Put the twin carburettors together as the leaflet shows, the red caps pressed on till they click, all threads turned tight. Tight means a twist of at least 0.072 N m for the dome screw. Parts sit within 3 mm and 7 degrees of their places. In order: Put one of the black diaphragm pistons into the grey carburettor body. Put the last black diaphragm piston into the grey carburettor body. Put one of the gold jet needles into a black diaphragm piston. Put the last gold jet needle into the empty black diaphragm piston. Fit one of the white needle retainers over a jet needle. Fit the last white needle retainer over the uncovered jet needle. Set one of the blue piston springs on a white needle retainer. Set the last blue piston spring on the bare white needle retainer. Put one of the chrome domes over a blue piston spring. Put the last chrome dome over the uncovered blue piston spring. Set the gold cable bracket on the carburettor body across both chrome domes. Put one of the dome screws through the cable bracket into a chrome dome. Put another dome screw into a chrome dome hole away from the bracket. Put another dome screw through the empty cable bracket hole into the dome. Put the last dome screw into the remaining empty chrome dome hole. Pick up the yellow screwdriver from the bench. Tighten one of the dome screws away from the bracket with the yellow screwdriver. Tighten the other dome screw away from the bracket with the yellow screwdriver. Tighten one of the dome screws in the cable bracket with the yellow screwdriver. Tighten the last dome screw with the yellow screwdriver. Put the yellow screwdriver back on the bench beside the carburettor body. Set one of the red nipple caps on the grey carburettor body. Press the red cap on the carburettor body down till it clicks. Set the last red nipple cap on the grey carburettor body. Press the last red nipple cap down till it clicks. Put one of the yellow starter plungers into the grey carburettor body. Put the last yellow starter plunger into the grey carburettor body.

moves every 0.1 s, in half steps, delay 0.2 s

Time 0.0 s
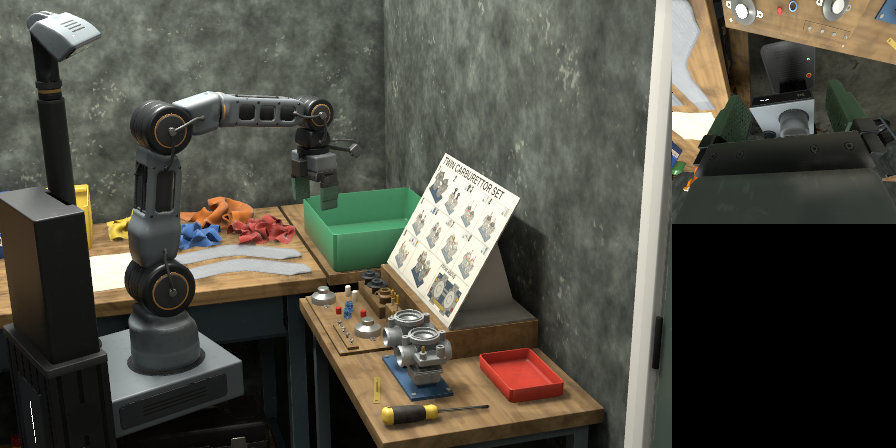C518 R482646735500600500557500418094e410593690

hold
B500500496
B502500486
B504500471
B505500456
R502500499 B507500443
R501500497 B508500435
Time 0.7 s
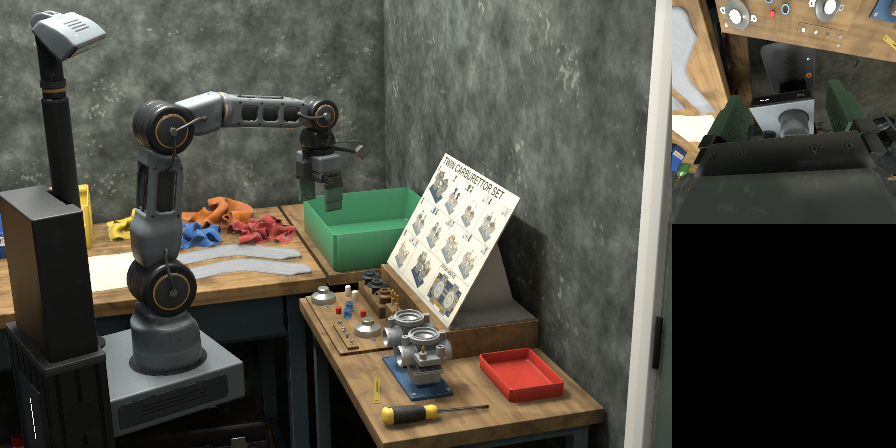C518 R487646729501600500551500414094e412593689

B509499428
B509499425
B509499425
B509499428
B509499431
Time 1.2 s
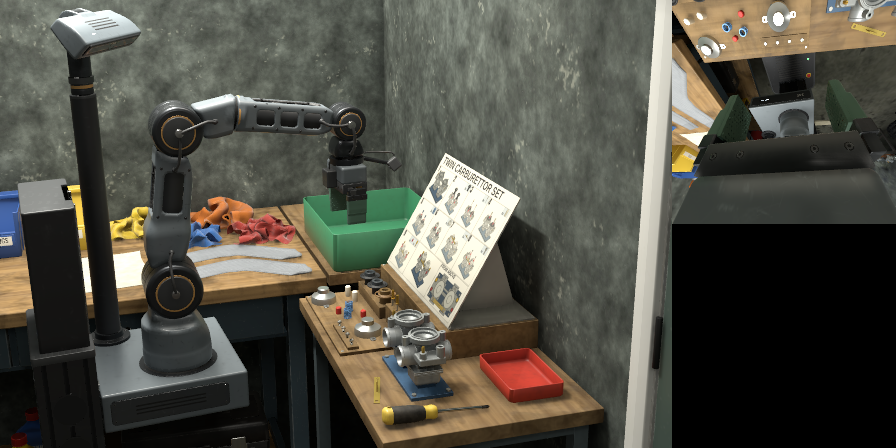C518 R501646704500600500527500404094e419593686

B508499440
B506500452
B504500464
B502500478
hold
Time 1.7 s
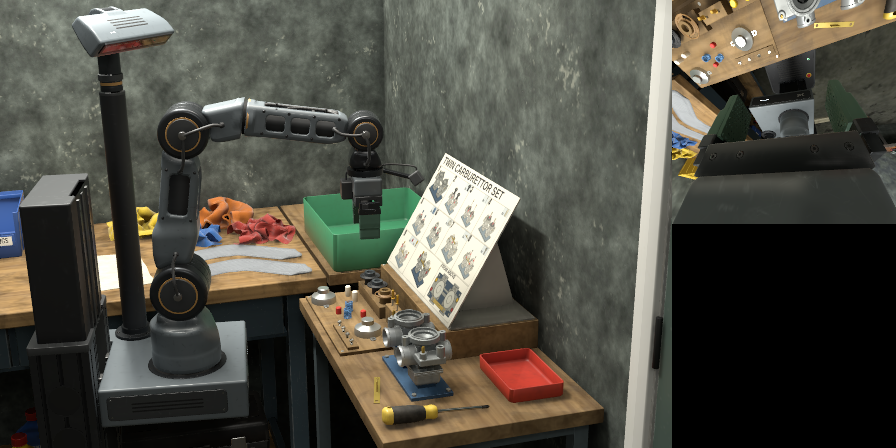C518 R507646683500600500507500400094e423593681

R499500503
hold
hold
hold
R501492515500500500460
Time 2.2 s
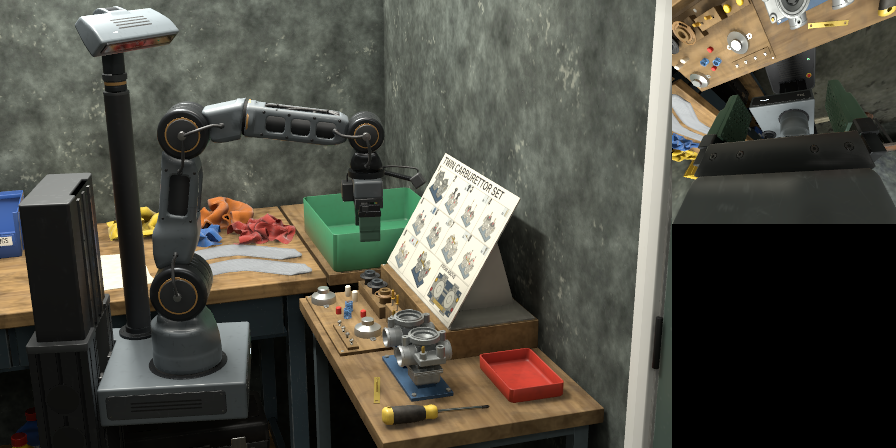C518 R508646681501600500505500400094e423593681

R503488534500498500460
R505502564500496500460
R507522588500496500500
R509538600500494500500
R509544602500492500460
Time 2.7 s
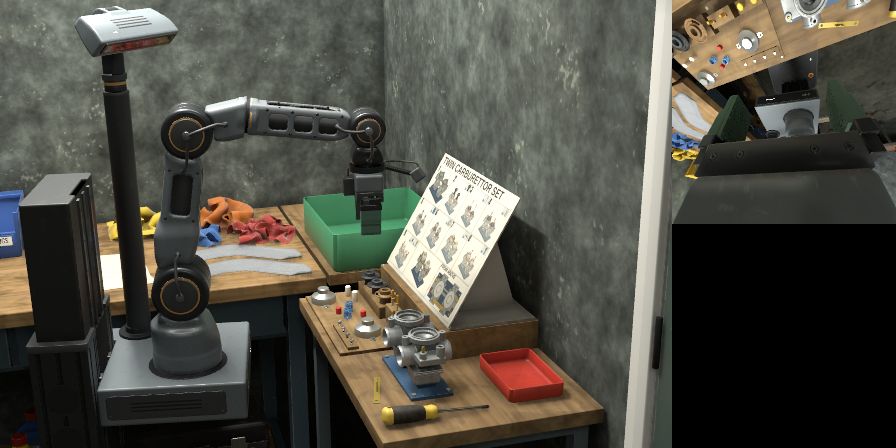C518 R509647694500600500508499400086e425593683

R508550603502492499467
R507552601502492499500
R506556599501492502500
R508558598501490502500
R510562598502490499500
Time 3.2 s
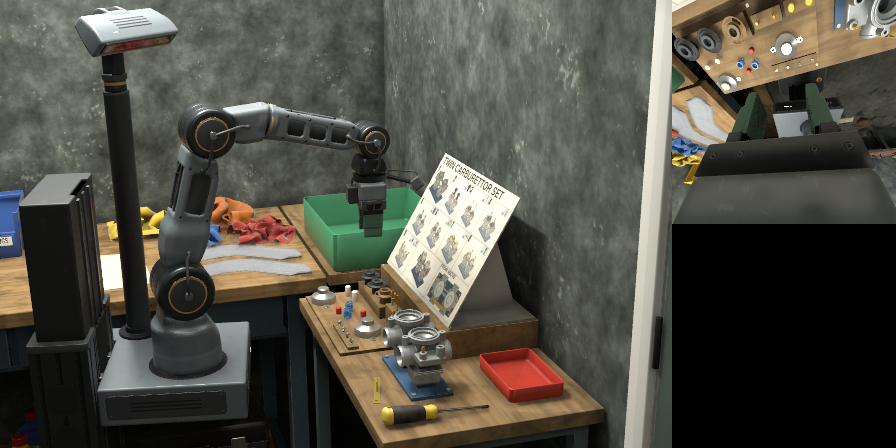C518 R511660721500600499515499401044e434596689

R509562596502492499500
R508566594502492499500
R508568590502492499500
R506570581502494499500
R506570573500496500500
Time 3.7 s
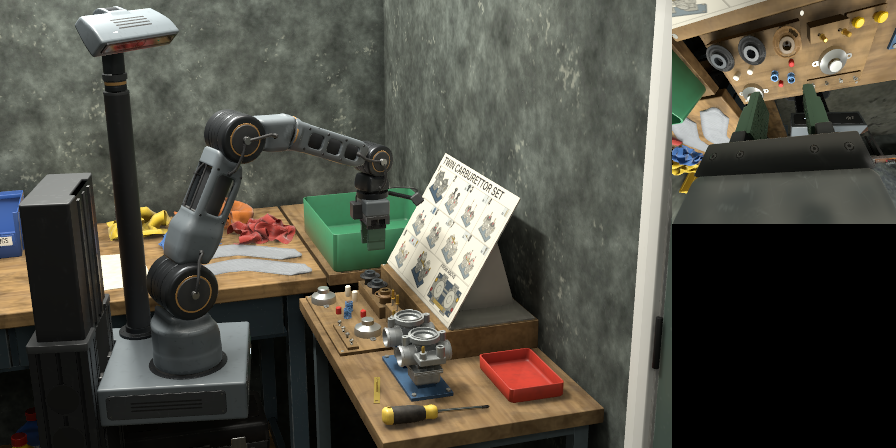C518 R513677746500600500523500403044e446602702

R506560548500496500500
R502544523
R501522506
hold
hold
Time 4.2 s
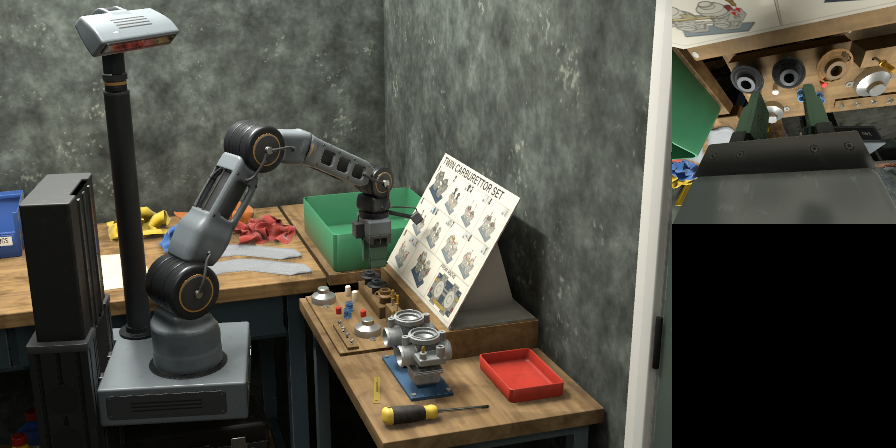C518 R514691757500600499525499403044e452609710

hold
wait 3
R505508493
R512518488
R510528488
R503532496
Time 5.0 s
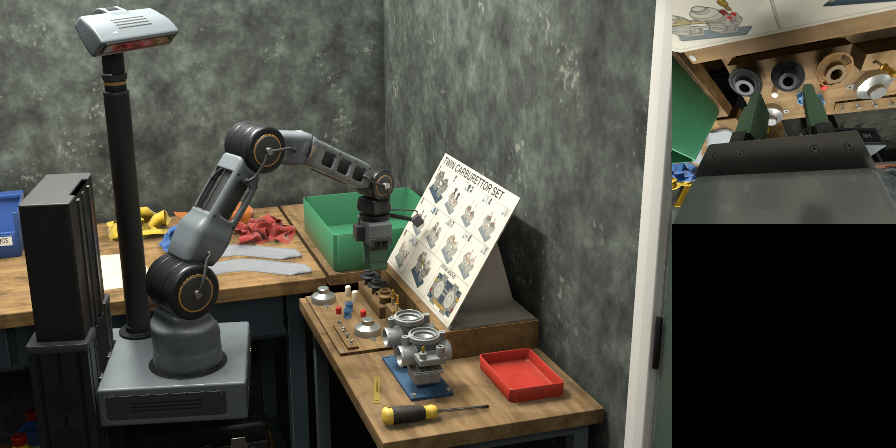C518 R516692756500600500525500403044e453609710

R500532500
R500530500
R500520500
R500512500
R500506500
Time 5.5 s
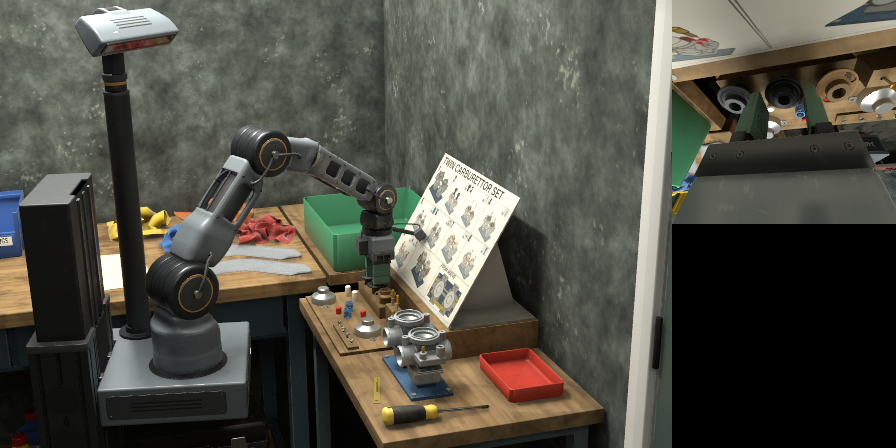C518 R516700755500600500525500403044e456611711

hold
hold
R500498500500500500471
hold
hold
hold
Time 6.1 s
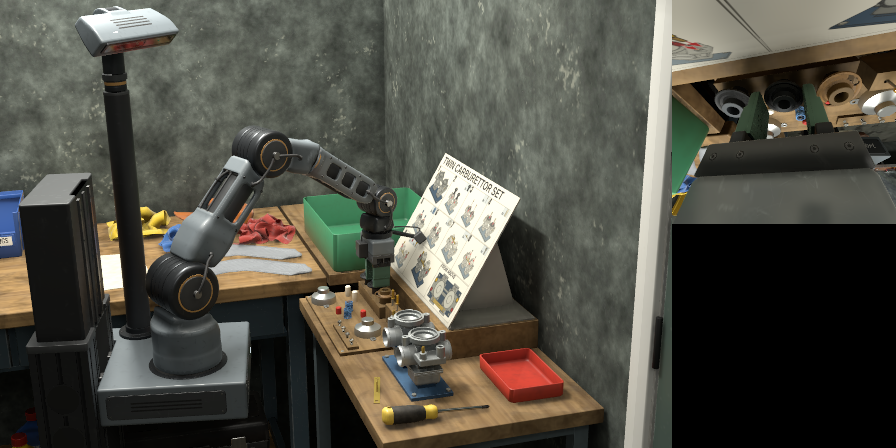C518 R516701755500600500525500403043e456611712

hold
hold
hold
hold
R500490500
R500476500
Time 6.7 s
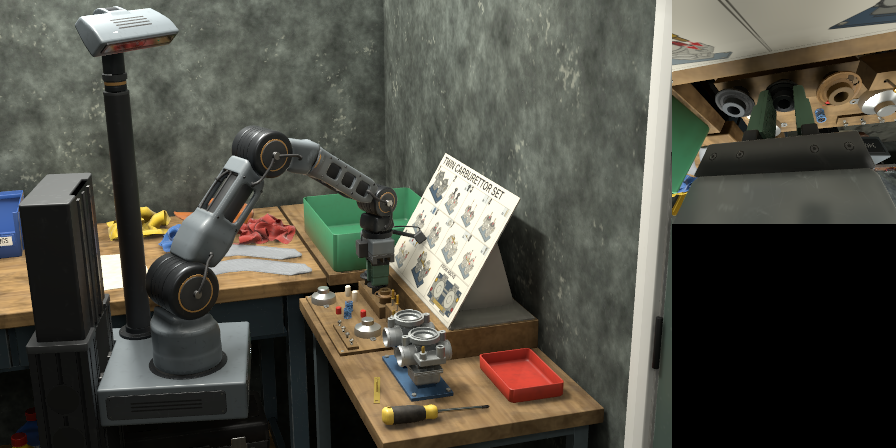C518 R516701756500600500525500403024e456611712

R500454500
R500438496
R507428472
R511428446
R515438421
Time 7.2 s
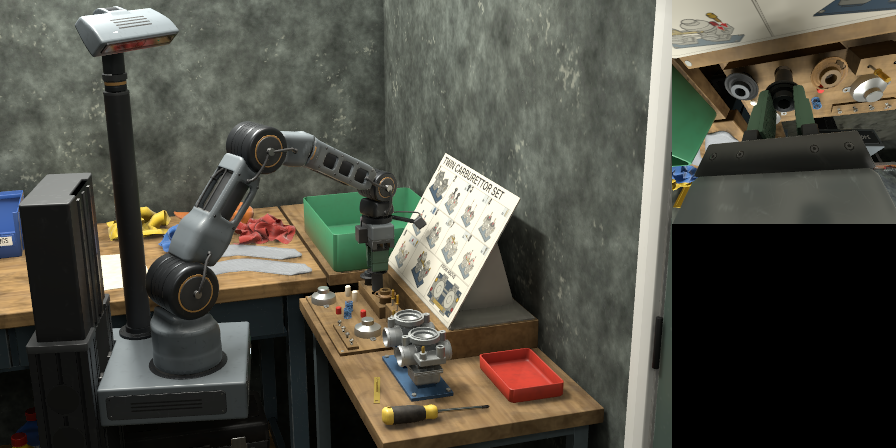C518 R516688753500600500525500403024e452607708

R516448410
R518458405
R520462404
R519466402500500500500
R519470402
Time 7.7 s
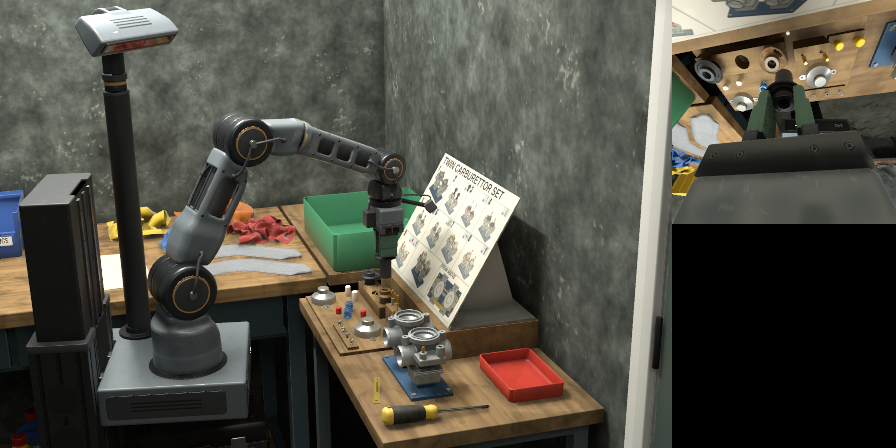C518 R521674730500600500525500403024e447601696

R519472402
R520472399
R519476397
R521478397
R522480398
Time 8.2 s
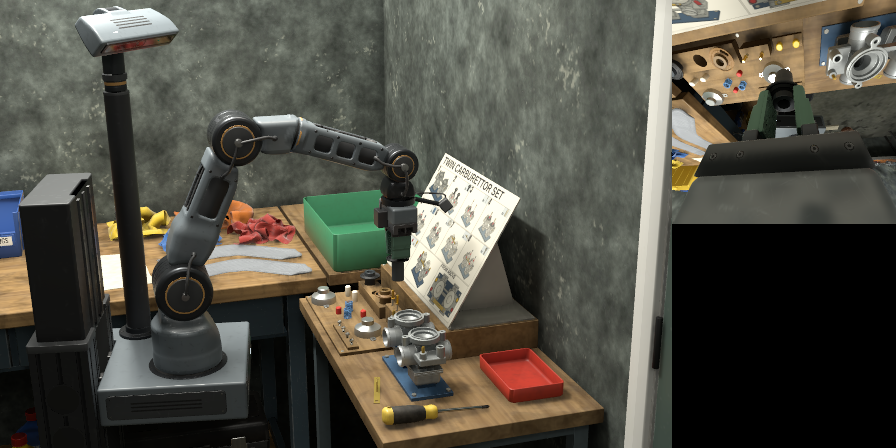C518 R525667703500600500525500403024e445599687

R521482397
R519486397
R519488397
R521494397
R521502397
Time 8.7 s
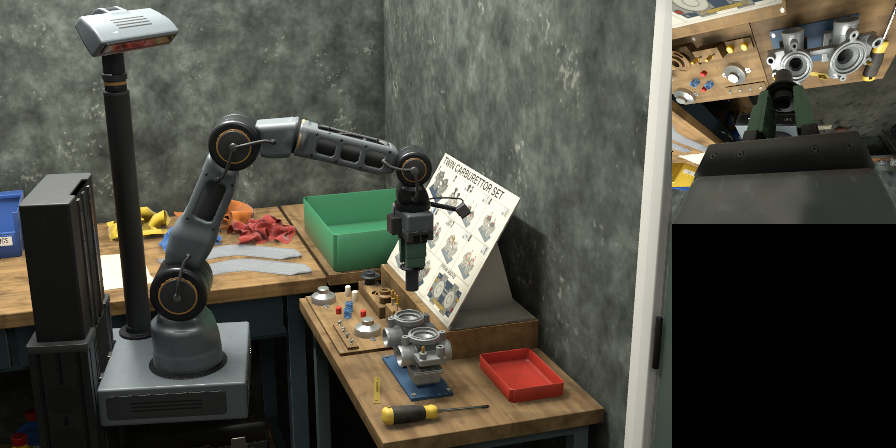C518 R530662676500600500525500403024e447600680

R519514406
R515526421
R510534453
R503534483500500500500
R500520500
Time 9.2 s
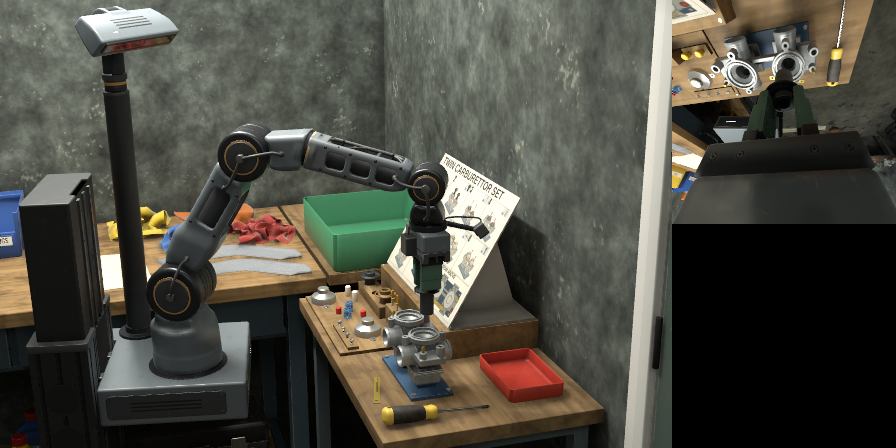C518 R535667653500600500525500403024e454603672

hold
R500500500
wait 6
R496502500
R492504502
R491504500
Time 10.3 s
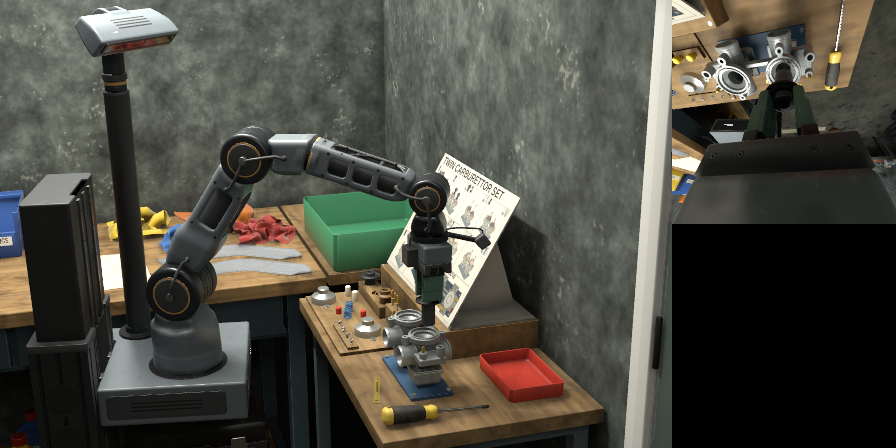C518 R535670653500600500525500403024e454603672

R491506500
R496516500
R498526501
R500544500
R500552500
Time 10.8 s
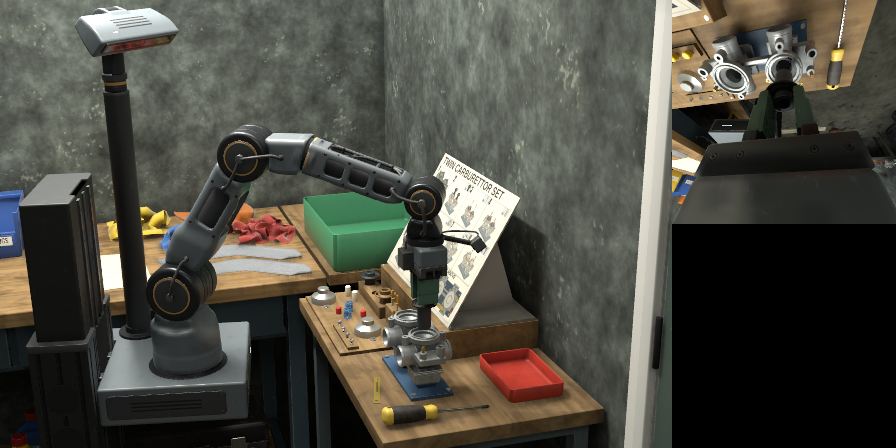C518 R533673653500600500525500403024e453603672

R500552500
R500544500
R500548500
R500542500
R500536500
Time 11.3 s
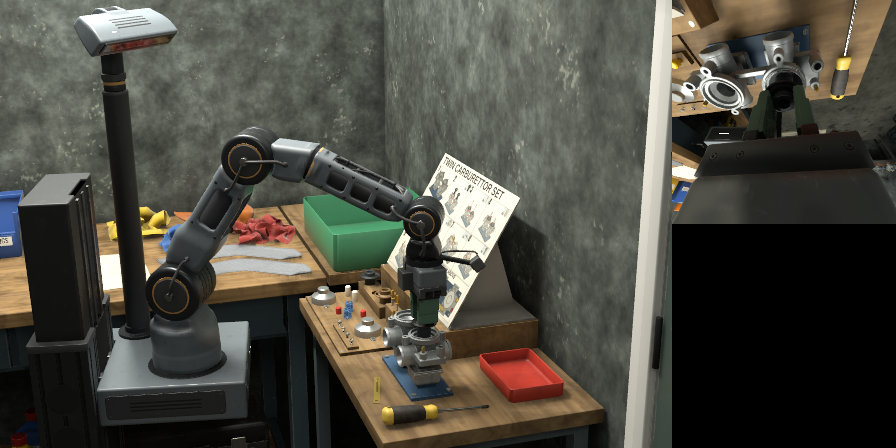C518 R533683653501600500525500403024e456605672

R500534500
R500528500
hold
R500510500
R500504500
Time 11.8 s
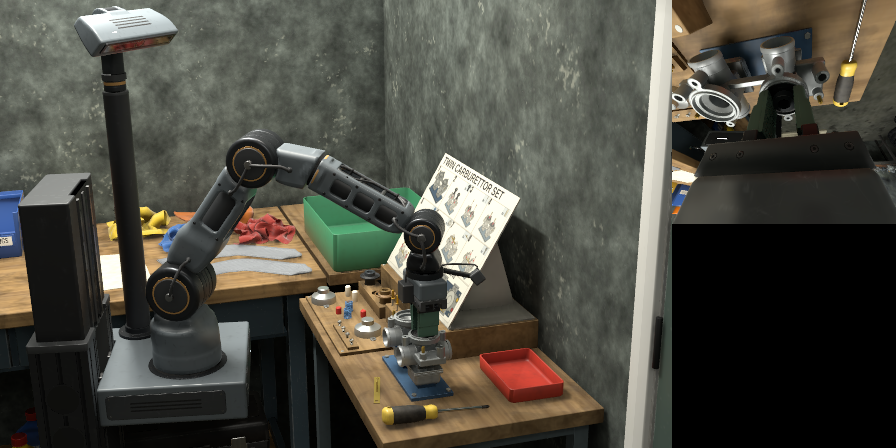C518 R533687653501600500525500403024e457605672

R500502500
hold
hold
R500502500501500502510
hold
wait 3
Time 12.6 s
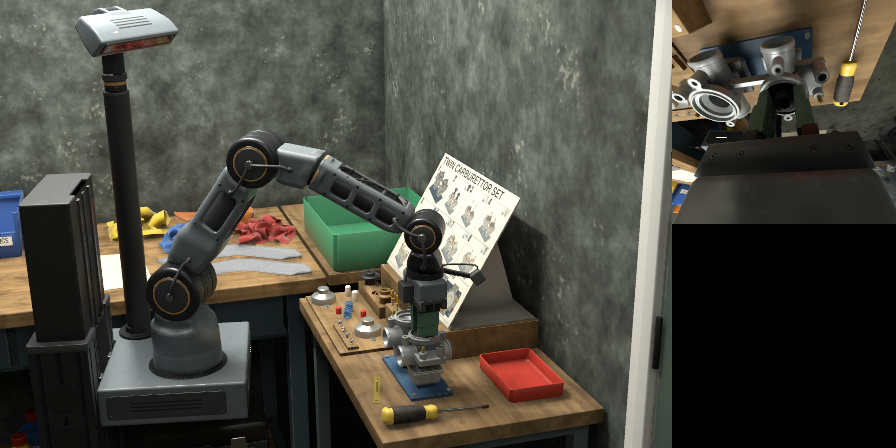C518 R533687653500600500525500403024e457605672

hold
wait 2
R500492500
R499480503500500500510
R495464522
R491454546
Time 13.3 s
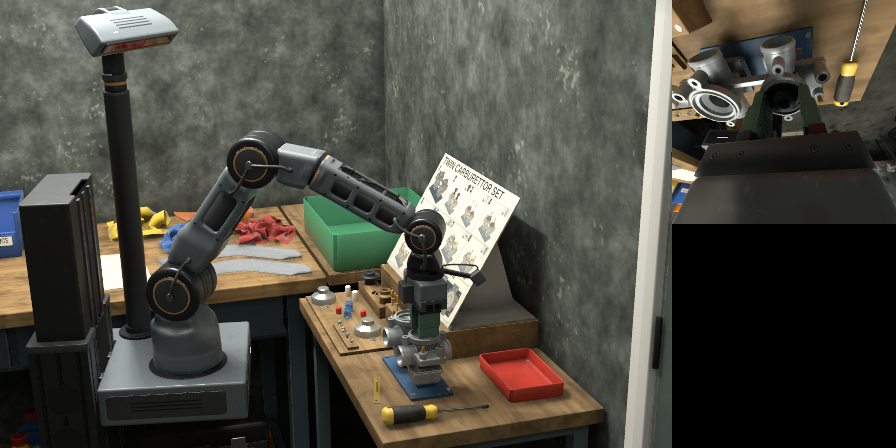C518 R533686653500600500525500403034e456605672

R487458573
R482470595
R482482604
R481490607
R480494605500502500500
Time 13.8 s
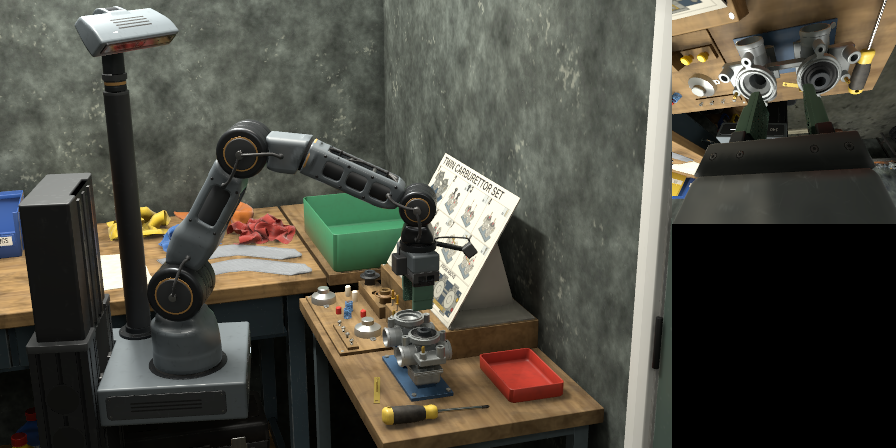C518 R530677671500600500525500403044e449601679

R479498608
R481500607
R482504604
R480506605
R480508605
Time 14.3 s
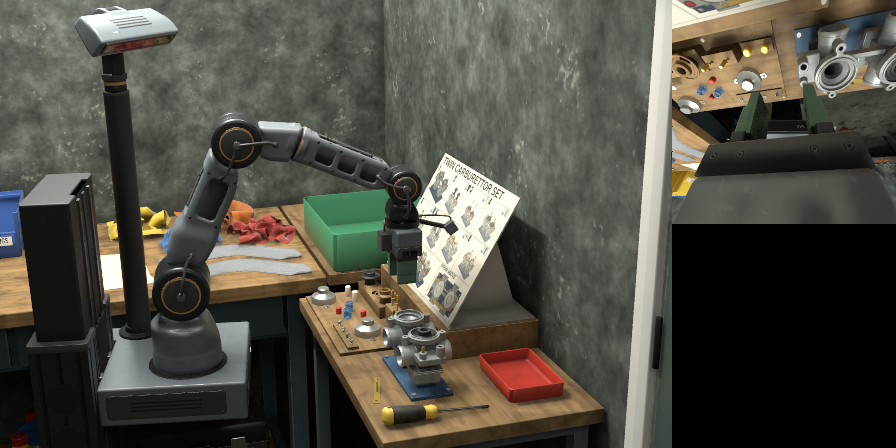C518 R525676700500600499524500403044e446599687

R481510607
R483512606
R482514604
R480518605500502500500
R480522605
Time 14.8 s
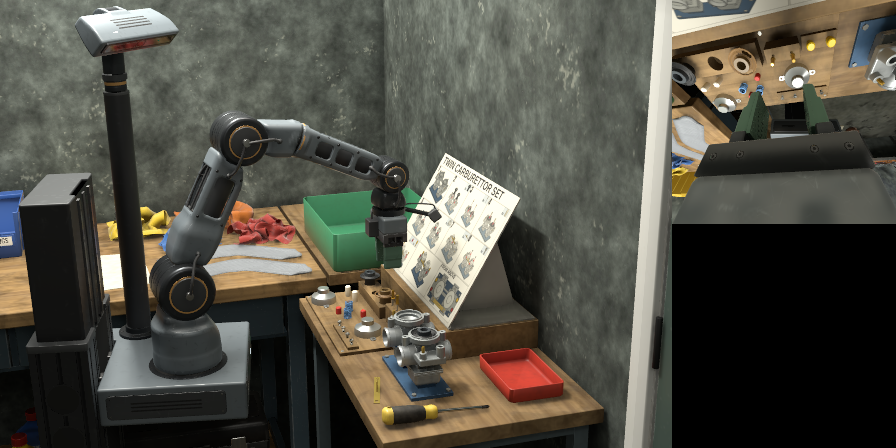C518 R520678728500600500524500403044e447601697

R481524603
R482528600502500499500
R482532600
R483542593
R486548576
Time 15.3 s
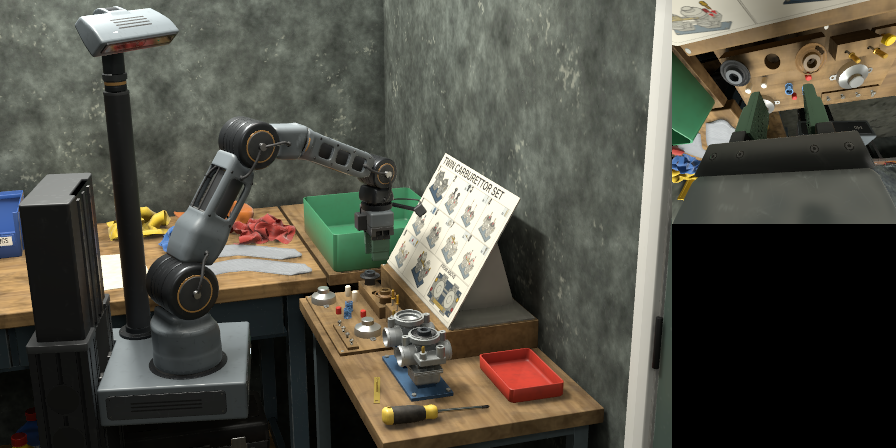C518 R514685756500600499523499403044e451608710

R492546548
R497536521
R500520504
hold
hold
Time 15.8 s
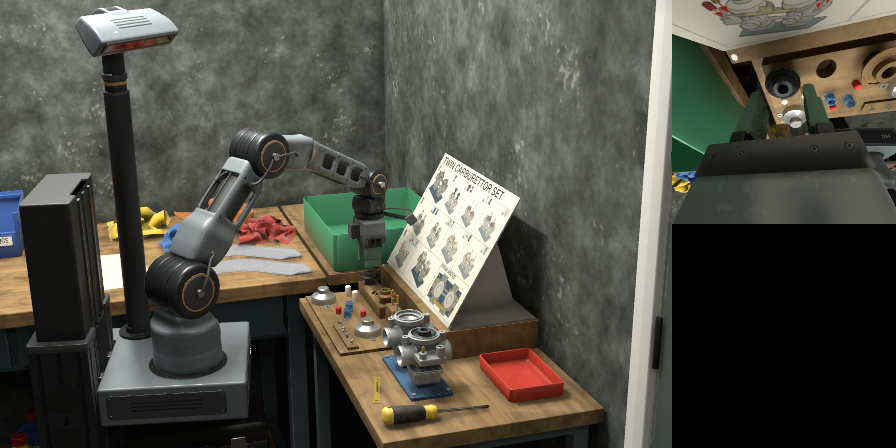C518 R512695770500600500523500403044e454614718

hold
R500500500
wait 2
R502506499
R503514501
R503520501
R500522500
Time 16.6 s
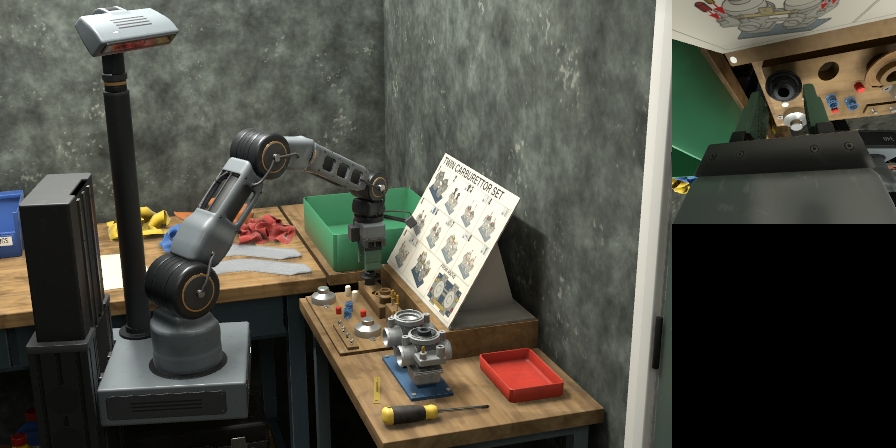C518 R512697770500600500524500403044e455614718

R499516498
R500508500
R500504500
hold
hold
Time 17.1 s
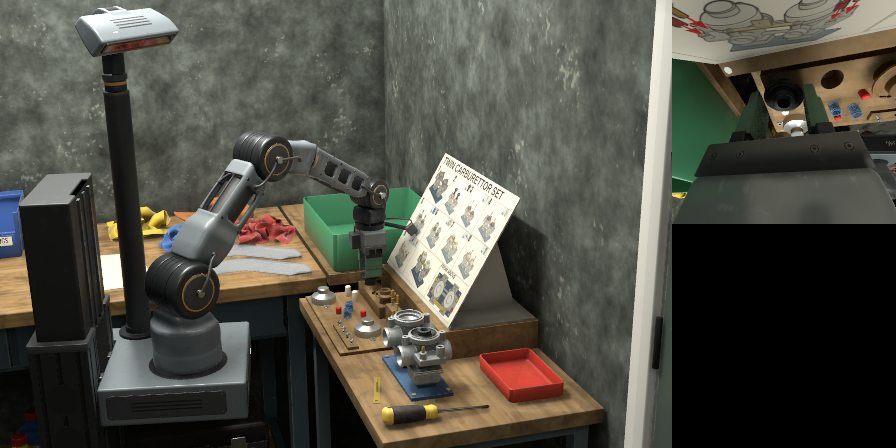C518 R512701771500600500524500403044e456616719

R500500500500500500471
hold
hold
hold
hold
hold
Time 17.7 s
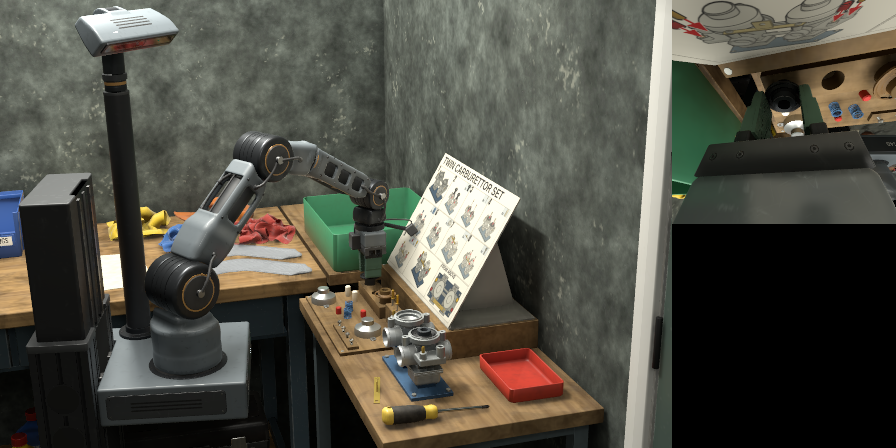C518 R512701771500600500524500403028e456616719

hold
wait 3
R500488500
R500474500
R500454500
R500438496
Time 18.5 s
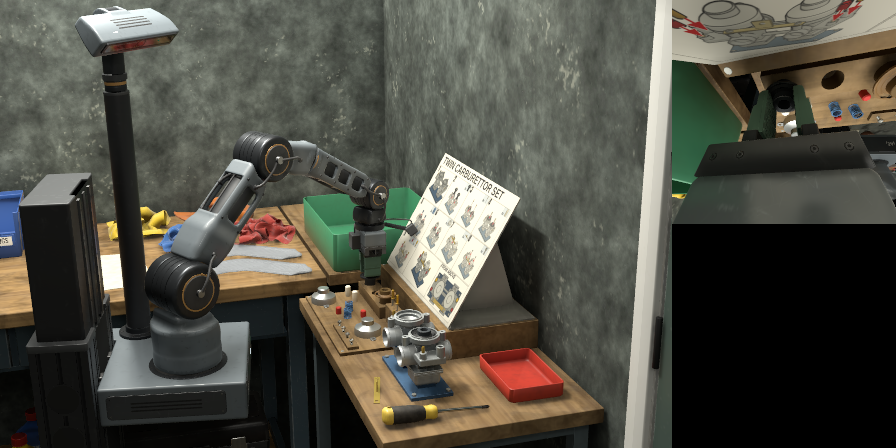C518 R512699771500600500524500403025e455615718

R506428471
R510428442
R514440418
R515452408
R516460401
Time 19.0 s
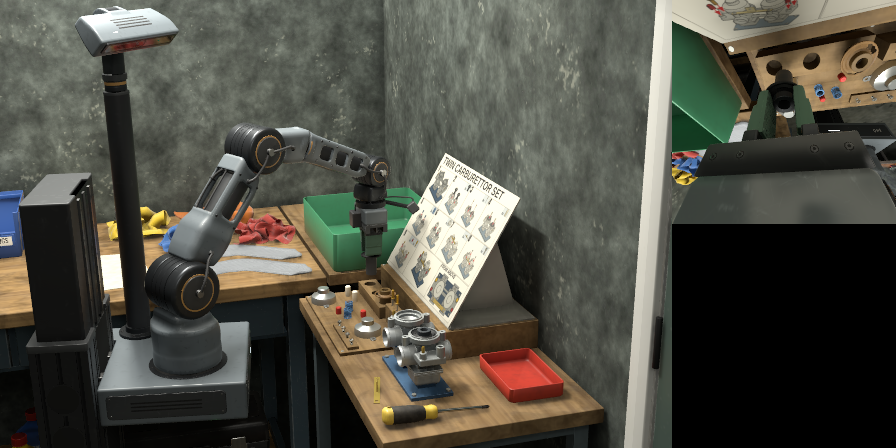C518 R514683762500600500524500403025e450607710

R517464398
R517468398
R517470398
R518472396
R518476396
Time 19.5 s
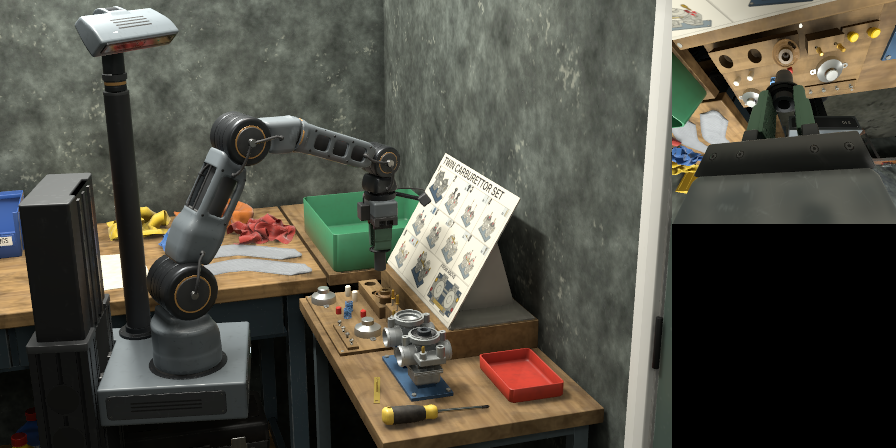C518 R518673735500600500524500403025e445600696

R518480396
R517482394
R519484393
R519486393
R519492393
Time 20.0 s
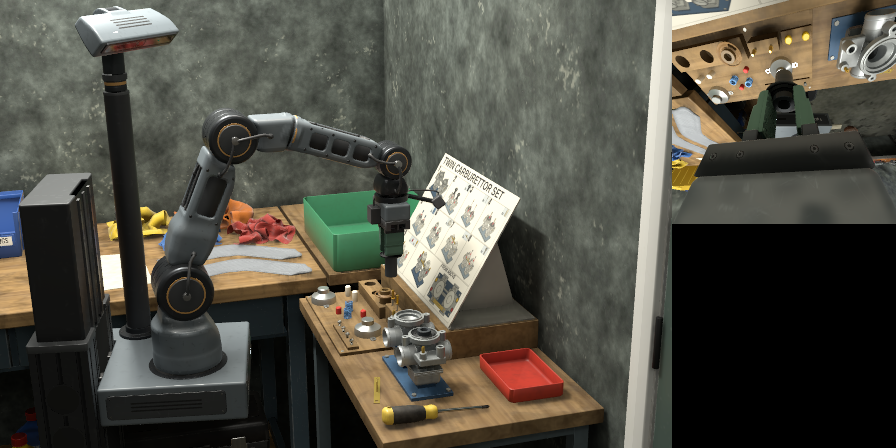C518 R522667707500600500524500403025e442598687

R518498396
R518512400
R514524415
R509534449
R504536480
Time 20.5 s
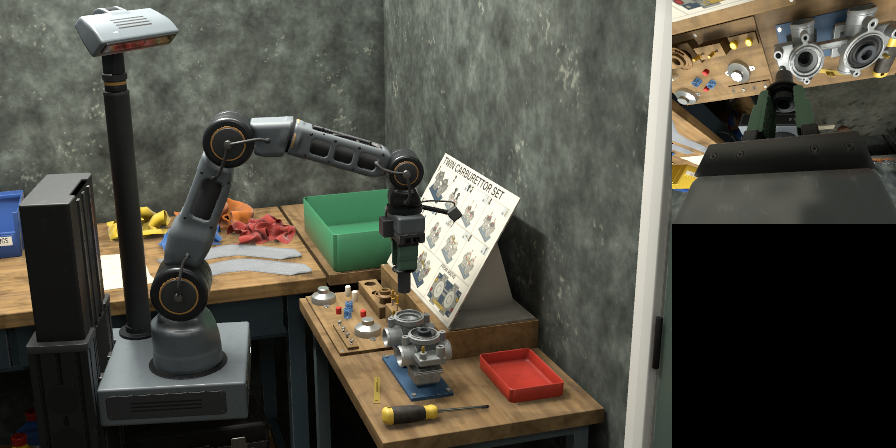C518 R527667680500600500524500403025e445599680

R501522497500500500500
hold
hold
hold
hold
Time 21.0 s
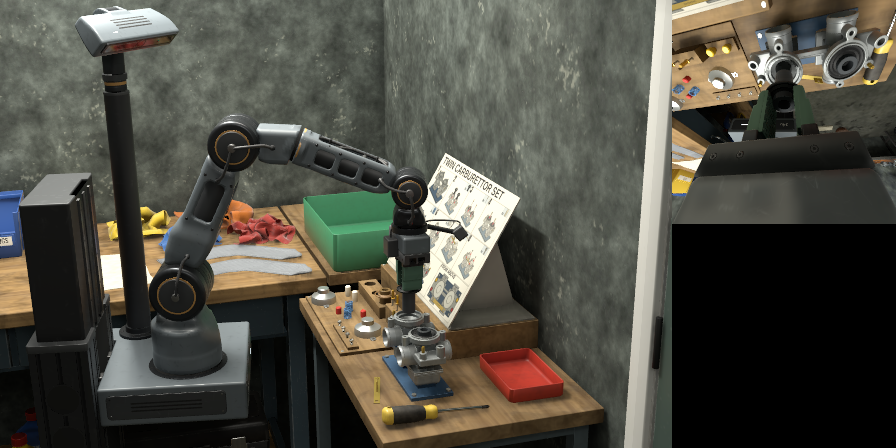C518 R527672675500600500524500403025e446599680

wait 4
R500504500
R501510502
R501516502
R500522500
R500534500
R500544500
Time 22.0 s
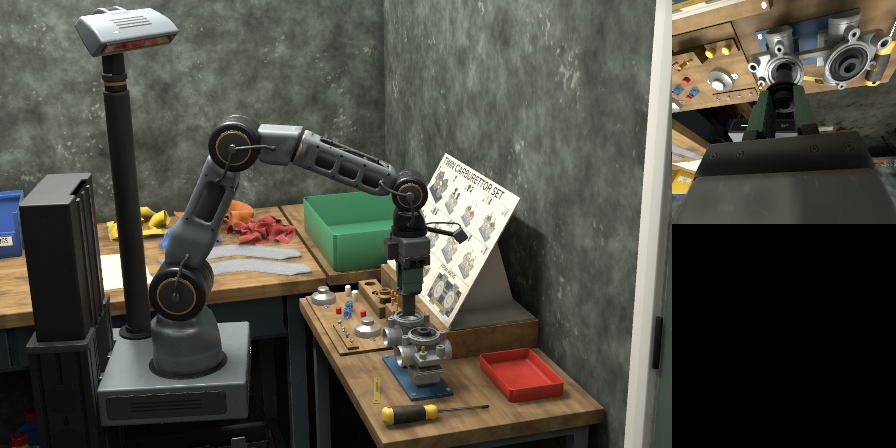C518 R527675675500600500523500403025e447600680

R500542500
R500540500
R500538500
R500536500
R500532500
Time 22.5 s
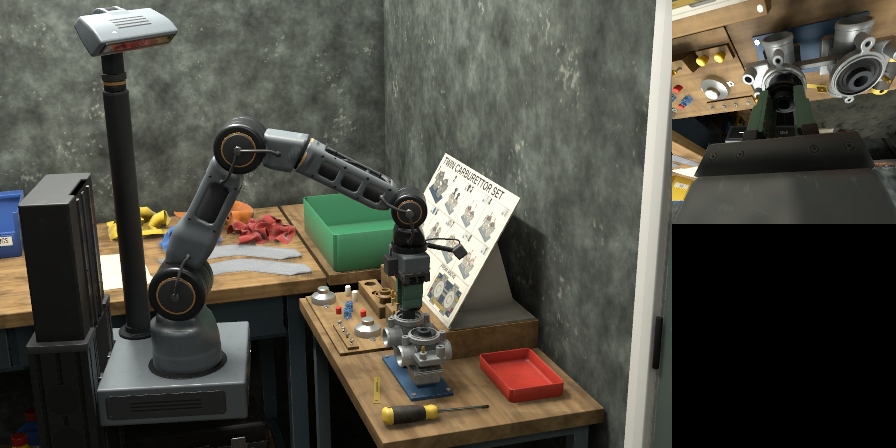C518 R527684675500600500524500403025e450601680

R500528500
R500520500
R500516500
R500510500
R500502500
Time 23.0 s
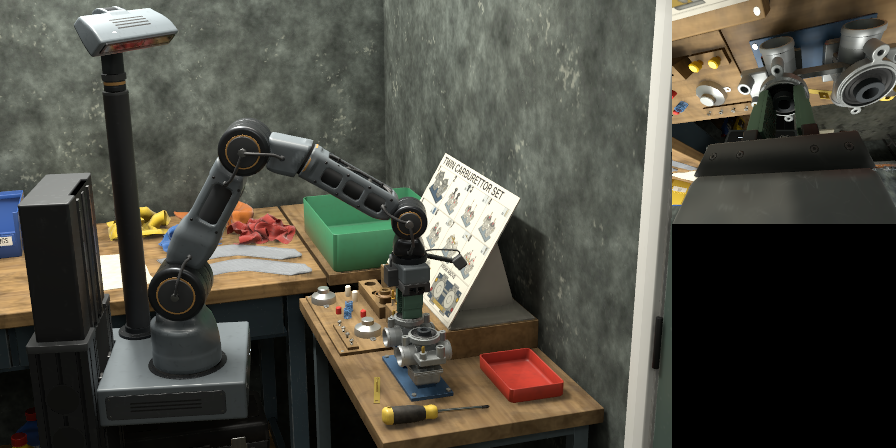C518 R527688675501600500524500403025e451602679

hold
hold
R500502500500500500510
hold
hold
hold
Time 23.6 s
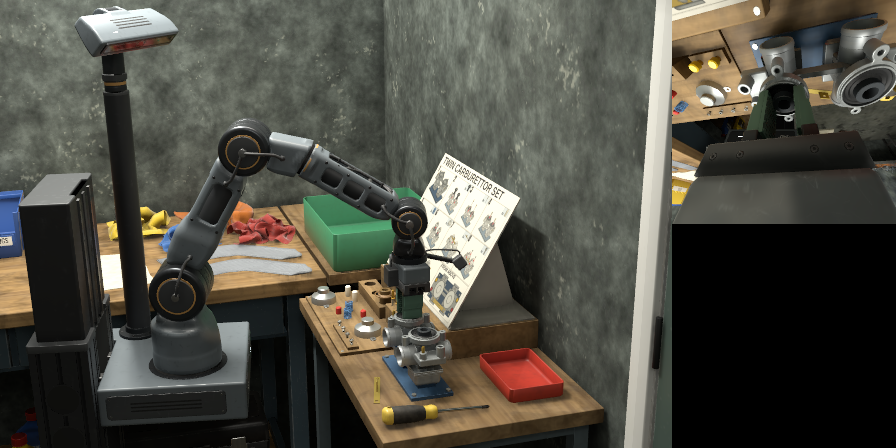C518 R527688675500600500524500403025e451602679

hold
hold
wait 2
R500492500
R500482504501500502485
R500474531
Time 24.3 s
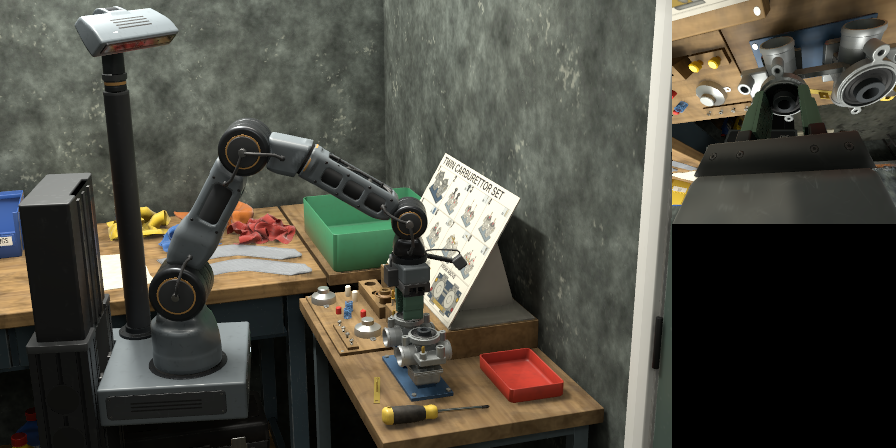C518 R527687675500600500524500403035e451601679

R497474562
R494482589
R493496605
R494508612500500500500
R494514612
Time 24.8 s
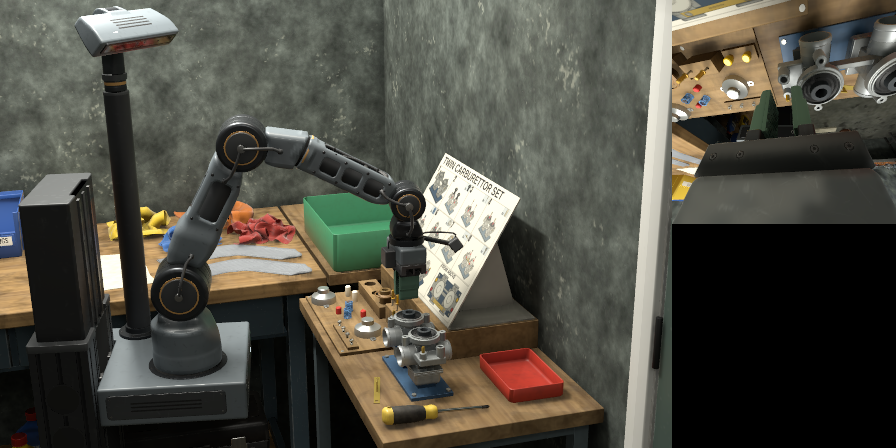C518 R527682693500600500524500403020e449601685

R493522605
R494528594
R497532563
R498530532
R501518511
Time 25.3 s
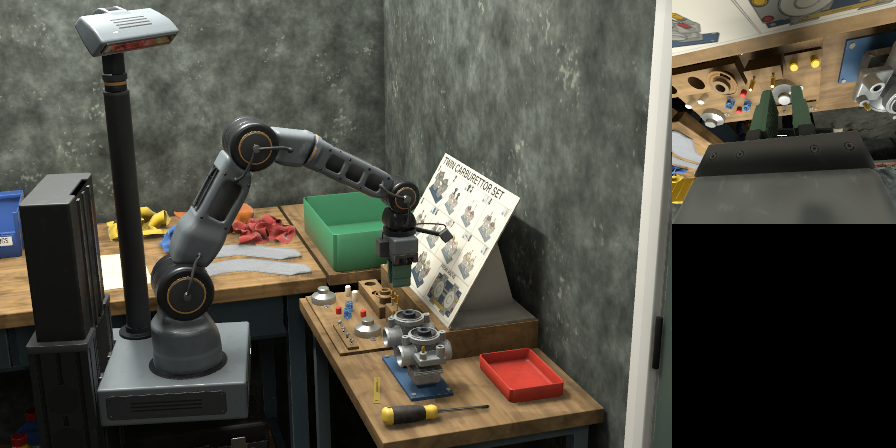C518 R525688718500600500524500403020e453604694

R499506503
hold
hold
hold
hold
hold
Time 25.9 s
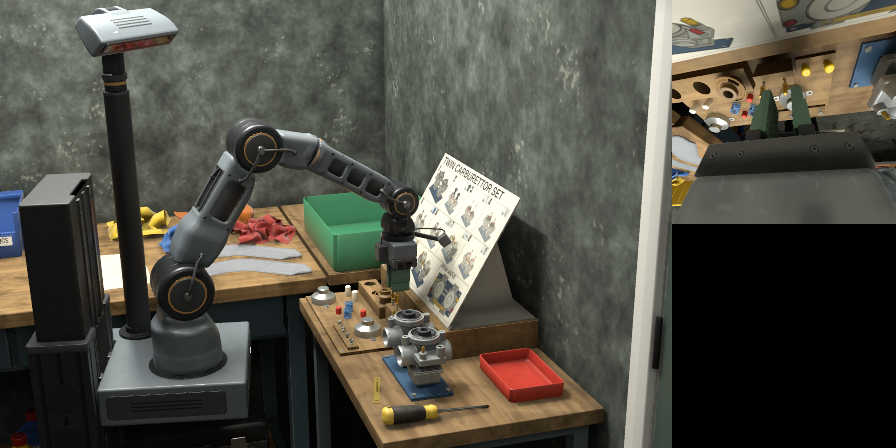C518 R525691720500600500524500403020e454604695

R499508498
R498516496
R498520496
R499520498
R500516500
R500512500
hold
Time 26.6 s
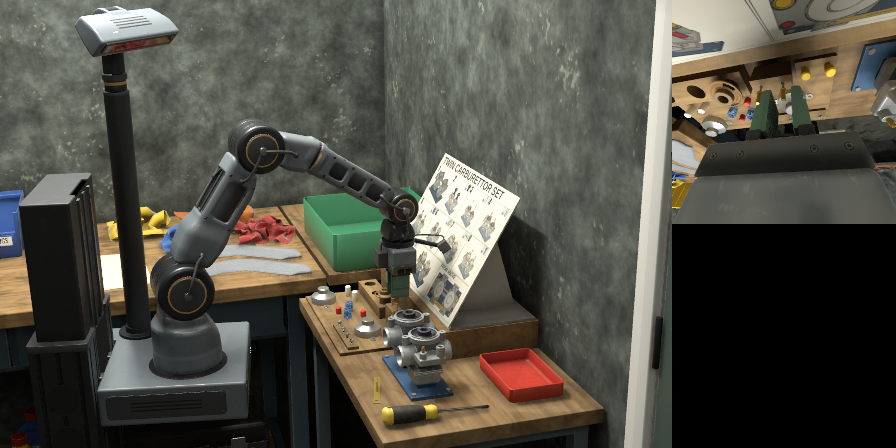C518 R525695719500600500524500403020e455605695

hold
R500500500500500500480
hold
hold
hold
hold
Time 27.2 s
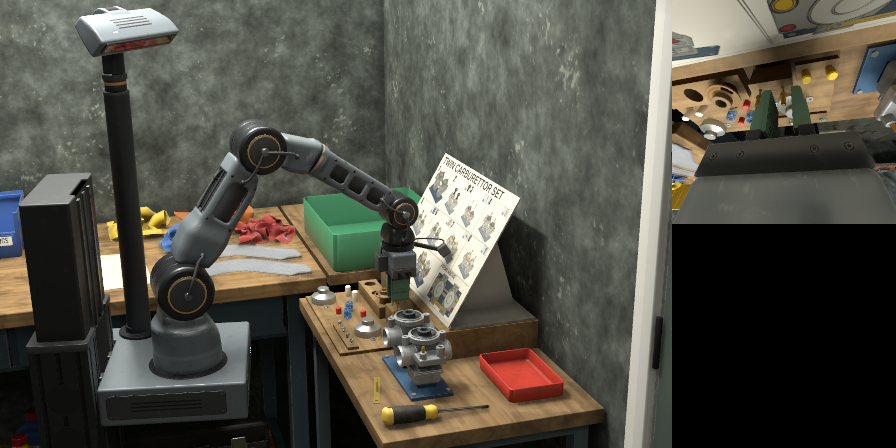C518 R525696719500600500524500403015e455605695

hold
hold
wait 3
R500484500
R500468500
R500464500
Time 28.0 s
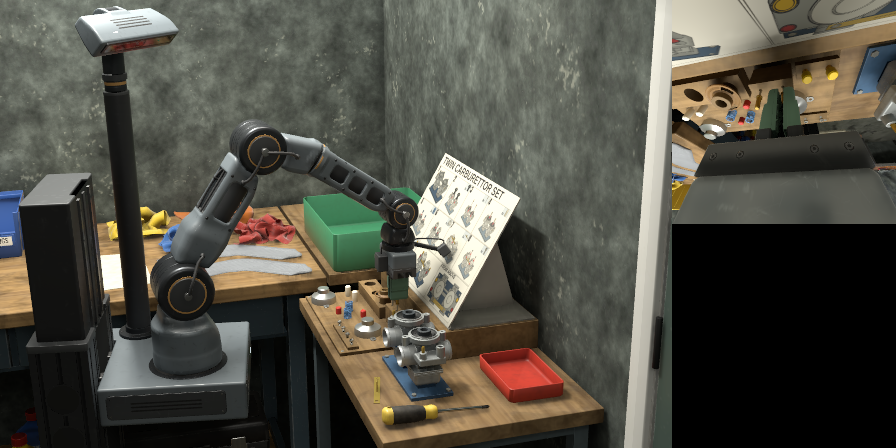C518 R525696719500600500524500403004e455605695

R500466500
R500458500
R500444496
R506434466
R510432433
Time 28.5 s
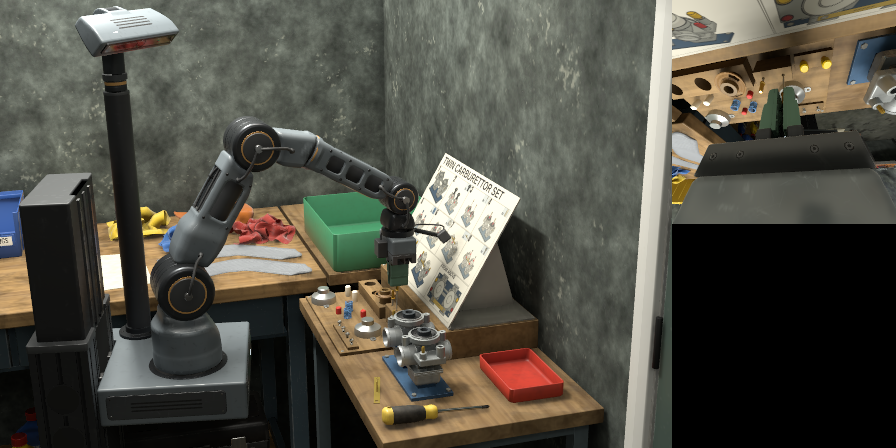C518 R525685719500600500524500403004e451602694

R512440410
R514448400
R515460397
R516464395
R513468394
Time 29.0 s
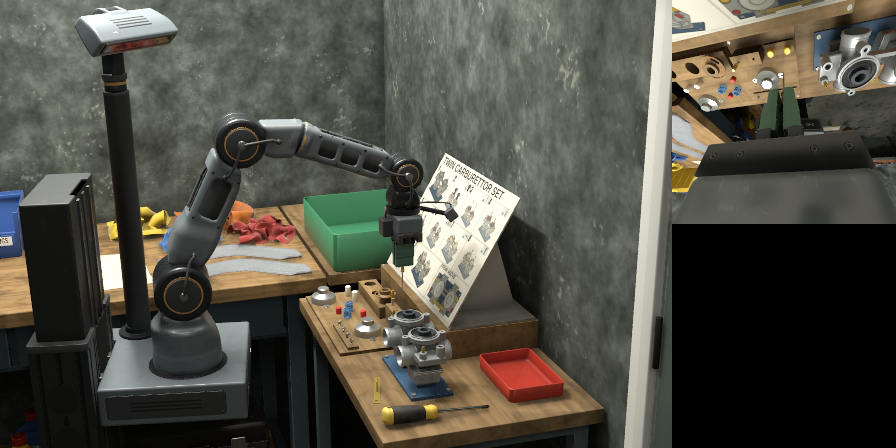C518 R528669699500600501524501403004e446599685

R515472393
R516476390
R516482390
R513494394
R512506405
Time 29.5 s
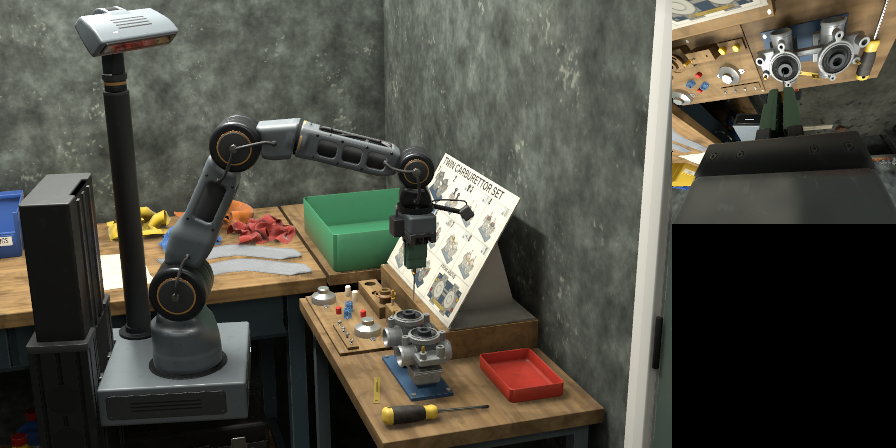C518 R531662670500600500524501403004e449600677

R509522440
R504530476
R500522496
hold
hold
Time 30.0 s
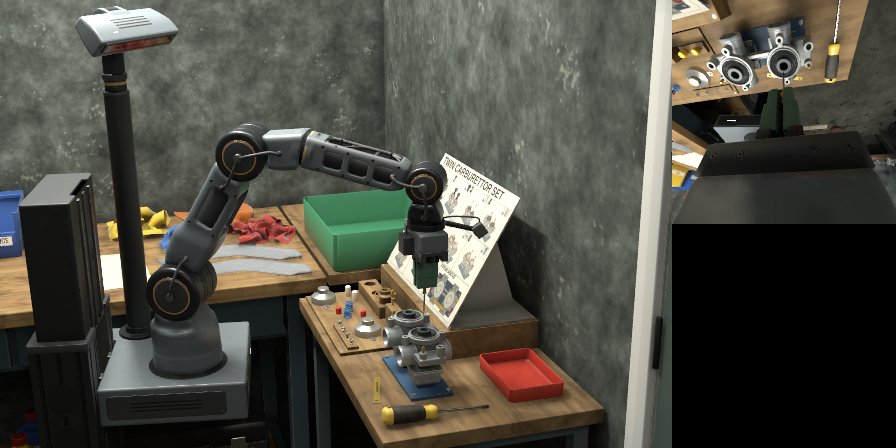C518 R533665653500600500524500403004e452603673

hold
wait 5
R501504502498500496500
R499508503497500495500
R499514503
R500520500
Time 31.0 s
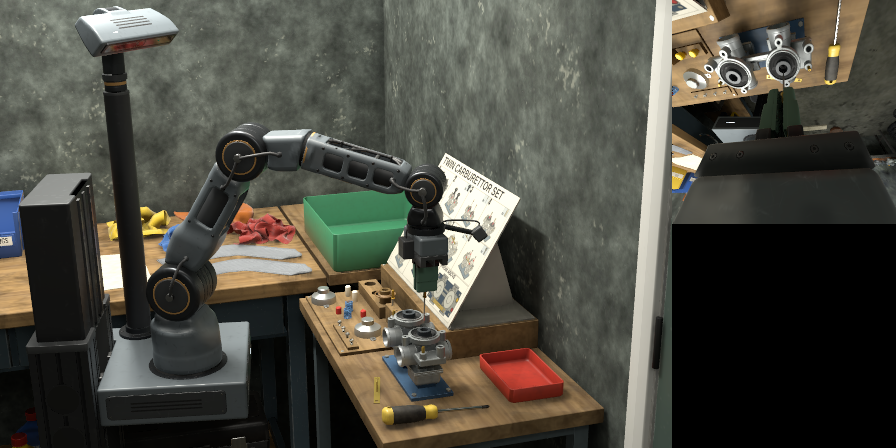C518 R533666653501600499524499403004e451602673

R500528500
R500528500
R500518500
hold
hold
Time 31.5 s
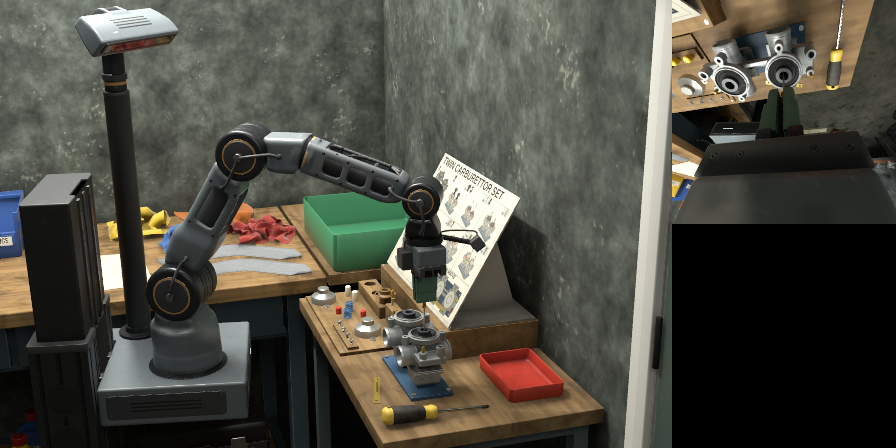C518 R533672653502600499524498403004e452602673

hold
R500516500
R500536500
R500550500
R500550500
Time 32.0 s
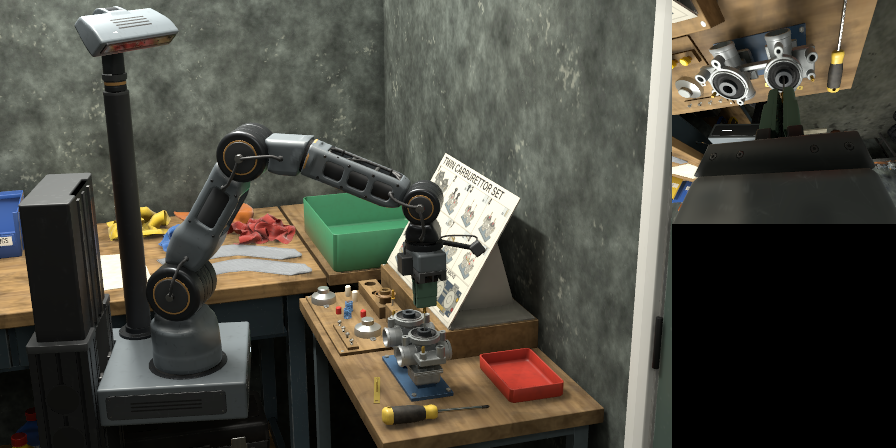C518 R533676653502600499524498403004e453603673

R497542499
R500528500
R500514500
R500504500
hold
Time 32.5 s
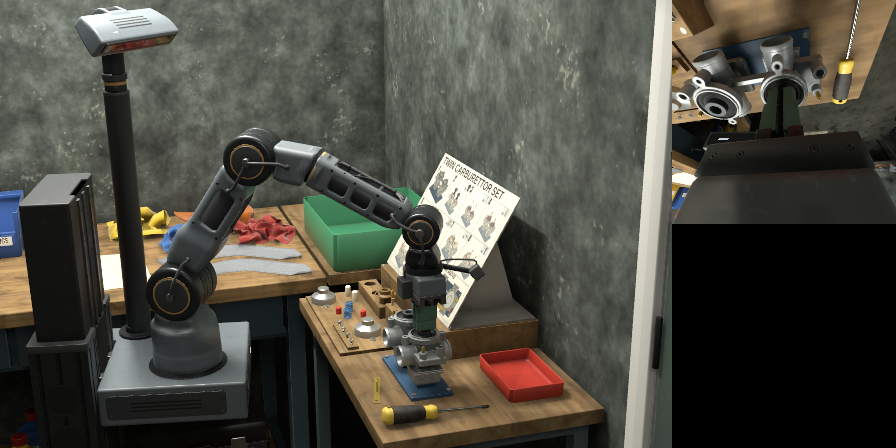C518 R533686653502600499524498403004e456605672

hold
R500500500500500500510
hold
hold
hold
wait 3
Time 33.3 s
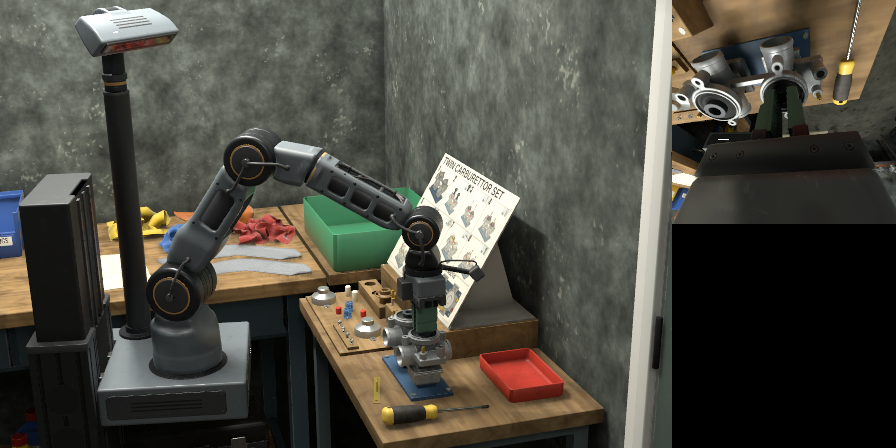C518 R533686653502600499524498403014e456605672

hold
R500490500
R500478504500500500510
R497468526
R493464554
R488472581
R485482598
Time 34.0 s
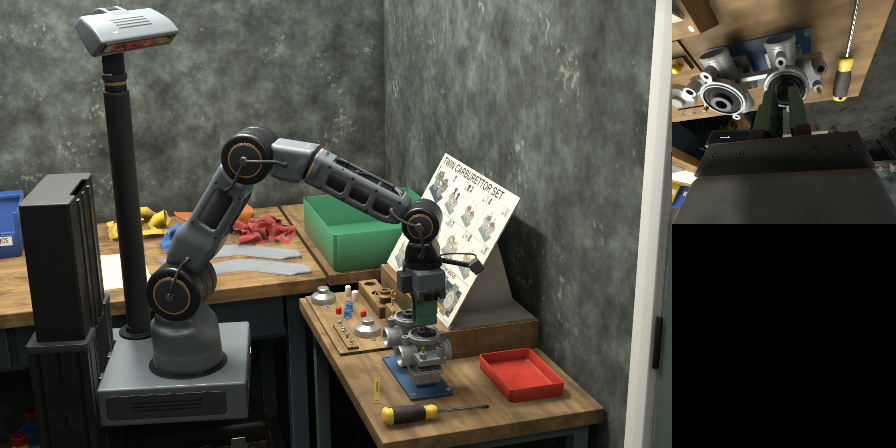C518 R532681657502600499523498403014e453603674

R486494604501500502500
R486500604
R484504605
R484506605
R484510605501500502500
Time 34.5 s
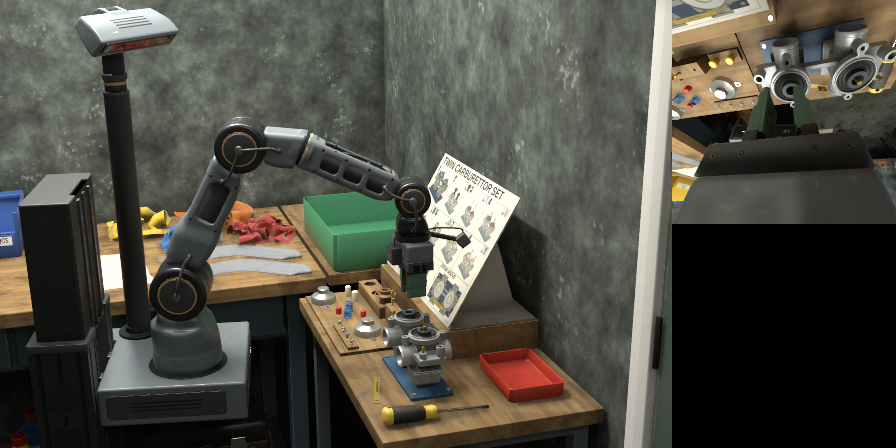C518 R529678684502600499523498403024e448600683

R486516604
R486520604503500501500
R485524603503500501500
R485530594
R488538581
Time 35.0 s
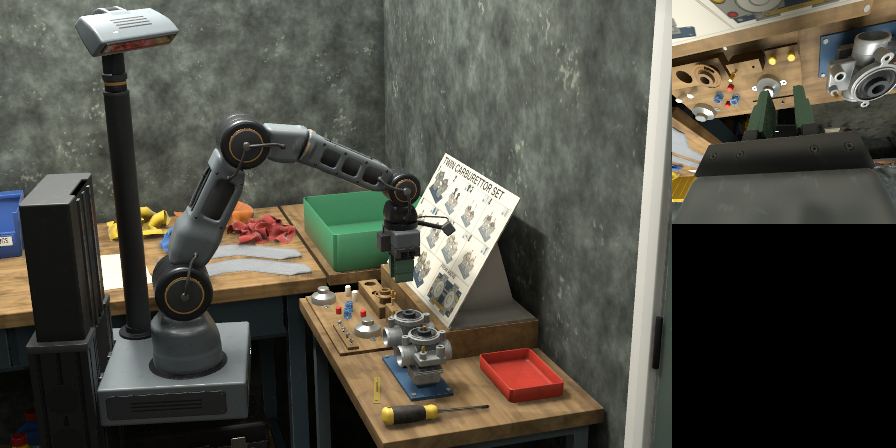C518 R525682712501600499523499403024e450601692

R493538554
R497532526
R499518507
R500506500
hold
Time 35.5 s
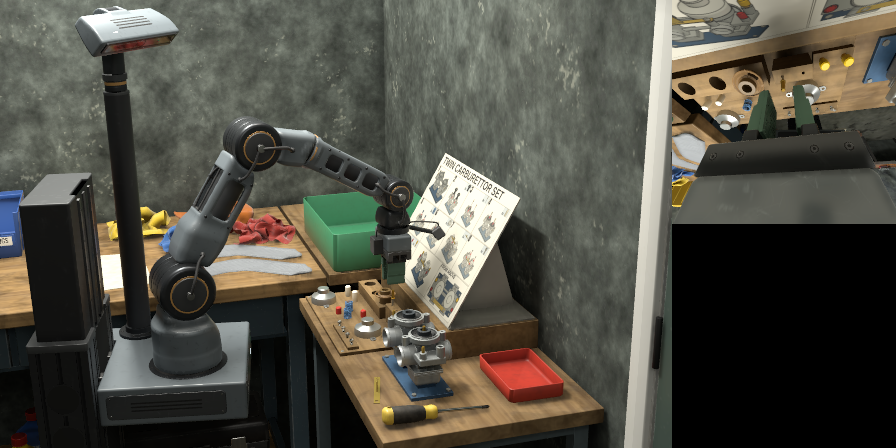C518 R523690727500600500523500403024e453604698

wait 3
R500500500
hold
hold
R500508500
R499514498
R499520498
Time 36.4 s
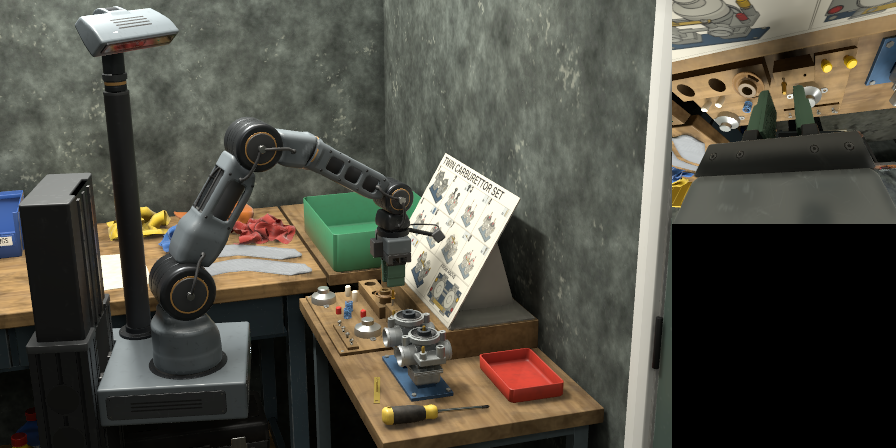C518 R523691727501600500523500403024e453605698

R499522498
R500518500
R500510500
R500504500
hold
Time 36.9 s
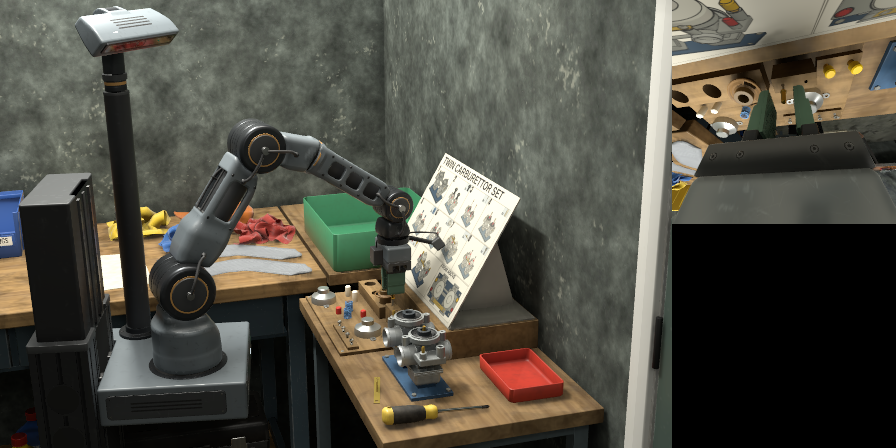C518 R523696727500600500523500403024e455606698

R500500500500500500476
hold
hold
hold
hold
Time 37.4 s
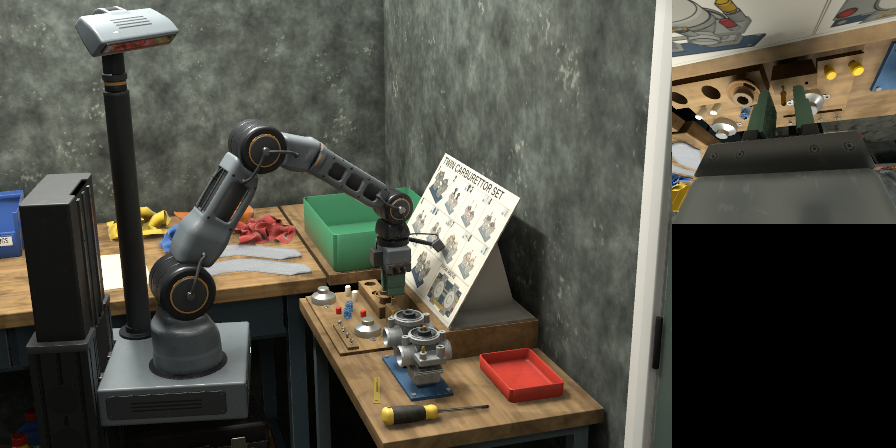C518 R523696727500600500523500403016e455606698

hold
hold
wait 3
R500484500
R500464500
R500438500
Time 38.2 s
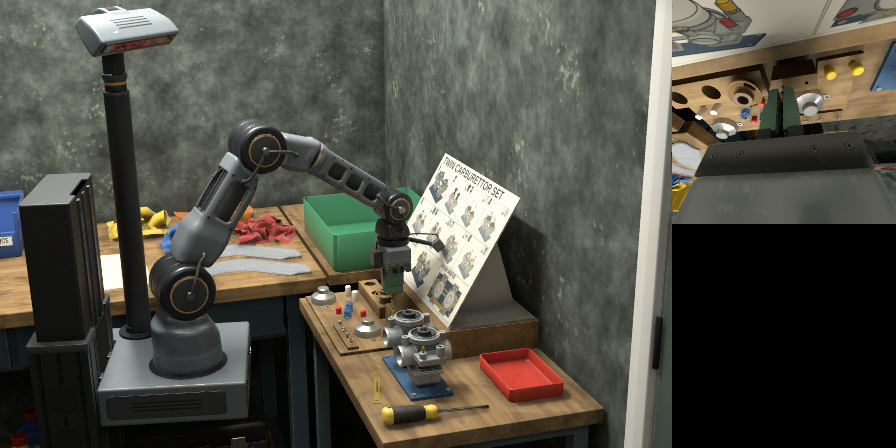C518 R523696727500600500523500403004e454605698

R502422495
R504420467
R507428437
R510438415
R510450406
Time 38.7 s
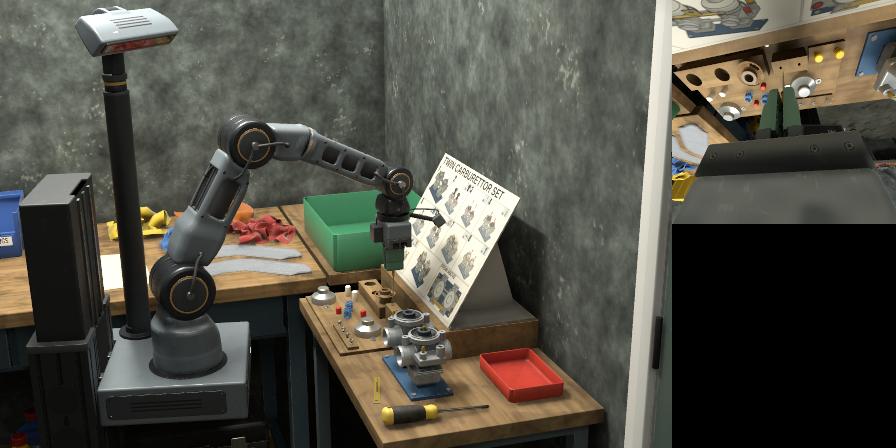C518 R523678722501600500524500403004e448601693

R509458400
R510460397
R510464397
R510470397
R511482399
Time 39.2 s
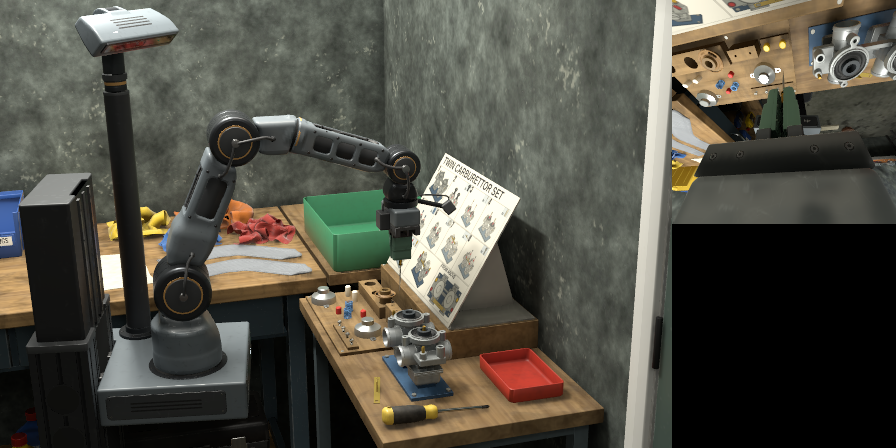C518 R526665696501600500523500403004e444598685

R509494409
R507512441
R504526476
R500522496
R500508500
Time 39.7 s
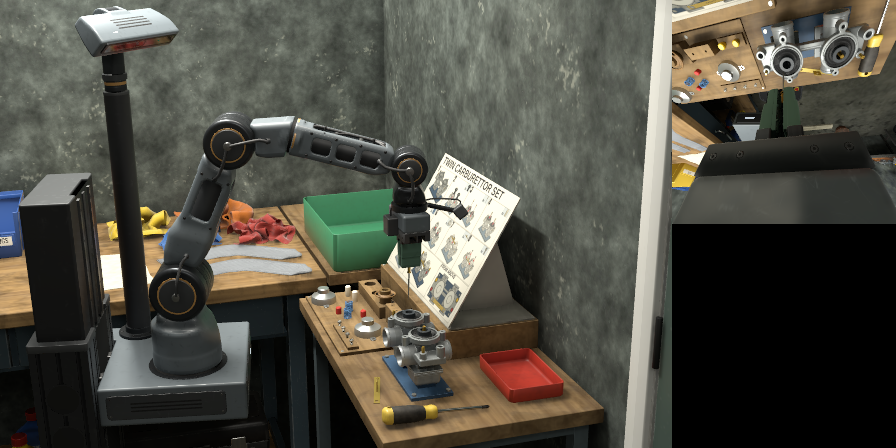C518 R528664675500600500523500403004e445599680

hold
hold
hold
hold
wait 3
R498504501499500498500
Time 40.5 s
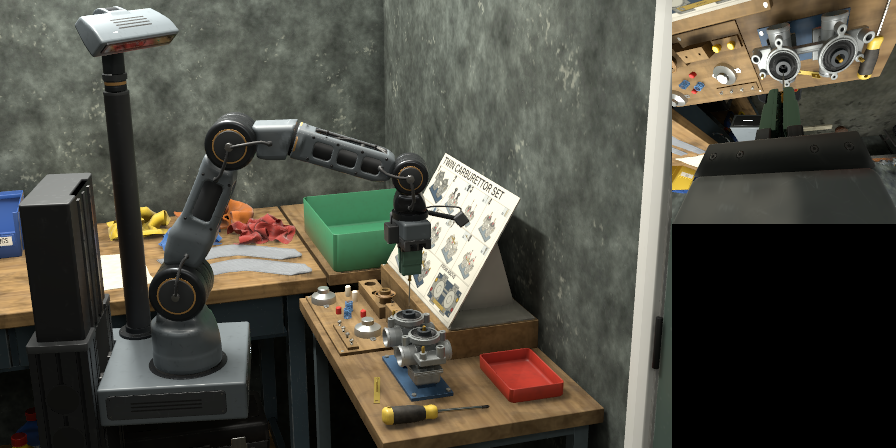C518 R528666675500600500523500403004e445599680

R496508502497500495500
R498514501
R500520500
R500528500
R500528500
R500518500
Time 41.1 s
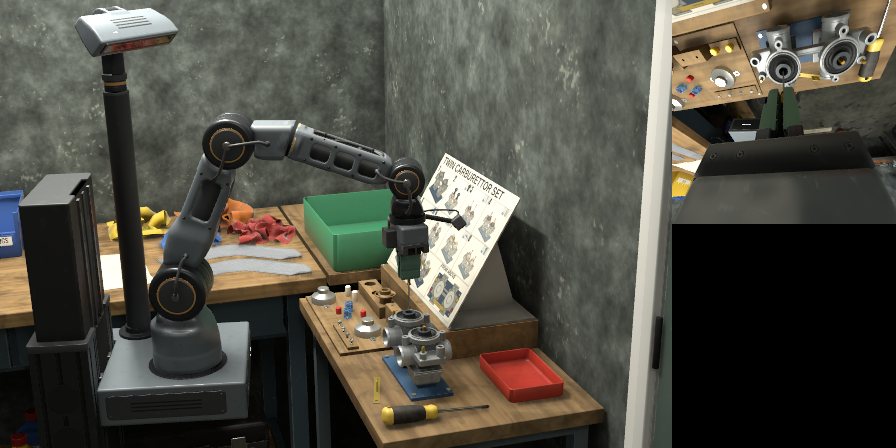C518 R528669675503600499523498403004e445598680

hold
hold
hold
R500516500
R500536500
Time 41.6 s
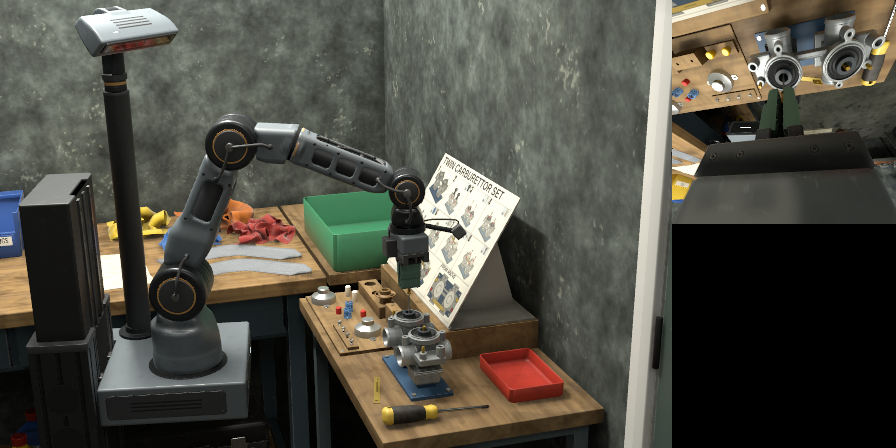C518 R527673675503600499523498403004e445599680

R500550500
R500550500
R498542501
R500528500
R500516500
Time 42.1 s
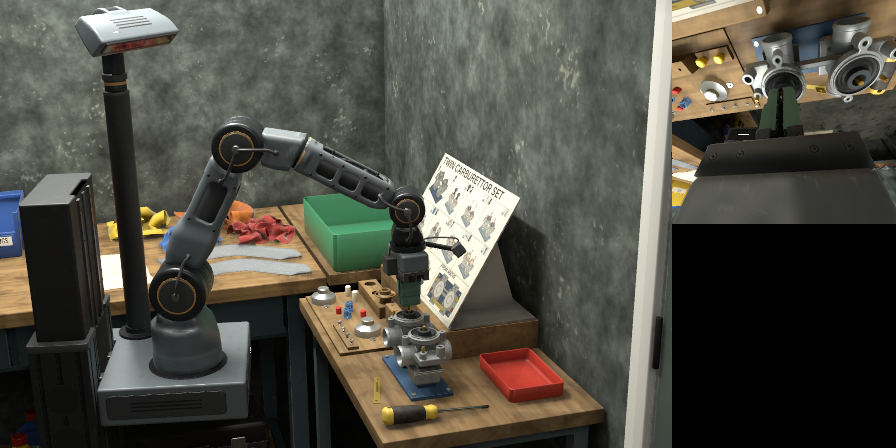C518 R527684675503600499523498403004e449600680

hold
hold
hold
R500498500500500500510
hold
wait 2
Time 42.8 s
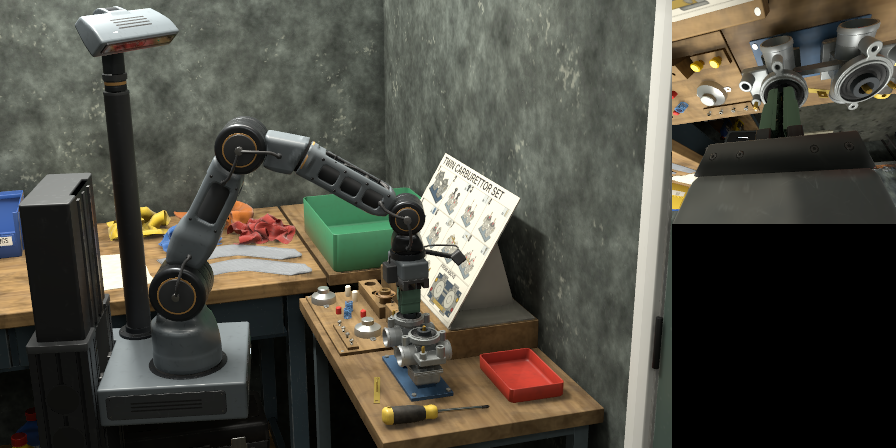C518 R527686675503600499523498403004e450601680

hold
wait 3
R500490500
R498480505500500500513
R491470527
R482468555
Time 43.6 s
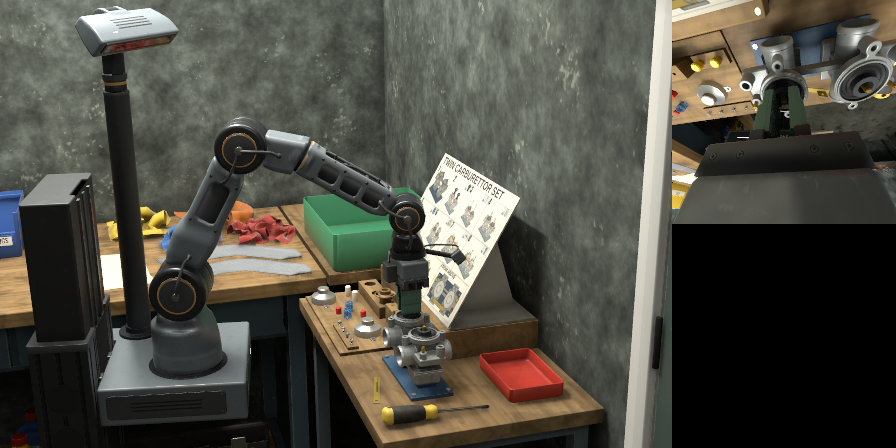C518 R527684675503600499523498403014e449600680

R473478582
R467494601
R466506608501500502500
R466512605
R465518606
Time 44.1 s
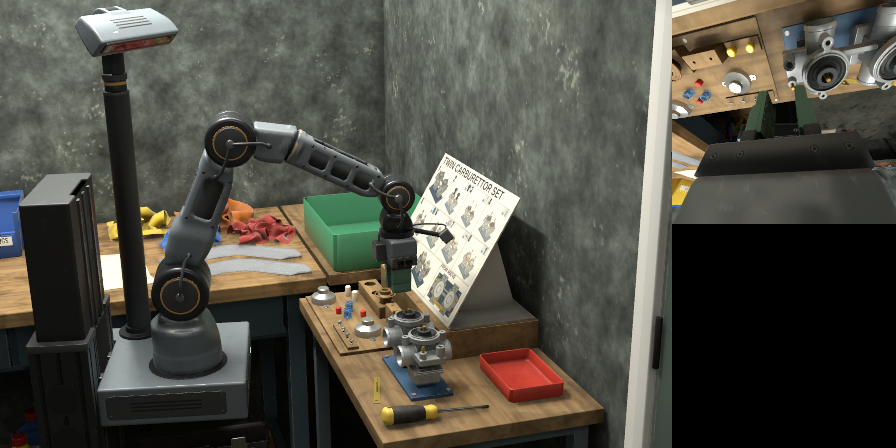C518 R521679695503600498523498403027e442598686

R465522606503500501500
R465524606
R466528605501500502500
R466530605501500502500
R467534602
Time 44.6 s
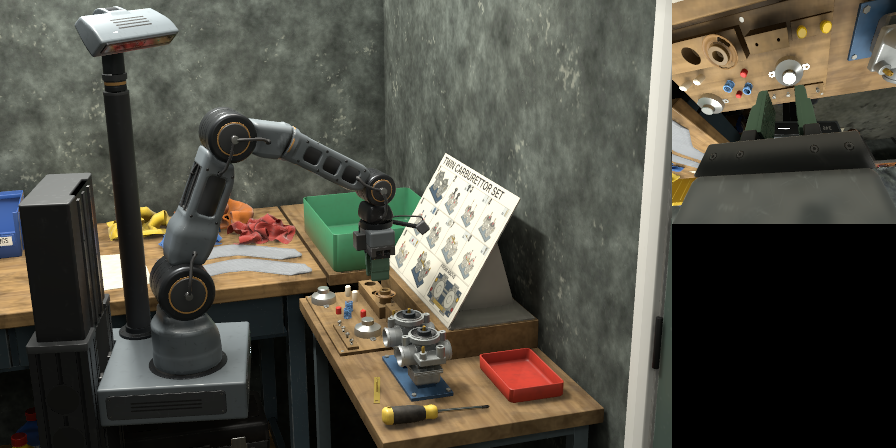C518 R512685723502600499523499403027e442599694

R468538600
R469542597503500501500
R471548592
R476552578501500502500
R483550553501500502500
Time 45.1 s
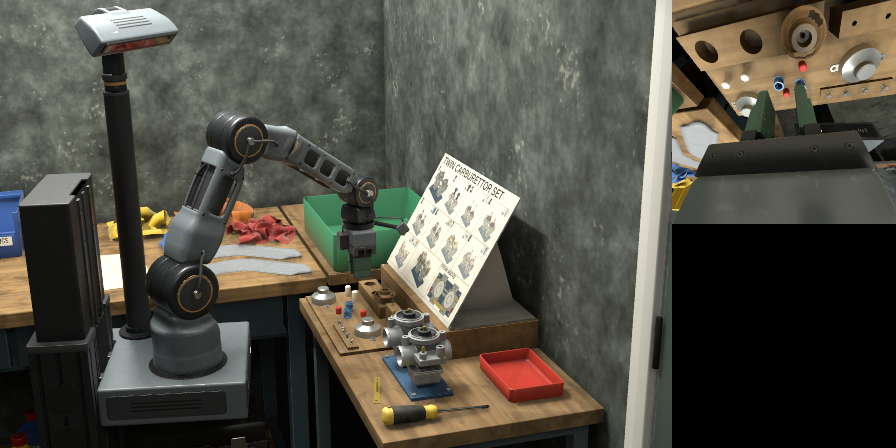C518 R504694750501600499523499403027e446604707

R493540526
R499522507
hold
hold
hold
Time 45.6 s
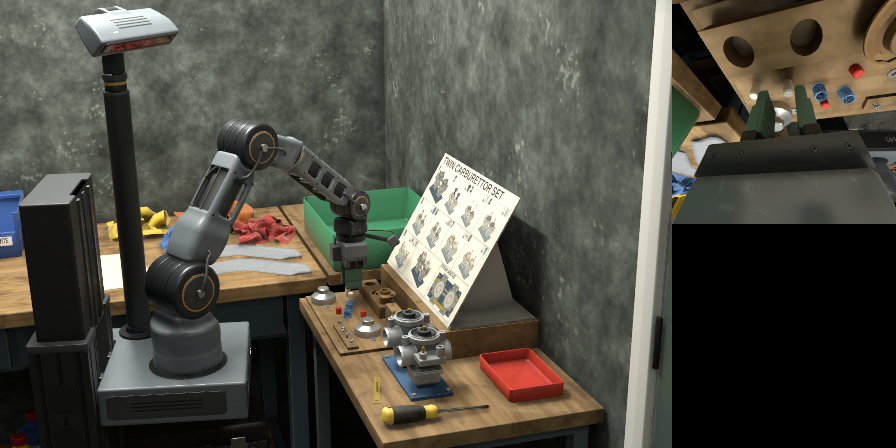C518 R501704760500600500523500403027e449608712

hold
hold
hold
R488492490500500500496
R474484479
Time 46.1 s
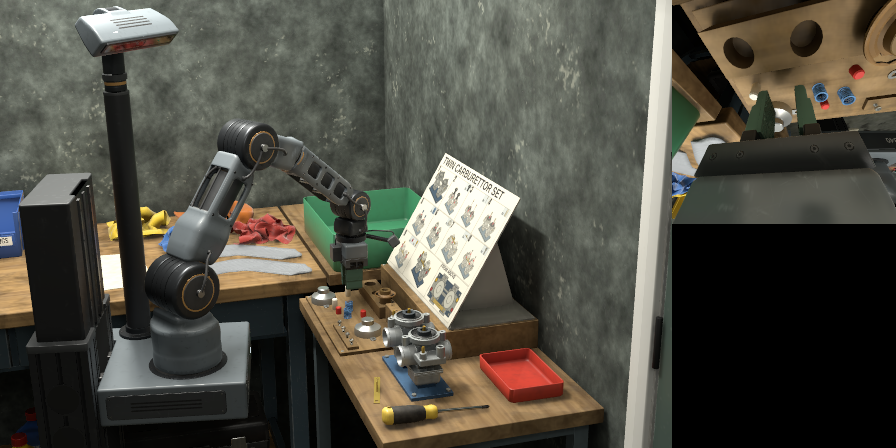C518 R501704759500600500523500403027e449608712

R454484465
R445494455
R455508462
R473516477
R489514492
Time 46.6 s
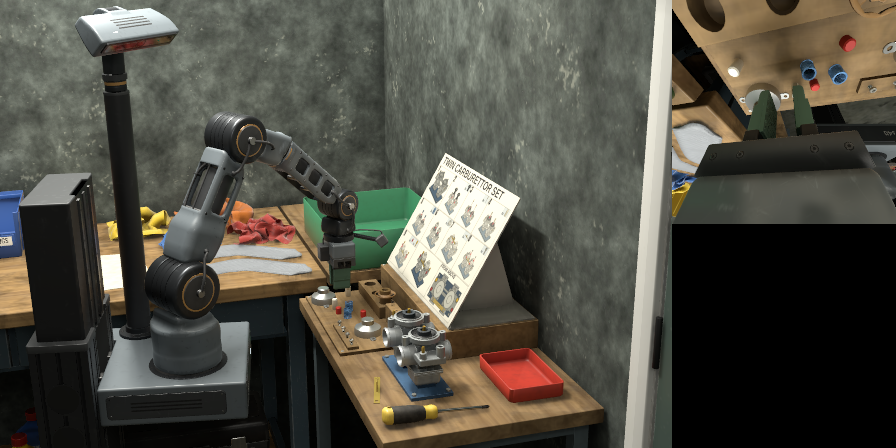C518 R491702752500600500523500403023e441601705

hold
R499500498
hold
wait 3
R496506495
R489514492
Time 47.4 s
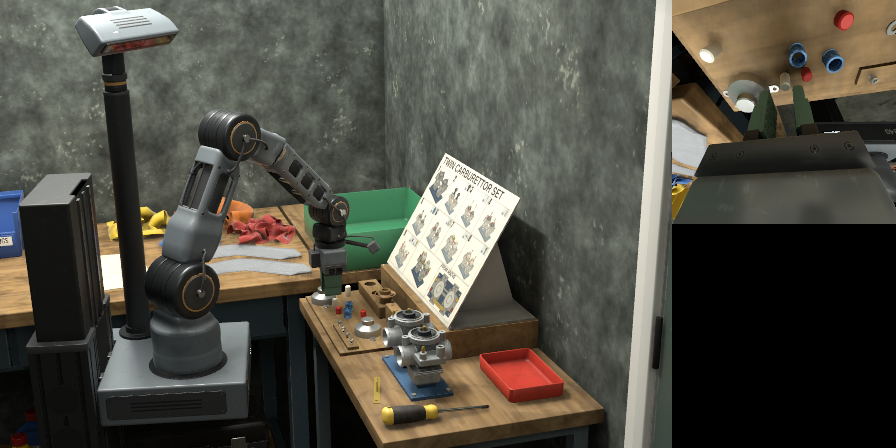C518 R489704750500600500523500403023e441601705

R492520493
R496522497
R500518500
R500510500
R500504500
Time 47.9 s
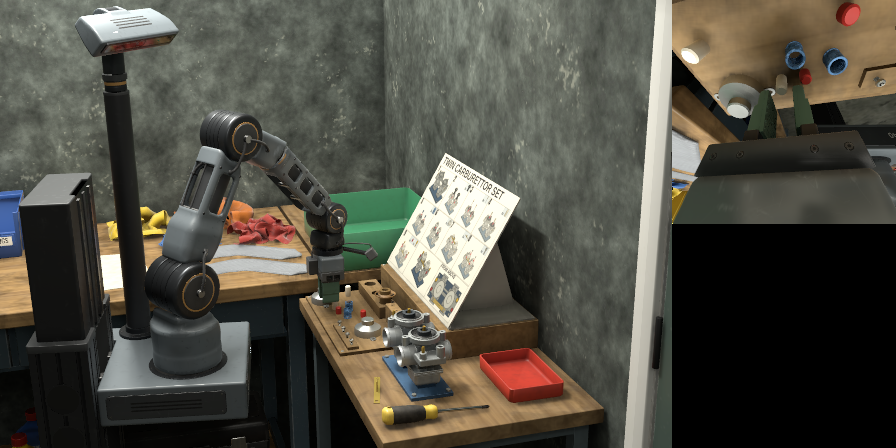C518 R487709749500600500523500403023e442602706

hold
hold
R500500500500500500483
hold
hold
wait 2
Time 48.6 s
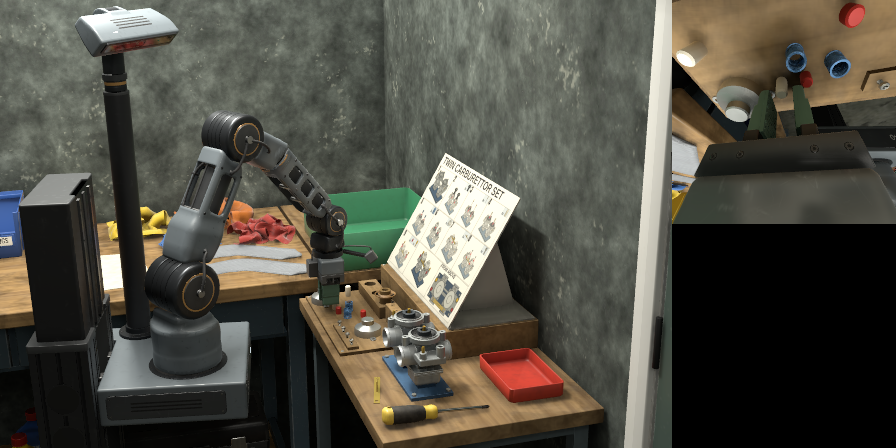C518 R487709749500600500523500403022e442602707

hold
hold
hold
R502482495
R506466486
R515450466
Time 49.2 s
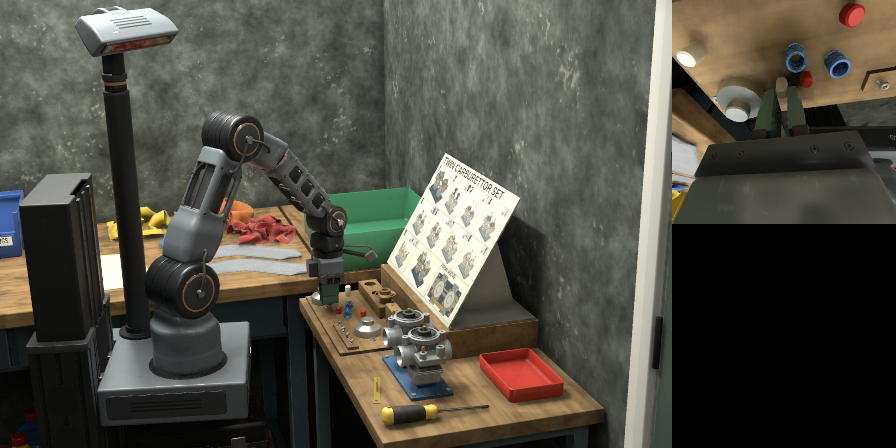C518 R487709749500600500523500403012e441602706

R525444446
R534442428
R537448420
R539452415
R540456412
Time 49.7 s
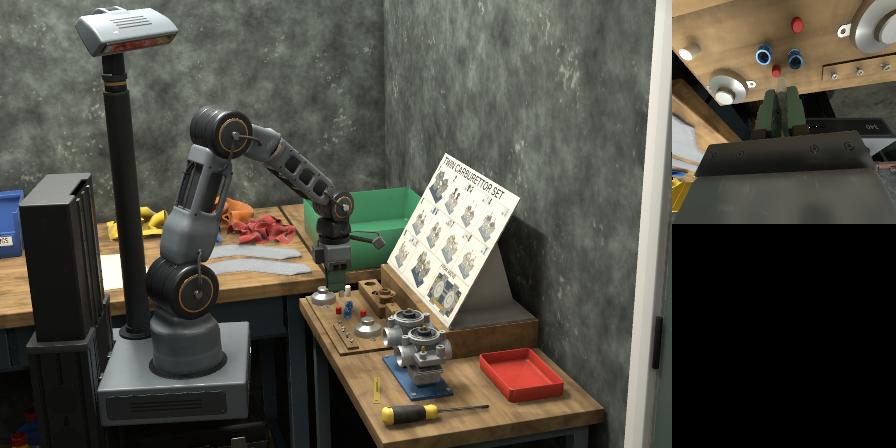C518 R493695735500600500523500403012e436597695

R540458409
R541460411
R542464408500500500500
R542466408
R543466406
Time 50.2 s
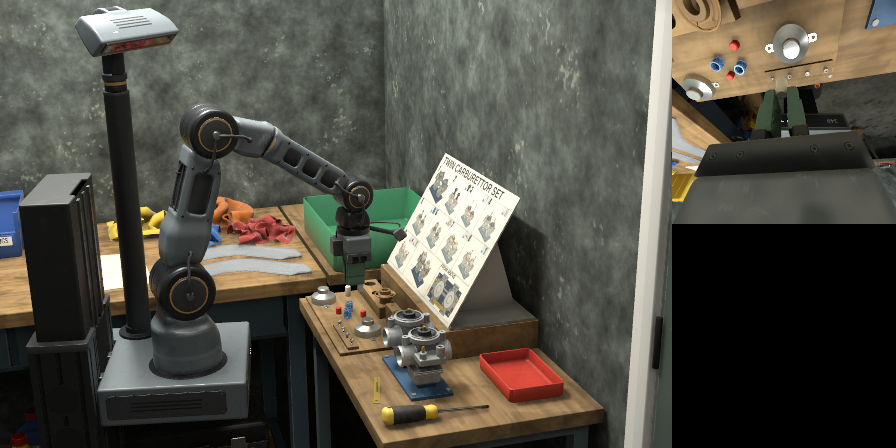C518 R503684712500600500523500403012e433595687

R543468406
R543472406
R545474405
R543478406
R543482406
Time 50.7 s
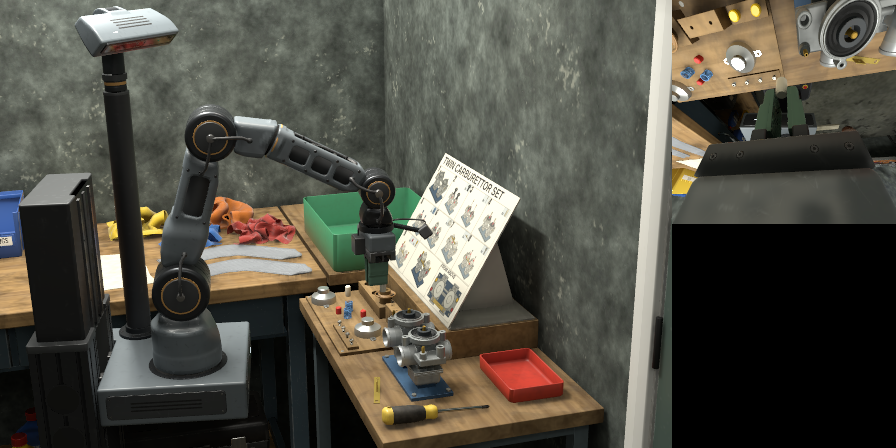C518 R514675686500600501523501403012e436596682

R544486403
R544492403
R541506411
R535520425
R522530454
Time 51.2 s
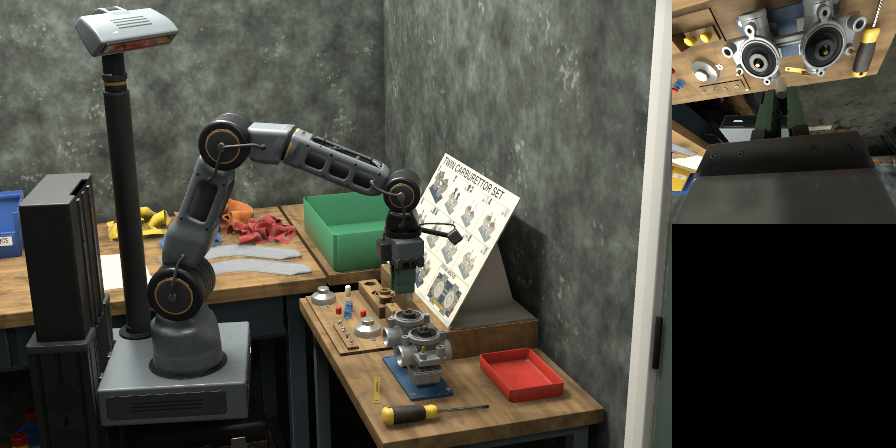C518 R526671661500600500523501403012e447600675

R509532482
R502522499
hold
R498500501
hold
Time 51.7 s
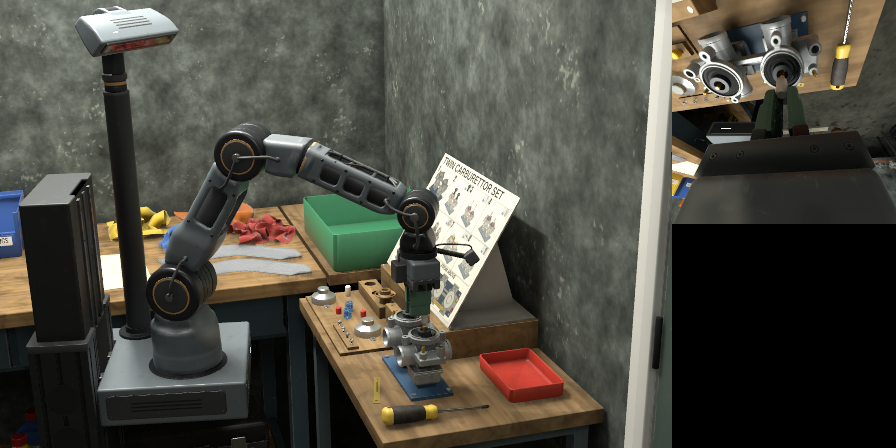C518 R530677653500600500523500403012e452602672

hold
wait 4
R500502500
R500506500
R499510498
R501510497
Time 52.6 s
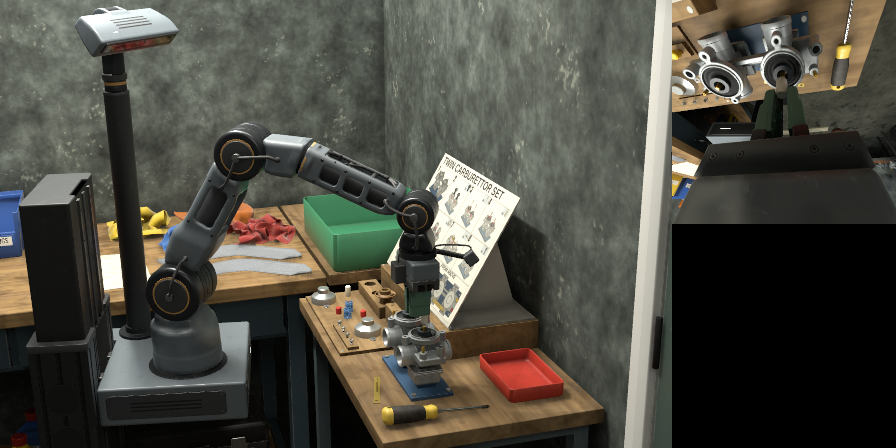C518 R529678653500600500523500403012e451602672

R502510499
R500512500
R500512500
R500512500
R500512500
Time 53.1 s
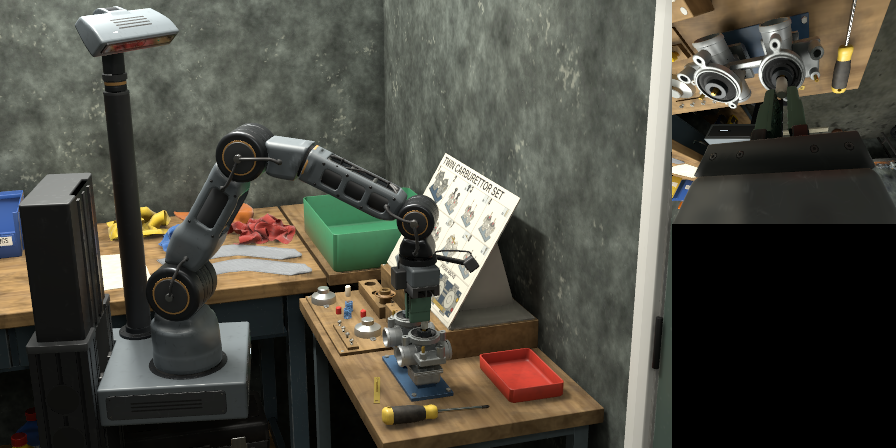C518 R529681652500600500523500403012e452603672

R500500500
hold
hold
hold
hold
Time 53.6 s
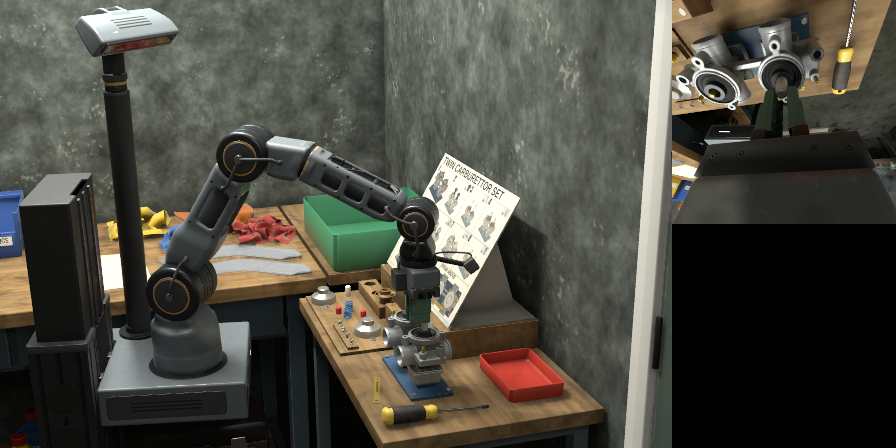C518 R529681652500600500523500403012e452603672

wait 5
R498498501
hold
R500504500
R500510500
R500514500
R500512500
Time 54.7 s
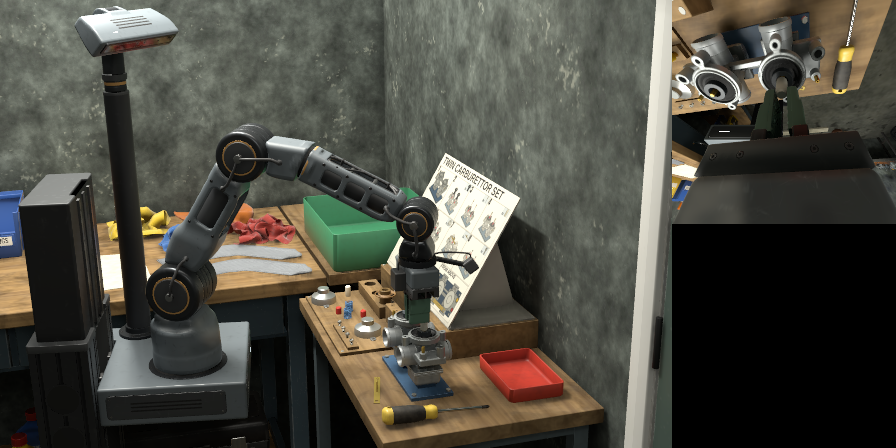C518 R529682652500600500523500403012e453603672

R500512500
R500510500
hold
hold
R500500500500500500510
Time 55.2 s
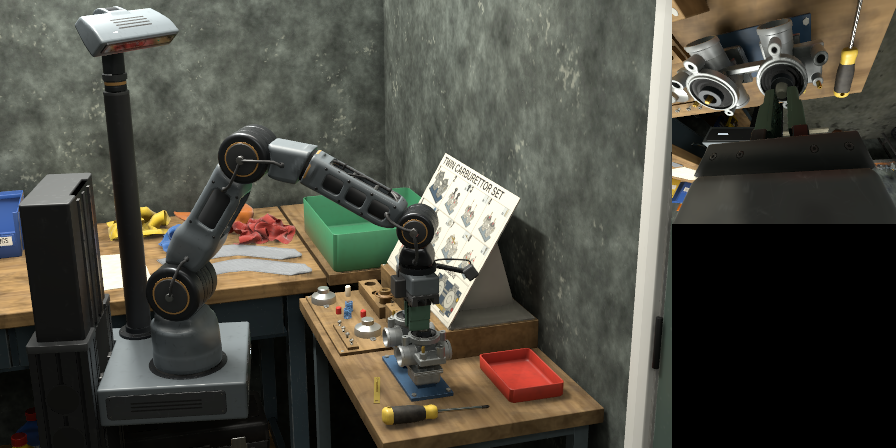C518 R529684653500600500523500403012e453603672

R500500500500500500509
hold
hold
hold
hold
hold
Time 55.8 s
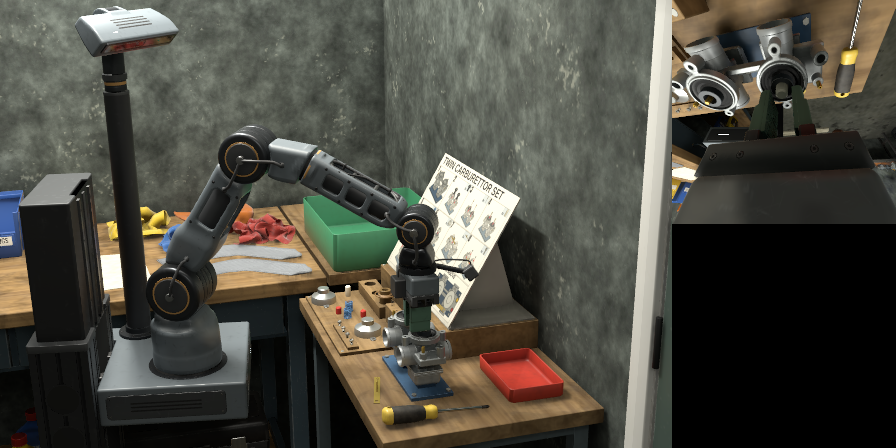C518 R529685653500600500523500403021e453603672

hold
R500490500
R499480503500500500510
R493466523
R486458549
R480464578
R474478597
R471494605
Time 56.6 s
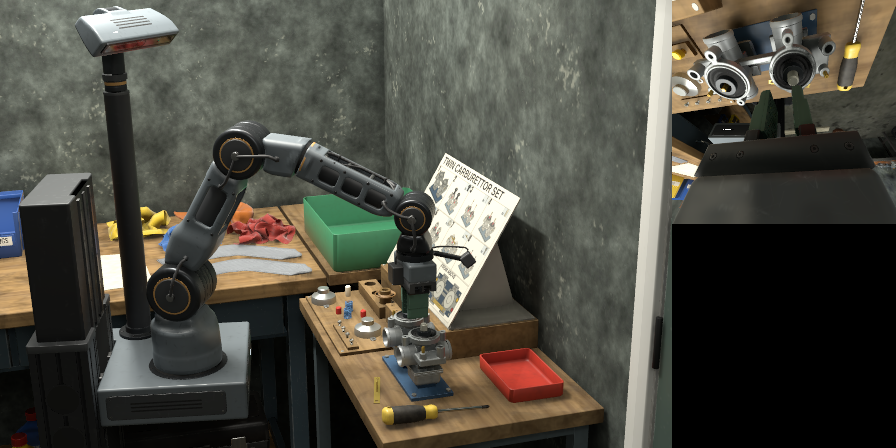C518 R527677660500600500523500403030e448600676

R470500608
R472504607
R471508605
R471512605
R472514607
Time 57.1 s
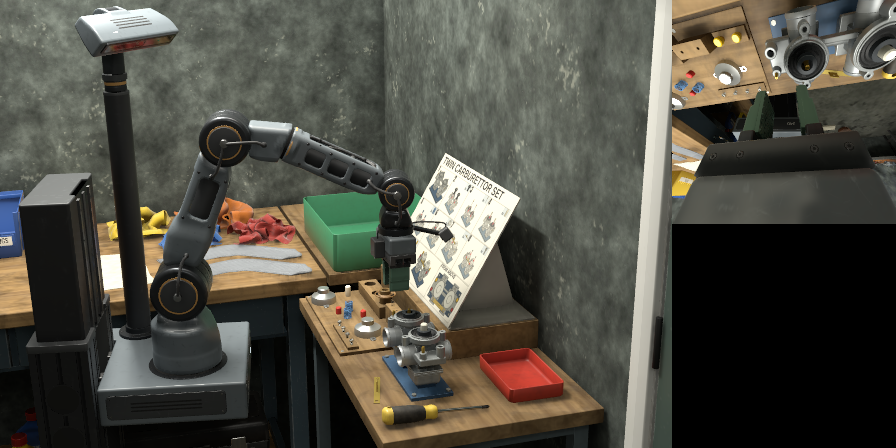C518 R520676688500600500523500403031e440597684

R472518607
R472520607
R473522604
R471522605
R471524605
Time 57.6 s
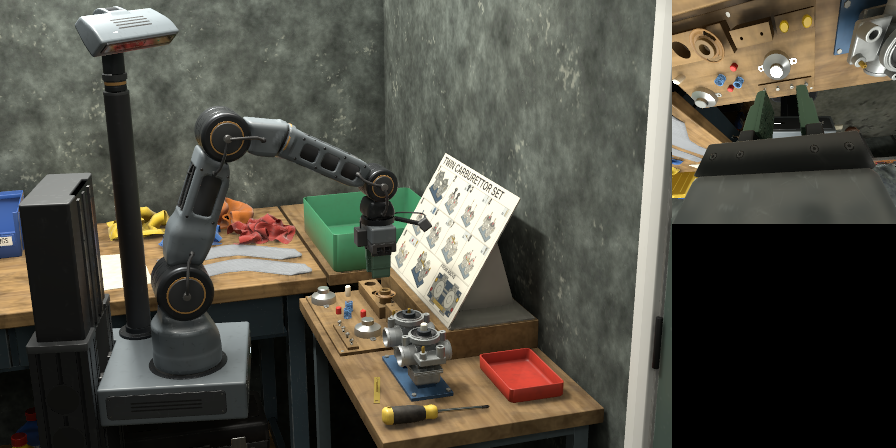C518 R513680716500600500523500403031e440597691

R472528603
R474532602
R472534603
R474538602
R476544598
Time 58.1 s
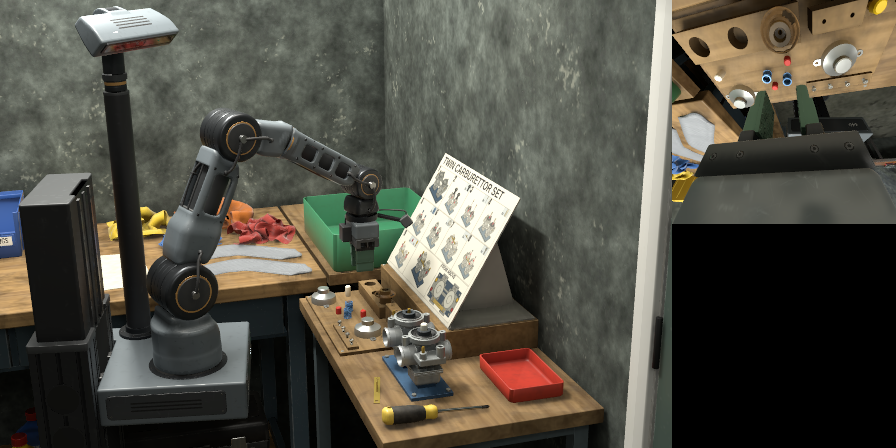C518 R505687744500600500523500403031e443601702

R478550588500500500500
R480556574
R487550546
R495540522
R499522507
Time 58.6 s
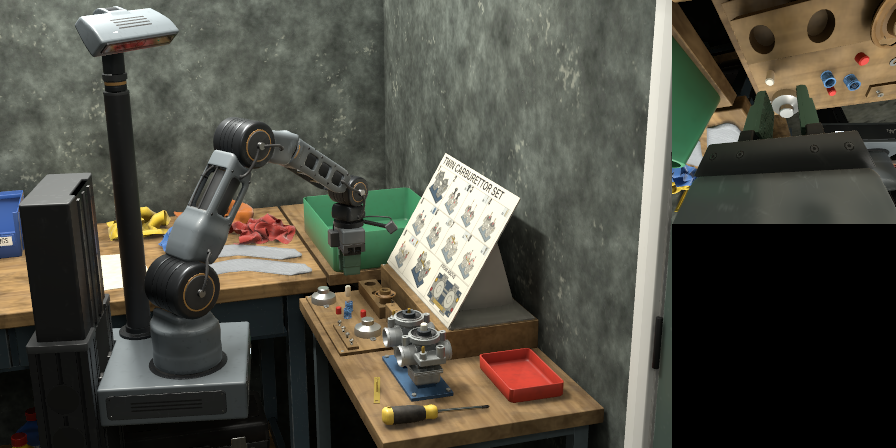C518 R499700767500600499523499403031e448609716

hold
hold
hold
R502500499
hold
hold
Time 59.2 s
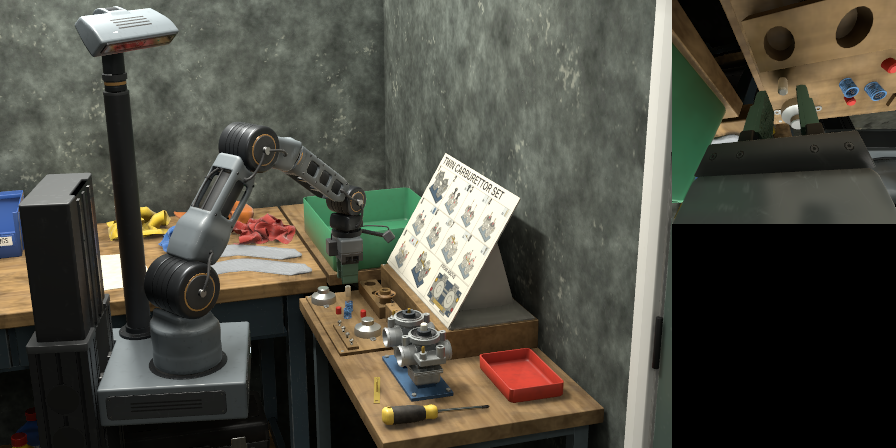C518 R499704769500600500523500403031e449610717

R501508502
R501516502
R501524502
R500526500
R500520500
R500512500
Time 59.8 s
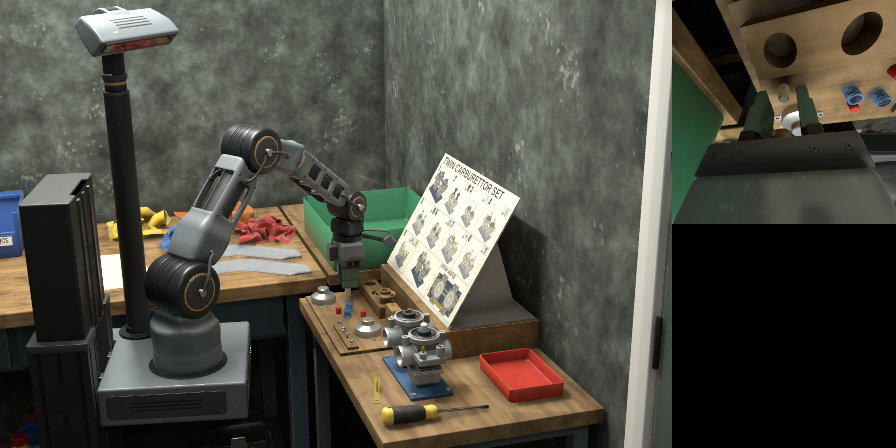C518 R499708769500600500523500403031e450612719

hold
hold
R500500500500500500475
hold
hold
hold
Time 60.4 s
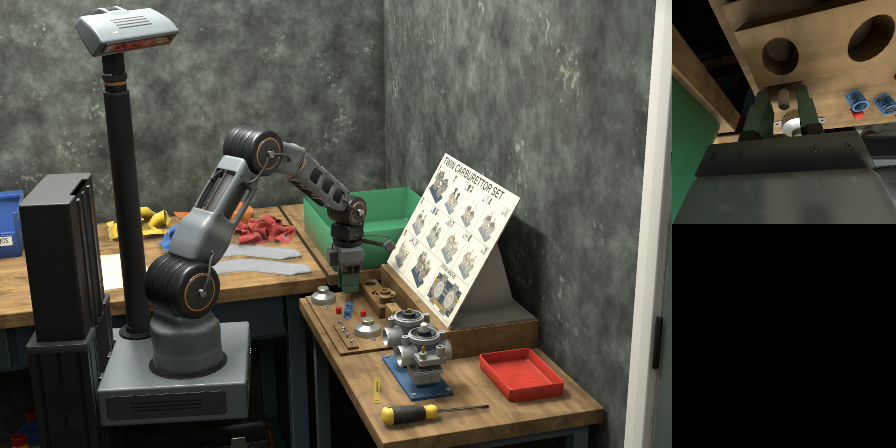C518 R499710769500600500523500403031e451613719

hold
hold
hold
hold
R502482495
R504464485
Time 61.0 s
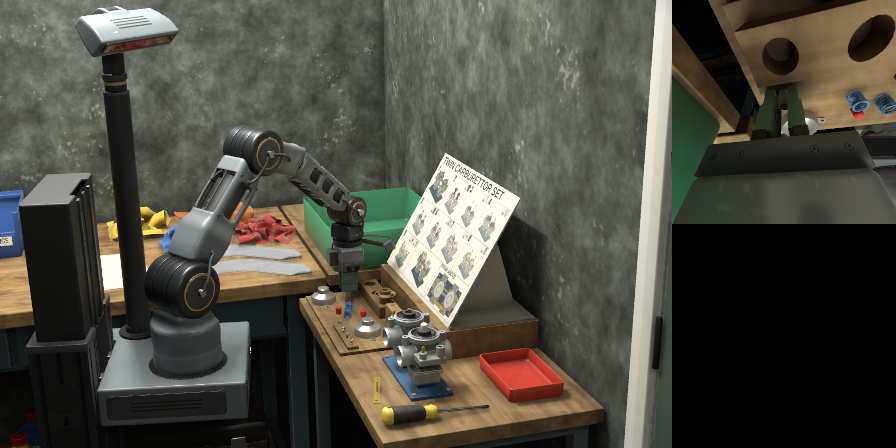C518 R499710769500600500523500403012e451613719

R512448461
R520440437
R525440419
R528446411
R530450406
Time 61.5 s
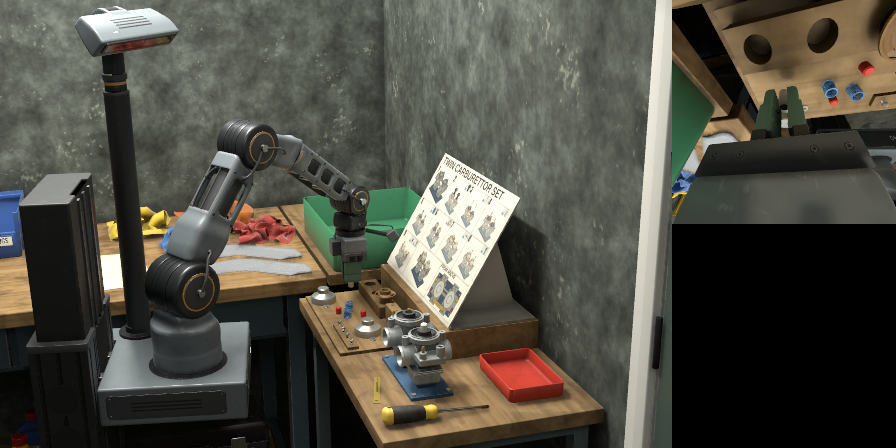C518 R502698759500600500523500403012e447605709

R531452403
R531456403
R531460403
R533462402
R533462398
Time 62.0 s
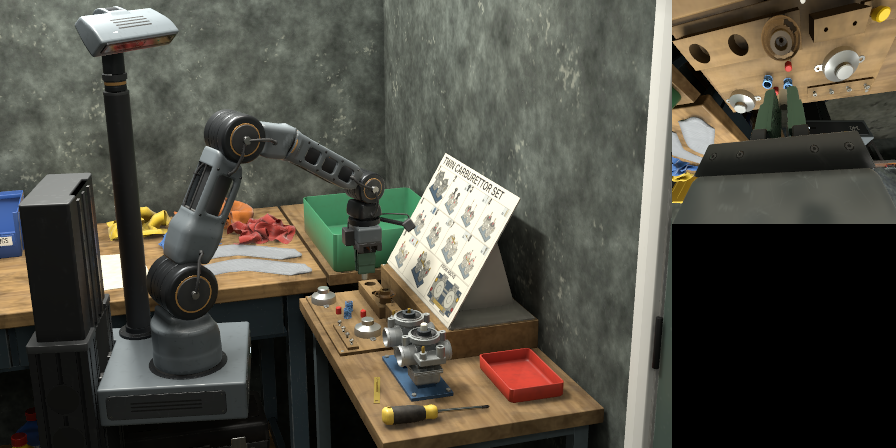C518 R510686734500600500523500403012e443599696

R533466399
R533468398
R532470400
R533474399
R534480397500500500500
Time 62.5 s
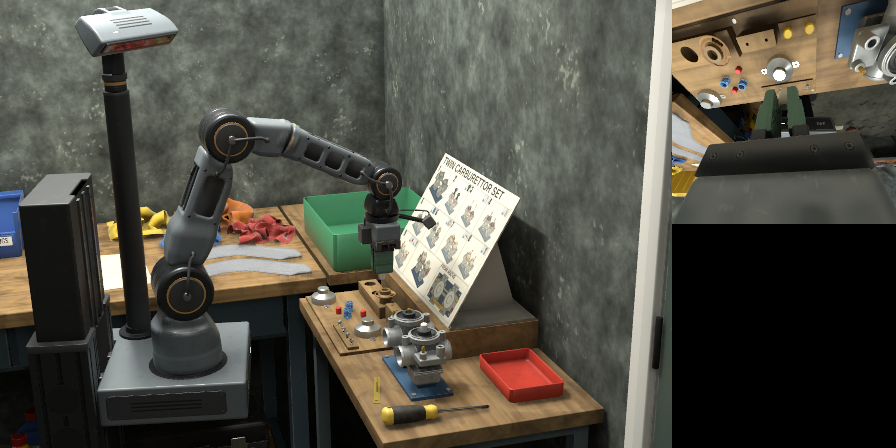C518 R518676707500600500523500403012e441597687

R533486398
R531498403
R527512414
R519528447
R507532479
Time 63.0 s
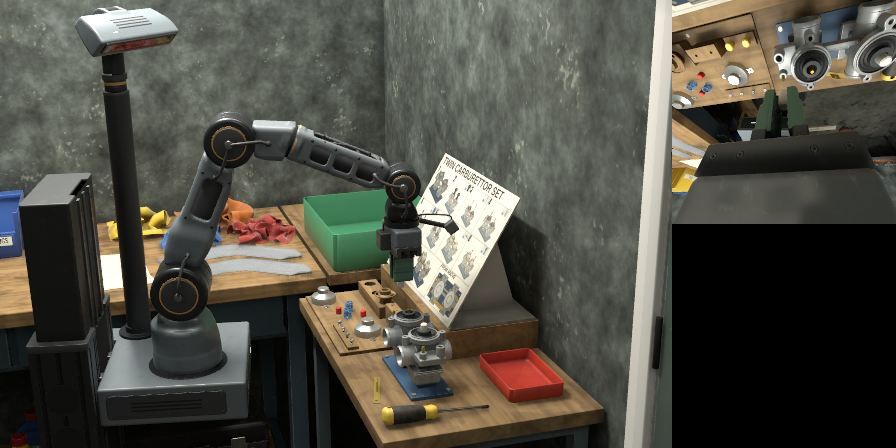C518 R526673680500600501523501403012e446599680

R501522497
R500508500
hold
hold
hold
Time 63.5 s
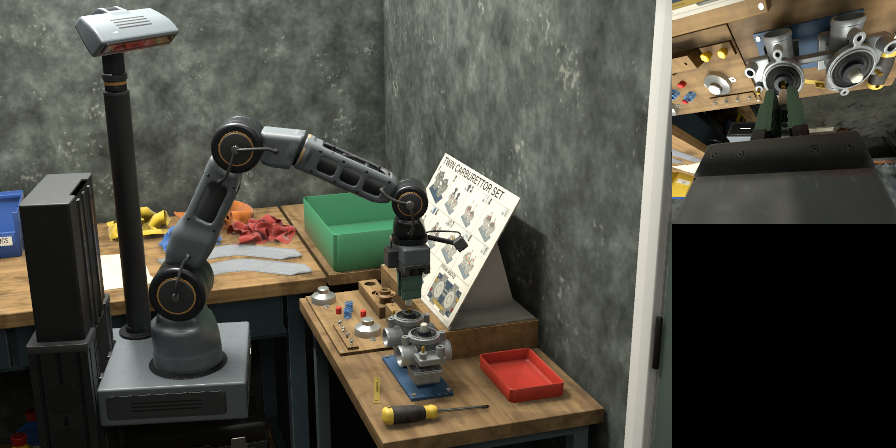C518 R527678675500600500523500403012e448600680

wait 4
R500502500
R501506502
R501510502
R500510500
R500510500
R502512499
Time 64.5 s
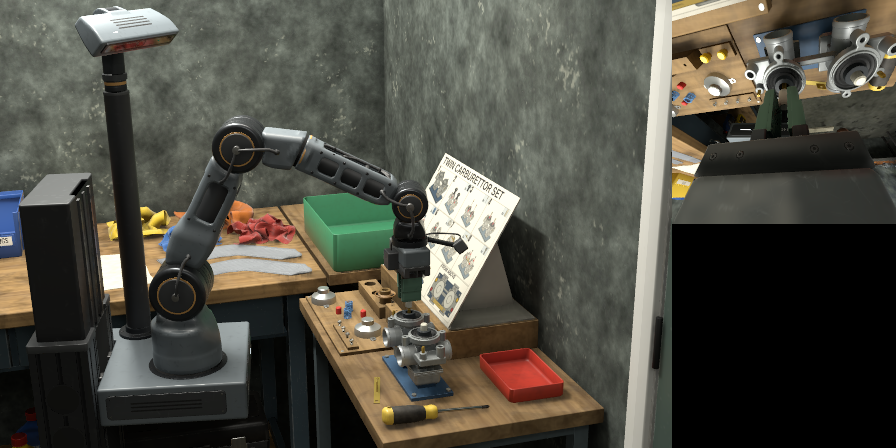C518 R527680675500600500523500403012e449600680

R502512499
R500512500
R498512501
R500514500
R500500500
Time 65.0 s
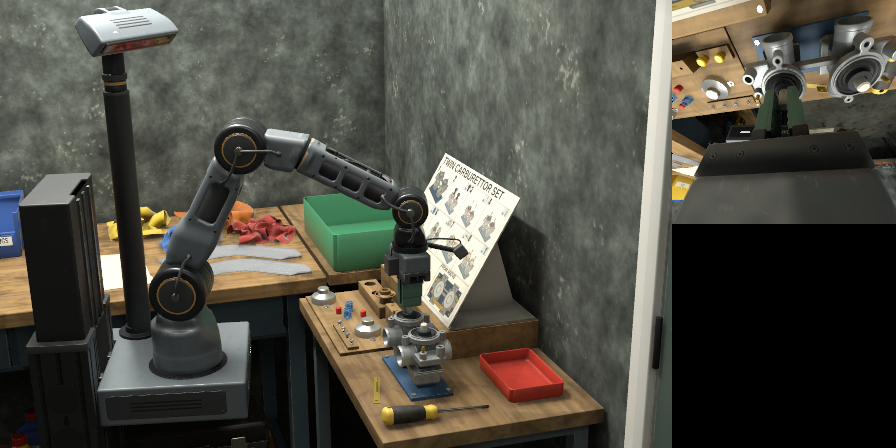C518 R528682675501600500523500403012e449601680

hold
hold
hold
hold
hold
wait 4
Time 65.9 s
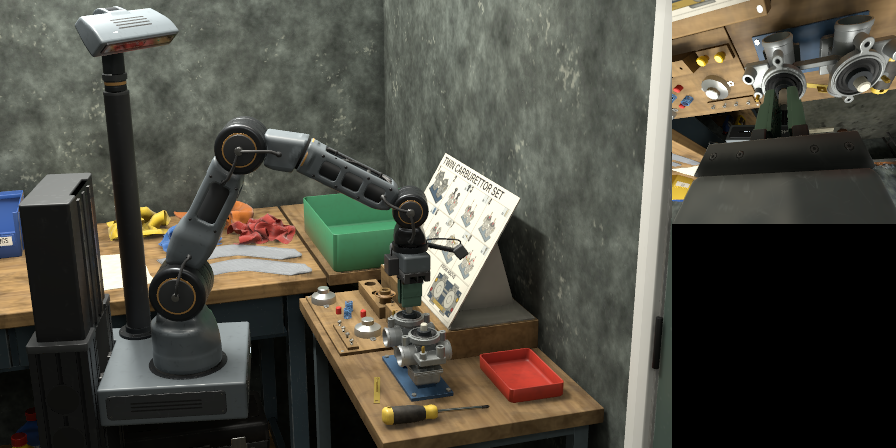C518 R528682675500600500523500403012e450601680

R498498501
hold
R498504501
R500512500
R500514500
R500500500
hold
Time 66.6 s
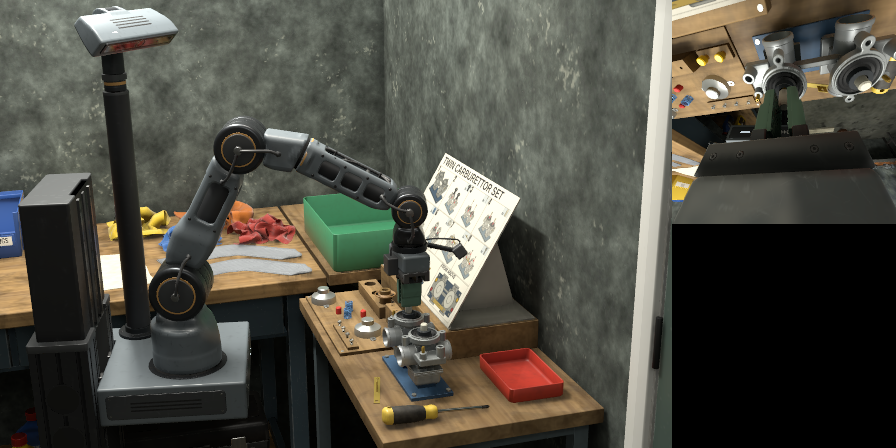C518 R527682675500600500523500403012e449601680

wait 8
R500502500
R500504500
hold
hold
hold
hold
R499504498
hold
R498504501
R499504503
hold
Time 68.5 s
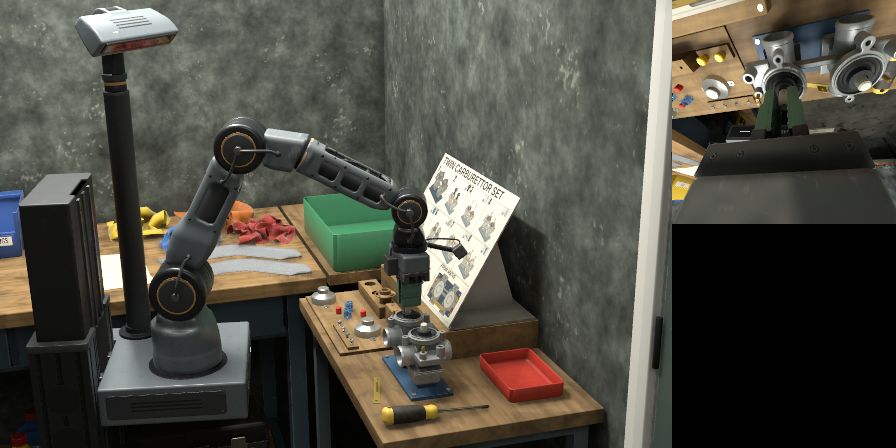C518 R527682675500600500523500403012e449600680

R503504501
hold
hold
R503502501
R504502498
R501504497
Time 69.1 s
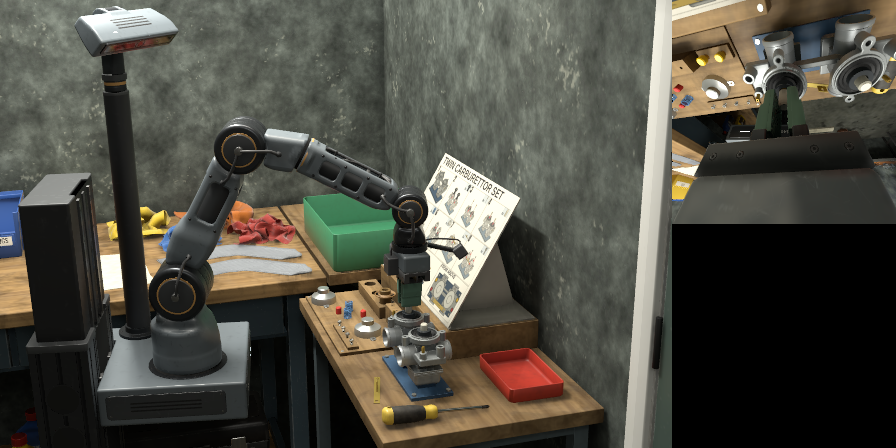C518 R527682675500600500523500403012e450601680

hold
R500500500
R501500502
R501502502
R500504500
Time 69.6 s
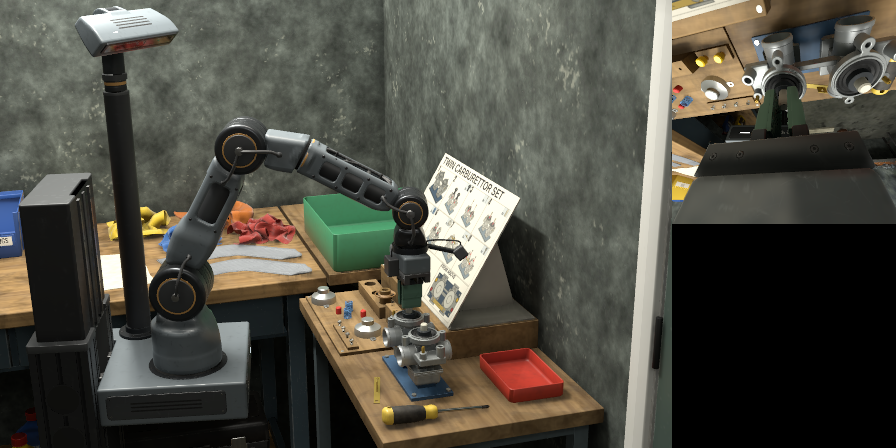C518 R528682675500600500523500403012e450601680

R500504500
R500504500
R500504500
R500504500
R500504500
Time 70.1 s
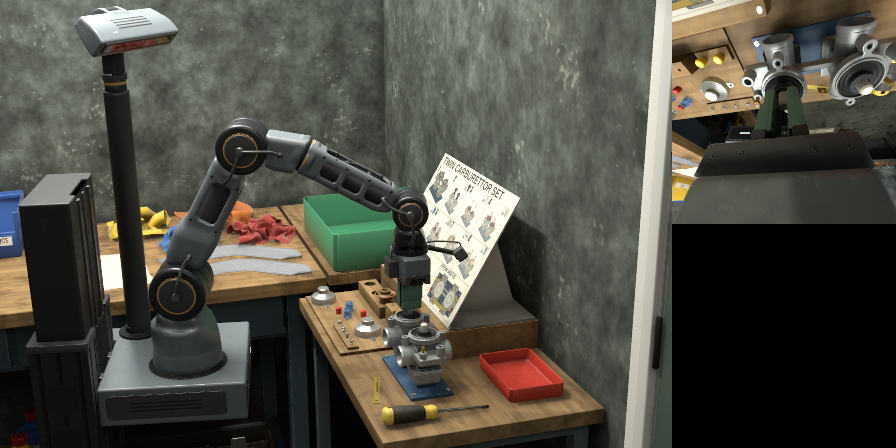C518 R528683675500600500523500403012e450601680

R500504500
hold
R500504500
hold
R500504500
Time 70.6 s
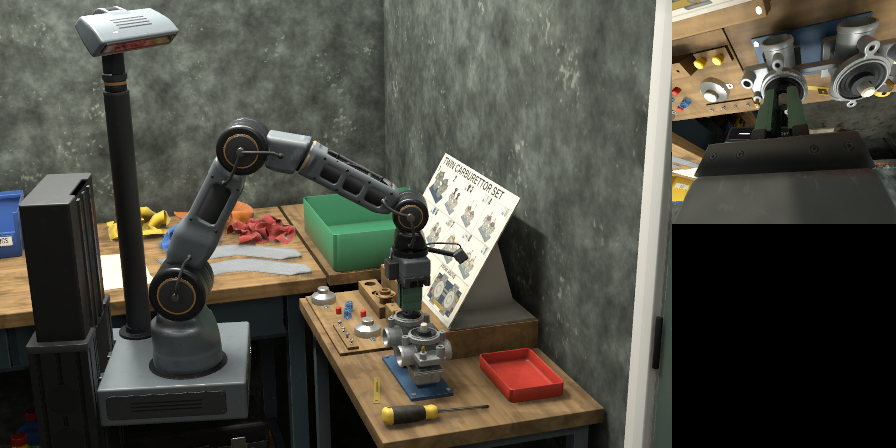C518 R528684675500600500523500403012e450601679

hold
R500504500
R500504500
R500504500
R500504500
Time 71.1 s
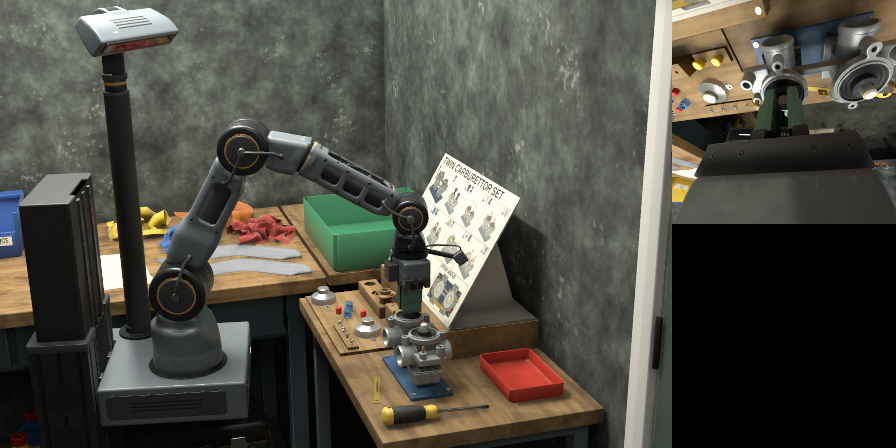C518 R528685675500600500523500403012e451601679

hold
R500506500
hold
R500504500
hold
hold
hold
R500500500
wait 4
R500500500500500500510
R500500500500500500509
hold
hold
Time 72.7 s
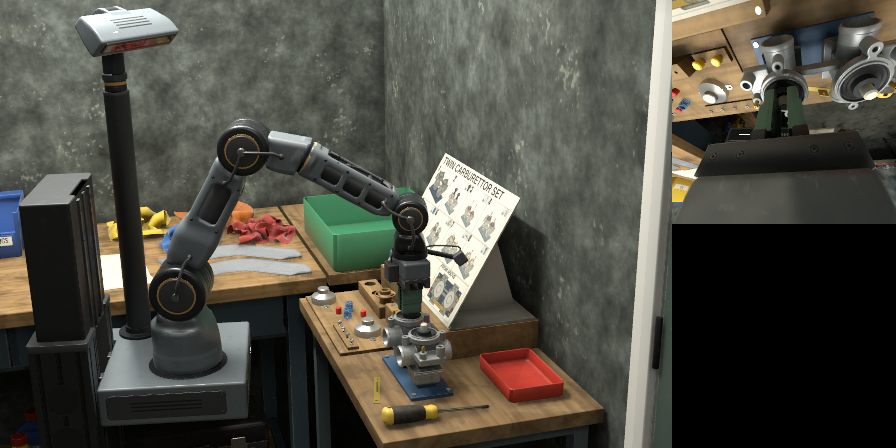C518 R528685675500600500523500403016e451601679

hold
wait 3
R500488500
R498476505500500500512
R486472531500502500500
R472478562500504500500
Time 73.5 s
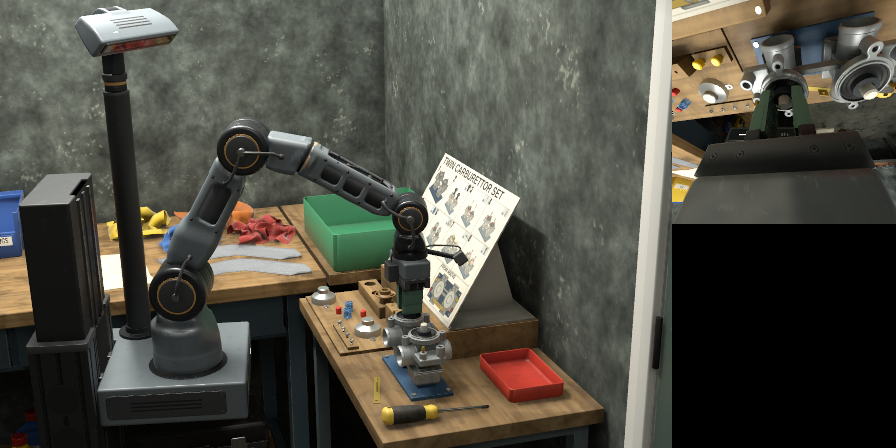C518 R528684675500600500523500403021e450601680

R460496588500506500500
R457514599500508500500
R456526601500508500500
R456530601500508500500
R455534600500510500500
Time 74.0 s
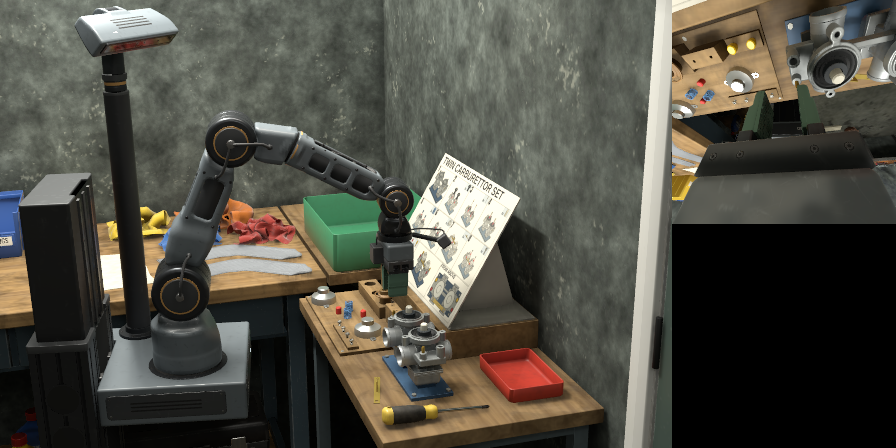C518 R519683695500600500518500402033e442598686

R455540600501510502500
R457544599501508502500
R459548595502508499500
R462552587502508499500
R466556576500506500500
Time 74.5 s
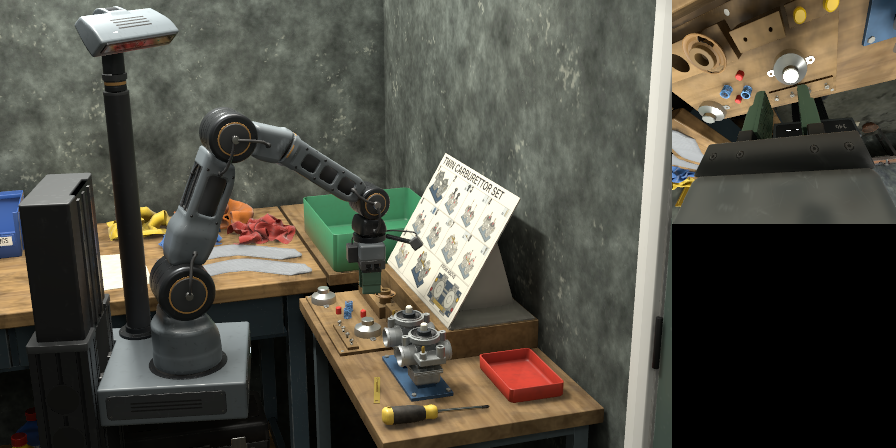C518 R508693722500600499510499401033e442599694

R476550552
R488540526503502501500
R497522508
hold
R500500500500500500500
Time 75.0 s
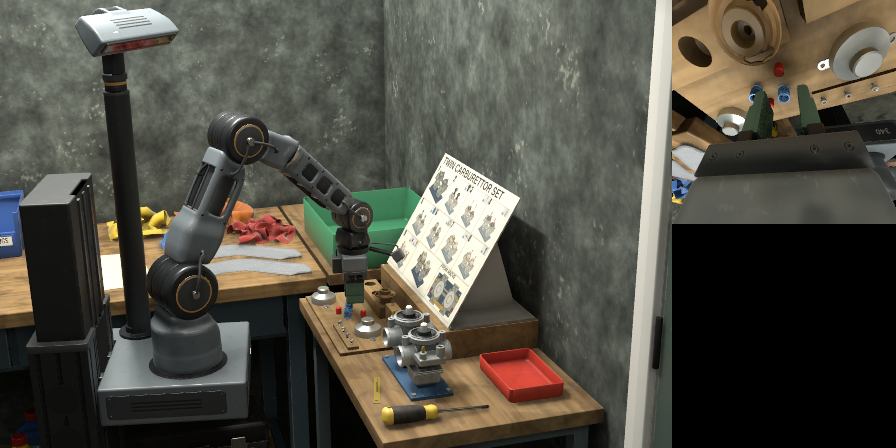C518 R501705736500600500506500400033e446602701

hold
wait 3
R498508501
R496518502
R497524499
R500526500
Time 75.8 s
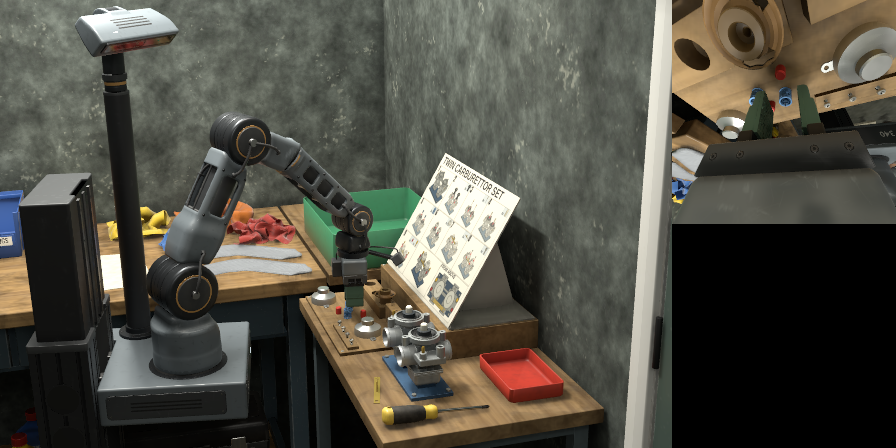C518 R501706737500600500506500400033e447603702

R500520500
R500512500
hold
hold
R500500500500500500476
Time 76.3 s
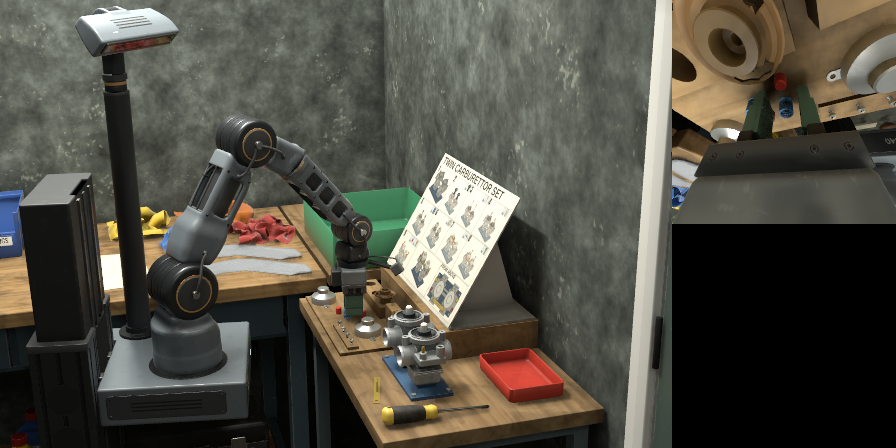C518 R501711737500600500506500400033e449604703

hold
hold
hold
hold
hold
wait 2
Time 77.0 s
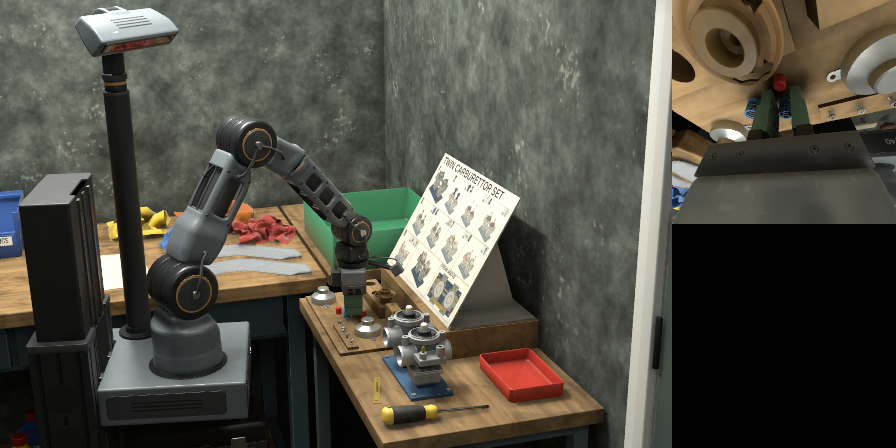C518 R501711737500600500506500400017e449604703

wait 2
R502482495
R508464485500498500500
R518446460
R528440438500498500500
R535438421500496500500
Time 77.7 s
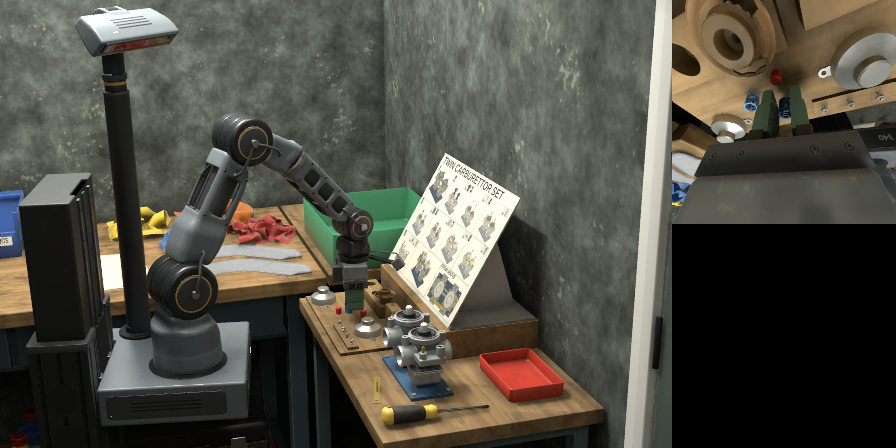C518 R503705733500600500507500400017e446602700

R537440411498494501500
R540446407498494501500
R541450407500494500500
R542454404500492500500
R541456402498492501500
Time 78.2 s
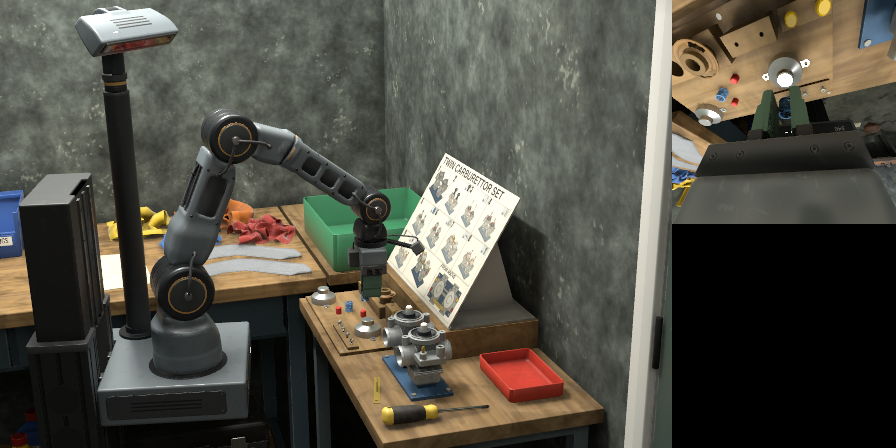C518 R513689709500600501512501401017e442598689

R542458404497494499500
R543460401499494498500
R543464401500494500500
R543468401498494501500
R544472399498494501500
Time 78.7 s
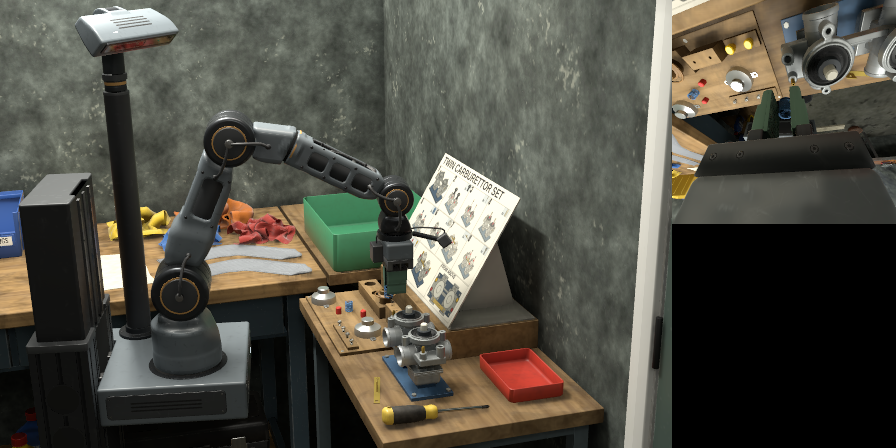C518 R523678683500600501518501402017e445598682

R544478399500494500500
R542490404499494498500
R538504413
R524520444
R511532477
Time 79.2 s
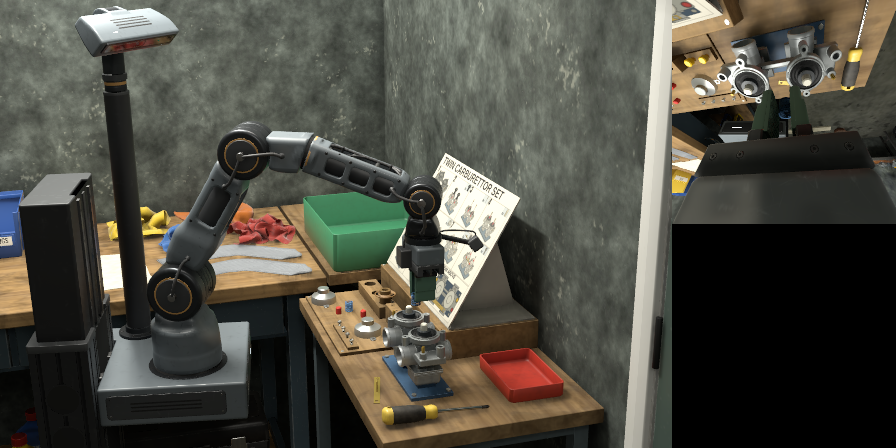C518 R534674657500600500523500403017e454603673

R503524496
R501508502500498500500
hold
R500500500500500500500
hold
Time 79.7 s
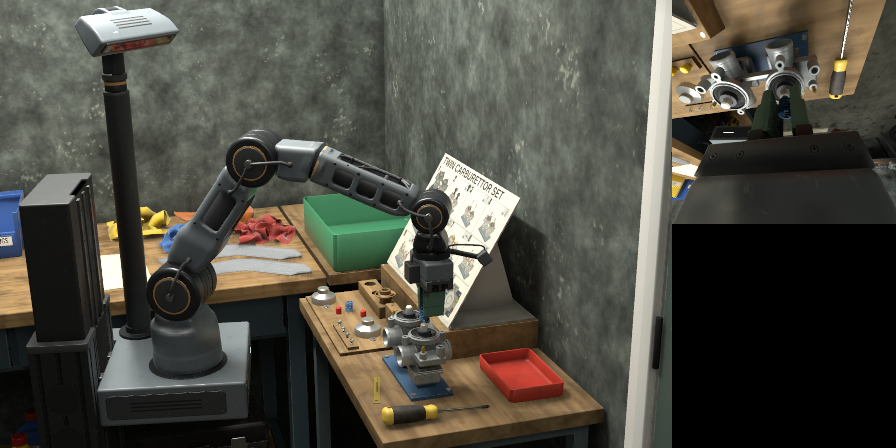C518 R536678654500600500524500403017e457605672

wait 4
R499502503
R499506503
R500508500
R500510500
R500510500
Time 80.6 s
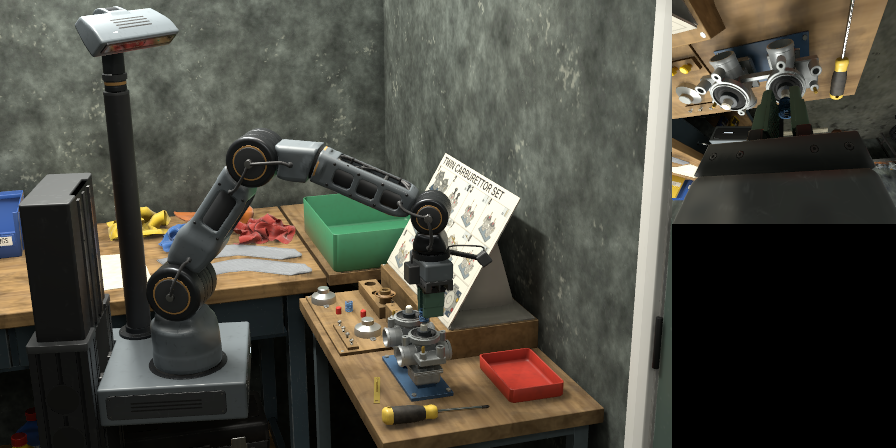C518 R536679654500600500523500403017e457605672

R500510500
R500510500
R500510500
R500508500
R500508500
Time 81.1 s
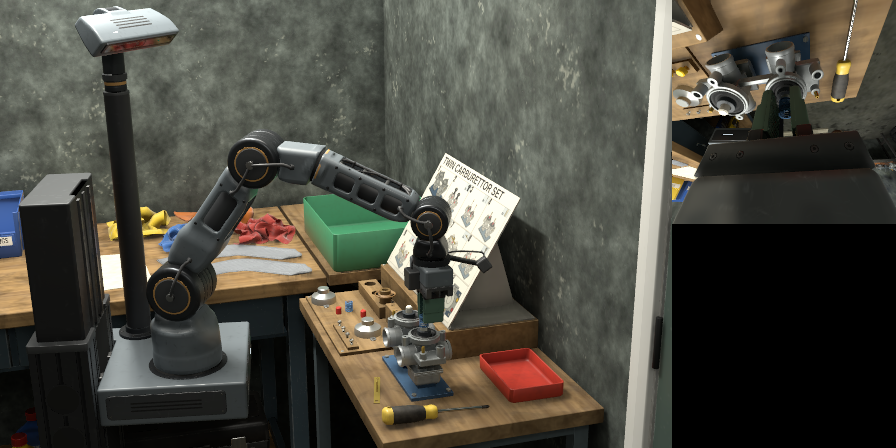C518 R536682654500600500523500403017e457606672

R500506500
hold
hold
hold
R500500500500500500510
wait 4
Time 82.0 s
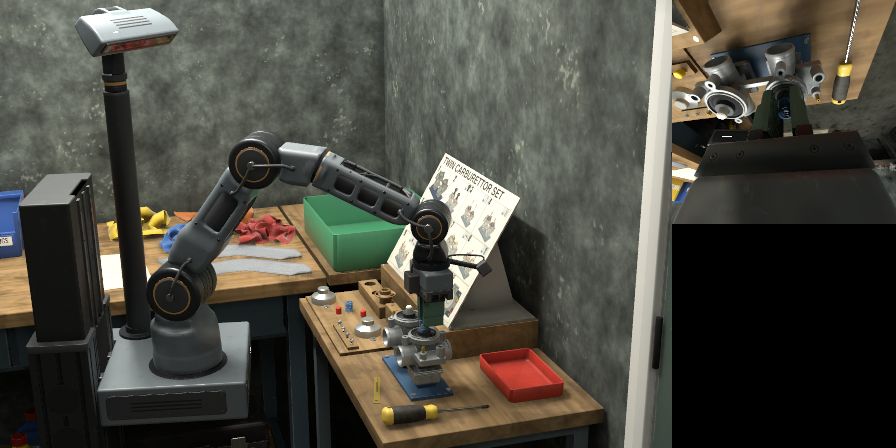C518 R536683654500600500523500403017e458606672

hold
hold
hold
R500486500
R500472504500500500510
R490462529
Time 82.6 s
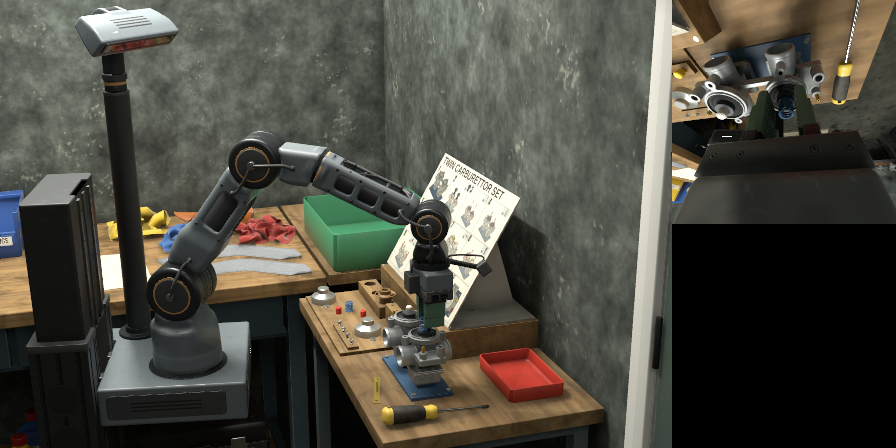C518 R536682654500600500523500403027e458606672

R477464558
R466476585
R461494599
R461508603
R459514604
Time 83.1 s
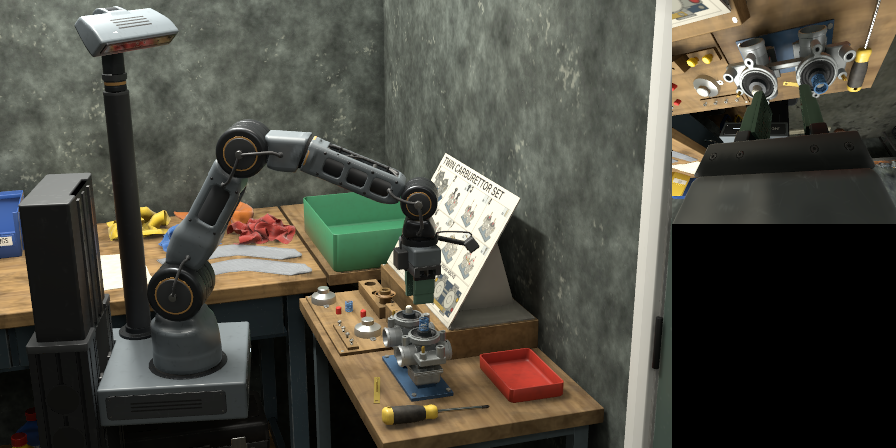C518 R529675671500600500523500403037e449600678

R459516604
R459520604
R462524601
R462526601
R460530601
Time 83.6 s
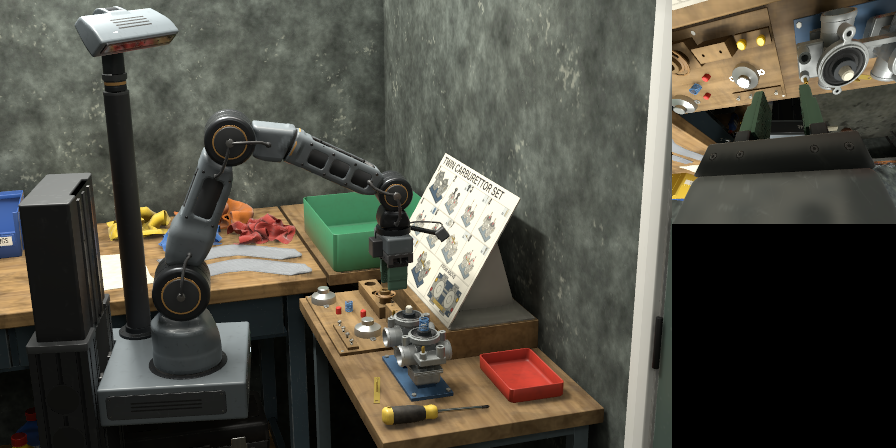C518 R519680699500600500523500403037e442598686

R460532601
R461534599
R461538599
R463542598
R464546595
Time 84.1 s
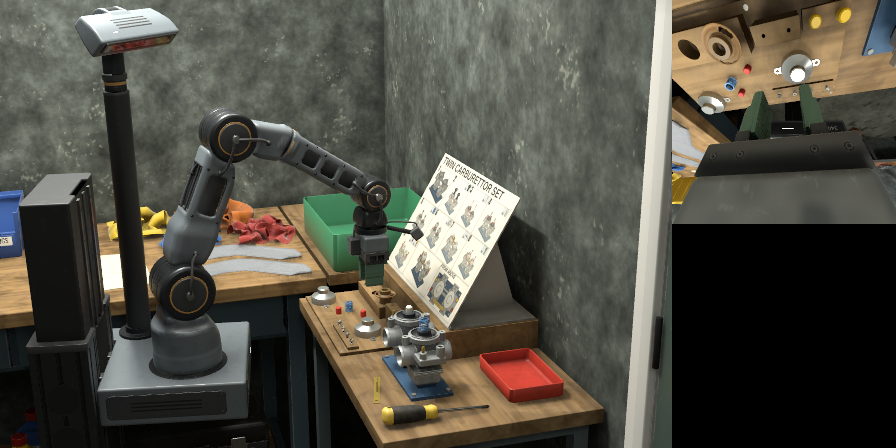C518 R509689725500600500523500403037e442599694

R469552586
R473556573
R483550548
R491540522
R496522506
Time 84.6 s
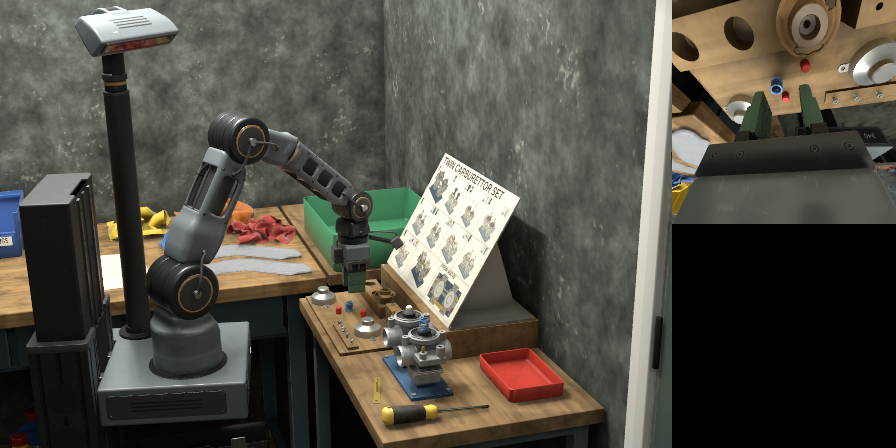C518 R501702746500600500523500403037e446603705

R501508502500500500500
hold
hold
hold
hold
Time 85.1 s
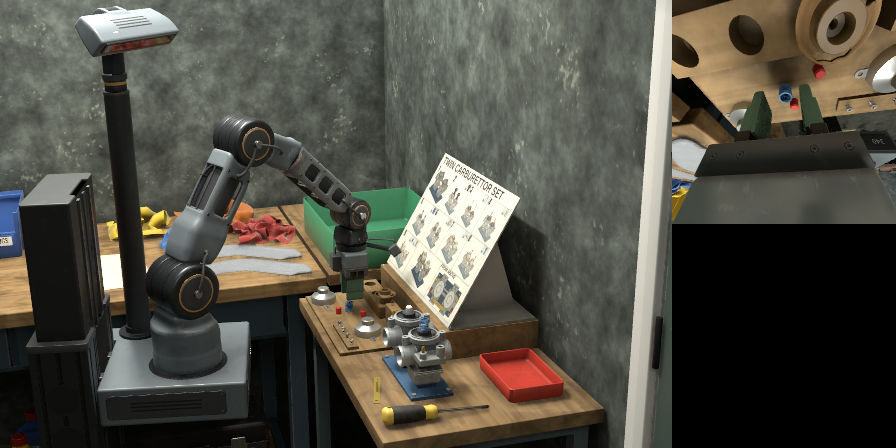C518 R501705747500600500523500403037e447604706

hold
R499508498
R499516498
R500524500
R500526500
R500520500
R500512500
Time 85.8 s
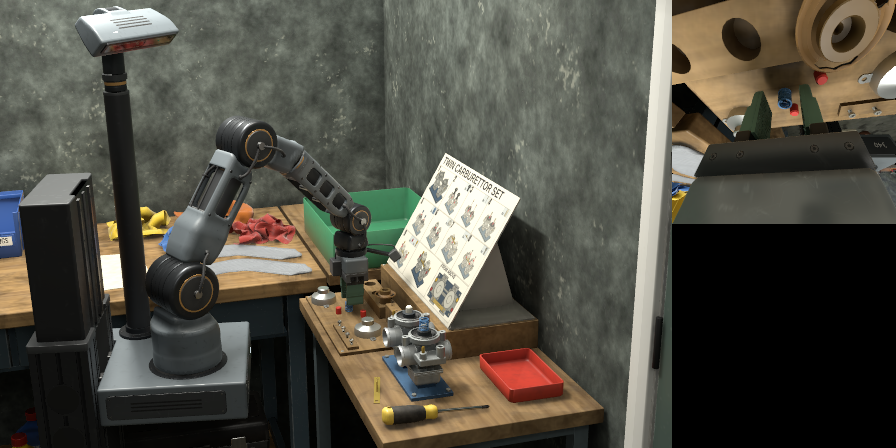C518 R501710747500600500523500403037e449606708

hold
hold
R500500500500500500472
hold
hold
hold
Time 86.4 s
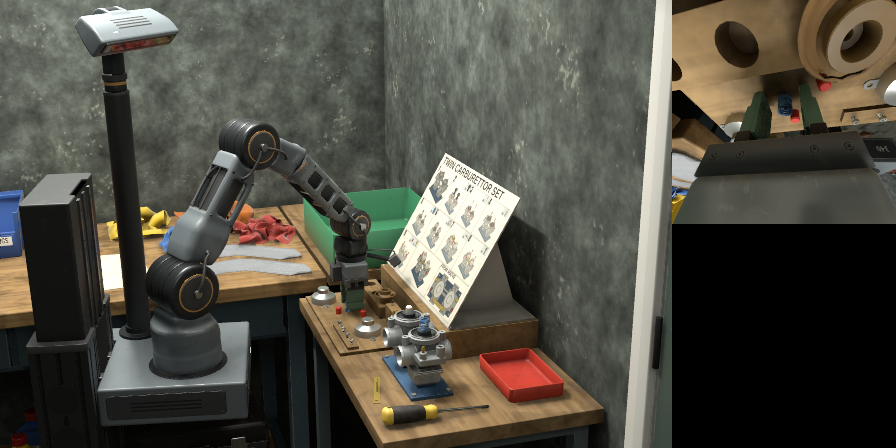C518 R501711747500600500523500403037e450606708

hold
hold
hold
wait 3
R504482494
R507462483
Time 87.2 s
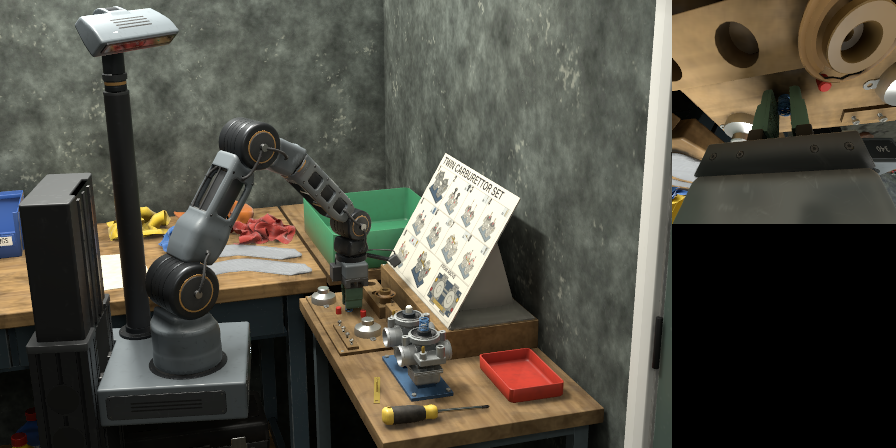C518 R501711747500600500523500403017e450606708

R517446461
R525440437
R532438420
R535438412
R537444411
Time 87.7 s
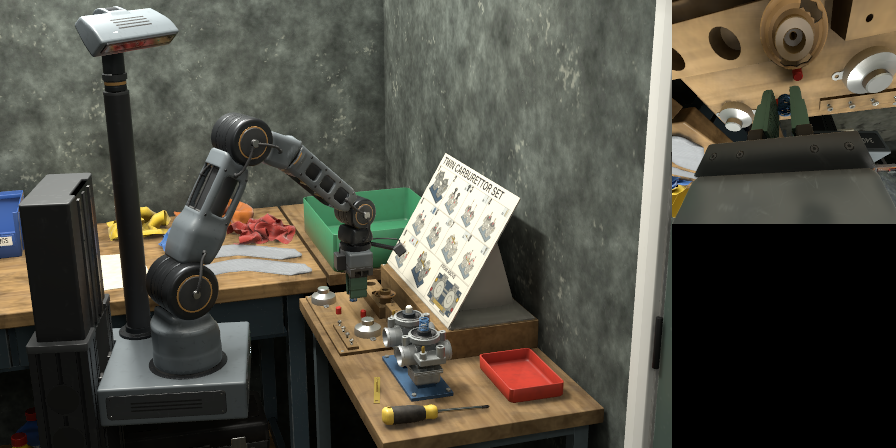C518 R505699737500600500523500403017e445601699

R538448408
R539450406
R541452405
R542456404
R542458404
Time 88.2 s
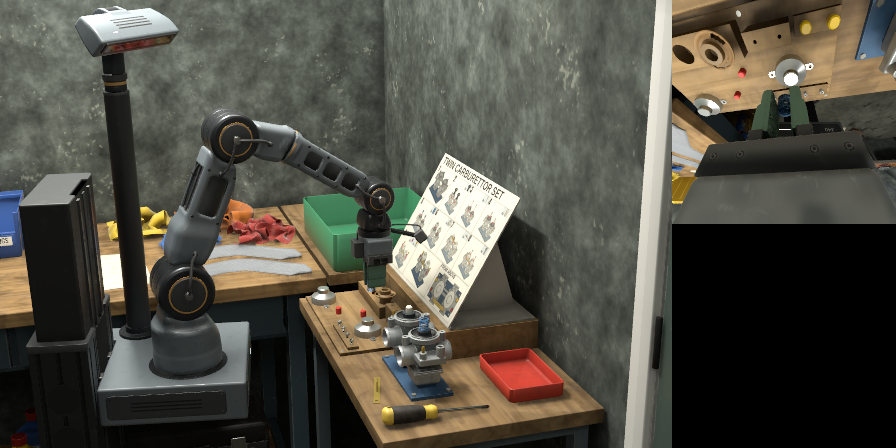C518 R515685712500600500523500403017e442598689

R541460400500500500500
R541468400
R540480403
R538494413
R524514444
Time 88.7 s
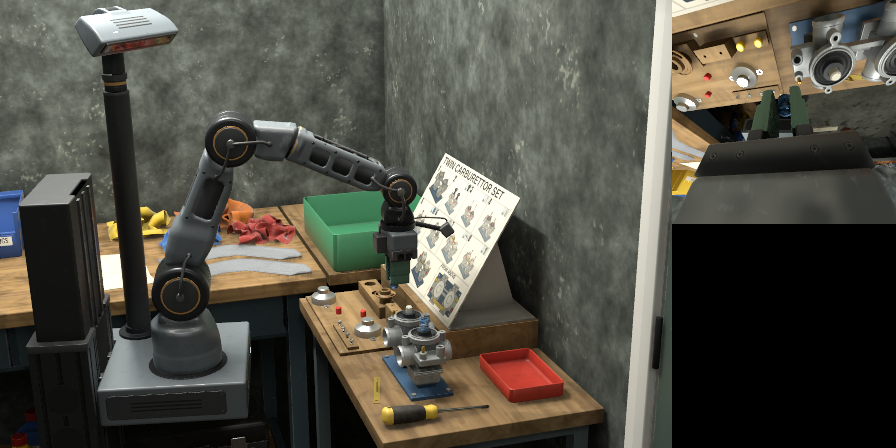C518 R525674686500600501523501403017e446599682

R510528475
R502522495
hold
hold
hold
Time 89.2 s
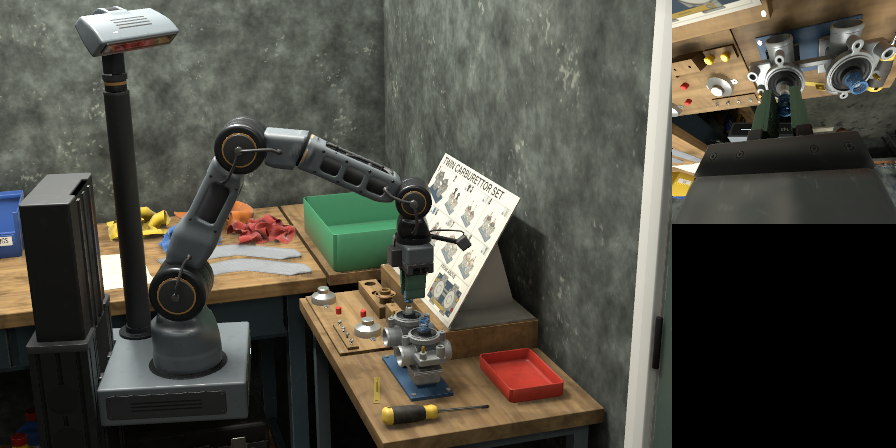C518 R529678675500600500523500403017e450601680

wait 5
R500502500
R501506502
R503510501
R502510499
R500508500
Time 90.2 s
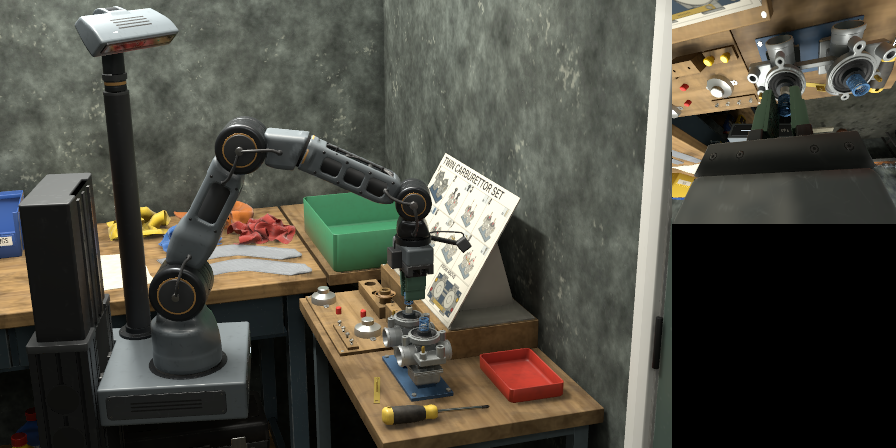C518 R529679676500600500523500403017e450601680

R498508501
R500510500
R500510500
R500500500
hold
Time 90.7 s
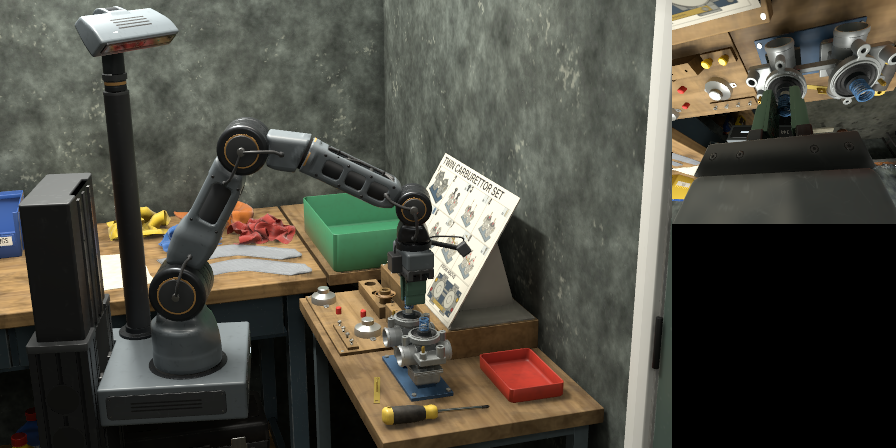C518 R529681676500600500523500403017e451601680

hold
hold
hold
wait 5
R501498497
hold
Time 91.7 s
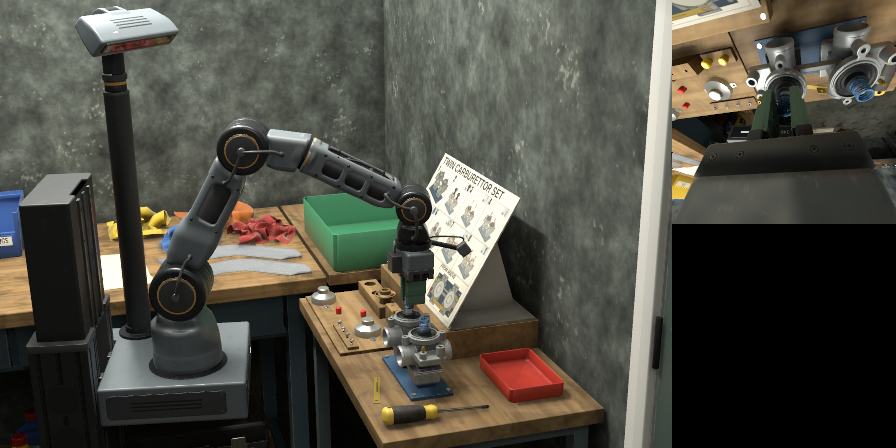C518 R529681676500600500523500403017e451601680

R500504500
R500510500
R500500500
hold
hold
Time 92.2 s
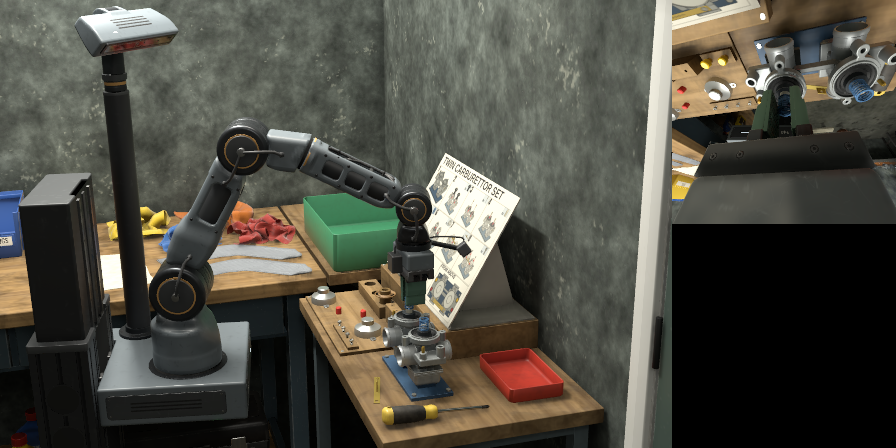C518 R529681676500600500523500403017e451601680

hold
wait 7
R500502500
R500504500
R500504500
R500504500
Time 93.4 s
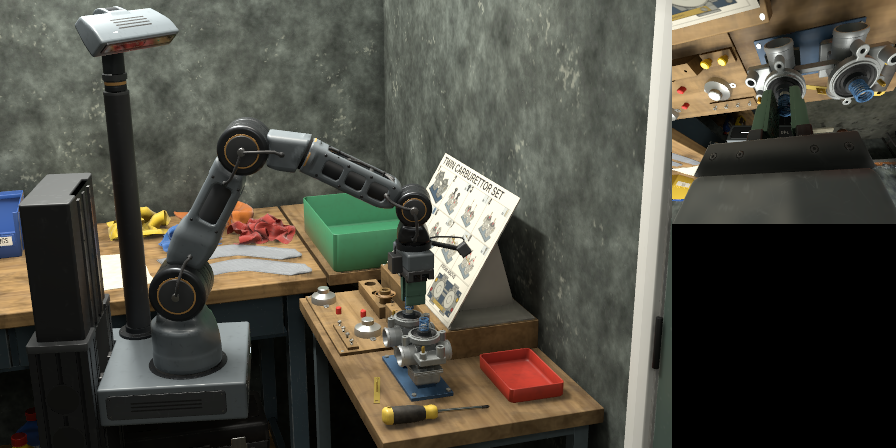C518 R529681676500600500523500403017e451601680

R500504500
R500504500
R500504500
R500504500
R500504500
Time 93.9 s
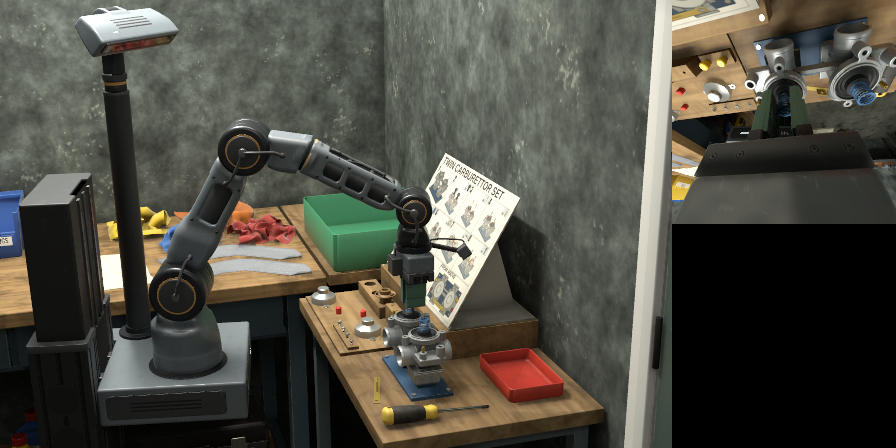C518 R529682676500600500523500403017e451601680

hold
R500504500
hold
R500504500
hold
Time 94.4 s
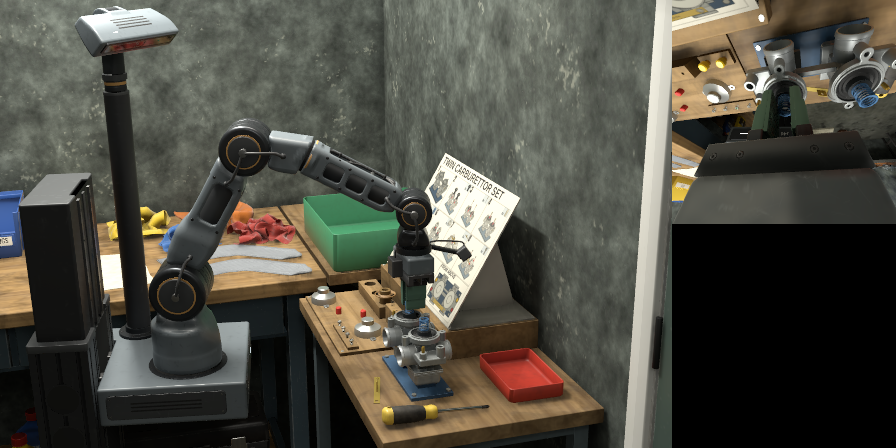C518 R529683676500600500523500403017e451602680

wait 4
R499502498
R498504501
R499504503
R501502502
hold
R503504501
R504504500
R503502496
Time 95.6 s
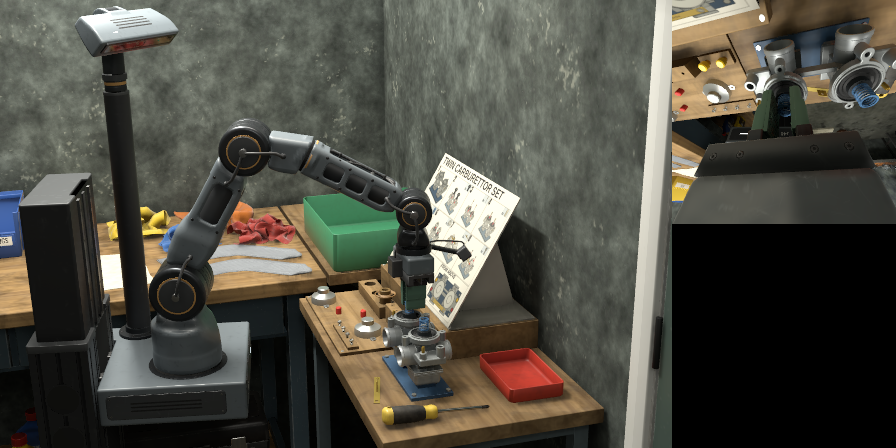C518 R529683676500600500524500403017e452602680

hold
R503504496
R502502495
R501502493
R499504494
R497504495
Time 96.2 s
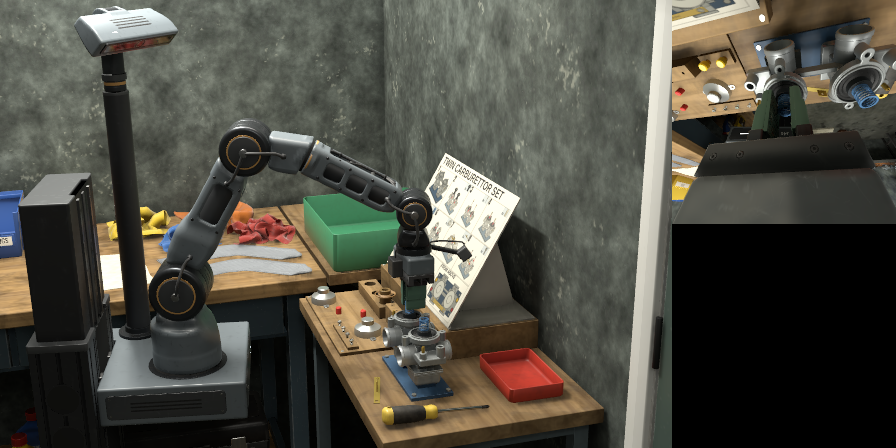C518 R529683676500600501524501403017e452602679

R496502497
hold
R497504499
R498504501498498501500
R501504502
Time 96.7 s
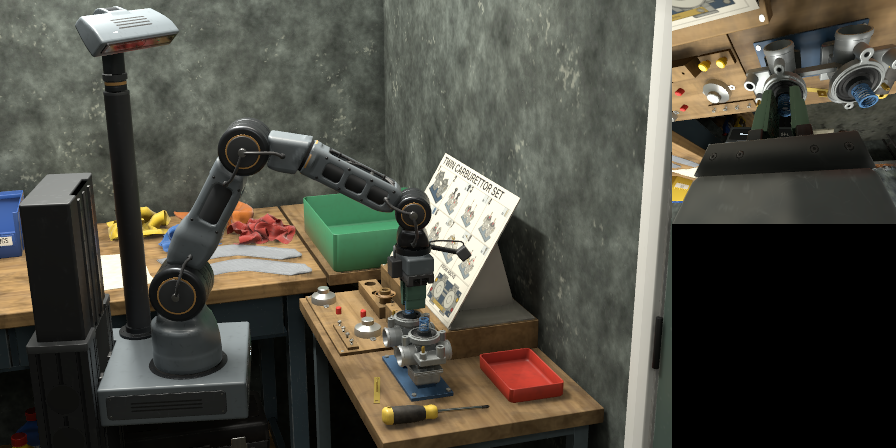C518 R529683676501600500524500403017e451601680

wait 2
R501502502
hold
R499504503
R498504505
hold
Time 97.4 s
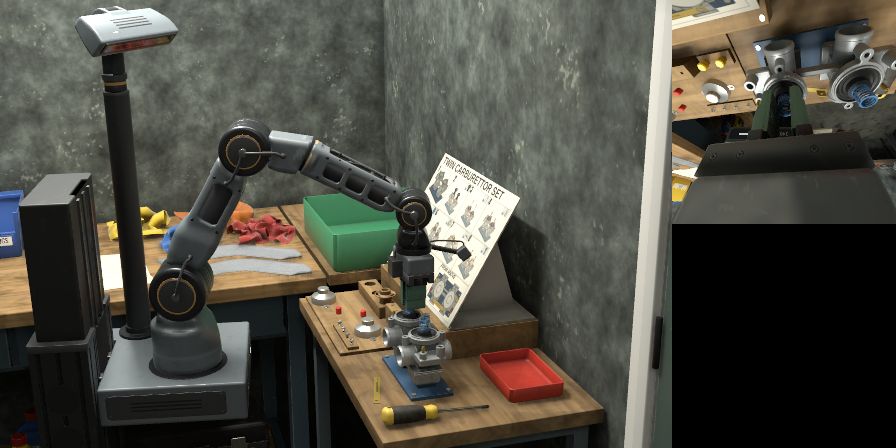C518 R529683676500600499524499403017e451602680

R503502505
hold
R503504507
R500500500500500500500
hold
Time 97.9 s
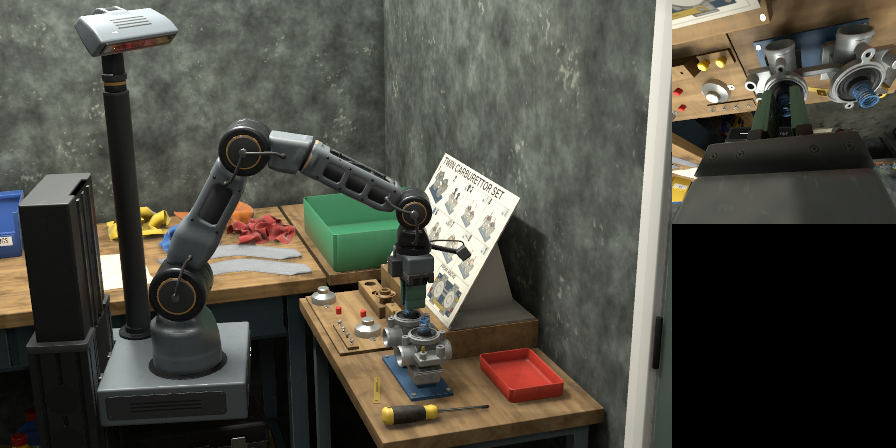C518 R529683676500600499524499403017e452602680

hold
hold
hold
R501500502500500500510
R500500500
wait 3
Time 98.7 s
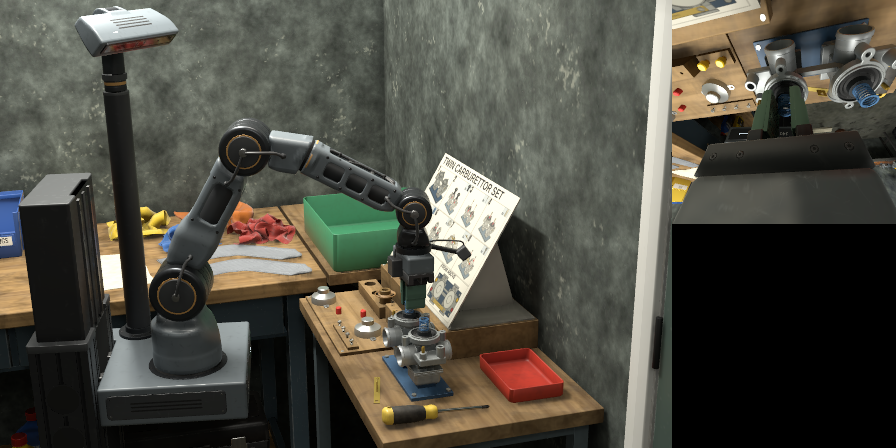C518 R529683676500600499524499403019e451602680

hold
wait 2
R501486502
R498472505500500500518
R488460521
R475460541
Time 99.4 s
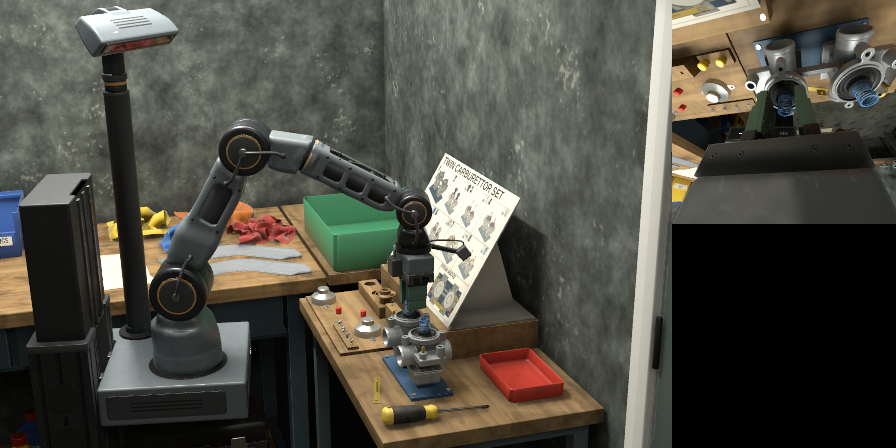C518 R529681676500600499524499403027e450601680

R463486565502498499500
R456520579
R453544583
R456552579501498502500
R456558575
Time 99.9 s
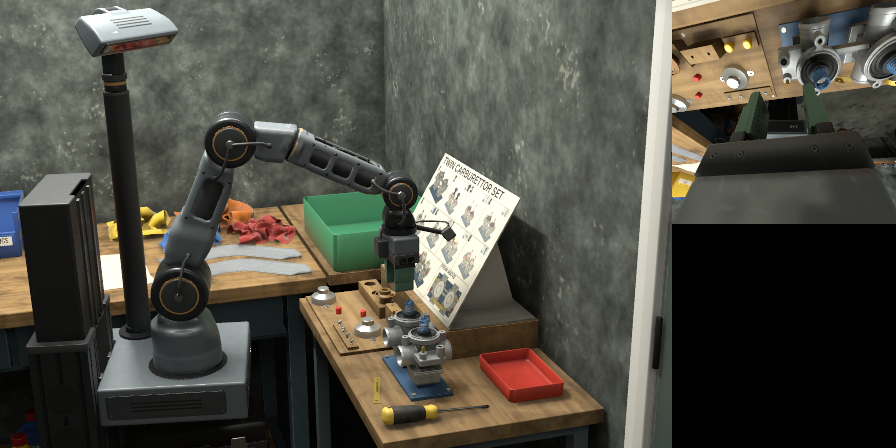C518 R521679691501600499525499403045e442598685

R458564574502498499500
R462566567502498499500
R467562556
R481550534
R491538518500498500500
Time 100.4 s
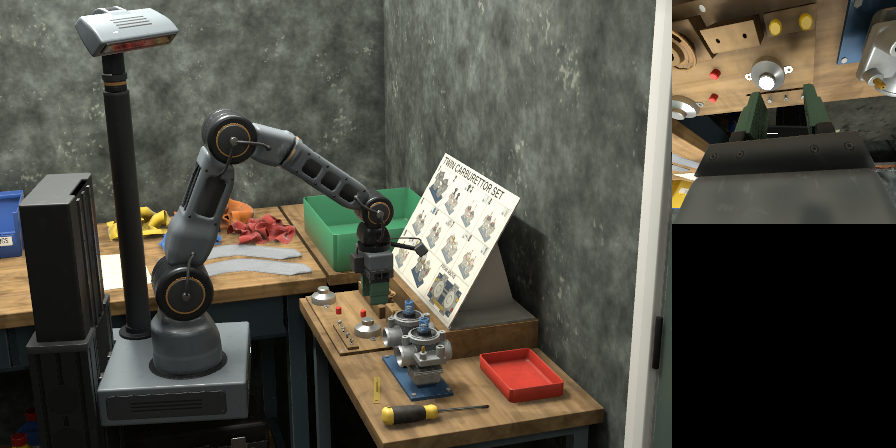C518 R510695711500600500527500404045e444599691

R496520506
hold
hold
hold
hold
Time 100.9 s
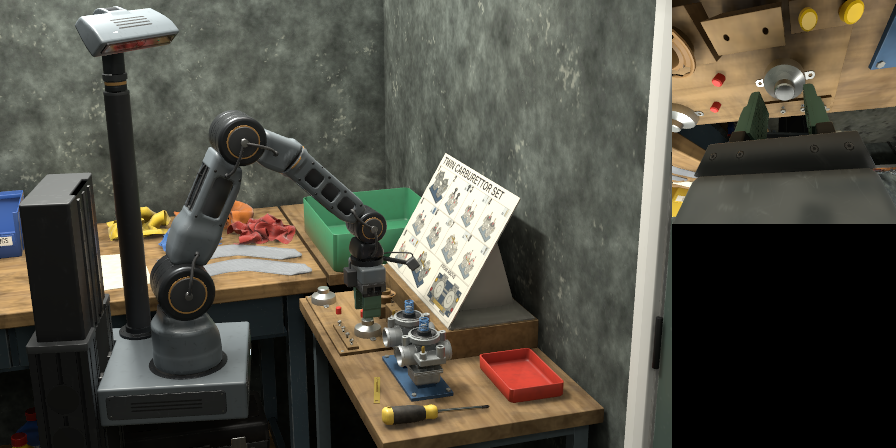C518 R508702714500600500528500404045e446600692

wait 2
R500508500
R500516500
R500524500
R500526500
R500520500
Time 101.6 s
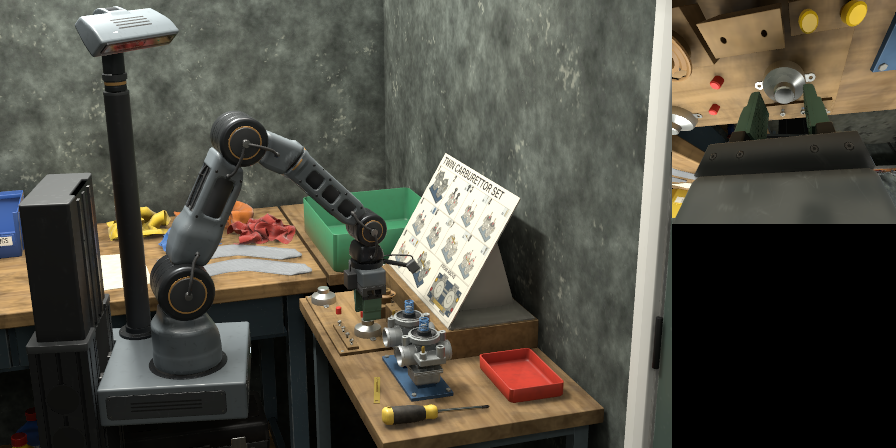C518 R508705714500600500528500404045e447601693

R500512500
hold
hold
R500500500501500502471
hold
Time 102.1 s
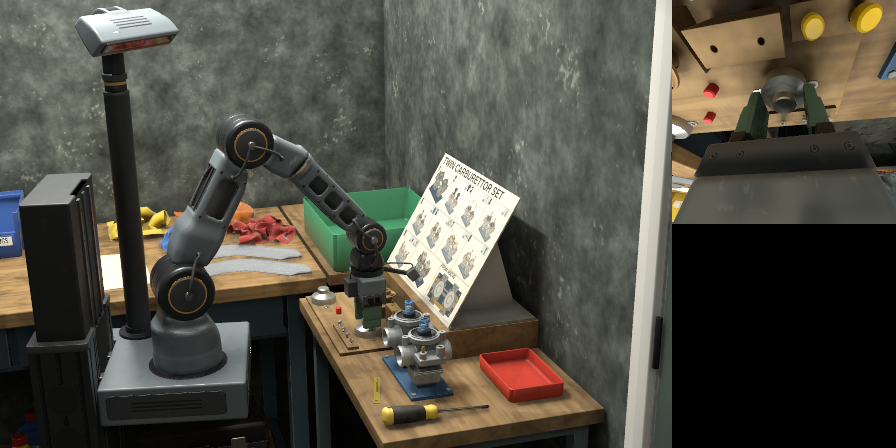C518 R508708714500600500528500404045e449602694

R502500499500500500500
hold
hold
hold
hold
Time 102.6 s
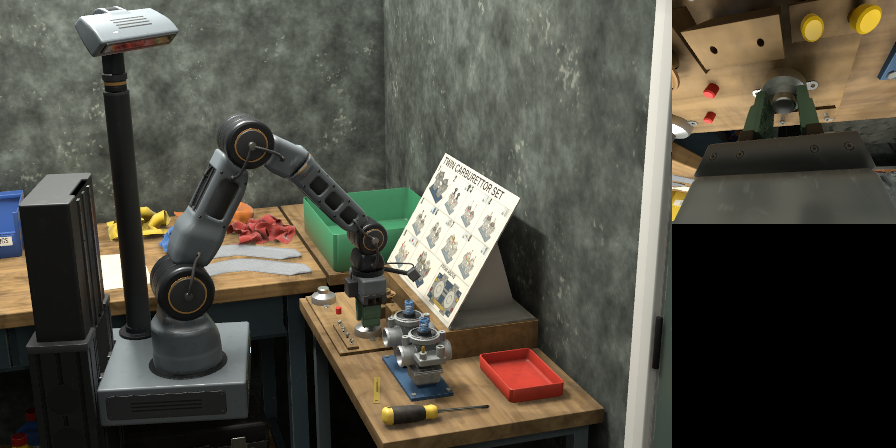C518 R509708714500600500528500404026e449602693

hold
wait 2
R499480498500496500500
R500458496500490500500
R499432485500478500500
R501414470500464500500
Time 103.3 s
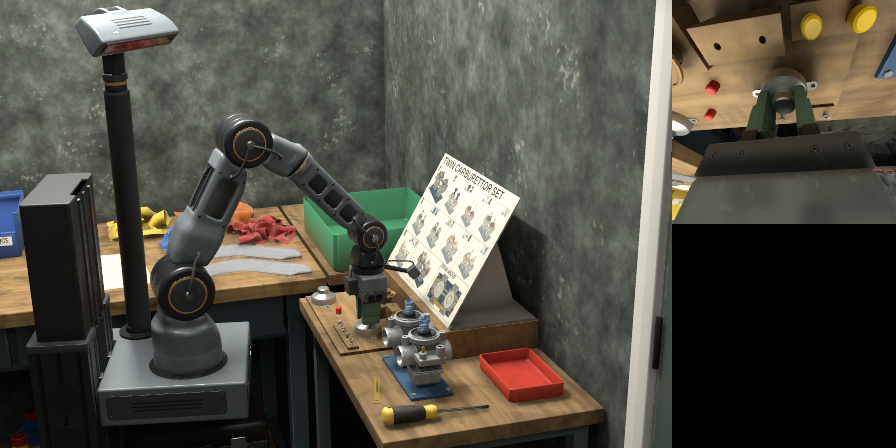C518 R508704714500600500531500405026e447600692

R502406450500452500500
R504412434500444500500
R508424420500440500500
R513434412500436500500
R521444405500432500500
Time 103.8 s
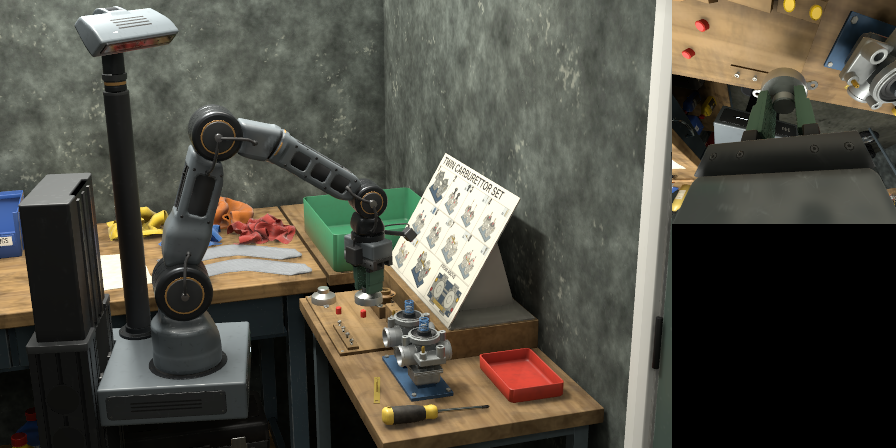C518 R509681700501600501569500428026e434595685

R528450402498430501500
R537460402498432501500
R546470402500434500500
R556480404500438500500
R564488407497442499500
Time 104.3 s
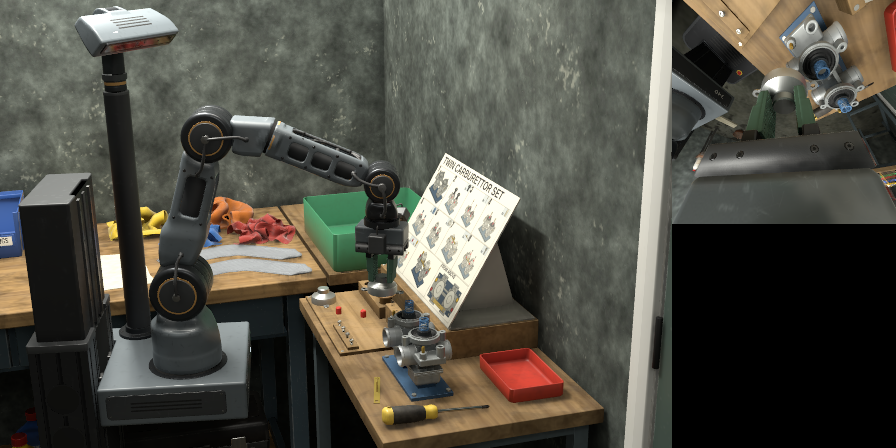C518 R517669674500600501598500482026e436596680

R566502417497452499500
R563516427500460500500
R543530455500476500500
R520534481499490498500
R505524496499496498500
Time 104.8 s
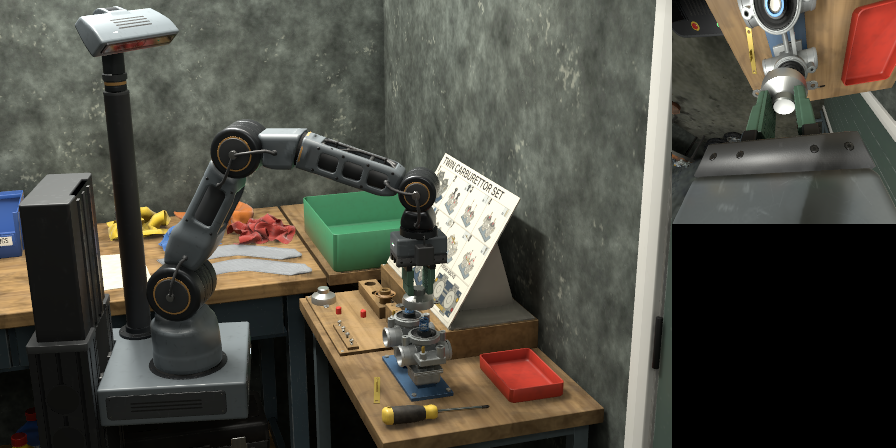C518 R532670654499600501598501522026e452602673

hold
hold
R501500502
hold
hold
hold
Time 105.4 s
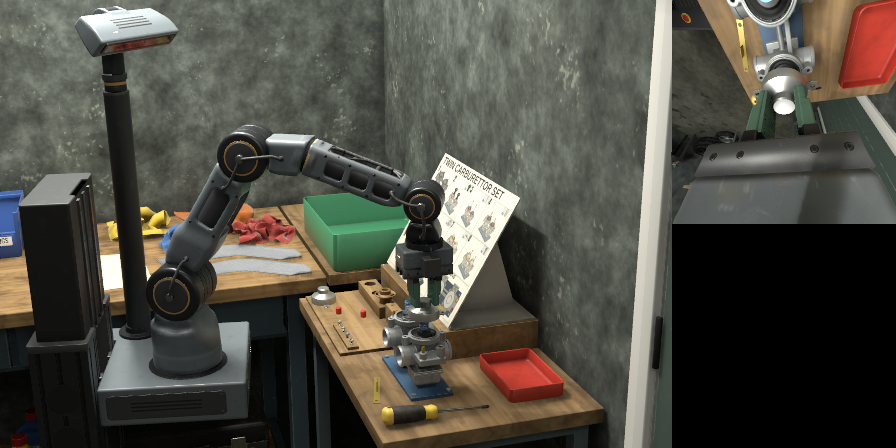C518 R532673653500600500597500524026e453603672

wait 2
R500504500
R498508501
R498514501
R500520500499500498500
R500528500
R500532500
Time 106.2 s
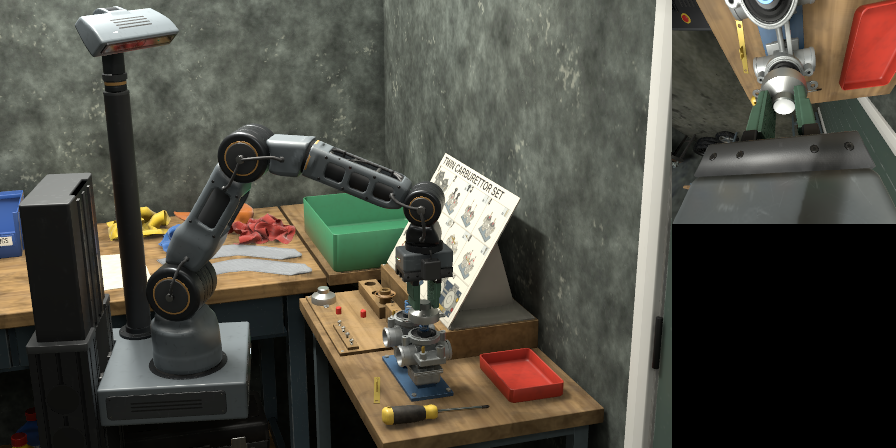C518 R532675654500600500597500524026e453603672

R500528500
R500522500
hold
R500504500
R500502500
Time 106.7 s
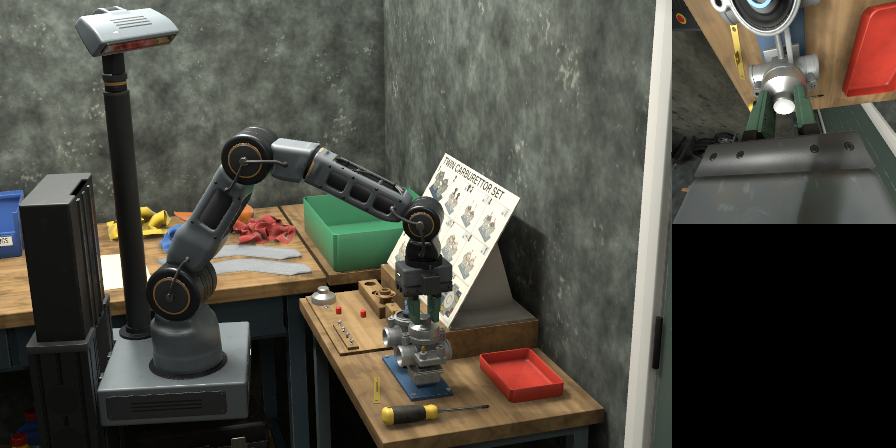C518 R532682654501600500597499524026e455604672

hold
R500500500
hold
hold
hold
R500500500500500500510
R500500500500500500509
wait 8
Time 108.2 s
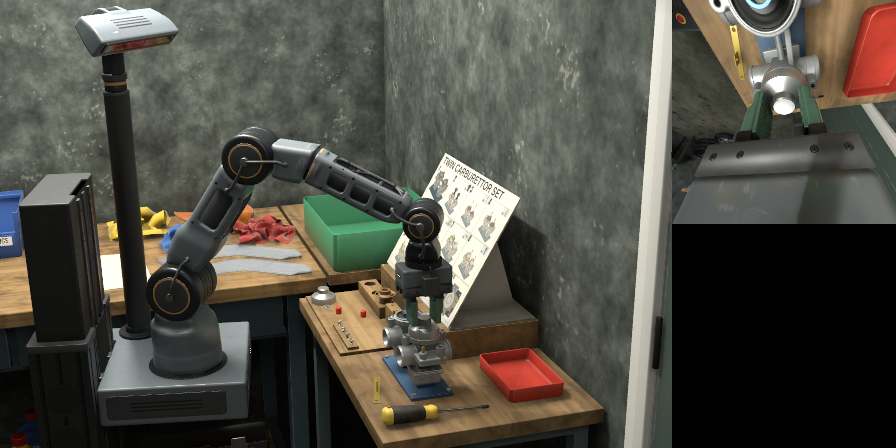C518 R532682654501600500597499524035e455604672

R500488500
R497474504500502500510
R487462524500510500500
R478456551500516500500
R466466576500524500500
R460482591500530500500
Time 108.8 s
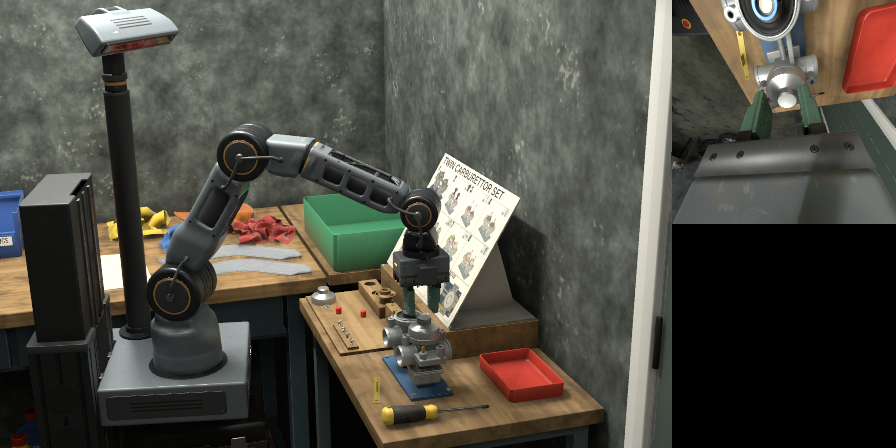C518 R530675659501600500598499517037e450601675

R456494597501536502500
R454500598501538502500
R455506600501542502500
R453510600500546500500
R455514600500548500500
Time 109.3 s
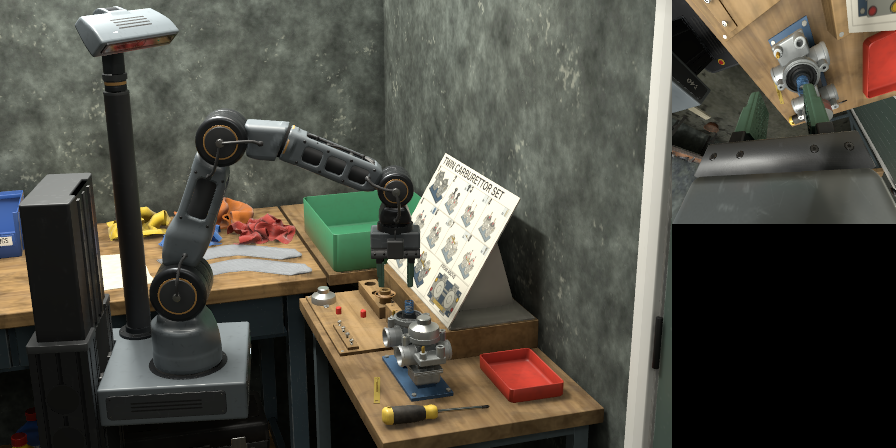C518 R519673684500600500599500485045e439596682

R454516598501548502500
R458516596501548502500
R456520597500550500500
R454522598500550500500
R456524597502548499500
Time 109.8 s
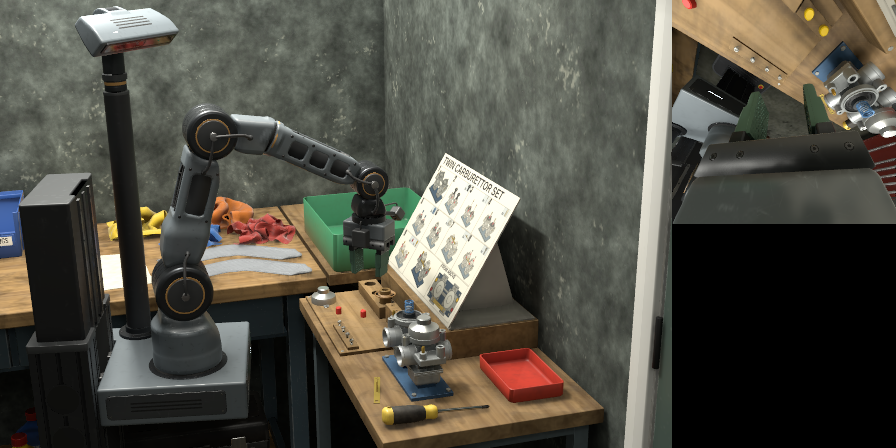C518 R507677711500600499582499443045e433595687

R458526596502548499500
R457528599502548499500
R456532597501546502500
R459536593501542502500
R459540593500538500500
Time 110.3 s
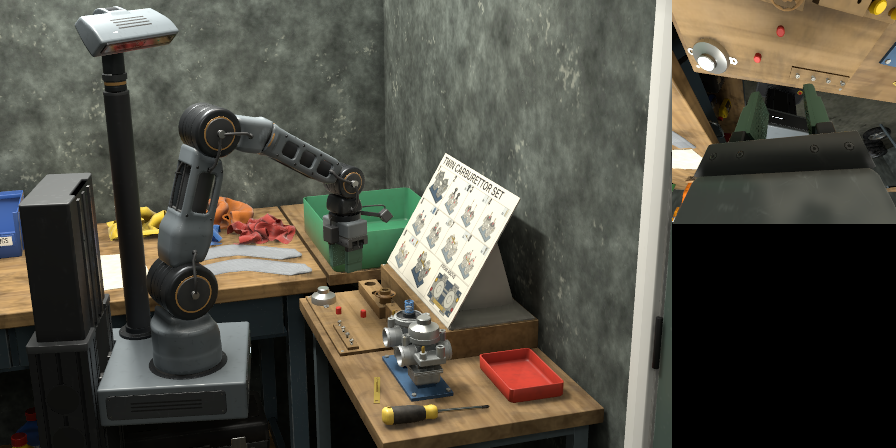C518 R495684737500600499550499414045e433596694

R460542591502536499500
R464550582502532499500
R471554568502524499500
R482550544503516501500
R493540521501508502500
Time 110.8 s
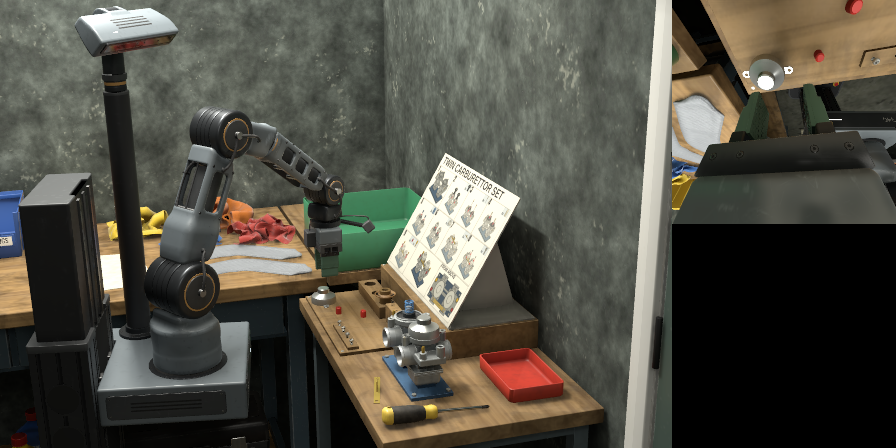C518 R485697759501600499521499402045e438601707

R498524505
hold
R500500500502500499500
hold
hold
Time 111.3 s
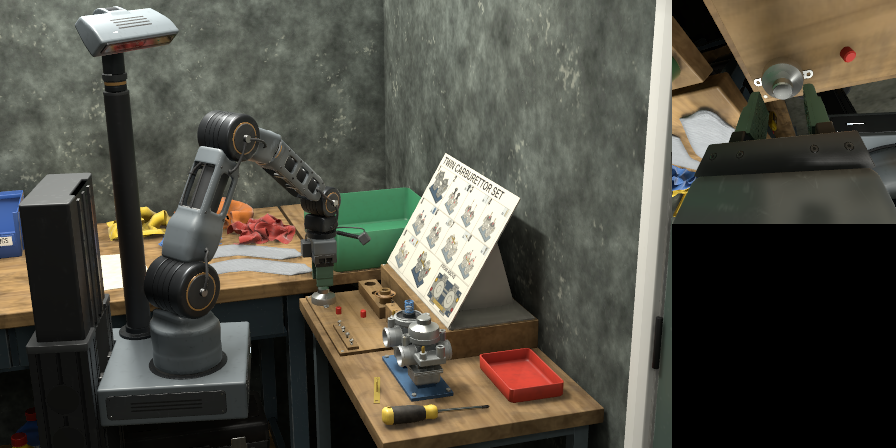C518 R484702762500600500518500402045e440602710

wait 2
R501508502
R501518502
R501524502
R500524500
R500518500500502500500
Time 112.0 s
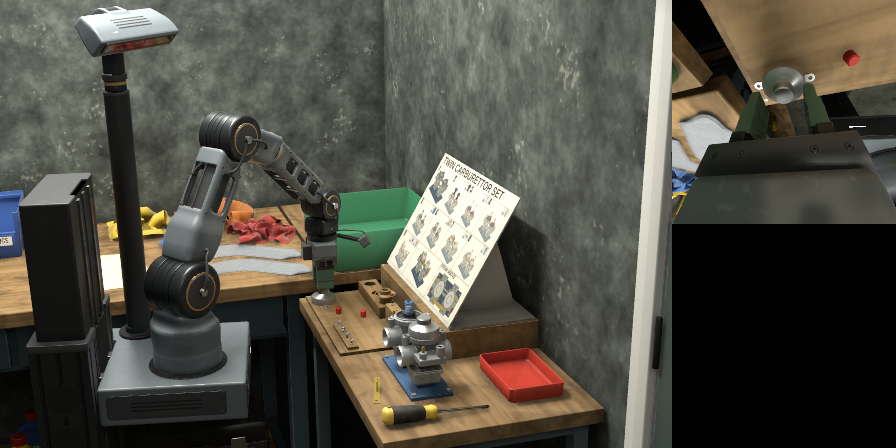C518 R484705762500600500518500402045e441604711

R500512500
R500506500
hold
hold
R500498500500500500471
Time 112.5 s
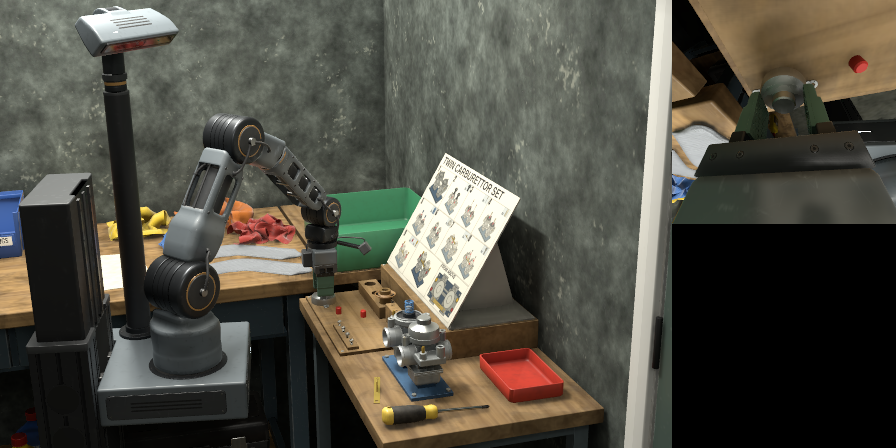C518 R484708762500600500517500401045e442605713

hold
R500500500
hold
hold
hold
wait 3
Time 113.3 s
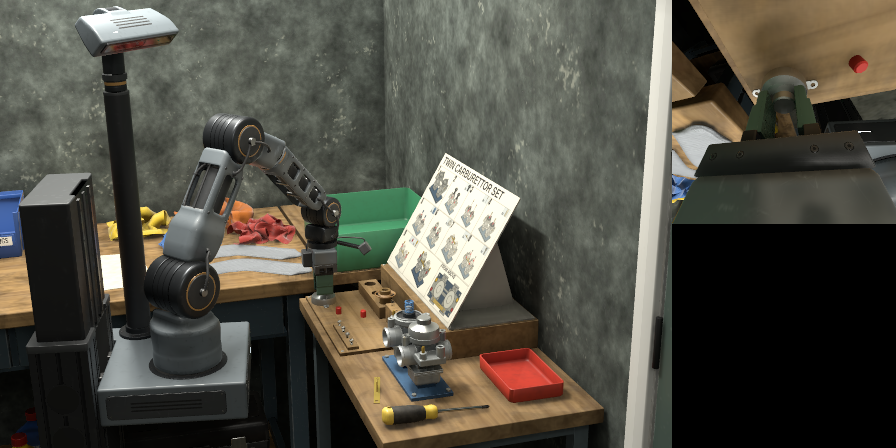C518 R484708762500600500517500401026e442605713

hold
R502482495500502500500
R507464488500506500500
R518448464500516500500
R530440443500526500500
R538438426500534500500
R540442418498540501500
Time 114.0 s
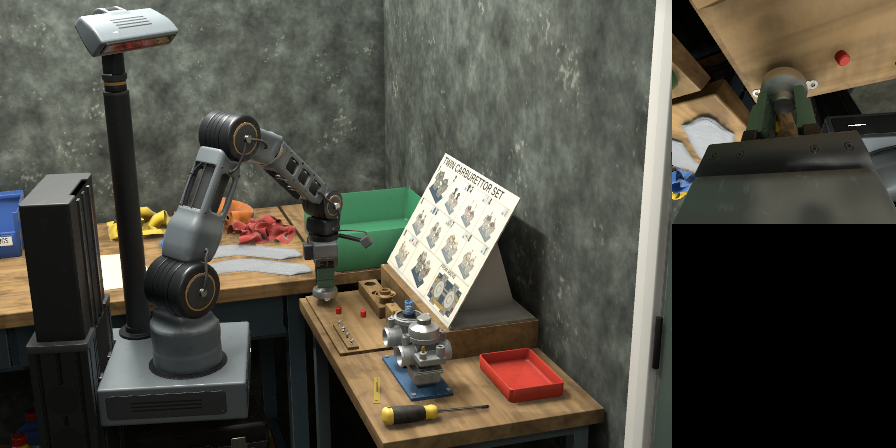C518 R487700757500600500509500400026e439600705

R543446415498544501500
R546450411498548501500
R545454409499552498500
R547454408499554498500
R547458408498554501500
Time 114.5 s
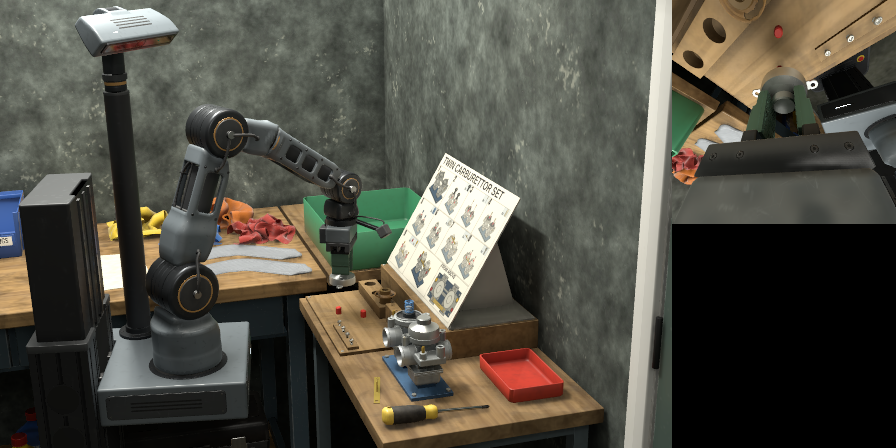C518 R498685734499600500469500405026e435596693

R549460408498554501500
R549462408497554499500
R549464408499554498500
R549468405500552500500
R549470405498548501500
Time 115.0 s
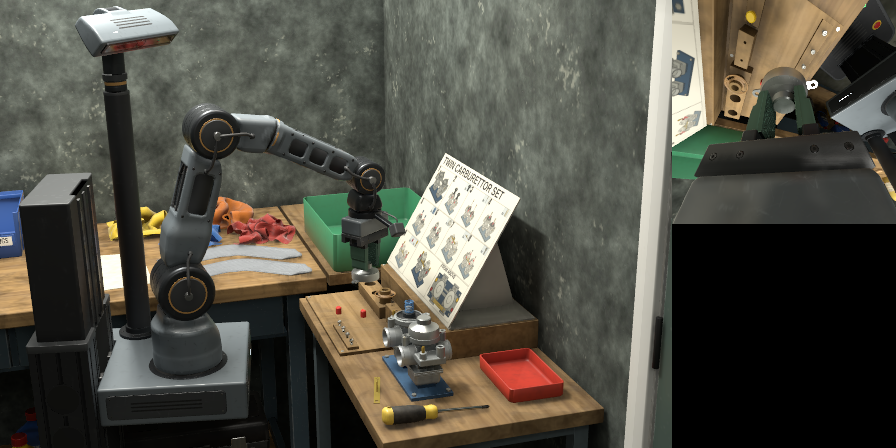C518 R510674710500600500427500431026e434595686

R549474405498544501500
R550480402497542499500
R548496406499534498500
R541510420500526500500
R527524449500516500500
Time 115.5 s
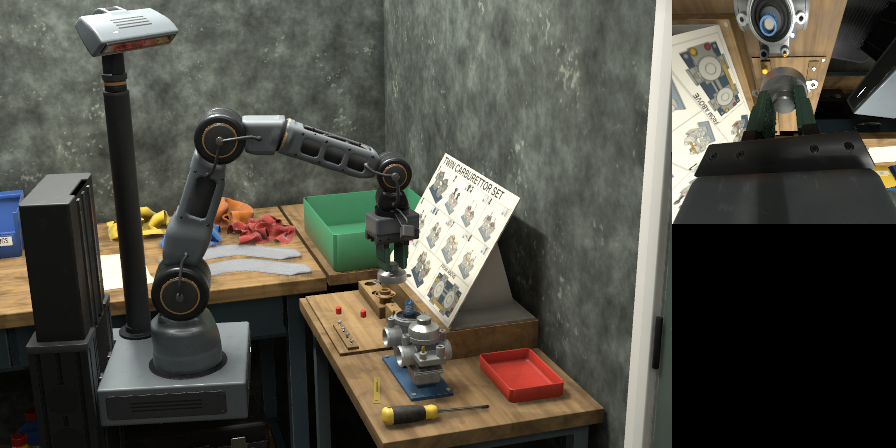C518 R523667684500600500406500467026e442597681

R512532479497508499500
R501524497
hold
hold
hold
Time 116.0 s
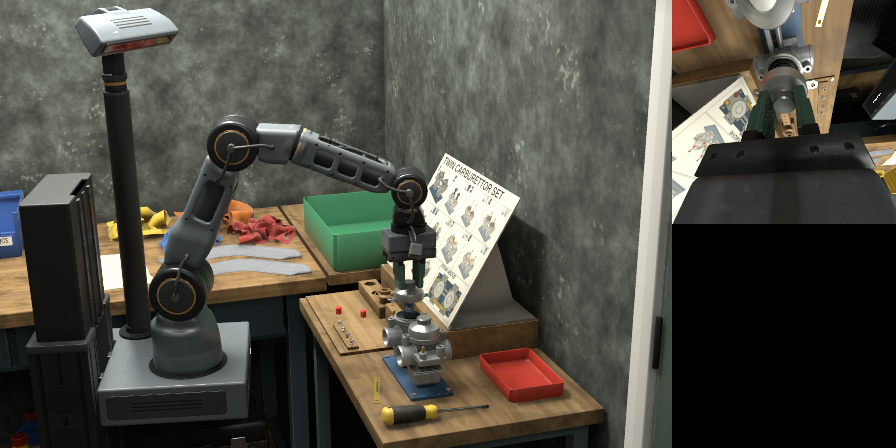C518 R527673675500600499403500477026e446599680

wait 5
R502504499
R502508499
R502516499
R499522498
R499528498
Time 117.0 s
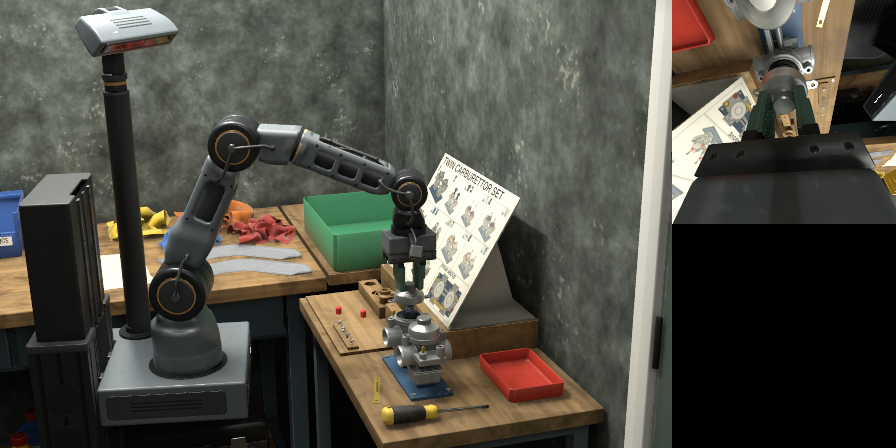C518 R527674675500600500403500477026e447599680

R500530500
R500528500
R500522500
hold
R498514501501500502500
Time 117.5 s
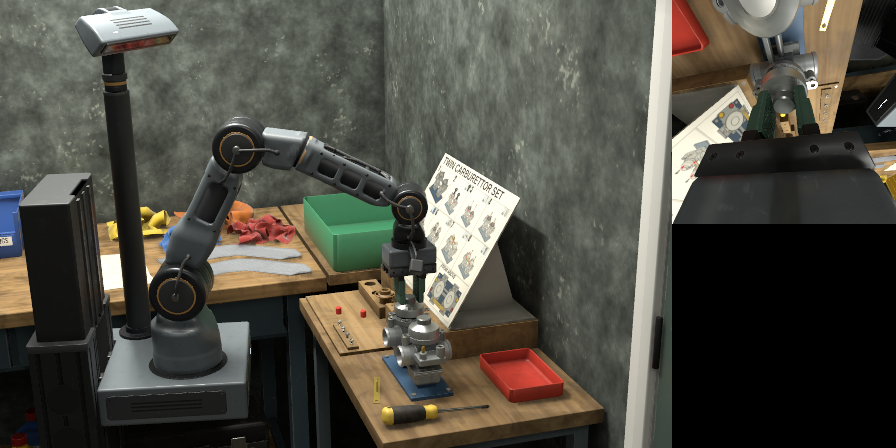C518 R527680675501600500403501477026e449600679

hold
hold
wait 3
R499510498496500502500
R499508498489500501500
R499504498487500500500
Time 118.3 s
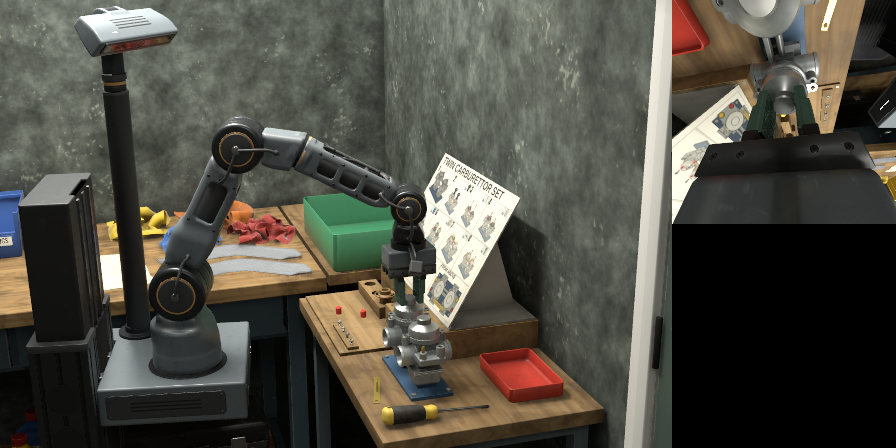C518 R527680675501600500403501477026e449600680

R498502501487500500500
R500498500488500497500
R499498498488500497500
R499506498
R500514500
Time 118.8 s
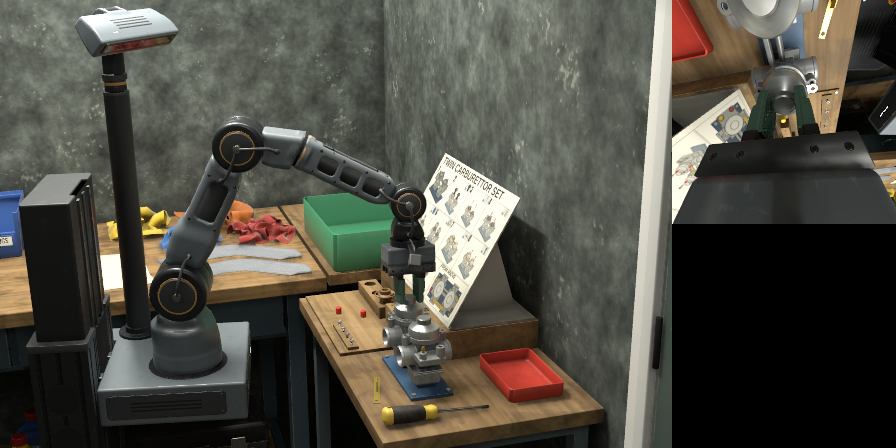C518 R527680675502599489403500477026e448600681

R498516501
hold
R499514498499500503500
hold
hold
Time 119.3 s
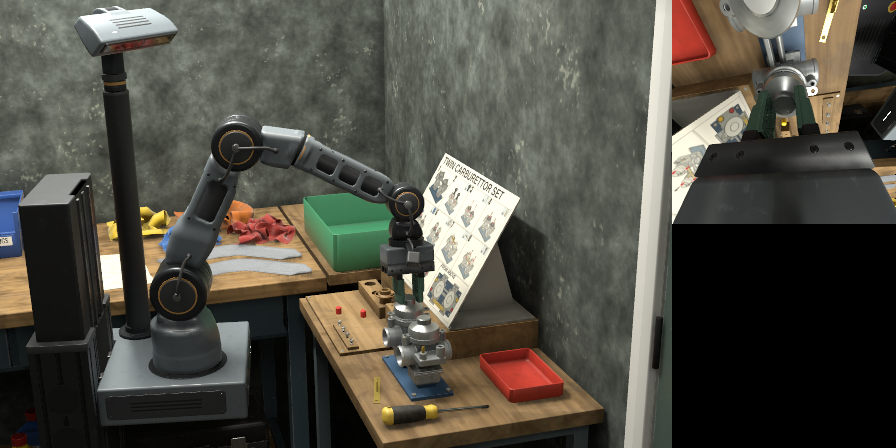C518 R527681675504599487403500477026e448600682

hold
hold
hold
R499510498496498500500
R498506496491498500500
R498504496487500500500
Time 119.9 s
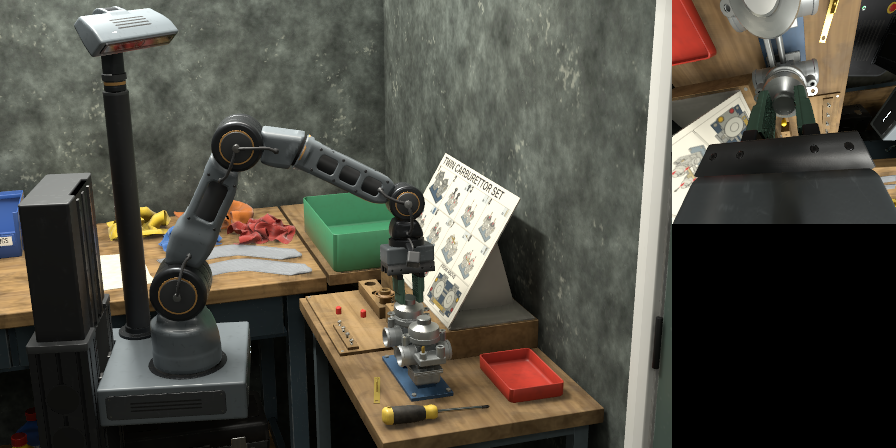C518 R527681675503599486403500477026e448600682

R498502496486500498500
R499500498486500498500
R499498498488500499500
R500506500493498499500
R500514500
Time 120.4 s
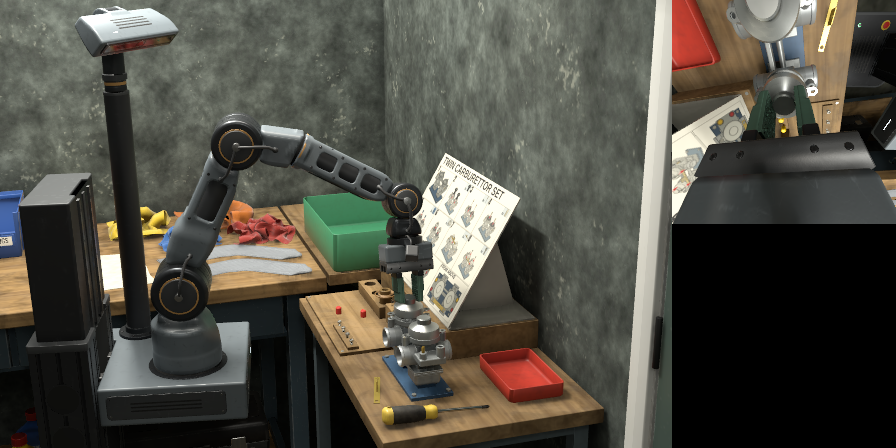C518 R527680674505597475403499476026e447600683

R500512500
hold
R499502498
hold
R499502498500502500510
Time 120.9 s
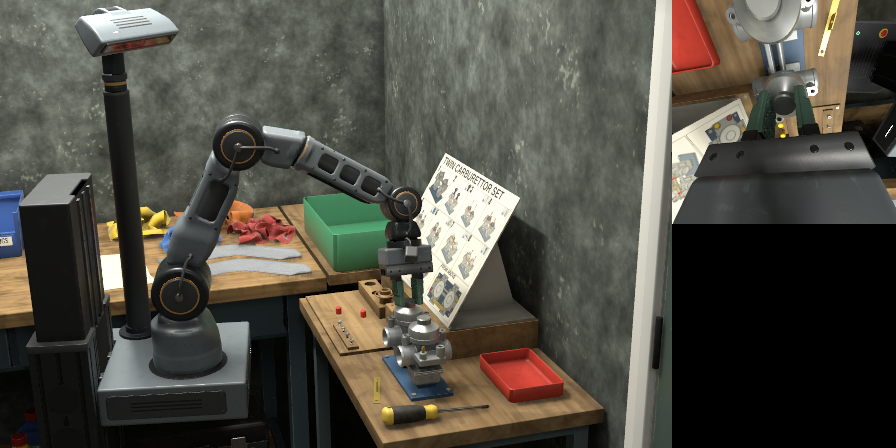C518 R527682674506596473403499476026e447600683

R500502500500502500509
hold
hold
hold
hold
hold
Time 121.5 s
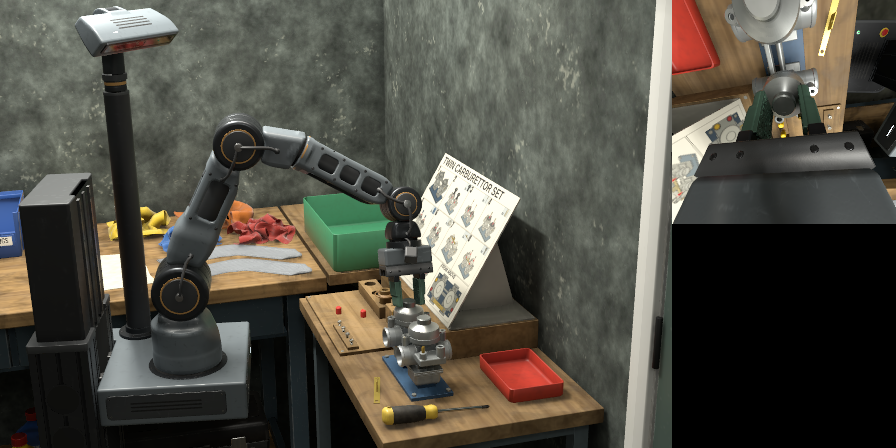C518 R527682674506596473403499476035e448600683

hold
R500486500
R497474495500496500505
R482462477501482502500
R463460456503466501500
R445476438505448502500
R439500429506432504500
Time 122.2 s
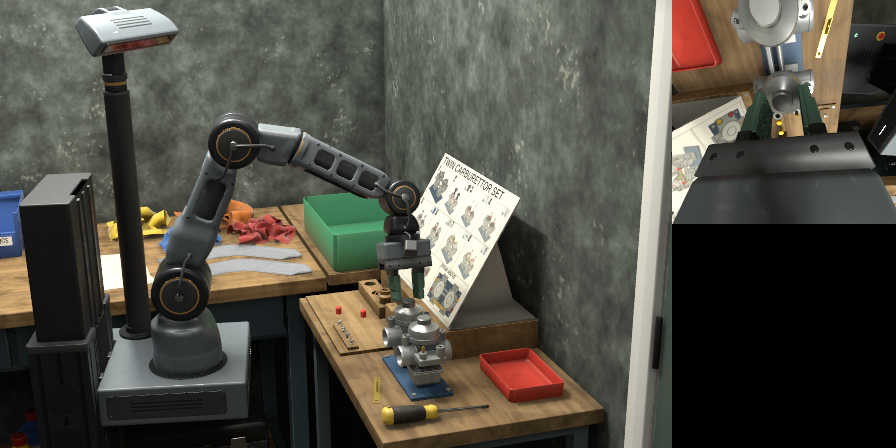C518 R525676671508596474405499468035e440597682

R444532434506422504500
R448560443506416504500
R459582457505416506500
R472594469503420505500
R482598482501432506500
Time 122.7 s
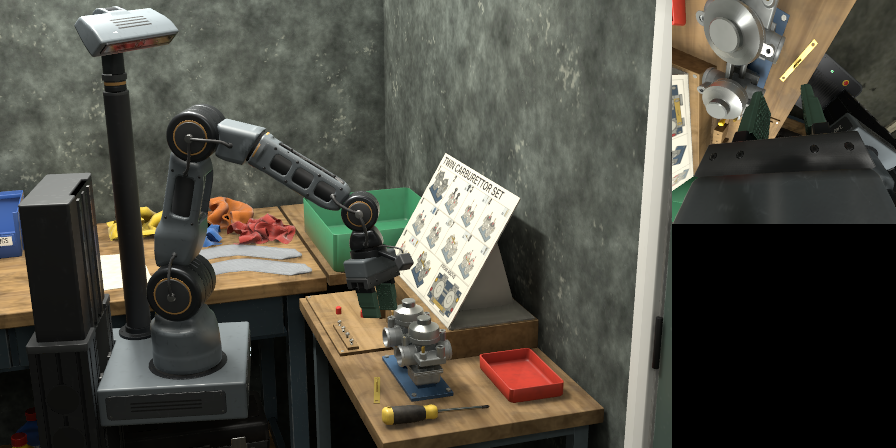C518 R510683655518598489445500416040e430594677

R489590492500446504500
R495568498501464502500
R497544499501480502500
R500522500
hold
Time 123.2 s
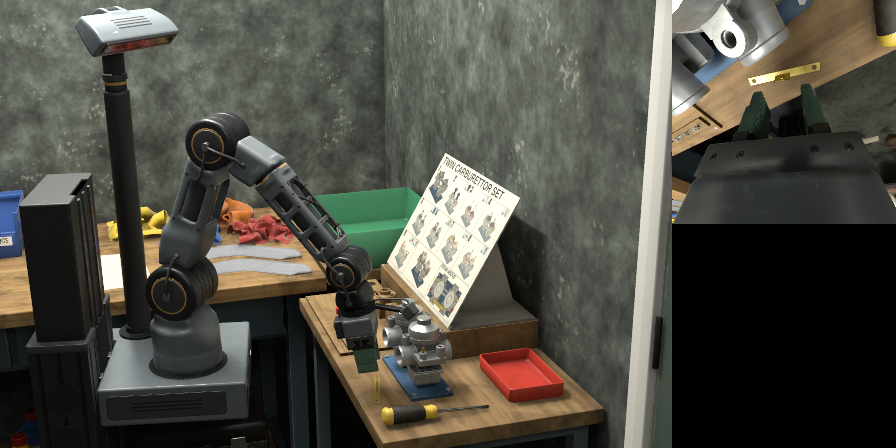C518 R506706652518598499492500400040e441598672

hold
hold
hold
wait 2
R502510499
R504520500
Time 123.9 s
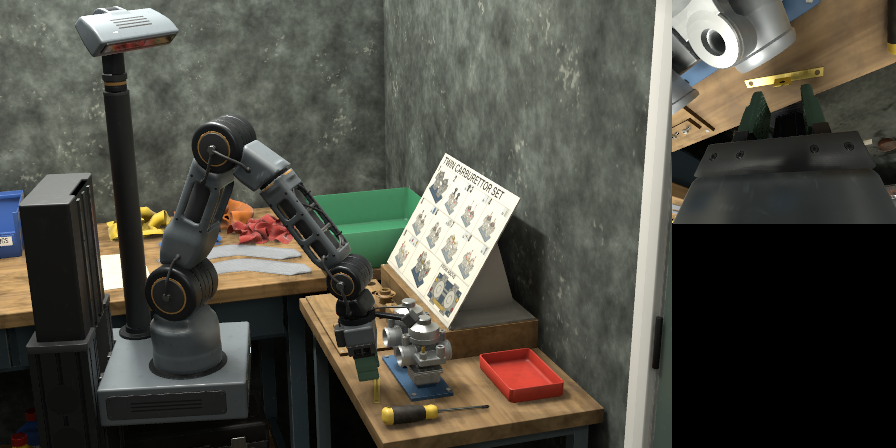C518 R506707652517599499494500400040e442598672

R504528500
R504530500
R504524500
R503514501
R500504500
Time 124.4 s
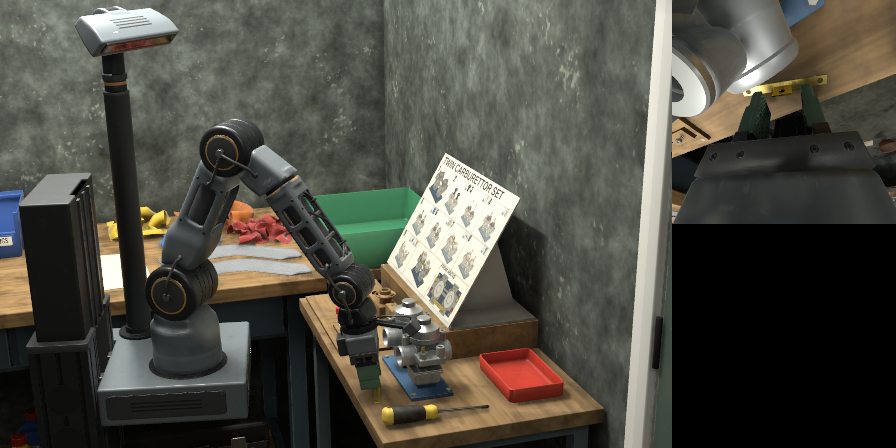C518 R507713651517599499494500400040e447600670

hold
R500500500500498500471
hold
hold
hold
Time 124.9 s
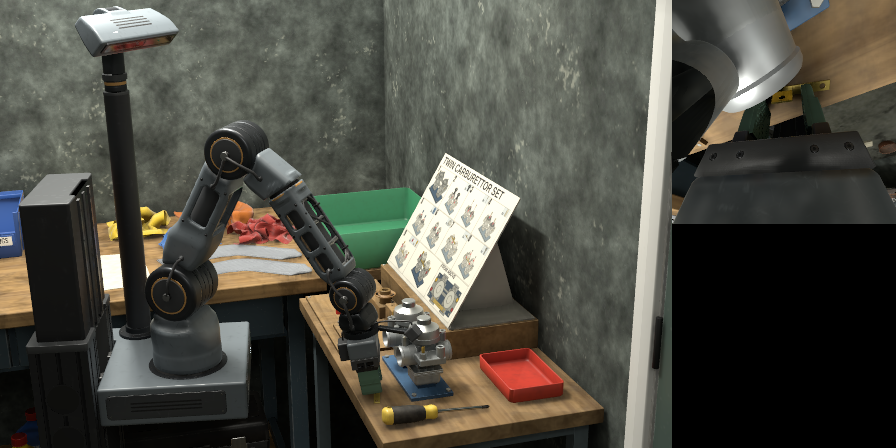C518 R508714652517599499495500400035e448601670

hold
hold
hold
hold
R500480500
R503458501500496500500
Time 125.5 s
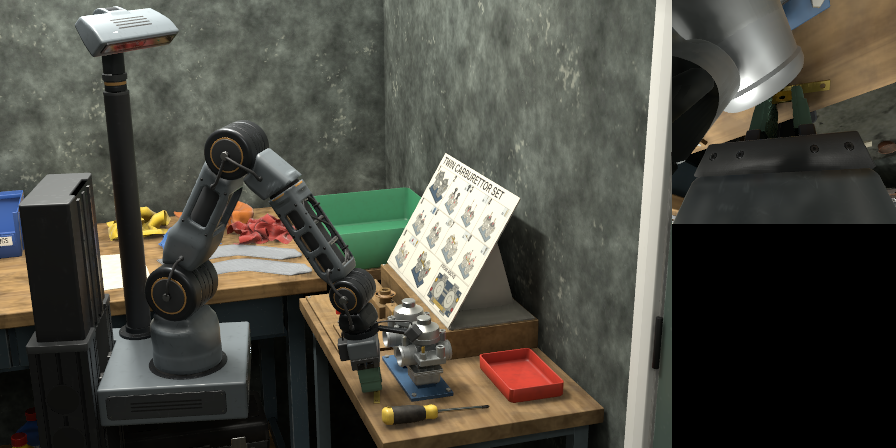C518 R508714652517599499495500400021e448601670

R504430505500488500500
R509408509500480500500
R517396516500474500500
R527398524500472500500
R541410534500474500500
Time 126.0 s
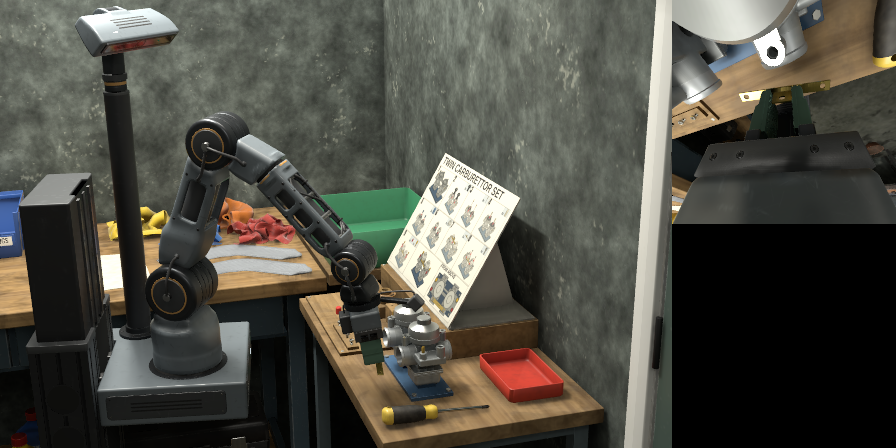C518 R509695654517598501508500400021e436596674

R546430540500478500500
R535472532
R519510517500496500500
R508516507502498499500
hold
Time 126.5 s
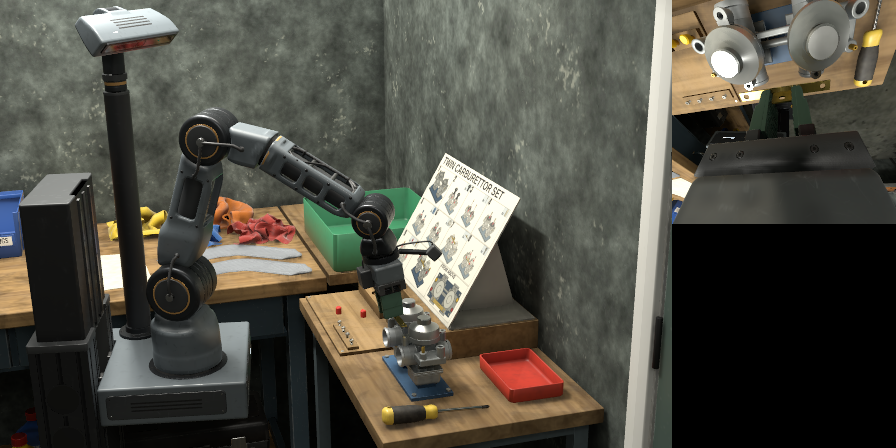C518 R518682661516599504523500403021e436596676

hold
hold
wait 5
R500504500
R500508500
R500510500
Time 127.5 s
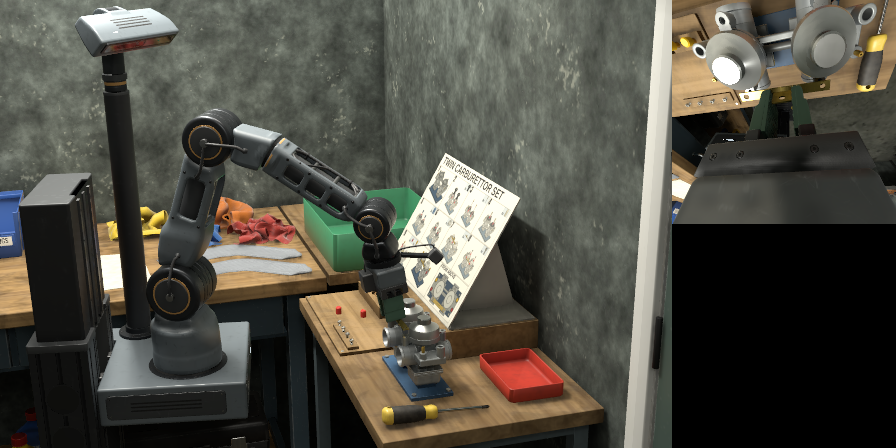C518 R519682662517598504524500403021e437596676

R499512498
R499512498
R500512500
hold
hold
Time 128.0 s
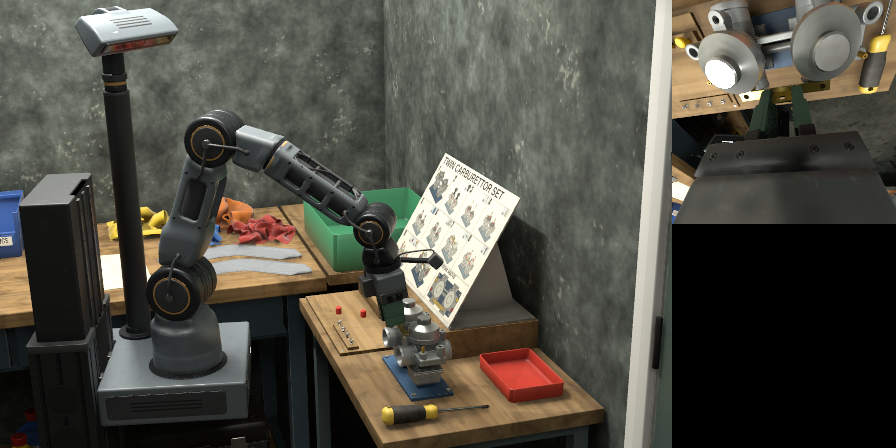C518 R519685661517598504524500403021e438596676

hold
R500502500500498500510
R500502500500498500509
hold
hold
hold
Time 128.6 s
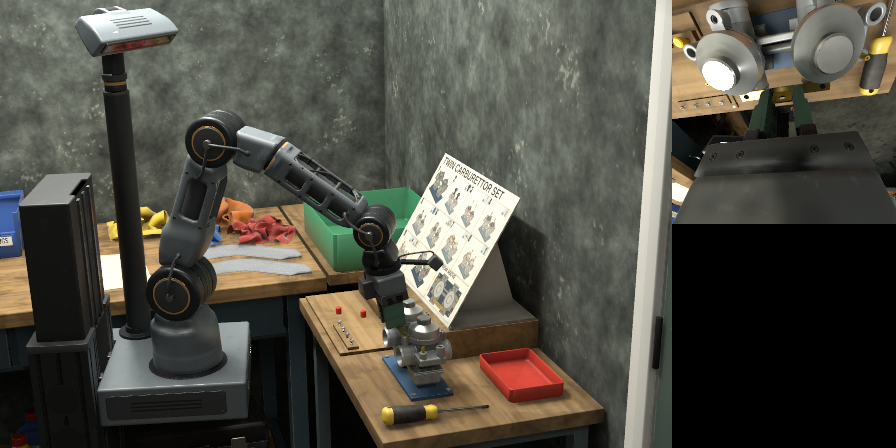C518 R519686661517598504524500403031e438596676

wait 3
R500478500
R497460504501500502493
R484462526499500503500
R467480551498500505500
R455506568497502508500
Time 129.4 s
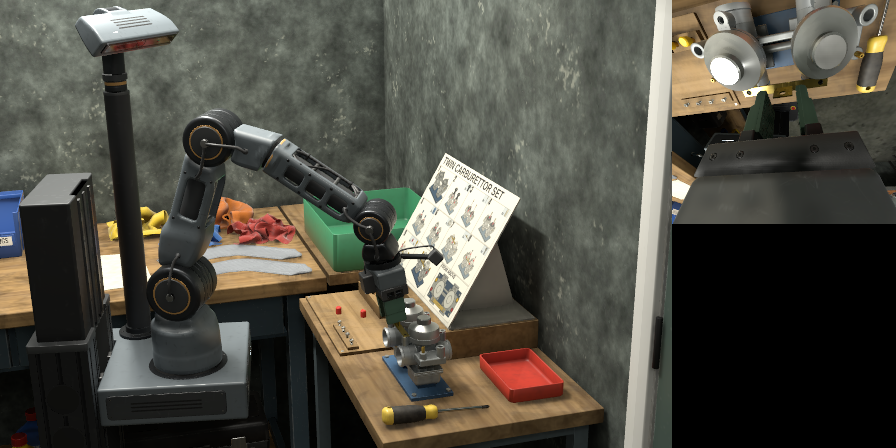C518 R518681662516599505524501403030e434595677

R451528573498502510500
R451544573498500510500
R450552571496500511500
R453556567497500512500
R455562564499500512500
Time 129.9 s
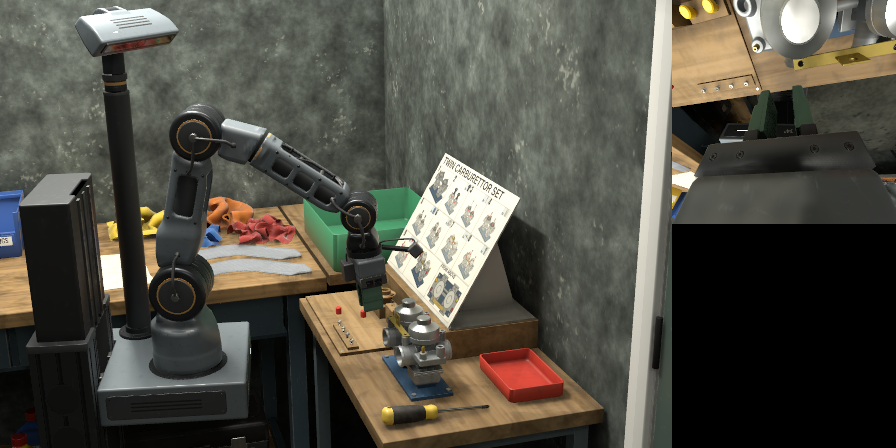C518 R506686681509600502524500403023e429594681

R464564553500500509500
R470562543499500507500
R482550527
R492536511
R499518503
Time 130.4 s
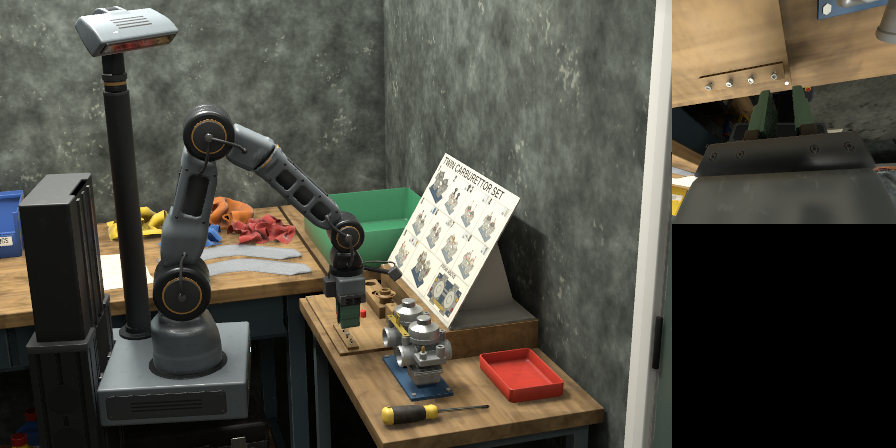C518 R496703695500600500523500403023e436596685

R500506500
hold
hold
hold
hold
hold
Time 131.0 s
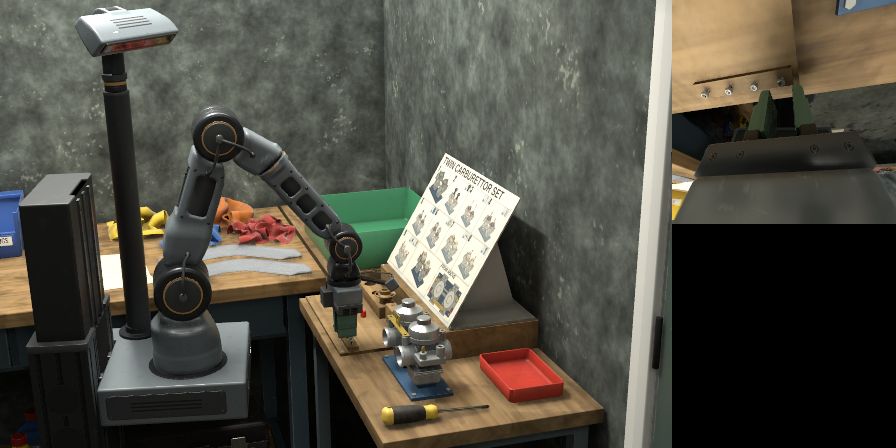C518 R496706696500600500523500403023e437596685

R500506500
R498514501
R498520501
R498520501
R500514500
R500508500
hold
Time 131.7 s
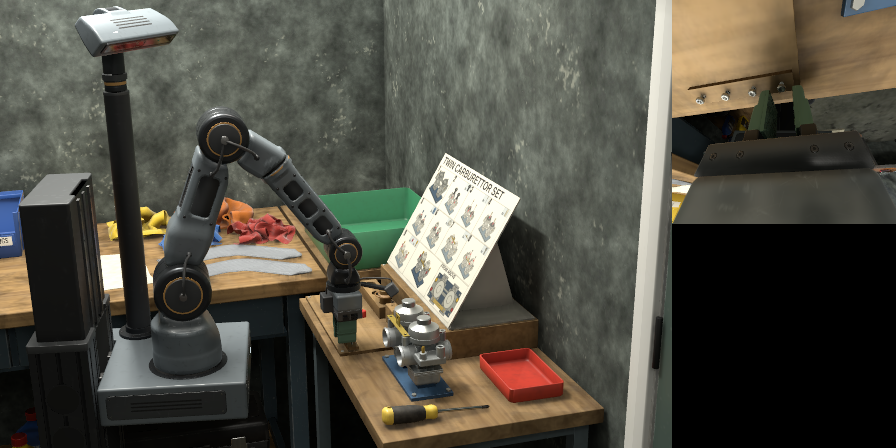C518 R495710696500600500523500403023e440597686

R500502500
R500500500500500500477
hold
hold
hold
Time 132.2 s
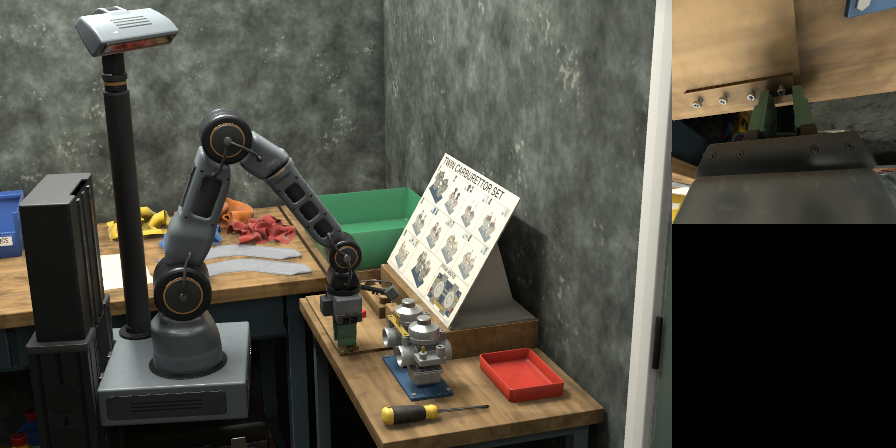C518 R495711696500600500523500403017e441597686

hold
hold
hold
hold
R502482499
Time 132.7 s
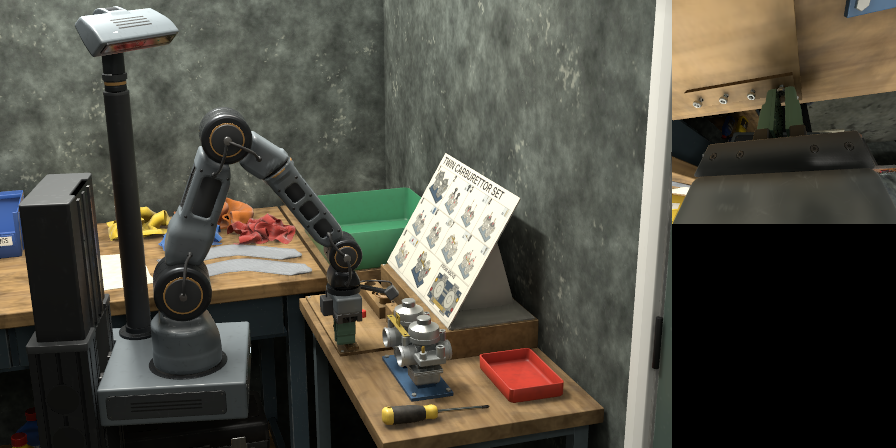C518 R495711696500600500523500403007e441597686

R503460496
R514442482
R528434466
R542430453
R545432445
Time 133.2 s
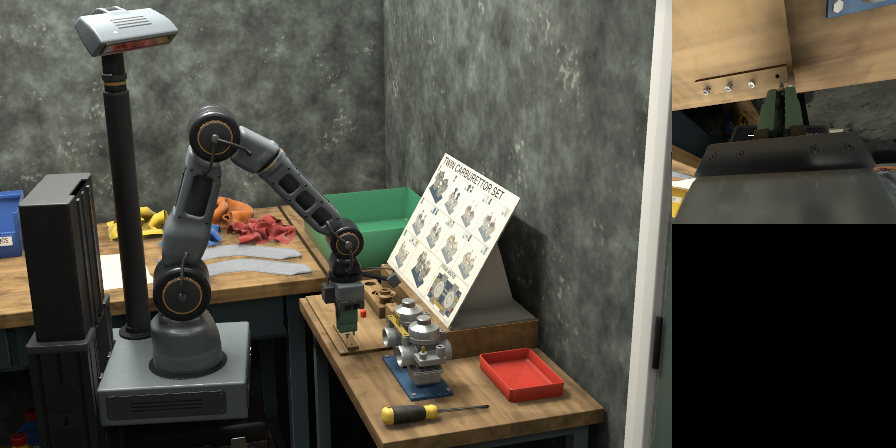C518 R499700692501600500524500403007e434595684

R549434441
R551438440
R547446442
R543458446
R528488466
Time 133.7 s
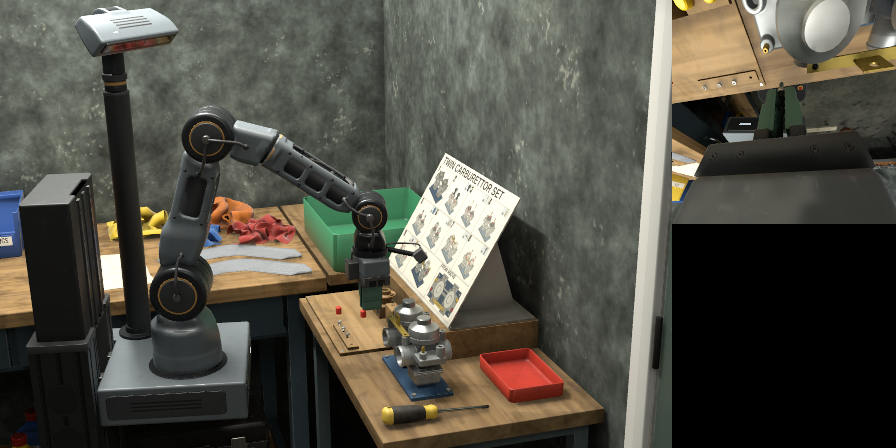C518 R511682677500600500523500403007e435595680

R513514485
R503516496
R500506500
hold
hold
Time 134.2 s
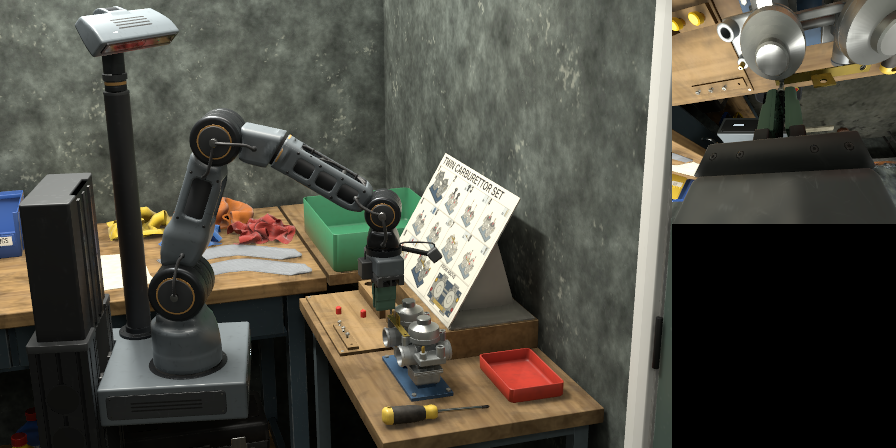C518 R515682672500600500524500403007e439596679

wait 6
R502504499
R502506499
R500508500
R498510501
R500512500
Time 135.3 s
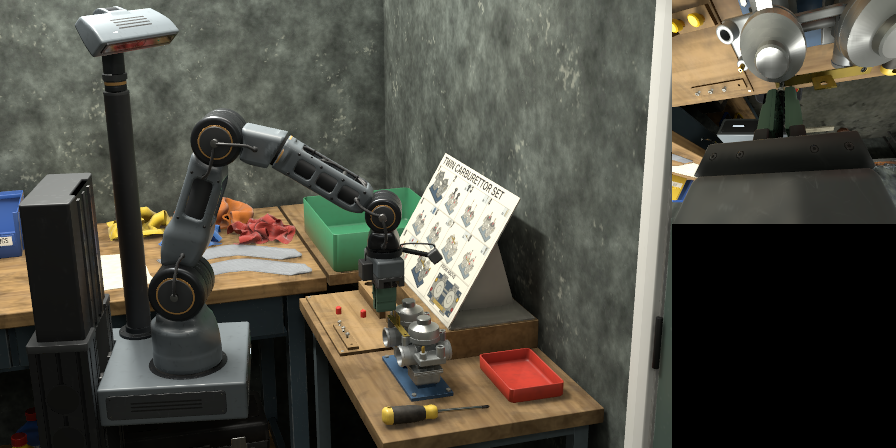C518 R515683672500600500523500403007e439597679

R500512500
R500510500
R500512500
R500500500
hold
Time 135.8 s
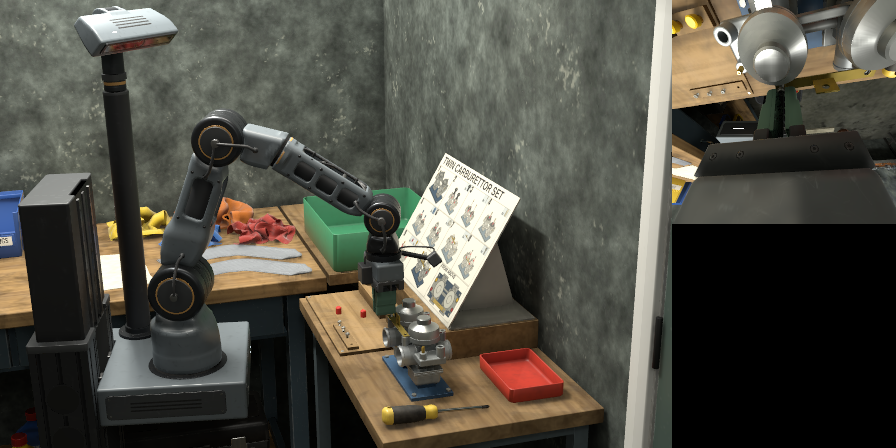C518 R515685672501600500524500403007e440597679

hold
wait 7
R499498498
hold
R499504498
R500508500
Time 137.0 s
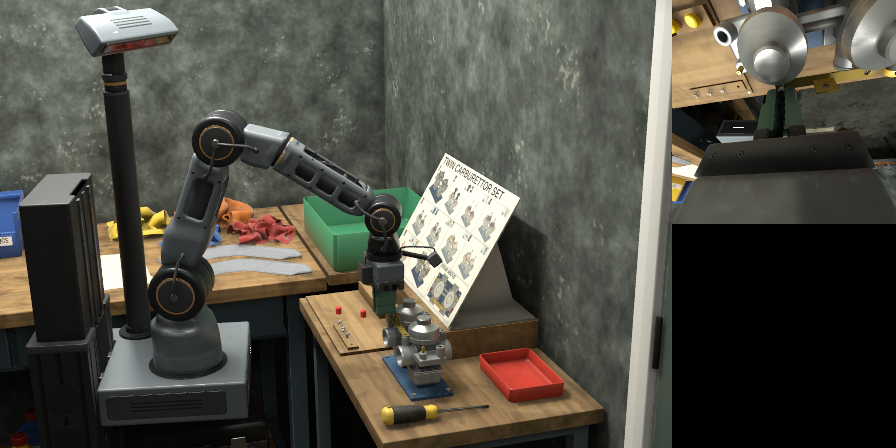C518 R515685672500600500523500403007e440597679

R500510500
R500508500
hold
hold
R502500499500500500510
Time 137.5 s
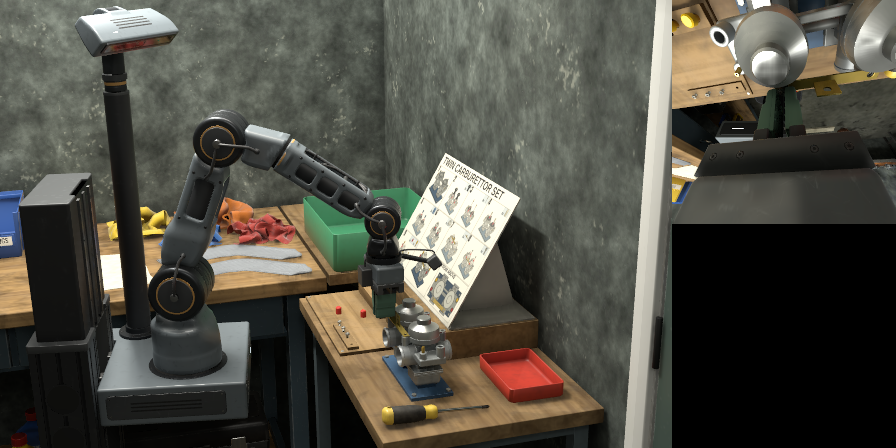C518 R515686672500600500524500403007e440597679

hold
hold
hold
hold
hold
hold
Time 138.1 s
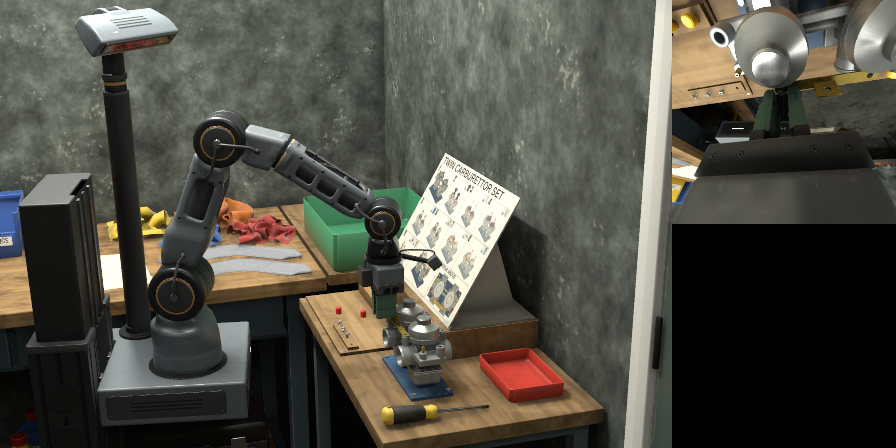C518 R515686672500600500524500403017e441597679

hold
R500492500
R497486504500500500505
R488484526
R478490551
R469512573
R463536585
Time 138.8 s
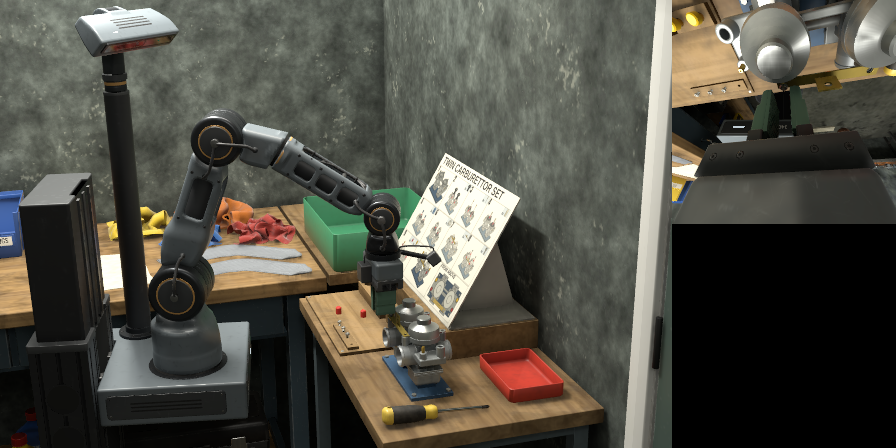C518 R513684676500600500523500403017e437596680

R462554587
R463560585
R467566578
R471566568
R480556545
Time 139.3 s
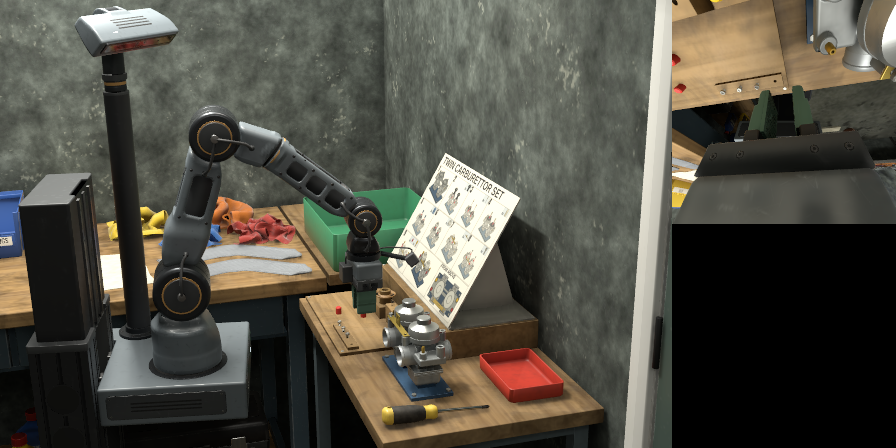C518 R504695698500600500524500403022e437596686

R489540523
R497520508
hold
hold
hold
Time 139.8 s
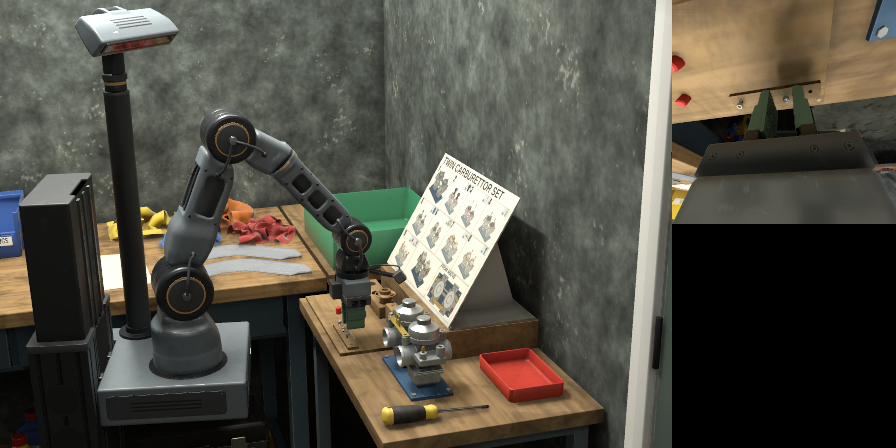C518 R500706706500600500524500403022e442598689

hold
R500500500
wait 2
R500506500
R501514497
R501520497
R500520500
R498516501
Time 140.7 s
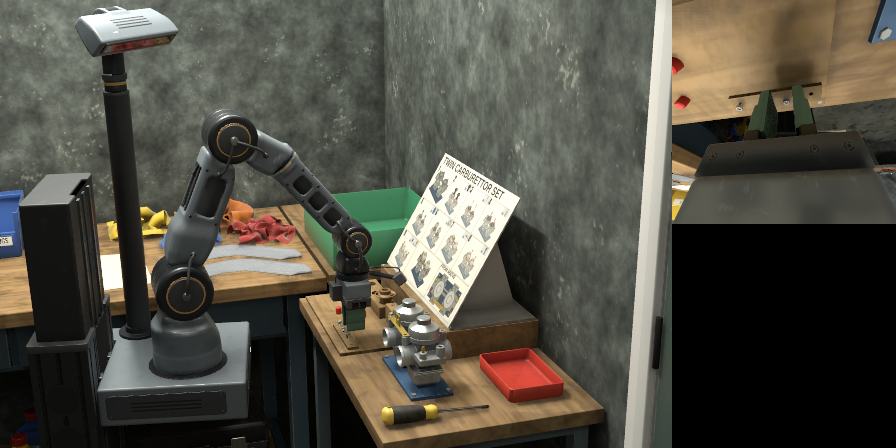C518 R501708706500600500524500403022e444599690

R500508500
R500504500
hold
R500500500
R500500500500500500477
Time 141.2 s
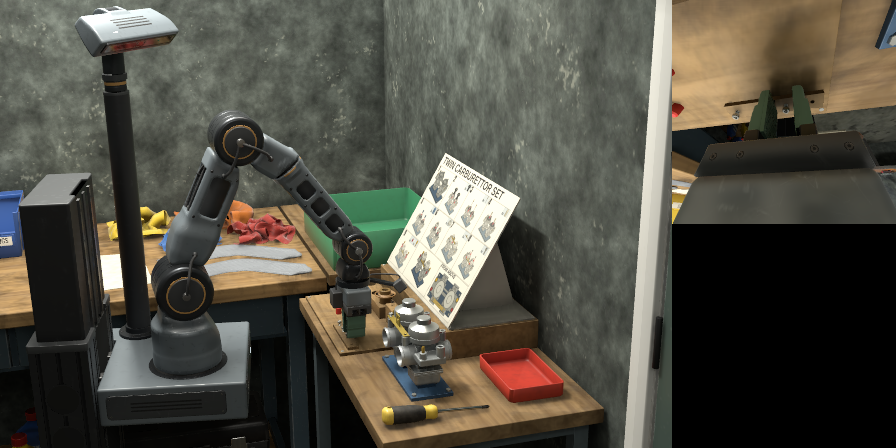C518 R501711706500600500524500403022e445599690

hold
hold
hold
hold
hold
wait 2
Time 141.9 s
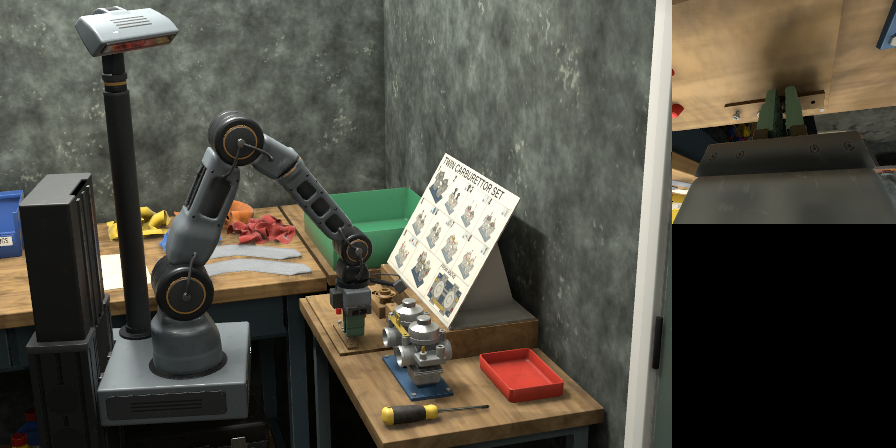C518 R501711706500600500524500403008e445599690

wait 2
R500480500
R503458496
R518440487
R535434476
R552430466
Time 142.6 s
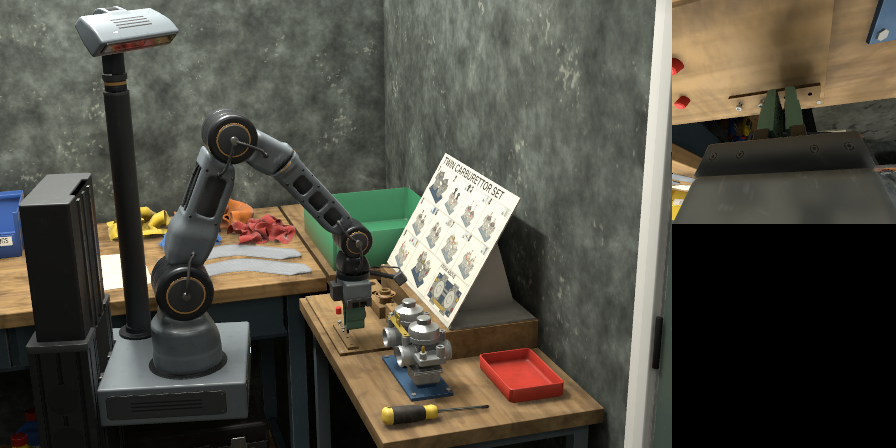C518 R502703705500600500524500403008e441597688

R560432458
R563438456
R565442455
R569444453
R569450451
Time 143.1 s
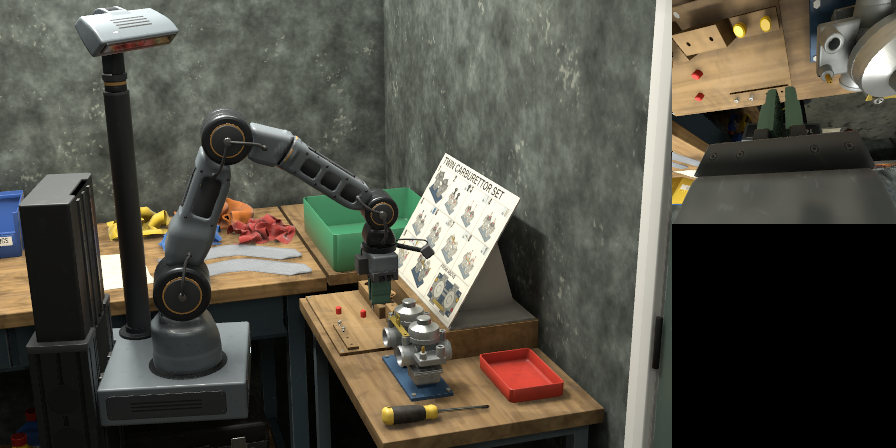C518 R517686694500600500524500403008e443598685

R573456449
R573468449
R565496455
R553522463
R531534481
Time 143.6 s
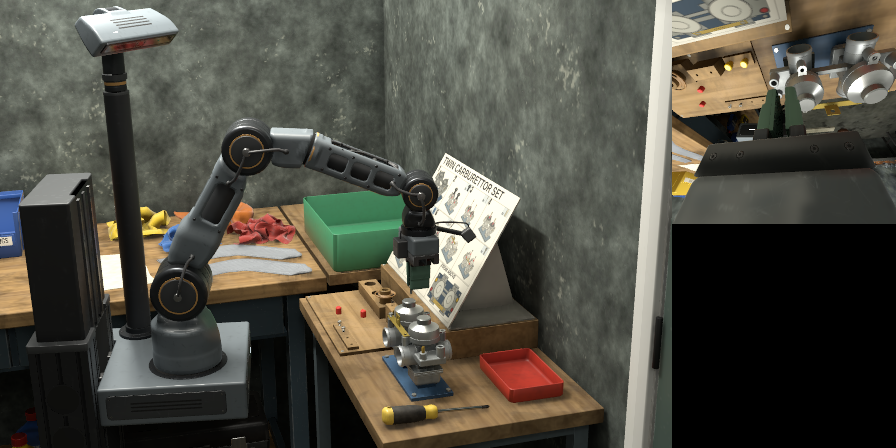C518 R536676681500600500524500403008e455603681

R511532495
R500520500
hold
hold
hold
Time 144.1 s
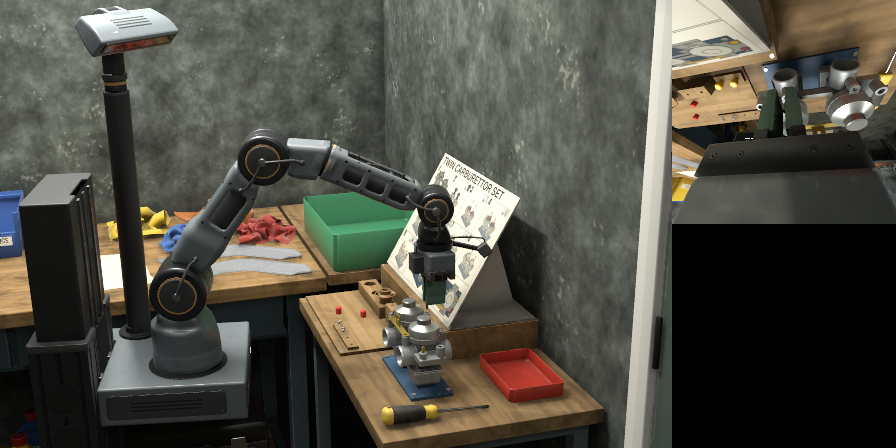C518 R540683678500600500524500403008e460607680

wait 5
R500502500
R502504499
R502506499
R500508500
R500510500
R500512500
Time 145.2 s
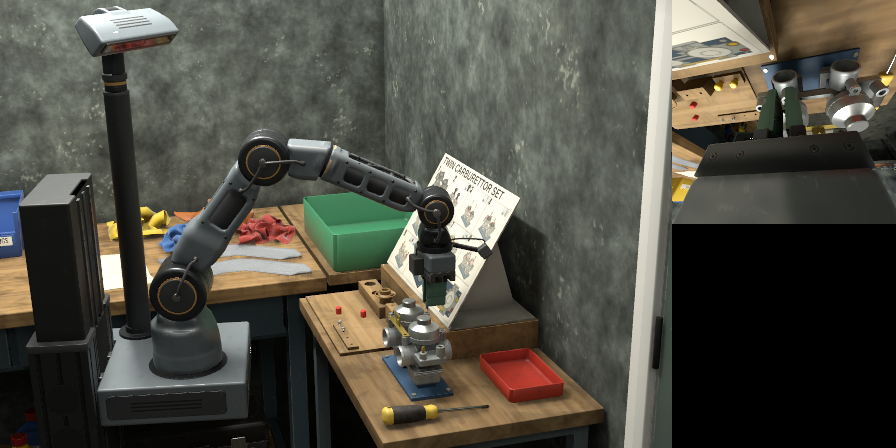C518 R540684678500600500524500403008e460607680

R500512500
R500512500
R500500500
hold
hold
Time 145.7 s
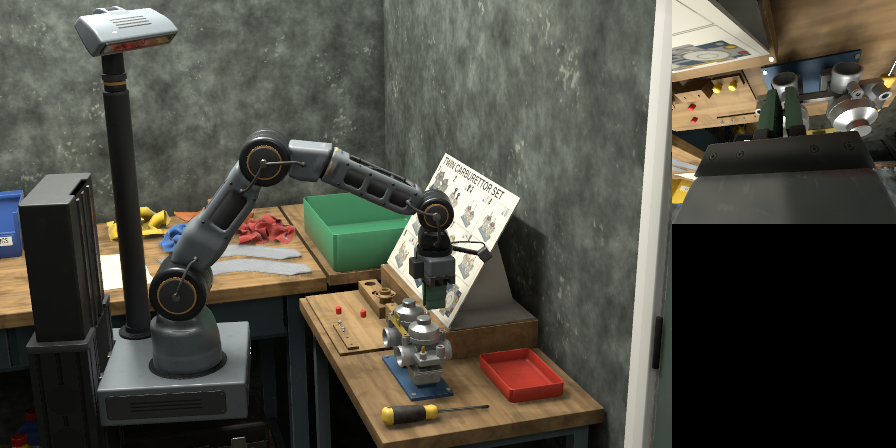C518 R540685678500600500524500403008e461607680

hold
hold
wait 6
R501498502
hold
R500504500
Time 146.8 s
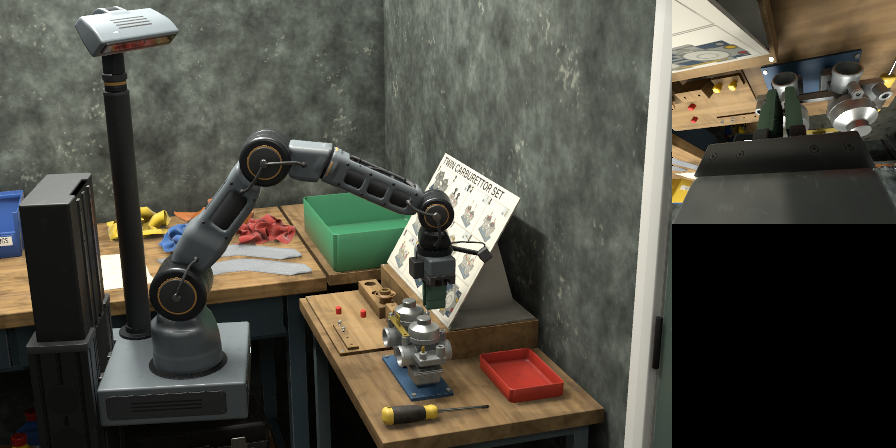C518 R540685678500600500524500403008e460607680

R500510500
R500514500
R500516500
R500500500
hold
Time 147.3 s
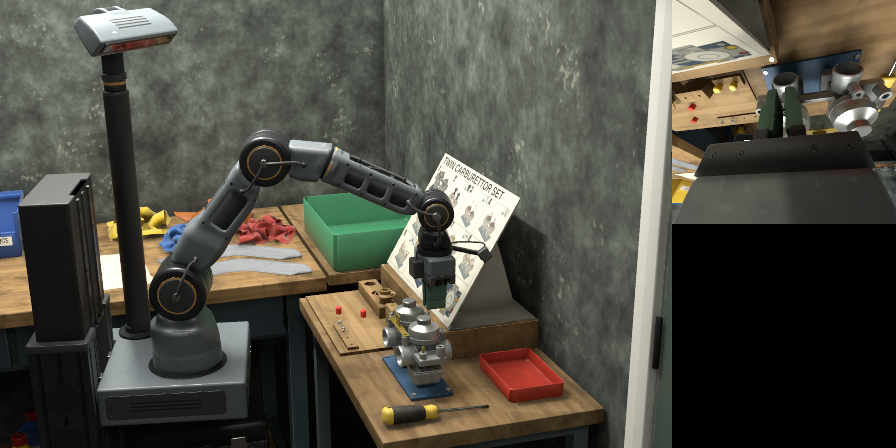C518 R540685678500600500524500403008e461607680

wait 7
R500502500
hold
R500504500
hold
hold
hold
hold
R499504498
R497504499
R499504503
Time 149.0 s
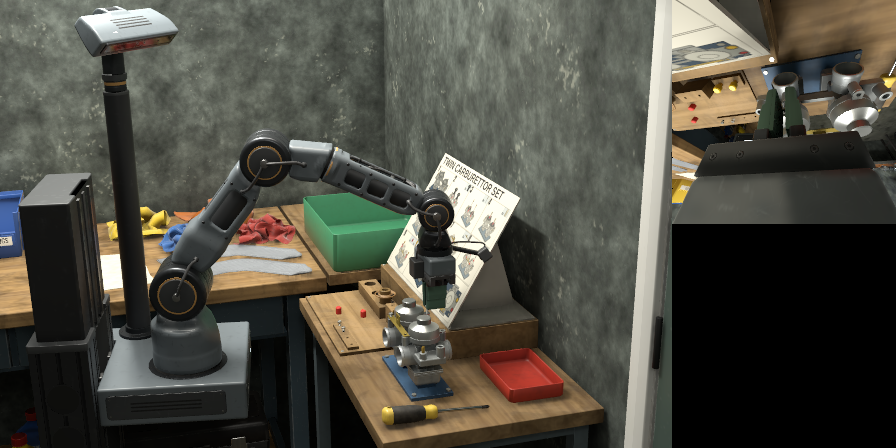C518 R540685678500600500524500403008e461607680

hold
R503502501
R502502499
hold
R502504499
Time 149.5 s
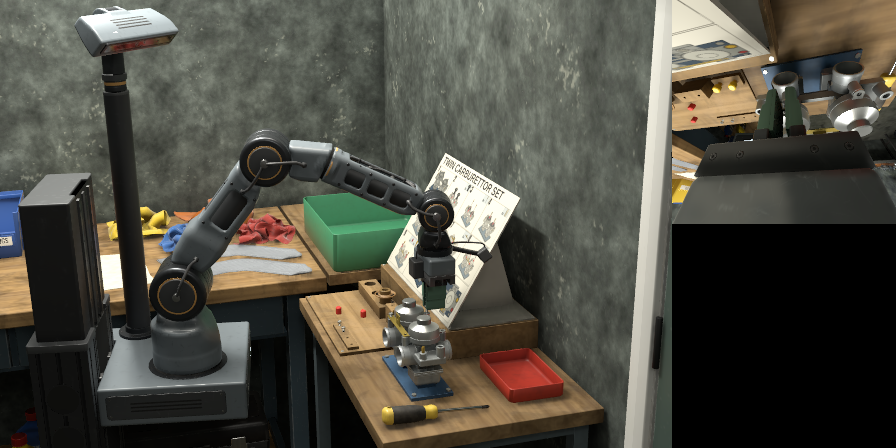C518 R540685678500600500524500403008e461607680

hold
R500504500
hold
R500502500
R500502500
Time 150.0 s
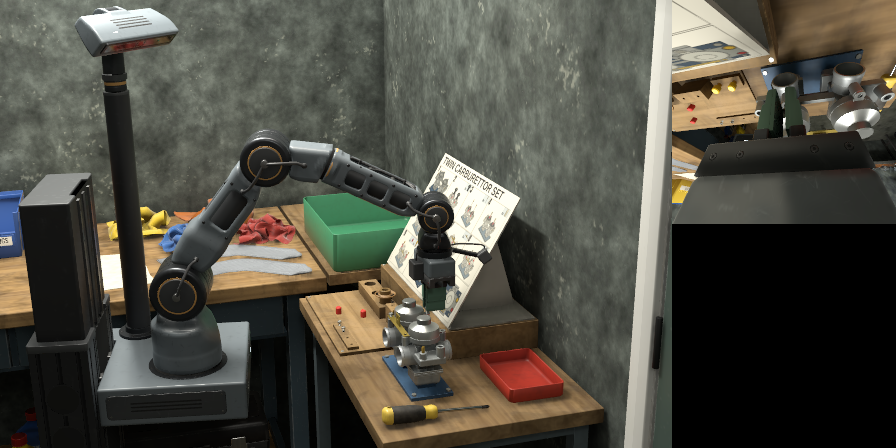C518 R540686678500600500524500403008e461607680

R500504500
R500504500
R500504500
R500504500
R500504500
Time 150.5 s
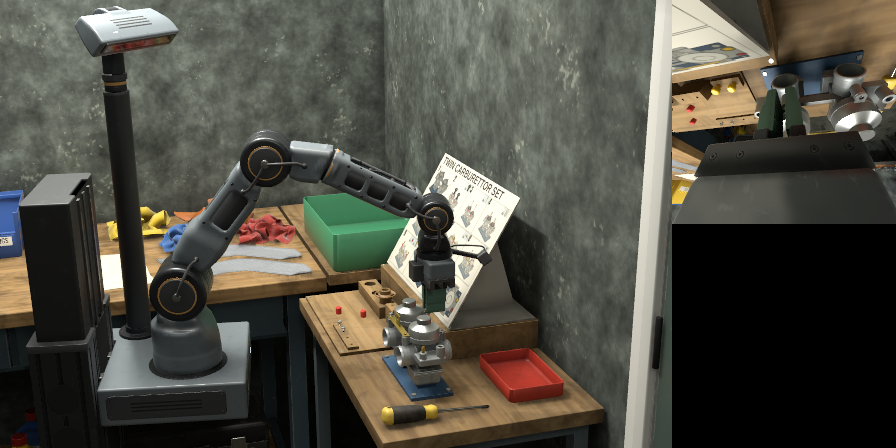C518 R540687678500600500524500403008e461607680

R501504502
hold
R500506500501500502500
hold
R500504500
hold
R500504500498500501500
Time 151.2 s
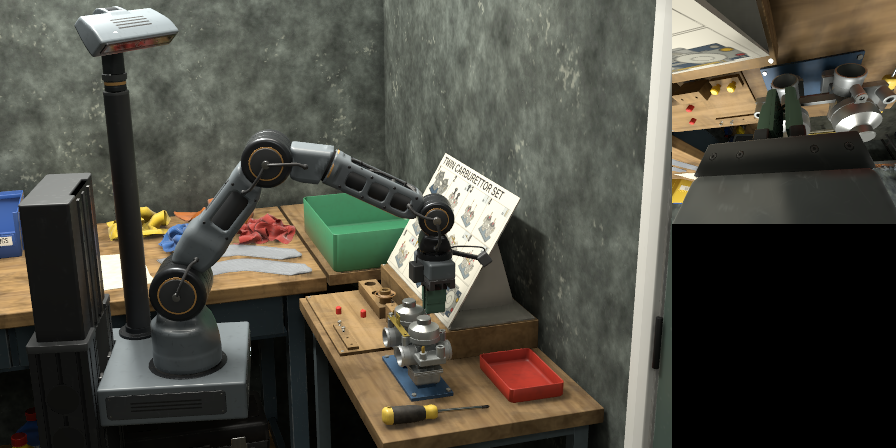C518 R540687678499600500524500403008e461608680

hold
R500500500500500500500
R500500500502500499500
hold
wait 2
R500500500500500500510
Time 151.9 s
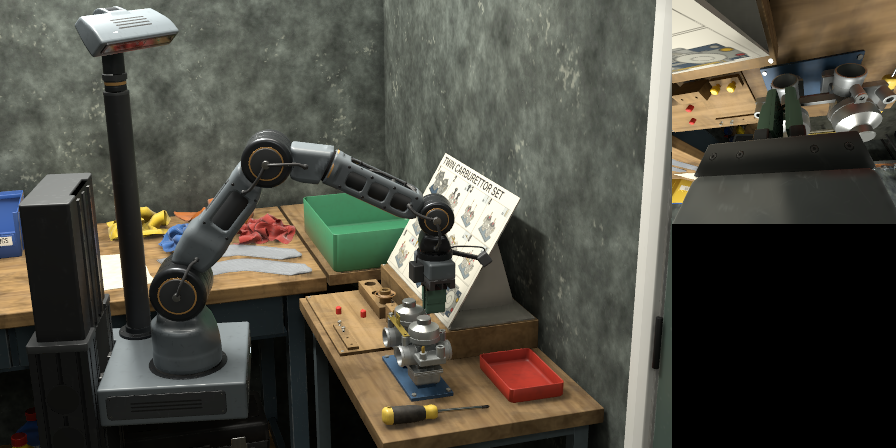C518 R540687678499600500524500403008e461608680

R500500500500500500509
hold
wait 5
R500492500
R500482500500500500506
R494460505
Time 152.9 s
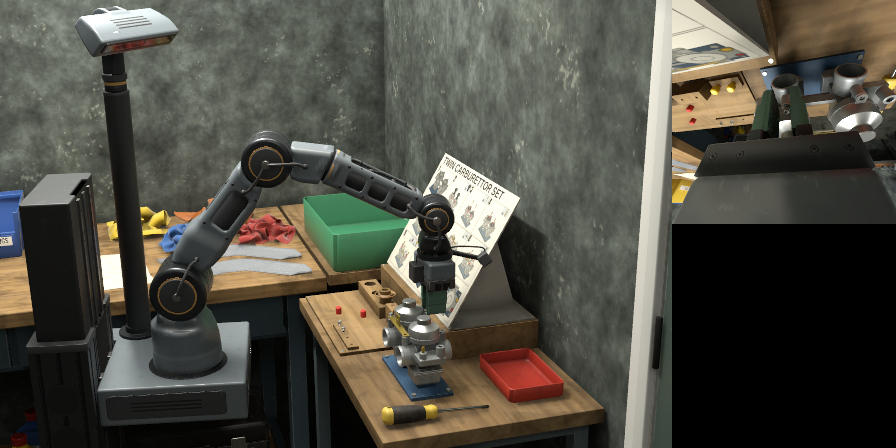C518 R540687678499600500524500403017e461607680

R482444513
R455452531
R432472548
R422498555
R421520556
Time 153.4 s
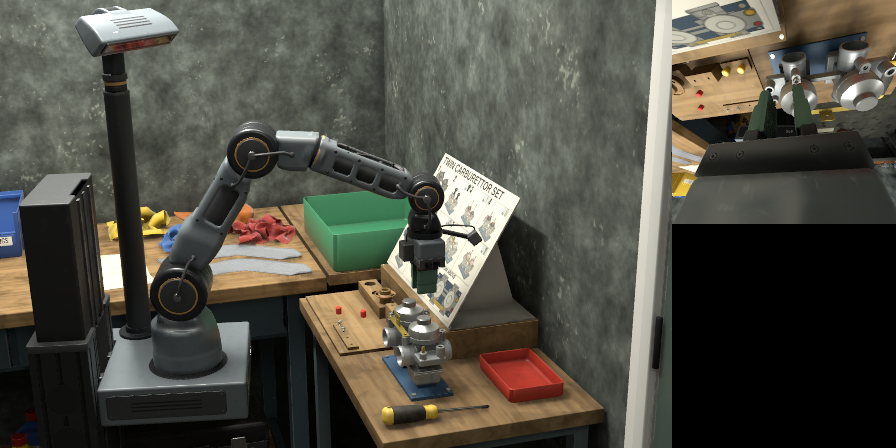C518 R531676684500600500524500403023e451601682

R420536554
R422542554
R425546552
R429550550
R431556549
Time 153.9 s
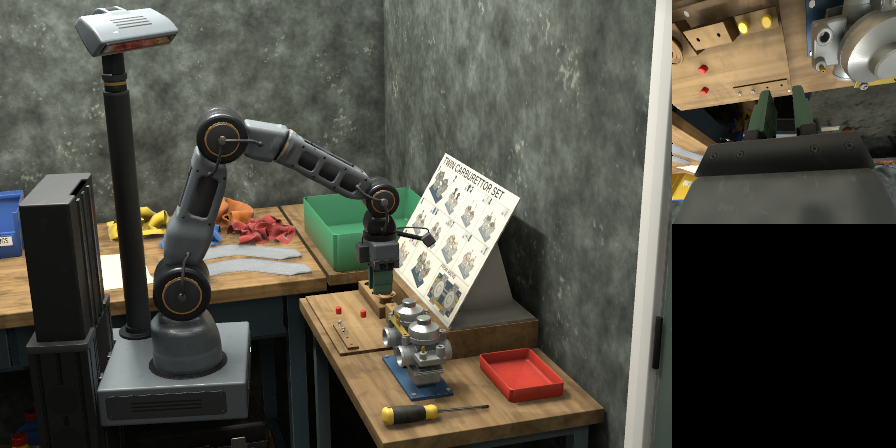C518 R510685699500600500524500403023e437596685

R432560548
R440560542
R450560535
R468550522
R485536510
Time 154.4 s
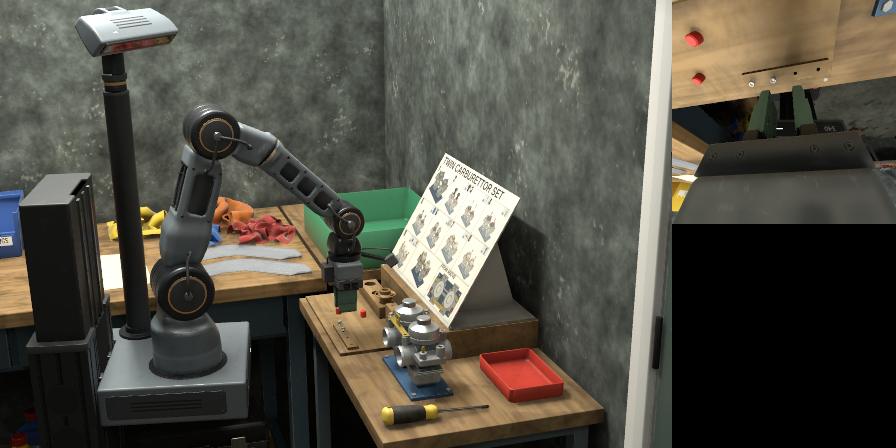C518 R494701711500600500524500403023e435596689

R495520503
hold
hold
hold
hold
hold
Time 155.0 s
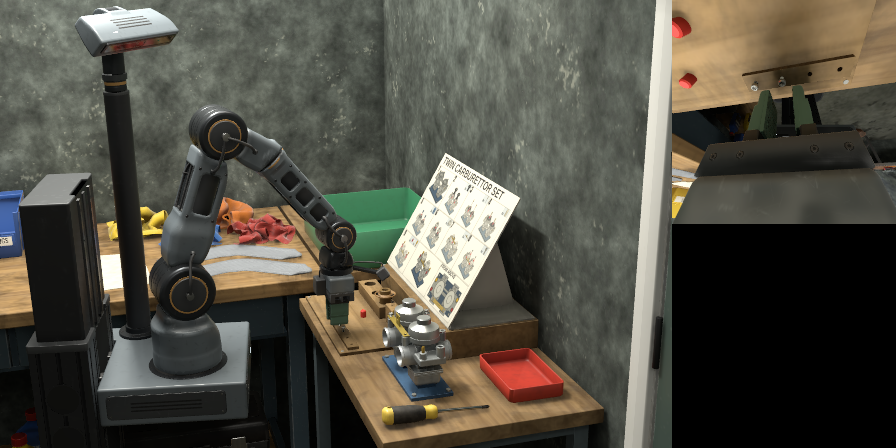C518 R492706713499600500524500403023e437596690

hold
R500506500
R500514500
R500518500
R500520500
R500516500
R500510500
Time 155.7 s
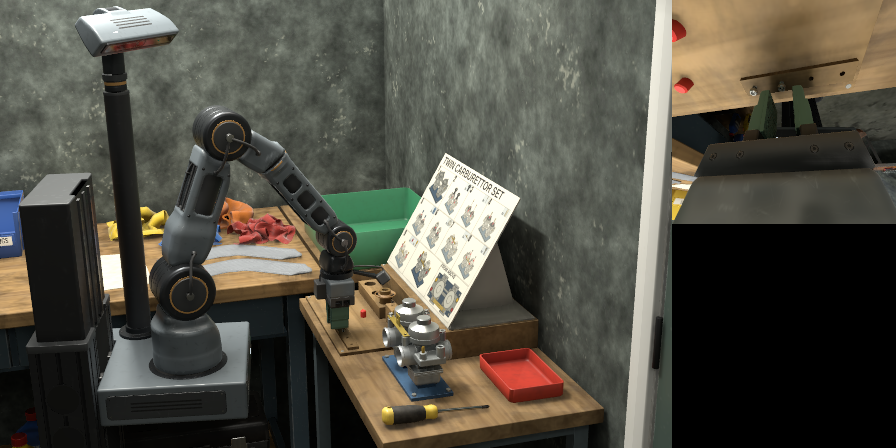C518 R492710713499600500524500403023e439597691

hold
hold
R500500500499500498477
hold
hold
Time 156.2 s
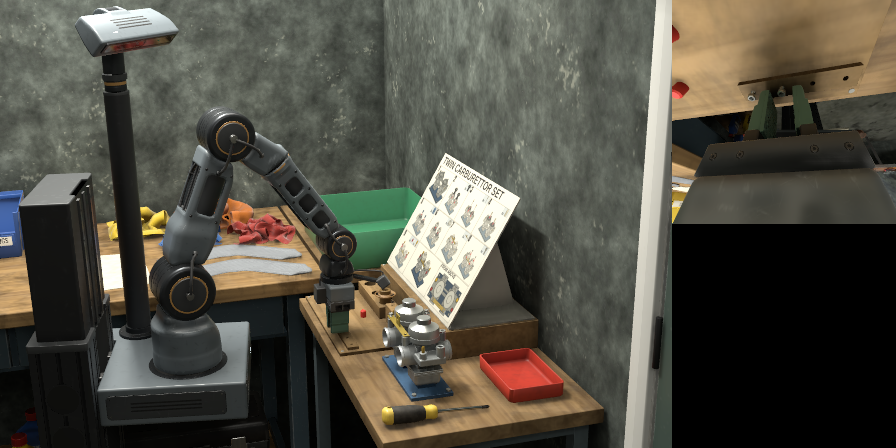C518 R492711713500600500524500403023e440598692

hold
hold
hold
hold
hold
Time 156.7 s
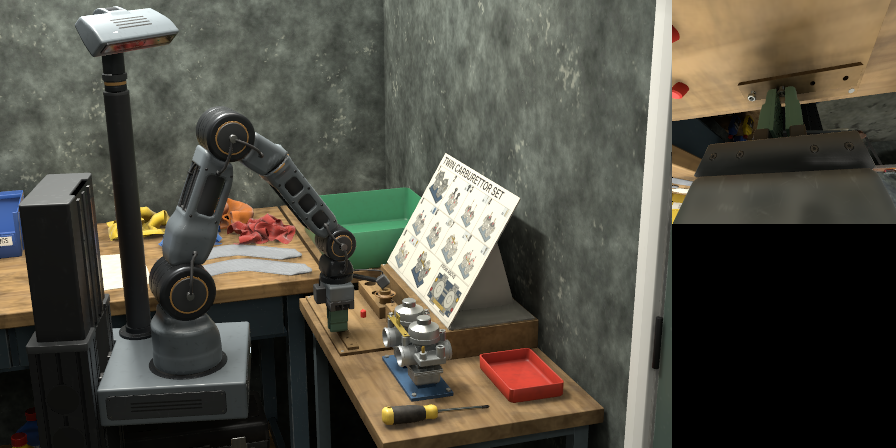C518 R492711713500600500524500403007e440598692

R500480500
R500458496
R502442472
R507438446
R510440424
R514446413
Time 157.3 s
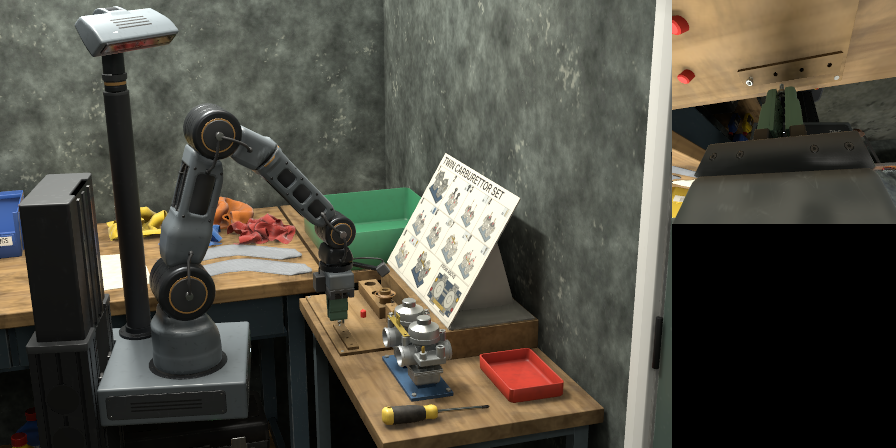C518 R492700707500600500524500403007e432595687

R519452406
R524456404
R532458405
R540460407
R547464408
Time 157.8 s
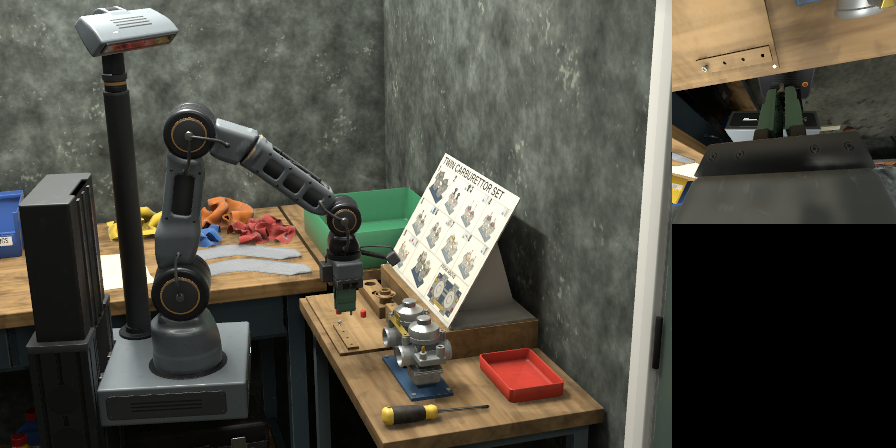C518 R497687683500600500524500403007e425593681

R553470412
R560474413500502500500
R565478418
R566490426
R560504435
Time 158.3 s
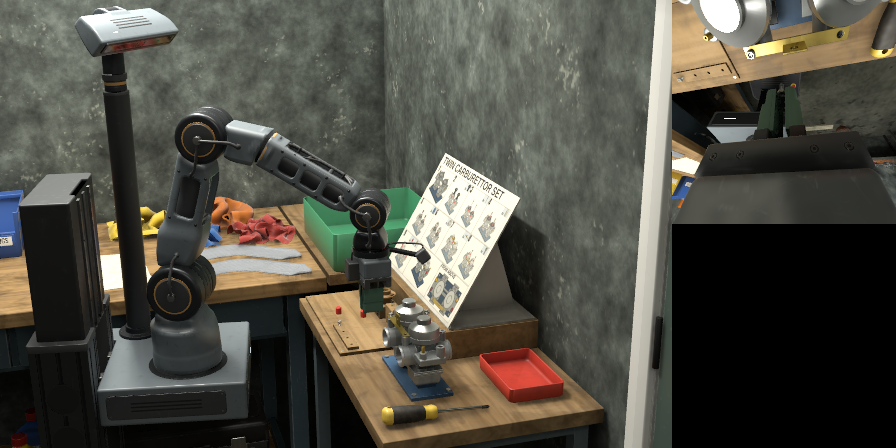C518 R512678660500600501523501403007e436596677

R541520460
R517530485
R504522498
hold
hold
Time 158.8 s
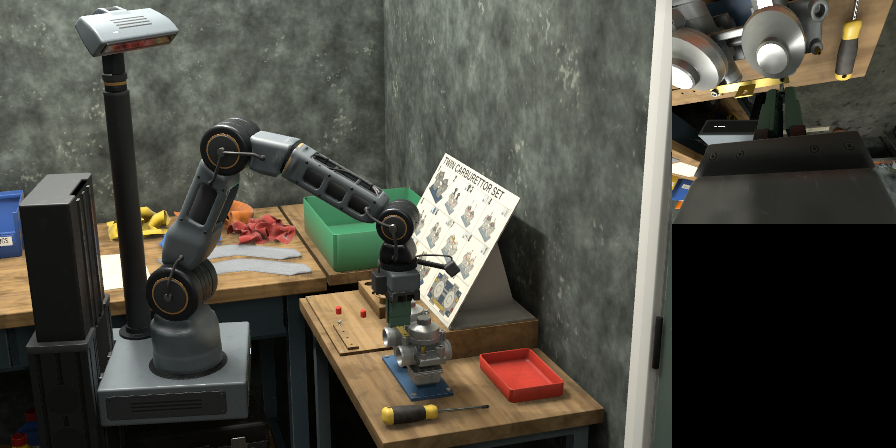C518 R520682650500600500523500403007e446599672

R500500500
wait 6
R503502501
R503506501
R502510499
R500510500
R500510500
R500510500
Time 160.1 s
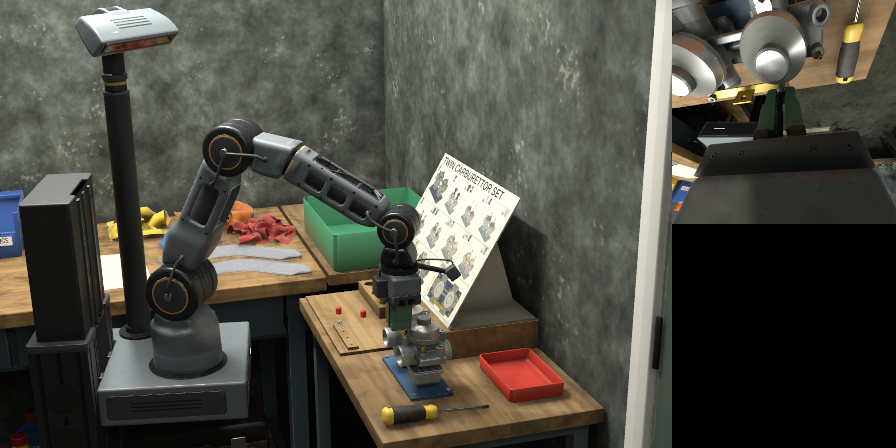C518 R521684650500600500523500403007e447600672

R500510500
R500512500
R502500499
R500500500
hold
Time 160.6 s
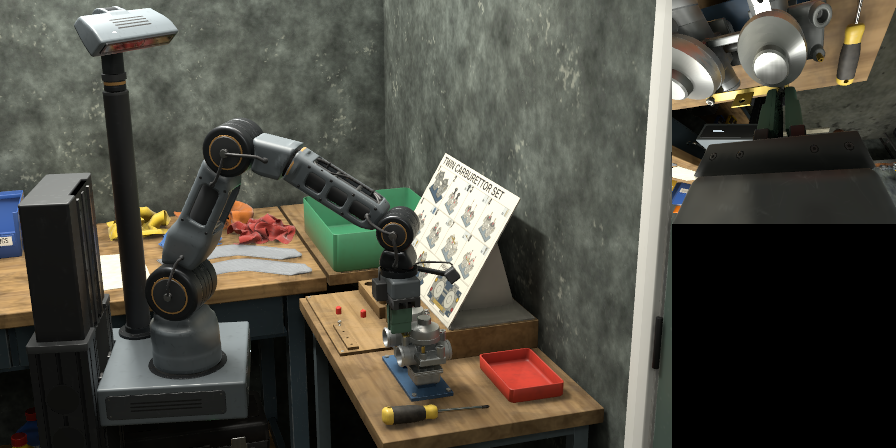C518 R521685650501600500523500403007e447600672

hold
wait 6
R499498498
R499500498
R502504499
R502508499
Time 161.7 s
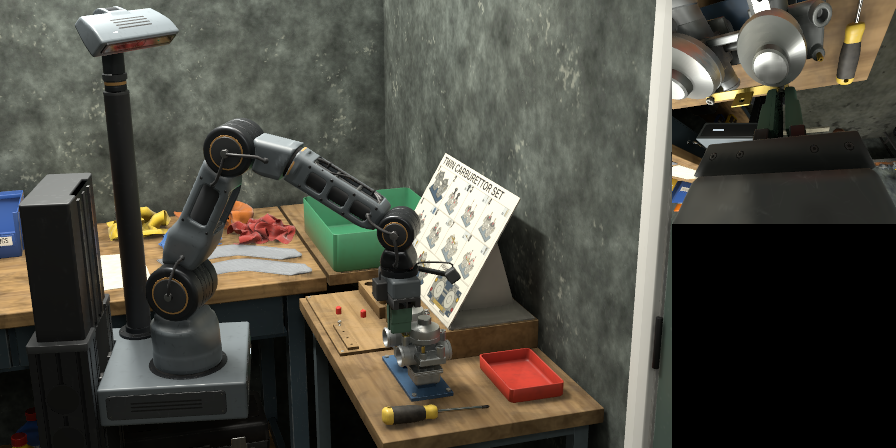C518 R521685650500600500523500403007e447600672

R500512500
R500514500
R500500500
hold
hold
hold
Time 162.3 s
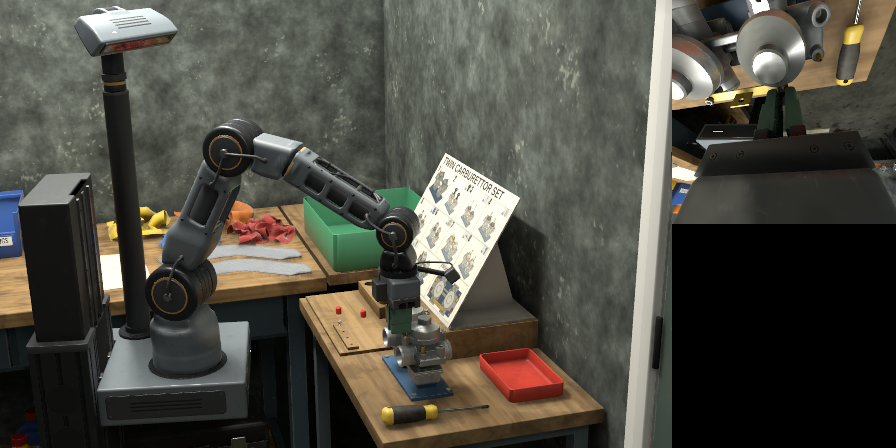C518 R521685650500600500523500403008e447600672

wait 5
R500502500
hold
R500504500
hold
hold
hold
hold
R499504498
R498502501
R499504503
R501504502
hold
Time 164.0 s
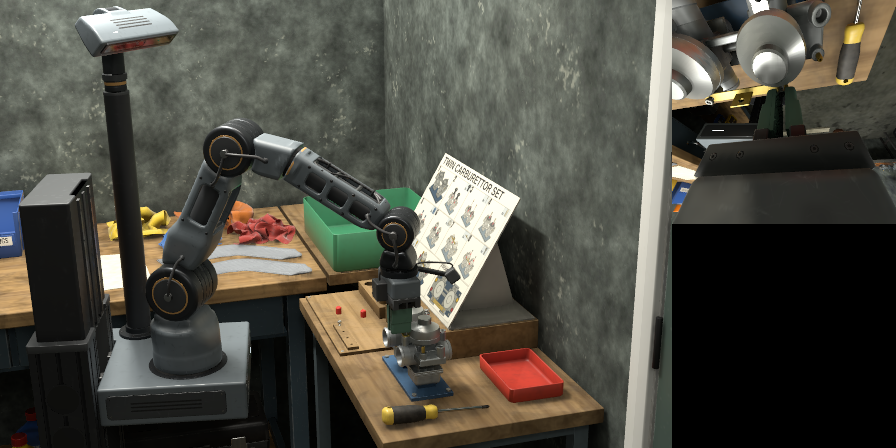C518 R521685650501600500523500403008e447600672

R503502501
R504504500
R504504498
R500502496
hold
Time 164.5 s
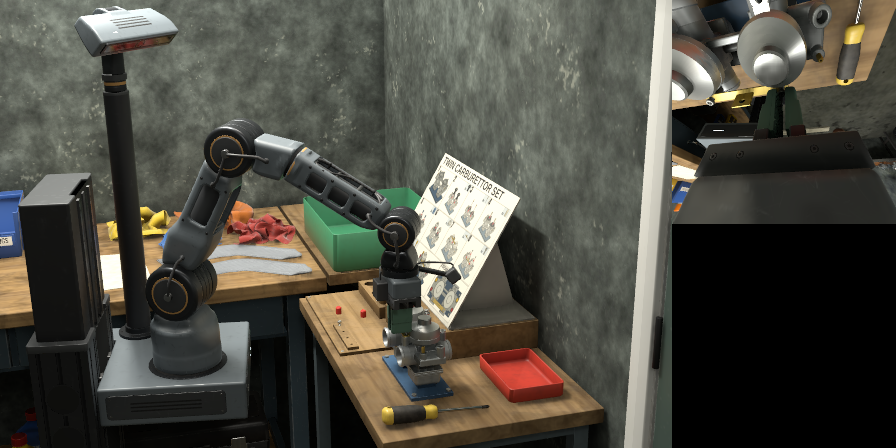C518 R521685650500600500523500403008e447600672

R500504496
R499504498
R496502497
R495502498
R496504500
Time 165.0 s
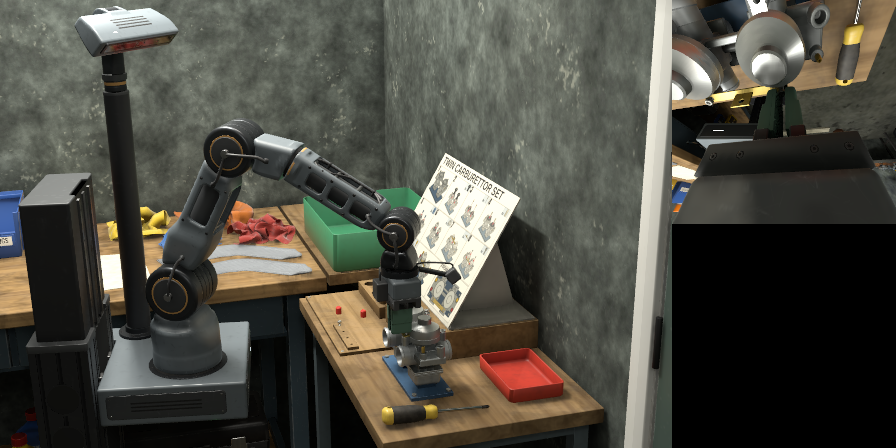C518 R521685650500600500523500403008e447600672

R496504502
R497504504
R500502504
R501504506
R501504506
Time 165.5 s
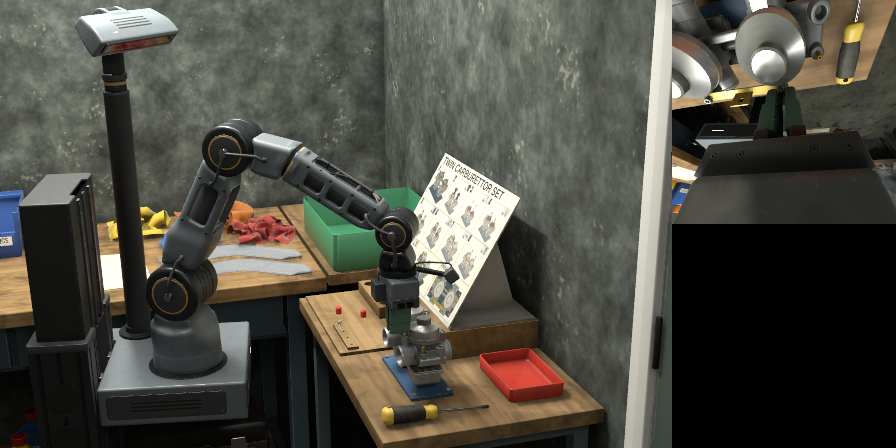C518 R520685650501600500523500403008e446600672

R502502504
R502500499
R502502499
R500502500500502500500
R500502500500502500500
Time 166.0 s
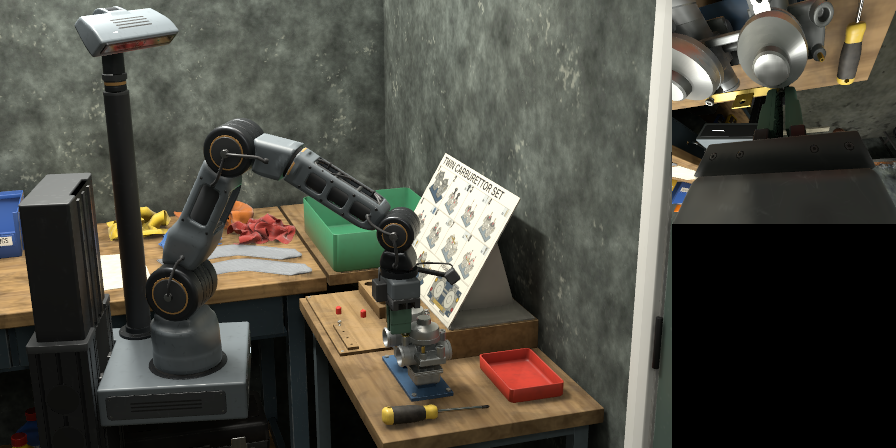C518 R520685650500600500523500403008e447600672

R500504500
hold
R500504500
R500504500
hold
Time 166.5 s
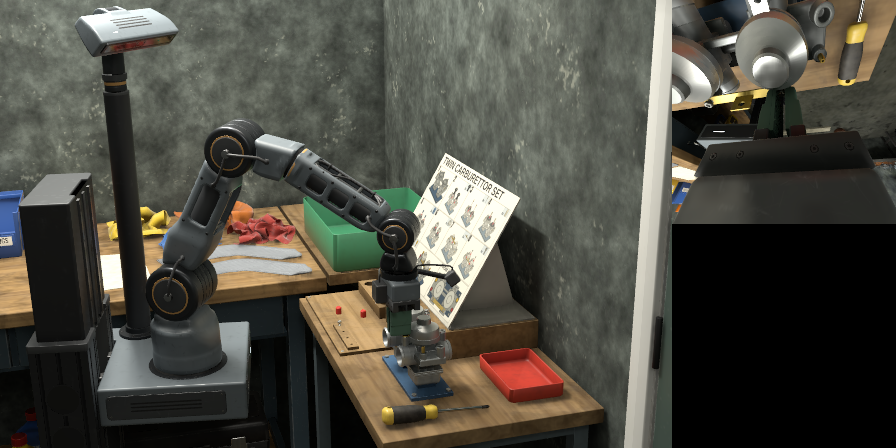C518 R520686650500600500522500402008e447600672

R502504499
hold
R500506500
hold
R500504500
hold
hold
hold
R500500500
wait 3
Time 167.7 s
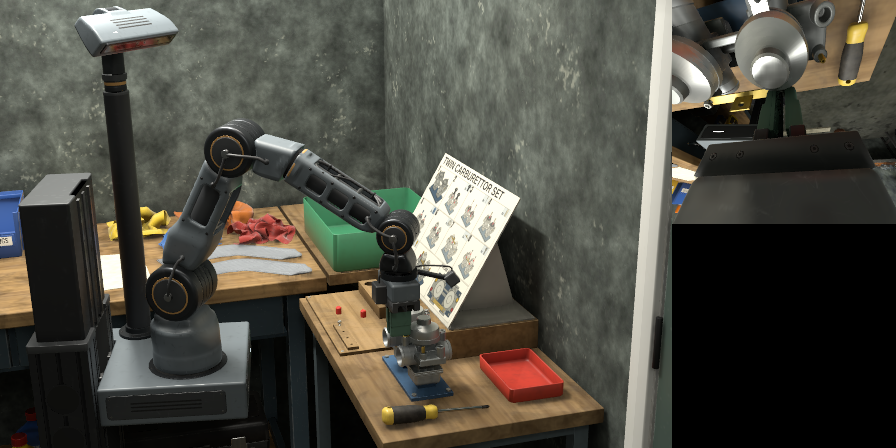C518 R520686650500600500522500402007e447600672

hold
R500500500500500500510
hold
hold
hold
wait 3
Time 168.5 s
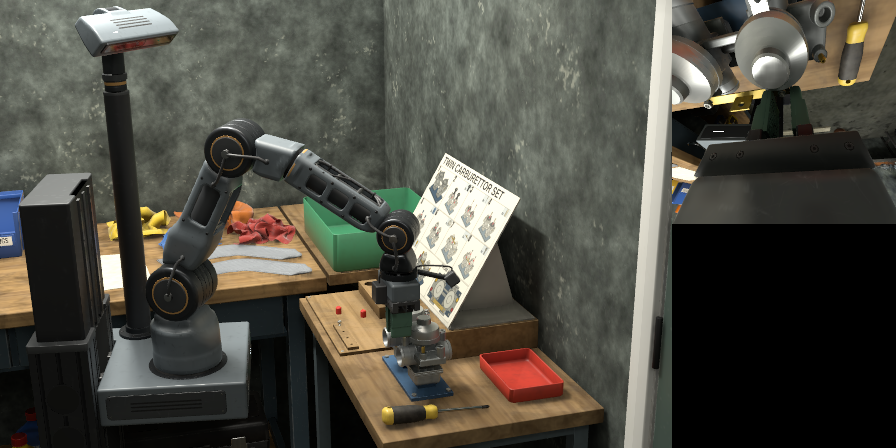C518 R520686650500600500522500402017e447600672

hold
R500492500
R499482503500500500509
R495462513
R489448532
R479456561
R471474587
R467494601
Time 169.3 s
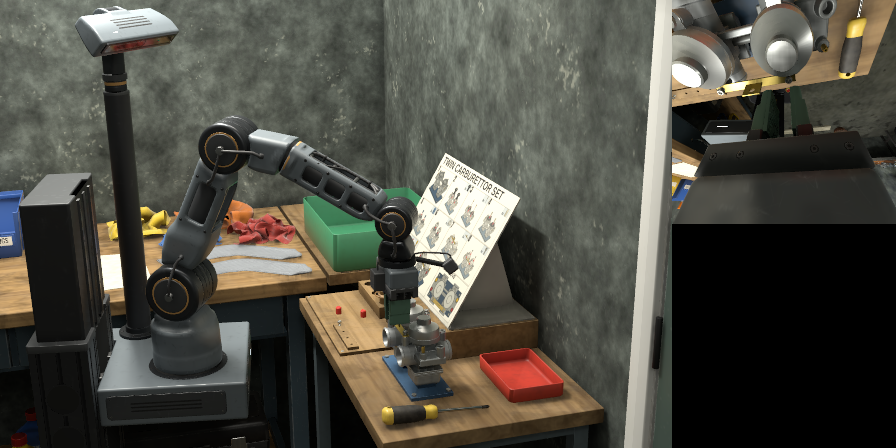C518 R519678655500600500522500402025e441597675

R467508601
R467520601
R467526598500498500500
R467530598
R467534596
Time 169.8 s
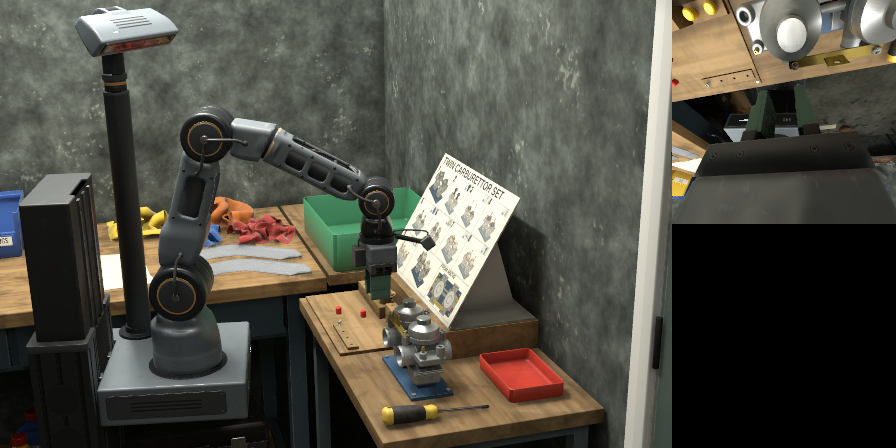C518 R510679682500600500522500402026e433595682

R468540594
R468546594
R470552590
R471558587
R474564575
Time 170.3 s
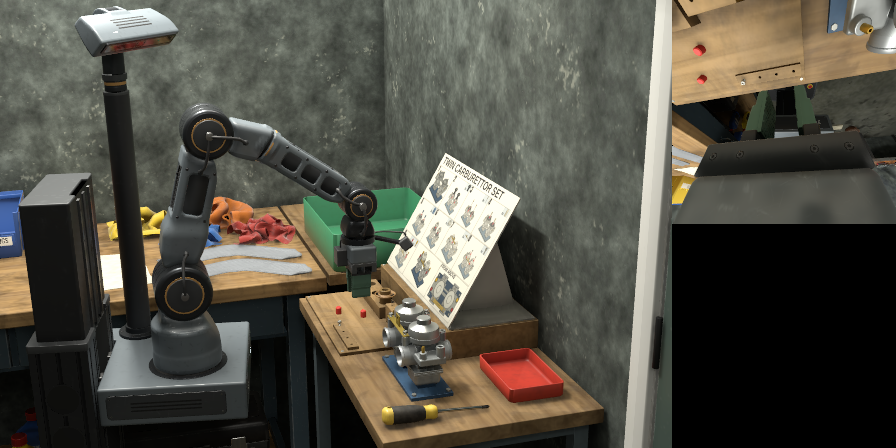C518 R502689707500600499523499403026e433595687

R479566561
R489556537
R494542516
R500522504
hold
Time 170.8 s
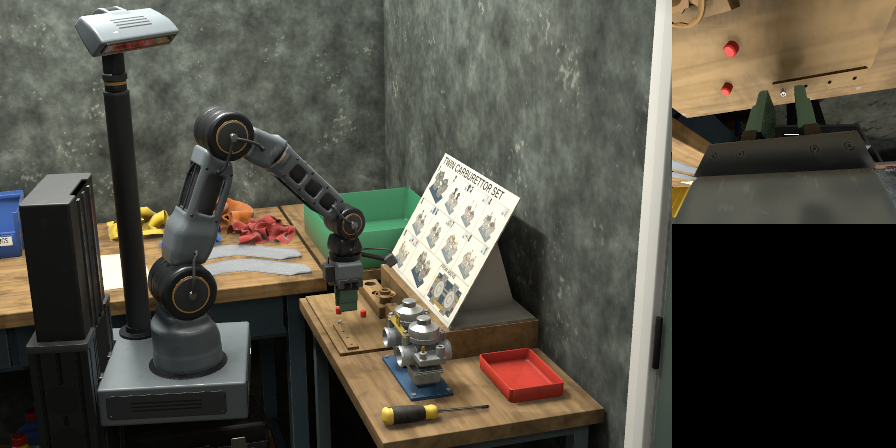C518 R497704723500600499523499403026e441598695

hold
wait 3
R500500500500498500500
hold
hold
R497506499
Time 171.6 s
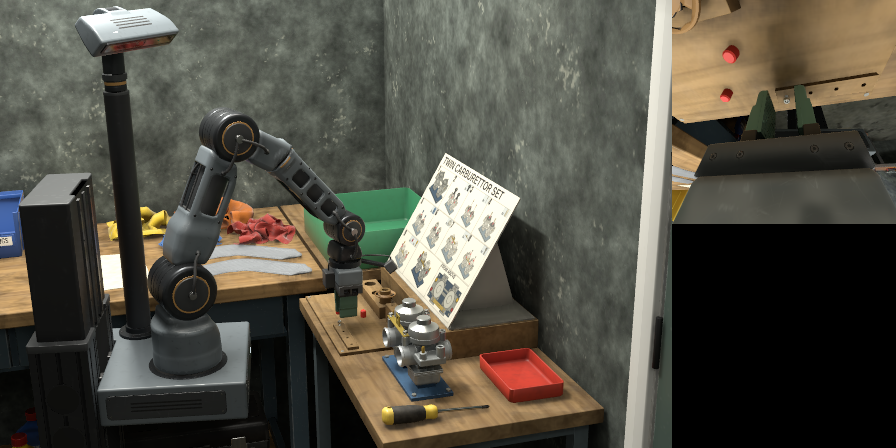C518 R497706723500600500524500403026e442599695

R496514497
R498518496
R499518498
R500516500
R500510500
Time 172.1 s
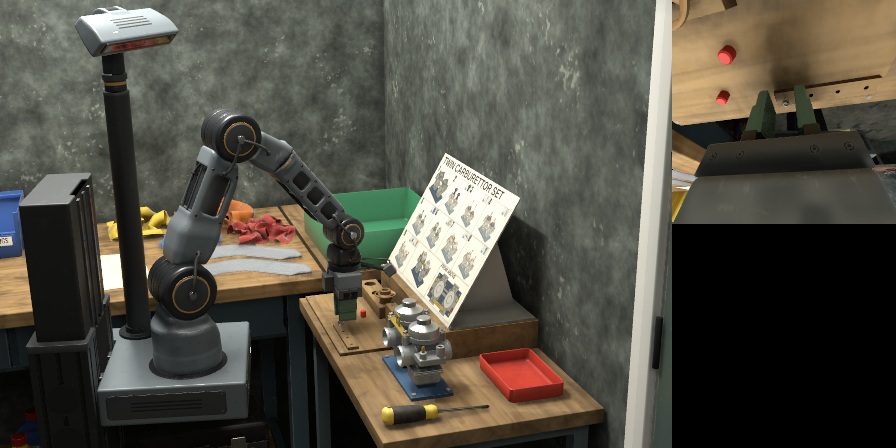C518 R496709722500600500524500403026e443599696

hold
R500500500
R500500500500500500473
hold
hold
hold
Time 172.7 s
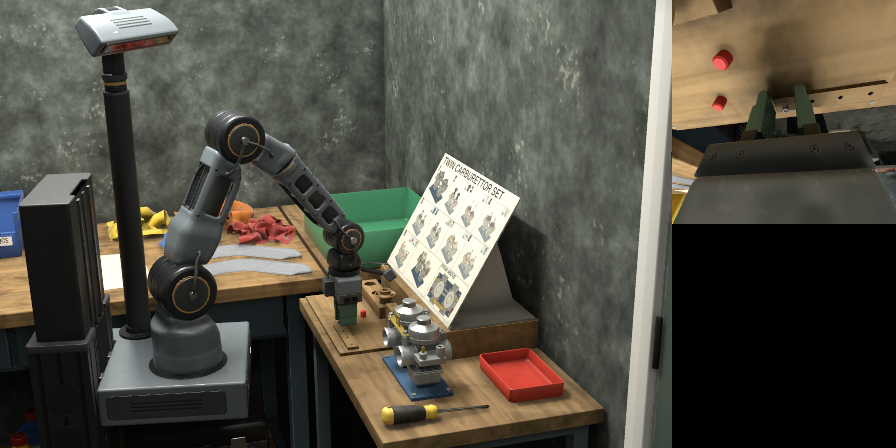C518 R496711722500600500524500403026e444600696

hold
hold
hold
hold
R500480500
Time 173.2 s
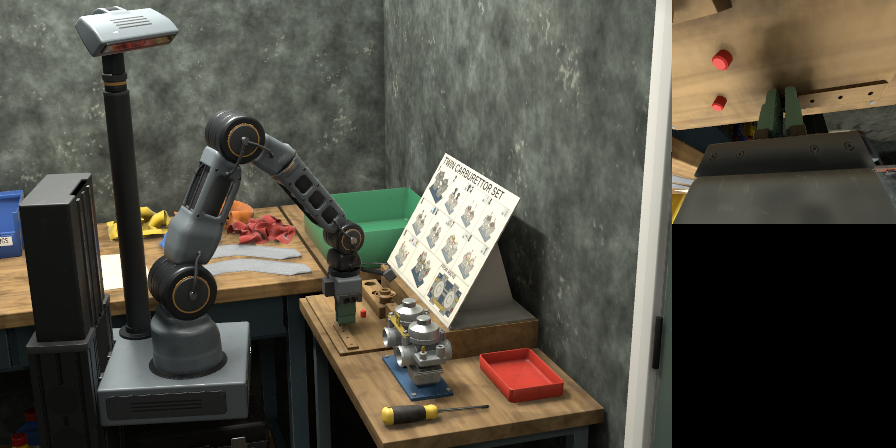C518 R496711722500600500524500403008e444600696

R502458499
R507436492
R515420481
R527416465
R537424449
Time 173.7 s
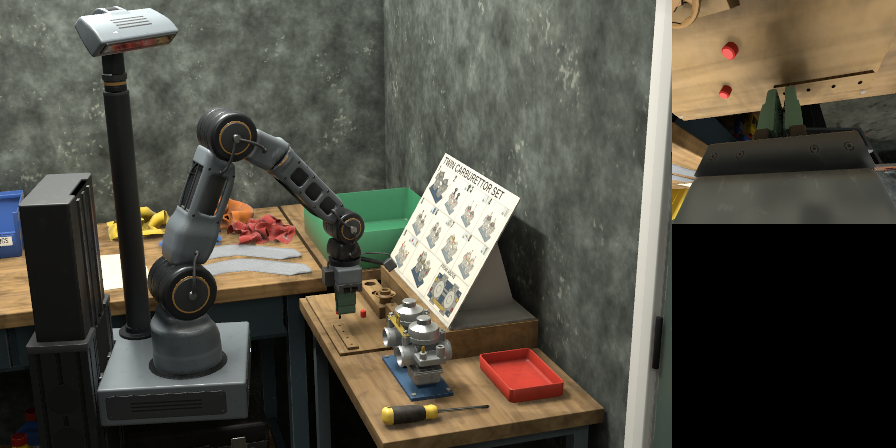C518 R497700721500600500524500403007e437597692

R547434437
R553442430
R555452426
R558460423
R559466420
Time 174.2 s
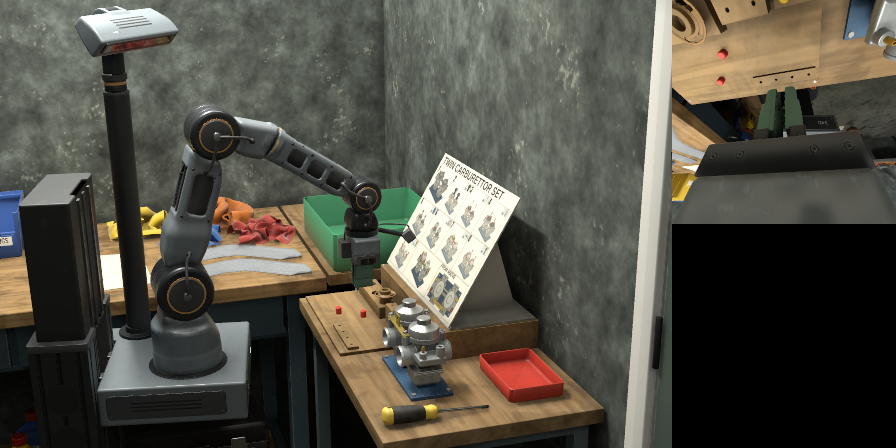C518 R508682706500600500524500403007e435596686

R561470419
R561476419
R563482418
R562488417
R564494416
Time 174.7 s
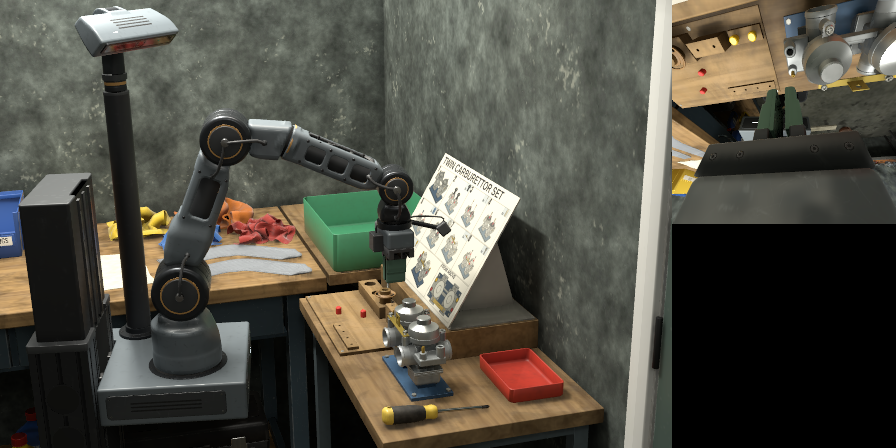C518 R524673684500600500524500403007e445599682

R562502417
R561512419
R553530430
R542544444
R526544467
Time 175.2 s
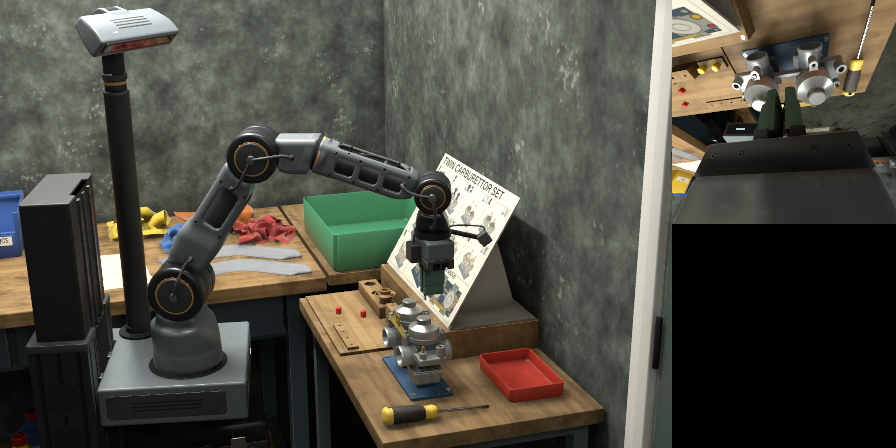C518 R540674662500600500524500403007e460607674

R510536488
R500520500
R498508501
hold
hold
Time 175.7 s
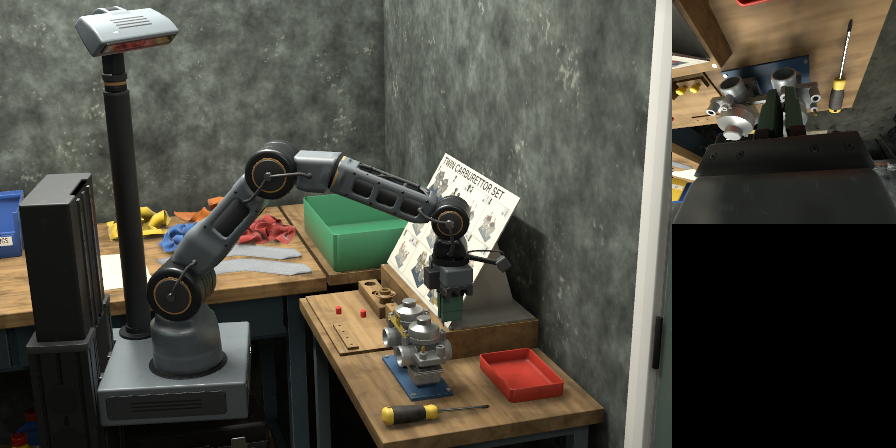C518 R545682656500600500524499403007e465611672

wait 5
R501502502
hold
R501506502
R501510502
R501512502
R500510500
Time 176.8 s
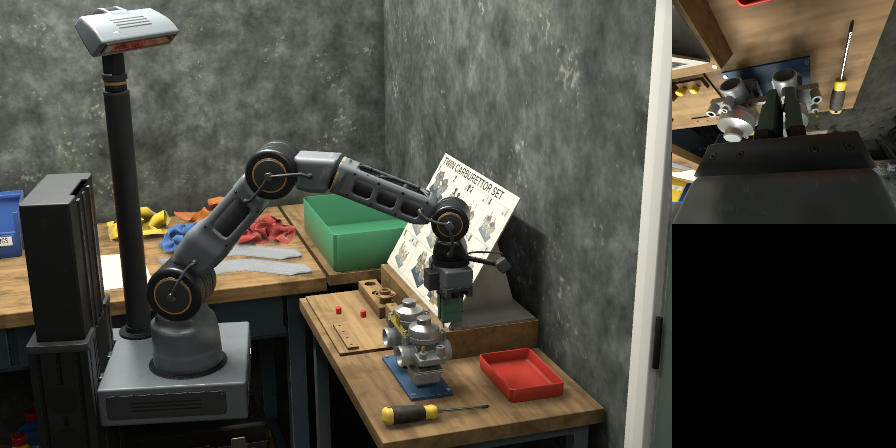C518 R545683656500600500524499403007e465611672

R500514500
R500518500
R500500500
hold
hold
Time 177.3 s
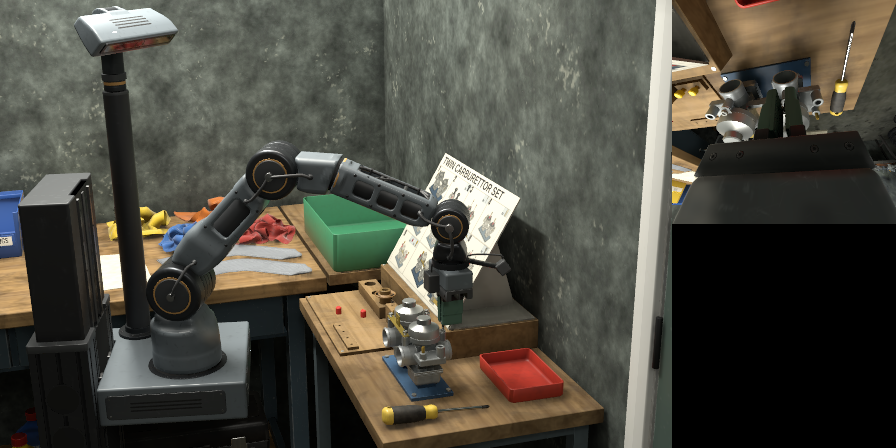C518 R545684656500600499524499403007e465612672

hold
hold
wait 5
R499498498
hold
R500504500
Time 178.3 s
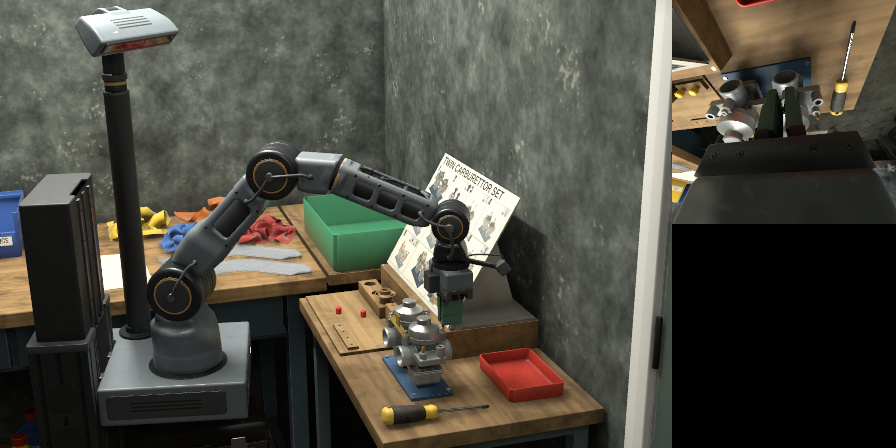C518 R545684656500600500524500403007e465611672

R500510500
R500512500
R500516500
R500500500
hold
hold
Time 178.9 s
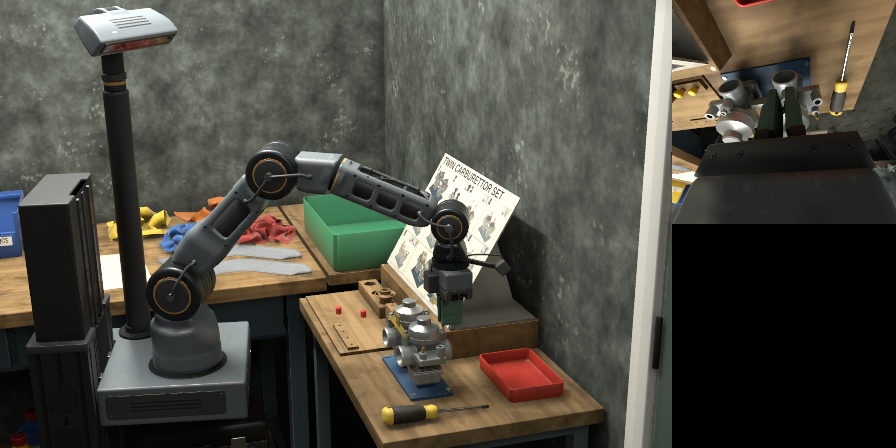C518 R545684656500600499524499403007e465611672

R500500500
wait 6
R500502500
R500504500
R500504500
R500504500
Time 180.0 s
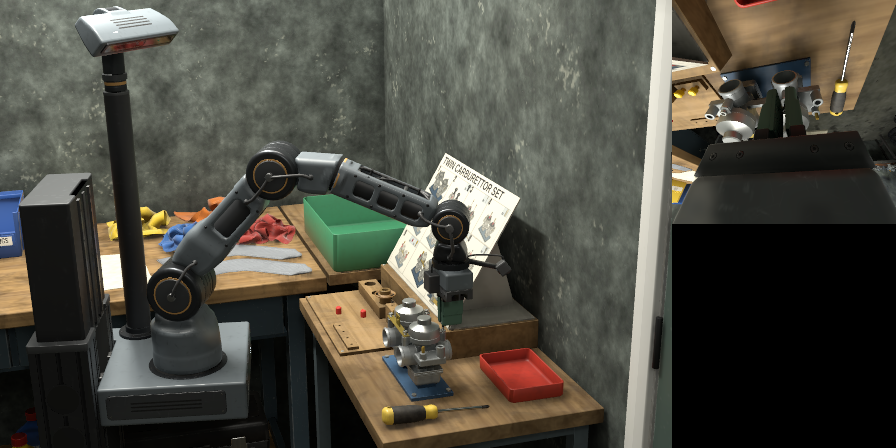C518 R545684656500600500524499403007e465612672

R500506500
hold
R500504500
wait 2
R502504499
R499504498
hold
R497502499
R498502501
R499504503
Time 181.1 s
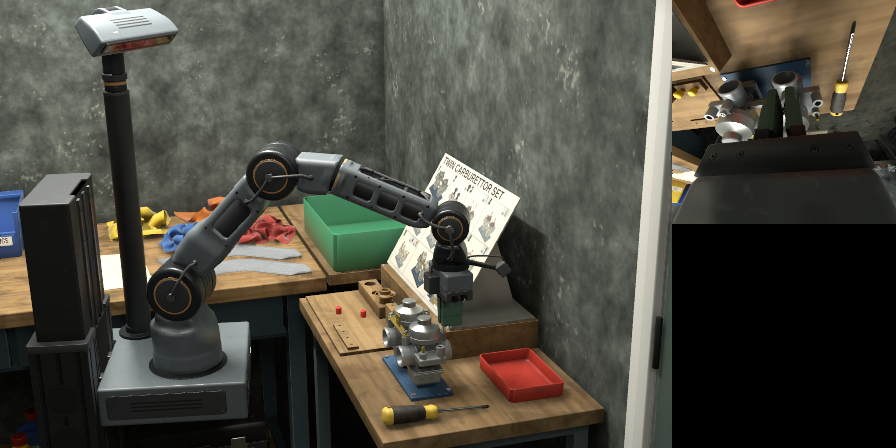C518 R545685656500600500524500403007e465611672

R501502502
R502502499
R502502499
R500504500
hold
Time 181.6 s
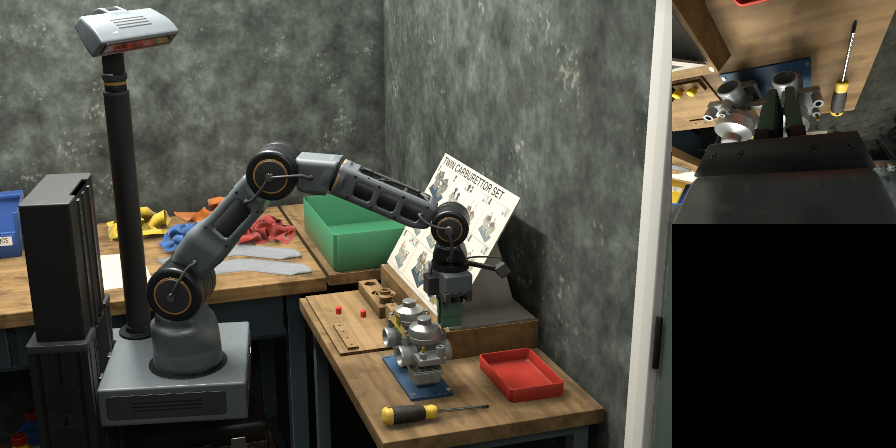C518 R545685656500600499524500403007e466612672

R500504500
hold
R500504500
R500504500
R500504500
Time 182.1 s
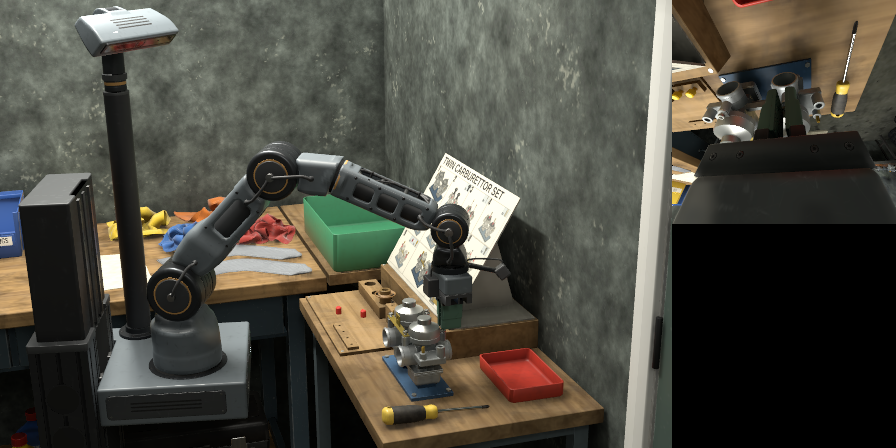C518 R545686656500600500524500403007e466612672

R500504500
R501504502
R500506500
hold
R500506500501500502500
hold
R500504500
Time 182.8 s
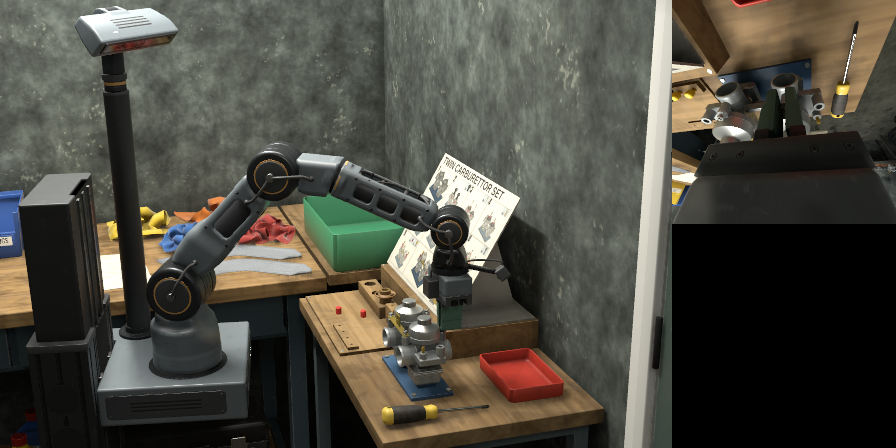C518 R545687656500600499524499403007e466612672

hold
R500500500
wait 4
R500500500500500500510
hold
hold
hold
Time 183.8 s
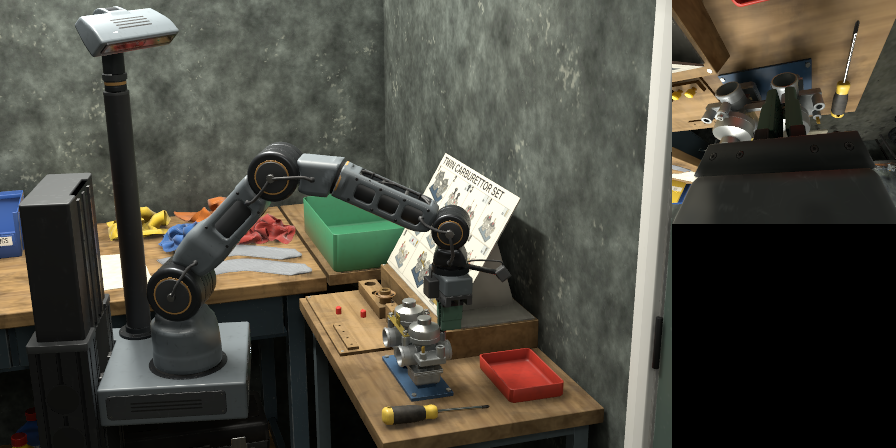C518 R545687656499600500524500403009e466612672

hold
hold
R500492500
R499482498500500500534
R492460488
R483444475
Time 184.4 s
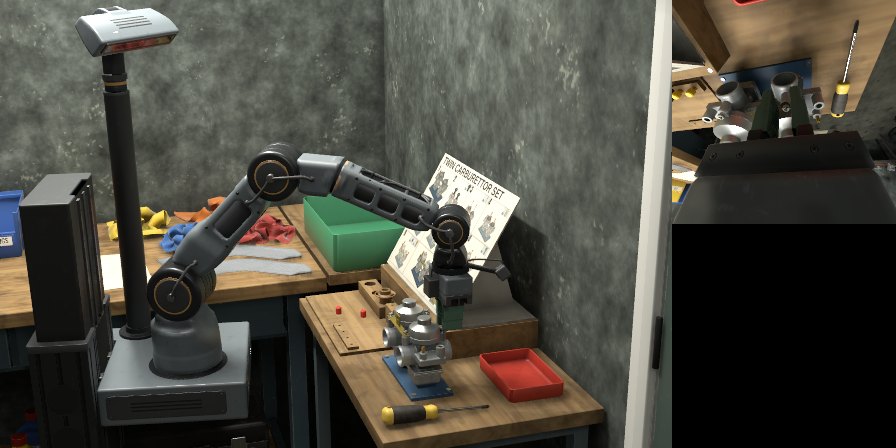C518 R545685656499600500524500403017e465612672

R465446450
R450462429
R439488416
R438510414
R442532417500500500500
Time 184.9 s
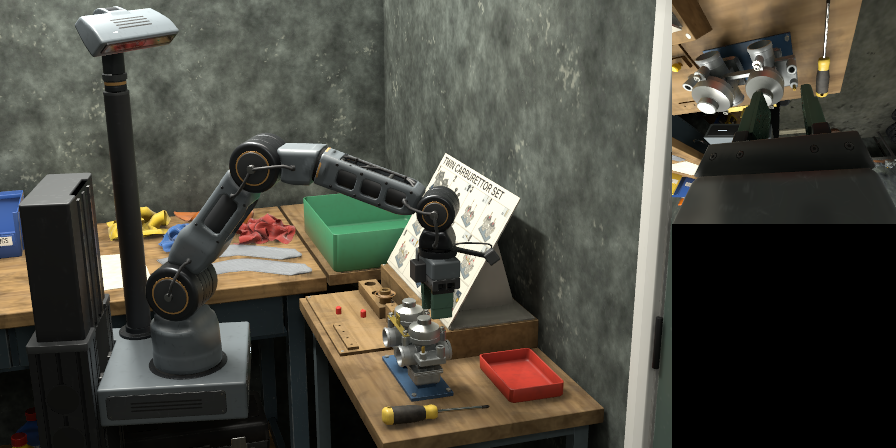C518 R534674642500600500524500403049e456606668

R445550424
R453568434
R460582446500502500500
R473588462
R484588477
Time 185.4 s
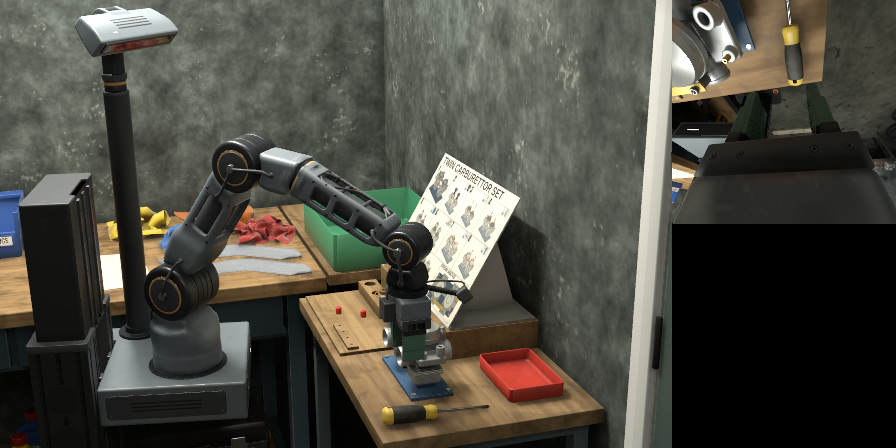C518 R520689623500600500523500403051e453606660

R492570488
R496546495
R498520501
R501506502
hold
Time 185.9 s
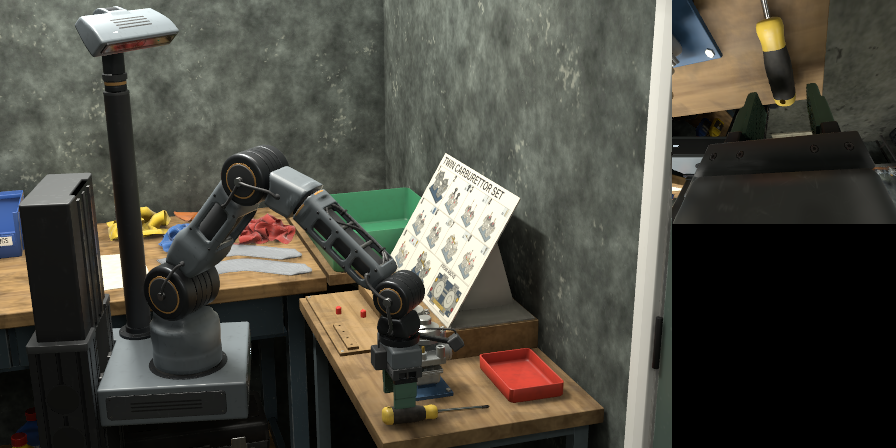C518 R518705619500600500523500403051e457610656

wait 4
R500508500
R499518503
R499528503
R500534500
R500536500
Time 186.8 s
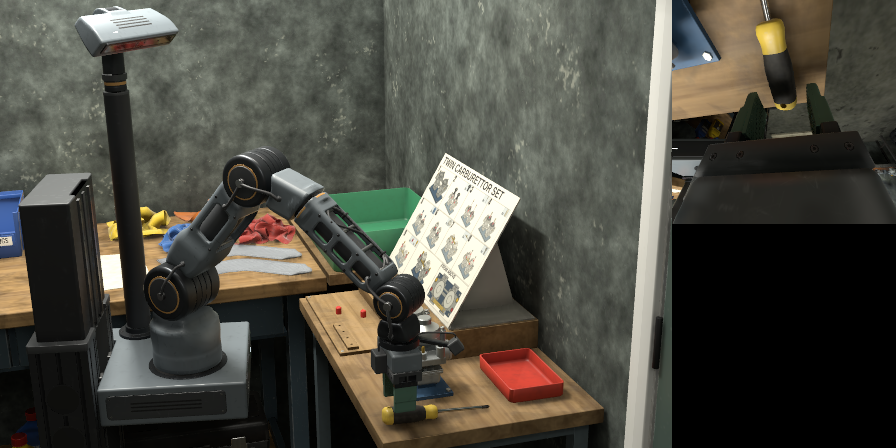C518 R518707620500600500523500403051e458611656

R500532500
R500520500
R500512500
hold
hold
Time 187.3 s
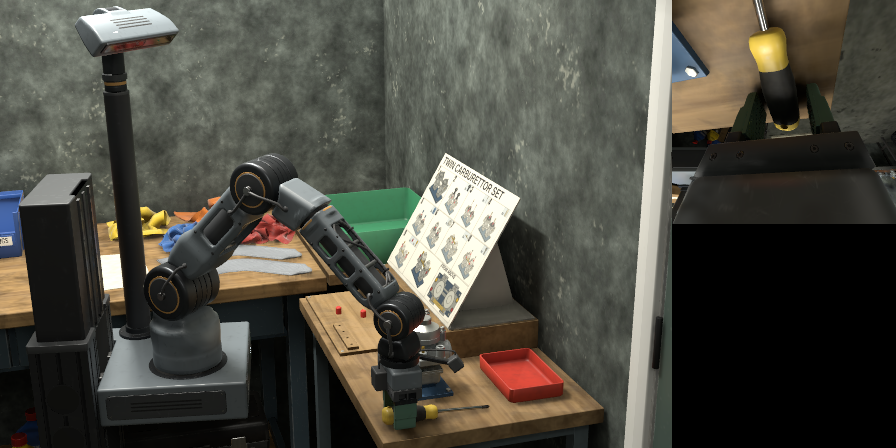C518 R518715620500600500523500403051e461614654

R500500500500500500460
R500500500500500500460
R500500500500500500460
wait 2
R500500500500500500460
R500500500500500500467
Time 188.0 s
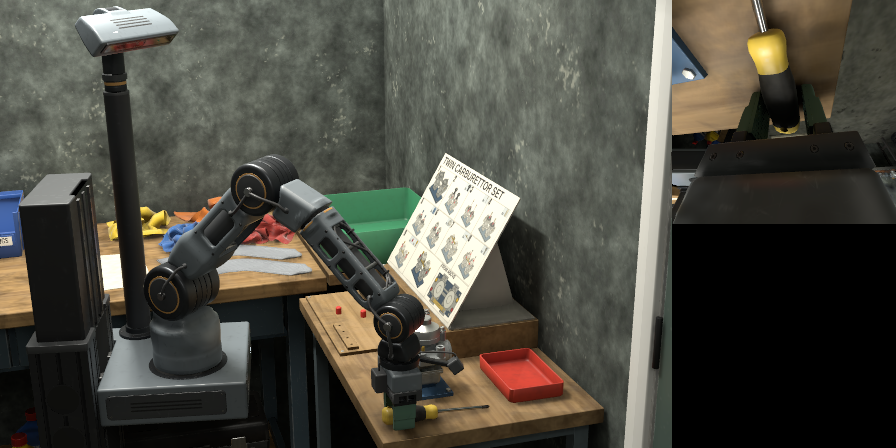C518 R518715620500600500523500403033e461614654

hold
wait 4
R499486485497492508500
R500472469496482515500
R501464460494476519500
R501464462492476520500
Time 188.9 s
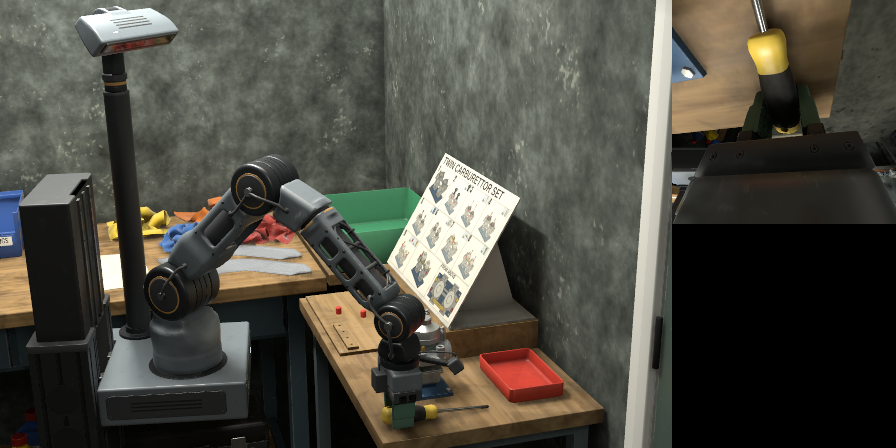C518 R518713618496600499527500404032e462614653

R504464462492476520500
R506464462491474518500
R507464463489474519500
R508462465487474520500
R510464466486474518500
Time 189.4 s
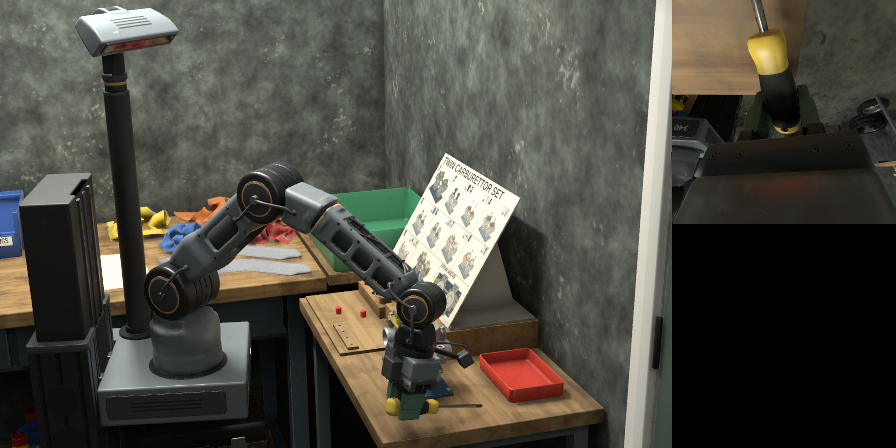C518 R519704607480597489549500413032e465618652

R513464467486474518500
R515464471485472519500
R516464474482472518500
R516466479481472516500
R516466479483472515500
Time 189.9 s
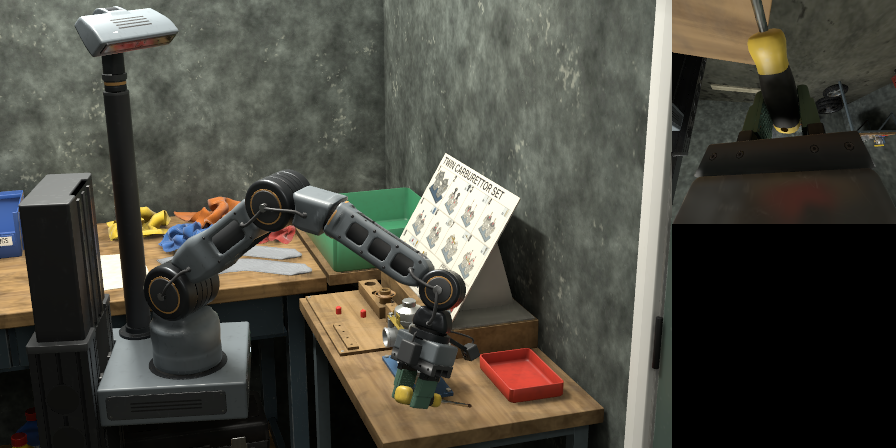C518 R522694599468590470569500427032e469621653

R516468483483472515500
R516470488480472514500
R516468492477470513500
R516470497477470511500
R513472498478472510500
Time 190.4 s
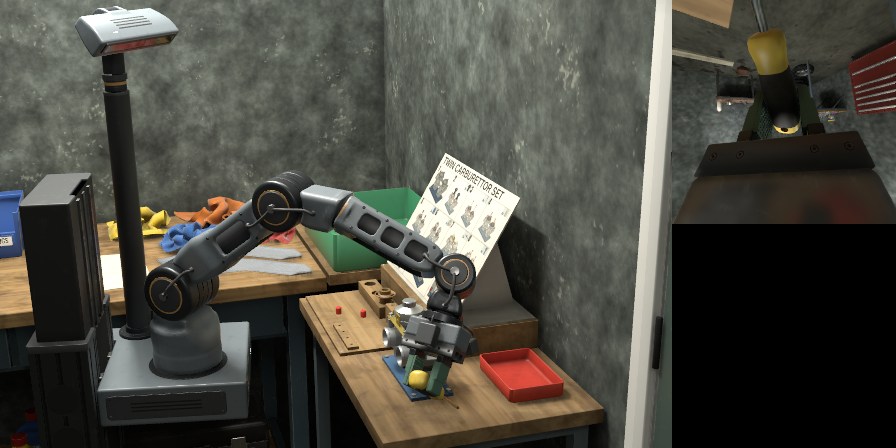C518 R526685594467578446585500448032e470621656

R514474502478472509500
R512476506477472507500
R509478509477470507500
R503480512477472507500
R503482514478472504500
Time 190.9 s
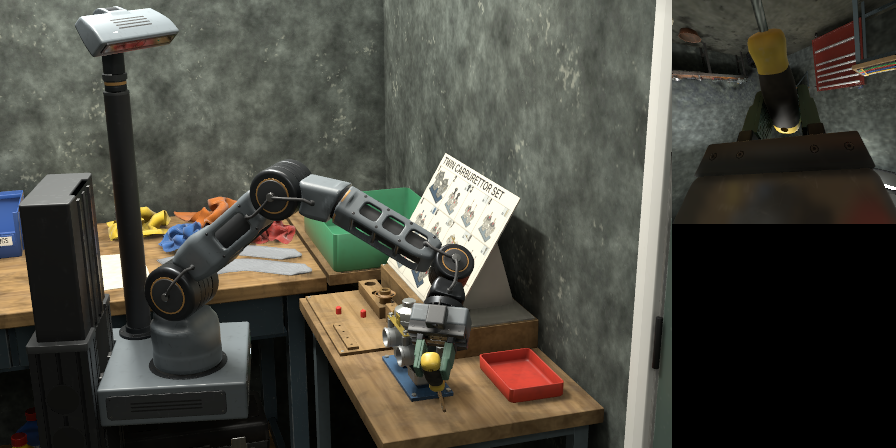C518 R530678594478561424596500473032e467616662

R500482518477472502500
R495484518476472501500
R492486520476472501500
R488488521478474500500
R485490523479474497500
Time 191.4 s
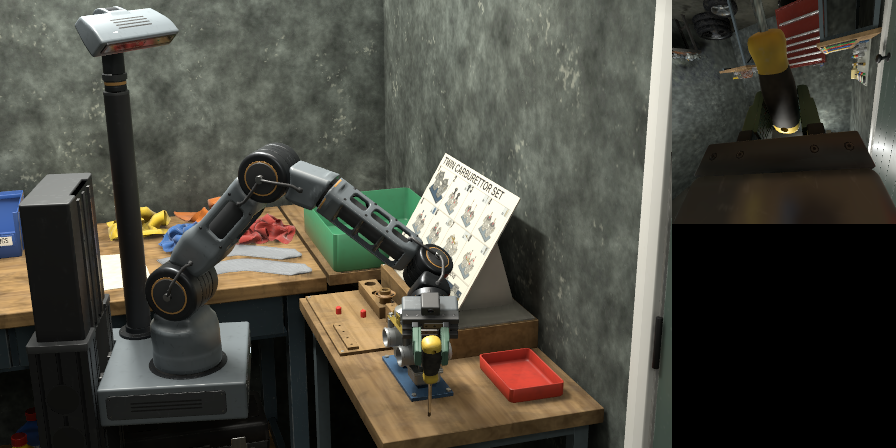C518 R530674599499542409600500499032e461609667

R485494523479474497500
R480494523479474497500
R477496522478476495500
R473496522479476494500
R472498520479476494500
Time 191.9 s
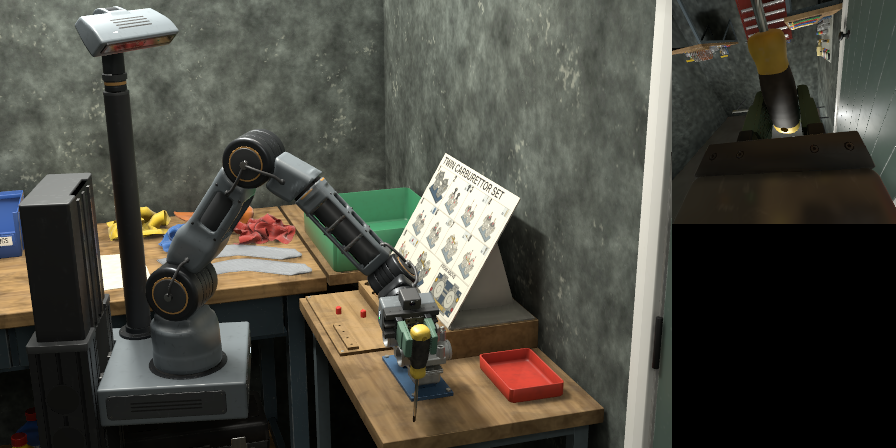C518 R525672605522522405597500523032e454604670

R470498517481476494500
R472502516483478493500
R483506511488486494500
R494510505
R500508500
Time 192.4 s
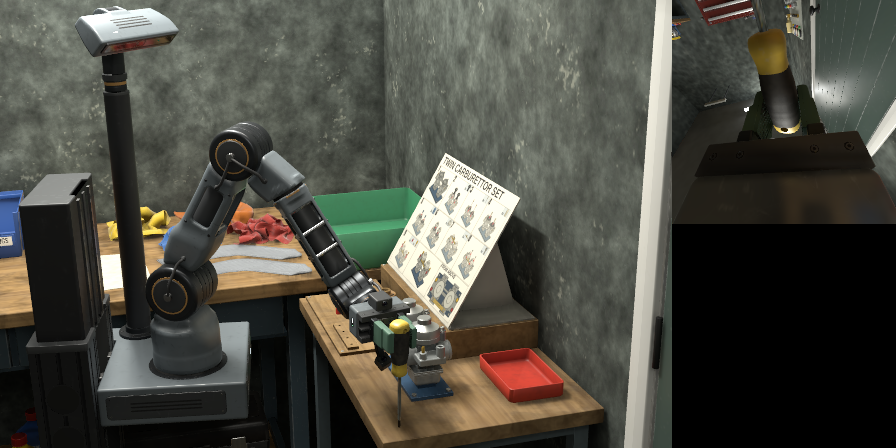C518 R518672610543504410590500543032e450602670

hold
hold
R497502504504500503507
R495504509508500503500
R494508512514500506500
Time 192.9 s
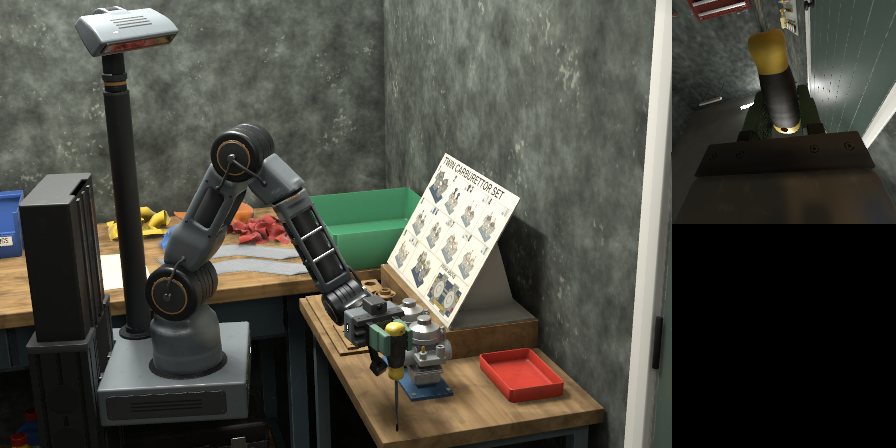C518 R517673610544503410590500544032e450602670

R495510513521500512500
R494512510530500516500
R495512507536500518500
R497512504536500518500
R497512504534500519500
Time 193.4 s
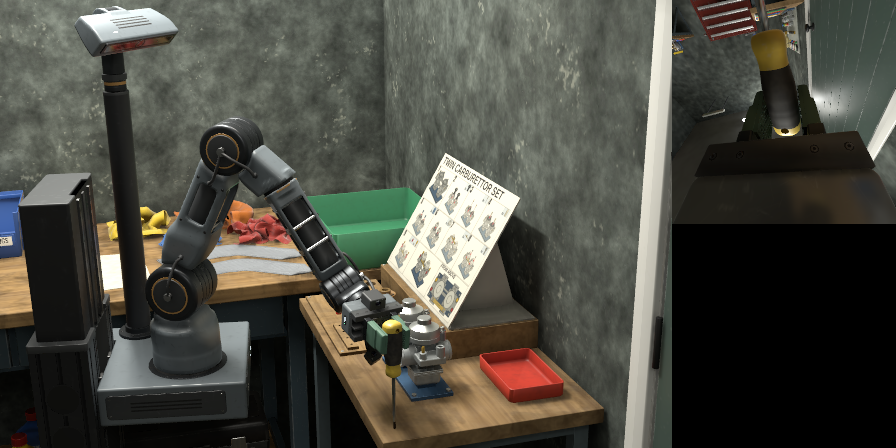C518 R516674613542523412590500543033e442598673

R497512504534500519500
R497512504536500518507
R495510504536500518500
R498510505536500518500
R498510505535500517500
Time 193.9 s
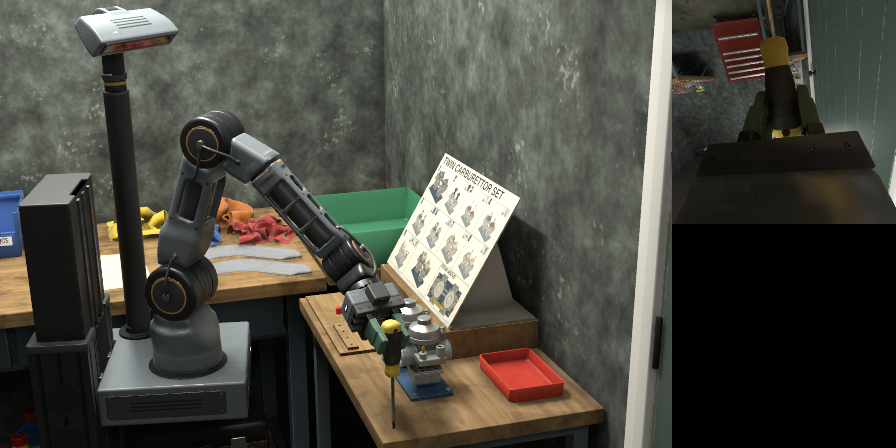C518 R515676614536555425590500543032e435596674

R498510505535500517500
R498510505535500517500
R498510505536500518500
R498510505536500518500
R496510506536500518500
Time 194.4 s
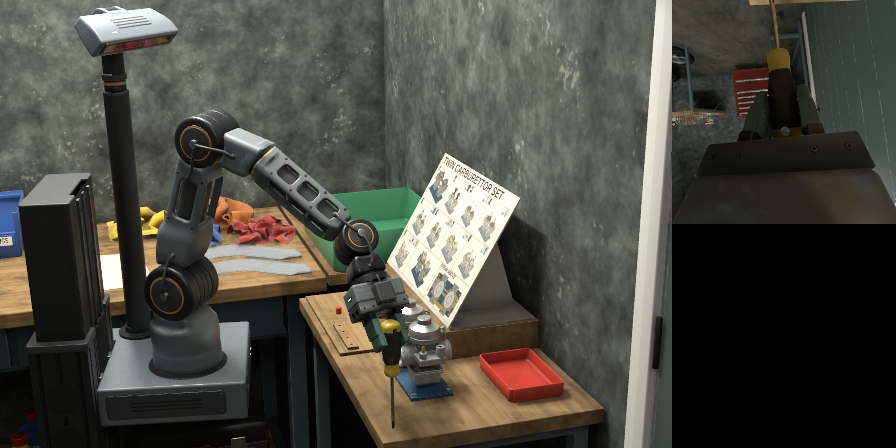C518 R515677615526579445590500543032e435596672

R496512506536500518500
R496512506537500517500
R500512500544500521500
R505510493546500522500
R506510490543500519500
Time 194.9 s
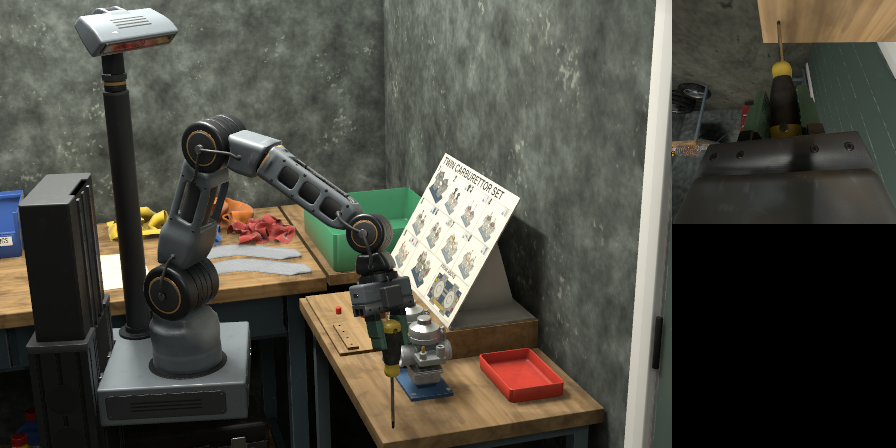C518 R514677616513595473590500543032e441598667

R505510493532500516500
R503510496520498508500
hold
R499510503
hold
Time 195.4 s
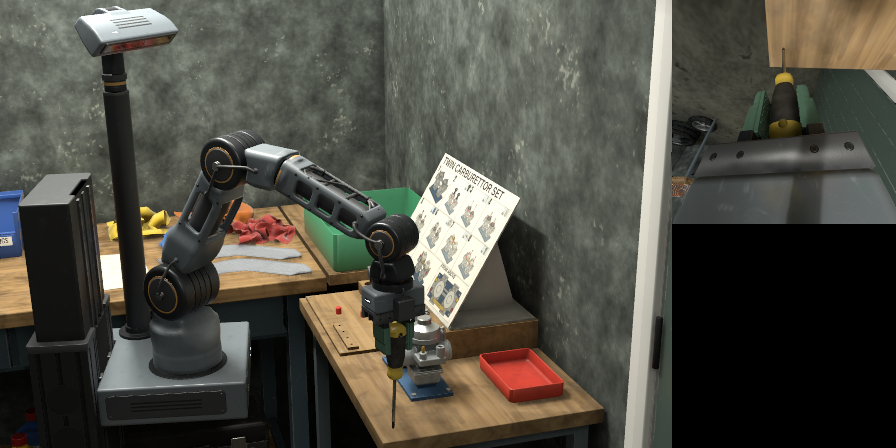C518 R516677614501600499590500544032e448603660

hold
R499510503503500501507
hold
hold
R501510502
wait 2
R500504500
R498498501500500500500
R494498512491500495500
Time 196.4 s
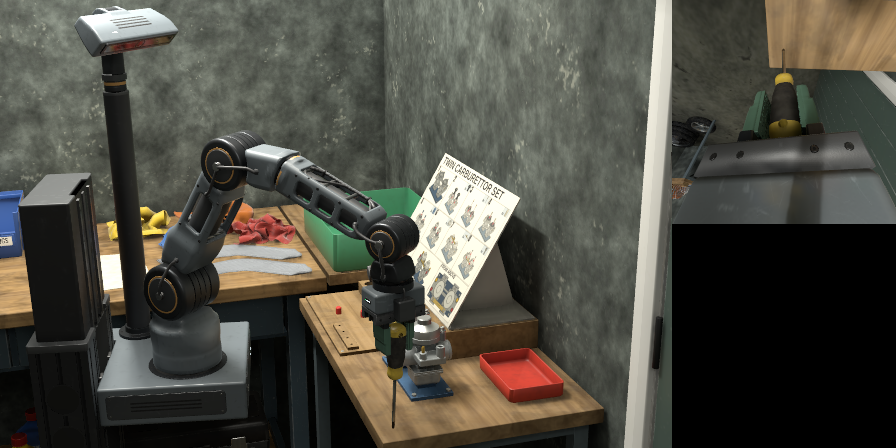C518 R515677614501600499590500544032e448603660

R488498521483500493500
R491502518488500493500
R496508506496500497500
R501508497505500502500
R502506495510500506500
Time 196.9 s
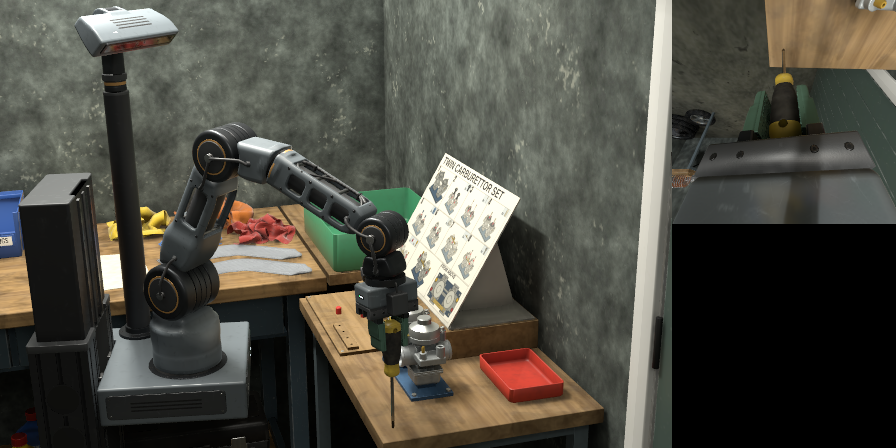C518 R514678617505599491590499544032e444600664

R502506495512500507500
R502506495514500506500
hold
hold
hold
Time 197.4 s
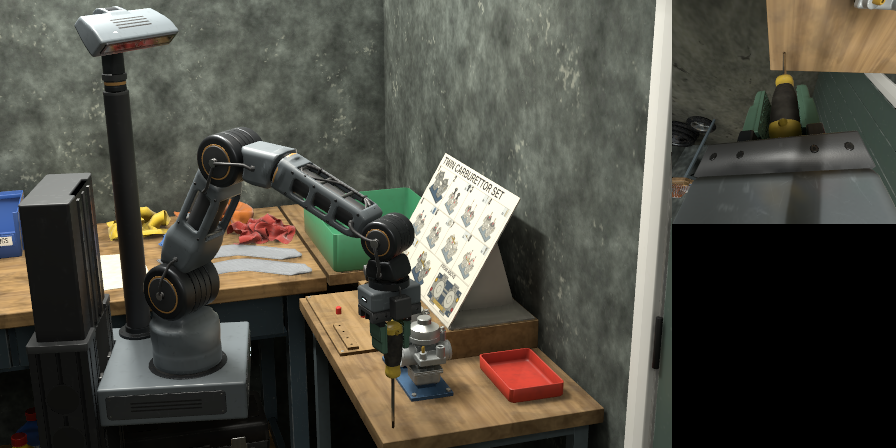C518 R514677616501600499590499544032e447602661

hold
R501508502504500503500
hold
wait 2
R498488501503500501490
R504466503503498501500
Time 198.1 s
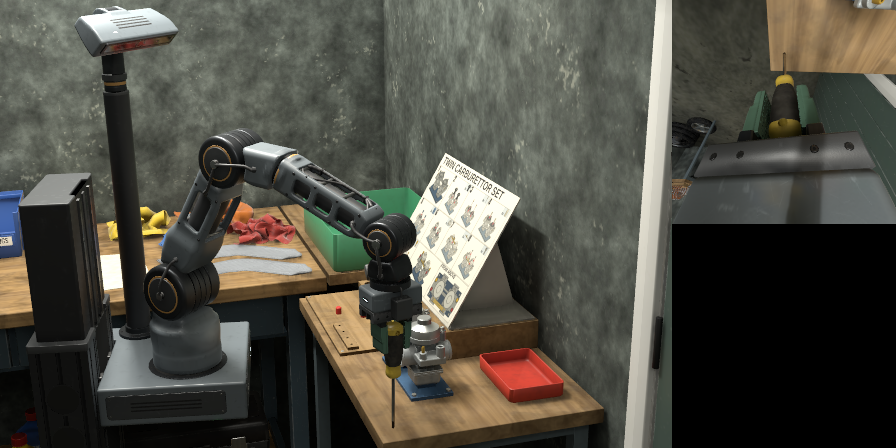C518 R514677616501600499590500544032e447602661

R525442515500492500500
R550430529500482500500
R567428543500474500500
R570434553500470500500
R566436563500466500500
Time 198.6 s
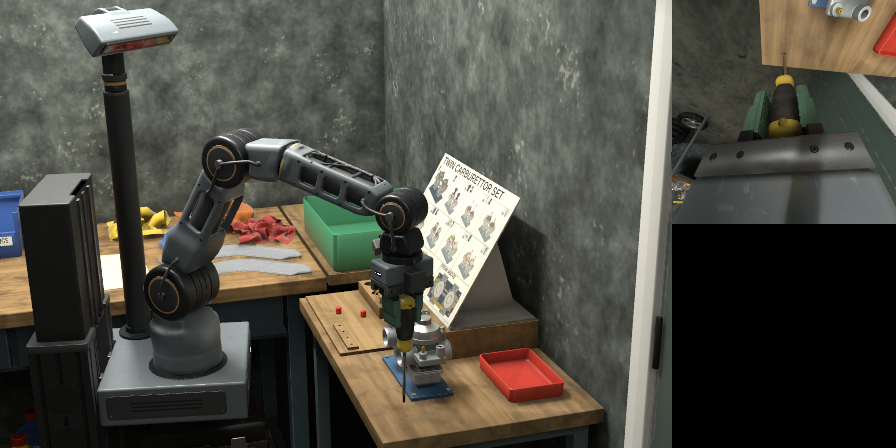C518 R523663622500600500584500554031e450604662

R560438573500464500500
R548442581500464500500
R538446588502466499500
R529456593502470499500
R520468588500476500500
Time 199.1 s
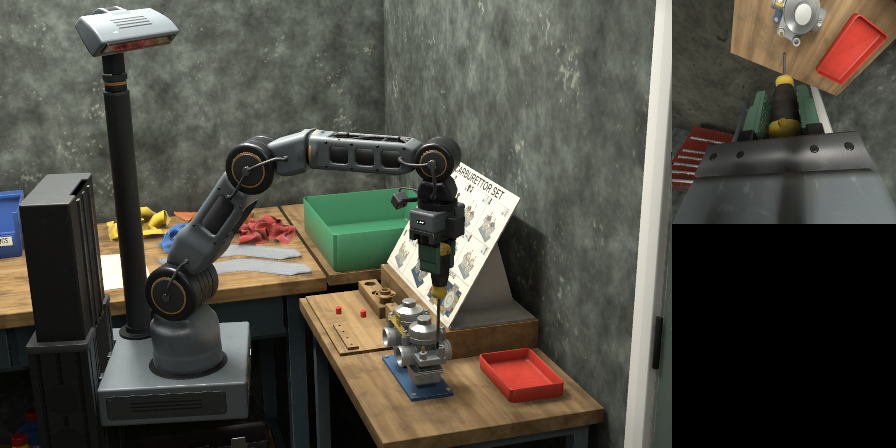C518 R538647642500600500562500578031e459607668

R510494562500486500500
R502516532500494500500
R500516509
hold
hold
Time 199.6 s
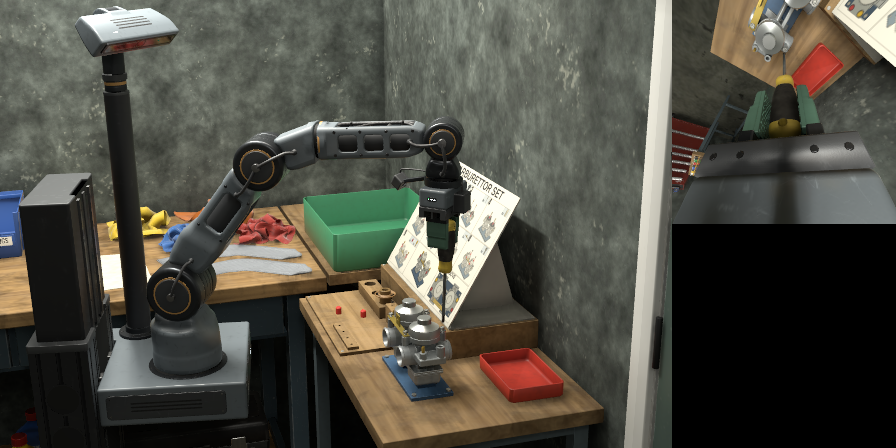C518 R541645656500600500552500585031e459607673

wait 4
R498504501500502500500
R498508501500504500500
R498510501500508500500
R500510500500518500500
R500510500500556500500
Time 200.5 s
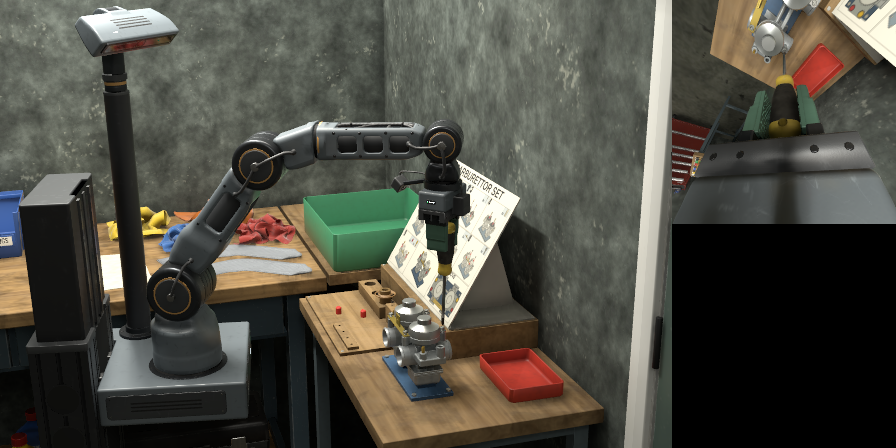C518 R541646656500600500554500584031e459607673

R500506500500594500500
R502506499498612501500
R504506500498616501500
R504506498498616501500
R504504498498616501500
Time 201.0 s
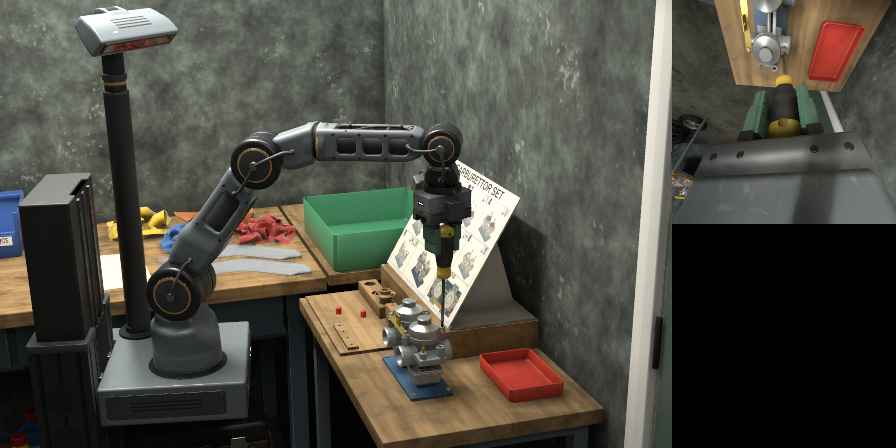C518 R541648656500600500596499529031e459607673

R503504496498616501500
R503504496498616501500
R501504497498616501500
R501504497498616501500
R500504496498618501500
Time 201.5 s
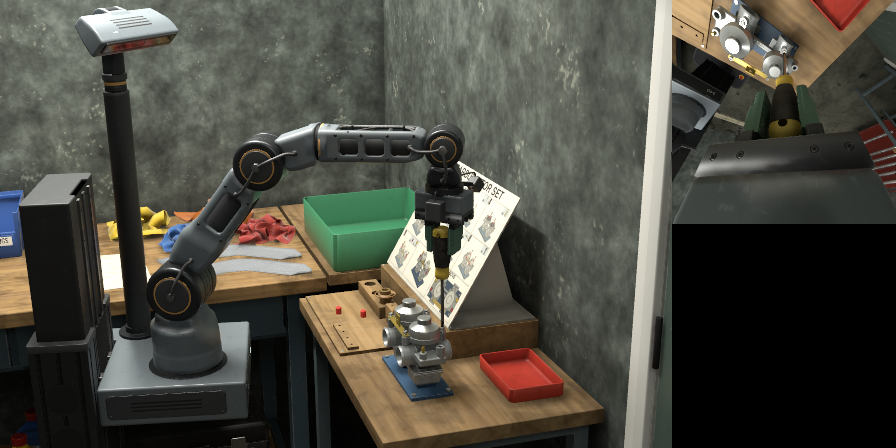C518 R542648656500600500572500430031e460607672

R500504496498616501500
R500504496499616503500
R498504496499616503500
R498504496498616501500
R496504497498616501500
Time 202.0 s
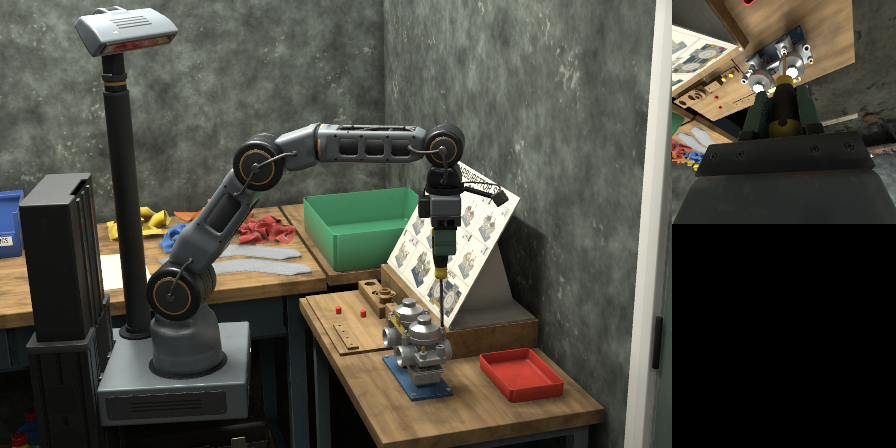C518 R542648655500600500473500404031e460607672

R496504497499616503500
R496504497499616503500
R497504499498616501500
R497506499498616501500
R497506499498616501500
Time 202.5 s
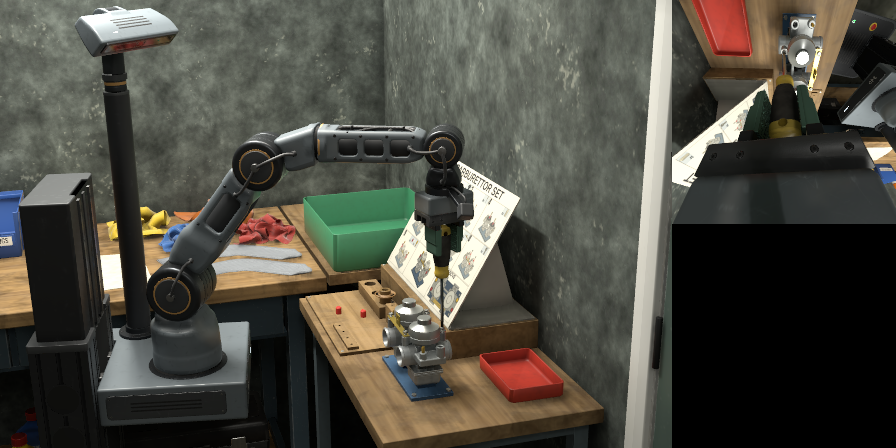C518 R541648655501600500403501477031e459607672

R497506499501616502500
R498506501499616503500
R499506503498618501500
R499506503498616501500
R498504501500604500500
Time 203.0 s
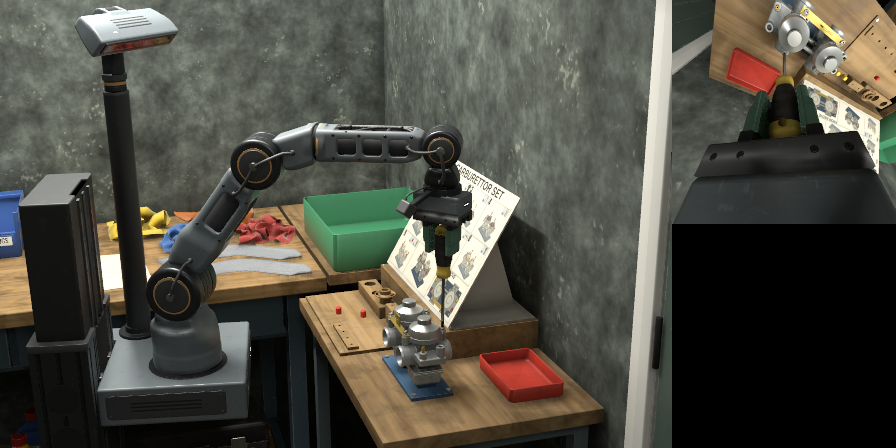C518 R541648655500600500434500575031e459606672

R500498500501542502500
R502490499498470501500
R501488497500420500500
R499492498500396500500
R501498497500388500500
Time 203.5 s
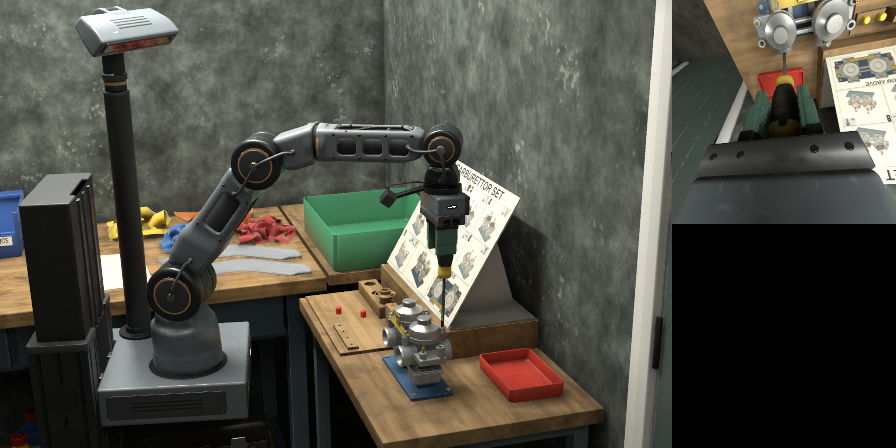C518 R541647655500600500463500593031e459607672

R502498499500386500500
R502498499502384499500
R502500499503384501500
R502500499500384500500
R502500499500386500500
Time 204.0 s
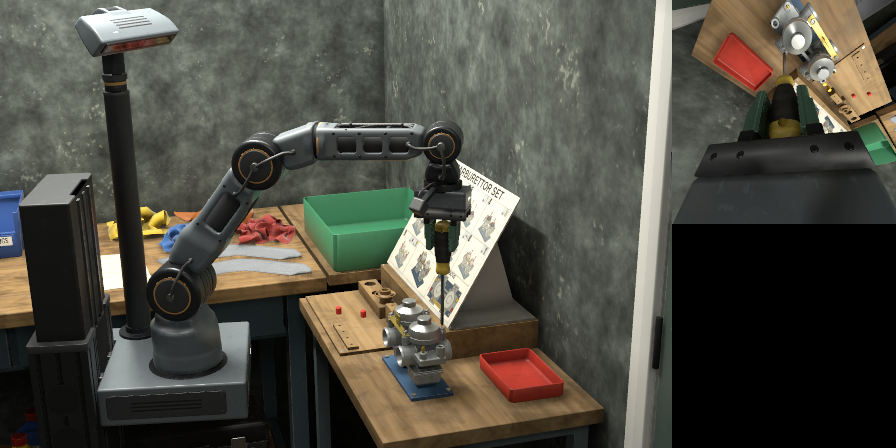C518 R541646655500600500401500514031e459607672

R503498501500386500500
R503500501500386500500
R501500502500384500500
R501498502500384500500
R501498502500384500500
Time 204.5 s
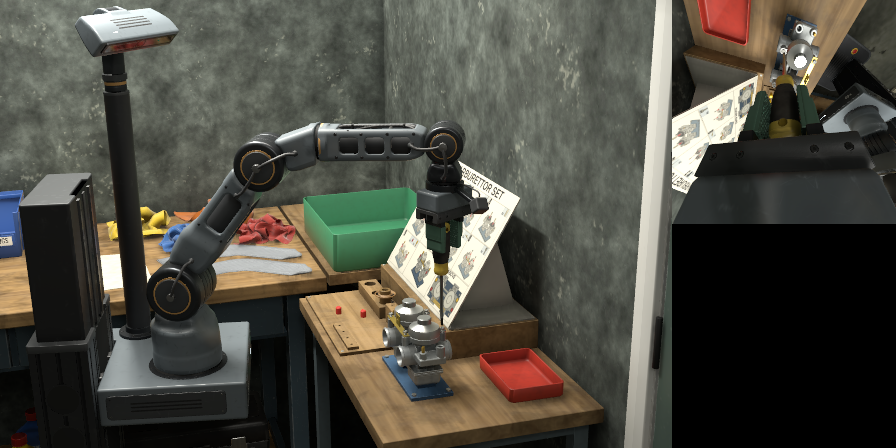C518 R542646655500600500440500420031e460607672

R501500502501384502500
R499500503501384502500
R499500503502386499500
R499500503502386499500
R498498501500384500500
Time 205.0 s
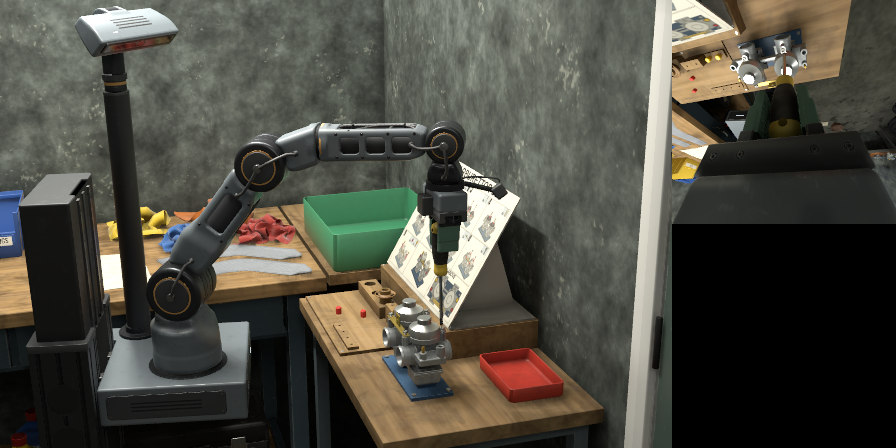C518 R542646655500600500541500409031e460607672

R499500503500382500500
R499500503500382500500
R498498501500386500500
R497498499500394500500
R497500499500432500500
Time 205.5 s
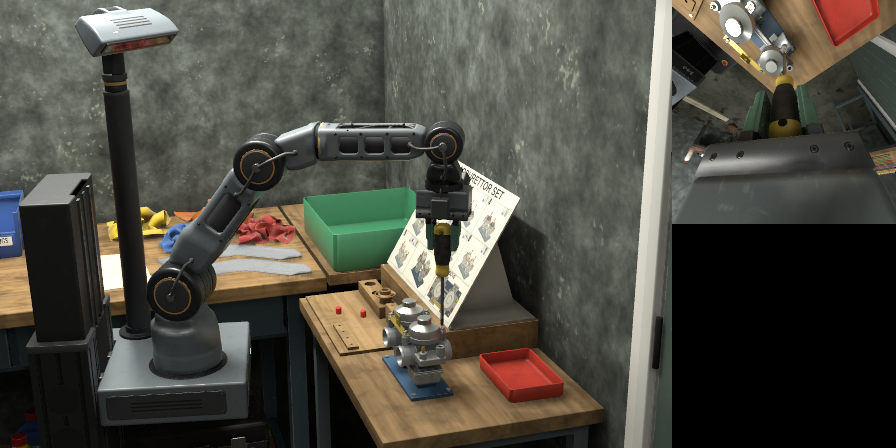C518 R541646656500600500600500492031e460607673

R500500500500474500500
R500500500
hold
R500500500
R500508500500508500500
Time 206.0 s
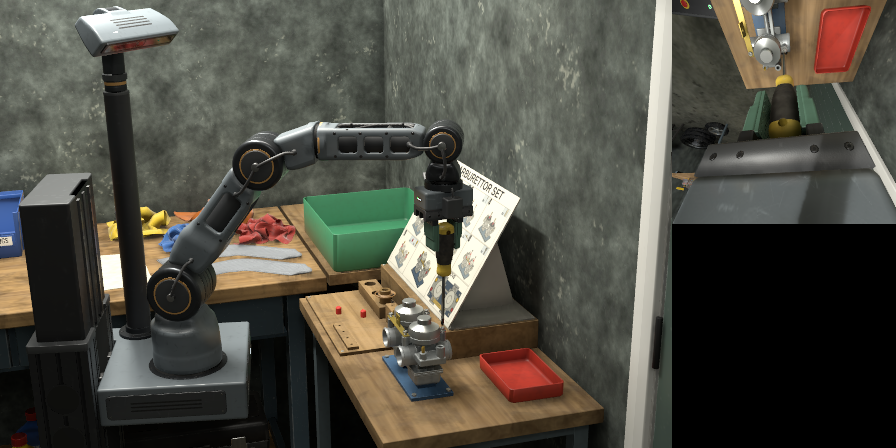C518 R541646656500600500595500533031e459607673

R503514501500522500500
R503512501500560500500
R504510500500598500500
R504512498500618500500
R504512498500622500500
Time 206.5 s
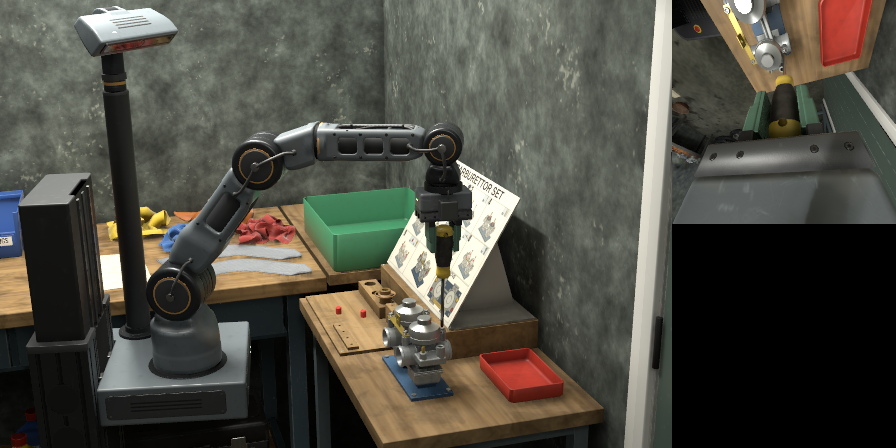C518 R541647656500600499600500492031e460607673

R504512498500622500500
R505512497500622500500
R505512496500622500500
R503512496498622501500
R503512496498622501500
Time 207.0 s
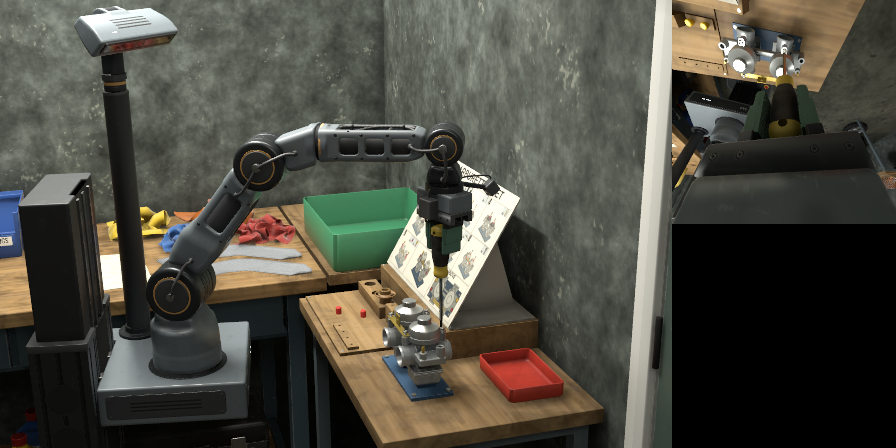C518 R542647656500600501537501407031e460607672

R502512495498622501500
R500512496498620501500
R500512496498622501500
R498512496496622502500
R498512496498622501500
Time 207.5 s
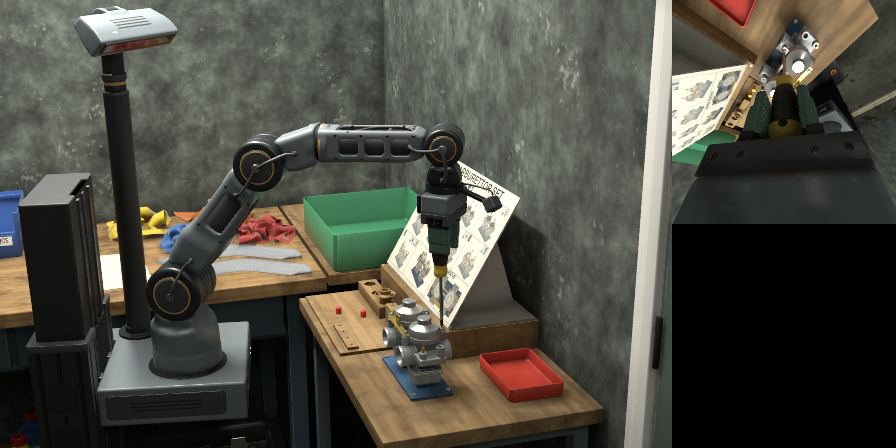C518 R542647655501600501433501426031e460607672

R498512496499622503500
R499512498499622503500
R500512500497622504500
R498512501497622504500
R497512499499622503500
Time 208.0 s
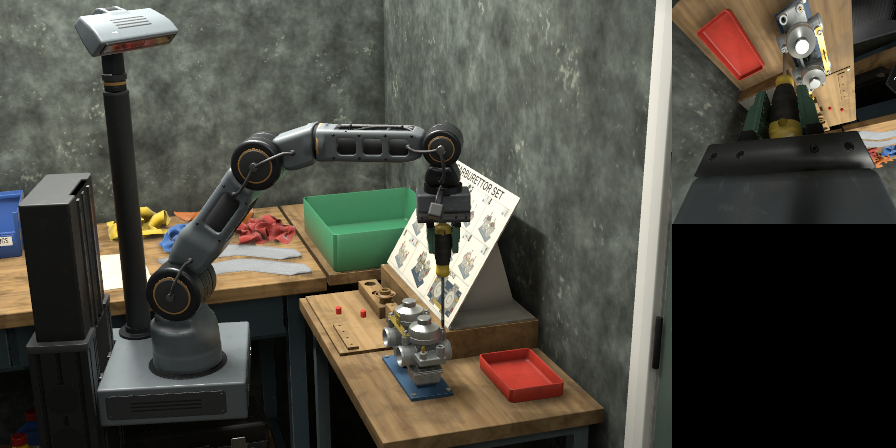C518 R541647655501600500404501527031e459607672

R497512499499624503500
R498512501499622503500
R501510502500608504500
R500504500499546503500
R500498500501474502500
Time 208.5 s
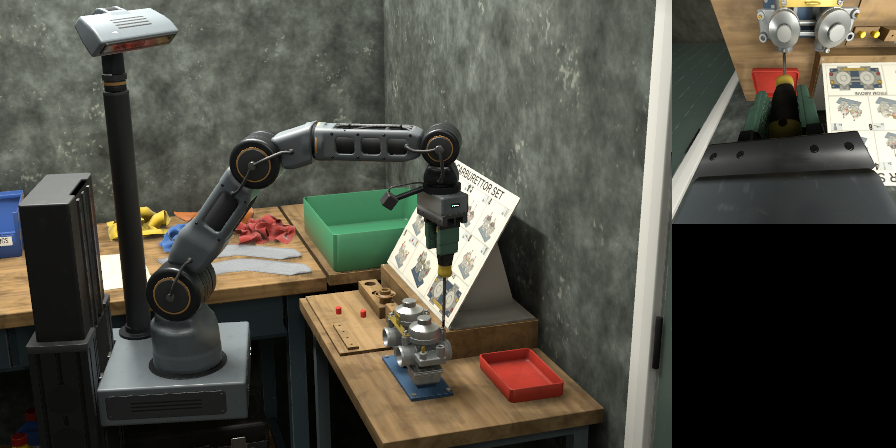C518 R541647655501600500478500598031e458606672

R499494498501422502500
R501494497500396500500
R502496499500388500500
R502498499500384500500
R502500499500384500500
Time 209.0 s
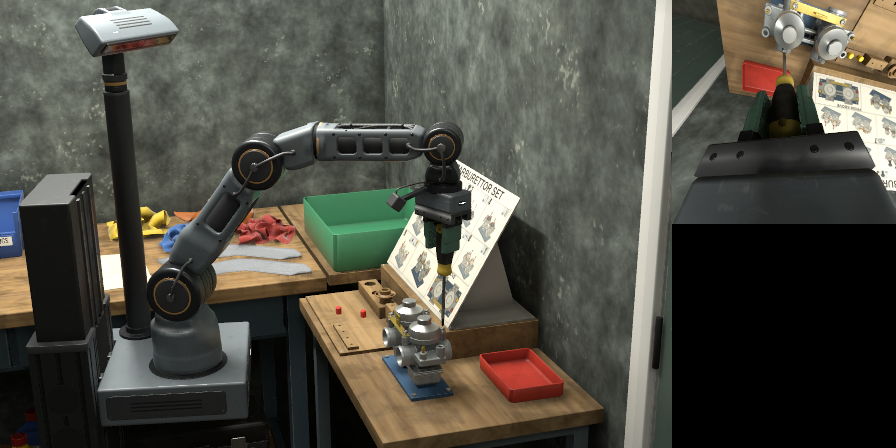C518 R541646655500600500423500564031e459607672

R502500499500384500500
R502500499502384499500
R502500499503384501500
R502500499500386500500
R503498501500384500500
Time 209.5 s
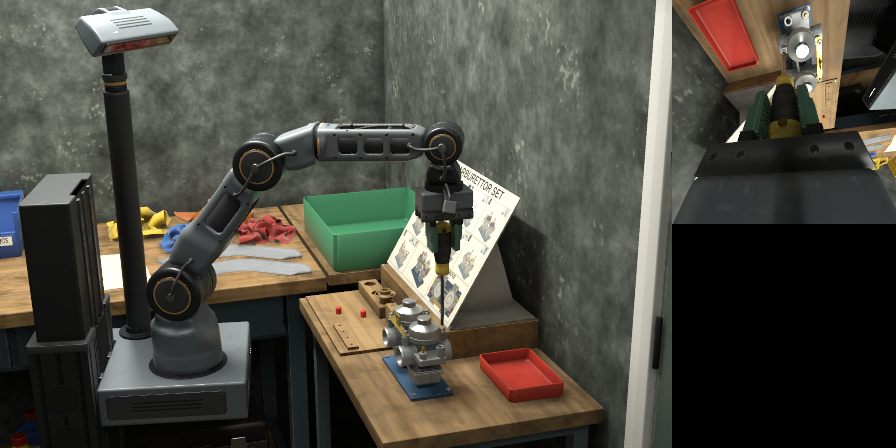C518 R541647655500600500407500464031e460607672

R501498502500384500500
R501500502500384500500
R501500502500384500500
R501498502500386500500
R501500502500384500500
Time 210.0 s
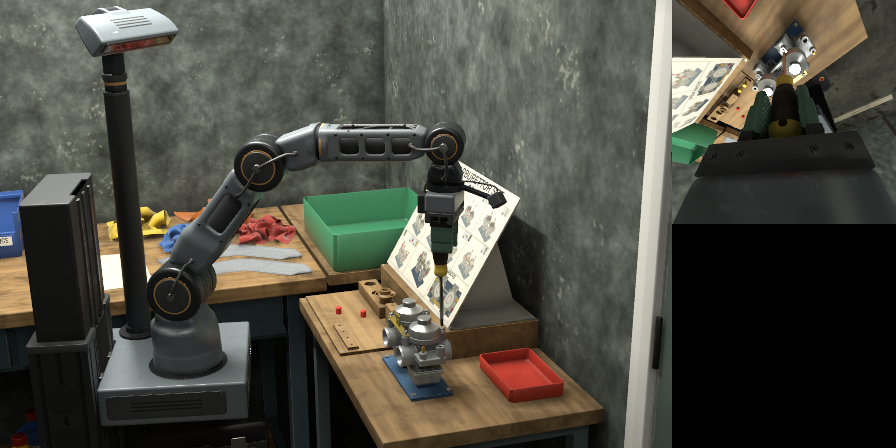C518 R542646655500600500487500401031e460607672

R499500503500384500500
R499500503501386502500
R499500503501386502500
R499500503502384499500
R496498502502382499500
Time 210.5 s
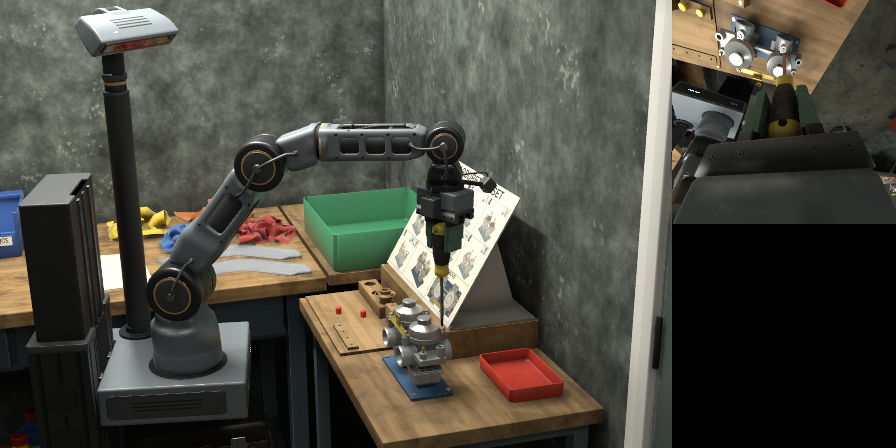C518 R542646655500600500580500440031e460608672

R496498500500384500500
R497500499500392500500
R500500500500432500500
R500500500500476500500
hold
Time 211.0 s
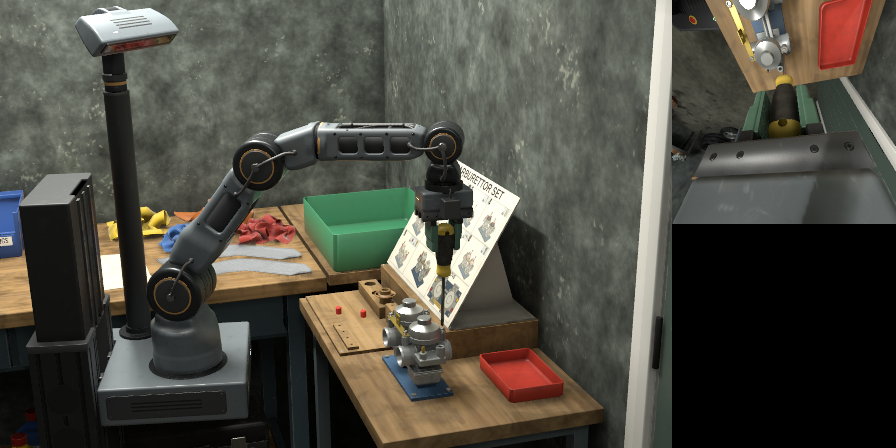C518 R541646656500600500596500529031e459607673

hold
R500506500500508500500
R500514500500522500500
R502512499500560500500
R501508497500598500500
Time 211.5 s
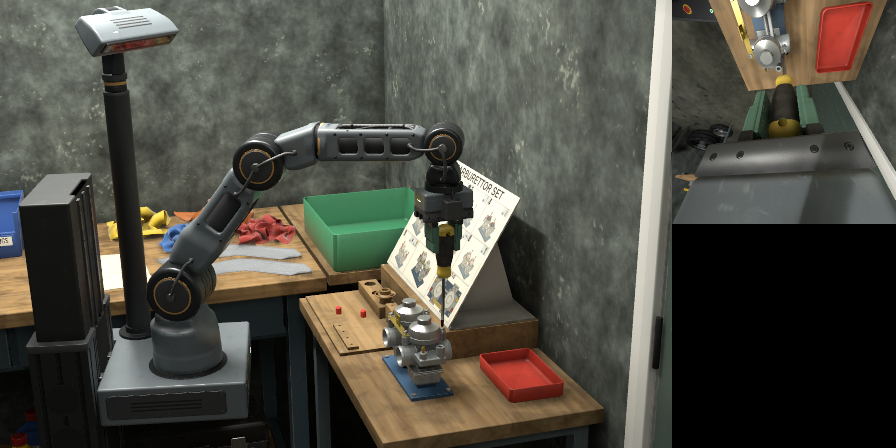C518 R541648656500600500597500524031e459607673

R504506498498616501500
R504506498498620501500
R503506496498620501500
R501506497498620501500
R501506497498622501500
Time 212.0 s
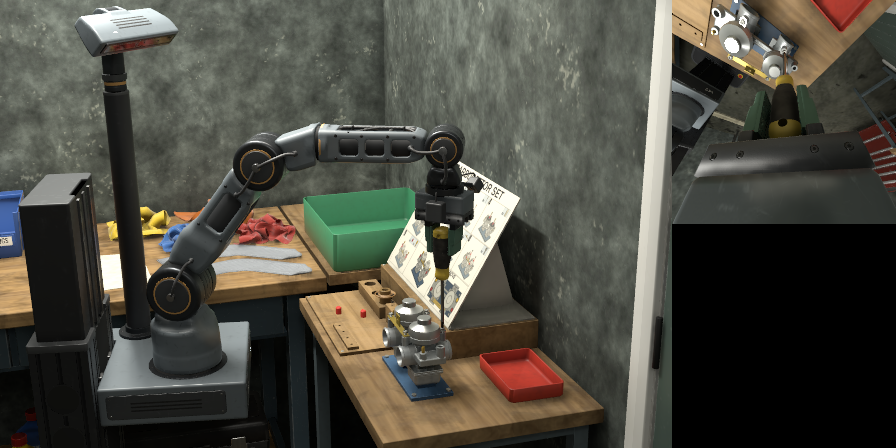C518 R542648656500600500572500431031e460607672

R501506497498622501500
R500506496498622501500
R500506496500620500500
R498506496498622501500
R498506496499620503500
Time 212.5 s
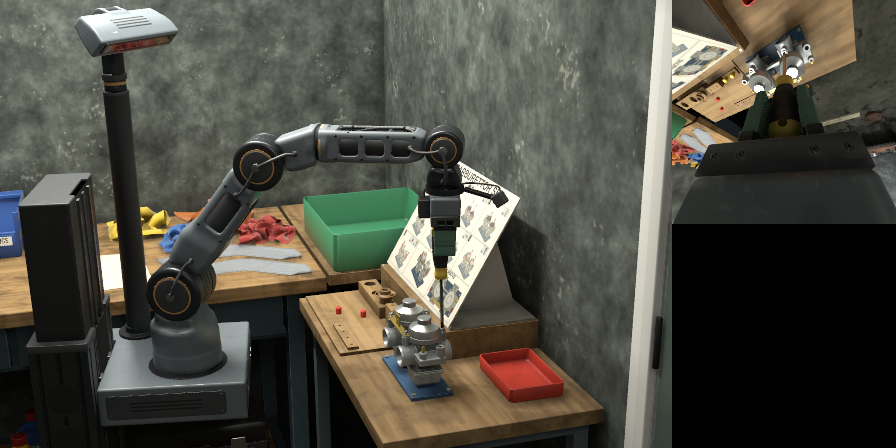C518 R542648655501600500469500405031e460607672

R499506498499622503500
R497506499499622503500
R497506499498620501500
R497506499500620500500
R497506499501620502500
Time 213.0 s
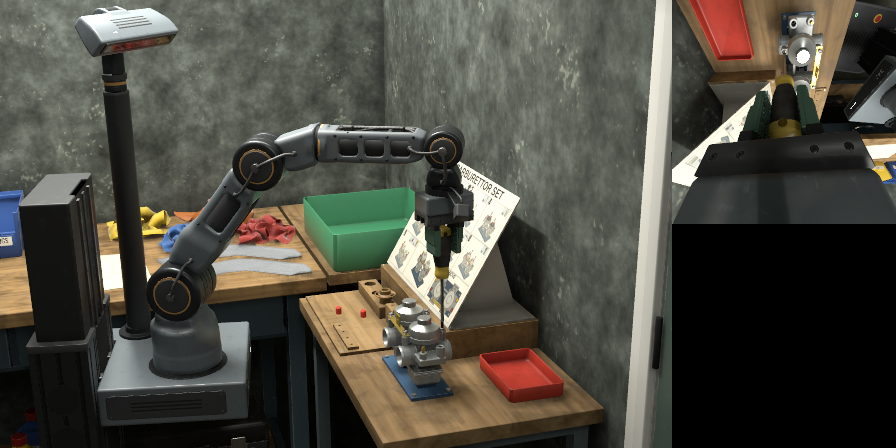C518 R541648655501600500401501485031e459607672

R498506501499622503500
R499506503498622501500
R499506503498620501500
R500506500500622500500
R500506500500608500500
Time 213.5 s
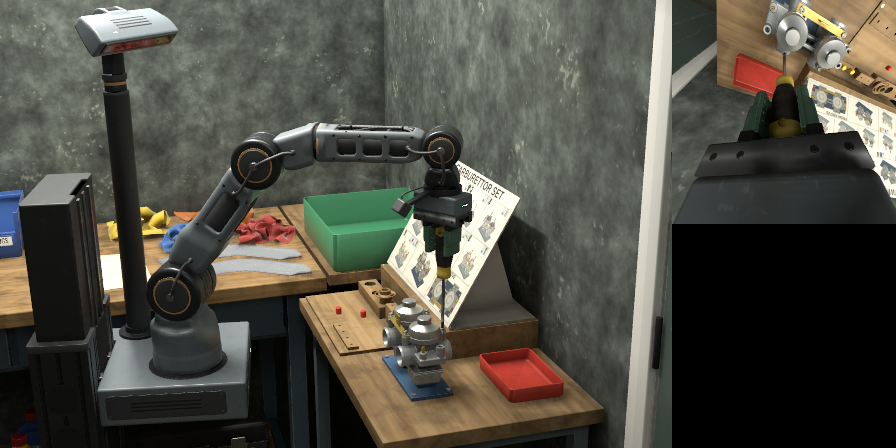C518 R541648655500600500443500582031e459606672

R500500500500544500500
R502492499500472500500
R502490499500422500500
R501492497500396500500
R501496497500386500500
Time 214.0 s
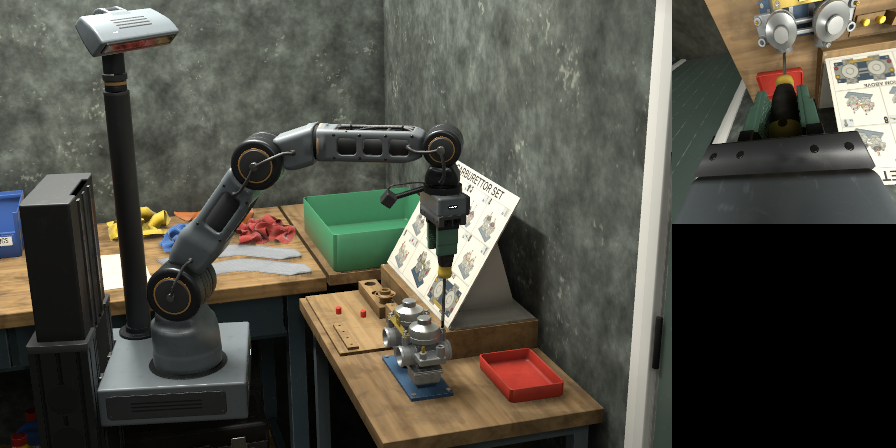C518 R541647655500600500458500591031e459607672

R502498499500384500500
R502500499500384500500
R502500499500384500500
R502500499502386499500
R502500499502384499500
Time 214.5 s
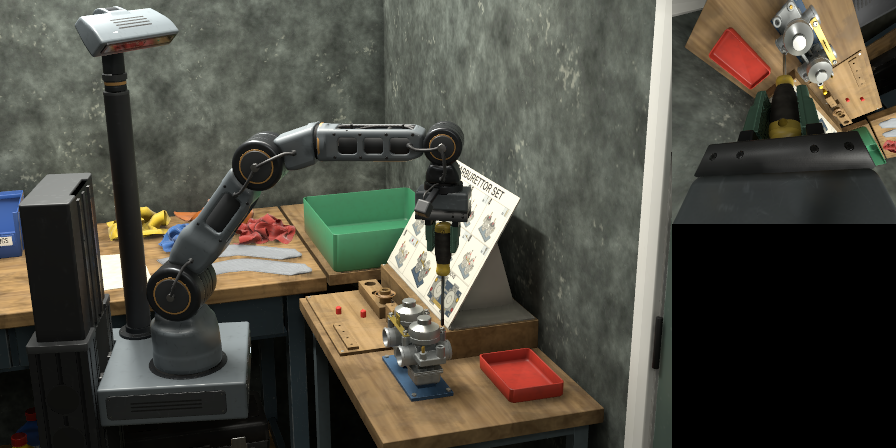C518 R541647655500600500400500507031e459607672

R503500501500384500500
R503500501500386500500
R501498502500384500500
R501498502500382500500
R501498502500384500500
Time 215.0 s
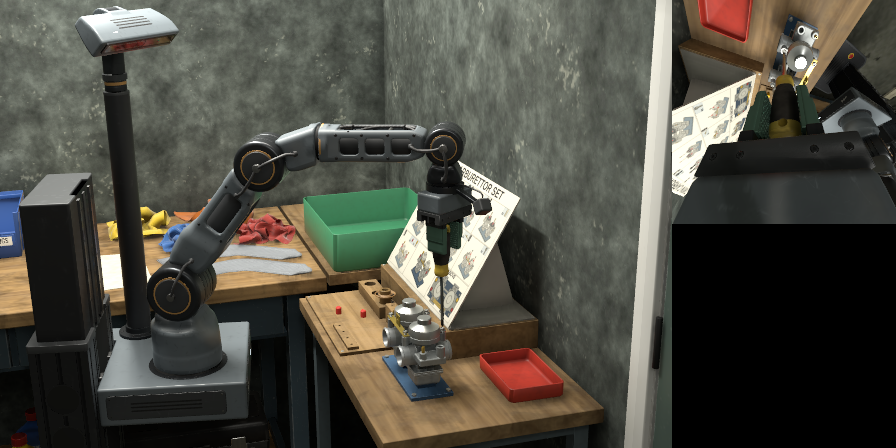C518 R542647655500600500446500416031e460607672

R501500502500384500500
R499500503500384500500
R499500503500386500500
R499498503500384500500
R499498503500384500500
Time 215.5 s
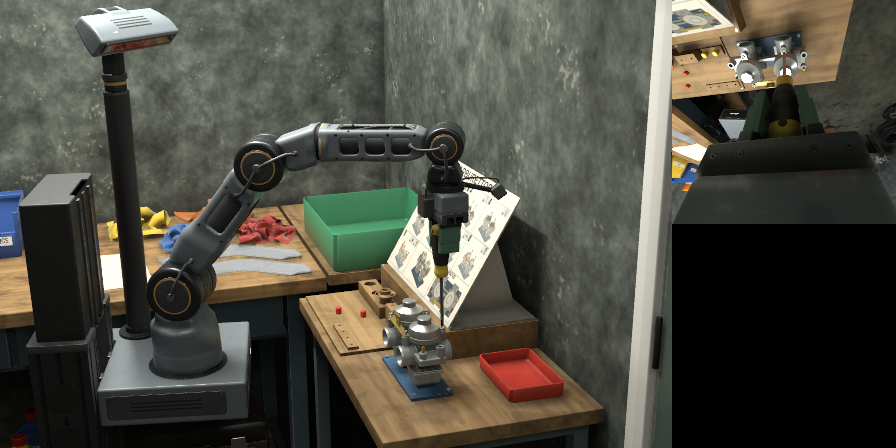C518 R542647655500600500547500412031e460607672

R498500501500386500500
R498500501500384500500
R498500501500384500500
R498500501500392500500
R498500501500432500500
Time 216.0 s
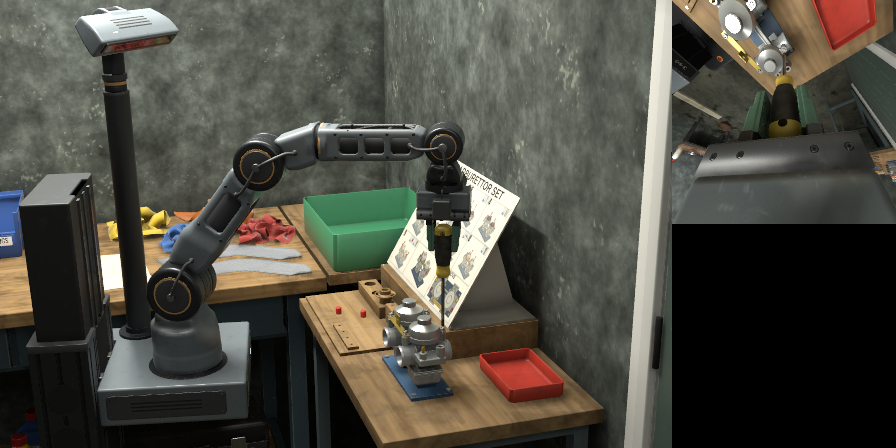C518 R542647656500600500600500499031e459607673

R499500498500474500500
hold
R500500500
hold
R500506500501508502500
R499514498500522500500
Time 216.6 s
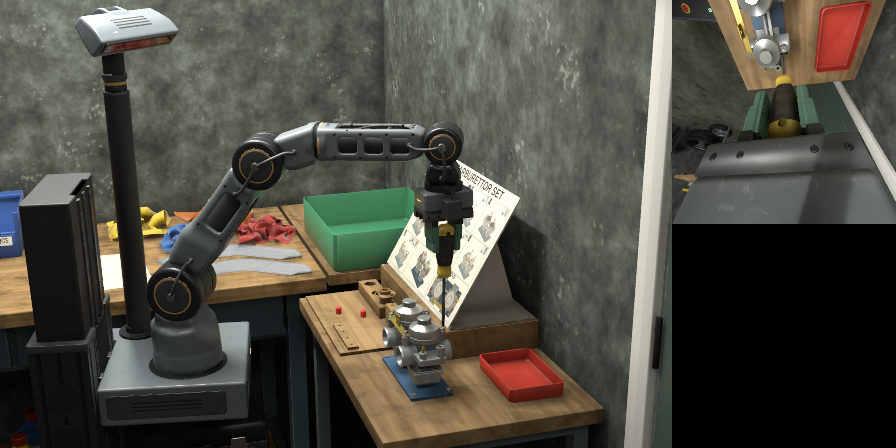C518 R541647656500600500596500529031e459607673

R501514497500560500500
R501506497500598500500
R504506498498616501500
R504506498498622501500
R504506498498622501500
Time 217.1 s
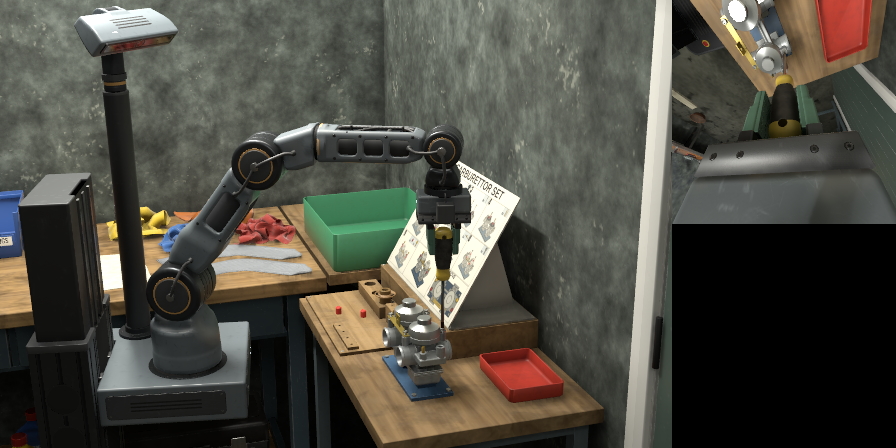C518 R541648656500600501597500478031e459607672

R503506496498622501500
R501506497498622501500
R500508496498622501500
R500508496498622501500
R500508496498622501500
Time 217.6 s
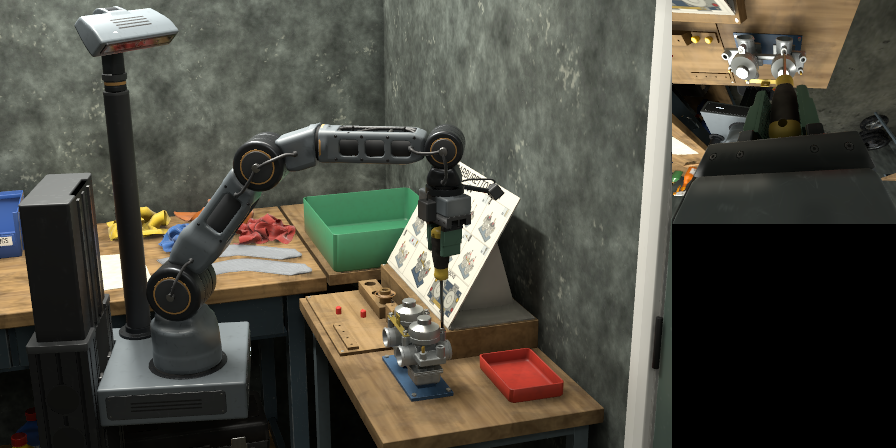C518 R542648655500600500523500403031e460607672

R500508496498620501500
R500508496498622501500
R499508498499622503500
R499508498499622503500
R497508499498622501500
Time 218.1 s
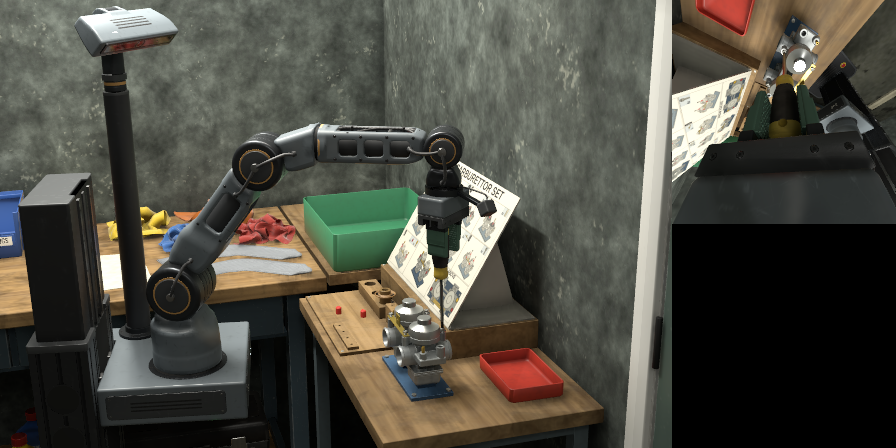C518 R542648655501600501423501436031e459607672

R497508499498622501500
R499508498499622503500
R499508498499622503500
R498508501498620501500
R498508501498622501500
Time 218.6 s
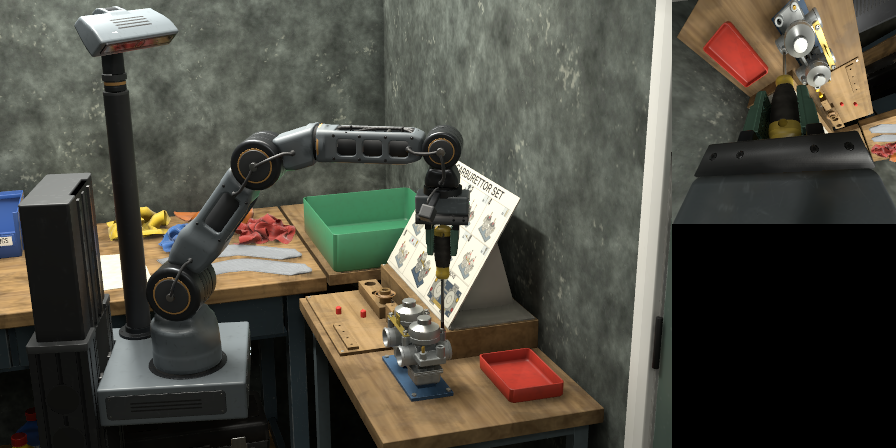C518 R541648655500600501409500541031e459607672

R500508500499622503500
R500506500499610503500
R500500500498546501500
R500492500498474501500
R501490497500422500500
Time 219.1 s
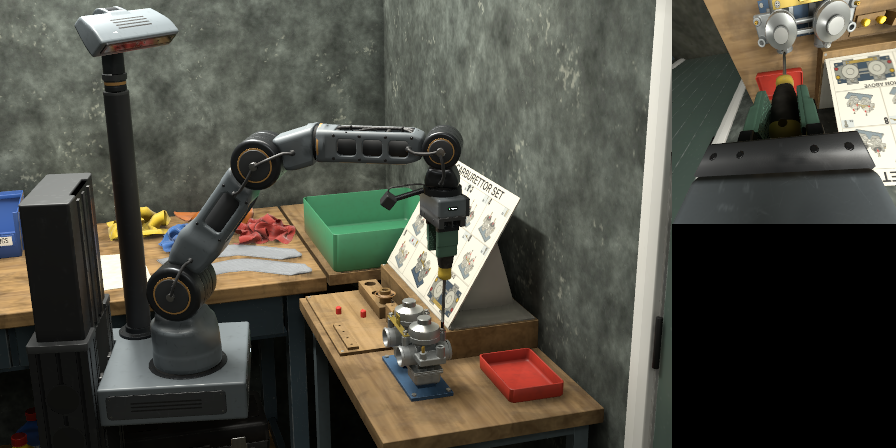C518 R541648655500600500486500599031e458606672

R501492497500396500500
R501496497500386500500
R502500499500384500500
R502500499500386500500
R502500499500386500500
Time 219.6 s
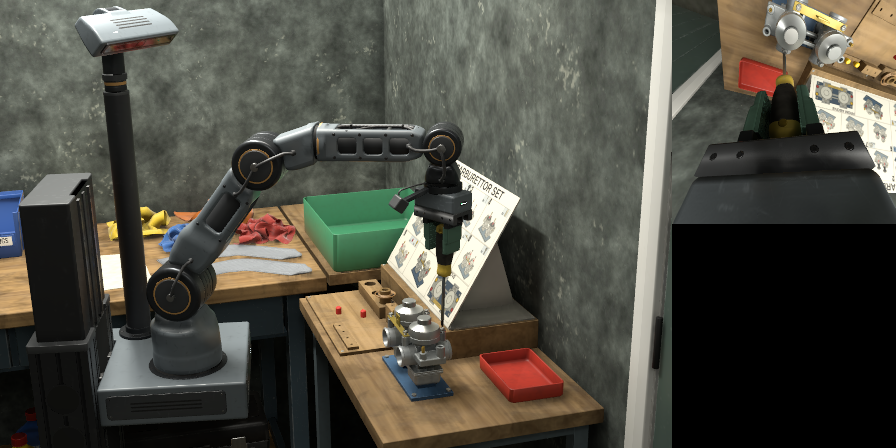C518 R541647655500600500419500558031e459607672

R502500499502384499500
R502500499503384501500
R502498499500384500500
R501498502500382500500
R501498502500384500500
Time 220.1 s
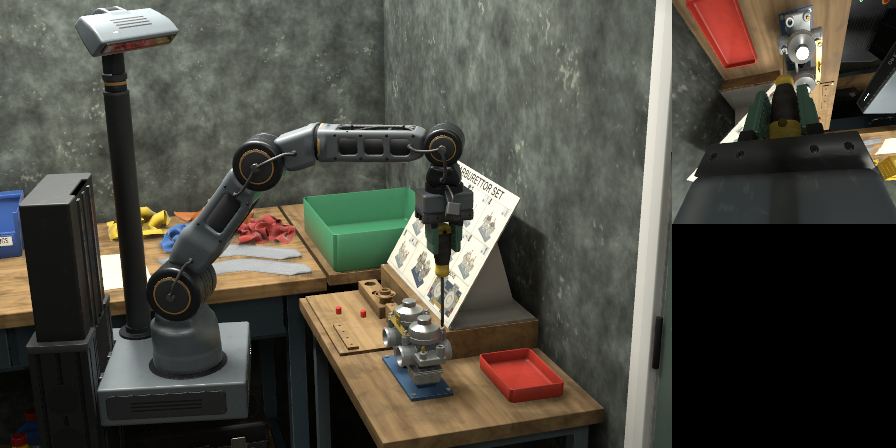C518 R542647654500600500410500457031e460607672

R501500502500384500500
R501500502500386500500
R501498502502384499500
R501500502502384499500
R501500502500384500500
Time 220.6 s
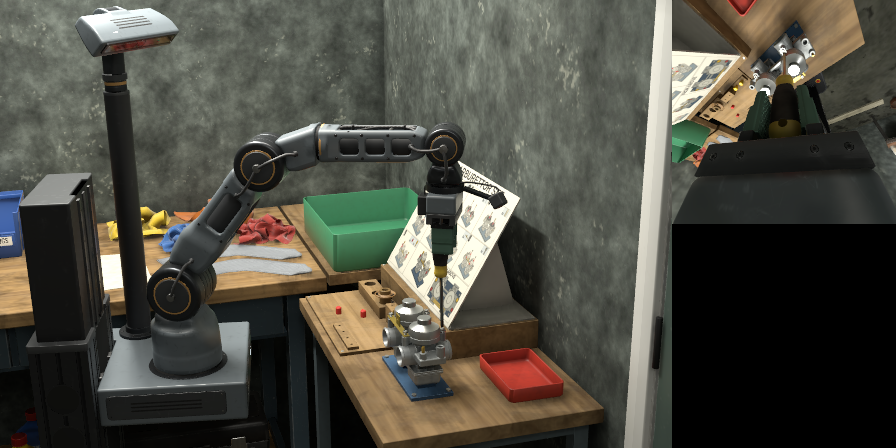C518 R542647655500600500494500400031e460607672

R499500503500384500500
R499500503500384500500
R498500501500384500500
R498498501500384500500
R496498502500384500500
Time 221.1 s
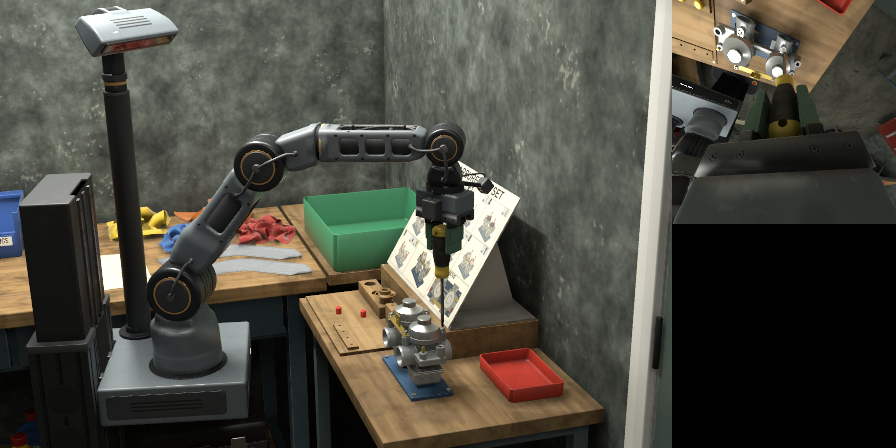C518 R542647655500600500584500446031e460607672

R498500501500392500500
R498500501500432500500
R500500500500474500500
hold
hold
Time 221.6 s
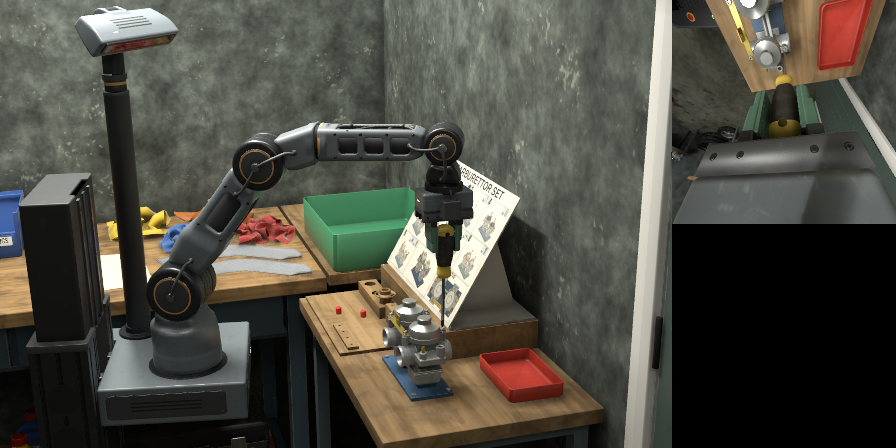C518 R541647656500600500596500527031e459607673

R500508500500508500500
R500514500500522500500
R500512500500560500500
R502508499500598500500
R502508499498618501500
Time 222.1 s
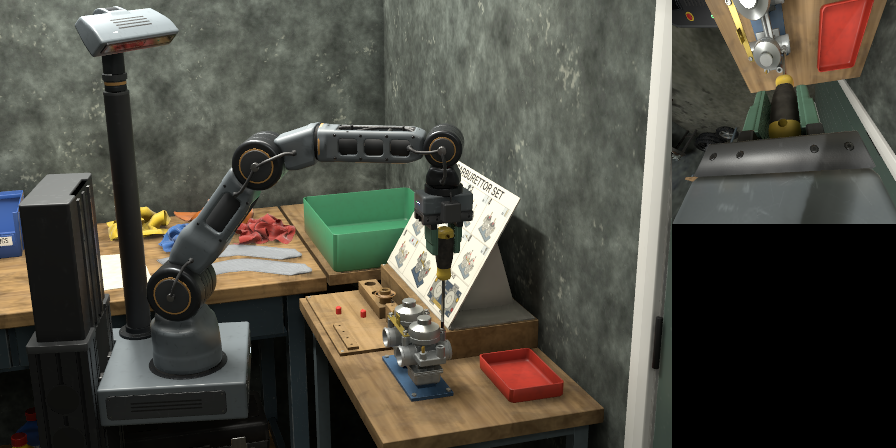C518 R541648656500600500599500516031e459607673

R504508498498622501500
R504508498499620503500
R503508496500620500500
R501508497500622500500
R501508497498620501500
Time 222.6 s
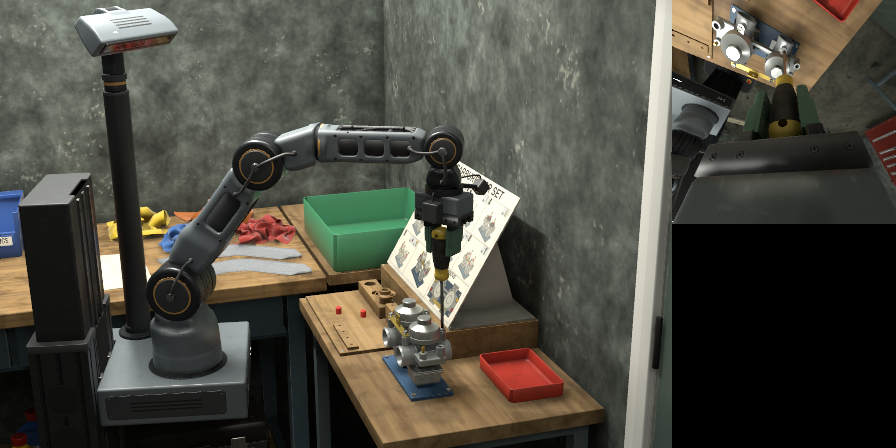C518 R542648656500600500561500421031e460607672

R501508497499620503500
R501508497498622501500
R499508498498622501500
R499508498498622501500
R499508498501622502500
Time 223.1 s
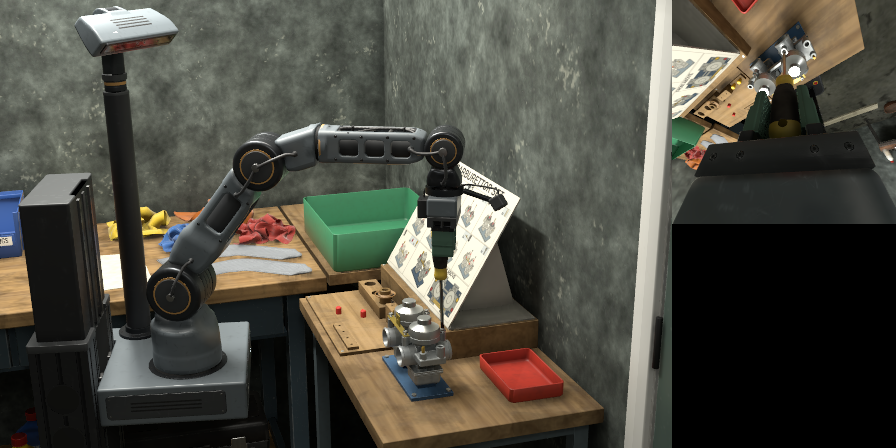C518 R542648655501600500457500410031e459607672

R499508498501622502500
R500508500499624503500
R498508501498622501500
R498508501500622500500
R500508500500620500500
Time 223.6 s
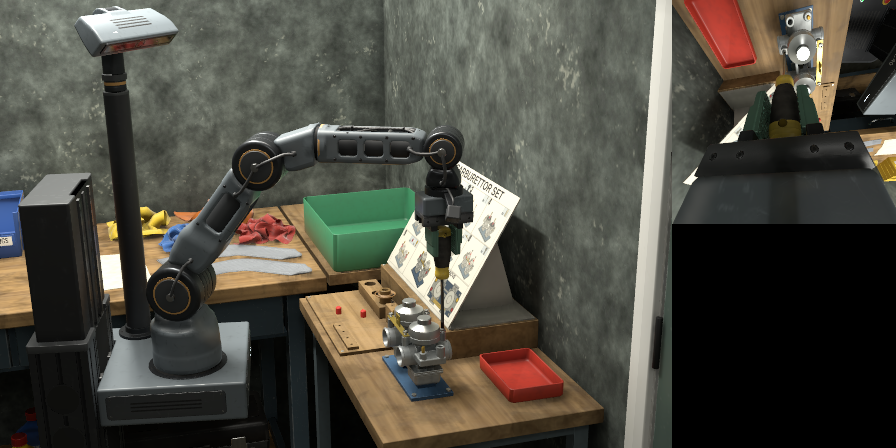C518 R541648655500600500400500500031e459607672

R500508500501620502500
R501508502501622502500
R501508502500622500500
R501508502498608501500
R501500502500546500500
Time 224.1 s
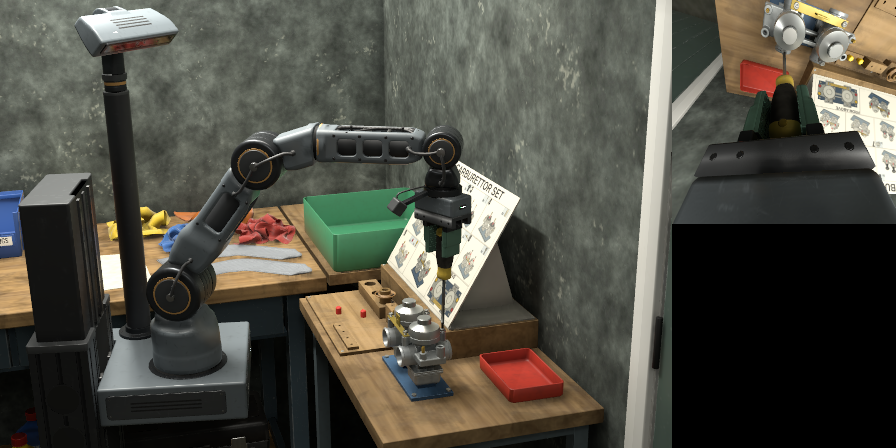C518 R541649655500600500455500590031e459606672

R502494499500474500500
R502492499500422500500
R499492498500394500500
R499496498500386500500
R502498499502384499500
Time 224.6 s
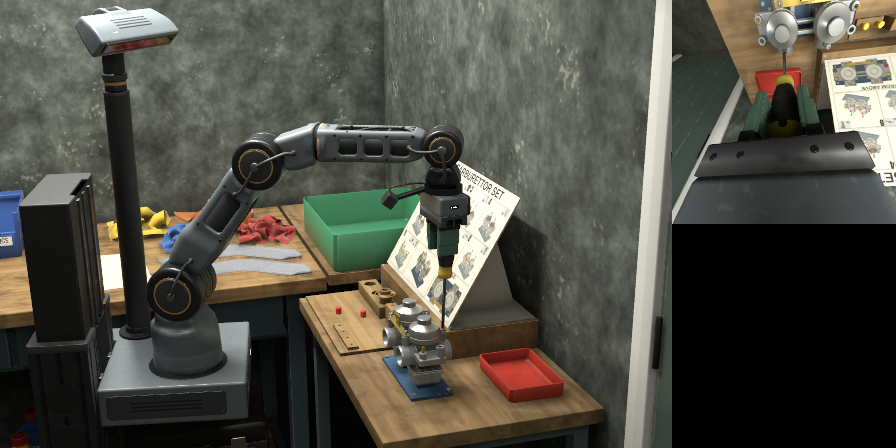C518 R541648655500600500452500588031e459607672

R502500499502386499500
R502500499500384500500
R500498500500384500500
R500498500500384500500
R502500499500384500500
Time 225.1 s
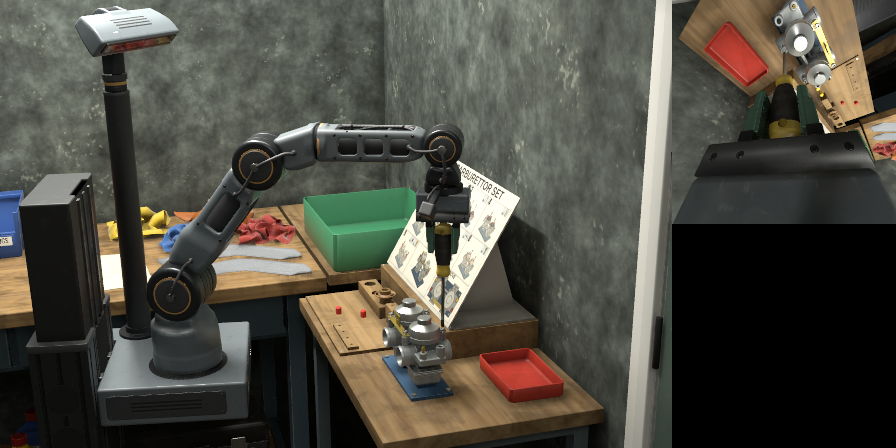C518 R541647655500600500400500500031e459607672

R502500499500384500500
R501500502500384500500
R501500502500384500500
R501500502500384500500
R501500502501384502500
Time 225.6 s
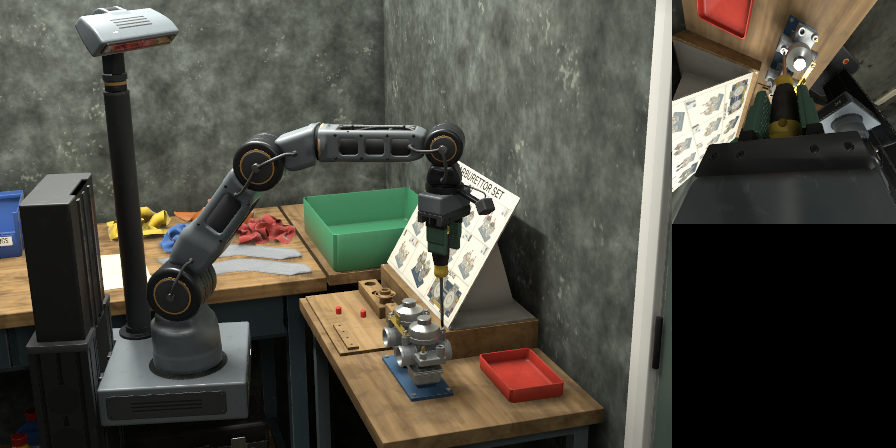C518 R542647655500600500452500412031e460607672

R501498502500386500500
R501498502500384500500
R498500501500384500500
R498500501502386499500
R498498501502386499500
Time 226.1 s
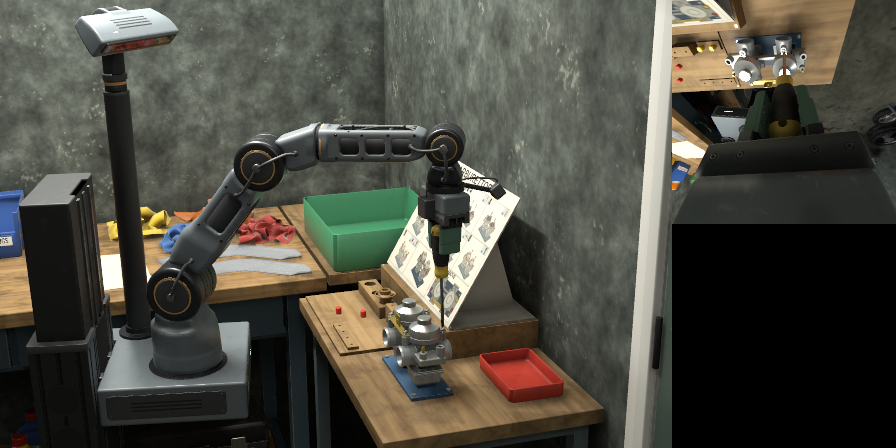C518 R542647655500600500554500416031e460607672

R498498501500384500500
R498500501500384500500
R500500500500390500500
R500500500500432500500
hold
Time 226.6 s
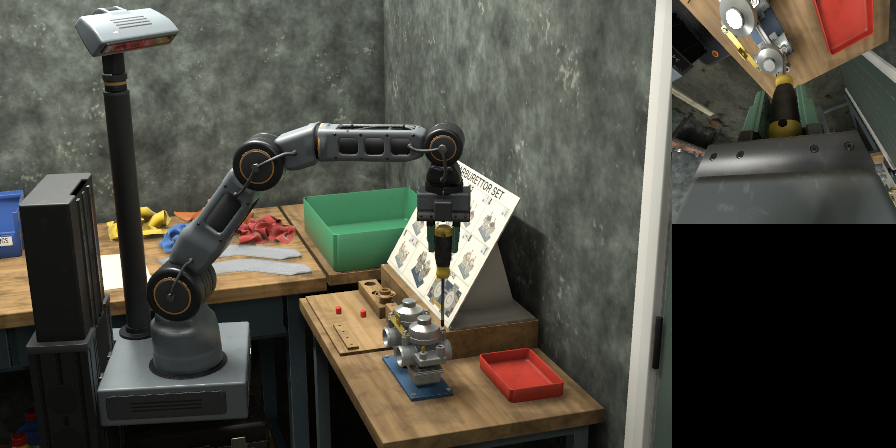C518 R541647656500600500600500506031e459607672

hold
R499500498500500500500
hold
hold
R500506500500508500500
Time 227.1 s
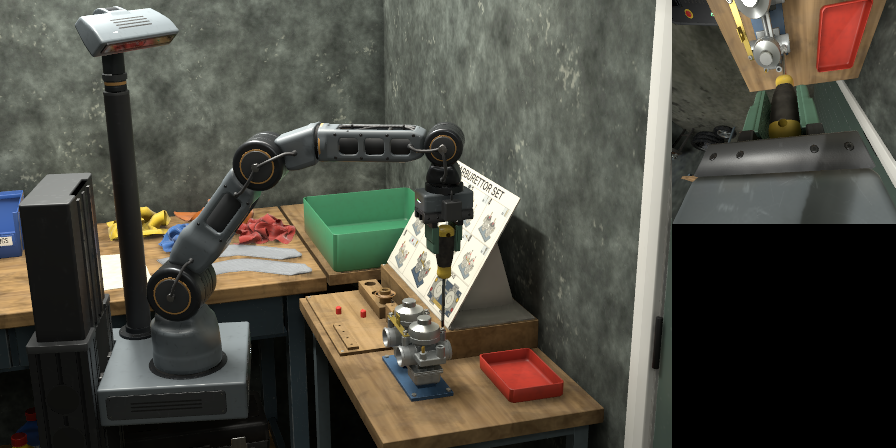C518 R541647655500600500597500526031e459607672

R499514498500522500500
R499512498500560500500
R501508497498598501500
R502508499498618501500
R501508497498620501500
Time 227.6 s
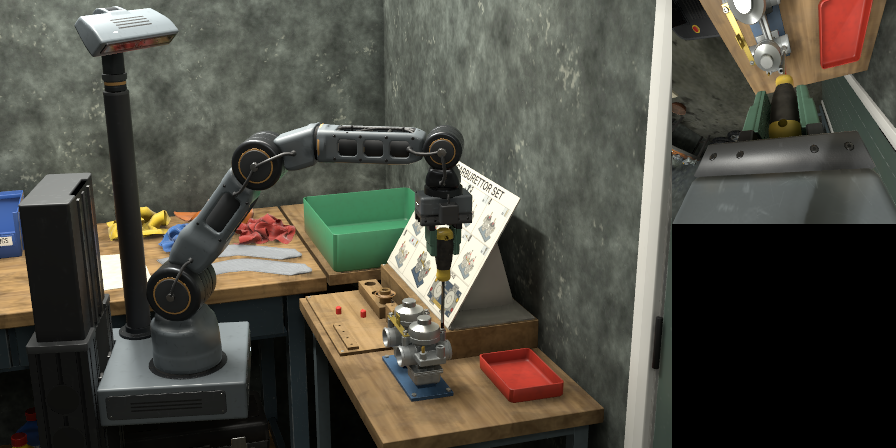C518 R541649655501600501600499495031e459607672

R501508497498622501500
R503508496499622503500
R503508496499622503500
R501508497499620503500
R499508498498622501500
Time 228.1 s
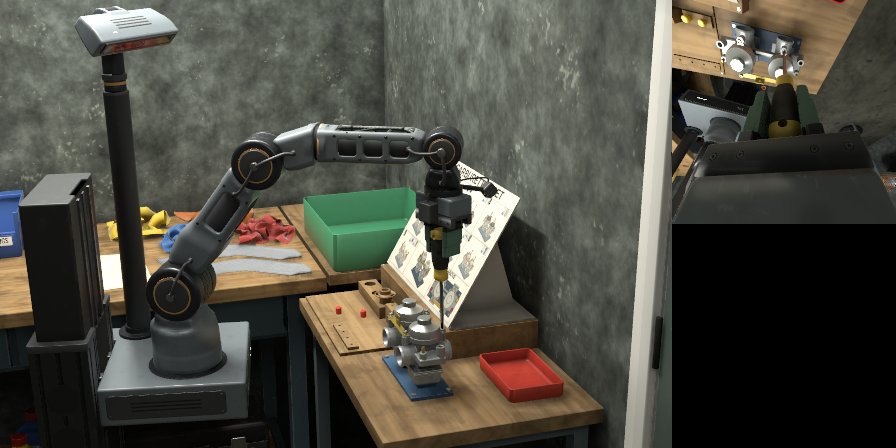C518 R542649655501600501541500409031e459607672

R499510498498622501500
R501510497499622503500
R501510497499618503500
R500500500500454500500
R500500500499408498500
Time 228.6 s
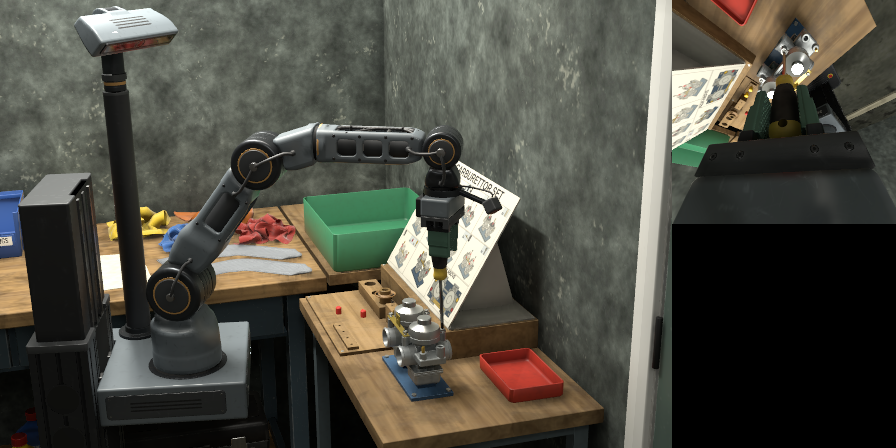C518 R542649655501600500438501422031e459607672

hold
hold
hold
R500498500500508500500
R500496500500514500500
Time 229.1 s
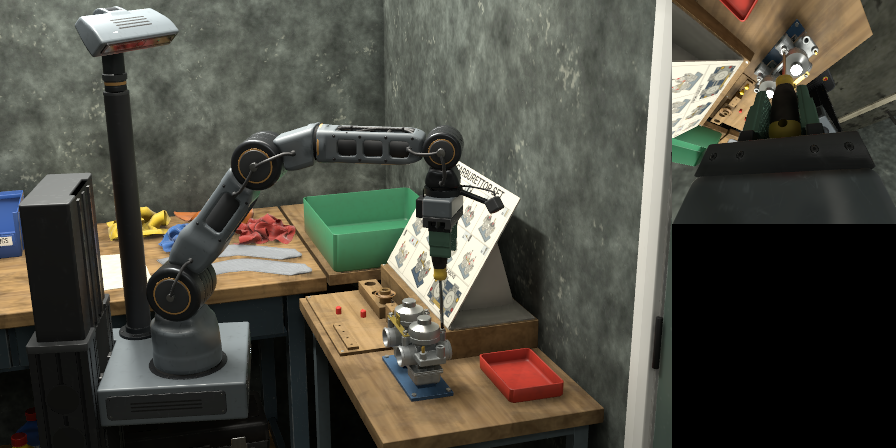C518 R541649655501600501463501407031e459607672

R500488500500512500500
R499480503500496500500
R498478514500452500500
R497480526500408500500
R494484529500388500500
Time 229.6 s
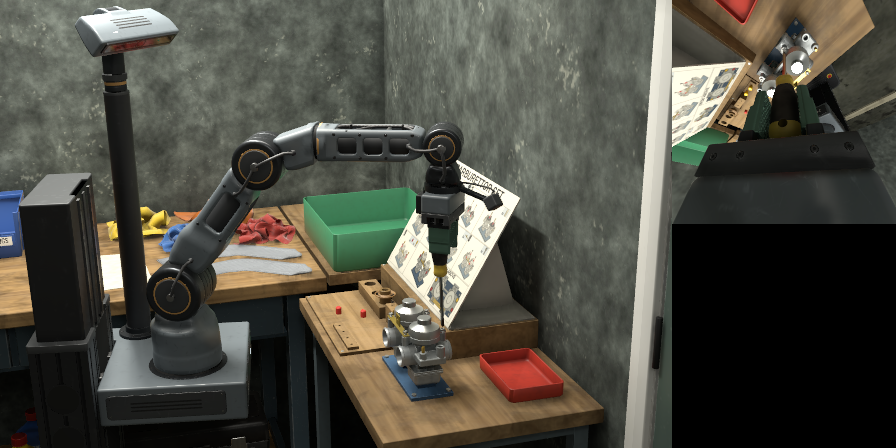C518 R541646655501600501463501407031e459607673

R493490528500384500500
R493494528500382500500
R495494527500382500500
R494496525500382500500
R494498525500382500500
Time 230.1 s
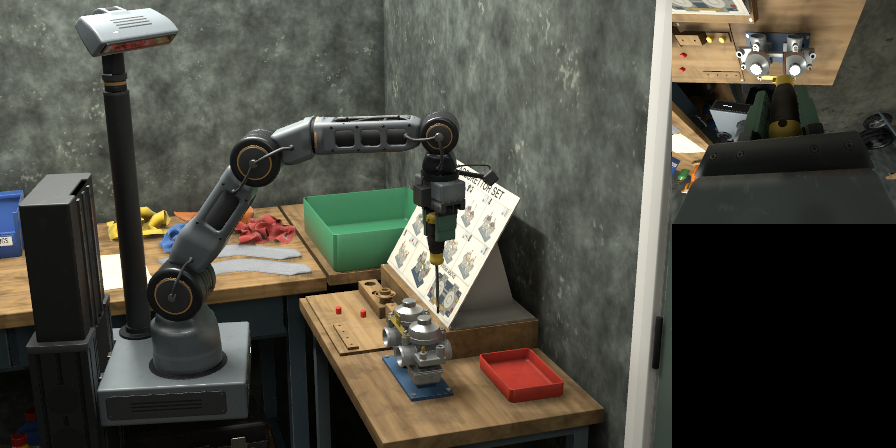C518 R540643663500600501561500421031e457605675

R493498526500382500500
R492496524500382500500
R492498524500382500500
R493498526500382500500
R491500531500382500500
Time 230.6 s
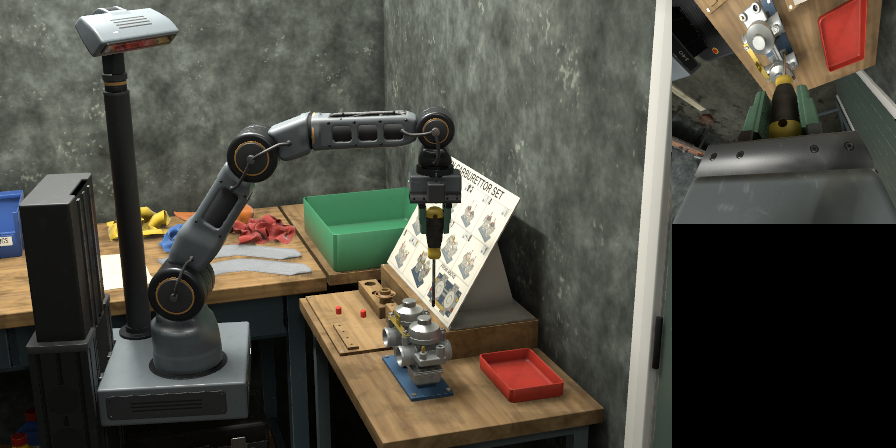C518 R538642670500600500598500518031e455604678

R491504531502388499500
R492514524502412499500
R495522513500444500500
R497516508500472500500
R499506503500490500500
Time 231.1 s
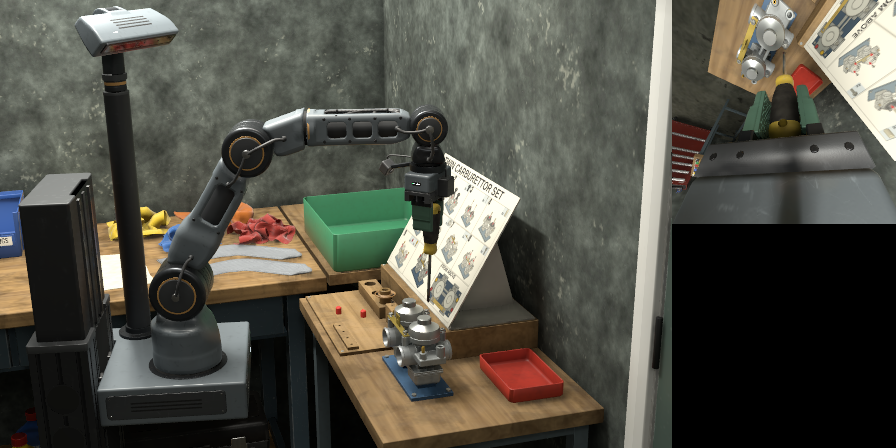C518 R536644677500600500544500590031e452602680

hold
hold
hold
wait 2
R500502500500502500500
R500506500500504500500
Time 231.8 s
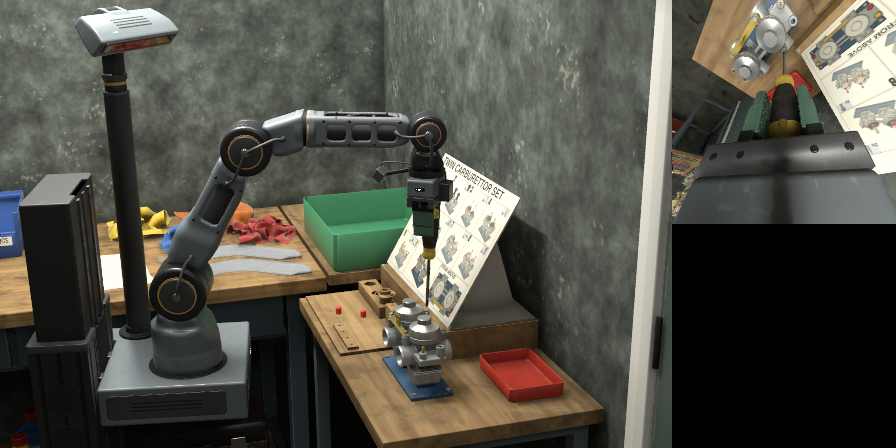C518 R536646677500600500537500593031e452602680

R500508500500508500500
R500508500500520500500
R500508500500556500500
R500506500500592500500
R500506500500612500500
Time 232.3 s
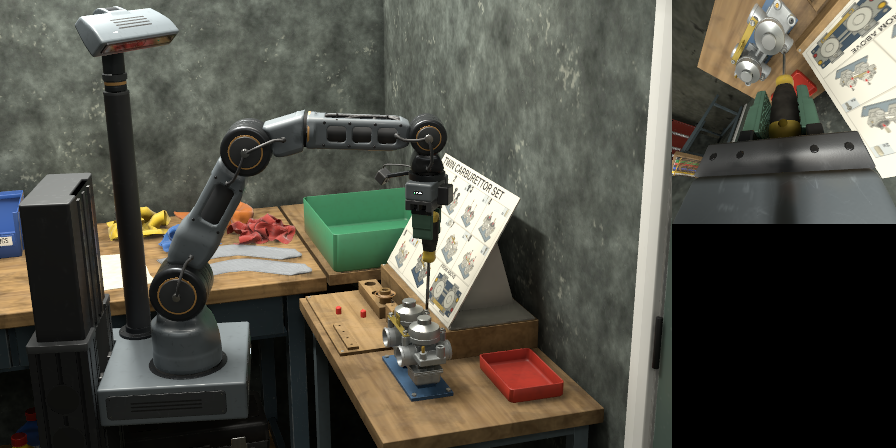C518 R536648677500600500555500583031e452602680

R502506499500616500500
R502506499498616501500
R502506499498616501500
R501504497498616501500
R501504497498614501500
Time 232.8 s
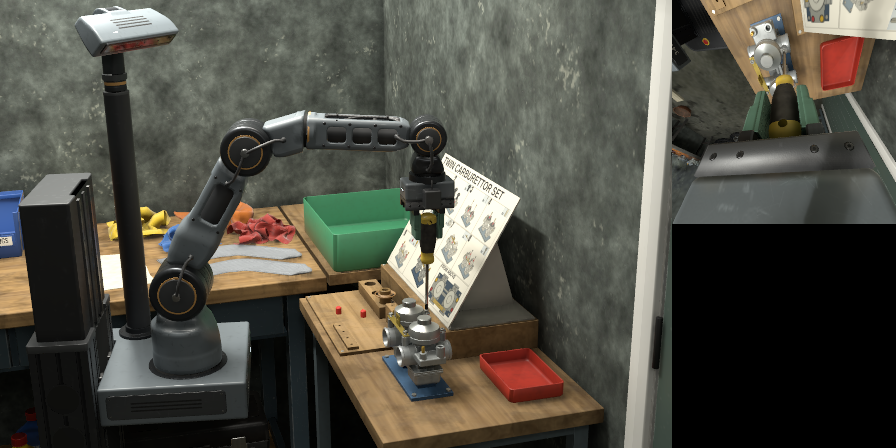C518 R536648678500600500600500493031e452602680

R501504497498614501500
R499504498498616501500
R499504498498616501500
R499504498498618501500
R499504498499616503500
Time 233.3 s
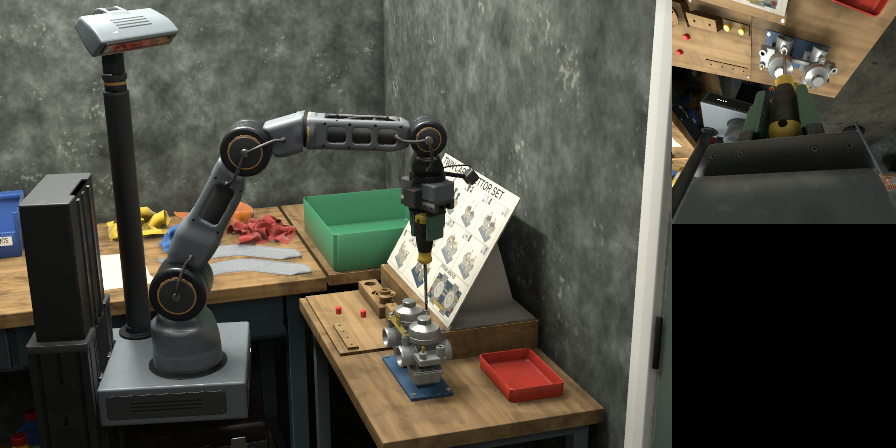C518 R536648677501600500542500409031e452602680

R499504498499616503500
R499504498499614503500
R497504499498616501500
R497504499498616501500
R497504499499616503500
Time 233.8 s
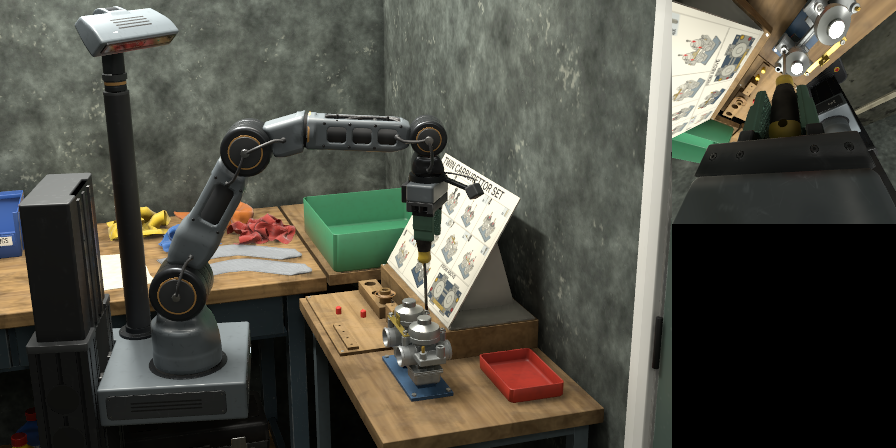C518 R536648677501600500440500420031e452602680

R499504498501616502500
R497504499501614502500
R498504501499616503500
R498504501499618503500
R498504501499616503500
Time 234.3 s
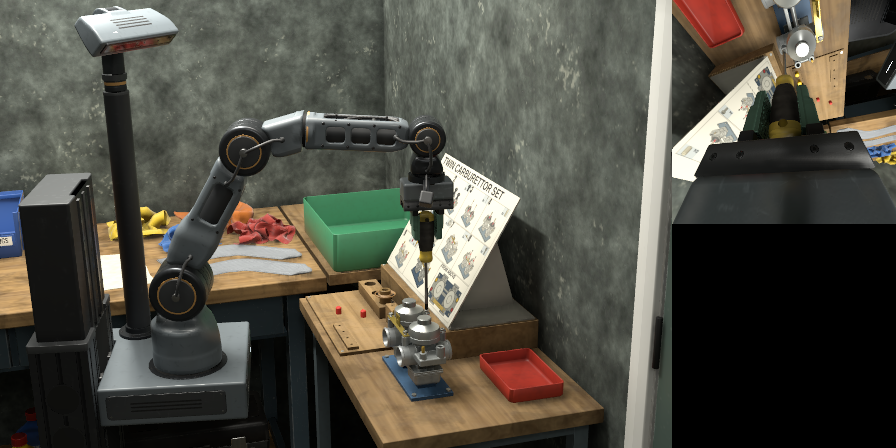C518 R536648677501600500401501514031e452602680

R498504501500616500500
R499504503498614501500
R501504502499602503500
R500496500501542502500
R499490498500470500500
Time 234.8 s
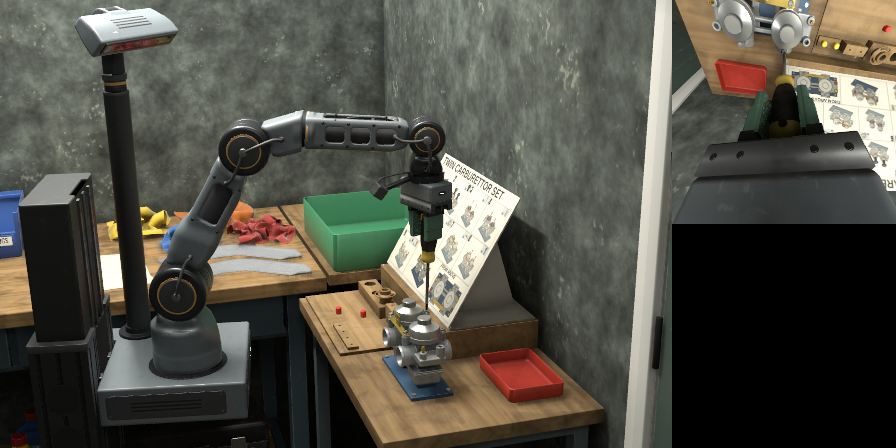C518 R536648677500600500462500592031e452602680

R500488500500420500500
R500492500500396500500
R502498499501386502500
R499498498502386499500
R500500500502386499500
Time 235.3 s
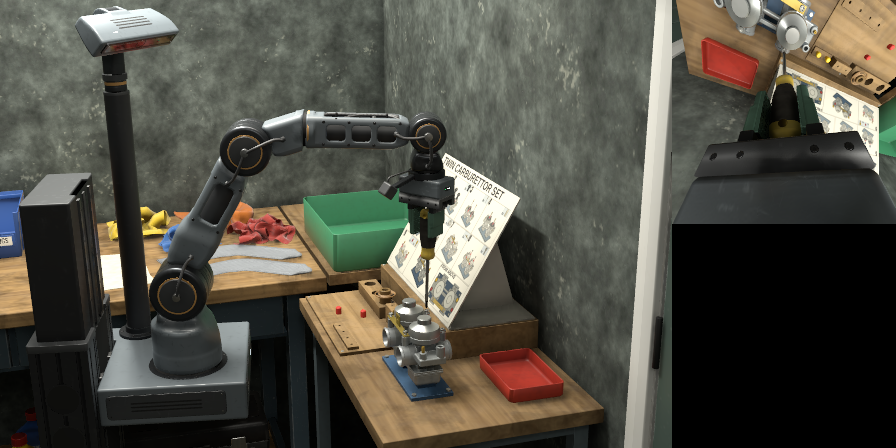C518 R536646677500600500413500549031e452602680

R500498500500384500500
R502500499500384500500
R502500499500384500500
R500500500500384500500
R501500502500386500500
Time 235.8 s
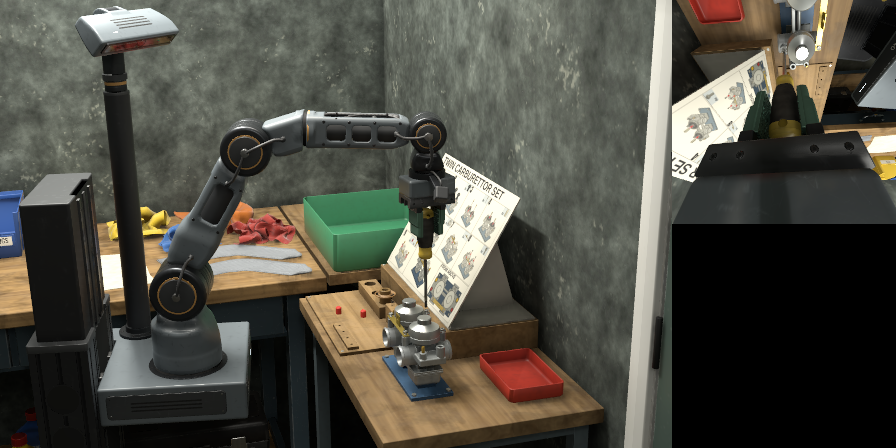C518 R536646677500600500415500447031e452602680

R501500502501384502500
R502498499501384502500
R500498500502384499500
R500500500502384499500
R498500501500384500500
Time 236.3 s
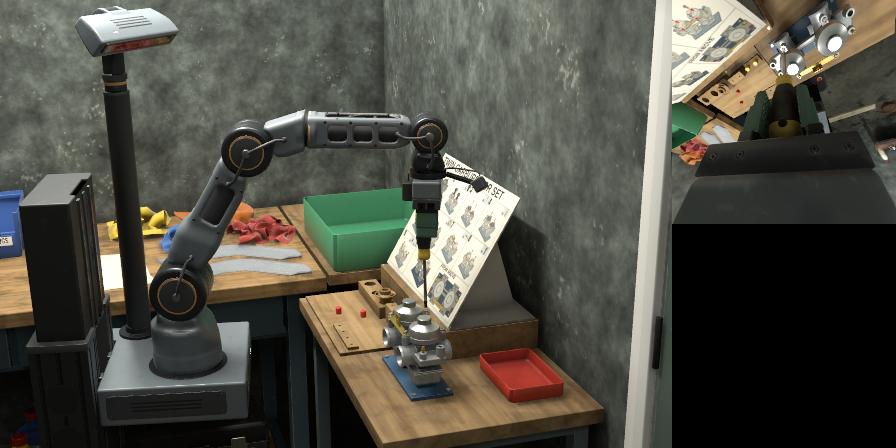C518 R536646677500600500505500400031e452602680

R501500502500384500500
R501498502500384500500
R500498500500384500500
R498500501500384500500
R498500501500384500500
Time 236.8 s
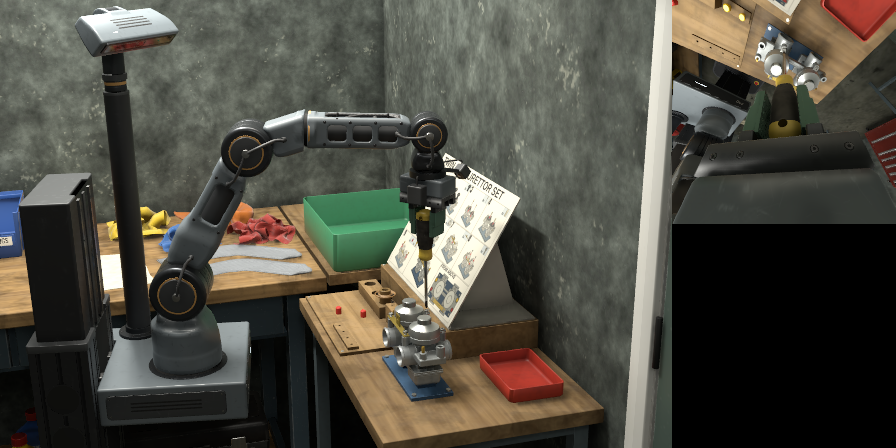C518 R536646677500600500590500456031e452602680

R498500501502384499500
R500500500502392499500
R499498498500432500500
R499498498500474500500
R500500500
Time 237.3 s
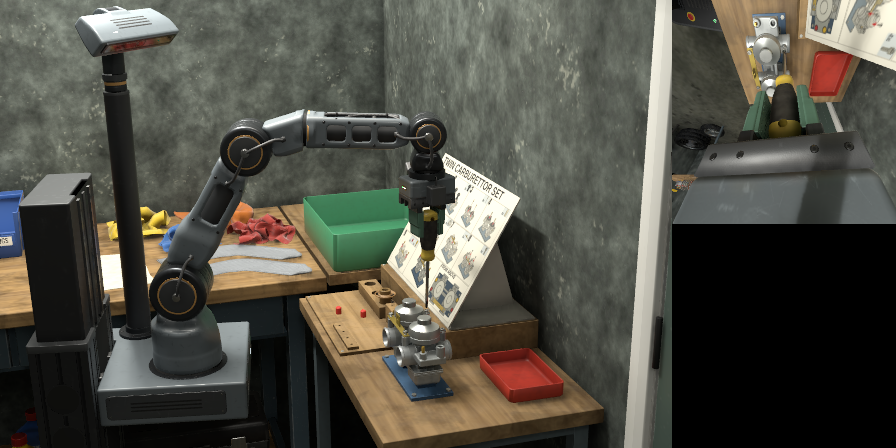C518 R536646677500600500589500546031e452602680

hold
hold
R500508500500508500500
R500514500500522500500
R500512500498560501500
R500506500498598501500
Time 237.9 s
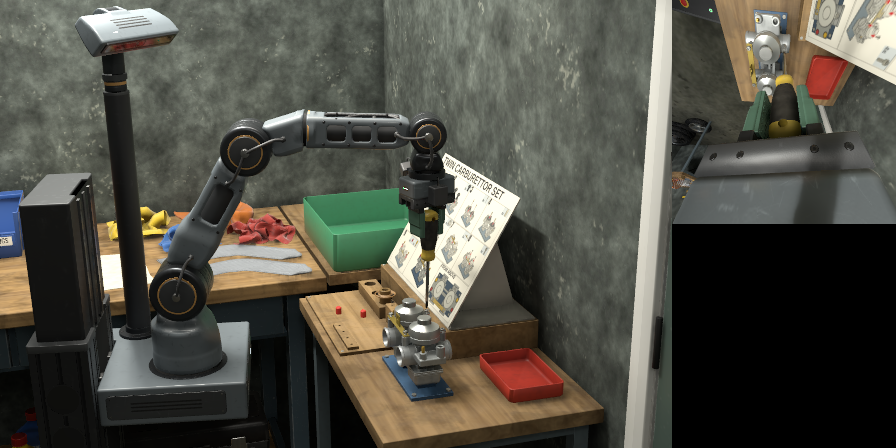C518 R536647677500600500590500544031e452602680

R499506498498616501500
R501506497500620500500
R501506497498620501500
R502506499499620503500
R501506497499620503500
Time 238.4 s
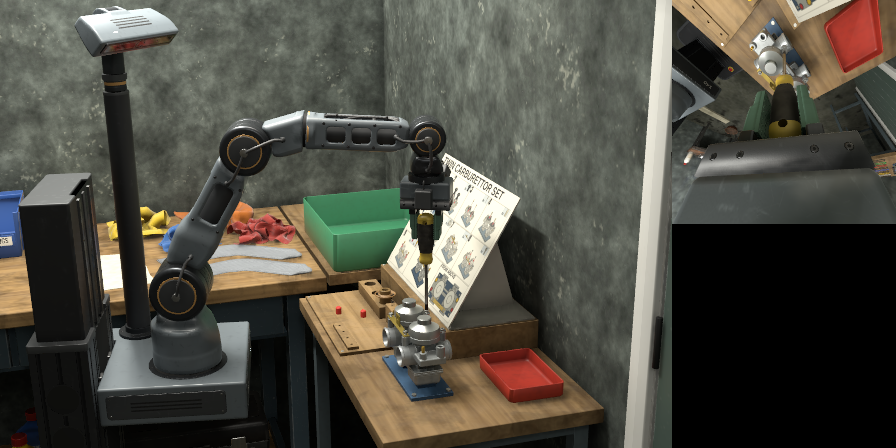C518 R536648677501600500589500454031e452602680

R499506498498622501500
R499506498498622501500
R499506498499622503500
R499506498499620503500
R499506498499620503500
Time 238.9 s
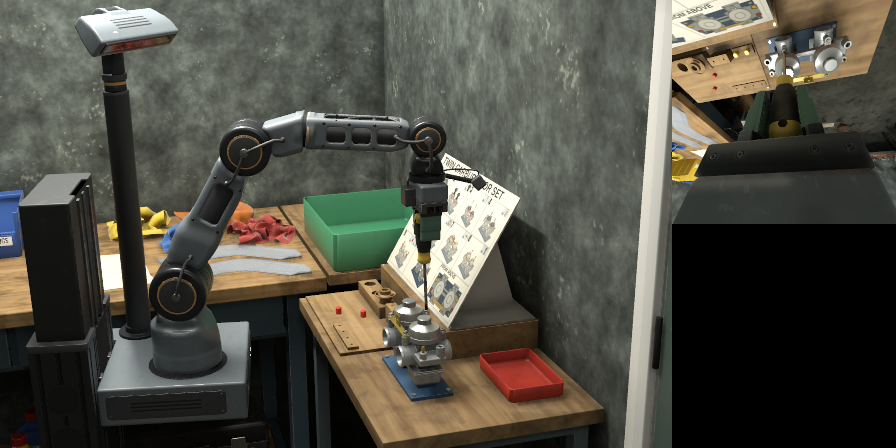C518 R536648677501600500498500400031e452602680

R497506499498622501500
R497506499499620503500
R497506499499622503500
R497506499499620503500
R498506501501622502500
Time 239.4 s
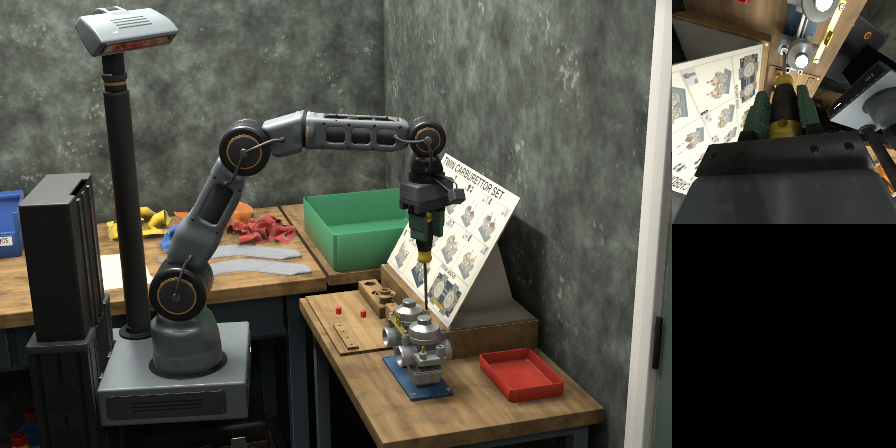C518 R536648677501600500410501457031e452602680

R498506501501622502500
R500506500499620503500
R500506500499620503500
R498506501501622502500
R498504501500608500500
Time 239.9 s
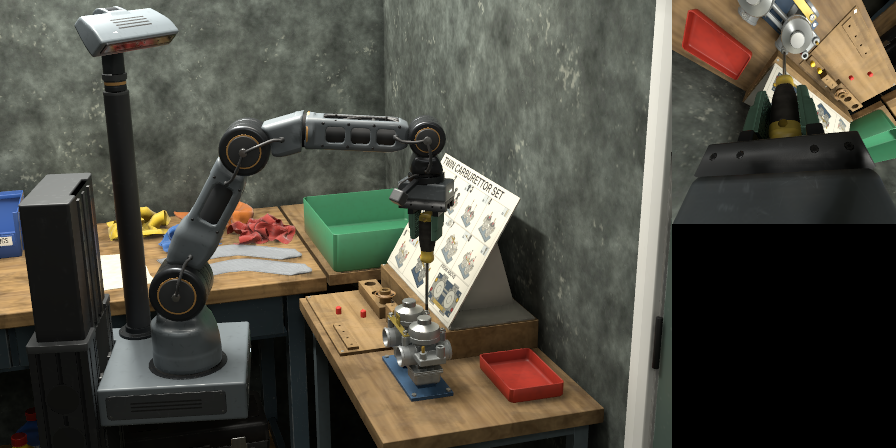C518 R536648677500600500421500562031e452602680

R500498500498544501500
R500492500499470503500
R500488500501420502500
R499492498502396499500
R502498499502388499500
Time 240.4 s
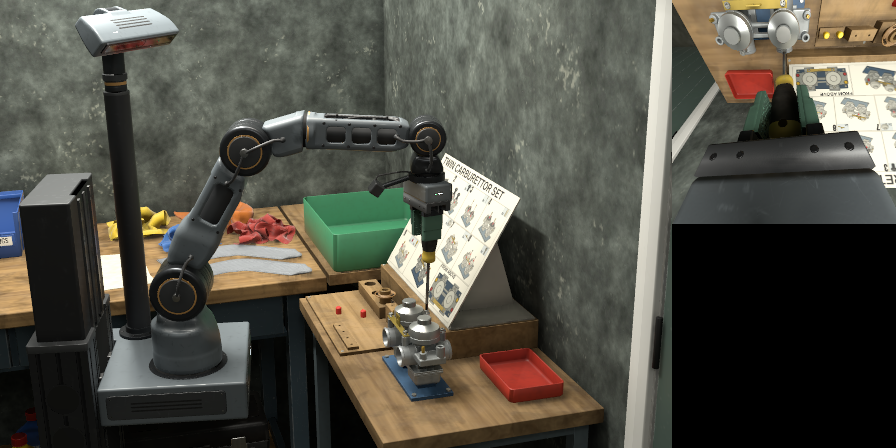C518 R536647677500600500449500586031e452602680

R502498499500384500500
R500498500500384500500
R500500500500384500500
R500500500500384500500
R502500499500384500500
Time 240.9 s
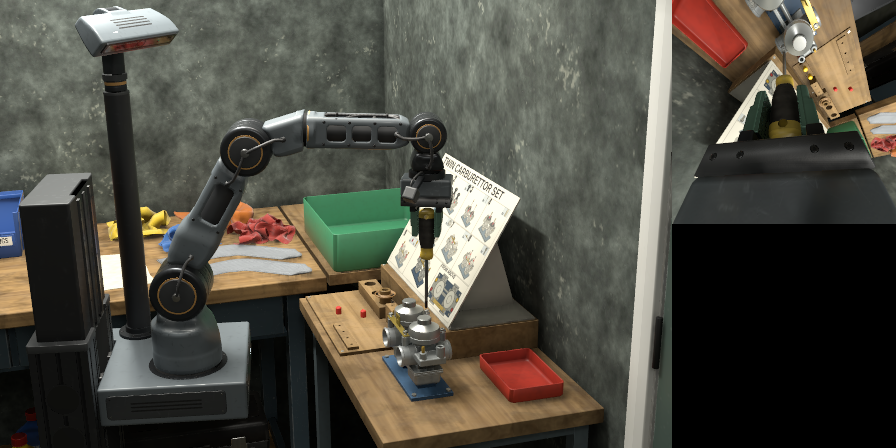C518 R536646677500600500400500500031e452602680

R500498500503384501500
R500500500503384501500
R502500499500384500500
R500500500500384500500
R501498502500384500500
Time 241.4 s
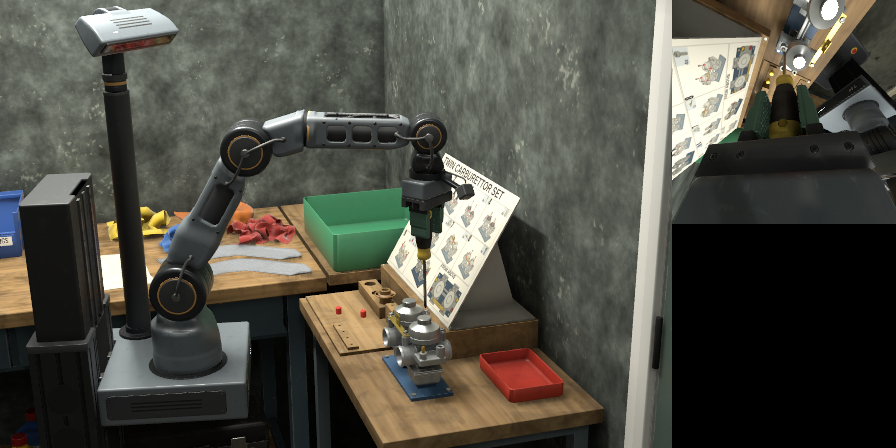C518 R536647677500600500452500412031e452602680

R501498502500384500500
R501500502500384500500
R500500500500384500500
R498500501502386499500
R498498501502386499500
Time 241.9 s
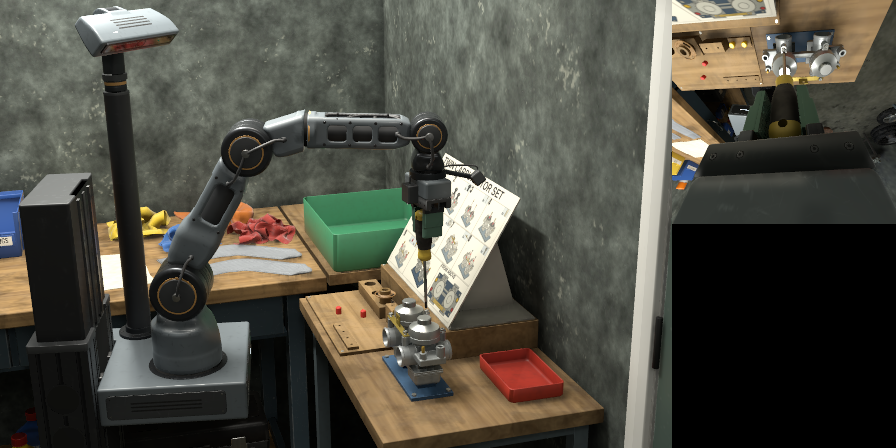C518 R536647677500600500554500416031e452602680

R500498500500384500500
R500500500500384500500
R498500501500384500500
R498500501500392500500
R500500500500430500500
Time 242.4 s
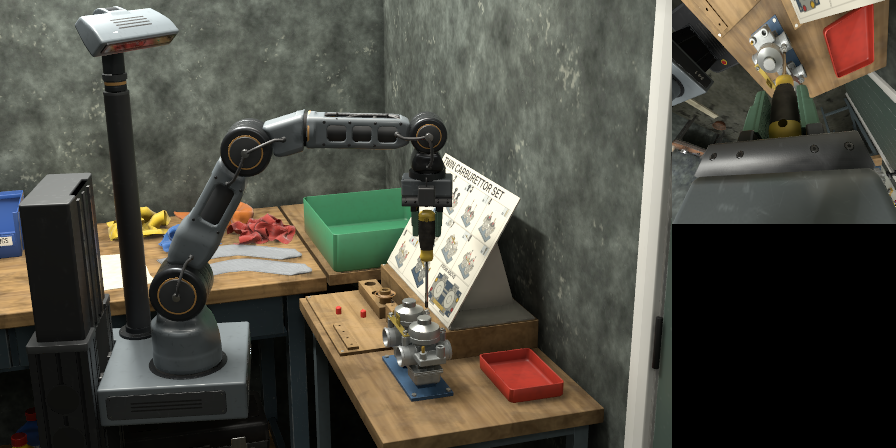C518 R536647677500600500600500506031e452602680

hold
hold
R500498500500500500500
hold
R500500500
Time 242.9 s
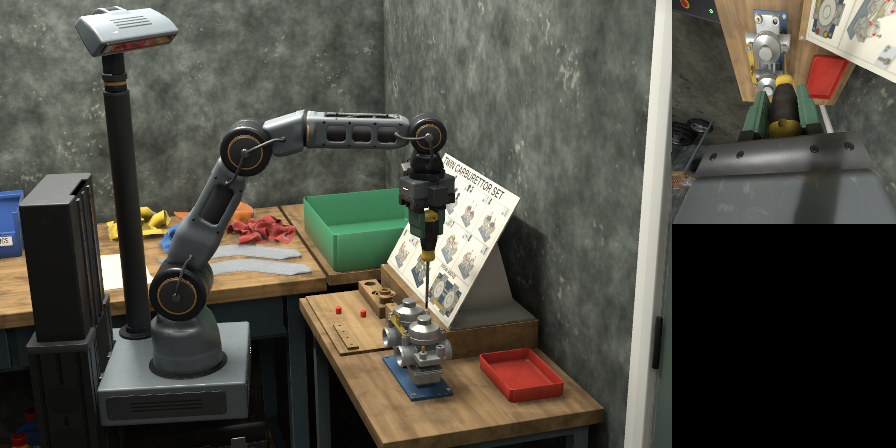C518 R536647677500600500588500547031e452602680

R500508500500508500500
R500514500500522500500
R500512500500560500500
R500506500500598500500
R502506499500616500500
R502506499498620501500
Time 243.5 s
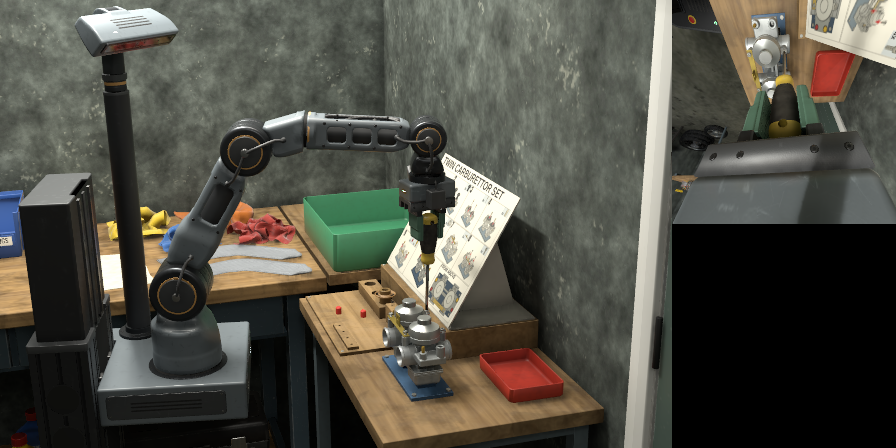C518 R536648678500600500599500517031e452602680

R502506499498622501500
R502506499500622500500
R501506497500620500500
R499506498500622500500
R499506498501622502500
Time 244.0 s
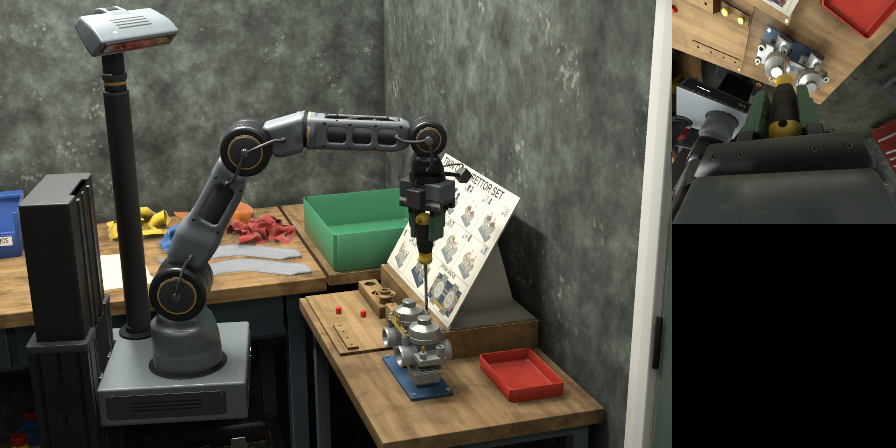C518 R536648677501600500560500420031e452602680

R500506500501622502500
R500506500499620503500
R500506500499622503500
R499506498501622502500
R499506498500622500500
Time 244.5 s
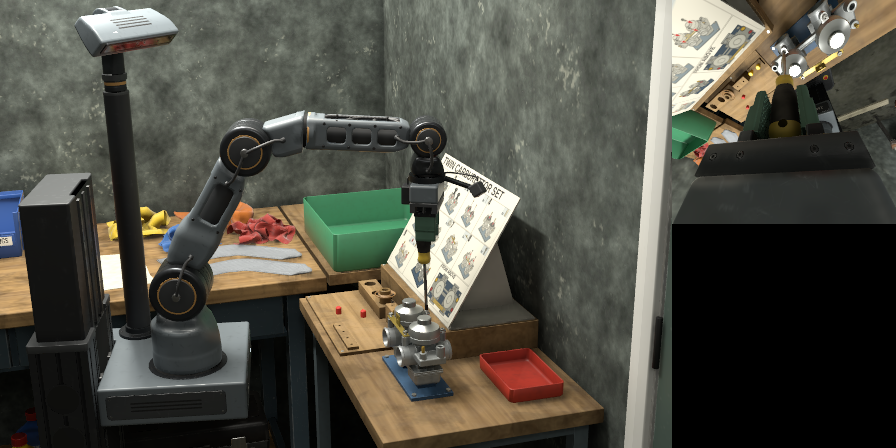C518 R536648677501600500454500411031e452602680

R498506501500620500500
R498506501498622501500
R500506500501620502500
R500506500501622502500
R500506500501622502500
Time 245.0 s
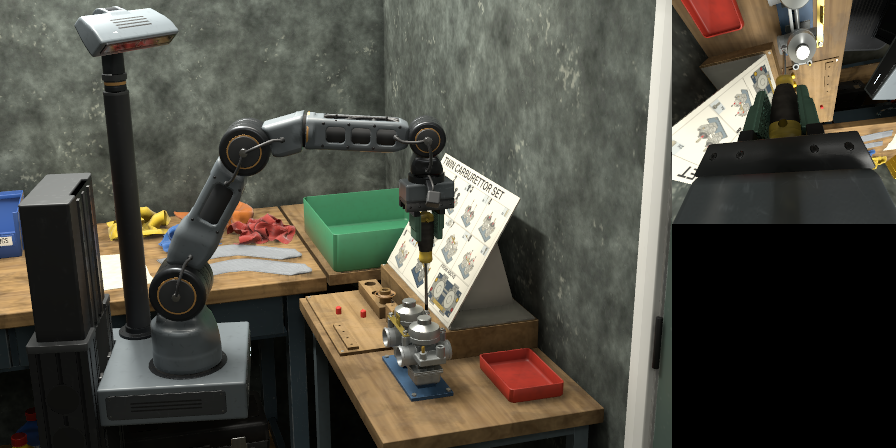C518 R536648677501600500400501502031e452602680

R499506503498622501500
R499506503498622501500
R501506502500610500500
R500498500501546502500
R502492499501472502500
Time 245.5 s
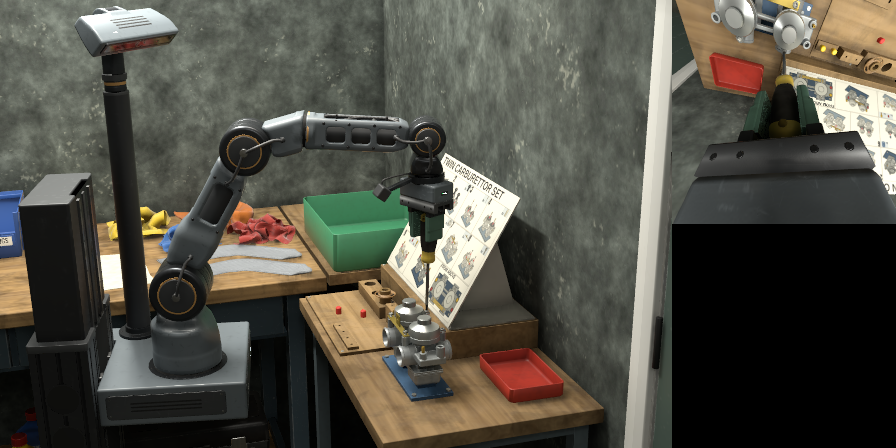C518 R536648677500600500456501590031e452602680

R500490500500422500500
R499492498502398499500
R499496498502386499500
R502500499500386500500
R500500500500384500500
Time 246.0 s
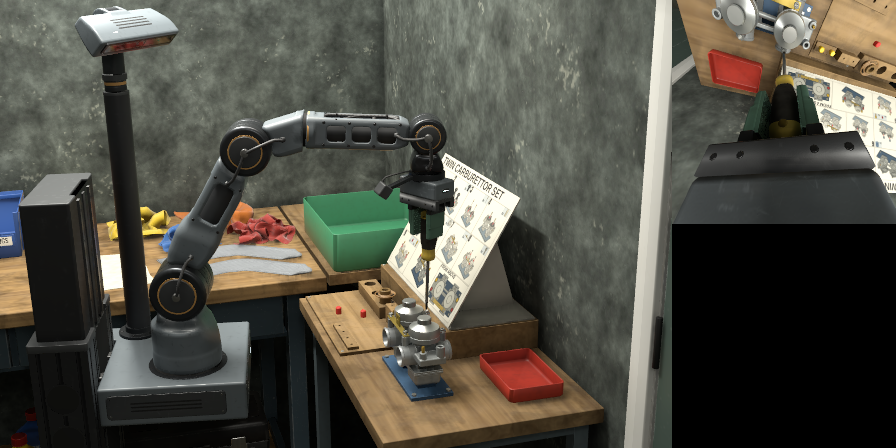C518 R536647677500600500421500561031e452602680

R500500500500386500500
R502498499500384500500
R502498499500384500500
R500500500501384502500
R500500500501384502500
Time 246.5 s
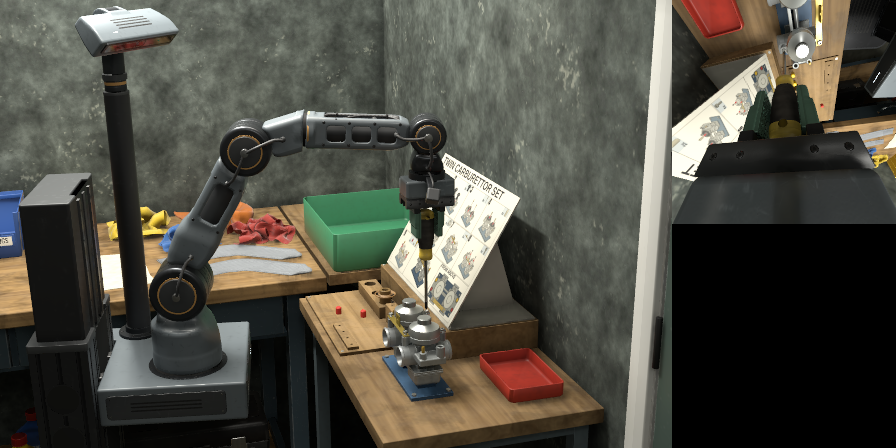C518 R536647677500600500408500460031e452602680

R500500500502384499500
R501500502502386499500
R501498502500384500500
R501498502500382500500
R500500500500384500500
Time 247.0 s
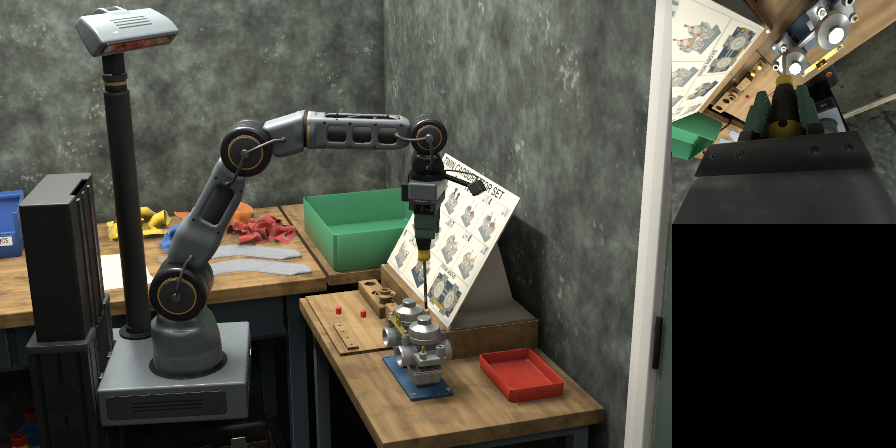C518 R536647677500600500491500400031e452602680

R500500500500384500500
R500500500500384500500
R500500500500386500500
R498498501500384500500
R498498501500386500500
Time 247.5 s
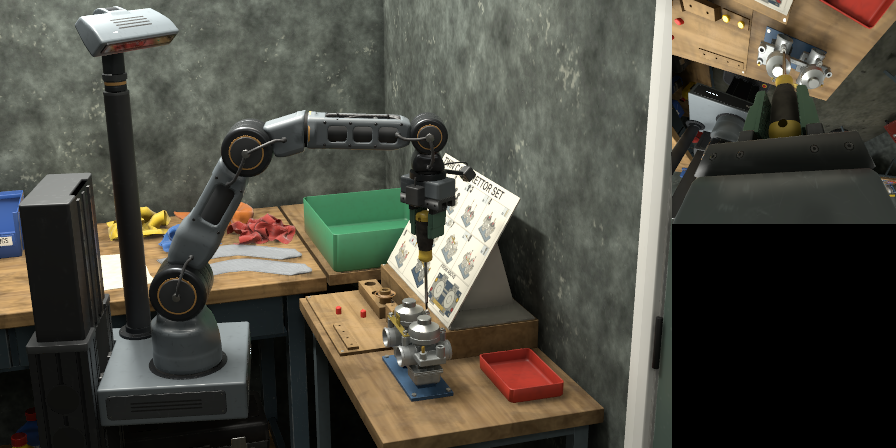C518 R536647677500600500583500445031e452602680

R498500501501384502500
R500500500503392501500
R500500500502432499500
R500498500500474500500
hold
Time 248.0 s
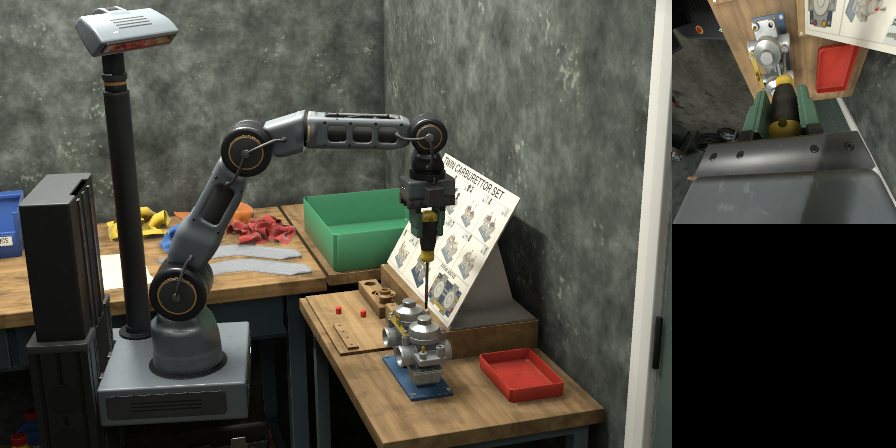C518 R536647678500600500591500540031e452602680

R500500500500500500500
hold
hold
R502508499500508500500
R502516499500522500500
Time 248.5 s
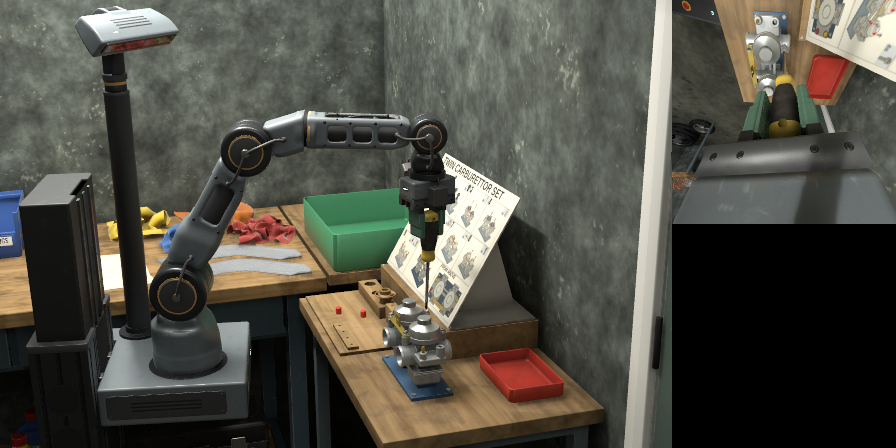C518 R536647678500600500589500545031e452602680

R500512500500560500500
R500506500500598500500
R502506499498618501500
R502506499498620501500
R502506499498622501500
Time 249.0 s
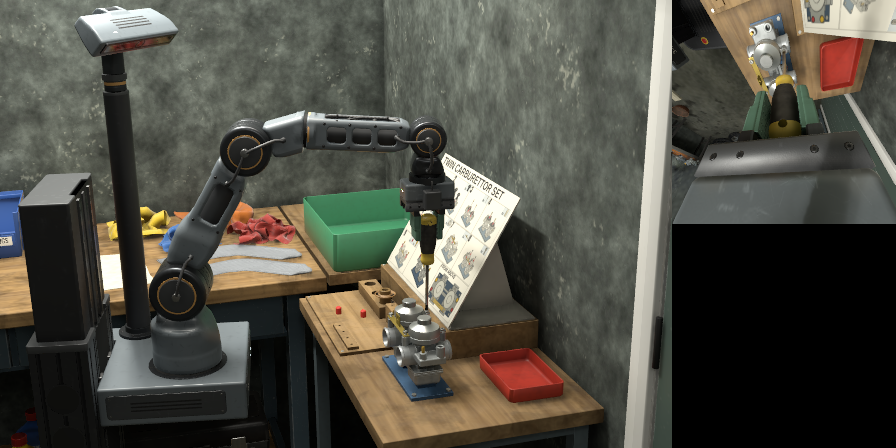C518 R536648677500600500600500494031e452602680

R499506498500622500500
R499506498500622500500
R500506500500622500500
R502508499499622503500
R502508499499620503500
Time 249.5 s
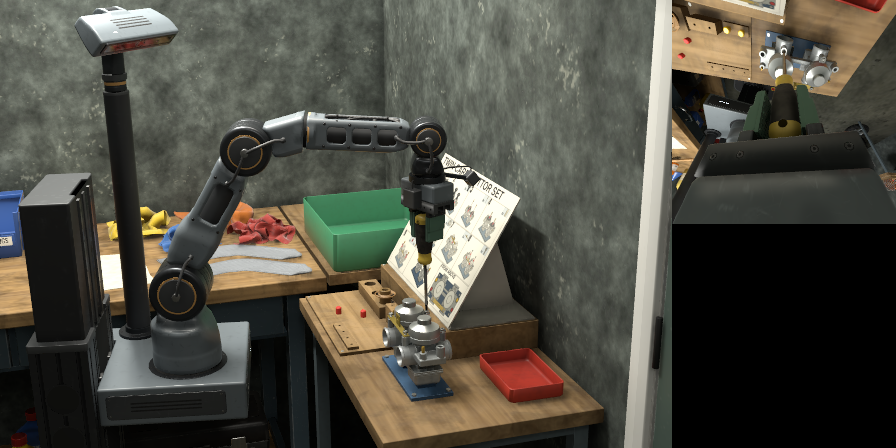C518 R536648677501600500539500408031e452602680

R499508498500620500500
R497508499500622500500
R500508500500622500500
R500508500499622503500
R500508500501622502500
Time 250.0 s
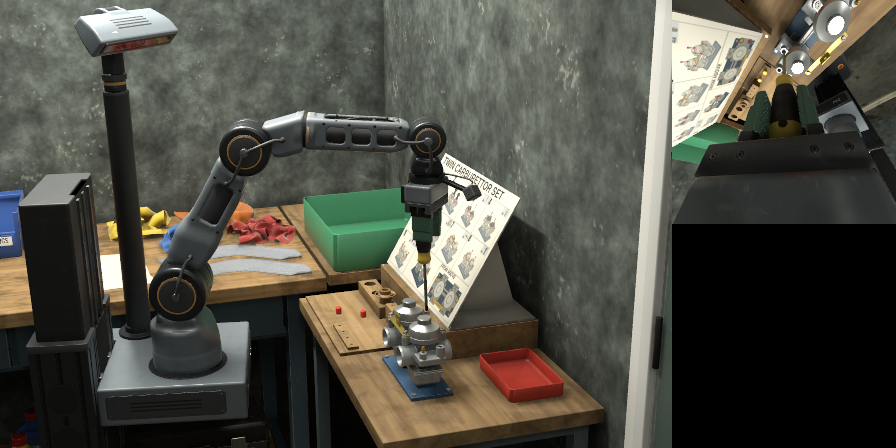C518 R536648677501600500435501424031e452602680

R500508500500622500500
R501508502500622500500
R501508502499622503500
R501508502500622500500
R500508500500622500500
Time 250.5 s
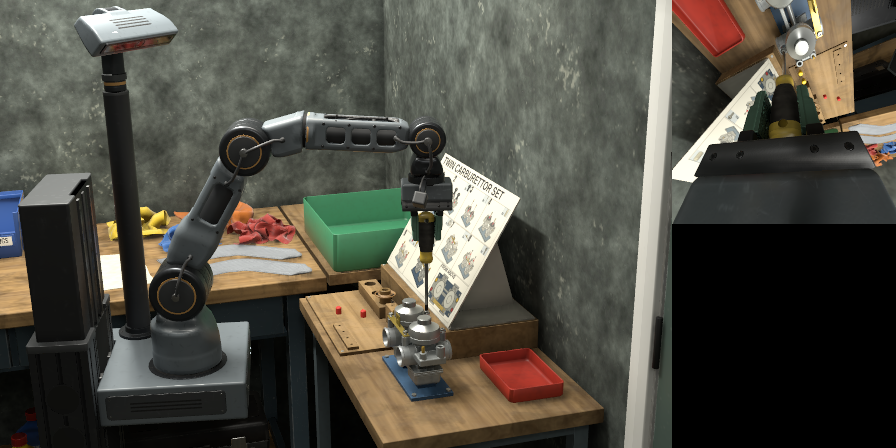C518 R536648677500600500403500525031e452602680

R501508502500620500500
R501506502500608500500
R501500502500546500500
R502492499500472500500
R502490499501422502500
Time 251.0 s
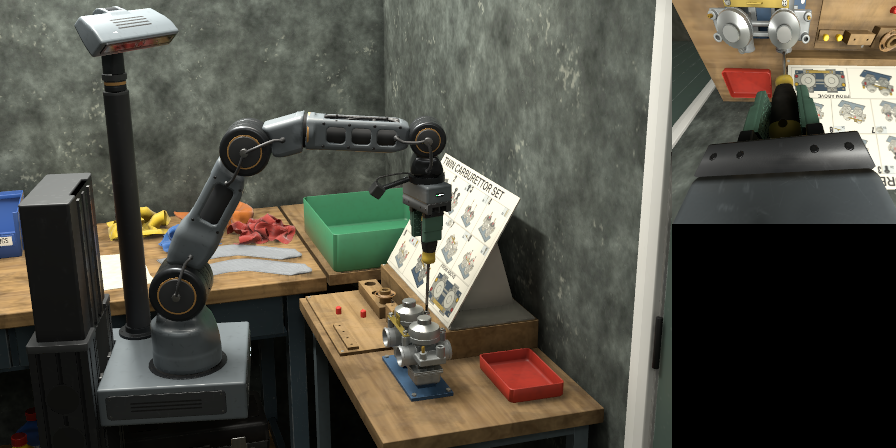C518 R536648677500600500470500595031e452602680

R500492500502396499500
R500498500502386499500
R499498498500386500500
R499500498500386500500
R500500500500386500500
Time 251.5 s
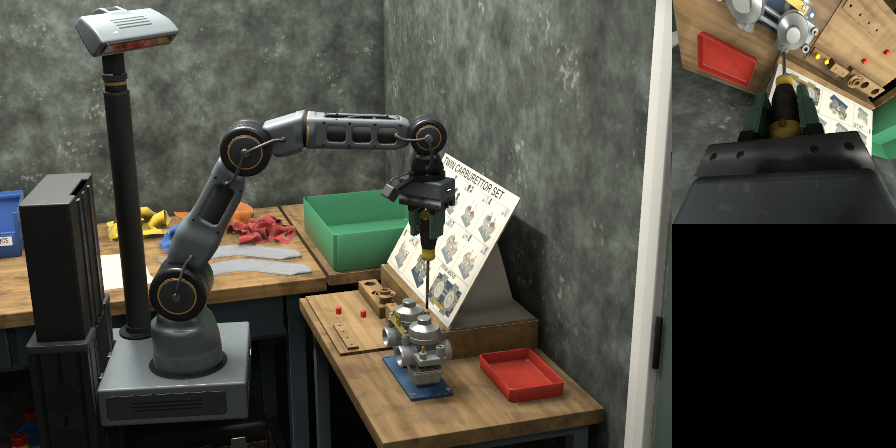C518 R536647677500600500410500544031e452602680

R502500499500384500500
R502500499500384500500
R500500500501384502500
R500498500500384500500
R501498502502384499500
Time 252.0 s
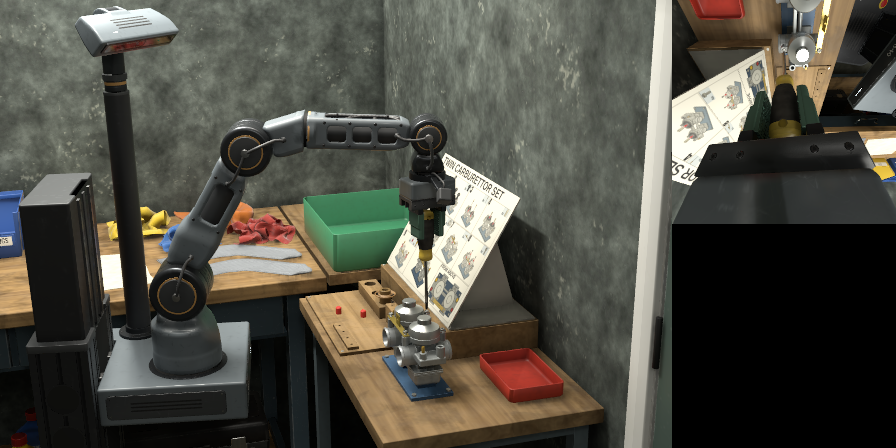C518 R536647677500600500418500443031e452602680

R501500502502384499500
R500500500500384500500
R500500500500384500500
R500498500500384500500
R500500500500384500500
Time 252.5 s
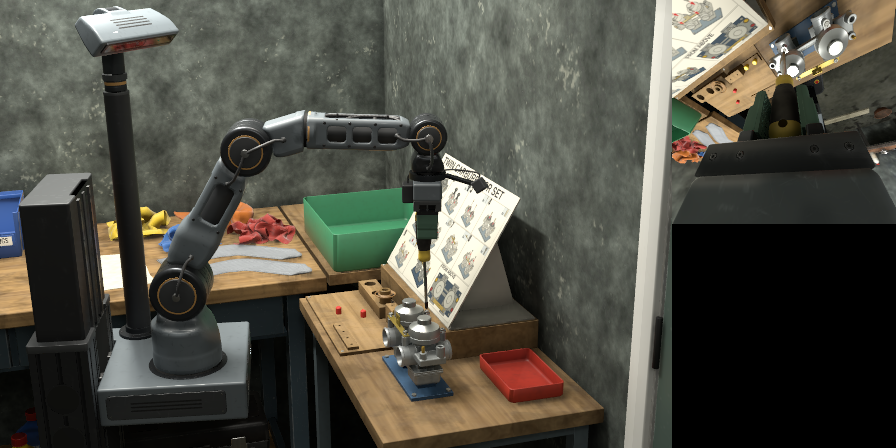C518 R536647677500600500511500401031e452602680

R500500500500384500500
R501500502500386500500
R501498502500384500500
R498498501500384500500
R497500499500384500500
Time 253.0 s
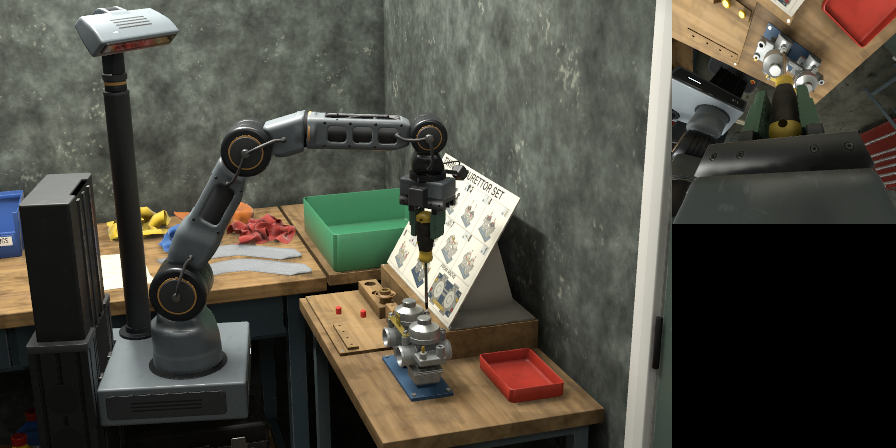C518 R536647677500600500592500462031e452602680

R500500500500392500500
R500500500500432500500
hold
hold
hold
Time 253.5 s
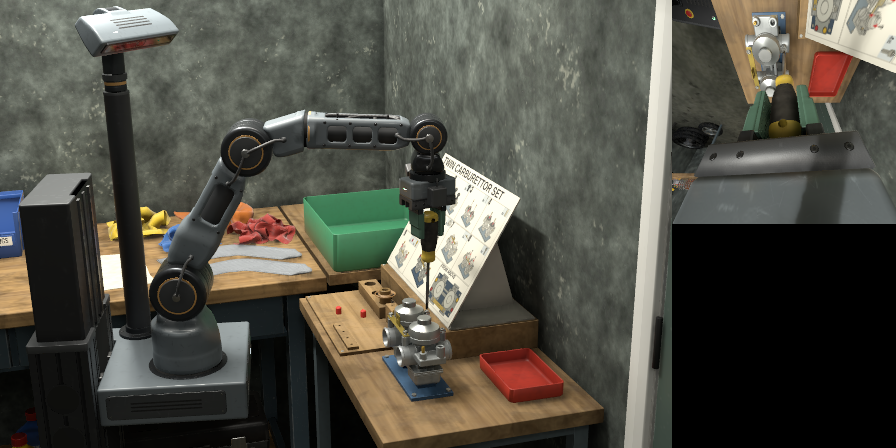C518 R536647678500600500590500543031e452602680

R500508500500508500500
R500514500500522500500
R499512498500560500500
R499508498500598500500
R501508497501618502500
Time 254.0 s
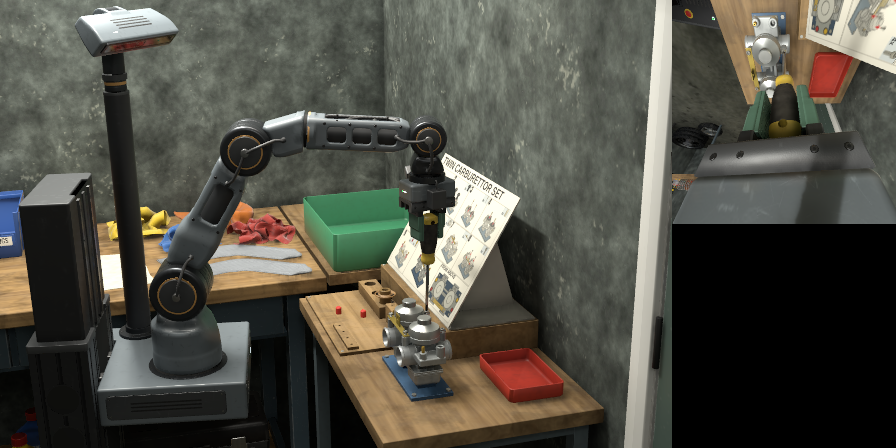C518 R536649678500600500595500532031e452602680

R502508499499620503500
R502508499499620503500
R499508498499622503500
R499508498501622502500
R499508498499622503500
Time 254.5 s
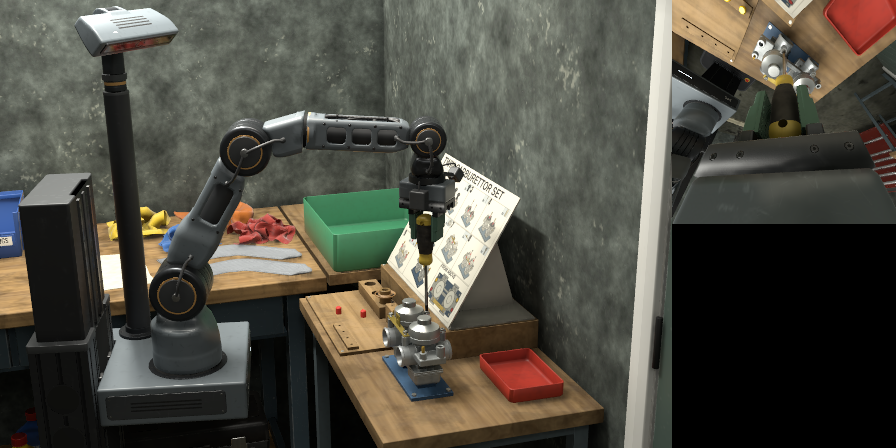C518 R536649677501600500574500432031e452602680

R500508500499622503500
R500508500499622503500
R497508499499622503500
R497508499501620502500
R498508501501620502500
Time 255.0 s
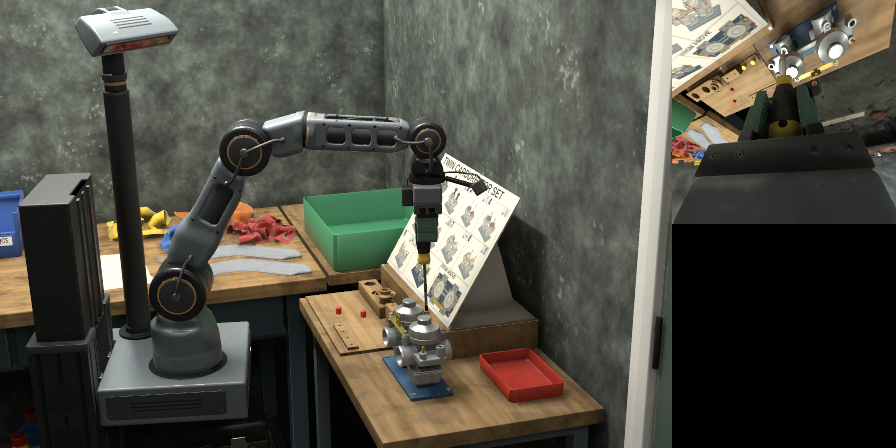C518 R536649677501600500471500404031e452602680

R498508501499622503500
R498508501499622503500
R498508501501622502500
R500508500501624502500
R501508502501622502500
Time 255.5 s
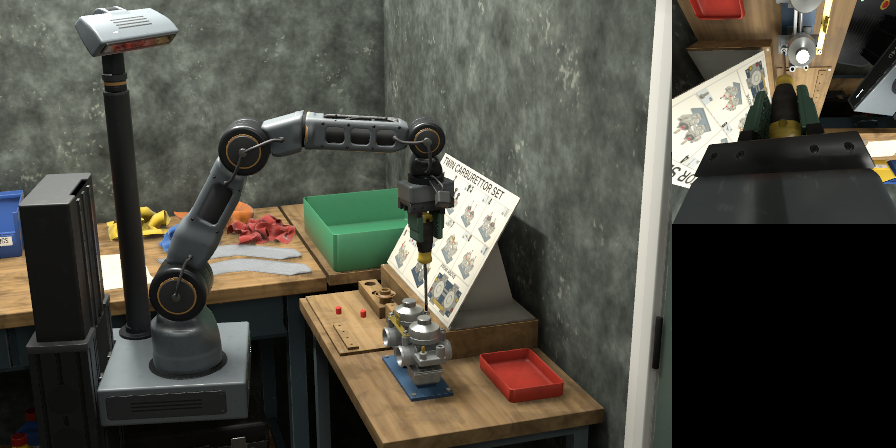C518 R536649677501600500402501482031e451601680

R501508502501622502500
R501508502501622502500
R501508502501620502500
R501506502501608502500
R500500500501546502500
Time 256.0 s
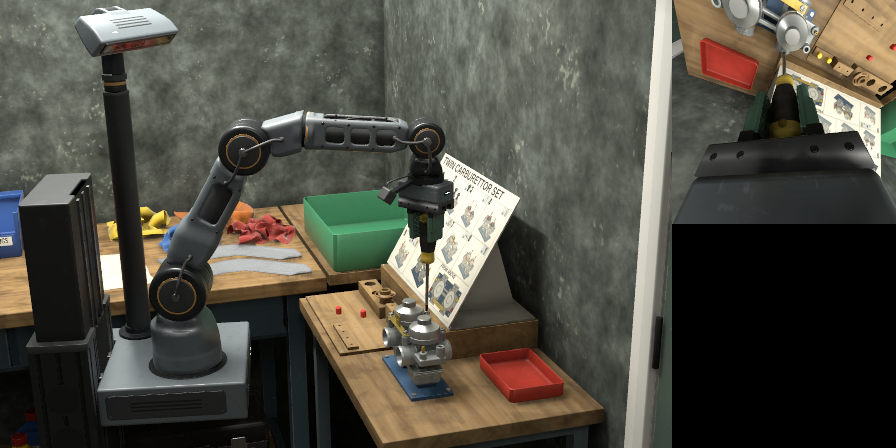C518 R536649677501600500441500581031e451602680

R500494500501474502500
R498490501500422500500
R498492501500396500500
R500496500500388500500
R501500497501384502500
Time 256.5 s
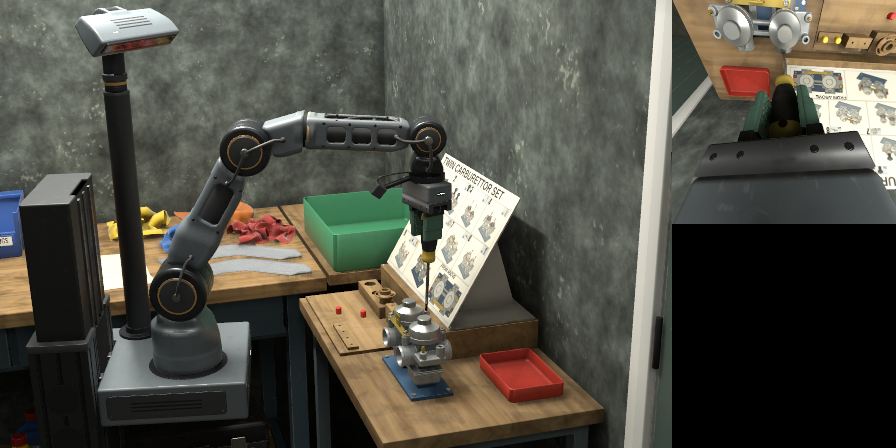C518 R536647677500600500438500578031e451602680

R499500498503386501500
R500500500502386499500
R500500500502384499500
R500498500500384500500
R502500499500384500500
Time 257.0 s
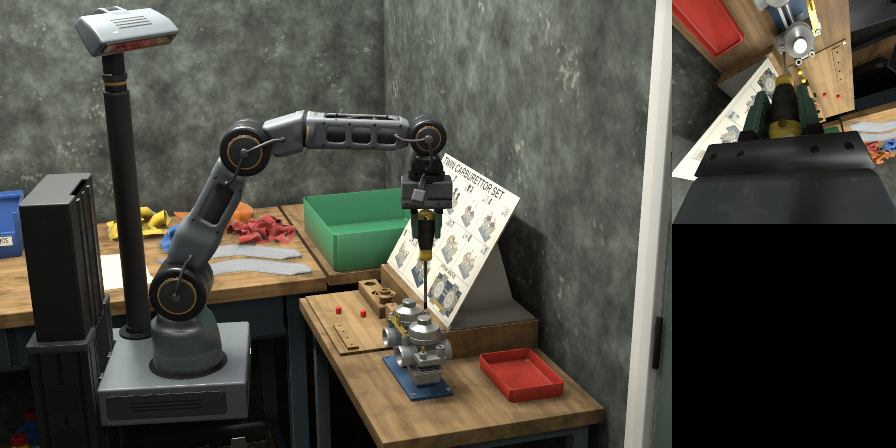C518 R536647677500600500401500484031e452602680

R502500499500386500500
R502500499500386500500
R500498500502384499500
R500500500502384499500
R500500500500382500500
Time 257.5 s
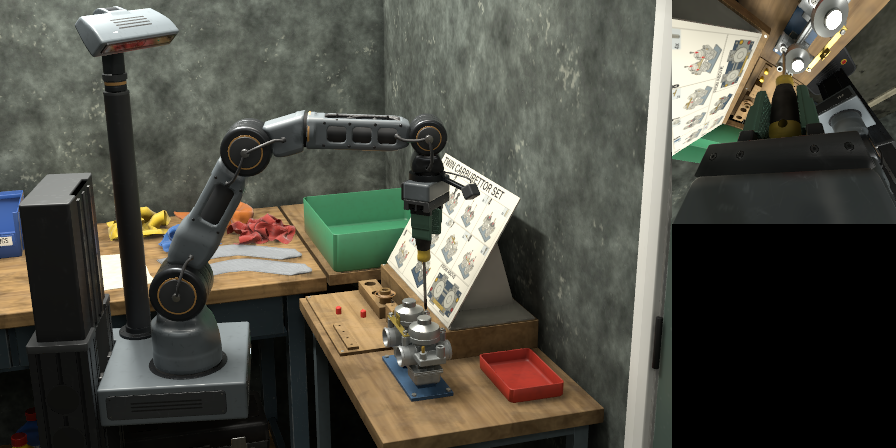C518 R536647677500600500466500406031e452602680

R500500500500384500500
R501498502500386500500
R500498500500384500500
R500500500500384500500
R500500500500384500500
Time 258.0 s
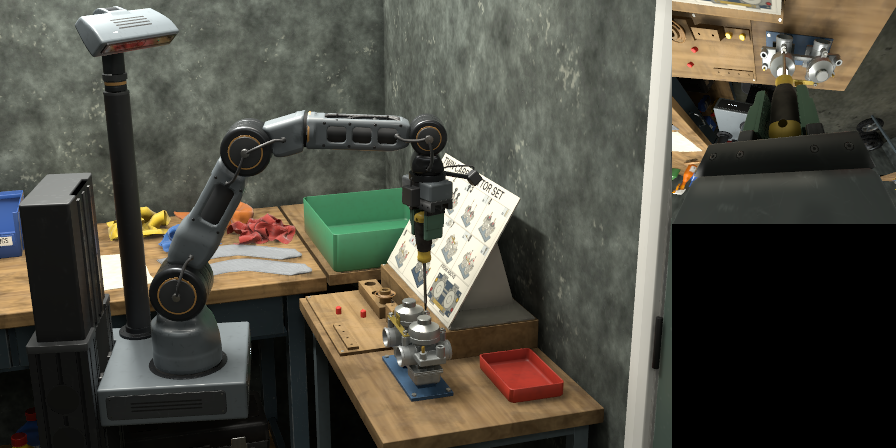C518 R536647677500600500567500425031e452602680

R500500500502384499500
R501498502502384499500
R500500500500394500500
R498500501500432500500
R498500501500474500500
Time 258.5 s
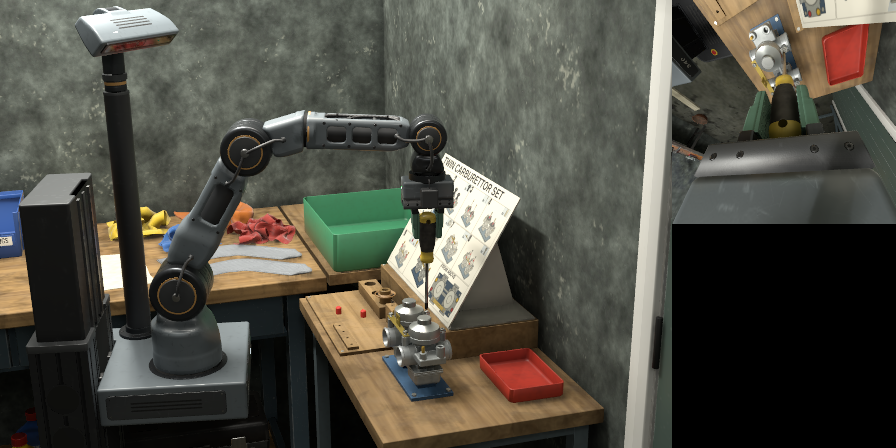C518 R536647677500600500598500522031e452602680

hold
hold
R500508500500508500500
R500514500500522500500
R501512502500560500500
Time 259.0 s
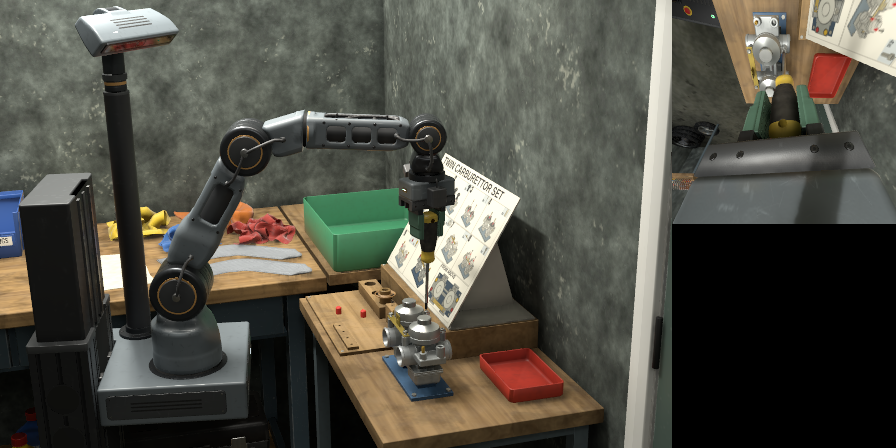C518 R536648677500600500591500541031e452602680

R500508500501598502500
R502508499501616502500
R502508499501622502500
R500508500499622503500
R500508500499620503500
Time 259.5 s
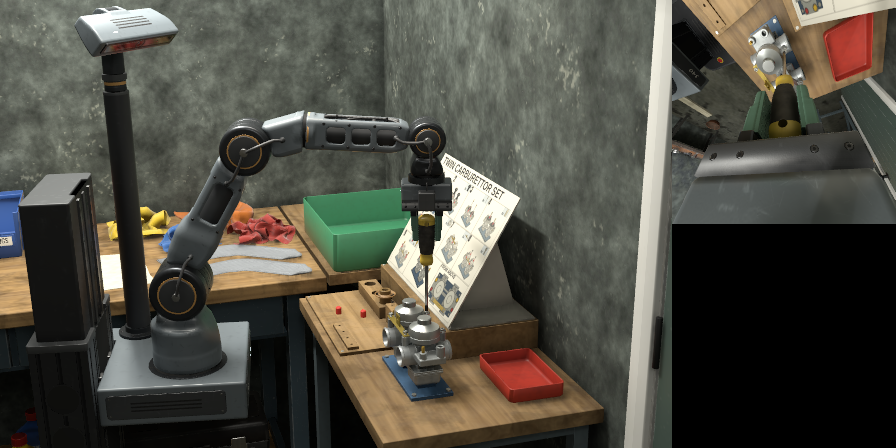C518 R536649677501600500595499469031e452602680

R499508498501622502500
R499508498501622502500
R500508500501622502500
R498508501499620503500
R498508501499624503500
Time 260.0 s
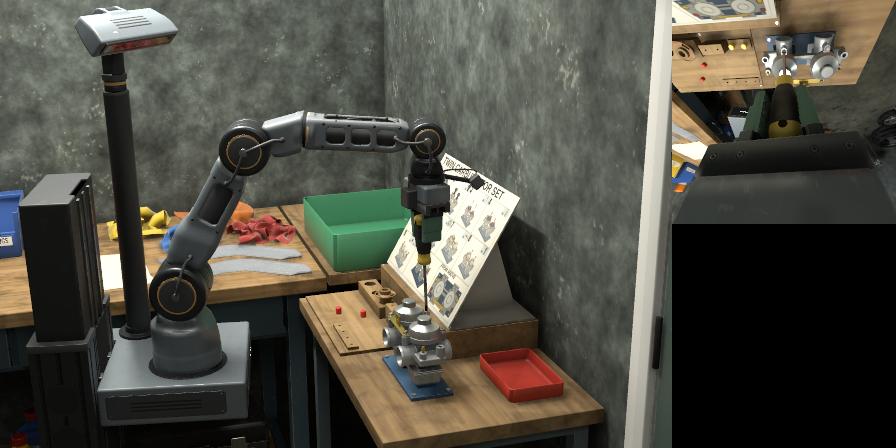C518 R536649677501600500515500401031e452602680

R497508499501618502500
R497508499502592504500
R502500499500458500500
hold
R501500502
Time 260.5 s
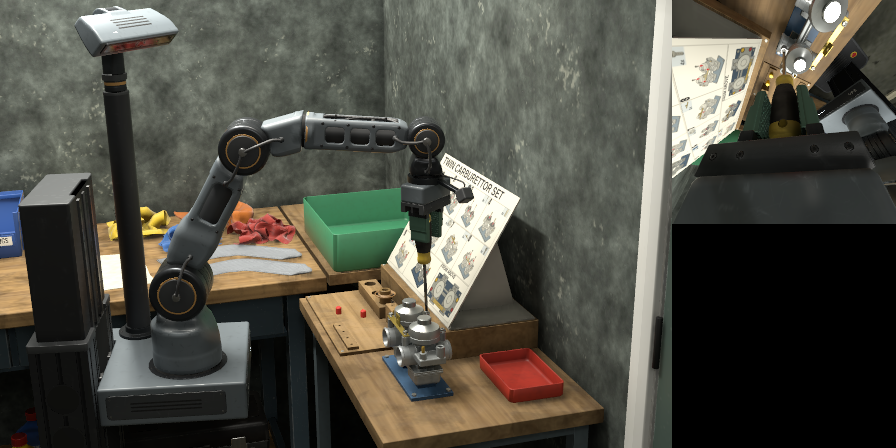C518 R536649677501600500433501425031e451601680

hold
hold
R500498500500508500500
R500494500500516500500
R500488500
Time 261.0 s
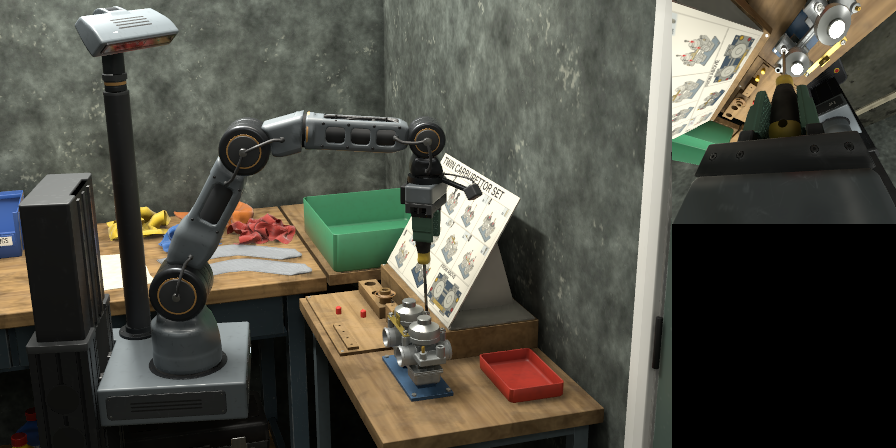C518 R536649677501600499458500409031e451602680

R500480500500496500500
R497470499500452500500
R494464496500408500500
R488466494501388502500
R484474494501384502500
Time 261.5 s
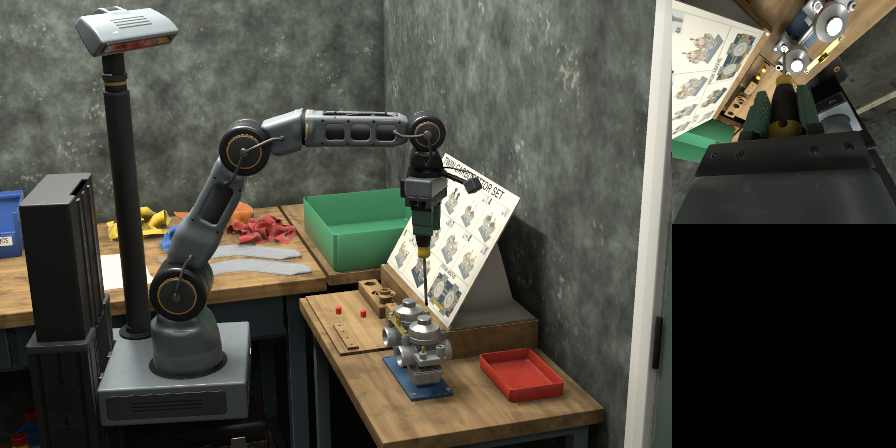C518 R536644677501600500475500403031e451601680

R481482494500382500500
R477488493500382500500
R477494493501382502500
R478498495501382502500
R476500496500382500500
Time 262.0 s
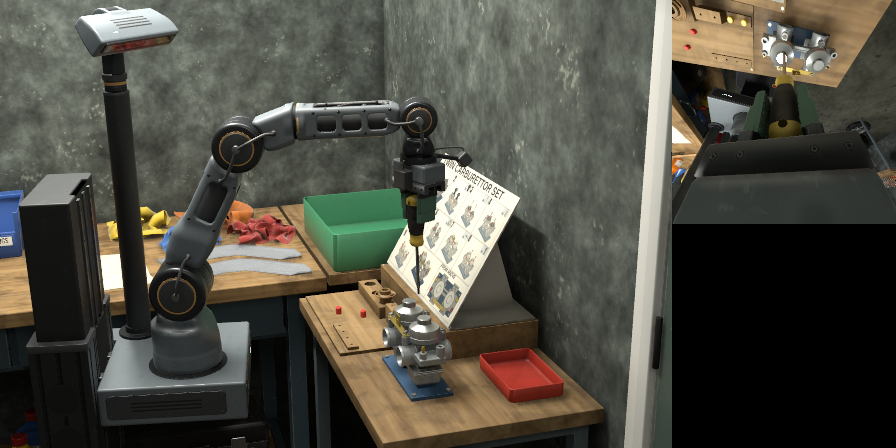C518 R531638676501600500573500432031e447599680

R473502495500382500500
R475506494500382500500
R475510494500382500500
R471512494500380500500
R470516492500388500500
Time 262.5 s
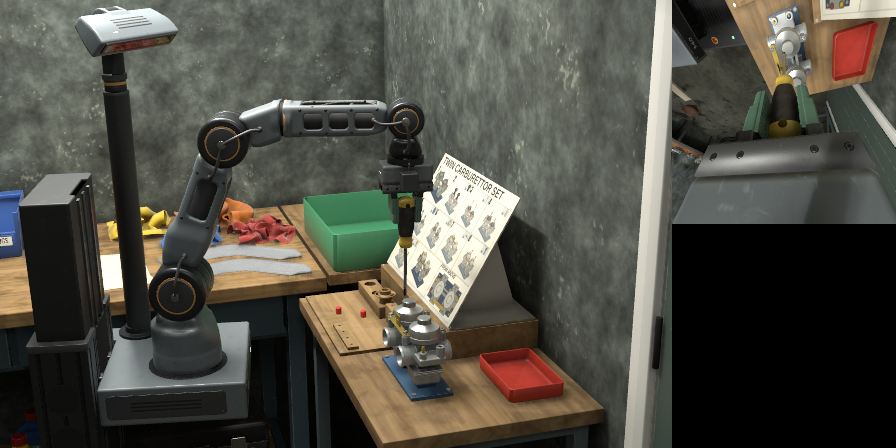C518 R524639674500600500594500533031e440597680

R477524493500412500500
R487528495500442500500
R493518499500472500500
hold
hold
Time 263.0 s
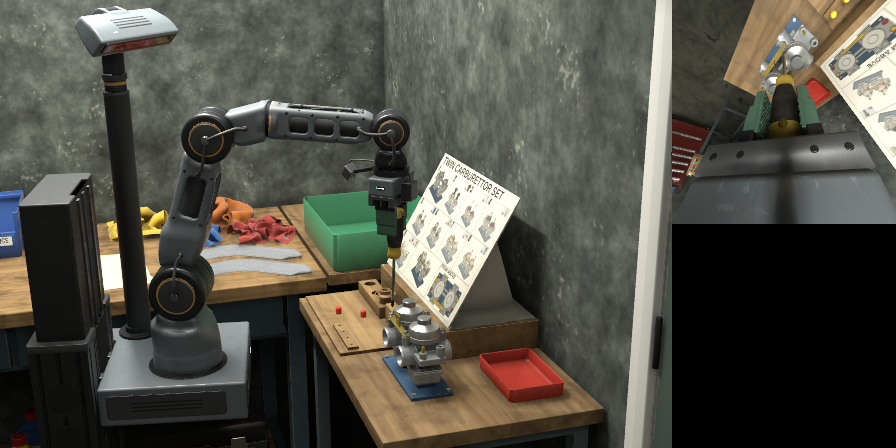C518 R518645673500600500543500590031e434595680

R501498502500500500500
hold
R500500500
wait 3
R499502498
R499506498500504500500
R499510498500508500500
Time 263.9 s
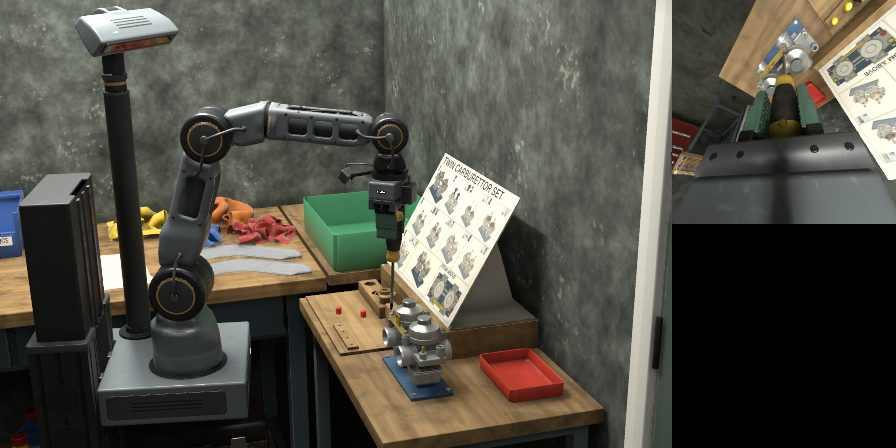C518 R518645673500600500542501591031e434595680

R500510500500520500500
R500508500500556500500
R500506500500592500500
R502506499498610501500
R502506499498614501500
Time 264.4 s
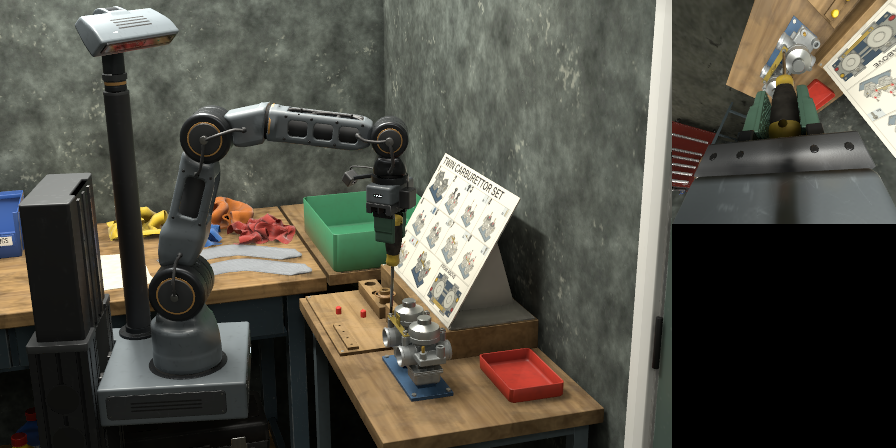C518 R518647673500600500567500574031e434595680

R502506499498616501500
R501504497497616499500
R501504497498616501500
R501504497498616501500
R499504498498616501500
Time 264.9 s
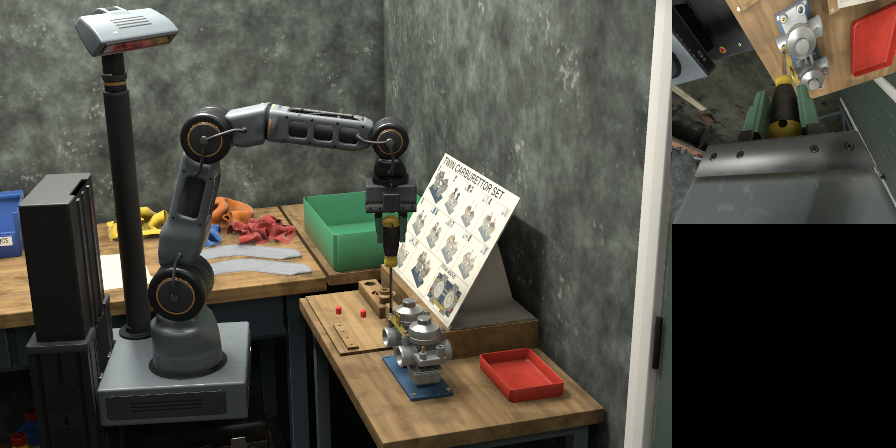C518 R518648673500600500598500478031e435595680

R499504498498616501500
R499504498498616501500
R501504497498616501500
R499504498498616501500
R499504498498616501500
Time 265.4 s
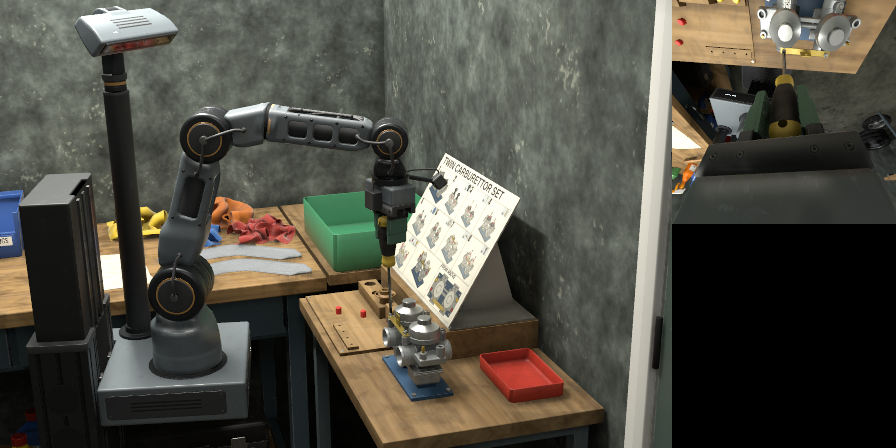C518 R518648673500600500527500404031e434595680

R499504498498616501500
R499504498498616501500
R499504498498616501500
R499504498498616501500
R500504500498616501500
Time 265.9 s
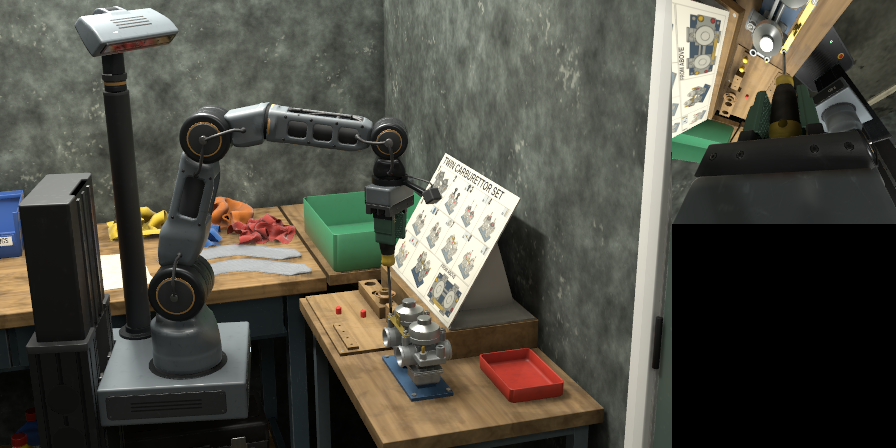C518 R518648673500600500429501430031e434595680

R500504500498616501500
R500504500498616501500
R500504500498616501500
R500504500498614501500
R500506500498614501500
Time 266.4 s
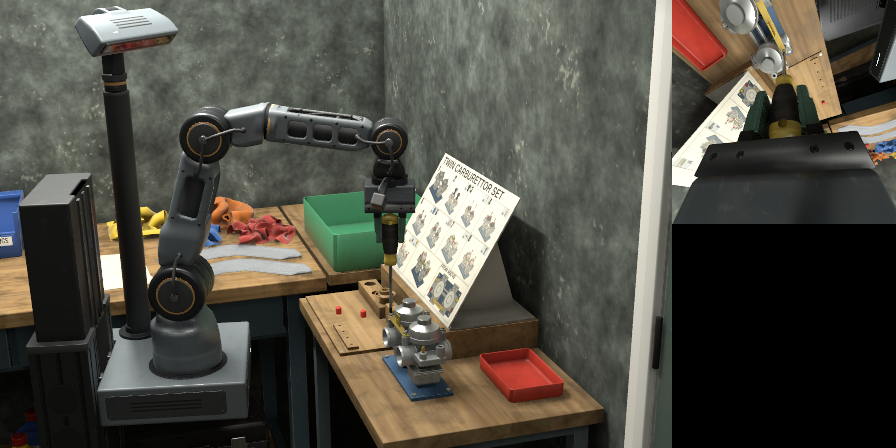C518 R518648673500600500404500529031e434595680

R500506500500616500500
R500504500500604500500
R500498500498540501500
R500490500498470501500
R500488500500420500500
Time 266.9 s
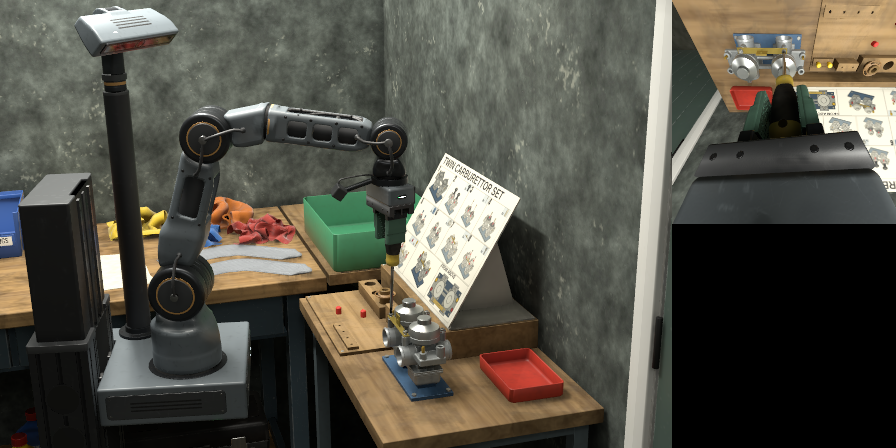C518 R518648673500600500470500595031e434595680

R499492498502396499500
R500496500502386499500
R500498500500386500500
R500498500500384500500
R502500499500386500500
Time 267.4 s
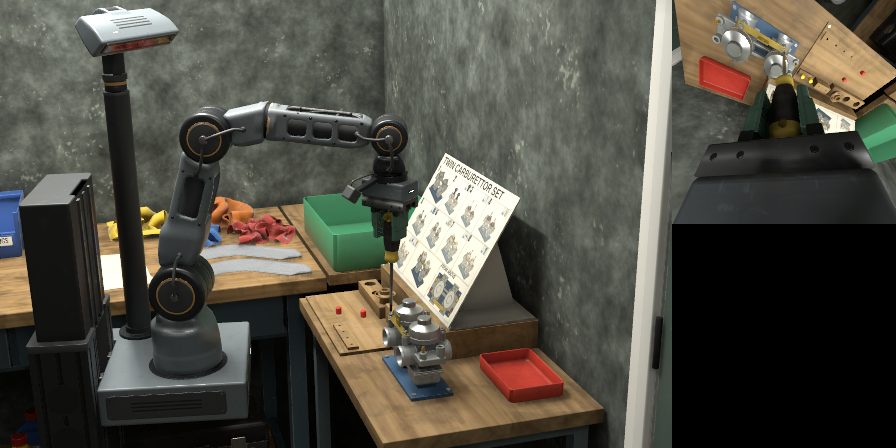C518 R518646673500600500410500543031e434595680

R501500497500384500500
R502500499500384500500
R500500500501384502500
R500500500501384502500
R502500499502384499500
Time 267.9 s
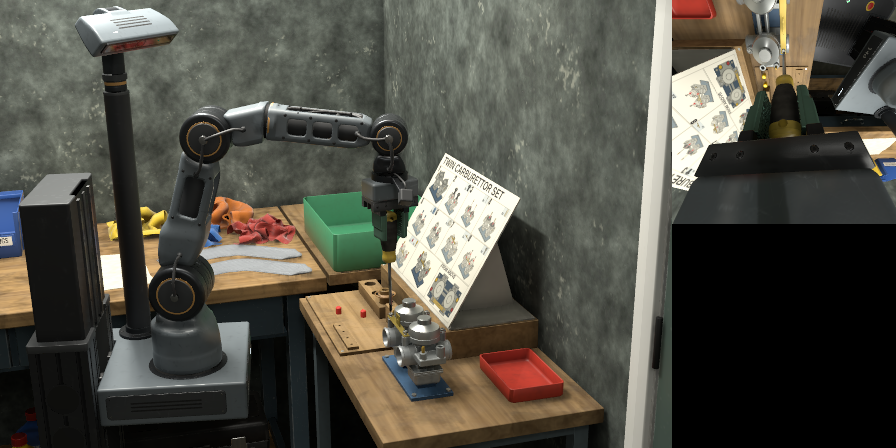C518 R518646673500600500419500442031e434595680

R502498499502384499500
R500498500500386500500
R501500502500384500500
R501500502500382500500
R500500500500384500500
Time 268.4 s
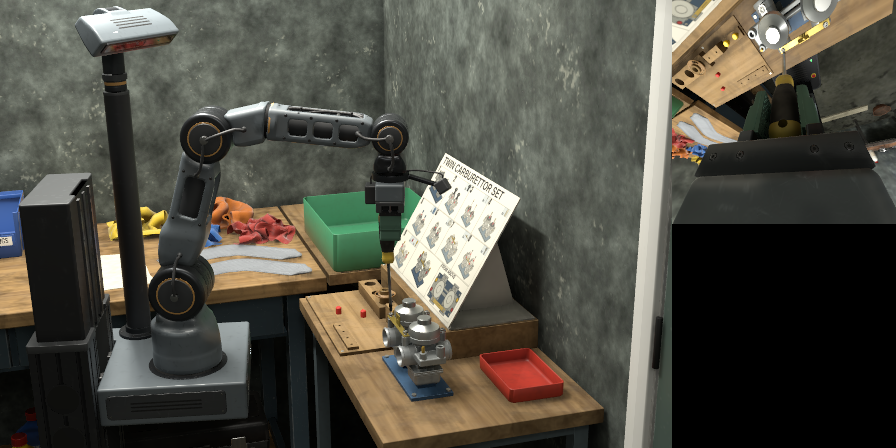C518 R518646673500600500511500401031e434595680

R500500500500386500500
R498500501500384500500
R499498503500386500500
R500498500500386500500
R500500500500384500500
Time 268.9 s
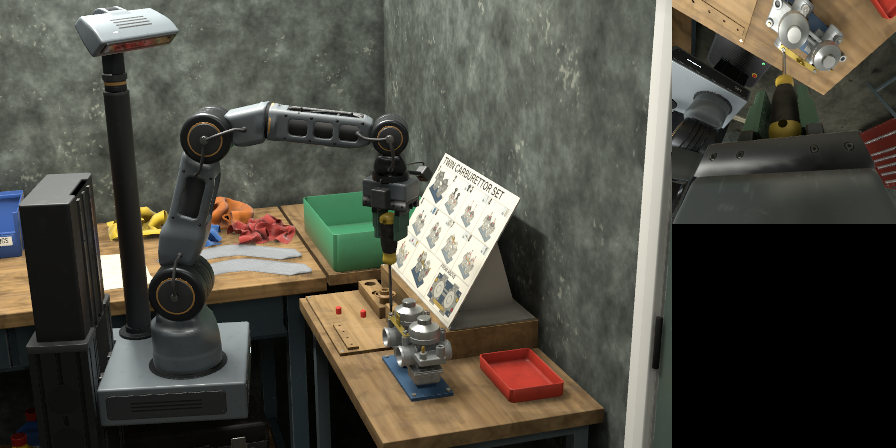C518 R518646673500600500593500463031e434595680

R500500500500390500500
R498498501500432500500
hold
R500500500500496500500
hold
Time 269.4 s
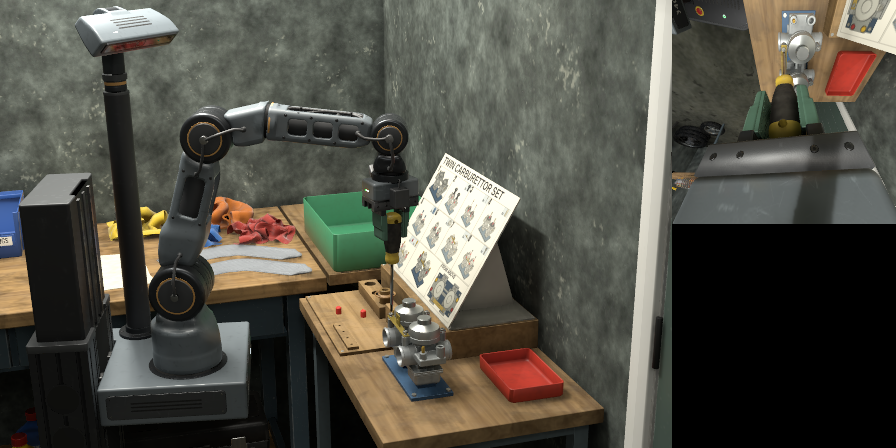C518 R518646673500600500590500544031e434595680

hold
R500508500501508502500
R500514500501522502500
R500514500500560500500
R500506500499598498500
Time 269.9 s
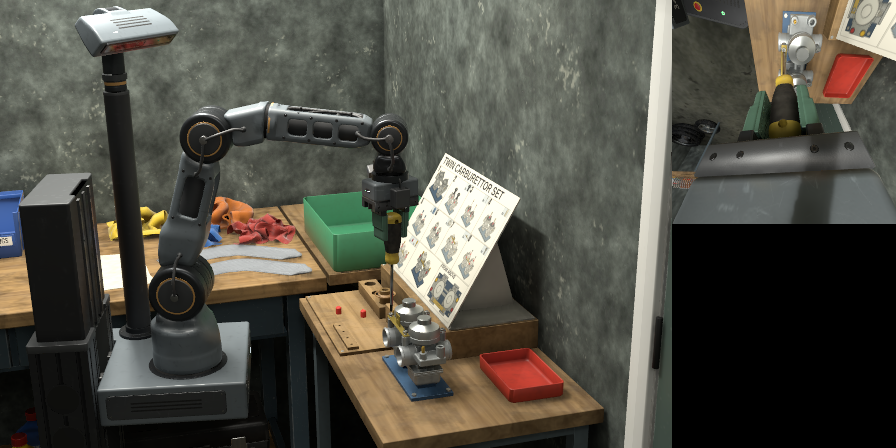C518 R518647673500600500591500541031e435595680

R502506499498618501500
R502506499498622501500
R502506499498622501500
R499506498500620500500
R501506497500620500500
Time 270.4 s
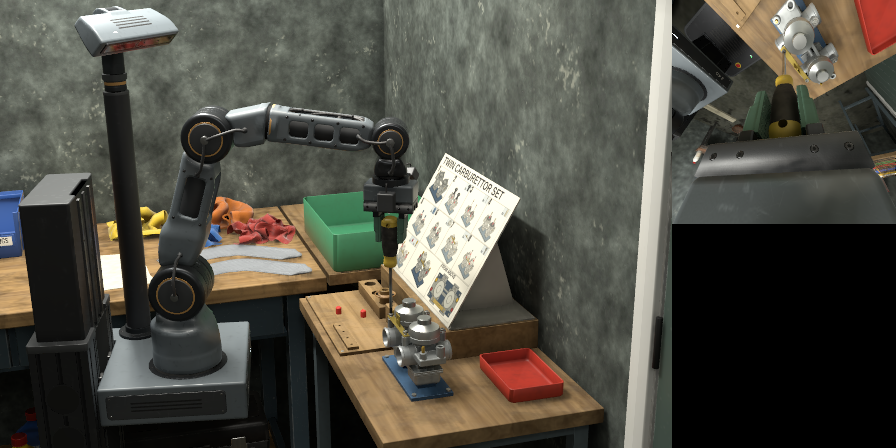C518 R518648673500600500587500451031e435595680

R499506498498622501500
R500506500498622501500
R499506498498622501500
R499506498500620500500
R499506498500622500500
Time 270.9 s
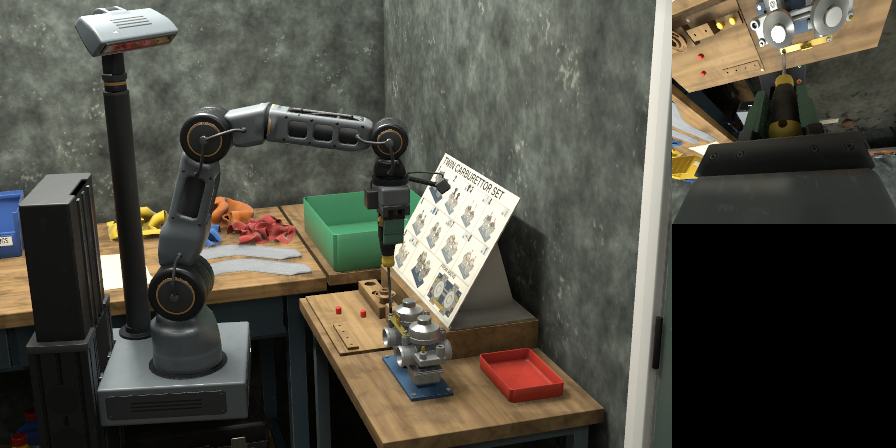C518 R518648673500600500495500400031e434595680

R500506500498622501500
R500506500499622503500
R500506500500620500500
R500506500500620500500
R500506500500622500500
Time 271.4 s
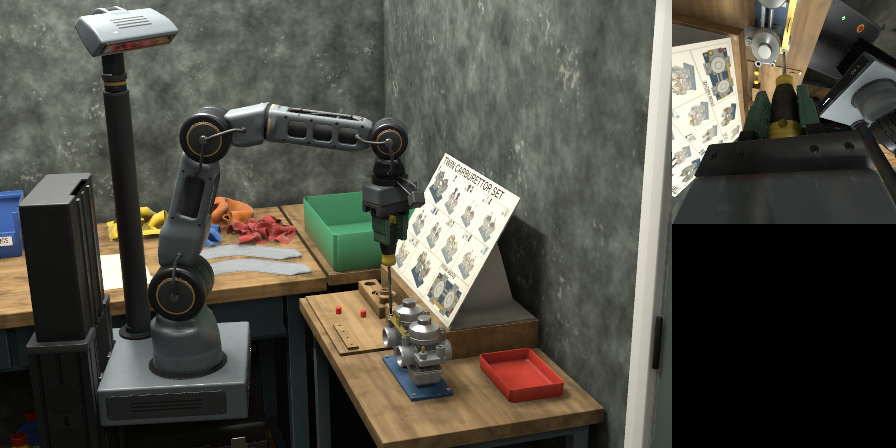C518 R518648673500600500408500461031e434595680

R500506500500620500500
R500506500500622500500
R501506502498622501500
R501506502498622501500
R500504500500610500500
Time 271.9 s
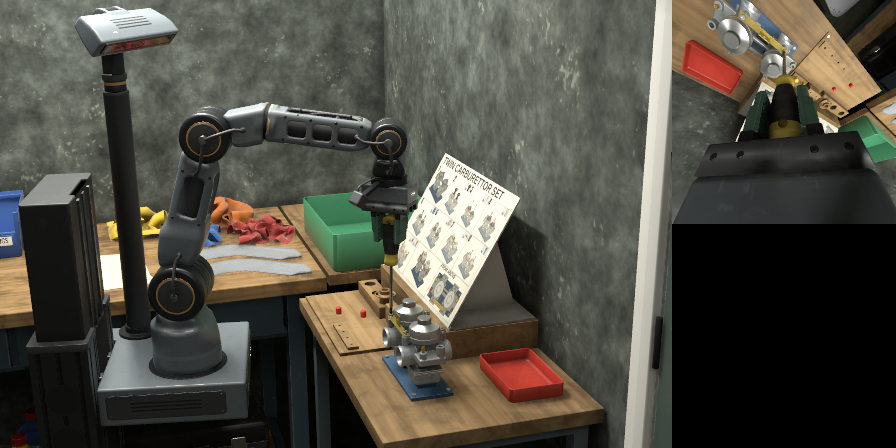C518 R518648673500600500424500565031e434595680

R500498500500544500500
R502492499500472500500
R500488500500422500500
R499492498500398500500
R499496498500388500500
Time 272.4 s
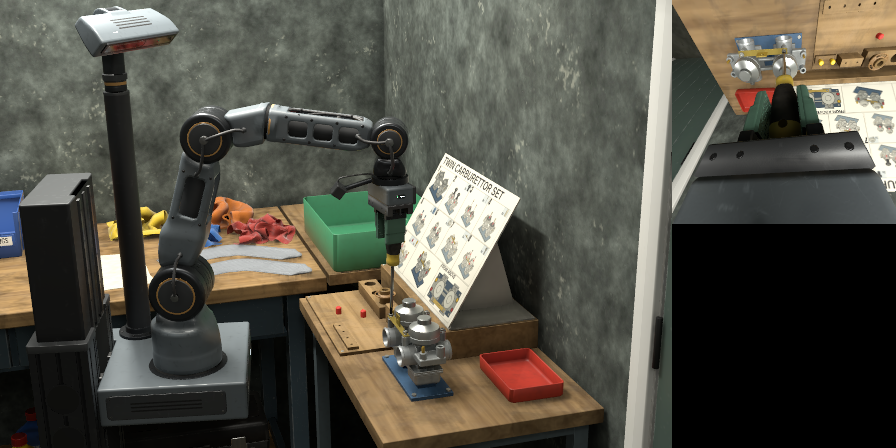C518 R518647673500600500453500588031e434595680

R500500500503384501500
R500500500503384501500
R502500499500384500500
R502498499500386500500
R500498500500384500500
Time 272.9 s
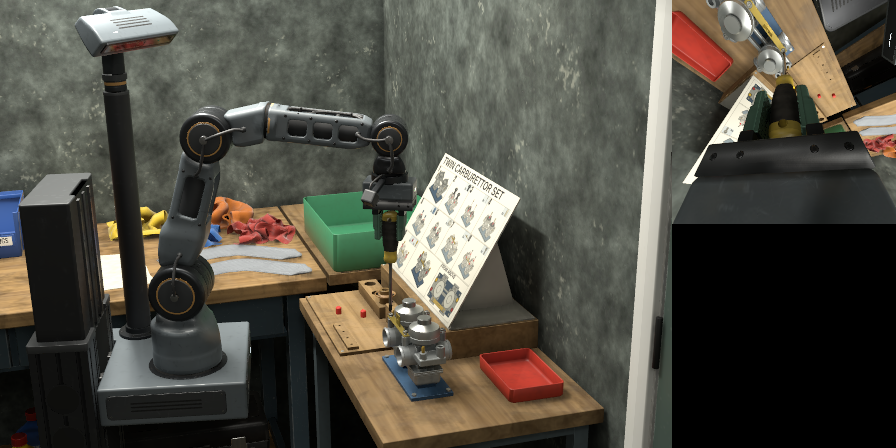C518 R518646673500600500400500504031e434595680

R500500500502384499500
R500500500502384499500
R502500499500384500500
R502500499500386500500
R500500500500384500500
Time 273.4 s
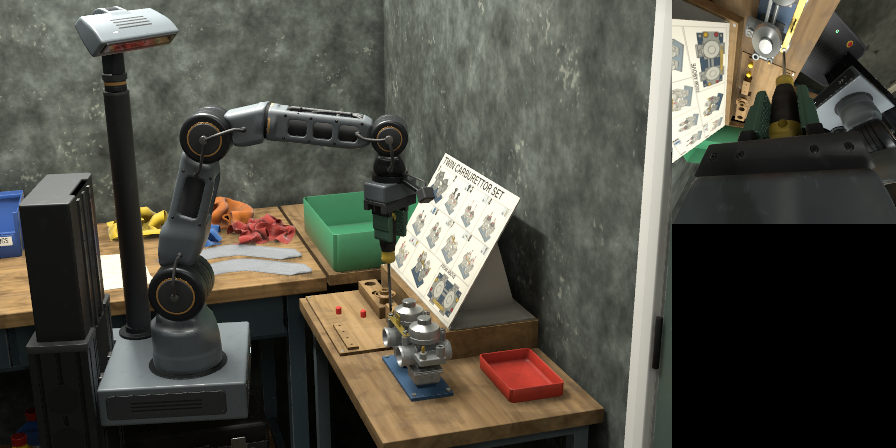C518 R518646673500600500449500414031e434595680

R500500500500384500500
R501498502500384500500
R501498502501386502500
R500500500501384502500
R500500500502386499500
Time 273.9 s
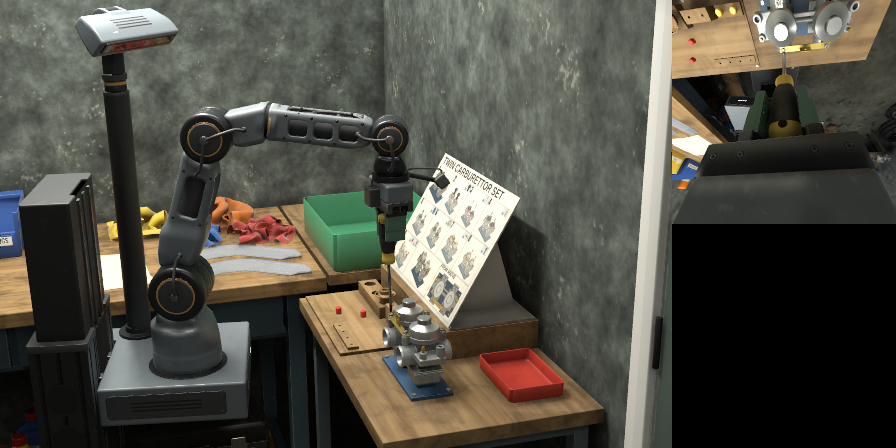C518 R519646673500600500551500414031e435595680

R500500500502386499500
R498500501500384500500
R498500501500382500500
R501498502502392499500
R500498500502432499500
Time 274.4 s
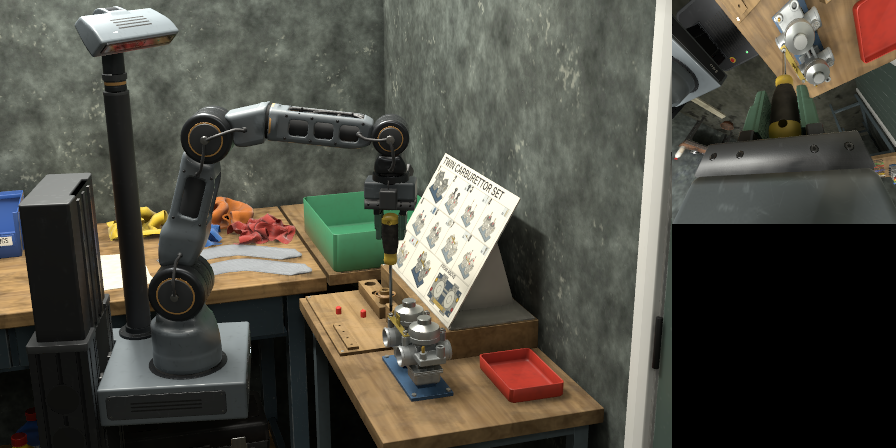C518 R518646673500600500600501503031e434595680

hold
hold
R500500500
R500502500
R500508500500506500500
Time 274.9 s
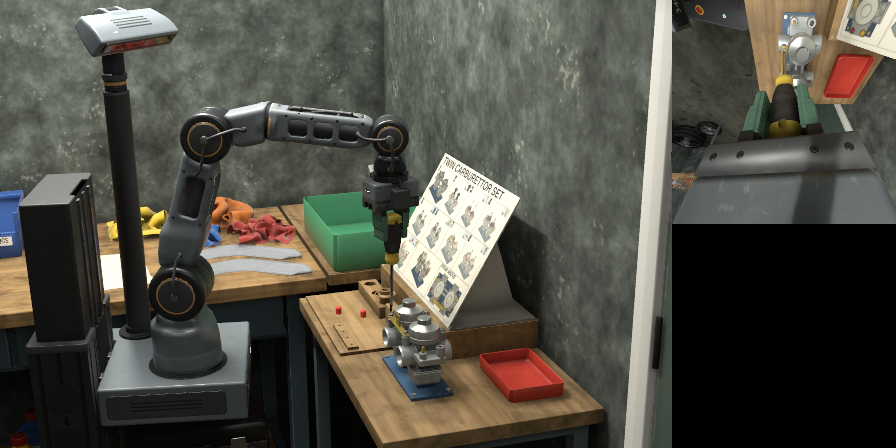C518 R518646673500600500591500542031e434595680

R500514500498522501500
R500512500498560501500
R500506500500598500500
R499506498500616500500
R499506498498620501500
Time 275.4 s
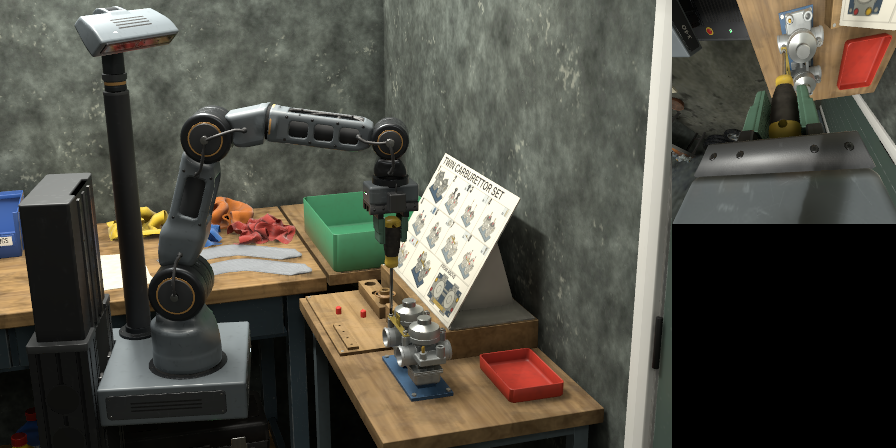C518 R518648673500600500600500502031e434595680

R500506500498622501500
R502506499498622501500
R501506497498620501500
R499506498500622500500
R499506498500622500500
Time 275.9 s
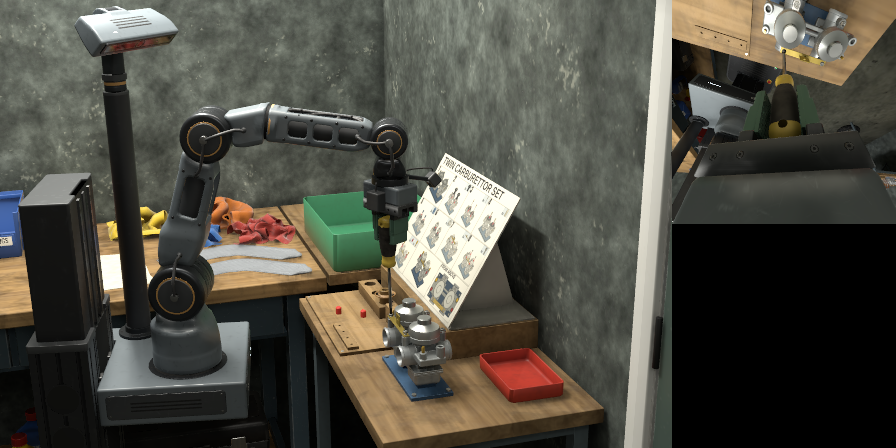C518 R518648673500600500547500412031e434595680

R499506498498622501500
R500506500499622503500
R499506498499622503500
R499506498500620500500
R499506498498620501500
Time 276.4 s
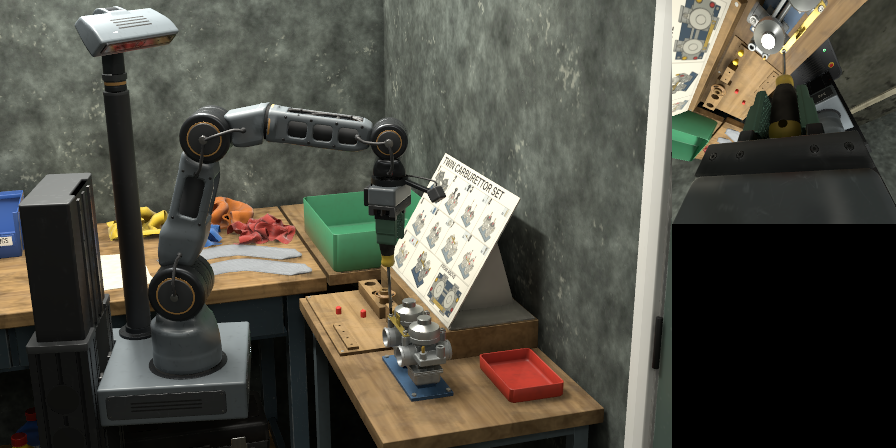C518 R518648673500600500441500419031e434595680

R500506500498620501500
R500506500499622503500
R500506500500622500500
R498506501500622500500
R500506500498622501500
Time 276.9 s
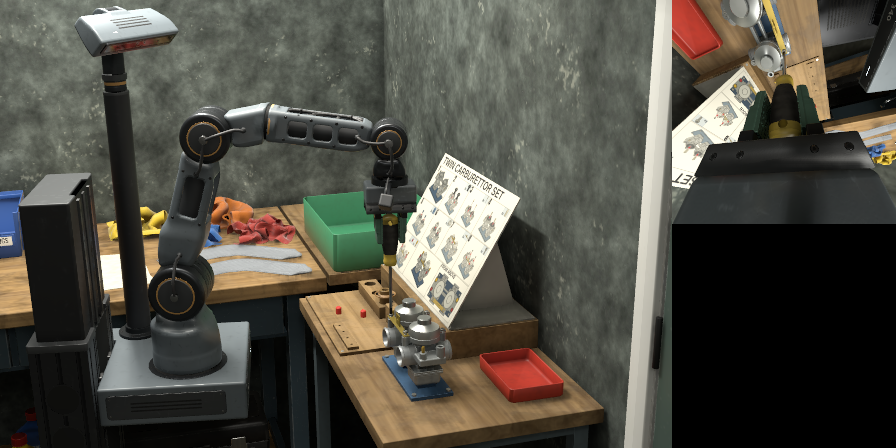C518 R518648673500600500401500516031e434595680

R500506500499622503500
R500506500500622500500
R500506500500608500500
R500498500500544500500
R502492499499474503500
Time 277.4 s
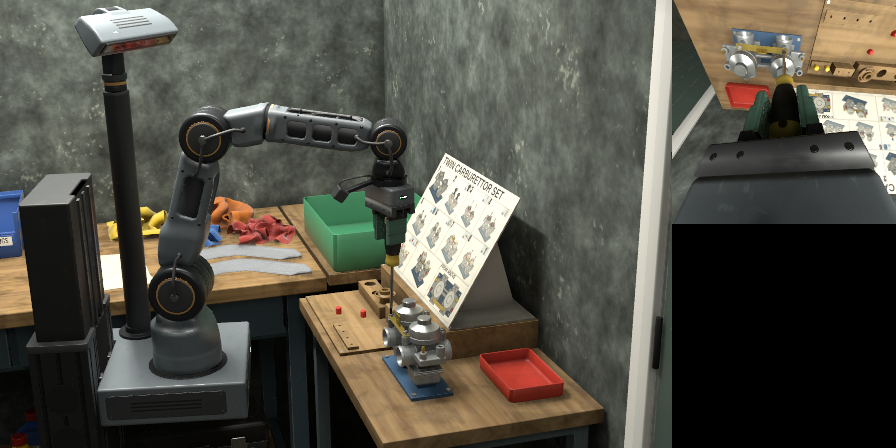C518 R518648673501600500468500595031e434595680

R500490500500422500500
R500492500500396500500
R500496500500388500500
R500498500501384502500
R499500498503384501500
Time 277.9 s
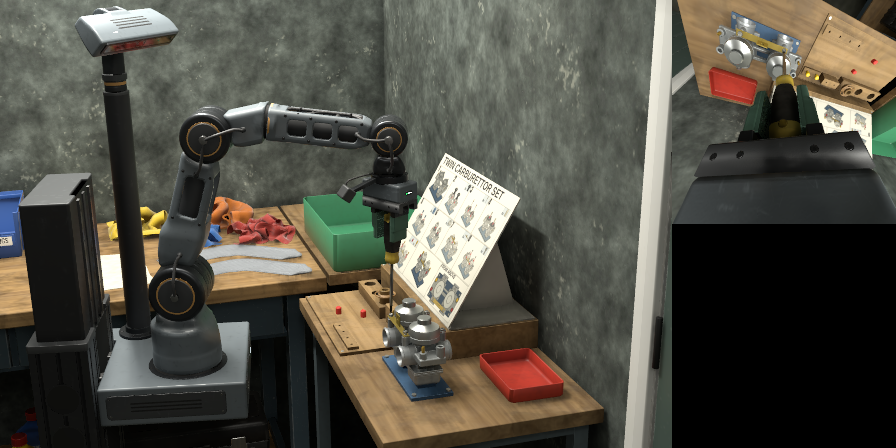C518 R518646673500600500417500556031e434595680

R499500498502384499500
R502500499502386499500
R500500500500384500500
R502500499500384500500
R500498500500384500500
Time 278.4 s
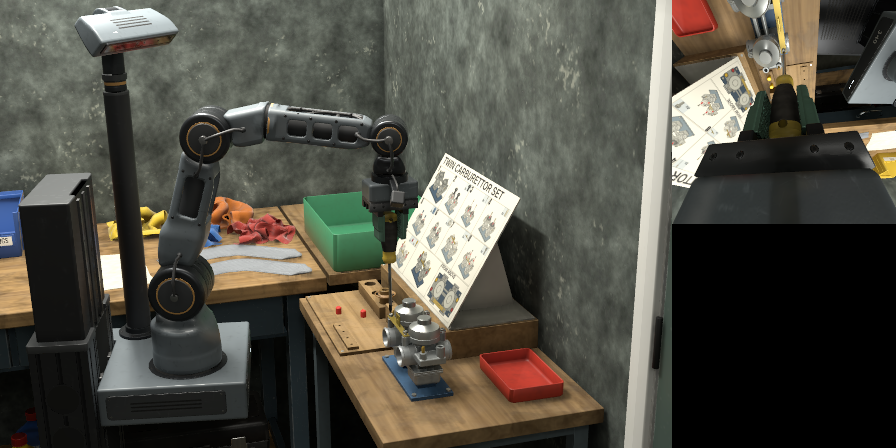C518 R518647673500600500411500454031e434595680

R500500500500384500500
R501500502500384500500
R501500502500384500500
R500500500501384502500
R500500500501384502500
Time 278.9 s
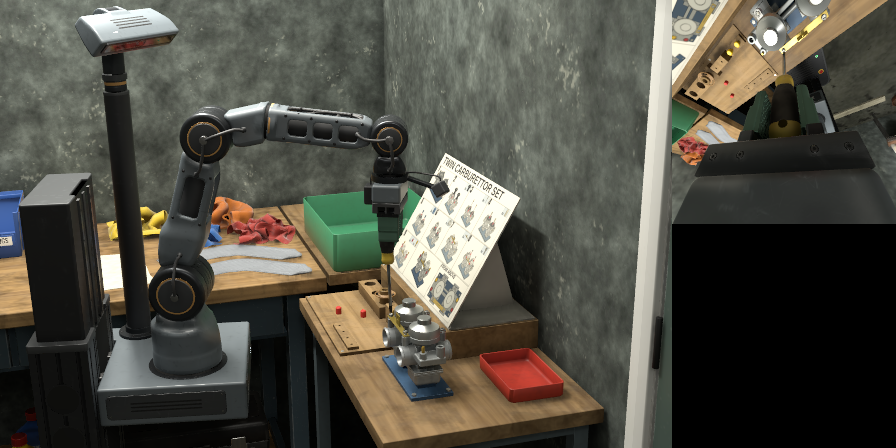C518 R518647673500600500498500400031e434595680

R502498499502384499500
R501498502502386499500
R500500500500384500500
R500500500500382500500
R500500500500384500500
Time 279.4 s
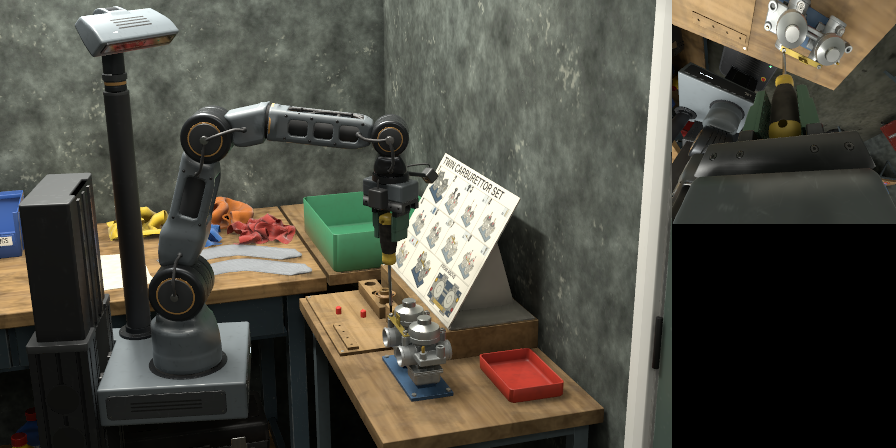C518 R518646673500600500586500450031e434595680

R498500501500386500500
R498500501500392500500
R500498500500432500500
R500498500500474500500
hold
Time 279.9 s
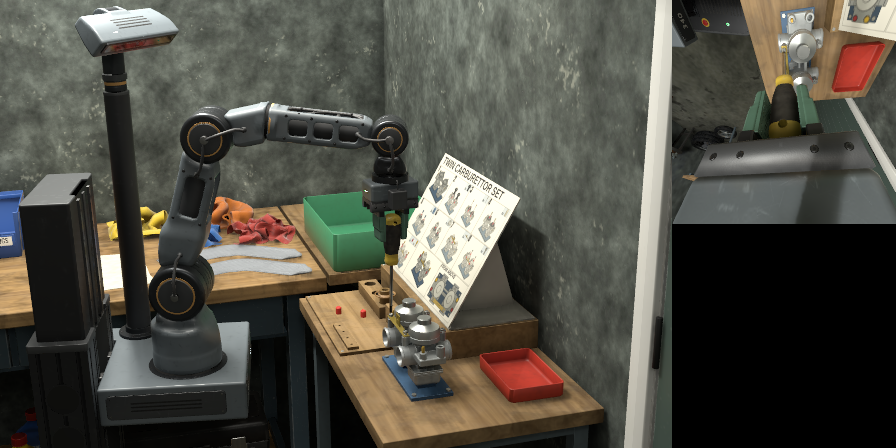C518 R518647673500600499592500539031e434595680

hold
R500508500502508499500
R500516500502522499500
R500512500500560500500
R502506499498598501500
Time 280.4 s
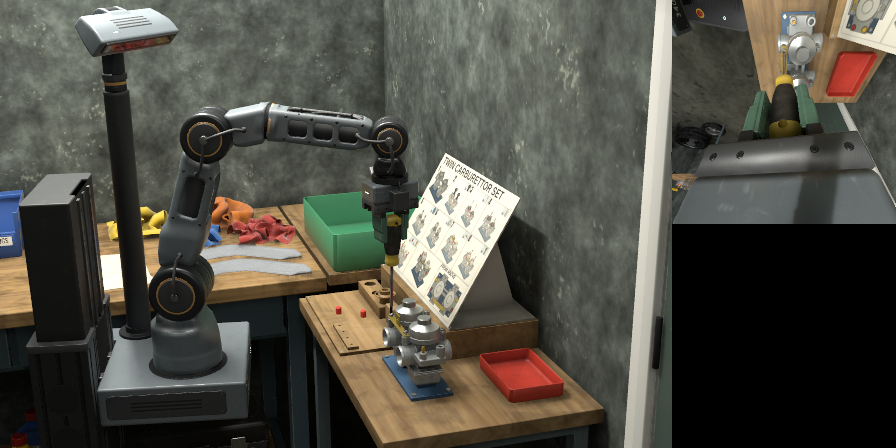C518 R518648673500600500594500534031e434595680

R502506499498618501500
R502506499500622500500
R499506498500620500500
R500506500500620500500
R500508500501622502500
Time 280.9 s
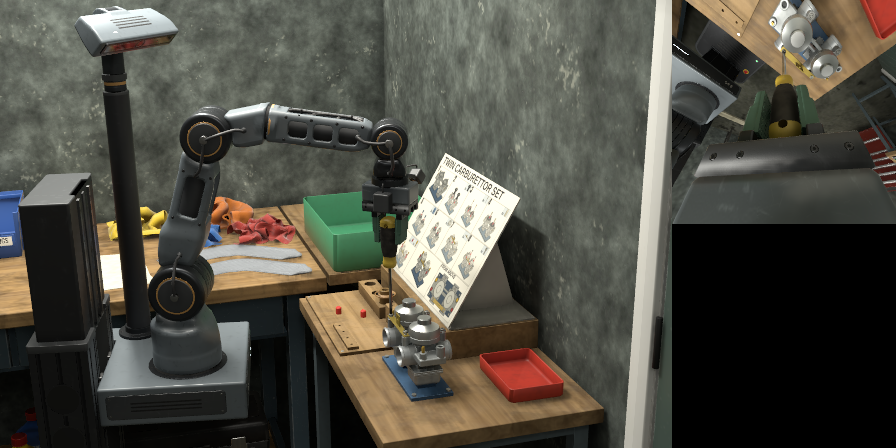C518 R518648673501600500579500439031e434595680

R500508500501620502500
R500508500501622502500
R500508500501622502500
R500508500501624502500
R500508500501622502500
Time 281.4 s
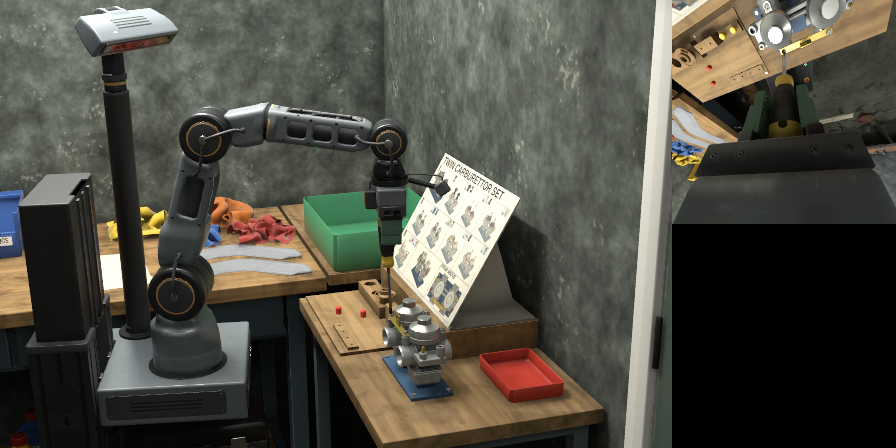C518 R518648673501600500480500402031e434595680

R500508500501620502500
R498508501501622502500
R499508503501622502500
R501508502501620502500
R501508502501620502500
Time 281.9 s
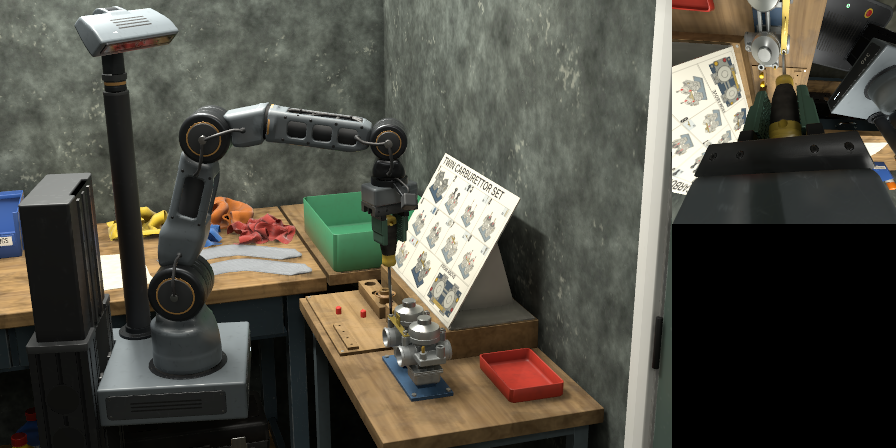C518 R518648673501600500403501475031e434595680

R501508502501622502500
R501508502500622500500
R501508502500622500500
R501508502500622500500
R501506502500610500500
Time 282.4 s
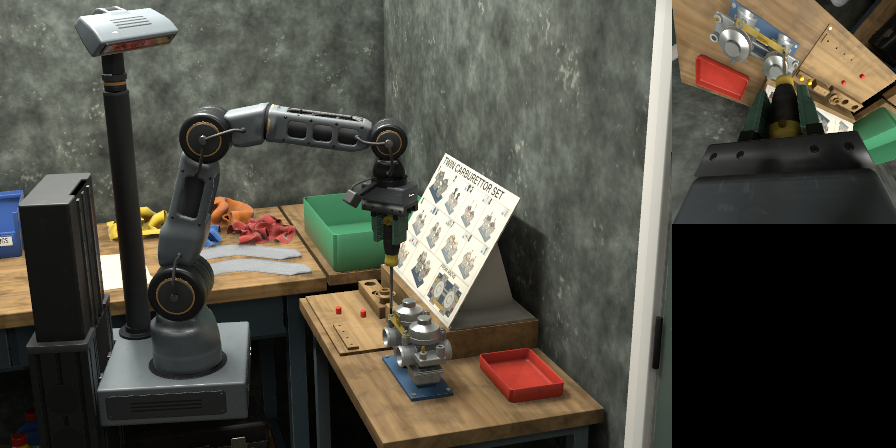C518 R518648673500600500434500575031e434595680

R501500502500546500500
R500492500501472502500
R500490500503420501500
R499492498502396499500
R499498498500388500500
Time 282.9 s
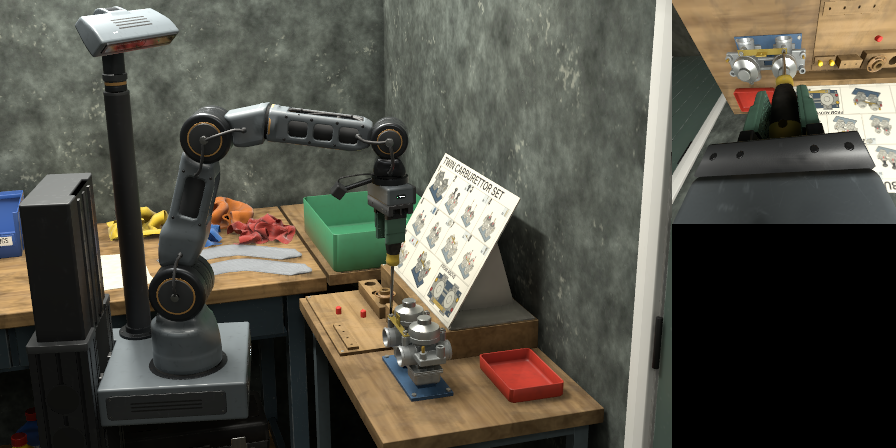C518 R518647673500600500447500585031e434595680

R500500500500386500500
R500500500500386500500
R500498500502384499500
R500498500502384499500
R502500499500386500500
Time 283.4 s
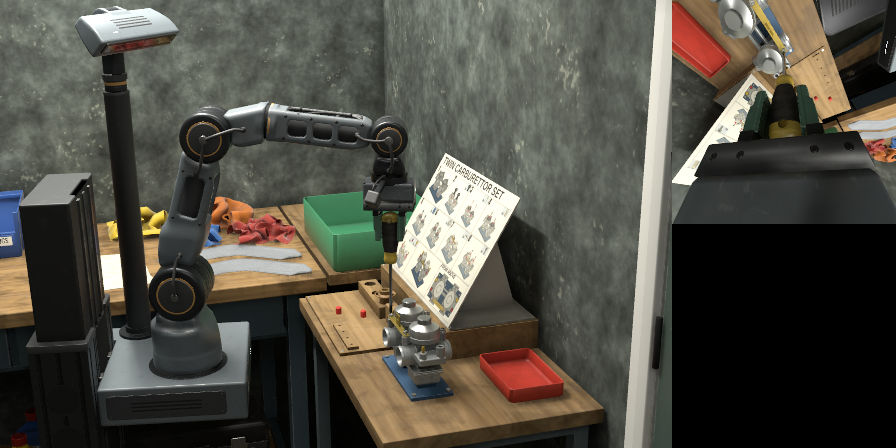C518 R518647673500600500400500496031e434595680

R502500499500384500500
R500500500500384500500
R500500500500386500500
R500500500500384500500
R500500500500384500500
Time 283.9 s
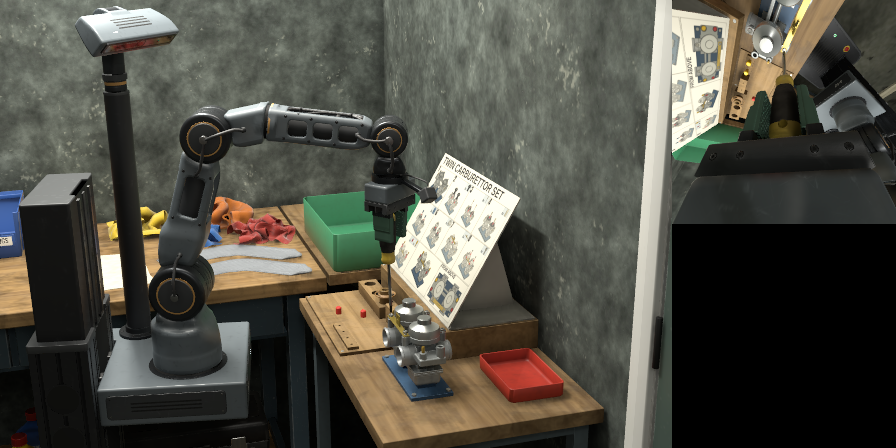C518 R518647673500600500455500411031e434595680

R500500500500384500500
R500498500500386500500
R500498500500384500500
R500500500500384500500
R500500500500386500500
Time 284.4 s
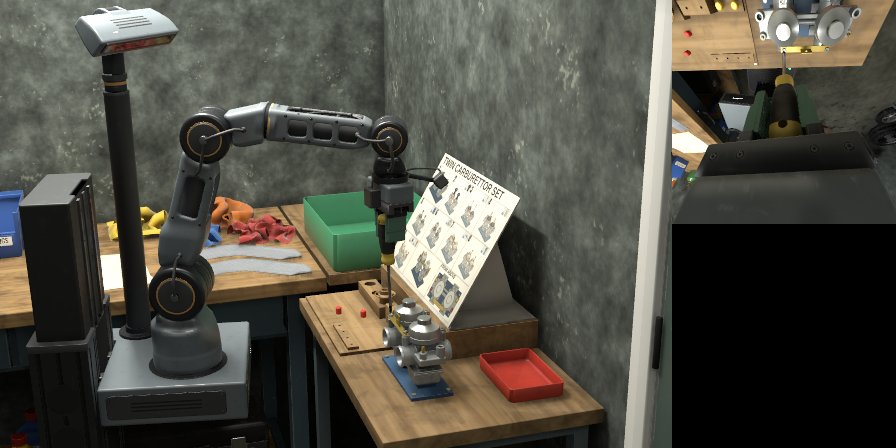C518 R518647673500600500557500418031e434595680

R500500500500386500500
R500500500500384500500
R500500500500384500500
R500500500500392500500
R500498500500430500500
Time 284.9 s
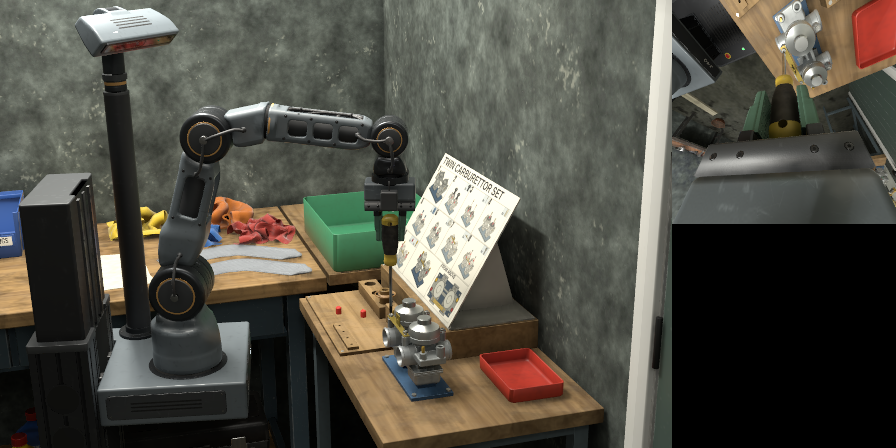C518 R518647673500600500600500509031e434595680

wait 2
R500500500500500500500
hold
R500502500
R501508502500508500500
R501514502500522500500
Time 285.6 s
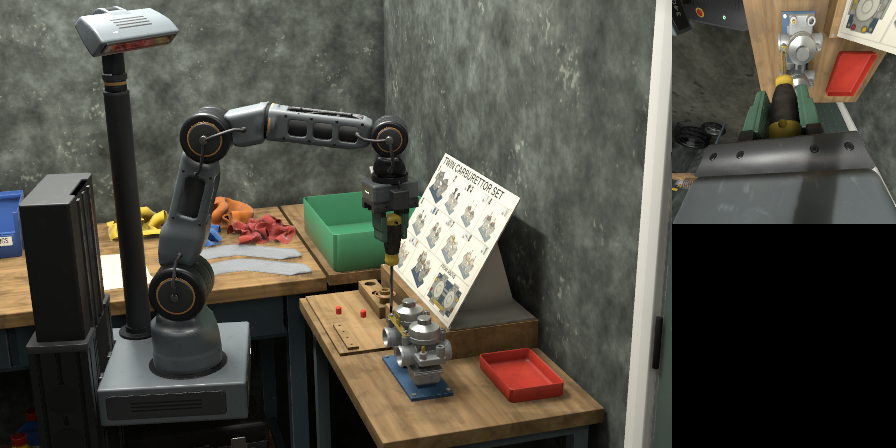C518 R518647673500600500592500540031e434595680

R500512500500560500500
R502508499500598500500
R502508499501618502500
R502508499501622502500
R500508500500622500500
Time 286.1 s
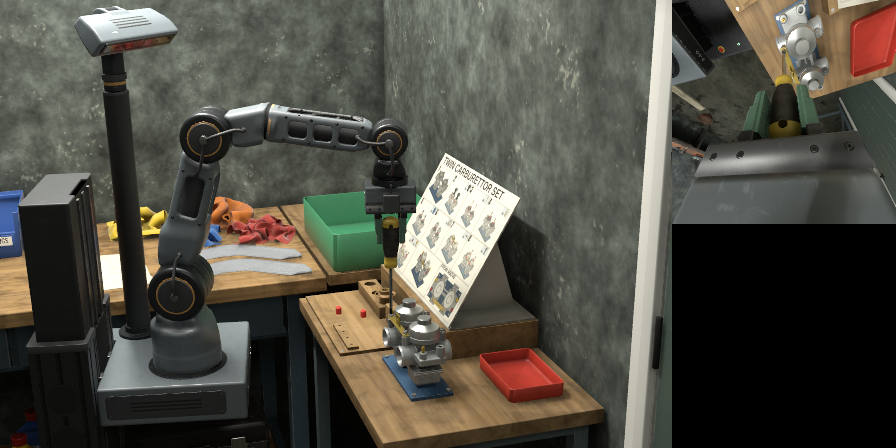C518 R518648673500600500597500477031e434595680

R500508500500620500500
R500508500500622500500
R501508497501622502500
R499508498501622502500
R500508500501622502500
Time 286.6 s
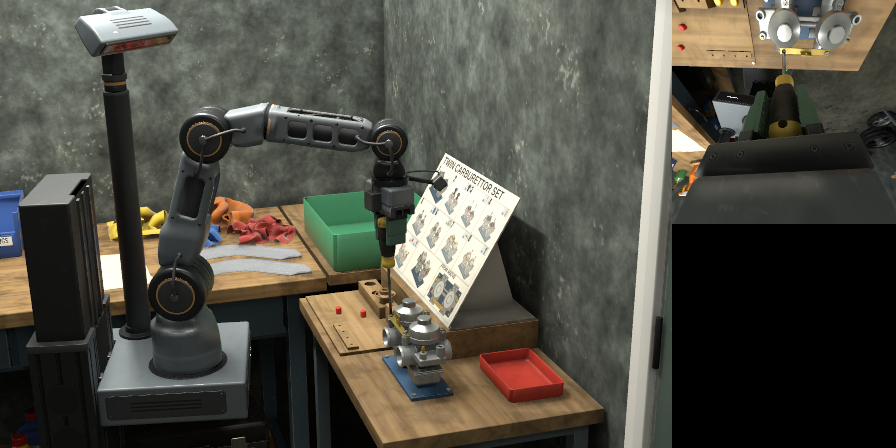C518 R518648673501600500523500403031e434595680

R500508500498622501500
R500508500501622502500
R500508500501622502500
R498508501500622500500
R498508501500622500500
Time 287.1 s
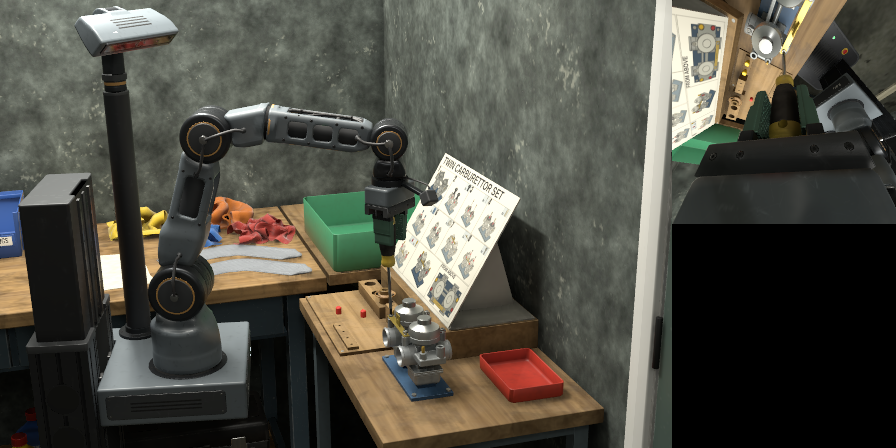C518 R518648673500600500423500437031e434595680

R500508500501622502500
R501508502501622502500
R501508502501620502500
R499508503500622500500
R501508502501622502500
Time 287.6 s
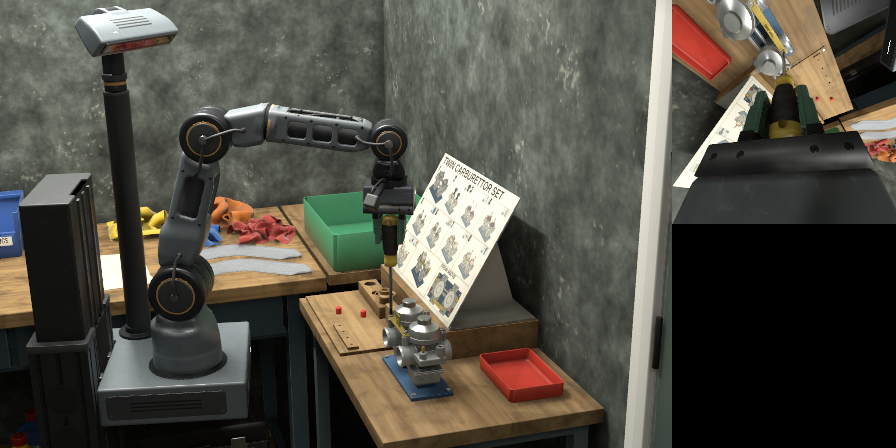C518 R518648673500600500409501541031e434595680

R501508502501622502500
R501508502501608502500
R500500500500546500500
R500494500501472502500
R500492500501422502500
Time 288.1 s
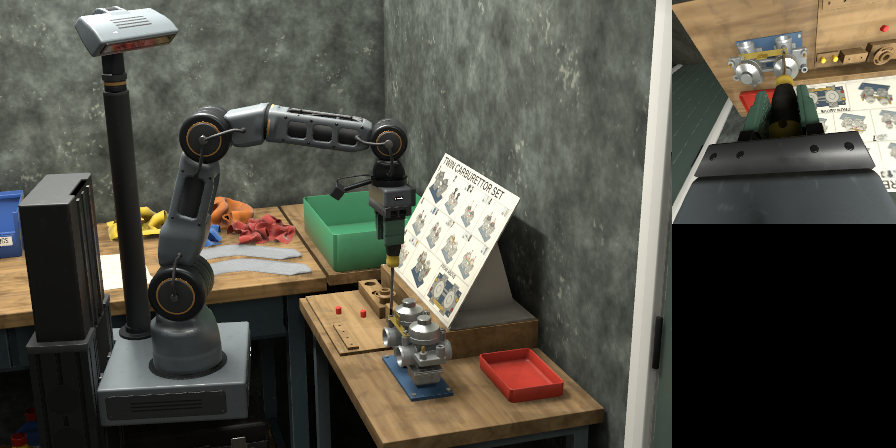C518 R518648673500600500474500597031e434595680

R500492500502396499500
R500496500502388499500
R499498498500386500500
R499500498500386500500
R500500500500384500500
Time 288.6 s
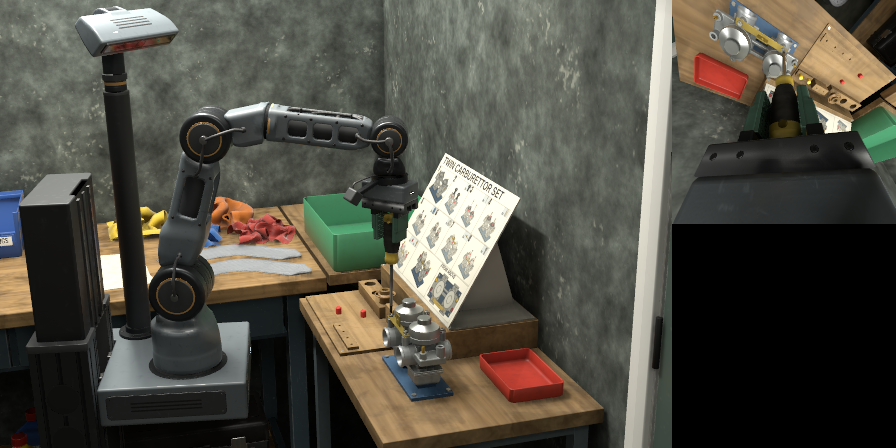C518 R518647673500600500408500540031e434595680

R500500500502382499500
R500498500502384499500
R499498498500386500500
R502500499500386500500
R502500499500384500500
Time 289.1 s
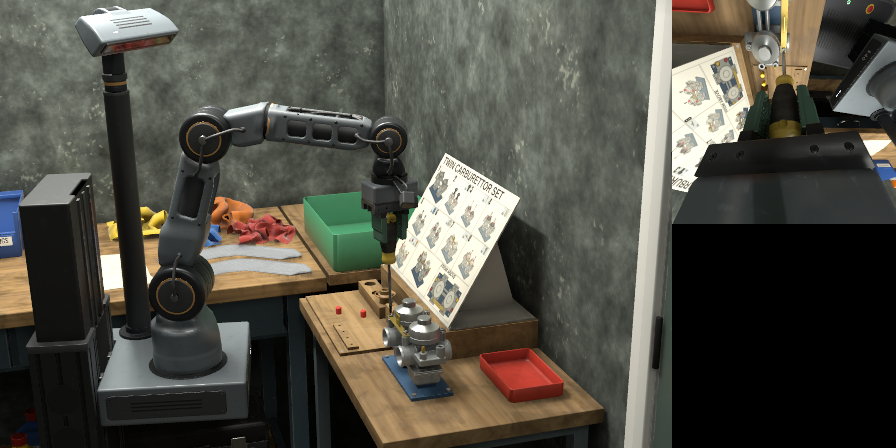C518 R518647673500600500421500439031e434595680

R502500499500384500500
R500500500500384500500
R500500500501384502500
R501500502500384500500
R501500502500386500500
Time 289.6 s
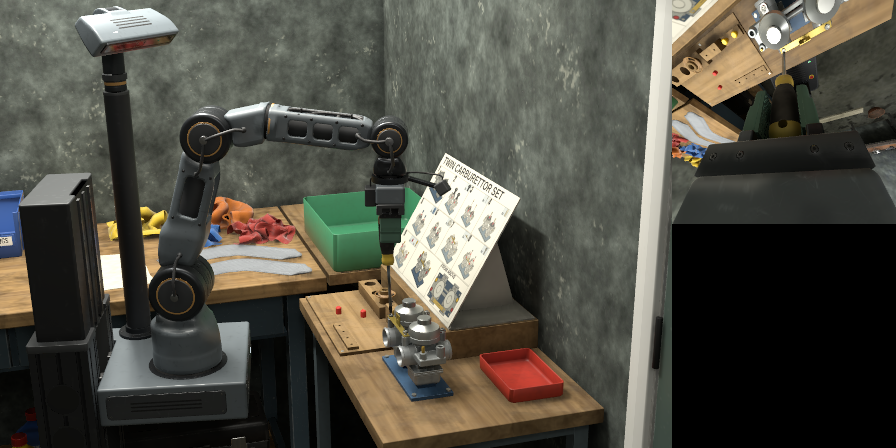C518 R518647673500600500516500401031e434595680

R500500500500384500500
R500500500502384499500
R500498500502384499500
R500498500500386500500
R500500500500384500500
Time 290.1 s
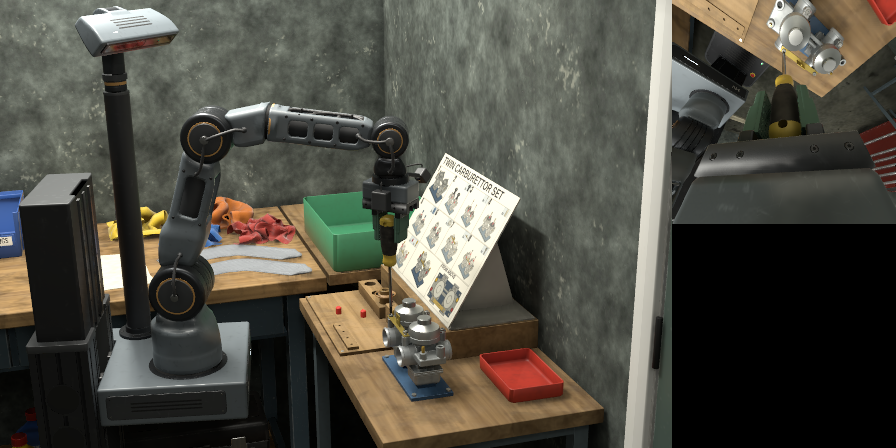C518 R518647673500600500594500466031e434595680

R499500503500392500500
R498500501500432500500
R500500500500476500500
R502500499500496500500
R500498500
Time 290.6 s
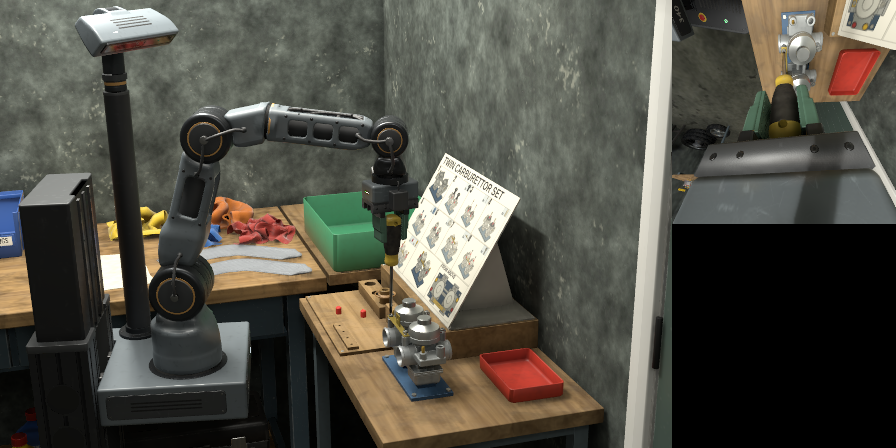C518 R518647673500600500593500537031e434595680

R500500500
R500508500500508500500
R501514497500522500500
R501512497500560500500
R501508497500598500500
R502508499498616501500
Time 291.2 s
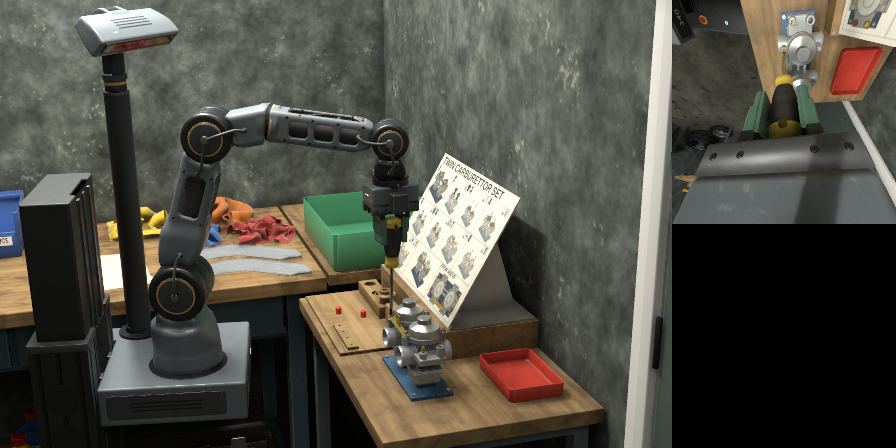C518 R518648673500600500597500526031e434595680

R502508499498620501500
R501508497498622501500
R501508497500622500500
R499508498498622501500
R500510500498622501500
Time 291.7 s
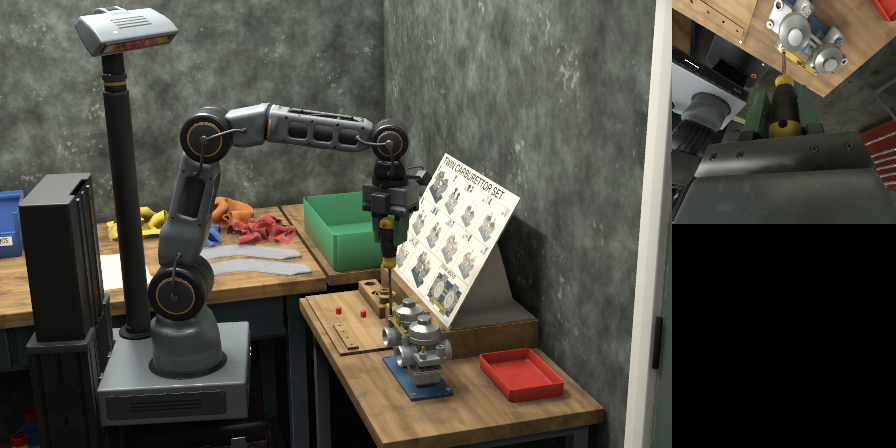C518 R518648673500600500570500428031e434595680

R500510500499622503500
R499510498501622502500
R499510498501622502500
R500510500501618502500
R502500499500470500500
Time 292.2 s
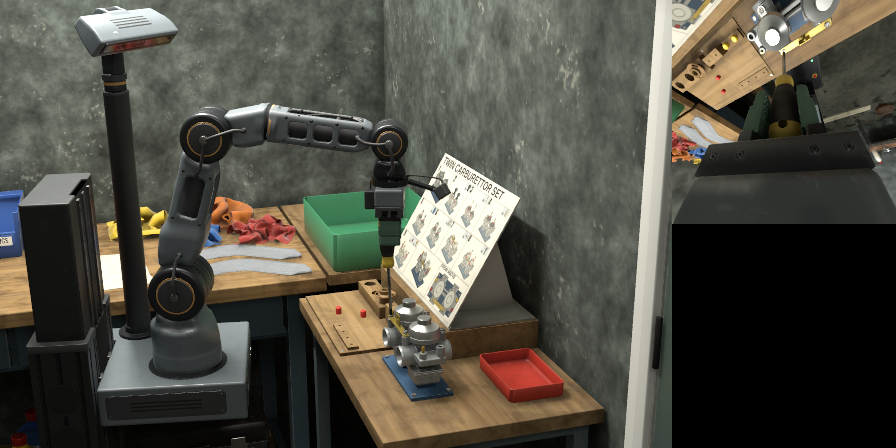C518 R518648673501600500467500406031e434595680

hold
R500500500
hold
hold
R500498500500508500500
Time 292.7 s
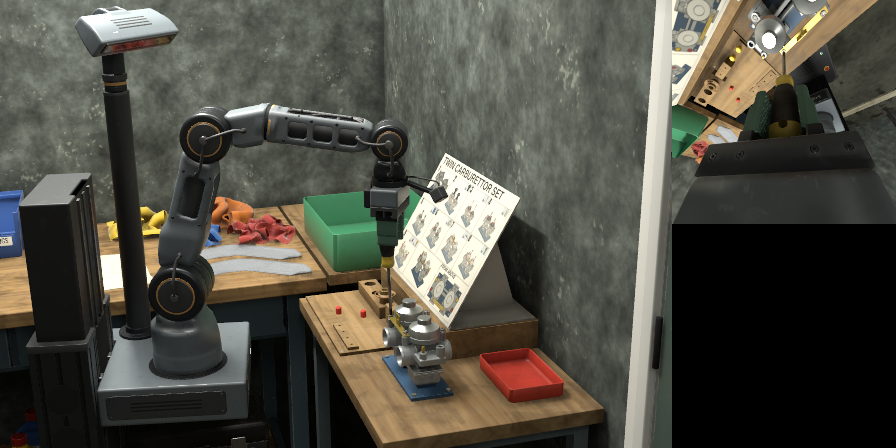C518 R518648673501600500468500405031e434595680

R500494500500514500500
R500488500500512500500
R502480499500498500500
R505472491500456500500
R506470481500416500500
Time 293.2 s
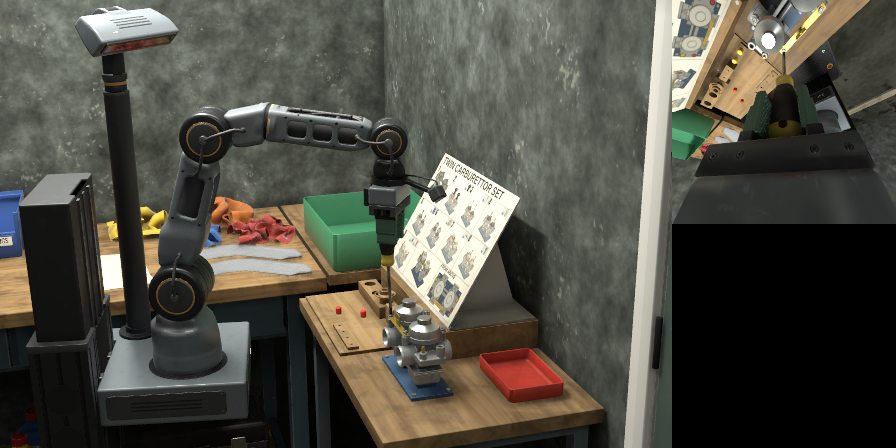C518 R518647673501600500462500408031e434595680

R507476474500398500500
R508484471500394500500
R509490473500390500500
R507494474500390500500
R506498475500392500500
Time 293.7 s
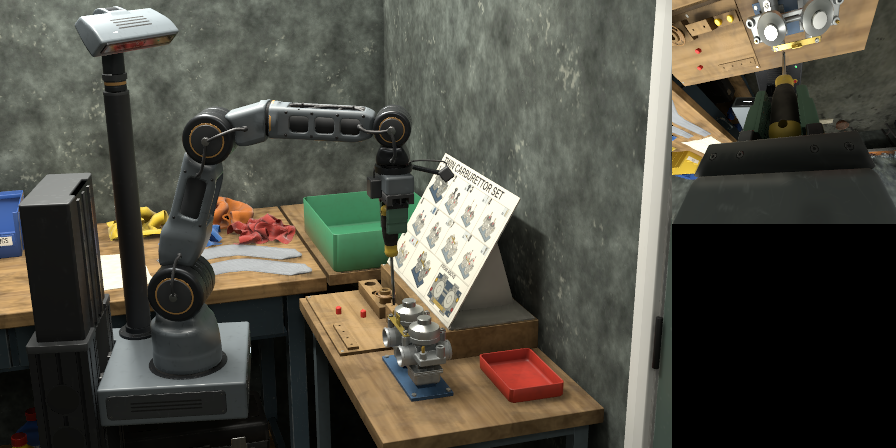C518 R520641667500600501541500409031e437596678

R507500474500392500500
R507500474500392500500
R506502475500390500500
R506502475500392500500
R507504472499392498500
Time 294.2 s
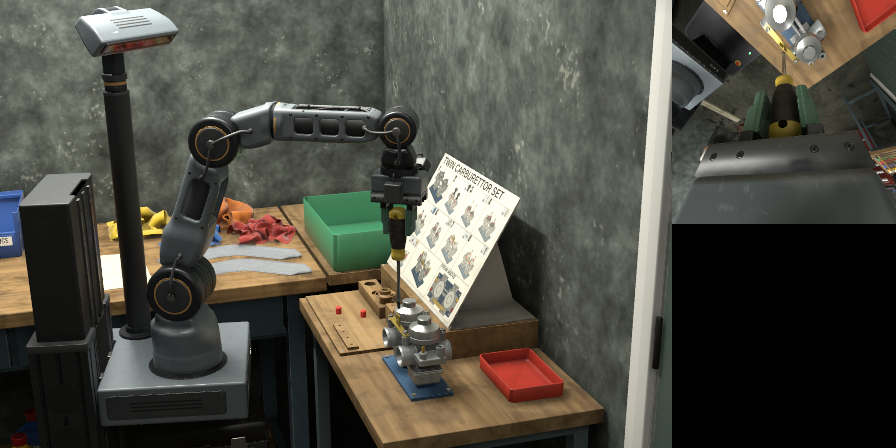C518 R522640660500600500599500485031e440597676

R508508470499392498500
R507512468500396500500
R507518477500422500500
R505524487500454500500
R502516495500478500500
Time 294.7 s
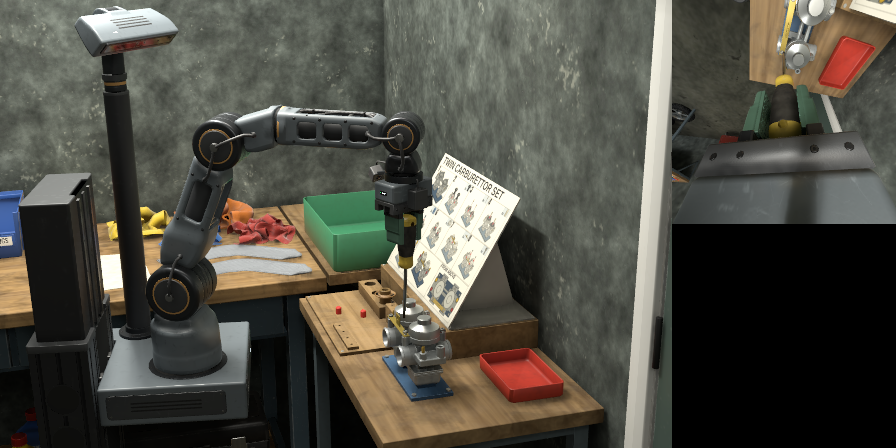C518 R524643652500600500569500572031e442598674

R499506498
hold
hold
hold
hold
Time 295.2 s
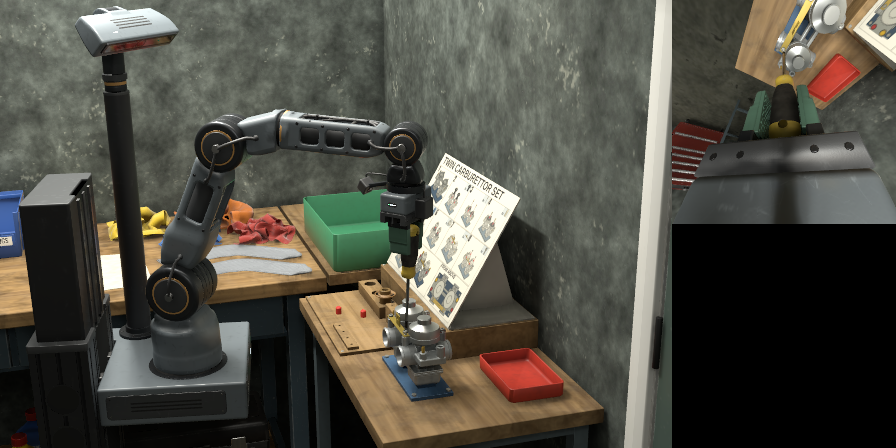C518 R524645651500600500558500582031e443598674

hold
R500502500
R497506499500504500500
R497510499500508500500
R500510500500518500500
R500510500500556500500
R500508500500594500500
R502506499500612500500
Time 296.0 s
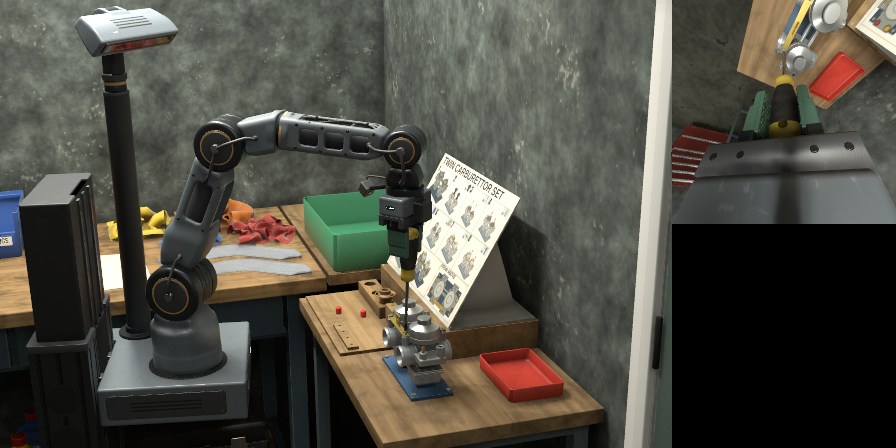C518 R524647651500600500567500574031e442598674

R502506499500616500500
R502506499500616500500
R501508497500616500500
R501508497500616500500
R501508497498618501500
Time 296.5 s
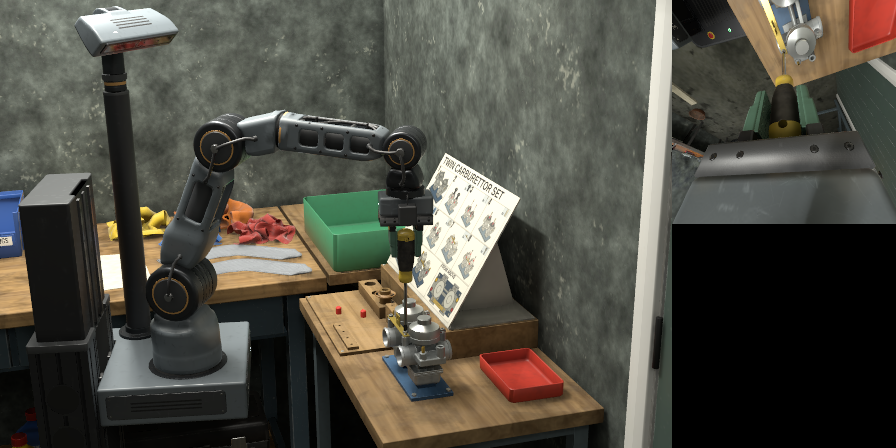C518 R524647651500600500598500481031e442598674

R501506497498618501500
R499506498498616501500
R499506498500616500500
R499506498498616501500
R500506500498616501500
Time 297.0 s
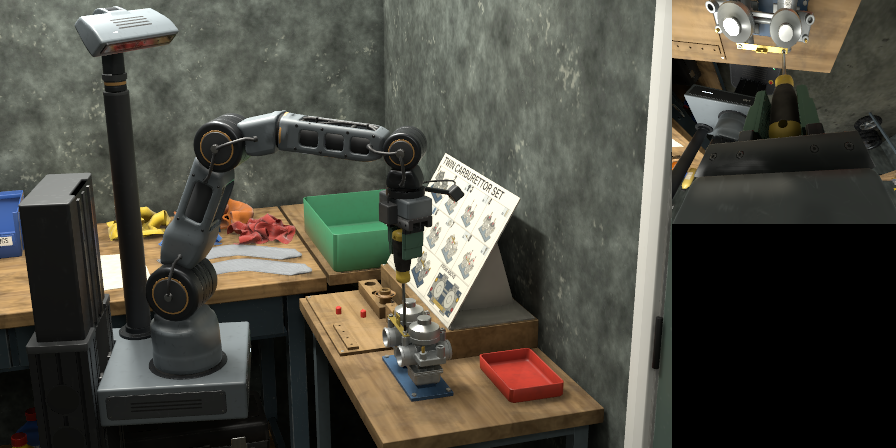C518 R523648651501600500531500405031e442598674

R500506500500618500500
R499506498500616500500
R499506498501616502500
R500506500501616502500
R500506500500618500500
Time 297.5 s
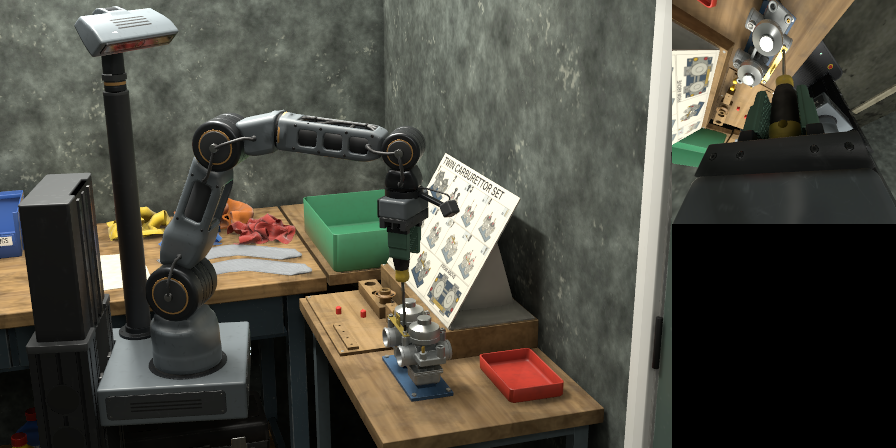C518 R523648651501600500431500428031e442598674

R498506501498618501500
R501506502500616500500
R500506500500616500500
R501506502500618500500
R501506502500616500500
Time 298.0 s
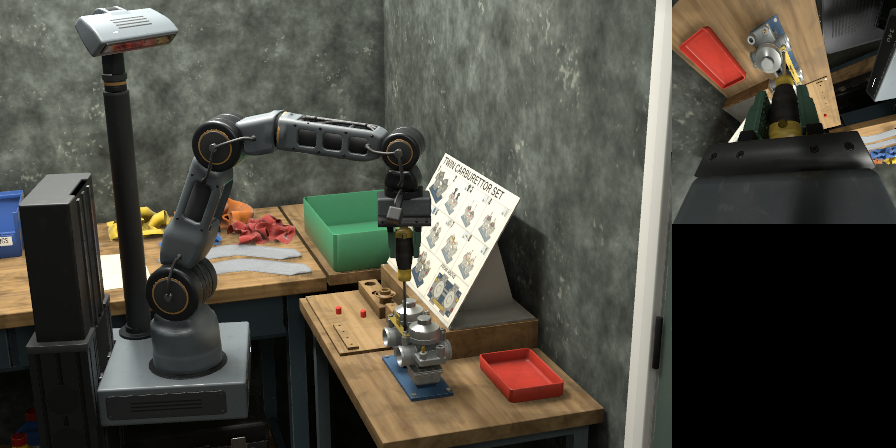C518 R523648651501600500403501526031e442598674

R503506501500616500500
R503506501500618500500
R503504501500606500500
R502498499500542500500
R500492500500472500500
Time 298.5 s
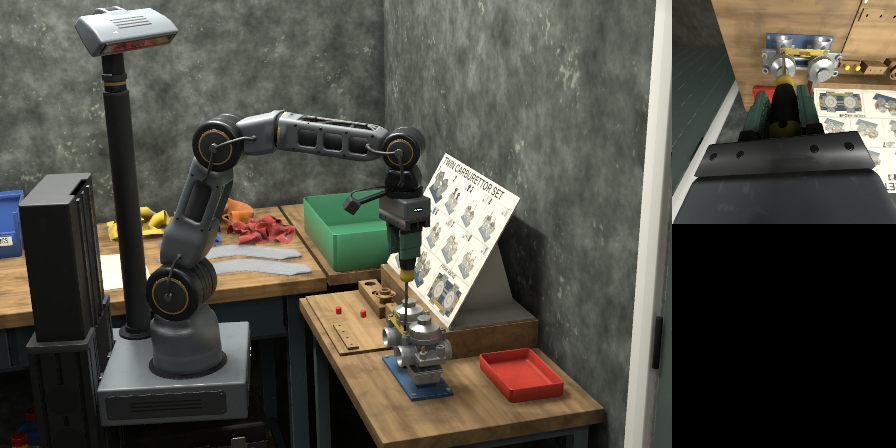C518 R523648651500600500476500597031e442598674

R500488500500422500500
R499490498500396500500
R499496498500386500500
R499500498502386499500
R500500500503386501500
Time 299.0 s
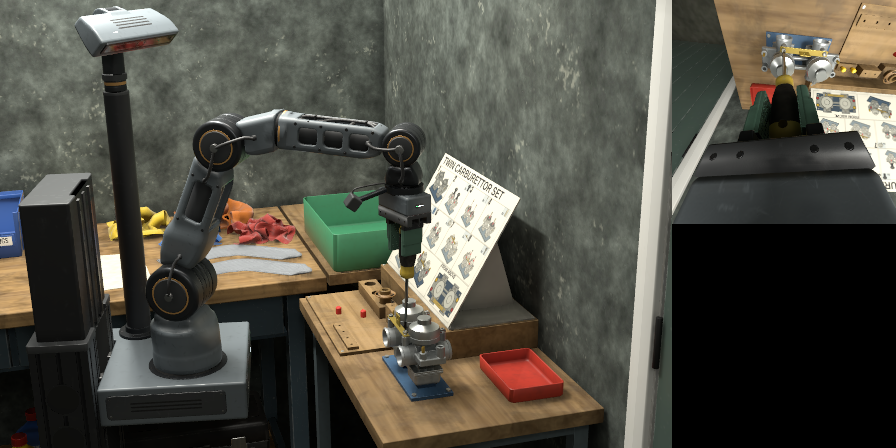C518 R523646651500600499434500575031e442598674

R499500498501386502500
R499500498500384500500
R500500500500382500500
R502500499500386500500
R502500499500384500500
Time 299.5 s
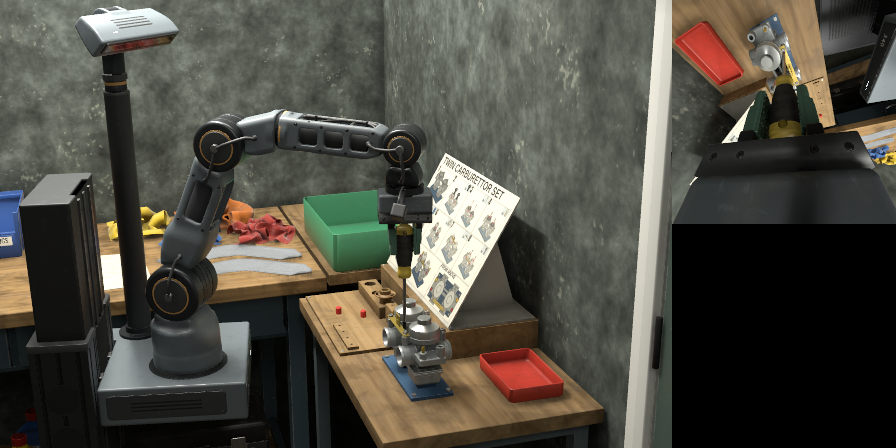C518 R523646651500600500402500478031e442598674

R499498498502386499500
R500498500502384499500
R502500499500384500500
R503500501500384500500
R503500501500386500500
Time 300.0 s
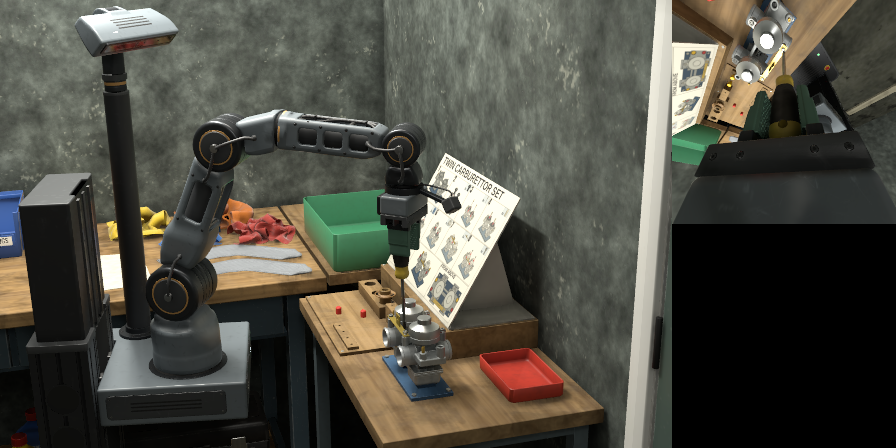C518 R523646651500600500472500404031e442598674

R500500500500384500500
R500500500500384500500
R500498500500384500500
R501498502500386500500
R501500502500384500500
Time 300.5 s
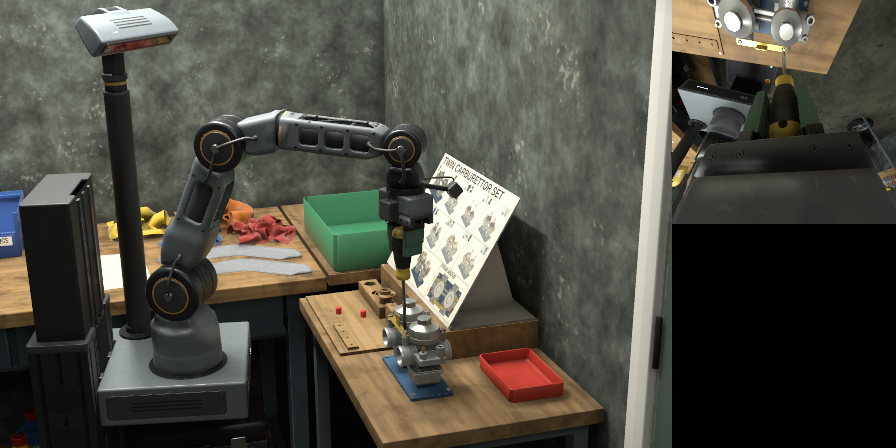C518 R524646651500600500571500430031e442598674

R501500502500384500500
R500500500500392500500
R500500500500432500500
R498498501500474500500
hold
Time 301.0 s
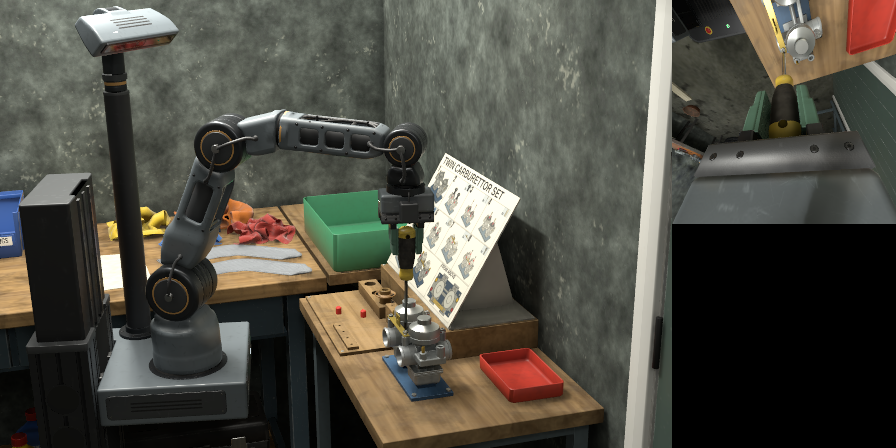C518 R524646651500600500598500522031e443598674

R500500500
hold
hold
R500506500500508500500
R498514501500522500500
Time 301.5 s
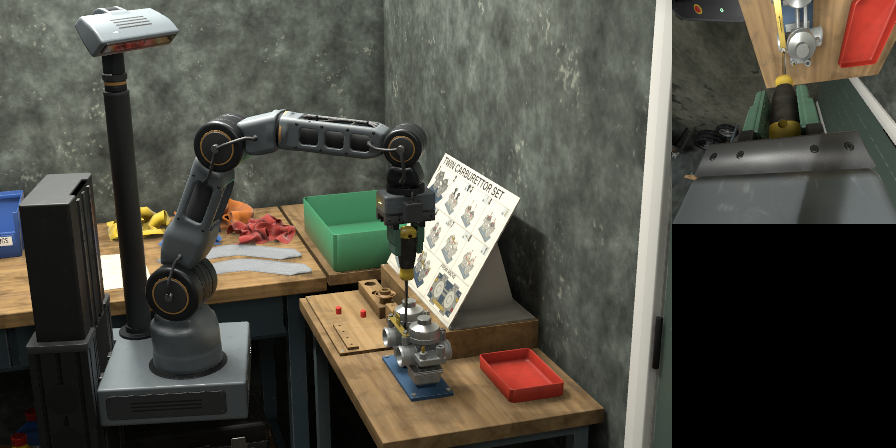C518 R524646651500600500596500527031e442598674

R498514501500560500500
R500508500500598500500
R502506499500618500500
R502506499501620502500
R501506497500622500500
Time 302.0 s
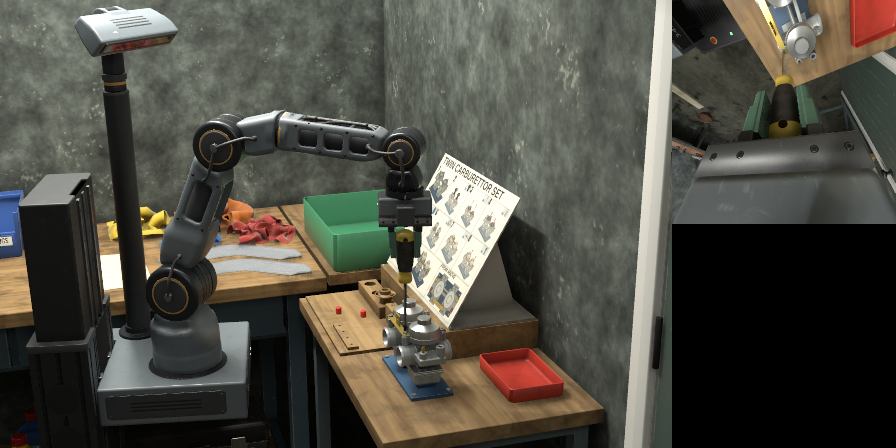C518 R523648651500600500597499475031e442598674

R499506498500622500500
R499506498500622500500
R500506500500622500500
R500506500501622502500
R500506500501620502500
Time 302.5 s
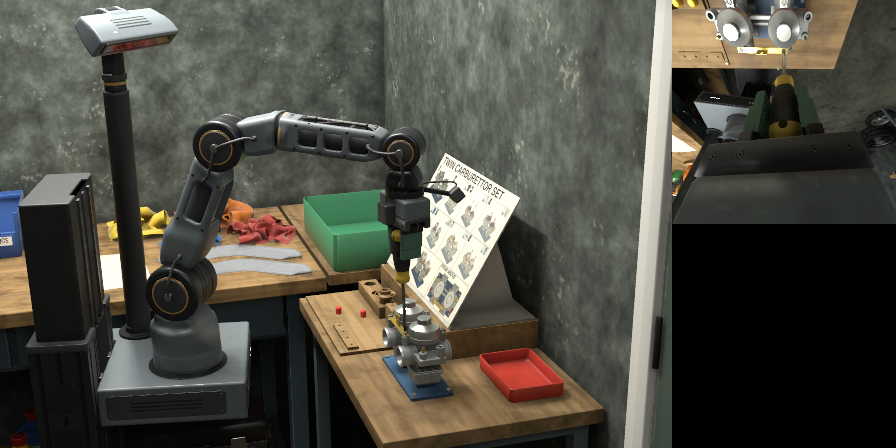C518 R523648651501600500520500402031e442598674

R500506500501622502500
R500506500500622500500
R498506501500620500500
R500506500500622500500
R500506500501624502500
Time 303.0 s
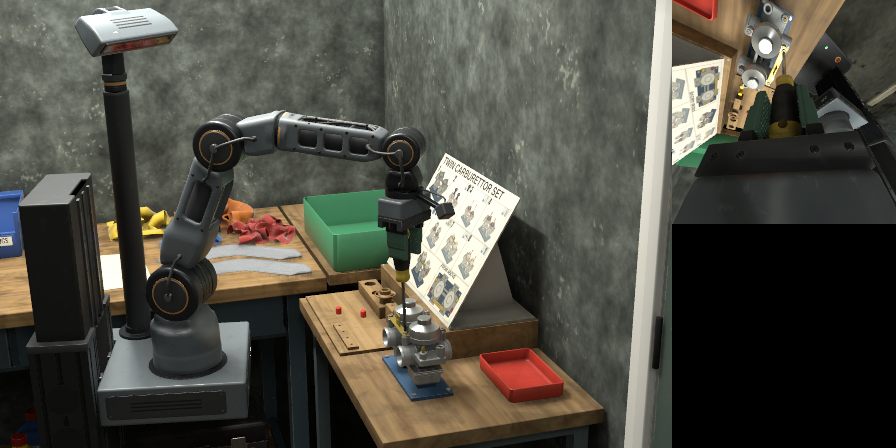C518 R523648651501600500422500438031e442598674

R501506502501624502500
R501506502500620500500
R499506503500620500500
R501506502501620502500
R501506502501622502500
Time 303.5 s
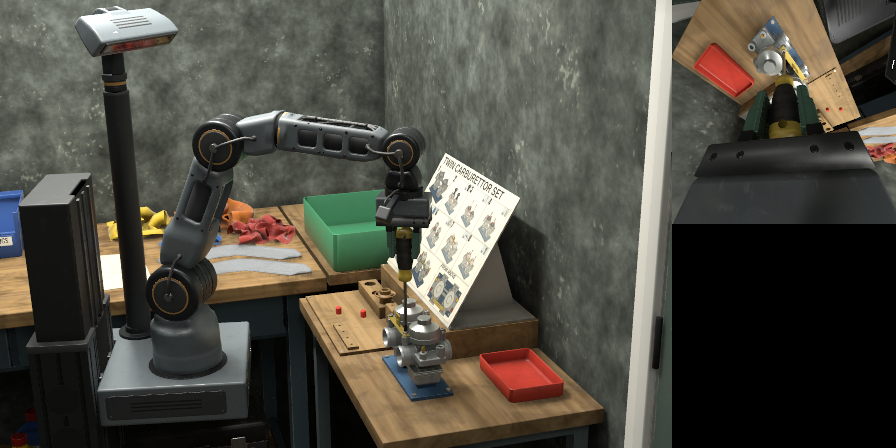C518 R523648651501600500410501543031e442598674

R501506502501622502500
R501506502500608500500
R500500500500544500500
R500492500501472502500
R500490500501422502500
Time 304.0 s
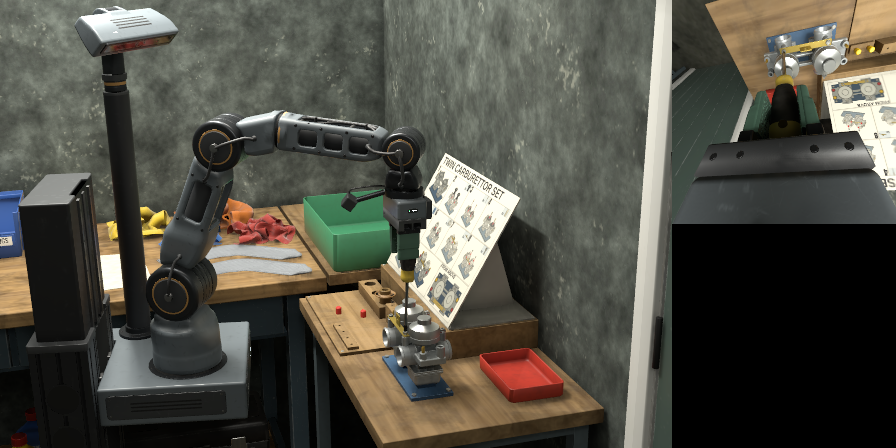C518 R523648651500600499489501599031e442598674

R500492500502396499500
R500496500502386499500
R499498498500384500500
R499500498500386500500
R500500500502386499500
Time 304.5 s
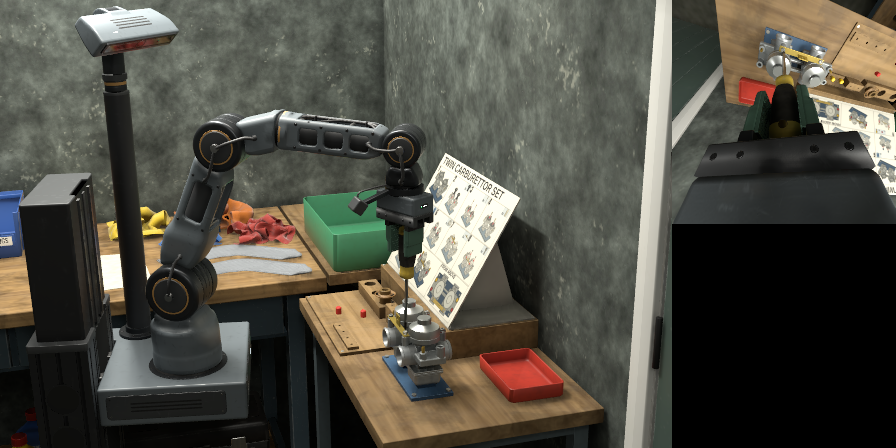C518 R523646651500600500420500560031e442598674

R499500498502386499500
R499500498500384500500
R502500499500384500500
R502498499500384500500
R502498499500384500500
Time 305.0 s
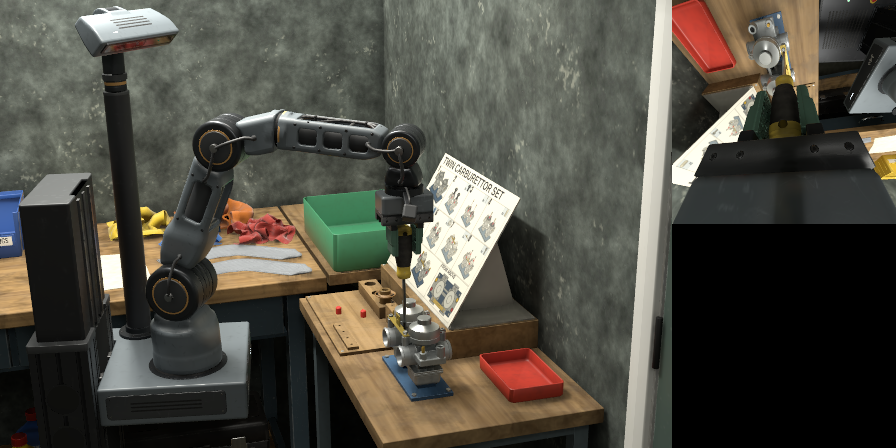C518 R523646651500600500408500460031e442598674

R500500500500384500500
R500500500500386500500
R500500500500386500500
R500498500500384500500
R501500502500384500500
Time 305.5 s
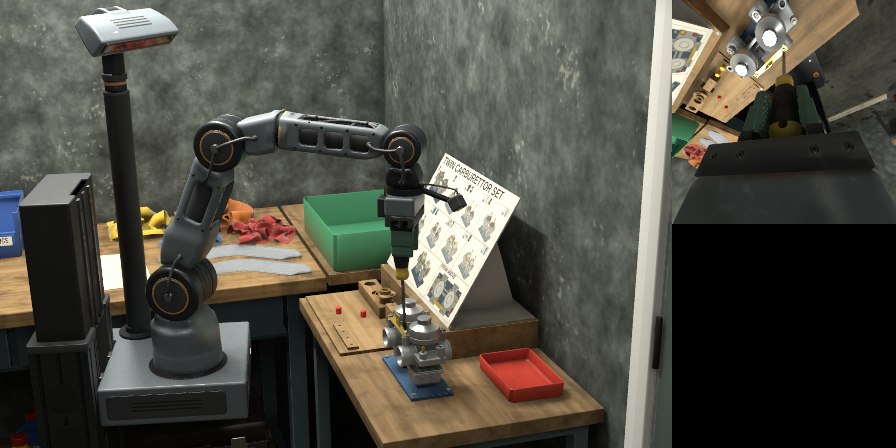C518 R523646651500600500491500400031e442598674

R503500501502382499500
R501500502500384500500
R500500500500384500500
R500498500500384500500
R500498500500384500500
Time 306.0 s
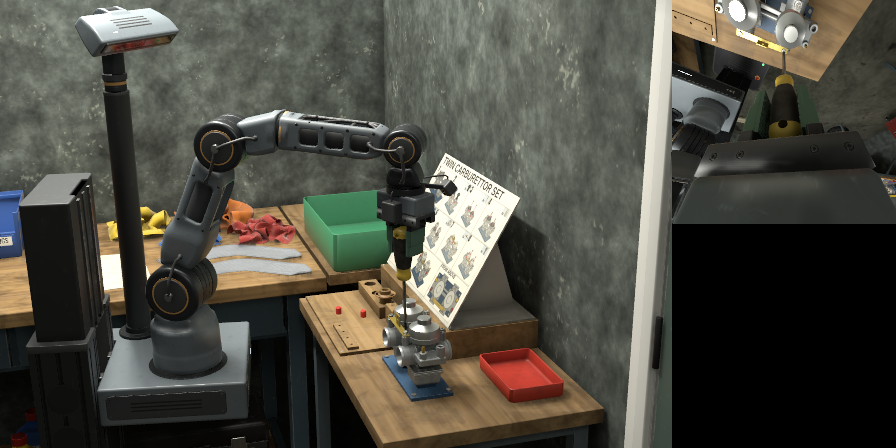C518 R524647651500600500583500444031e442598674

R500500500500392500500
R499500503500430500500
hold
R500500500500496500500
hold
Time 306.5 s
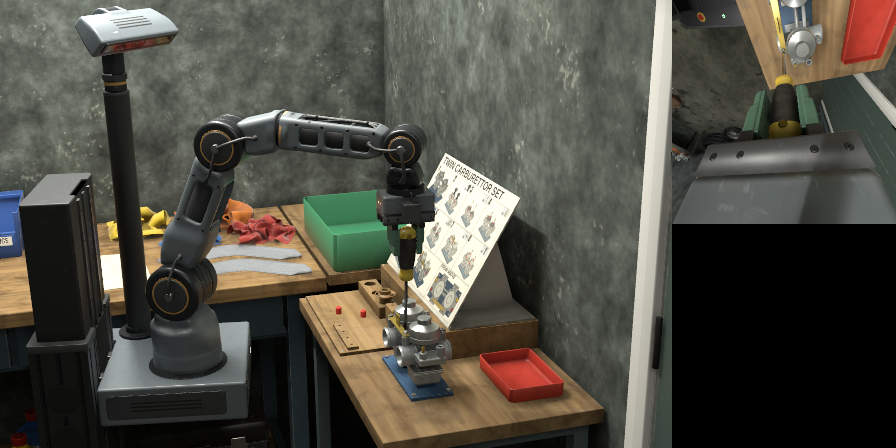C518 R524646651500600500597500525031e442598674

hold
R500506500500508500500
R499514498500522500500
R499512498500560500500
R501506497500598500500
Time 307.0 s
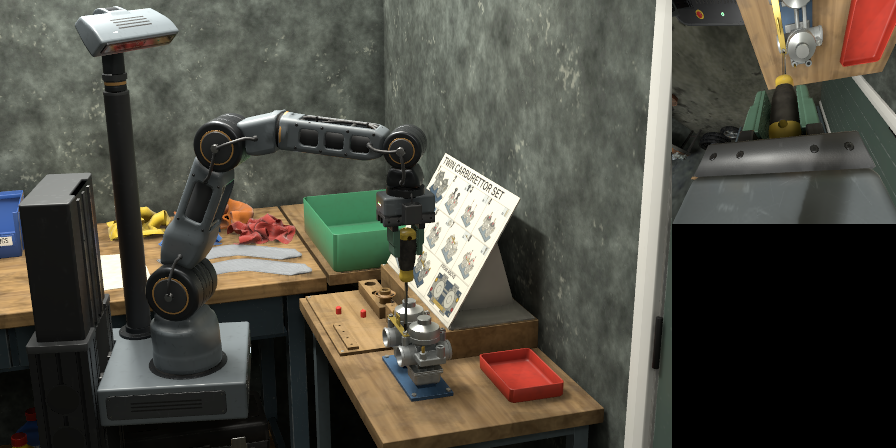C518 R524648651500600500598500518031e442598674

R501506497501616502500
R501506497498622501500
R499508498498622501500
R499508498498620501500
R499508498501624502500
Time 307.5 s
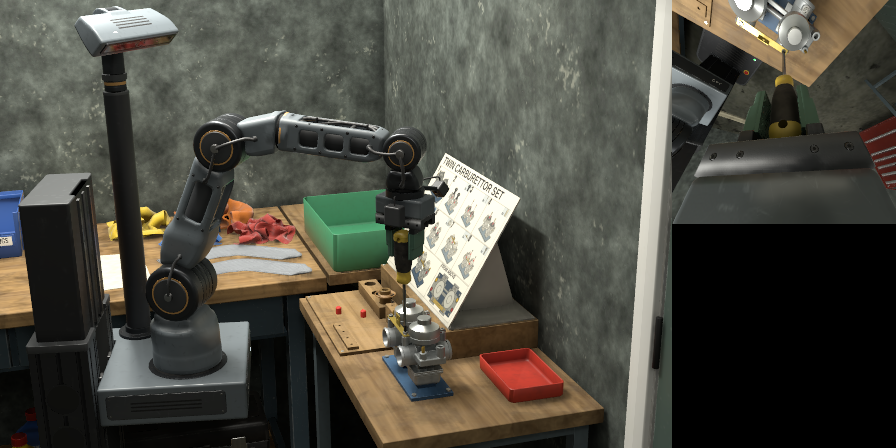C518 R523648651501600500568500427031e442598674

R499508498499622503500
R500508500499622503500
R500508500499622503500
R499508498501622502500
R499508498500622500500
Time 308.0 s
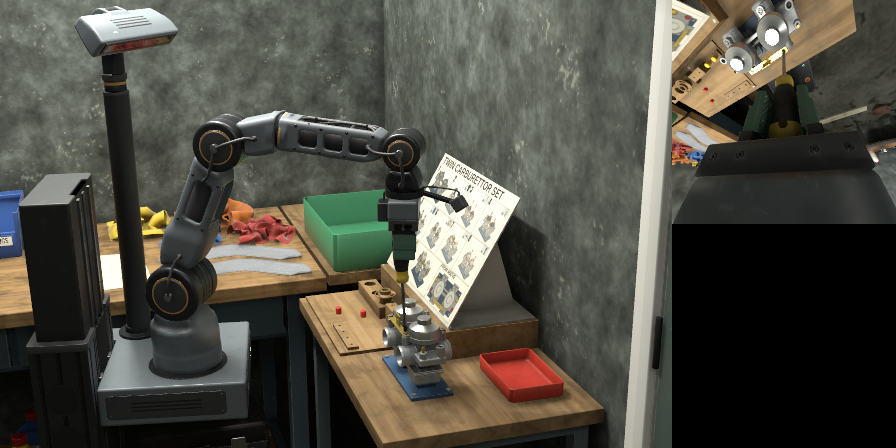C518 R523648651500600500464500407031e442598674

R498508501498622501500
R501508502499620503500
R500508500501620502500
R500508500501620502500
R500508500500622500500
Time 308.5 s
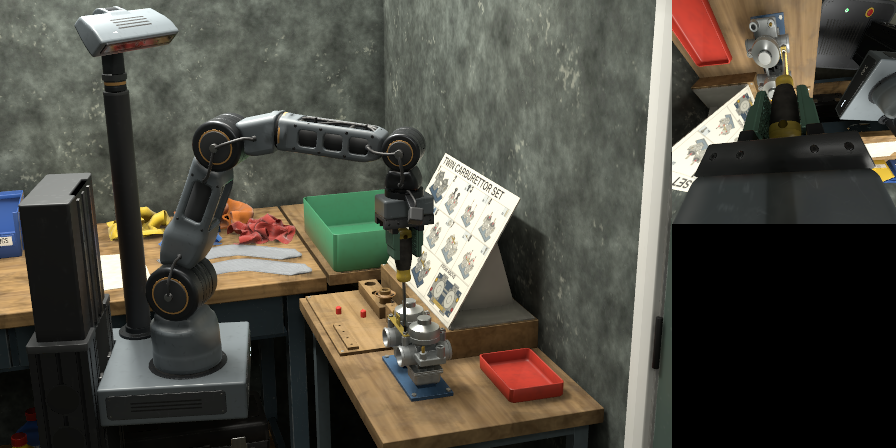C518 R523648651500600500400500491031e442598674

R501508502499622503500
R501508502501624502500
R501508502500622500500
R501508502500622500500
R503506501501610502500
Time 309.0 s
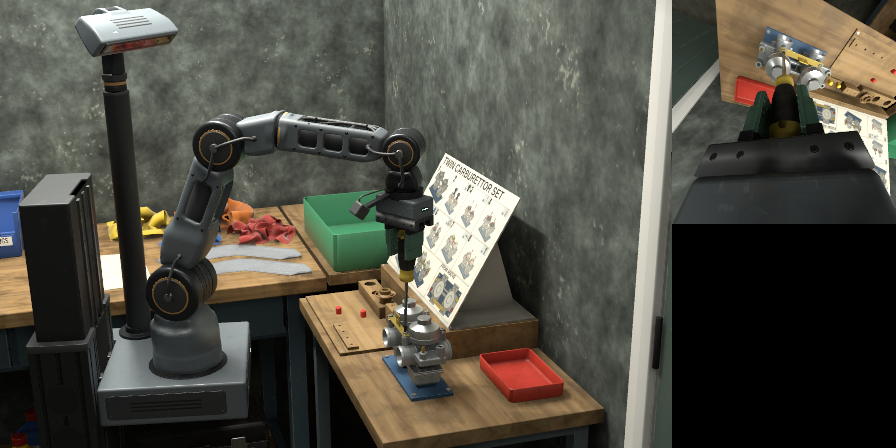C518 R523648651501600500448500585031e442598674

R502500499501546502500
R500492500500472500500
R500490500500422500500
R500492500500396500500
R500498500500386500500
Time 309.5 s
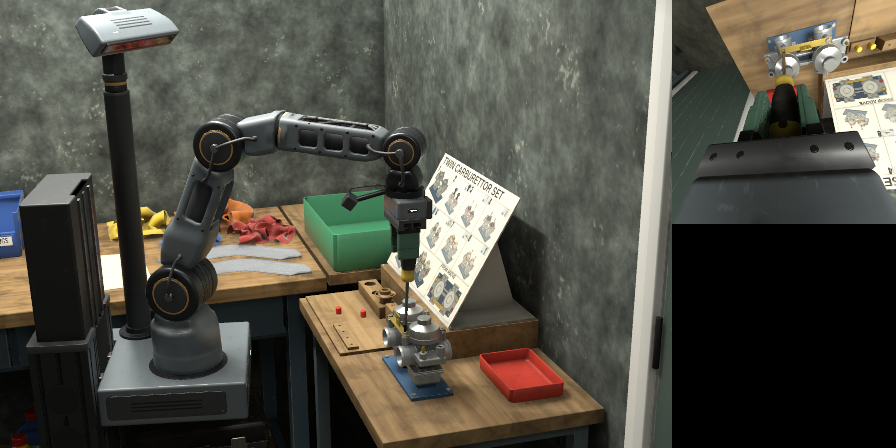C518 R523647651500600500463500593031e442598674

R497498499502386499500
R497498499502384499500
R499500498500386500500
R502500499500384500500
R502500499500384500500
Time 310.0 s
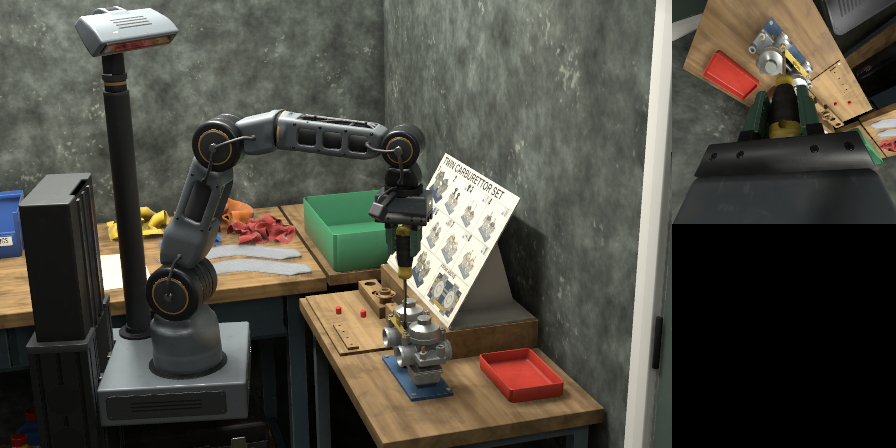C518 R523647651500600500401500514031e442598674

R499500498500384500500
R499500498500386500500
R500500500500384500500
R502500499500384500500
R502500499500384500500
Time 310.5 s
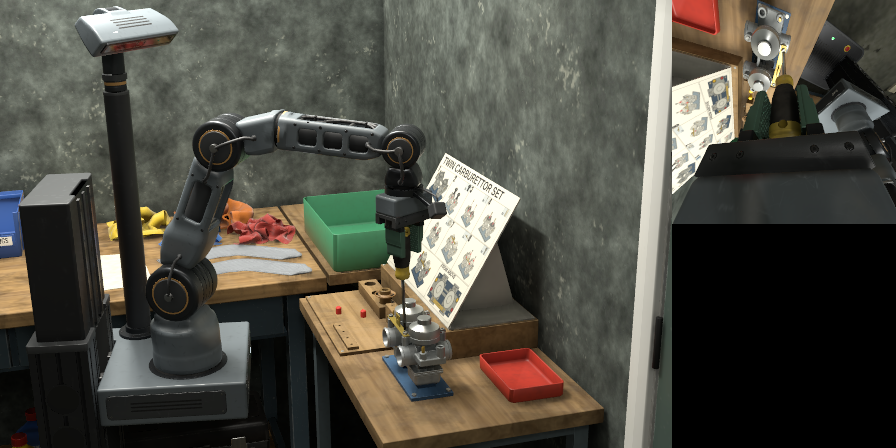C518 R523647651500600500440500420031e442598674

R500498500500384500500
R500500500500384500500
R501500502500384500500
R501500502500384500500
R501498502500386500500
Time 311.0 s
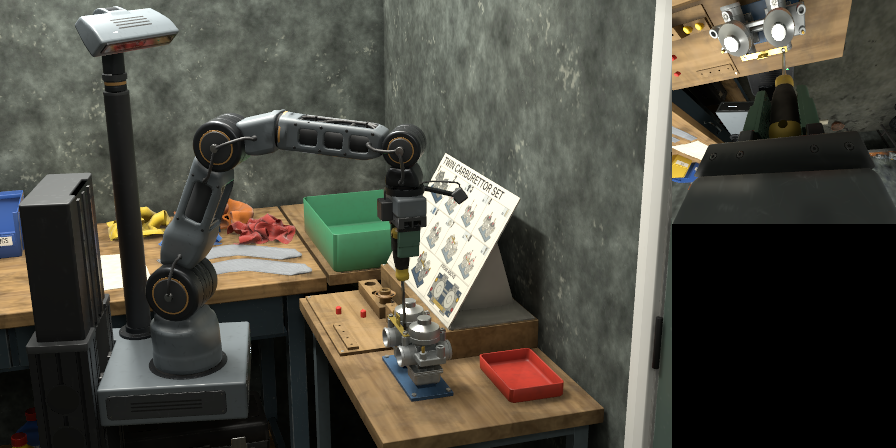C518 R523647651500600500542500409031e442598674

R500498500500384500500
R500500500500386500500
R500500500500386500500
R501500502500392500500
R501500502500432500500
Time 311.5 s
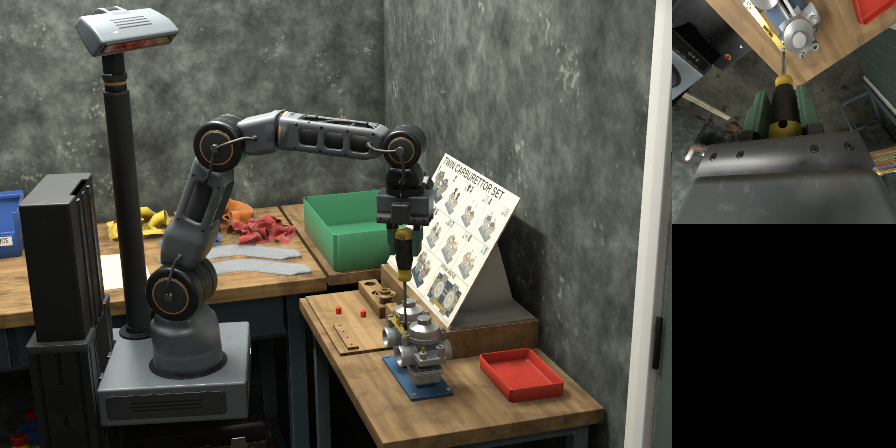C518 R524647651500600500600500493031e442598674

R500500500500474500500
hold
hold
R500506500500508500500
R500514500500522500500
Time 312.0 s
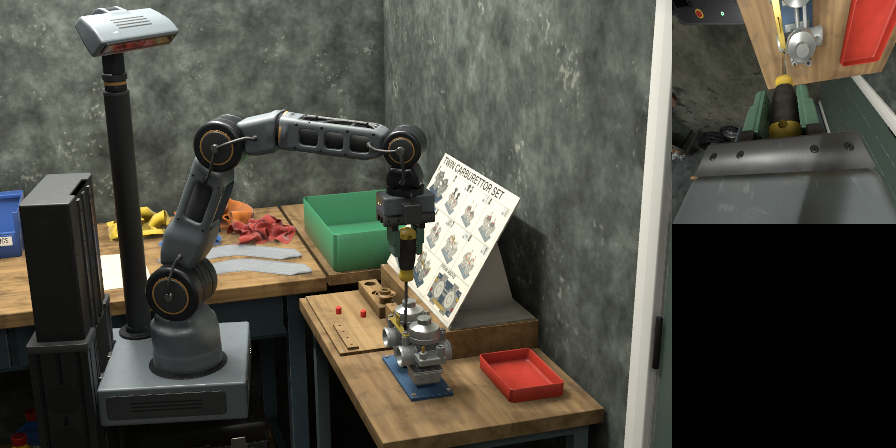C518 R524647651500600500597500523031e442598674

R500512500500560500500
R501508497500598500500
R501508497501616502500
R501508497501620502500
R500508500498622501500
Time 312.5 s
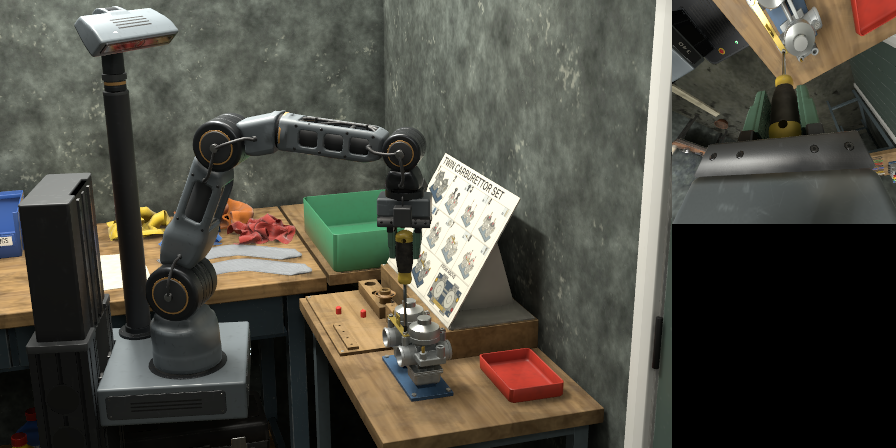C518 R523648651500600500592500461031e442598674

R500508500498624501500
R499508498501620502500
R499508498501622502500
R500508500501622502500
R500508500499622503500
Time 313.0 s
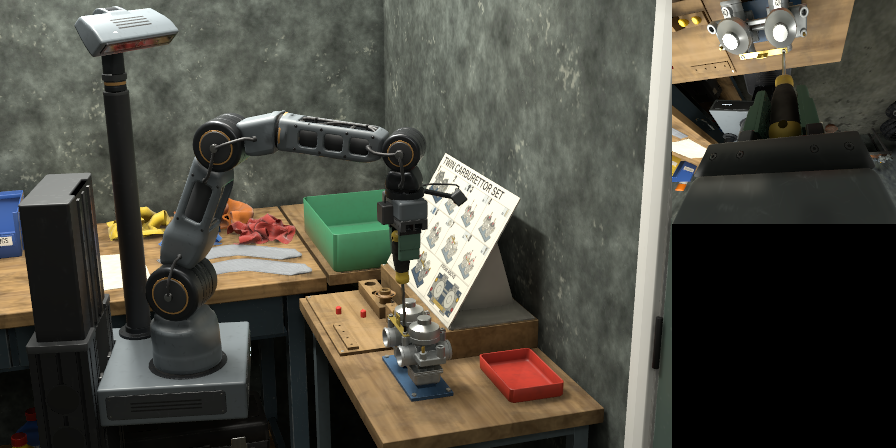C518 R523648651501600500506500400031e442598674

R500508500501622502500
R500508500500622500500
R498508501498622501500
R500508500499622503500
R500508500501622502500
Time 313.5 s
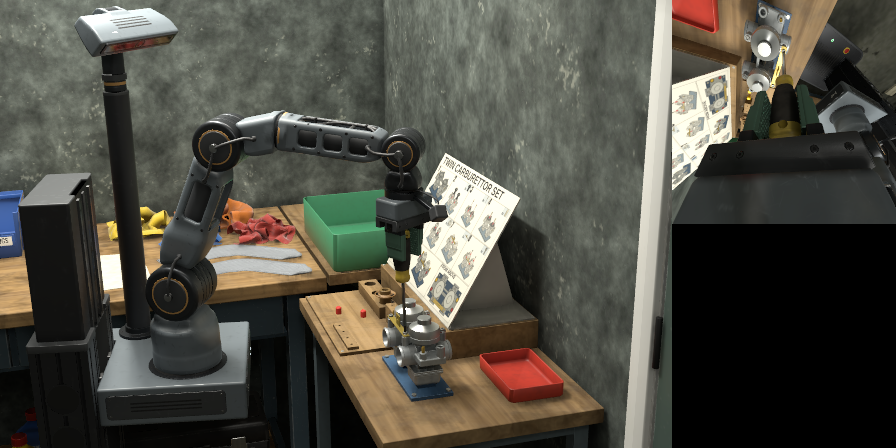C518 R523648651501600500413500451031e442598674

R500508500501622502500
R500508500498622501500
R501508502499622503500
R500508500501622502500
R500508500501620502500
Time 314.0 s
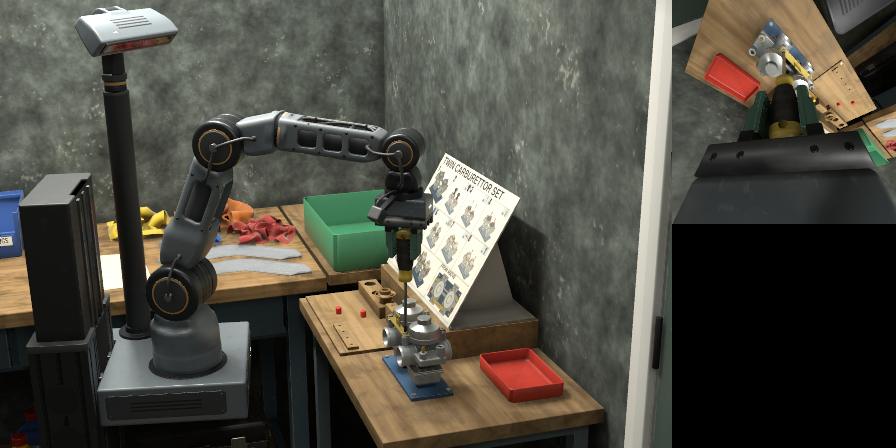C518 R523648651500600500418500557031e442598674

R501508502499622503500
R501508502499608503500
R500500500501546502500
R500494500501474502500
R500492500501422502500
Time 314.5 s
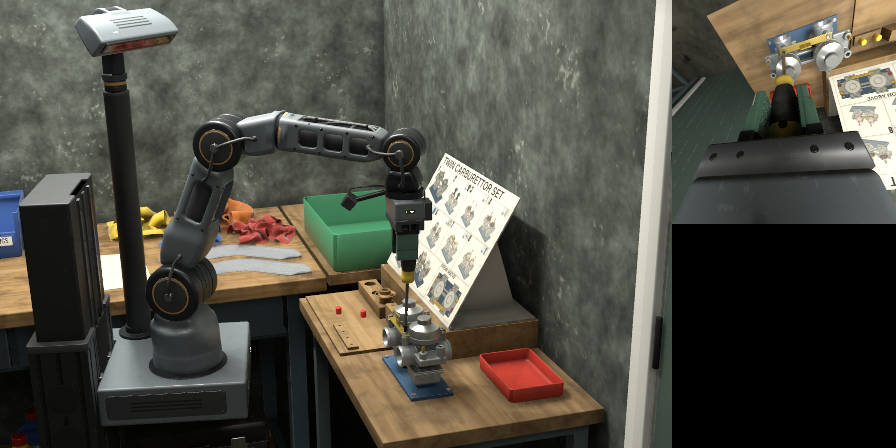C518 R523648651500600500491500600031e442598674

R498492501500396500500
R499496498502388499500
R499498498502386499500
R499500498500386500500
R499500498500386500500
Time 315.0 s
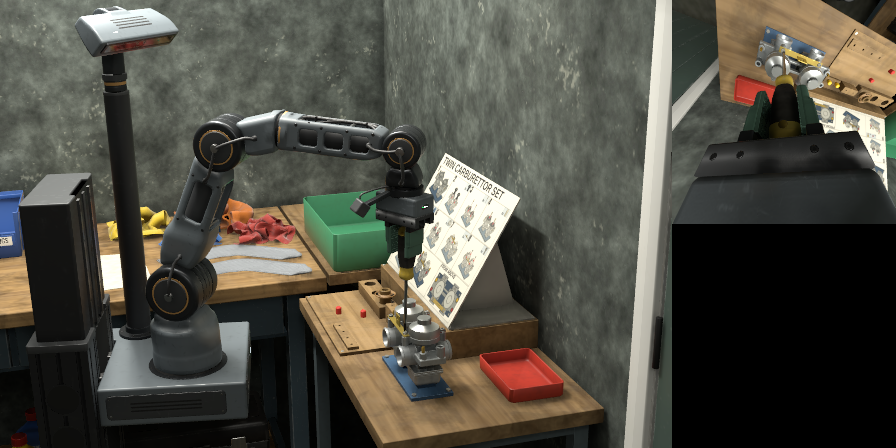C518 R523647651500600500416500555031e442598674

R500498500500384500500
R500500500502384499500
R500500500502384499500
R499500498500384500500
R501498497500382500500
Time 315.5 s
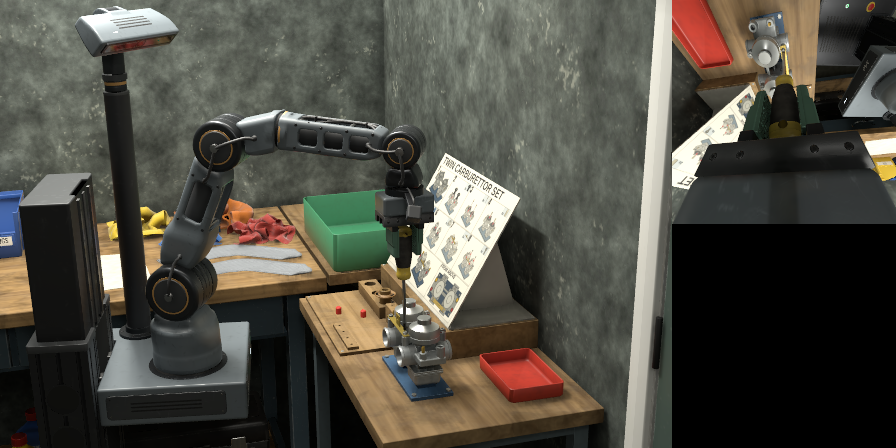C518 R523647651500600500411500454031e442598674

R502500499500384500500
R502500499500386500500
R500500500500386500500
R500498500502386499500
R500500500502384499500
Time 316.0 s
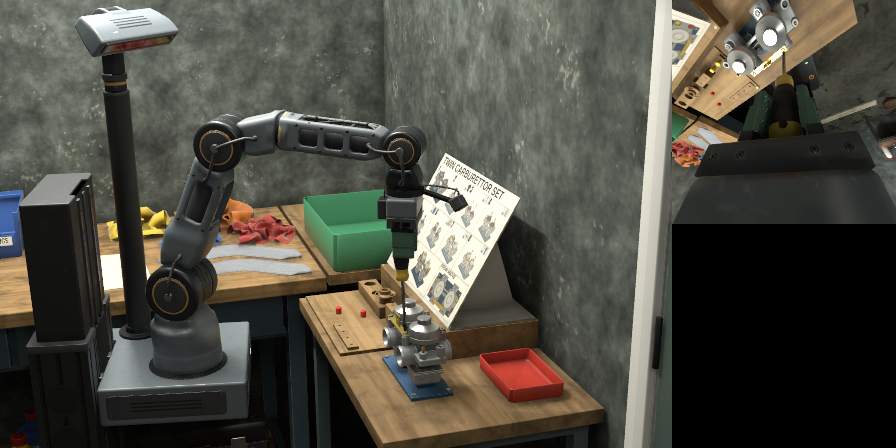C518 R523647651500600500498500400031e442598674

R503500501500382500500
R501500502500384500500
R501498502500386500500
R500500500500384500500
R500500500500384500500
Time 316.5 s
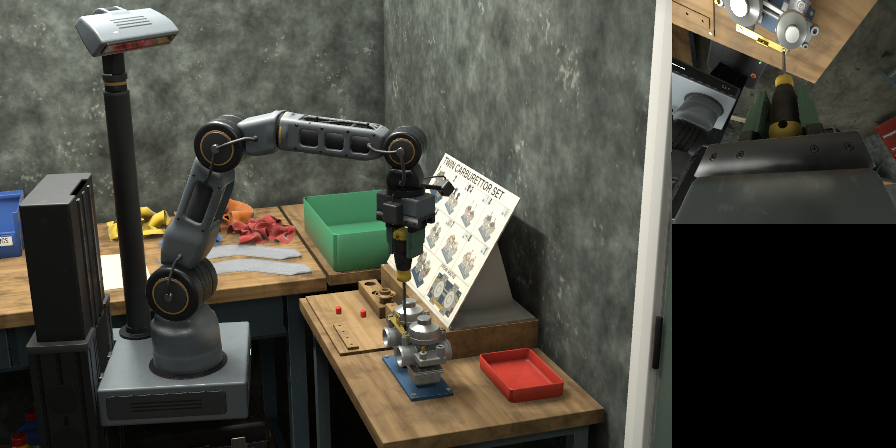C518 R524647651500600500587500450031e442598674

R501500502500392500500
R501498502500432500500
R500500500500476500500
R500500500500496500500
hold
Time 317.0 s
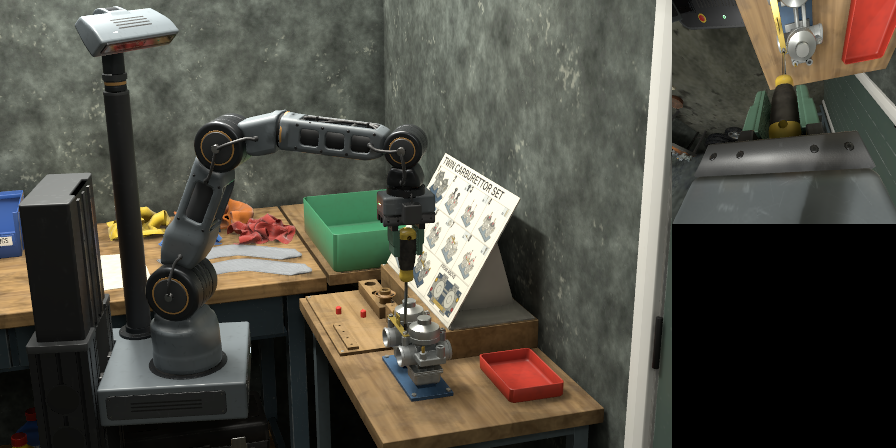C518 R524647651500600500598500521031e443598674

R500500500
R500508500500508500500
R500514500500522500500
R499512498500560500500
R499508498500598500500
R499508498500616500500
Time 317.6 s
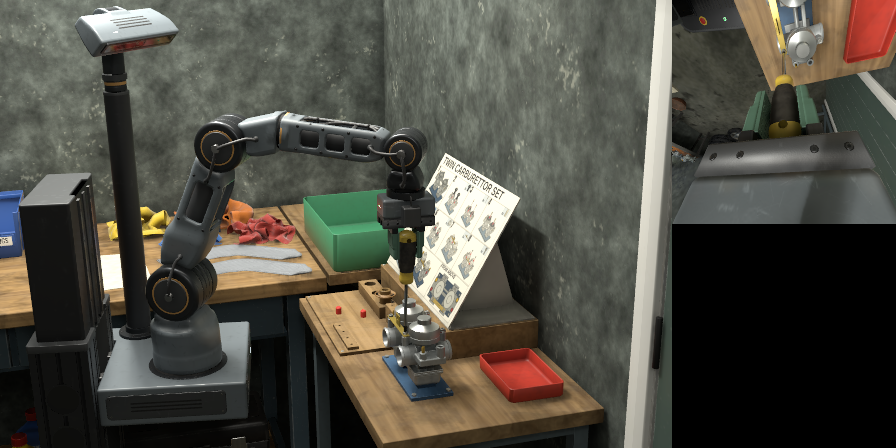C518 R524648651500600500600500509031e442598674

R500508500500620500500
R500508500501622502500
R501508497501620502500
R499508498501622502500
R500508500499622503500
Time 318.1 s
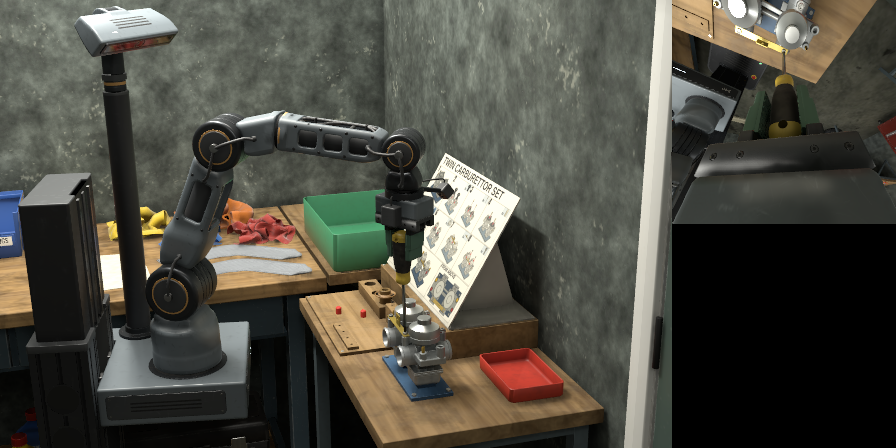C518 R523648651500600500556500417031e442598674

R500508500499620503500
R498510501501622502500
R498510501500622500500
R498510501501622502500
R500510500501622502500
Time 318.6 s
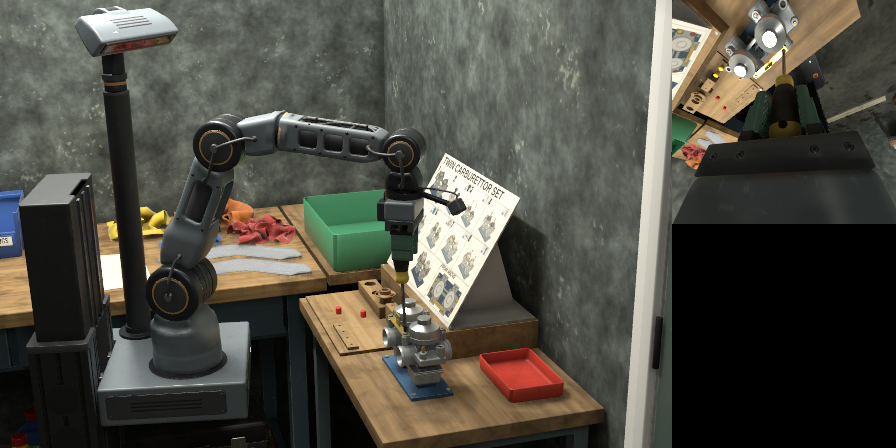C518 R523648651501600500450501413031e442598674

R500510500501622502500
R501510502501622502500
R501510502499622503500
R501510502501622502500
R501510502501622502500
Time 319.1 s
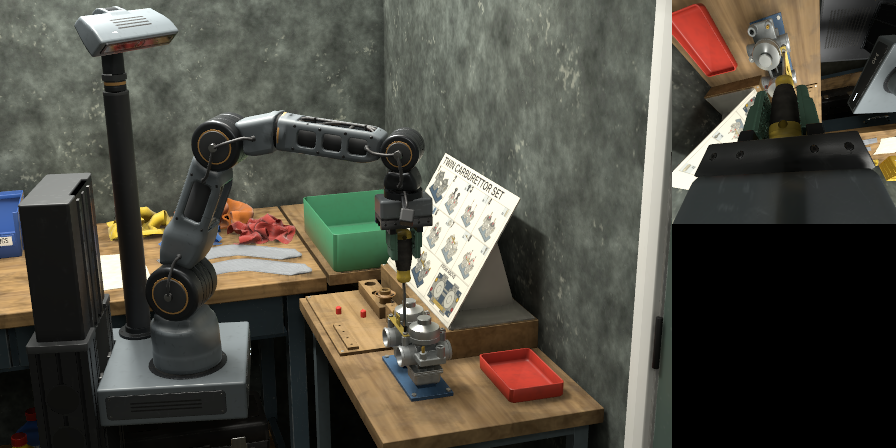C518 R523648651501600500400501506031e442598674

R501510502501622502500
R503510501501622502500
R503510501501620502500
R502508499501608502500
R500502500501546502500
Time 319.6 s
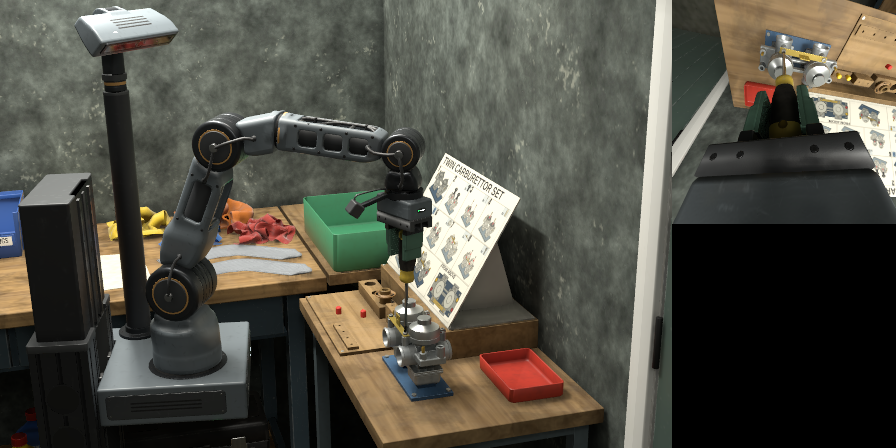C518 R523648651501600500461501592031e442598674

R500494500500474500500
R498492501500422500500
R498492501500396500500
R500496500502386499500
R500498500503384501500
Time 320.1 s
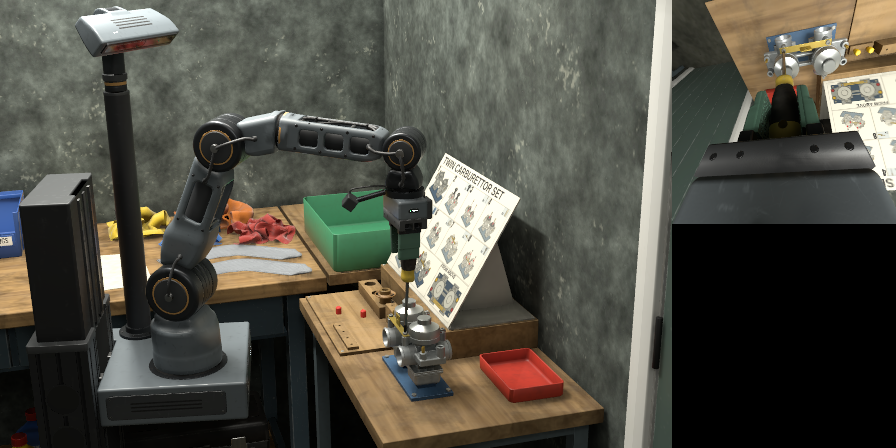C518 R523647651500600500457500590031e442598674

R499500498500386500500
R499500498500384500500
R499500498500386500500
R499500498500386500500
R500500500502384499500
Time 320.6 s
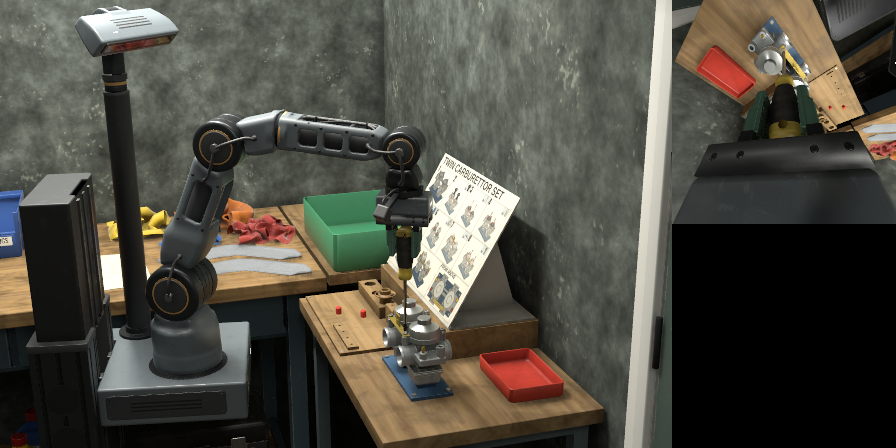C518 R523647651500600500400500506031e442598674

R500498500502384499500
R501500497500386500500
R501500497500386500500
R502500499500386500500
R500500500500384500500
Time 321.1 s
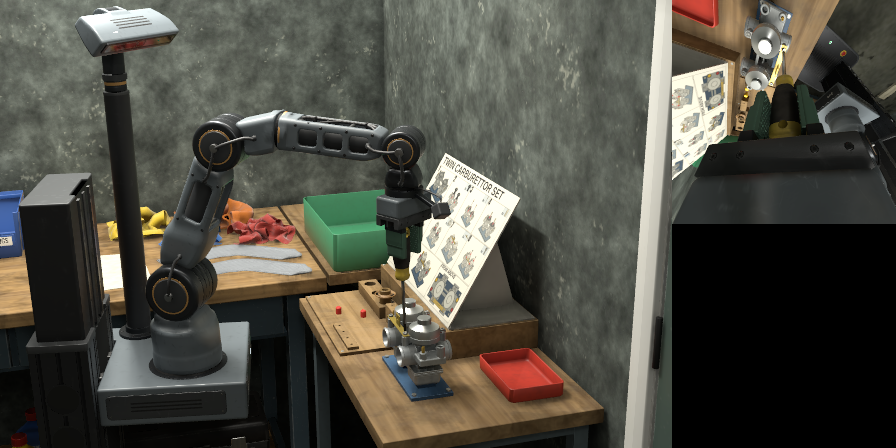C518 R523647651500600500446500416031e442598674

R500500500500382500500
R501498502500384500500
R503498501500386500500
R502500499500386500500
R500500500502384499500
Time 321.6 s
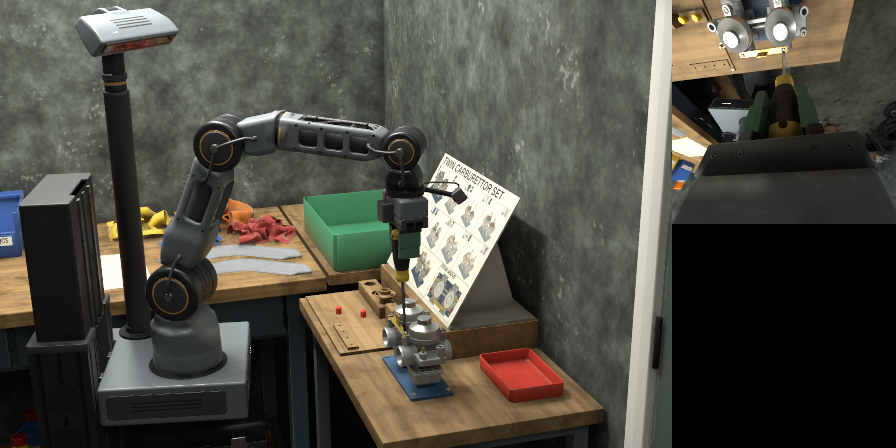C518 R523647651500600500548500412031e442598674

R500500500502384499500
R501500502500384500500
R501500502500392500500
R501500502500430500500
hold
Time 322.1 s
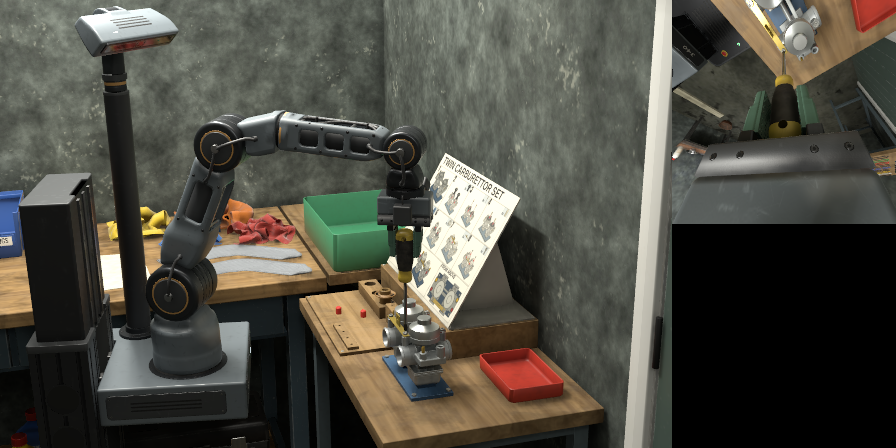C518 R524647651500600500600500499031e443598674

hold
R498498501500500500500
R497500499
R499508498500508500500
R502514499500522500500
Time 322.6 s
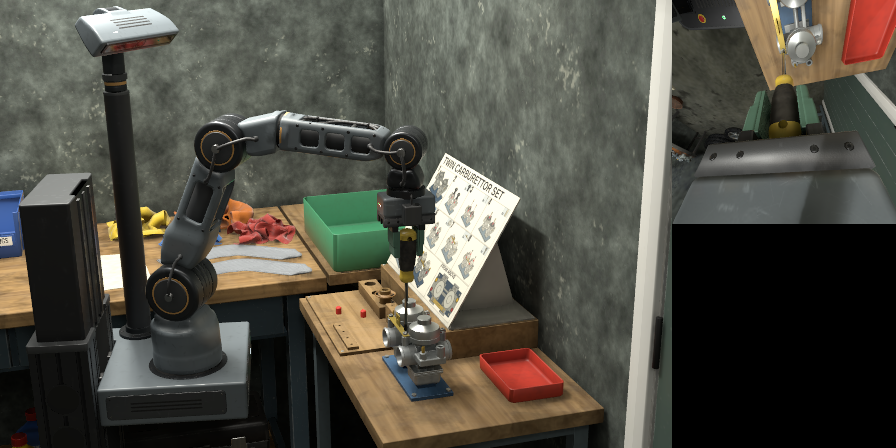C518 R524647651500600500598500520031e442598674

R502512499500560500500
R499510498500598500500
R501510497500616500500
R502510499499622503500
R502510499499622503500
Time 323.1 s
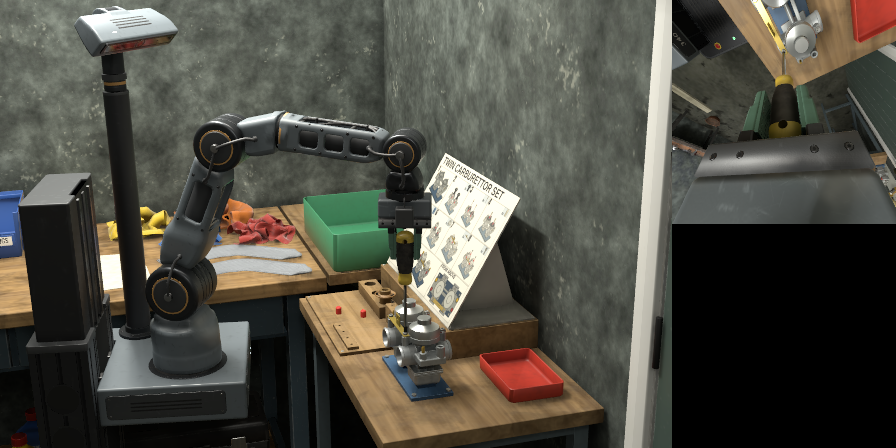C518 R523648651501600500595499468031e442598674

R499510498498622501500
R499510498500622500500
R500510500500622500500
R500510500499622503500
R500510500499618503500
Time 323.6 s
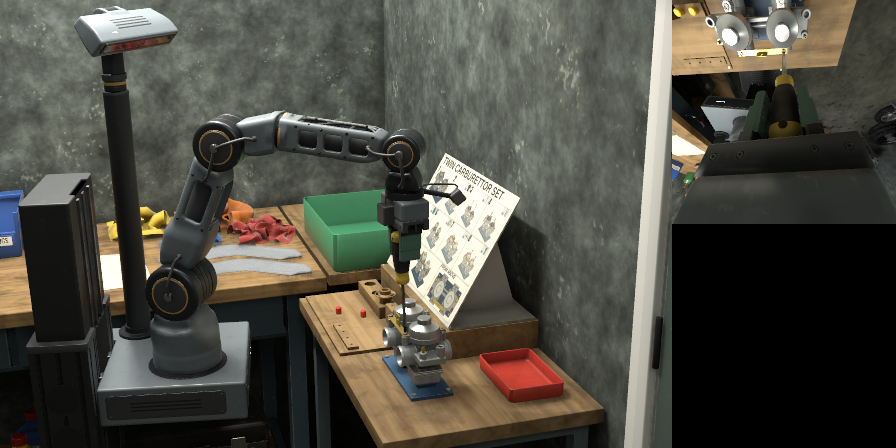C518 R523648651501600500514500401031e442598674

R500510500501590502500
R500510500501562502500
R502500499500478500500
hold
R500500500500480500500
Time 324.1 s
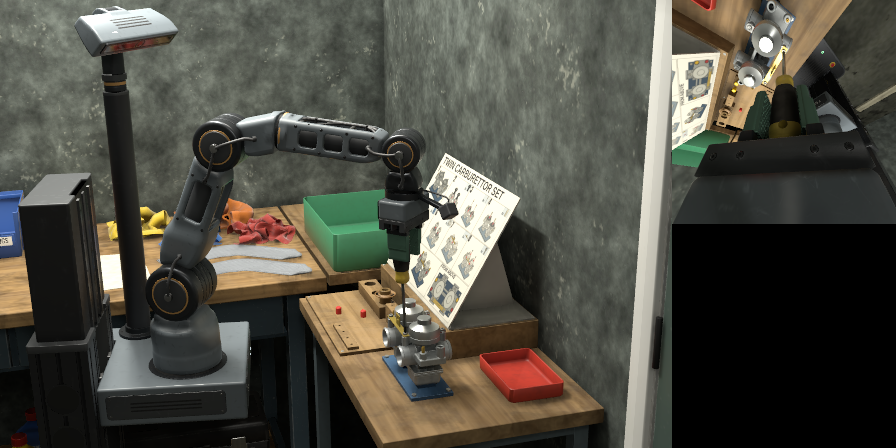C518 R523648651500600500442500418031e442598674

R500500500
hold
R500500500500504500508
R500498500500512500500
R500492500500514500500
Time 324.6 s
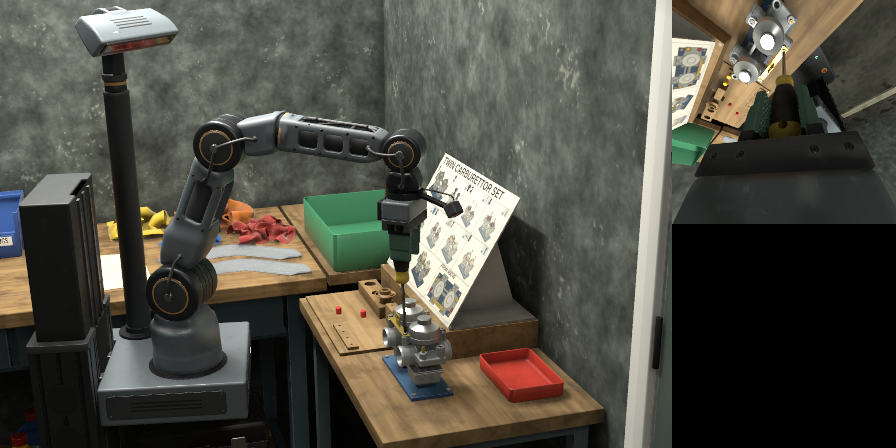C518 R523648651500600500457500410031e442598674

R500484500
R507480488500498500500
R521482465500486500500
R539496443500474500500
R555522431500464500500
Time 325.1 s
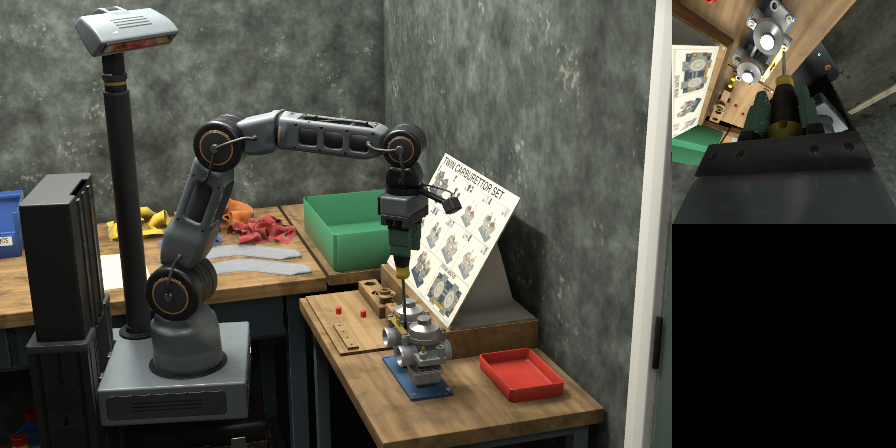C518 R524645649500600500453500412032e445599672

R569546436500454500500
R578560449500448500500
R584566466499448498500
R587572482499448498500
R580578495499454498500
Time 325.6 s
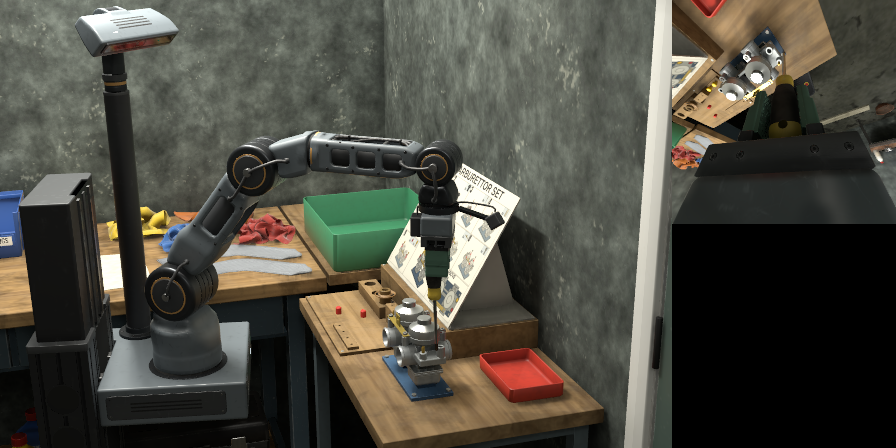C518 R541654634499600500490500401032e465613663

R565582502499464498500
R542574504500476500500
R520558504500488500500
R505538502
R501522502
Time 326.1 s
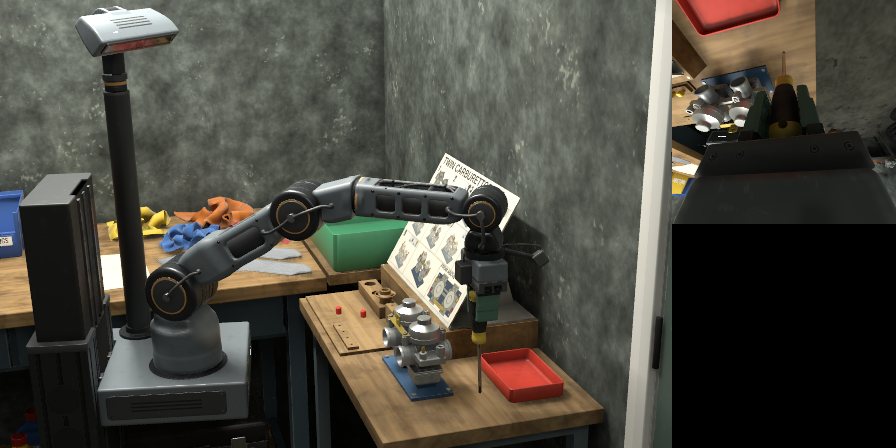C518 R558674632500600500523500403032e478629660

R496510500
R488506499
R476508496
R463510491
R449516487
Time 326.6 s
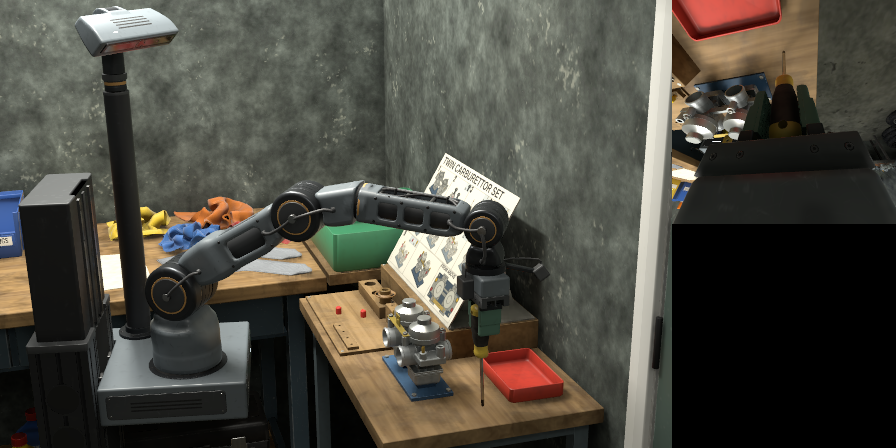C518 R556678632501600500523500403032e476626660

R437524484
R431532482
R431538482
R434544483
R438546486
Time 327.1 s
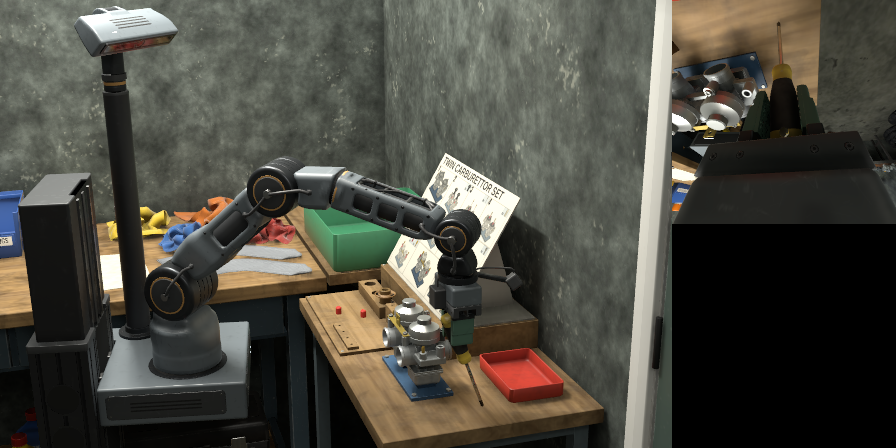C518 R541683628501600500523500403032e464614660

R442552486
R447558488
R455560489
R460566491
R467570492
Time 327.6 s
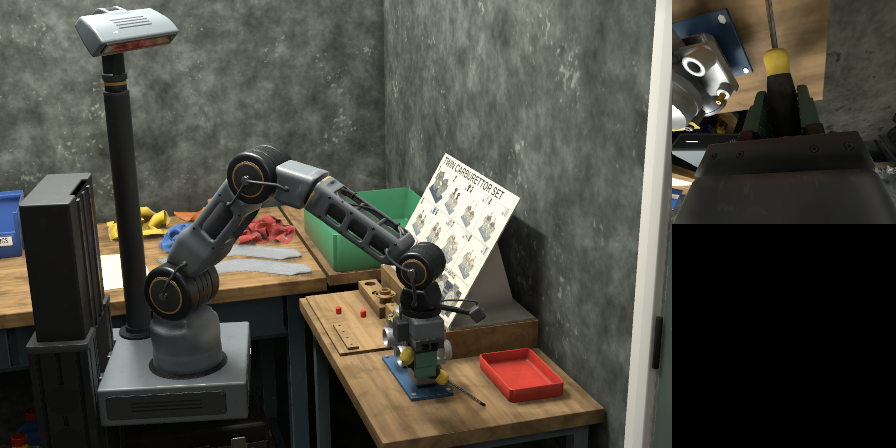C518 R526697625500600500523500403032e458609659

R475574494
R482564495
R490542498
R497518499
R500508500
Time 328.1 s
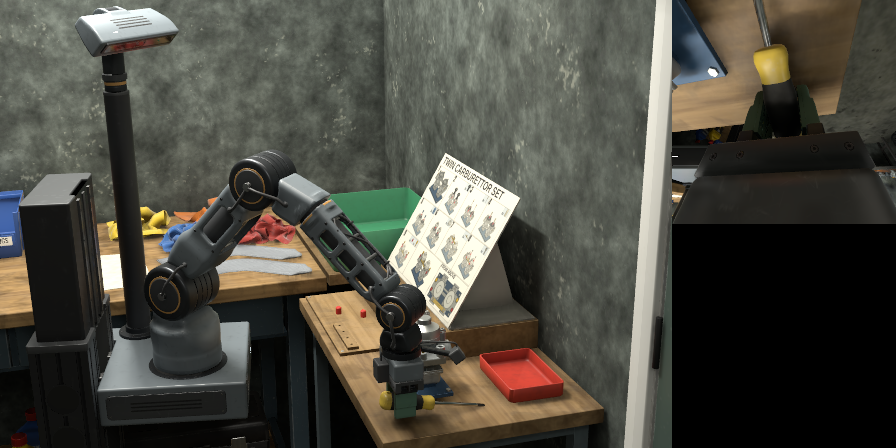C518 R519715623500600500523500403032e461613656

R500502500
hold
hold
R500500500500500500511
hold
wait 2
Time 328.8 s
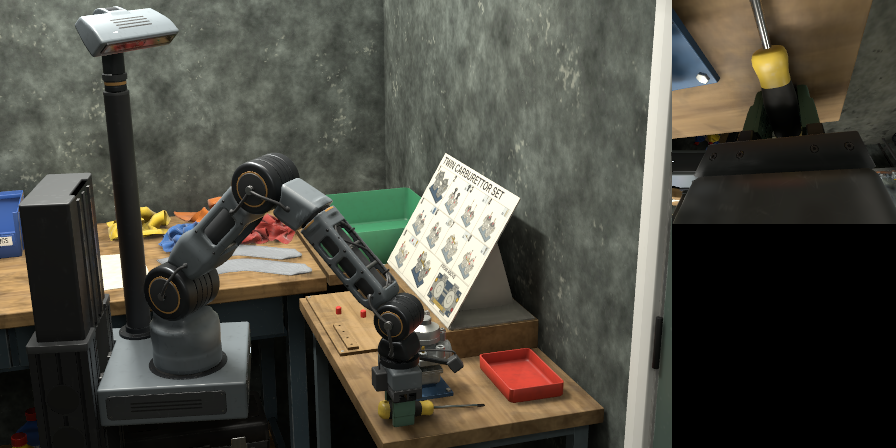C518 R519716623500600500523500403032e461613655

hold
hold
hold
hold
R500464500
R498430505500500500488
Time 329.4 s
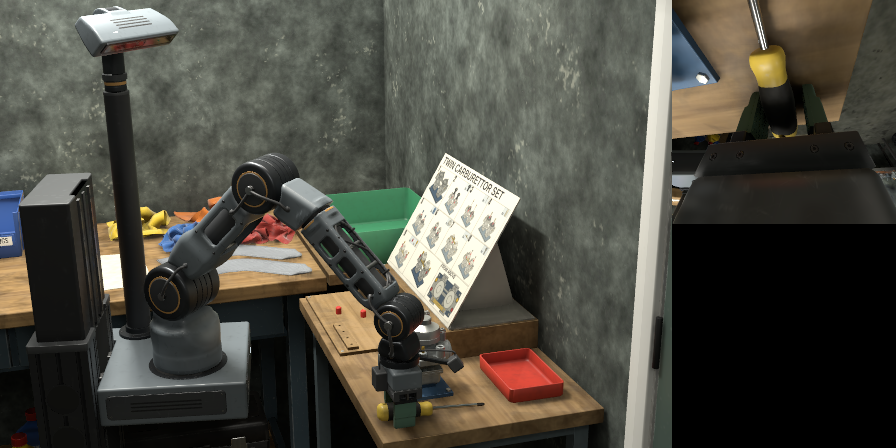C518 R519716623500600500523500403043e462613655

R490416525500498500500
R481424549500496500500
R477438571500496500500
R471454587501494502500
R470470594501494502500
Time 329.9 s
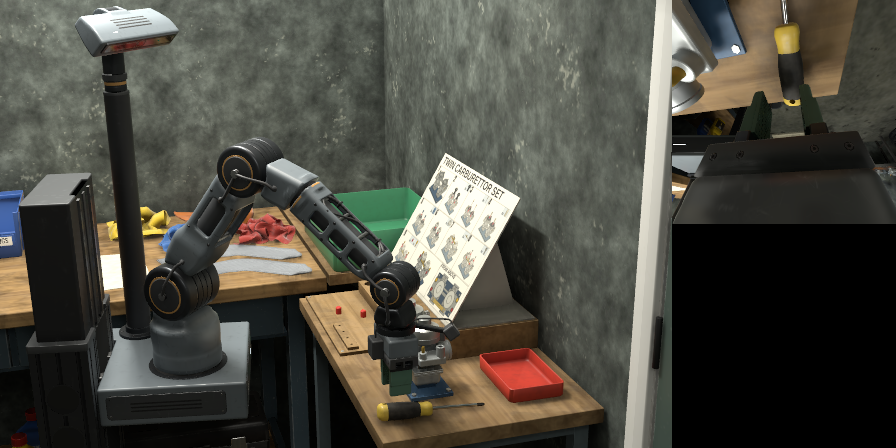C518 R516699630501600500525499403031e451603664

R470476599500494500500
R472480603500494500500
R474484602501492502500
R476490603501492502500
R479492603501492502500
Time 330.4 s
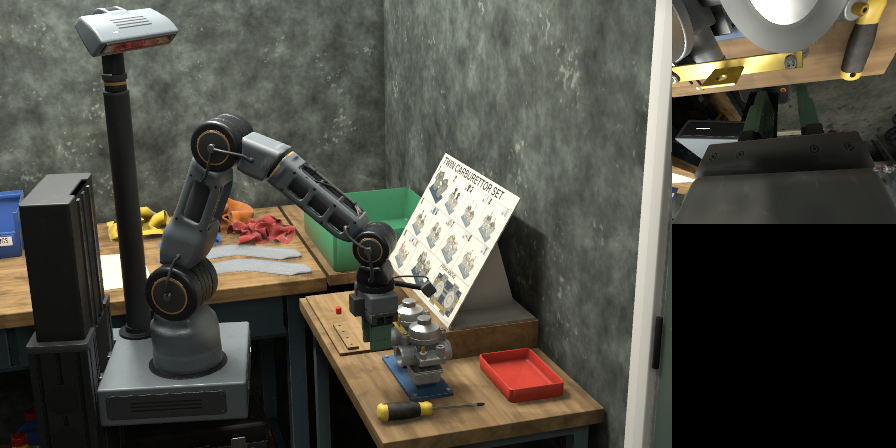C518 R509691656500600499530499405031e438596676

R483496604502492499500
R487498606502492499500
R488502608501492502500
R490504607501492502500
R495508605502492499500
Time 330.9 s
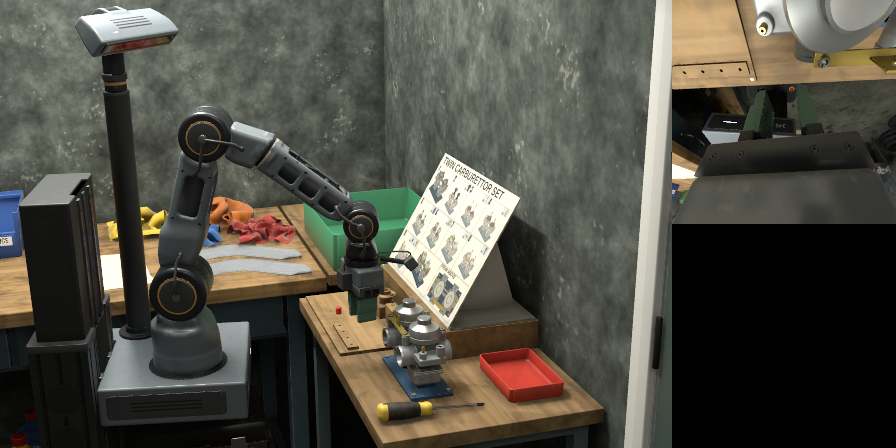C518 R504689684500600499537499407031e432595682

R498510606502492499500
R500516606501494502500
R505520607501494502500
R506526604502494499500
R507532601502494499500
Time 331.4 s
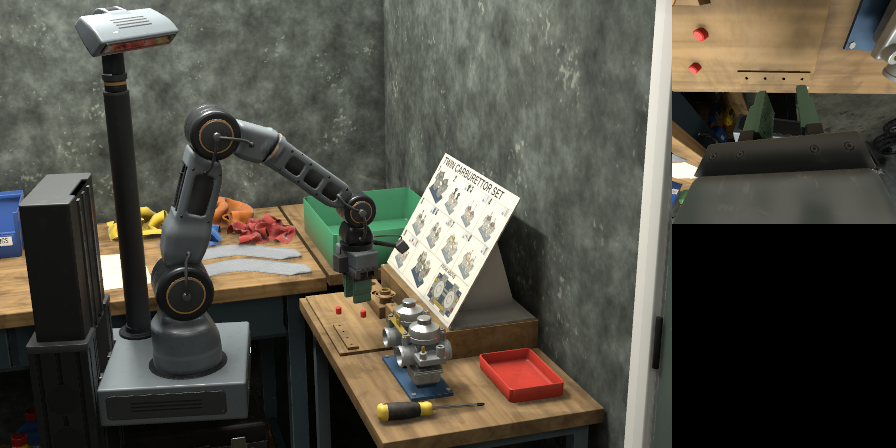C518 R503692712500600499543499410031e437596690

R508544590502494499500
R507552574
R505550547
R503540521500498500500
R502522504
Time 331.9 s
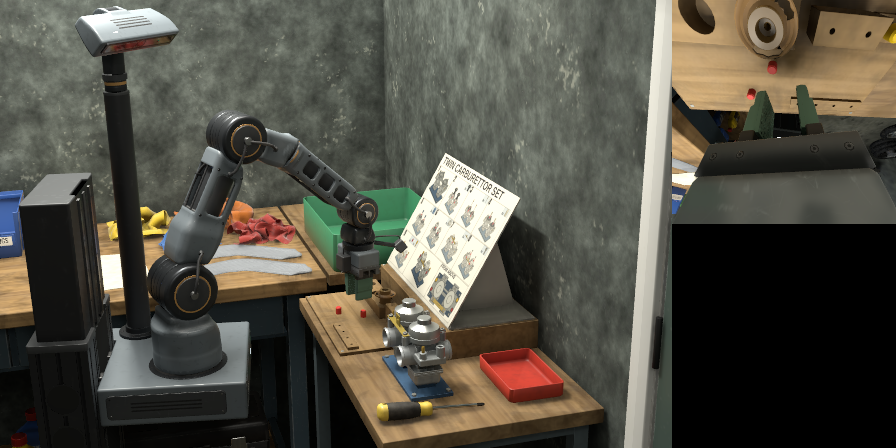C518 R504702735500600500547500412031e447602701

hold
hold
hold
hold
hold
hold
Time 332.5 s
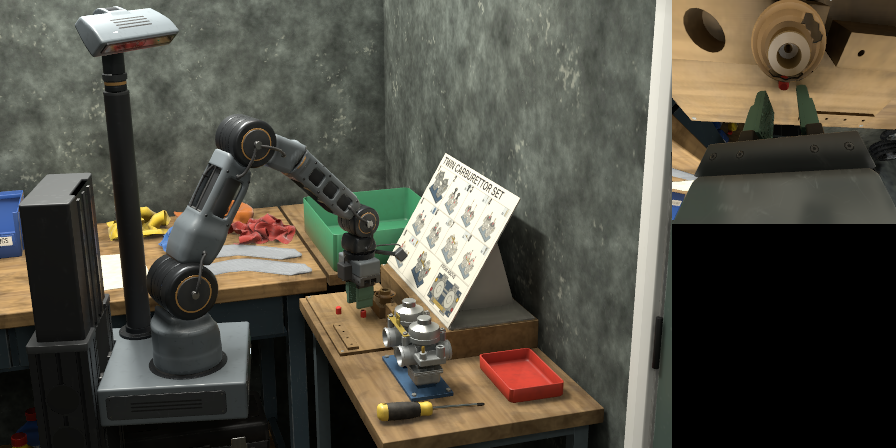C518 R505706736500600500548500412031e449604702

R503510501
R504518500
R504526500
R502526499
R500520500
R500512500
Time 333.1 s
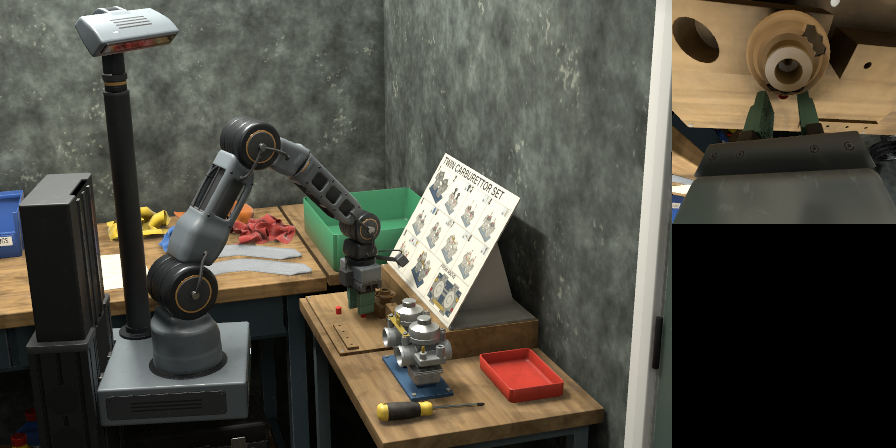C518 R506711736500600500548500412031e452605704

hold
R500502500
R500500500500502500479
hold
hold
hold
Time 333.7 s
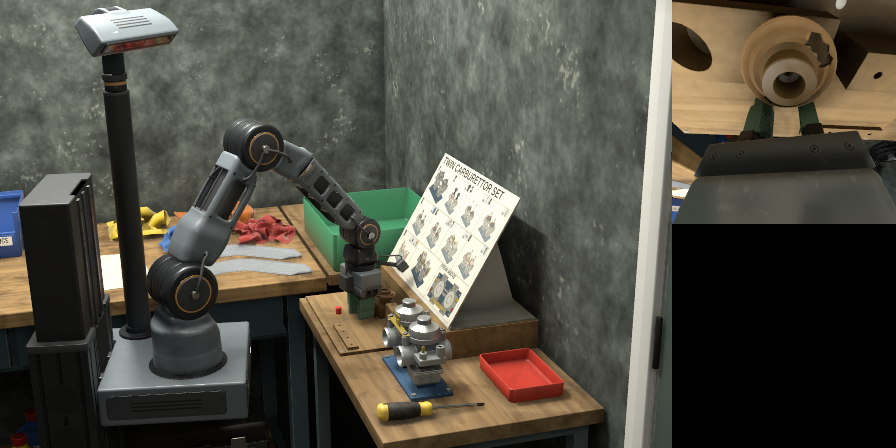C518 R506713736500600499547500412031e452606704

hold
hold
hold
hold
R501482497500498500500
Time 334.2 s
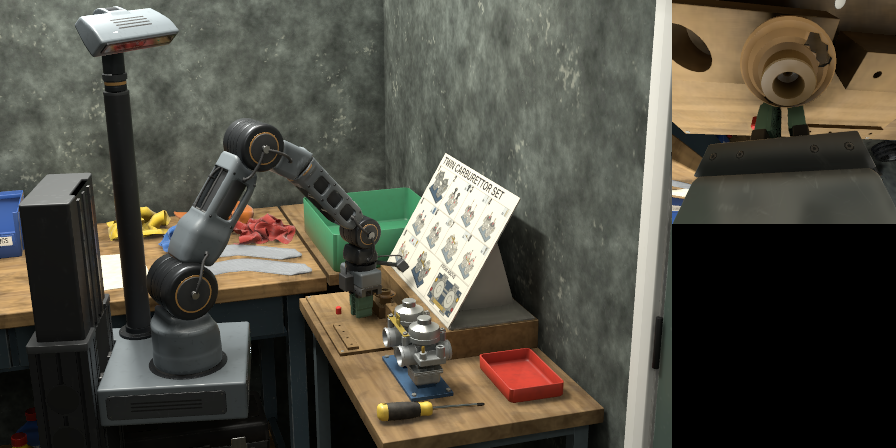C518 R506713736500600499547500412011e452606704

R501462493500496500500
R506440475502490499500
R511428455500486500500
R518428436500482500500
R522432422500478500500
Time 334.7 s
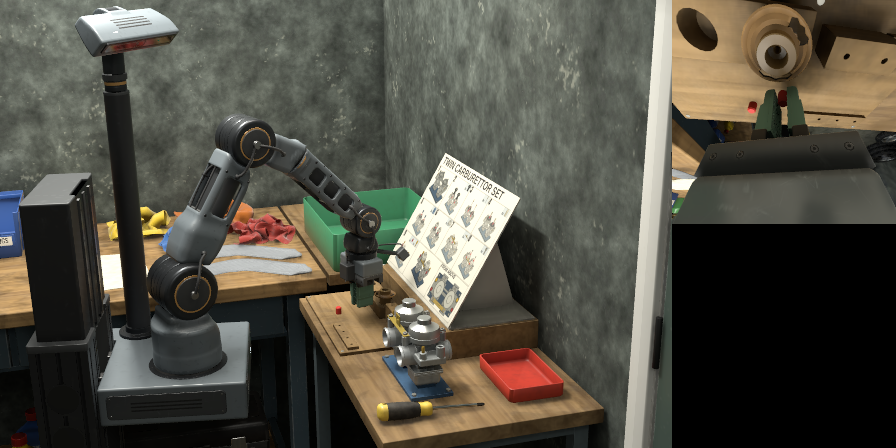C518 R507701731500600500553500415011e447602699

R523440415501476502500
R525446410500474500500
R526452407498472501500
R527456405498472501500
R527462405500472500500
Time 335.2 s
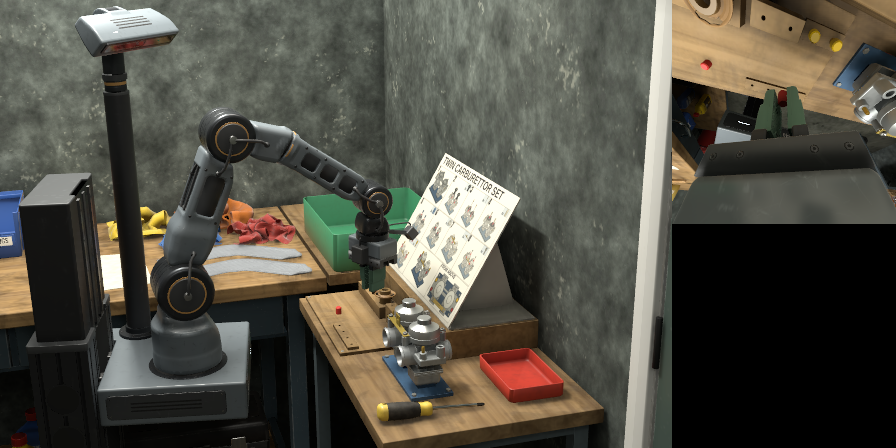C518 R513685708500600500571500430011e440597688

R528464402500470500500
R529468399500468500500
R529474399498468501500
R529478399497470499500
R529482399499472498500
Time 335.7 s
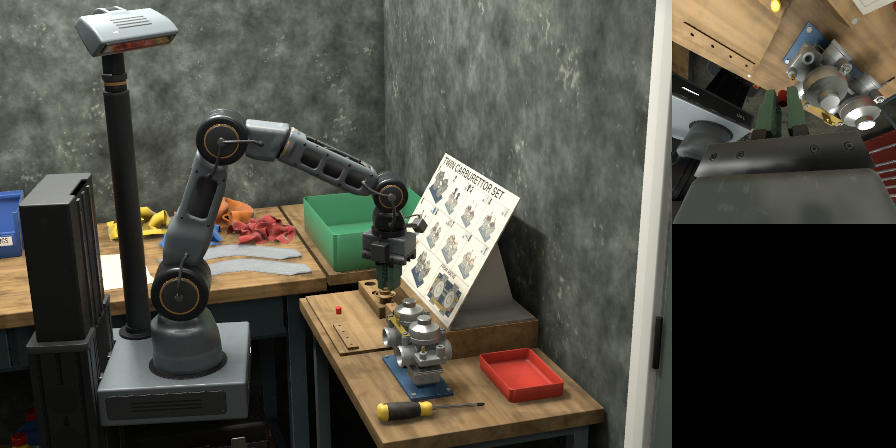C518 R520676682500600501588501452011e441597681

R528488397500472500500
R528494397500474500500
R528504397500476500500
R527516400498478501500
R525538414497482499500
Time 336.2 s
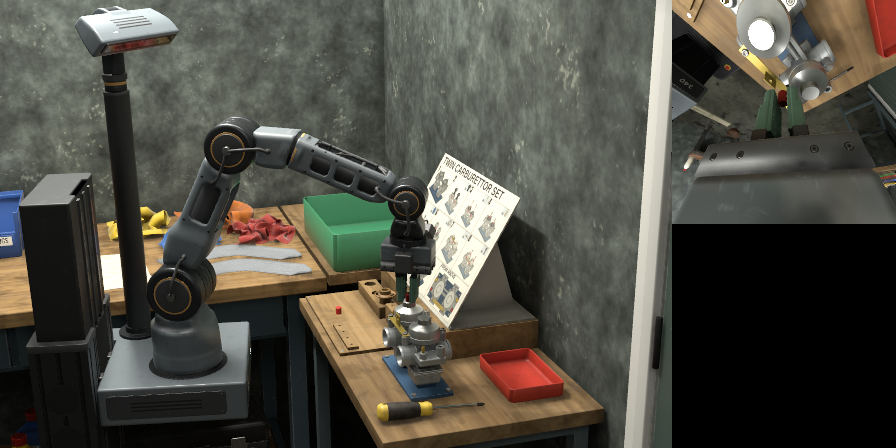C518 R527673654500600501597500476011e448600673

R520554435499486498500
R509554464500490500500
R504542489
R501524502
hold
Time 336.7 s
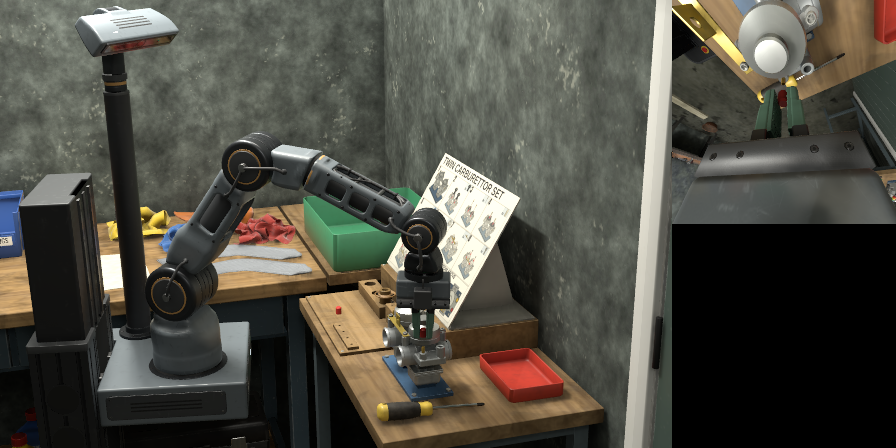C518 R531685640499600500599501487011e456606667

hold
R500500500
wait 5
R500502500
R501506502
R501510502
R500510500
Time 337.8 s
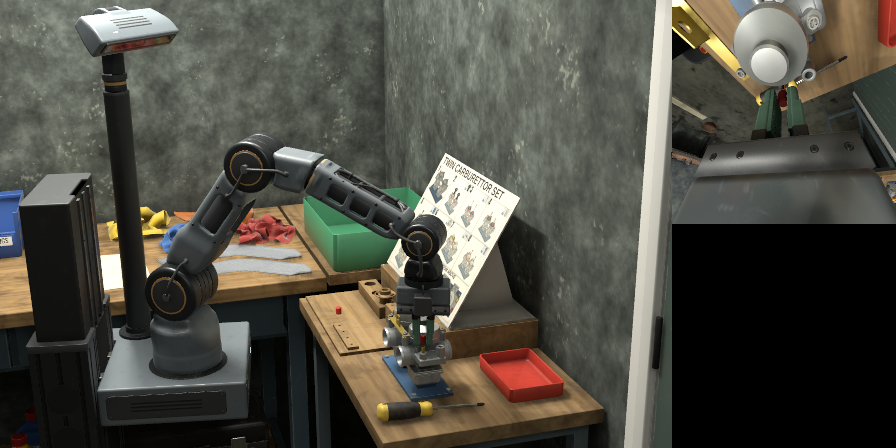C518 R531686640500600500599500487011e457606667

R500512500
R500512500
R500512500
R500514500
R500510500500500500497
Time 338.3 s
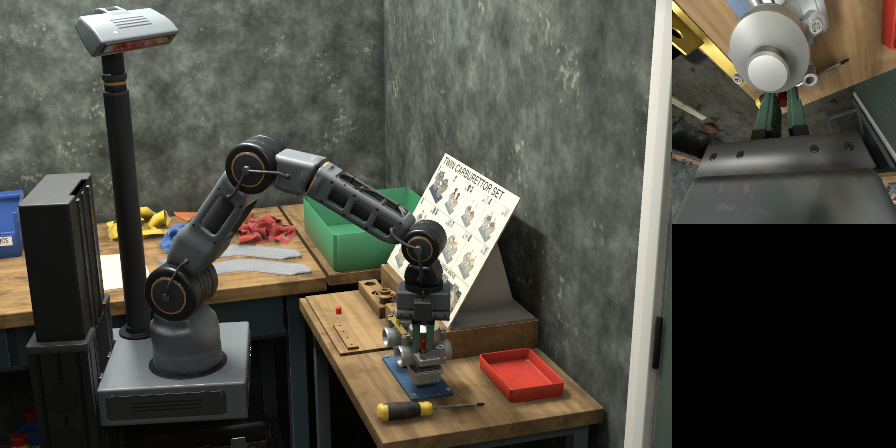C518 R531689640499600500599501487012e458607666

R500504500500500500507
hold
hold
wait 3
R500500500500500500510
R500500500500500500507
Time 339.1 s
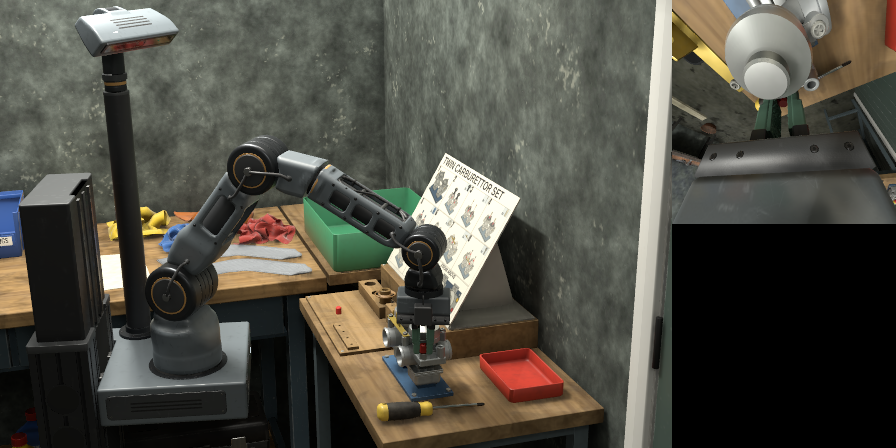C518 R531690640499600500599501487012e458607666

hold
hold
hold
hold
hold
hold
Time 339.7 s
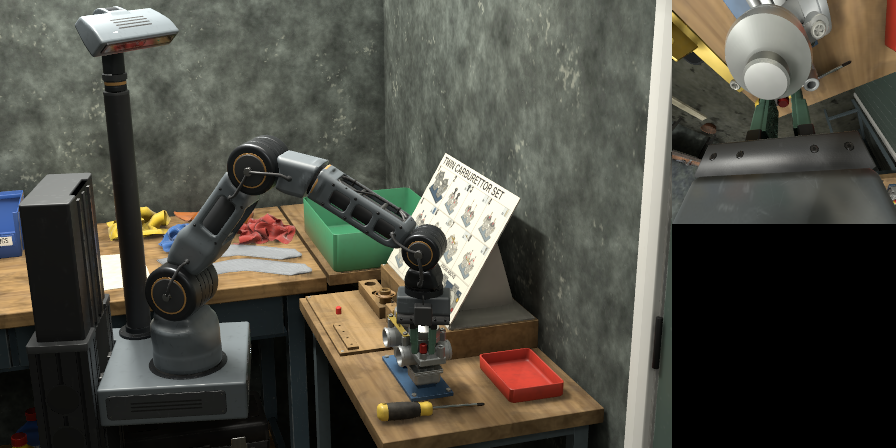C518 R531691640499600500599501487019e458607666

R500488500
R500478500
R500480500
R500490500
R500496500
hold
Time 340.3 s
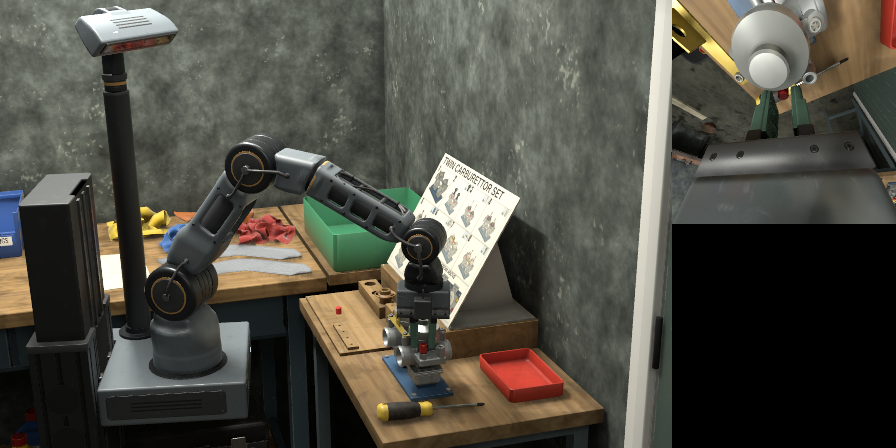C518 R531687640500600500599500487019e457606667

hold
R500500500500500500481
hold
hold
hold
hold
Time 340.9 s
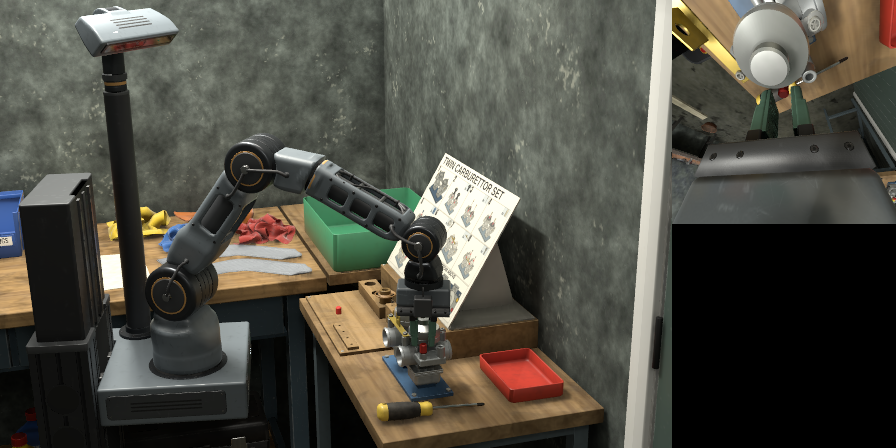C518 R531687640499600500599501487011e457606667

hold
R500502500
R500508500
R500514500
R500516500
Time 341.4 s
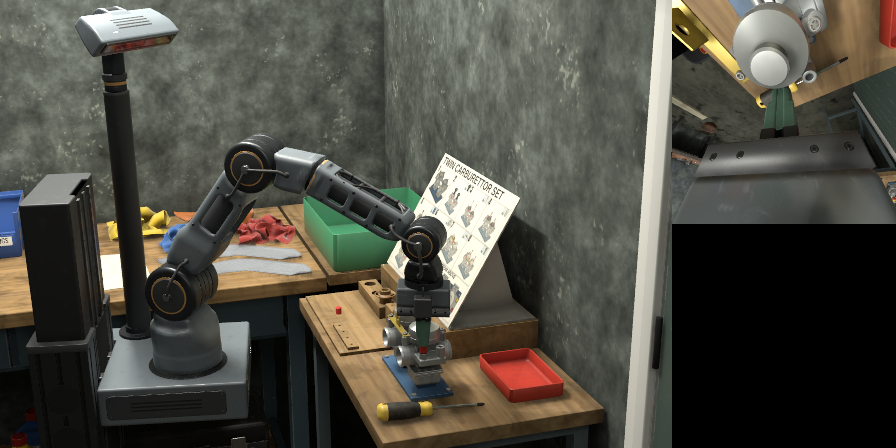C518 R531687640500600500599500487000e457606667

R500518500
R500524500
R500528500
R500530500
hold
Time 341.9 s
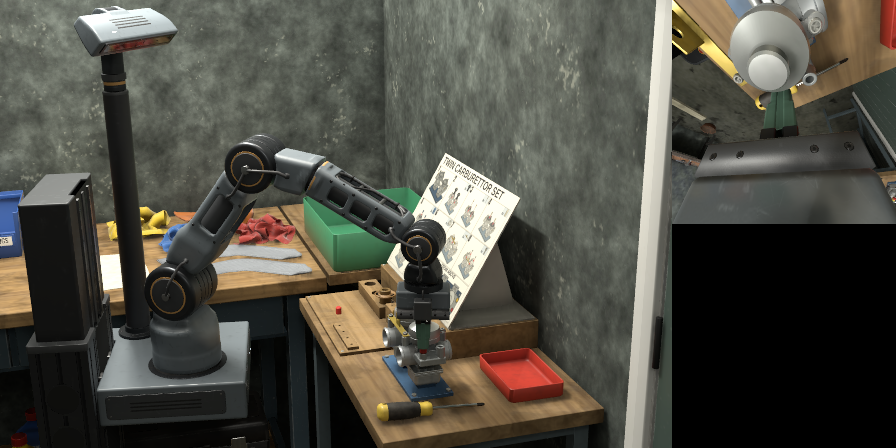C518 R531688640500600500599500487000e458607666

hold
R500508500
R500484504501502502531
R494452521500514500500
R482430542500528500500
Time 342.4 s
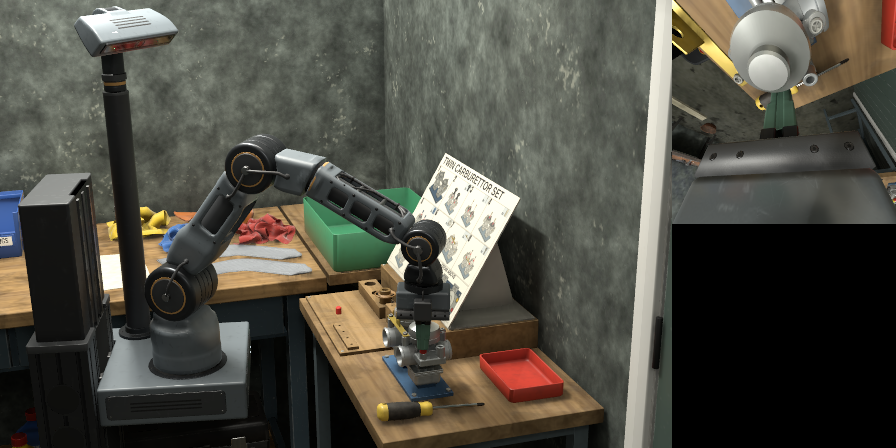C518 R531687640499600501599501486000e457607667

R473438569498538501500
R468462585498546501500
R464478595500552500500
R463490598500558500500
R461500599500562500500
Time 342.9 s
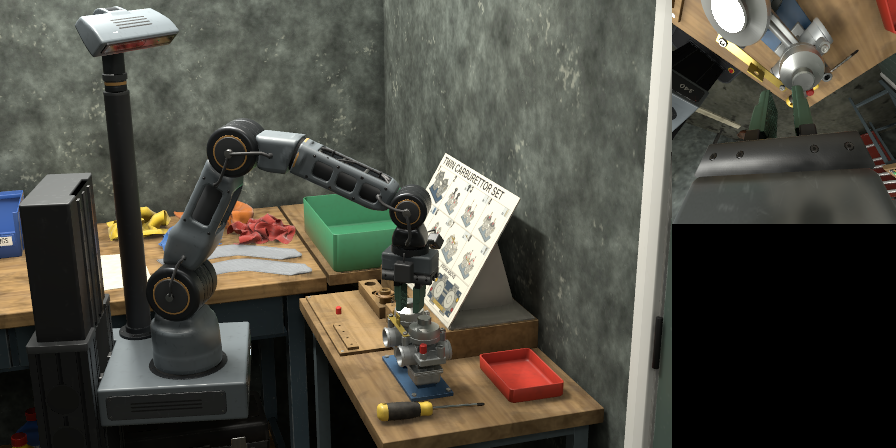C518 R524675659500600500588500452031e445599675

R461506599500566500500
R461510599500570500500
R463514598501570502500
R463518598502572499500
R463520598502574499500
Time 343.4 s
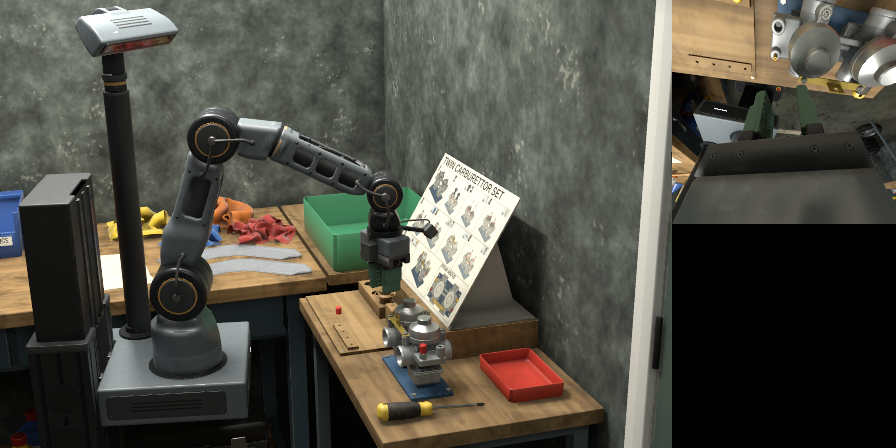C518 R514676685500600499544500410031e436595682

R463524598500574500500
R463526598501572502500
R463530598500570500500
R464534595500570500500
R465538593502566499500
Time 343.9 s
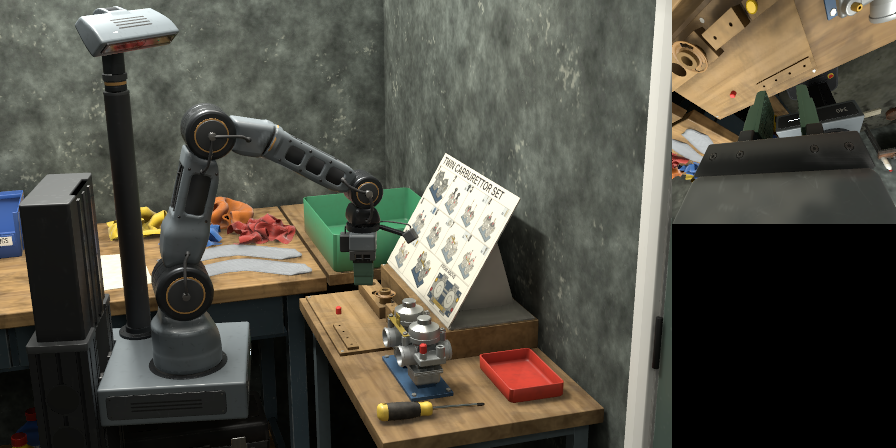C518 R504683711500600499479499402031e433595687

R466542590502562499500
R466548590500558500500
R468552585500552500500
R471560574502544499500
R478564560502534499500
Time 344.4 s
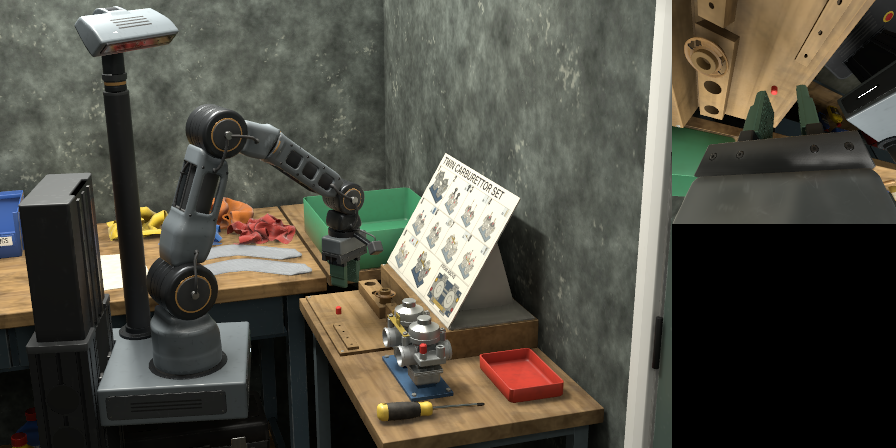C518 R495694735500600499430499428031e437597696

R489556537503524501500
R496540515501514502500
R499520503
hold
R500502500
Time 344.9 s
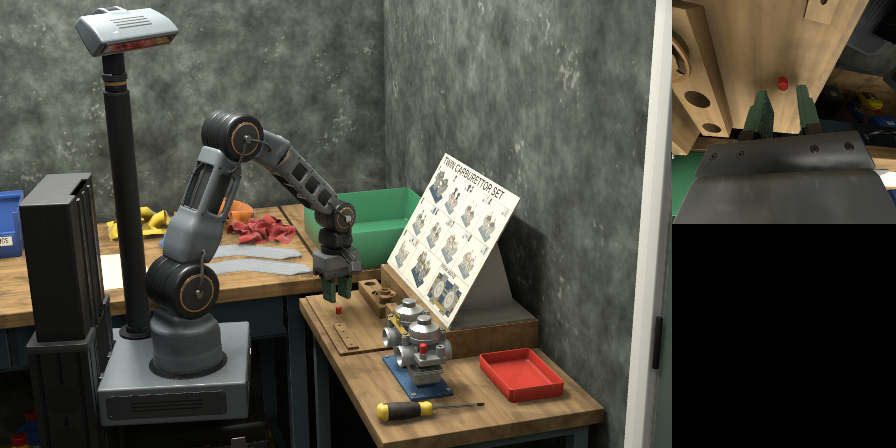C518 R492706744499600499417499444031e443601704

R500500500
hold
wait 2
R500510500
R500518500
R500524500
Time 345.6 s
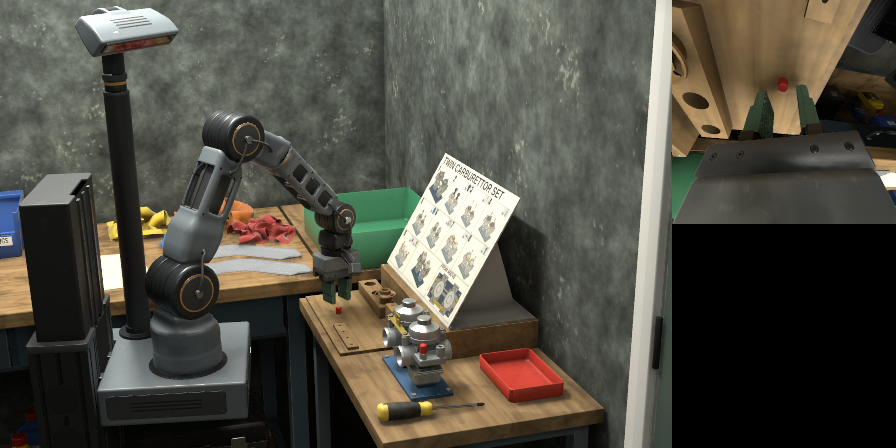C518 R492707744500600500418500443031e443602704

R500526500
R500522500
R500514500
hold
hold
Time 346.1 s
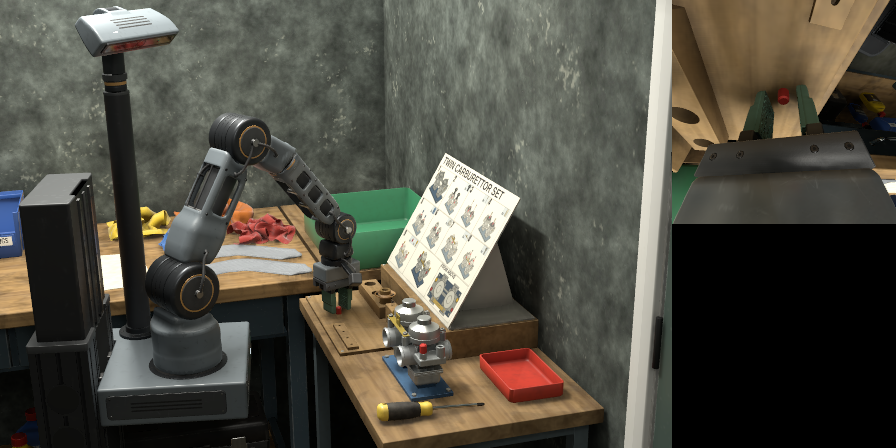C518 R492713744499600500418499443031e446604707

R499500498502500499479
hold
hold
hold
hold
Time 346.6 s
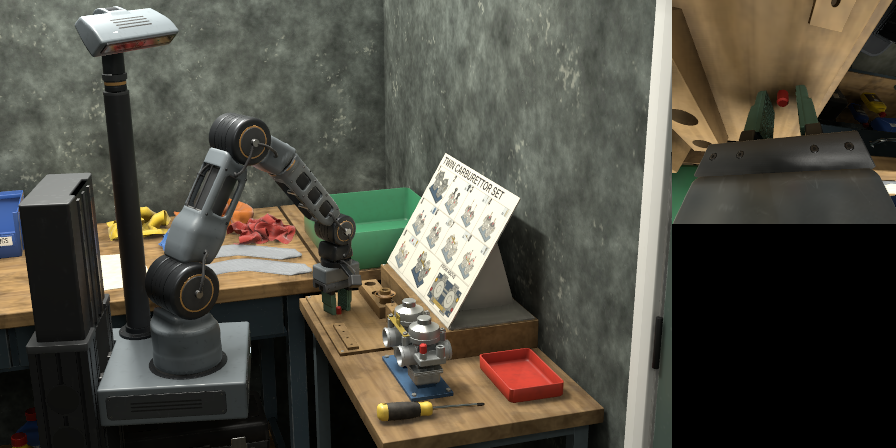C518 R492713744500600500418500443020e446603706

hold
R500500500500500500497
hold
hold
R502482495500500500496
R508464485500500500508
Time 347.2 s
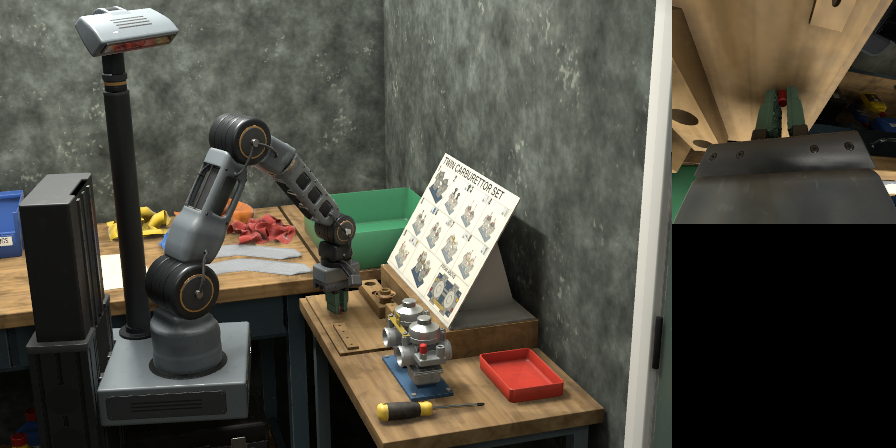C518 R492713744500600500418500443011e446603706

R519450462
R529444441
R537442424
R542444417
R545448414
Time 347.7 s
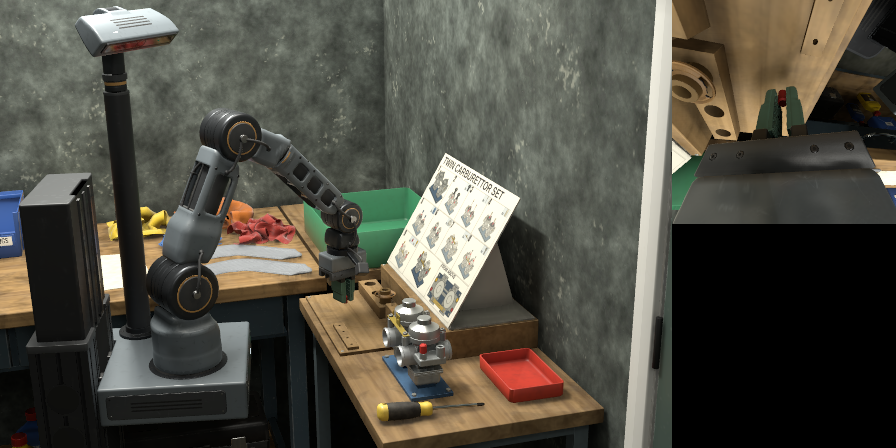C518 R498700732500600501418500443010e441599697

R544450412
R544454408
R546456407
R547462408
R547466408
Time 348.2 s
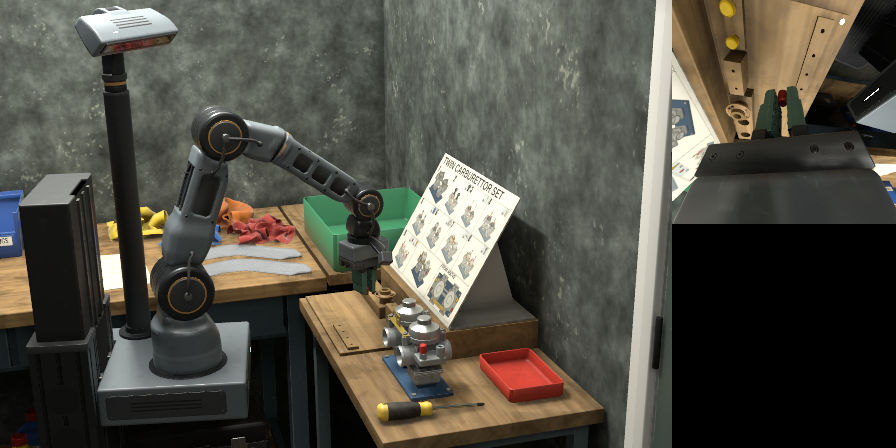C518 R509687708500600501418500443011e438596688

R545478409
R541492416
R528512447
R512526479
R503522496
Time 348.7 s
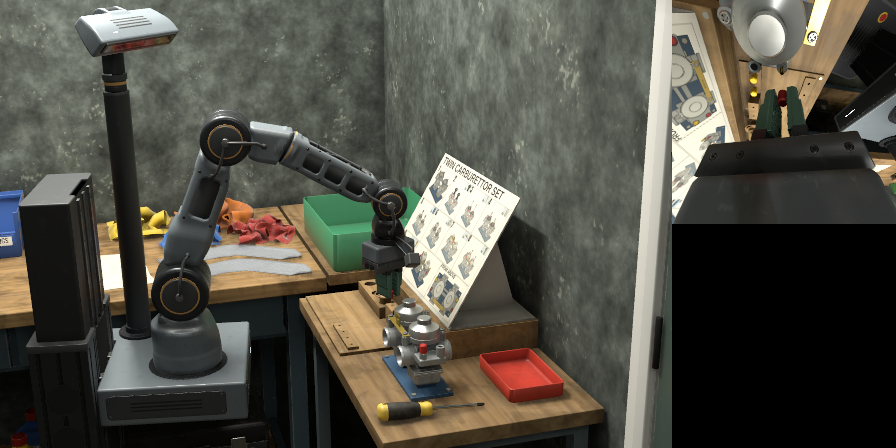C518 R519683687500600501418500443011e443598683

hold
hold
R500500500
hold
hold
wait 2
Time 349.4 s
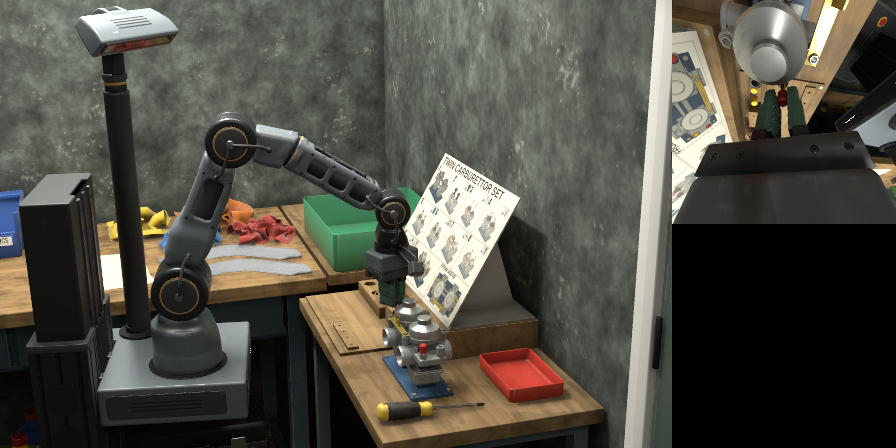C518 R520686686500600500418500443012e444598683

hold
R500502500
R500506500
R500508500
R500510500
R500512500
R500512500
R500510500
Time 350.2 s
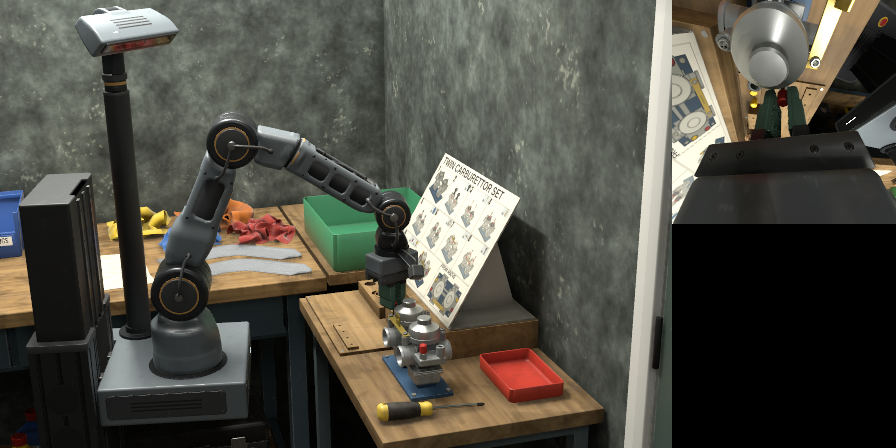C518 R520688686500600500418500443012e445599683

R500512500
R500510500
hold
hold
R500500500500500500510
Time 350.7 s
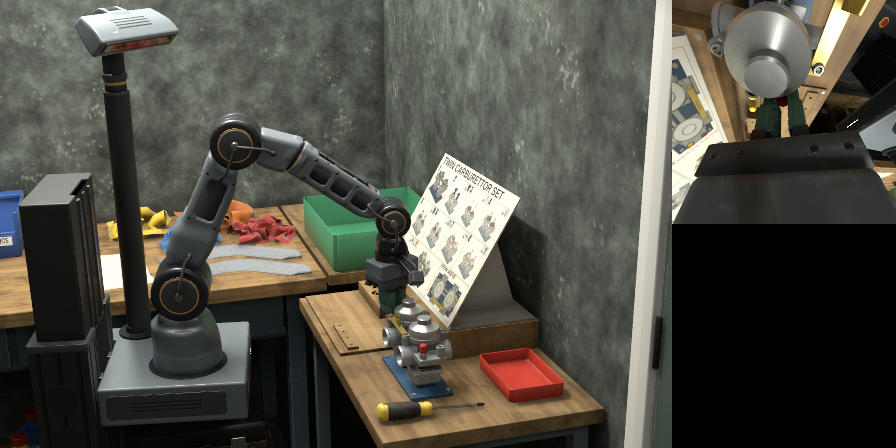C518 R520690686500600500418500443012e446599683

R500500500500500500507
hold
hold
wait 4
R500490500
R500480500
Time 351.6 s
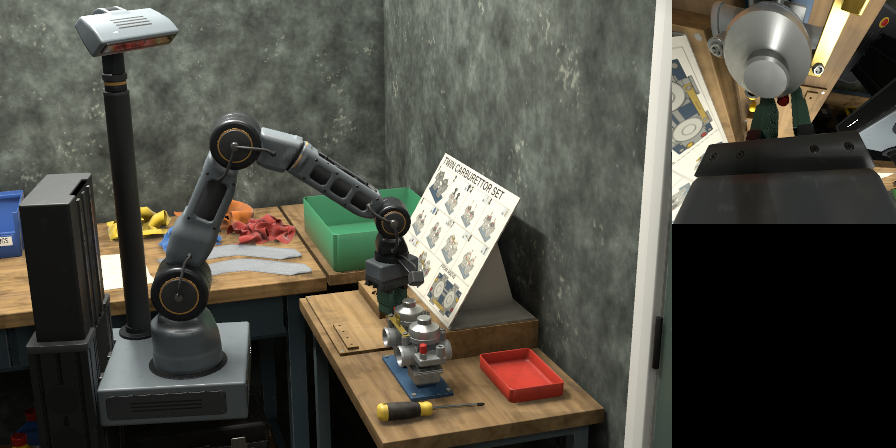C518 R520690686500600500418500443019e446599683

R500478500
R500486500
hold
hold
R500500500500500500481
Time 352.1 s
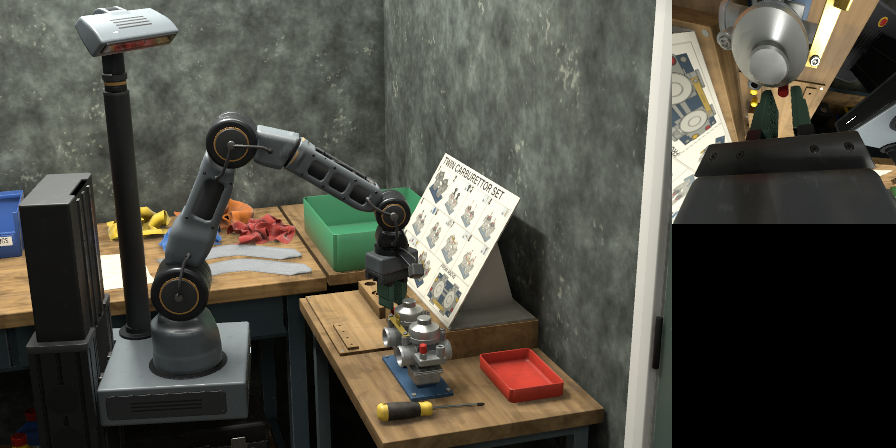C518 R520687686500600500418500443019e445598683

hold
hold
hold
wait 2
R500502500
R500506500
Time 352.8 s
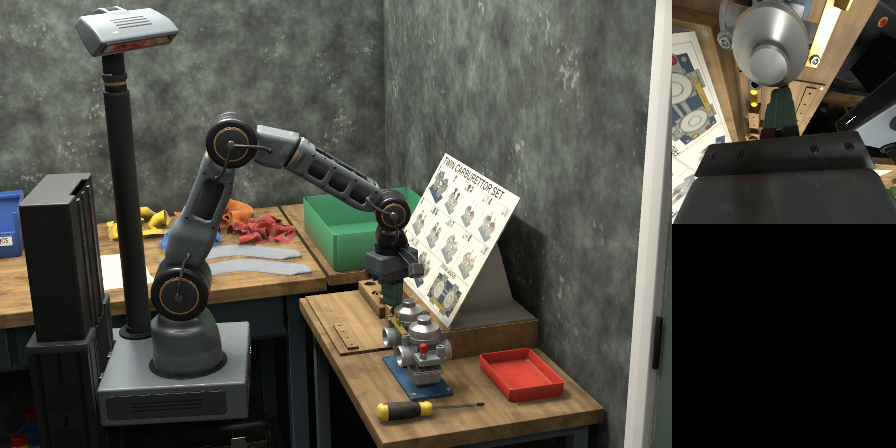C518 R520687686500600500418500443000e445598683

R500512500
R500514500
R500516500
R500520500
R500526500
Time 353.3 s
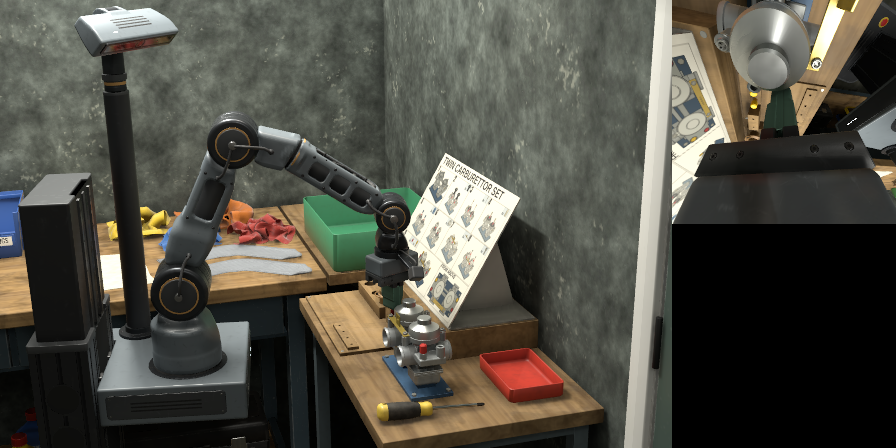C518 R520688686501600500418501443000e445599683

R500528500
R499528498
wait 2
R500506500
R499486503500494504532
R503468510501464502500
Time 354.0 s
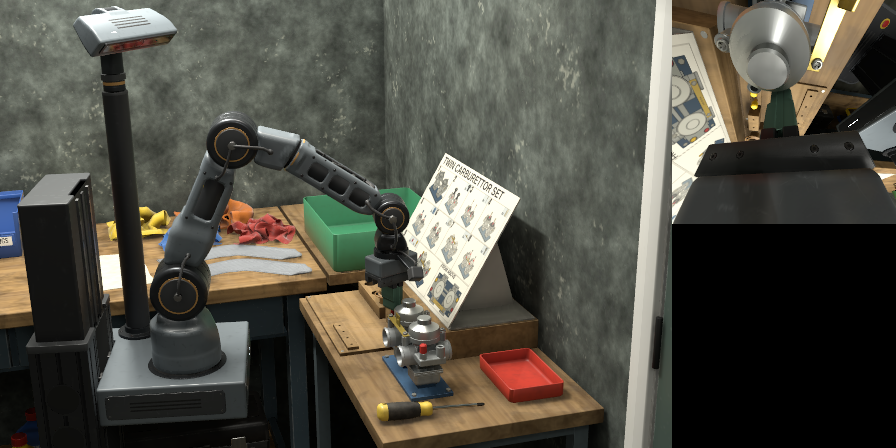C518 R520688686501600500418501443000e445599683

R505458520502430499500
R509476529500414500500
R509498533500412500500
R509512533500412500500
R507516528500412500500
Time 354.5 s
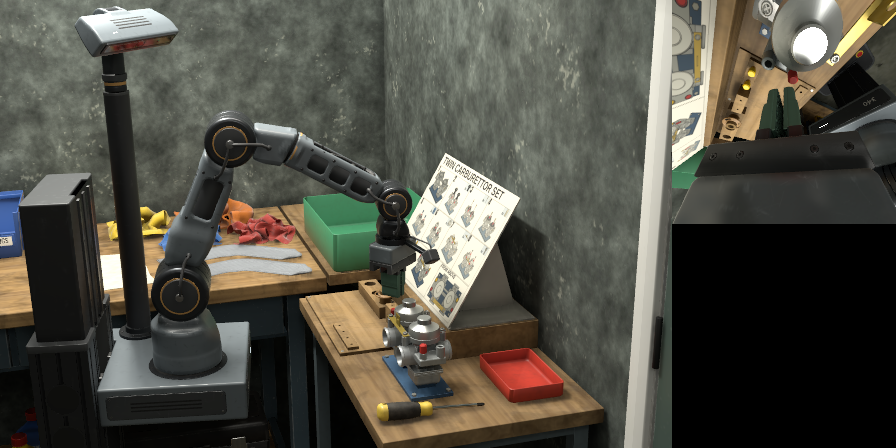C518 R521682691500600500456500410014e445599684

R508518525500412500500
R508520525502412499500
R508520525503412501500
R507520523500410500500
R506522522500412500500
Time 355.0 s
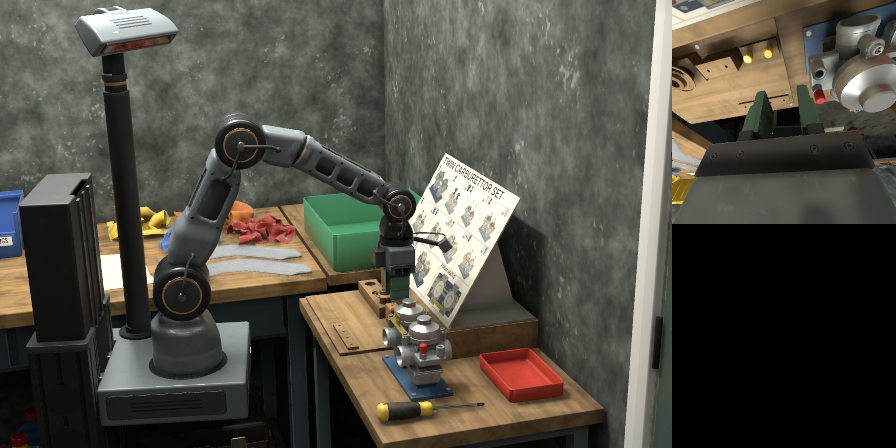C518 R523687699500600500535500406032e449600687

R504524522500412500500
R507524523500412500500
R507526523500412500500
R508530525500412500500
R508534525502414499500
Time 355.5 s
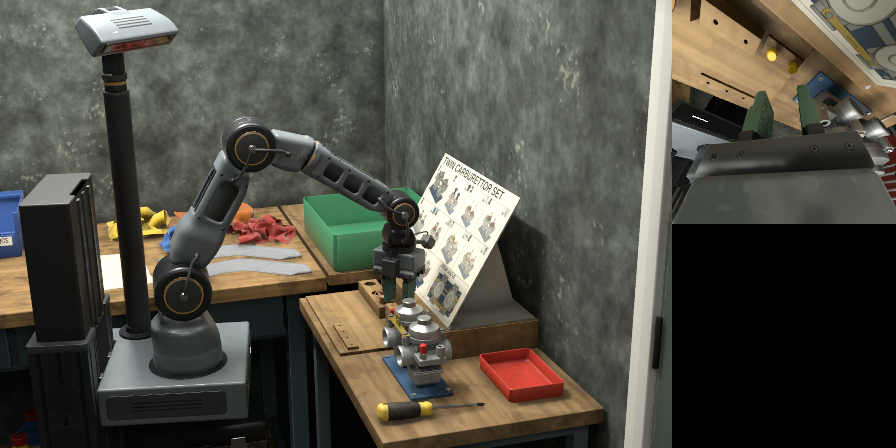C518 R525693705500600500592500462032e453603690

R505534520502432499500
R503532514500454500500
R502520508500476500500
R501506502500492500500
hold
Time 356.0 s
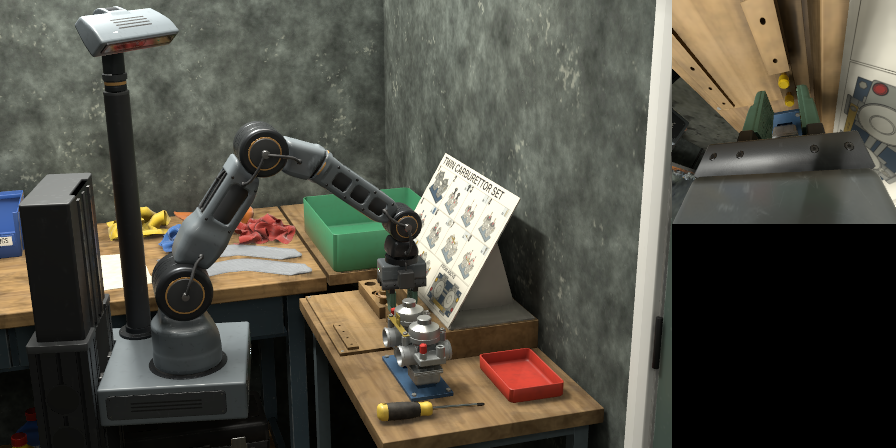C518 R526702710500600500598500522032e458606693

hold
hold
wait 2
R500508500
R500516500
R500524500
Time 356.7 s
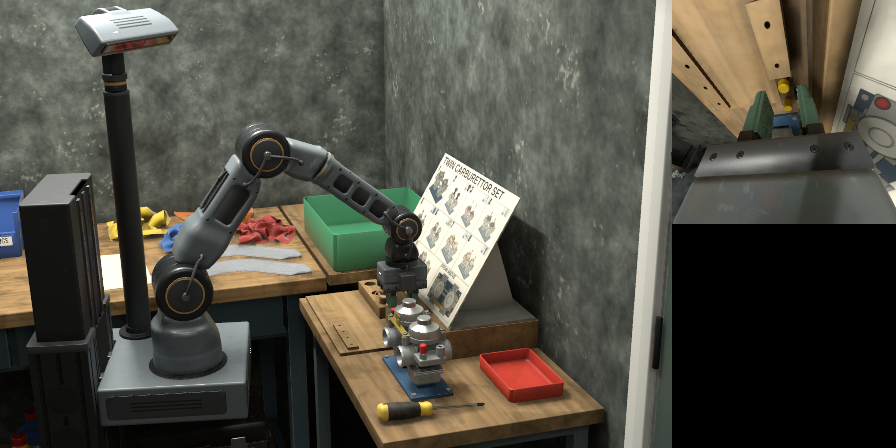C518 R527702710500600500597500523032e458606693

R500526500
R500520500
R500512500
hold
hold
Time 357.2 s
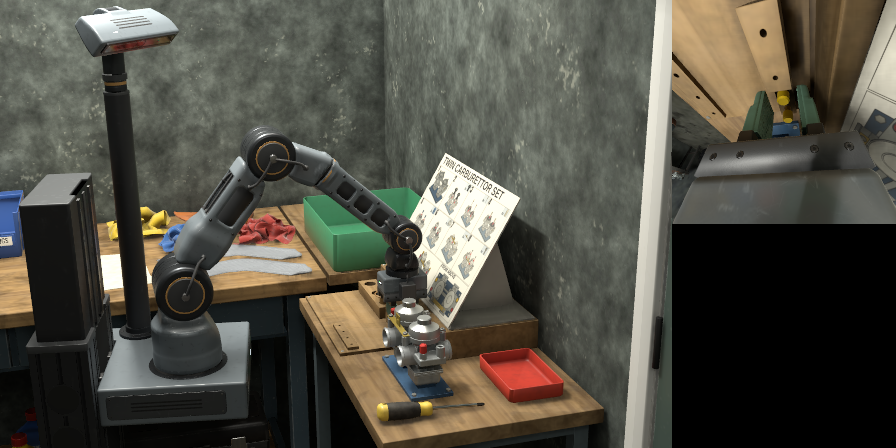C518 R527708710500600500597500523032e460608693

R500500500500500500475
hold
hold
hold
hold
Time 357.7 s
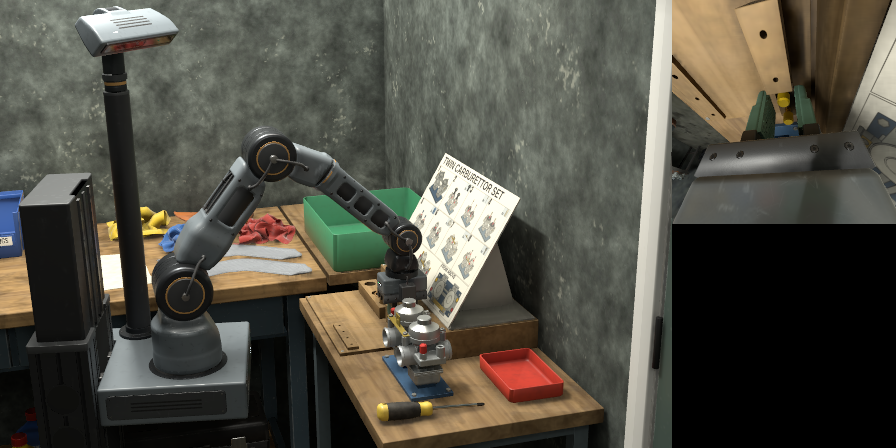C518 R527708710500600500597500523018e460608693

hold
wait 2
R500474500
R501448497
R509422487500496500500
R517408472500492500500
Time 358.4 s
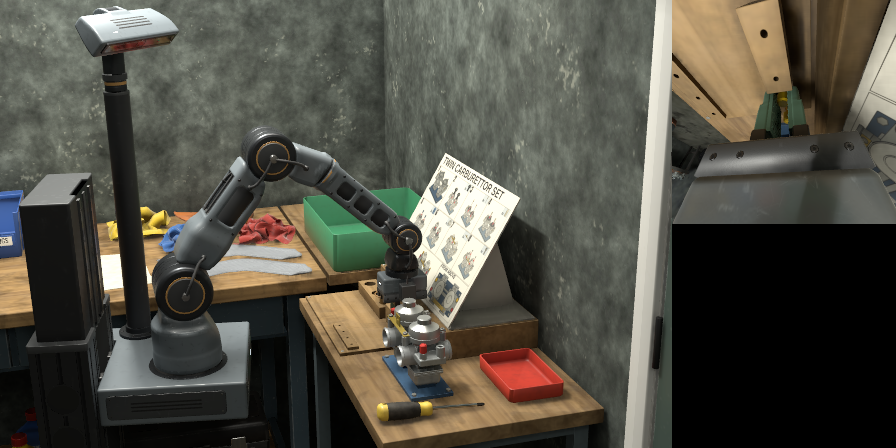C518 R527704710500600500597500523012e458606693

R529408450500488500500
R537422433501486502500
R543438419501486502500
R543448410500486500500
R539458401499484498500
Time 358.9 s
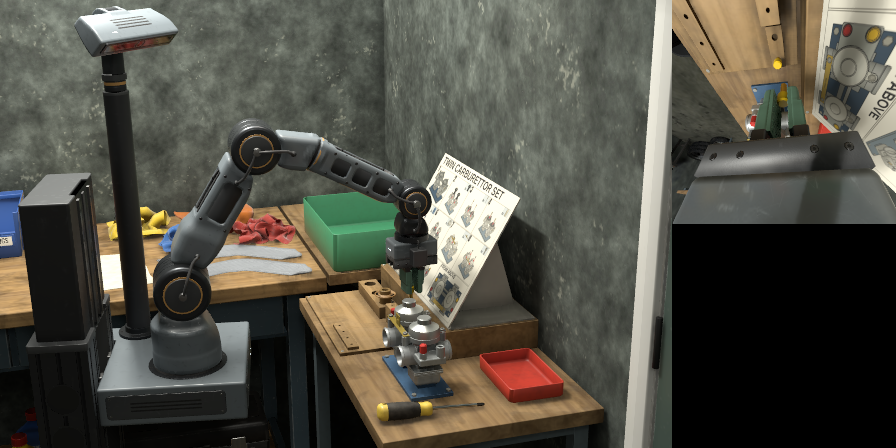C518 R533682698500600500595500532012e455604686

R533466393500482500500
R523474391500482500500
R515482388497484499500
R505492386497486499500
R499504387500486500500
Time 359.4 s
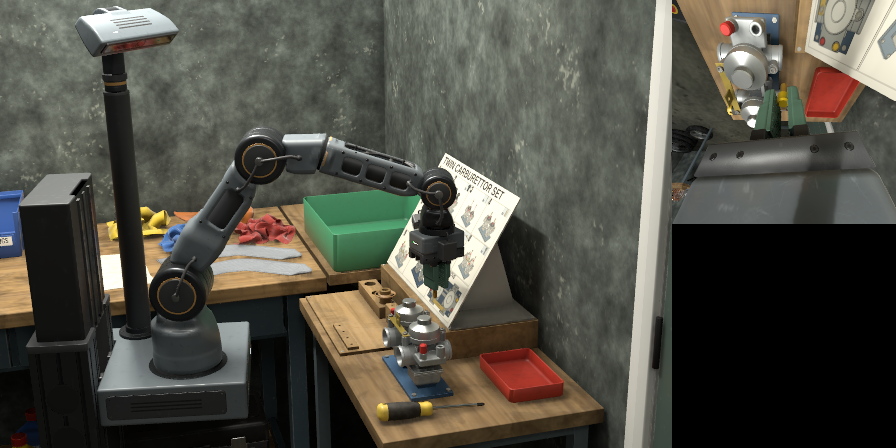C518 R541672670500600501588500547012e459606677

R494522396500488500500
R490538411500490500500
R492544446
R497540479
R499524498498498501500
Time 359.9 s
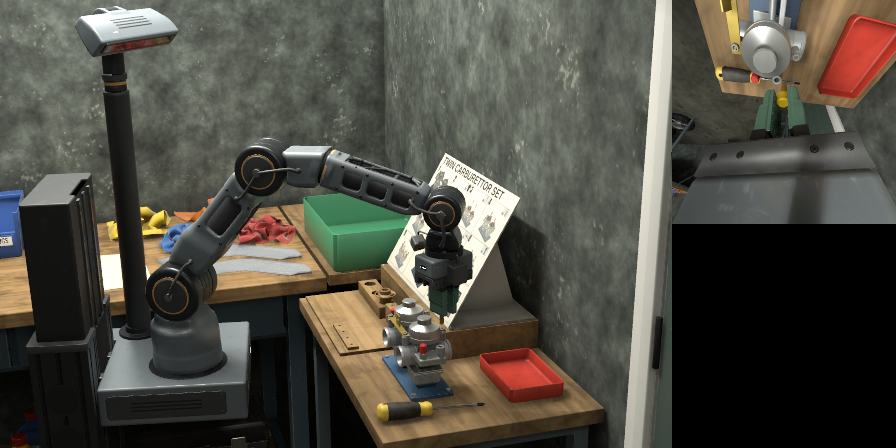C518 R540677643500600501583500556012e462609667

R500508500
hold
hold
R501500502
hold
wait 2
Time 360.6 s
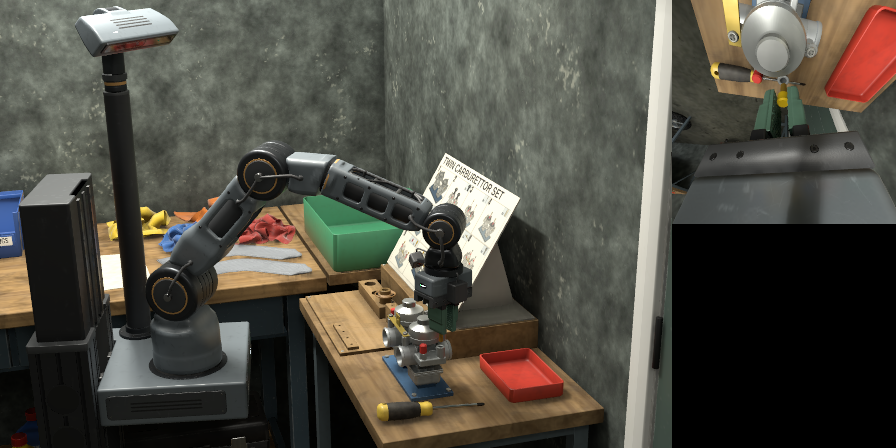C518 R540682642500600500582500557012e462610667

hold
R500502500
R500504500
R500508500
R500508500
R498510501
R498510501
hold
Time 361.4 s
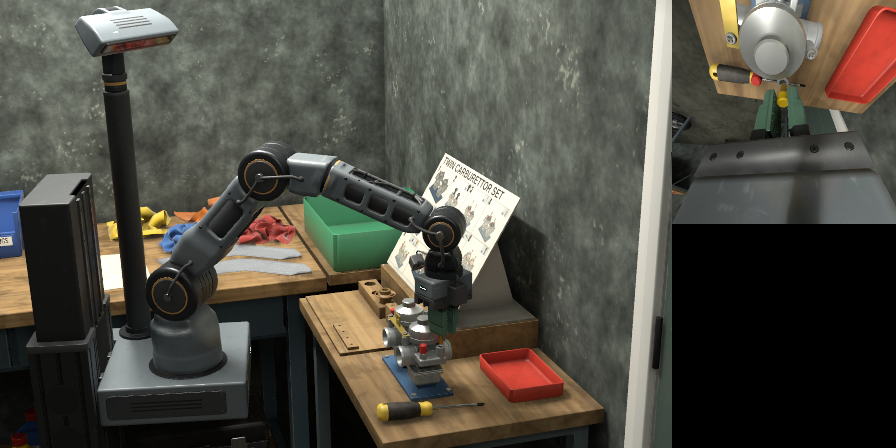C518 R540683642500600500582500557012e463610667

R500502500
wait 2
R500508500
R500516500
R500522500
R500524500
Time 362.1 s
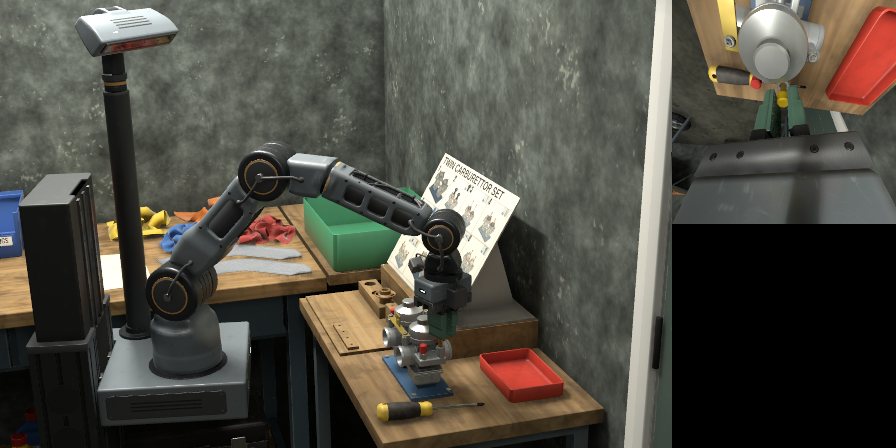C518 R540685642500600500582500557012e463611667

R500528500
R500528500
R500522500
R500518500
R500510500
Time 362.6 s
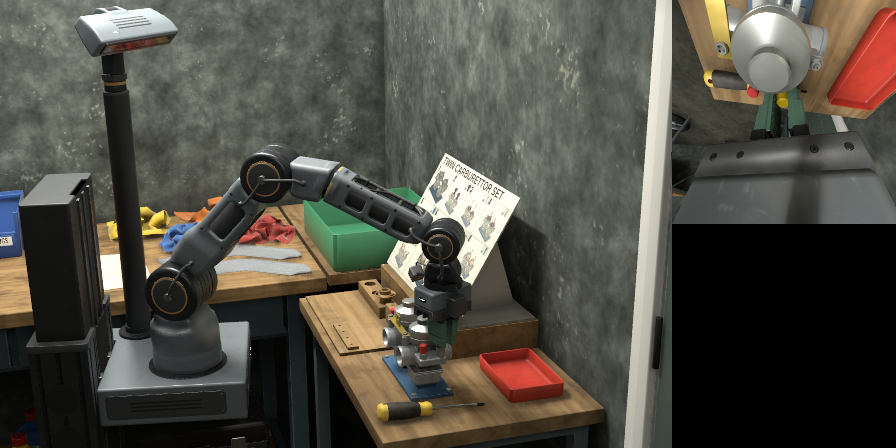C518 R540688642500600500582500557012e464611666

R500502500
R500500500
hold
hold
R500500500500500500510
R500500500500500500508
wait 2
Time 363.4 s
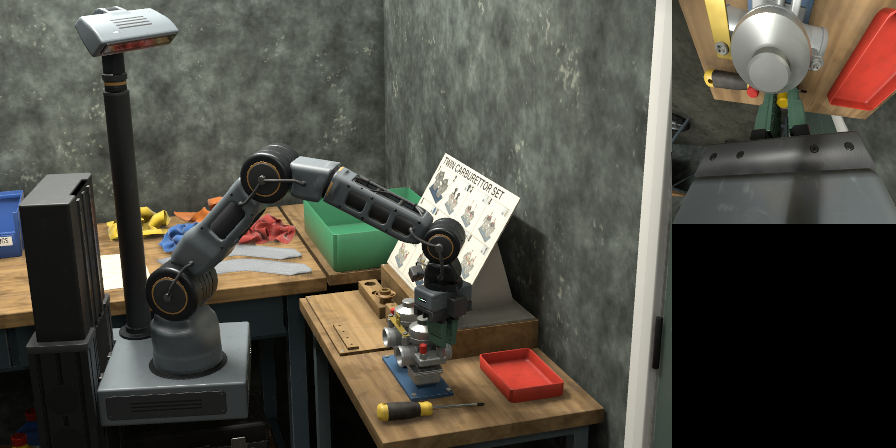C518 R540688642500600500582500557012e464611666

hold
hold
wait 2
R500488500
R501472502500504500512
R503450516500528500500
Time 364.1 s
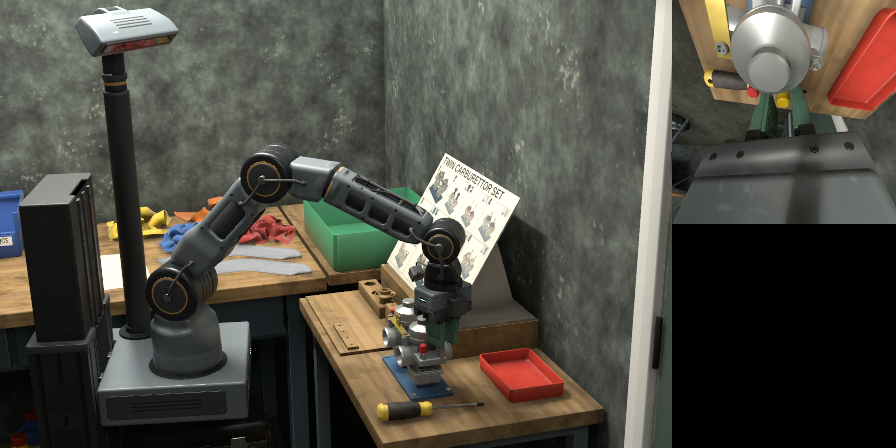C518 R540688642500600500582500557020e464611666

R506440535500554500500
R509446556500574500500
R510464566500584500500
R509480569500586500500
R504490567501586502500
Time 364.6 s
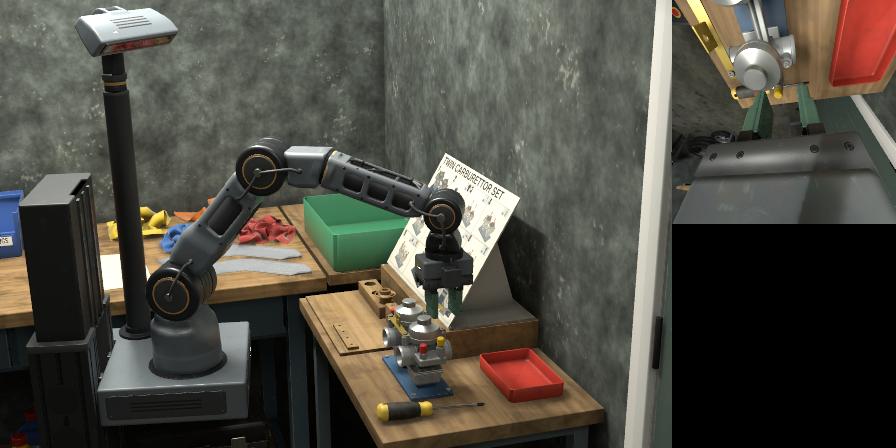C518 R542675653500600500600500509032e461608671

R500496564501586502500
R499500563500588500500
R495502558500586500500
R492506557500588500500
R489510556500588500500
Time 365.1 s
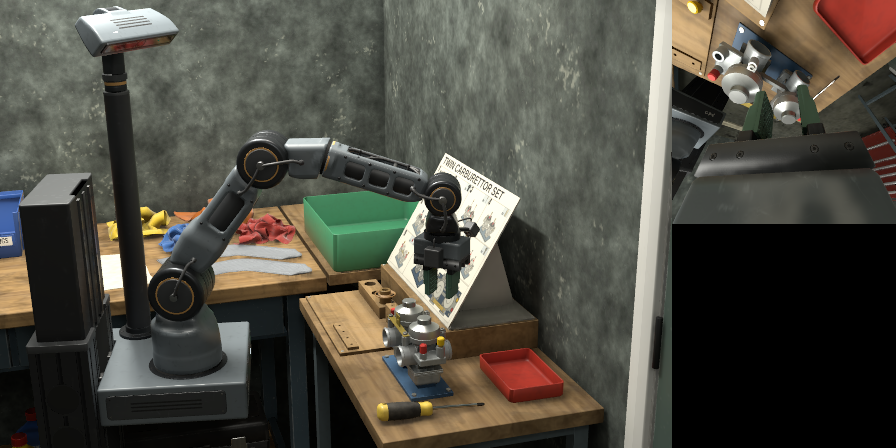C518 R542674670500600500576500435032e460607678

R489512554500586500500
R485514552500586500500
R482518551500588500500
R480520550500588500500
R478522551500588500500
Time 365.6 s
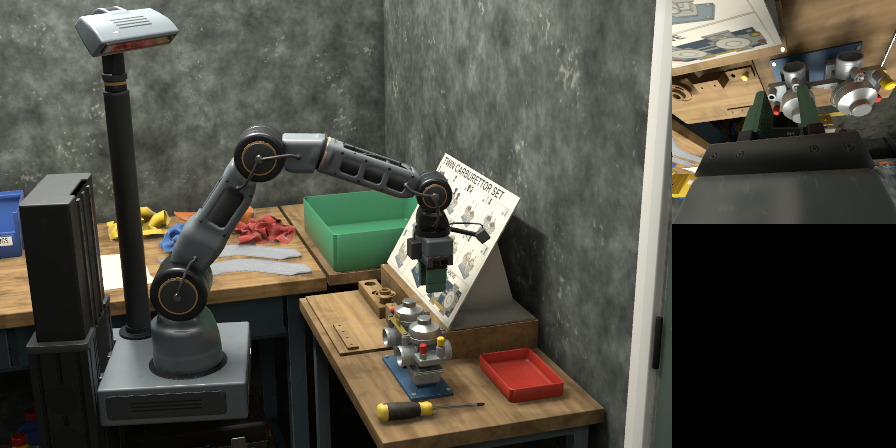C518 R538678685501600500506500400032e457605683

R477528549500586500500
R474534548501586502500
R473540546501588502500
R473548544500586500500
R474560539500582500500
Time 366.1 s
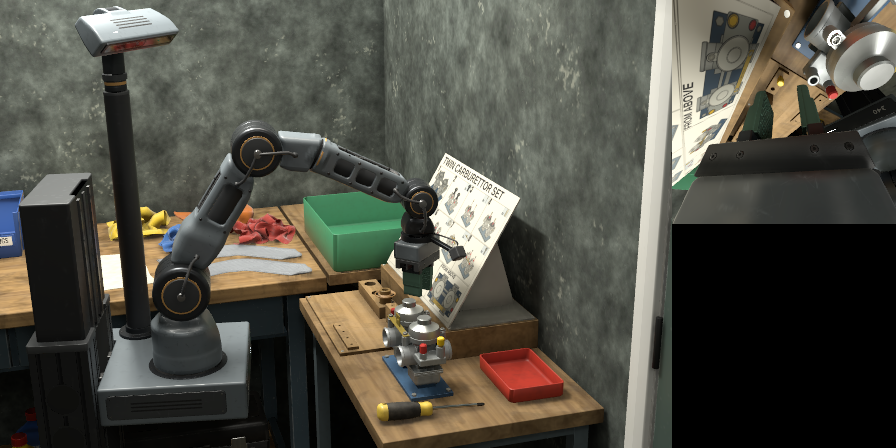C518 R532686698500600500432500427032e455604687

R479568530500576500500
R488560517500556500500
R495544507500532500500
R498522501500514500500
R500508500
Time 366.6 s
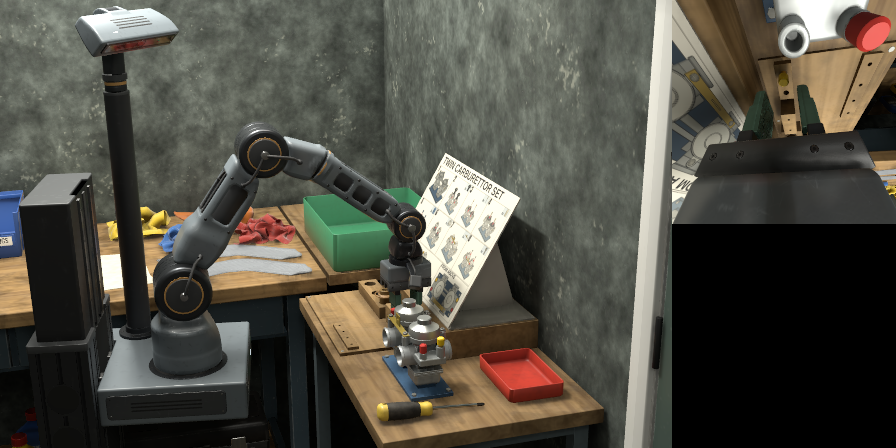C518 R528701705500600500403500475032e458606690

R500500500
hold
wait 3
R502508499
R501516497
R499524498
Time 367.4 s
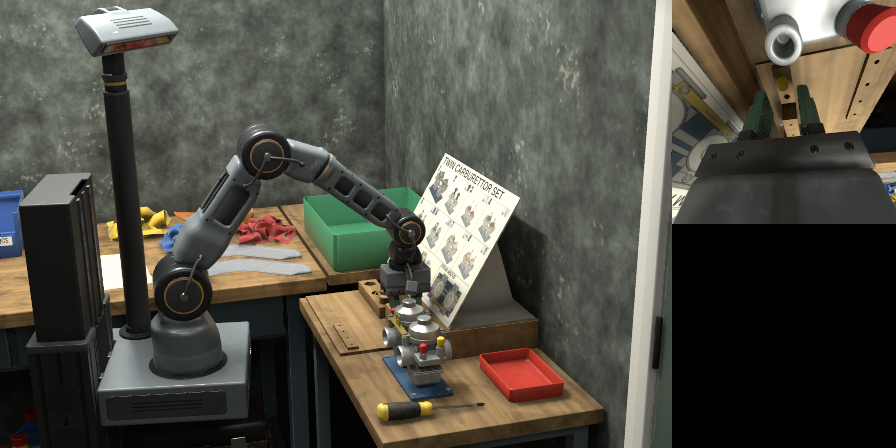C518 R528702705500600500403500477032e459607691

R500526500
R500520500
R500510500
R500504500
hold
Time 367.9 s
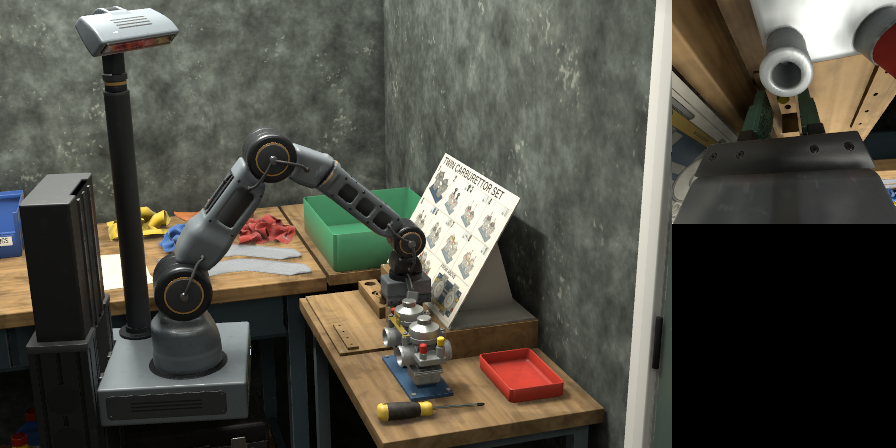C518 R528708705500600500403500477032e461608691

R500500500500500500474
hold
hold
hold
hold
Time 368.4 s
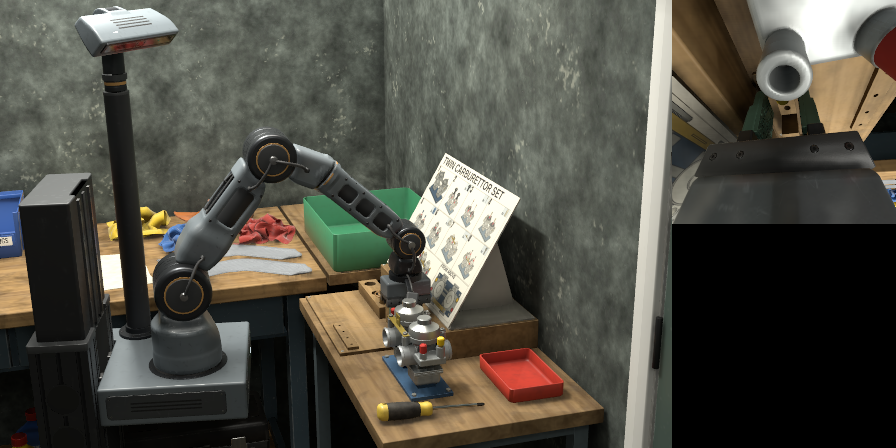C518 R528708705500600500403500477024e461608691

hold
hold
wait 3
R500476500
R502450499500502500500
R500426491500512500500
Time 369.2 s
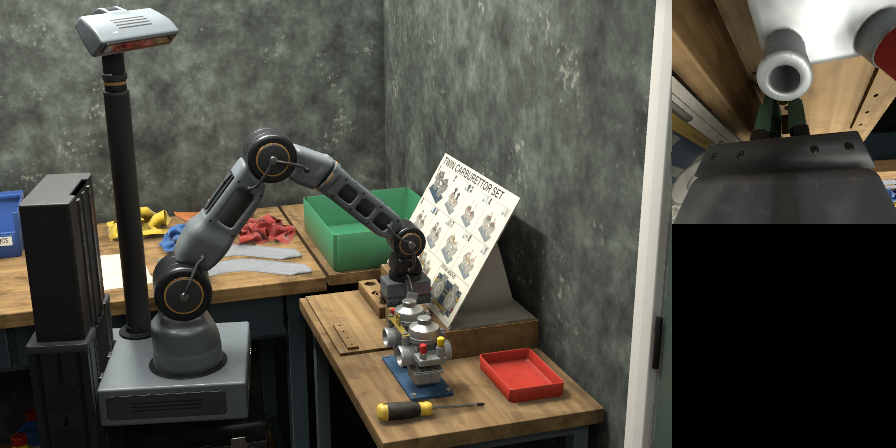C518 R528707705500600500403500477012e460608691

R501418479500524500500
R503416465500534500500
R505420451500538500500
R504434440500534500500
R504454440500526500500
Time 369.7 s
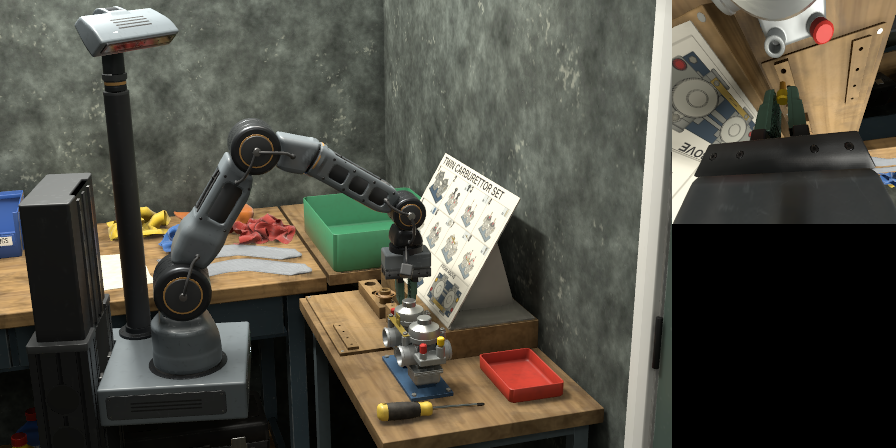C518 R528687699500600500400500496012e452602687

R503486461498516501500
R501510484
R501516497500502500500
hold
R499502498500500500500
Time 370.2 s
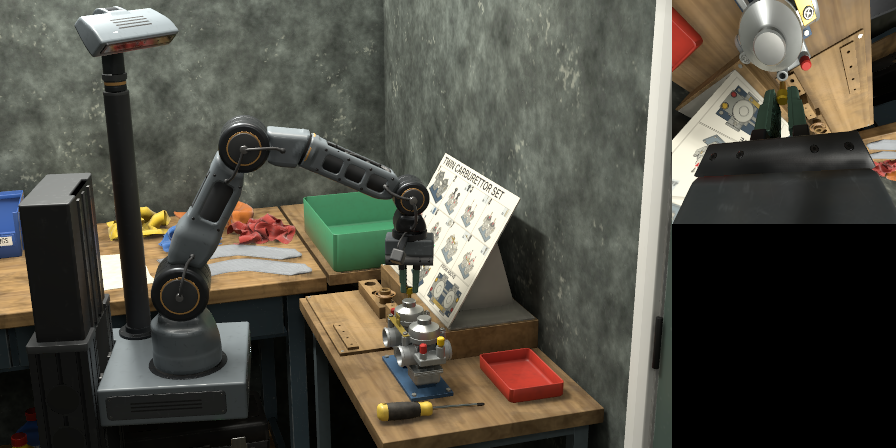C518 R529681689500600500401500513012e450601684

hold
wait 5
R500502500
R500504500
R500508500
R500510500
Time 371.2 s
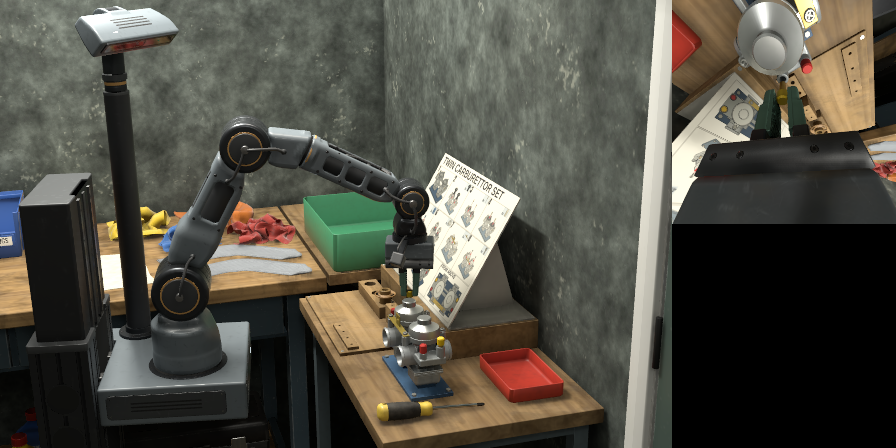C518 R529682689500600500401500513012e450601684

R500510500
R500508500
R500506500
hold
hold
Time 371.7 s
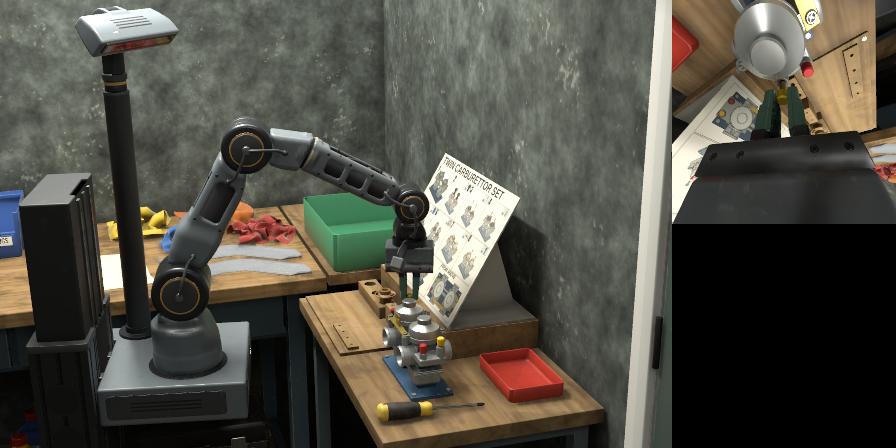C518 R529684689500600500401500513012e451602684

R500508500
R500516500
R500520500
R500522500
R500526500
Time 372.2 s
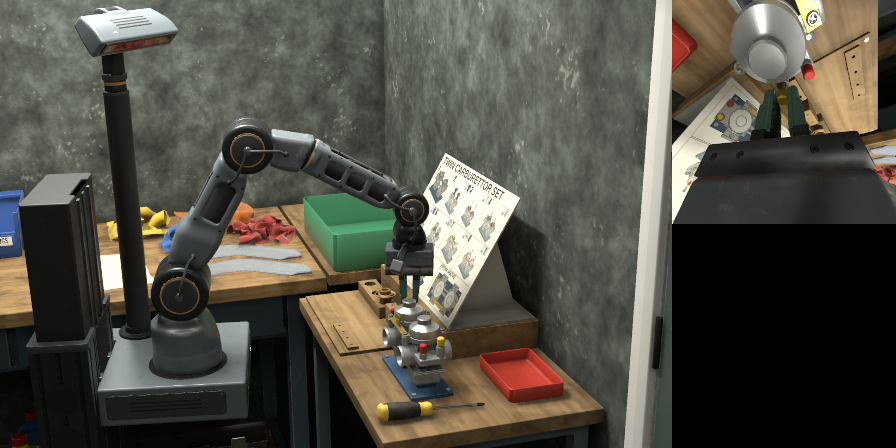C518 R529686689500600500401500513012e452602684

R500530500
hold
hold
R500508500
R500502500
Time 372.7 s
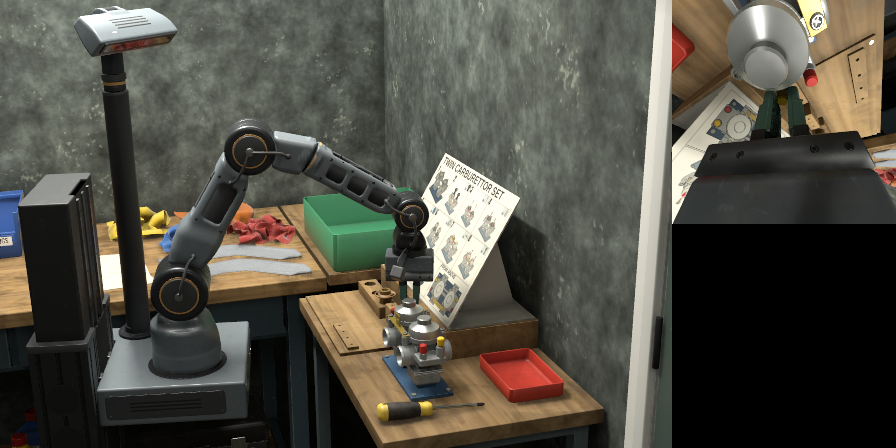C518 R529688689501600500401501513012e453602684

R500500500
hold
hold
R500500500500500500510
R500500500500500500508
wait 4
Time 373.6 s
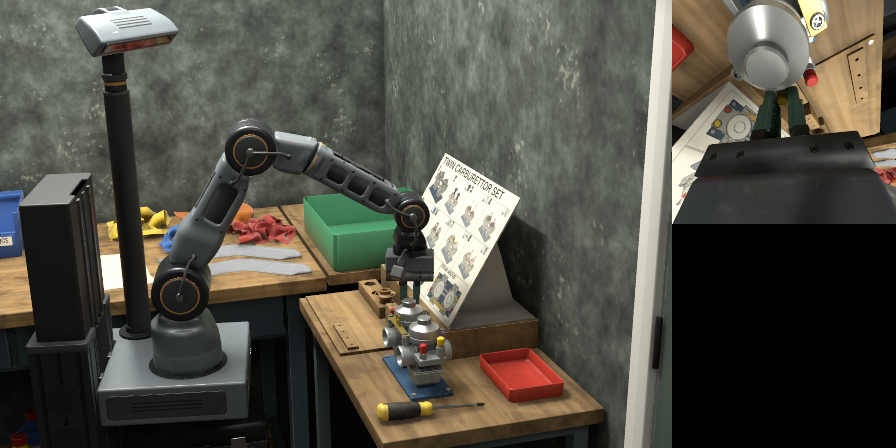C518 R529688689500600500401500513019e453602684

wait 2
R500486500
R495472498500494500540
R477452493500470500500
R458438487500442500500
R447436481500422500500
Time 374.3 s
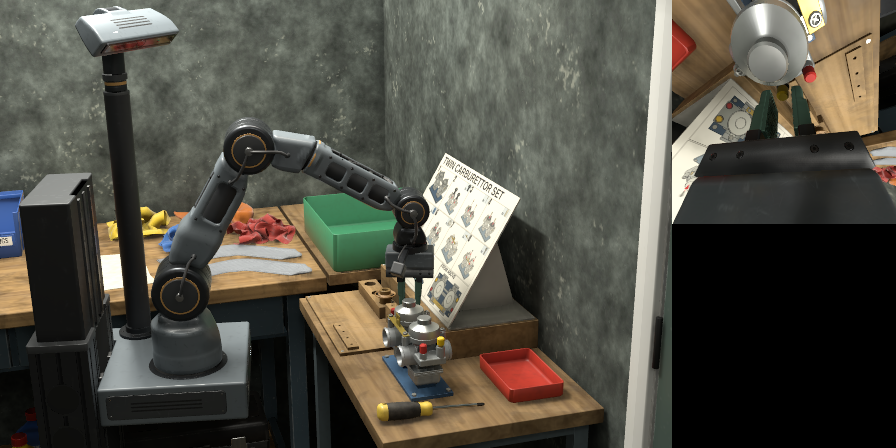C518 R528684689500600500400500509020e449601684

R444444481501412502500
R445448482501408502500
R443450483501408502500
R438452481500410500500
R435456480500418500500
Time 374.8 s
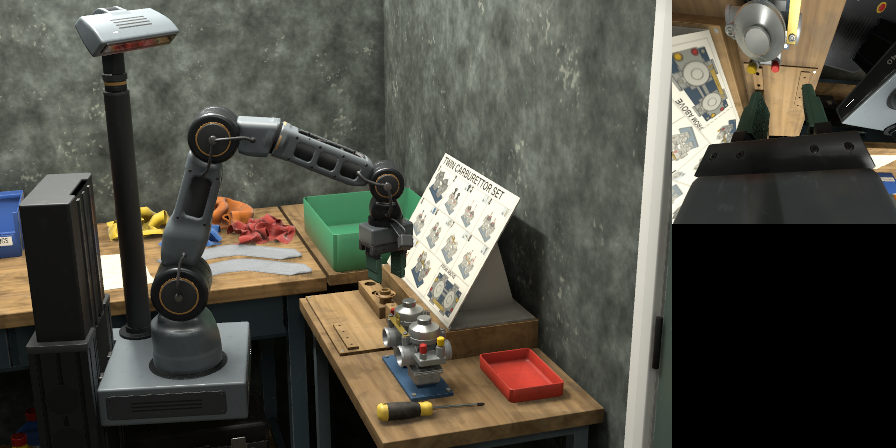C518 R514669684500600500422500438052e431594682

R447474483501440502500
R465494488499466503500
R484504494498486501500
R495502498500496500500
hold
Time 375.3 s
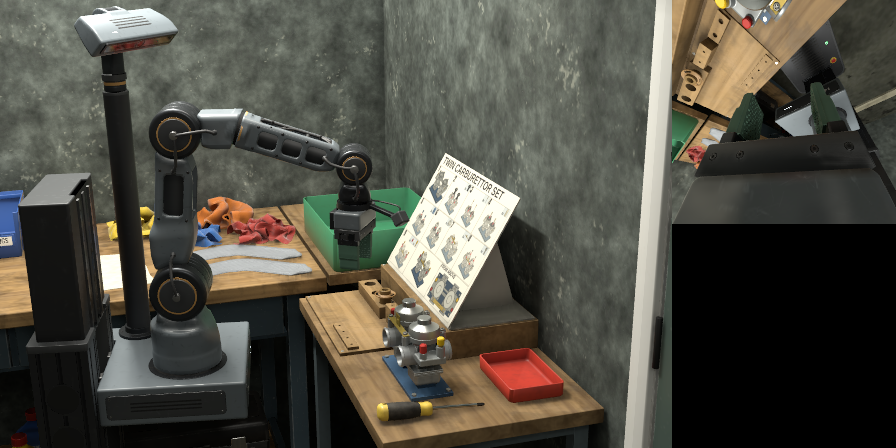C518 R501662680500600500466500406060e418593681

hold
hold
hold
hold
hold
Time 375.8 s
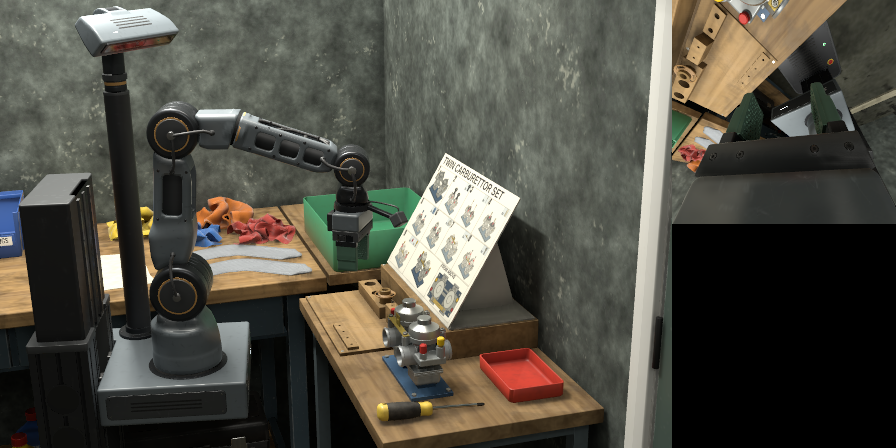C518 R500662680500600500466500406060e418593681

hold
hold
hold
hold
hold
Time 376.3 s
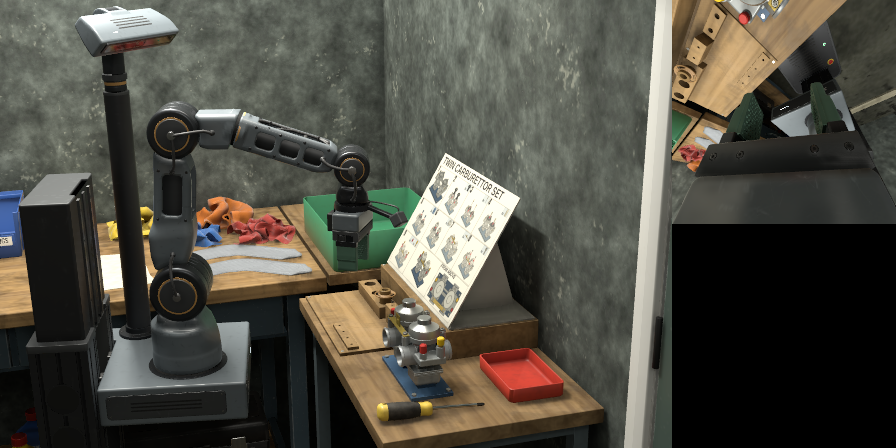C518 R500662680500600500466500406060e418593681

done
